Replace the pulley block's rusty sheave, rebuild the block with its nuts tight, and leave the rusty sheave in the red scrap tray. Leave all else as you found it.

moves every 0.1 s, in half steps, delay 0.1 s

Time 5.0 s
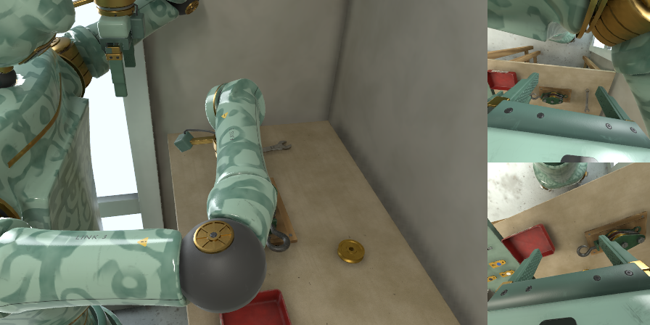C538 R497642393500600500491500600110e496589321 L444600439501600500492500600110e464578501

hold
B500496501
B500486502
B500473505
L500498492 B500461507
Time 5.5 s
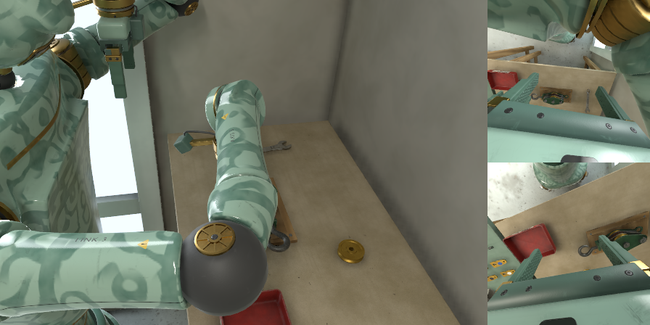C538 R497642389500600500491500600110e496589317 L444600435501600499492501600110e463578496

B500451509
B500446510
R498498498 B500445510
B500447509
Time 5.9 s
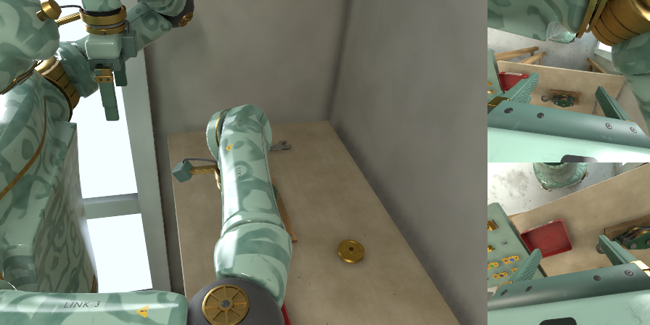C538 R499642372500600500488500599110e499589303 L445600417501600500489500599110e462578481

B500454508
B500464507
B500476504
B500490502
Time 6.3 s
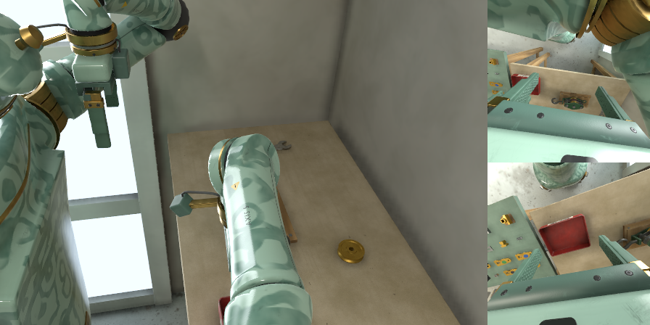C538 R501642355500600500486500599110e503589284 L446600398501600500487500599110e462578461

hold
hold
hold
hold
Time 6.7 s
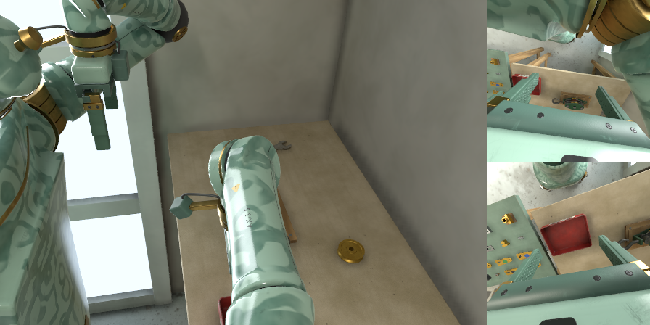C538 R501642356500600500486500599110e503589284 L446600399501600500487500599110e462578461

E502499
E519488
E548470
E581450
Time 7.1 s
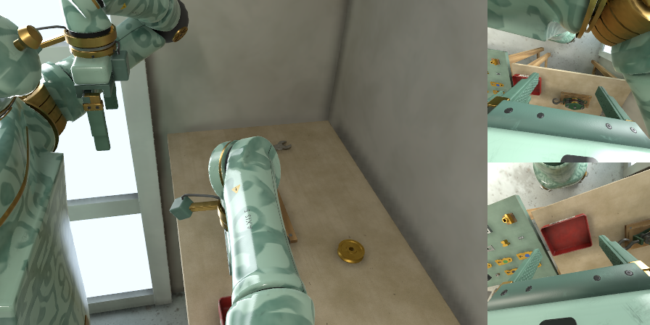C538 R501642356500600500486500599110e503589284 L446600399501600500487500599110e462578461

E601437
E604436
E585448
hold
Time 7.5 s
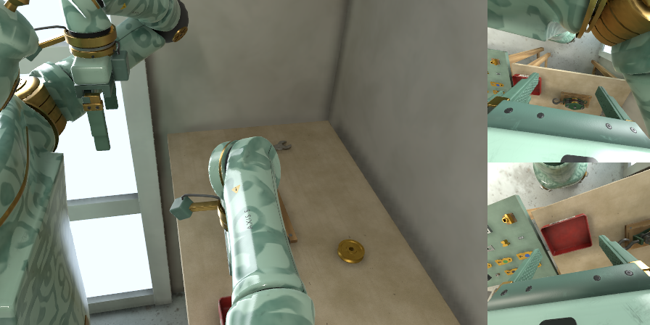C538 R501642356500600500486500599110e503589284 L446600399501600500487500599110e462578461

hold
hold
hold
hold
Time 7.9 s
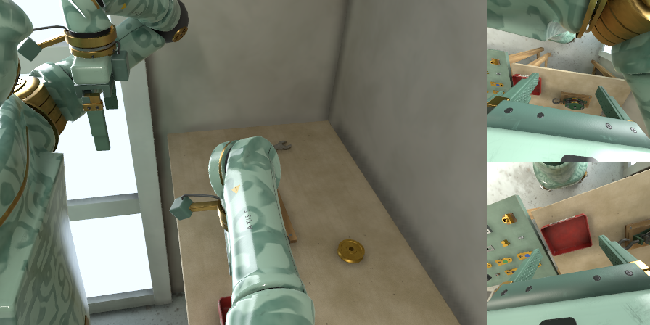C538 R501642356500600500486500599110e503589284 L446600399501600500487500599110e462578461

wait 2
B500498498
B501488490
B502475478
B503466470
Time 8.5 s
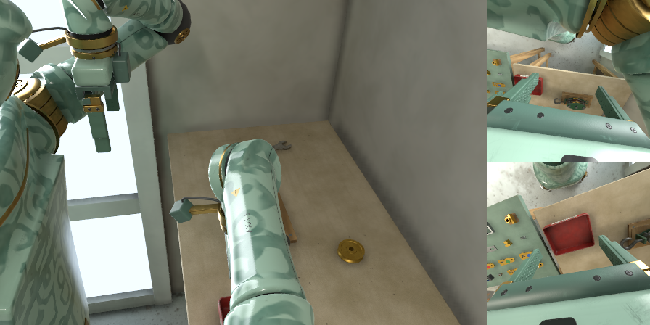C538 R502642349500600499489501599110e503589276 L448600394501600499490501599110e466578455

B502468472
B501481483
hold
hold
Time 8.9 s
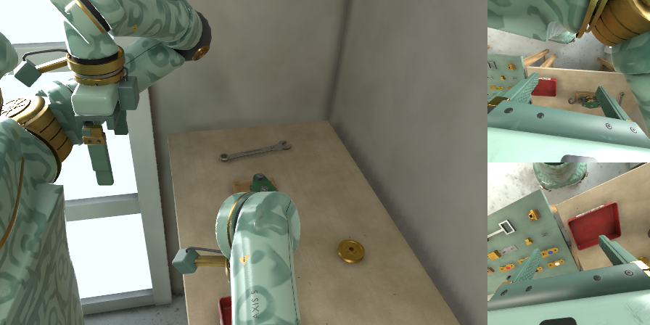C538 R504642332500600501494499600110e500589262 L453600379500600500496500600110e474578442

hold
hold
hold
hold
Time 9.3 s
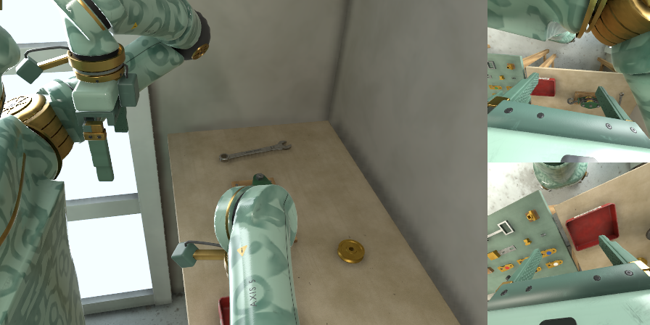C538 R504642333500600500494500600110e500589262 L453600381501600500495500600110e474578442

hold
hold
hold
E503499
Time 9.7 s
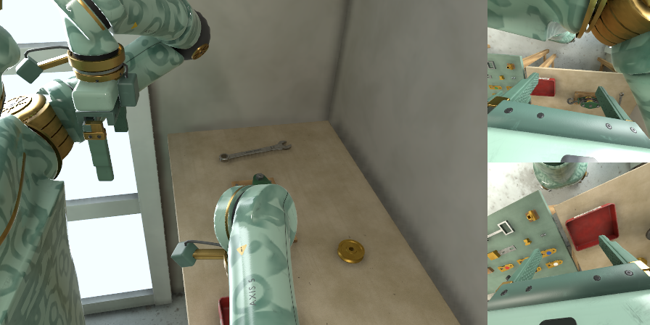C538 R504642334500600500494500600110e500589262 L453600381501600500495500600110e474578442

E517497
E532495
E538494
hold
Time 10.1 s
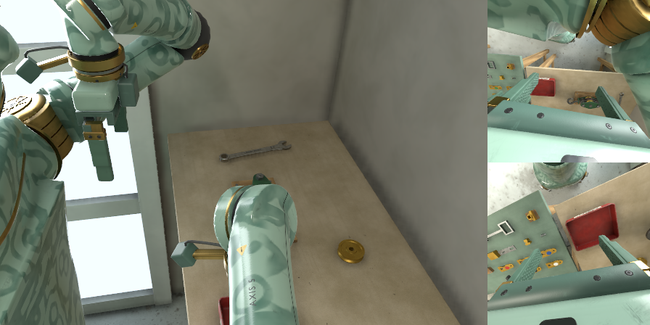C538 R504642334500600500494500600110e500589262 L453600381501600500495500600110e474578442

hold
hold
hold
hold
hold
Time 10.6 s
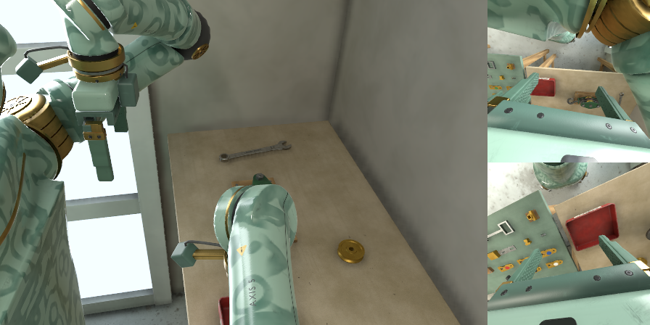C538 R504642334500600500494500600110e500589262 L453600381501600500495500600110e474578442

hold
R499500489 L510510510500494500496e482506522
R500500474 L525522523500486500486e460514548
R503498453 L544540541500474500500e438526566
R504498436 L561554555500466500489e429542571
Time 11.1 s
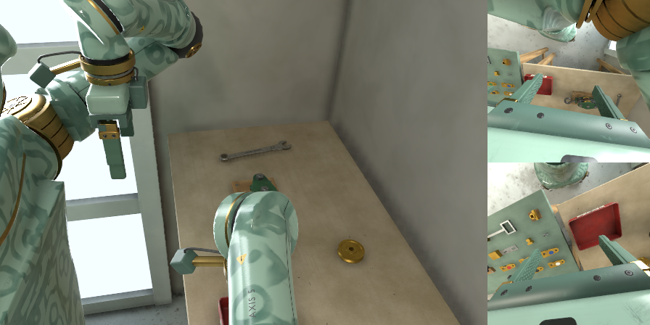C538 R504642329500600500494500600110e500589257 L458605386500600500485501599096e466581451

R503500424 L570566563500460500500
R504500420 L576570568501458498489
R504498420 L579572571501456498500
R502498426 L578570569501456498489
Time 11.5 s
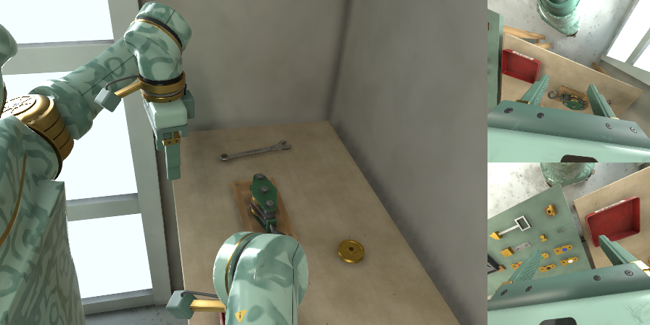C538 R505642315500600501494499600110e496590245 L471617398500600499460501592074e455589461

R502498444 L578570569501456498500
R502500463 L578572569504454498489
R501500483 L576570571504456498500
L579572571503456497489
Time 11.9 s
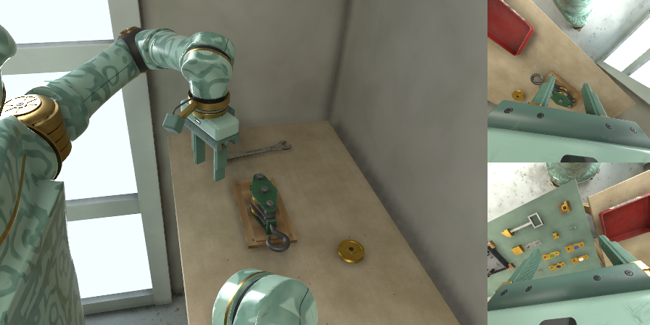C538 R505642304500600500494500600110e491589233 L490634414499600500430500572052e445599466

L578570569501456498500
L578570569501456498490
L574568564503458497500
L570562560503460497496
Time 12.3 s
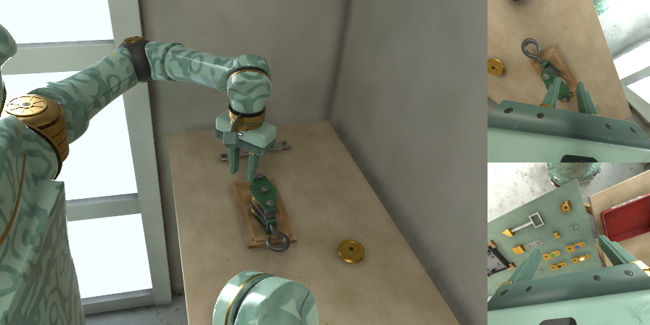C538 R505642304500600500494500600110e491589234 L506648428499600499412500547031e446604466

L553548546501470498500
L535530529501480498500
L518514515
hold
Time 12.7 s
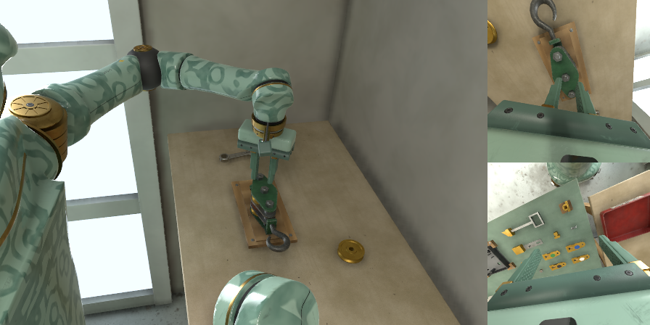C538 R505642304500600500494500600110e491589234 L515655435499600499405499532027e449607464

L501498498501500498500
L500498497
hold
hold
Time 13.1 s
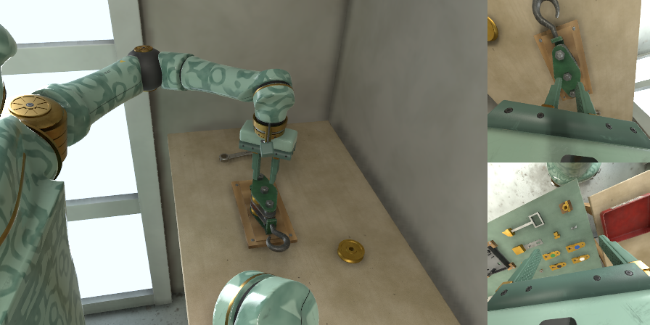C538 R505642304500600500494500600110e491589234 L515655435500600500405500532027e449607464

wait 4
L498498499
hold
hold
hold
L500504500
L501512498
L501522496
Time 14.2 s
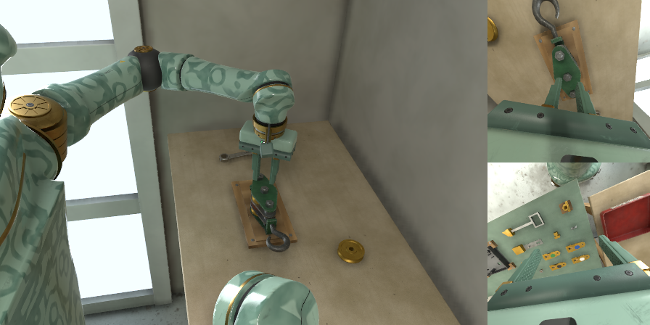C538 R505642304500600500494500600110e491589234 L515657435500600500405500532027e449607464

L501526496
L500524497500498500500
L500520497
L498514499
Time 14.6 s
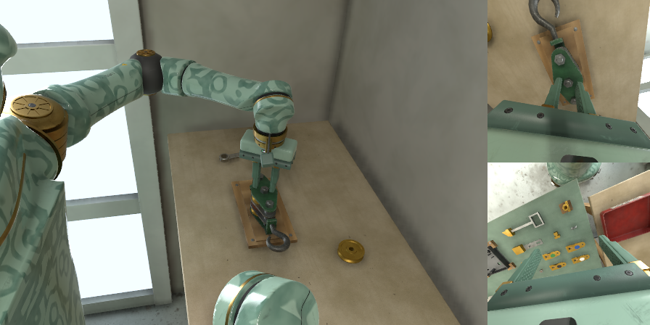C538 R505642304500600500494500600110e491589234 L515662434500600500405500531027e449609464

L500508500498500499473
hold
hold
hold
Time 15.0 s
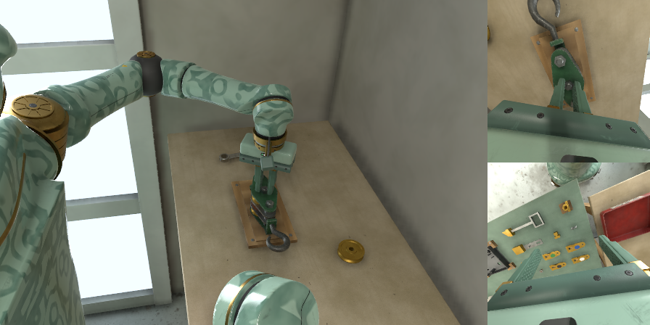C538 R505642304500600500494500600110e491589234 L515663434500600499405500531016e449610464

L497500500500492500500
L498500499501452498500
L498500499503408500500
L498500499500386500500
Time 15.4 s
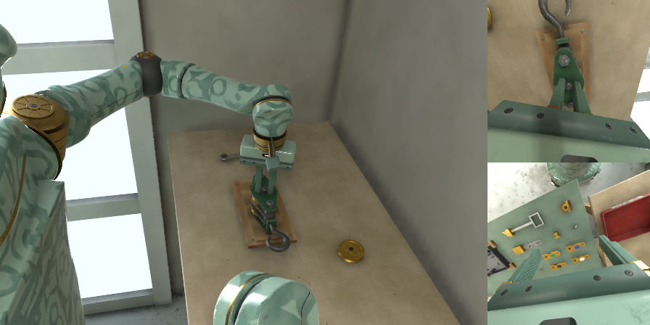C538 R505642304500600500494500600110e491589234 L516663434500600500400500498016e449610464

L498500499500382500500
L497498500501382498500
L497498500501382498500
L498500499501382498500
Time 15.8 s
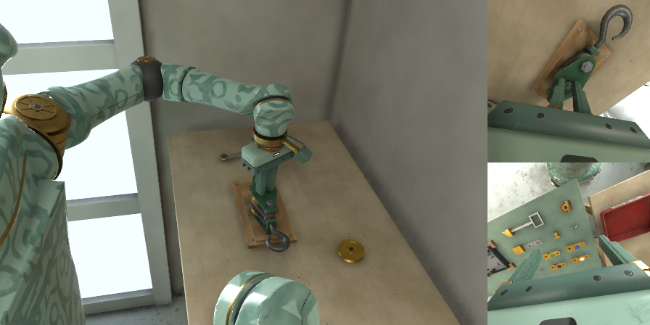C538 R506642304499600500494500600110e491589234 L516663434500600499436500423016e449613463

L498500499501380498500
L497498497503380500500
L497498497503380500500
L497498497501380498500e499524494
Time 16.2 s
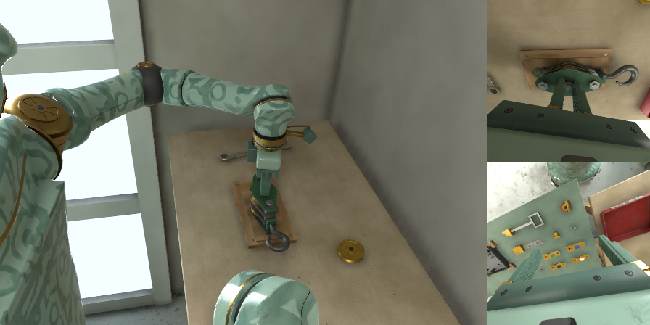C538 R506642304499600500494500600110e491589234 L516663434500600500518500402016e449616463

L497498497501382498500
L498498496500382500500
L498498496500382500500e500510497
L498498496501382498500
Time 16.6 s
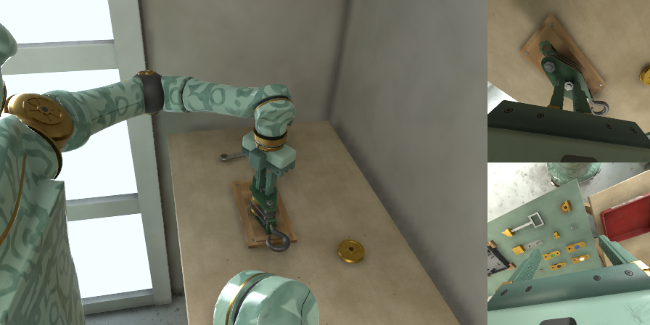C538 R505642304499600500494500600110e491589234 L515663434500600500581500441016e449620462

L498498496501382498500e501504498
L498498496501380498500e499498502
L498498496500382497500e499496502
L498498496500382497500e500500500
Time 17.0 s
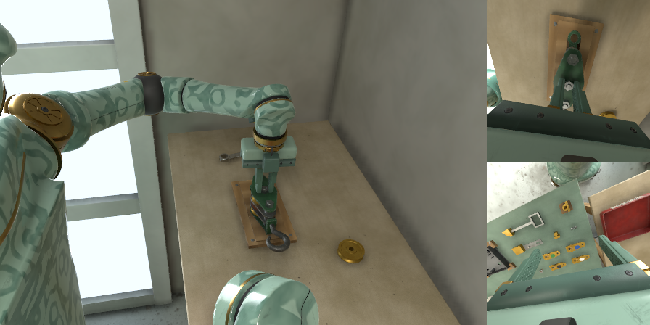C538 R505642304500600500494500600110e491589234 L515663434500600500594500533016e449620462

L498498496501380498500e500500500
L501498496501380498500
L501498496501388498500
L501498496500428497500
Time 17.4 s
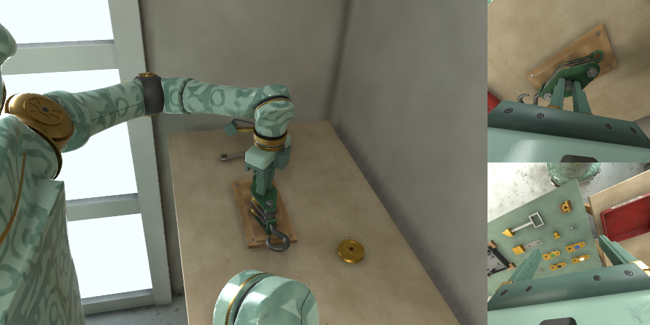C538 R505642304500600500494500600110e491589234 L515663434499600500537500593016e450622461

L501500496498468499500
hold
hold
L500500500500500500500
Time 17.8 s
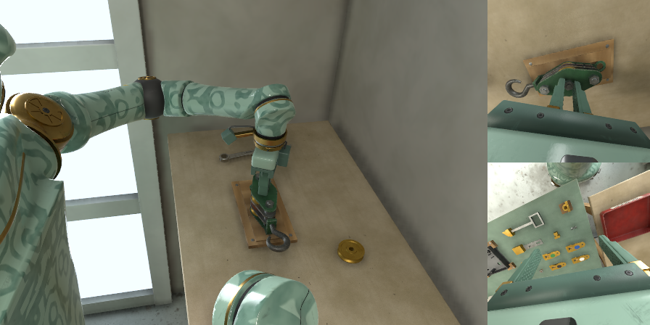C538 R505642304500600500494500600110e491589234 L515663434500600500523500597016e450622461

hold
hold
hold
L500500500500500500500
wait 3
L500500500500500500512
hold
hold
L498498499498532499500
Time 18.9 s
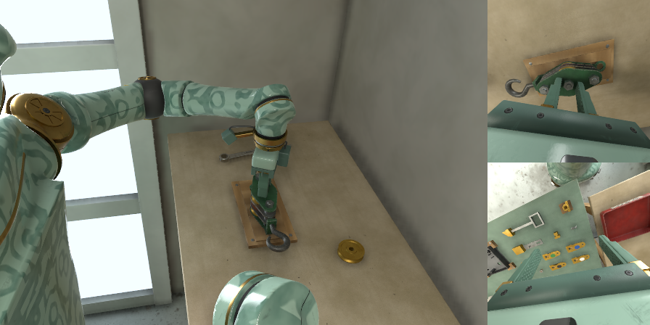C538 R505642304500600500494500600110e491589234 L515663434499600500523500597028e450623461

L500498497498580499500
L500498497499610502500
L498498499499618502500
L500498500499620502500
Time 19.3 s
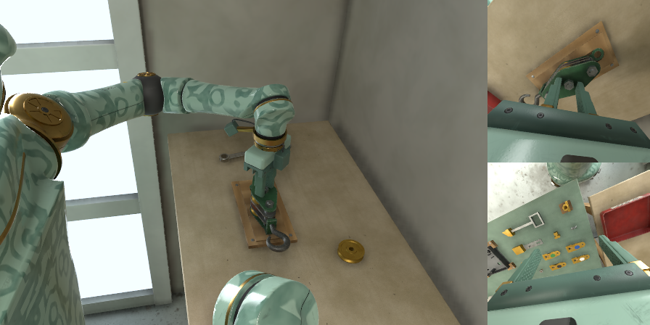C538 R505642304500600500494500600110e491589234 L515663434500600500573500569028e449619462

L499500502499620502500
L497500500499618502500
L498498499498618499500
L500498500498620499500
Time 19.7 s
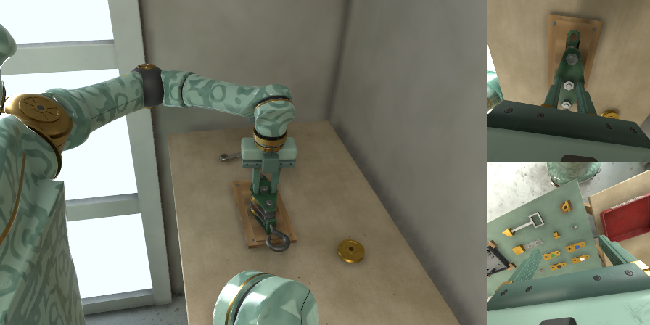C538 R505642304500600500494500600110e491589234 L515663434500600500599500488028e449615463

L499498502499620502500
L499500502499620502500
L498500499499620502500
L498498499499618502500
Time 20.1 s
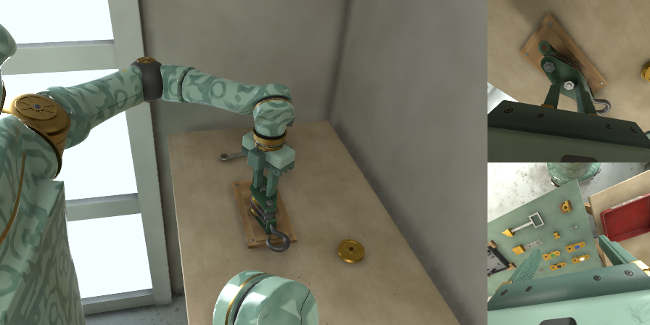C538 R505642304500600500494500600110e491589234 L515663434500600500554500416028e449612463

L500498500500620500500
L500498500500618500500
L497500500499620502500
L499498502499618502500
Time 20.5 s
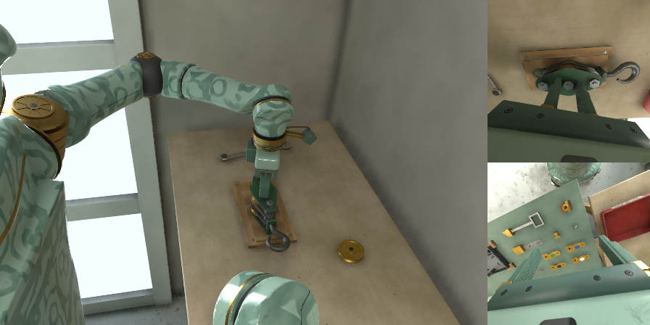C538 R505642304500600500494500600110e491589234 L515663434500600500471500404028e449609464

L499498502499620502500
L500498500499620502500
L498500499499620502500
L498500499497620500500
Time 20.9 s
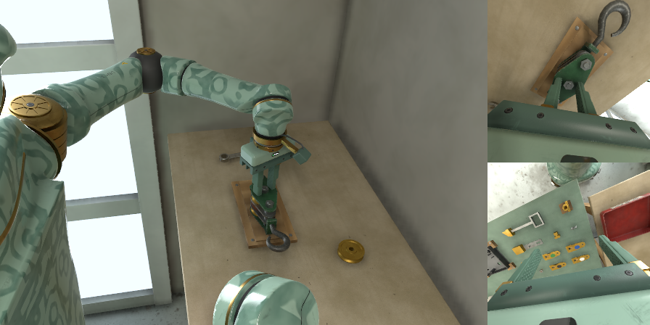C538 R505642304500600500494500600110e491589234 L515663434500600500408500461028e449607464

L500500500499620502500
L500498500499620502500
L500498500499620502484
L497498500499590502500
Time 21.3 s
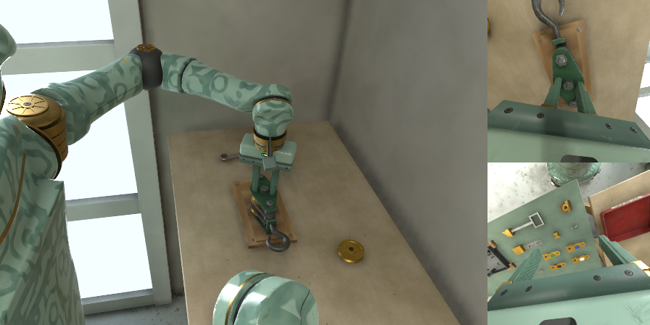C538 R505642304500600500494500600110e491589234 L515663434500600500411500546028e450605464

L497498500500542500500
hold
L500500500
hold
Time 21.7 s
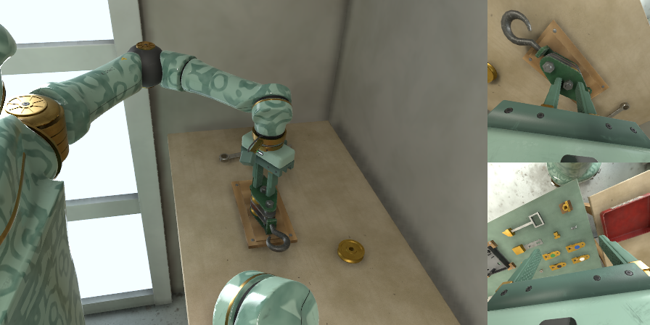C538 R505642304500600500494500600110e491589234 L515663434500600500428500570016e449605464

hold
L500500500500468500500
L500500500500422500494
L500500500501392498500
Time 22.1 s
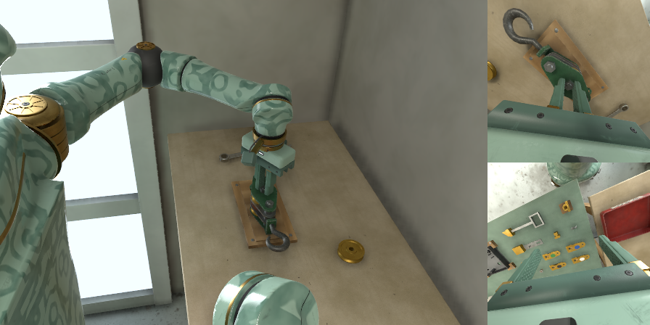C538 R505642304500600500494500600110e491589234 L515663434500600500418500557016e450605464

L500500500501384498500
L499500502501382498500
L497500500501380498500
L497500500501380498500
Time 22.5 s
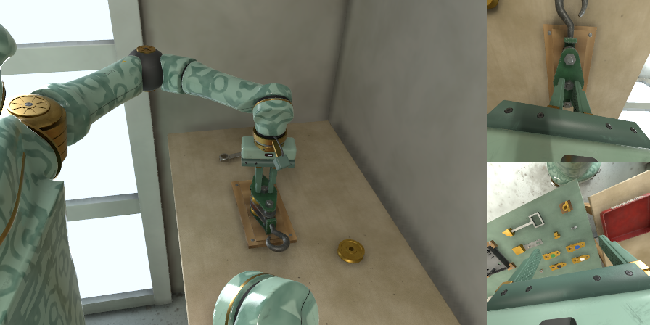C538 R505642304500600500494500600110e491589234 L515663434500600500401500487016e449607464

L498500499501380498500
L498500499501380498500
L498500499501382498500
L498500499501380498500
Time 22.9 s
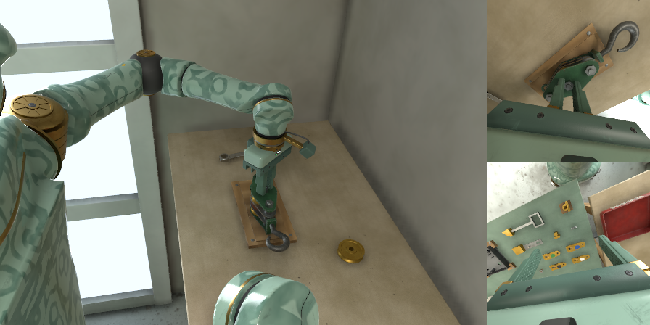C538 R505642304500600500494500600110e491589234 L516663434500600500456500410016e449610464

L498500499501382498500
L498500499501382498500
L497500497500380500500
L497500497500382500500
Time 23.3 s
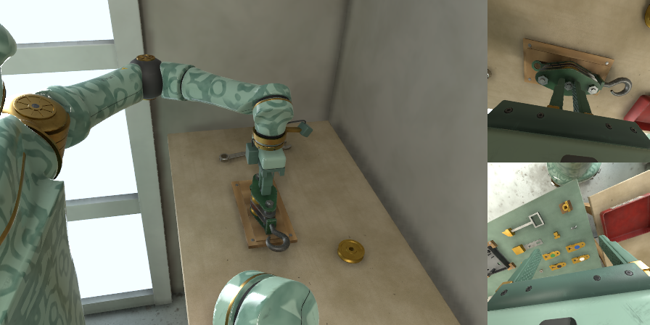C538 R505642304500600500494500600110e491589234 L516662434500600500540500408016e449613463

L497500497500380500500
L497500497501380498500
L498500496501382498500
L498500496500380500500
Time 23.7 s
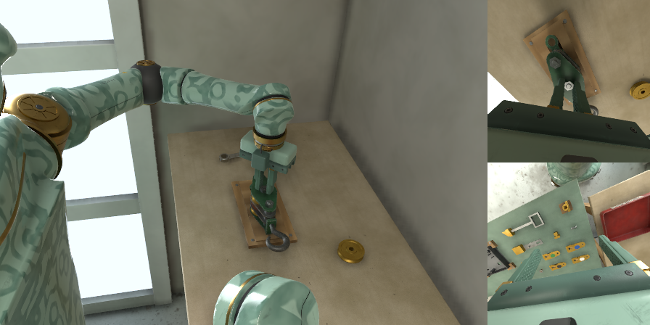C538 R505642304499600500494500600110e491589234 L515662434500600500592499461016e449615463

L498500496500382500500
L498500496500382500500
L500500497500382500500
L500500497501382498500
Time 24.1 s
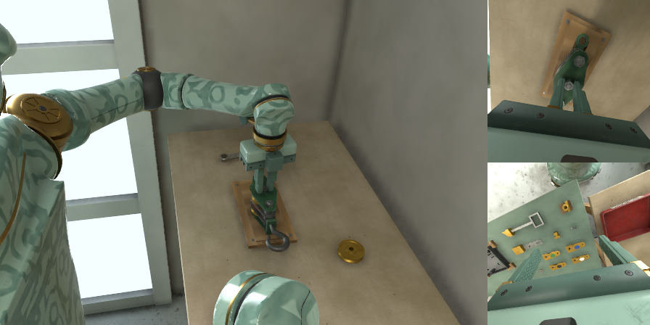C538 R505642304500600500494500600110e491589234 L515662434500600500584500555016e449619462

L501500496501380498500
L501500496500408497500
L501500496500456497512
hold
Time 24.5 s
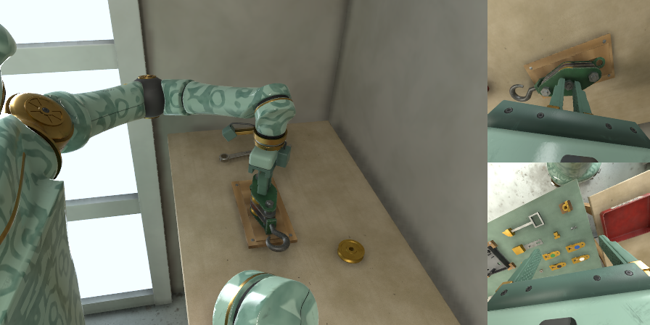C538 R505642304500600500494500600110e491589234 L515662434500600500526500597017e450622461

L500498497500498500500
hold
L499498502
hold
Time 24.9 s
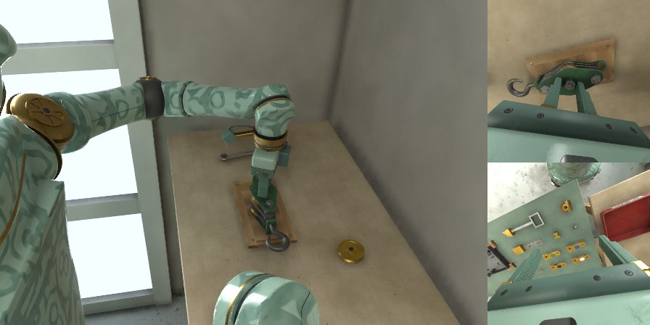C538 R505642304500600500494500600110e491589234 L515662434500600500524500597028e450623461

hold
L498500499500508500500
L498500499500548500500
L500498500499592502500
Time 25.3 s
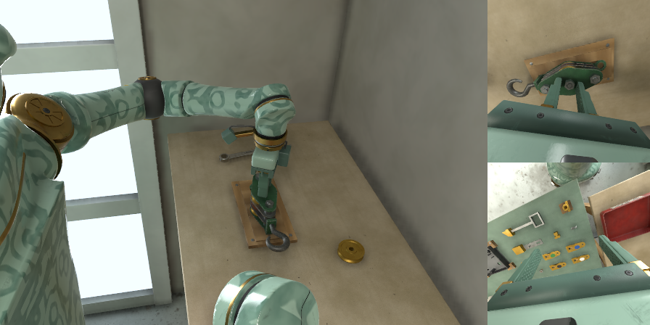C538 R505642304500600500494500600110e491589234 L515663434500600500529500596028e450622461

L499498502499616502500
L499498502499620502500
L500498500497620500500
L500498500497618500500
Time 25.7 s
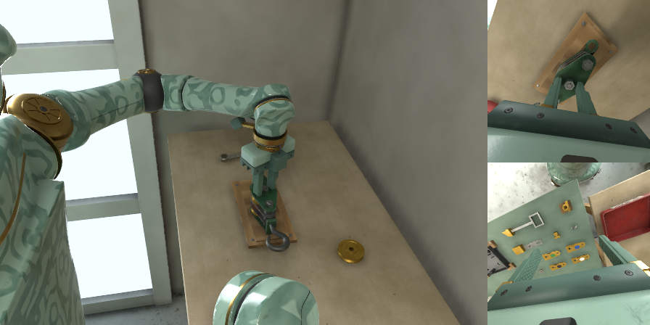C538 R505642304500600500494500600110e491589234 L515662434500600500590500543028e449617462

L498500499499620502500
L497500500499620502500
L499498502500618500500
L499498502500618500500
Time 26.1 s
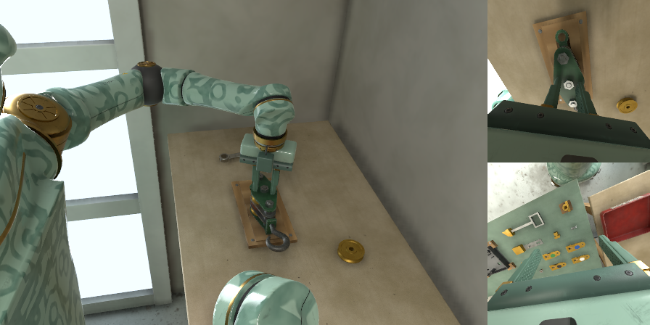C538 R505642304500600500494500600110e491589234 L515663434500600500595500468028e449614463

L498498499499620502500
L498500499499618502500
L500500500499620502500
L500498500497620500500
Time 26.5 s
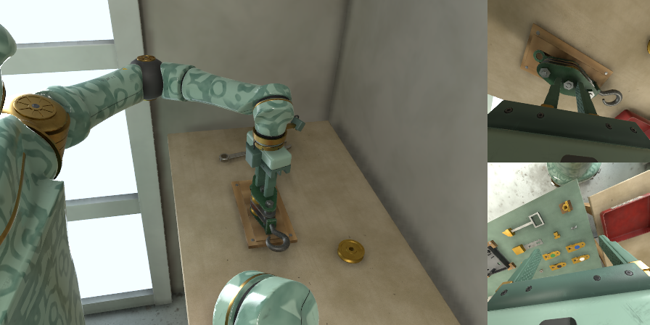C538 R505642304500600500494500600110e491589234 L515663434500600500527500404028e449611464

L500498500497620500500
L499498502500620500500
L497500500499620502500
L498498499499620502500
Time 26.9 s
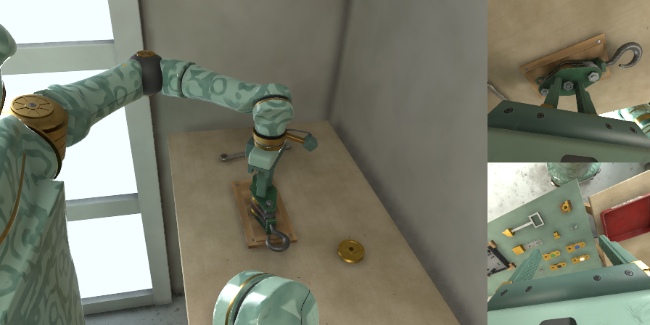C538 R505642304500600500494500600110e491589234 L515662434500600500453500412028e449609464

L500498500499618502500
L500498500499618502500
L500500500499618502500
L500500500497620500500
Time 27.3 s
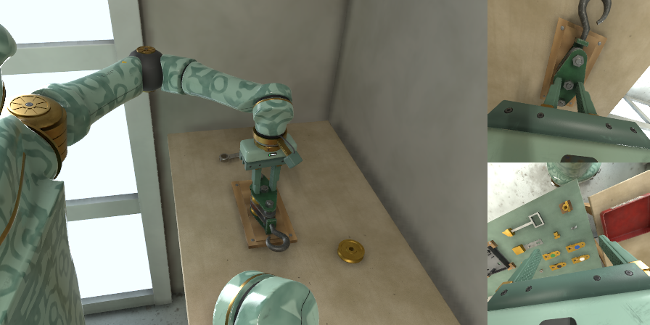C538 R505642304500600500494500600110e491589234 L515662434500600500401500490028e450606464

L497500500499622502500
L497498500500612500484
L498498499500572500500
hold
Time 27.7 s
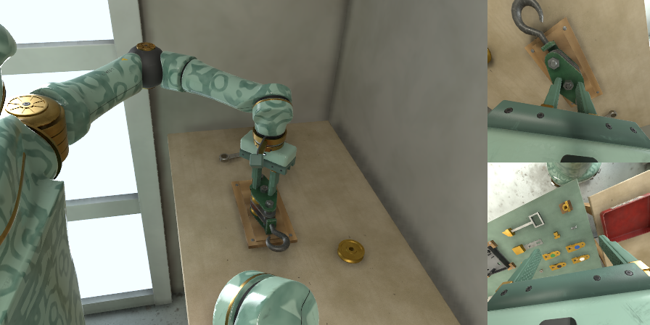C538 R505642304500600500494500600110e491589234 L515662434500600500425500566017e449605464

hold
L500498500500492500500
L500498500500452500494
L500498500500408500500
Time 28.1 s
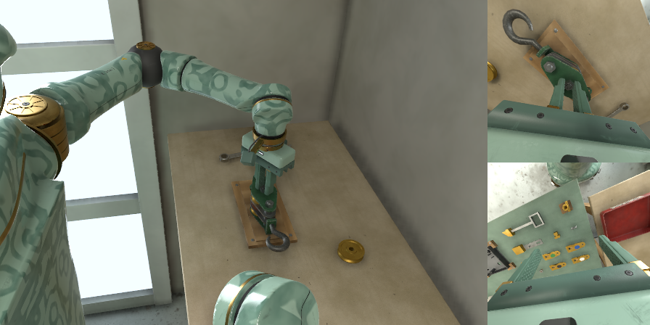C538 R505642304500600500494500600110e491589234 L515662434500600500424500565016e449605464

L500498500501384498500
L500498500501380498500
L497498500501380498500
L497498500501380498500
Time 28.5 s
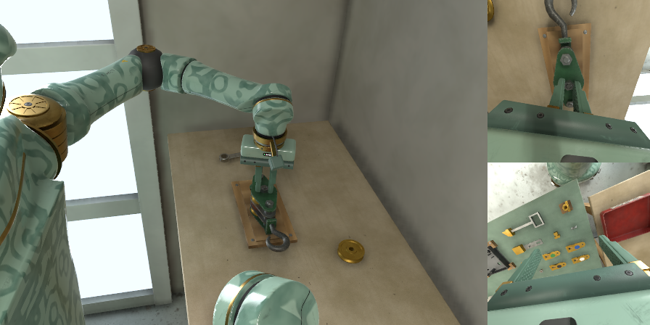C538 R505642304500600500494500600110e491589234 L515662434500600500401500489016e449607464

L498498499501380498500
L498498499501382498500
L498498499501380498500
L498498499501380498500
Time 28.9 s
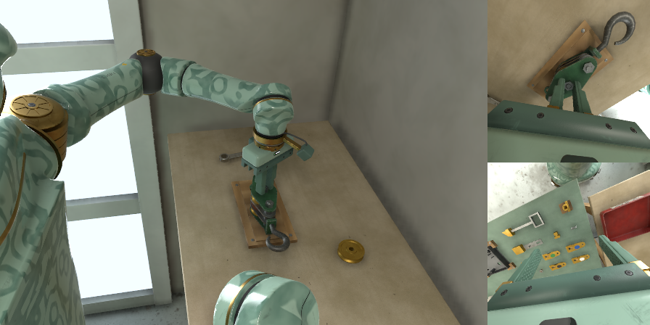C538 R505642304499600500494500600110e491589234 L516662434500600499444500417016e449609464

L498498499503380500500
L498498499503382500500
L498498499501382498500
L498498499501382498500
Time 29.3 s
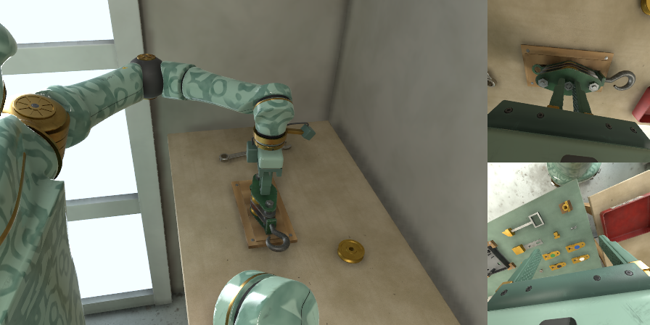C538 R505642304499600500494500600110e491589234 L516662434500600500528500404016e449612463

L497498497501382498500
L497498497501380498500
L498498496501380498500
L498498496500382500500
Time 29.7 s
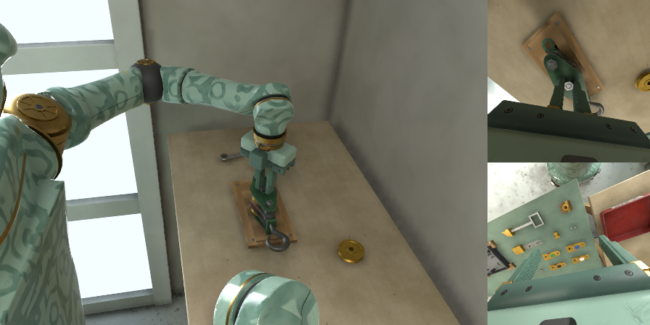C538 R505642304499600500494500600110e491589234 L515662434500600500591500460016e449615463

L498498496500382500500
L500498497501380498500
L500498497501380498500
L500498497500382497500
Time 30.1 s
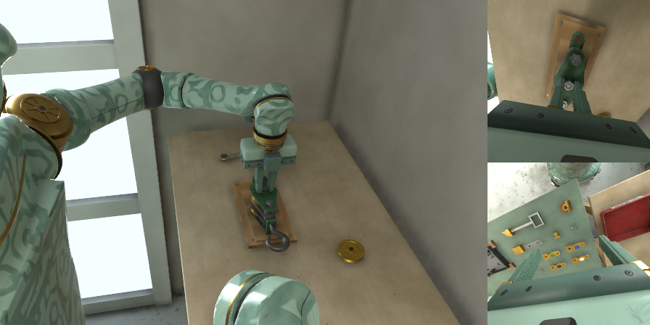C538 R505642304500600500494500600110e491589234 L515662434500600500590500544016e450619462

L500498497500380497500
L500498497501386498500
L500498497501428498500
L501498496501470498512
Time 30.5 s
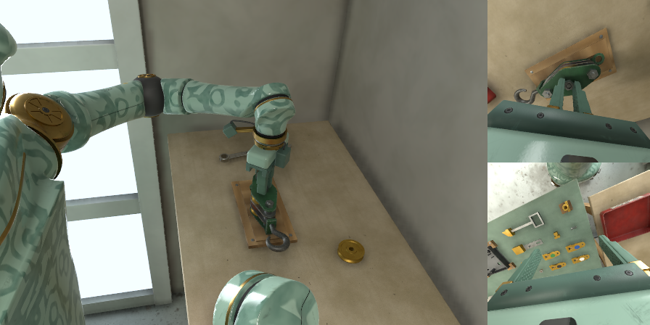C538 R505642304500600500494500600110e491589234 L515662434500600500536500593016e450622461

hold
hold
hold
L499500502498510499500
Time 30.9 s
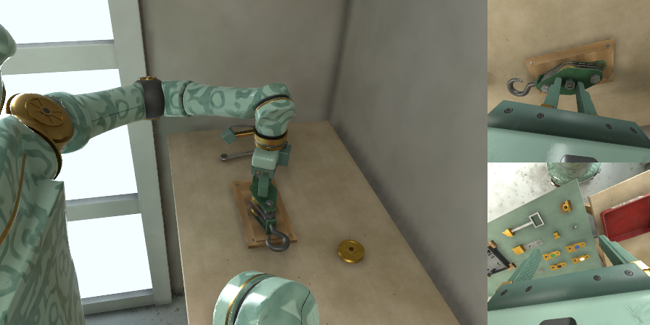C538 R505642304500600500494500600110e491589234 L515662434500600500524500597028e450623461

L499500502497550500500
L497498500499592502500
L500498500499614502500
L498498499499620502500
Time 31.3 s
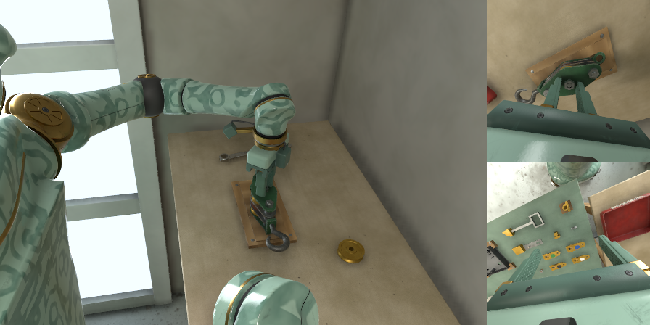C538 R505642304500600500494500600110e491589234 L515662434500600500555500584028e449621461

L499500502499618502500
L499498502500620500500
L500498500500620500500
L498498499499618502500
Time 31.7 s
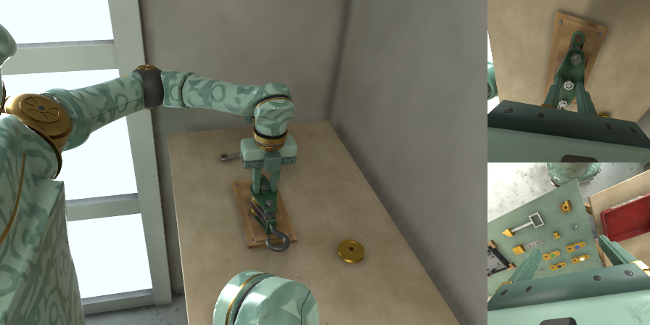C538 R505642304500600500494500600110e491589234 L515662434500600500600500501028e449615463

L497500500499618502500
L499500502499620502500
L500498500497620500500
L498498499497618500500
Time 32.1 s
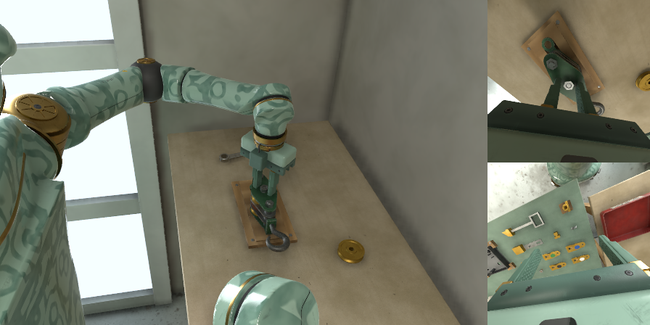C538 R505642304500600500494500600110e491589234 L515662434500600500565500424028e449612463

L498498499499620502500
L500500500500620500500
L500498500499620502500
L499498502499620502500
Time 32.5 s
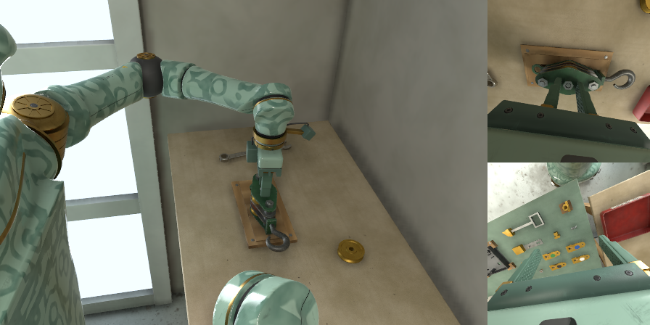C538 R505642304500600500494500600110e491589234 L515662434500600500484500401028e449609464

L499498502499620502500
L497500500499620502500
L498500499497620500500
L500498500497620500500
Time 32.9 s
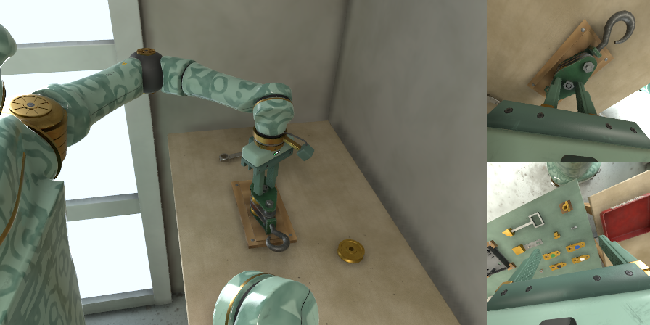C538 R505642304500600500494500600110e491589234 L515662434500600500420500440028e449608464

L500498500500620500500
L500498500500620500500
L497500500499618502500
L499498502499612502484
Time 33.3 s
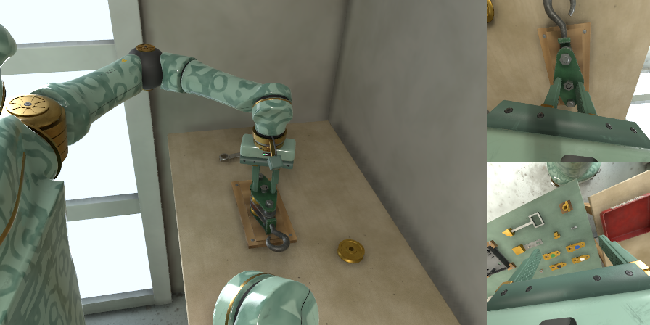C538 R505642304500600500494500600110e491589234 L515662434500600500406500533028e449605464

L500498500499570502500
L498500499500526500500
L498500499500504500500
L498500499500500500494
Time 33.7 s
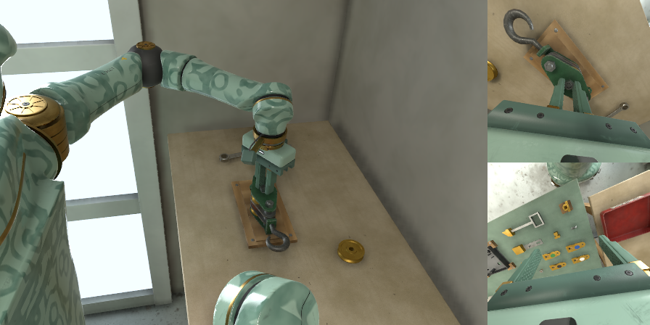C538 R505642304500600500494500600110e491589234 L515662434501600500428501569017e449604464

hold
hold
L498500499500452500500
L498500499500404500500
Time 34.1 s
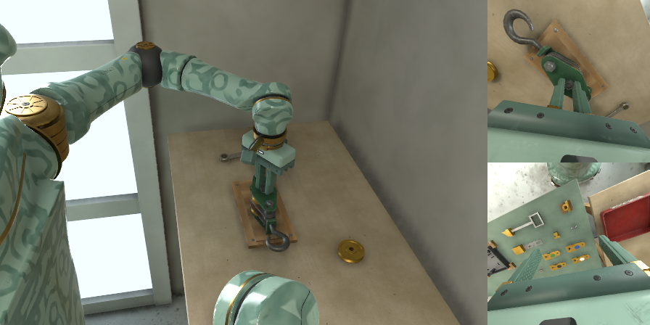C538 R505642304500600500494500600110e491589234 L515662434500600500420500560016e449605464

L498500499500382500500
L498500499501382498500
L498500499501382498500
L498500499501382498500
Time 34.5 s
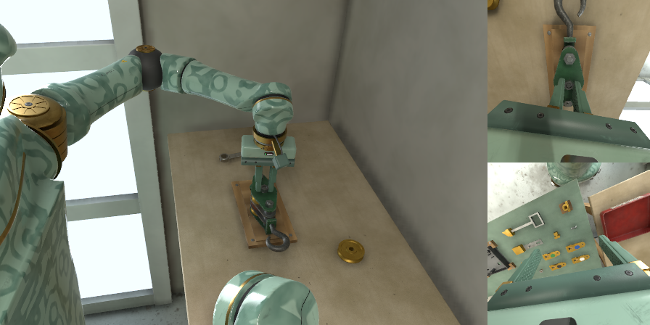C538 R505642304500600500494500600110e491589234 L515662434500600500402500479016e449607464

L498500499501380498500
L498500499501380498500
L498500499501378498500
L498500499501382498500
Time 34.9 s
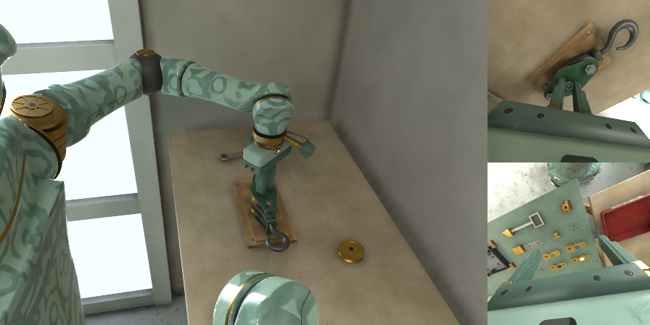C538 R505642304500600500494500600110e491589234 L515662434500600500453500412016e449609464

L498498499501380498500
L498498499501382498500
L498498499501380498500
L498498499501380498500
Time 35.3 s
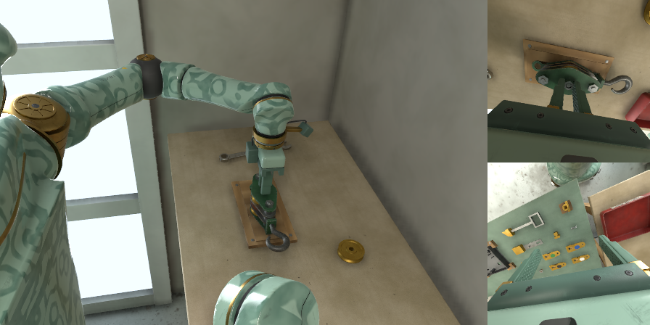C538 R505642304499600500494500600110e491589234 L515662434500600500538500407016e449612463

L498498499501380498500
L500498497501380498500e501506498
L500498497501380498500
L500498497501380498500
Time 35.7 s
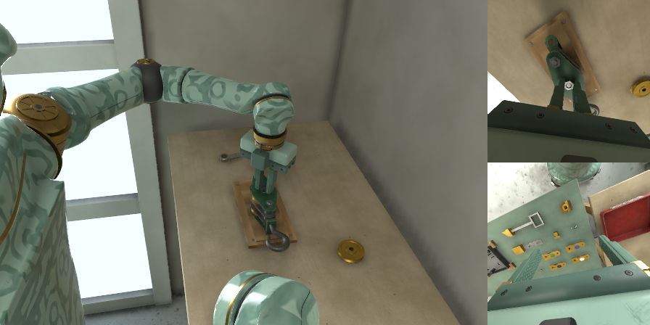C538 R505642304500600500494500600110e491589234 L515662434500600500595500470016e449614463

L498498499501382498500
L498498499501382498500
L500498497501382498500
L500498497500382497500
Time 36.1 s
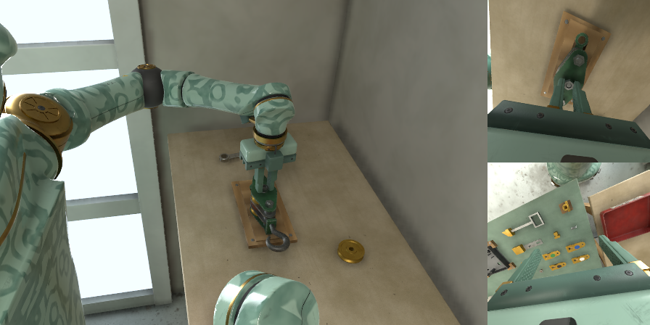C538 R505642304500600500494500600110e491589234 L515662434500600500585500552016e450617462

L500498497500380497500
L500498497501388498500
L500498497500426500500
L500498497498470499512
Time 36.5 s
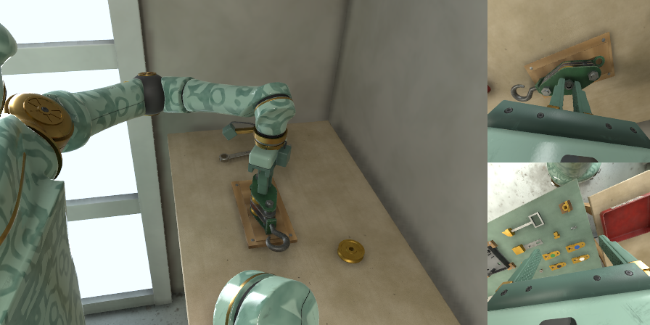C538 R505642304500600500494500600110e491589234 L515662434500600500527500596016e450621461

hold
hold
hold
L499500502500508500500
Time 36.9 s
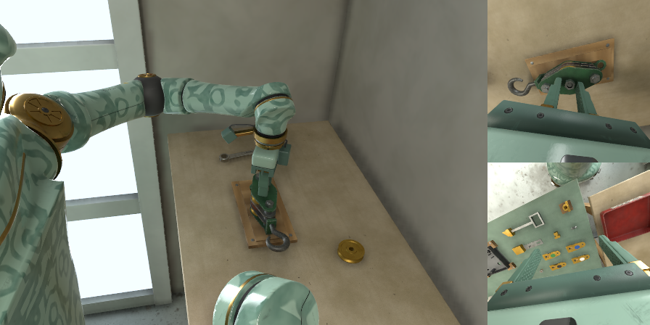C538 R505642304500600500494500600110e491589234 L515662434500600500524500597028e450621461

L497500500500548500500
L498498499500592500500
L500498500499616502500
L499500502499620502500
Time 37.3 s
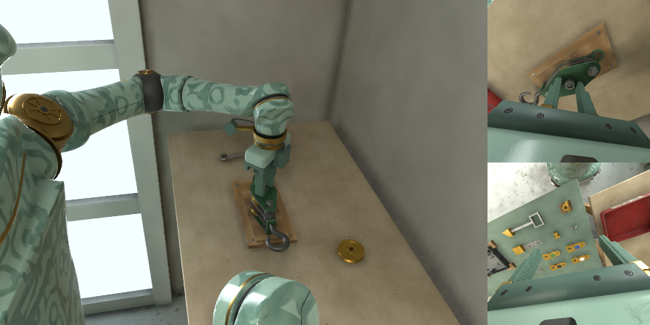C538 R505642304500600500494500600110e491589234 L515662434500600500571500570028e449618462

L499500502499620502500
L498498499499620502500
L498498499499620502500
L500500500500618500500
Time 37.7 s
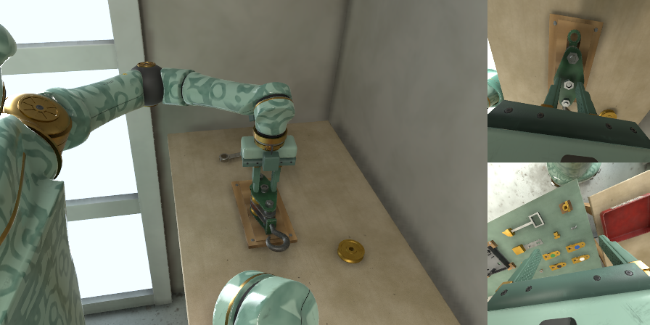C538 R505642304500600500494500600110e491589234 L515662434500600500600500502028e449615463

L499500502500620500500
L499498502499618502500
L498498499499618502500
L498498499497620500500
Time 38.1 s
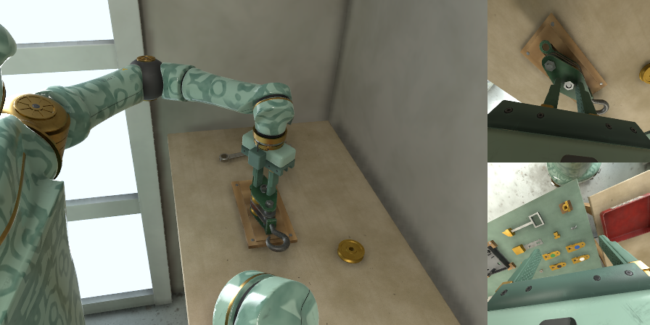C538 R505642304500600500494500600110e491589234 L515662434500600500557500418028e449611463

L498498499499620502500
L499498502499620502500
L500498500499620502500
L500500500499622502500
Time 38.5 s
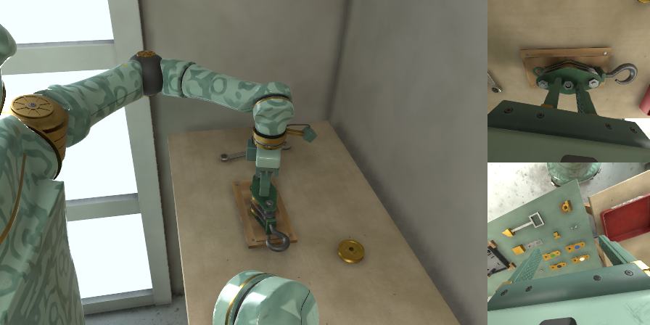C538 R505642304500600500494500600110e491589234 L515662434500600500473500404028e449609464

L500500500499620502500
L499498502497618500500
L499498502497620500500
L497498500500618500500
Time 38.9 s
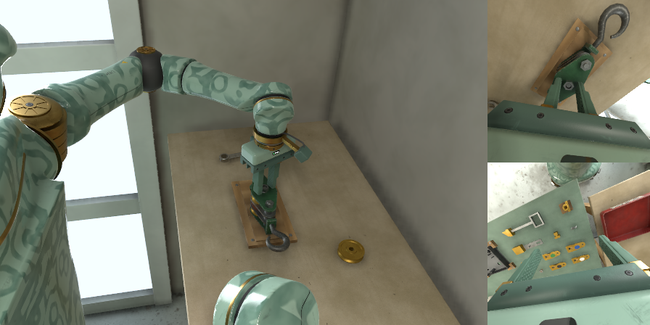C538 R505642304500600500494500600110e491589234 L515662434500600500414500449028e449607464

L498498499500620500500
L498500499499620502500
L500500500499620502500
L500498500499612502484
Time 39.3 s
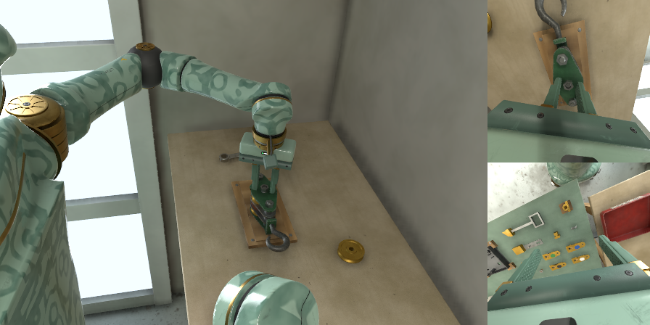C538 R505642304500600500494500600110e491589234 L515662434500600500410500544028e449605464

L500498500499570502500
L498498499500528500500
hold
L498498499500500500494
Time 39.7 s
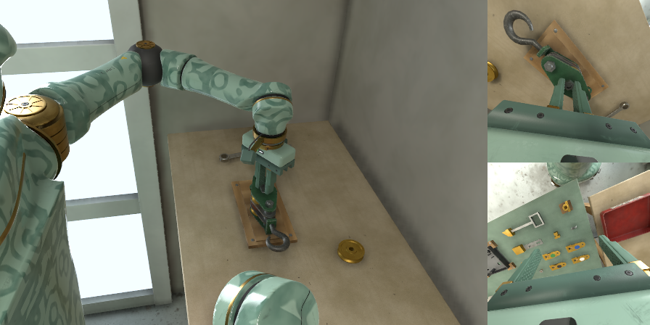C538 R505642304499600500494500600110e491589234 L515662434500600500428500570016e449604464

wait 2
L498498499500450500500
L498498499500402500500
L498498499501384498500
L498498499501384498500
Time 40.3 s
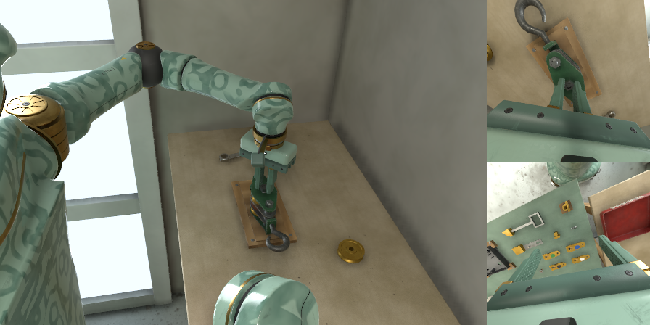C538 R505642304499600500494500600110e491589234 L515662434500600500405500532016e449605464

L498498499501382498500
L498498499501382498500
L498498499501382498500
L498498499501380498500
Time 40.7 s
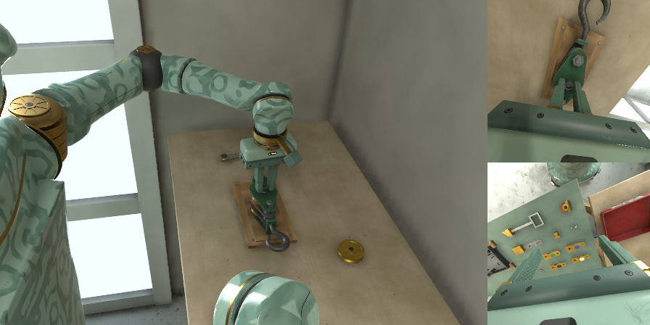C538 R505642304499600500494500600110e491589234 L515662434500600500414500449016e449608464

L498498499501382498500
L498498499501380498500
L498498499501382498500
L498498499501384498500
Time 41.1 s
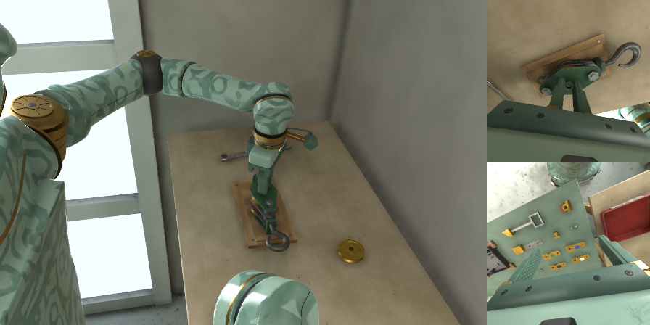C538 R505642304499600500494500600110e491589234 L515662434500600500483500401016e449610464

L498498499501380498500
L498498499501380498500
L498498499501380498500
L498498499501382498500
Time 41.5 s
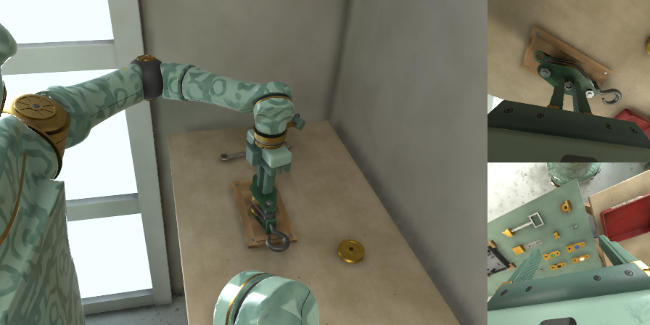C538 R505642304499600500494500600110e491589234 L515662434500600500564500423016e449613463

L500498497501382498500
L500498497501382498500
L500498497501382498500
L500498497501384498500
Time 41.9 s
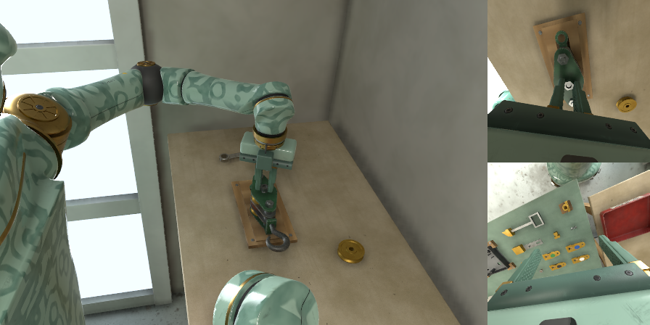C538 R505642304500600500494500600110e491589234 L515662434500600500600500499016e449616463

L500498497501382498500
L500498497501382498500
L500498497500382497500
L500498497500390497500
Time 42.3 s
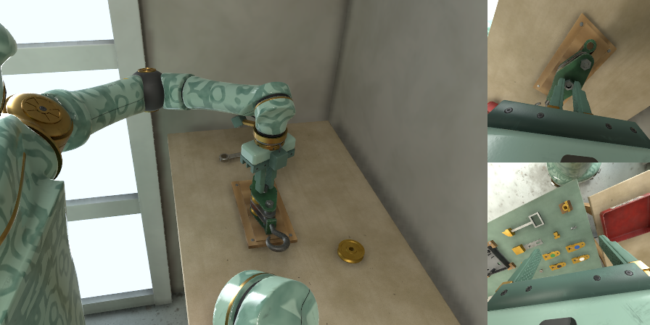C538 R505642304500600500494500600110e491589234 L515661434500600500566500575016e450620462

L500498497500426500500
L500498497500468500500
hold
L500496497
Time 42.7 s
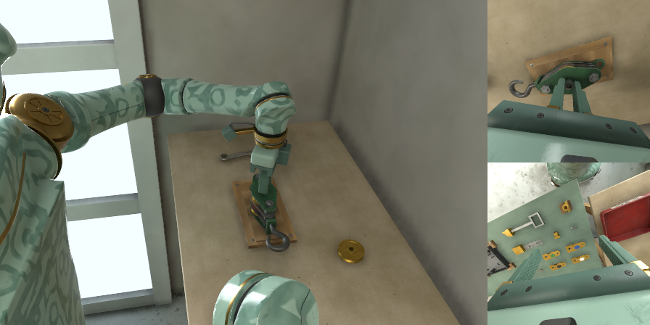C538 R505642304500600500494500600110e491589234 L515661434500600500527500596016e450621461

hold
hold
hold
L500492497
L500486497
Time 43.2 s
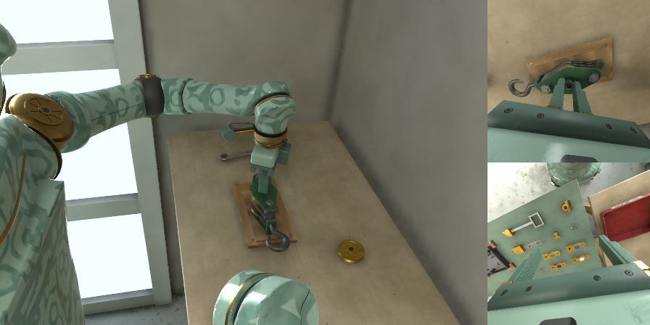C538 R505642304500600500494500600110e491589234 L515661434500600500527500596016e450621461

L498476499500506500500
L493472499500514500500
L484478497500536500500
L474486494499558502500
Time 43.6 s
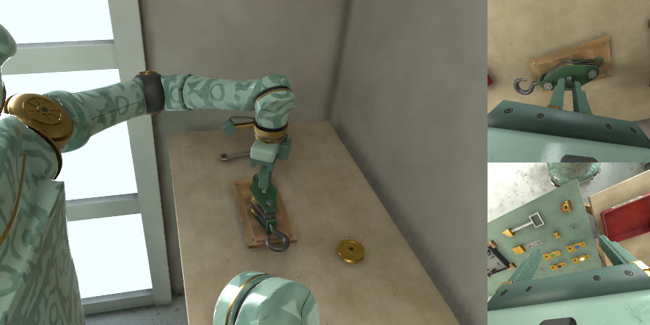C538 R505642304500600500494500600110e491589234 L514656434500600500534500594016e449618462

L464494493499582502500
L458500491499596502500
L455504491499602502500
L456508490499602502500
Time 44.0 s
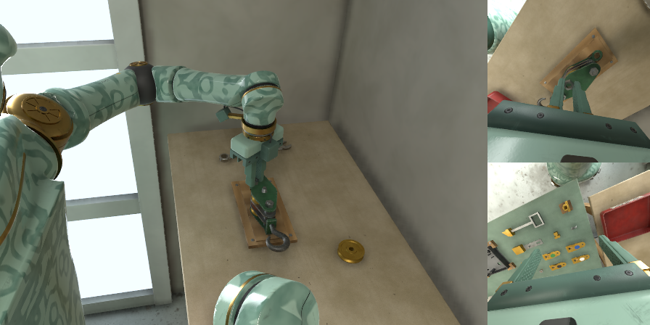C538 R505642304499600500494500600110e491589234 L508656432500600500577500564016e445615465

L461514491499604502500
L467522493497604500500
L473530495497604500500
L477536496499604502500
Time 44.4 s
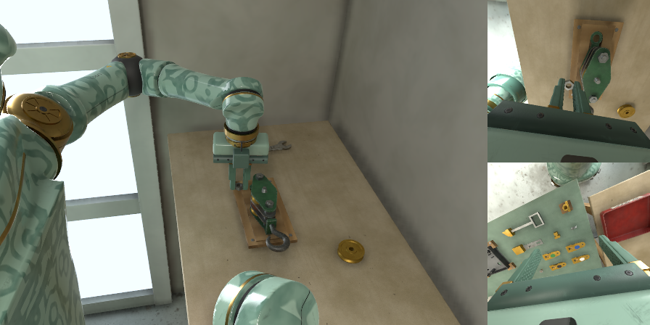C538 R505642304499600500494500600110e491589234 L499660431500600500599500485016e437612468

L480540496499604502500
L483540496499604502500
L483542496498602499500
L483542496498598499500
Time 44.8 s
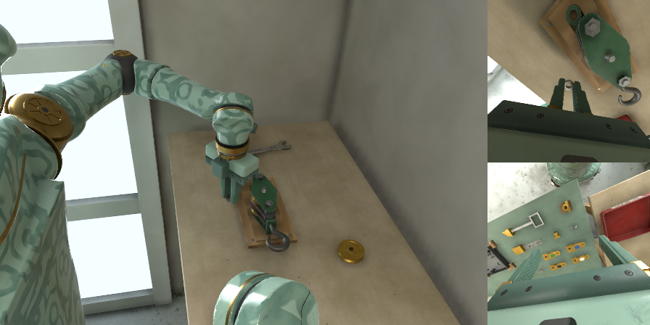C538 R505642304499600500494500600110e491589234 L496668430499600500561500421016e434612468

L484542497498580499500
L487540497500560500500
L491536498500534500500
L496528499500514500500
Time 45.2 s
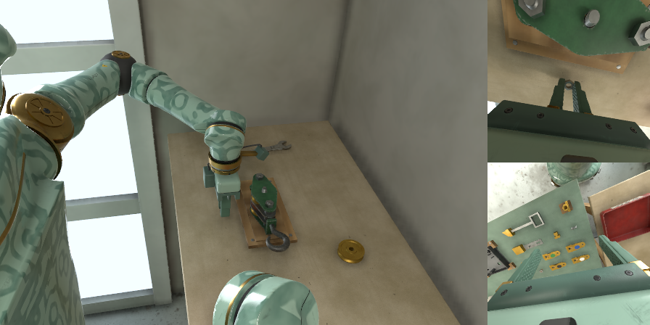C538 R505642304500600500494500600110e491589234 L493677429500600500512500401016e433613469

L500516500
L500508500
hold
L500500500500500500511
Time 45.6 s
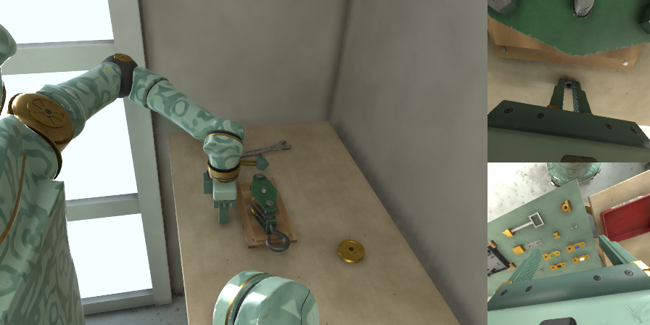C538 R505642304500600500494500600110e491589234 L493681429500600500509500400016e433614468

hold
hold
hold
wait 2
L498490499
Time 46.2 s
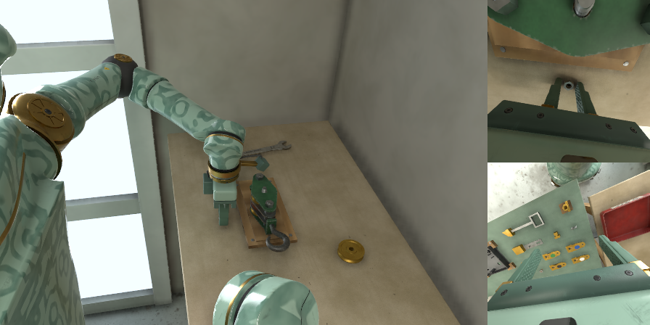C538 R505642304500600500494500600110e491589234 L493681429500600500509500400027e433614468

L500480500500506500500
L504468498500526500500
L510460498500548500500
L515456497500574500500
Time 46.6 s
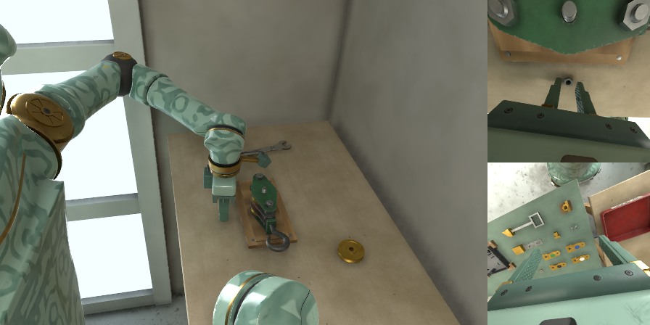C538 R505642304500600500494500600110e491589234 L494675429500600500491500400027e434612469

L519458495500594500500
L521458494499604502500
L521458494499606502500
L521456494499606502500
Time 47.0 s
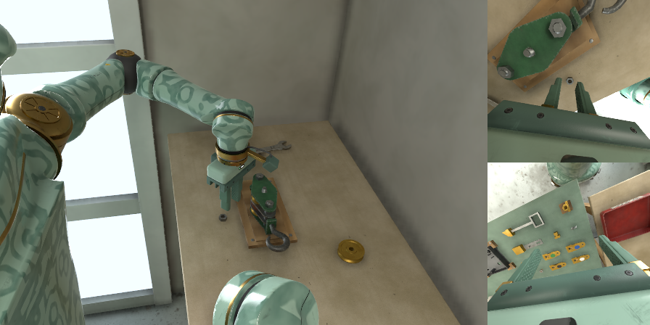C538 R505642304500600500494500600110e491589234 L498666428500600500428500431027e438611468

L521458494498606499500
L522464495498606499500e524484494
L526470493500608500500e526484493
L533478491500608500500e536488488
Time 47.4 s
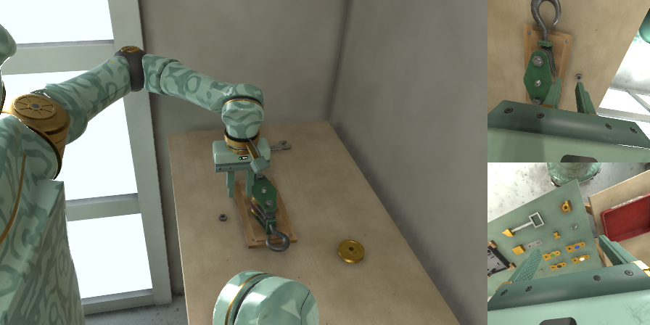C538 R505642304500600500494500600110e491589234 L503658427500600500400500502027e442608467

L539488491499606502500e536490488
L542496490499606502500e542492483
L543498489500604500500
L540500489500600500500
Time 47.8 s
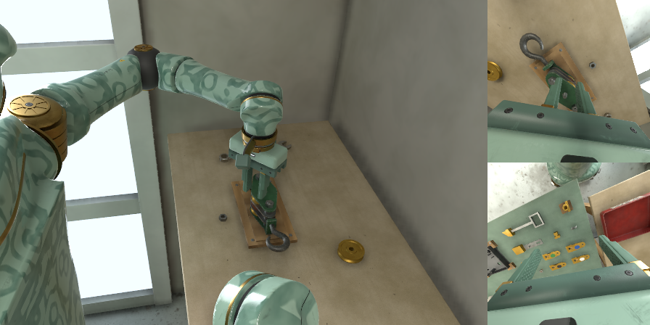C538 R505642304500600500494500600110e491589234 L512657424500600499429500571027e451606463

L536502491500594500500
L526504493500574500500
L517502496500548500500
L507500498500524500500
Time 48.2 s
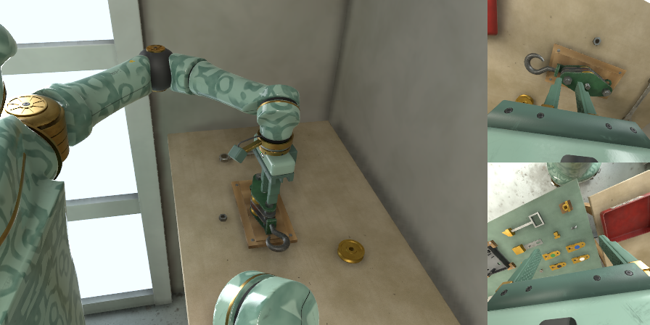C538 R505642304500600500494500600110e491589234 L518657423499600500476500597027e456605461

hold
hold
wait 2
L498508499
L497514500
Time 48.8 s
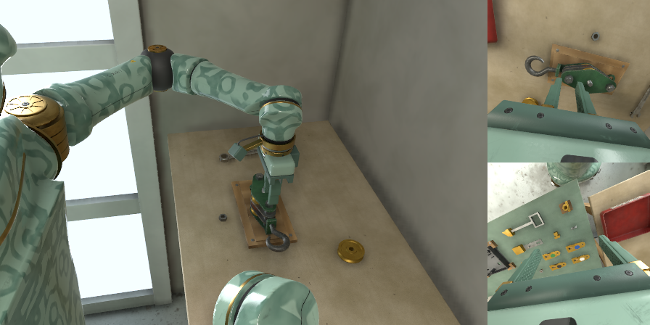C538 R505642304500600500494500600110e491589234 L518657423500600500479500598027e456605461

L496522499
L496524499
L498518499
L500510500500500497473
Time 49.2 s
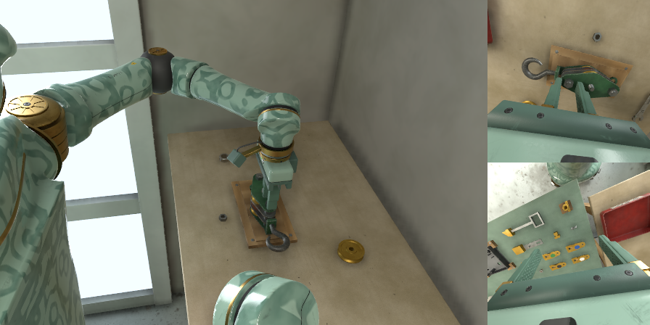C538 R505642304500600500494500600110e491589234 L517662422499600500479500598027e456607461

hold
L497502500500500500500
hold
L498502499500492500500
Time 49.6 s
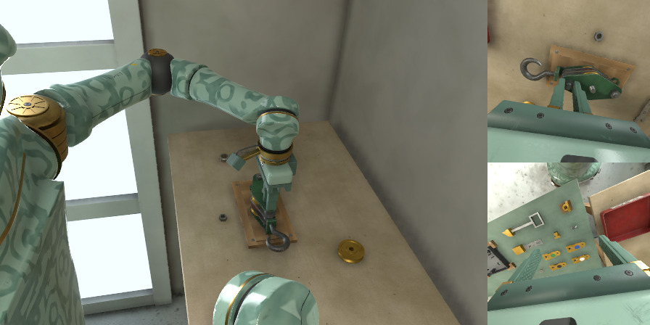C538 R505642304500600500494500600110e491589234 L518663423501600500479500598016e456607461

L498502499500452500500
L498502499500408500500
L498502499500382500500
L498502499500378500500
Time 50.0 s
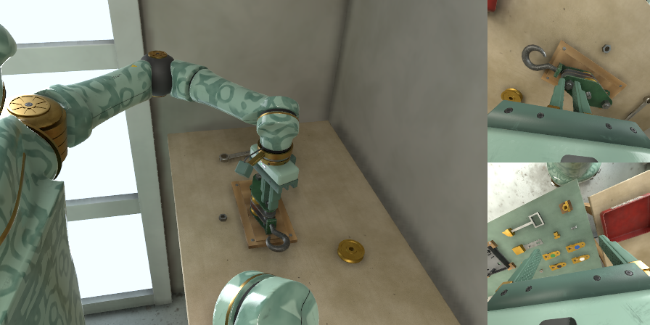C538 R505642304500600500494500600110e491589234 L518663423500600500431500573016e456608461

L498502499501378498500
L498502499501380498500
L498502499501380498500
L498502499501380498500
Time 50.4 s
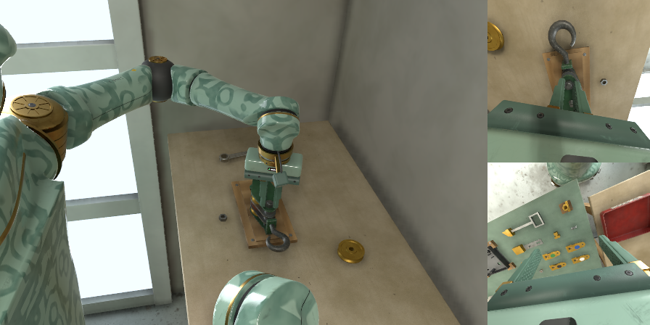C538 R505642304500600500494500600110e491589234 L518663423500600500400500504016e456611460

L498502499500380497500
L498502499500378497500e498526496
L498502499501378498500
L498502499500380500500
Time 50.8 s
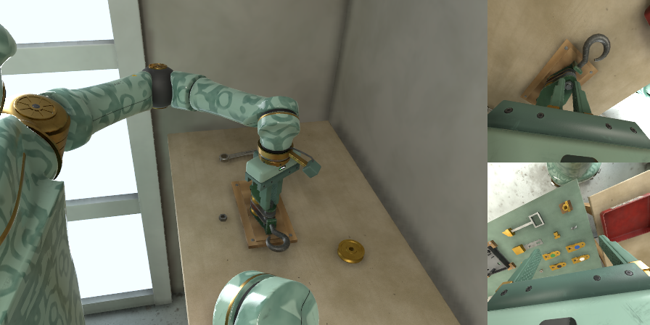C538 R505642304500600500494500600110e491589234 L518663423500600500440500420016e456616459

L498502499501378498500
L497502497501380498500
L497502497500378497500
L498502496500380497500e500512497
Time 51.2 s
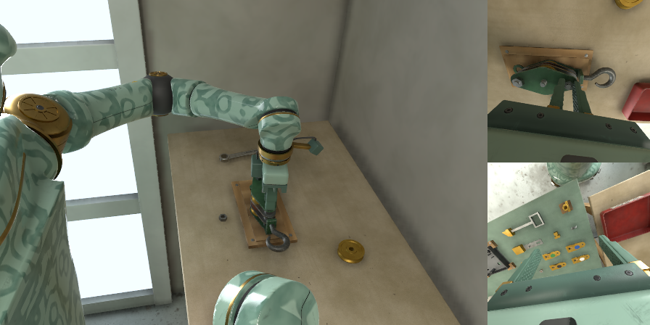C538 R505642304499600500494500600110e491589234 L518663423500600500523500403016e456620459

L498502496500376500500
L497502497500378500500e501502498
L497502497500378500500
L497502497500378500500e500500500
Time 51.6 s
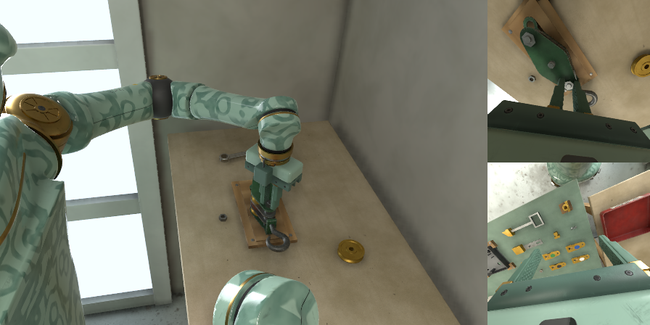C538 R505642304500600500494500600110e491589234 L518663423500600500590500456016e456621458

L497502497501378498500e500498500
L500502497501378498500e500498500
L500502497498378499500e500502500
L500502497498378499500e500502500
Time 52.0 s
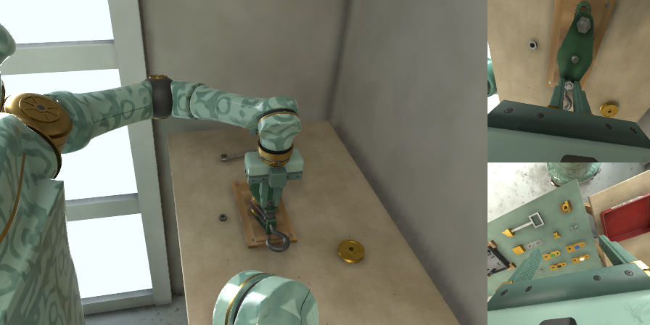C538 R505642304500600500494500600110e491589234 L518663423500600500591500541016e456620458

L498502496501380498500
L498502496501386498500
L498502496500424500500
L500502497498468499500
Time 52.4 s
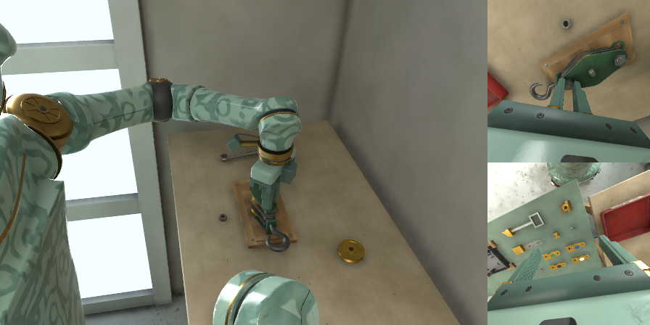C538 R505642304500600500494500600110e491589234 L518663423500600501540500592016e456622458

hold
hold
L500500500500500500500
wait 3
L500500500500500500512
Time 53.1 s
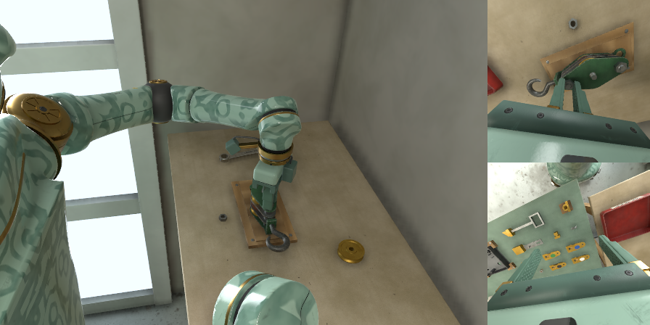C538 R505642304500600500494500600110e491589234 L518663423500600500536500593016e456623458

hold
L498498499500502500500
L498498499499538502500
L498500499499584502500
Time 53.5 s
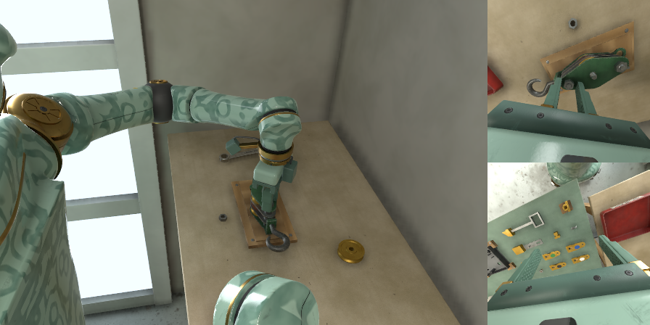C538 R505642304500600500494500600110e491589234 L518663423500600500540500592028e456623457

L500500497499612502500
L498500499499620502500
L497500500499618502500
L497500500499620502500
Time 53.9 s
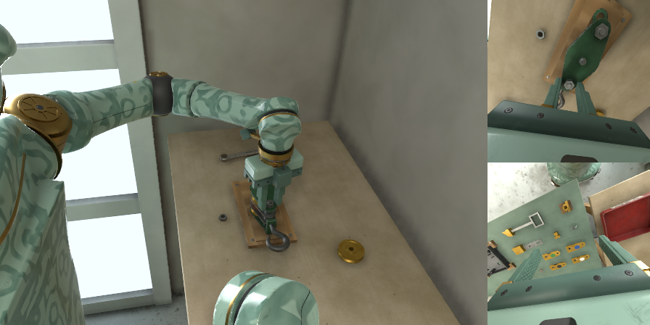C538 R505642304500600500494500600110e491589234 L518663422500600500597500526028e456617459

L500498500499620502500
L500498500499618502500
L500498500497620500500
L499498502498618499500
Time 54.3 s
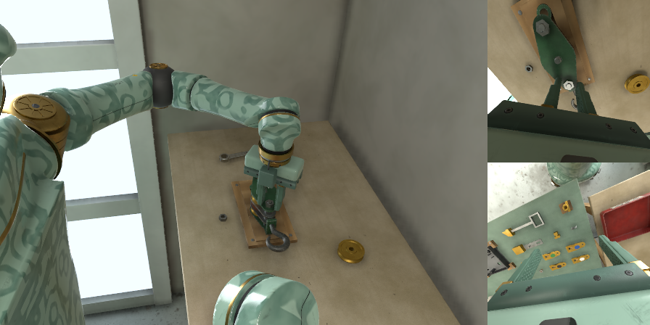C538 R505642304500600500494500600110e491589234 L518663422500600500581500442028e456613460

L499498502500620500500
L498500499499620502500
L498500499499620502500
L499500502500620500500
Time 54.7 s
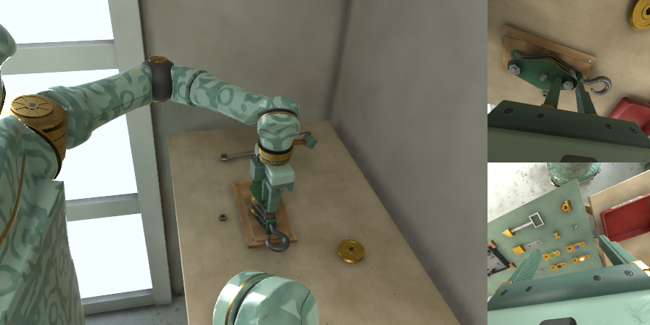C538 R505642304500600500494500600110e491589234 L518663422500600500508500400028e456610460

L499498502500620500500
L500498500499620502500
L498498499499618502500
L500498500499618502500
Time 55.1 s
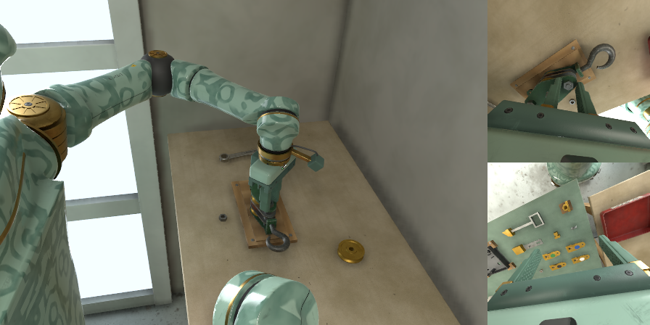C538 R505642304500600500494500600110e491589234 L518663422500600500429500430028e456607461

L497498500499618502500
L500500500499618502500
L500500500500622500500
L500498500500620500500
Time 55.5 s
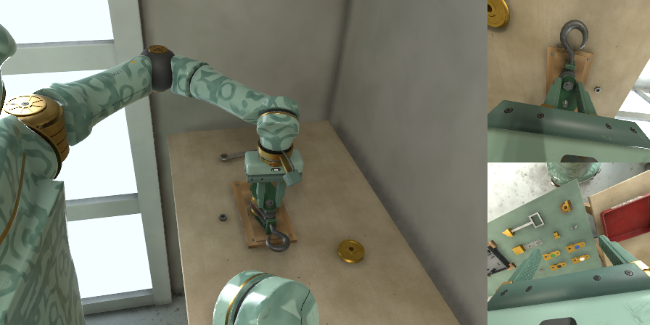C538 R505642304500600500494500600110e491589234 L518663422500600500400500499028e456605461

L497498500499618502500
L497498500499618502484
L500500500500582500500
L498500499500534500500
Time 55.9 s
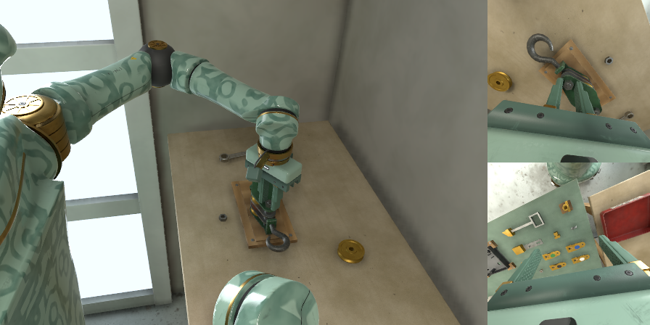C538 R505642304500600500494500600110e491589234 L518663422501600500435501576017e456602461

hold
L497500500499496502500
L497500500500460500494
L498500499500414500500
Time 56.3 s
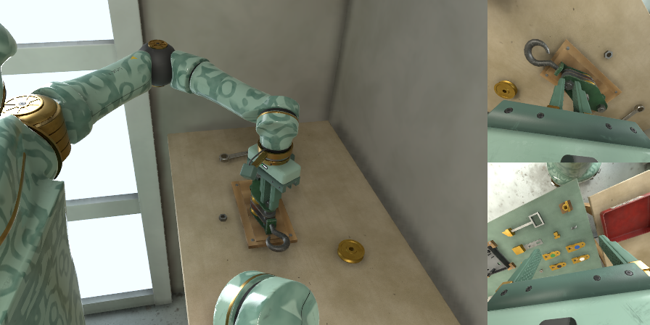C538 R505642304499600500494500600110e491589234 L518663422500600500430501571016e456602461

L498500499500388500500
L498500499500380500500
L498500499501380498500
L498500499501380498500
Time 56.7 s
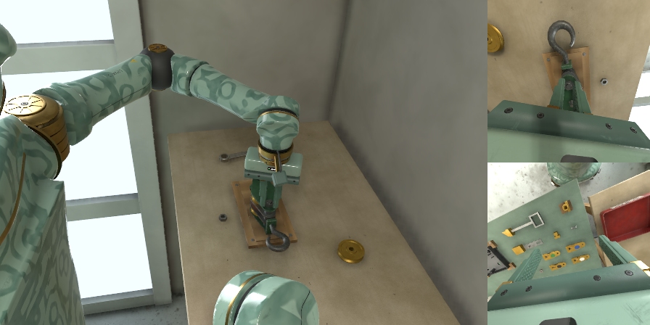C538 R505642304499600500494500600110e491589234 L518663422500600500400500494016e456605461

L498500499501382498500
L498500499501380498500
L498500499501382498500
L498500499501380498500
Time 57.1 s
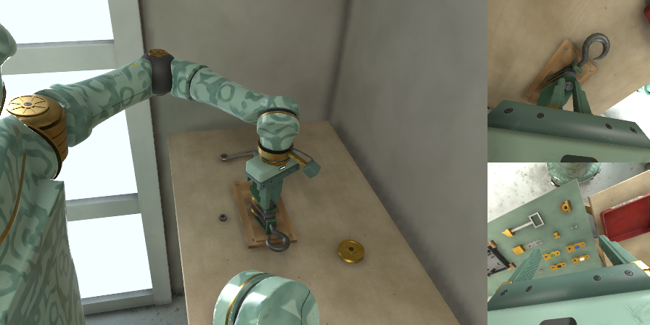C538 R505642304500600500494500600110e491589234 L518663423500600500440500420016e456608461

L498500499501382498500
L498500499501380498500
L498500499501382498500
L498500499501380498500
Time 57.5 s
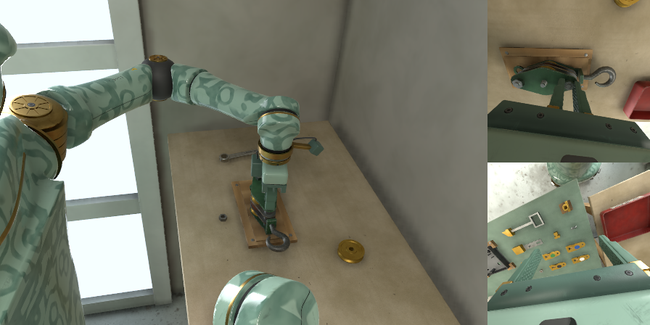C538 R505642304500600500494500600110e491589234 L518663423500600500522500402016e456611460

L498500499501382498500
L498500499501380498500
L500500497500382497500
L500500497500380497500
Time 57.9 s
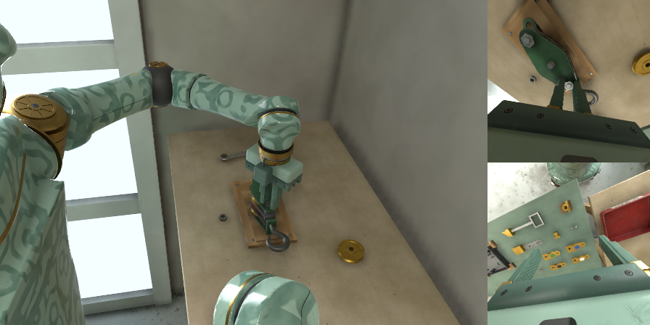C538 R505642304500600500494500600110e491589234 L518663423500600500588500453016e456614460

L500500497501380498500
L500500497501382498500
L500500497501382498500
L500500497500382497500
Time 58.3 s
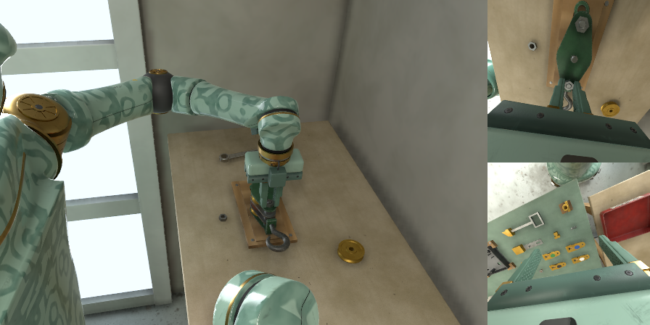C538 R505642304500600500494500600110e491589234 L518663423500600501593500538016e456618459

L500500497500380497500
L500500497500384497500
L500500497498420499500
L498500496500460500512
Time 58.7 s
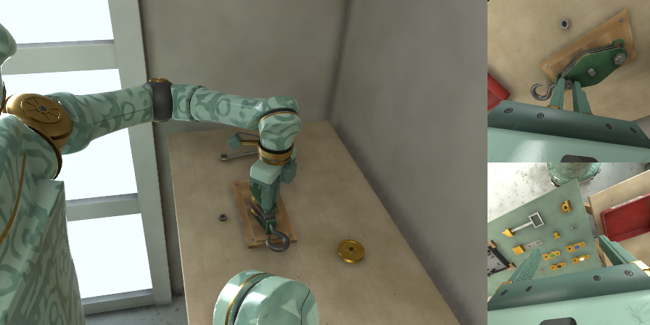C538 R505642304500600500494500600110e491589234 L518663423500600500544500590016e456622458

hold
hold
L500498500
hold
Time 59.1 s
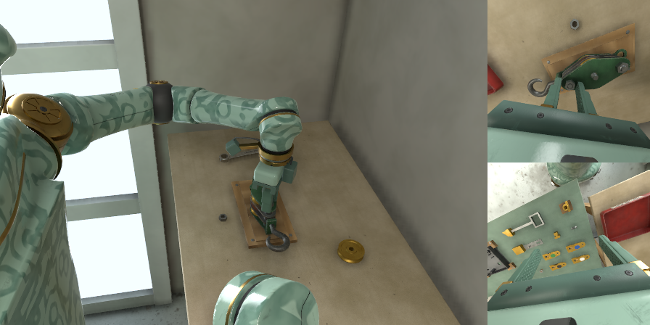C538 R505642304500600500494500600110e491589234 L518663422500600500536500593028e456623457

hold
hold
L500498500500548500500
L500498500499598502500
L500498500499618502500
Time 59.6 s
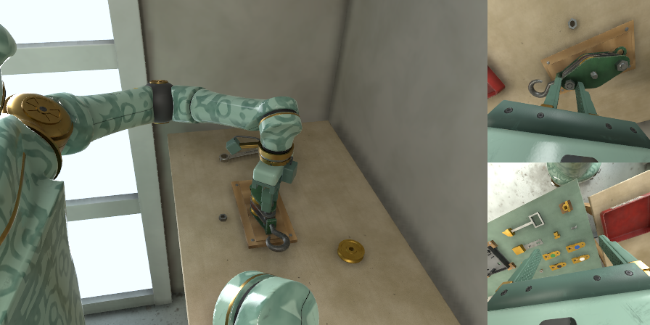C538 R505642304500600500494500600110e491589234 L518663422500600500556500583028e456621458

L497500500497620500500
L497500500497618500500
L499498502499620502500
L500498500500618500500
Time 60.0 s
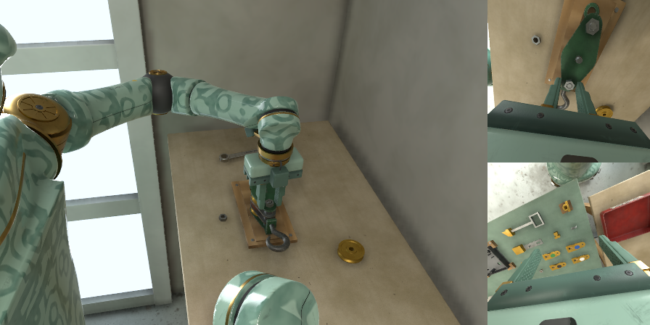C538 R505642304500600500494500600110e491589234 L518663422500600499600500510028e456616459

L500498500500618500500
L498500499499618502500
L499498502499620502500
L499498502499620502500
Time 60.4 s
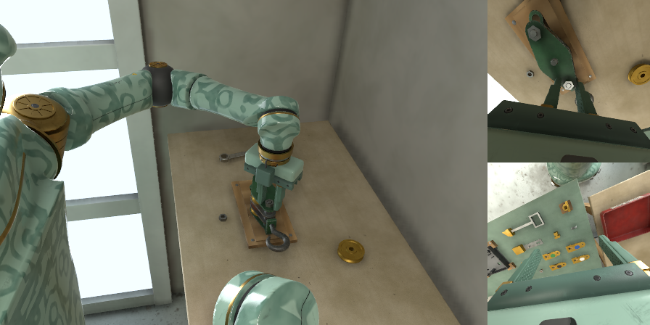C538 R505642304500600500494500600110e491589234 L518663422500600500572500431028e456612460

L498498499500620500500
L498500499500620500500
L499500502499620502500
L499498502499620502500
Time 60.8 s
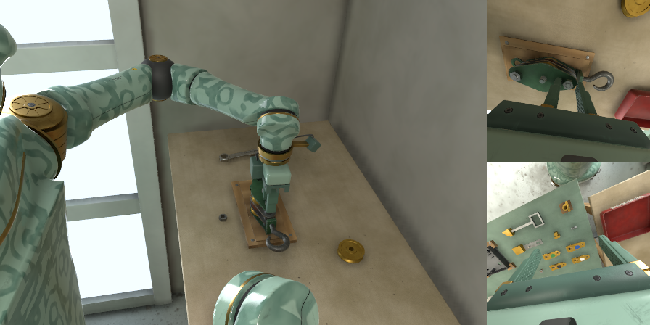C538 R505642304500600500494500600110e491589234 L518663422500600500504500400028e456610460

L500498500499618502500
L498498499499620502500
L500500500499618502500
L499500502499620502500
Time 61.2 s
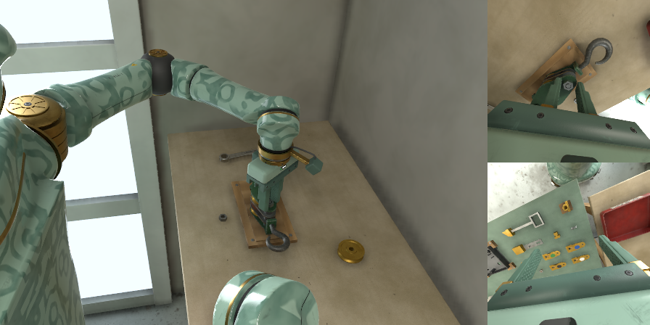C538 R505642304500600500494500600110e491589234 L518663422500600500426500433028e456607461

L499498502499620502500
L498498499499620502500
L498498499500618500500
L500500500499620502500
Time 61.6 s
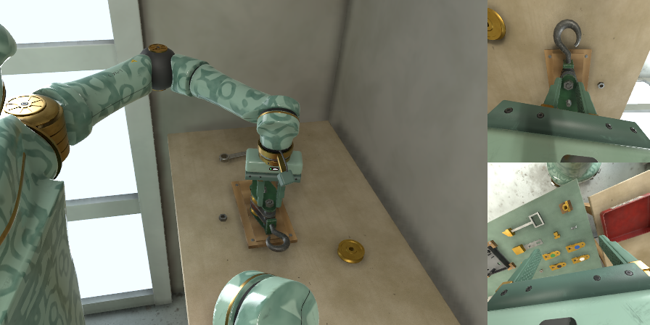C538 R505642304500600500494500600110e491589234 L518663422500600500403500525028e456603461

L499500502499612502484
L500498500500572500500
L498498499500528500500
hold
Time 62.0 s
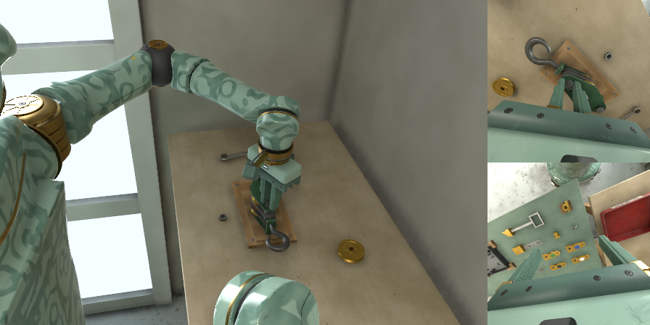C538 R505642304499600500494500600110e491589234 L518663422500600500437500578017e456602461

L497498500500492500494
L497498500500450500500
L498498499500406500500
L498498499500386500500
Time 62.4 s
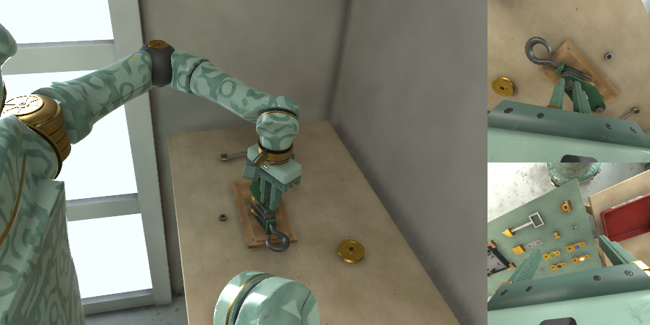C538 R505642304499600500494500600110e491589234 L518663423500600500421500561016e456603461

L498498499501382498500
L498498499501382498500
L498498499501380498500
L498498499501382498500
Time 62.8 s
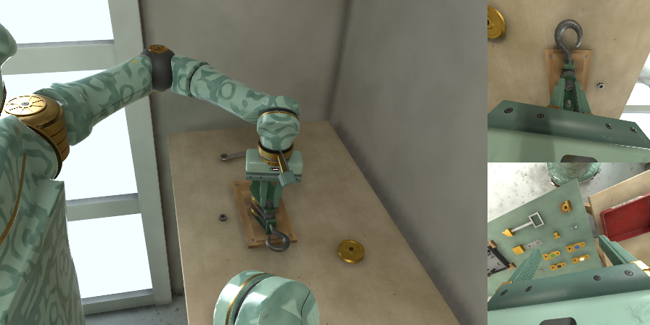C538 R505642304500600500494500600110e491589234 L518663423500600500402500480016e456606461

L498498499501382498500
L498498499501382498500
L498498499501380498500
L498498499501380498500
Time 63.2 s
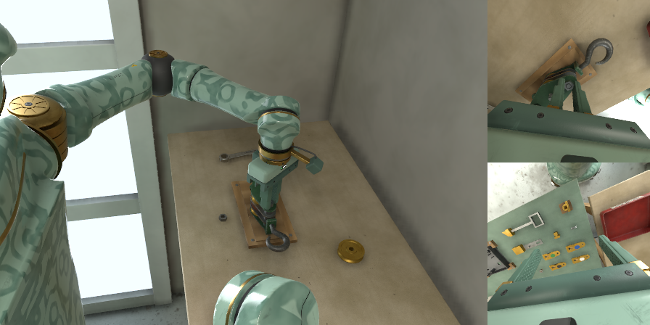C538 R505642304499600500494500600110e491589234 L518663423499600500452499412016e456609460

L498498499503382497500
L498498499503382497500
L498498499501380498500
L498498499501378498500
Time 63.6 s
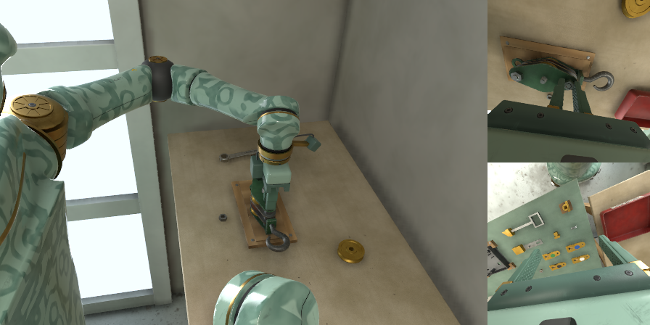C538 R505642304499600500494500600110e491589234 L518662423500600500536500407016e456612460

L500498497501380498500
L500498497501380498500
L500498497501382498500
L498498499501382498500
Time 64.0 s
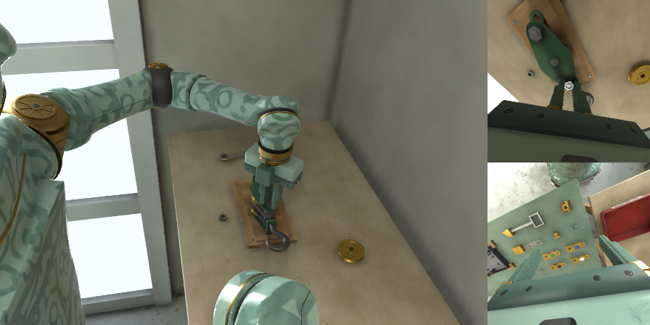C538 R505642304500600500494500600110e491589234 L518662423500600500595500468016e456616459

L498498499501382498500
L500498497500382497500
L500498497500382497500
L500498497500382497500
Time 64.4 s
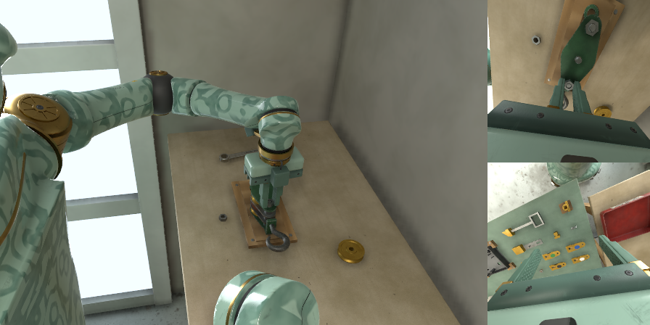C538 R505642304499600500494500600110e491589234 L518662423500600500586500551016e456620458

L500498497500386500500
L498498496500426500500
L498498496500470500512
hold
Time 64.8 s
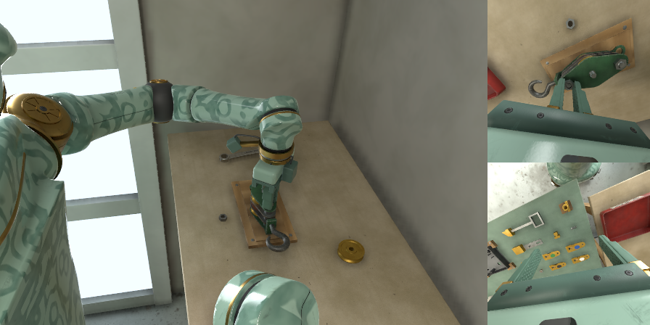C538 R505642304499600500494500600110e491589234 L518662423500600500537500593016e456623457

hold
hold
L499500502498510499500
L499500502498550499500
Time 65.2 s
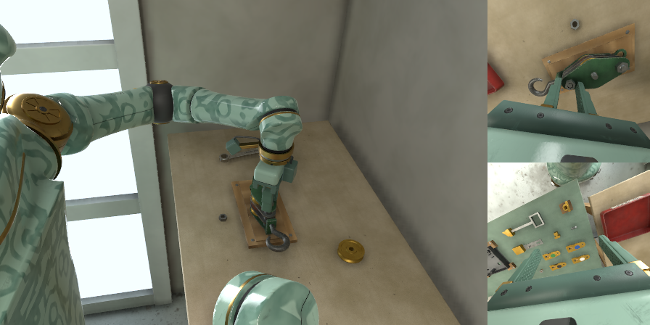C538 R505642304500600500494500600110e491589234 L518662422500600500536500593028e456623457

L499498502500592500500
L500498500500614500500
L500498500499620502500
L500500500499618502500
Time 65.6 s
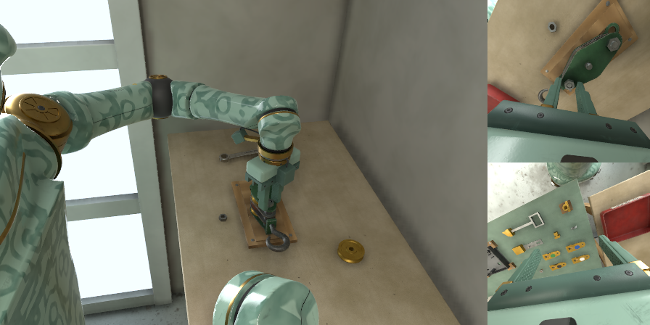C538 R505642304500600500494500600110e491589234 L518662422500600500580500560028e456620458

L497500500500620500500
L497498500500618500500
L497498500499620502500
L500498500499620502500
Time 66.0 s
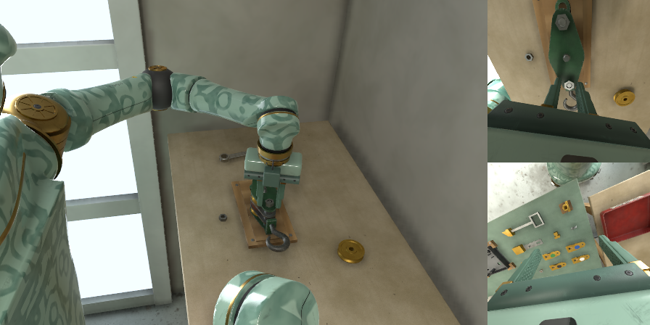C538 R505642304500600500494500600110e491589234 L518662422500600500594500467028e456614460

L500498500500620500500
L500498500500620500500
L497500500499618502500
L499500502499620502500
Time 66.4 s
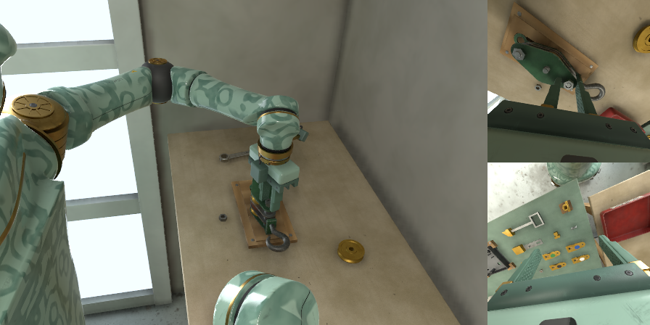C538 R505642304500600500494500600110e491589234 L518662422500600500535500406028e456610460

L499498502499618502500
L500498500500618500500
L500498500500618500500
L498498499499620502500
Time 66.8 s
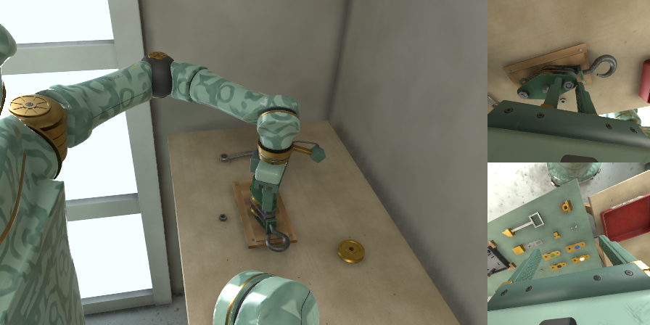C538 R505642304500600500494500600110e491589234 L518662422500600500452500412028e456607461

L500498500499622502500
L500500500499620502500
L499500502499620502500
L497498500499618502500
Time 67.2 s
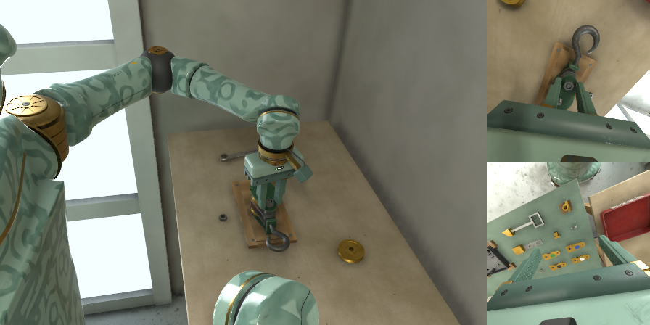C538 R505642304500600500494500600110e491589234 L518662422500600500402500481028e456605461

L498498499500618500500
L498498499500620500500
L500500500499612502484
L500498500499572502500
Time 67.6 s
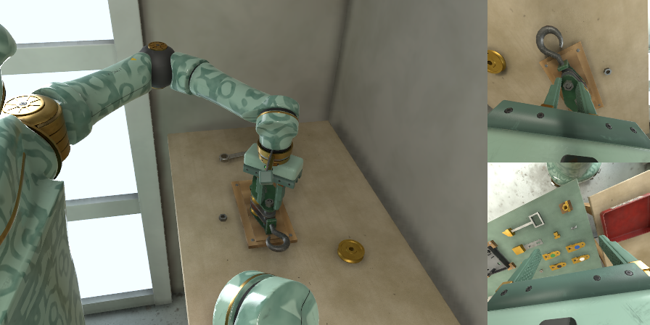C538 R505642304500600500494500600110e491589234 L518662422500600500416500554028e456603461

L498498499500526500500
hold
hold
L497498500500500500494
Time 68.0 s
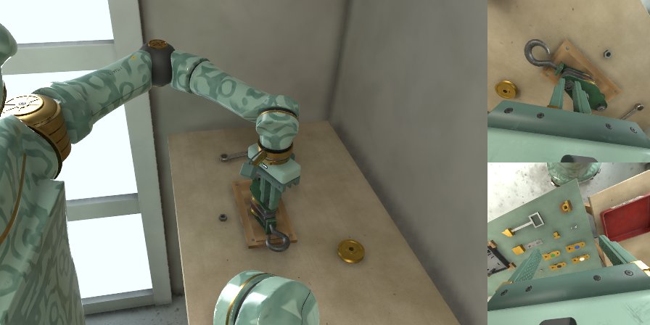C538 R505642304499600500494500600110e491589234 L518662422500600500437500578016e456602461

hold
hold
L498498499500450500500
L498498499500402500500
L498498499500382500500
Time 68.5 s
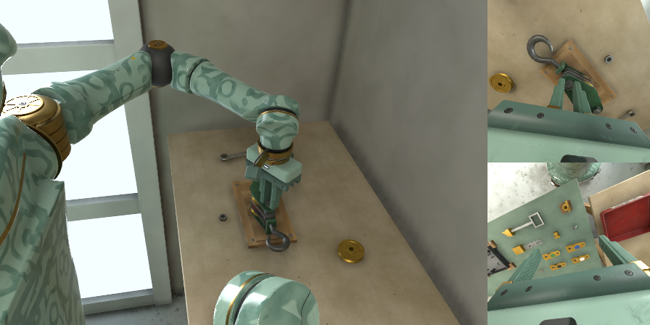C538 R505642304499600500494500600110e491589234 L518662422500600500415500553016e456603461

L498498499501382498500
L498498499501380498500
L498498499501380498500
L498498499501380498500
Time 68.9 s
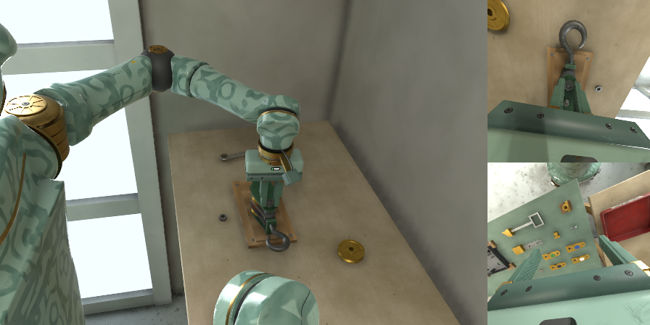C538 R505642304499600500494500600110e491589234 L518662422500600500405500468016e456606461

L498498499501382498500
L498498499501382498500
L498498499501382498500
L498498499501382498500
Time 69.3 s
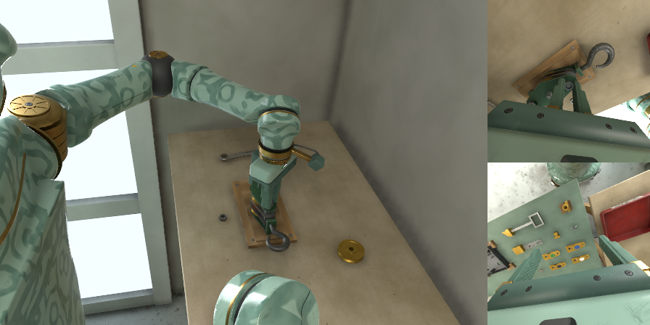C538 R505642304499600500494500600110e491589234 L518662423500600500462500408016e456608460

L498498499501380498500
L498498499501380498500e497508500
L498498499501380498500
L498498499501380498500
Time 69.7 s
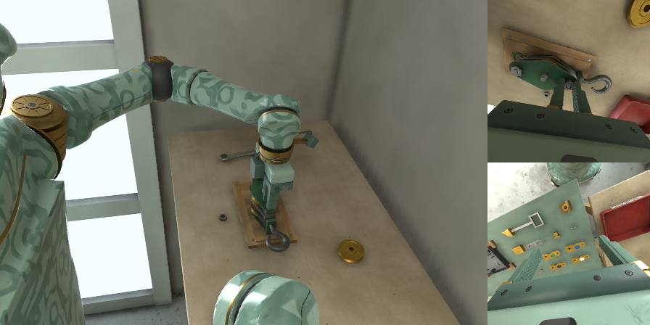C538 R505642304500600500494500600110e491589234 L518662423500600499546500411016e456611460

L498498499501380498500
L498498499501382498500
L500498497501380498500
L500498497501382498500
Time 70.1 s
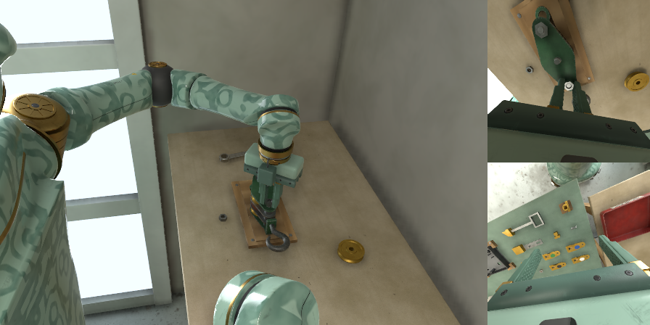C538 R505642304499600500494500600110e491589234 L518662423500600500598500478016e456614460

L500498497501382498500
L500498497501380498500
L500498497501380498500
L500498497500382497500
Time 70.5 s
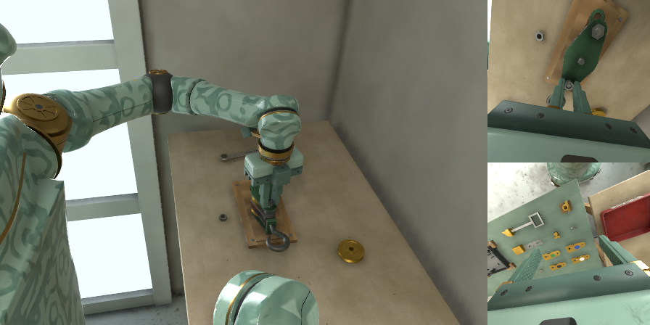C538 R505642304500600500494500600110e491589234 L518662423500600500580500561016e456618459

L500498497500388497500
L500498497500428497500
L500498497500470500512
hold
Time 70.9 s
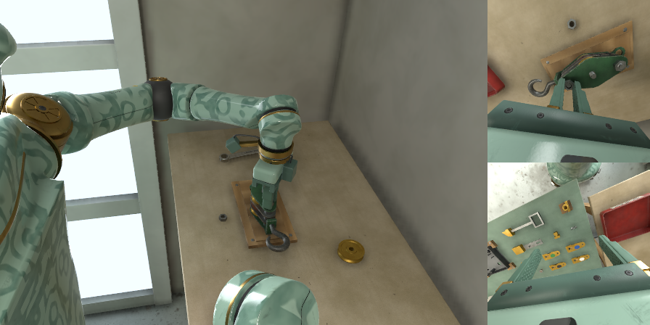C538 R505642304500600500494500600110e491589234 L518662423500600500536500593028e456621458

hold
L498500499
L498500499500508500500
L500500500500548500500
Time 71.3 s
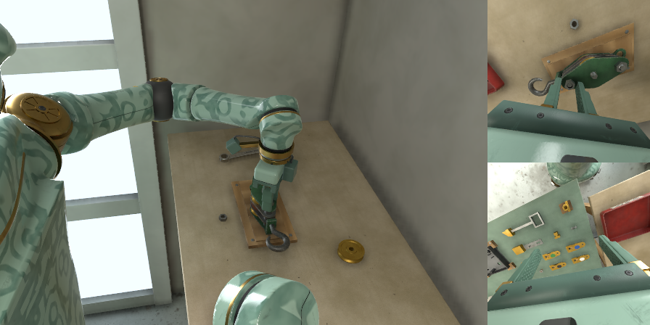C538 R505642304500600500494500600110e491589234 L518662422500600500538500593028e456621458

L499498502500592500500
L499498502499614502500
L497498500499620502500
L498500499499622502500
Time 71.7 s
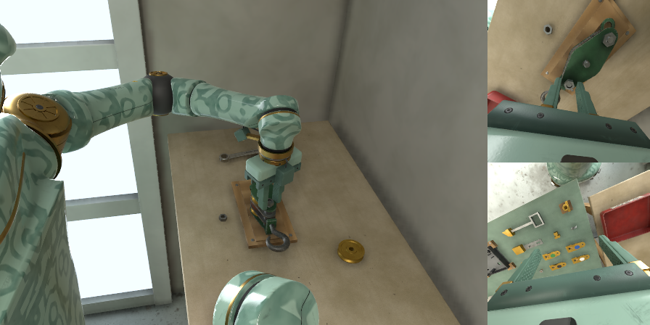C538 R505642304500600500494500600110e491589234 L518662422500600500591500542028e456617459

L500500500499620502500
L499498502499620502500
L499498502499618502500
L500498500499618502500
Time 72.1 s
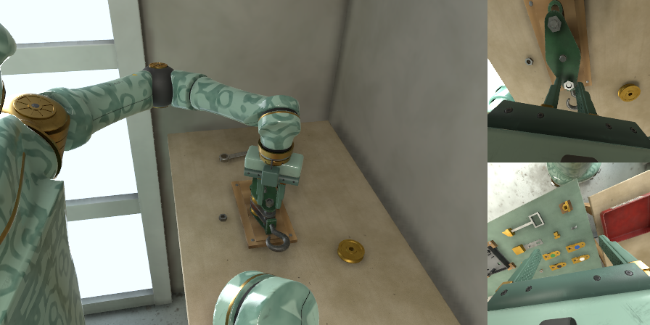C538 R505642304500600500494500600110e491589234 L518662422500600500590500457028e456613460

L500498500499618502500
L500498500498620499500
L497498500498620499500
L497500500499618502500
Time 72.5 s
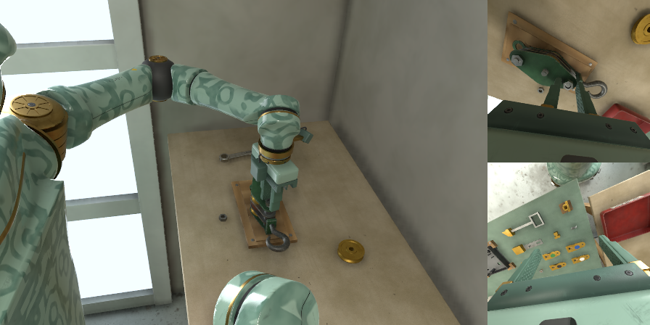C538 R505642304500600500494500600110e491589234 L518662422500600500525500403028e456610460

L500498500499620502500
L500498500499618502500
L497498500500618500500
L497500500500620500500
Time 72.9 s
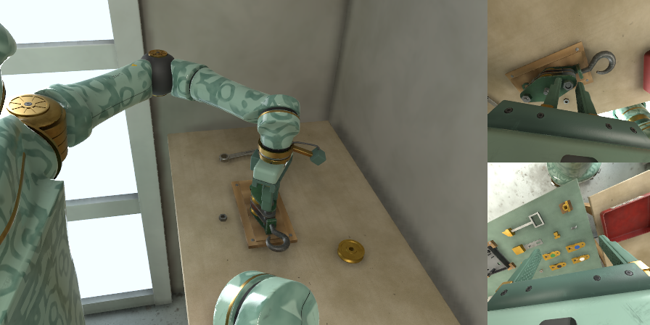C538 R505642304499600500494500600110e491589234 L518662422500600500443500418028e456607461

L500498500499620502500
L500498500499618502500
L500498500499620502500
L497500500499620502500
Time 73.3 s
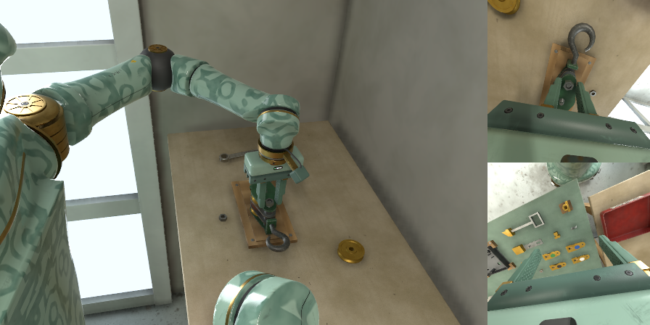C538 R505642304499600500494500600110e491589234 L518662422500600500400500492028e456604461

L500500500499618502500
L500498500500620500500
L500498500500612500484
L497500500500572500500
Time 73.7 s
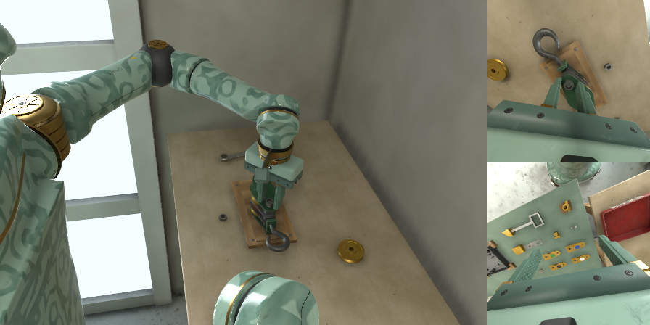C538 R505642304500600500494500600110e491589234 L518662422500600500429500570027e456601461

L497498500500526500500
hold
L498498499500492500500
L498498499500452500494
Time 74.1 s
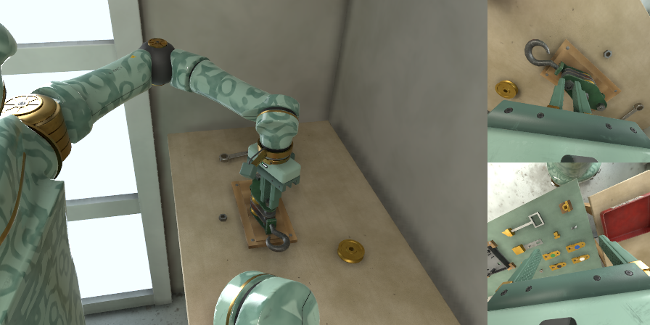C538 R505642304499600500494500600110e491589234 L518662422501600500437500578016e456601461

L498498499500410500500
L498498499500388500500
L498498499500384500500
L498498499501382498500
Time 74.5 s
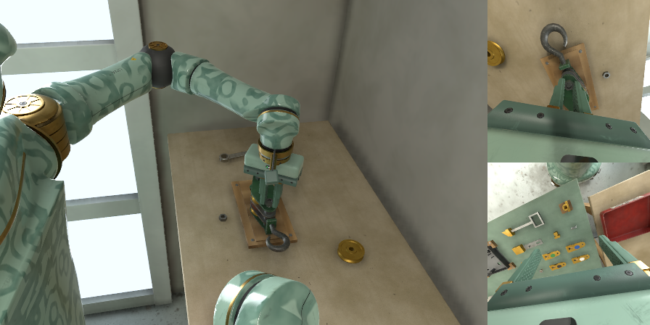C538 R505642304499600500494500600110e491589234 L518662422500600500401500514016e456603461

L498498499501382498500
L498498499501384498500
L498498499501384498500
L498498499501384498500
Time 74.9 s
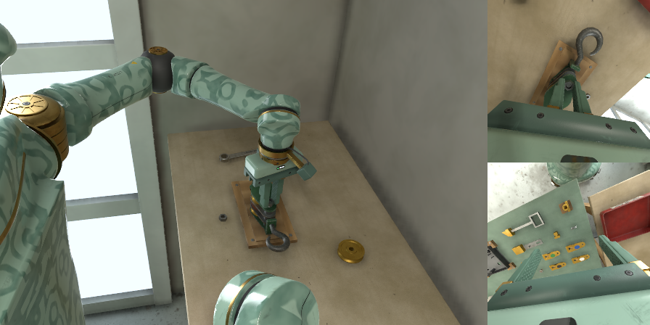C538 R505642304499600500494500600110e491589234 L518662423500600500424500435016e456606461

L498498499501382498500
L498498499501384498500
L498498499501384498500
L498498499501384498500
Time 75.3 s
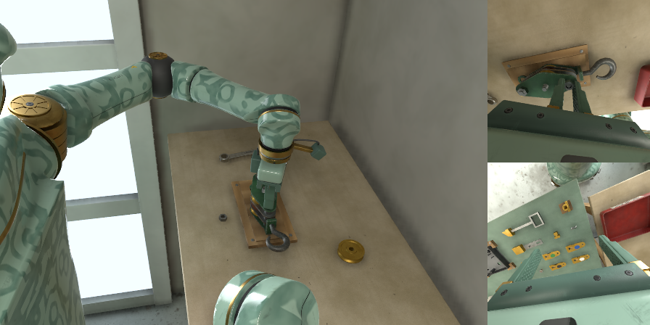C538 R505642304499600500494500600110e491589234 L518662423500600499499499400016e456609460

L498498499501382498500
L498498499501384498500
L498498499501384498500
L498498499501382498500
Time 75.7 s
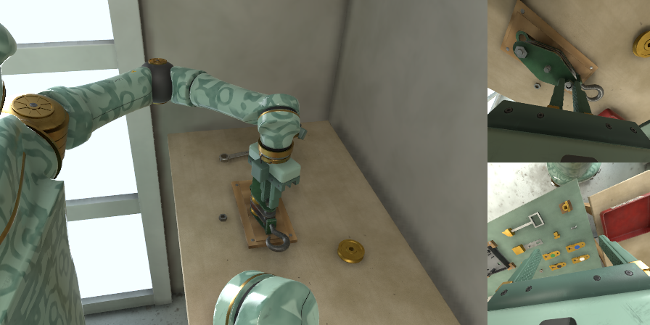C538 R505642304499600500494500600110e491589234 L518662423500600499575500433016e456613460

L500498497501382498500
L500498497501382498500
L500498497501390498500
L498500499500430500500
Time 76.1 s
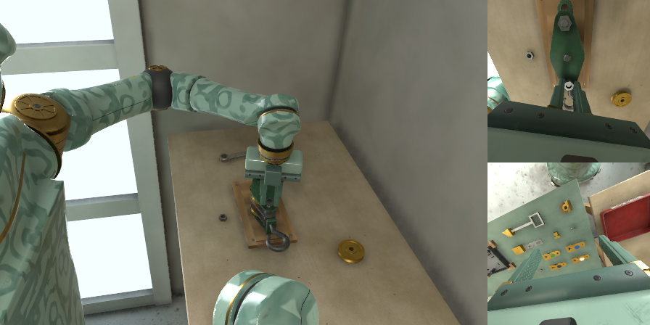C538 R505642304500600500494500600110e491589234 L518662423500600500599500512016e456616459

L498498499500470500500
hold
L498496499
hold
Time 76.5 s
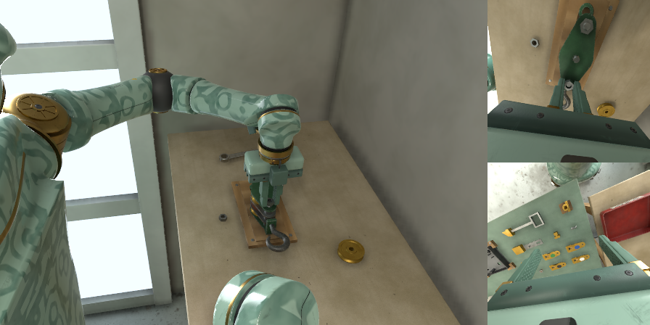C538 R505642304500600500494500600110e491589234 L518661423500600500597500525016e456617459

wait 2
L500492497
L498486499
L497478497500504500500
L493474499500510500500
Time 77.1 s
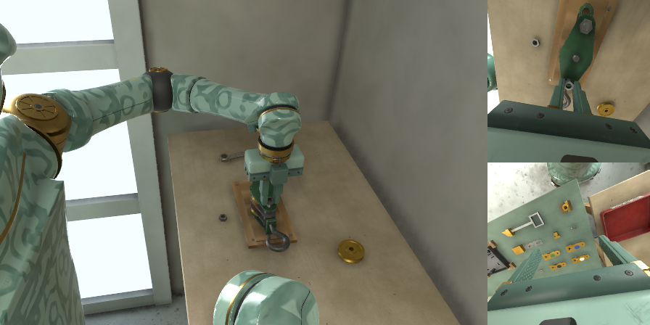C538 R505642304500600500494500600110e491589234 L518660422500600500597500524016e456616459

L480478496499530502500
L467486493499552502500
L455498489499576502500
L448508488499590502500
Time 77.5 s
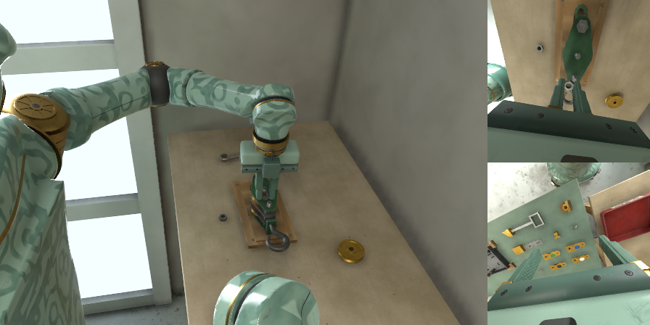C538 R505642304499600500494500600110e491589234 L513656421500600500600500496016e452612462

L448520488499598502500
L455532489499598502500
L461544491497600500500
L467550493497600500500
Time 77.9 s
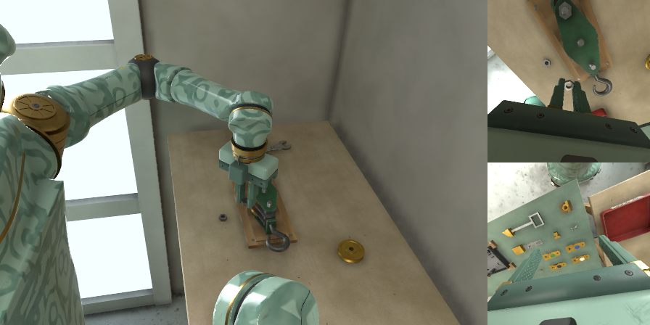C538 R505642304499600500494500600110e491589234 L503661419500600500573500432016e446612465

L470552493500598500500
L472552493500594500500
L477552494499576502500
L484548497497554500500
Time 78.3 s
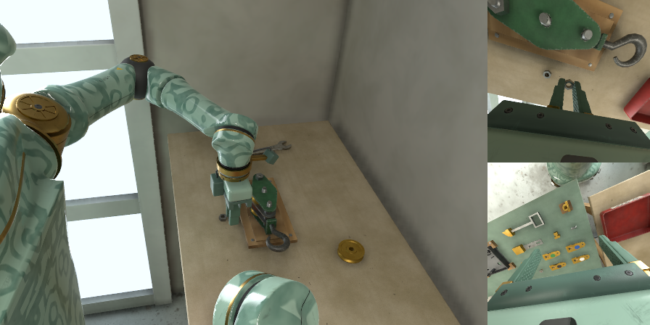C538 R505642304499600500494500600110e491589234 L497673418500600500512500401016e443613466

L490538500498530499500
L494528501
L498516499
L500508500
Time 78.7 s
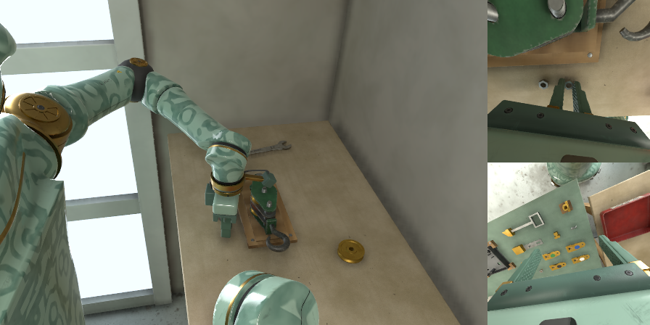C538 R505642304500600500494500600110e491589234 L495680417500600499493500400016e442615466

L500502500
L500502500500500500511
hold
hold
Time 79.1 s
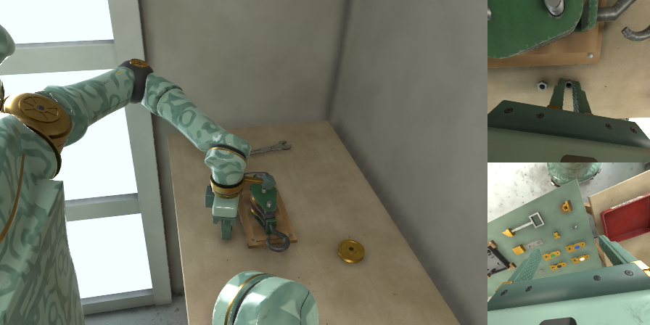C538 R505642304500600500494500600110e491589234 L495681417501600500493500400027e442615466

hold
hold
hold
L499490502500502500500
L500478503500506500500
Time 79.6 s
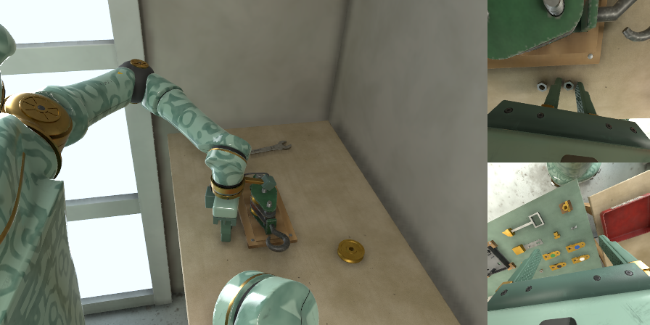C538 R505642304500600500494500600110e491589234 L495680417500600500493500400027e442615466

L505460509500524500500
L512444517500546500500
L517432527502572501500
L523428535502590501500
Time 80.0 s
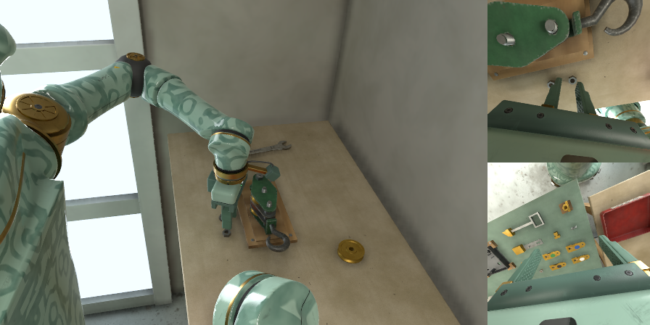C538 R505642304500600500494500600110e491589234 L498670421500600500462500408027e441610467

L527434543499600502500
L530444548499604502500
L535464558500606500500
L540480564500604500500
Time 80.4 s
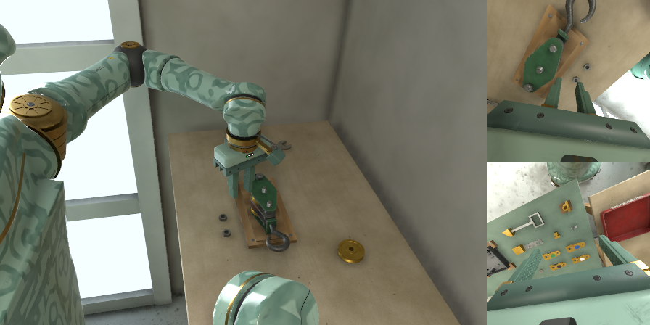C538 R505642304500600500494500600110e491589234 L504658431500600500409500459027e441605467

L540494567500598500500
L537500565500592500500
L527504549502572501500
L517502530503548500500e507490498
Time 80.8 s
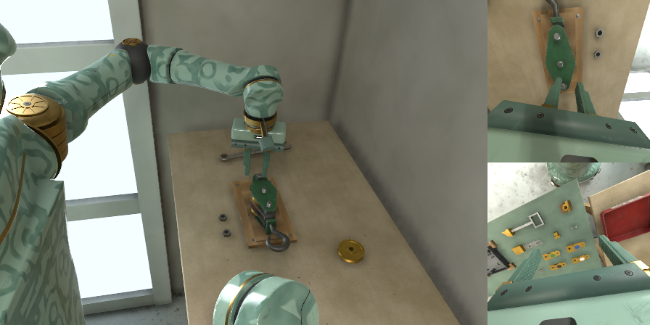C538 R505642304500600500494500600110e491589234 L511657443500600499401500516027e442604467

L508502512501524498500
hold
L499500502
hold
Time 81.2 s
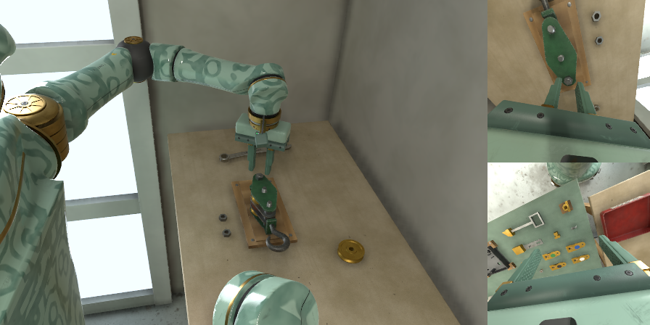C538 R505642304500600500494500600110e491589234 L513658445500600500405500531027e443603467

hold
hold
L500506500
L500514500
L500520500
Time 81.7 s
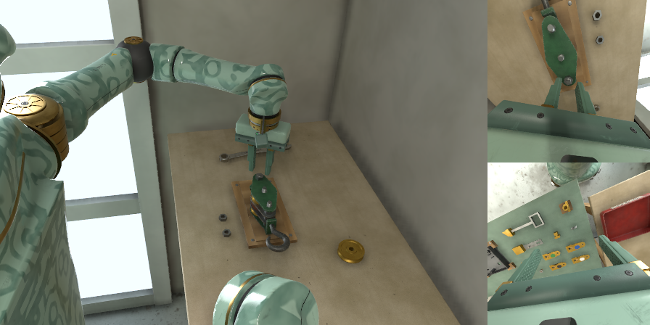C538 R505642304500600500494500600110e491589234 L513659445500600500405500531027e443603467

L500522500500498500500
L500518500
L499510502500500500473
L500504500
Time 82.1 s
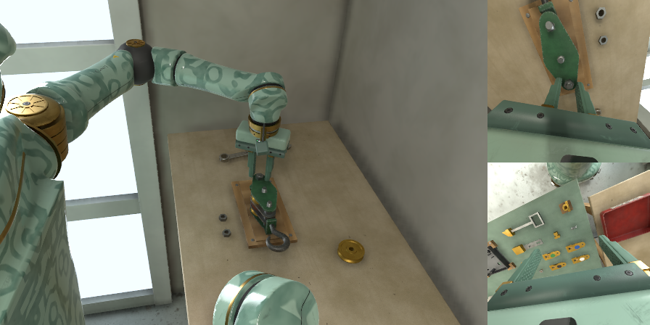C538 R505642304500600500494500600110e491589234 L513663446500600500405500530016e444604466

hold
hold
L498502499500492500500
L498502499500452500500
L498502499501408498500
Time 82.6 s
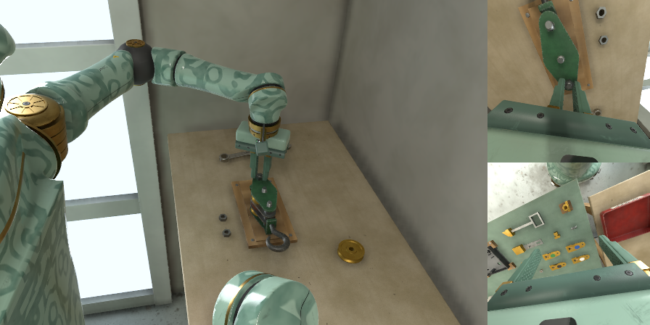C538 R505642304500600500494500600110e491589234 L513663446500600500403500525016e444605466

L498502499501386498500
L498502499501380498500
L500500500501380498500
L500500500501380498500
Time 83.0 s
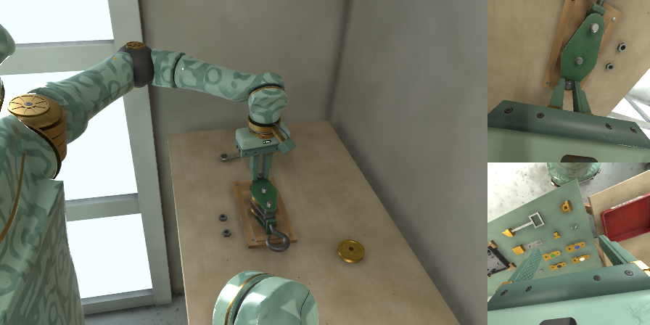C538 R505642304500600500494500600110e491589234 L513663446500600500415500447016e444606466

L500500500501380498500
L500500500501380498500
L500500500501382498500
L500502500501382498500
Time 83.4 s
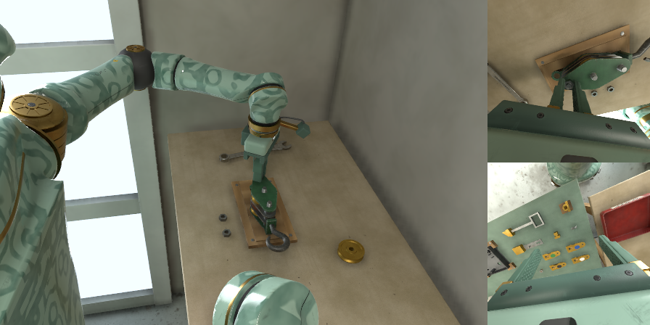C538 R505642304500600500494500600110e491589234 L513663446500600499486499401016e443608466

L500502500504380498500
L502500501503382500500
L502500501501382498500
L502500501501382498500
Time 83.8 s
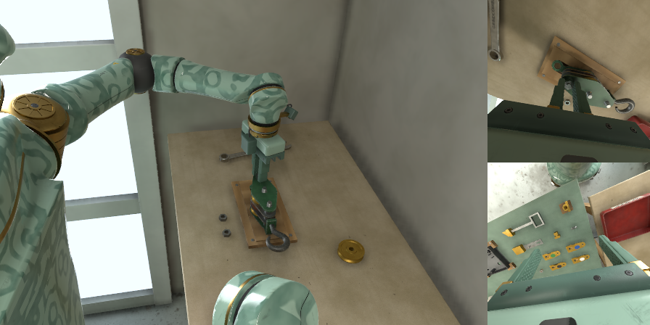C538 R505642304500600500494500600110e491589234 L513663445500600499566500425016e443610466

L502500501501382498500e500502500
L500500500503382500500
L500500500503380500500
L500500500503380500500
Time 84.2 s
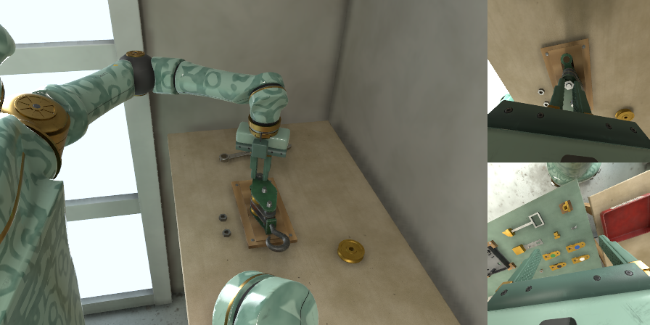C538 R505642304500600500494500600110e491589234 L513663445500600500600500501016e444611466

L500500500501382498500
L500500500503380497500
L500500500501380498500
L500500500501388498500
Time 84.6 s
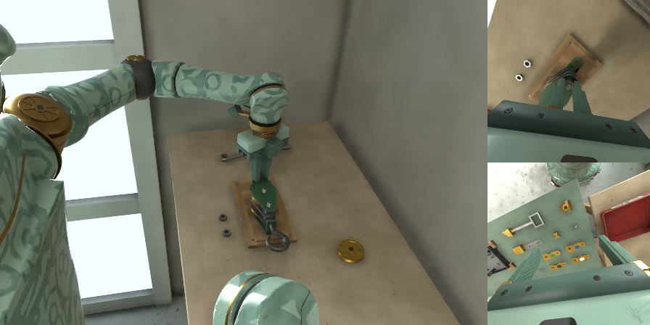C538 R505642304500600500494500600110e491589234 L513663446500600500564500577016e444614465

L500500500501428498500
L498500499500472500500
L498500499500494500500
hold
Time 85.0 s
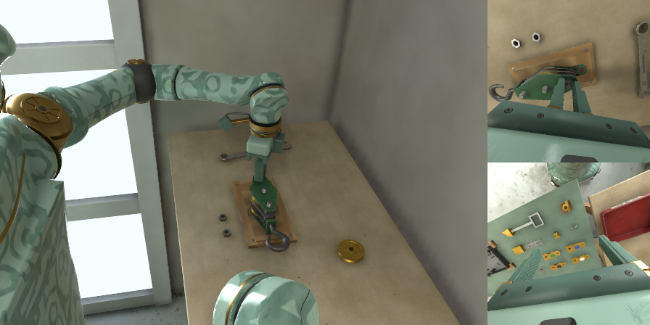C538 R505642304500600500494500600110e491589234 L513663446500600500525500597016e444615465

L498500499500500500500
hold
L498500499500500500512
hold
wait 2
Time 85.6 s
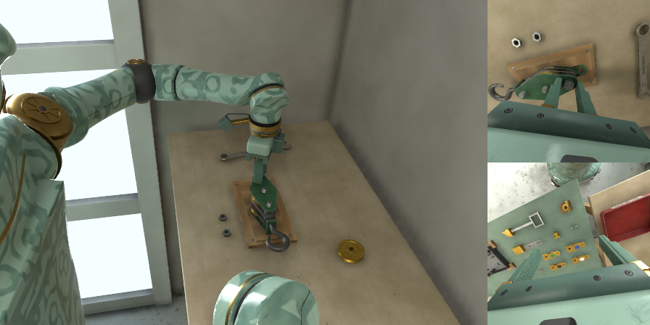C538 R505642304500600500494500600110e491589234 L513663445500600500525500597028e444615465

L499500502500508500500
L499500502500548500500
L500498500500592500500
L500498500499614502500
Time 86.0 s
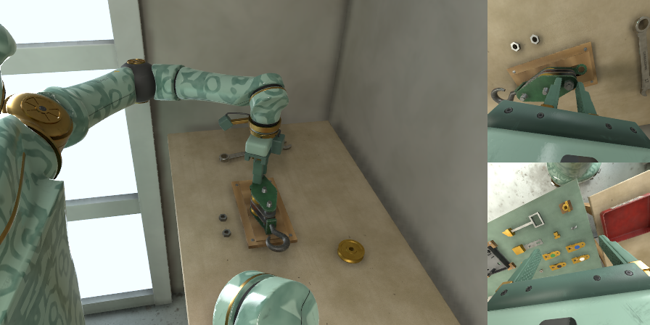C538 R505642304500600500494500600110e491589234 L513663446500600500546500589028e444614465

L500498500499620502500
L498500499499620502500
L497500500499620502500
L499498502499620502500
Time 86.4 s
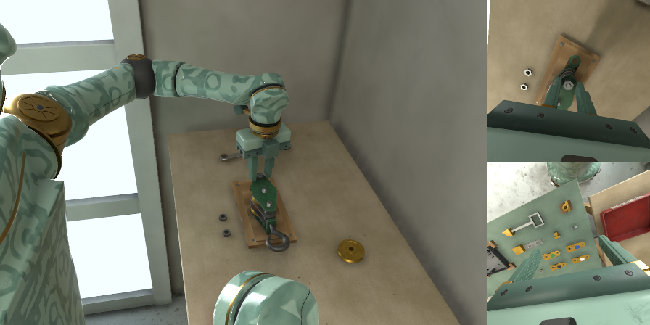C538 R505642304500600500494500600110e491589234 L513663445500600500598500522028e444612466

L500498500498620499500
L500500500497618500500
L497500500499620502500
L498498499500620500500
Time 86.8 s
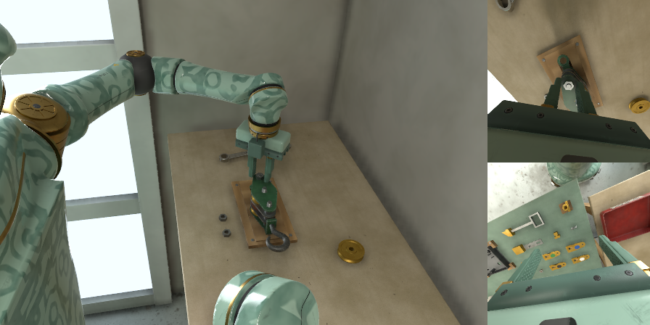C538 R505642304500600500494500600110e491589234 L513663446500600499579500439028e444610466

L500498500500618500500
L500498500499618502500
L500500500499620502500
L500498500499620502500
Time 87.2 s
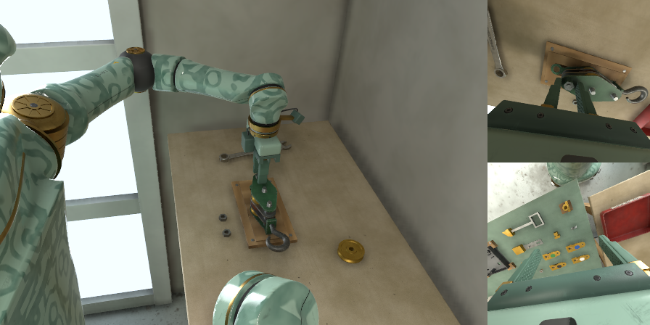C538 R505642304500600500494500600110e491589234 L513663446500600500505500400028e444608466

L497498500499620502500
L497498500499620502500
L498500499499620502500
L500498500497620500500
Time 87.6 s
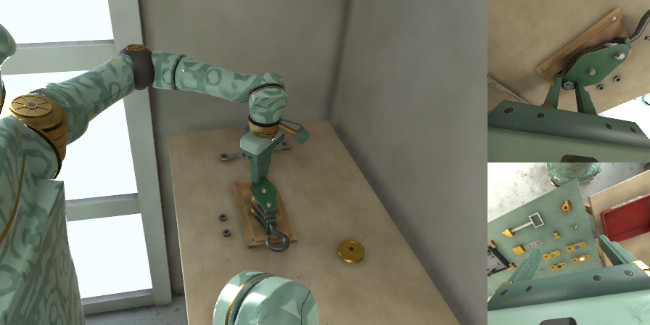C538 R505642304500600500494500600110e491589234 L513663446500600500427500432028e444607466

L500500500497620500500
L500498500500618500500
L498500499500620500500
L497498500499620502500
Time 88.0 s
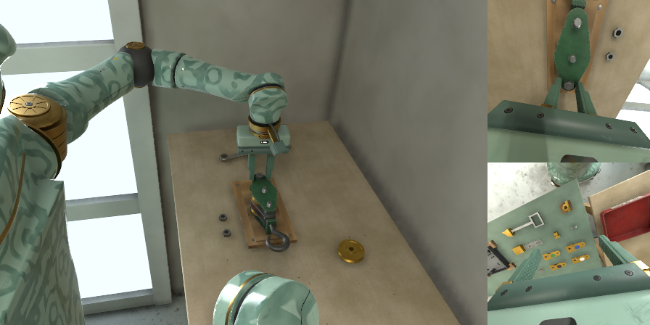C538 R505642304500600500494500600110e491589234 L513663446501600500401500513028e444605466

L499498502499610502484
L500498500499570502500
L500500500500526500500
hold
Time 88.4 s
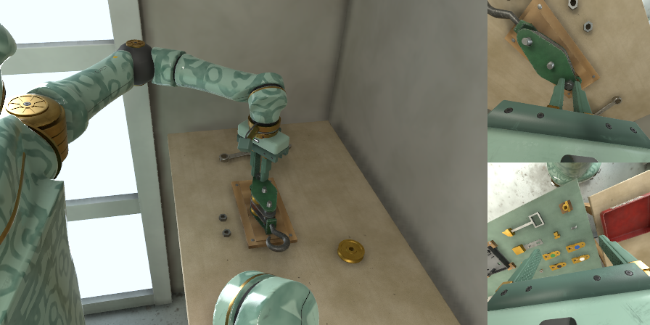C538 R505642304500600500494500600110e491589234 L513663446500600499428500570017e444605466

L499500502500492500494e503492500
L499500502500452500500
L499500502501408498500
L500500500503386500500
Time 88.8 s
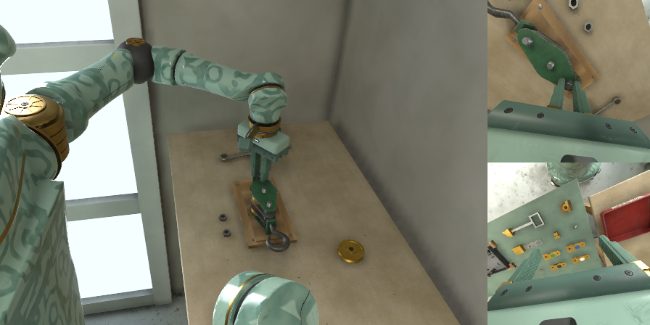C538 R505642304500600500494500600110e491589234 L513663446500600499420501560016e444604466

L500500500501382498500
L500500500501380498500
L500500500501382498500
L500500500501380498500
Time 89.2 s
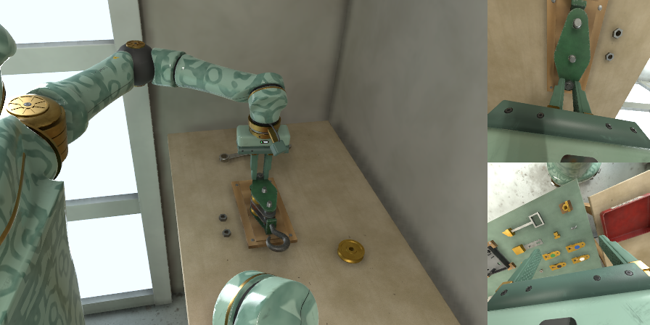C538 R505642304500600500494500600110e491589234 L513663446500600500405500469016e444606466

L500500500501380498500
L500500500501380498500
L500500500503380497500
L500500500504382498500
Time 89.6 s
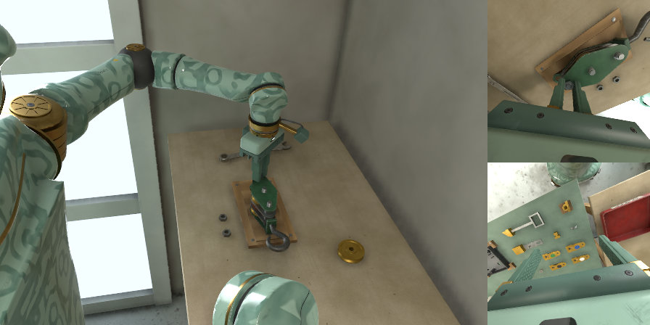C538 R505642304500600500494500600110e491589234 L513663446500600499463499407016e443607466

L500500500503380500500
L500500500501382498500
L500500500501380498500
L500500500501380498500
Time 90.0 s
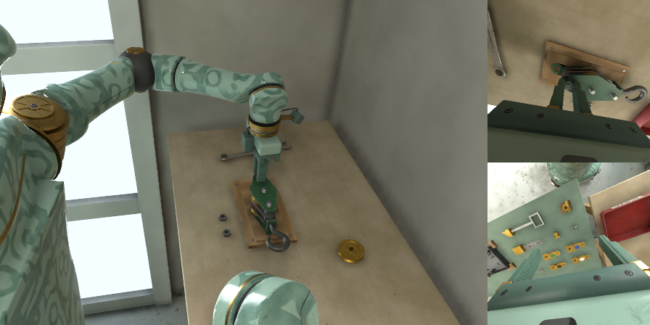C538 R505642304500600500494500600110e491589234 L513663446500600500537500407016e444609466

L500500500501380498500
L500500500503380500500
L500500500503382500500e504502498
L500500500501380498500
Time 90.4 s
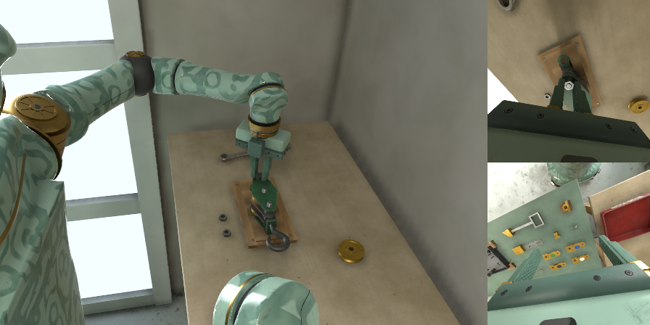C538 R505642304500600500494500600110e491589234 L513663446500600500598500479016e444611466

L500500500501380498500
L500500500501382498500
L500500500501380498500
L500500500501380498500
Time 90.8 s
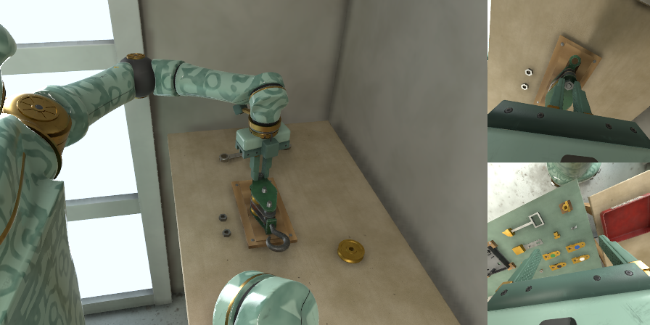C538 R505642304500600500494500600110e491589234 L513663446500600500580500561016e444613466

L500500500501386498500
L500500500501428498500
L500500500501470498512
hold
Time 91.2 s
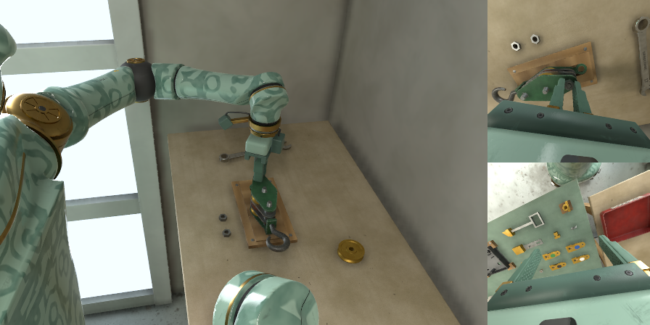C538 R505642304500600500494500600110e491589234 L513663446500600500526500597016e444615465

L500500500500500500500
hold
L498498499
hold
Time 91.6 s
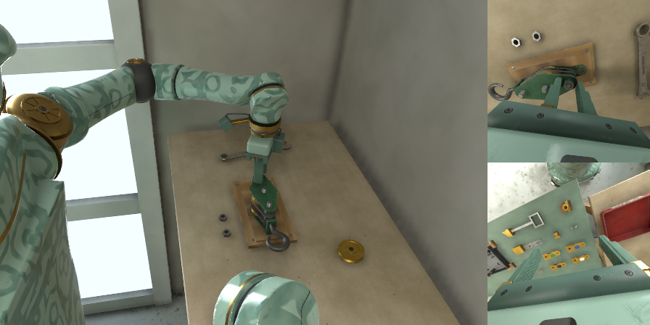C538 R505642304500600500494500600110e491589234 L513663446500600500525500597028e444615465

hold
hold
L500498500500548500500
L500498500499596502500
L499500502499620502500
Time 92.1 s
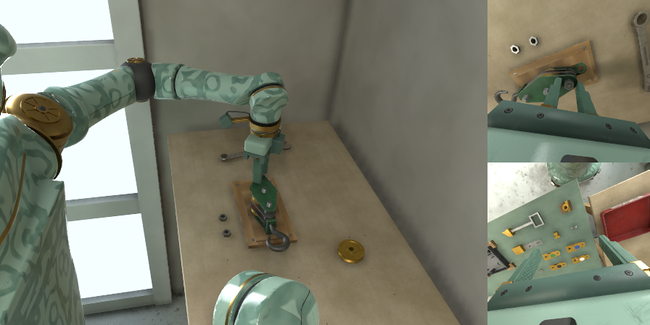C538 R505642304500600500494500600110e491589234 L513663446500600500556500583028e444614465

L497500500499618502500
L498498499500620500500
L498498499500620500500
L500500500499620502500
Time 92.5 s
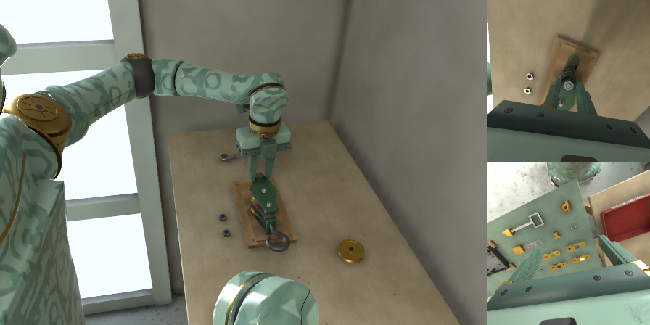C538 R505642304500600500494500600110e491589234 L513663445500600500599500511028e444611466

L499498502499620502500
L498498499499618502500
L498498499500620500500
L500500500499622502500
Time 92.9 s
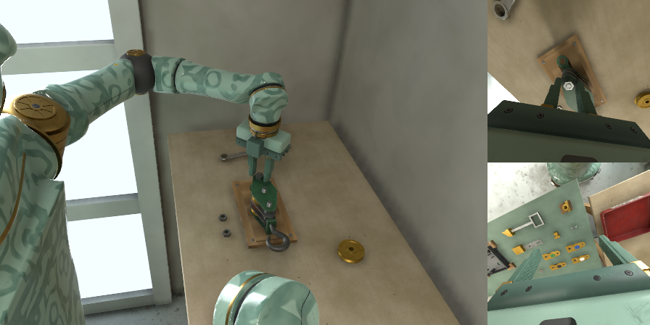C538 R505642304500600500494500600110e491589234 L513663445500600500572500431028e444609466

L499500502499620502500
L500498500497620500500
L500498500497618500500
L498498499499620502500
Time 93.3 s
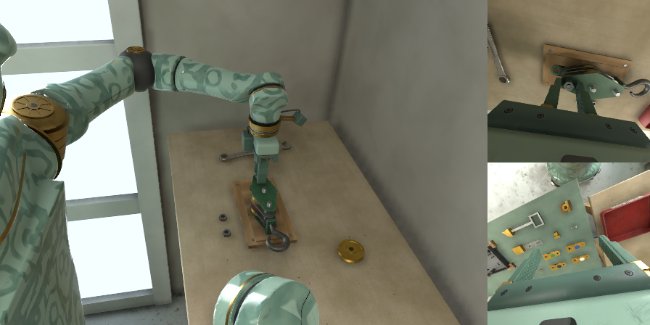C538 R505642304500600500494500600110e491589234 L513663446500600499493499400028e444608466

L498498499500620500500
L499500502500618500500
L499500502499618502500
L500498500499618502500
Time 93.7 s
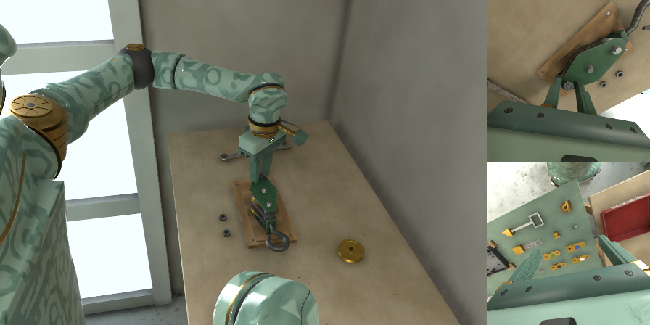C538 R505642304500600500494500600110e491589234 L513663446500600500426500432028e444607466

L498498499499620502500
L498500499499620502500
L500498500499620502500
L500498500499620502500
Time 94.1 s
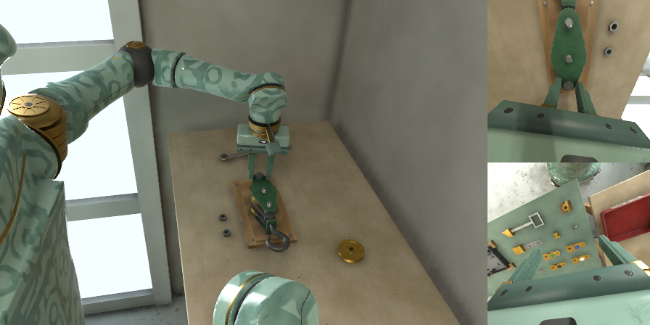C538 R505642304500600500494500600110e491589234 L513663446500600500403500523028e444605466

L499498502499612502484
L497500500500572500500
L498500499500528500500
L498500499
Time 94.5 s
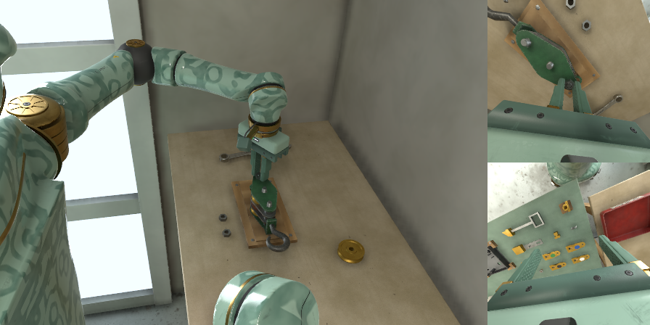C538 R505642304500600500494500600110e491589234 L513663446501600500429500570017e444604466

L498500499500492500500
L498500499500452500494e500496500
L498500499500406500500
L498500499501384498500
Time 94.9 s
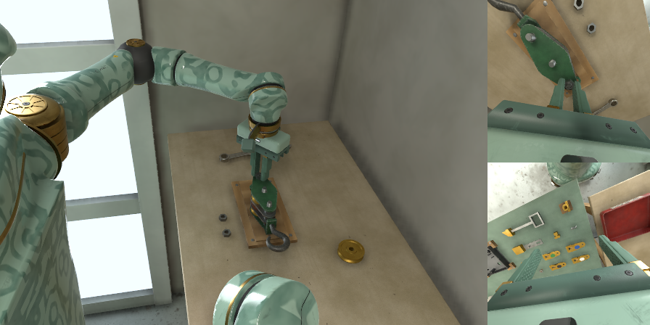C538 R505642304500600500494500600110e491589234 L513663446500600500410500543016e444604466

L498500499501380498500
L498500499501380498500
L498500499501382498500
L501500498501382498500
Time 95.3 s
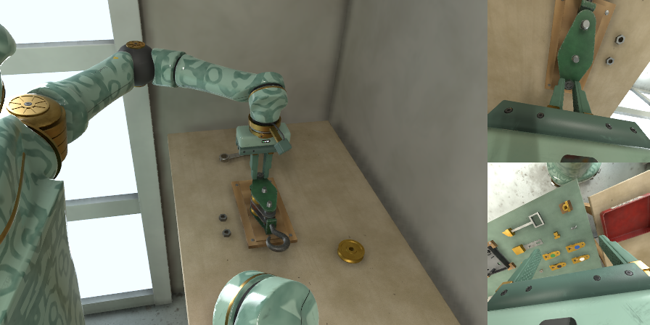C538 R505642304500600500494500600110e491589234 L513662446500600500409500458016e444606466

L501500498501382498500
L501500498503382497500
L501500498503380497500
L501500498501382498500
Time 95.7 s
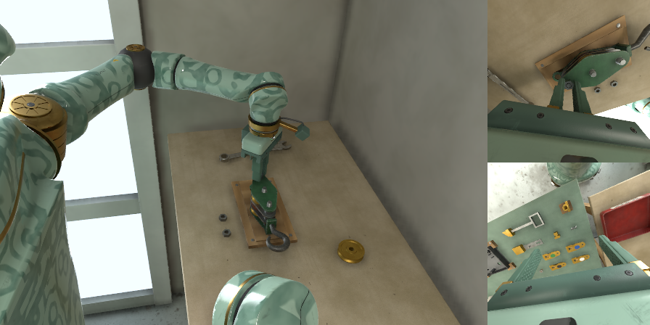C538 R505642304500600500494500600110e491589234 L513662446500600500463500407016e444607466

L503500500501382498500
L503500500503380497500
L502500501503380497500e500502500
L502500501501380498500
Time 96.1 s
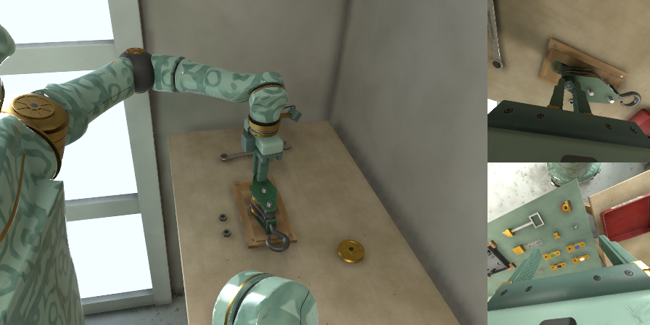C538 R505642304500600500494500600110e491589234 L513662445500600500556500417016e444609466

L502500501501380498500
L502500501503382500500
L502500501503382500500
L500500500503380497500
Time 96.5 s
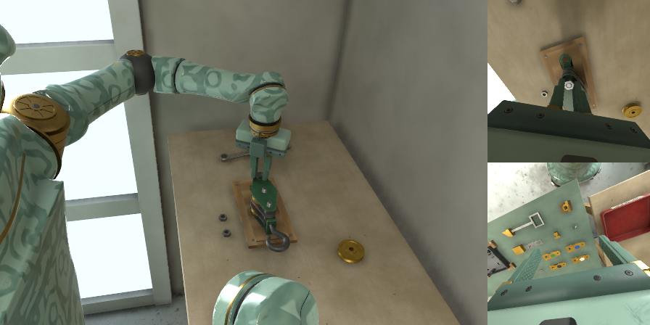C538 R505642304500600500494500600110e491589234 L513662445499600499598500479016e444610466

L499500502503380497500
L499500502501380498500
L499500502501380498500
L499500502501380498500
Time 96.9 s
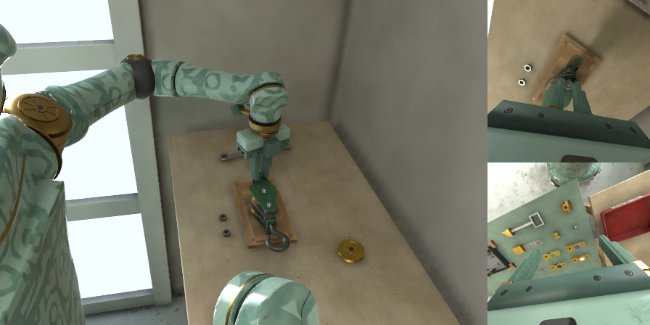C538 R505642304499600500494500600110e491589234 L513662445500600500572500569016e444613466

L499500502501388498500
L498500499500426500500
L498500499500468500512
hold
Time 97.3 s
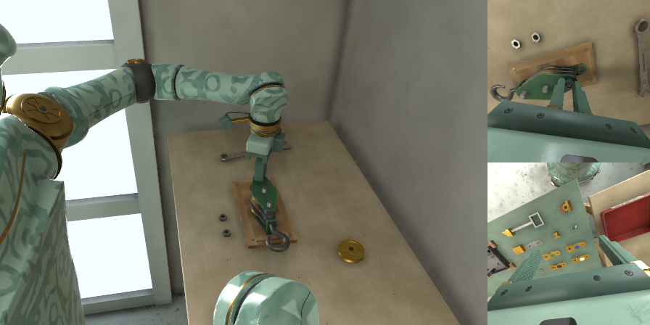C538 R505642304500600500494500600110e491589234 L513662446500600500526500597016e444615465

hold
hold
L499498502500508500500
L499498502500548500500
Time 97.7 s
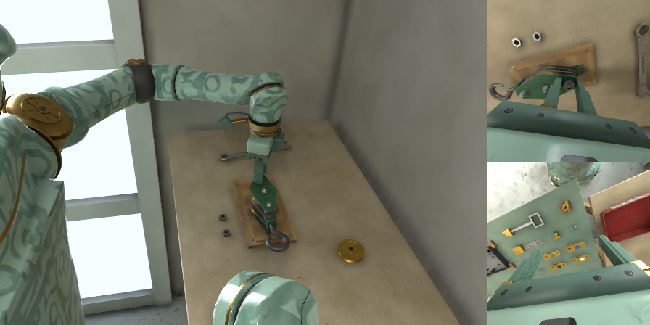C538 R505642304500600500494500600110e491589234 L513662446500600500527500596028e444615465

L500498500500592500500
L498498499499616502500
L498498499499620502500
L500500500499622502500
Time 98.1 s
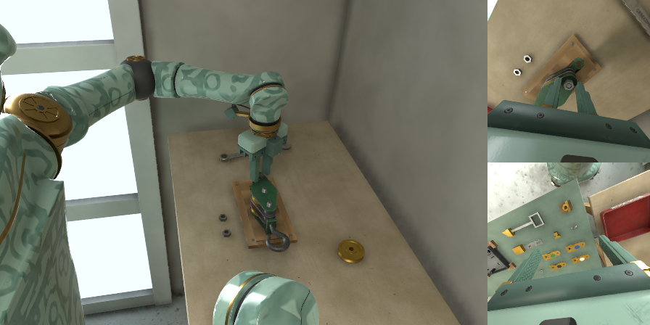C538 R505642304500600500494500600110e491589234 L513662446500600500585500552028e444613466

L500500500500620500500
L499498502499620502500
L497498500499618502500
L498500499499618502500
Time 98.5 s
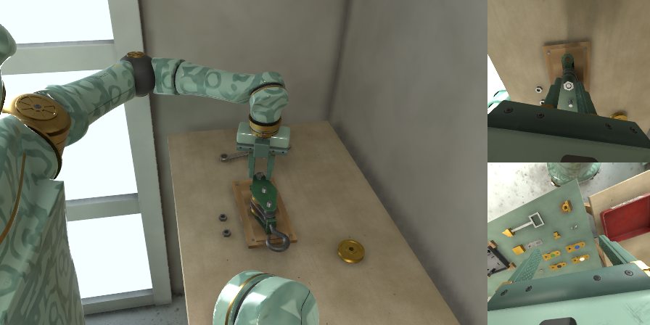C538 R505642304500600500494500600110e491589234 L513662446500600500598500478028e444611466

L498500499500618500500
L500498500500618500500
L500498500499620502500
L500498500499620502500
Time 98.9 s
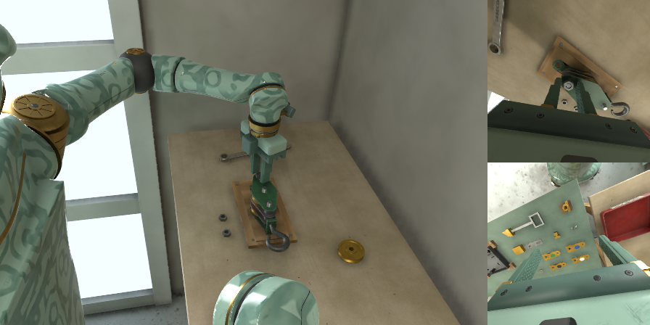C538 R505642304500600500494500600110e491589234 L513662446500600500537500407028e444609466

L499500502499620502500
L499498502497620500500
L498498499499622502500
L498498499499620502500
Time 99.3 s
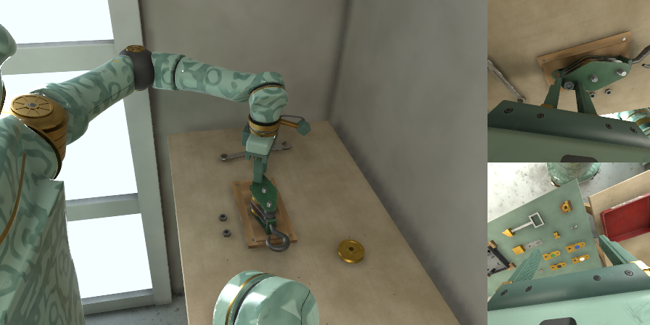C538 R505642304500600500494500600110e491589234 L513662446500600500452500412028e444607466

L500500500499618502500
L500500500499620502500
L498500499499620502500
L498498499499618502500e499486502
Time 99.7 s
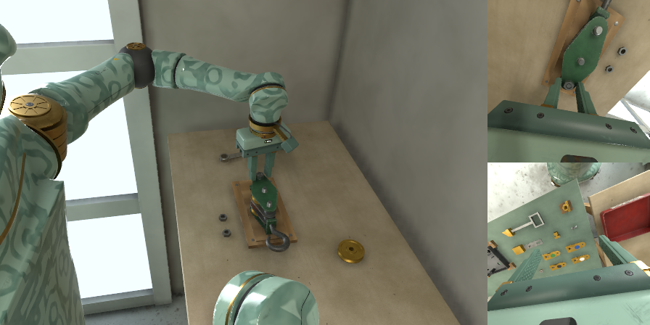C538 R505642304500600500494500600110e491589234 L513662445500600500402500480028e444606466

L499498502499620502500
L499498502499620502500
L499498502499612502484
L498498499499570502500
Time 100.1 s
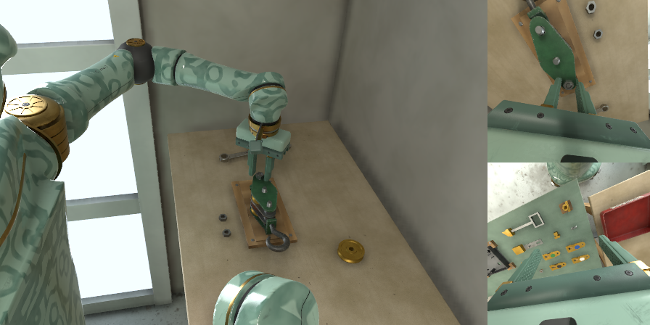C538 R505642304500600500494500600110e491589234 L513662446500600500421500561027e444604466

L500498500500526500500
L498500499
hold
L498500499500498500494
hold
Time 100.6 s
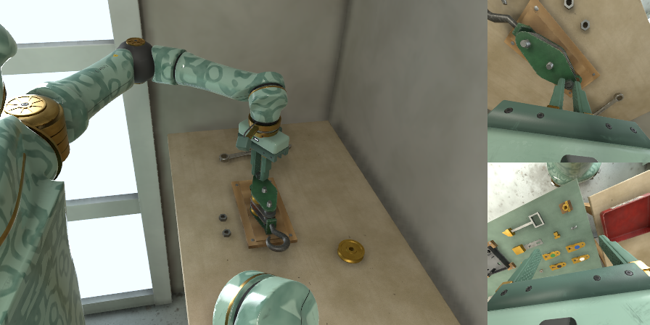C538 R505642304500600500494500600110e491589234 L513662446500600500429500570016e444604466

hold
L498500499500452500500
L498500499500404500500
L498500499500382497500
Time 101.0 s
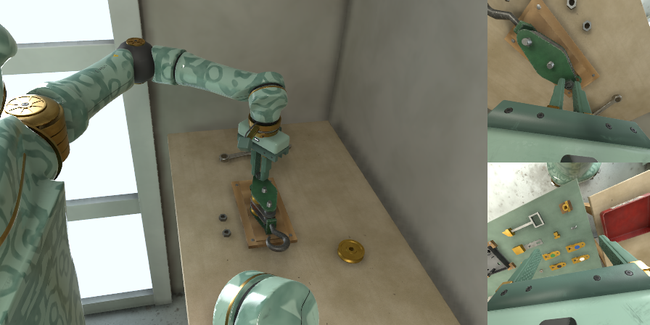C538 R505642304500600500494500600110e491589234 L513662446500600500414500552016e444604466

L498500499501382498500
L498500499501380498500
L498500499501380498500
L500500497501382498500
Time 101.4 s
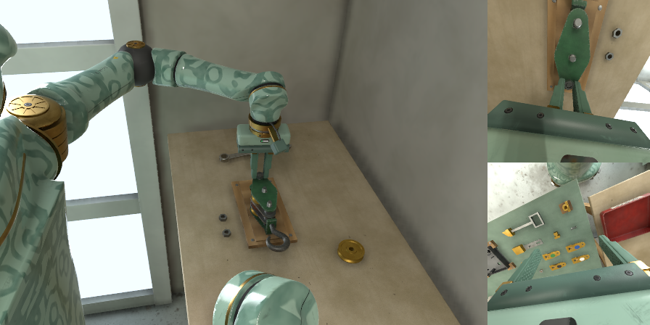C538 R505642304500600500494500600110e491589234 L513662446500600500402500479016e444605466

L501500498501382498500
L501500498501382498500
L501500498503380497500
L501500498503380497500e497502500
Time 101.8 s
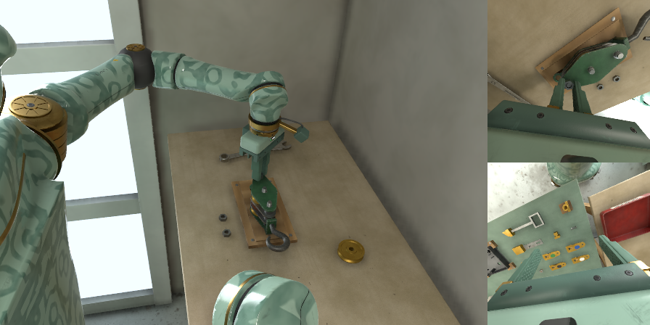C538 R505642304500600500494500600110e491589234 L513662446499600499463499407016e444608466

L501500498501382498500
L500500500501382498500
L502500501501380498500
L502500501501382498500
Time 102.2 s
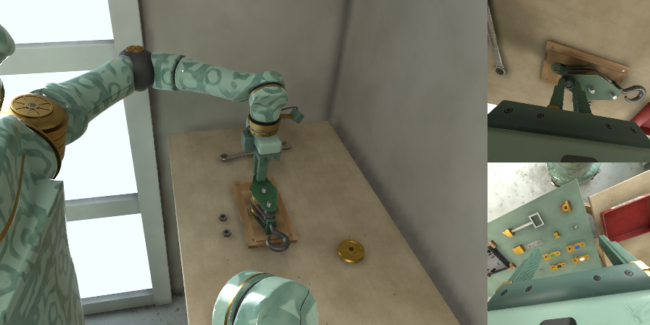C538 R505642304500600500494500600110e491589234 L513662446500600499547500412016e444609466

L502500501504380498500
L502500501504380498500
L502500501501382498500
L500500500501380498500
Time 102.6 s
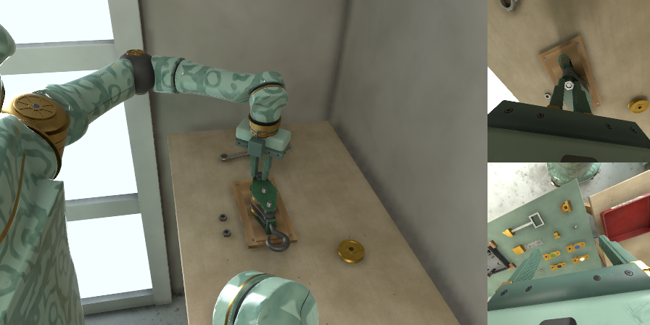C538 R505642304500600500494500600110e491589234 L513662445500600500598500478016e444611466

L500500500501380498500
L500500500501380498500
L500500500501380498500
L500500500501382498500
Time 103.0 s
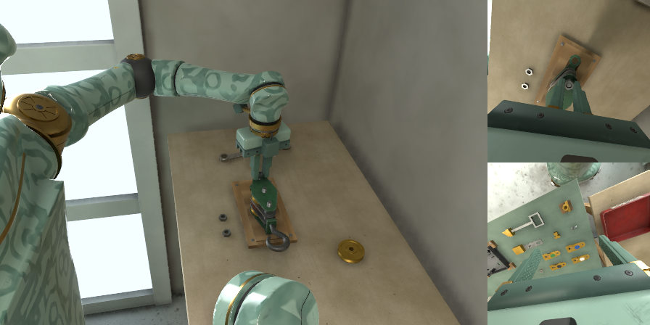C538 R505642304500600500494500600110e491589234 L513662446500600499585500552016e444612466

L500500500501388498500
L500500500501426498500
L498500499501470498512
hold
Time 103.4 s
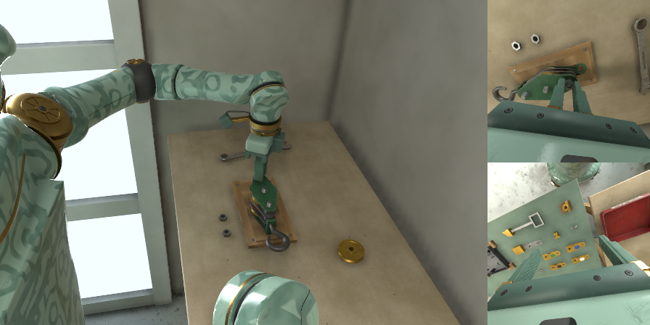C538 R505642304500600500494500600110e491589234 L513662446500600500526500597016e444615465

hold
hold
L499498502500508500500
L499498502499548502500
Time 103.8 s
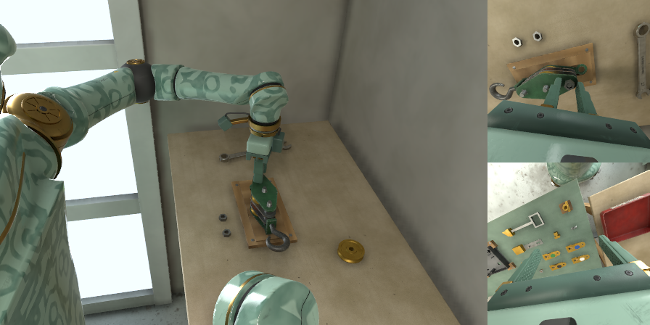C538 R505642304500600500494500600110e491589234 L513662445501600500525500597028e443615465

L500498500499592502500
L500498500499616502500
L500500500500620500500
L498500499500620500500
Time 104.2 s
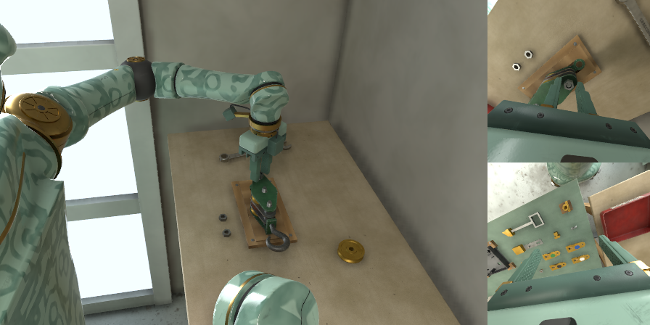C538 R505642304500600500494500600110e491589234 L513662446500600500579500561028e444613466

L498498499499618502500
L497498500499620502500
L499500502499620502500
L500500500500620500500
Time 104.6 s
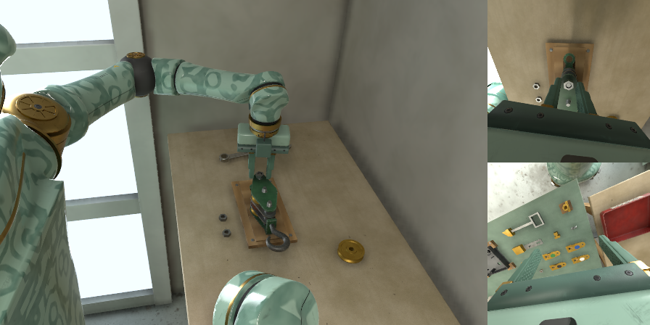C538 R505642304500600500494500600110e491589234 L513662446500600500598500479028e444611466

L500498500499620502500
L498498499499620502500
L500498500499620502500
L498498499499620502500
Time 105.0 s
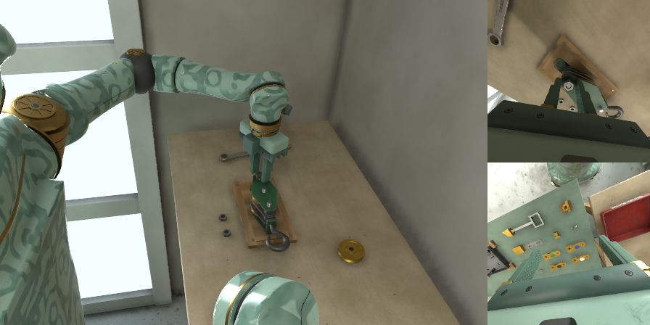C538 R505642304500600500494500600110e491589234 L513662446500600500547500412028e444609466

L497498500499620502500
L499498502497620500500
L500500500497618500500
L500500500499620502500e499486502
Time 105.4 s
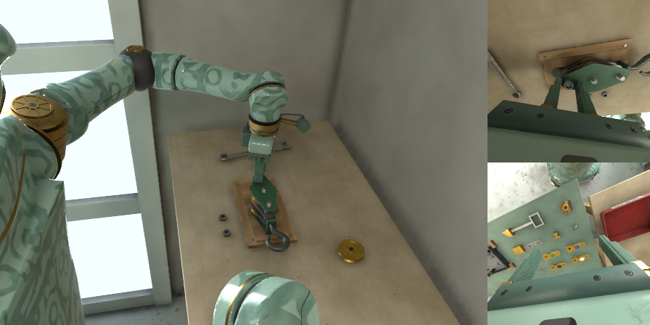C538 R505642304500600500494500600110e491589234 L513662446500600500462500408028e444607466

L498498499500618500500
L500498500499620502500
L500498500499620502500
L500500500499618502500
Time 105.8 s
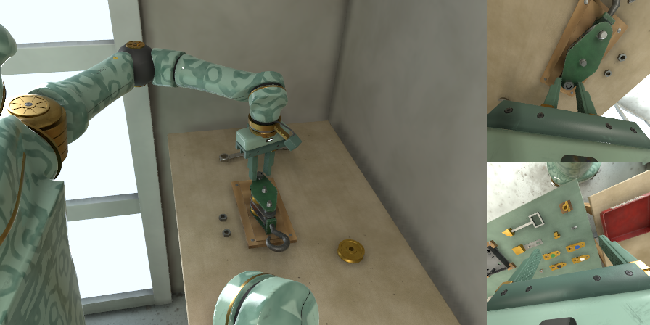C538 R505642304500600500494500600110e491589234 L513662446500600500405500470028e444605466

L498500499499620502500
L497498500499620502500
L499498502499612502484
L500498500499572502500
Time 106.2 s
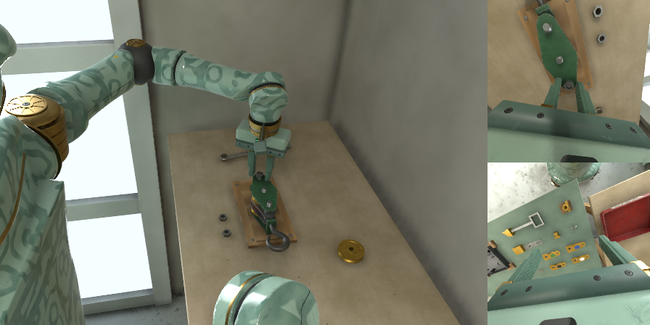C538 R505642304500600500494500600110e491589234 L513662446500600500415500553028e444604466

hold
hold
hold
L498500499500500500494
hold
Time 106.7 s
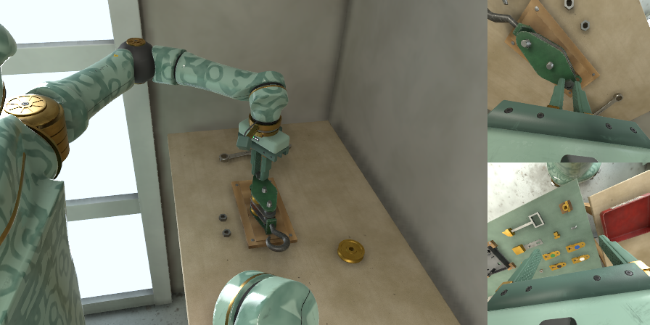C538 R505642304500600500494500600110e491589234 L513662446500600500429500570016e444604466

hold
L498498499501452498500
L498498499501404498500
L498498499500382497500
L498498499500380497500
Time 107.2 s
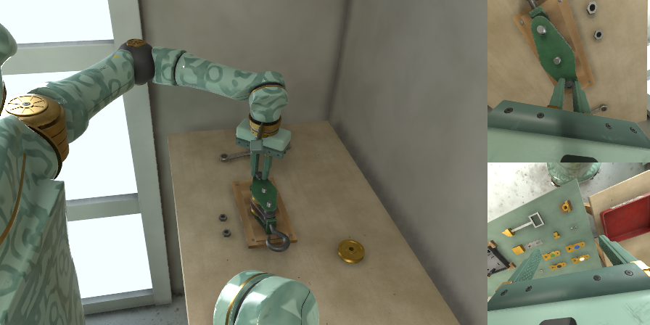C538 R505642304499600500494500600110e491589234 L513662446500600500403500523016e444605466

L498498499501380498500
L498500499501380498500
L500500500501380498500
L500500500501382498500e500500500
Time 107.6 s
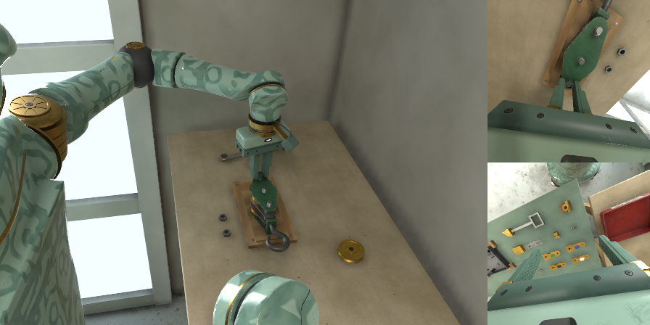C538 R505642304500600500494500600110e491589234 L513662446500600500420500440016e444606466

L501500498501382498500
L501500498501382498500
L501500498503380497500
L500500500504382498500
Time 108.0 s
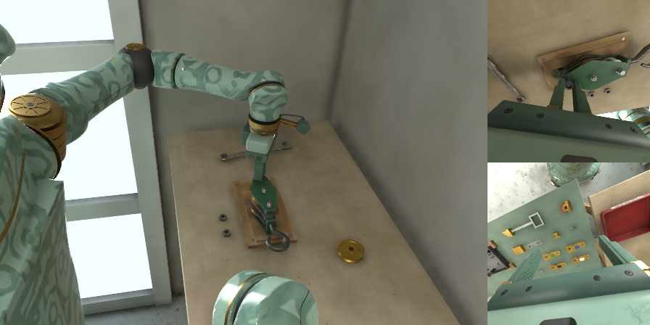C538 R505642304500600500494500600110e491589234 L513662446500600499493499400016e443607466

L500498500501380498500
L500498500501380498500
L500498500501380498500
L502498501501380498500
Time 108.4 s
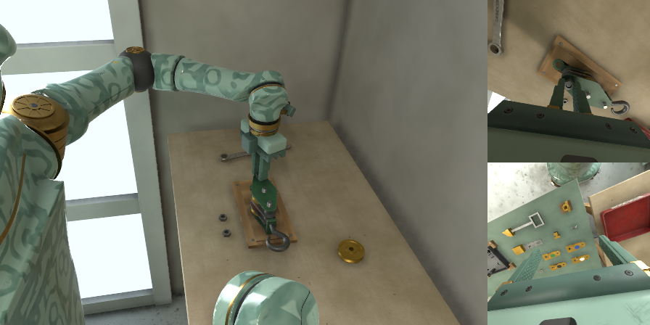C538 R505642304500600500494500600110e491589234 L513662445500600499572500431016e443609466

L502498501501382498500
L500498500503380500500
L500498500503382500500
L500498500501380498500
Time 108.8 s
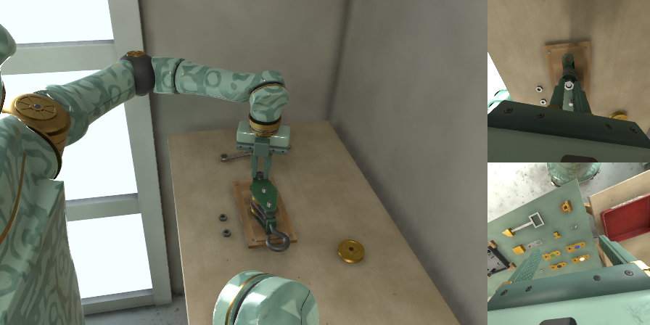C538 R505642304500600500494500600110e491589234 L513662446500600500600500510016e444611466

L500498500503380497500
L500498500501382498500
L500500500501382498500
L498500499501390498500
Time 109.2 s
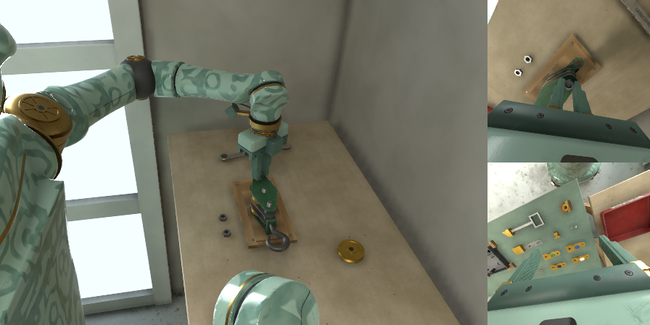C538 R505642304500600500494500600110e491589234 L513662446500600500557500582016e444614465

L498498499501426498500
L498498499500470500500
hold
L498496499500498500500
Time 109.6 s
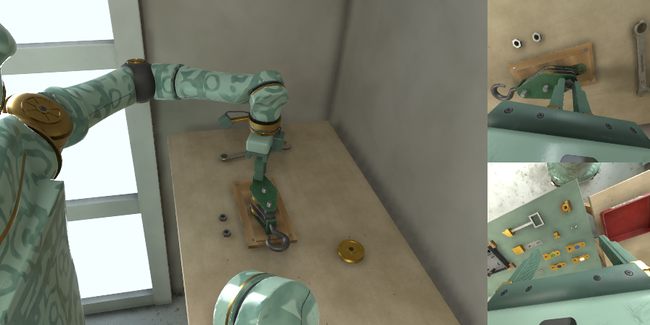C538 R505642304500600500494500600110e491589234 L513662446500600500527500596016e444615465

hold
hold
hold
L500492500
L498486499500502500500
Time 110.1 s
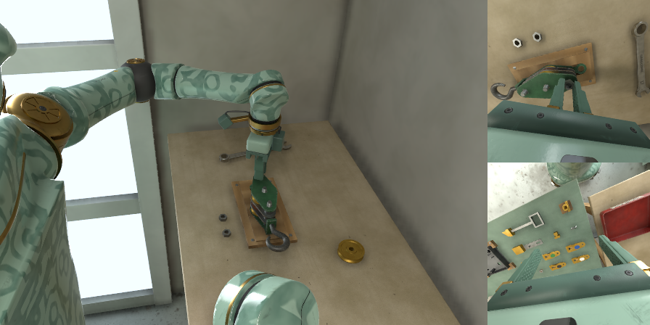C538 R505642304500600500494500600110e491589234 L513661446500600500526500597016e444614465

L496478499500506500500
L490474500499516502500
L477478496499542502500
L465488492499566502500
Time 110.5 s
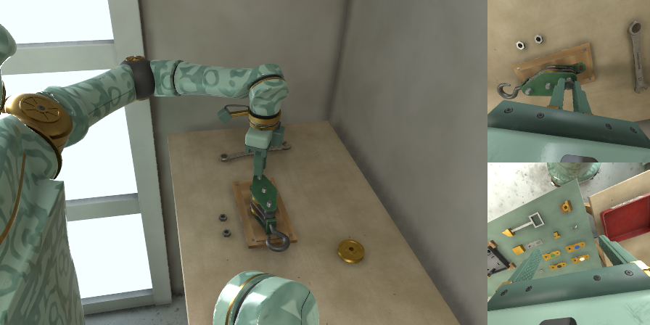C538 R505642304500600500494500600110e491589234 L512657445500600500535500594017e442612466

L452498489500590500500
L448508488499602502500
L449520489499610502500
L455530491499610502500
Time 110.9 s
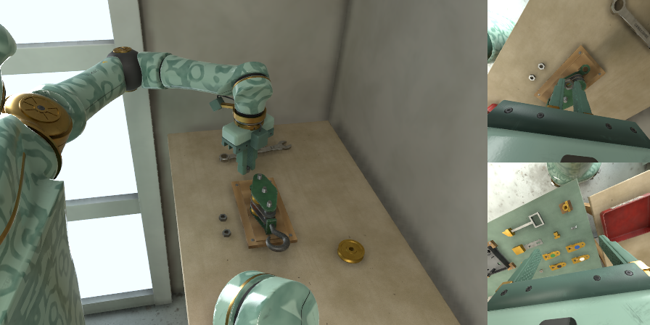C538 R505642304499600500494500600110e491589234 L502657443500600500586500552016e434608469

L462540492497608500500
L470548493497608500500
L471552494499612502500
L473550495500606500500
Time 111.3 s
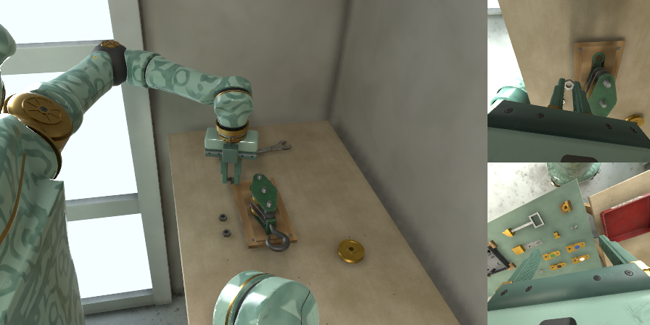C538 R505642304499600500494500600110e491589234 L495667442500600500597500475016e428607470

L475550495500590500500
L480548496500568500500
L488542495500540500500
L496532499498518499500
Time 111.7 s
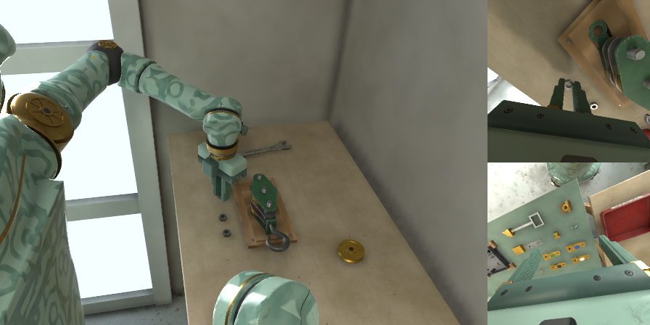C538 R505642304500600500494500600110e491589234 L491676441500600500569500427016e426607470

L497518500
L498508499500502500500
hold
L500500500500500500510
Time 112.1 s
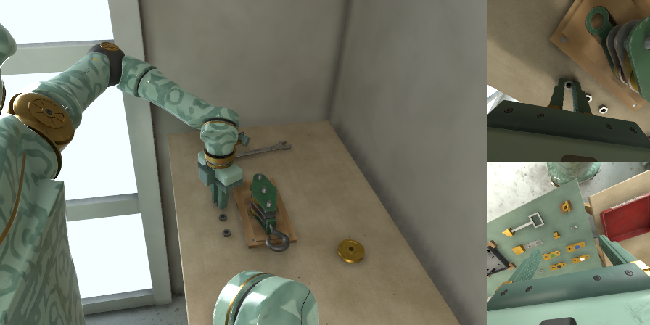C538 R505642304500600500494500600110e491589234 L490681441500600500562500422016e426608470

hold
hold
hold
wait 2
L500490500500498500500
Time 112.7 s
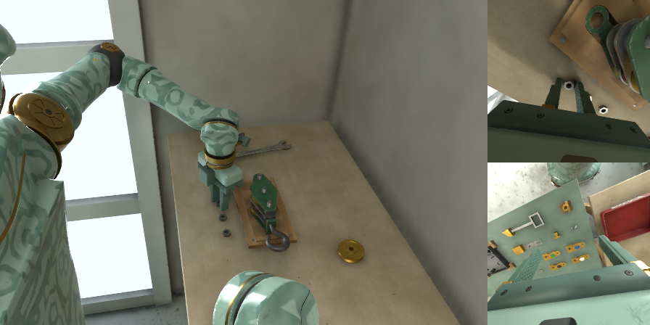C538 R505642304500600500494500600110e491589234 L490681441500600500562500422026e426608470

L501476498500494500500
L504452498500480500500
L510432498500464500500
L521418494500444500500
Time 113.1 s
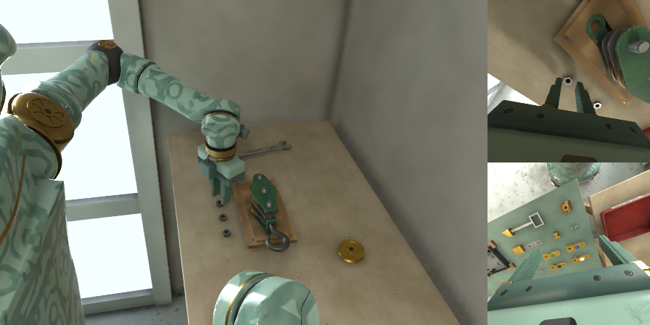C538 R505642304500600500494500600110e491589234 L491672441500600500573500431026e426606470

L532416493502430501521
L553432486502422501500e555508491
L571456481500420500534
L582480477503422500500
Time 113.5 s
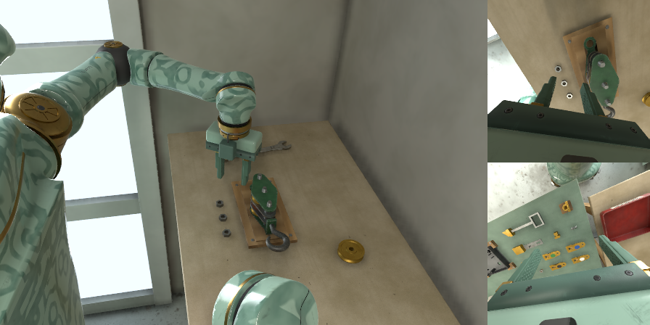C538 R505642304500600500494500600110e491589234 L502658438500600499598500480069e436608468

L582498477503430500505
L565504481501448498500
L539504488501466498500
L515502497501484498500
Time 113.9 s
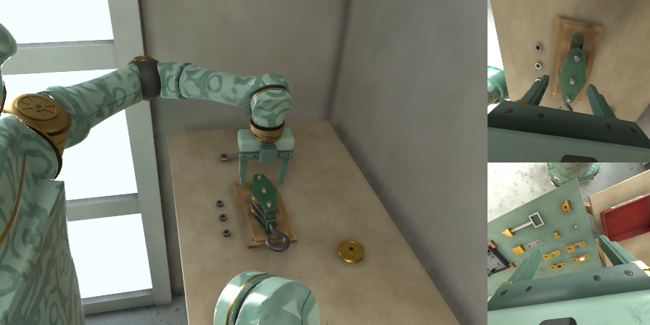C538 R506642304499600500494500600110e491589234 L515658434499600500598501519074e449613463

hold
L500500500
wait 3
L497506500
L497512500
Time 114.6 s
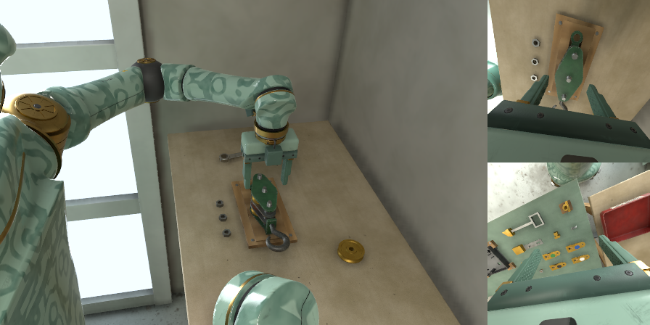C538 R505642304500600500494500600110e491589234 L516658434500600500598500521074e450613463

L497518503
L497522503
L497520500
L498516499
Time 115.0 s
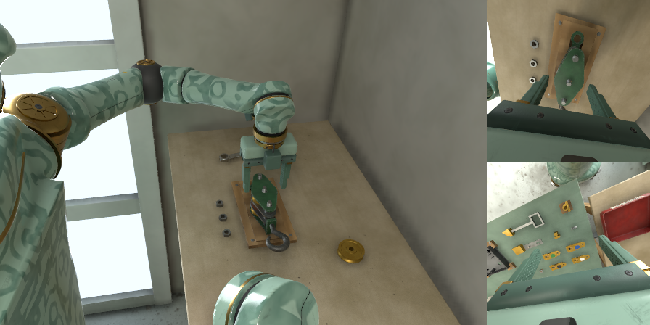C538 R505642304500600500494500600110e491589234 L515662434500600500598500521074e449615463

L498510499
L500506500
hold
hold
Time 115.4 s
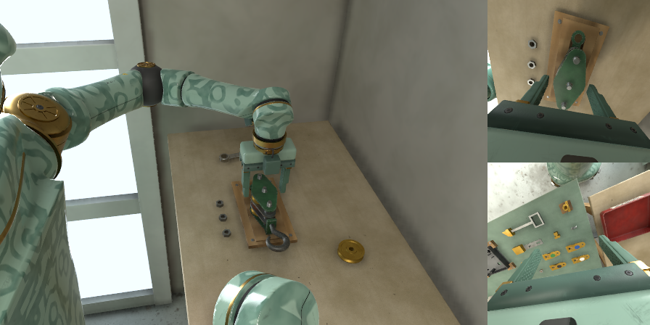C538 R505642304500600500494500600110e491589234 L515664434500600500598500521074e449615463

L497500500500500500460
L497500500500500500460
L498498499500500500460
L498498499500500500490
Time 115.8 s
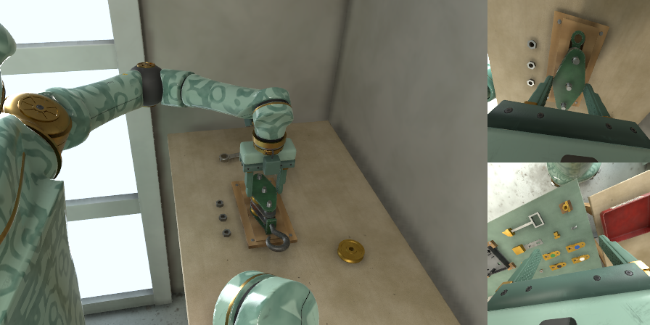C538 R505642304499600500494500600110e491589234 L515665434500600500598500521059e449615463

L498498499500500500490
L498498499500500500490
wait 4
L500492500
L500484500
L500470500
L500460497
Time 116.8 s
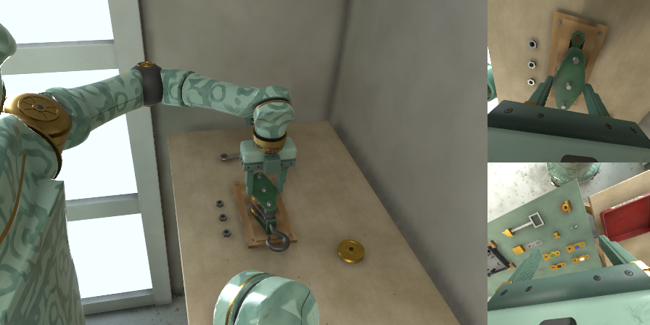C538 R505642304499600500494500600110e491589234 L515663434500600500598500521059e449614463

L505460488
L512466476
L527480452
L539492428
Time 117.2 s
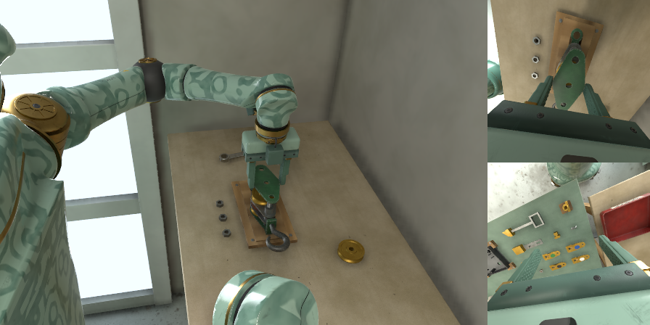C538 R505642304500600500494500600110e491589234 L516656432500600500598500521059e452612462

L547502412
L551508404
L551516404e570510441
L549524406500500497500e564506439
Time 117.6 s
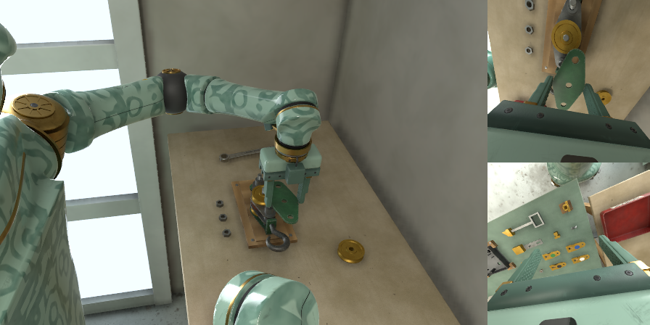C538 R505642304500600500494500600110e491589234 L527657412499600500598501521059e470615449

L547534412e558512436
L543544416e549512437
L532554436e535520448
L522558458
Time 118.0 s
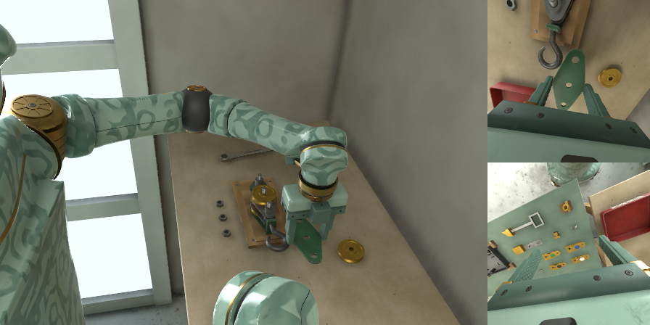C538 R505642304500600500494500600110e491589234 L537665394499600500598501521059e480618436

L508562481
L502560494
L498548499
L497534500
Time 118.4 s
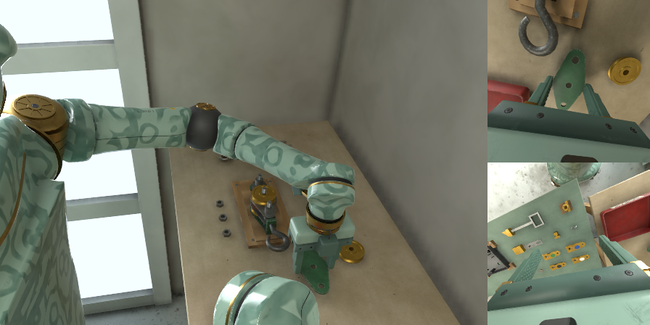C538 R505642304500600500494500600110e491589234 L539678390500600500598500521059e481624433

L499518502
L499508502
hold
L498500499501500498515
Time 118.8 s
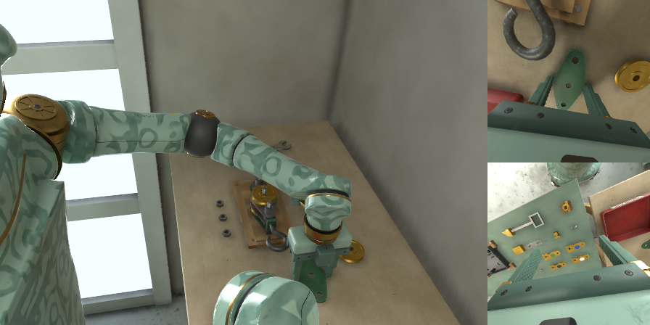C538 R505642304500600500494500600110e491589234 L539681390500600499598500521059e480626432

hold
hold
hold
hold
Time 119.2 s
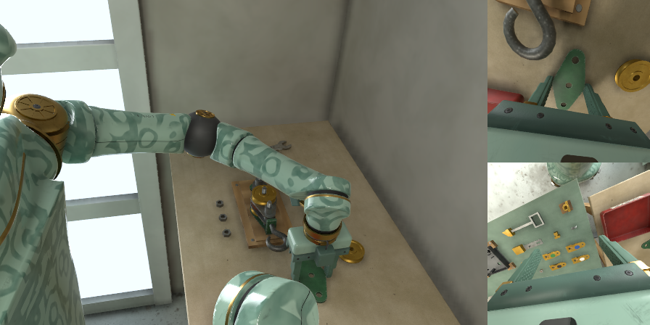C538 R505642304499600500494500600110e491589234 L539681390500600500598500521059e480626432

L499502502500500500500
hold
hold
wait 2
L500492500
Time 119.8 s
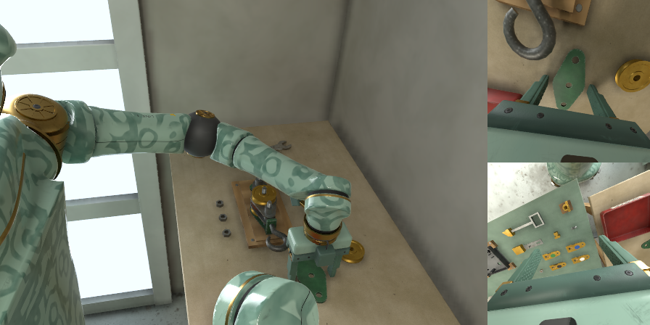C538 R505642304500600500494500600110e491589234 L539681390500600500598500521074e480626432

L500480500
L500460500
L497446503
L494438511
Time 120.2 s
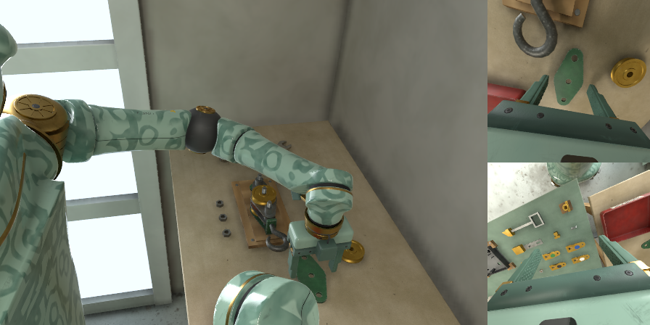C538 R505642304500600500494500600110e491589234 L539674390500600500598500521074e481622434

L488438521
L476442545
L462448567499500502497
L451456587
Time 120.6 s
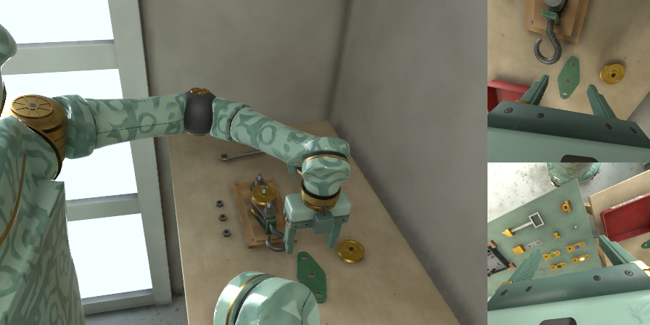C538 R505642304499600500494500600110e491589234 L534662399501600500598499521073e476615442

L447466596
L446476600
L444488602
L447498599
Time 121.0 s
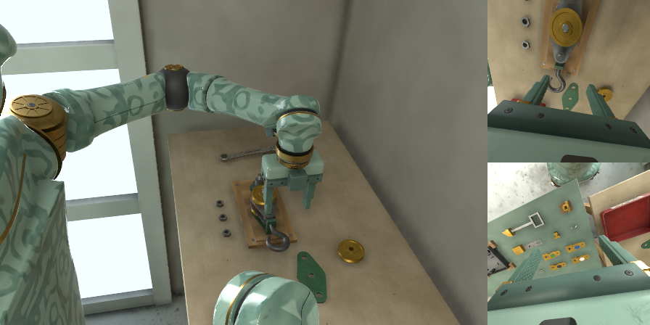C538 R505642304499600500494500600110e491589234 L523657420501600500598499521071e461611457

L451502587
L463504563
L478504539
L489502519
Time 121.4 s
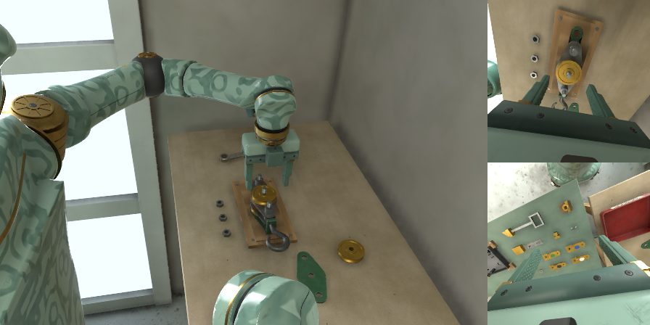C538 R505642304500600500494500600110e491589234 L516658433501600500598499521071e451610463

hold
hold
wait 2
L500508500
L498518499
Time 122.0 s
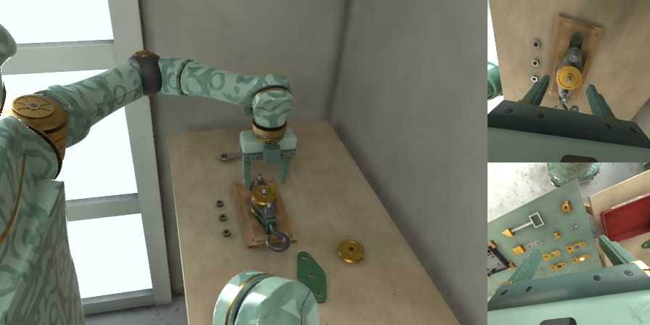C538 R505642304500600500494500600110e491589234 L515658434501600500598499521071e449610464

L498530499
L498536499
L498534499
L498526499
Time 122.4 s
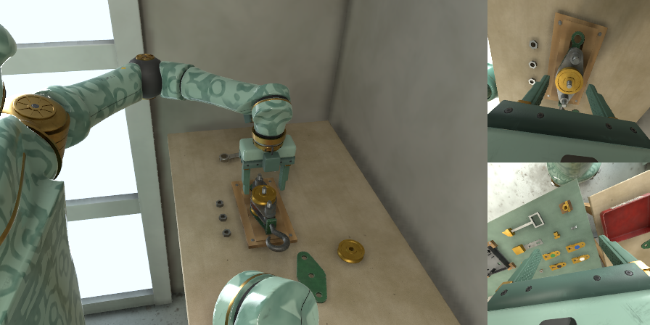C538 R505642304500600500494500600110e491589234 L515664434500600500598500521071e449612464

L498516499
L498510499
hold
hold
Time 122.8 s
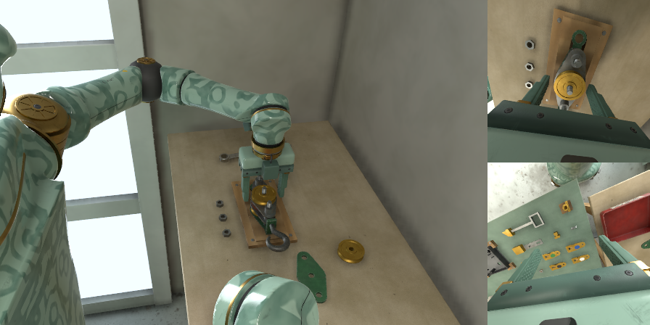C538 R505642304500600500494500600110e491589234 L515668434501600500598499521071e449613464

L500498500499500502460
L500498500499500502460
L497500500500500500460
L497500500500500500490
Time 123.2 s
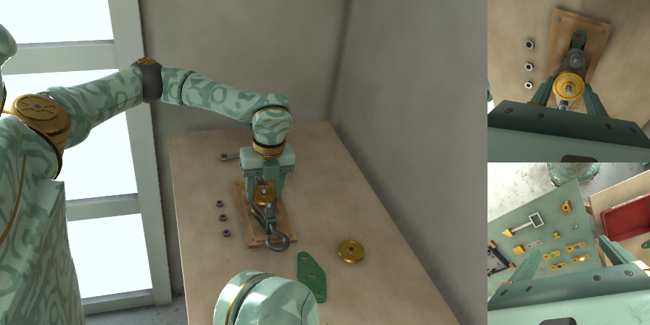C538 R505642304499600500494500600110e491589234 L515668434500600500598500521055e449613463

L497500500500500500490
L497500500502500501490
hold
hold
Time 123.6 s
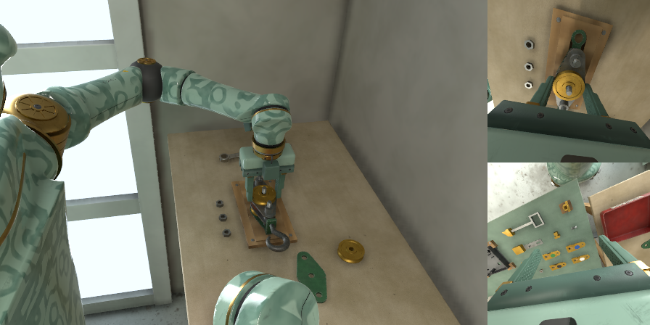C538 R505642304499600500494500600110e491589234 L515668434500600500598500521055e449613463

L497500500500500500500
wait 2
L497494500
L497486500
L498472499
L498462499
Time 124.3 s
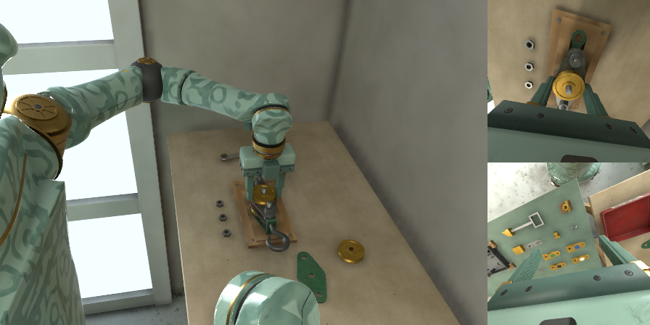C538 R506642304499600500494500600110e491589234 L515667434500600500598500521055e449612464

L498458499
L500454500
L512460502
L526470503
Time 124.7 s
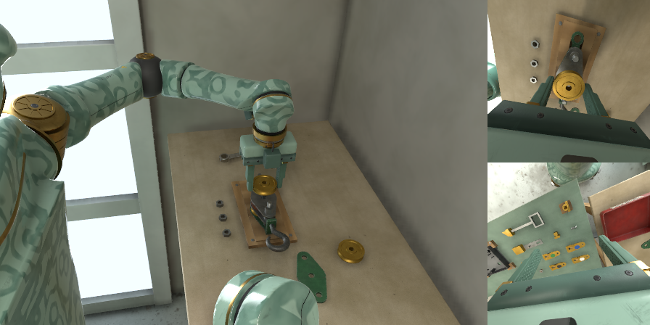C538 R505642304500600500494500600110e491589234 L515658434500600500598500521055e450609463

L553486505
L579500508
L592520508
L589540509
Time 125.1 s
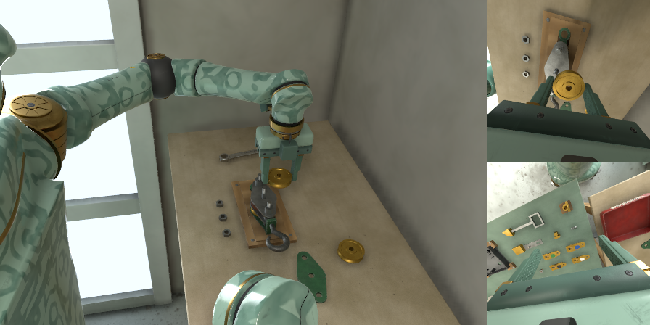C538 R505642304500600500494500600110e491589234 L528656435499600499598501521055e462610457

L575564507503500497500
L560580506
L543580504
L529570503501500498500
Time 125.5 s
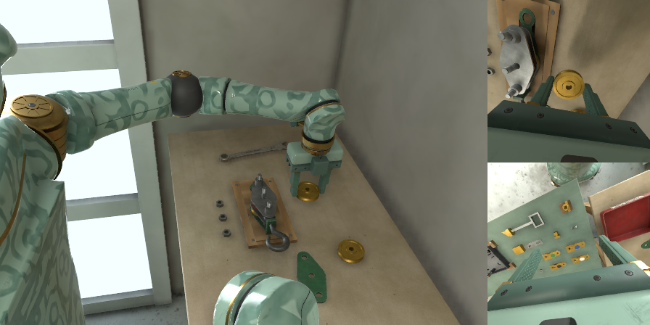C538 R505642304500600500494500600110e491589234 L543670437499600499598501521055e472616447

L514550501
L503532500
L498516499
L498508499
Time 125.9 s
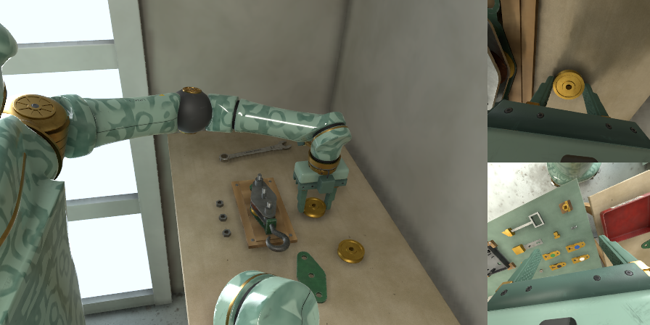C538 R505642304500600500494500600110e491589234 L546680437500600500598500521055e474620444

hold
L500504500500500500516
hold
hold
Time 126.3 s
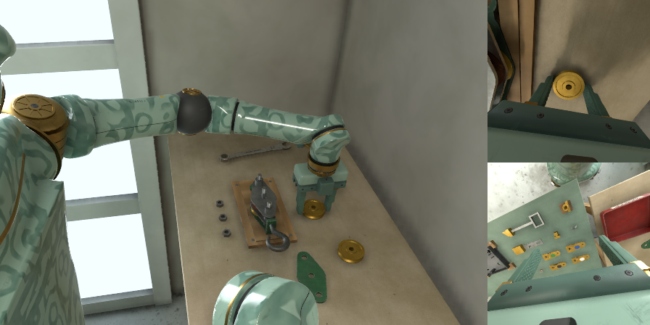C538 R505642304499600500494500600110e491589234 L546681437500600500598500521071e474620443

L497498500
hold
hold
hold
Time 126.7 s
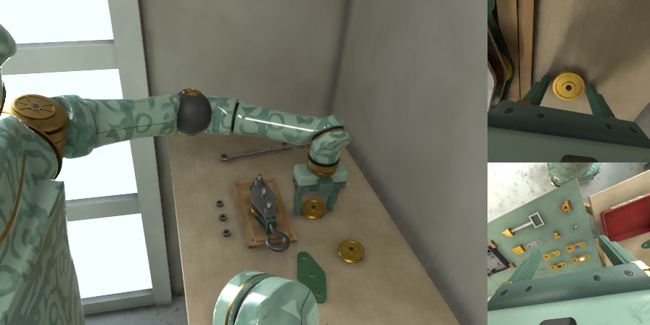C538 R505642304500600500494500600110e491589234 L546681437500600500598500521071e474620444

L498490499
L498478499500500500496
L491460495
L478446489500500500480
L460434480
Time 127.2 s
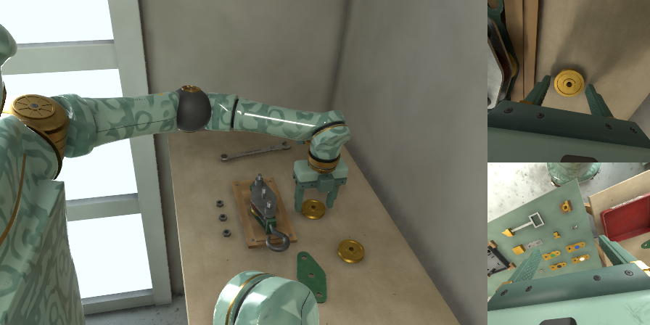C538 R505642304499600500494500600110e491589234 L545675436500600500598500521053e472617447

L445428470500500500483
L431432464
L425442462
L421462461
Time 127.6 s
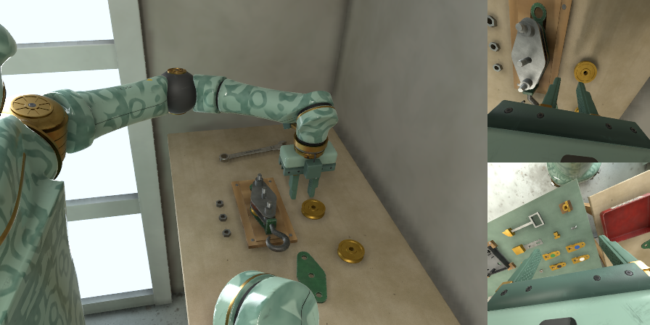C538 R505642304499600500494500600110e491589234 L534663431501600501598499521031e465613454

L425480462
L442494470497500503500
L463500479
L482502490
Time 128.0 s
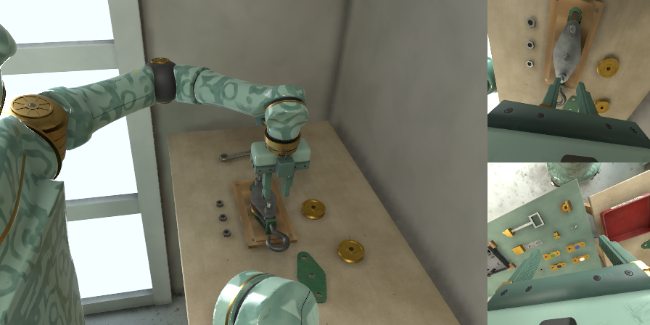C538 R505642304499600500494500600110e491589234 L520657424500600501598499521031e457611459

hold
hold
hold
hold
L498508499
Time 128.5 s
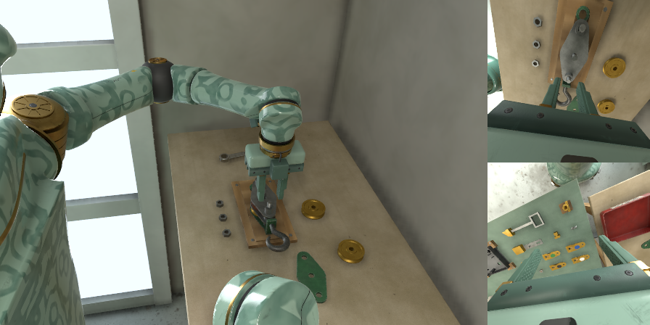C538 R505642304500600500494500600110e491589234 L518658423499600500598500521031e456611460

L498518499
L498530499
L497536500
L497532500498500499500
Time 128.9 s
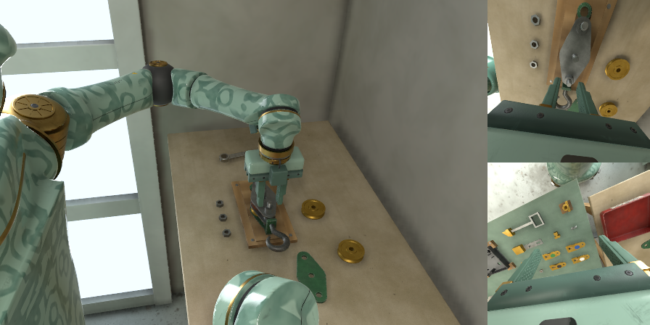C538 R505642304500600500494500600110e491589234 L518664423499600500598501521031e456614460

L498526499
L500516500
L500508500
L500504500
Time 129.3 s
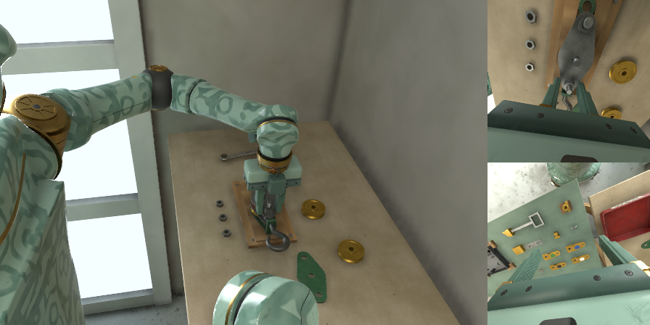C538 R505642304500600500494500600110e491589234 L518668423500600500598500521031e455616460

hold
hold
L497498500500500500468
hold
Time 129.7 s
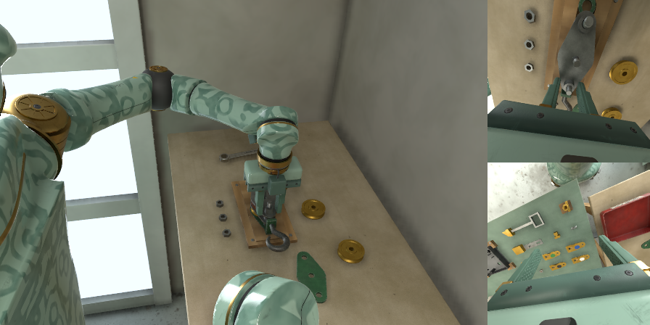C538 R505642304500600500494500600110e491589234 L518668423500600500598500521018e455616460

hold
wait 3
L498492499
L498484499
L500472500
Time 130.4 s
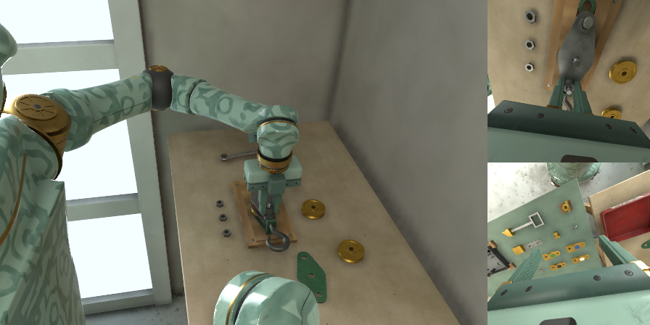C538 R505642304499600500494500600110e491589234 L518667423500600500598500521018e455615460

L500462500
L498456499
L497456497
L485466487
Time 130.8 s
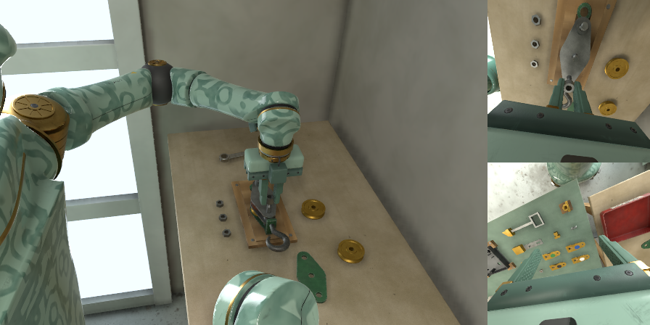C538 R505642304500600500494500600110e491589234 L517658422500600499598500521018e456612460

L468480473
L446508458
L432534447
L432560444
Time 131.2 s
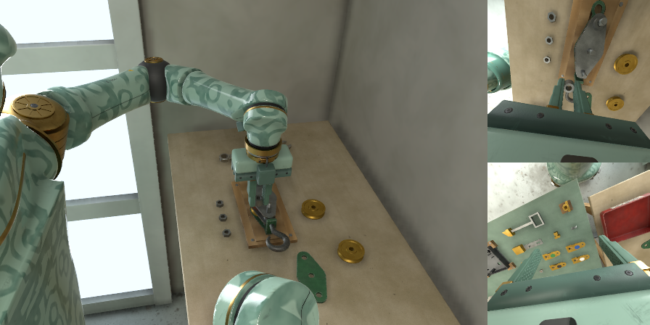C538 R505642304499600500494500600110e491589234 L509658416500600500598500521018e454612461

L438576449
L449582458
L463572472
L479554485
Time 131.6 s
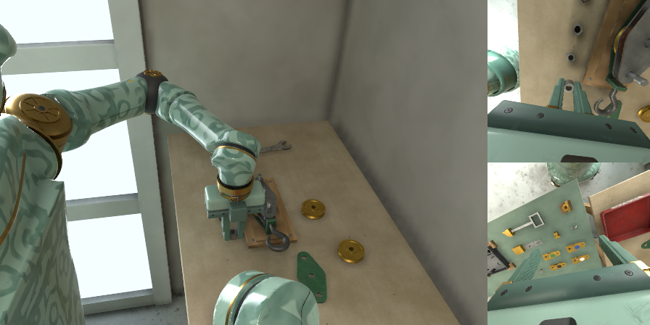C538 R505642304499600500494500600110e491589234 L497676406500600500598500521018e450621461

L491536492
L497520497
L498508499
L500502500
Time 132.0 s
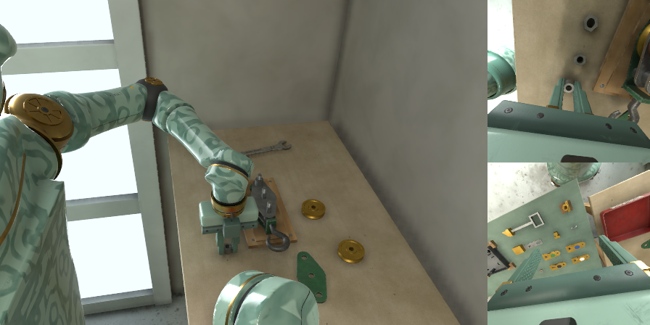C538 R505642304500600500494500600110e491589234 L496681405500600500598500521018e450623461

L500500500500500500514
hold
hold
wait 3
L499490502
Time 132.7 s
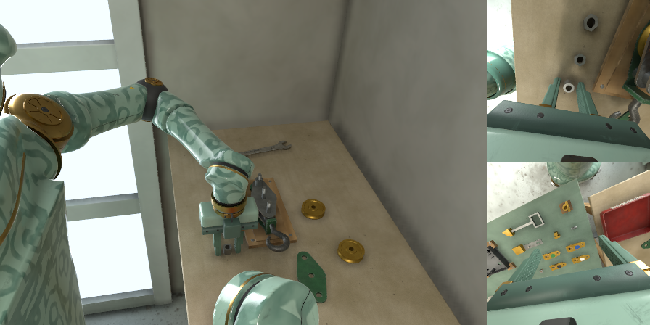C538 R505642304500600500494500600110e491589234 L496681405500600500598500521032e450623460

L500478503
L504462508
L509448520
L518438541
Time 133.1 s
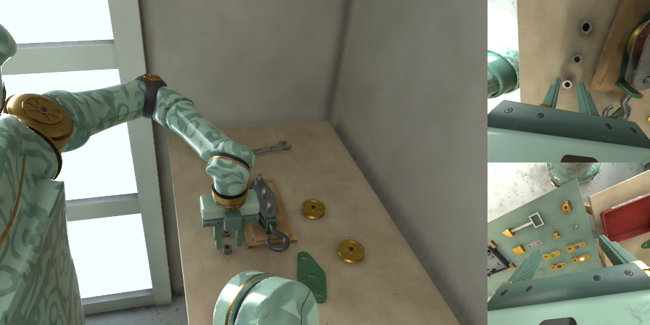C538 R505642304500600500494500600110e491589234 L497674407500600500598500521032e449620462

L524432562
L530434574
L532440581
L534458588
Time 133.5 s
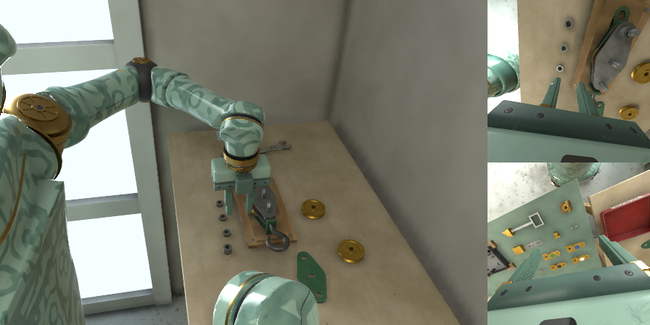C538 R505642304500600500494500600110e491589234 L503660422500600499598500521032e445612465

L537474593
L537490593
L532500584
L524504562
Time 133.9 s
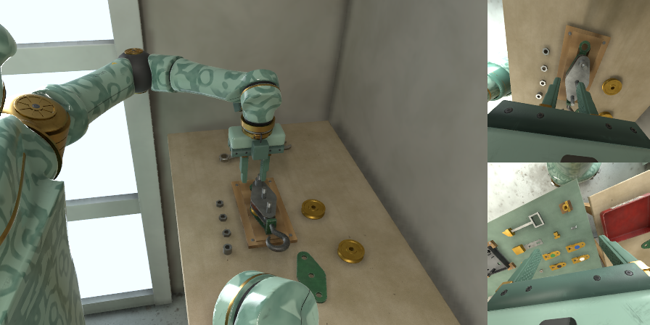C538 R505642304500600500494500600110e491589234 L510657440500600499598501521032e443609466

L515506538
L504504517
hold
L500500500
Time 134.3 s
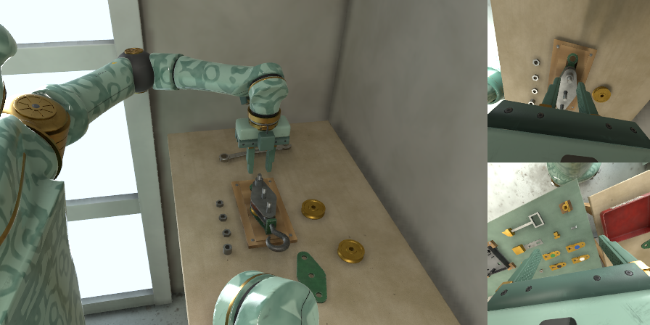C538 R505642304500600500494500600110e491589234 L512658446500600499598500521032e443609466

hold
hold
hold
L498508499
L500518500
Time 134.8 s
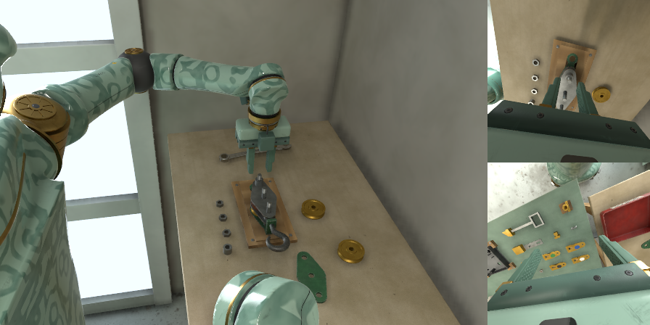C538 R505642304500600500494500600110e491589234 L513658446500600500598500521032e443609466

L500528500
L501534498
L500534500
L500526500
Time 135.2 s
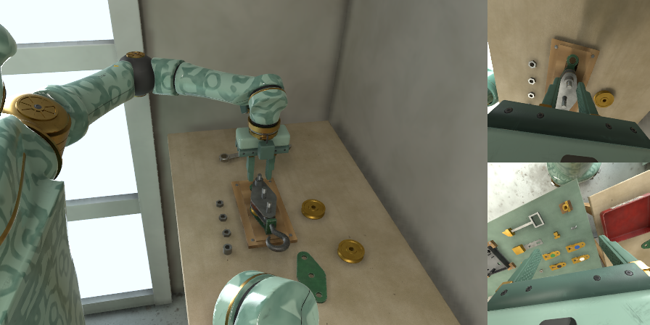C538 R505642304500600500494500600110e491589234 L513665446500600499598500521032e443612466

L500516500
L500508500
hold
hold
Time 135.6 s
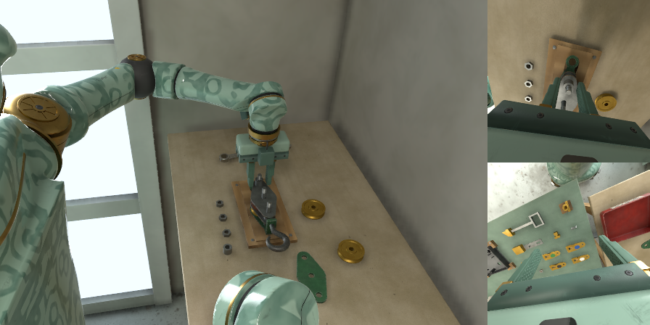C538 R505642304500600500494500600110e491589234 L513668446500600499598500521032e443612466

L497500500501500498468
hold
L500498500500500500500
hold
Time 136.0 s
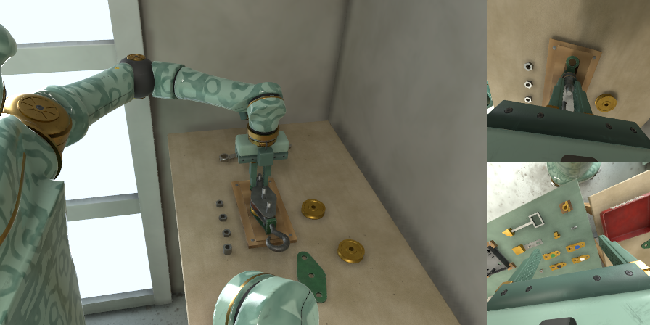C538 R505642304500600500494500600110e491589234 L513668446500600500598500521018e443612466

hold
hold
L498492499
L498484499
L500472500
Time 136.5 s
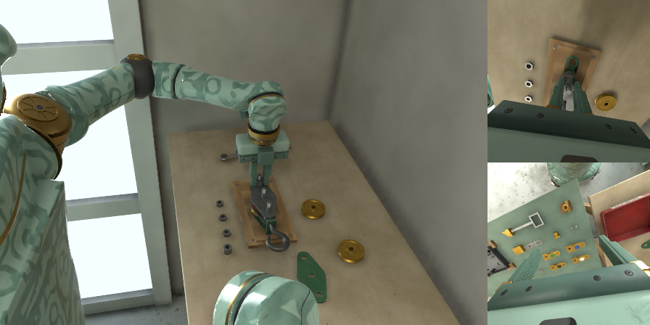C538 R505642304500600500494500600110e491589234 L513666446500600500598500521018e443612466

L500464500
L500458500
L494456501
L481464505
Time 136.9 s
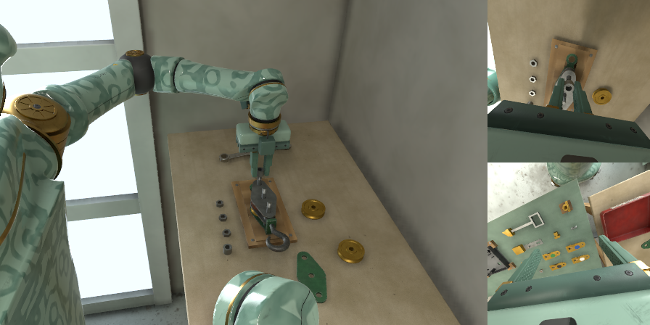C538 R505642304500600500494500600110e491589234 L513658446500600500598500521018e443609466

L461480509
L433508515
L415534518
L411560520
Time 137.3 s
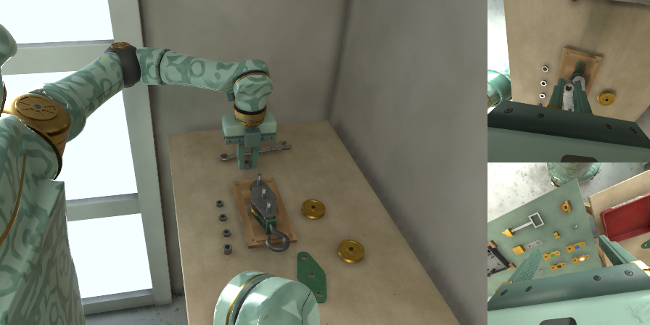C538 R505642304499600500494500600110e491589234 L500659449501600500598499521018e431606470

L421576517
L437578513
L455570510
L475554505
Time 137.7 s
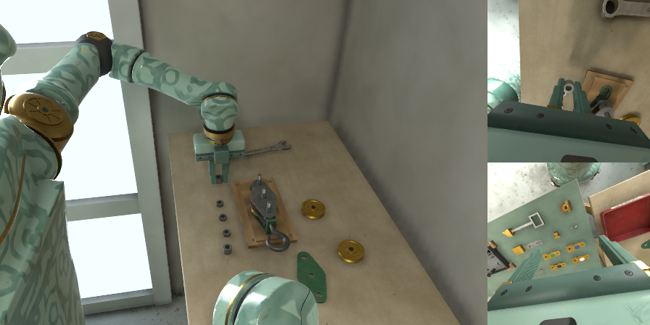C538 R505642304499600500494500600110e491589234 L487675452500600500598500521018e420602471

L487536503
L497518500
L500510500
hold
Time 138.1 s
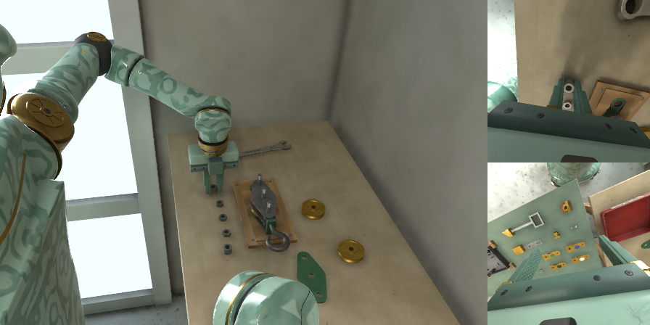C538 R505642304500600500494500600110e491589234 L486681452500600500598500521018e420603471

L500500500500500500514
hold
hold
hold
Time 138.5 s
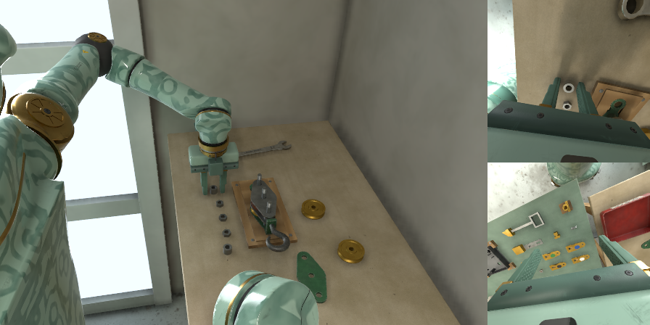C538 R505642304500600500494500600110e491589234 L486681452500600500598500521032e420603471

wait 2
L498488499
L501474498
L508452496
L518434491
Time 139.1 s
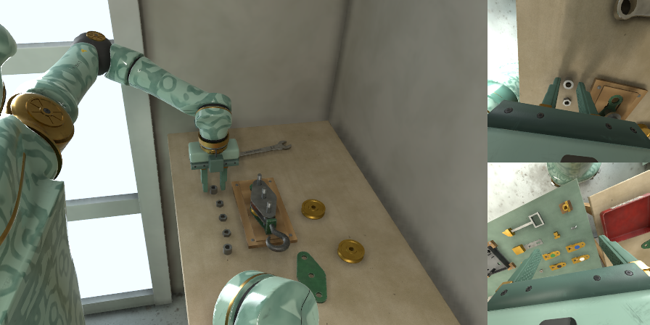C538 R505642304500600500494500600110e491589234 L487676452500600500598500521032e419602471

L535418480
L550416468500500500518
L568432458e572526492
L582456451500500500521e591528484
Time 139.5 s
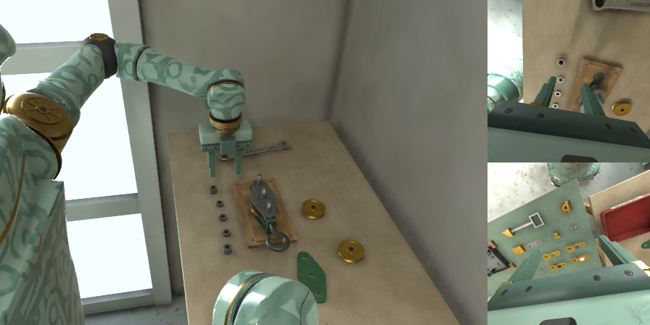C538 R505642304500600500494500600110e491589234 L494661447501600500598499521050e424604471

L589480446e604528475
L586496446502500501505
L564504460
L538504477
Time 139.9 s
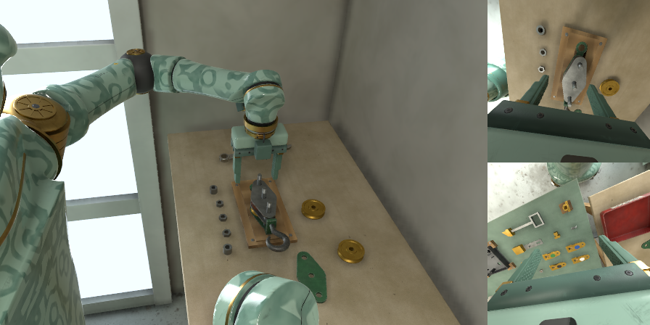C538 R506642304500600500494500600110e491589234 L513658435499600500598501521074e448610464

L515502491
L504500498
hold
hold
hold
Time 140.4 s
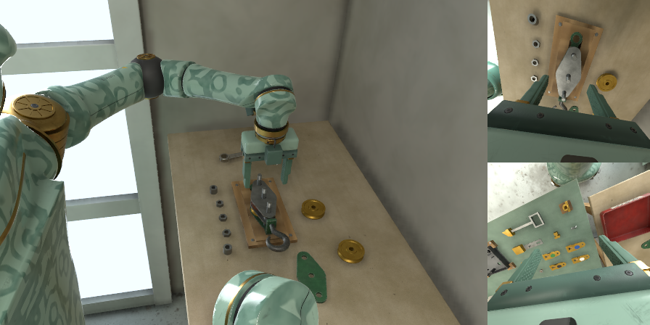C538 R505642304500600500494500600110e491589234 L516658434500600500598500521074e450611463

L497508500
L497520500
L498532499
L498540499
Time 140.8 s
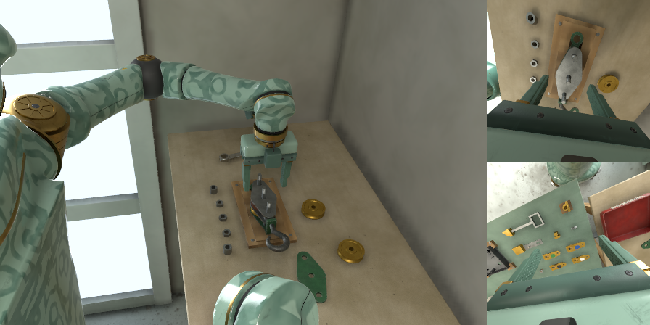C538 R505642304500600500494500600110e491589234 L515662434500600500598500521074e449612463

L497538497
L496530499
L497520500
L500510500
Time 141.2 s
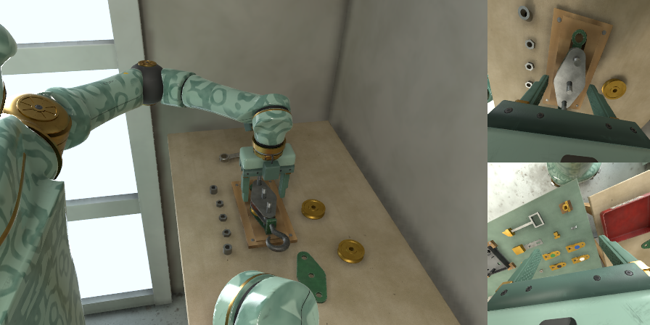C538 R505642304500600500494500600110e491589234 L515669434500600500598500521074e449615463

L500504500
hold
hold
L500498500498500499460
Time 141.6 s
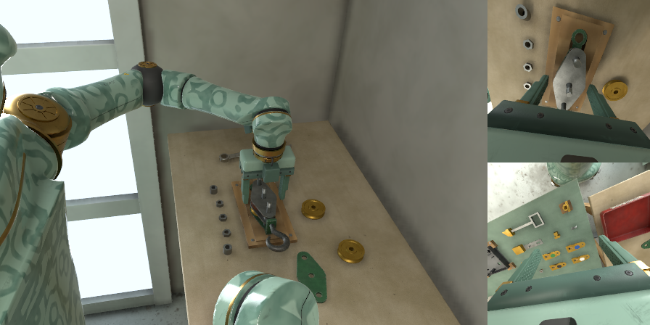C538 R505642304500600500494500600110e491589234 L515669434500600500598500521074e449615463

L500498500500500500460
L497500500500500500460
L498500499500500500490
L498500499500500500490
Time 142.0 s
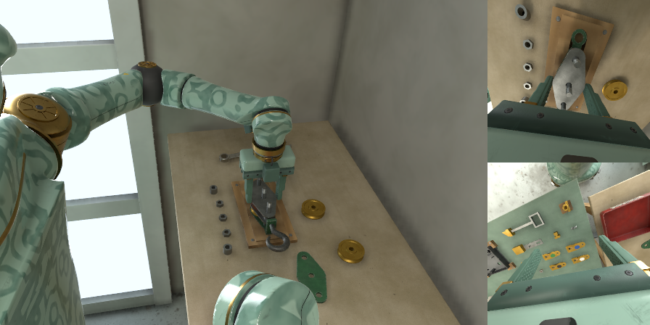C538 R505642304500600500494500600110e491589234 L515669434500600500598500521059e449615463

L498500499500500500490
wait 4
L500492500
L500484500
L500472500
L498462499
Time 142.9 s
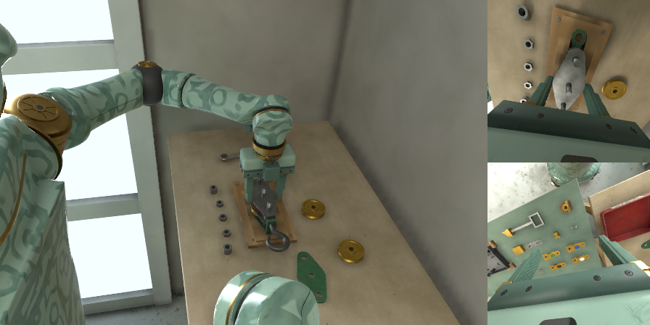C538 R505642304499600500494500600110e491589234 L515667434500600500598500521059e449614463

L500456500
L499454502
L492458506
L484464513
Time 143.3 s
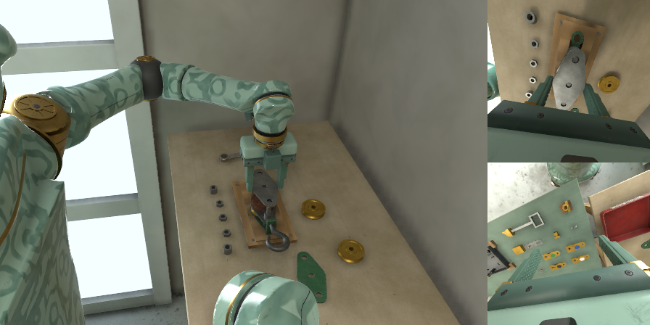C538 R505642304500600500494500600110e491589234 L515659434500600500598500521059e449611464

L465478530
L445490548
L429500561
L421506567
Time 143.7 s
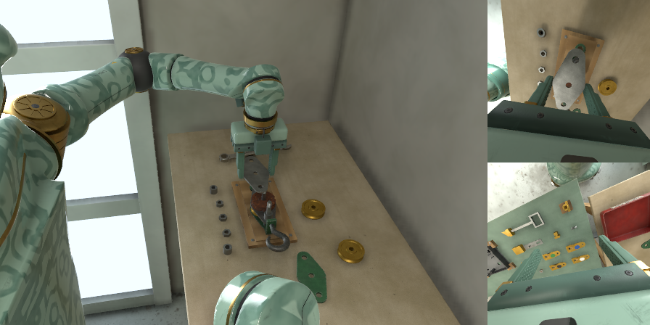C538 R505642304499600500494500600110e491589234 L507655442500600500598500521059e436607468

L421514567
L422522566499500502500
L426536564
L430550559
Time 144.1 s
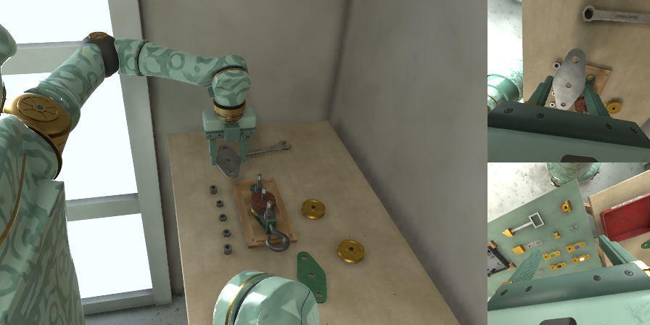C538 R505642304499600500494500600110e491589234 L491659456500600500598500521059e418600471

L433558556
L437560554
L449558543
L460554532
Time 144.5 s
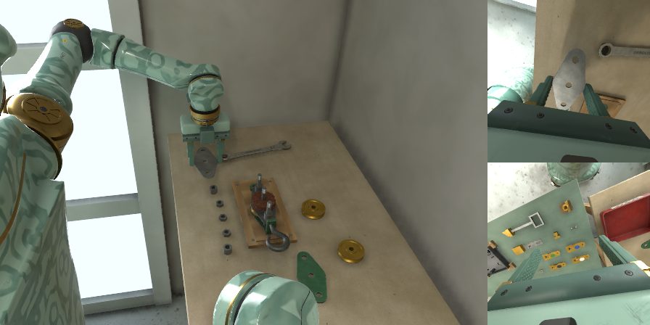C538 R505642304499600500494500600110e491589234 L478672468500600500598500521059e408595470

L479540516
L489528507
L497516500
L500508500
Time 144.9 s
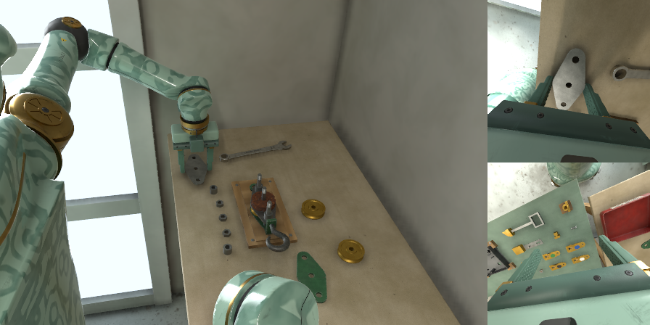C538 R505642304500600500494500600110e491589234 L474681471500600500598500521059e408595470

L501502498
L500500497500500500515
hold
hold
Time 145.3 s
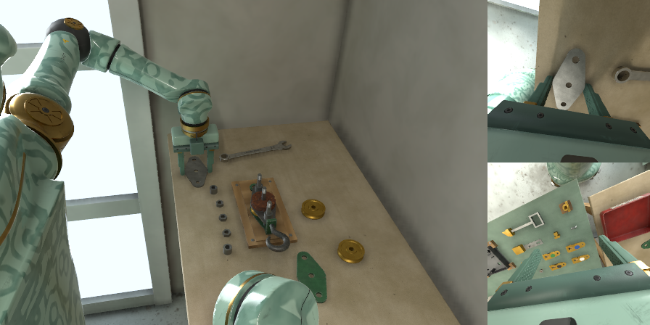C538 R505642304500600500494500600110e491589234 L474681471500600500598500521074e408595470

hold
hold
hold
L503488497
L508474494
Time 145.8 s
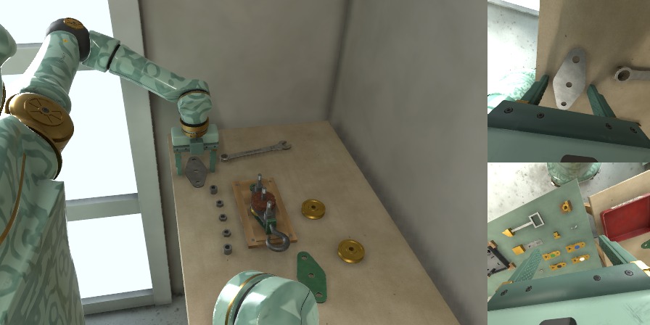C538 R505642304500600500494500600110e491589234 L474681471500600500598500521074e408595470

L524456481
L542442465
L561434449
L569432438500500500497
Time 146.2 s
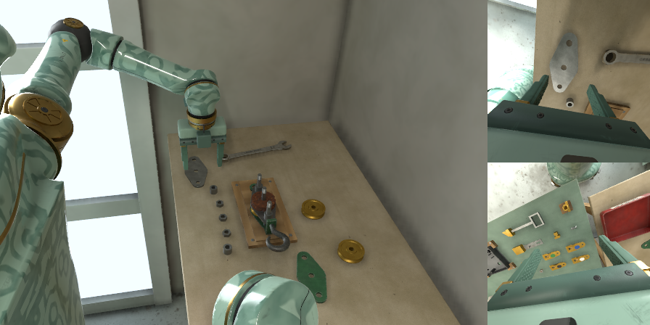C538 R505642304500600500494500600110e491589234 L482669464500600500598500521074e412597471

L576438433
L580446431
L584462427e596538491
L587478424
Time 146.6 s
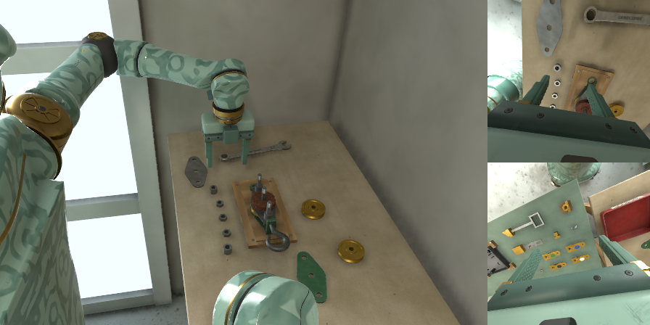C538 R505642304500600500494500600110e491589234 L498658449500600500598500521071e429605470

L584490427501500498500
L575500432
L554504451
L533504470
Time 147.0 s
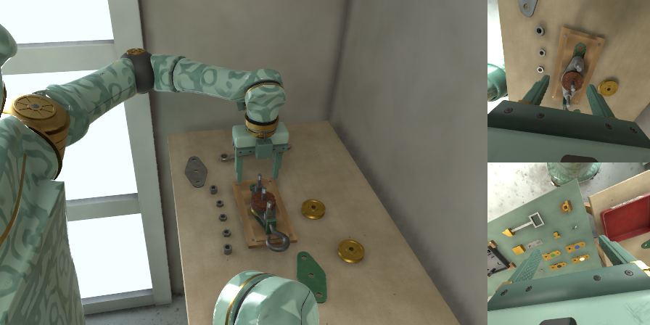C538 R506642304500600500494500600110e491589234 L513657436500600500598500521071e447610465

L513502487
hold
L498500499
hold
hold
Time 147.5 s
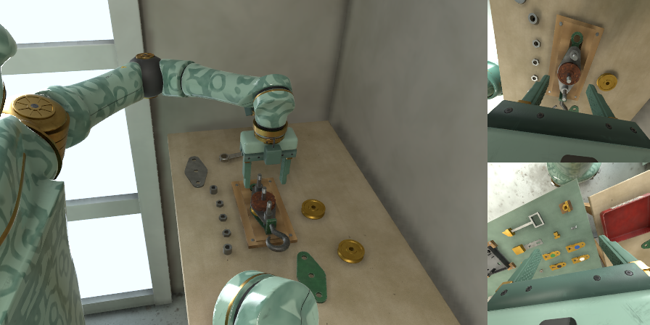C538 R505642304500600500494500600110e491589234 L515658434500600500598500521071e449611464

hold
L499508502
L499516502
L497530500
L498540499
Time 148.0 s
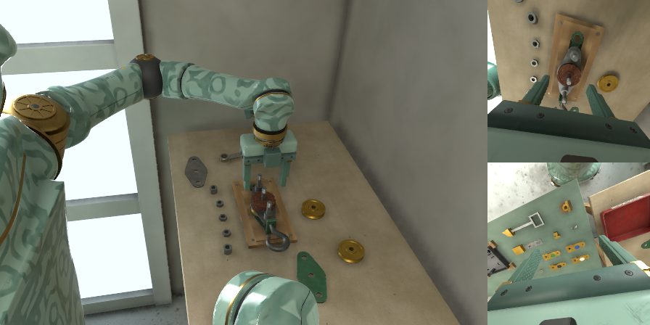C538 R505642304500600500494500600110e491589234 L515661434500600500598500521071e449612464

L498546499
L498542499
L498534499
L498524499
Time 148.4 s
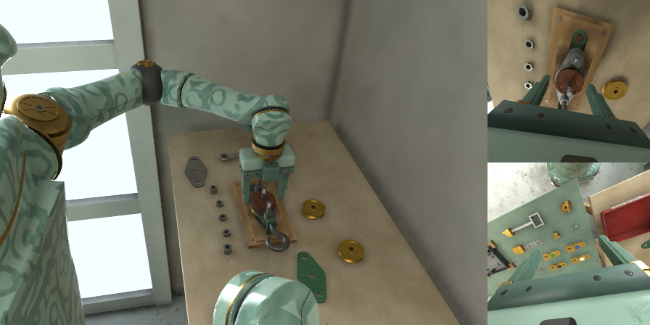C538 R505642304500600500494500600110e491589234 L515670434500600500598500521071e449615463

L497516500
L499508502
hold
L500500500
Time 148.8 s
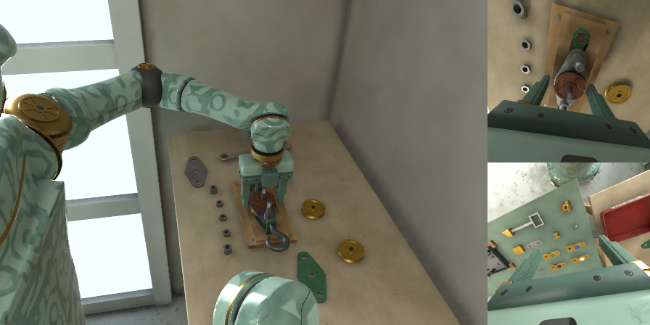C538 R505642304500600500494500600110e491589234 L515673434500600500598500521071e448616463

L498500499500500500460
L498500499500500500460
L500498500500500500460
L497498500502500501490
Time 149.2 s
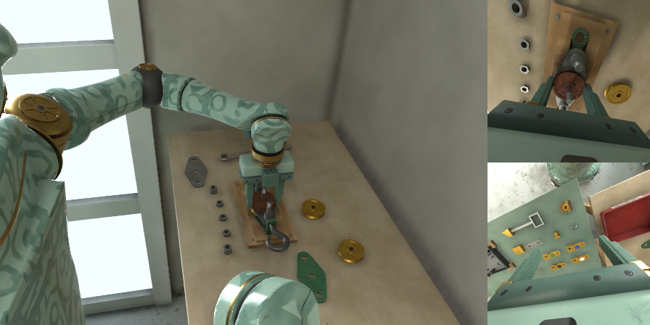C538 R505642304499600500494500600110e491589234 L515673434500600500598500521055e449616463

L497498500500500500490
L497498500500500500490
hold
hold
hold
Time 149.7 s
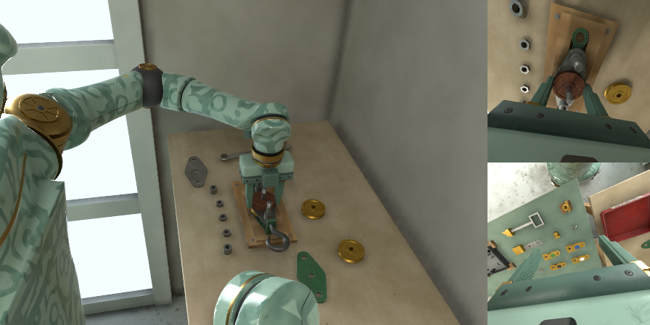C538 R505642304499600500494500600110e491589234 L515673434500600500598500521055e449616463

hold
L497492500
L497484500
L498472499
L498462499
L498456499
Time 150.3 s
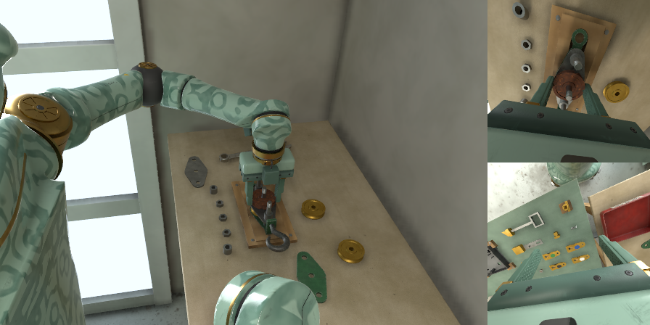C538 R505642304499600500494500600110e491589234 L515669434500600500598500521055e449615463

L498452499
L498452499
L498454499500502500500
L499462486500508500500
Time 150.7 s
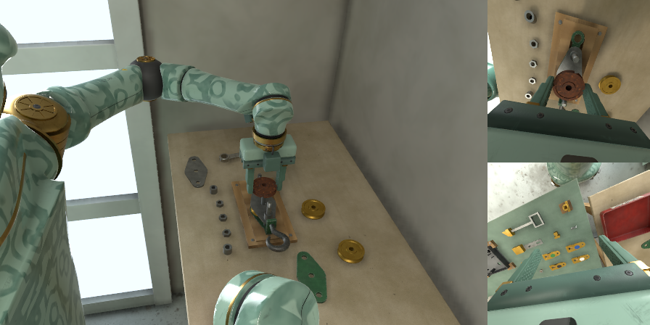C538 R505642304500600500494500600110e491589234 L515660434500600500598500521055e449611464

L497470466500518500500
L494484435500536500500
L490498409500552500500
L488508392499560502500
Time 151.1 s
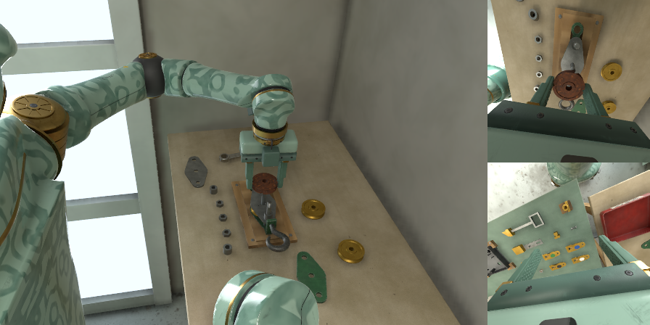C538 R505642304500600500494500600110e491589234 L514655424500600500600500502055e454610461

L489512385499564502500
L489516382499566502500
L488518383498568499500
L488522383497568500500
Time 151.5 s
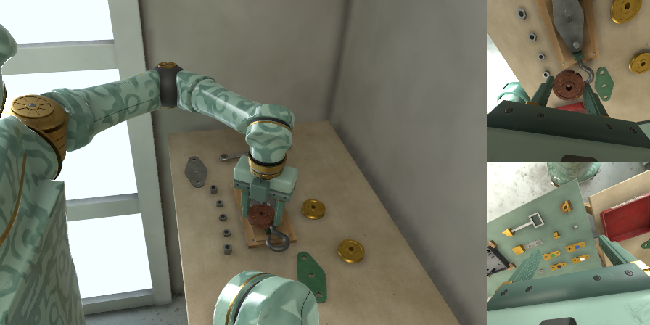C538 R505642304499600500494500600110e491589234 L512658400500600501590501456055e466613453

L488524383499568502500
L488524383500566500500
L488522383498566499500
L488522389497564500500
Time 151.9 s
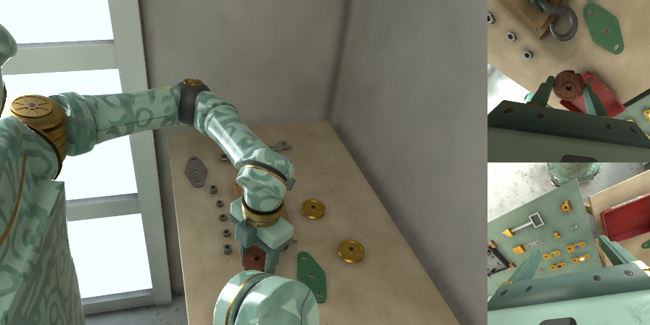C538 R505642304499600500494500600110e491589234 L509664376500600501558501419055e480616438

L489520400497558500500
L493516421500546500500
L494510448500530500500
L496504476498514499500
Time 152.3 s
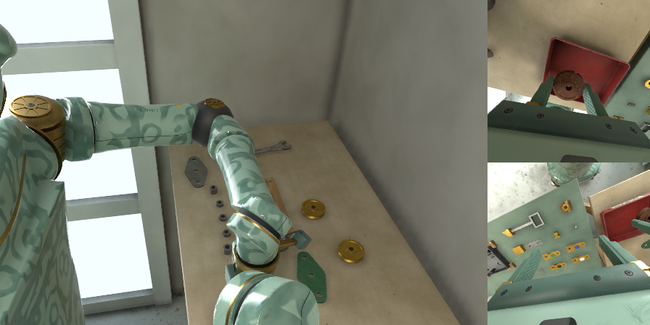C538 R505642304499600500494500600110e491589234 L507668358500600501526501403055e486617427

hold
L500498500
hold
hold
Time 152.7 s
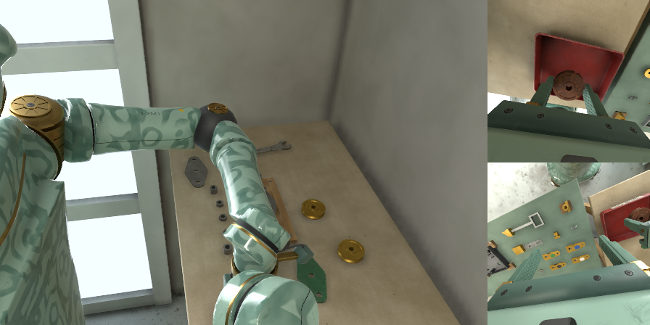C538 R505642304500600500494500600110e491589234 L507668355500600500519500402055e487617424

L500502503
L502510504
L501522506
L499532504
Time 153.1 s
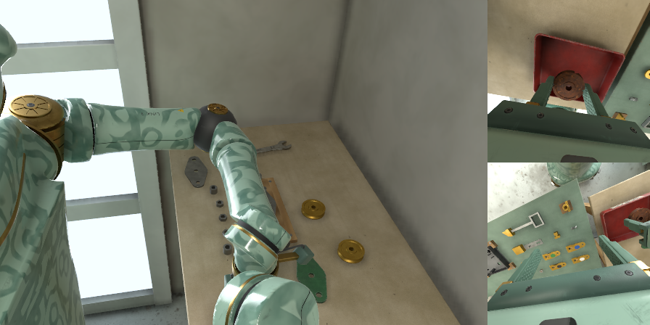C538 R505642304500600500494500600110e491589234 L508670355500600500520500402055e487618425

L497536503500498500500
L499534502
L499528502
L498518499
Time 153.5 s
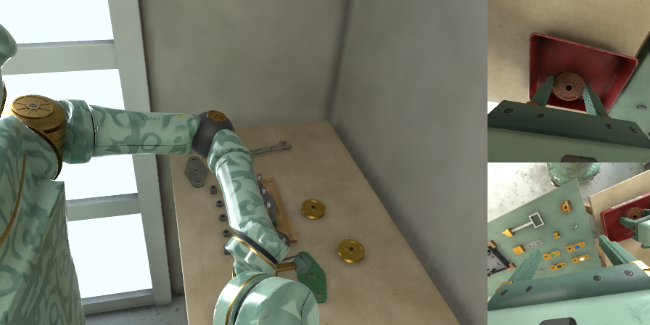C538 R505642304499600500494500600110e491589234 L508678356500600500521500402055e486622425

L498510499
L498504499
hold
L500500500500500500515
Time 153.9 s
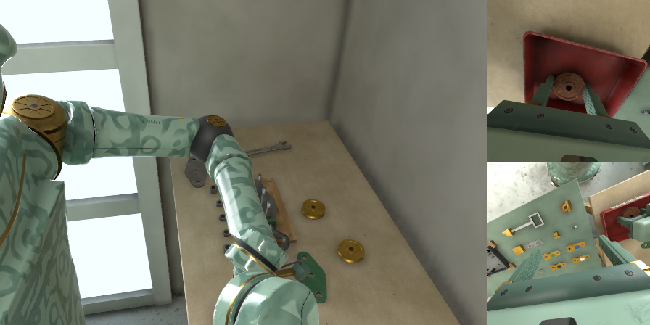C538 R505642304500600500494500600110e491589234 L508680356500600500521500402055e485624425

hold
hold
hold
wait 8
L499490502
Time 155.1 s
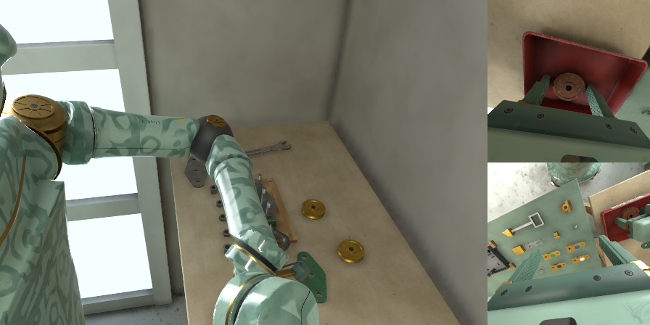C538 R505642304500600500494500600110e491589234 L508680356500600500521500402070e485624425

L499478502
L502460501500498500500
L505450504500494500500
L523454519500478500500
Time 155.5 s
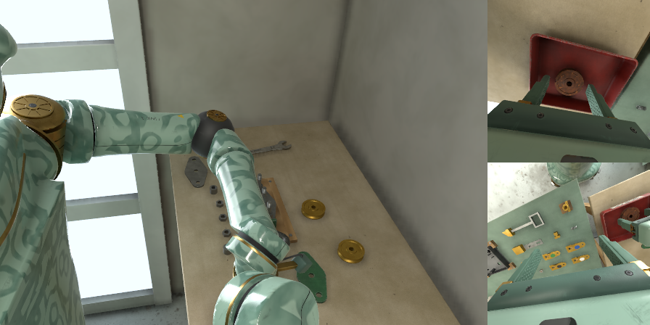C538 R505642304500600500494500600110e491589234 L508674356500600500522500402070e486621425

L542466537500462500500
L564480558500446500500
L579492573500434500500
L587500580501428498500
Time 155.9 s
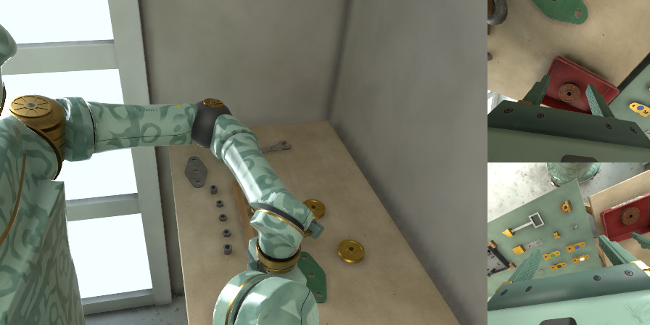C538 R505642304500600500494500600110e491589234 L518668365500600500550500414070e485617429

L589502581501428498500
L590504582501428498500
L589506581503428497500
L589508581503428497500
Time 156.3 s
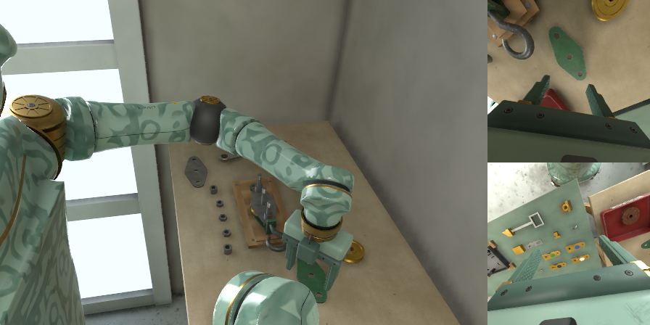C538 R505642304500600500494500600110e491589234 L539669384499600500590500457070e484617431

L590510580503428497500
L587512577503430497500
L581512572503436497500
L562510557503450497500
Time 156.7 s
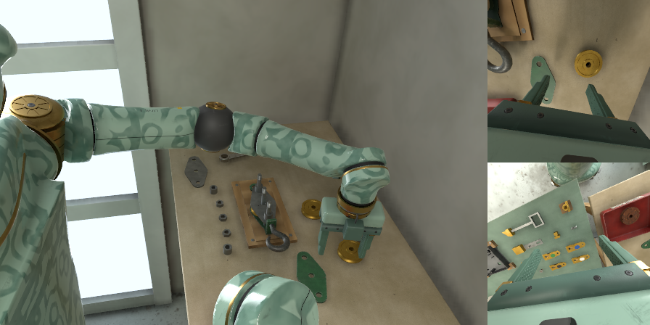C538 R505642304500600500494500600110e491589234 L557672400499600499600501506070e489616422

L540506536503468497500
L520500517503484497500
hold
hold
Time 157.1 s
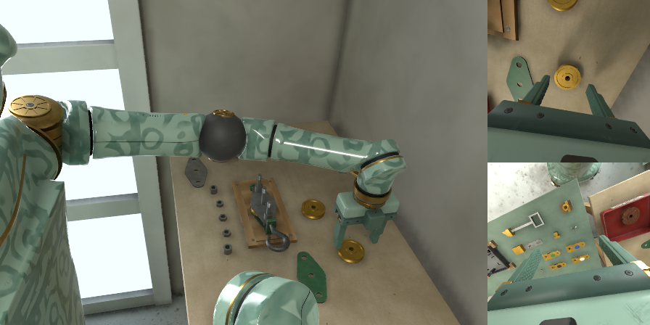C538 R505642304500600500494500600110e491589234 L563673405499600500598501521070e491615415

hold
L499500502
hold
hold
hold
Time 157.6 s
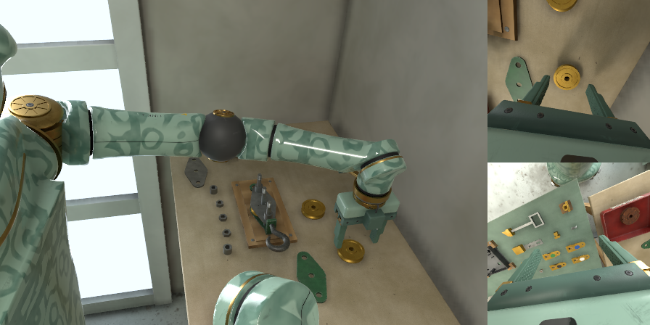C538 R505642304500600500494500600110e491589234 L563673405500600500598500521070e491615415

L497506500
L494514501
L493522502
L494526501
L496526499
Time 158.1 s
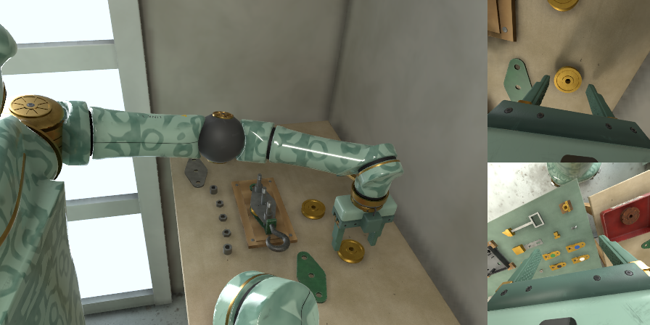C538 R505642304499600500494500600110e491589234 L562676405500600500598500521070e491617416

L496522499
L500514500
L500508500
hold
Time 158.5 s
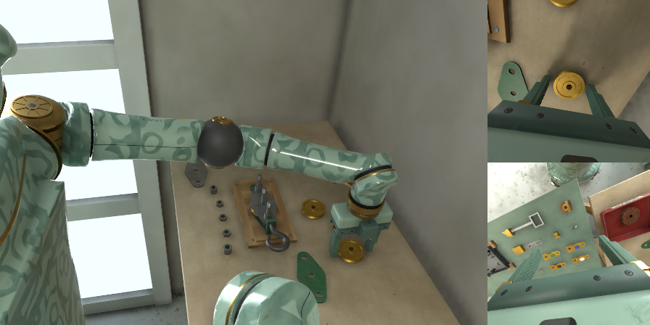C538 R505642304500600500494500600110e491589234 L562681405500600500598500521070e490619415

hold
L499500502498500499460
L499500502498500499460
L497498500500500500460
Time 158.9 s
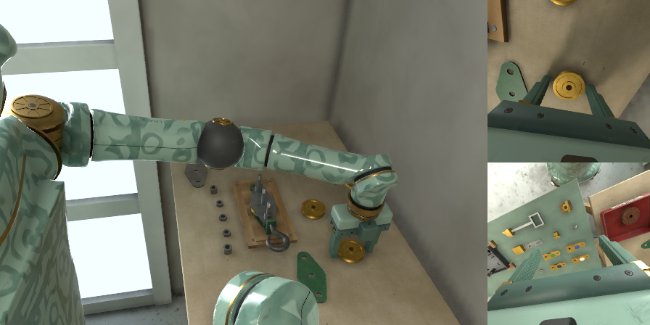C538 R505642304500600500494500600110e491589234 L562681405500600500598500521054e490619416

L498498499500500500490
L498498499500500500490
L500498500500500500490
hold
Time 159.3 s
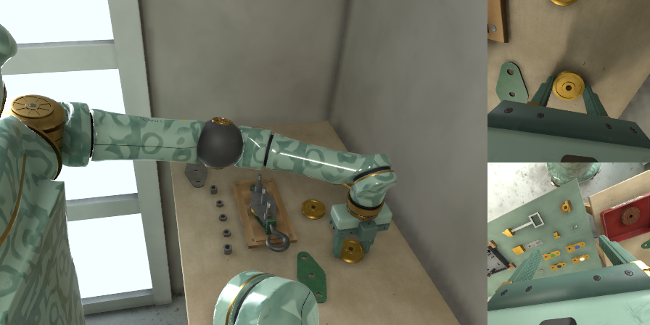C538 R505642304500600500494500600110e491589234 L562681405500600500598500521054e490619416

hold
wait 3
L497492500
L493482502
L480462512
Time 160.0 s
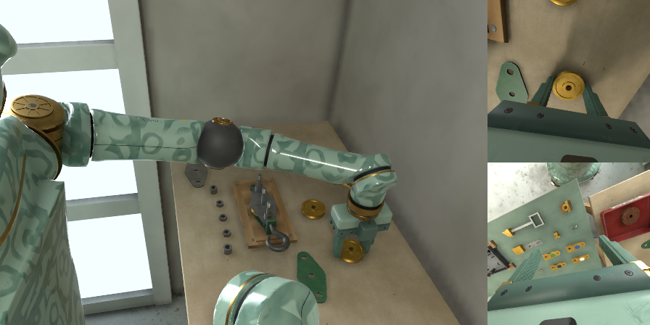C538 R505642304499600500494500600110e491589234 L562681405500600500598500521054e490619417

L461446522
L438434537499500502500
L419430547
L409432554
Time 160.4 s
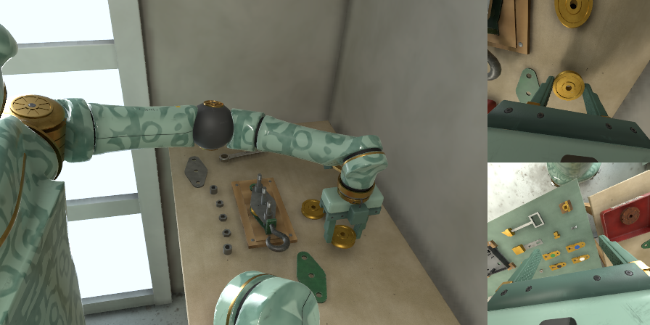C538 R505642304499600500494500600110e491589234 L552669411501600500598499521054e481615436

L402440556
L399452559
L398468561497498503500
L400486558
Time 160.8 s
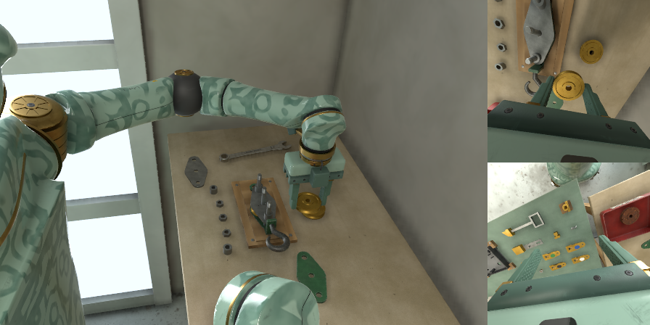C538 R505642304499600500494500600110e491589234 L535659422501600501598499521054e469612451

L410498553
L434502539
L461504522
L482504509
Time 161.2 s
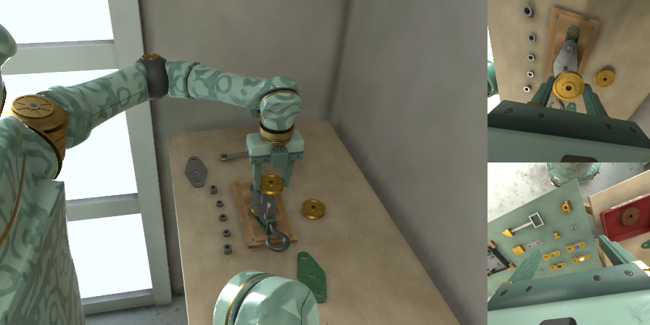C538 R505642304499600500494500600110e491589234 L517658433501600500598499521054e450610463

hold
hold
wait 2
L500500500
L500502500
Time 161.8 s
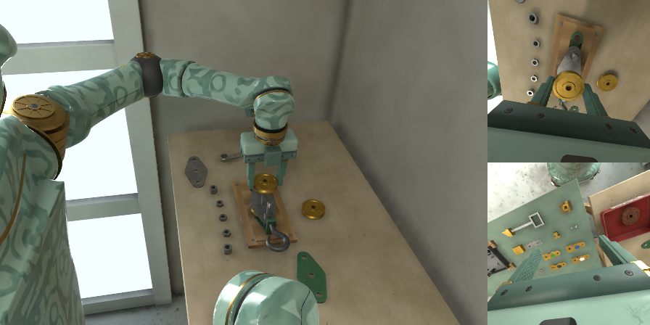C538 R505642304500600500494500600110e491589234 L515659434500600500598500521054e450610464

L499504502
L497504500
L497506500
L498508499
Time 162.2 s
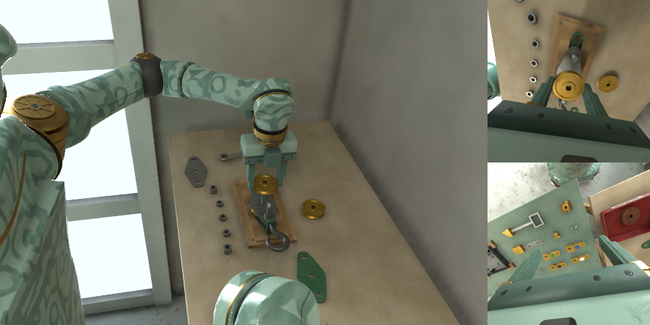C538 R505642304500600500494500600110e491589234 L515660434500600500598500521054e449611464

L500510500
L500510500
L498508499
L498508499
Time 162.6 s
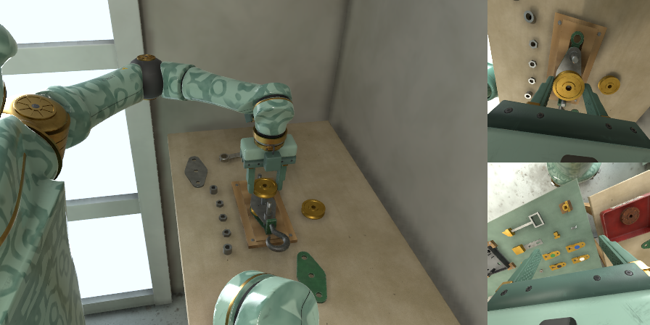C538 R505642304499600500494500600110e491589234 L515663434500600500598500522054e449612464

L498506499
L498504499
L498502499
L498502499
L498506499
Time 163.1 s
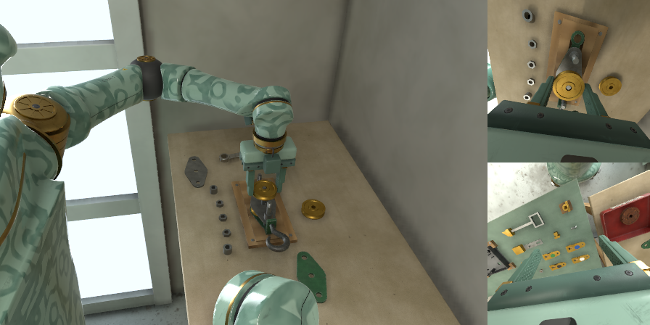C538 R505642304500600500494500600110e491589234 L515664434500600500598500522054e449612464

L500498500
hold
hold
L498498499
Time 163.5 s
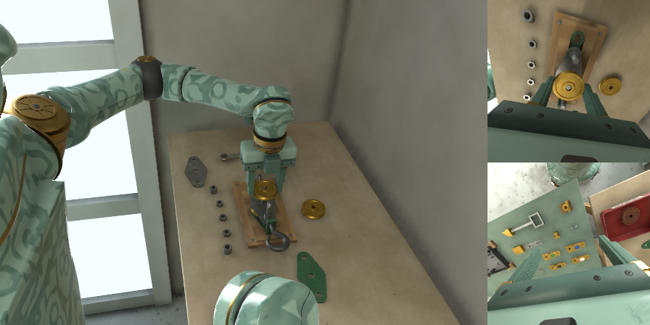C538 R505642304500600500494500600110e491589234 L515664434500600500598500522054e449612463

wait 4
L497498500
hold
hold
L500498500
L500500500
hold
L498502499
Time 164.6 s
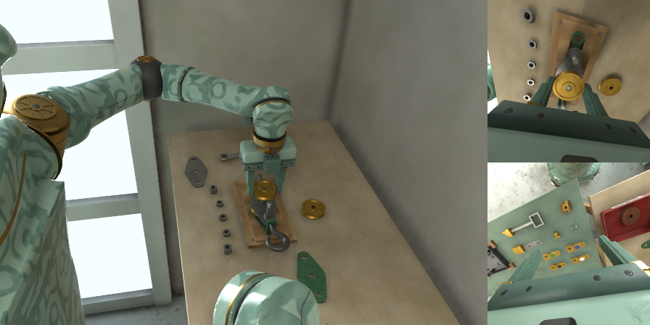C538 R505642304500600500494500600110e491589234 L515664434500600500598500522054e449612464

L498504499
L500508500
L500510500
L498510499
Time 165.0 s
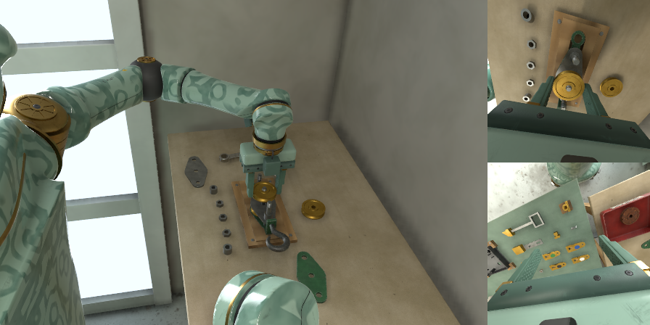C538 R505642304500600500494500600110e491589234 L515665434500600500598500522054e449613463

L497508500
L497508500
L500508500
L500510500
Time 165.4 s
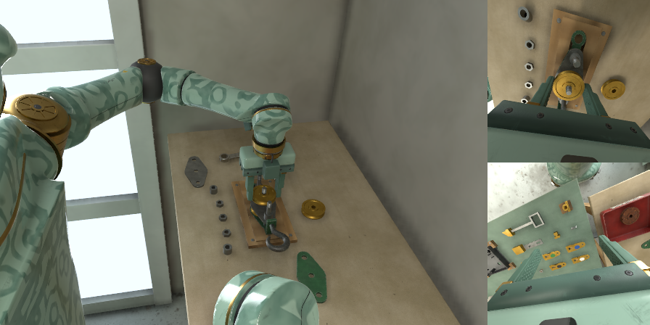C538 R505642304500600500494500600110e491589234 L515668434500600500598500522054e449614463

L498510499
L498510499
L498508499
L500508500
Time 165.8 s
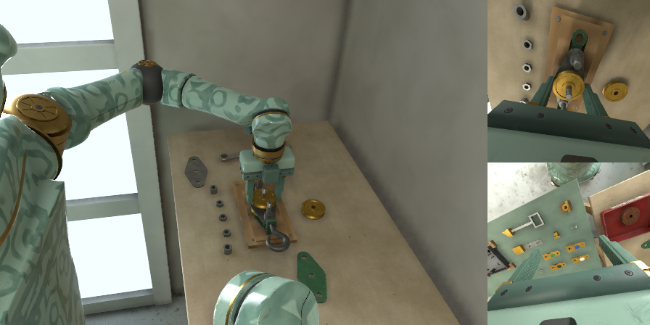C538 R505642304500600500494500600110e491589234 L515670434500600500598500522054e449615463

L500508500
L497508500498500499517
L497504500
hold
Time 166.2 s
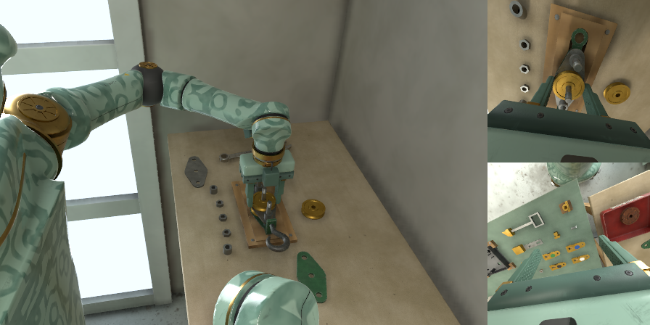C538 R505642304500600500494500600110e491589234 L515673434501600500598500522071e448615463

hold
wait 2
L498490499
L500478500
L500462500
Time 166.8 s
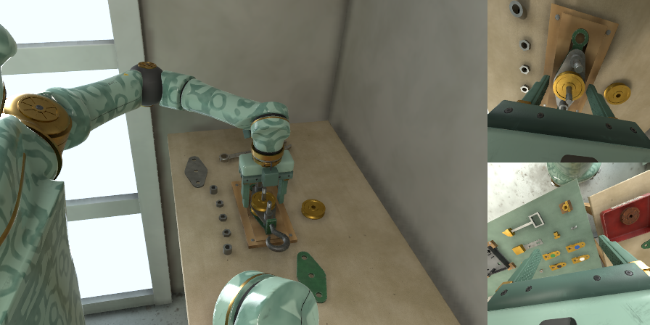C538 R505642304499600500494500600110e491589234 L515672434501600499598499522071e448615463

L499450502
L495444503
L487448510502500501500
L467460527
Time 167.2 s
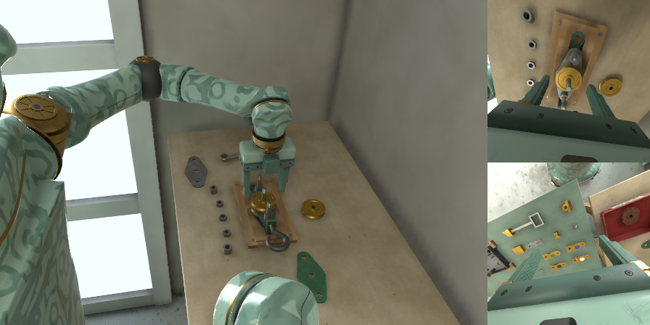C538 R505642304499600500494500600110e491589234 L515661435501600500598499521071e448611464

L447476545
L429488561
L420500569499500502500
L417516572
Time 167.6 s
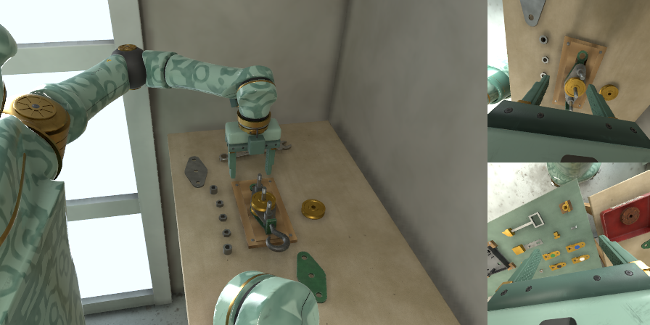C538 R505642304499600500494500600110e491589234 L503657445501600500598499521071e432606470

L420532569499500502503
L422546566
L425552562
L429554558500502500500
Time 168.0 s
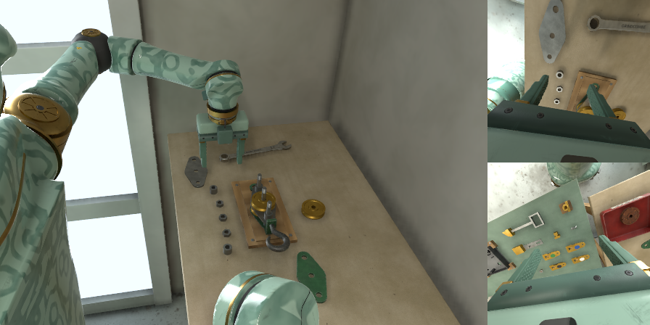C538 R505642304499600500494500600110e491589234 L489663458500600500598500521074e418600471

L433552556
L450540542
L466526529
L484512513
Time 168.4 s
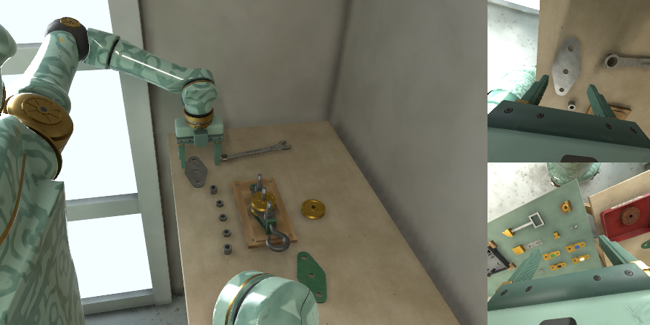C538 R505642304500600500494500600110e491589234 L475675470500600500598500520074e407595470

hold
hold
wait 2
L498506499
L497514500
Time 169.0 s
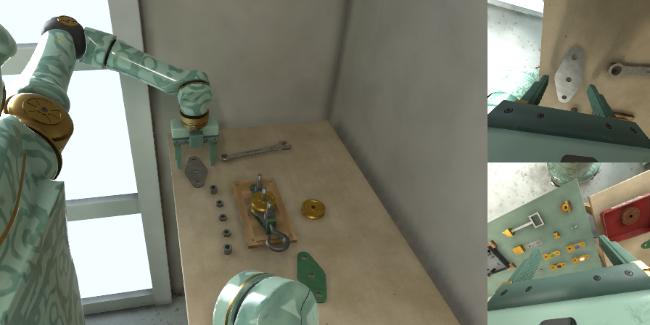C538 R505642304500600500494500600110e491589234 L474676471500600500598500520074e407594470

L499520502500498500500
L499522502
L500518500
L498512499
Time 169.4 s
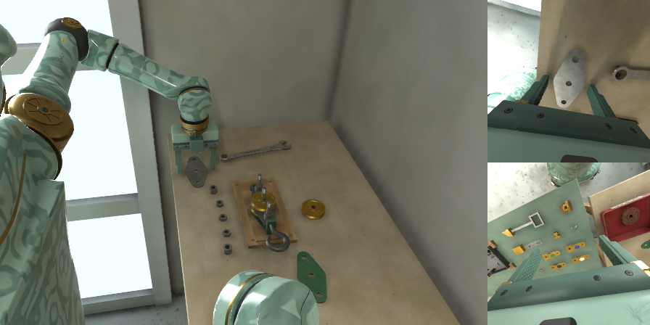C538 R505642304500600500494500600110e491589234 L474681471500600500598500521074e408596470

hold
hold
hold
L500498500500500500460
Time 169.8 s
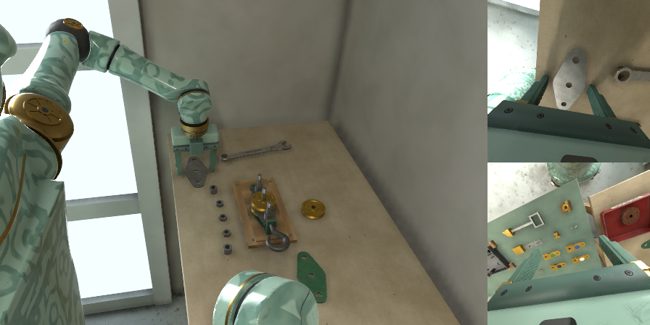C538 R505642304500600500494500600110e491589234 L474681471500600500598500521074e408596470

L500498500500500500460
L500500500500500500460
L498500499500500500490
L500500500500500500490
L500500500500500500490
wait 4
L500492500
L503484497
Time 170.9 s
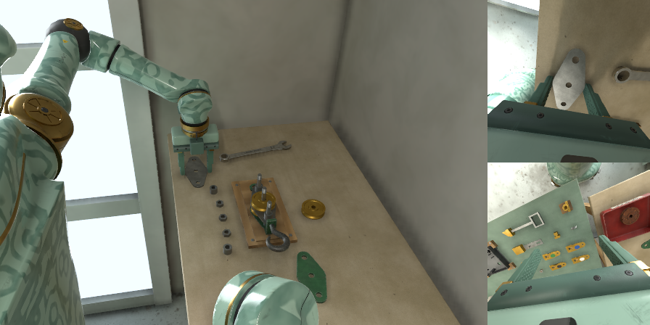C538 R505642304500600500494500600110e491589234 L474681471500600500598500521059e408596470

L513466487
L526450475
L543434463
L557430453
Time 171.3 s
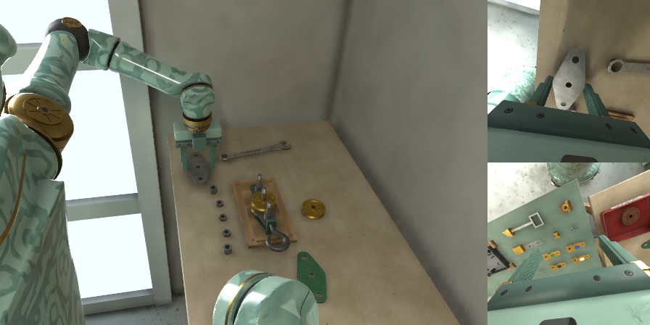C538 R505642304500600500494500600110e491589234 L478673468500600500598500521059e410596470

L562432447
L564438444
L571450439
L574468436
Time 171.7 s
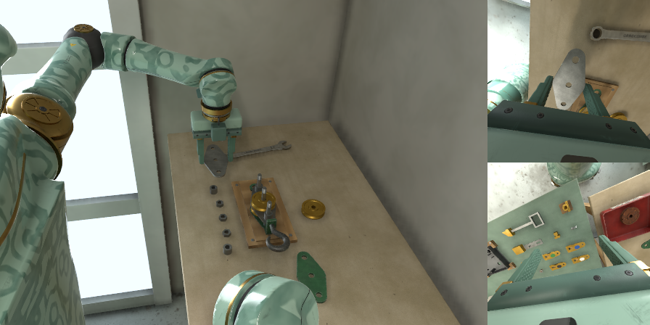C538 R505642304500600500494500600110e491589234 L491659456500600500598500521059e422602471

L577484432501500498500e591532487
L579496430
L576500433
L564504441
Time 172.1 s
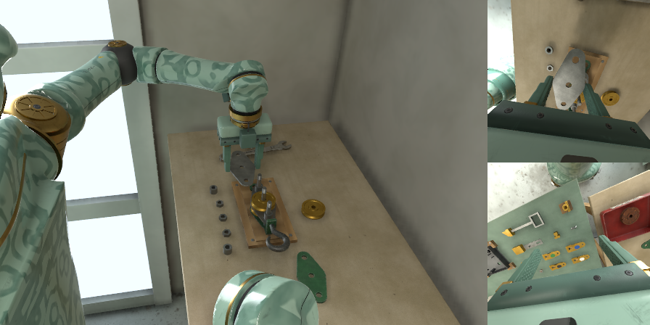C538 R505642304500600500494500600110e491589234 L507657442500600500598500521059e442609467

L544506459
L525506476
L510504490
L503500497
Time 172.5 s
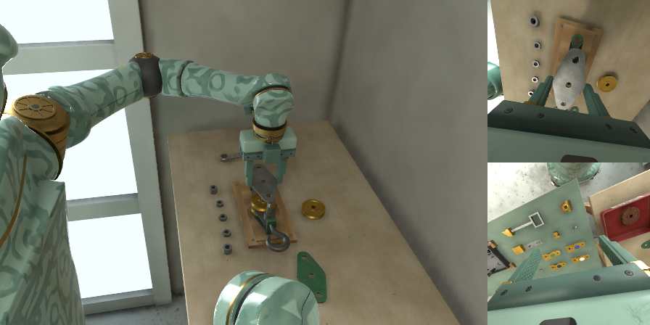C538 R505642304500600500494500600110e491589234 L515658434500600500598500521059e450611463

hold
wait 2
L497500500
L498502499
L498504499
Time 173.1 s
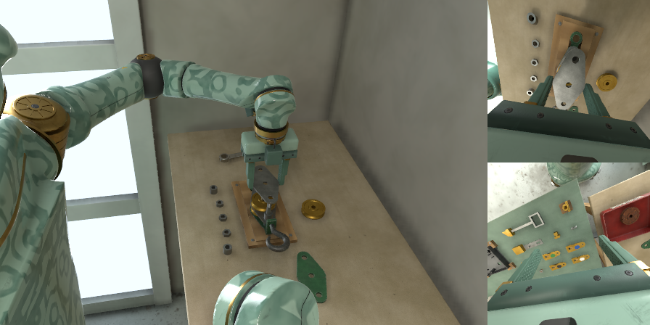C538 R505642304500600500494500600110e491589234 L516658434500600500598500521059e450611464

L498506499
L498508499
L498508499
L498508499
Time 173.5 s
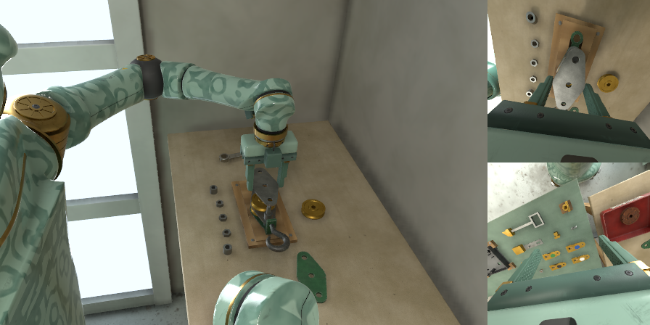C538 R505642304500600500494500600110e491589234 L516660434500600500598500521059e449612463

L498510499
L498510499
L498510499
L498508499
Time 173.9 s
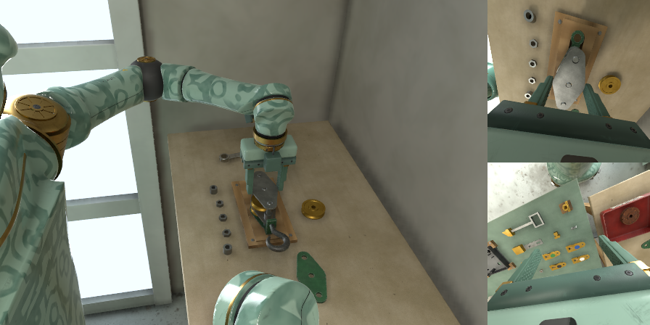C538 R505642304500600500494500600110e491589234 L515663434500600500598500521059e449613463

hold
L500502500
hold
L497504500
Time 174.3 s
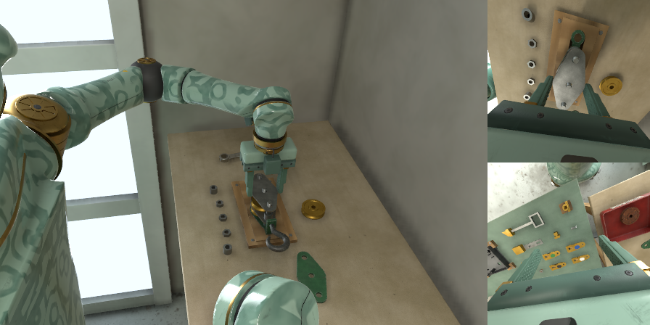C538 R505642304500600500494500600110e491589234 L515664434500600500598500521059e449613463

L497508500
L500498500
hold
L500498500
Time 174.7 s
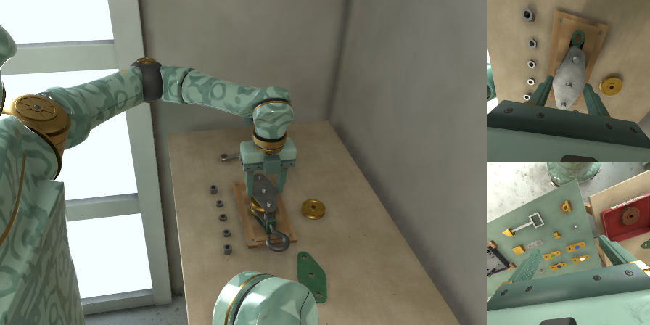C538 R505642304499600500494500600110e491589234 L516664434500600500598500521059e449613463

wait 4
L497498500
hold
hold
hold
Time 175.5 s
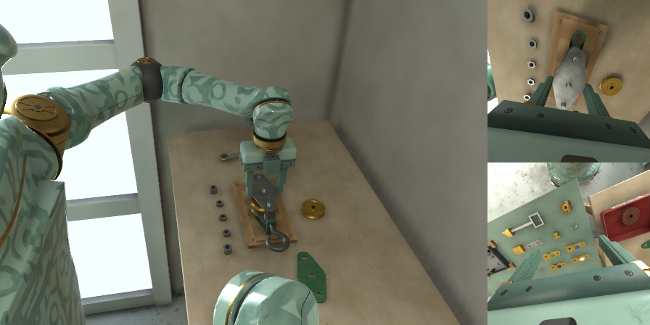C538 R505642304500600500494500600110e491589234 L515664434500600500598500521059e449613463

L497500500
hold
L498500499
L498500499
L500504500
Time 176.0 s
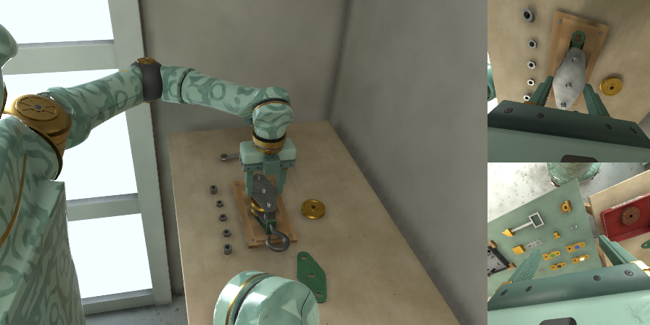C538 R505642304500600500494500600110e491589234 L515664434500600500598500521059e449613463

L500506500
L498508499
L498508499
L497508500
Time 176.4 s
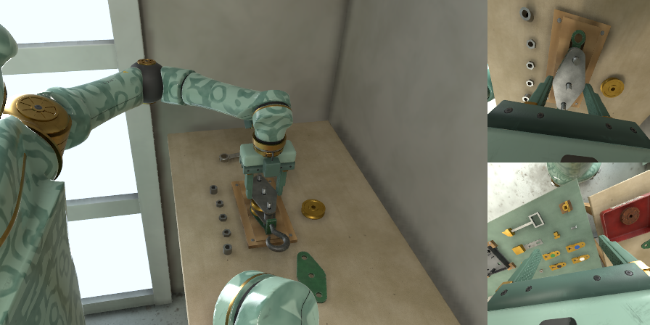C538 R505642304500600500494500600110e491589234 L515666434500600500598500521059e449614463

L497508500
L498510499
L498510499500500500515
hold
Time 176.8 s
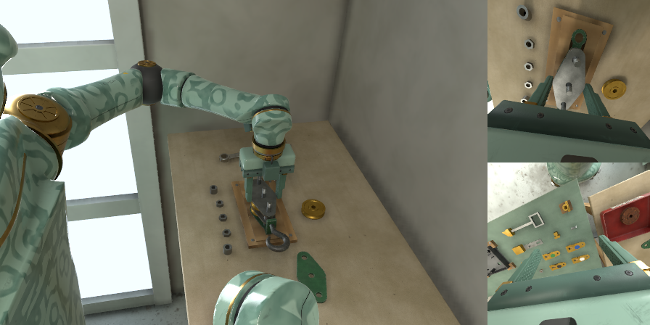C538 R505642304500600500494500600110e491589234 L515669434500600500598500521061e449615463

hold
hold
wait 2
L500492500
L500480500
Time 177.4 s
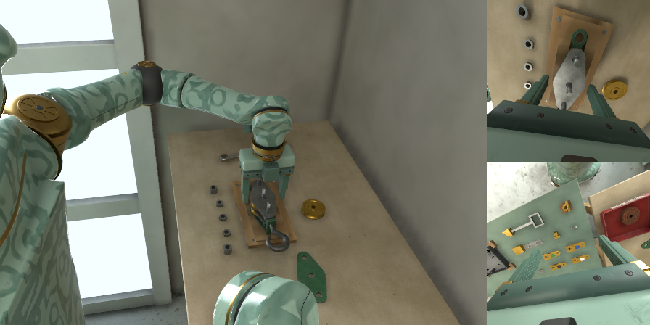C538 R505642304500600500494500600110e491589234 L515669434500600500598500521074e449615463

L499464502
L496452502
L482454509
L468462520
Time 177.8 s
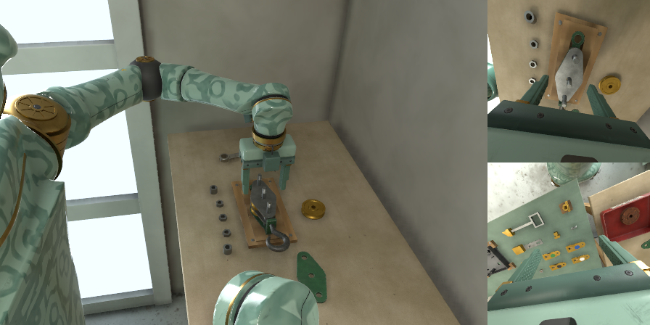C538 R505642304499600500494500600110e491589234 L514660435500600500598500521074e448611464

L445478535
L426496545500500500485
L418518549
L422536544499500502470
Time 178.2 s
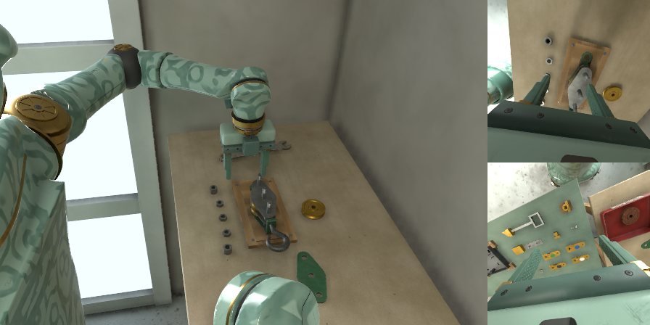C538 R505642304499600500494500600110e491589234 L502658442501600500598499521059e437608468

L430554541
L439560536499500502493
L454548527
L470532517
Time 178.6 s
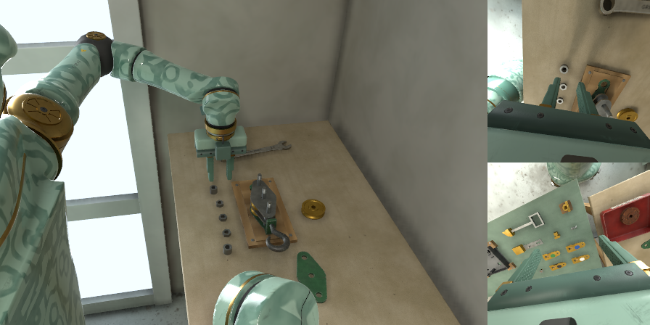C538 R505642304499600500494500600110e491589234 L488670451500600500598500521032e420602471

L485516509
hold
hold
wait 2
L498506499
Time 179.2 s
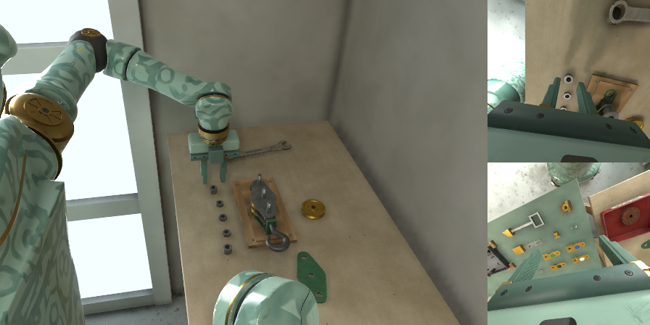C538 R505642304500600500494500600110e491589234 L486673452500600500598500521032e418601471

L498514499
L497522500
L497526500
L498528499
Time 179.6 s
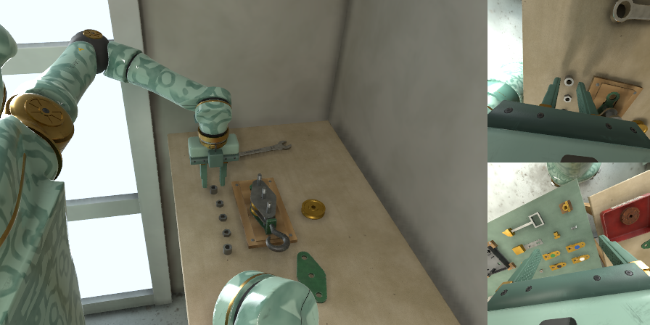C538 R505642304500600500494500600110e491589234 L486677452500600500598500521032e419602471

L498524499
L500514500501500498500
L499506502
hold
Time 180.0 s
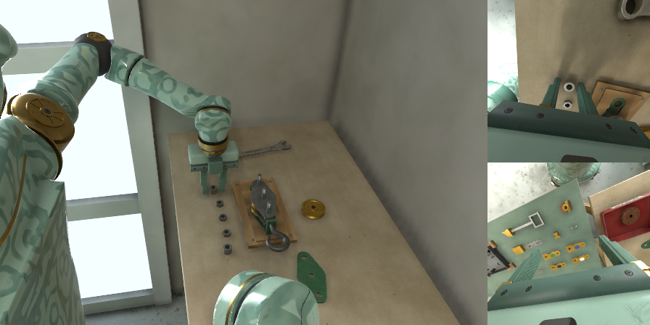C538 R505642304500600500494500600110e491589234 L486681452500600500598500521032e420603471

hold
L500500500500500500468
hold
hold
hold
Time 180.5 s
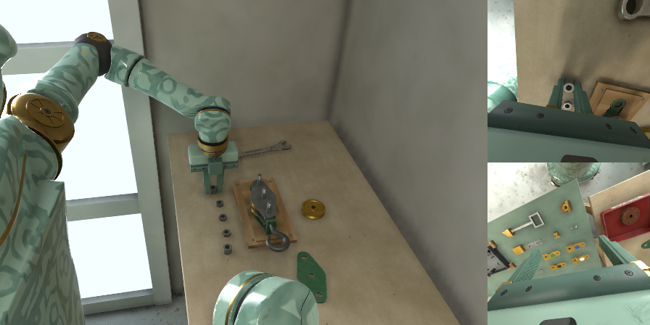C538 R505642304500600500494500600110e491589234 L486681452500600500598500521018e420603471

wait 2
L500494500
L501486498
L511468496
L524450494
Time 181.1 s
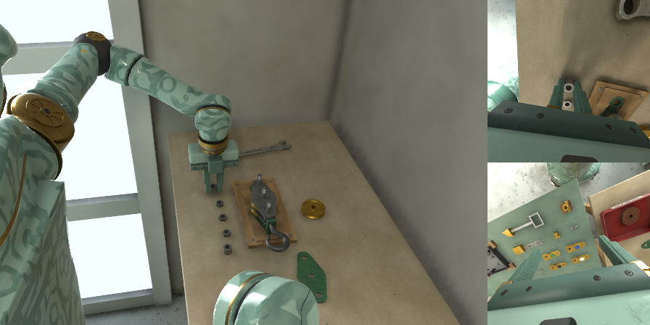C538 R505642304500600500494500600110e491589234 L487678452500600500598500521018e420603471

L539432491
L550422490
L561426486
L568438484502500501500
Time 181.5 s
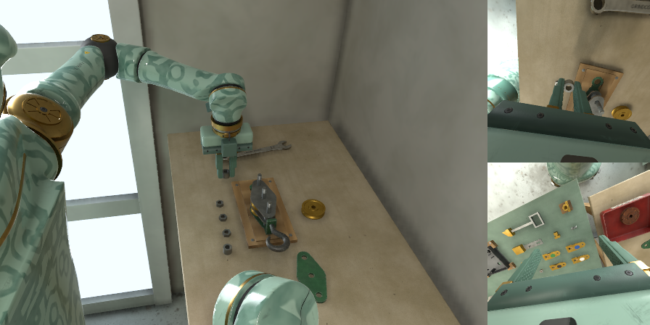C538 R505642304500600500494500600110e491589234 L495664450500600500598500521018e424604471

L575460482e578518484
L574482483
L557496488
L533504491501500498500
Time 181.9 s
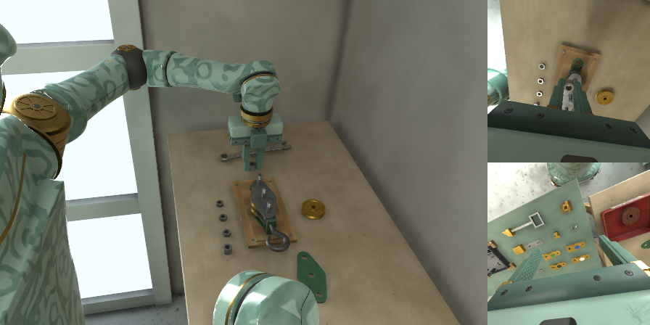C538 R505642304500600500494500600110e491589234 L511657446499600500598501521018e442609467

L514504496
hold
L500500500
hold
hold
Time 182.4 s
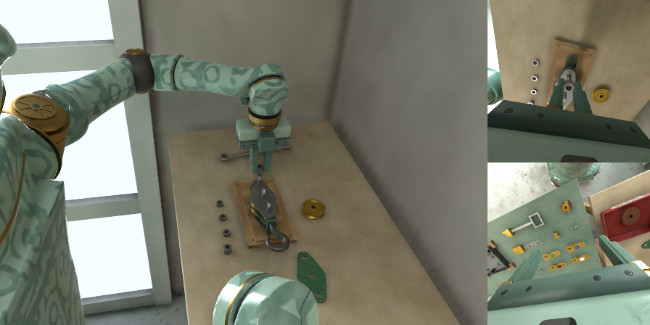C538 R505642304500600500494500600110e491589234 L513658446500600500598500521018e444609466

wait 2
L500504500
L500506500
L500506500
L500506500
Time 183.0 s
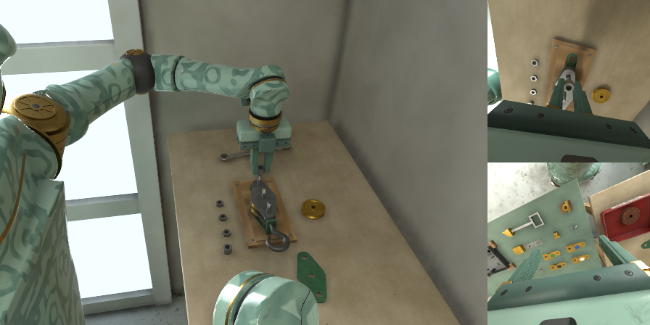C538 R505642304500600500494500600110e491589234 L513659446500600500598500521018e444610466

L498510499
L498510499
L498510499
L500510500
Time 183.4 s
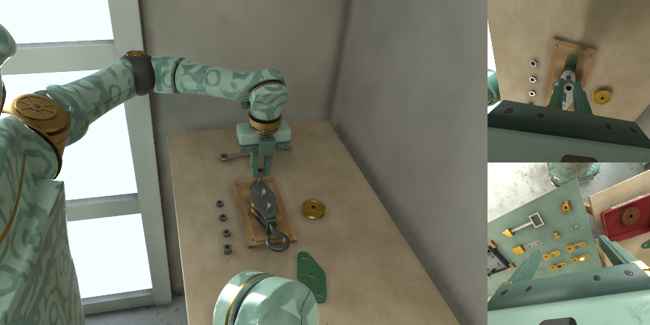C538 R505642304500600500494500600110e491589234 L513661446500600500598500521018e444610466

L500512500
L500510500
hold
L498502499
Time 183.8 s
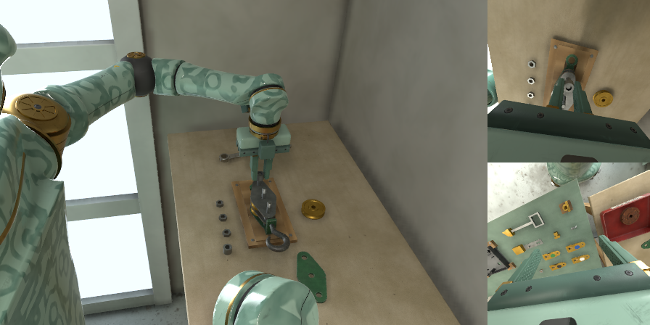C538 R505642304500600500494500600110e491589234 L513663446500600500598500521018e444611466

L498502499
L498504499
L498510499
L500500500
hold
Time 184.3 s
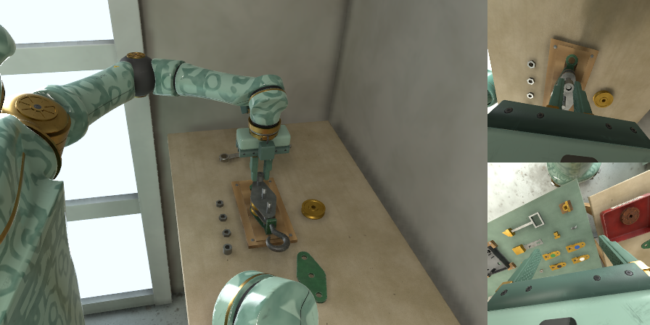C538 R505642304500600500494500600110e491589234 L513664446500600500598500521018e444611466

hold
hold
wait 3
L497498500
hold
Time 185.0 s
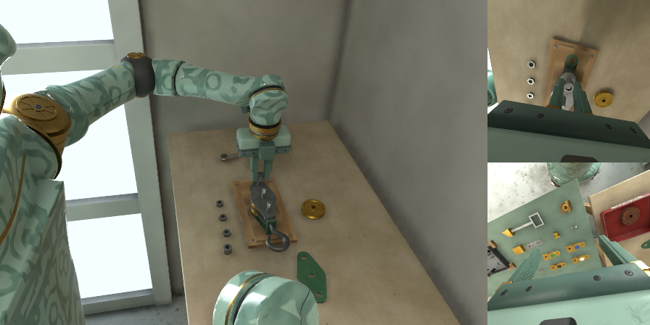C538 R505642304500600500494500600110e491589234 L513664446500600500598500521018e444611466

hold
L499500502
hold
L498502499
hold
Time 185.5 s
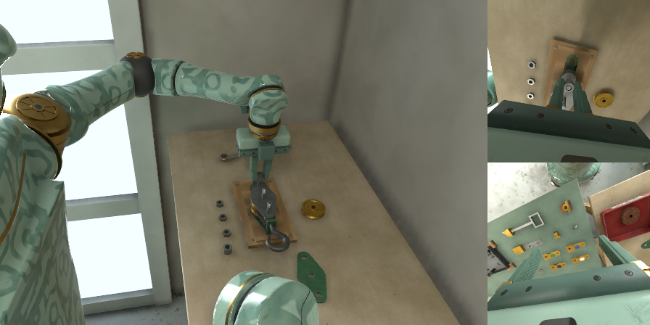C538 R505642304500600500494500600110e491589234 L513664446500600500598500521018e443611466

hold
L500504500
L500508500
L500510500
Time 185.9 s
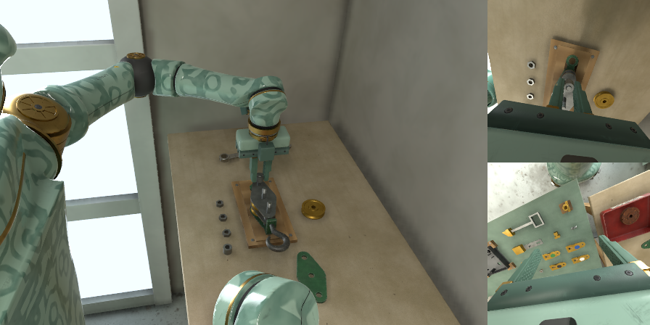C538 R505642304500600500494500600110e491589234 L513665446500600500598500521018e443612466

L500510500
L498510499
L498510499500500500514
hold
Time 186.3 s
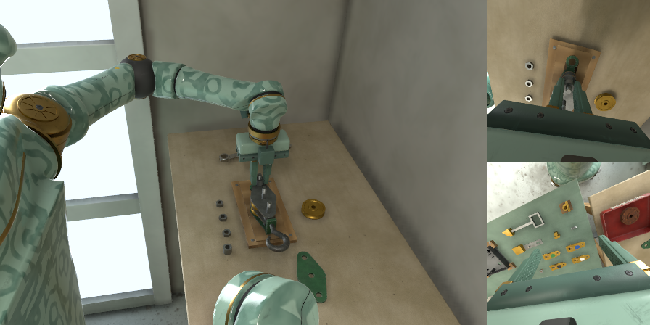C538 R505642304500600500494500600110e491589234 L513667446500600500598500521031e444613466

hold
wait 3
L499490502
L498478499
L498462496
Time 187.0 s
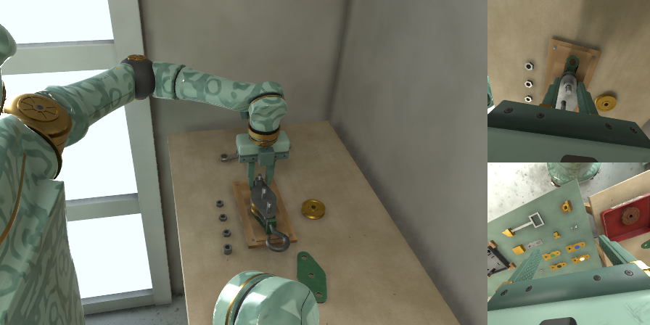C538 R505642304499600500494500600110e491589234 L513666446500600500598500521032e443612466

L495454488
L486458467
L476470444
L467488418
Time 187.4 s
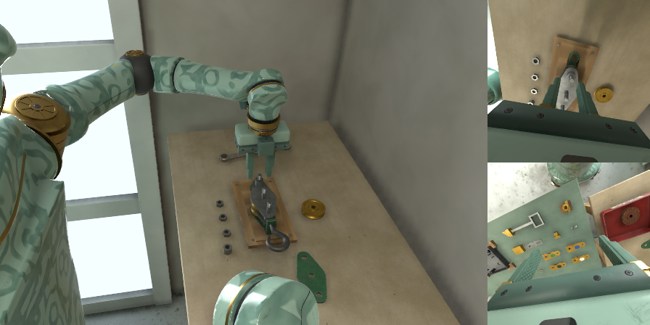C538 R505642304499600500494500600110e491589234 L511658441500600500598500521032e443610466

L459504402
L456526396
L458542403497500500500
L460554410
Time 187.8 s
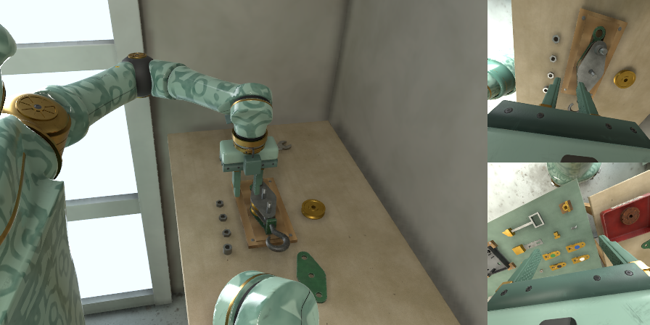C538 R505642304499600500494500600110e491589234 L503661421500600501598500521032e446614464

L465558419
L473546439
L483530460
L491514480
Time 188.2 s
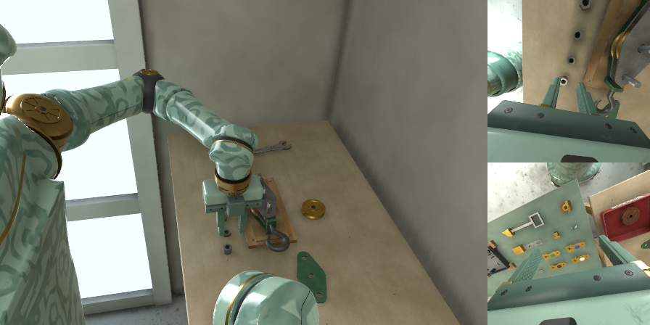C538 R505642304499600500494500600110e491589234 L497671407500600500598500521032e450621461

hold
L498500499
hold
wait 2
L497506500
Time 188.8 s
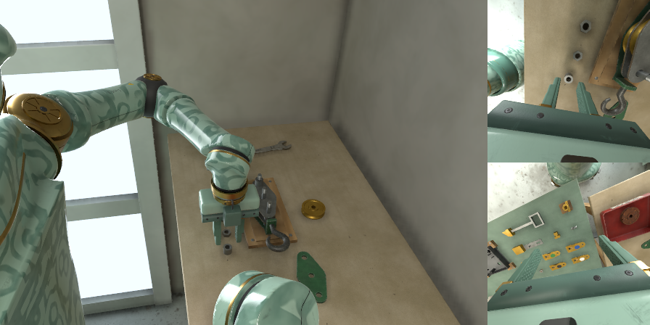C538 R505642304500600500494500600110e491589234 L496673405500600500598500521032e450621461

L497514500
L497522500
L500528500500502500500
L500528500
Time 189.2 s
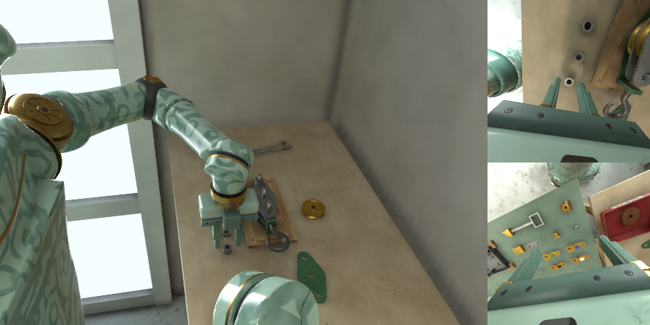C538 R505642304500600500494500600110e491589234 L496677405500600500598500521032e450623461

L498524499
L497514500
L499508502
hold
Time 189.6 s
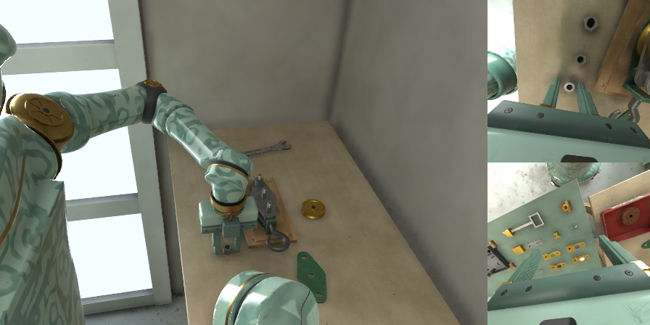C538 R505642304500600500494500600110e491589234 L496681405500600500598500521032e449625460

hold
L498500499500500500468
hold
hold
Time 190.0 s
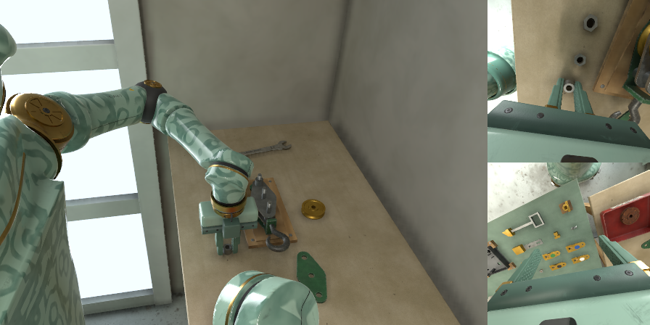C538 R505642304500600500494500600110e491589234 L496681405500600500598500521018e449625460

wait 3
L500494500
L502484501
L511466509
L520450517
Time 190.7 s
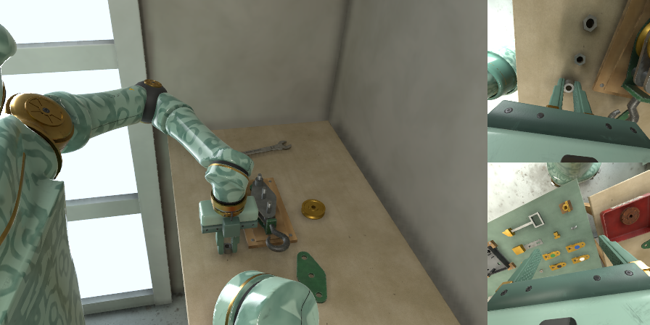C538 R505642304500600500494500600110e491589234 L496679405500600500598500520018e450623461

L532434527
L543422533
L552424541501498498500
L555438546
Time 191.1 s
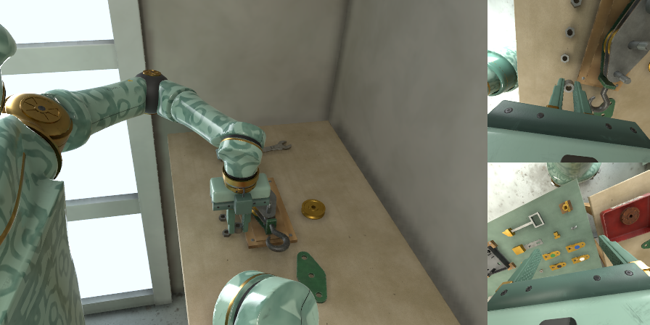C538 R505642304500600500494500600110e491589234 L504664411500600500598500520018e452616461

L560460550
L559482548
L543498536
L526504522
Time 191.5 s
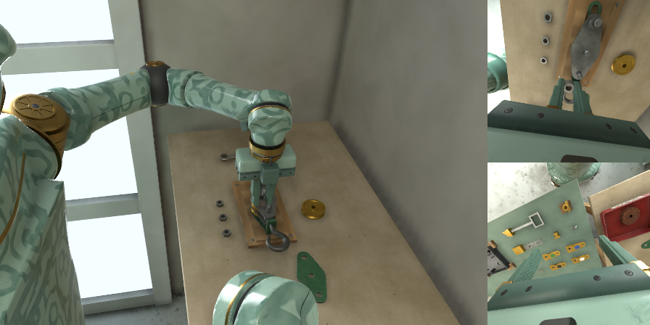C538 R505642304500600500494500600110e491589234 L516657421500600499598500521018e456613460

L511504509
hold
L499500502
hold
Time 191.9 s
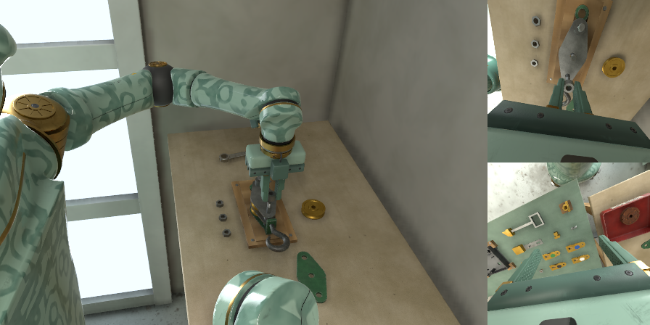C538 R505642304500600500494500600110e491589234 L518658423500600500598500521018e456613460

hold
hold
L498500499
L498504499502500501500
L498506499
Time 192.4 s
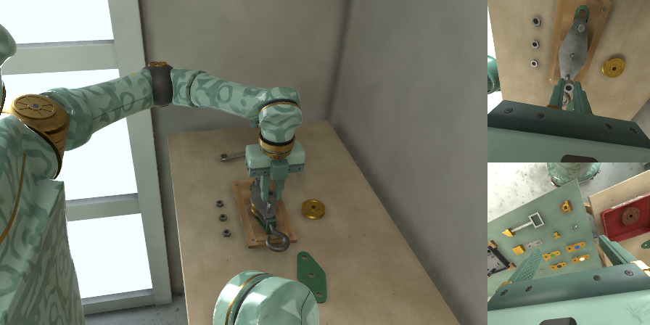C538 R505642304500600500494500600110e491589234 L518659423500600500598500521018e456613460

L497506500
L497508500
L497510500
L498510499
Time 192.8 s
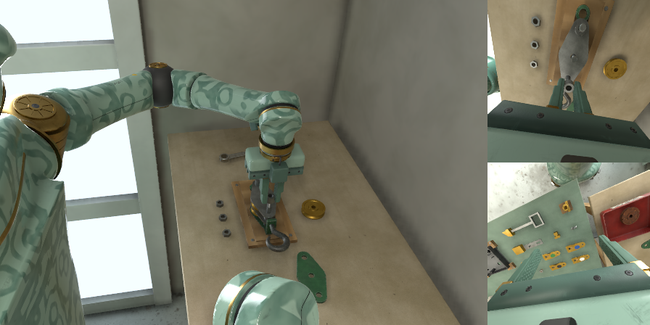C538 R505642304500600500494500600110e491589234 L518661423500600501598500521018e456614460

L498510499
L500510500
L500510500
L500510500
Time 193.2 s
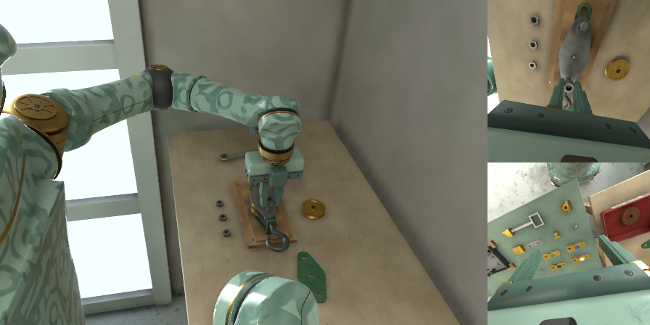C538 R505642304500600500494500600110e491589234 L518663423500600501598500521018e456615459

L497506500
L497504500
hold
L500504500
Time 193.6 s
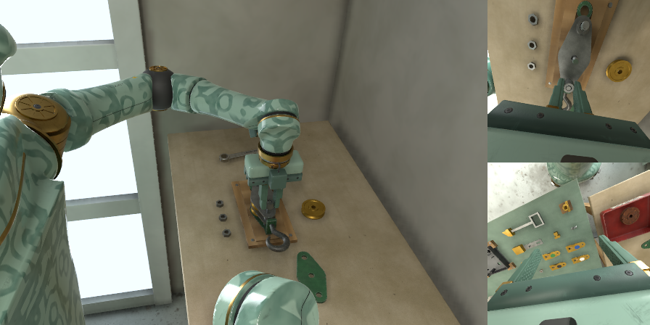C538 R505642304500600500494500600110e491589234 L518664423500600501598500521018e456616459

L500506500
L498510499
L498510499
L500510500
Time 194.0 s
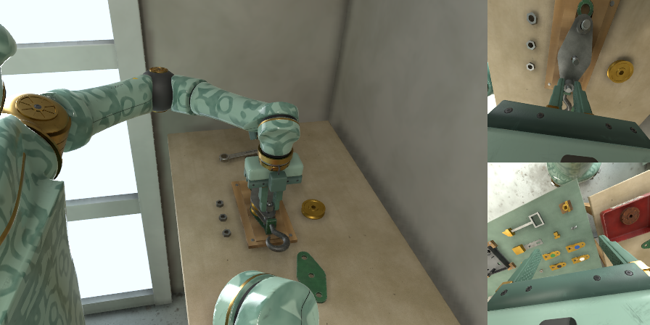C538 R505642304500600500494500600110e491589234 L518666423500600501598500521018e456617459

L499510502
L497508500500500500514
hold
hold
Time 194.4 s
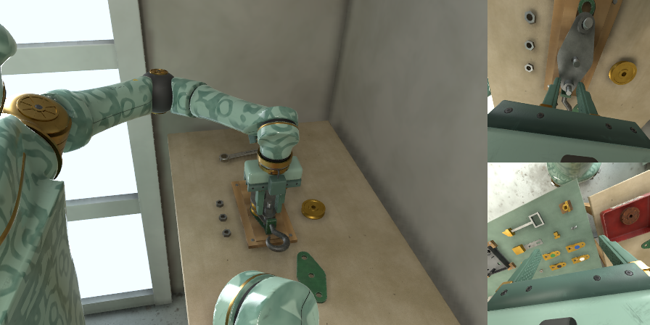C538 R505642304500600500494500600110e491589234 L518668423500600501598500521032e455617459

hold
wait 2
L500488500
L502476501
L506462502
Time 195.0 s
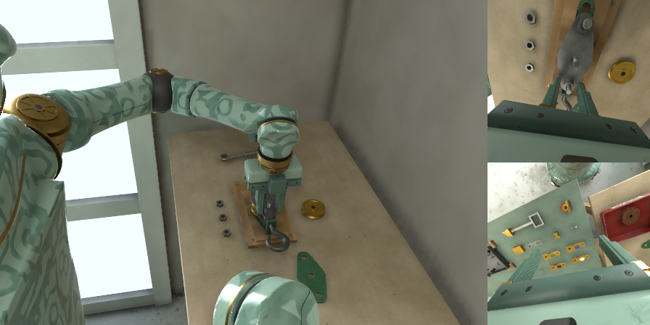C538 R505642304500600500494500600110e491589234 L518666423500600501598500521032e456616459

L512454507500500500520
L534458518
L560472531500500500532
L581498541
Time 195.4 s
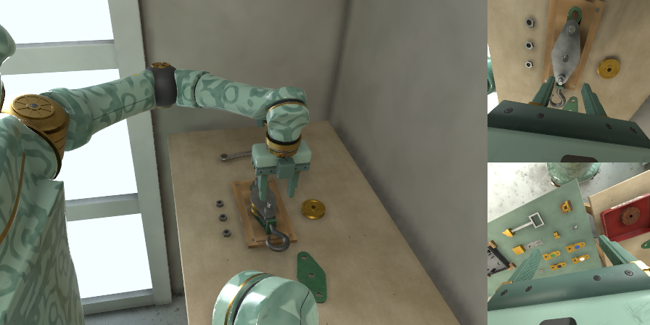C538 R505642304500600500494500600110e491589234 L525658427500600500598500521072e460612457

L587526546
L579552542
L566568536
L545562524
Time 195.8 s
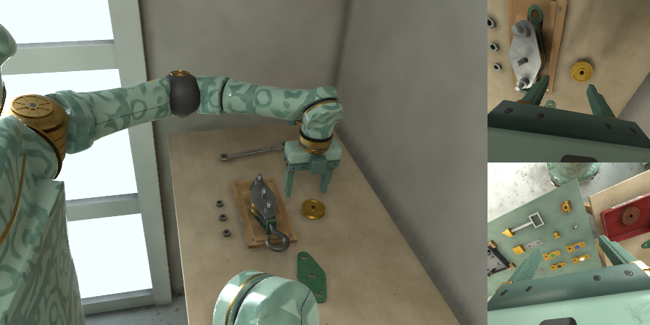C538 R505642304500600500494500600110e491589234 L540665434499600499598501521072e469614451

L528544516503502497500
L512522507
L503508503501500498500
hold
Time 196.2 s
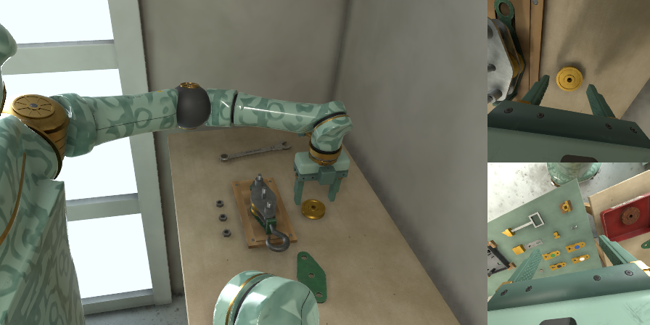C538 R505642304500600500494500600110e491589234 L545673437500600500598500521072e473617445

hold
hold
L500504500
L500512500
L500522500
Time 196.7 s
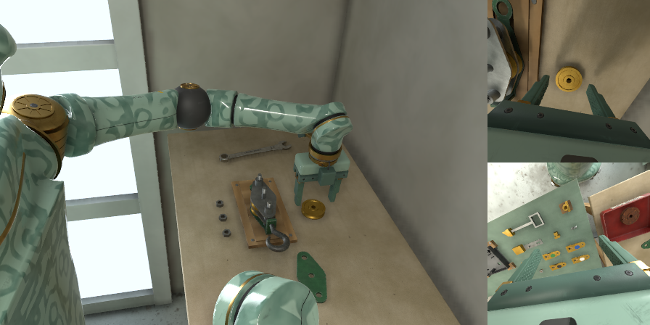C538 R505642304500600500494500600110e491589234 L546674437500600500598500521072e474618445

L498528499
L498526499
L500520497
L500514500
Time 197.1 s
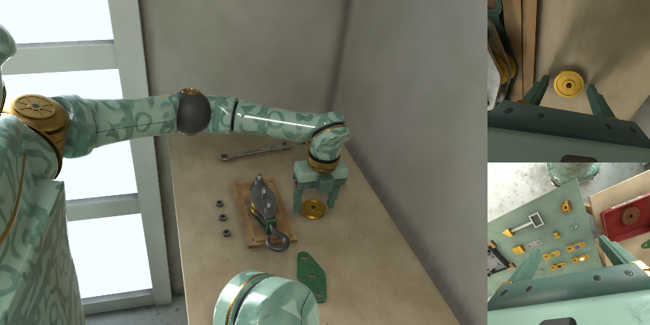C538 R505642304500600500494500600110e491589234 L546679437500600500598500521072e474620444

L500508500
hold
hold
L497498500500500500460
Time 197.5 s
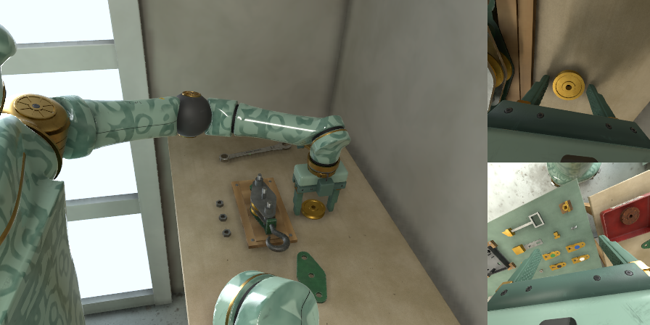C538 R505642304500600500494500600110e491589234 L546681437500600500598500521072e474621443

L499498502500500500460
L499500502500500500460
L500500500500500500490
L498500499500500500490
L498500499500500500490
hold
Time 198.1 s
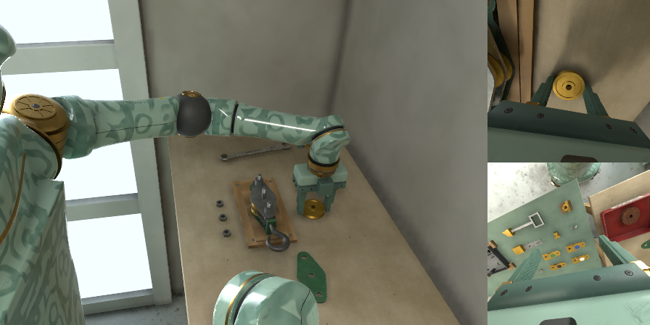C538 R505642304500600500494500600110e491589234 L546681437500600500598500521055e474621443

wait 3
L498492499
L497482500
L490458500
L477438496
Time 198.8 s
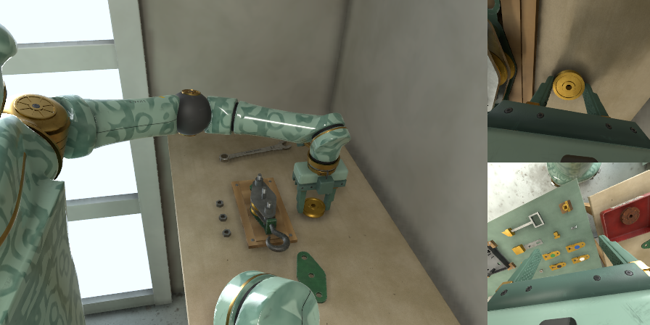C538 R506642304499600500494500600110e491589234 L545677437500600500598500521055e473620445

L463416495
L450408495
L434424492
L420448491
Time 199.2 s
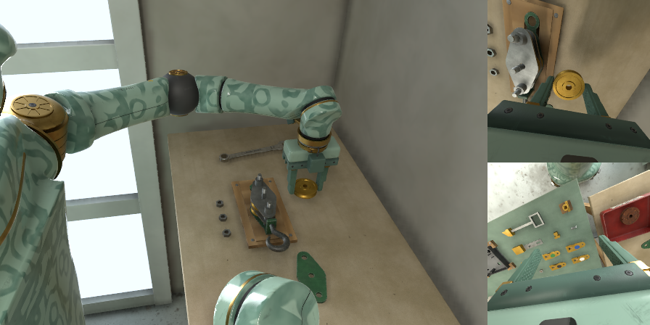C538 R505642304499600500494500600110e491589234 L535660436501600501598499521055e465612454

L410474490
L407492490
L430502491
L457506496
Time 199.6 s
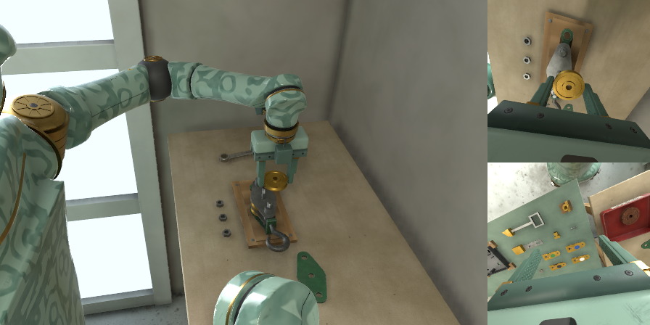C538 R505642304499600500494500600110e491589234 L518658434501600501598499521055e451611463

L481504498499500502500
hold
hold
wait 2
L498500499
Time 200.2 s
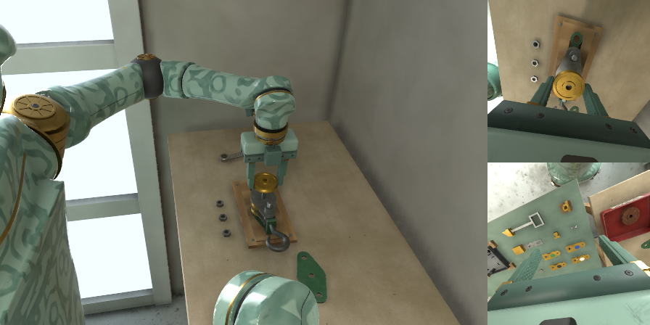C538 R505642304500600500494500600110e491589234 L515658434500600501598500521055e450611463

L498502499
L500504497
L500506497
L498508499
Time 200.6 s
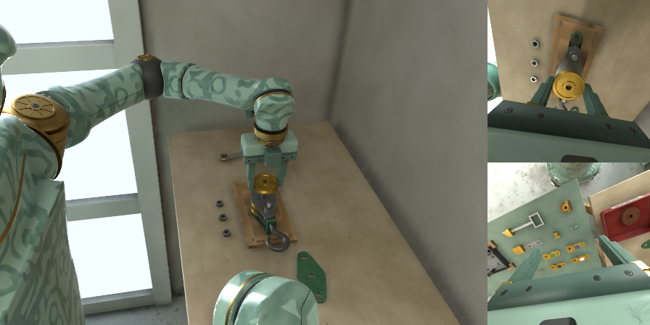C538 R505642304500600500494500600110e491589234 L516660434500600501598500521055e450612463

L498508499
L498508499498500499500
L498510499
L498510499
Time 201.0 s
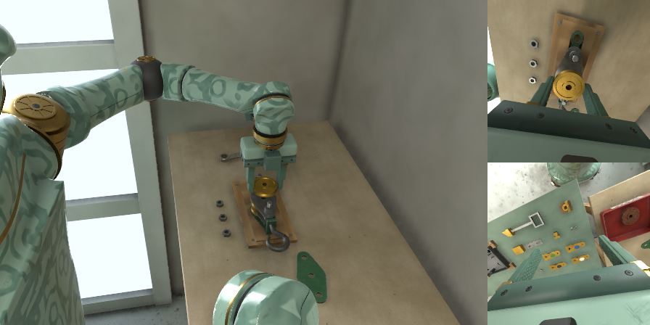C538 R505642304500600500494500600110e491589234 L515662434500600500598500521055e449612463

L498510499
L498508499
L498504499
L498502499
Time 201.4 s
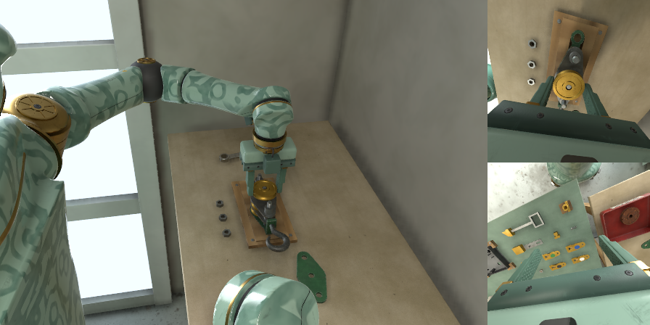C538 R505642304500600500494500600110e491589234 L515664434500600500598500521055e449613463

L498502499
L500498500
L498498499
hold
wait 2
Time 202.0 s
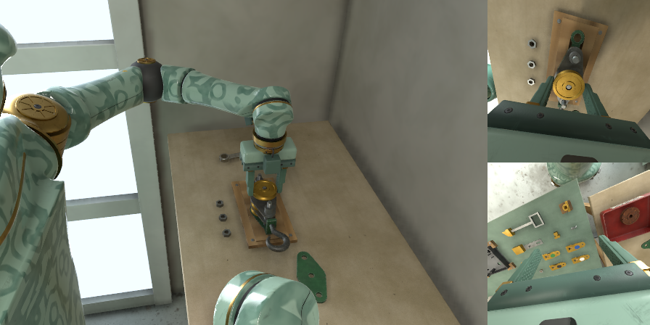C538 R505642304500600500494500600110e491589234 L515664434500600500598500521055e449613463

hold
hold
hold
L499498502
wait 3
L498500499
hold
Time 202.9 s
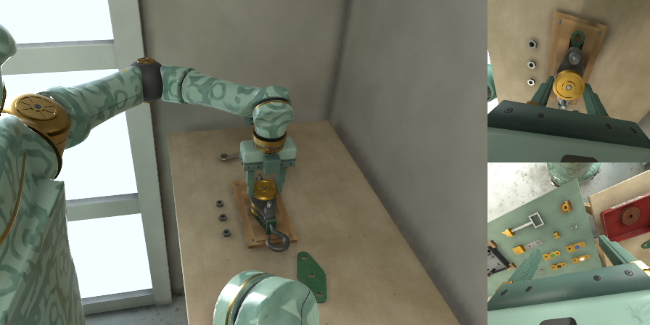C538 R505642304500600500494500600110e491589234 L515664434500600500598500521055e449613463

hold
L500502500
L500506500
L498510499
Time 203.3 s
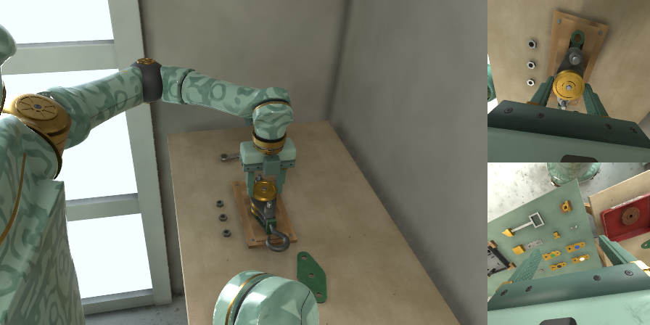C538 R505642304500600500494500600110e491589234 L515665434500600500598500521055e449614463

L498510499
L498510499
L498510499500500500517
L498506499
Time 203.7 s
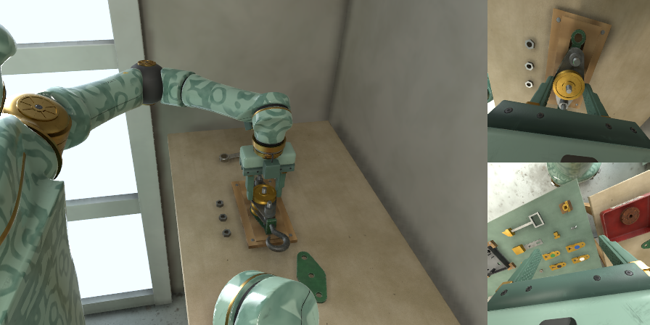C538 R505642304500600500494500600110e491589234 L515668434500600500598500521055e449615463

hold
L499500502
L499500502
hold
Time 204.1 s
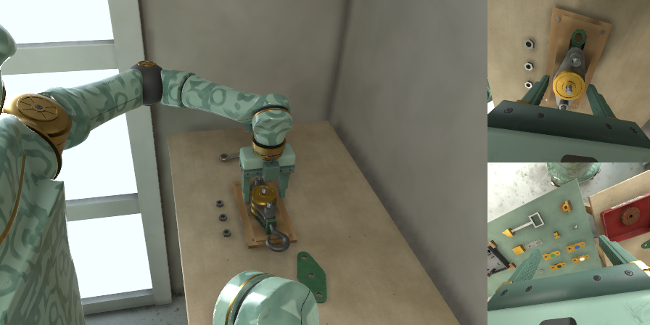C538 R505642304500600500494500600110e491589234 L515668434500600500598500521072e449615463

hold
L498490499
L500478500
L501464498
L504454493
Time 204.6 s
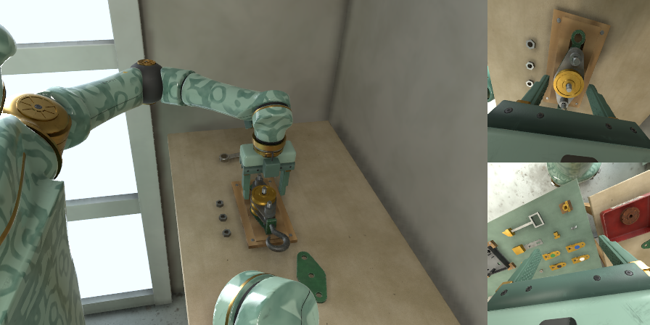C538 R505642304500600500494500600110e491589234 L515664434500600500598500521072e449613463

L513456475
L525466454
L537482430
L548494410
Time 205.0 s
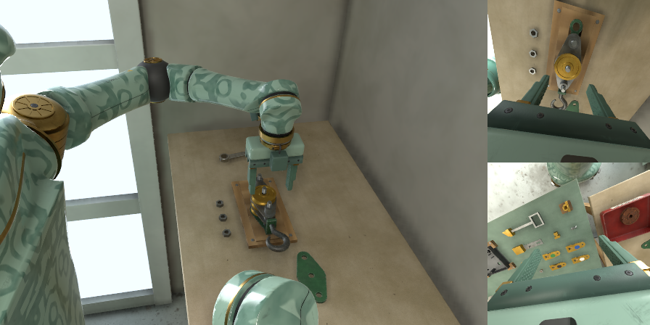C538 R505642304500600500494500600110e491589234 L519657427500600500598500521072e454612461

L552504403
L550510401
L549522403501500498500
L547532409
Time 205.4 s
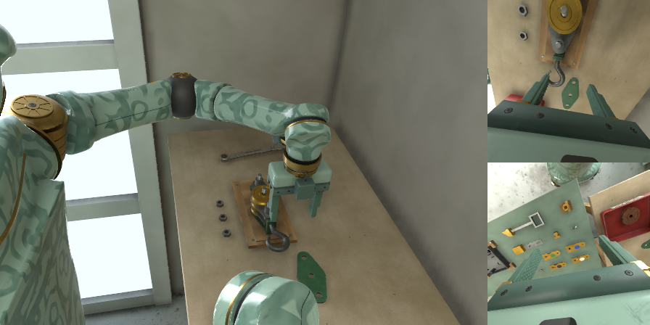C538 R505642304500600500494500600110e491589234 L531659404499600500598501521072e473615446

L541542422
L535548436e536516447
L522552458e519516464
L509550479
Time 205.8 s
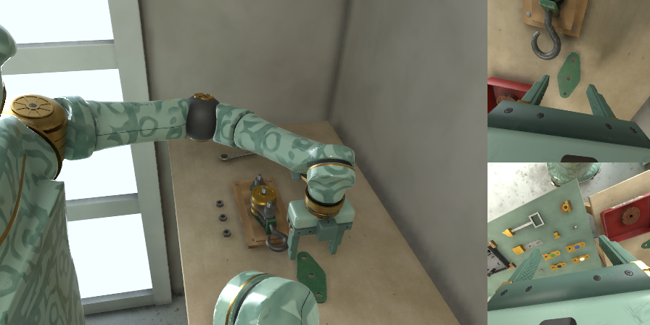C538 R505642304500600500494500600110e491589234 L539669390499600500598501521072e482619434

L502540494
L500528500
L499512502
hold
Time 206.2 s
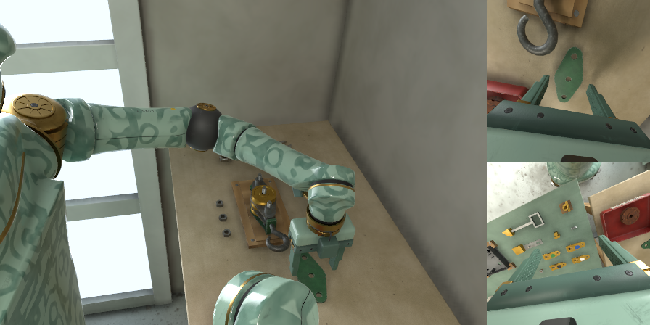C538 R505642304499600500494500600110e491589234 L539676389499600500598500521072e481622433

hold
hold
L500500500
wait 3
L497506500
L497514500
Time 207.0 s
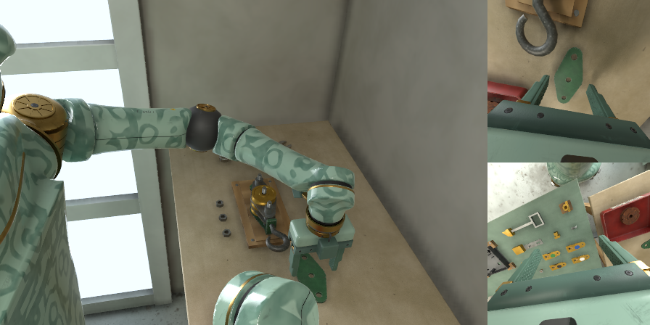C538 R505642304500600500494500600110e491589234 L539676390500600500598500521072e481623433

L497520500
L498522499
L498518499
L500510500
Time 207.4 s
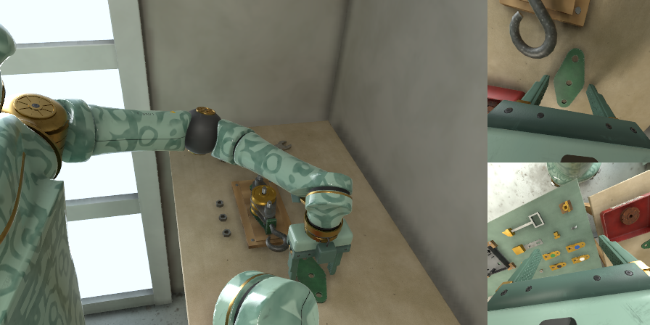C538 R505642304500600500494500600110e491589234 L539680389500600500598500521072e481625432

L500502500498498499500
hold
hold
L497500500500500500460
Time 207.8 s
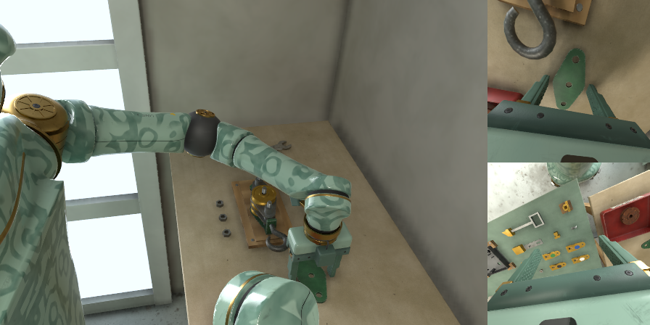C538 R505642304500600500494500600110e491589234 L539681389500600500598500522072e480625432

L497500500500500500460
L500500500500500500460
L500500500500500500490
L500500500500500500490
L499500502500500500490
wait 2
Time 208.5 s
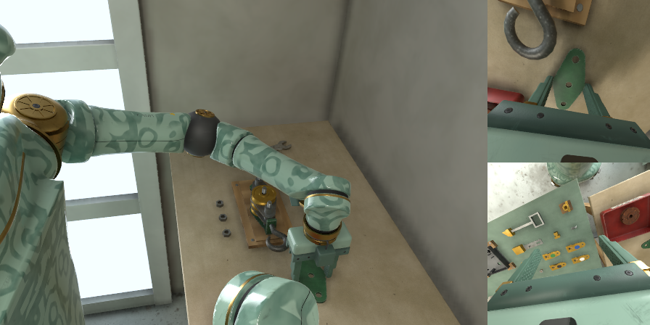C538 R505642304500600500494500600110e491589234 L539681390500600500598500522059e480626433

hold
L498500499
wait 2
L500494500
L500486500
L500468500
L499454502
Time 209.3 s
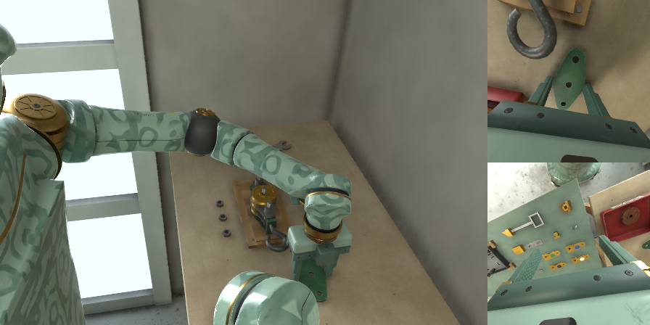C538 R505642304499600500494500600110e491589234 L539679390500600500598500522059e480625433

L497442503
L494438511
L485438527
L475442546
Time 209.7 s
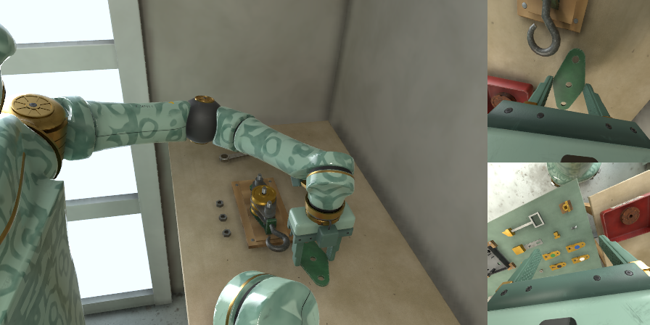C538 R505642304499600500494500600110e491589234 L538666392501600500598499522059e480617437

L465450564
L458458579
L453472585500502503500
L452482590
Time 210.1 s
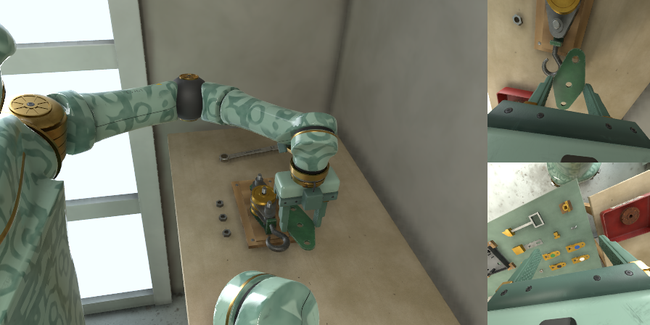C538 R505642304499600500494500600110e491589234 L529658408501600500598499521059e470612450

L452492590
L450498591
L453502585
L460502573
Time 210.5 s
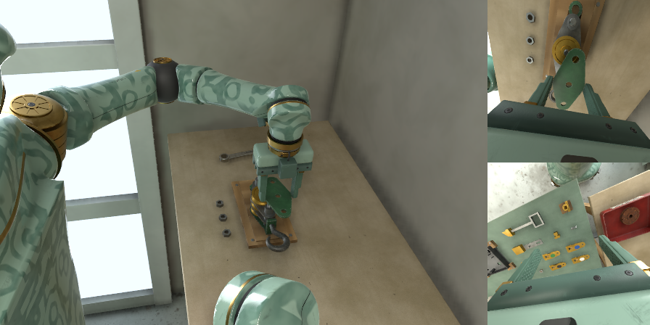C538 R505642304499600500494500600110e491589234 L520657427500600500598500521059e456610460

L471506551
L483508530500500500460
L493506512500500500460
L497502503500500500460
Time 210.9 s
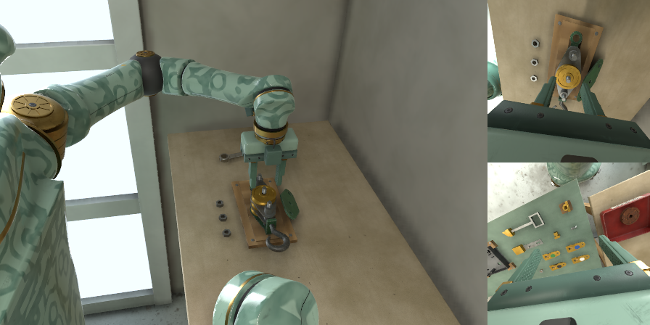C538 R505642304499600500494500600110e491589234 L515658434501600500598500521032e450609464

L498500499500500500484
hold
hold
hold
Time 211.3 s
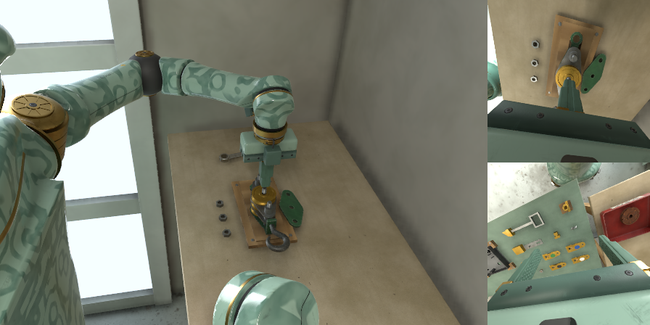C538 R505642304500600500494500600110e491589234 L515658434500600500598500521000e449609464

L510500503
L523500506
L541500510
L554502513
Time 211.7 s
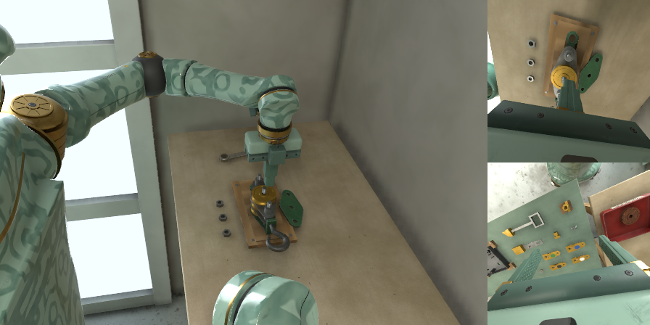C538 R505642304500600500494500600110e491589234 L520659436500600499598500521000e453610462

L559508513502500501500
L555518512501500506500
L543534507498500512500
L529548503496500515500
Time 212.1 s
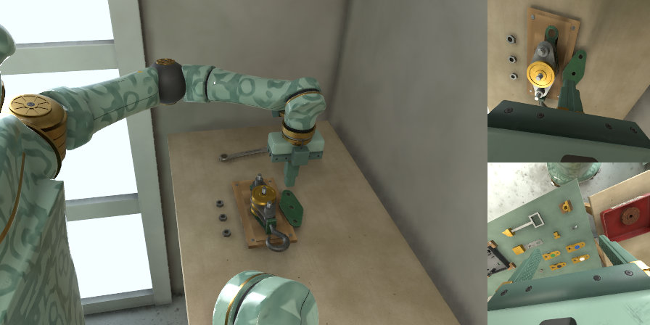C538 R505642304500600500494500600110e491589234 L531663438495600498598505521000e464611455

L518556500496500517500
L511554499496500517500
L507542498497500516500
L504528498498500509500
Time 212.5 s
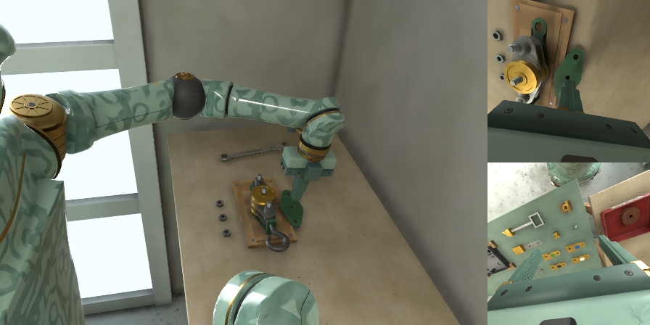C538 R505642304500600500494500600110e491589234 L535674437482598495596518520000e472615447

L503512500499500504500
hold
hold
hold
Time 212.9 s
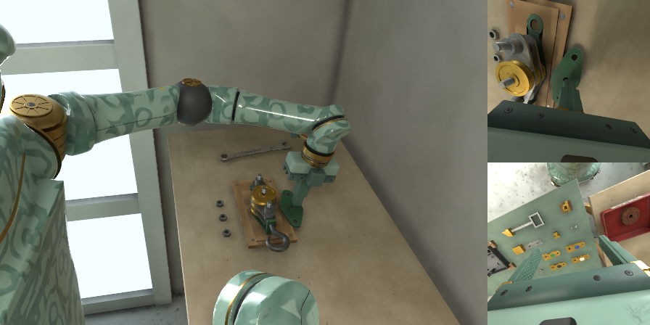C538 R505642304500600500494500600110e491589234 L535676437480598494596521520000e474615445

hold
L498502499
L498506499
L497510500
L497514500
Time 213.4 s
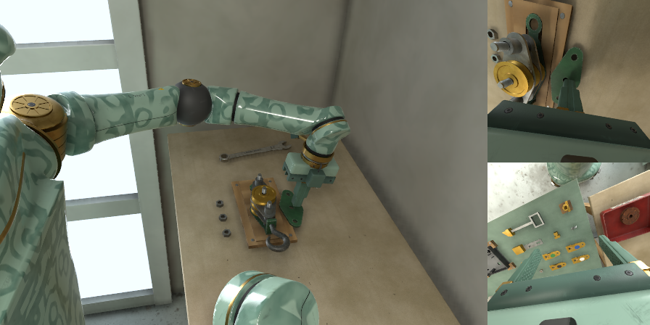C538 R505642304499600500494500600110e491589234 L535677437480598494596520520000e474616445

L496512499500500503500
L497510497
L498504499500500500500
L498502499
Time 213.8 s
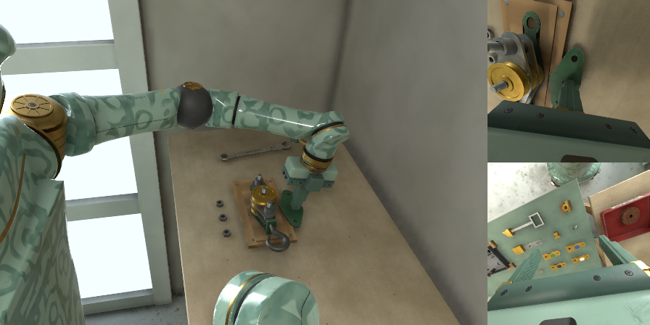C538 R505642304500600500494500600110e491589234 L535679437479598494596522520000e474617444

hold
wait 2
L500502500
L502504501
L504504501
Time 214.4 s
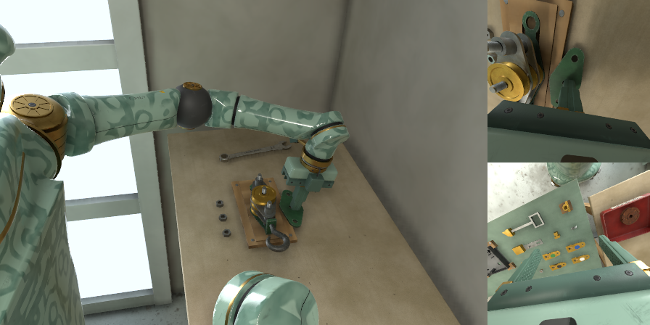C538 R505642304500600500494500600110e491589234 L535679437479598494596521520000e474617444

L506506502501500498500
L509506502501500496500
L510506503502500494500
L510506503502500494500
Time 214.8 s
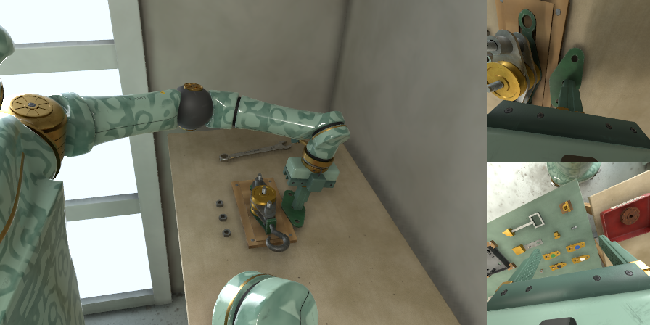C538 R505642304500600500494500600110e491589234 L537679437482598494596519520000e475617444

L510506503502502494500
L512508502503502490500
L512510502506500484500
L513510503505500481500
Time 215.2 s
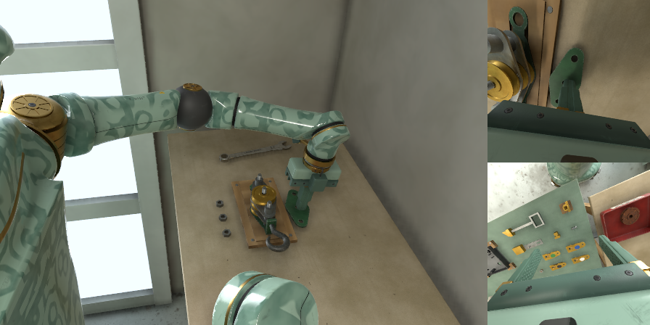C538 R505642304500600500494500600110e491589234 L539680438489599497597511520000e473618445

L513506503505500481500
L513504503504500485500
L512504505502500491500
L515504504501500496500
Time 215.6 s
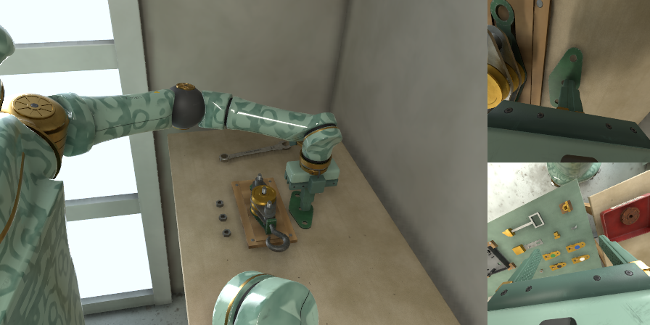C538 R505642304500600500494500600110e491589234 L542680439499600500598501521000e470619447

L515504504
L513504503
L513504503
L509504502
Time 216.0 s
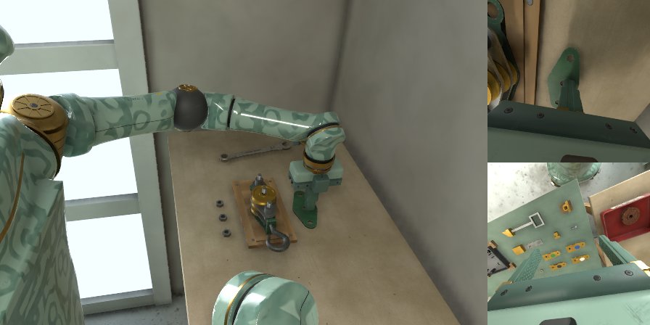C538 R505642304500600500494500600110e491589234 L545680439500600500598500521000e473619445

L504504501
hold
hold
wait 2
L502498501
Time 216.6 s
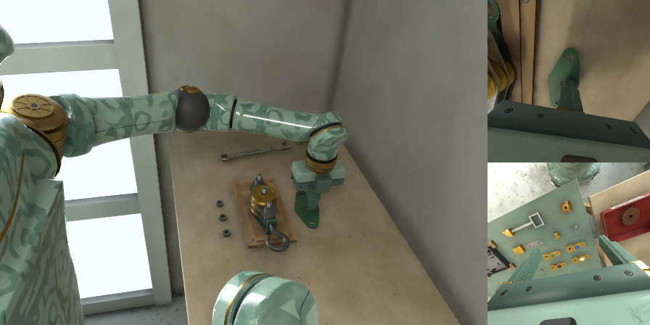C538 R505642304500600500494500600110e491589234 L545680439500600500598500521000e473619445

L502496501
L497488500500504500500
L488482498500506500540
L484480497500506500540
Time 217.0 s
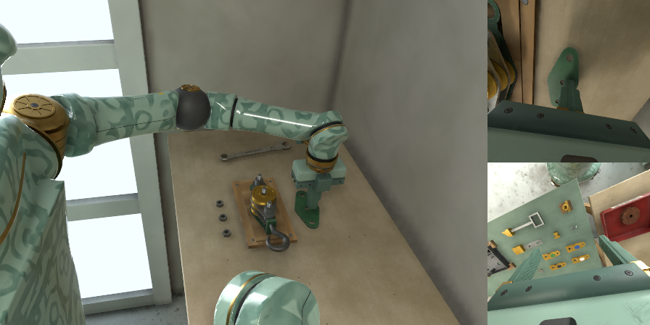C538 R505642304499600500494500600110e491589234 L544679439500600500598500518015e472618446

L485486496500506500540
L491492498500504500534
hold
hold
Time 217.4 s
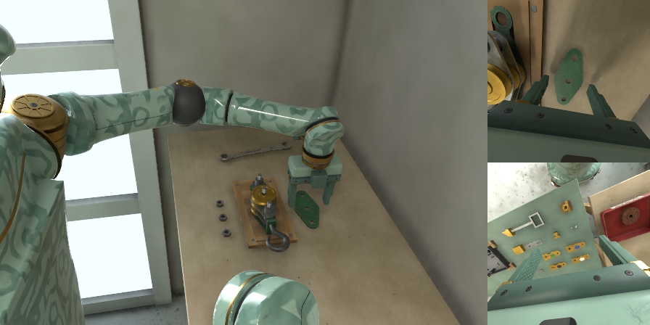C538 R505642304500600500494500600110e491589234 L542677439500600500599500516074e471617448

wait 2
L500504500
L498510499
L498516499
L498518499
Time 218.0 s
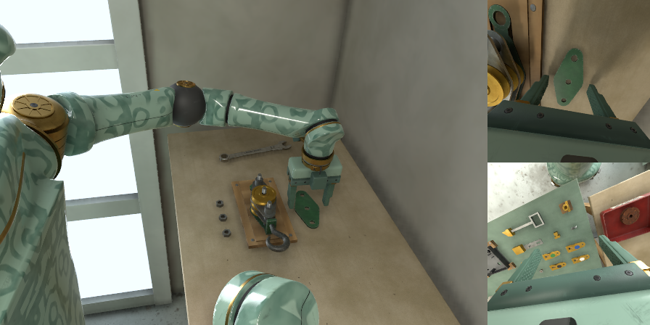C538 R505642304500600500494500600110e491589234 L543679439500600500599500516074e471618447

L497514500
L498508499
hold
hold
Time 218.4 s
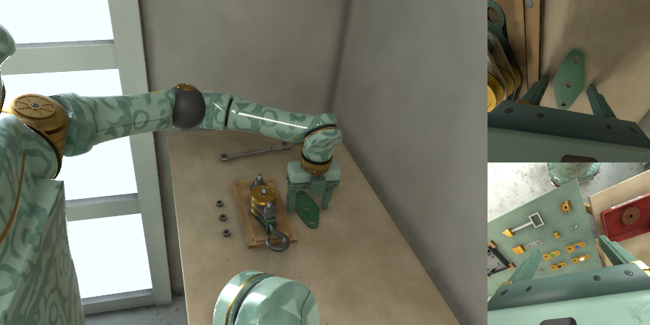C538 R505642304500600500494500600110e491589234 L542681438500600500599500516074e471619447

L499500502500500500460
L499500502500500500460
L499500502500498500460
L500500500500498500490
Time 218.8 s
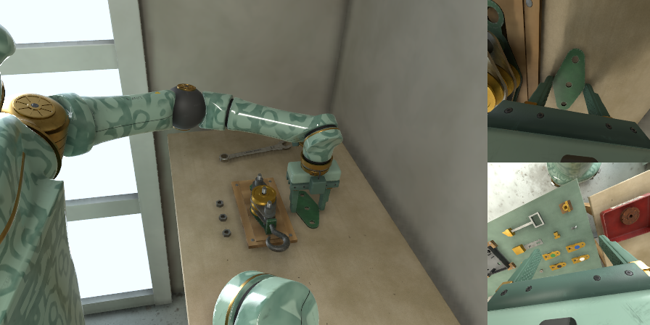C538 R505642304500600500494500600110e491589234 L542681439500600500599500516059e471619447

L500500500500500500490
L498500499500502500490
hold
hold
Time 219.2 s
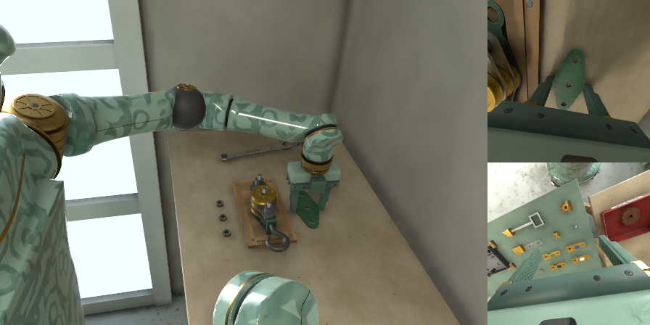C538 R505642304500600500494500600110e491589234 L542681438500600500599500516059e471619447

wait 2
L500494500
L500484500
L497462500500498500500
L496442499
L493422499500498500500
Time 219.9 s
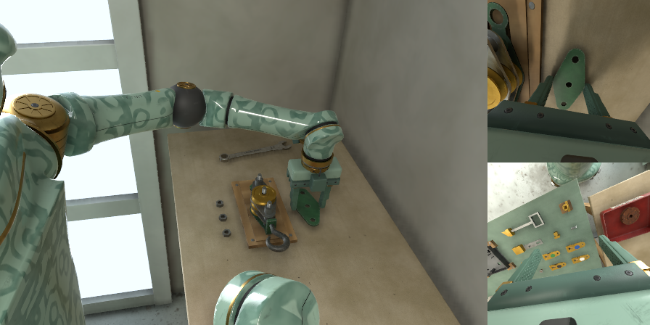C538 R505642304499600500494500600110e491589234 L542676439500600500599500517059e470616449

L488414498500498500500
L474422494500496500500
L455440491
L434464489499498502500
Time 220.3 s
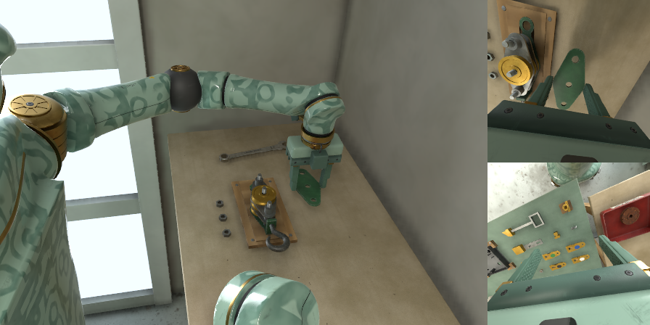C538 R505642304499600500494500600110e491589234 L538660438500600501598499518059e466609454

L416484488499498502500
L412498487499496502500
L418504486
L442506488
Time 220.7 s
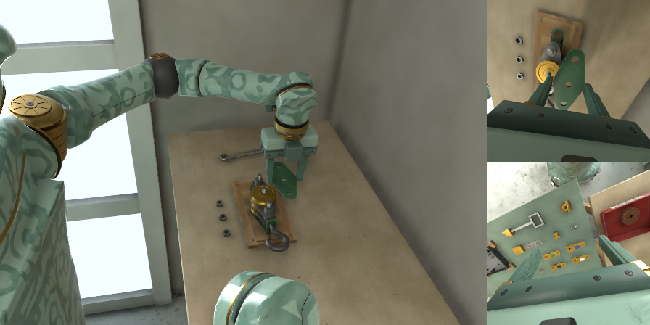C538 R505642304499600500494500600110e491589234 L522657436501600501598499520059e453609462

L467506493
hold
L496502499
hold
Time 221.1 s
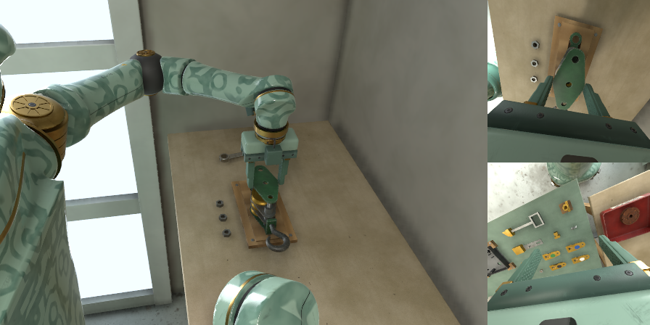C538 R505642304499600500494500600110e491589234 L516658434500600501598500520059e450609464

hold
hold
L498500499
L498502499
L498504499498500499500
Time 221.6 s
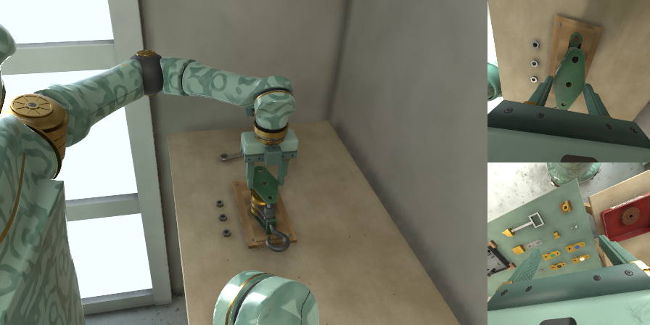C538 R505642304500600500494500600110e491589234 L515659434500600501598500520059e450609464

L498506499
L497508497
L497508497
L498506499
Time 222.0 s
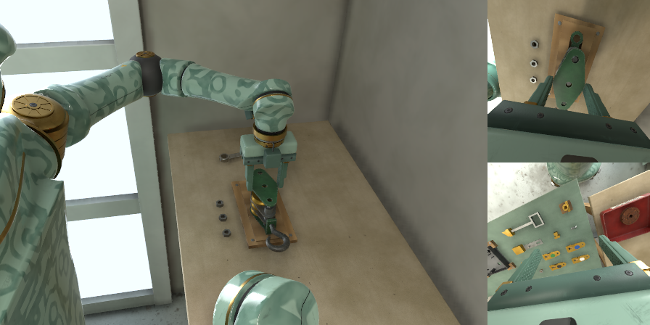C538 R505642304500600500494500600110e491589234 L515661434500600500598500520059e449610464

L500506500
L500506500
L498508499
L498508499
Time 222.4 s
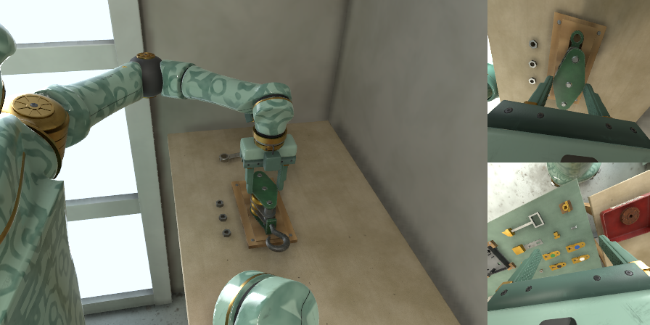C538 R505642304500600500494500600110e491589234 L515663434500600500598500520059e449611464

L497508500
L499504502
L500502500
L500502500
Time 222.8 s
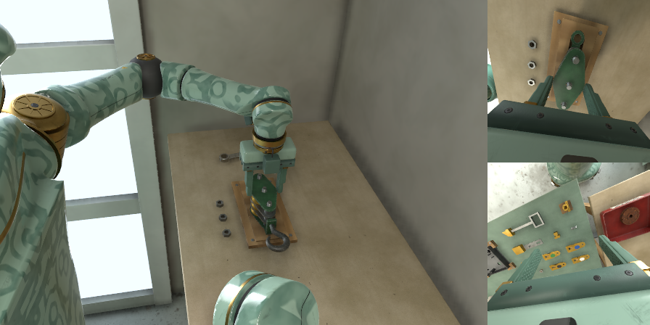C538 R505642304500600500494500600110e491589234 L515664434500600500598500520059e449611464

L498502499
L498502499
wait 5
L500502500
L502500501500498500500
hold
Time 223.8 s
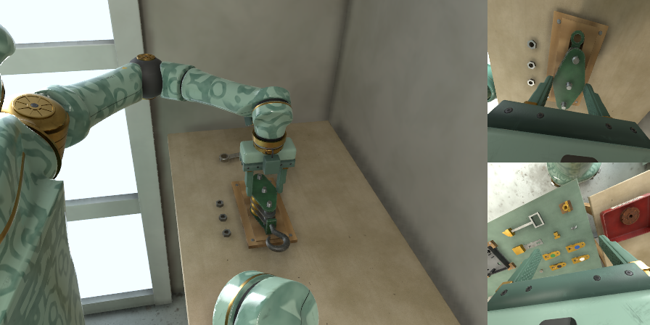C538 R505642304500600500494500600110e491589234 L515664434500600500598500520059e449611464

L499500502
hold
L497500500
L498500499500502500500
hold
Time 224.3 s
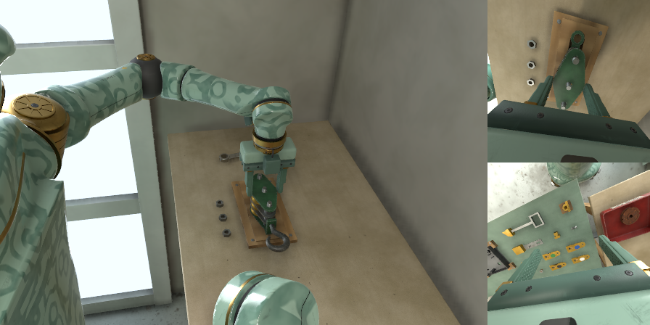C538 R505642304500600500494500600110e491589234 L515664434500600500598500521059e449611464

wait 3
L501500498
L500500500
hold
hold
L499502502500500500515
hold
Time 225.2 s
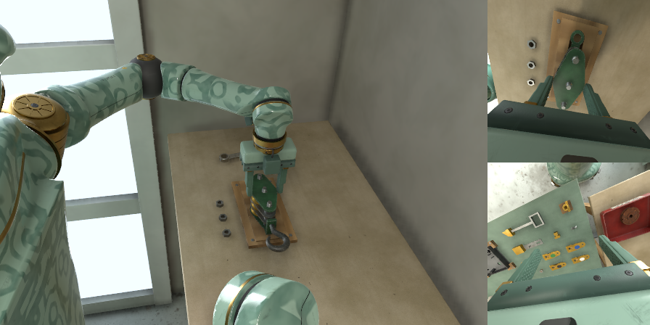C538 R505642304500600500494500600110e491589234 L515664434500600500598500520059e449611464

hold
hold
L498498499
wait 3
L498500499500500500460
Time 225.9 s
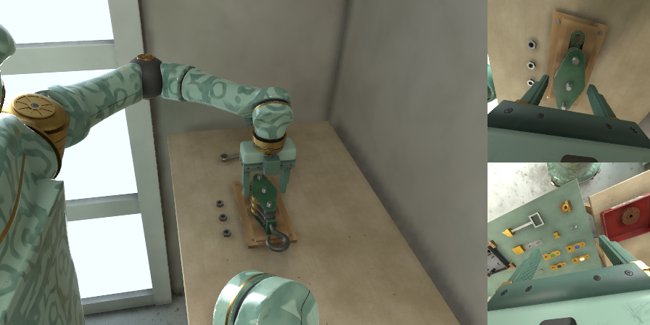C538 R505642304500600500494500600110e491589234 L515664434500600500598500520074e449611464

L498500499500500500460
L498500499500500500460
L500498500500500500490
L500498500500500500490
L498498499500500500490
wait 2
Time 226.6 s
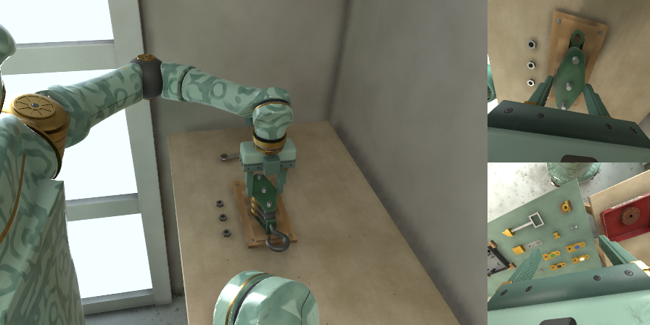C538 R505642304499600500494500600110e491589234 L515665434500600500598500520059e449611464

hold
hold
L499498502500500500515
hold
hold
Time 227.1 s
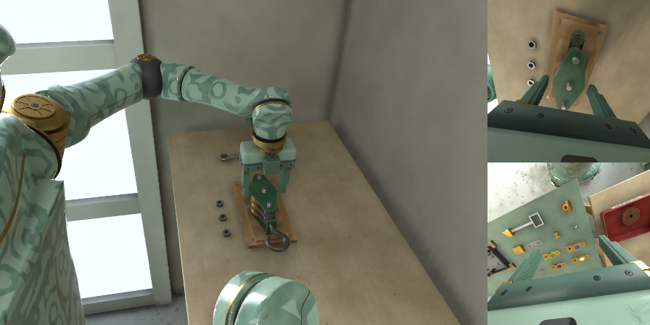C538 R505642304500600500494500600110e491589234 L515665434500600500598500520074e449611464

hold
hold
L498500499
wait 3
L500488500
L498478499500504500500
L492468494500522500500
L482466485500544500500
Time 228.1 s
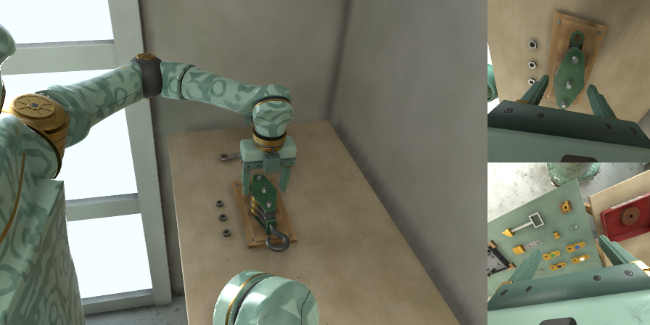C538 R505642304500600500494500600110e491589234 L515662434500600500598500517074e449610464

L468472473500570500500
L455486463499592502492
L452506460499602502500
L452524460499606502474
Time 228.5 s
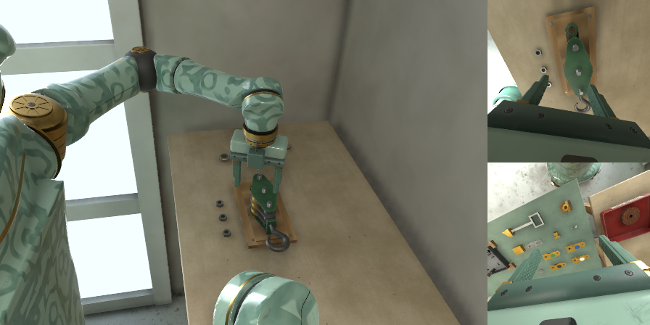C538 R505642304499600500494500600110e491589234 L508657428501600500593500463074e445607466

L458540466499606502500
L463552469499606502460
L468556473499602502482
L469552475499594502493
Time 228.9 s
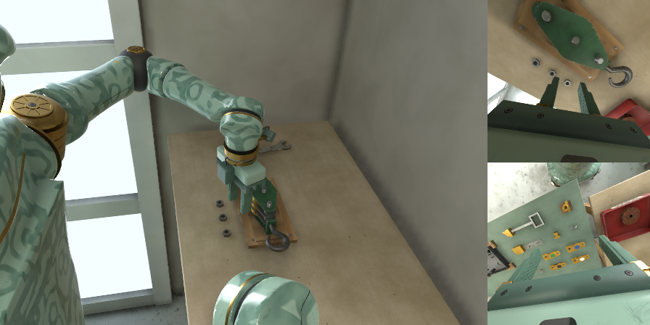C538 R505642304499600500494500600110e491589234 L500667421500600500541500409033e443609466

L475540480499574502500
L485526487500548500500
L492512494498524499500
hold
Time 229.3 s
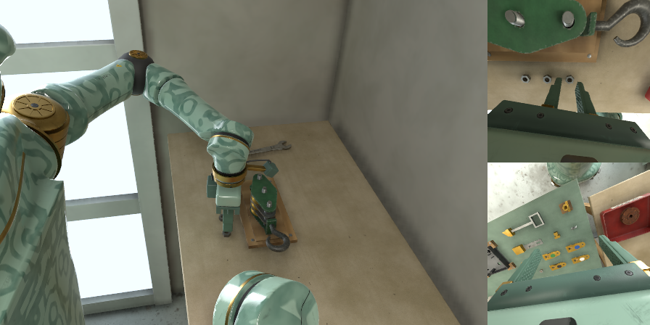C538 R505642304500600500494500600110e491589234 L496674417500600501494501400027e443611466

hold
L500500500500500500500
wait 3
L499506502
L500514500
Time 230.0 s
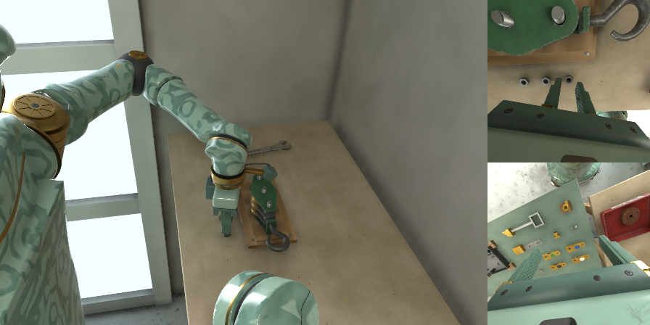C538 R505642304500600500494500600110e491589234 L495675417500600500493500400027e442611466

L498524499
L498526499
L498522499
L500512500
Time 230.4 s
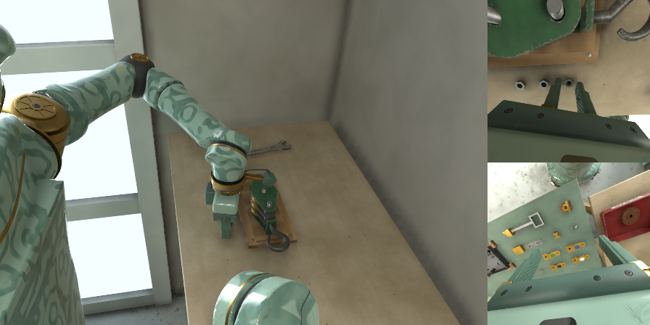C538 R505642304500600500494500600110e491589234 L495680417500600500493500400027e443613466

L500504500
hold
L499500502500500500473
hold
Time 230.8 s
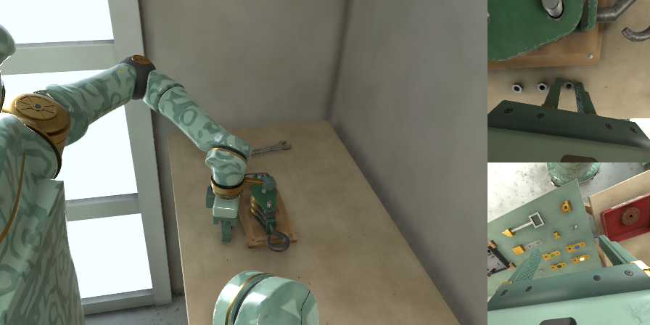C538 R505642304500600500494500600110e491589234 L496681417500600500493500400026e443613466

hold
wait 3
L498494499500498500500
L500486500500492500500
L504474501500474500500
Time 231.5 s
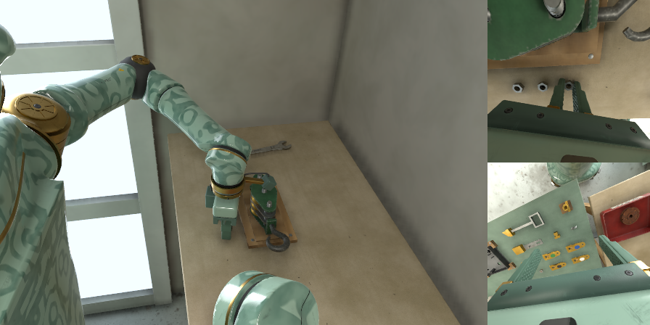C538 R505642304500600500494500600110e491589234 L495680417500600500494500400016e443613466

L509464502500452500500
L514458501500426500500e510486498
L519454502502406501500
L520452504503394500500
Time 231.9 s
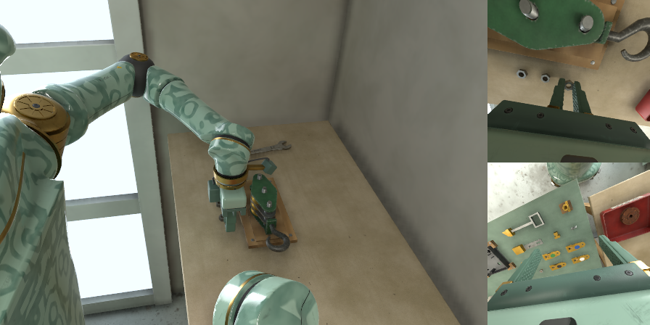C538 R505642304500600500494500600110e491589234 L498673418500600500535500406016e444610466

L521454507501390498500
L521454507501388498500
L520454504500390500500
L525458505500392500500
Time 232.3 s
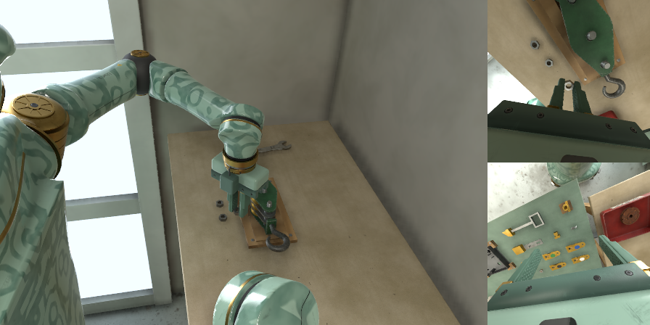C538 R505642304500600500494500600110e491589234 L502663419500600500591500460017e446610465

L530464507501390498500
L536476509503388500500
L541484510503390500500
L544490510501394498500
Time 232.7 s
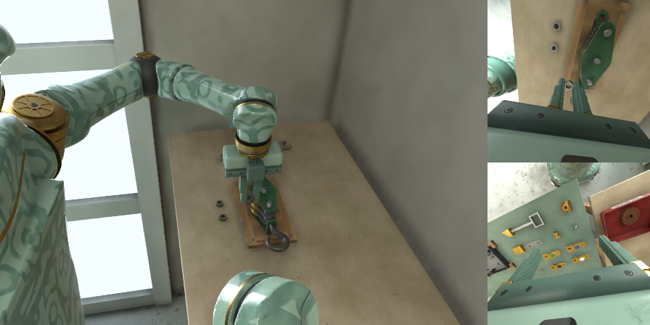C538 R505642304500600500494500600110e491589234 L509656421500600500592500538016e452611462

L541492510501404498500
L532496508501426498500
L522496505501452498500
L510498503501476498500
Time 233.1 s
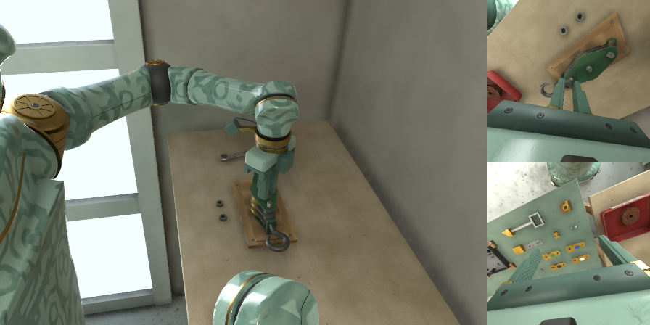C538 R505642304500600500494500600110e491589234 L517655422500600500553500585016e456613460

hold
hold
hold
hold
L498500499
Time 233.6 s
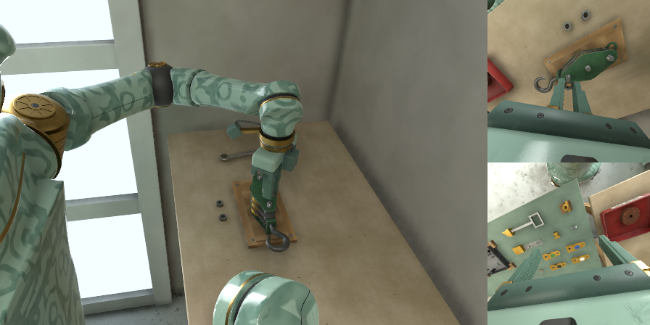C538 R505642304500600500494500600110e491589234 L518655423500600500547500588016e456613459

L498504499
L500508500
L500510500
L500510500
L498510499
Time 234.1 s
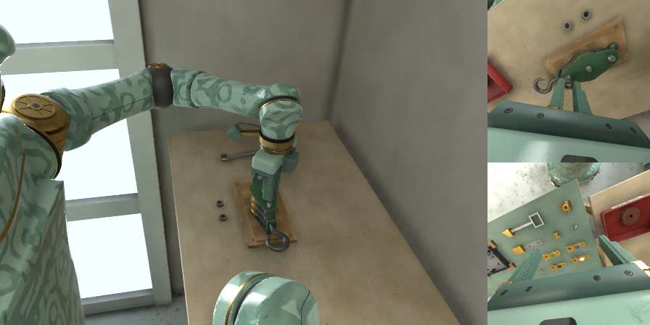C538 R505642304500600500494500600110e491589234 L518657423500600500547500588016e456614459

L498510499
L498510499
L500510500
L500510500
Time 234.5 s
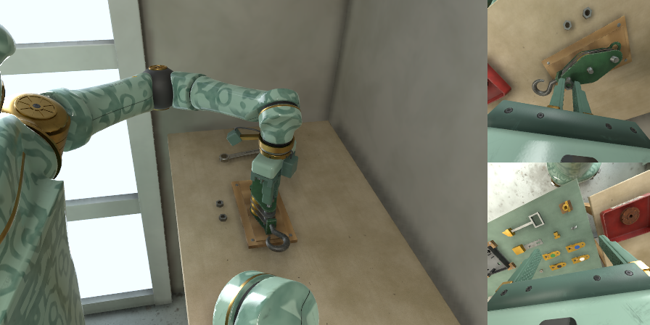C538 R505642304500600500494500600110e491589234 L518659423500600500547500588016e456615459

L500510500
L497510500
L498514499
L498512499
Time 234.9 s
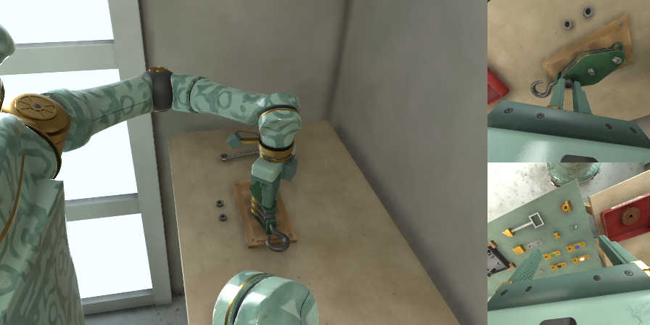C538 R505642304500600500494500600110e491589234 L518661423500600500547500588016e456616459

L500498500
hold
hold
hold
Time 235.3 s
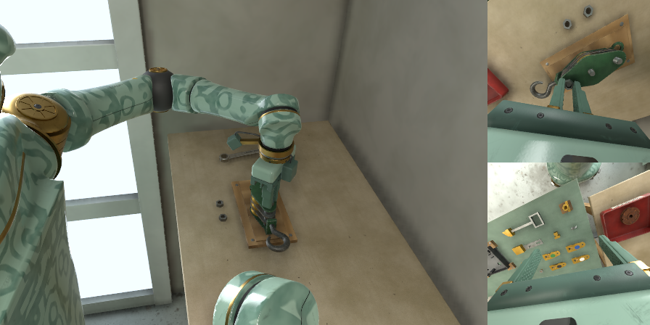C538 R505642304499600500494500600110e491589234 L518661423500600500547500588016e456616459

hold
hold
L498500499500548500504
L498500499499596502500
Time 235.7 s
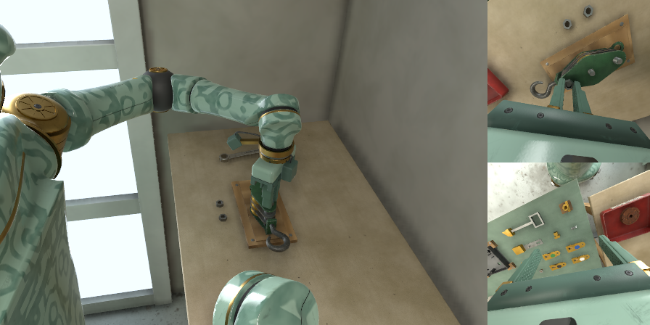C538 R505642304500600500494500600110e491589234 L518661423500600500558500582016e456616459

L498500499499618502500
L497500500499618502500
L497500500499620502500
L497500500499618502500
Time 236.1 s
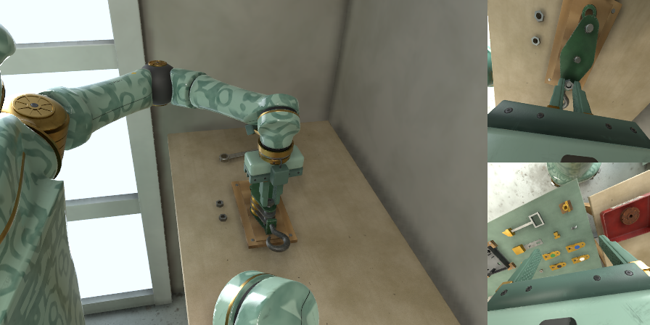C538 R505642304500600500494500600110e491589234 L518661423501600500598499519016e456613460

L499500502500618503500
L499500502500620503500
L499500502499620502500
L499500502499618502500
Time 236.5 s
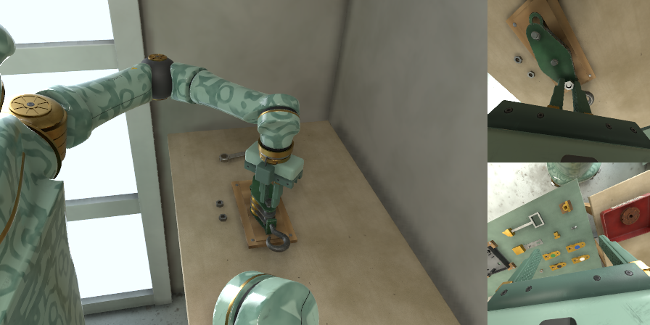C538 R505642304500600500494500600110e491589234 L518662423500600500571500430016e456609461

L499500502500620503500
L499500502500620503500
L499500502499620502500
L499500502500618500500
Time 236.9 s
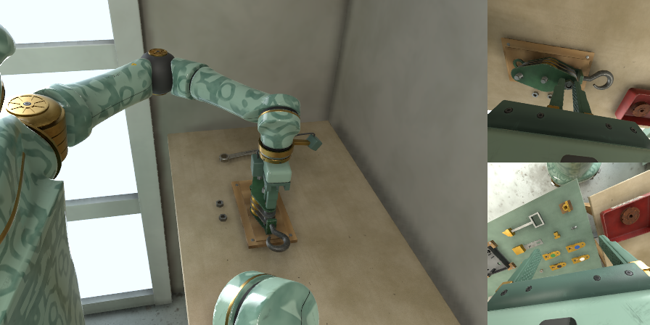C538 R505642304500600500494500600110e491589234 L518662422500600500491500400016e456606461

L499500502500620500500
L499500502499622502500
L499500502499620502500
L499500502499618502500
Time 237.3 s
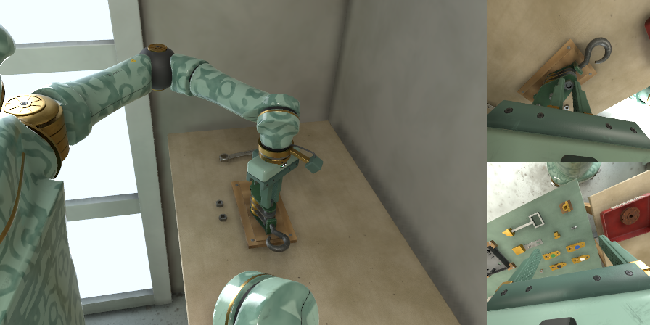C538 R505642304500600500494500600110e491589234 L518662422500600500418500443016e456603461

L497500503500618503500
L497500503500620503500
L497500503499618502500
L497500503499620502500
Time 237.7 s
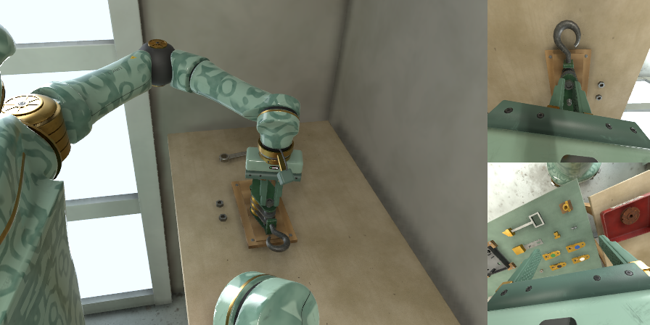C538 R505642304499600500494500600110e491589234 L518662422500600499403500526016e456601461

L497500503502618501500
L497500503502612501500
L497500503502574501500
L497500503502532501512
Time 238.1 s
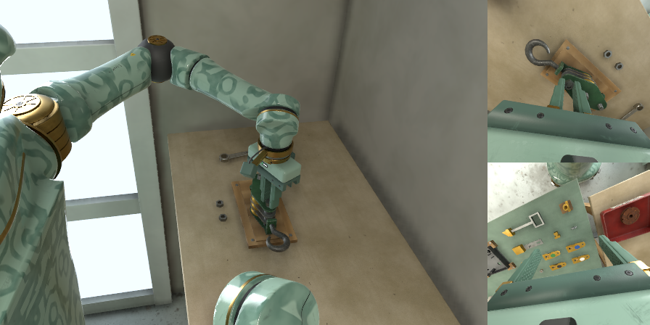C538 R505642304499600500494500600110e491589234 L518662422501600500446501584016e456599461

hold
hold
hold
L500498497500492500500
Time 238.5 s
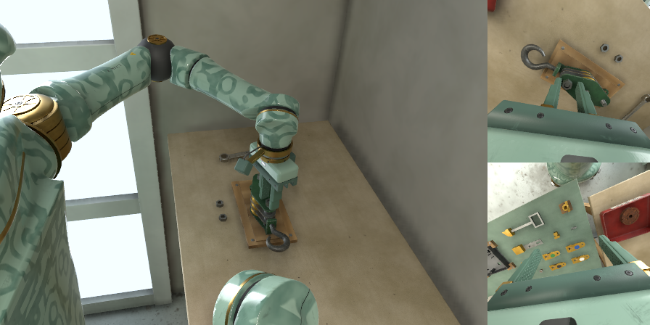C538 R505642304500600500494500600110e491589234 L518662423500600500449500586028e456599461

L501498498500452500500
L500498500501408498500
L500498500501384498500e500504500
L497500500501380498500
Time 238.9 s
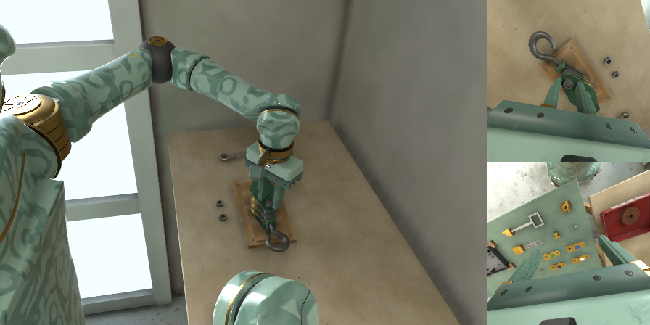C538 R505642304500600500494500600110e491589234 L518662423500600500411500546028e456600461

L498500499500380497500
L498500499500380497500
L498498499501380498500
L500498500501380498500
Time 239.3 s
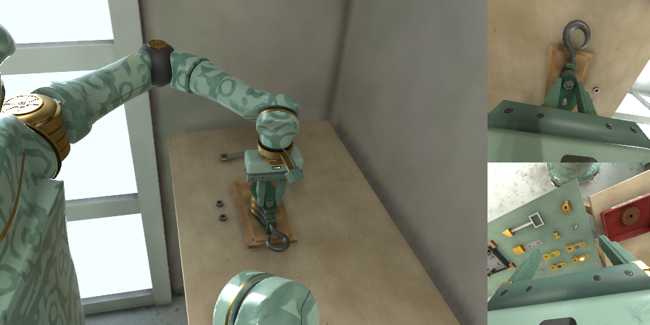C538 R505642304500600500494500600110e491589234 L518662423500600500408500462028e456603461

L500500500501380498500
L498500499501380498500
L498500499501380498500
L498498499500380497500
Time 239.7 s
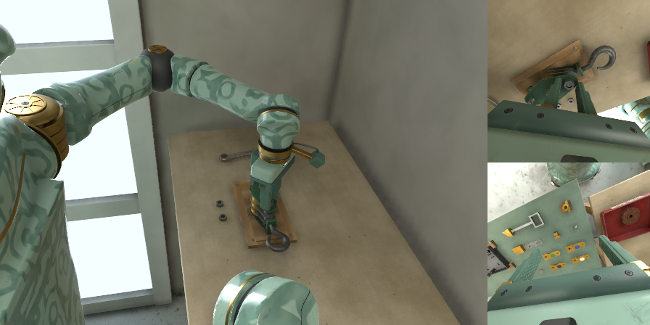C538 R505642304500600500494500600110e491589234 L518662423500600500470500405028e456605461

L500498500501380498500
L500500500501382498500
L500500500501382498500
L498500499501382498500
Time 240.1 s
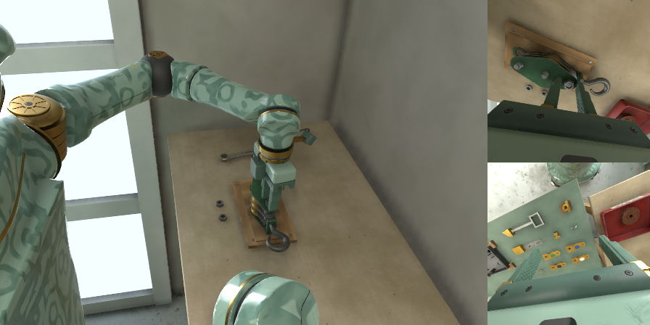C538 R505642304500600500494500600110e491589234 L518662423500600500554500416028e456609460

L498498499501380498500
L498498499501380498500e497510500
L498500499501382498500
L500500500501380498500
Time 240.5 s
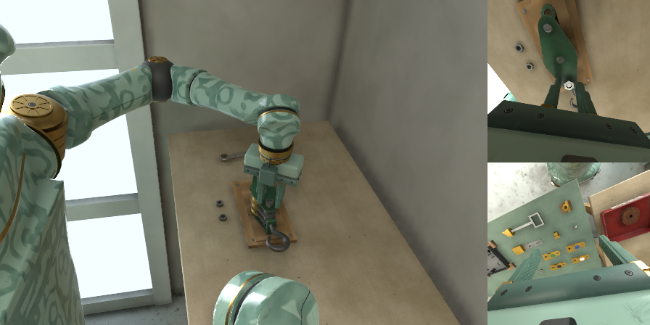C538 R505642304500600500494500600110e491589234 L518662423500600500599500487028e456611460

L500500500501380498500
L500498500501380498500
L498498499500380497500
L498500499500388497484
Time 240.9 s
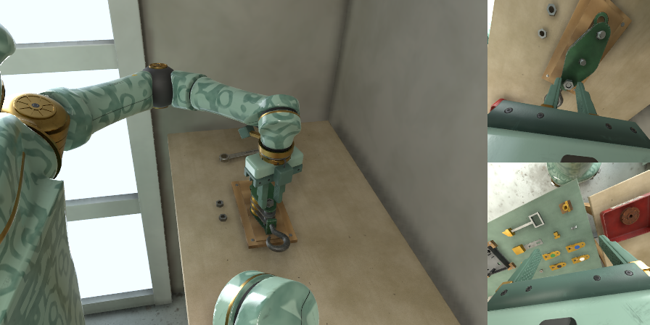C538 R505642304500600500494500600110e491589234 L518662423500600500573500568028e456615459

L498500499500430500500
L497500500500472500500
L497500500500496500500
L497500500500500500494
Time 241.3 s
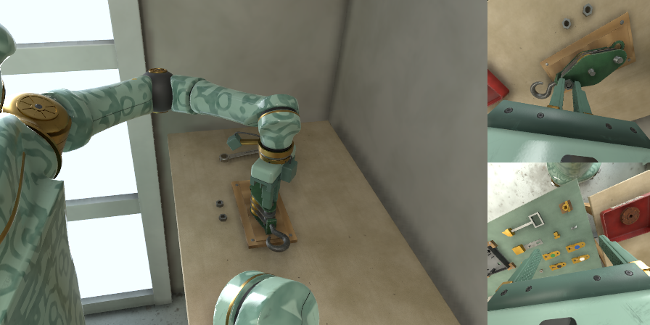C538 R505642304499600500494500600110e491589234 L518662423500600500548500587016e456617459

hold
hold
L498500499500550503500
L497500500500598503500
L497500500499618502500
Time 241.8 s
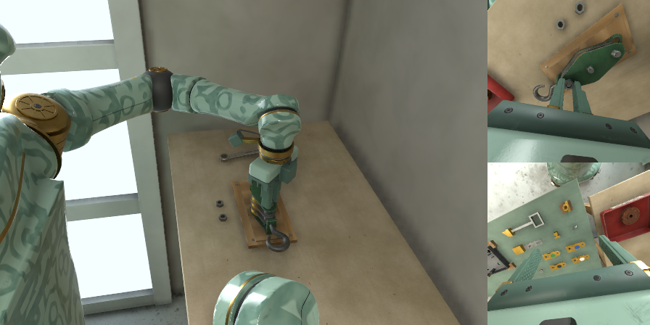C538 R505642304500600500494500600110e491589234 L518662423500600500575500566016e456615459

L497500500499618502500
L499500502499620502500
L499500502499620502500
L499500502500620503500
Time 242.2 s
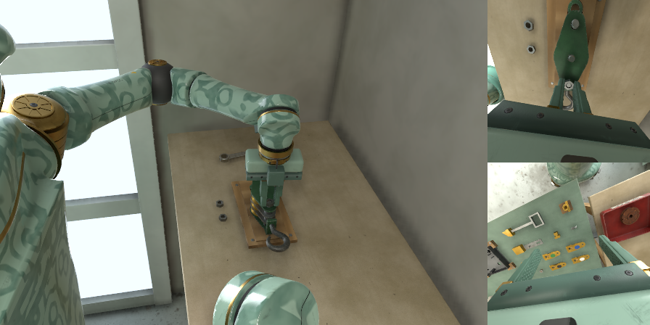C538 R505642304500600500494500600110e491589234 L518662423500600500600500497016e456612460

L499500502502620501500
L499500502499618502500
L499500502499620502500
L499500502499620502500
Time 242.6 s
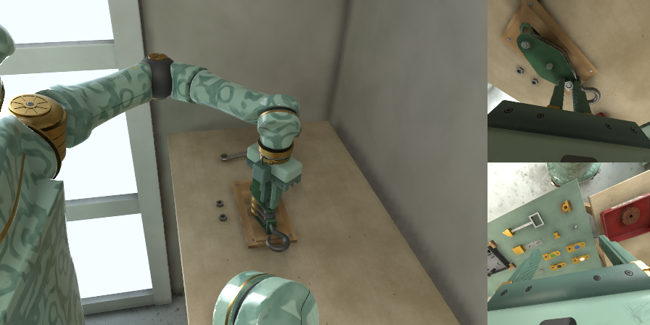C538 R505642304500600500494500600110e491589234 L518662423500600500553500415016e456608460

L499500502500618500500
L499500502500618500500
L499500502499618502500
L499500502500618503500
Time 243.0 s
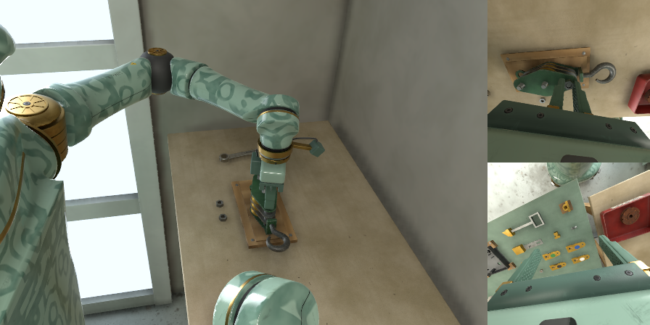C538 R505642304500600500494500600110e491589234 L518662423500600500469500405016e456606461

L499500502500618503500
L499500502499618502500
L499500502499622502500
L499500502499620502500
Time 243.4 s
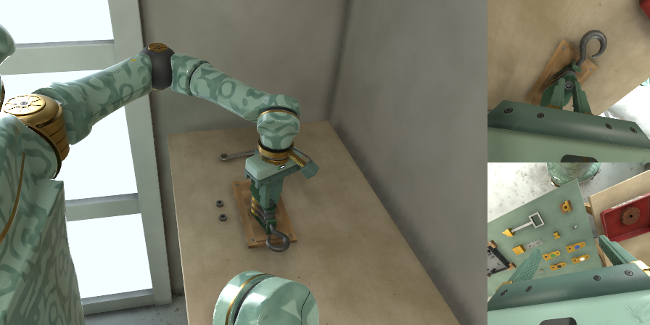C538 R505642304500600500494500600110e491589234 L518662422500600500408500462016e456603461

L499500502499620502500
L499500502499620502500
L499500502499620502500
L497500503502620501500e500480500
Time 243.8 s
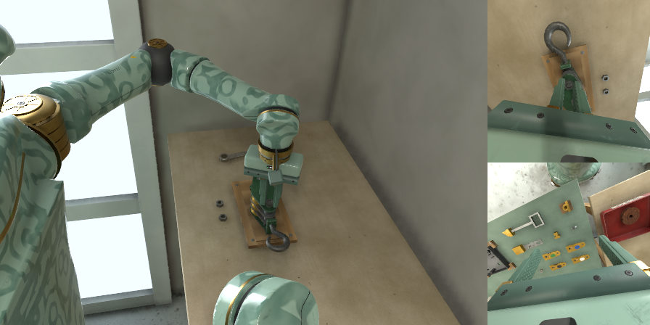C538 R505642304500600500494500600110e491589234 L518662422500600499407500536016e456601461

L497500503502612501500
L497500503502574501500
L497500503502530501512
hold
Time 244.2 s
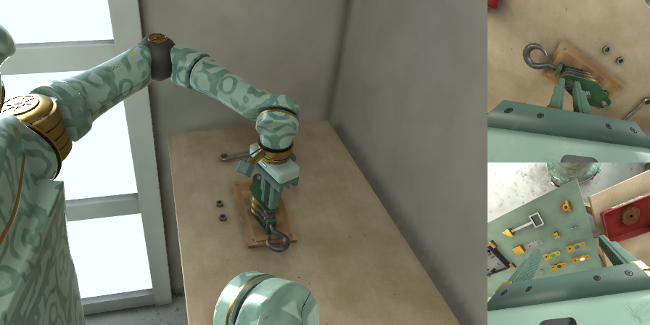C538 R505642304499600500494500600110e491589234 L518662422501600500449500586018e456598461

hold
L498498499
L500498497500492500500
L500498497500452500500
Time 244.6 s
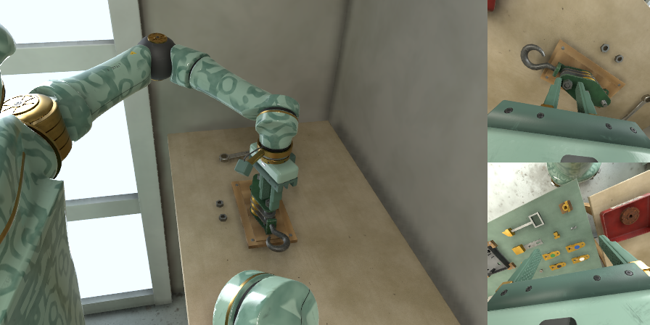C538 R505642304500600500494500600110e491589234 L518662423500600500447500585028e456598461

L500498500500408500500
L500498500501384498500
L497500500501380498500
L498500499500380497500
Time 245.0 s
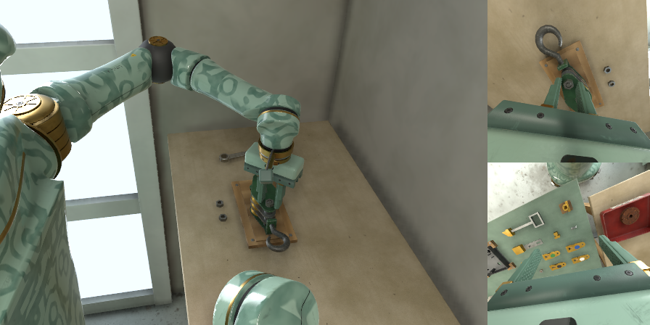C538 R505642304500600500494500600110e491589234 L518662423500600500403500526028e456601461

L500500500500382497500
L500498500501380498500
L498498499501378498500
L498500499501382498500
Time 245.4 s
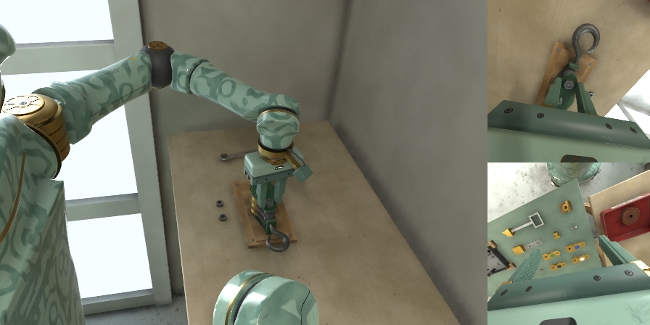C538 R505642304500600500494500600110e491589234 L518662423500600500419500442028e456603461

L498500499501382498500
L500500500501382498500
L500498500501382498500
L500500500501380498500
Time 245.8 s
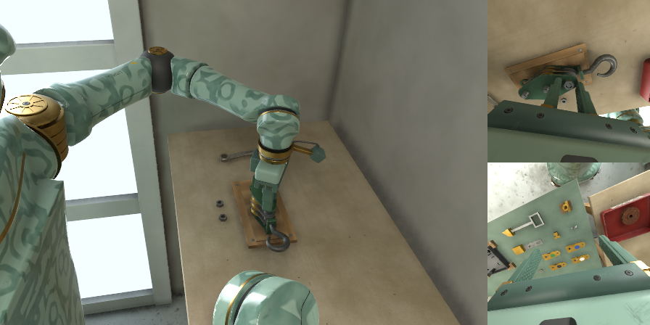C538 R505642304500600500494500600110e491589234 L518662423500600500492500400028e456606461

L498500499501382498500
L498498499501380498500e497508500
L498498499500380497500
L500500500501382498500
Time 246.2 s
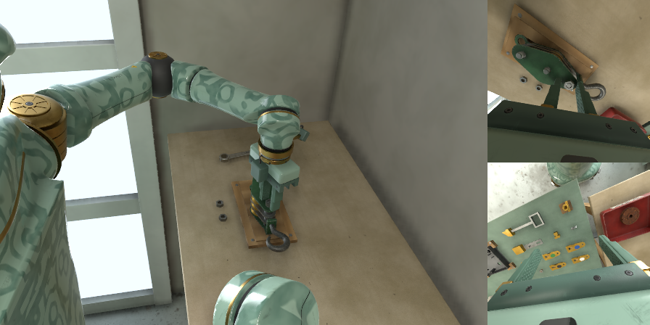C538 R505642304500600500494500600110e491589234 L518662423500600500571500430028e456609460

L499500502501382498500
L500500500501380498500
L498500499501380498500
L498498499501380498500
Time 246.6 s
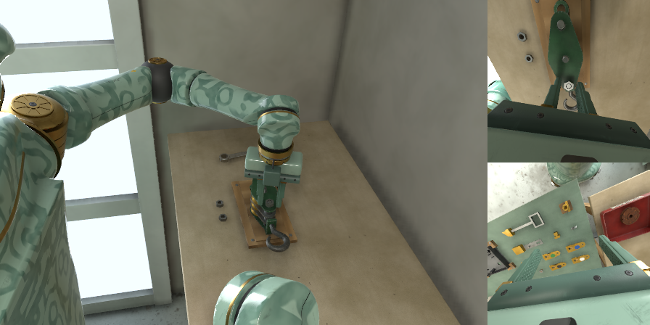C538 R505642304499600500494500600110e491589234 L518662423500600500600500509028e456612460

L498498499501380498500
L498500499501380498500
L498500499501388498484
L500498500498430499500
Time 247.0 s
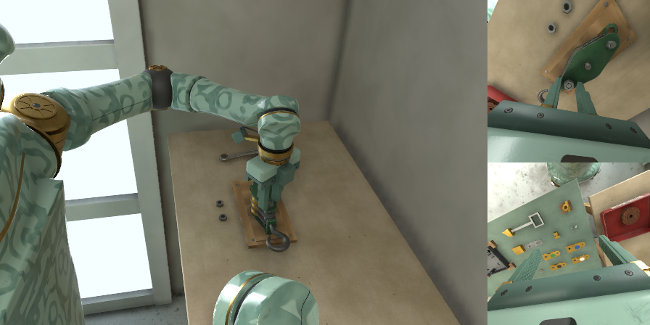C538 R505642304500600500494500600110e491589234 L518662423500600501559500581028e456616459

L500498500498472499500
L500500500500496500500
hold
hold
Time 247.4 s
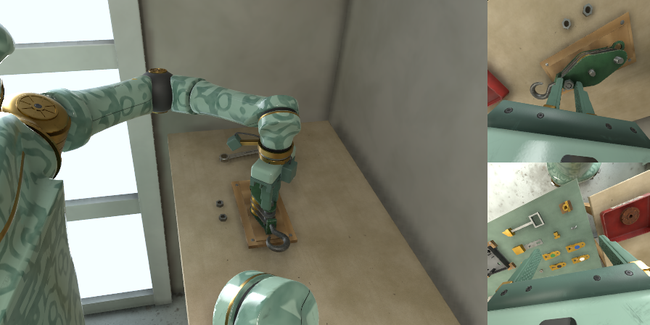C538 R505642304500600500494500600110e491589234 L518662423500600500549500587016e456617459

hold
hold
L498498499500548500494
L498498499499596502500
L497498500499618502500
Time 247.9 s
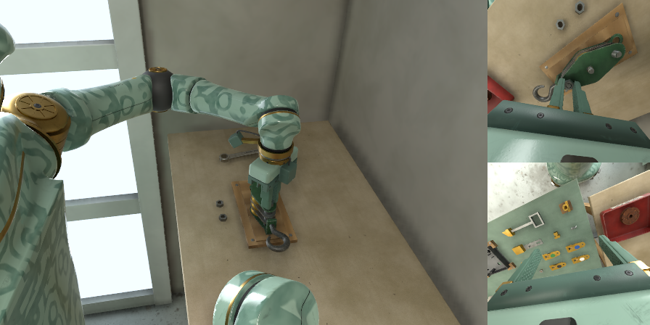C538 R505642304500600500494500600110e491589234 L518662423500600500568500574016e456616459

L497498500499618502500
L497498500499618502500
L499498502499618502500
L499498502500620503500
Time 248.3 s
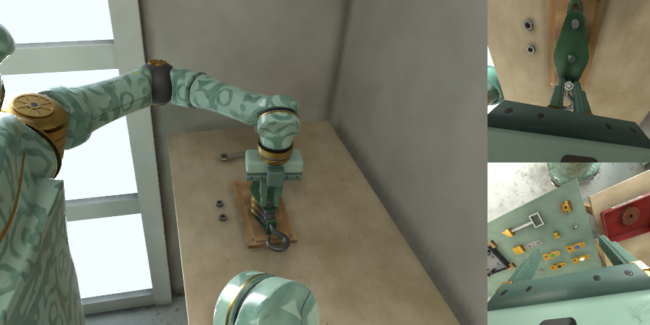C538 R505642304500600500494500600110e491589234 L518662423500600499599500486016e456612460

L499498502502620501500
L499498502500618500500
L499498502499620502500
L499498502499620502500
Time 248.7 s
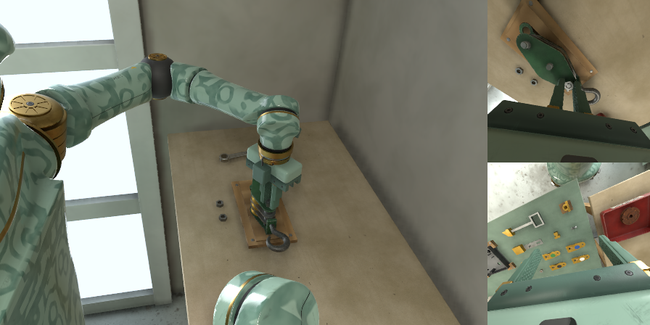C538 R505642304500600500494500600110e491589234 L518662423500600500553500415016e456608460

L499498502500620500500
L499498502500620500500
L499498502500618503500
L499498502500620503500
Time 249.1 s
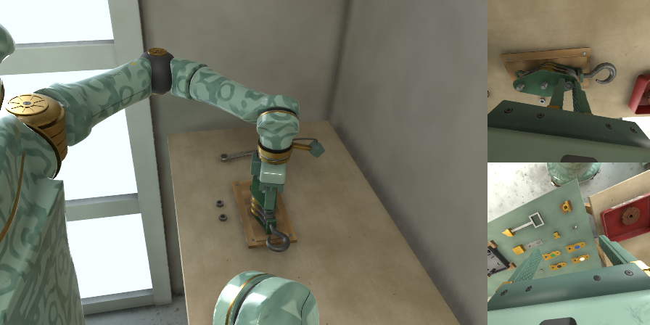C538 R505642304499600500494500600110e491589234 L518662422500600500479500402016e456606461

L499498502499618502500
L499498502500620500500
L499498502500618500500
L499498502499618502500
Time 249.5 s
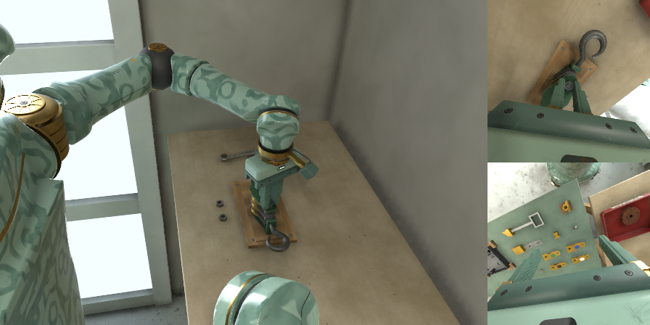C538 R505642304499600500494500600110e491589234 L518662422500600500407500462016e456603461

L497498503499618502500
L497498503500620503500
L497498503502618501500
L499498502500620500500e500480500
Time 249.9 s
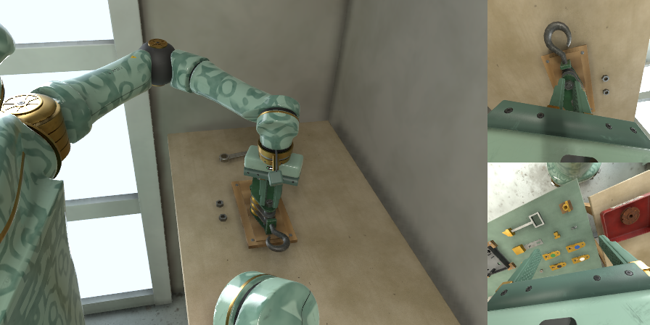C538 R505642304499600500494500600110e491589234 L518662422500600500412500547016e456601461

L499498502499610502500
L499498502502574501500
L499498502502532501512
hold
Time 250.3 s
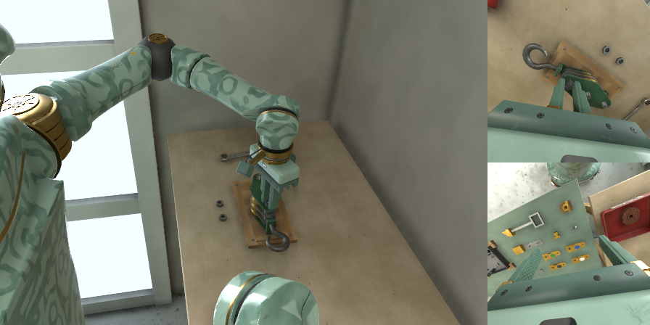C538 R505642304499600500494500600110e491589234 L518662422500600500449500586021e457598460

hold
hold
L500500500500492500500
L497500500500452500500
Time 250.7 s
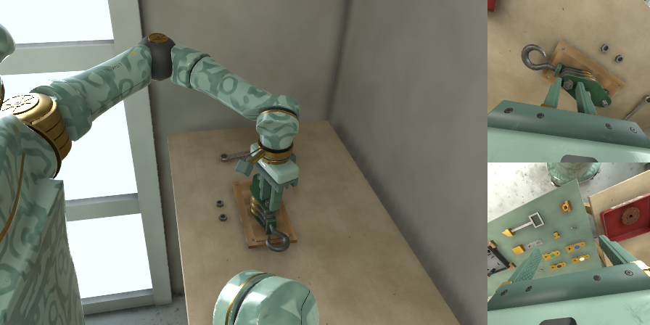C538 R505642304500600500494500600110e491589234 L518662423500600500449500586028e457598460

L497498500501406498500
L498498499501384498500
L500500500501382498500
L500500500501380498500
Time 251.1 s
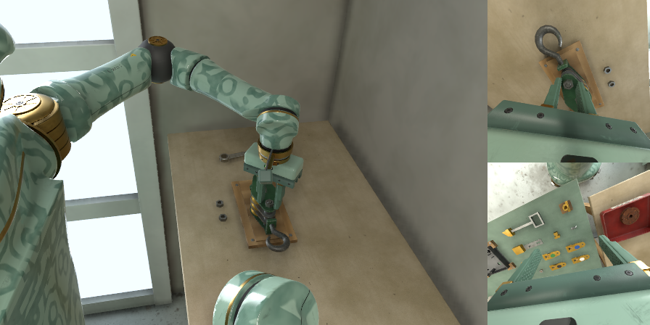C538 R505642304500600500494500600110e491589234 L518662423500600500404500526028e456601461

L500498500501380498500
L498498499500380497500
L498500499500380497500
L498500499501380498500
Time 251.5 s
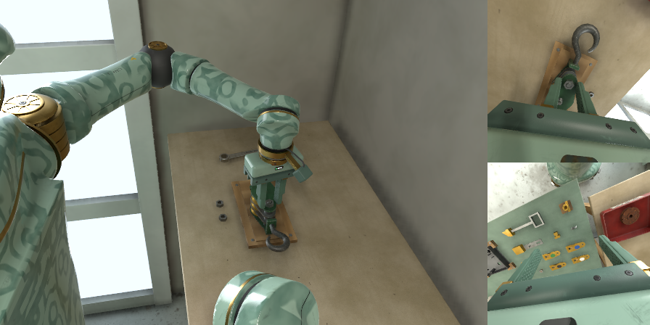C538 R505642304500600500494500600110e491589234 L518662423500600500418500442028e456603461

L498500499501382498500
L500500500501382498500
L500498500501380498500
L500498500501378498500
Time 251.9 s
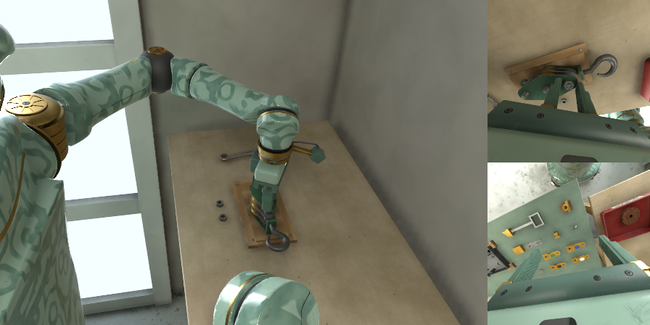C538 R505642304500600500494500600110e491589234 L518662423500600500492500400028e456606461

L498500499501382498500
L498500499501380498500e500508500
L498498499501380498500
L500498500501382498500
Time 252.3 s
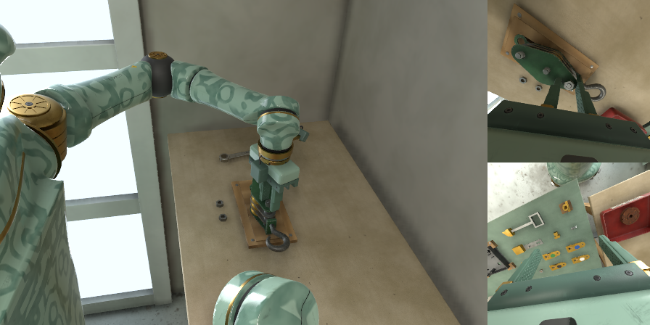C538 R505642304499600500494500600110e491589234 L518662423500600500571500429028e456609460

L500500500501380498500
L498500499500378497500
L498500499501380498500
L498498499501382498500
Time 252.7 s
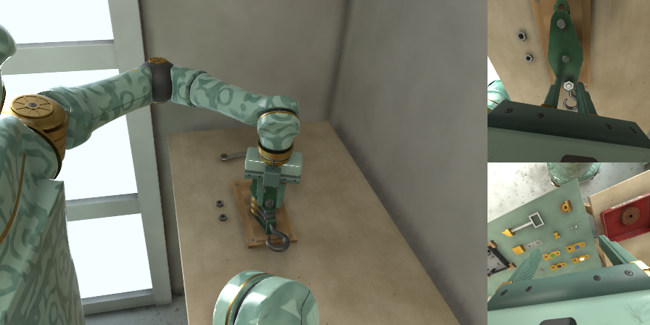C538 R505642304500600500494500600110e491589234 L518662423500600500600500509028e456612460

L500498500501380498500
L500500500501382498500
L498500499501388498484
L498500499500430500500
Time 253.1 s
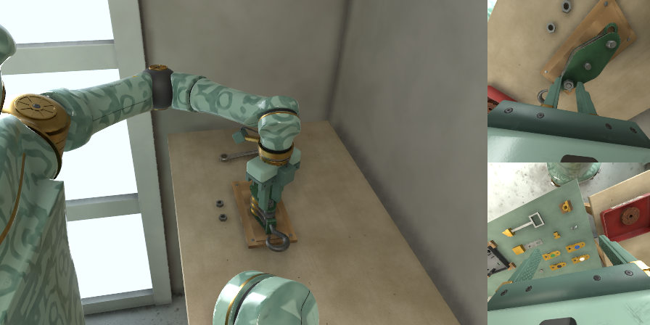C538 R505642304500600500494500600110e491589234 L518662423500600501559500581017e456616459

L498498499498472499500
hold
L498498499500500500494
hold
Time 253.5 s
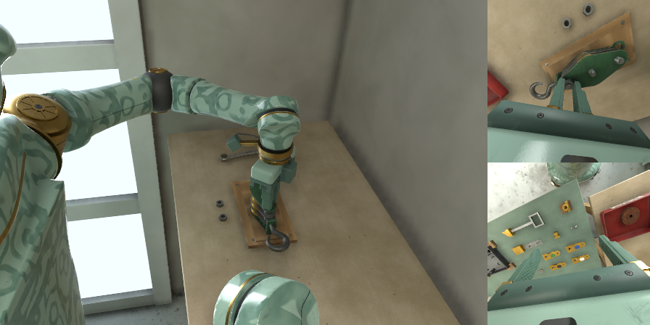C538 R505642304499600500494500600110e491589234 L518662423500600500548500587016e456617459

hold
L498498499500550500500
L497498500499598502500
L497498500499618502500
L497498500499620502500
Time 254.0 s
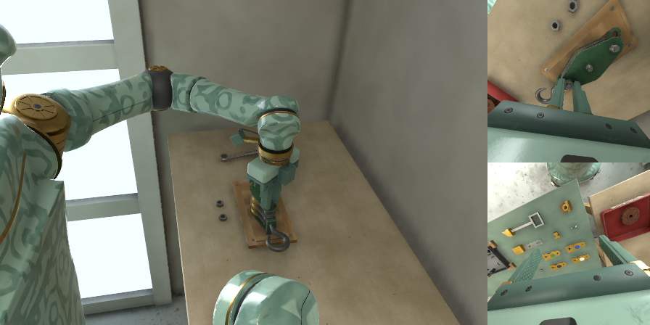C538 R505642304500600500494500600110e491589234 L518662423500600500582500557016e456614460

L499498502499618502500
L499498502500620503500
L499498502502618501500
L499500502500620500500
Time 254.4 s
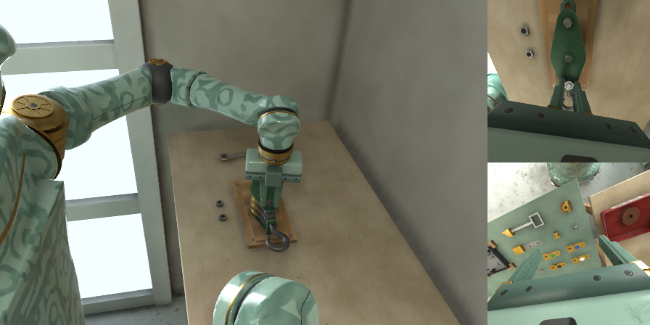C538 R505642304500600500494500600110e491589234 L518663423500600500597500474016e456611460

L499500502499618502500
L499498502499618502500
L499498502499620502500
L499498502500618500500
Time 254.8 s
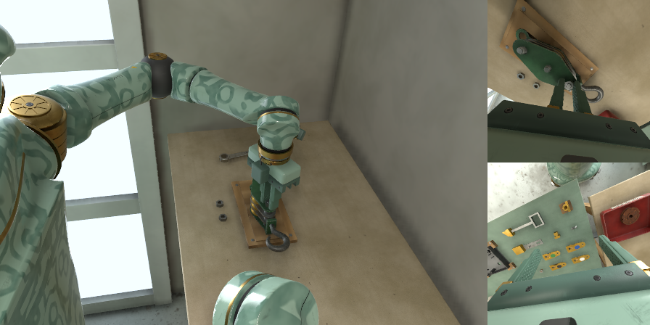C538 R505642304499600500494500600110e491589234 L518663423500600500543500410016e456608461

L499498502500618500500
L499498502499620502500
L499498502500620503500
L499498502500620500500
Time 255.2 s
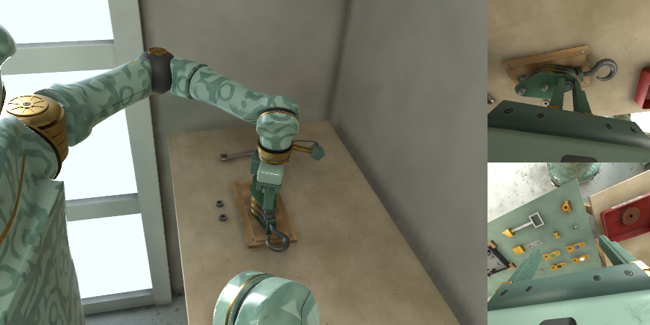C538 R505642304499600500494500600110e491589234 L518663423500600500460500408016e456605461

L499498502500620500500
L499498502499620502500e504480498
L499498502500618503500
L499498502500620503500
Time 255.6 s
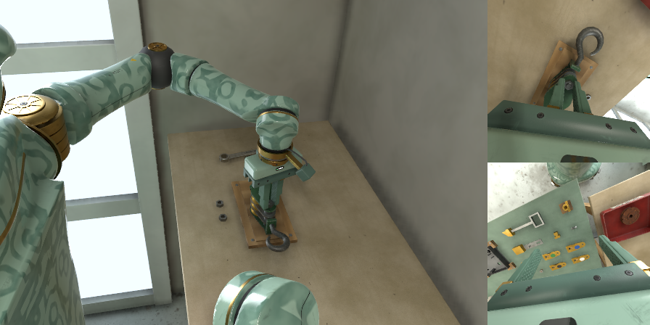C538 R505642304500600500494500600110e491589234 L518663423500600500404500472016e456602461

L499498502502620501500
L499498502500620500500
L499498502499618502500
L499498502500610503500
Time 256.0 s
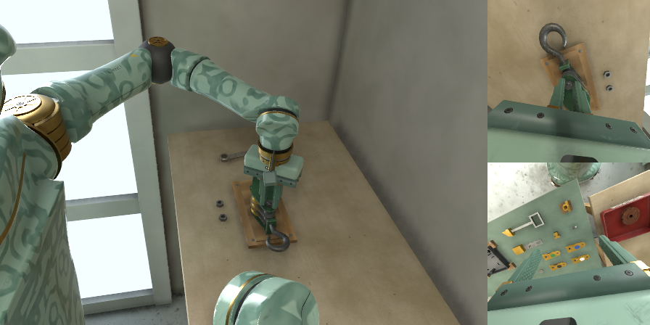C538 R505642304499600500494500600110e491589234 L518663422501600500417501556016e456599461

L499498502502574501500
L499498502500530500512
L497498503500506500500
hold
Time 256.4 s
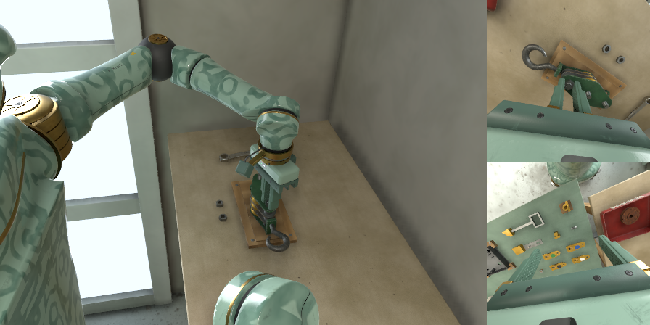C538 R505642304499600500494500600110e491589234 L518663422500600500449500586025e456599461

L498500499
L500500497500492500500
L498498499500452500500
L500498500501408498500
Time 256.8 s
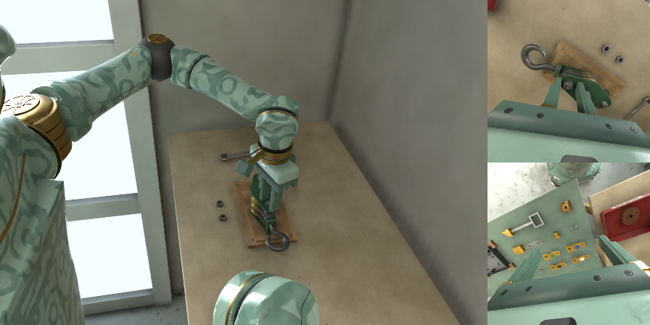C538 R505642304499600500494500600110e491589234 L518663423500600500444500583028e456599461

L498500499501386498500
L498500499501380498500
L499500502500380500500
L500498500501380498500
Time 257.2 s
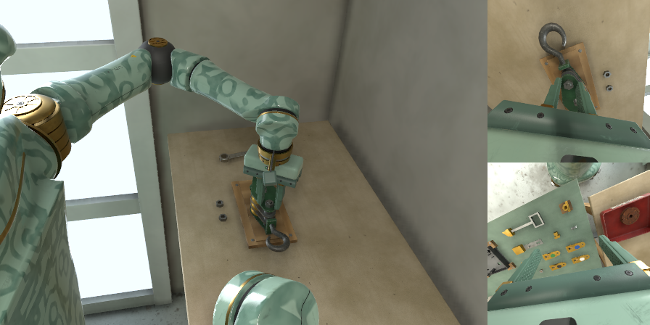C538 R505642304500600500494500600110e491589234 L518663423500600500401500516028e456602461

L500498500501380498500
L498500499501380498500
L498500499501380498500
L498500499501382498500e500506500
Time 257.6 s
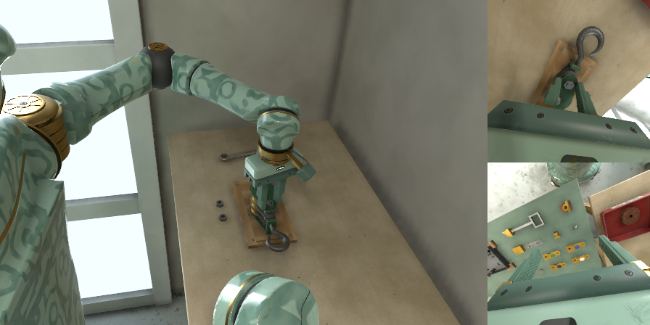C538 R505642304500600500494500600110e491589234 L518663423500600500418500442028e456604461

L500498500501380498500
L500498500501380498500
L498500499501380498500
L498500499501380498500
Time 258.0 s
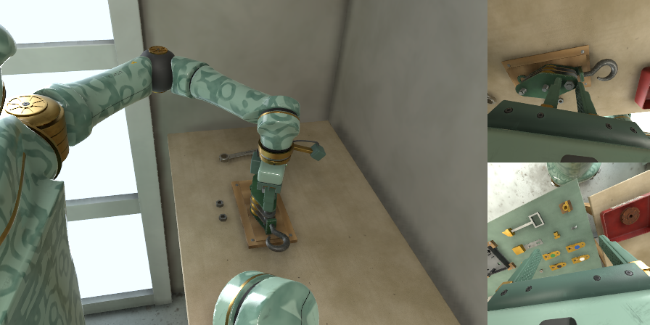C538 R505642304500600500494500600110e491589234 L518663423500600500502500400028e456606461

L498498499501380498500
L500498500501382498500
L498500499501382498500
L500500500501380498500
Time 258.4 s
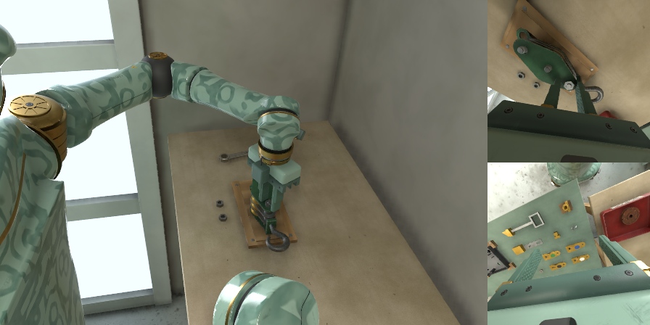C538 R505642304500600500494500600110e491589234 L518663423500600500578500437028e456610460

L498498499501380498500
L500498500501380498500
L498500499501380498500
L498500499501382498500
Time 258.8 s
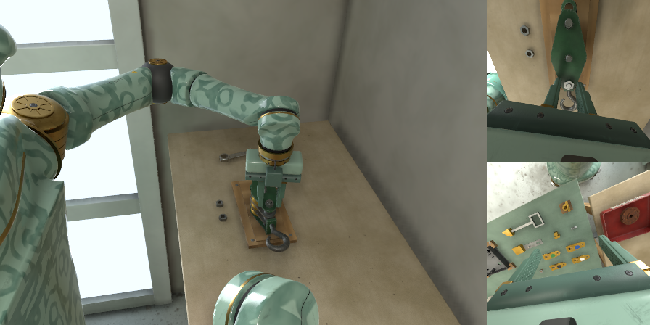C538 R505642304500600500494500600110e491589234 L518663423500600500600500509028e456612460

L500500500501382498500
L500498500501390498472
L498500499500428500500
L498498499500472500500
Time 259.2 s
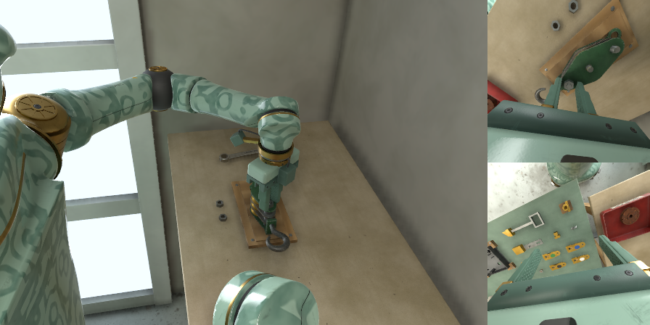C538 R505642304500600500494500600110e491589234 L518663423500600500553500585016e456617459

hold
hold
hold
L498500499500548500500
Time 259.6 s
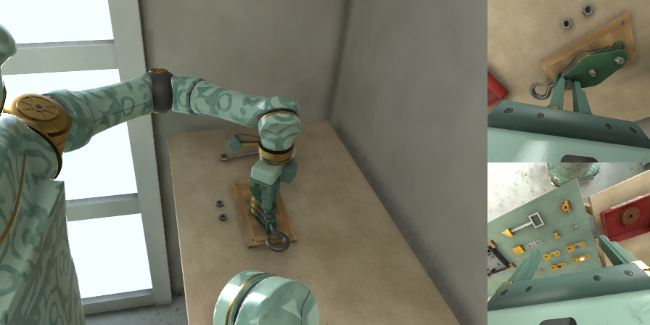C538 R505642304499600500494500600110e491589234 L518663423500600500549500587016e456617459

L498500499499596502500
L497500500499616502500
L497500500499616502500
L497500500499618502500
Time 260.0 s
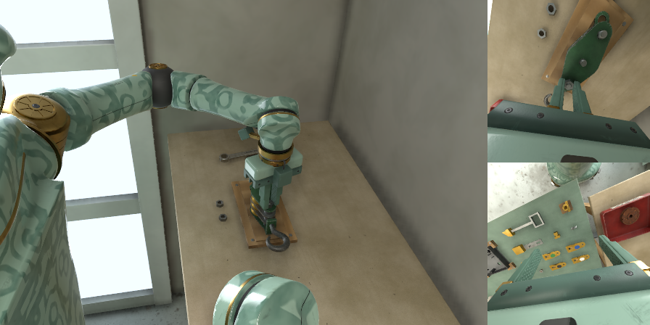C538 R505642304500600500494500600110e491589234 L518663423500600500595500530016e456613460

L499500502499618502500
L499500502499616502500
L499500502500618503500
L499500502500618503500
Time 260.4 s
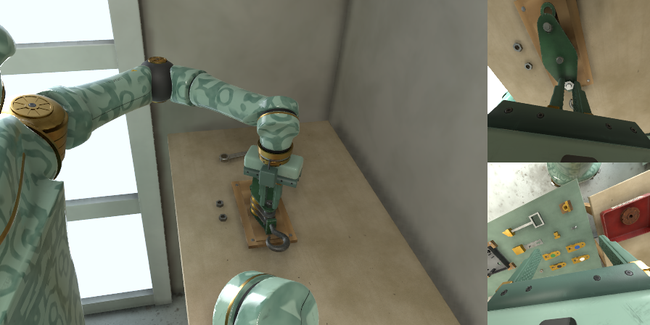C538 R505642304500600500494500600110e491589234 L518663423500600500585500447016e456610460

L499500502499616502500
L499500502500618500500
L499500502500618500500
L499500502499616502500
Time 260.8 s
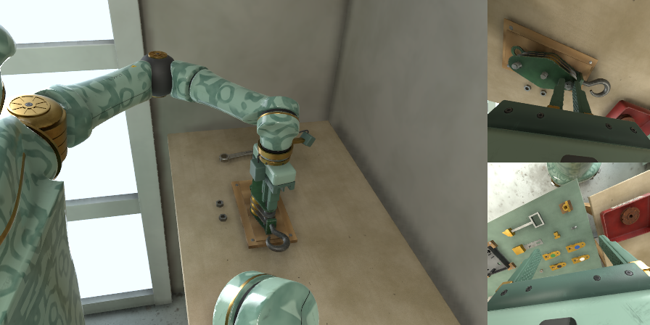C538 R505642304500600500494500600110e491589234 L518663423500600500516500401016e456607461

L499500502499618502500e503480500
L499500502499618502500
L499500502500618500500
L499500502500616500500
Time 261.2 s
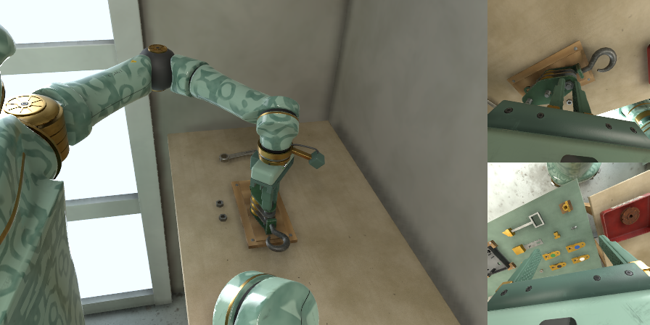C538 R505642304500600500494500600110e491589234 L518663423500600500444500417016e456604461

L499498502500616503500
L499498502500604503500
L499498502499592502500
L499500502500578500500
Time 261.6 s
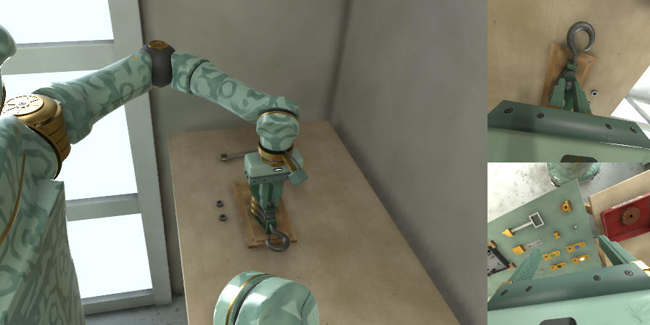C538 R505642304499600500494500600110e491589234 L518663423500600500401500489016e456602461

L499500502500564500500
L499498502500544500500
L499498502502528501500
L500500500500490500500
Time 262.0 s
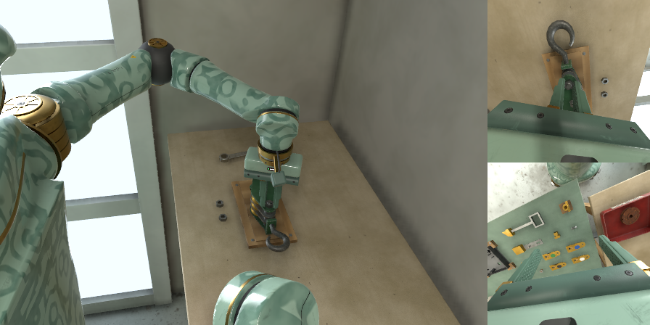C538 R505642304499600500494500600110e491589234 L518663423500600500403500523016e456601461

hold
hold
hold
hold
L497500500500498500511
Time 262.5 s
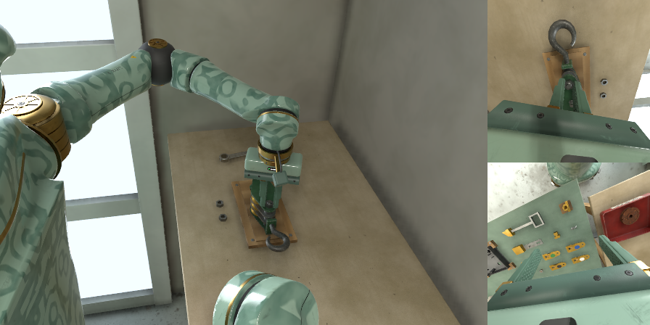C538 R505642304500600500494500600110e491589234 L518663423500600500401500516016e456601461

hold
hold
L500498500
hold
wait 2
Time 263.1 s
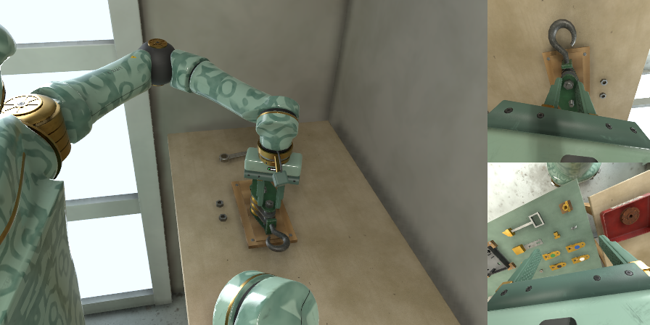C538 R505642304500600500494500600110e491589234 L518663423500600500401500515027e456601461

L498490499500498500500
L498482499500494500500
L493474505500478500500
L484472510500458500500
L469478519501434498500
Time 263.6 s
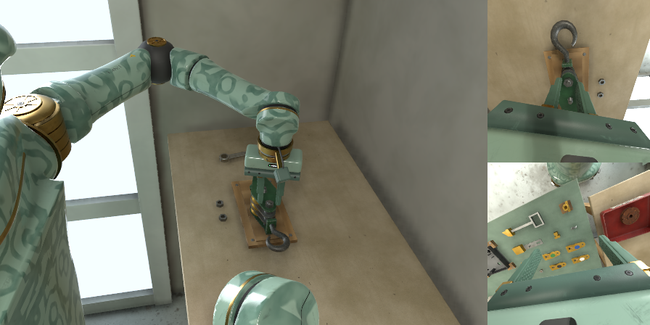C538 R505642304499600500494500600110e491589234 L517659423500600499400500504027e454600462

L458488525501416498500
L452494530500406500500
L449498533500404500500
L449504533500404500500
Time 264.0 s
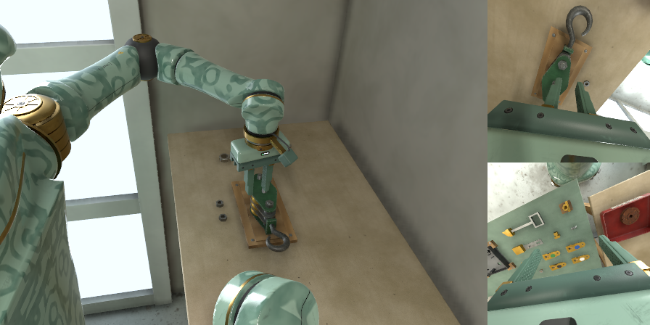C538 R505642304499600500494500600110e491589234 L508657429501600500416500445027e444601466

L452508530500404500500
L456520526500404500500
L461534522500404500500
L465544520500402500500
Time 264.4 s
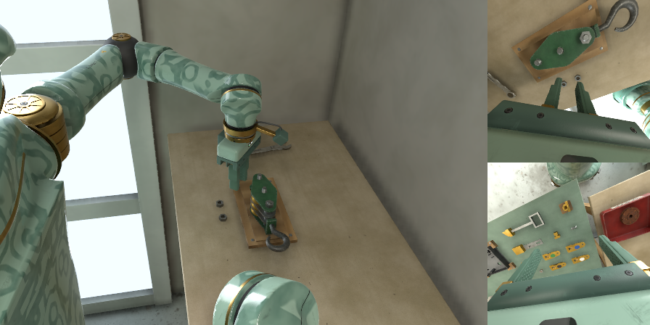C538 R505642304499600500494500600110e491589234 L499660435501600500471500404027e433603469

L469548519500402500500
L470548517502406501500
L473546517502414501500
L480534512500436500500
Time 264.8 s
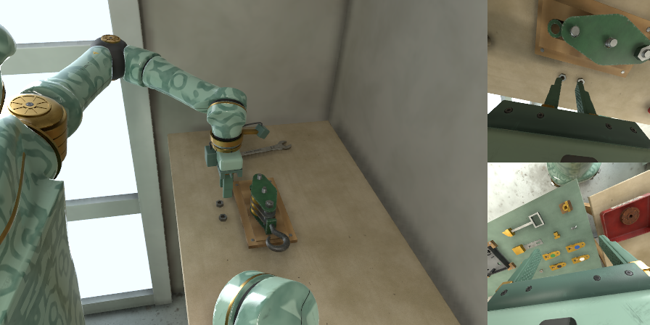C538 R505642304499600500494500600110e491589234 L492670439500600500539500408027e427604470

L486522507500458500500
L492510504500478500500
hold
hold
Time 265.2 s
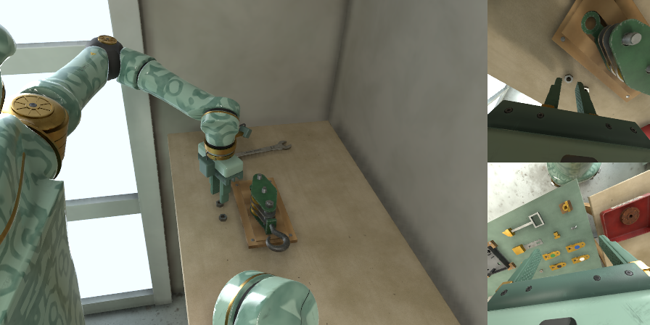C538 R505642304500600500494500600110e491589234 L490675441500600500562500421027e426604470

hold
hold
L500506500
L500514500501500498500
L502524501
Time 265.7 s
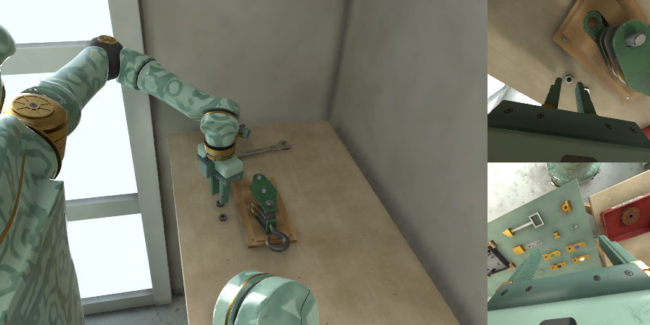C538 R505642304500600500494500600110e491589234 L490676441500600500562500422027e426605470

L500526500
L499520502
L499512502
hold
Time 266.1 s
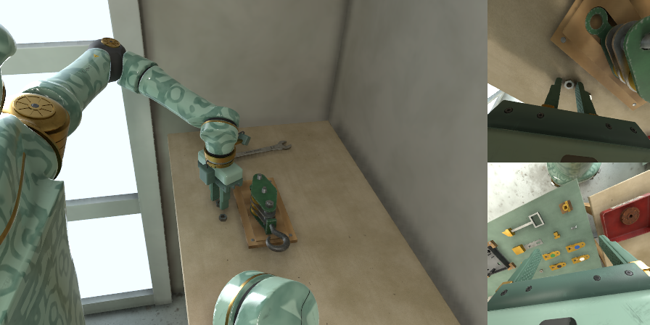C538 R505642304500600500494500600110e491589234 L490681441500600500562500422027e427606470

hold
L498500499500500500473
hold
hold
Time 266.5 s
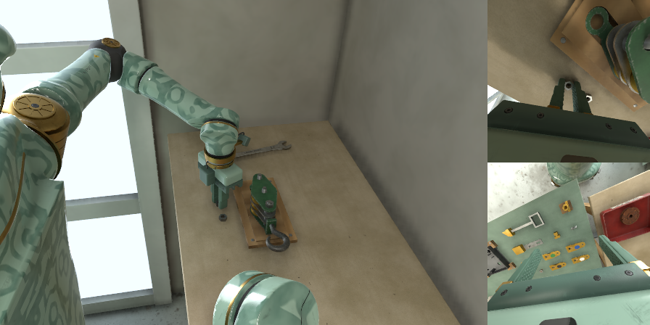C538 R505642304500600500494500600110e491589234 L490681441500600500562500422016e427606470

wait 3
L500494500500498500500
L503486500500494500500
L507470501500476500500
L513456503500454500500
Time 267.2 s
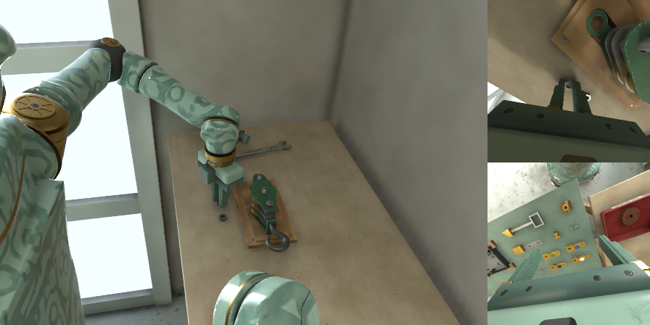C538 R505642304500600500494500600110e491589234 L491678441500600500568500427016e427605470

L520444504500426500500
L527438505501406498500
L532436506501398498500e523488498
L533436507500394500500
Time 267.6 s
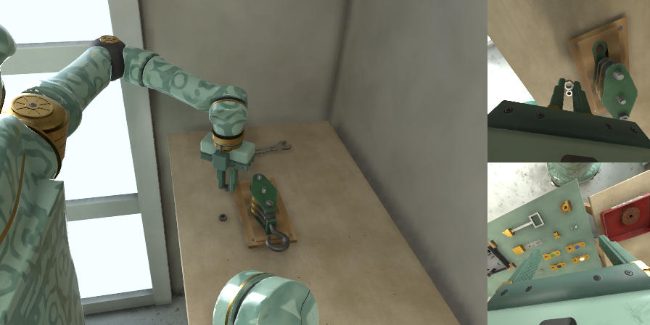C538 R505642304500600500494500600110e491589234 L496665442501600500598499481016e429604470

L539444509500392500500
L546460510502394501500
L555474512503398500500
L559484513503404497500
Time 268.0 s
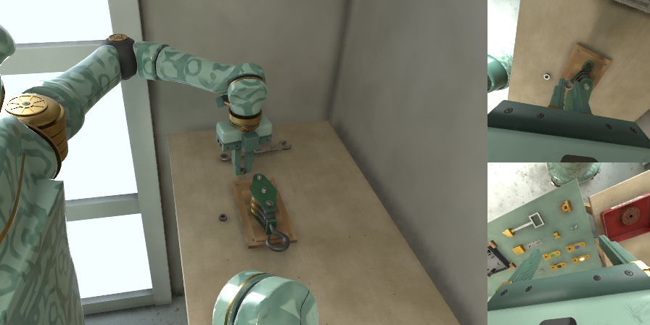C538 R505642304500600500494500600110e491589234 L506656444500600500583500555016e438603468

L546492510501426498500
L529496506501452498500
L513498503501476498500
L504498501
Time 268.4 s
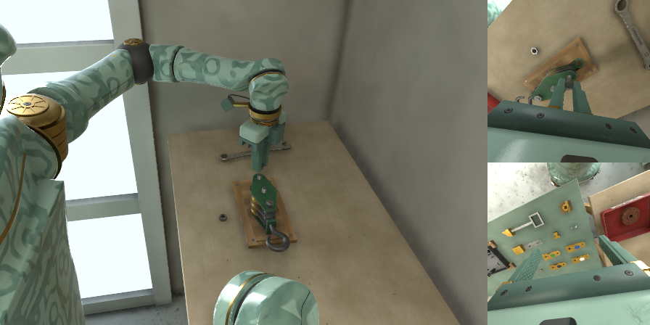C538 R505642304500600500494500600110e491589234 L513655445500600500556500583016e444604466

hold
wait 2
L497502500
L497504500
L498506499
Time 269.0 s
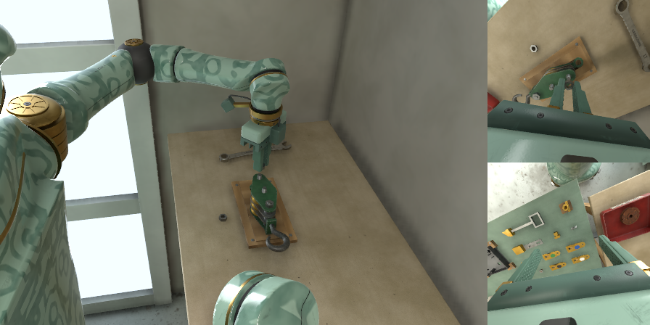C538 R505642304500600500494500600110e491589234 L513655445500600500556500583016e444604466

L500508500
L500508500
L499508502
L497508500
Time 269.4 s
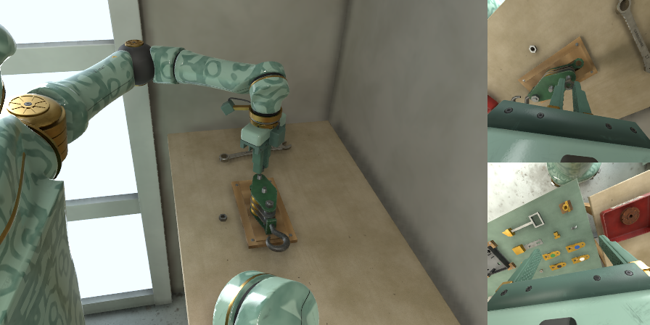C538 R505642304500600500494500600110e491589234 L513657445500600500556500583016e444605466

L497510500
L498510499
L500510500
L500510500
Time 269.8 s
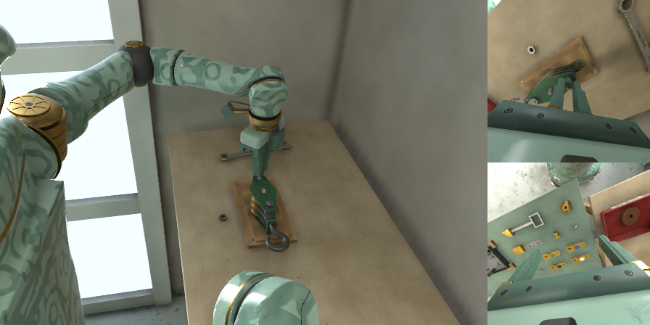C538 R505642304500600500494500600110e491589234 L513659446500600500556500583016e444606466

L498512499
L498512499
L498510499
L500498500
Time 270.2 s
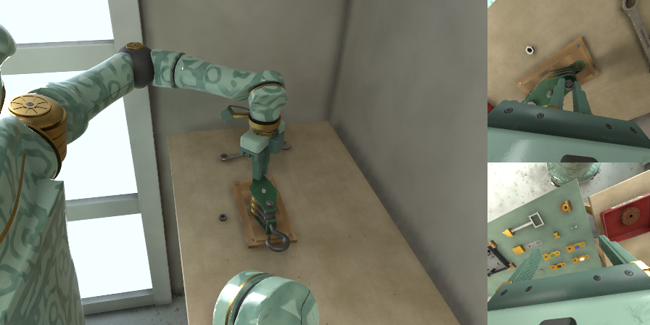C538 R505642304500600500494500600110e491589234 L513661446500600500556500583016e444606466

hold
hold
hold
hold
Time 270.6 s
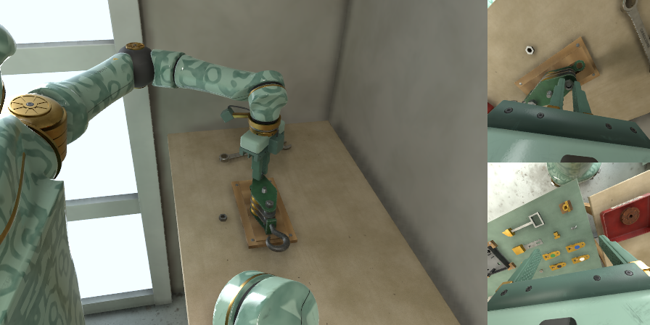C538 R505642304500600500494500600110e491589234 L513661446500600500556500583016e444606466

hold
L498500499500508500504
L498500499499546502500
L498500499499588502500
L498500499499608502500
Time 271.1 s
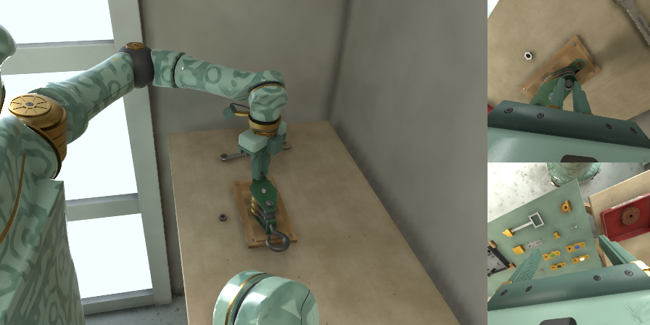C538 R505642304500600500494500600110e491589234 L513662446500600500573500569016e444606466

L498500499499612502500
L498500499499612502500
L498500499499614502500
L498500499499614502500
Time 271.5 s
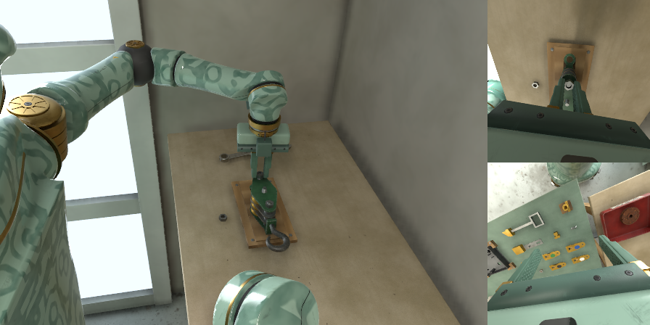C538 R505642304500600500494500600110e491589234 L513662446500600500599500484016e444605466

L498500499499614502500
L497500500499614502500
L497500500499612502500
L497500500499612502500e503488500
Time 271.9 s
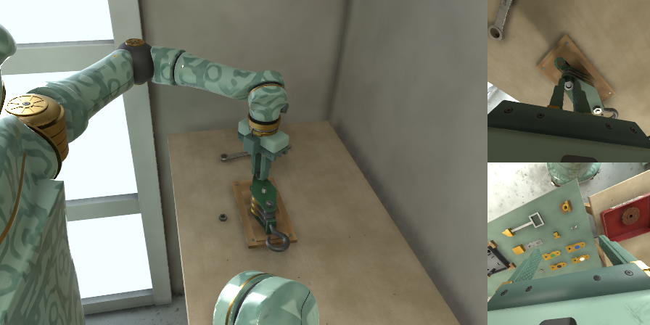C538 R505642304499600500494500600110e491589234 L513662446501600500555500416016e443604466

L497500500499614502500
L497500500500614503500
L497500500500614503500
L497500500499614502500
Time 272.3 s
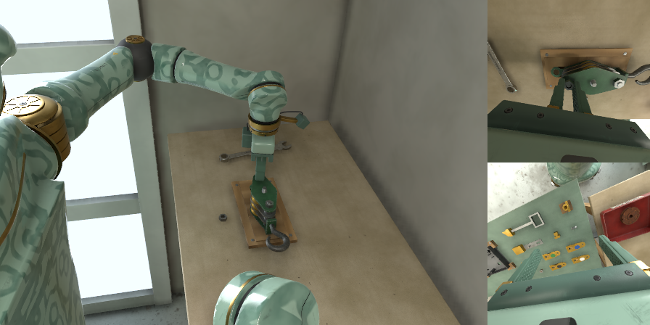C538 R505642304499600500494500600110e491589234 L513662445500600500485500401016e444602466

L497500500499612502500
L497500500499614502500
L497500500499614502500
L497500500499612502500
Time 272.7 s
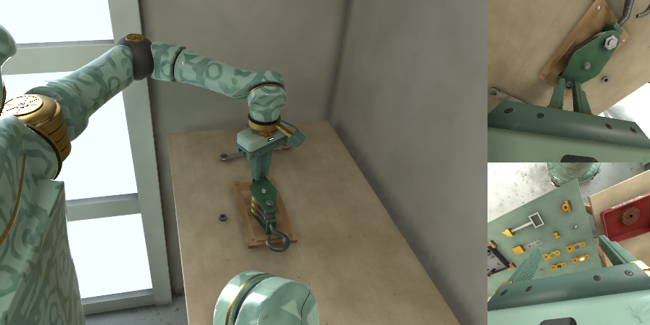C538 R505642304500600500494500600110e491589234 L513662445501600500412501452016e444601467

L497500500500614503500
L497500500500612503500e504488498
L497500500500612503500
L497500500500614503500
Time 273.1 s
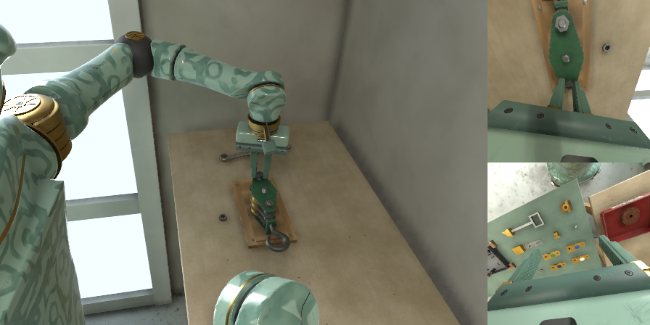C538 R505642304500600500494500600110e491589234 L513662445501600500405501532016e444599466

L497500500500608503500
L499500502500568503500
L499500502500528503512
hold
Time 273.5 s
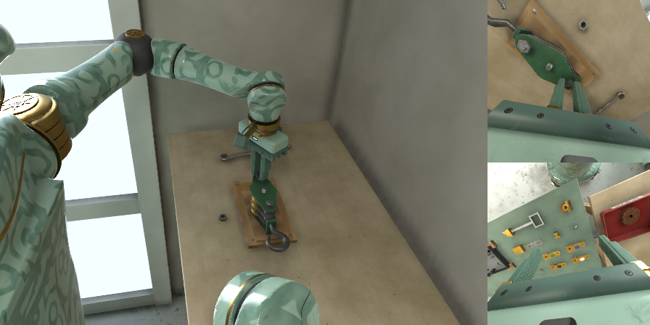C538 R505642304499600500494500600110e491589234 L513662445501600500433500574017e444599466

L500498500500502500500
L498498499
L498498499500492500500
L498500499500450500500
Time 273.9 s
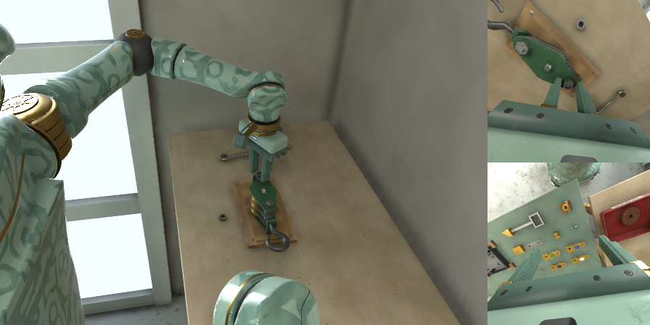C538 R505642304500600500494500600110e491589234 L513662446500600500433500574028e444599466

L500500500501406498500
L500498500501384498500
L500498500501382498500
L498498499501380498500
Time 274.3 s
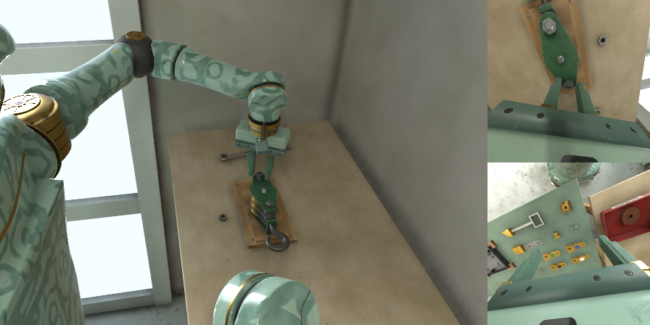C538 R505642304500600500494500600110e491589234 L513662446500600500400500508028e444600466

L498500499501380498500
L500500500501380498500e500500500
L499500502501380498500
L500498500501380498500
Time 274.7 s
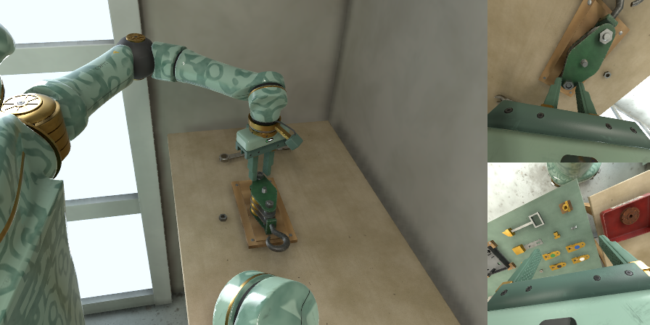C538 R505642304500600500494500600110e491589234 L513662446500600500430500429028e444601466

L498498499501380498500
L498498499501380498500
L498500499501380498500
L500500500501380498500
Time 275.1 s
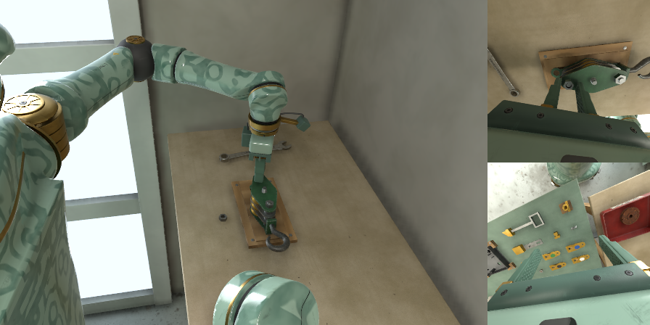C538 R505642304500600500494500600110e491589234 L513662445500600500509500400028e444603466

L500498500501380498500
L498498499501380498500
L497500500501382498500e496500502
L499500502501380498500
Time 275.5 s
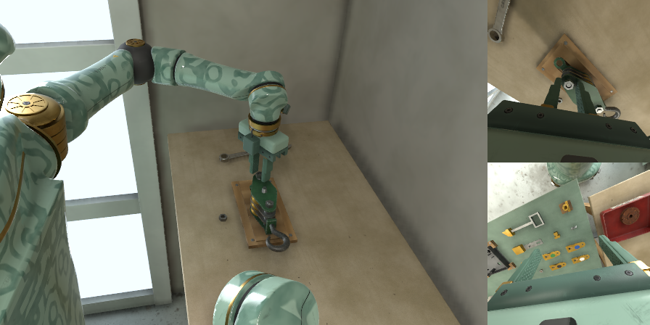C538 R505642304500600500494500600110e491589234 L513662445500600500582500443028e444604466

L500498500501380498500
L498500499501382498500
L498500499501380498500
L500500500501380498500
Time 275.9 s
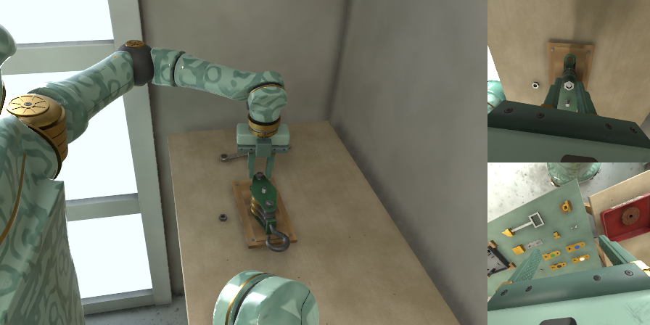C538 R505642304500600500494500600110e491589234 L513662445500600500596500526028e443605466

L500498500501380498500
L498498499500380500500
L498498499500388500484
L500500500501428498500
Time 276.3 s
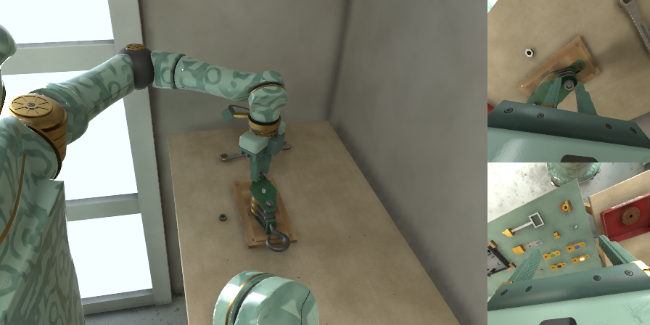C538 R505642304500600500494500600110e491589234 L513662446500600500543500590028e444607466

hold
hold
hold
hold
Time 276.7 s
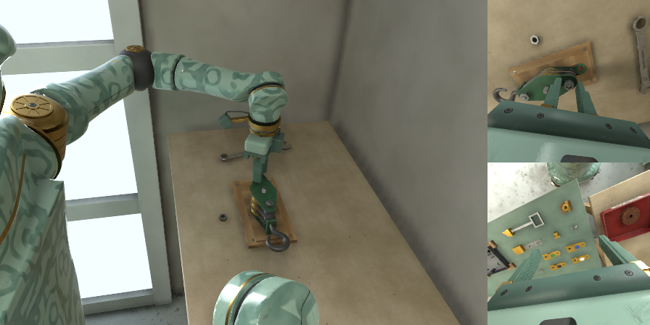C538 R505642304500600500494500600110e491589234 L513662446500600500533499595017e443608466

hold
hold
L498498499500500500494
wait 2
L498498499499548502500e503490500
L498498499499596502500
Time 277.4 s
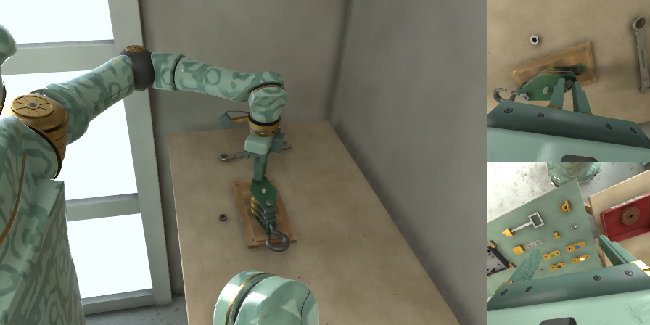C538 R505642304500600500494500600110e491589234 L513662446500600500544500590016e444607466

L498500499499616502500
L497500500499620502500
L497500500499620502500
L497500500499620502500
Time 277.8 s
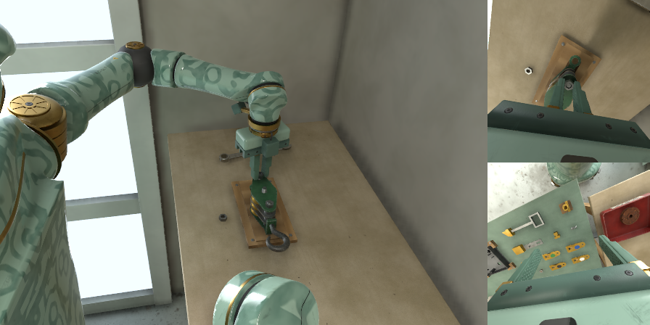C538 R505642304499600500494500600110e491589234 L513662445501600500597499525016e443605466

L498500499500620503500
L498500499500620503500
L498500499499620502500
L497498500499620502500
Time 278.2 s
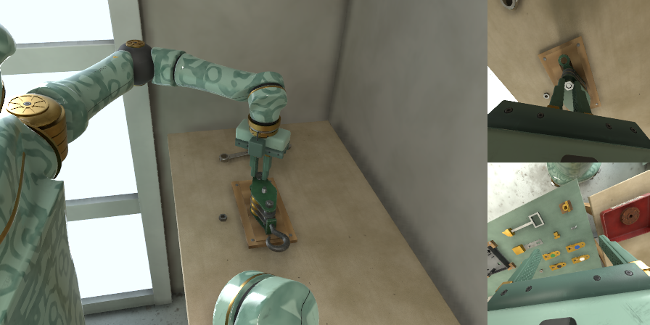C538 R505642304500600500494500600110e491589234 L513662445501600500582500442016e443604466

L497498500499618502500e503488500
L497498500499620502500
L497498500499618502500
L497498500500620503500
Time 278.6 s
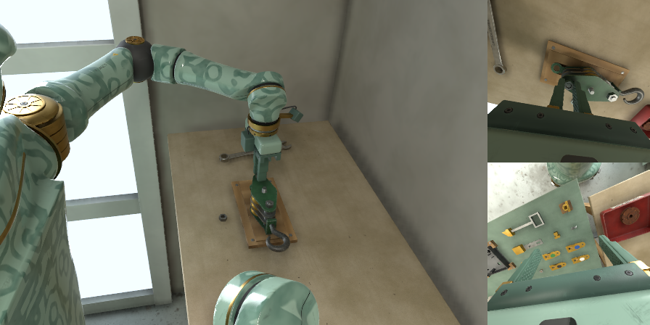C538 R505642304499600500494500600110e491589234 L513662445501600500508500400016e443603467

L497498500500618503500
L499498502499620502500
L500498500499620502500
L497498500499620502500
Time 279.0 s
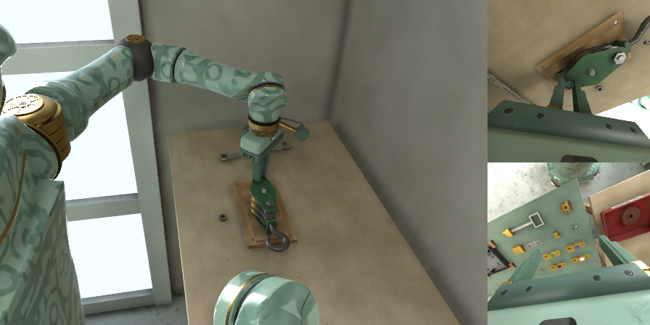C538 R505642304500600500494500600110e491589234 L513662445500600500429500429016e444602466

L497498500499620502500
L497498500499620502500e500488500
L497498500500620503500
L497498500500620503500
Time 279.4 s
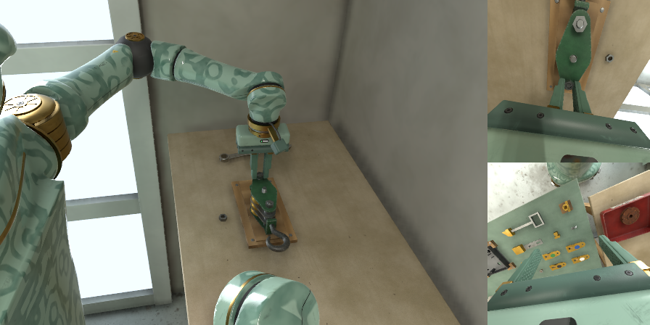C538 R505642304499600500494500600110e491589234 L513662445501600500400501497016e443601467

L497498500500620503500
L497498500499612502500
L497498500499572502500
L497498500500532503512
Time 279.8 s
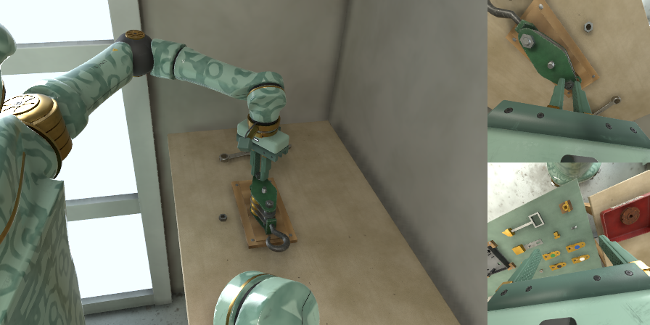C538 R505642304499600500494500600110e491589234 L513662445501600500432501573016e444599466

hold
hold
L500500500
L500500500500492500500
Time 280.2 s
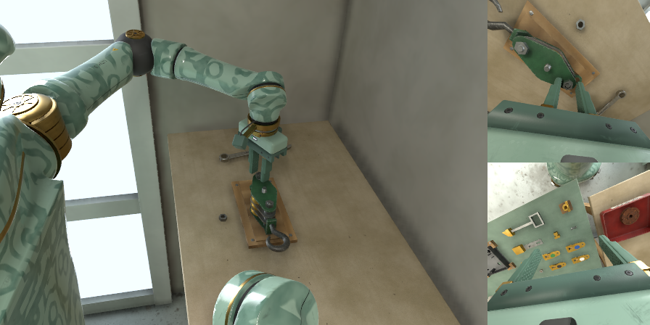C538 R505642304500600500494500600110e491589234 L513662446500600500434500576028e444599466

L500500500501452498500
L498498499501408498500
L498498499501384498500
L500498500501380498500
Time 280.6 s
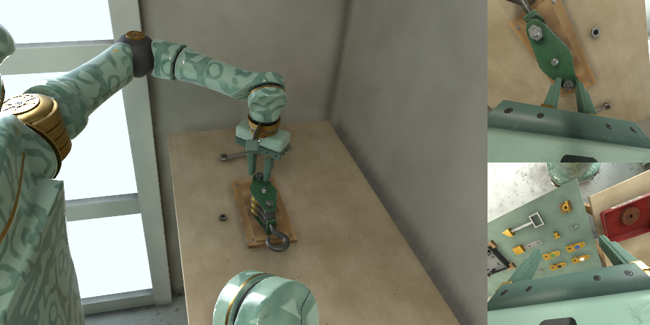C538 R505642304500600500494500600110e491589234 L513662445500600500404500529028e444600466

L500500500500380497500e500500500
L498500499500380497500
L498498499501380498500
L497500500501382498500
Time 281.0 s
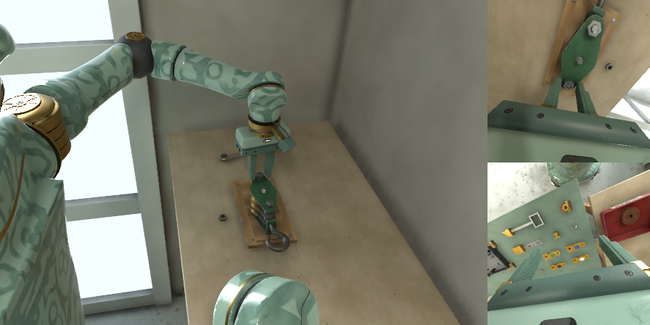C538 R505642304500600500494500600110e491589234 L513662445500600500416500446028e444601466

L500498500501380498500
L500498500501380498500
L500500500501380498500
L500500500501382498500
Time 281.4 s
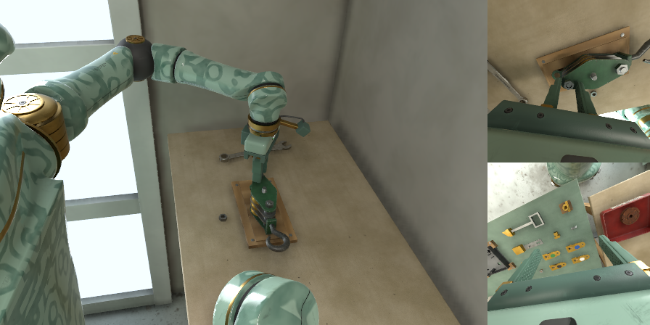C538 R505642304500600500494500600110e491589234 L513662446500600500488500401028e444603466

L498498499501382498500
L498498499501380498500
L498498499501380498500e503500500
L500500500501380498500
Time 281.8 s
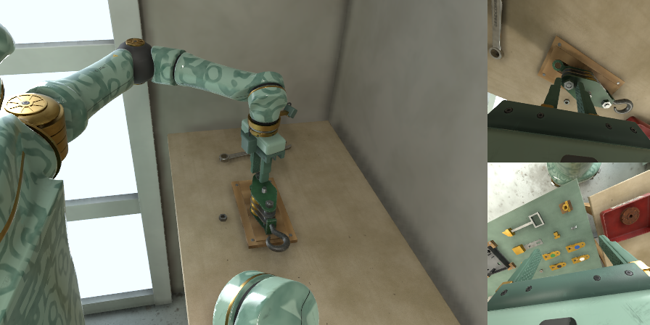C538 R505642304500600500494500600110e491589234 L513662445500600500568500426028e444604466

L500500500501380498500
L500498500501380498500
L498498499501380498500
L498500499501380498500
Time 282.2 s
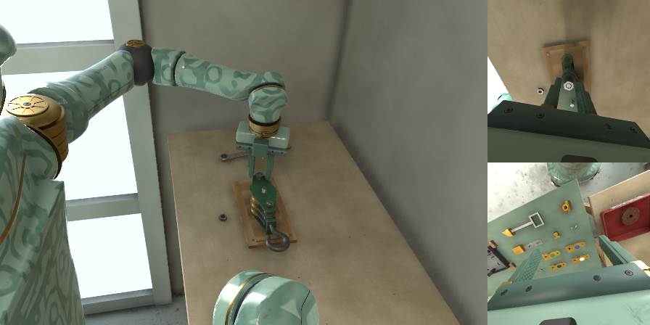C538 R505642304500600500494500600110e491589234 L513662446500600500600500494028e444605466

L498500499501380498500
L499500502501380498500
L500500500501382498500
L500498500500388497484e500500500
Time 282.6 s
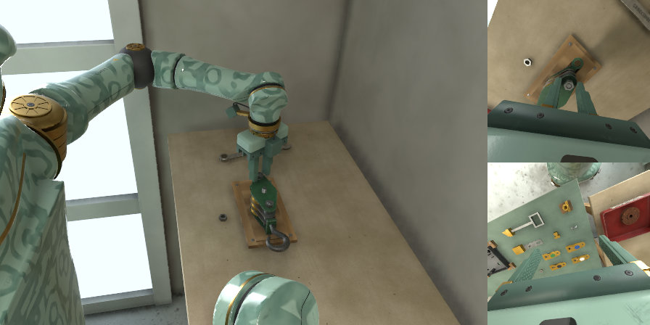C538 R505642304500600500494500600110e491589234 L513662446500600500561500580028e444607466

L498498499498428499500
L498498499500474500500
hold
L498498499500500500494
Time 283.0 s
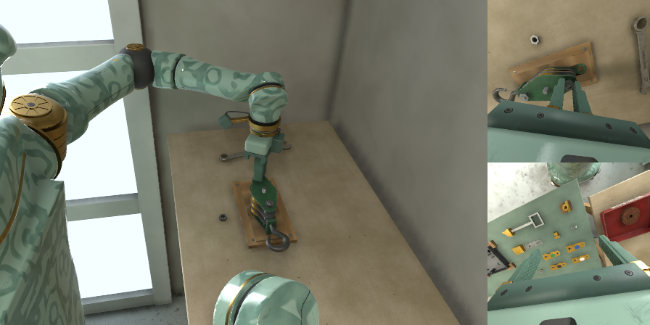C538 R505642304500600500494500600110e491589234 L513662446500600500532500595017e444607466

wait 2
L498498499500548500500
L498498499499598502500
L498498499499618502500
L497498500499618502500
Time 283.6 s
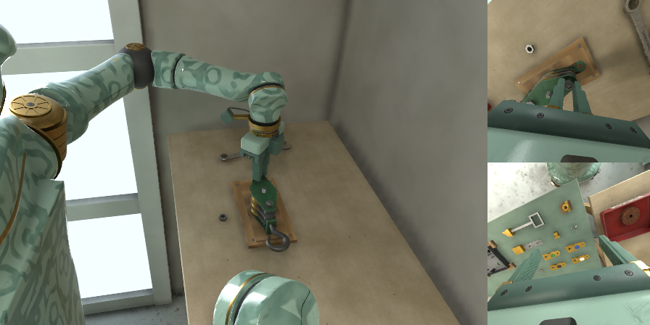C538 R505642304500600500494500600110e491589234 L513662446500600500570500571016e444606466

L497498500499618502500
L497498500499618502500
L498498499499620502500
L498498499499620502500
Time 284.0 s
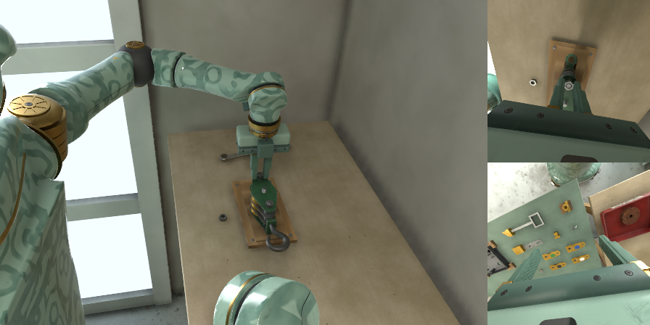C538 R505642304499600500494500600110e491589234 L513662445500600500600500504016e443605466

L498498499499620502500
L497498500499620502500e503488500
L497498500499618502500
L497498500499618502500
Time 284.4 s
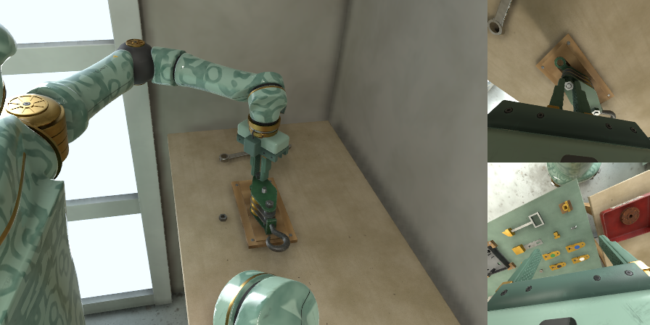C538 R505642304499600500494500600110e491589234 L513662445500600500559500419016e444603467

L499498502499620502500
L499498502499620502500
L499498502500620500500
L497498500500620500500
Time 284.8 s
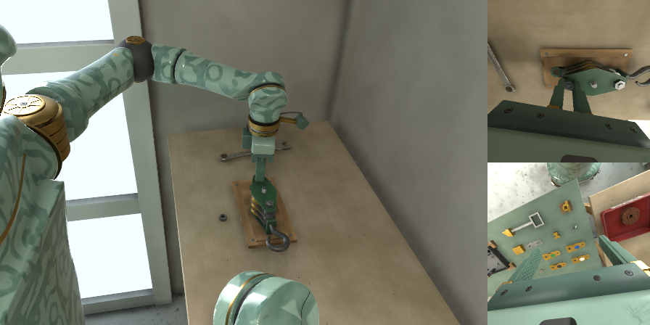C538 R505642304500600500494500600110e491589234 L513662445500600500476500403016e444602466

L497498500499618502500
L497498500499618502500
L497498500499618502500e500488500
L497498500500618503500
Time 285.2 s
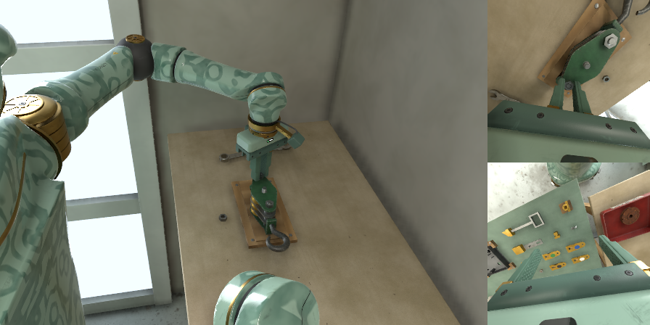C538 R505642304499600500494500600110e491589234 L513662445501600500415500447016e444602467

L497498500500620503500
L497498500499618502500
L497498500499618502500
L497498500500612503500
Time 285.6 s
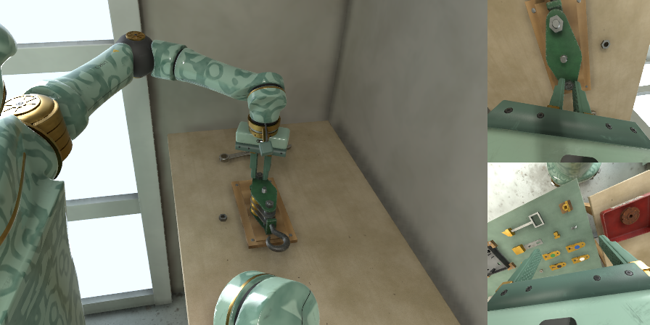C538 R505642304499600500494500600110e491589234 L513663445501600500408501540016e444600466

L497498500500572503500
L497498500499530502512
hold
hold
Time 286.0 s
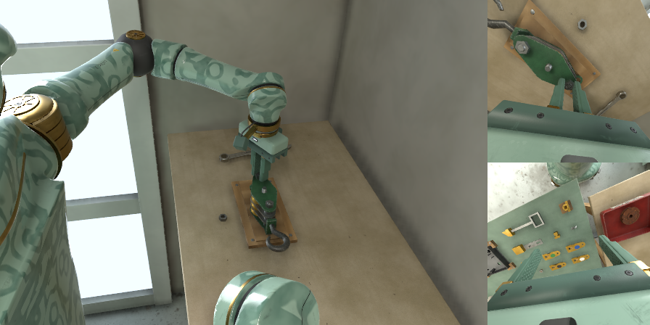C538 R505642304499600500494500600110e491589234 L513663445500600499435501576028e444599466

hold
L500500500503492500500
L500500500501452498500
L498498499501408498500
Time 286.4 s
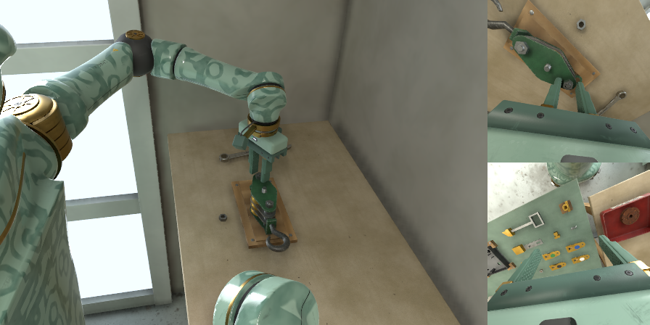C538 R505642304499600500494500600110e491589234 L513663446500600500430500571028e444600466

L500498500500386500500
L500500500501380498500e500500500
L500500500501378498500
L498498499501380498500
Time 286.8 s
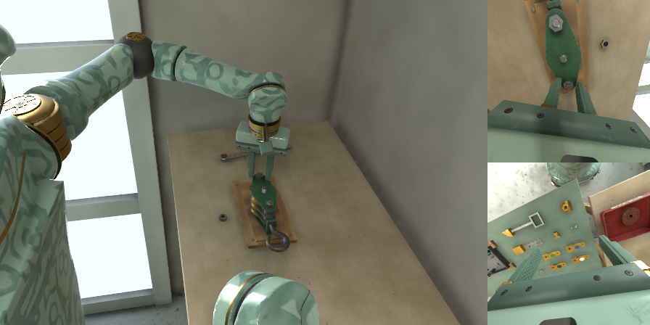C538 R505642304499600500494500600110e491589234 L513663446500600500400500497028e444600466

L498498499501382498500
L498500499501380498500
L500500500501380498500
L499498502501380498500
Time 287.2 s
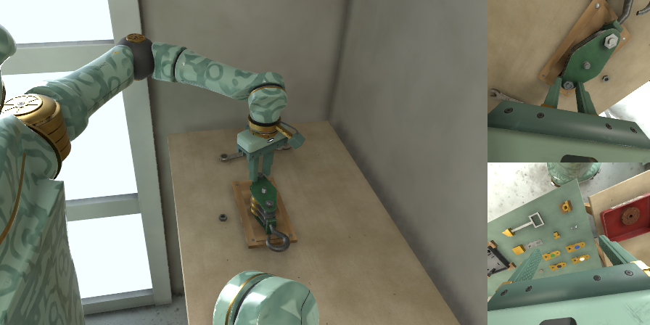C538 R505642304500600500494500600110e491589234 L513663445500600500429500429028e444602466

L498498499501380498500
L498500499501382498500
L498500499501382498500e500500500
L500498500501380498500
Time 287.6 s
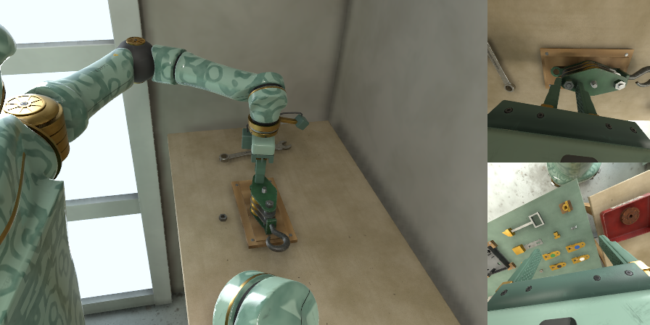C538 R505642304500600500494500600110e491589234 L513663445500600500520500402028e444603466

L500498500501380498500
L500500500501382498500
L498500499501380498500
L498500499501380498500
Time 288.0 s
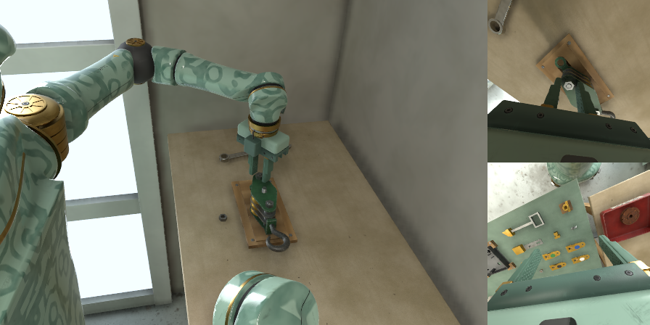C538 R505642304500600500494500600110e491589234 L513663446500600500588500453028e444605466

L500498500501382498500
L500498500501382498500
L498500499501380498500
L498500499501380498500e500500500
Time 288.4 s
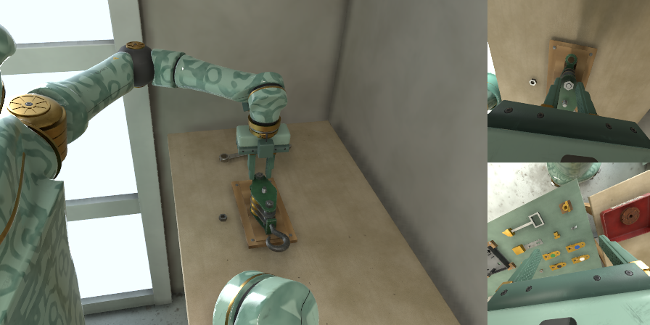C538 R505642304500600500494500600110e491589234 L513662446500600500597500526028e444606466

L498498499501380498500
L500498500501386498484
L499500502500428500500
hold
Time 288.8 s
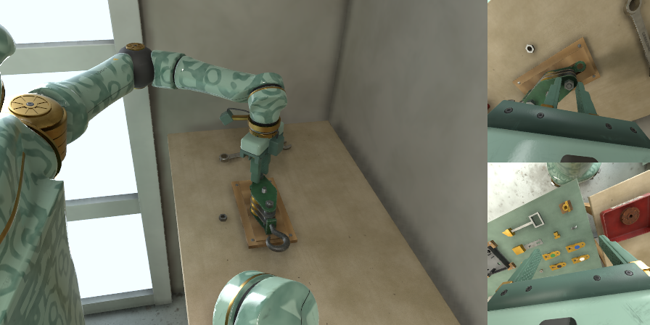C538 R505642304500600500494500600110e491589234 L513662446500600501537499593017e444607466

hold
hold
L498500499500500500494
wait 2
L498500499500548500500
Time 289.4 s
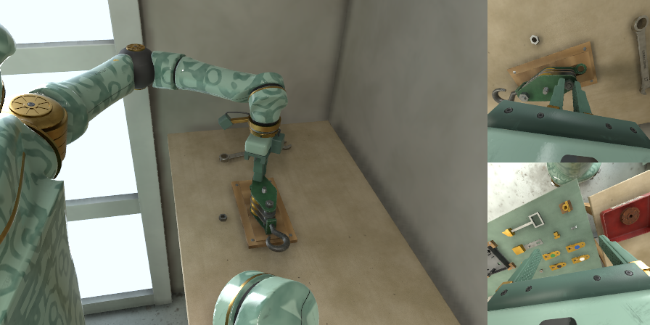C538 R505642304500600500494500600110e491589234 L513662446500600500532500595016e444607466

L497500500499598502500
L497500500499618502500
L497500500499618502500
L497500500499620502500
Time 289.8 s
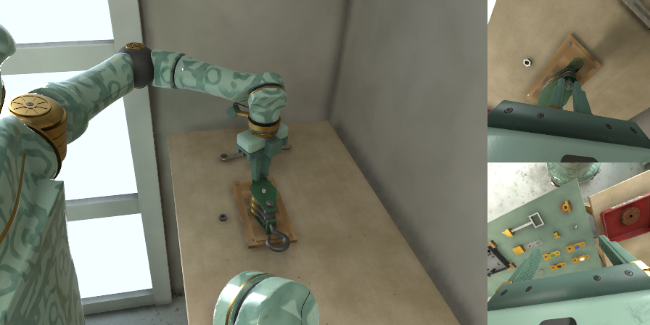C538 R505642304499600500494500600110e491589234 L513663445501600500589499546016e443606466

L497500500499620502500
L497500500500620503500
L497500500500618503500
L499500502500620503500
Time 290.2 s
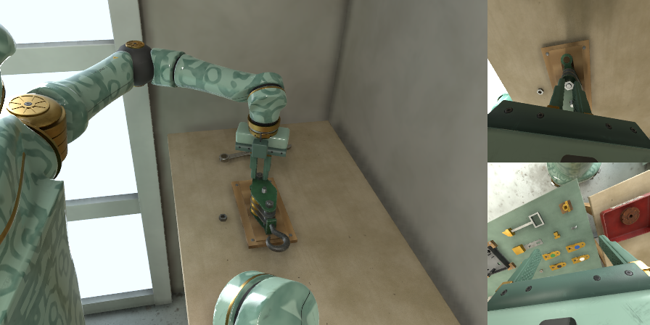C538 R505642304499600500494500600110e491589234 L513663445500600500592500461016e443605466

L499500502499620502500e503486500
L499500502499618502500
L499500502499620502500
L499500502499620502500
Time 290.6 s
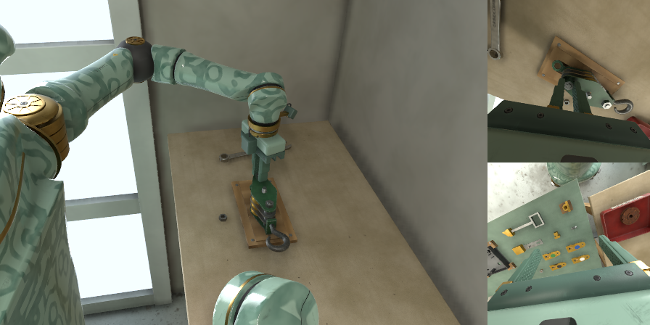C538 R505642304500600500494500600110e491589234 L513663445500600500540500408016e444603466

L499500502499618502500
L499500502500618500500
L499500502500620500500
L499500502499620502500
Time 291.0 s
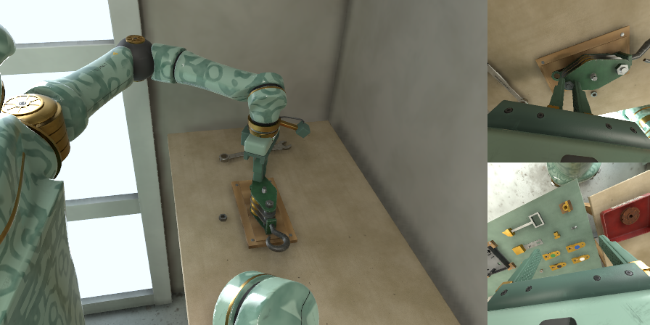C538 R505642304500600500494500600110e491589234 L513663445500600500446500416016e444602466

L497500500499620502500
L497500500499618502500
L497500500500618503500
L497500500500620503500e500488500
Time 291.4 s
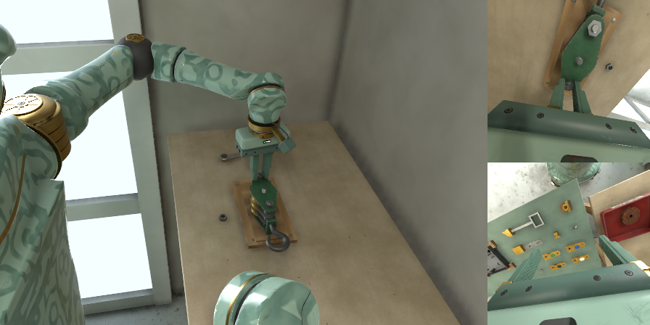C538 R505642304499600500494500600110e491589234 L513663445501600500403500476016e444601467

L497500500499620502500
L497500500499620502500
L497498500500610503500
L497498500500574503500
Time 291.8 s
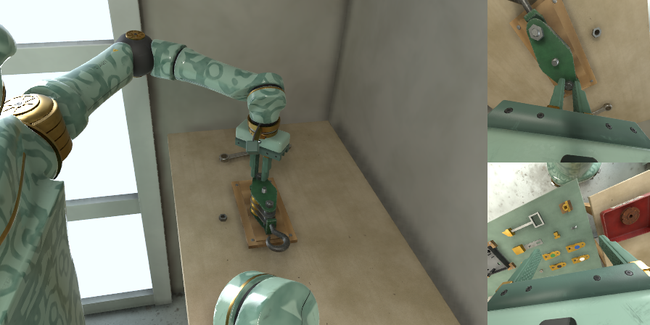C538 R505642304499600500494500600110e491589234 L513663445501600500425501566016e444599466

L497498500499530502512
L497498500500508500500
hold
hold
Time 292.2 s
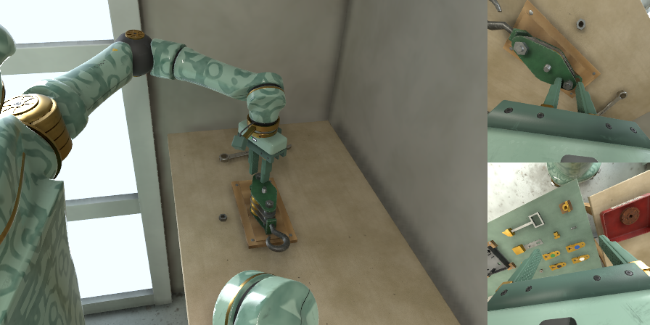C538 R505642304500600500494500600110e491589234 L513663446501600500435500576028e444599466

L500500500500490500500
L500500500500450500500
L500500500500408500500
L498498499501386498500
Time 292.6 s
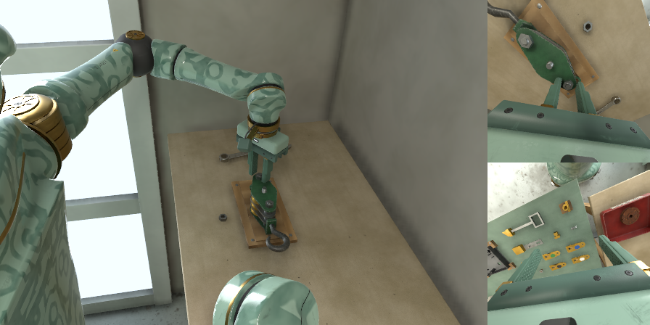C538 R505642304500600500494500600110e491589234 L513663446500600500413500549028e444600466

L498498499501382498500
L498498499501378498500
L500500500501378498500e500500500
L500500500501380498500
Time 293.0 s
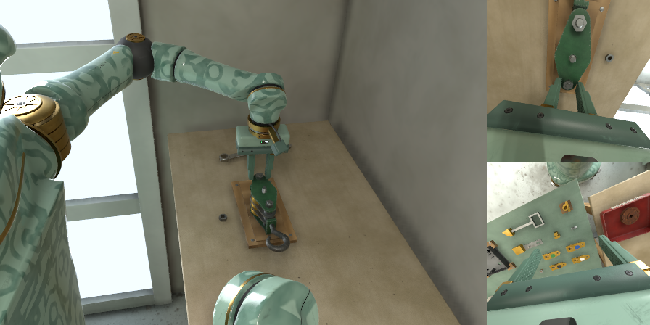C538 R505642304500600500494500600110e491589234 L513663445500600500406500465028e444601466

L500498500501382498500
L498498499501380498500
L500500500501382498500
L500500500501380498500
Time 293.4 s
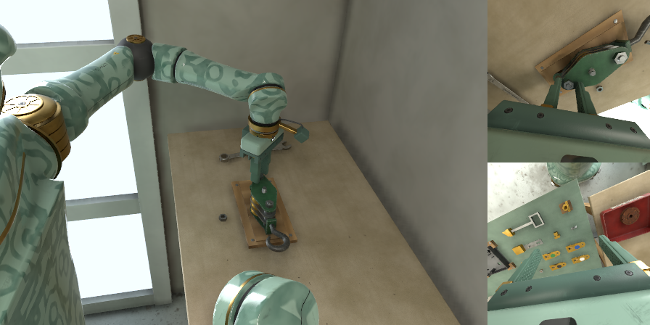C538 R505642304500600500494500600110e491589234 L513663446500600500466500406028e444602466

L498500499501380498500
L498498499501380498500
L500498500501380498500
L500500500501380498500e500498500
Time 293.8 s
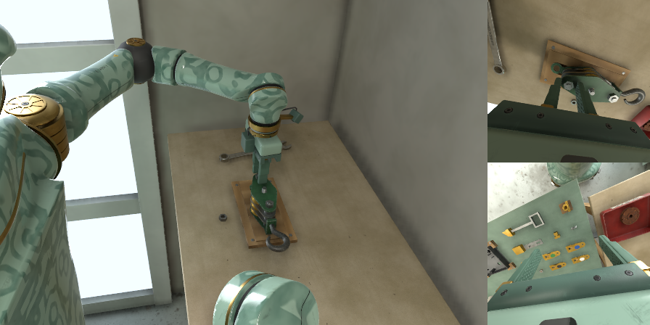C538 R505642304500600500494500600110e491589234 L513663446500600500551500414028e444604466

L498500499501382498500
L498498499501380498500
L497500500501380498500
L499500502501382498500
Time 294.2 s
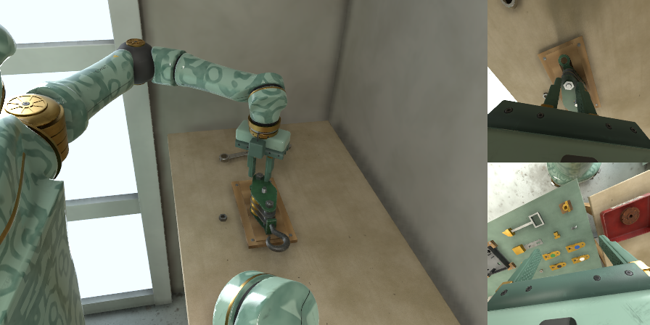C538 R505642304500600500494500600110e491589234 L513663445500600500599500483028e444605466

L500498500501380498500
L498498499501380498500
L498500499501380498500
L500500500501380498500
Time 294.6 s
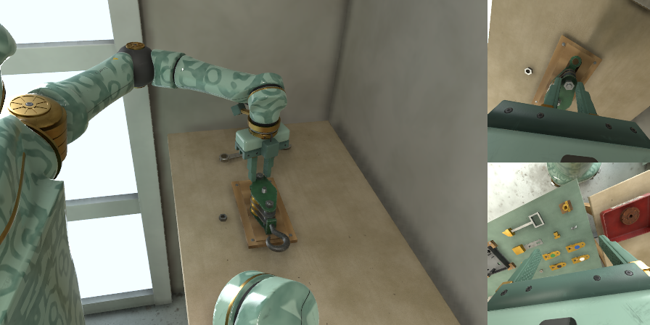C538 R505642304500600500494500600110e491589234 L513663446500600500577500564028e443606466

L500498500500388500472
L498498499500428500500
hold
hold
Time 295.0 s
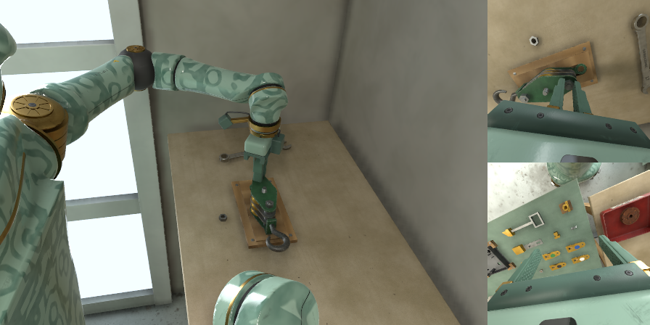C538 R505642304500600500494500600110e491589234 L513663446500600500533500594016e444608466

L498500499500500500500
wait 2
L500500500500546500500
L500500500499592502500
L498500499499612502500e499484502
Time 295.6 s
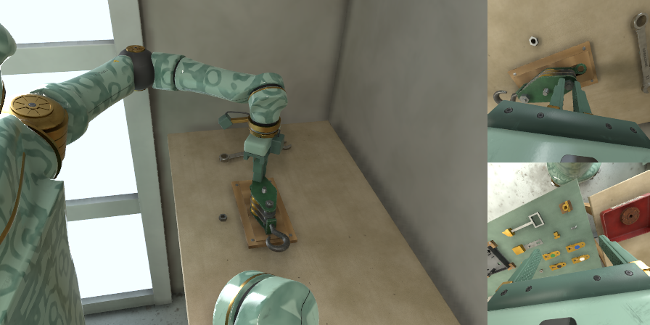C538 R505642304500600500494500600110e491589234 L513663446500600500552500585016e444607466

L498500499499614502500
L498500499499612502500
L498500499499614502500
L498500499499612502500
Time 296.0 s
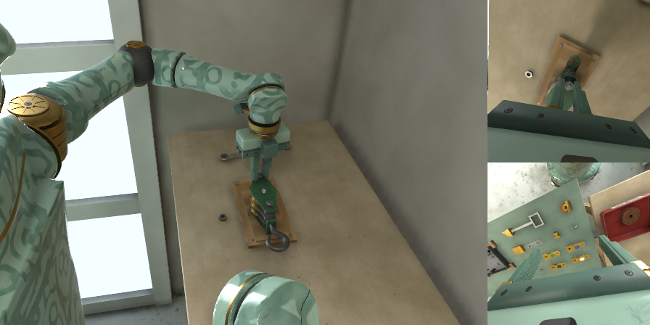C538 R505642304500600500494500600110e491589234 L513663446500600500598500520016e444605466

L498500499499614502500
L498500499499616502500
L497500500499612502500
L497500500499612502500
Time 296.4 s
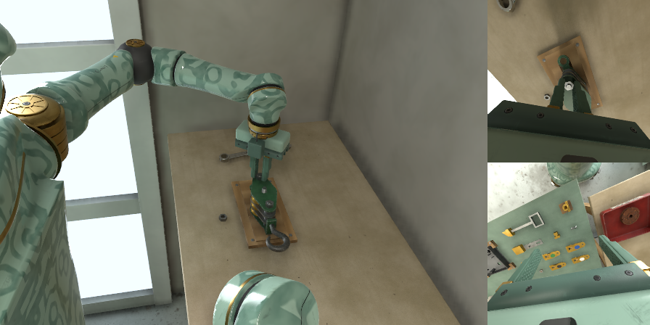C538 R505642304500600500494500600110e491589234 L513663446501600500581500441016e443604466

L497500500500614503500
L497500500500614503500
L497500500500612503500
L497500500499612502500
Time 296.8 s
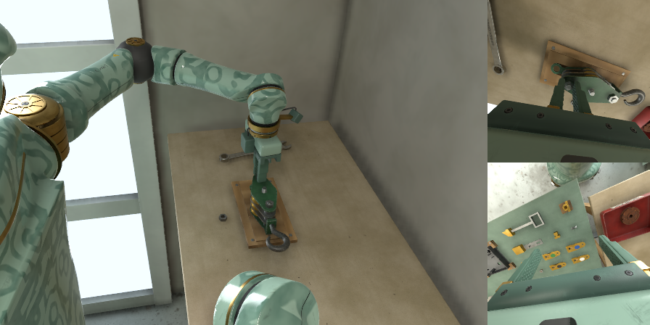C538 R505642304499600500494500600110e491589234 L513663445501600500521500402016e444603466

L497500500499614502500e503488500
L497500500500614503500
L497500500500614503500
L497500500500614503500
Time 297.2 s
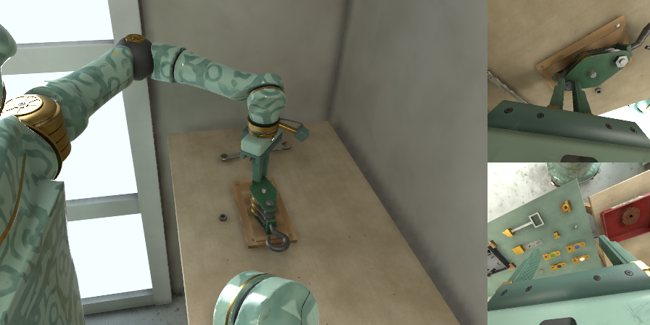C538 R505642304500600500494500600110e491589234 L513663445501600500434501424016e444601466

L497500500499612502500
L497500500497602503500
L497500500499590504500
L499500502500578503500
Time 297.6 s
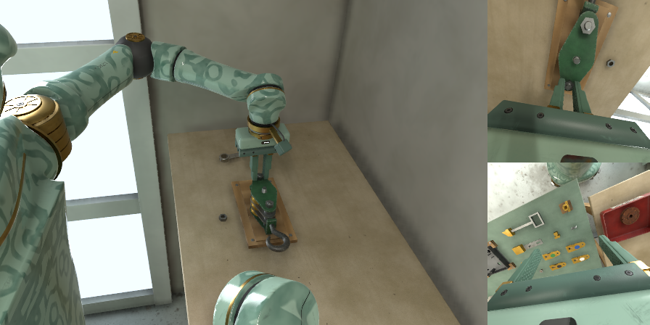C538 R505642304500600500494500600110e491589234 L513663445501600500400501491016e444601466

L499500502500566500500
L499500502500546500500
L499500502500528500500
L500500500500490500500
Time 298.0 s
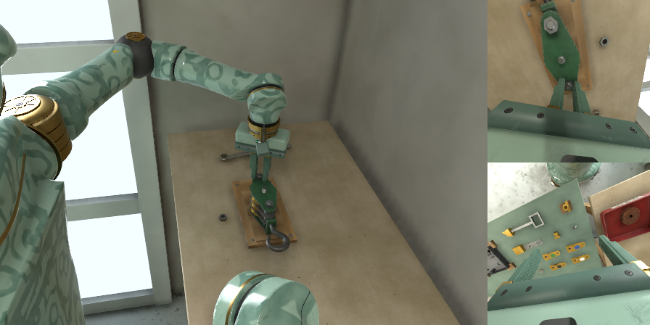C538 R505642304500600500494500600110e491589234 L513663445501600500405501532016e444600466

hold
hold
hold
hold
L499500502500498500511
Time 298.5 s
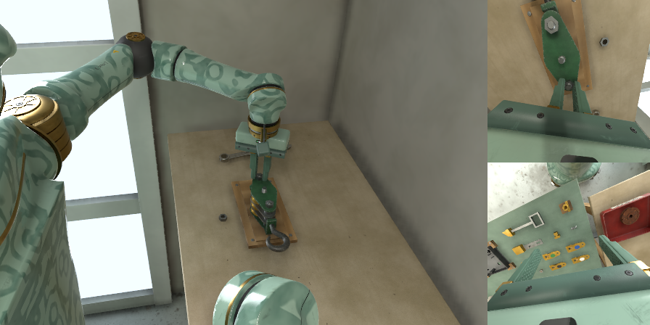C538 R505642304500600500494500600110e491589234 L513663445500600500403501526016e444600466

hold
hold
L498498499
hold
hold
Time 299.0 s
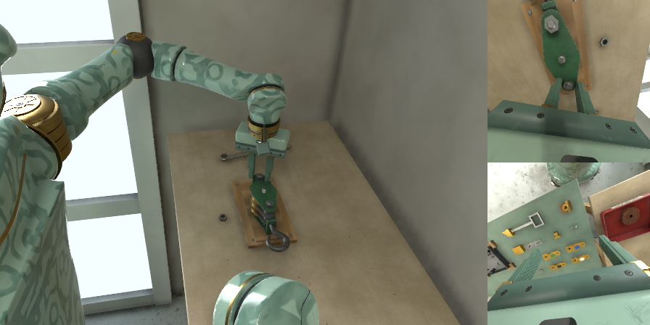C538 R505642304500600500494500600110e491589234 L513663445500600500403500525027e444601466

L500490500
L500480503500494500500
L501472514500476500500
L501472530500454500500
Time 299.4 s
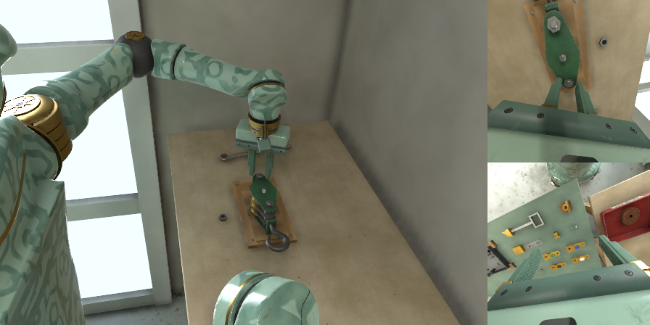C538 R505642304500600500494500600110e491589234 L513660447500600500402500518027e443600467

L506480552501430498500
L508492572503410500500
L508508582502400501500
L508518584501396498504
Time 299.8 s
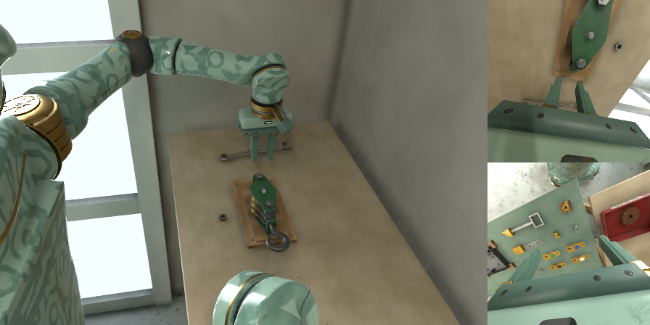C538 R505642304500600500494500600110e491589234 L515658460500600500409500459027e443600467

L508524587501394498500
L508526584503396500500
L508528584504396498500
L509528583504398498504
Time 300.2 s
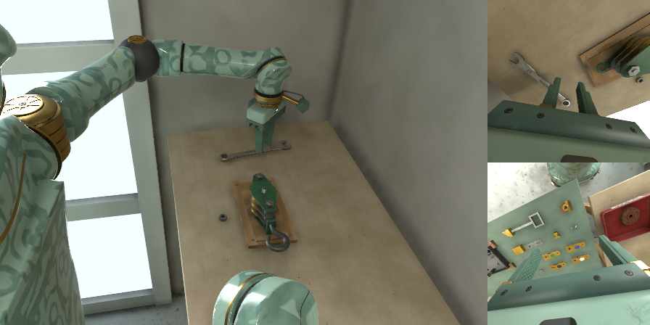C538 R505642304500600500494500600110e491589234 L517664478500600499463499407031e446603466

L508528584504398498500
L507524576504406498500
L505518556504430498500
L505512538504452498500
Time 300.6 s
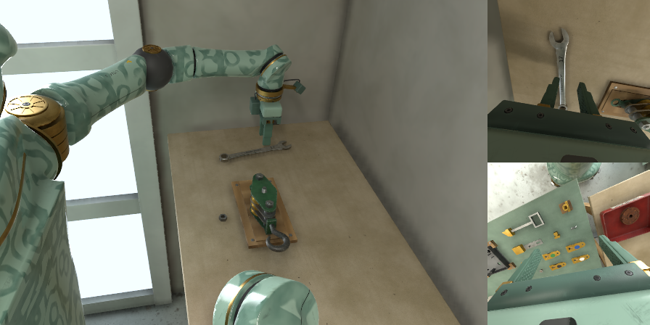C538 R505642304500600500494500600110e491589234 L519669493500600499528499404035e454606462

L503504518501478498500
hold
L500500500
hold
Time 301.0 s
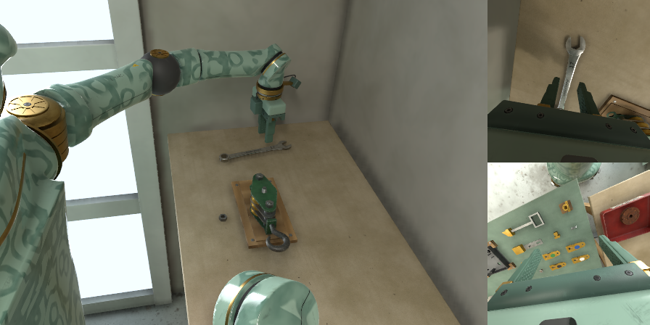C538 R505642304500600500494500600110e491589234 L519670496500600499537499407035e456607461

hold
hold
L488502495
L475508490
L456516481
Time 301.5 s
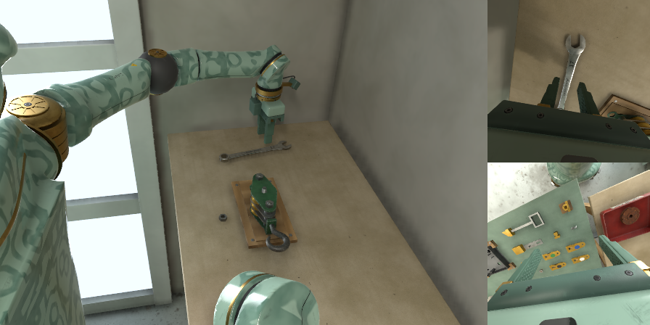C538 R505642304499600500494500600110e491589234 L517671495500600500537500407035e452607463

L444522477
L448526478500498500500
L463530482
L479532491
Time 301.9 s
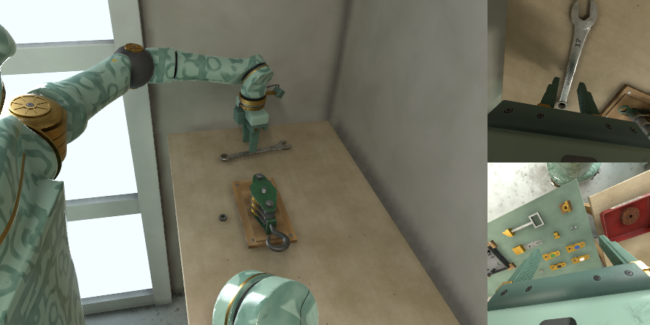C538 R505642304500600500494500600110e491589234 L507676491500600501538501407035e440607468

L490530497
L496520499
L498510499
hold
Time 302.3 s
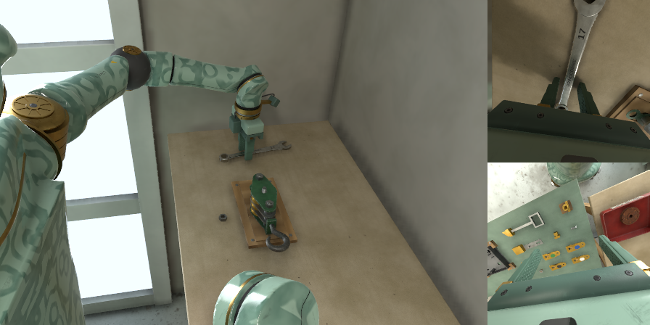C538 R505642304500600500494500600110e491589234 L506681490500600500538500408035e439609468

L500500500
L500500500500500500465
hold
hold
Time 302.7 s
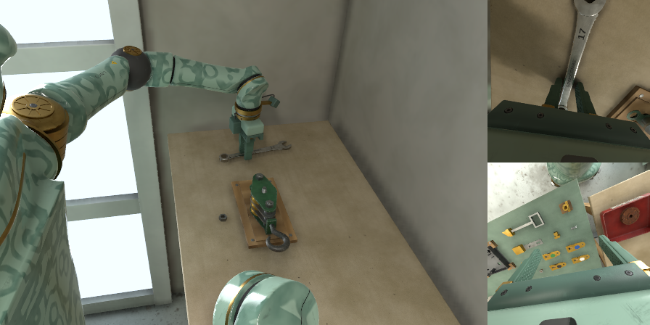C538 R505642304500600500494500600110e491589234 L506681490500600500538500408016e439609468

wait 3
L500488500
L500474500
L500454500
L500438500
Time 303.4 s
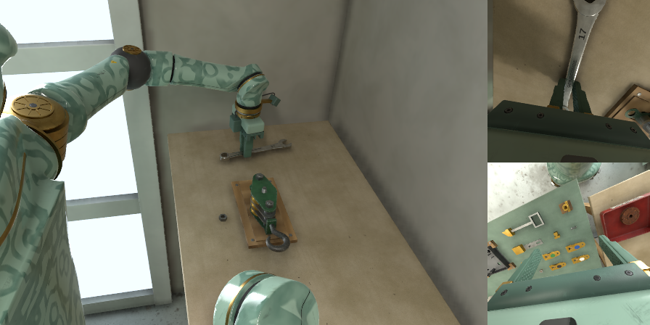C538 R505642304499600500494500600110e491589234 L506678490500600500538500408016e438607468

L498430499
L499428494
L501438480500496500500
L500452459500492500500
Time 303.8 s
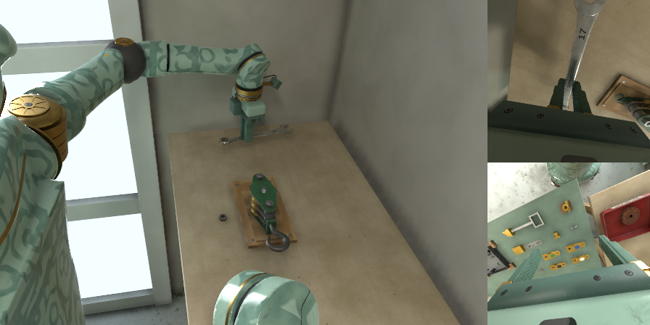C538 R505642304500600500494500600110e491589234 L506663489500600500538500408016e436603469

L499472429498486499500
L500486406498480499500
L500496391498476499500e493496502
L499500385500476500500e503496500
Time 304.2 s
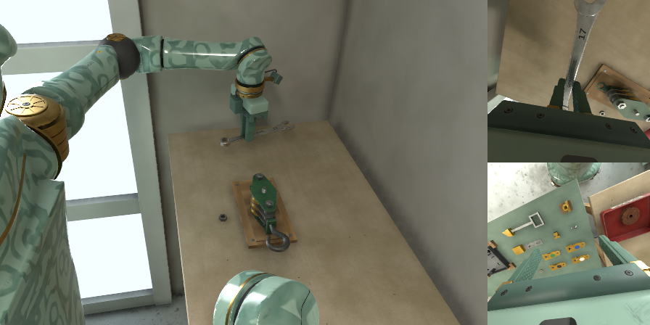C538 R505642304499600500494500600110e491589234 L506658474500600501549500413016e433602469

L499500382498476499500e508496499
L499500385497476500500
L500500383497476500500
L500500383498476499500
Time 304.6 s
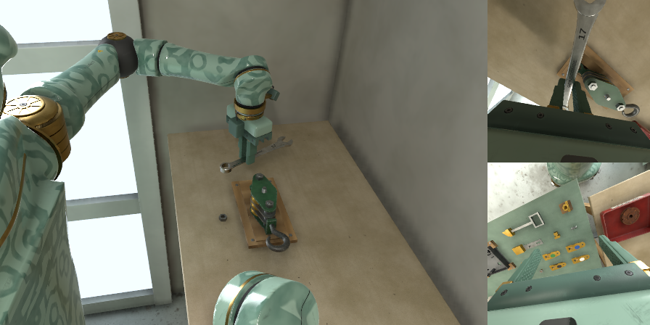C538 R505642304500600500494500600110e491589234 L506658450500600501564501423016e437602469

L499500385498476499500
L499500385498476499500
L500500383500476500500
L499500385500476500500
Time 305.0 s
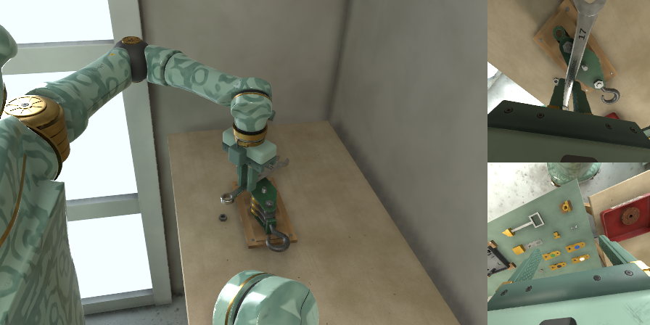C538 R505642304500600500494500600110e491589234 L505659426501600501576500435016e447604465

L499500385498476499500
L499500385498476499500
L498500392499478502500
L499498401500480500500
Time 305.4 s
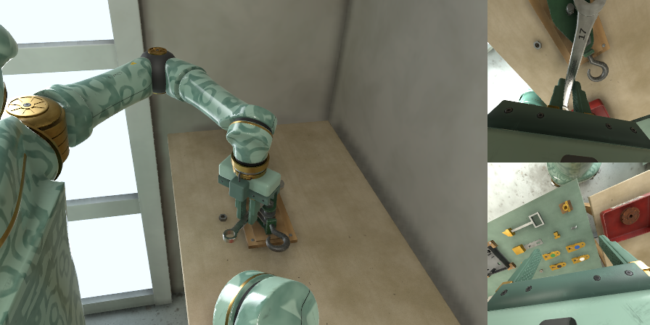C538 R505642304500600500494500600110e491589234 L505659402500600501587500450016e462607457

L498498423498484499500
L498500449498490499500
L499500476
L501498493500498500500
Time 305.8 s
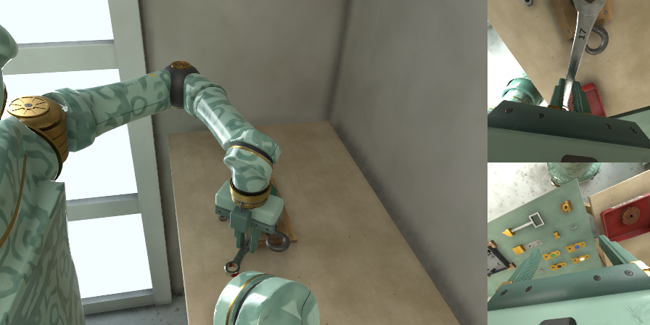C538 R505642304500600500494500600110e491589234 L505659387500600500591500459016e470609450

hold
hold
hold
L499500502
L499504502501500498500
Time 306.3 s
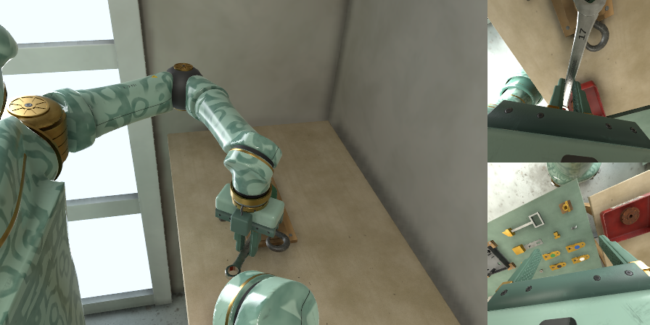C538 R505642304500600500494500600110e491589234 L505659387500600500591500459016e470609450

L497506500
L497508500
L499510502
L499510502503500500500
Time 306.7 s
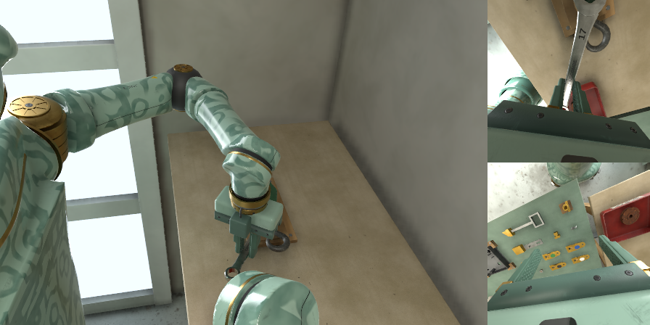C538 R505642304500600500494500600110e491589234 L505661387500600500591500459016e470610450

L500510500
L500508500
L499506504
L499502507
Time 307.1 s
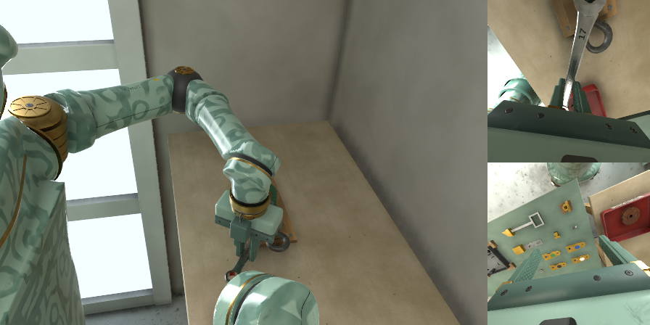C538 R505642304500600500494500600110e491589234 L505663388500600502591500459016e470611450

L501500508
L500498510
L500498510
L501498511
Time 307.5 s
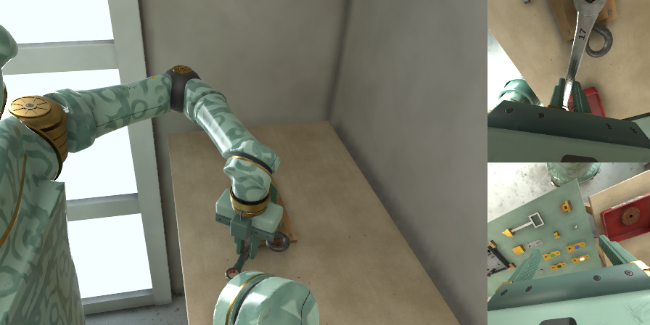C538 R505642304500600500494500600110e491589234 L505664389500600501591500460016e469611451

L504498514
L503498515
L501498511
L501498506
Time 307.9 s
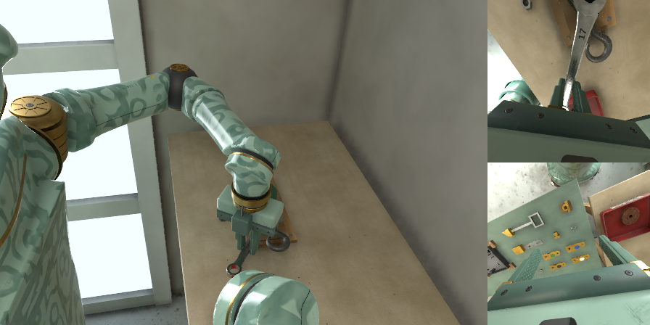C538 R505642304500600500494500600110e491589234 L506664392500600501592500460016e467611453

L500498503
L500498503
L500498503
hold
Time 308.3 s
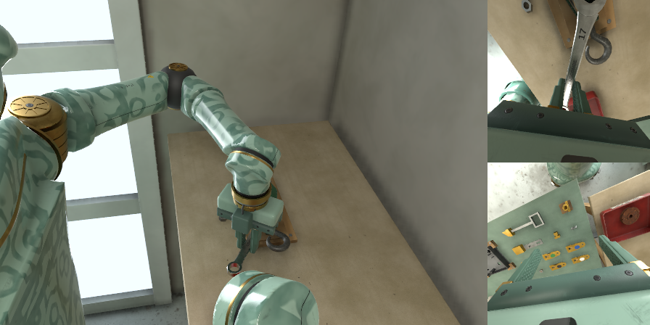C538 R505642304500600500494500600110e491589234 L506664393500600501592500460016e467611453

hold
L495498503500508500500
L486498507500516500500
L476498514500526500500
L469498519500534500500
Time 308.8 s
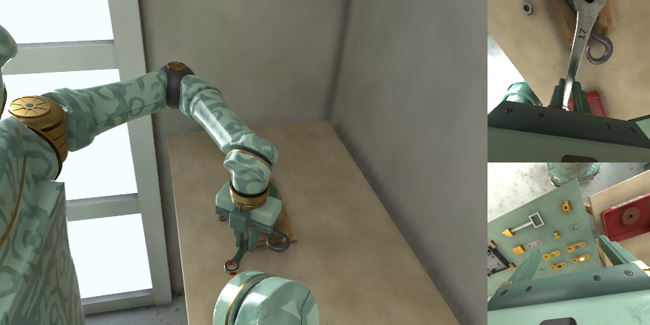C538 R505642304500600500494500600110e491589234 L504664394500600501589500454016e464610455

L464498525500540500500
L463498529500544500500
L462500533500546500500
L465500536500546500500
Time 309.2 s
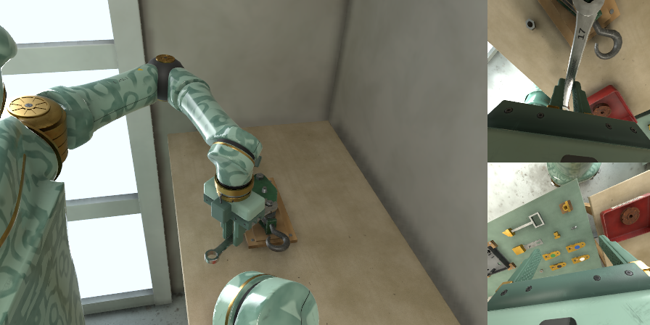C538 R505642304500600500494500600110e491589234 L497663399501600501572500430017e456608461

L468500539500544500500
L471500541502544501500
L476500545502546501500
L479500545502546501500
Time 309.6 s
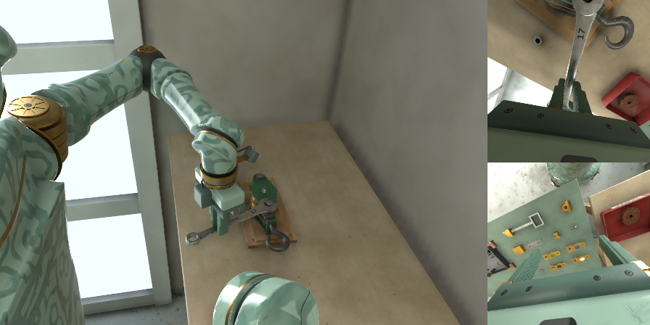C538 R505642304499600500494500600110e491589233 L491663405501600500550499414017e448606465

L483502548500544500500
L486502551501546498500
L492500550503546500500
L496500551503546500500
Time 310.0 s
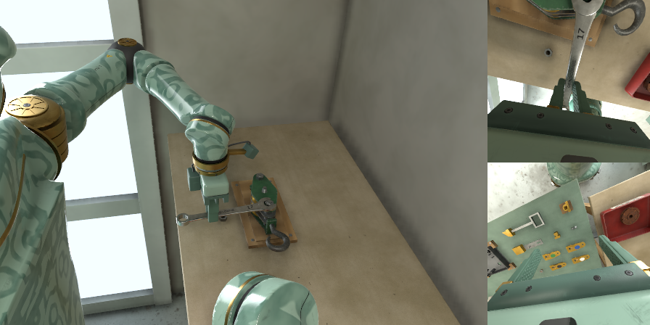C538 R505642304500600500494500600110e491589234 L487663416501600499517499401017e435604469

L501500552501546498500
L504502552501546498500
L508502550501544498500
L510500547501540498500
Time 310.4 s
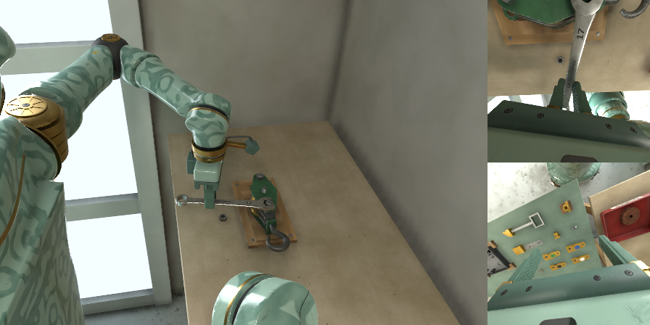C538 R505642304500600500494500600110e491589234 L486663425501600499486499401017e428603470

L511500537501532498500
L510500526503524497500
L507502516
hold
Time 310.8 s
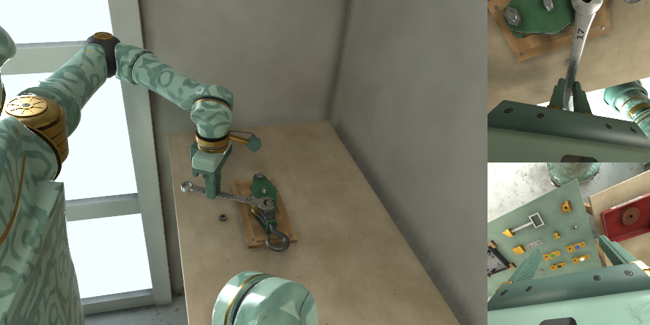C538 R505642304500600500494500600110e491589234 L487663431500600499468499405017e426603471

hold
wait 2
L507500511501508498500
L510500516501514498500
L514500524501522498500
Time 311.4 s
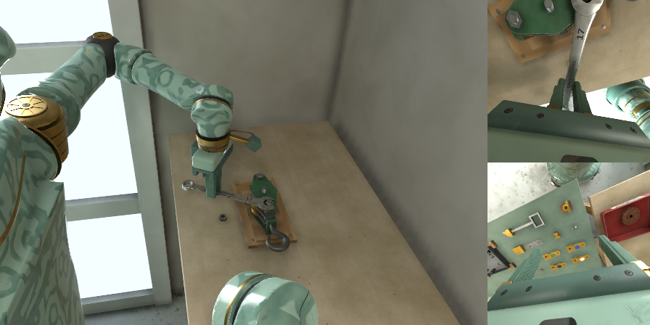C538 R505642304500600500494500600110e491589234 L487663432501600499465499406017e425603471

L519500531501530498500
L522500536501534498500
L525500536503536497500
L528502536503536497500
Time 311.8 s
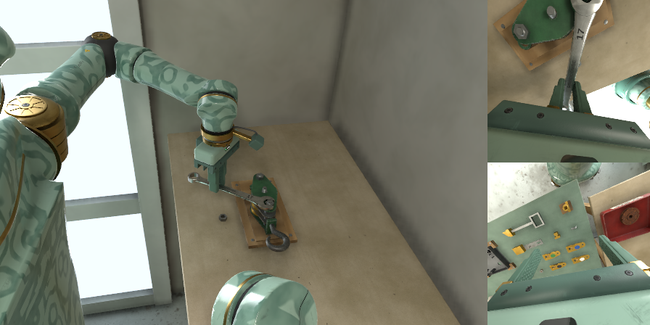C538 R505642304500600500494500600110e491589234 L490663438500600498448498415017e425603471

L527502533503534497500
L525500526503528497500
L519500518503520497500
L514500511503512497500
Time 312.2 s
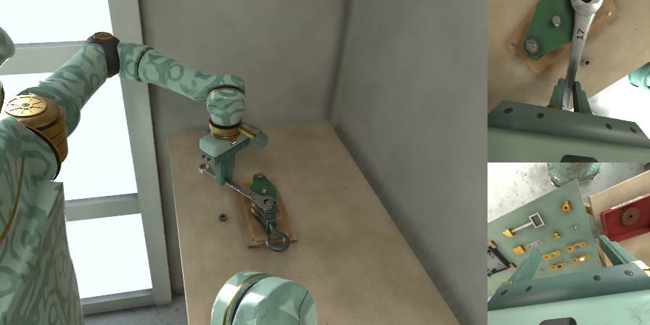C538 R505642304500600500494500600110e491589234 L493663443499600499432499427017e427603470

hold
hold
hold
hold
L507500501503502497500
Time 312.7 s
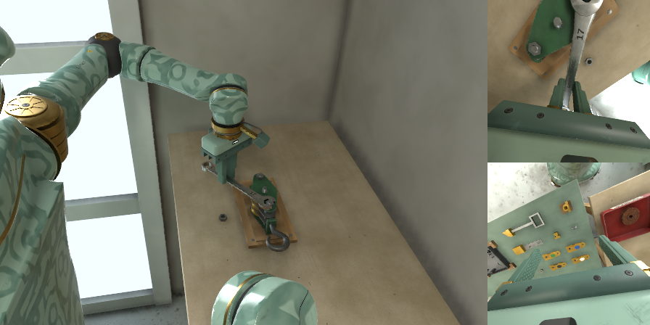C538 R505642304500600500494500600110e491589234 L494663443500600499431499428017e427603470

L504500498503498497500
L499500494500494497500
L494498492500490497500
L485496493500490500500
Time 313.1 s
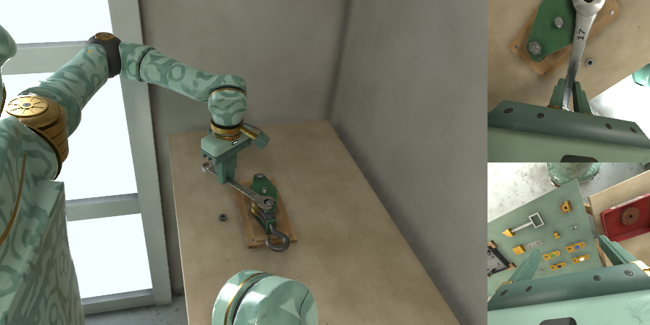C538 R505642304500600500494500600110e491589234 L494664443501600499433500426017e426603471

L478496498500494500500
L480492502
L485488503
L492482501499500502500
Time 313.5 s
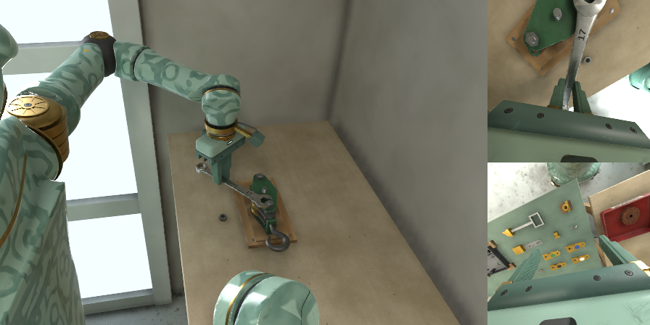C538 R505642304500600500494500600110e491589234 L490663443501600500437501423016e423602471

L495480496500496500500
L502480488500478500500
L506484474500456500500
L510492456500432500500
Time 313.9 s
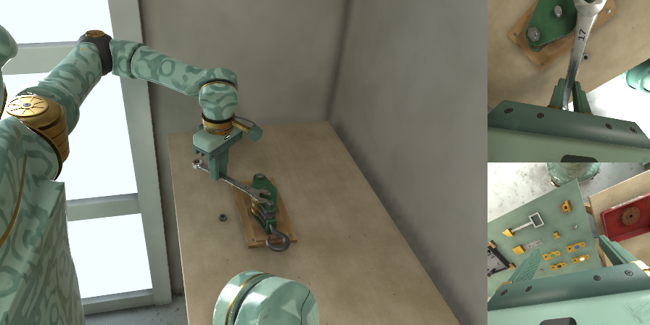C538 R505642304500600500494500600110e491589234 L490659441501600500445500416016e424602471

L512498445500416500500e538498498
L513498438498406499500e545496493
L514498436498402499500
L514500436500400500500
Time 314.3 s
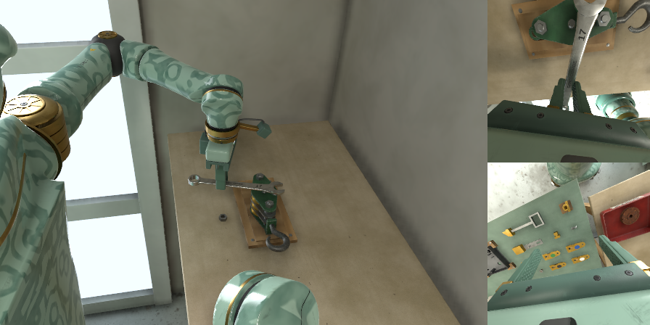C538 R505642304500600500494500600110e491589234 L492659430501600500504500400016e433602469

L513500438500402500500
L513500438500404500500
L512500445501410498500
L509500458500432500500
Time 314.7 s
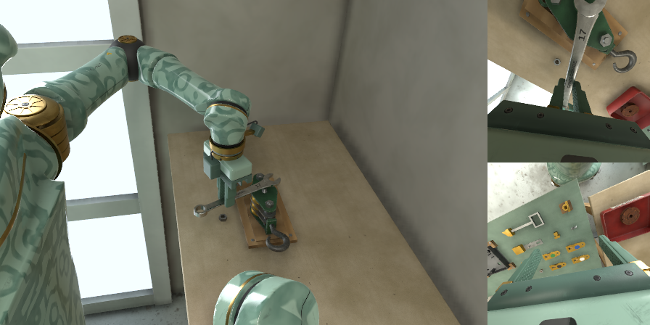C538 R505642304500600500494500600110e491589234 L495659417500600500568500427016e444604466

L506500471500454500500
L501498486500478500500
L499498494501492498500
hold
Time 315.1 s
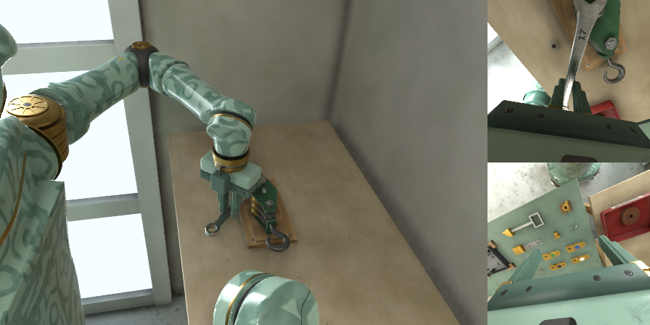C538 R505642304500600500494500600110e491589234 L496659412500600500586500449016e447605465

hold
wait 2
L499500502
L499504502
L499506502
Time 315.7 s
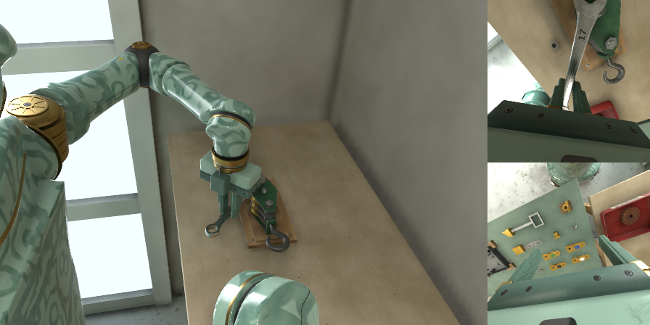C538 R505642304500600500494500600110e491589234 L496659412500600500586500449016e447605465

L499508502
L502510501
L500510500499500502500
L500508500
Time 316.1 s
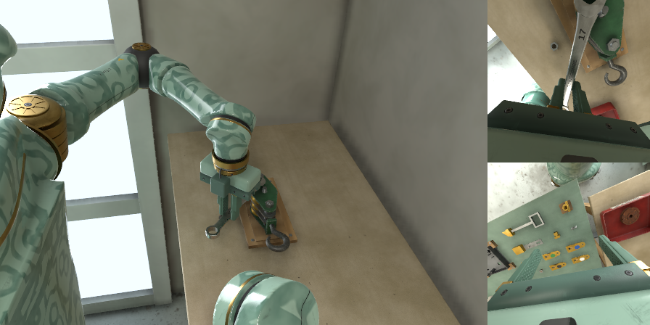C538 R505642304500600500494500600110e491589234 L496662412500600500586500450016e447606465

L499508502
L500506503
L501504506
L502502510
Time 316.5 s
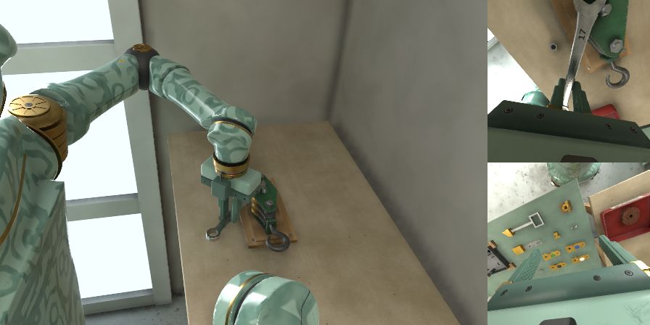C538 R505642304500600500494500600110e491589234 L497663412500600500586500449016e447606465

L501500511
L502500510
L502498510
L503498513
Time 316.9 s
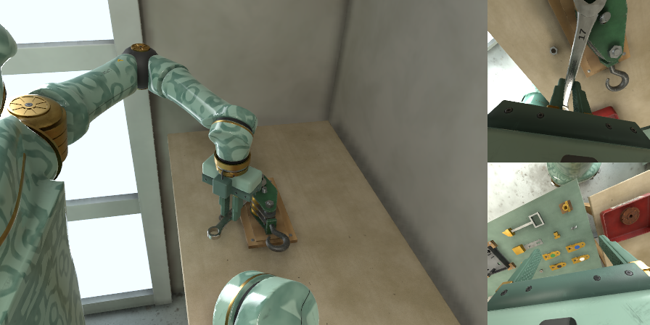C538 R505642304500600500494500600110e491589234 L497664414500600500586500449016e446606466

L504500517
L503500513
L502498507
L502498504
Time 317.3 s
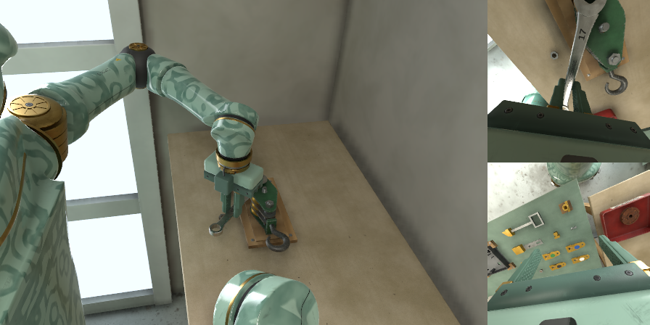C538 R505642304500600500494500600110e491589234 L498664417500600500586500449016e444606466

L502498504
hold
hold
hold
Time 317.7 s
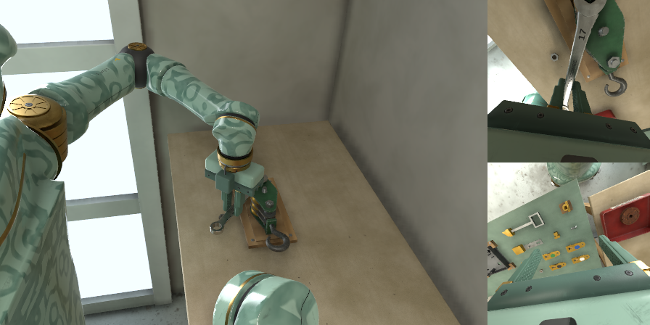C538 R505642304500600500494500600110e491589234 L498664418499600499586500450016e444606466

L498498496
L498498493
L496498486501502498500
L494498482
L494496482
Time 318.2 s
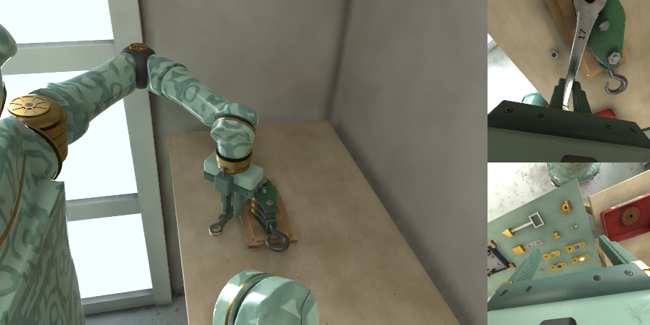C538 R505642304500600500494500600110e491589234 L497664416500600500586500449016e445606466

L494494482
L494488485
L498480490
L500472497
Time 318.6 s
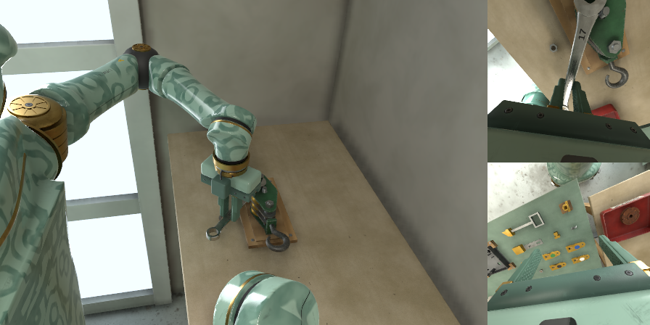C538 R505642304499600500494500600110e491589234 L496662413500600500586500449016e447606465

L500470503
L502474517
L503482534
L506488549499500502500
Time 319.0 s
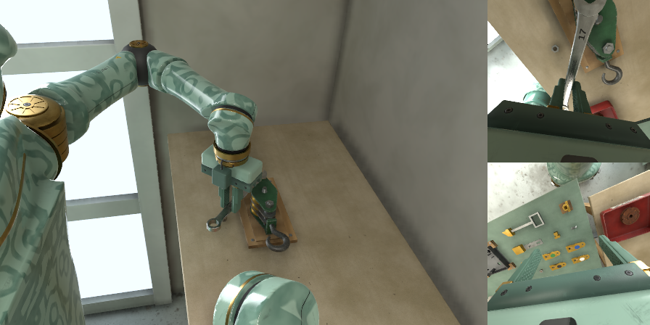C538 R505642304500600500494500600110e491589234 L497656416500600500586500449016e445604466

L507494558
L507498563
L506498565
L506498562500498500500
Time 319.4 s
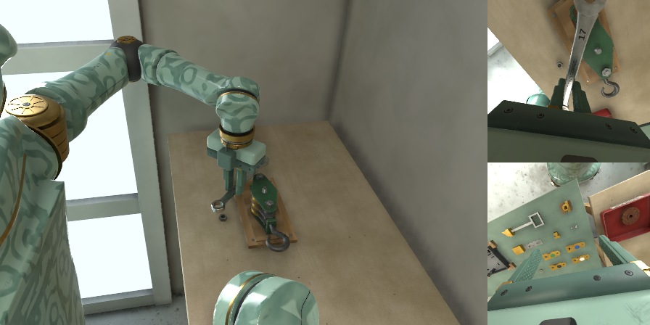C538 R505642304500600500494500600110e491589234 L499656428499600499586500449016e438603468

L507498558
L506498544500500500500
L503498528
hold
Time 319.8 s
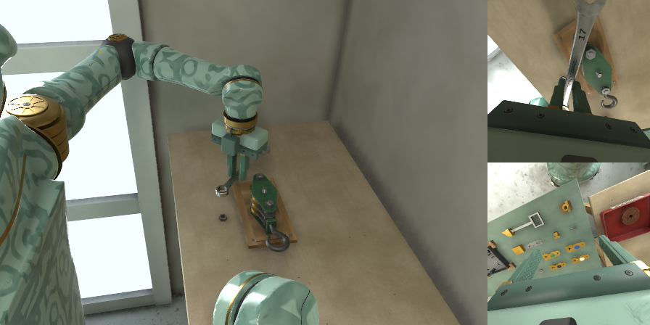C538 R505642304500600500494500600110e491589234 L500656438499600498586500449016e435603469

L500498503
hold
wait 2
L497500485
L494502466
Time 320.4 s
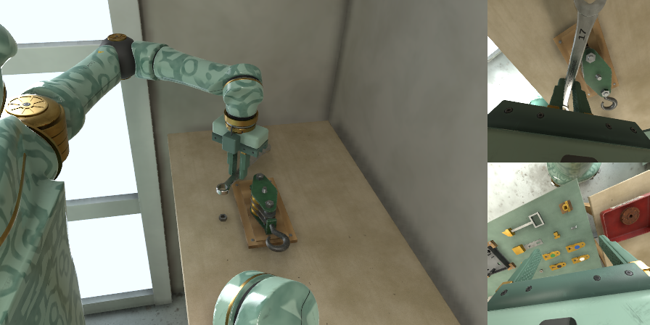C538 R505642304500600500494500600110e491589234 L500656438499600498586500449016e435603469

L490504443e519496495
L488508423501502498500
L488508415
L486510416501500498500
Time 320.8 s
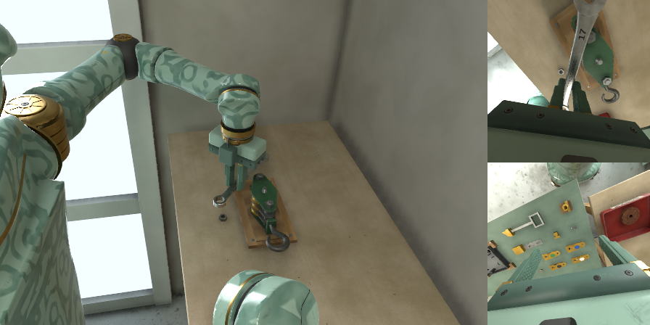C538 R505642304500600500494500600110e491589234 L498657425500600499586500448016e441603468

L490506434501500498500
L491504454
L495500478
hold
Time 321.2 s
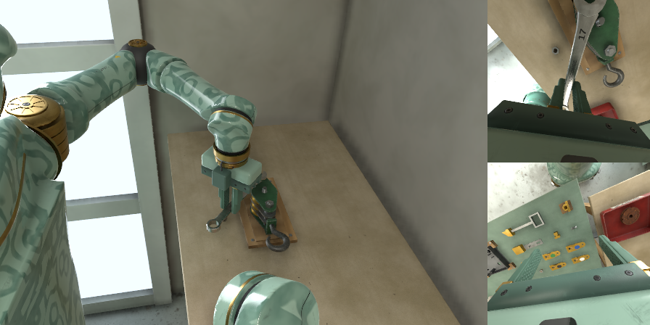C538 R505642304499600500494500600110e491589234 L496659413500600500586500449016e446604465

hold
hold
L500500500
L498502499
L498504499
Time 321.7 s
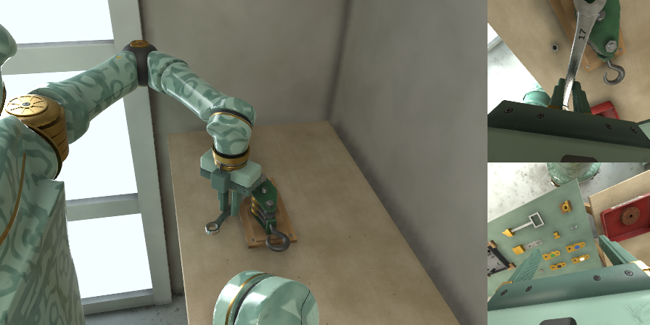C538 R505642304500600500494500600110e491589234 L496659413500600500586500449016e446605465

L497506500499502502500
L499508502
L500508500499500502500
L498508499499500502500
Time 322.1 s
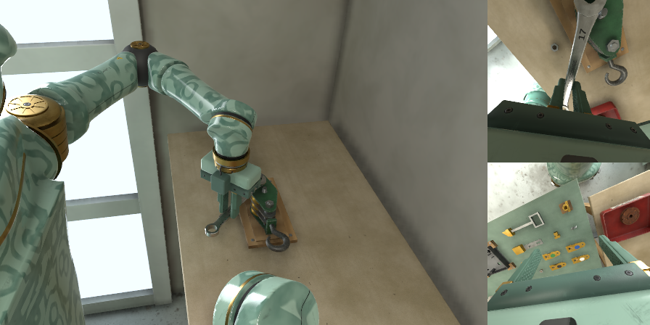C538 R505642304500600500494500600110e491589234 L496661413499600499585500448016e446605465

L498510499
L499510502
L500506503
L501502506
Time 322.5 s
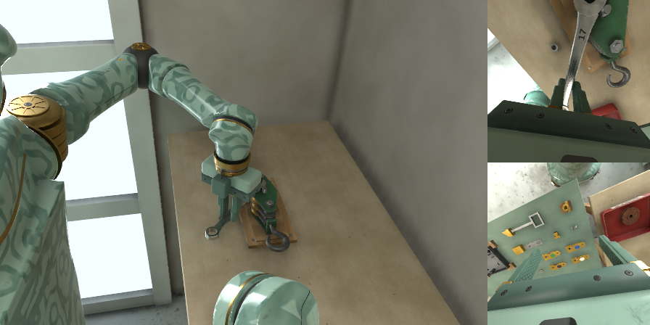C538 R505642304500600500494500600110e491589234 L496663413499600498585500448016e446606465

L501500508
L501500511
L501500511
L503500513
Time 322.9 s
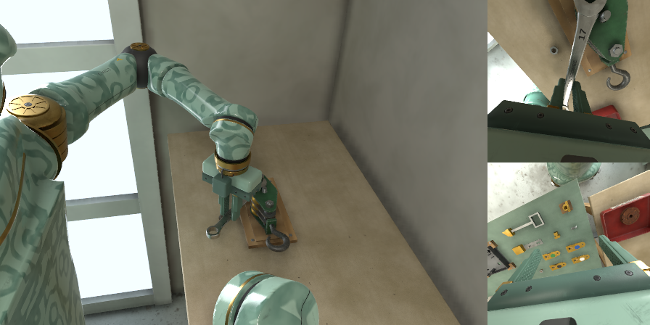C538 R505642304500600500494500600110e491589234 L496664414499600498585500448016e445606466

L506500515
L506500515
L504498511
L502498507
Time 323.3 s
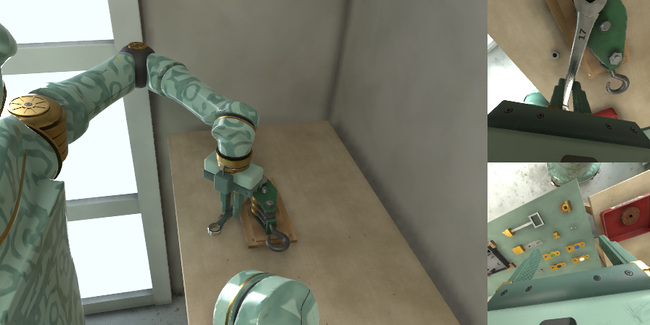C538 R505642304500600500494500600110e491589234 L497664417499600498586500448016e444606466

L501498506
hold
hold
L500498500
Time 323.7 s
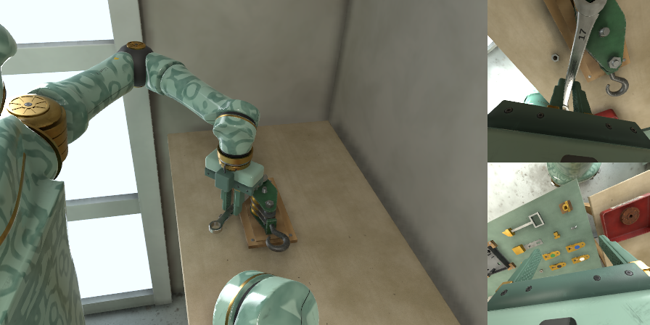C538 R505642304500600500494500600110e491589234 L498664418498600498585500448016e444606466

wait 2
L495498503500508500500
L487498510497516500500
L478498518497528500500
L470498524499536502500
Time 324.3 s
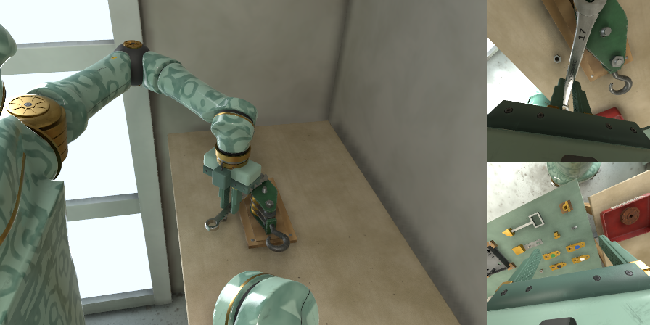C538 R505642304500600500494500600110e491589234 L495664420498600497580500439016e440605468

L465500530499542502500
L465500536499546502500
L467500540500546500500
L470500543500546500500
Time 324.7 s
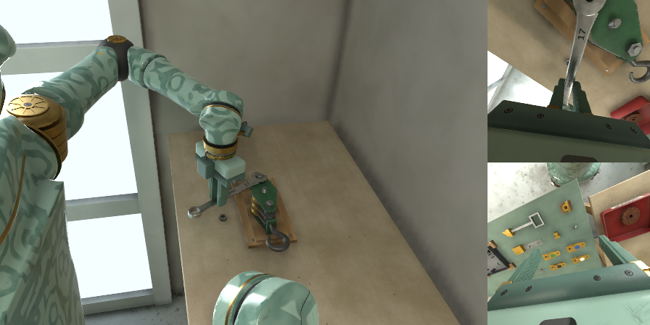C538 R505642304500600500494500600110e491589234 L488664427497600497557499418017e431603470

L473500545502546501500
L476500548502548501500
L480500549502548501500
L484500551502548501500
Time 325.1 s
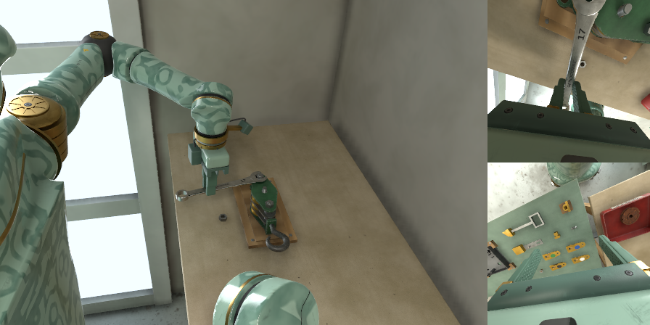C538 R505642304499600500494500600110e491589234 L483664436496600498527499404017e422602471

L489500554502546501500
L494500555502548501500
L497500554503548500500
L502500554503548500500
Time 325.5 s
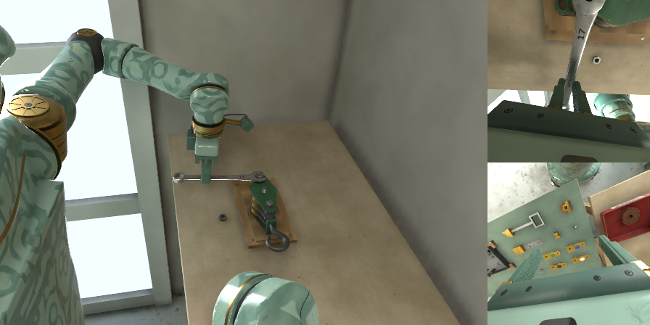C538 R505642304500600500494500600110e491589234 L482664446496600499494499400017e417601471

L507500555503546500500
L509500555503546500500
L515500554503548500500
L519500552503548500500
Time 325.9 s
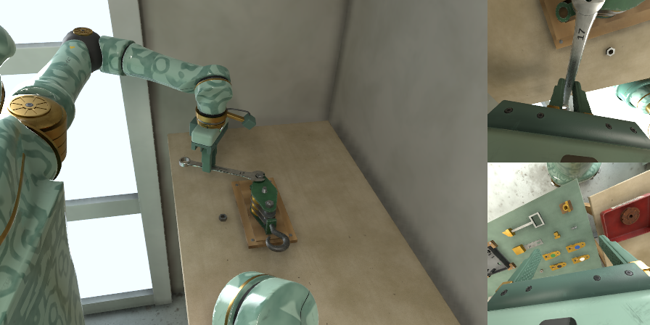C538 R505642304500600500494500600110e491589234 L483663455496600500466499406017e416601471

L523500550503548500500
L527500549503548500500
L531500547503546497500
L531500541503542497500
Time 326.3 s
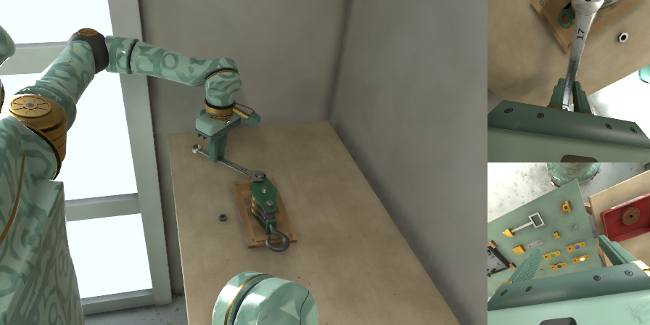C538 R505642304500600500494500600110e491589234 L489663465496600501435498424017e419601471

L526500534504536498500
L521500525504524498500
L513500516504514498500
hold
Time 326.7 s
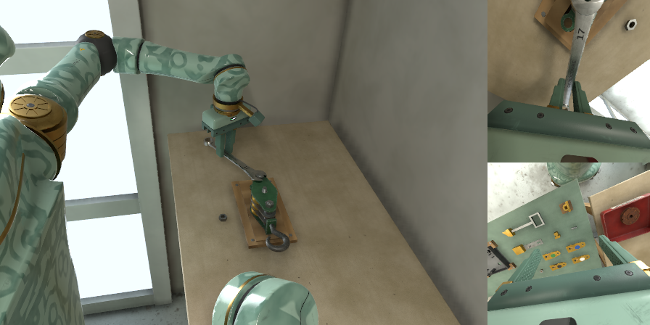C538 R505642304500600500494500600110e491589234 L492663469496600502423499436017e422602471

L505500509
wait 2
L502500507503502497500
L499500504503498497500
L494500501501494498500
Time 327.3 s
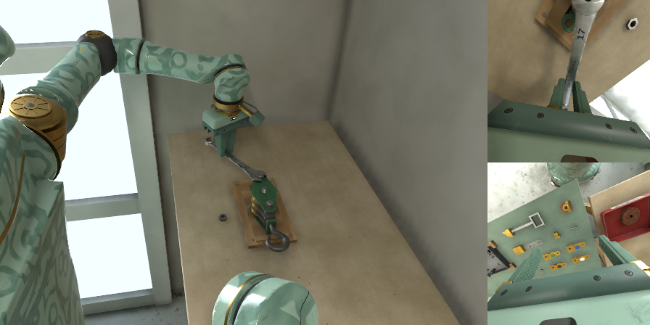C538 R505642304500600500494500600110e491589234 L492663469497600503424500436017e422602471

L488500498501490498500
L483498499500490500500
L480496502502492501500
L483492504
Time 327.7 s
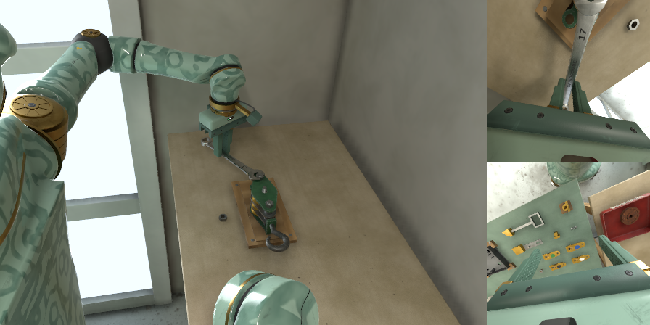C538 R505642304500600500494500600110e491589234 L489663469497600503428500431016e419601471

L485490506
L491484505
L496480505498496499500
L507480511498482499500
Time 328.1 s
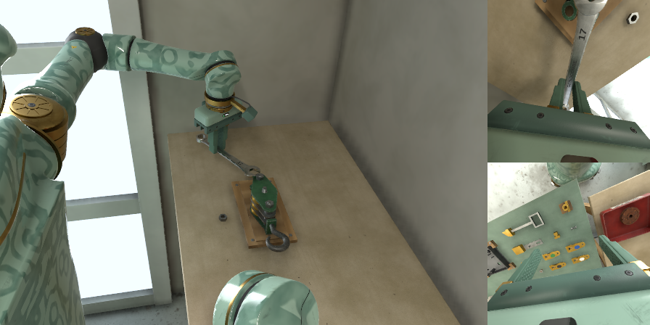C538 R505642304500600500494500600110e491589234 L487661470497600504428500430016e417601471

L519482521500466497500
L533488535501444496500
L544494547501424496500
L549498554501412496500
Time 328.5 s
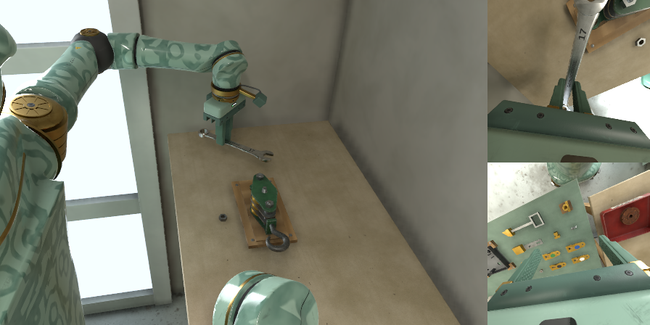C538 R505642304500600500494500600110e491589234 L493658477498600501460500408016e422602471

L552500556504410495500e555504496
L548504552503416497500
L543506549503422497500
L529524534501444498500
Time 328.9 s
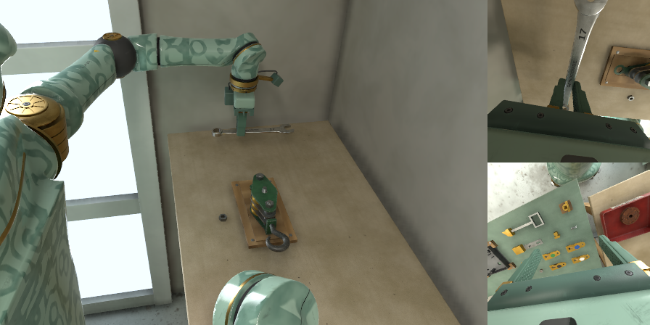C538 R505642304500600500494500600110e491589234 L504659488499600500521500402016e434603469

L518538522501464498500
L507552511502484501500
L500558503500496503500
L498560499499500504500
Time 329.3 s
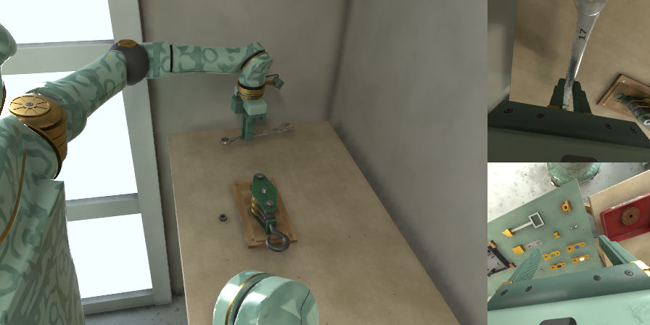C538 R505642304500600500494500600110e491589234 L506670491497600499537500407016e440606468

L498556499
L497542500499500502500
L497528500
L497516500
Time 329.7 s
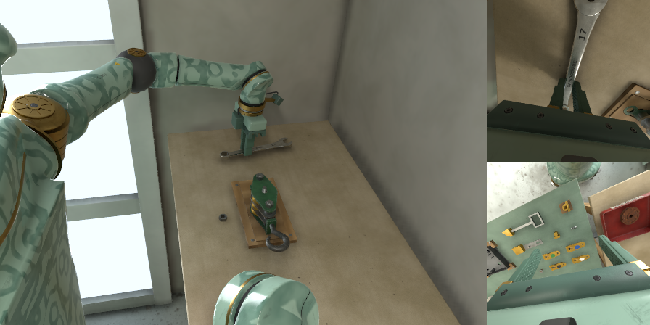C538 R505642304500600500494500600110e491589234 L506680490495600498537500407016e442610466

L498508499500500500519
hold
hold
hold
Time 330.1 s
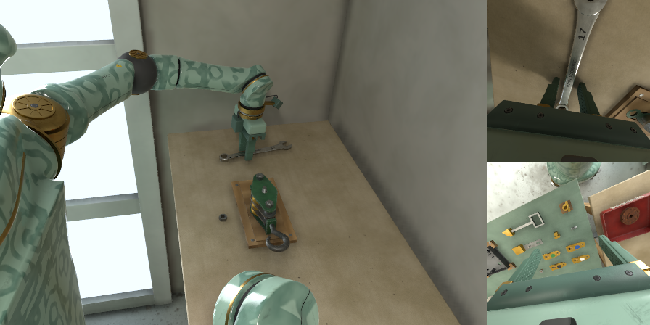C538 R505642304500600500494500600110e491589234 L506681490495600498537500407035e443610466

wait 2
L500490500
L500478497
L497462485501502498500
L493450468501506496500
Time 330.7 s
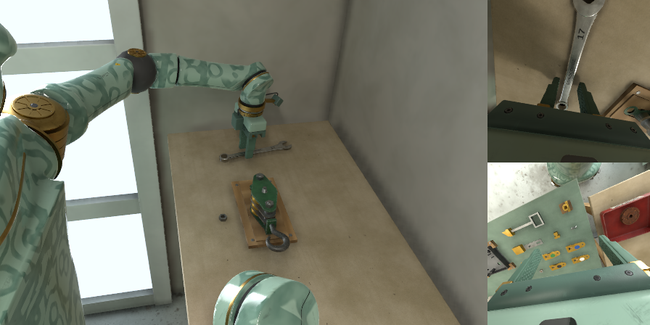C538 R505642304499600500494500600110e491589234 L506677489495600498536500407035e441609467

L489446444502510494500
L485450420501512493497
L482466402499512494500
L479482394498514499494
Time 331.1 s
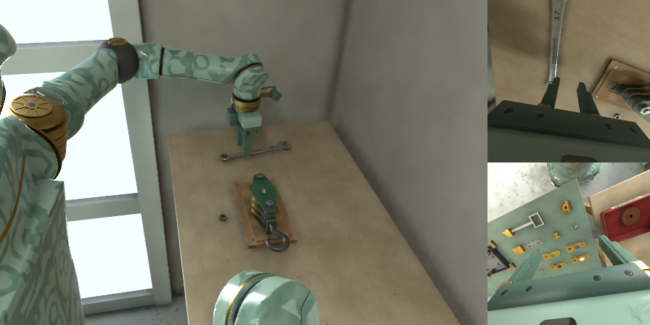C538 R505642304499600500494500600110e491589234 L503667474500600501529501404032e431604470

L475494389497514500500
L474502387497514500500
L474510387497514500500
L475518389499516502500
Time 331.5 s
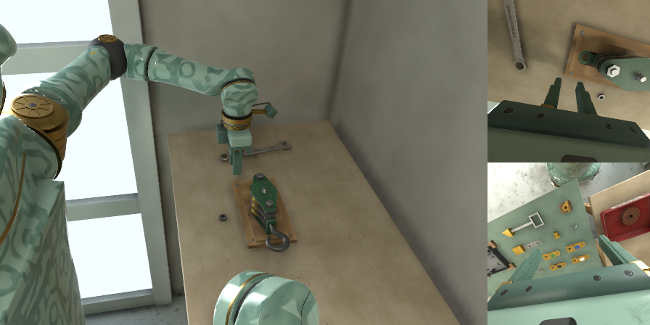C538 R505642304499600500494500600110e491589234 L498667454501600501520501402028e428604470

L477528396499514502500
L480534405497514500500
L483530426497510500500
L489520454499506502500e518504497
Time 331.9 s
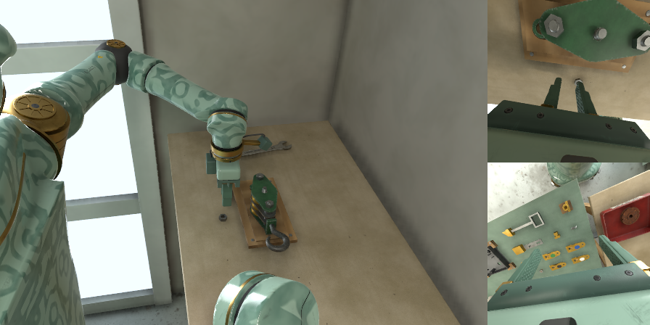C538 R505642304499600500494500600110e491589234 L494673432500600501509501400028e432607469

L494510476
hold
hold
hold
hold
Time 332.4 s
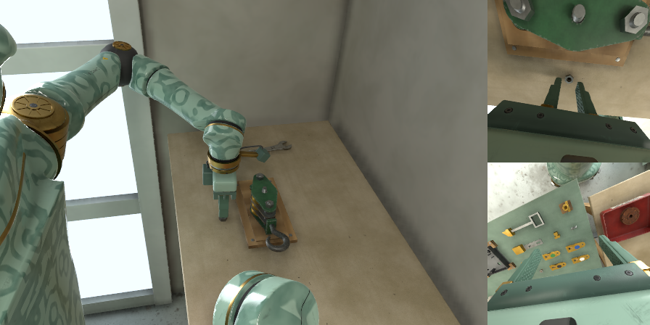C538 R505642304500600500494500600110e491589234 L493675429500600500508500400028e434607469

L500508500
L498516499
L498524499
L498528499
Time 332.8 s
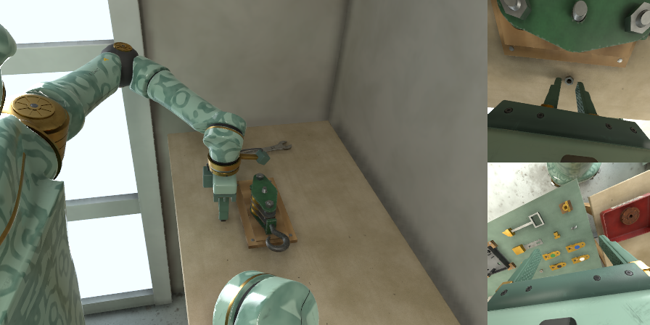C538 R505642304500600500494500600110e491589234 L493677429500600500508500400028e434607469

L498522499
L499512502
hold
L500502500
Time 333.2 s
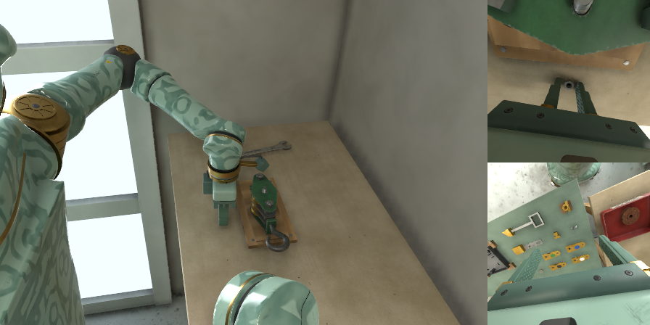C538 R505642304500600500494500600110e491589234 L493681429500600500508500400028e435609469

hold
L500498500498500499472
hold
hold
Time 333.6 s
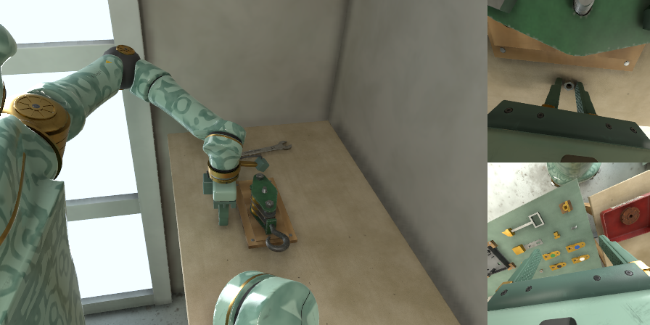C538 R505642304500600500494500600110e491589234 L493681429500600500508500400016e434609469

L498500499
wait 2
L500494500500498500500
L500486500500492500500
L504472501500474500500
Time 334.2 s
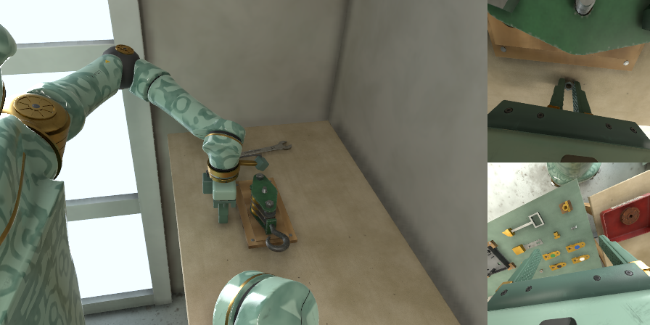C538 R505642304500600500494500600110e491589234 L493680429500600500511500401016e434608469

L507462501502450501500
L512456502502422501500
L516452503501402498500
L519450502501392498500
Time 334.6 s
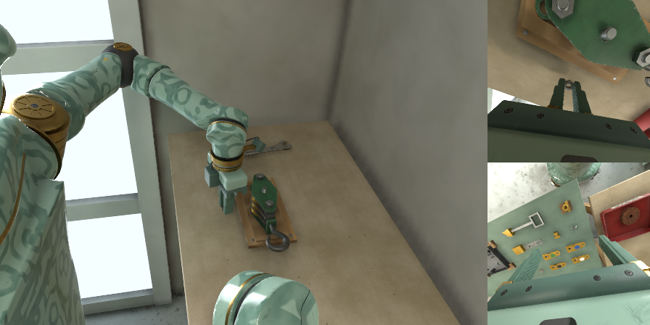C538 R505642304500600500494500600110e491589234 L495671430500600500559500419016e435607469

L519450502501390498500
L520452504500388500500
L520454504500388500500e515490497
L525460505502388501500
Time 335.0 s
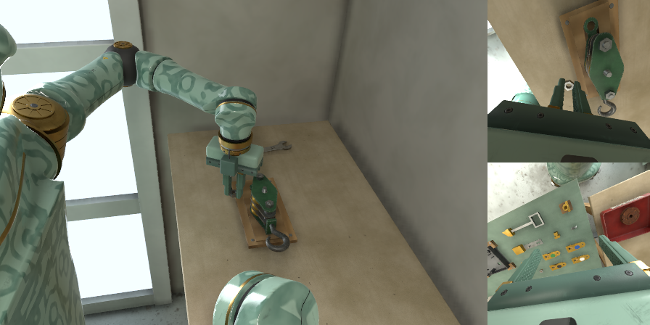C538 R505642304500600500494500600110e491589234 L499662430500600500597499477016e436607469

L533468507503386500500
L542482509501388498500
L546490510501390498500
L548492511501392498500
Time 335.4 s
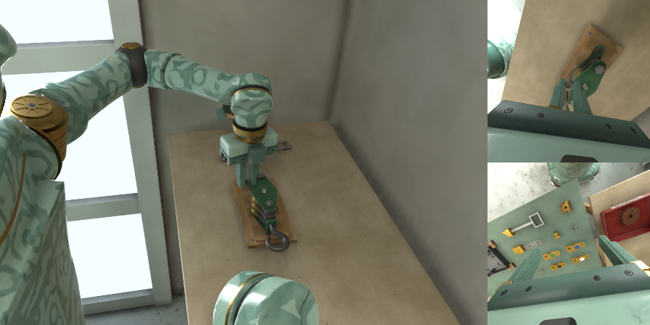C538 R505642304500600500494500600110e491589234 L508656432500600500577500564016e444607466

L545494509501400498500
L533496507501424498500
L522496505501448498500
L510498503501474498500
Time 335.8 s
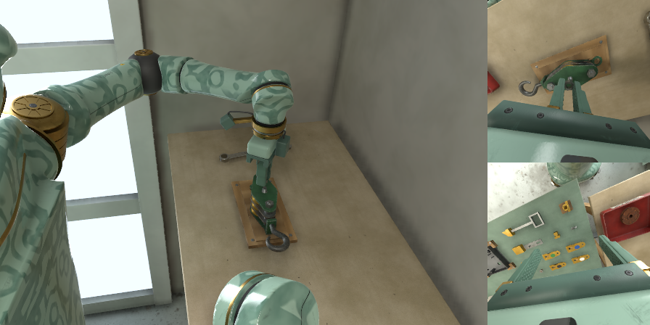C538 R505642304500600500494500600110e491589234 L515655434500600500529500596016e450609464

hold
hold
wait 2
L498500499
L498504499
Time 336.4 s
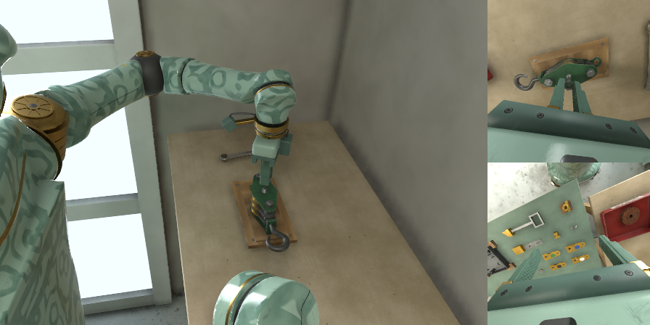C538 R505642304500600500494500600110e491589234 L516655434500600500526500597016e450609464

L500508500
L499510502
L497510500
L497508500
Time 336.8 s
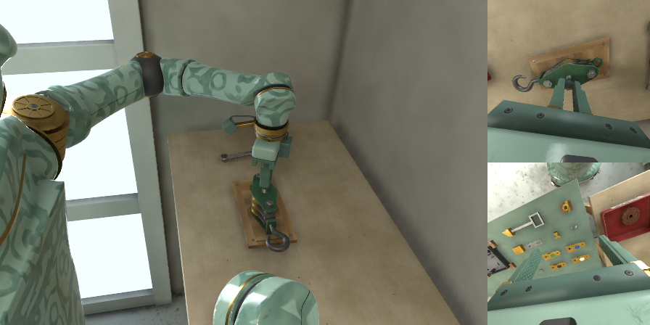C538 R505642304500600500494500600110e491589234 L516657434500600500526500597016e450610464

L500508500
L500510500
L498510499
L498510499
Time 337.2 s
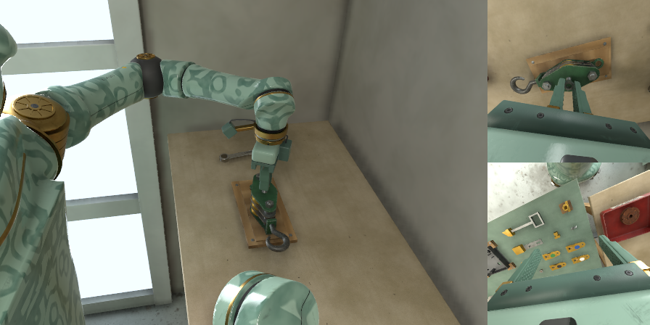C538 R505642304500600500494500600110e491589234 L516660434500600500526500597016e449611464

L497510500
L500510500
L500512500
L498512499
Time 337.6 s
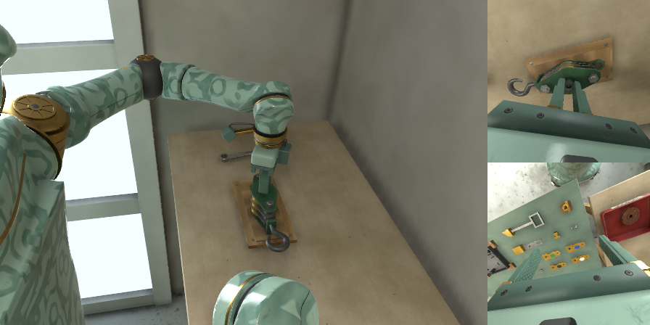C538 R505642304500600500494500600110e491589234 L516662434500600500526500597016e449612464

L500498500
hold
hold
hold
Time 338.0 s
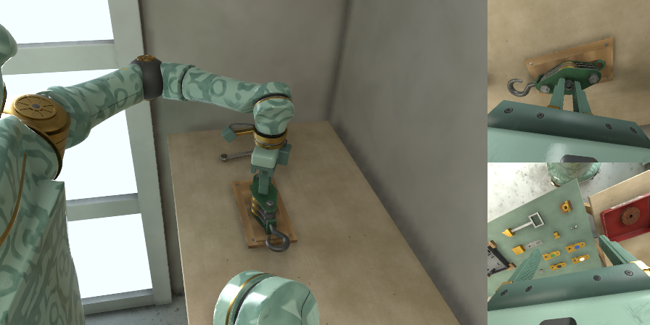C538 R505642304500600500494500600110e491589234 L515662434500600500526500597016e449612463

hold
hold
L498500499500546500504
L500500500499592502500
L500500500499612502500
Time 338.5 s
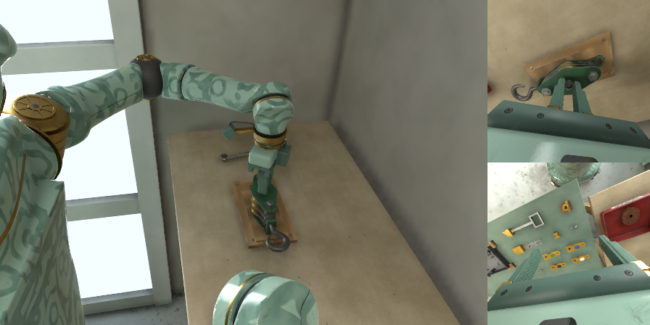C538 R505642304500600500494500600110e491589234 L515662434500600500546500589016e449611464

L500500500499614502500
L500500500500614500500
L500500500499612502500
L500500500499612502500
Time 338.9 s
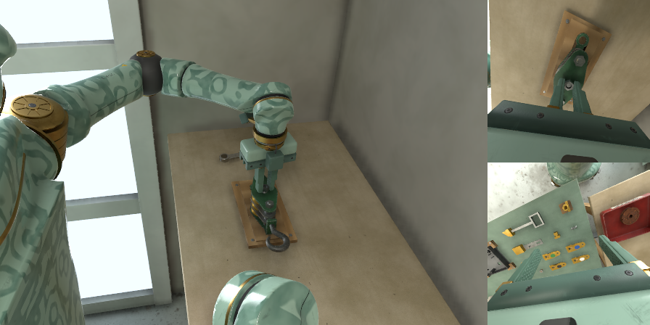C538 R505642304500600500494500600110e491589234 L516662434500600500599500516016e449609464

L499500502499614502500
L499500502500614500500
L499500502500612500500
L499500502499614502500
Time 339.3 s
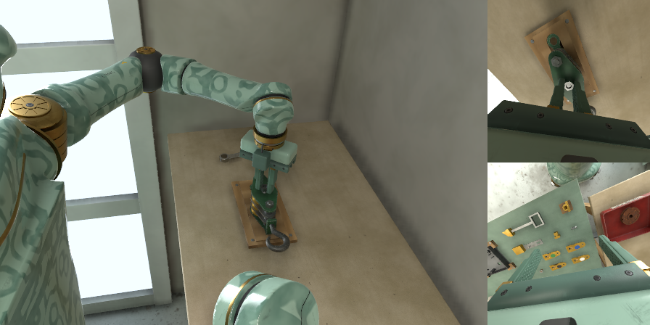C538 R505642304500600500494500600110e491589234 L516662434500600500578500438016e449607464

L499500502499614502500
L499500502499614502500
L499500502500614500500
L499500502500612500500e503484500
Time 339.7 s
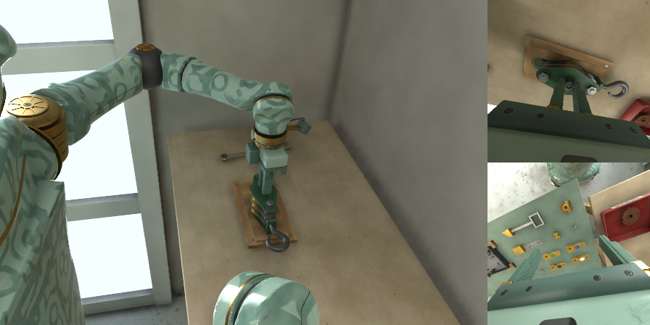C538 R505642304500600500494500600110e491589234 L516662434500600500507500400016e449605464

L499500502499614502500
L499500502500614503500
L499500502500614503500
L499500502499614502500
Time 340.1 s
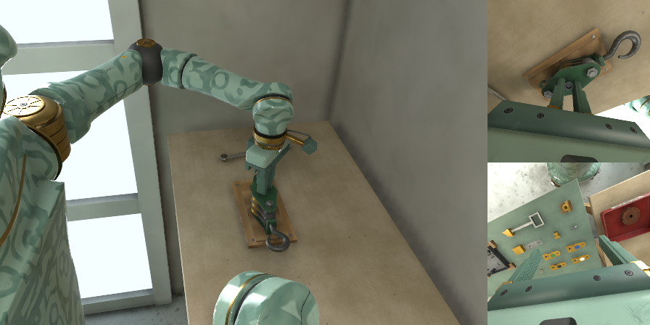C538 R505642304500600500494500600110e491589234 L516662434500600500431500427016e450603464

L499500502499614502500
L499500502499612502500
L499500502499614502500
L497500503499614502500
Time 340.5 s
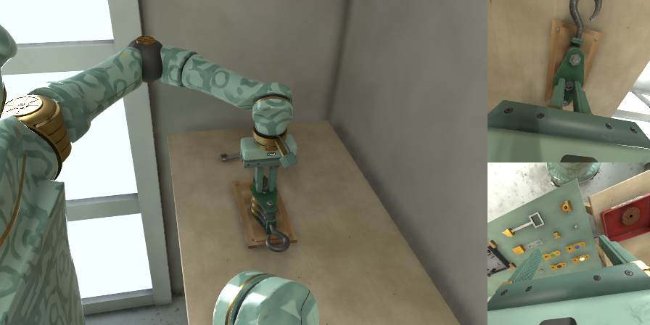C538 R505642304500600500494500600110e491589234 L516662434500600500400500501016e450601464

L497500503500614503500
L497500503500614503500
L499500502499606502500
L499500502500568500500
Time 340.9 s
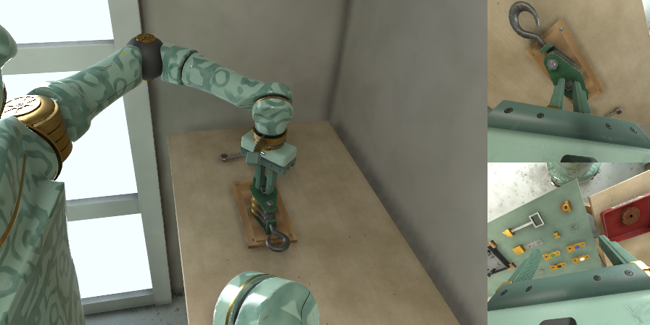C538 R505642304500600500494500600110e491589234 L516662434500600499433501574016e450600464

L499500502502528501512
hold
hold
hold
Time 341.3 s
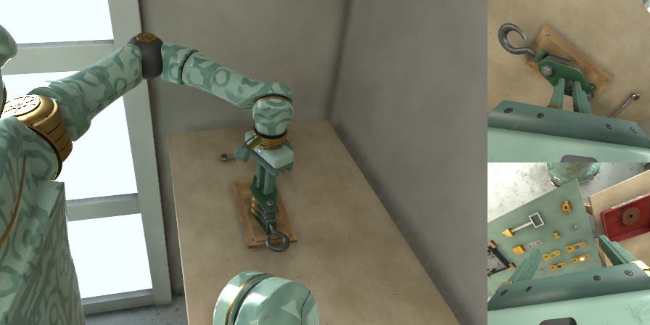C538 R505642304500600500494500600110e491589234 L516662434500600500443500582016e450600464

hold
hold
L499498502500500500500
hold
L498498499500492500500
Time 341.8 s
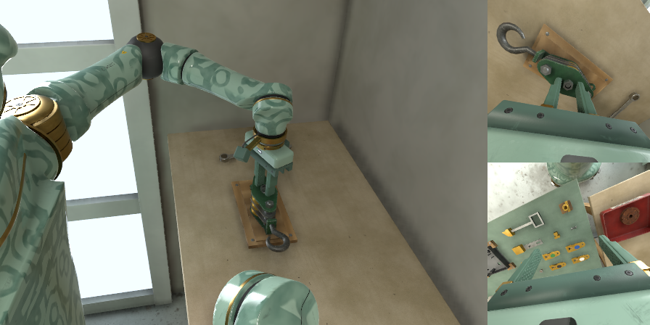C538 R505642304500600500494500600110e491589234 L515662434500600500443500582028e450600464

L498500499501452498500
L500500500501408498500e500500500
L499500502501386498500
L500498500501380498500
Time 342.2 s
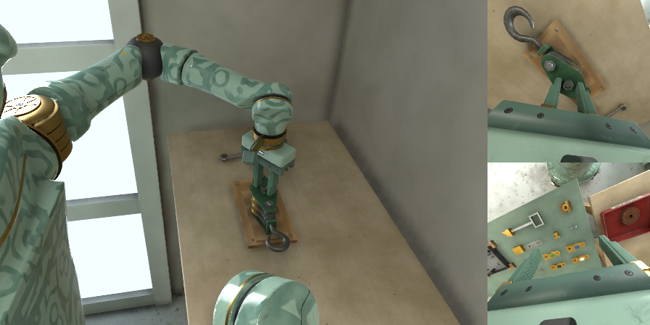C538 R505642304500600500494500600110e491589234 L516662434500600500413500549028e450600464

L498500499501380498500
L498498499501380498500
L498498499501380498500
L500498500501380498500
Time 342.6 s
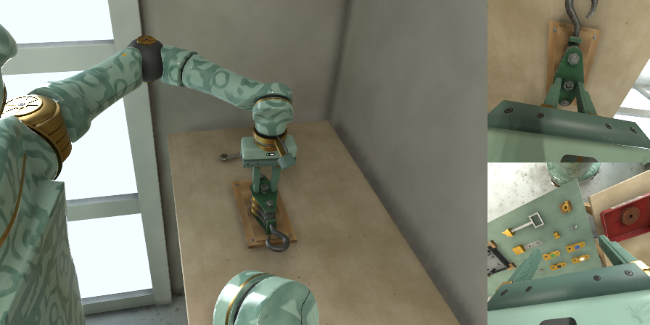C538 R505642304500600500494500600110e491589234 L515662434500600500406500465028e450602464

L500500500500382497500
L498500499501382498500
L498500499501380498500
L498500499501380498500
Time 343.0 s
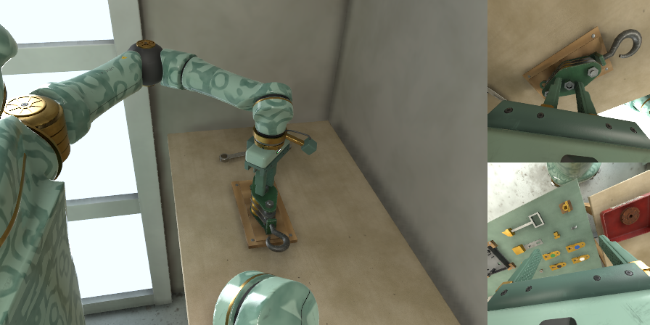C538 R505642304500600500494500600110e491589234 L516662434500600500466500406028e450604464

L500500500501378498500e500504500
L500498500501378498500
L500498500501380498500
L498500499501380498500
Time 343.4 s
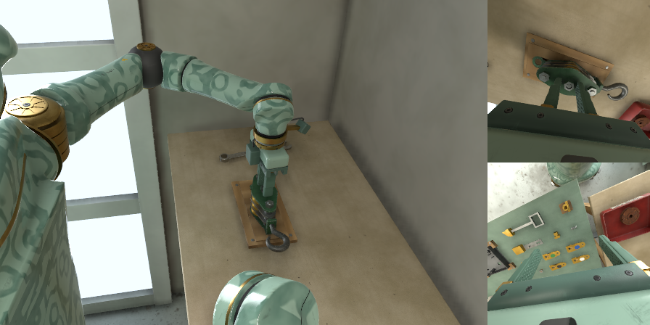C538 R505642304500600500494500600110e491589234 L516662434500600500551500414028e450606464

L498500499501382498500
L498498499501380498500
L500498500501380498500
L500500500501380498500
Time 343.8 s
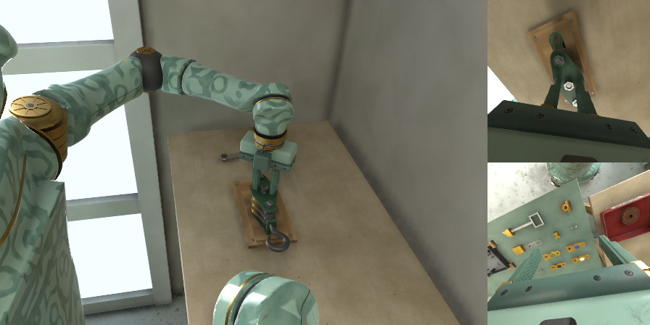C538 R505642304500600500494500600110e491589234 L515662434500600500599500483028e449608464

L500500500501380498500
L498498499501380498500
L498498499501380498500e501504498
L498500499501386498484
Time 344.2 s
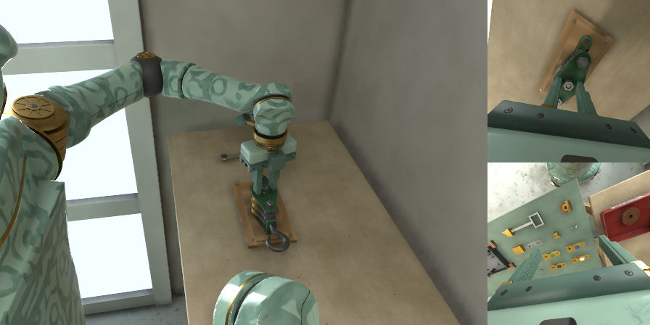C538 R505642304500600500494500600110e491589234 L516662434500600500583500556028e449610464

L500498500500428500500
hold
hold
hold
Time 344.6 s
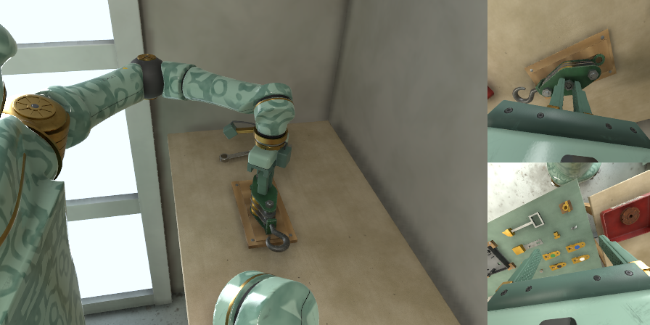C538 R505642304499600500494500600110e491589234 L516662434500600500542500591016e450611463

L497500500500500500494
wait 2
L500500500500548500500
L500500500500598500500
L499500502499618502500
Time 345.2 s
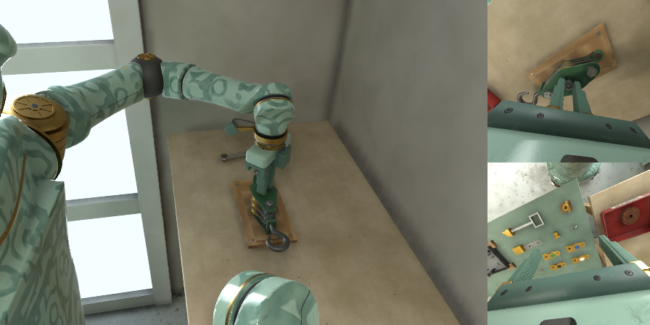C538 R505642304500600500494500600110e491589234 L516662434500600500570500572016e450610464

L499500502499618502500
L499500502499618502500
L499500502499620502500
L499500502499618502500
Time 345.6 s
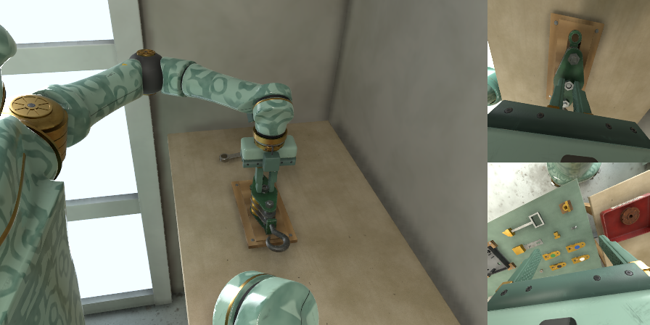C538 R505642304500600500494500600110e491589234 L516662434500600500600500493016e449608464

L499500502499620502500
L499500502499620502500
L499500502499620502500
L499500502500620500500
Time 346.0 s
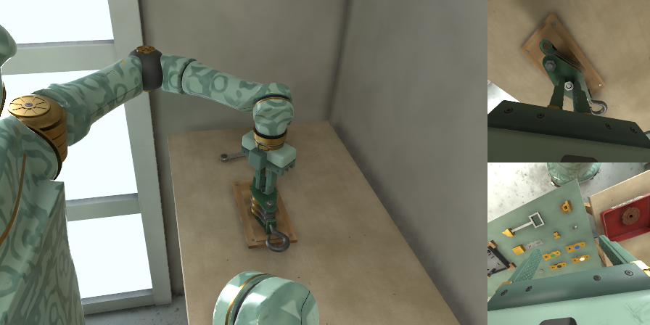C538 R505642304500600500494500600110e491589234 L516662434500600500559500419016e449606464

L499500502500620500500
L499500502499618502500
L499500502499618502500
L499500502499618502500e503484500
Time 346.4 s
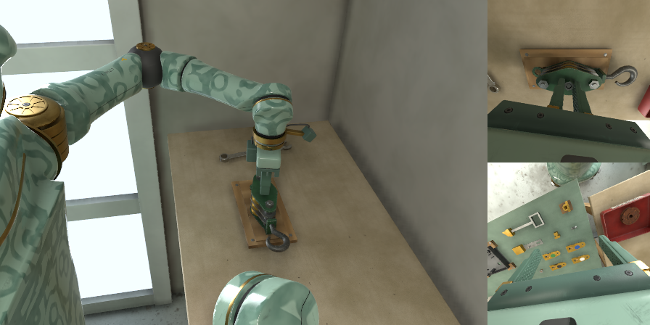C538 R505642304500600500494500600110e491589234 L516662434500600500476500403016e449605464

L499500502499618502500
L499500502499620502500
L499500502499622502500
L499498502500618500500
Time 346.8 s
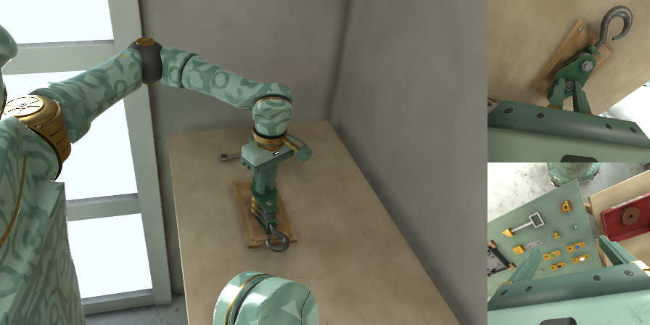C538 R505642304500600500494500600110e491589234 L516662434500600500410500456016e450602464

L499498502502618501500
L499498502500618503500
L499498502499618502500
L499498502499620502500
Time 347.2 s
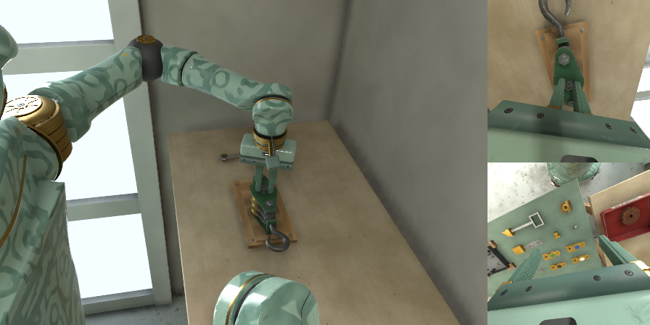C538 R505642304500600500494500600110e491589234 L516662434500600500408500539016e450601464

L499498502499612502500
L499498502502574501500
L499498502502530501512
hold
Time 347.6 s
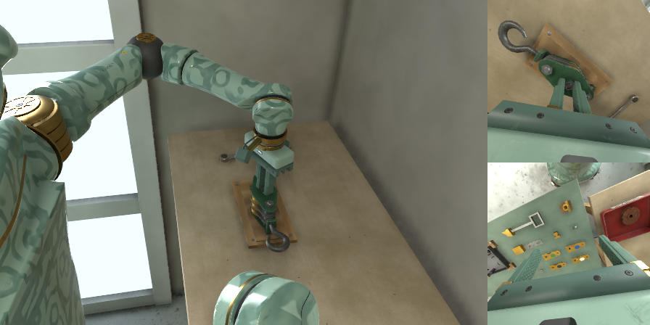C538 R505642304500600500494500600110e491589234 L516662434500600500442500582021e450600464

L499498502500500500500
hold
L498500499500492500500
L498500499500452500500
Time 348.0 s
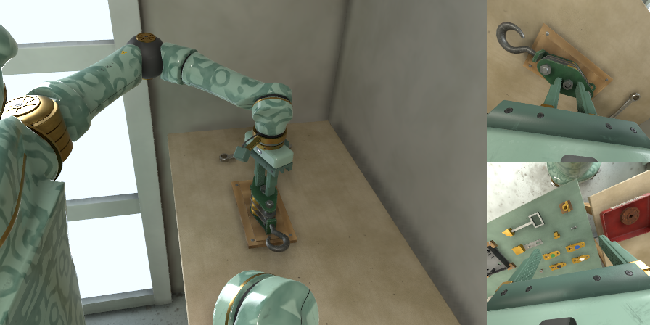C538 R505642304500600500494500600110e491589234 L515662434500600500441500581028e450600464

L498498499501408498500e500500500
L500498500501384498500
L500500500501382498500
L498500499501380498500
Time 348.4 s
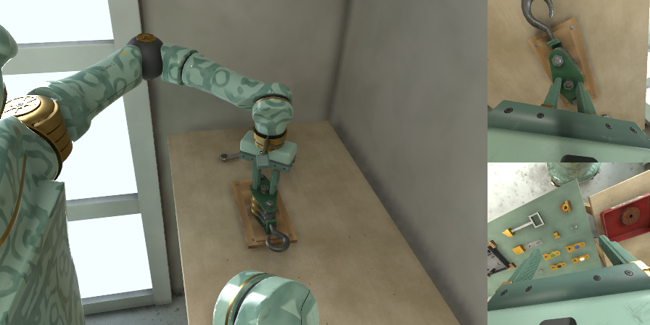C538 R505642304500600500494500600110e491589234 L516662434500600500404500529028e450600464

L498498499501382498500
L498498499501380498500
L499500502501382498500
L500500500501380498500
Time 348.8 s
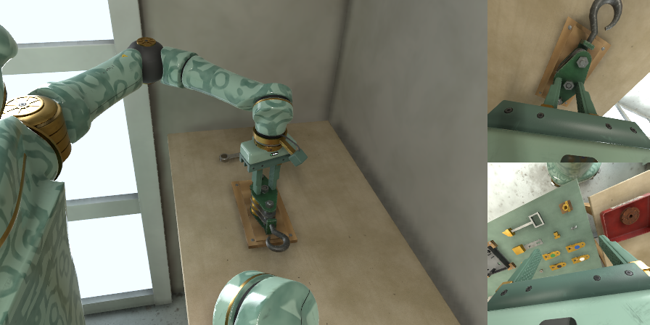C538 R505642304500600500494500600110e491589234 L516662434500600500423500437028e450603464

L500500500501380498500
L498498499501382498500
L498498499501380498500e496502502
L498500499501382498500
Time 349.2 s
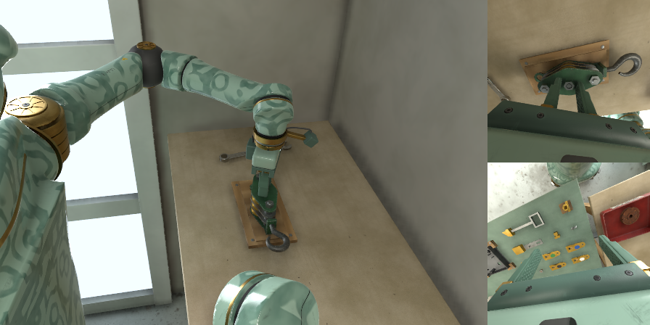C538 R505642304500600500494500600110e491589234 L515662434500600500499500400028e450604464

L500500500501382498500
L500500500501382498500
L500498500501380498500
L498498499501380498500
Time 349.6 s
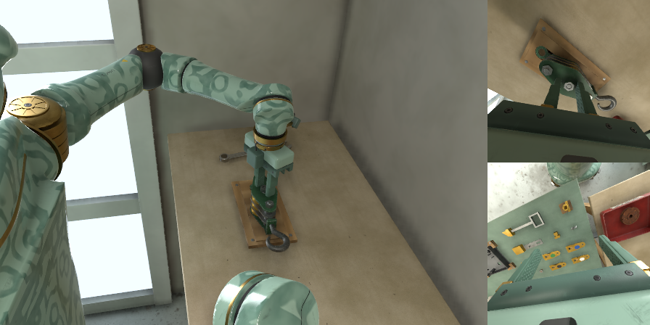C538 R505642304500600500494500600110e491589234 L516662434500600500575500434028e450606464

L498498499501380498500
L498500499501378498500
L500500500501378498500
L500500500501380498500
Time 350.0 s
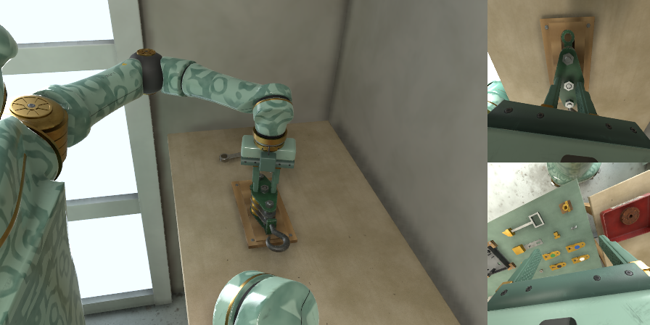C538 R505642304500600500494500600110e491589234 L516662434500600500599500516028e449609464

L500498500501382498500
L498498499501382498500
L497500500501388498484e497504500
L498500499500428500500
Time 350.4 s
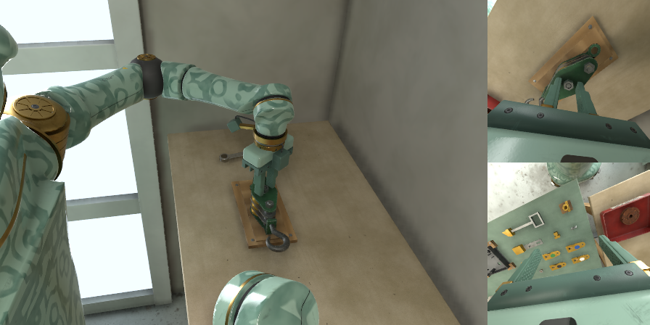C538 R505642304500600500494500600110e491589234 L516662434500600500561500579028e449611464

hold
L500498500500496500500
hold
L500498500500500500494
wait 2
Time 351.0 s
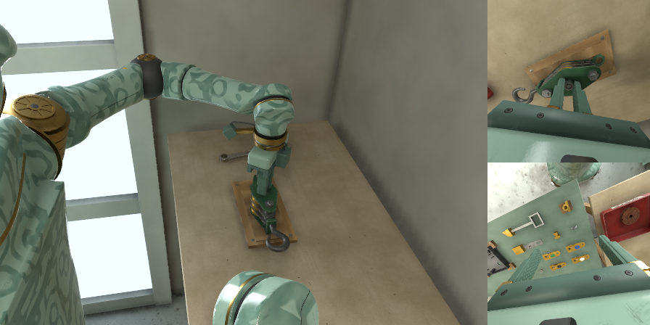C538 R505642304500600500494500600110e491589234 L515663434500600500542500591016e450611463

L500498500500548500500
L500498500497598500500
L500498500499618502500
L500498500499620502500
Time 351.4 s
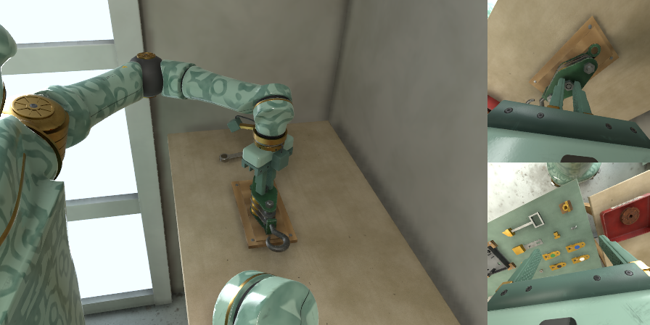C538 R505642304500600500494500600110e491589234 L515663434500600500584500555016e449610464

L500498500499618502500
L498498499499618502500
L498498499499618502500
L498498499499618502500
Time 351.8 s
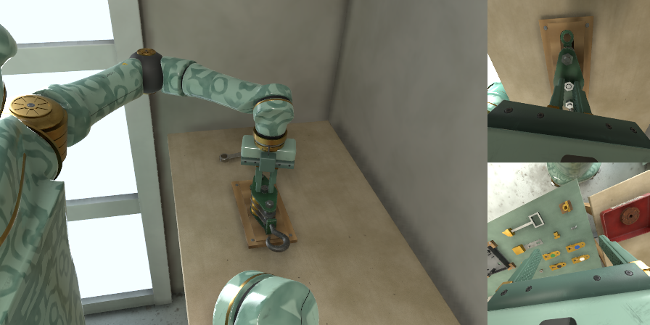C538 R505642304500600500494500600110e491589234 L516663434500600500598500482016e450608464

L497498500499620502500
L497498500499620502500
L497498500499620502500
L497498500499618502500
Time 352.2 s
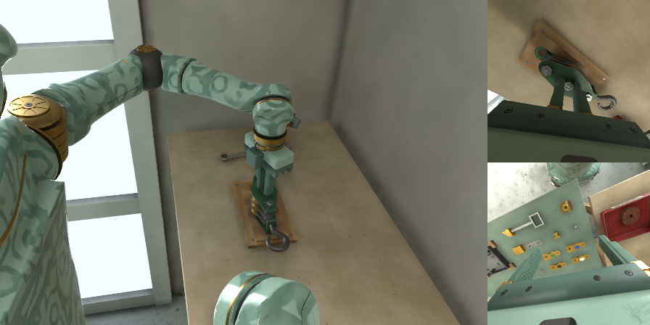C538 R505642304499600500494500600110e491589234 L516663434500600500540500408016e449606464

L497498500499618502500
L497498500500618503500
L497498500500620503500e503484500
L499498502499620502500
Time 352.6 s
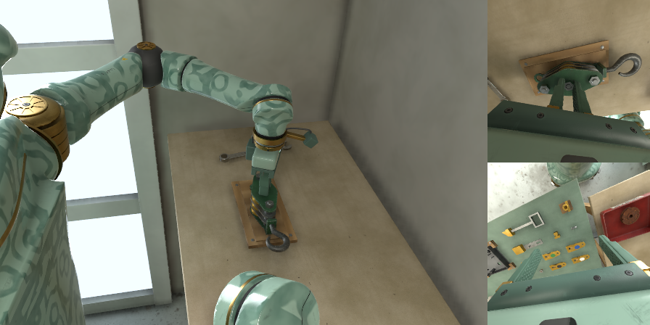C538 R505642304499600500494500600110e491589234 L516663434500600500456500410016e450604464

L499498502499620502500
L497498503500620503500
L497498503500620503500
L497498503499618502500
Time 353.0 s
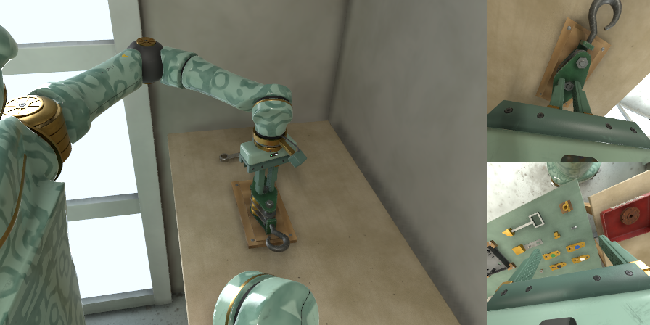C538 R505642304500600500494500600110e491589234 L516663434500600500403500476016e450602464

L497498503499620502500
L497498503500618503500
L499498502500618503500
L499498502500612503500
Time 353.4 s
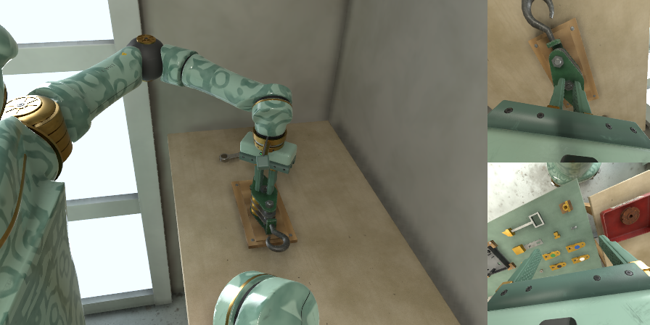C538 R505642304500600500494500600110e491589234 L516663434500600500419500559016e450600464

L499498502500572500500
L497498503500530500512
hold
L499498502
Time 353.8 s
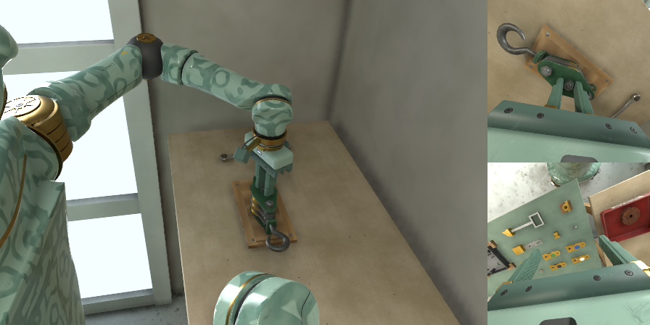C538 R505642304500600500494500600110e491589234 L515663434500600500443500582028e450600464

hold
L501500498500492500500
L500500500501452498500
L497498500501408498500e500500500
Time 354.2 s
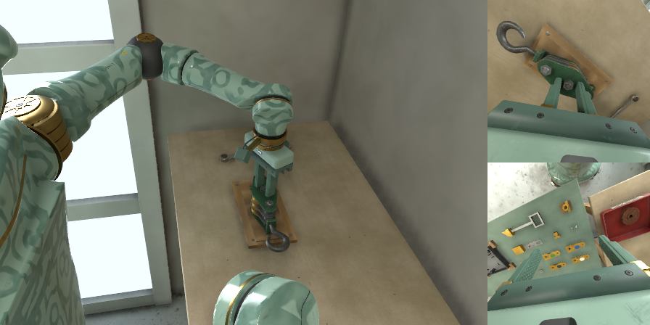C538 R505642304500600500494500600110e491589234 L516663434500600500438500579028e450600464

L497498500501384498500
L500498500501380498500
L500500500501380498500
L498500499501380498500
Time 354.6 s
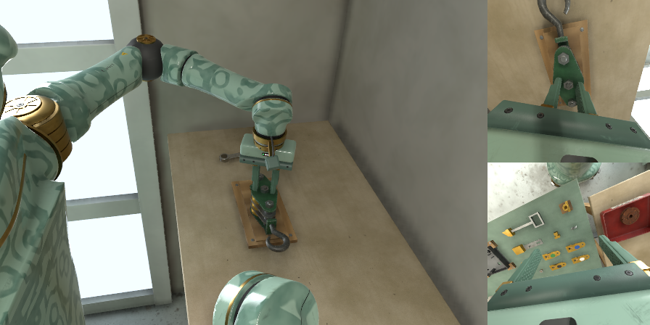C538 R505642304500600500494500600110e491589234 L516663434500600500400500508028e450601464

L498500499501380498500
L498498499501380498500
L500498500500378497500
L500500500500382497500
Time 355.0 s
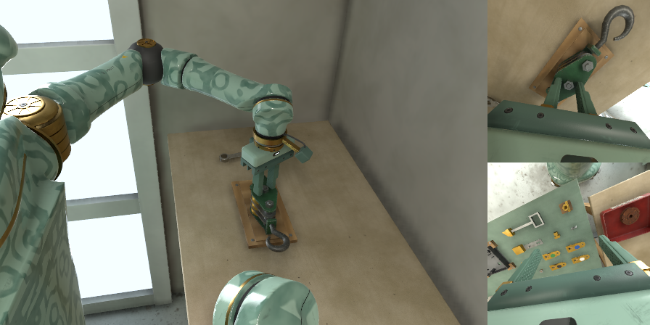C538 R505642304500600500494500600110e491589234 L516663434500600500438500421028e450603464

L500500500501382498500
L498498499501382498500e501504498
L498498499501380498500
L498500499501380498500
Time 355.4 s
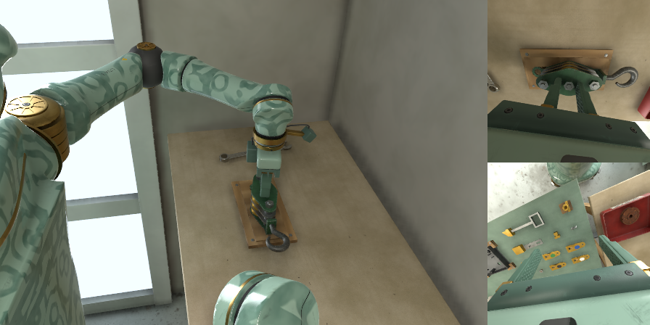C538 R505642304500600500494500600110e491589234 L516663434500600500521500402028e449605464

L498500499501382498500
L500500500501382498500
L500498500501380498500
L498498499501380498500
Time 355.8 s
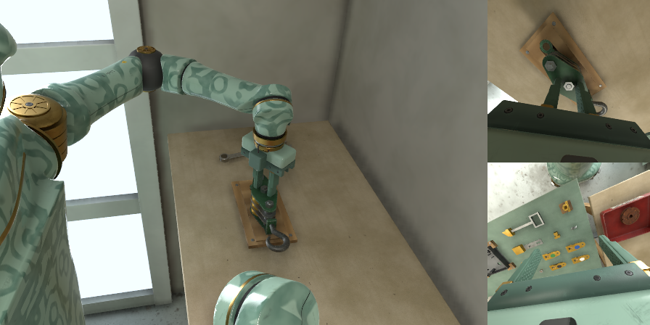C538 R505642304499600500494500600110e491589234 L516663434500600500588500452028e449607464

L500500500501380498500e500504500
L498500499500380500500
L500498500501378498500
L497500500501380498500
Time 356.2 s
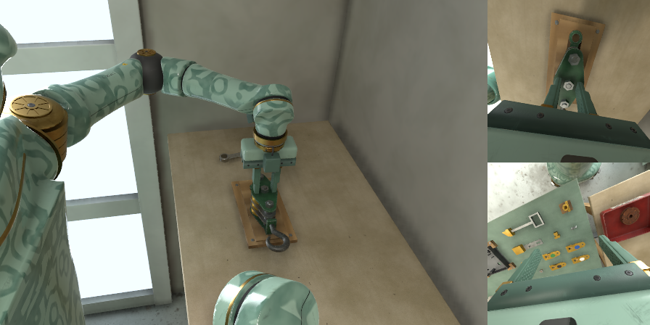C538 R505642304500600500494500600110e491589234 L516663434500600500593500537028e450609464

L499500502501380498500
L500498500501390498484
L501498498501430498500
L498500499500472500500
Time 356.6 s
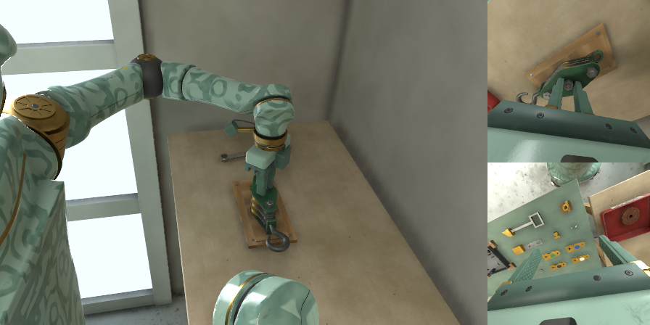C538 R505642304500600500494500600110e491589234 L515663434500600500544500590017e449612463

hold
hold
L498500499500502500494
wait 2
L500500500500548500500
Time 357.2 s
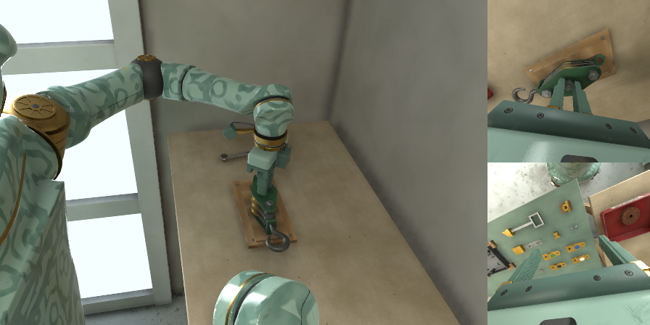C538 R505642304500600500494500600110e491589234 L515663434500600500543500591016e449612463

L500500500499596502500
L500500500499616502500
L498500499499618502500
L498500499499620502500
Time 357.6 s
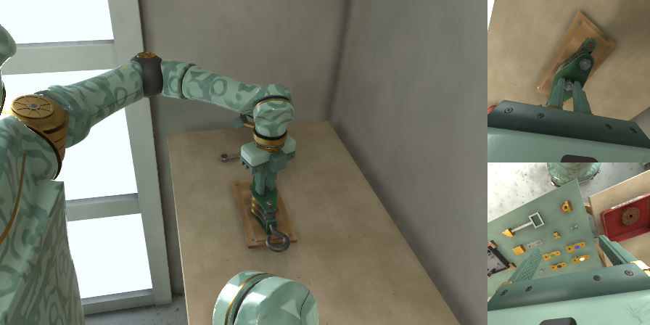C538 R505642304500600500494500600110e491589234 L516663434500600500593500536016e449610464

L498500499499622502500
L497500500499620502500
L497500500497618503500
L497500500499620504500
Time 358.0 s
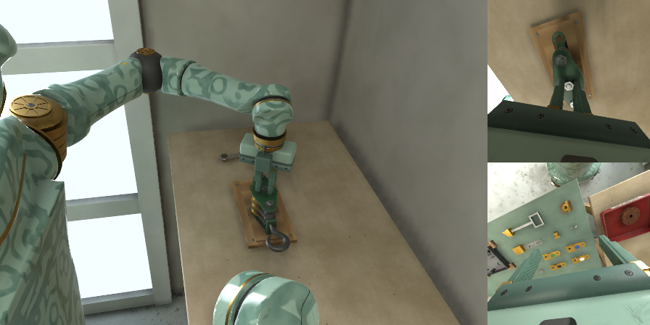C538 R505642304499600500494500600110e491589234 L516663434500600500587500451016e449608464

L498500499499618502500
L497500500499618502500e503486500
L497500500499620502500
L497500500499620502500
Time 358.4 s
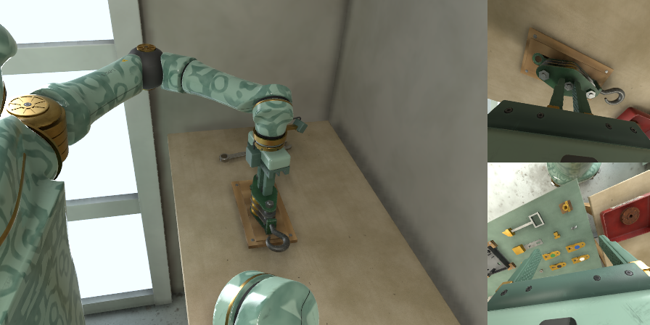C538 R505642304500600500494500600110e491589234 L516663434500600500519500402016e450605464

L499500502499618502500
L499500502499620502500
L499500502499620502500
L499498502499620502500
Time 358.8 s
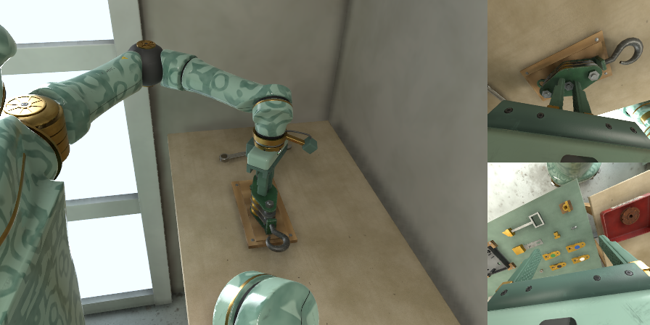C538 R505642304500600500494500600110e491589234 L516663434500600500437500422016e450603464

L499498502499618502500
L499498502499620502500
L499498502500620500500e504484498
L499498502500620500500
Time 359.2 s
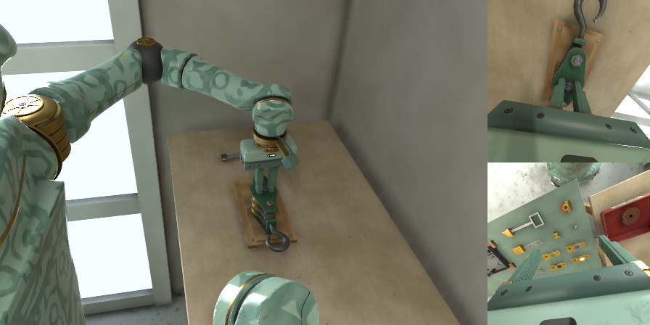C538 R505642304500600500494500600110e491589234 L516663434500600500400500498016e450601464

L499498502500618503500
L499498502500618503500
L499498502499612502500
L499498502500574500500
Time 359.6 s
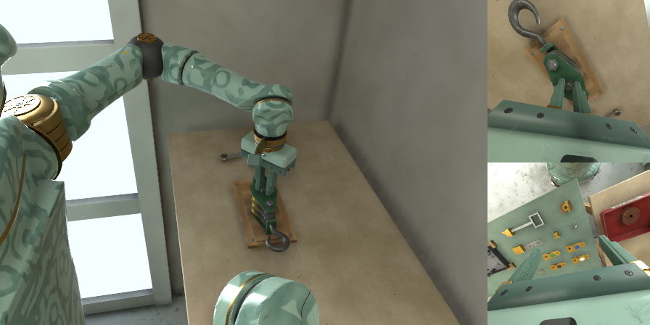C538 R505642304499600500494500600110e491589234 L516663434500600500432500574016e450599464

L499498502500530500512
hold
hold
hold
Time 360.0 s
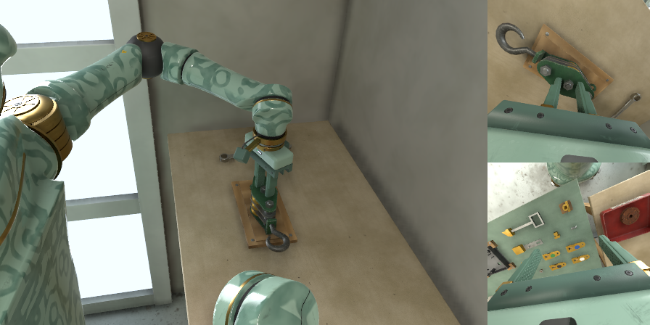C538 R505642304500600500494500600110e491589234 L516663434500600500443500582028e450599464

L500500500500492500500
L498500499501452498500
L497500500501408498500
L497498500501386498500
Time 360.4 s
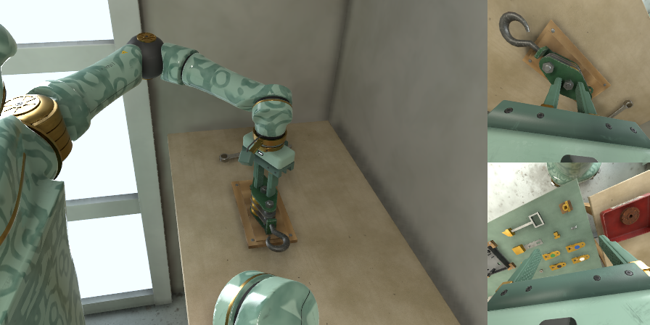C538 R505642304500600500494500600110e491589234 L515663434500600500419500558028e450600464

L500498500501380498500
L501498498501380498500
L500500500501380498500
L498500499501382498500
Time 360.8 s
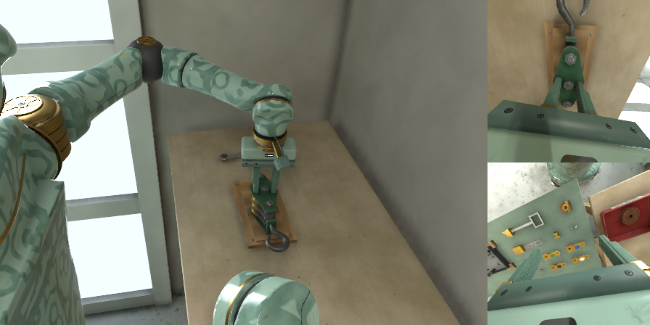C538 R505642304500600500494500600110e491589234 L516663434500600500401500487028e450602464

L498500499500378497500e500502500
L500500500500380497500
L500498500501380498500
L497498500501382498500
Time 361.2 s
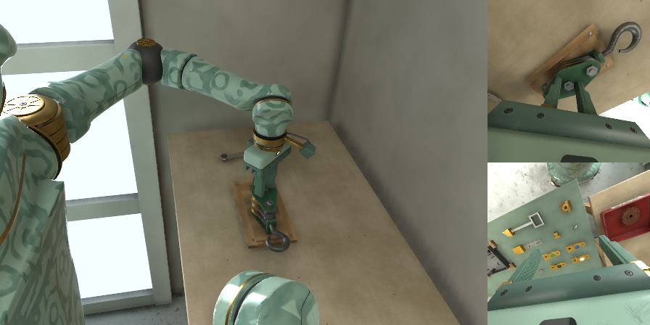C538 R505642304500600500494500600110e491589234 L516663434500600500457500410028e450603464

L498498499501382498500
L498500499501378498500
L500500500501382498500
L500500500501382498500
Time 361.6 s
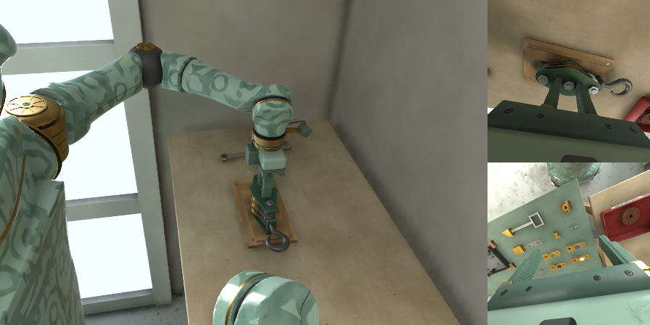C538 R505642304500600500494500600110e491589234 L516663434500600500541500409028e450606464

L498498499501380498500
L498498499501380498500
L498500499501380498500
L500500500501380498500
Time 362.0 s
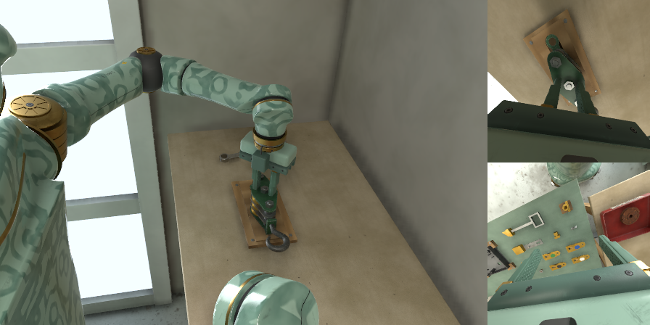C538 R505642304500600500494500600110e491589234 L515663434500600500593500463028e449607464

L500500500501382498500e500504500
L500498500501380498500
L500498500501380498500
L498500499501380498500
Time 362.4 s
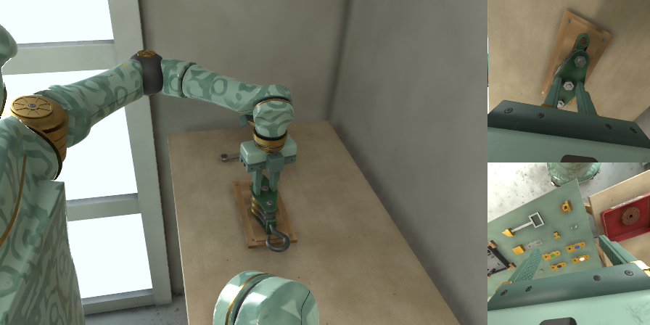C538 R505642304500600500494500600110e491589234 L516663434500600500583500556028e450610464

L497500500501390498472
L498500499500430500500
L498500499
L498500499498496499500
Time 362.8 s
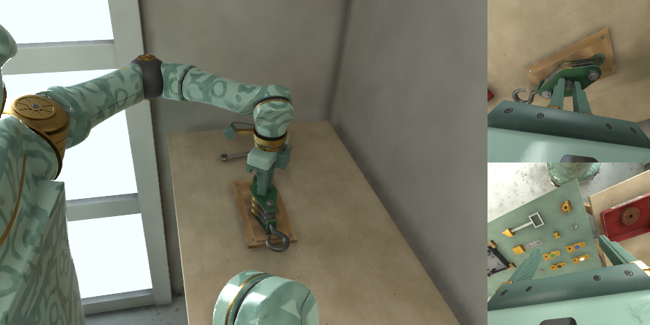C538 R505642304500600500494500600110e491589234 L515663434500600500542500591016e450612463

hold
hold
L498500499499546502500
L498500499499592502500
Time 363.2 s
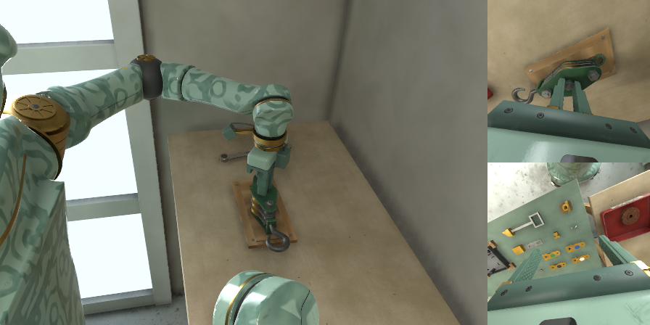C538 R505642304500600500494500600110e491589234 L516663434500600500553500585016e449611464

L498500499499610502500
L498500499499612502500
L498500499499610502500
L498500499499612502500
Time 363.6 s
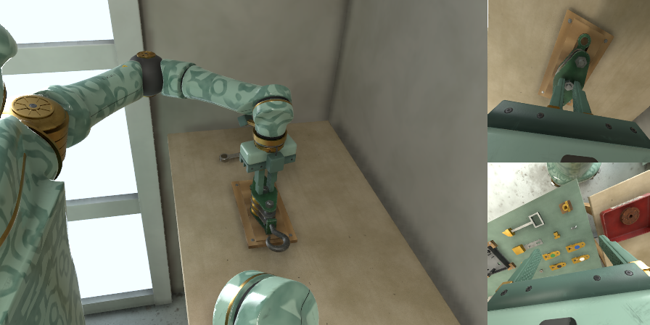C538 R505642304500600500494500600110e491589234 L516663434500600500598500521016e449609464

L498500499499614502500
L497500500499612502500
L497500500499612502500
L497500500500612503500e503484500
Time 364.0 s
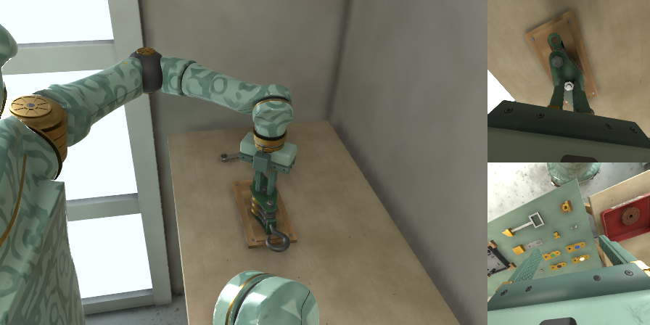C538 R505642304499600500494500600110e491589234 L516663434501600500582499443016e449607464

L497500500500614503500
L497500500499612502500
L497500500499612502500
L497500500500612503500
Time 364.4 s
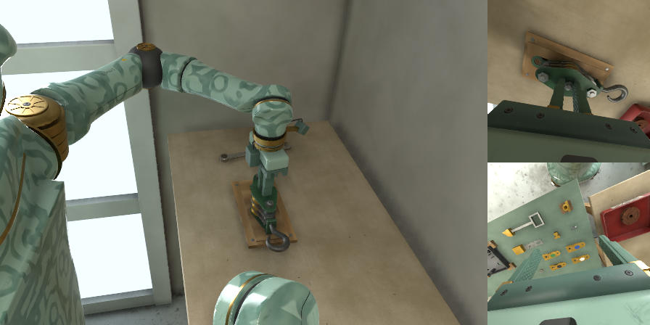C538 R505642304499600500494500600110e491589234 L516663434501600500514500401016e449605464

L497500500500614503500
L497500500499612502500
L499500502499612502500
L499500502499612502500
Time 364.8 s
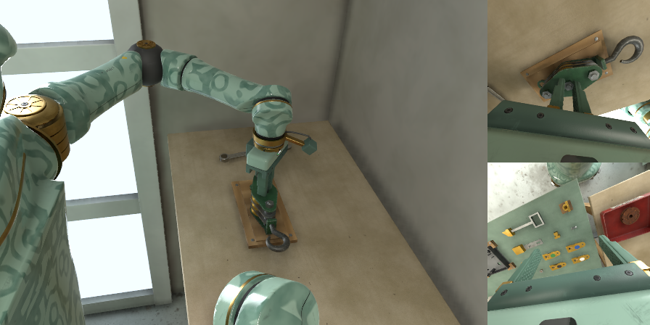C538 R505642304499600500494500600110e491589234 L516663434501600500437500422016e450603464

L499498502500614503500
L499498502500612503500
L499498502499612502500
L499498502499610502500
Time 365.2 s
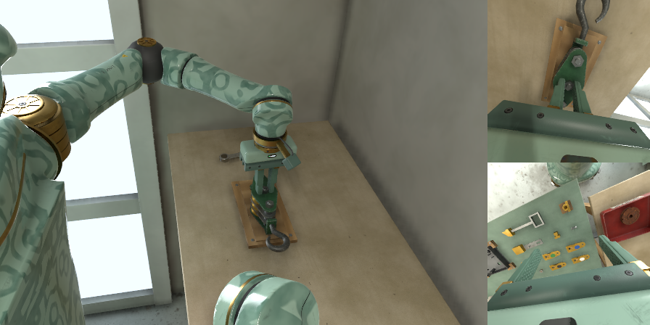C538 R505642304499600500494500600110e491589234 L516663434500600500401500483016e450602464

L499498502499602502500e500486500
L499498502500592503500
L499498502502578501500
L499498502500566500500
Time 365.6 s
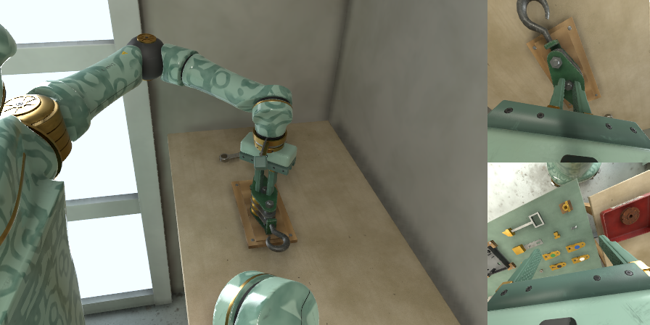C538 R505642304500600500494500600110e491589234 L516663434500600500418500557016e450600464

L499498502500558500500
L499498502500556500500
L499498502502554501500
L498498499500482500500
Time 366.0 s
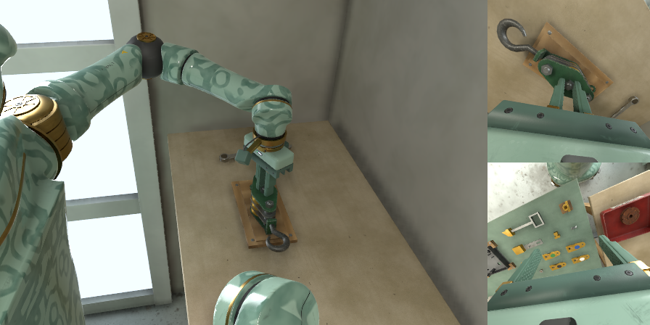C538 R505642304499600500494500600110e491589234 L516663434500600500446500584017e450599464

hold
hold
hold
hold
L499500502500500500511
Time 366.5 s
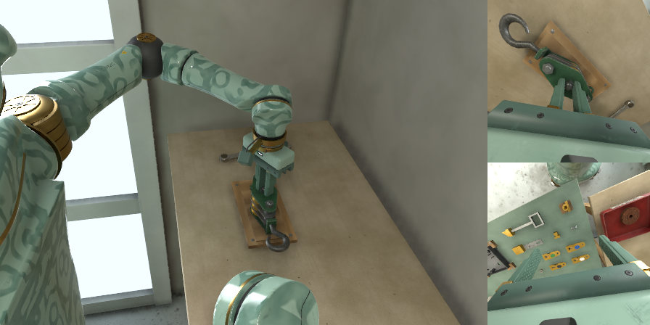C538 R505642304500600500494500600110e491589234 L516663434500600500433500574016e450600464

hold
hold
L498498499
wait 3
L500492500500498500500
L500482503500494500500
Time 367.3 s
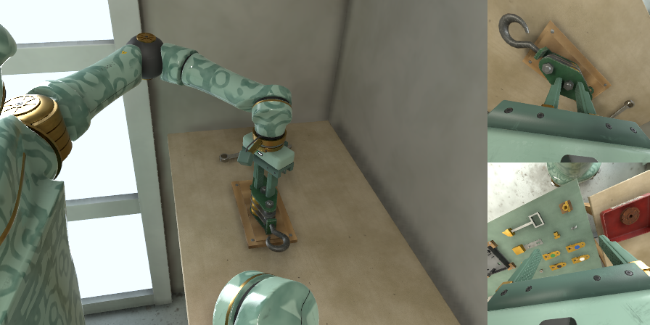C538 R505642304500600500494500600110e491589234 L516663434500600500433500574027e450600464

L501472511500480500500
L502468523500462500500
L503476544500436500500
L503488562503416500500
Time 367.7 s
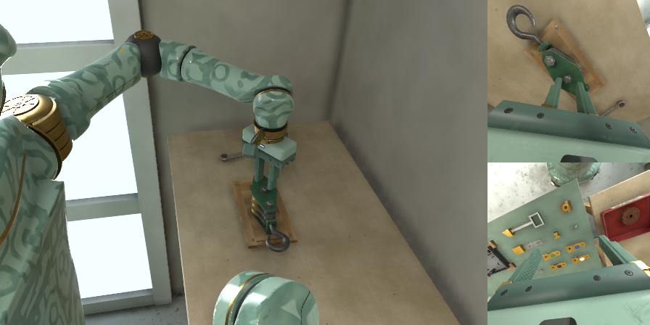C538 R505642304500600500494500600110e491589234 L516658437500600499419501559027e448598465

L503496575503406500500
L503498581501404498500
L505502582501402498500
L505508582501400498503
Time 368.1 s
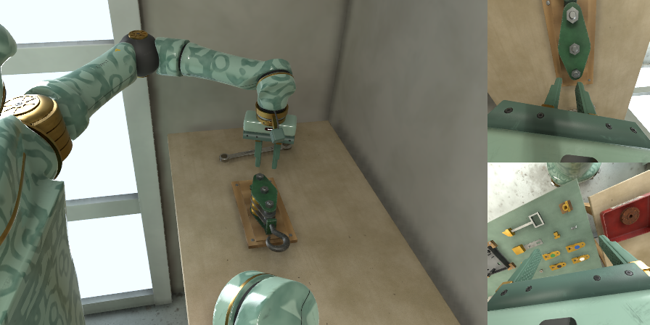C538 R505642304500600500494500600110e491589234 L517657453500600500400500495027e445600466

L503516581503400500500
L505520579503402500500
L505524579504402498500
L504526576503402497503
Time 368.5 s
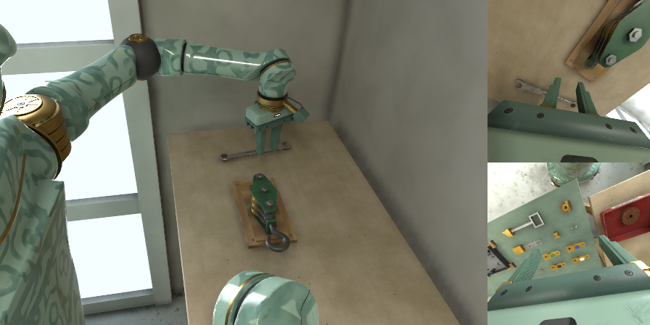C538 R505642304500600500494500600110e491589234 L518661470499600499429499429030e447602465

L504526576503402497500
L504524576504402498500
L504524576504404498500
L505522569504412498503
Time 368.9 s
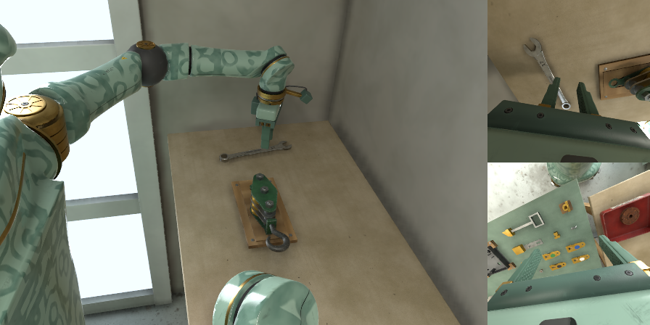C538 R505642304500600500494500600110e491589234 L519666486500600499494499400033e452605463

L504516552503434500500
L503510534501458498500
L503504515501478498500
hold
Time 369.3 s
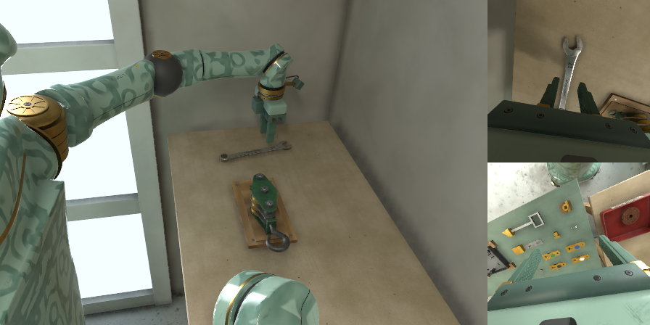C538 R505642304500600500494500600110e491589234 L520670496500600499537499407036e459608459

hold
hold
hold
L488502495
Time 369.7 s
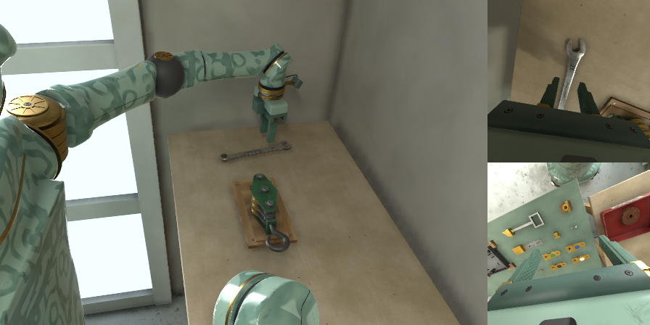C538 R505642304500600500494500600110e491589234 L520670496500600499538499407036e459608459

L473508488
L453516482500502500500
L442522476500504500500
L445526475
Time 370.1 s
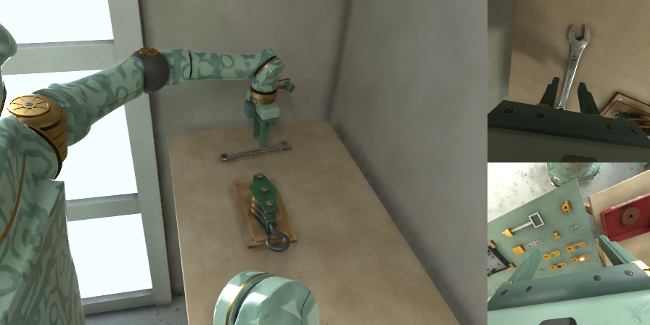C538 R505642304499600500494500600110e491589234 L513672494500600500537500407036e450607464

L457530480
L473532488
L488530495
L498520499
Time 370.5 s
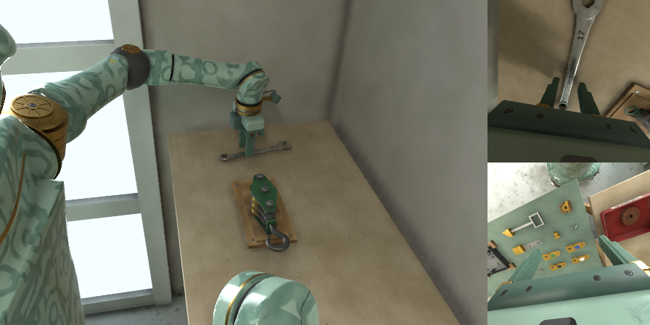C538 R505642304499600500494500600110e491589234 L506679491500600501536501407036e439608468

L501512498e507496498
hold
hold
L497498500
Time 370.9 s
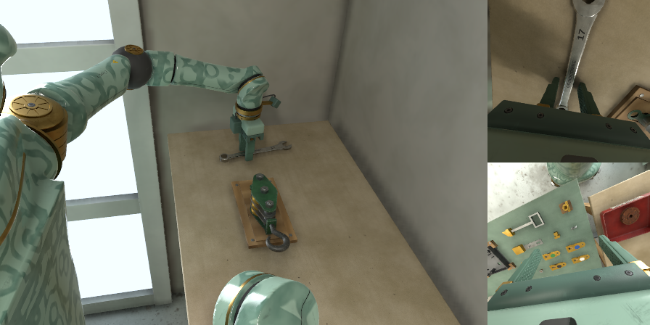C538 R505642304500600500494500600110e491589234 L506681490500600500536500407036e440608467

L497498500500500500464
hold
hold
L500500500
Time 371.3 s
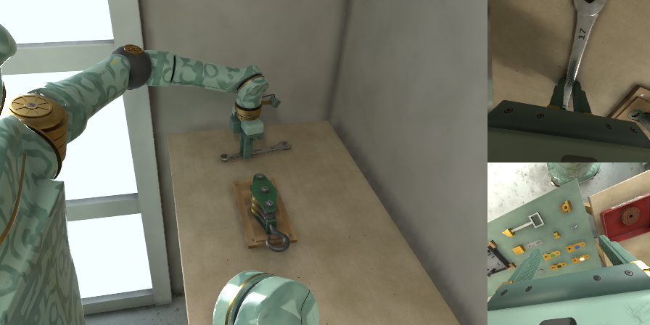C538 R505642304500600500494500600110e491589234 L506681490500600500536500407016e440608467

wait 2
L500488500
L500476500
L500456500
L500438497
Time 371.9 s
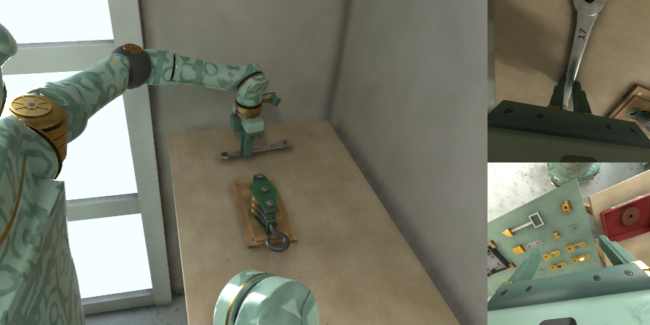C538 R505642304499600500494500600110e491589234 L506678491500600500536501407016e439606468

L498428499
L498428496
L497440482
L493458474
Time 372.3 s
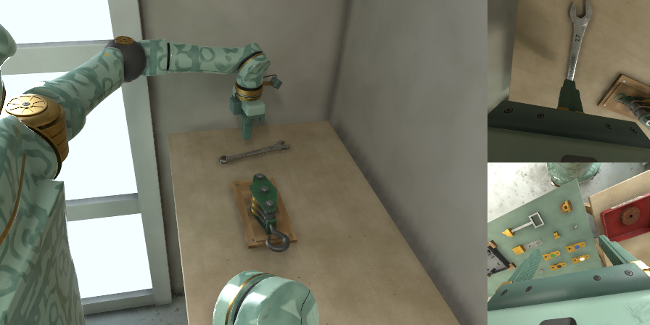C538 R505642304500600500494500600110e491589234 L506663490500600501536500407000e436603469

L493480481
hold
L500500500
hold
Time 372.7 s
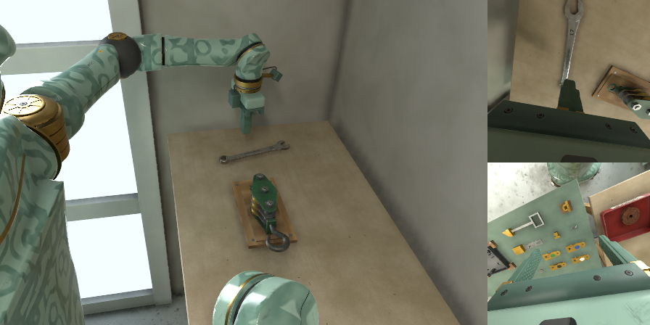C538 R505642304500600500494500600110e491589234 L505660487500600501536501407000e435602469

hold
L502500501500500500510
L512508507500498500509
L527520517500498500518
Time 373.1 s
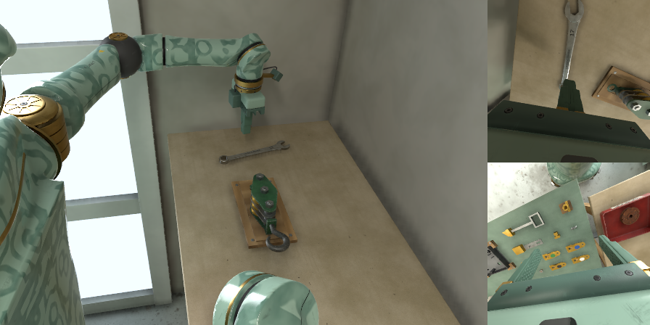C538 R505642304500600500494500600110e491589234 L505660487500600501536501407009e435602469

L548532530500498500500
L562540538501496498511
L554536535501496498500
L539526525501496498500
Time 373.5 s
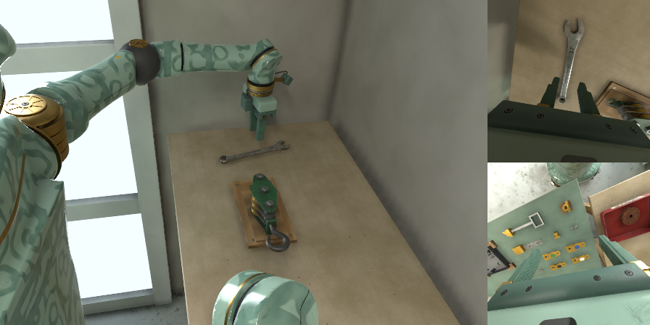C538 R505642304500600500494500600110e491589234 L516667493500600500539500408036e452606463

L520512514
hold
L500498503
hold
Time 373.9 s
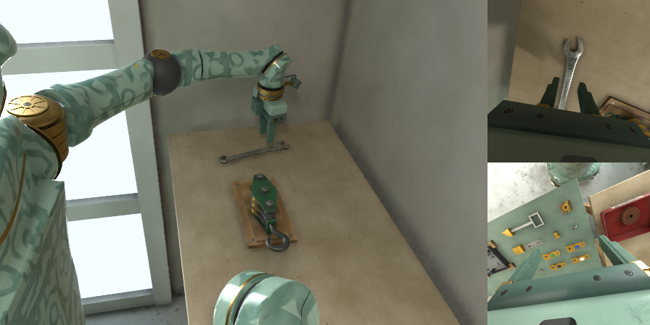C538 R505642304500600500494500600110e491589234 L520670495500600500540499408036e457607460

hold
hold
hold
L487504494
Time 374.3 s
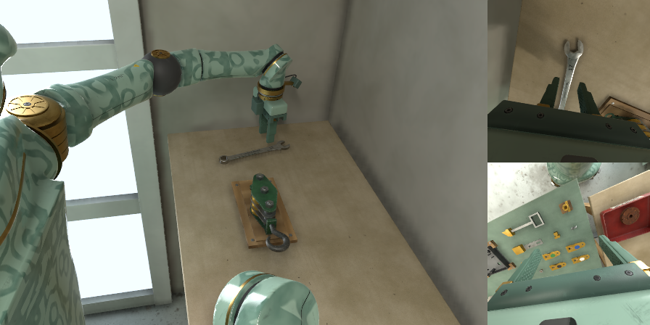C538 R505642304500600500494500600110e491589234 L520670496500600500540500408036e457607460

L473508488
L454516480
L442522473500498500500
L443528471
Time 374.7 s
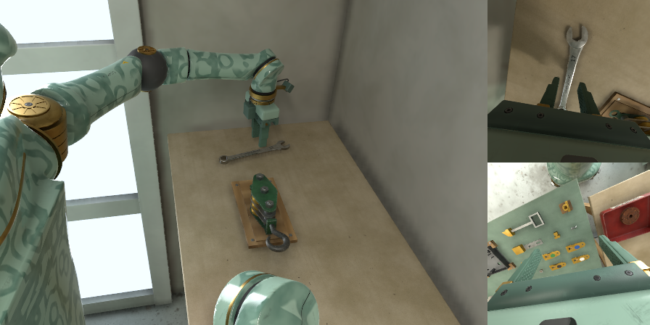C538 R505642304499600500494500600110e491589234 L511673492500600501541501409036e444607466

L457530477
L475532487497500500500
L488530495
L497522500
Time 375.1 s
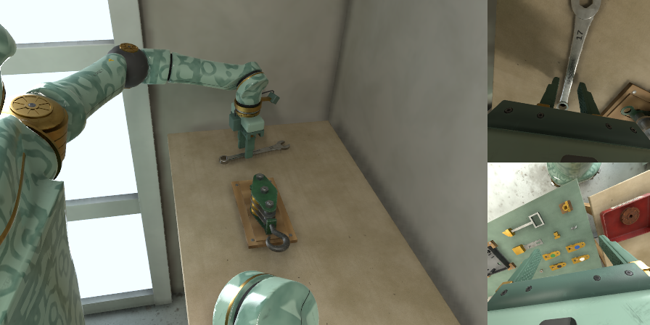C538 R505642304499600500494500600110e491589234 L505680489500600500541500409036e438608468

L500510500
L498504499
hold
hold
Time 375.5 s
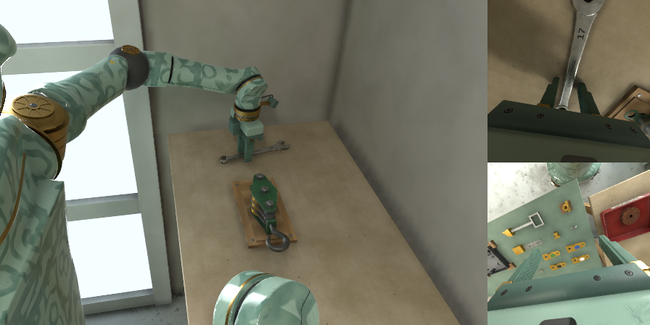C538 R505642304500600500494500600110e491589234 L505681489500600500541500409036e438608468

L500498500500500500464
hold
hold
hold
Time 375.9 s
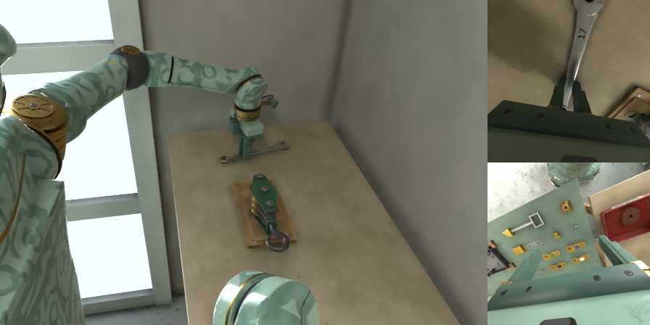C538 R505642304500600500494500600110e491589234 L505681489500600500541500409016e438608468

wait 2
L500488500
L500474500
L500456500
L500440500
L498428499
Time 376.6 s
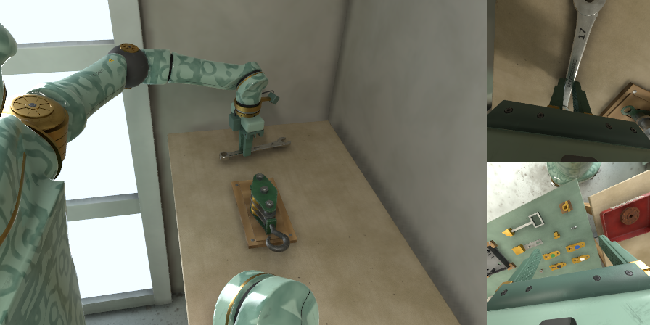C538 R505642304499600500494500600110e491589234 L506675489500600500541500409016e437606468

L499426494
L496438483
L491450464
L481470435500498500500
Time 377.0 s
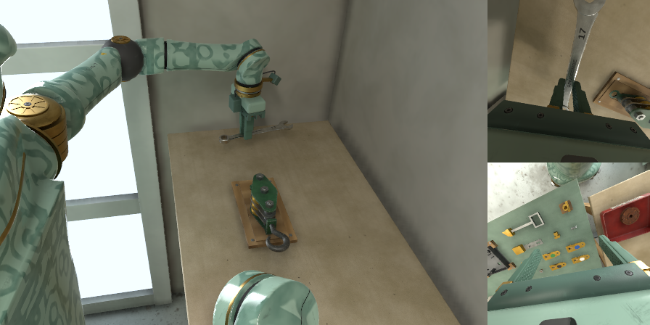C538 R505642304499600500494500600110e491589234 L505661487500600500541500409016e434603469

L473486413
L470496398497498500500
L470498392
L468500391497498500500
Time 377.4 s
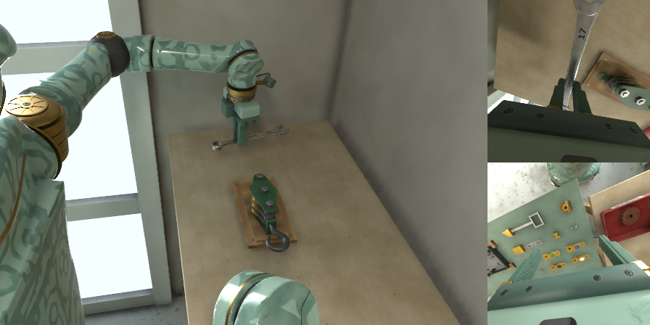C538 R505642304499600500494500600110e491589234 L499658469500600501542501409016e426602470

L467500389
L468500388
L467500389497498500500
L467500389
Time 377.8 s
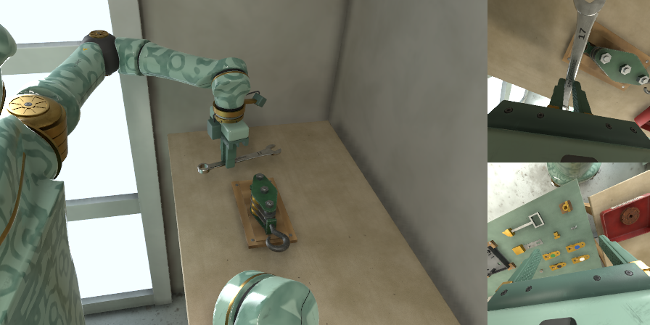C538 R505642304499600500494500600110e491589234 L493658446500600501543501410016e425602471

L468500388
L468500391497498500500
L471500400e542502493
L479500425e536498494
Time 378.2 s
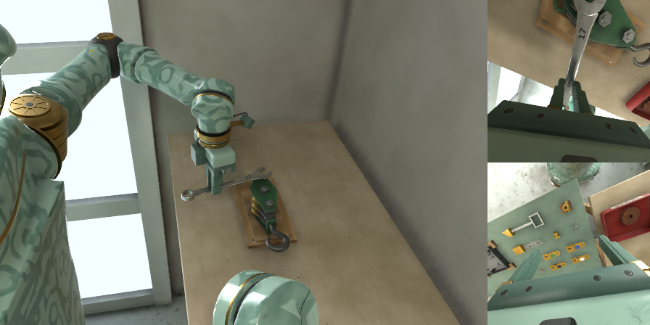C538 R505642304499600500494500600110e491589234 L486659424500600500544500410016e431603470

L485500449500500500500
L490500474
hold
hold
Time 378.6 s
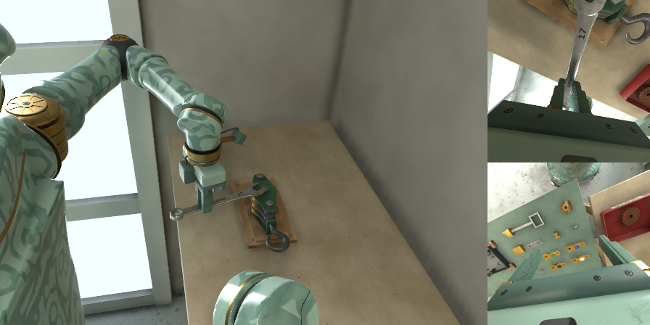C538 R505642304499600500494500600110e491589234 L483659415500600501545501410016e435603469

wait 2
L501500498
L501504498
L500508500
L498508499500500497500
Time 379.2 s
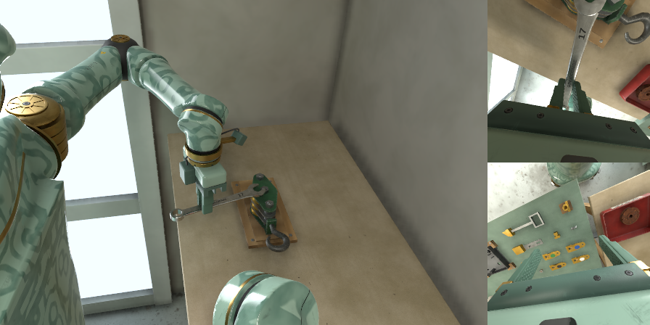C538 R505642304500600500494500600110e491589234 L484660415500600500544500410016e436603469

L498508499
L500510500
L500510500
L502508501
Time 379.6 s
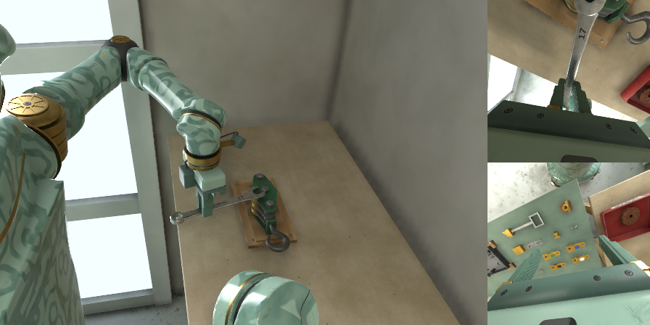C538 R505642304500600500494500600110e491589234 L484662415501600500545500410016e435604469

L502506501
L503504505
L505500507
L506498508
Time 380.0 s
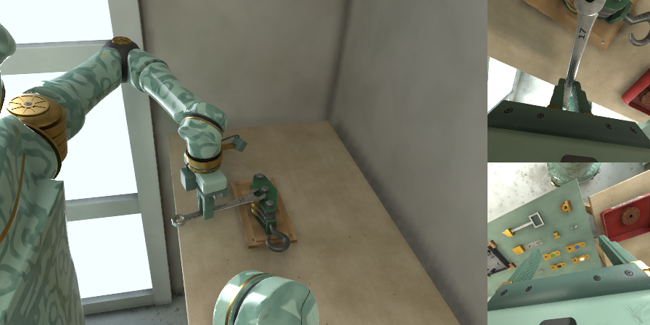C538 R505642304500600500494500600110e491589234 L484663415501600500544500410016e435604469

L508498506
L509498508501500498500
L512498510
L515498510
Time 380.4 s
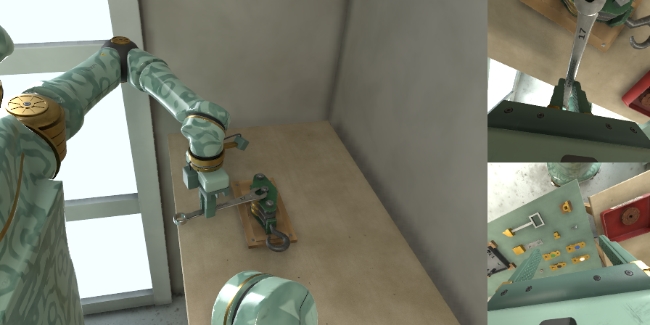C538 R505642304500600500494500600110e491589234 L485663417500600500545500411016e435604469

L512500507
L507498504
L504498501
L504498501
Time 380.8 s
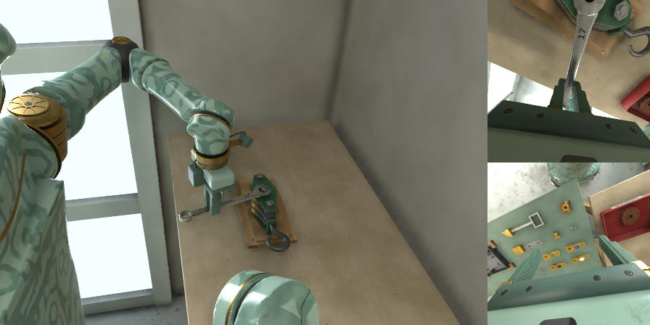C538 R505642304500600500494500600110e491589234 L487663418501600500546500411016e436604469

hold
hold
hold
L497498503501510498500
L495498512501518498500
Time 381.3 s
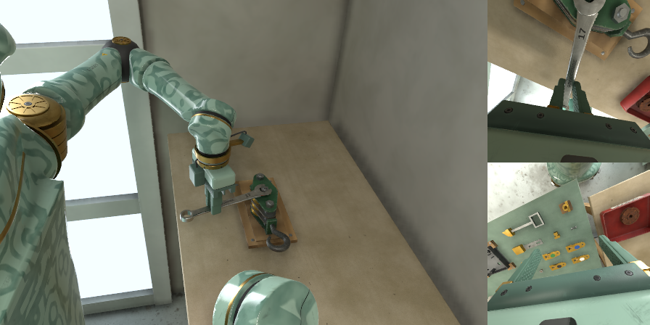C538 R505642304500600500494500600110e491589234 L488663419501600501545500411016e435604469

L491496524498528499500
L489496532498536499500
L488498539500542500500
L490500546501546498500
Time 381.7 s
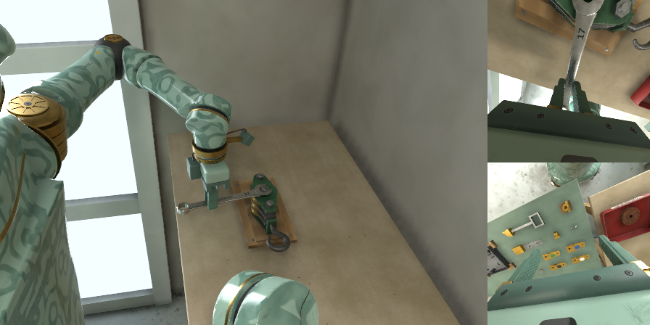C538 R505642304500600500494500600110e491589234 L486663424501600500527500404017e428603470

L493500549501546498500
L498500550501546498500
L502500548501546498500
L505500551501548498500
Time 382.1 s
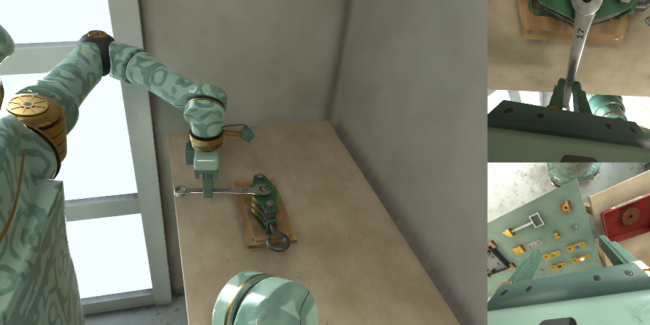C538 R505642304500600500494500600110e491589234 L484663434501600499496499400017e421602471

L510500550501548498500
L515500551501546498500
L517500548501544498500
L520500545501542498500
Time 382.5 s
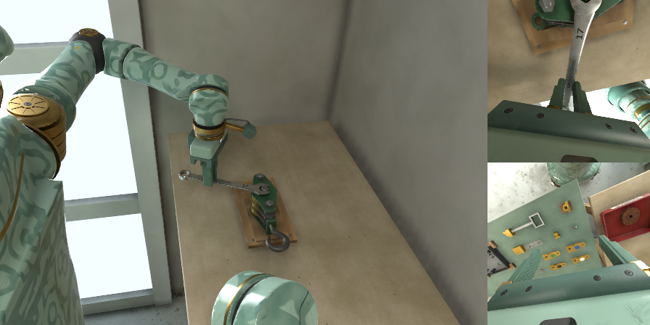C538 R505642304500600500494500600110e491589234 L485663443500600499465499406017e418601471

L519500534503534497500
L514500524503524497500
L510500513503514497500
L506500508
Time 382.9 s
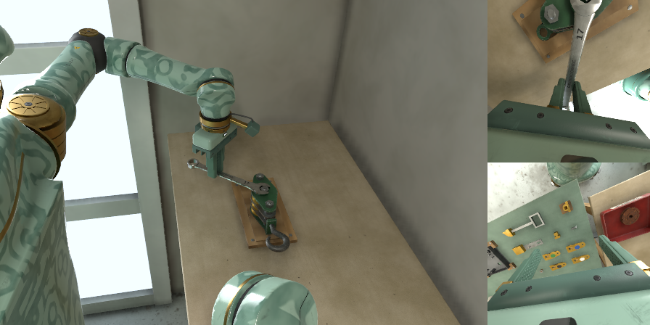C538 R505642304500600500494500600110e491589234 L487663448500600498449499414017e419601471

hold
hold
L506500505
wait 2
L505500504501502498500
L503500500501498498500
L498500496501494498500
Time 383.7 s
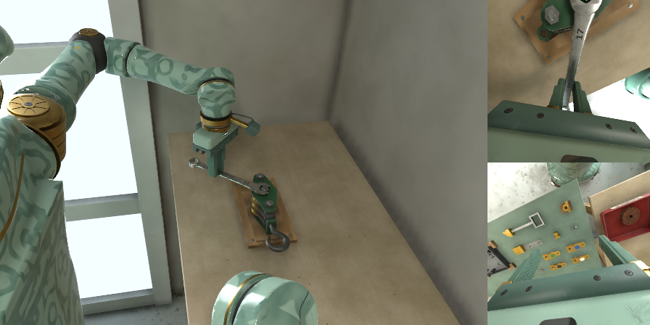C538 R505642304500600500494500600110e491589234 L488663449500600499448499414017e419601471

L492498491501492498500
L485498490501492498500
L479496493500496500500
L481492498
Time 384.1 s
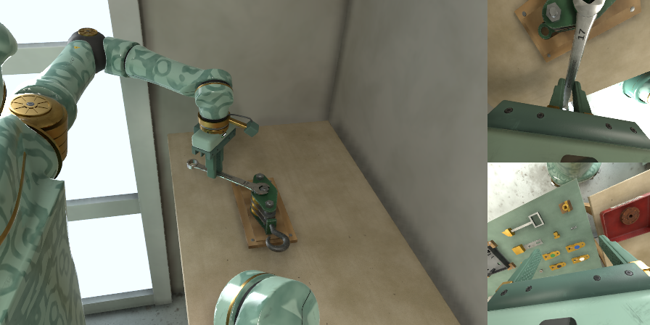C538 R505642304499600500494500600110e491589234 L486663448501600500454501411016e416601471

L484488500
L492482501500500500500
L499476504500496500500
L512478526500486500500
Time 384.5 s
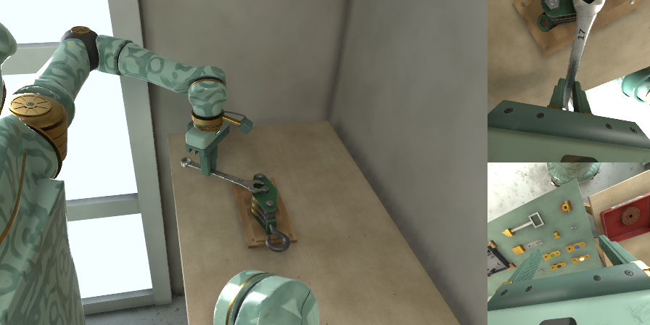C538 R505642304500600500494500600110e491589234 L483661448501600500455500411016e414600471

L525486549500472500500
L538494573500456500500
L548496592500442500500
L554498601503436500500
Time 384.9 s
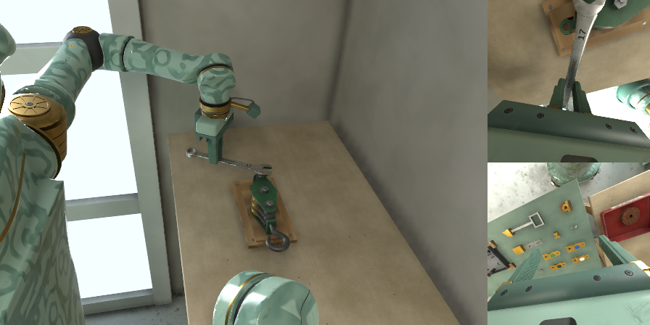C538 R505642304500600500494500600110e491589234 L488658457501600499473499404016e417600471

L555500606503436500500
L554502601504440498500
L548506592506444499500
L535520571506458499500e553506492
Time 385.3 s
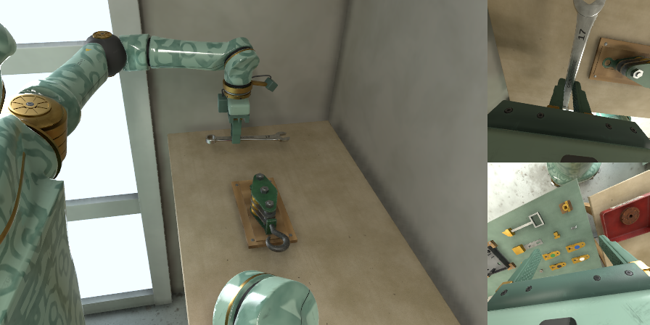C538 R505642304500600500494500600110e491589234 L501659481500600499523499403016e431603470

L524536546503472500500e540504492
L509550523501486498500
L502560507
L497564500
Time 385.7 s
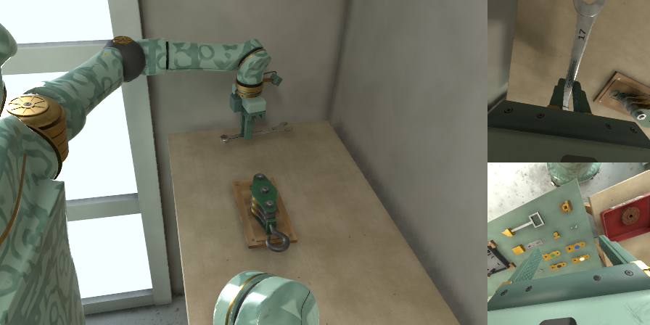C538 R505642304500600500494500600110e491589234 L506667489500600499540499408016e437605468

L498558499501500498500
L500546500
L500532500
L497518500
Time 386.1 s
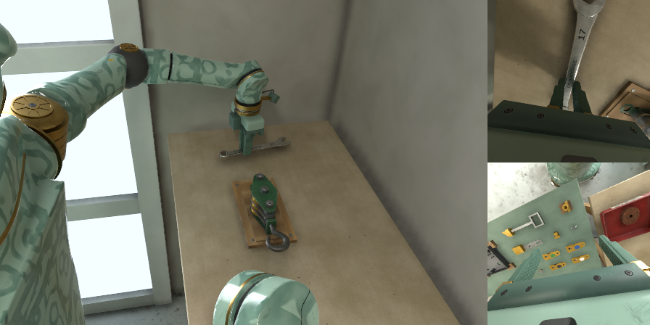C538 R505642304500600500494500600110e491589234 L506679489500600500540500408016e438608468

L497508500500500500519
hold
hold
hold
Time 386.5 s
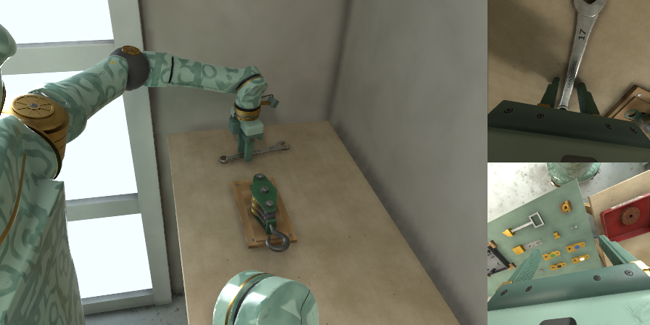C538 R505642304500600500494500600110e491589234 L505681489500600499540500408035e439609468

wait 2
L500490500
L500478500500500500503
L497458497501496498500
L493442496500488500518
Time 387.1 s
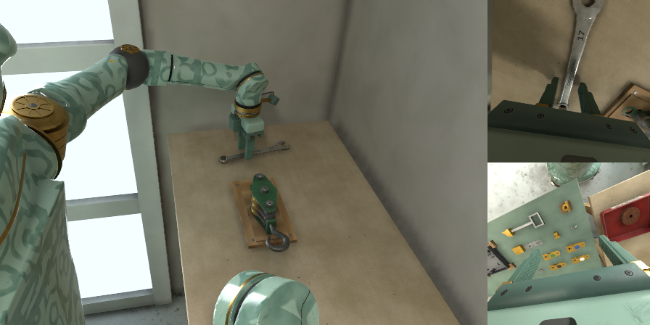C538 R505642304499600500494500600110e491589234 L505676489500600500541500409038e437607468

L487424497500476500500
L483416496500464500517
L478414495500458500500
L478420495500458500507
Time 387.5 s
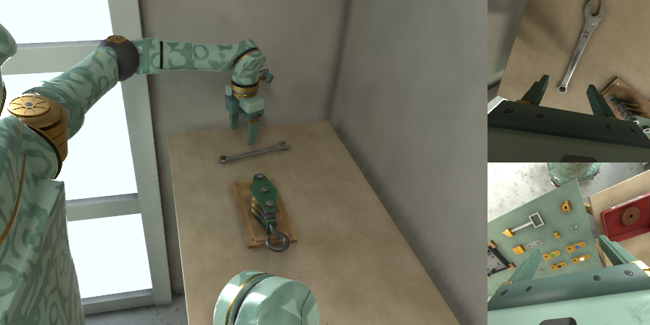C538 R505642304499600500494500600110e491589234 L503662489501600500558500418073e433604469

L483436496500468500500
L488458498500478500500
L494478501
hold
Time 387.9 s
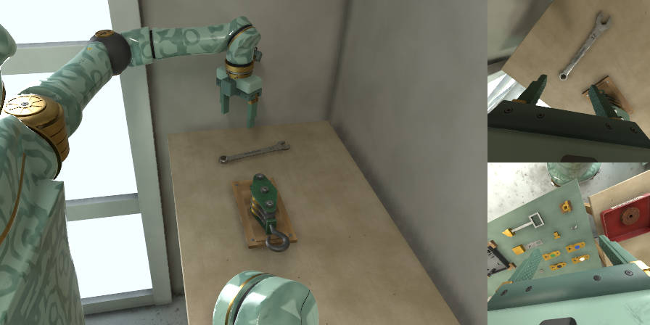C538 R505642304499600500494500600110e491589234 L499650488501600500574499432080e429601470

L498500499
hold
hold
hold
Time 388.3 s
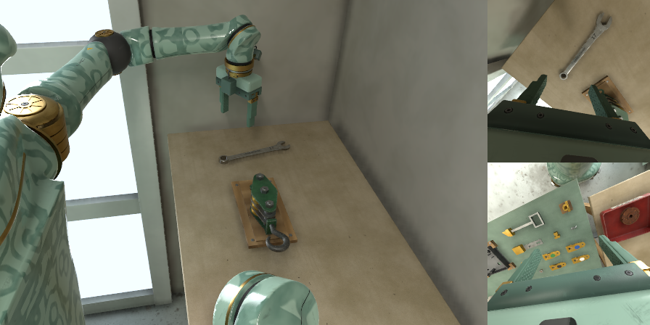C538 R505642304500600500494500600110e491589234 L499650488501600500574499432080e429601470

hold
hold
hold
hold
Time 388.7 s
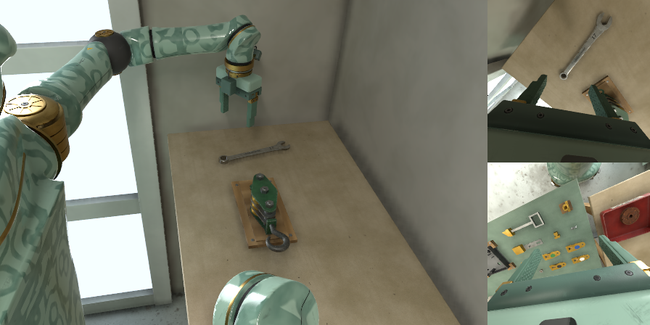C538 R505642304500600500494500600110e491589234 L499650488501600500574499432080e429601470

done
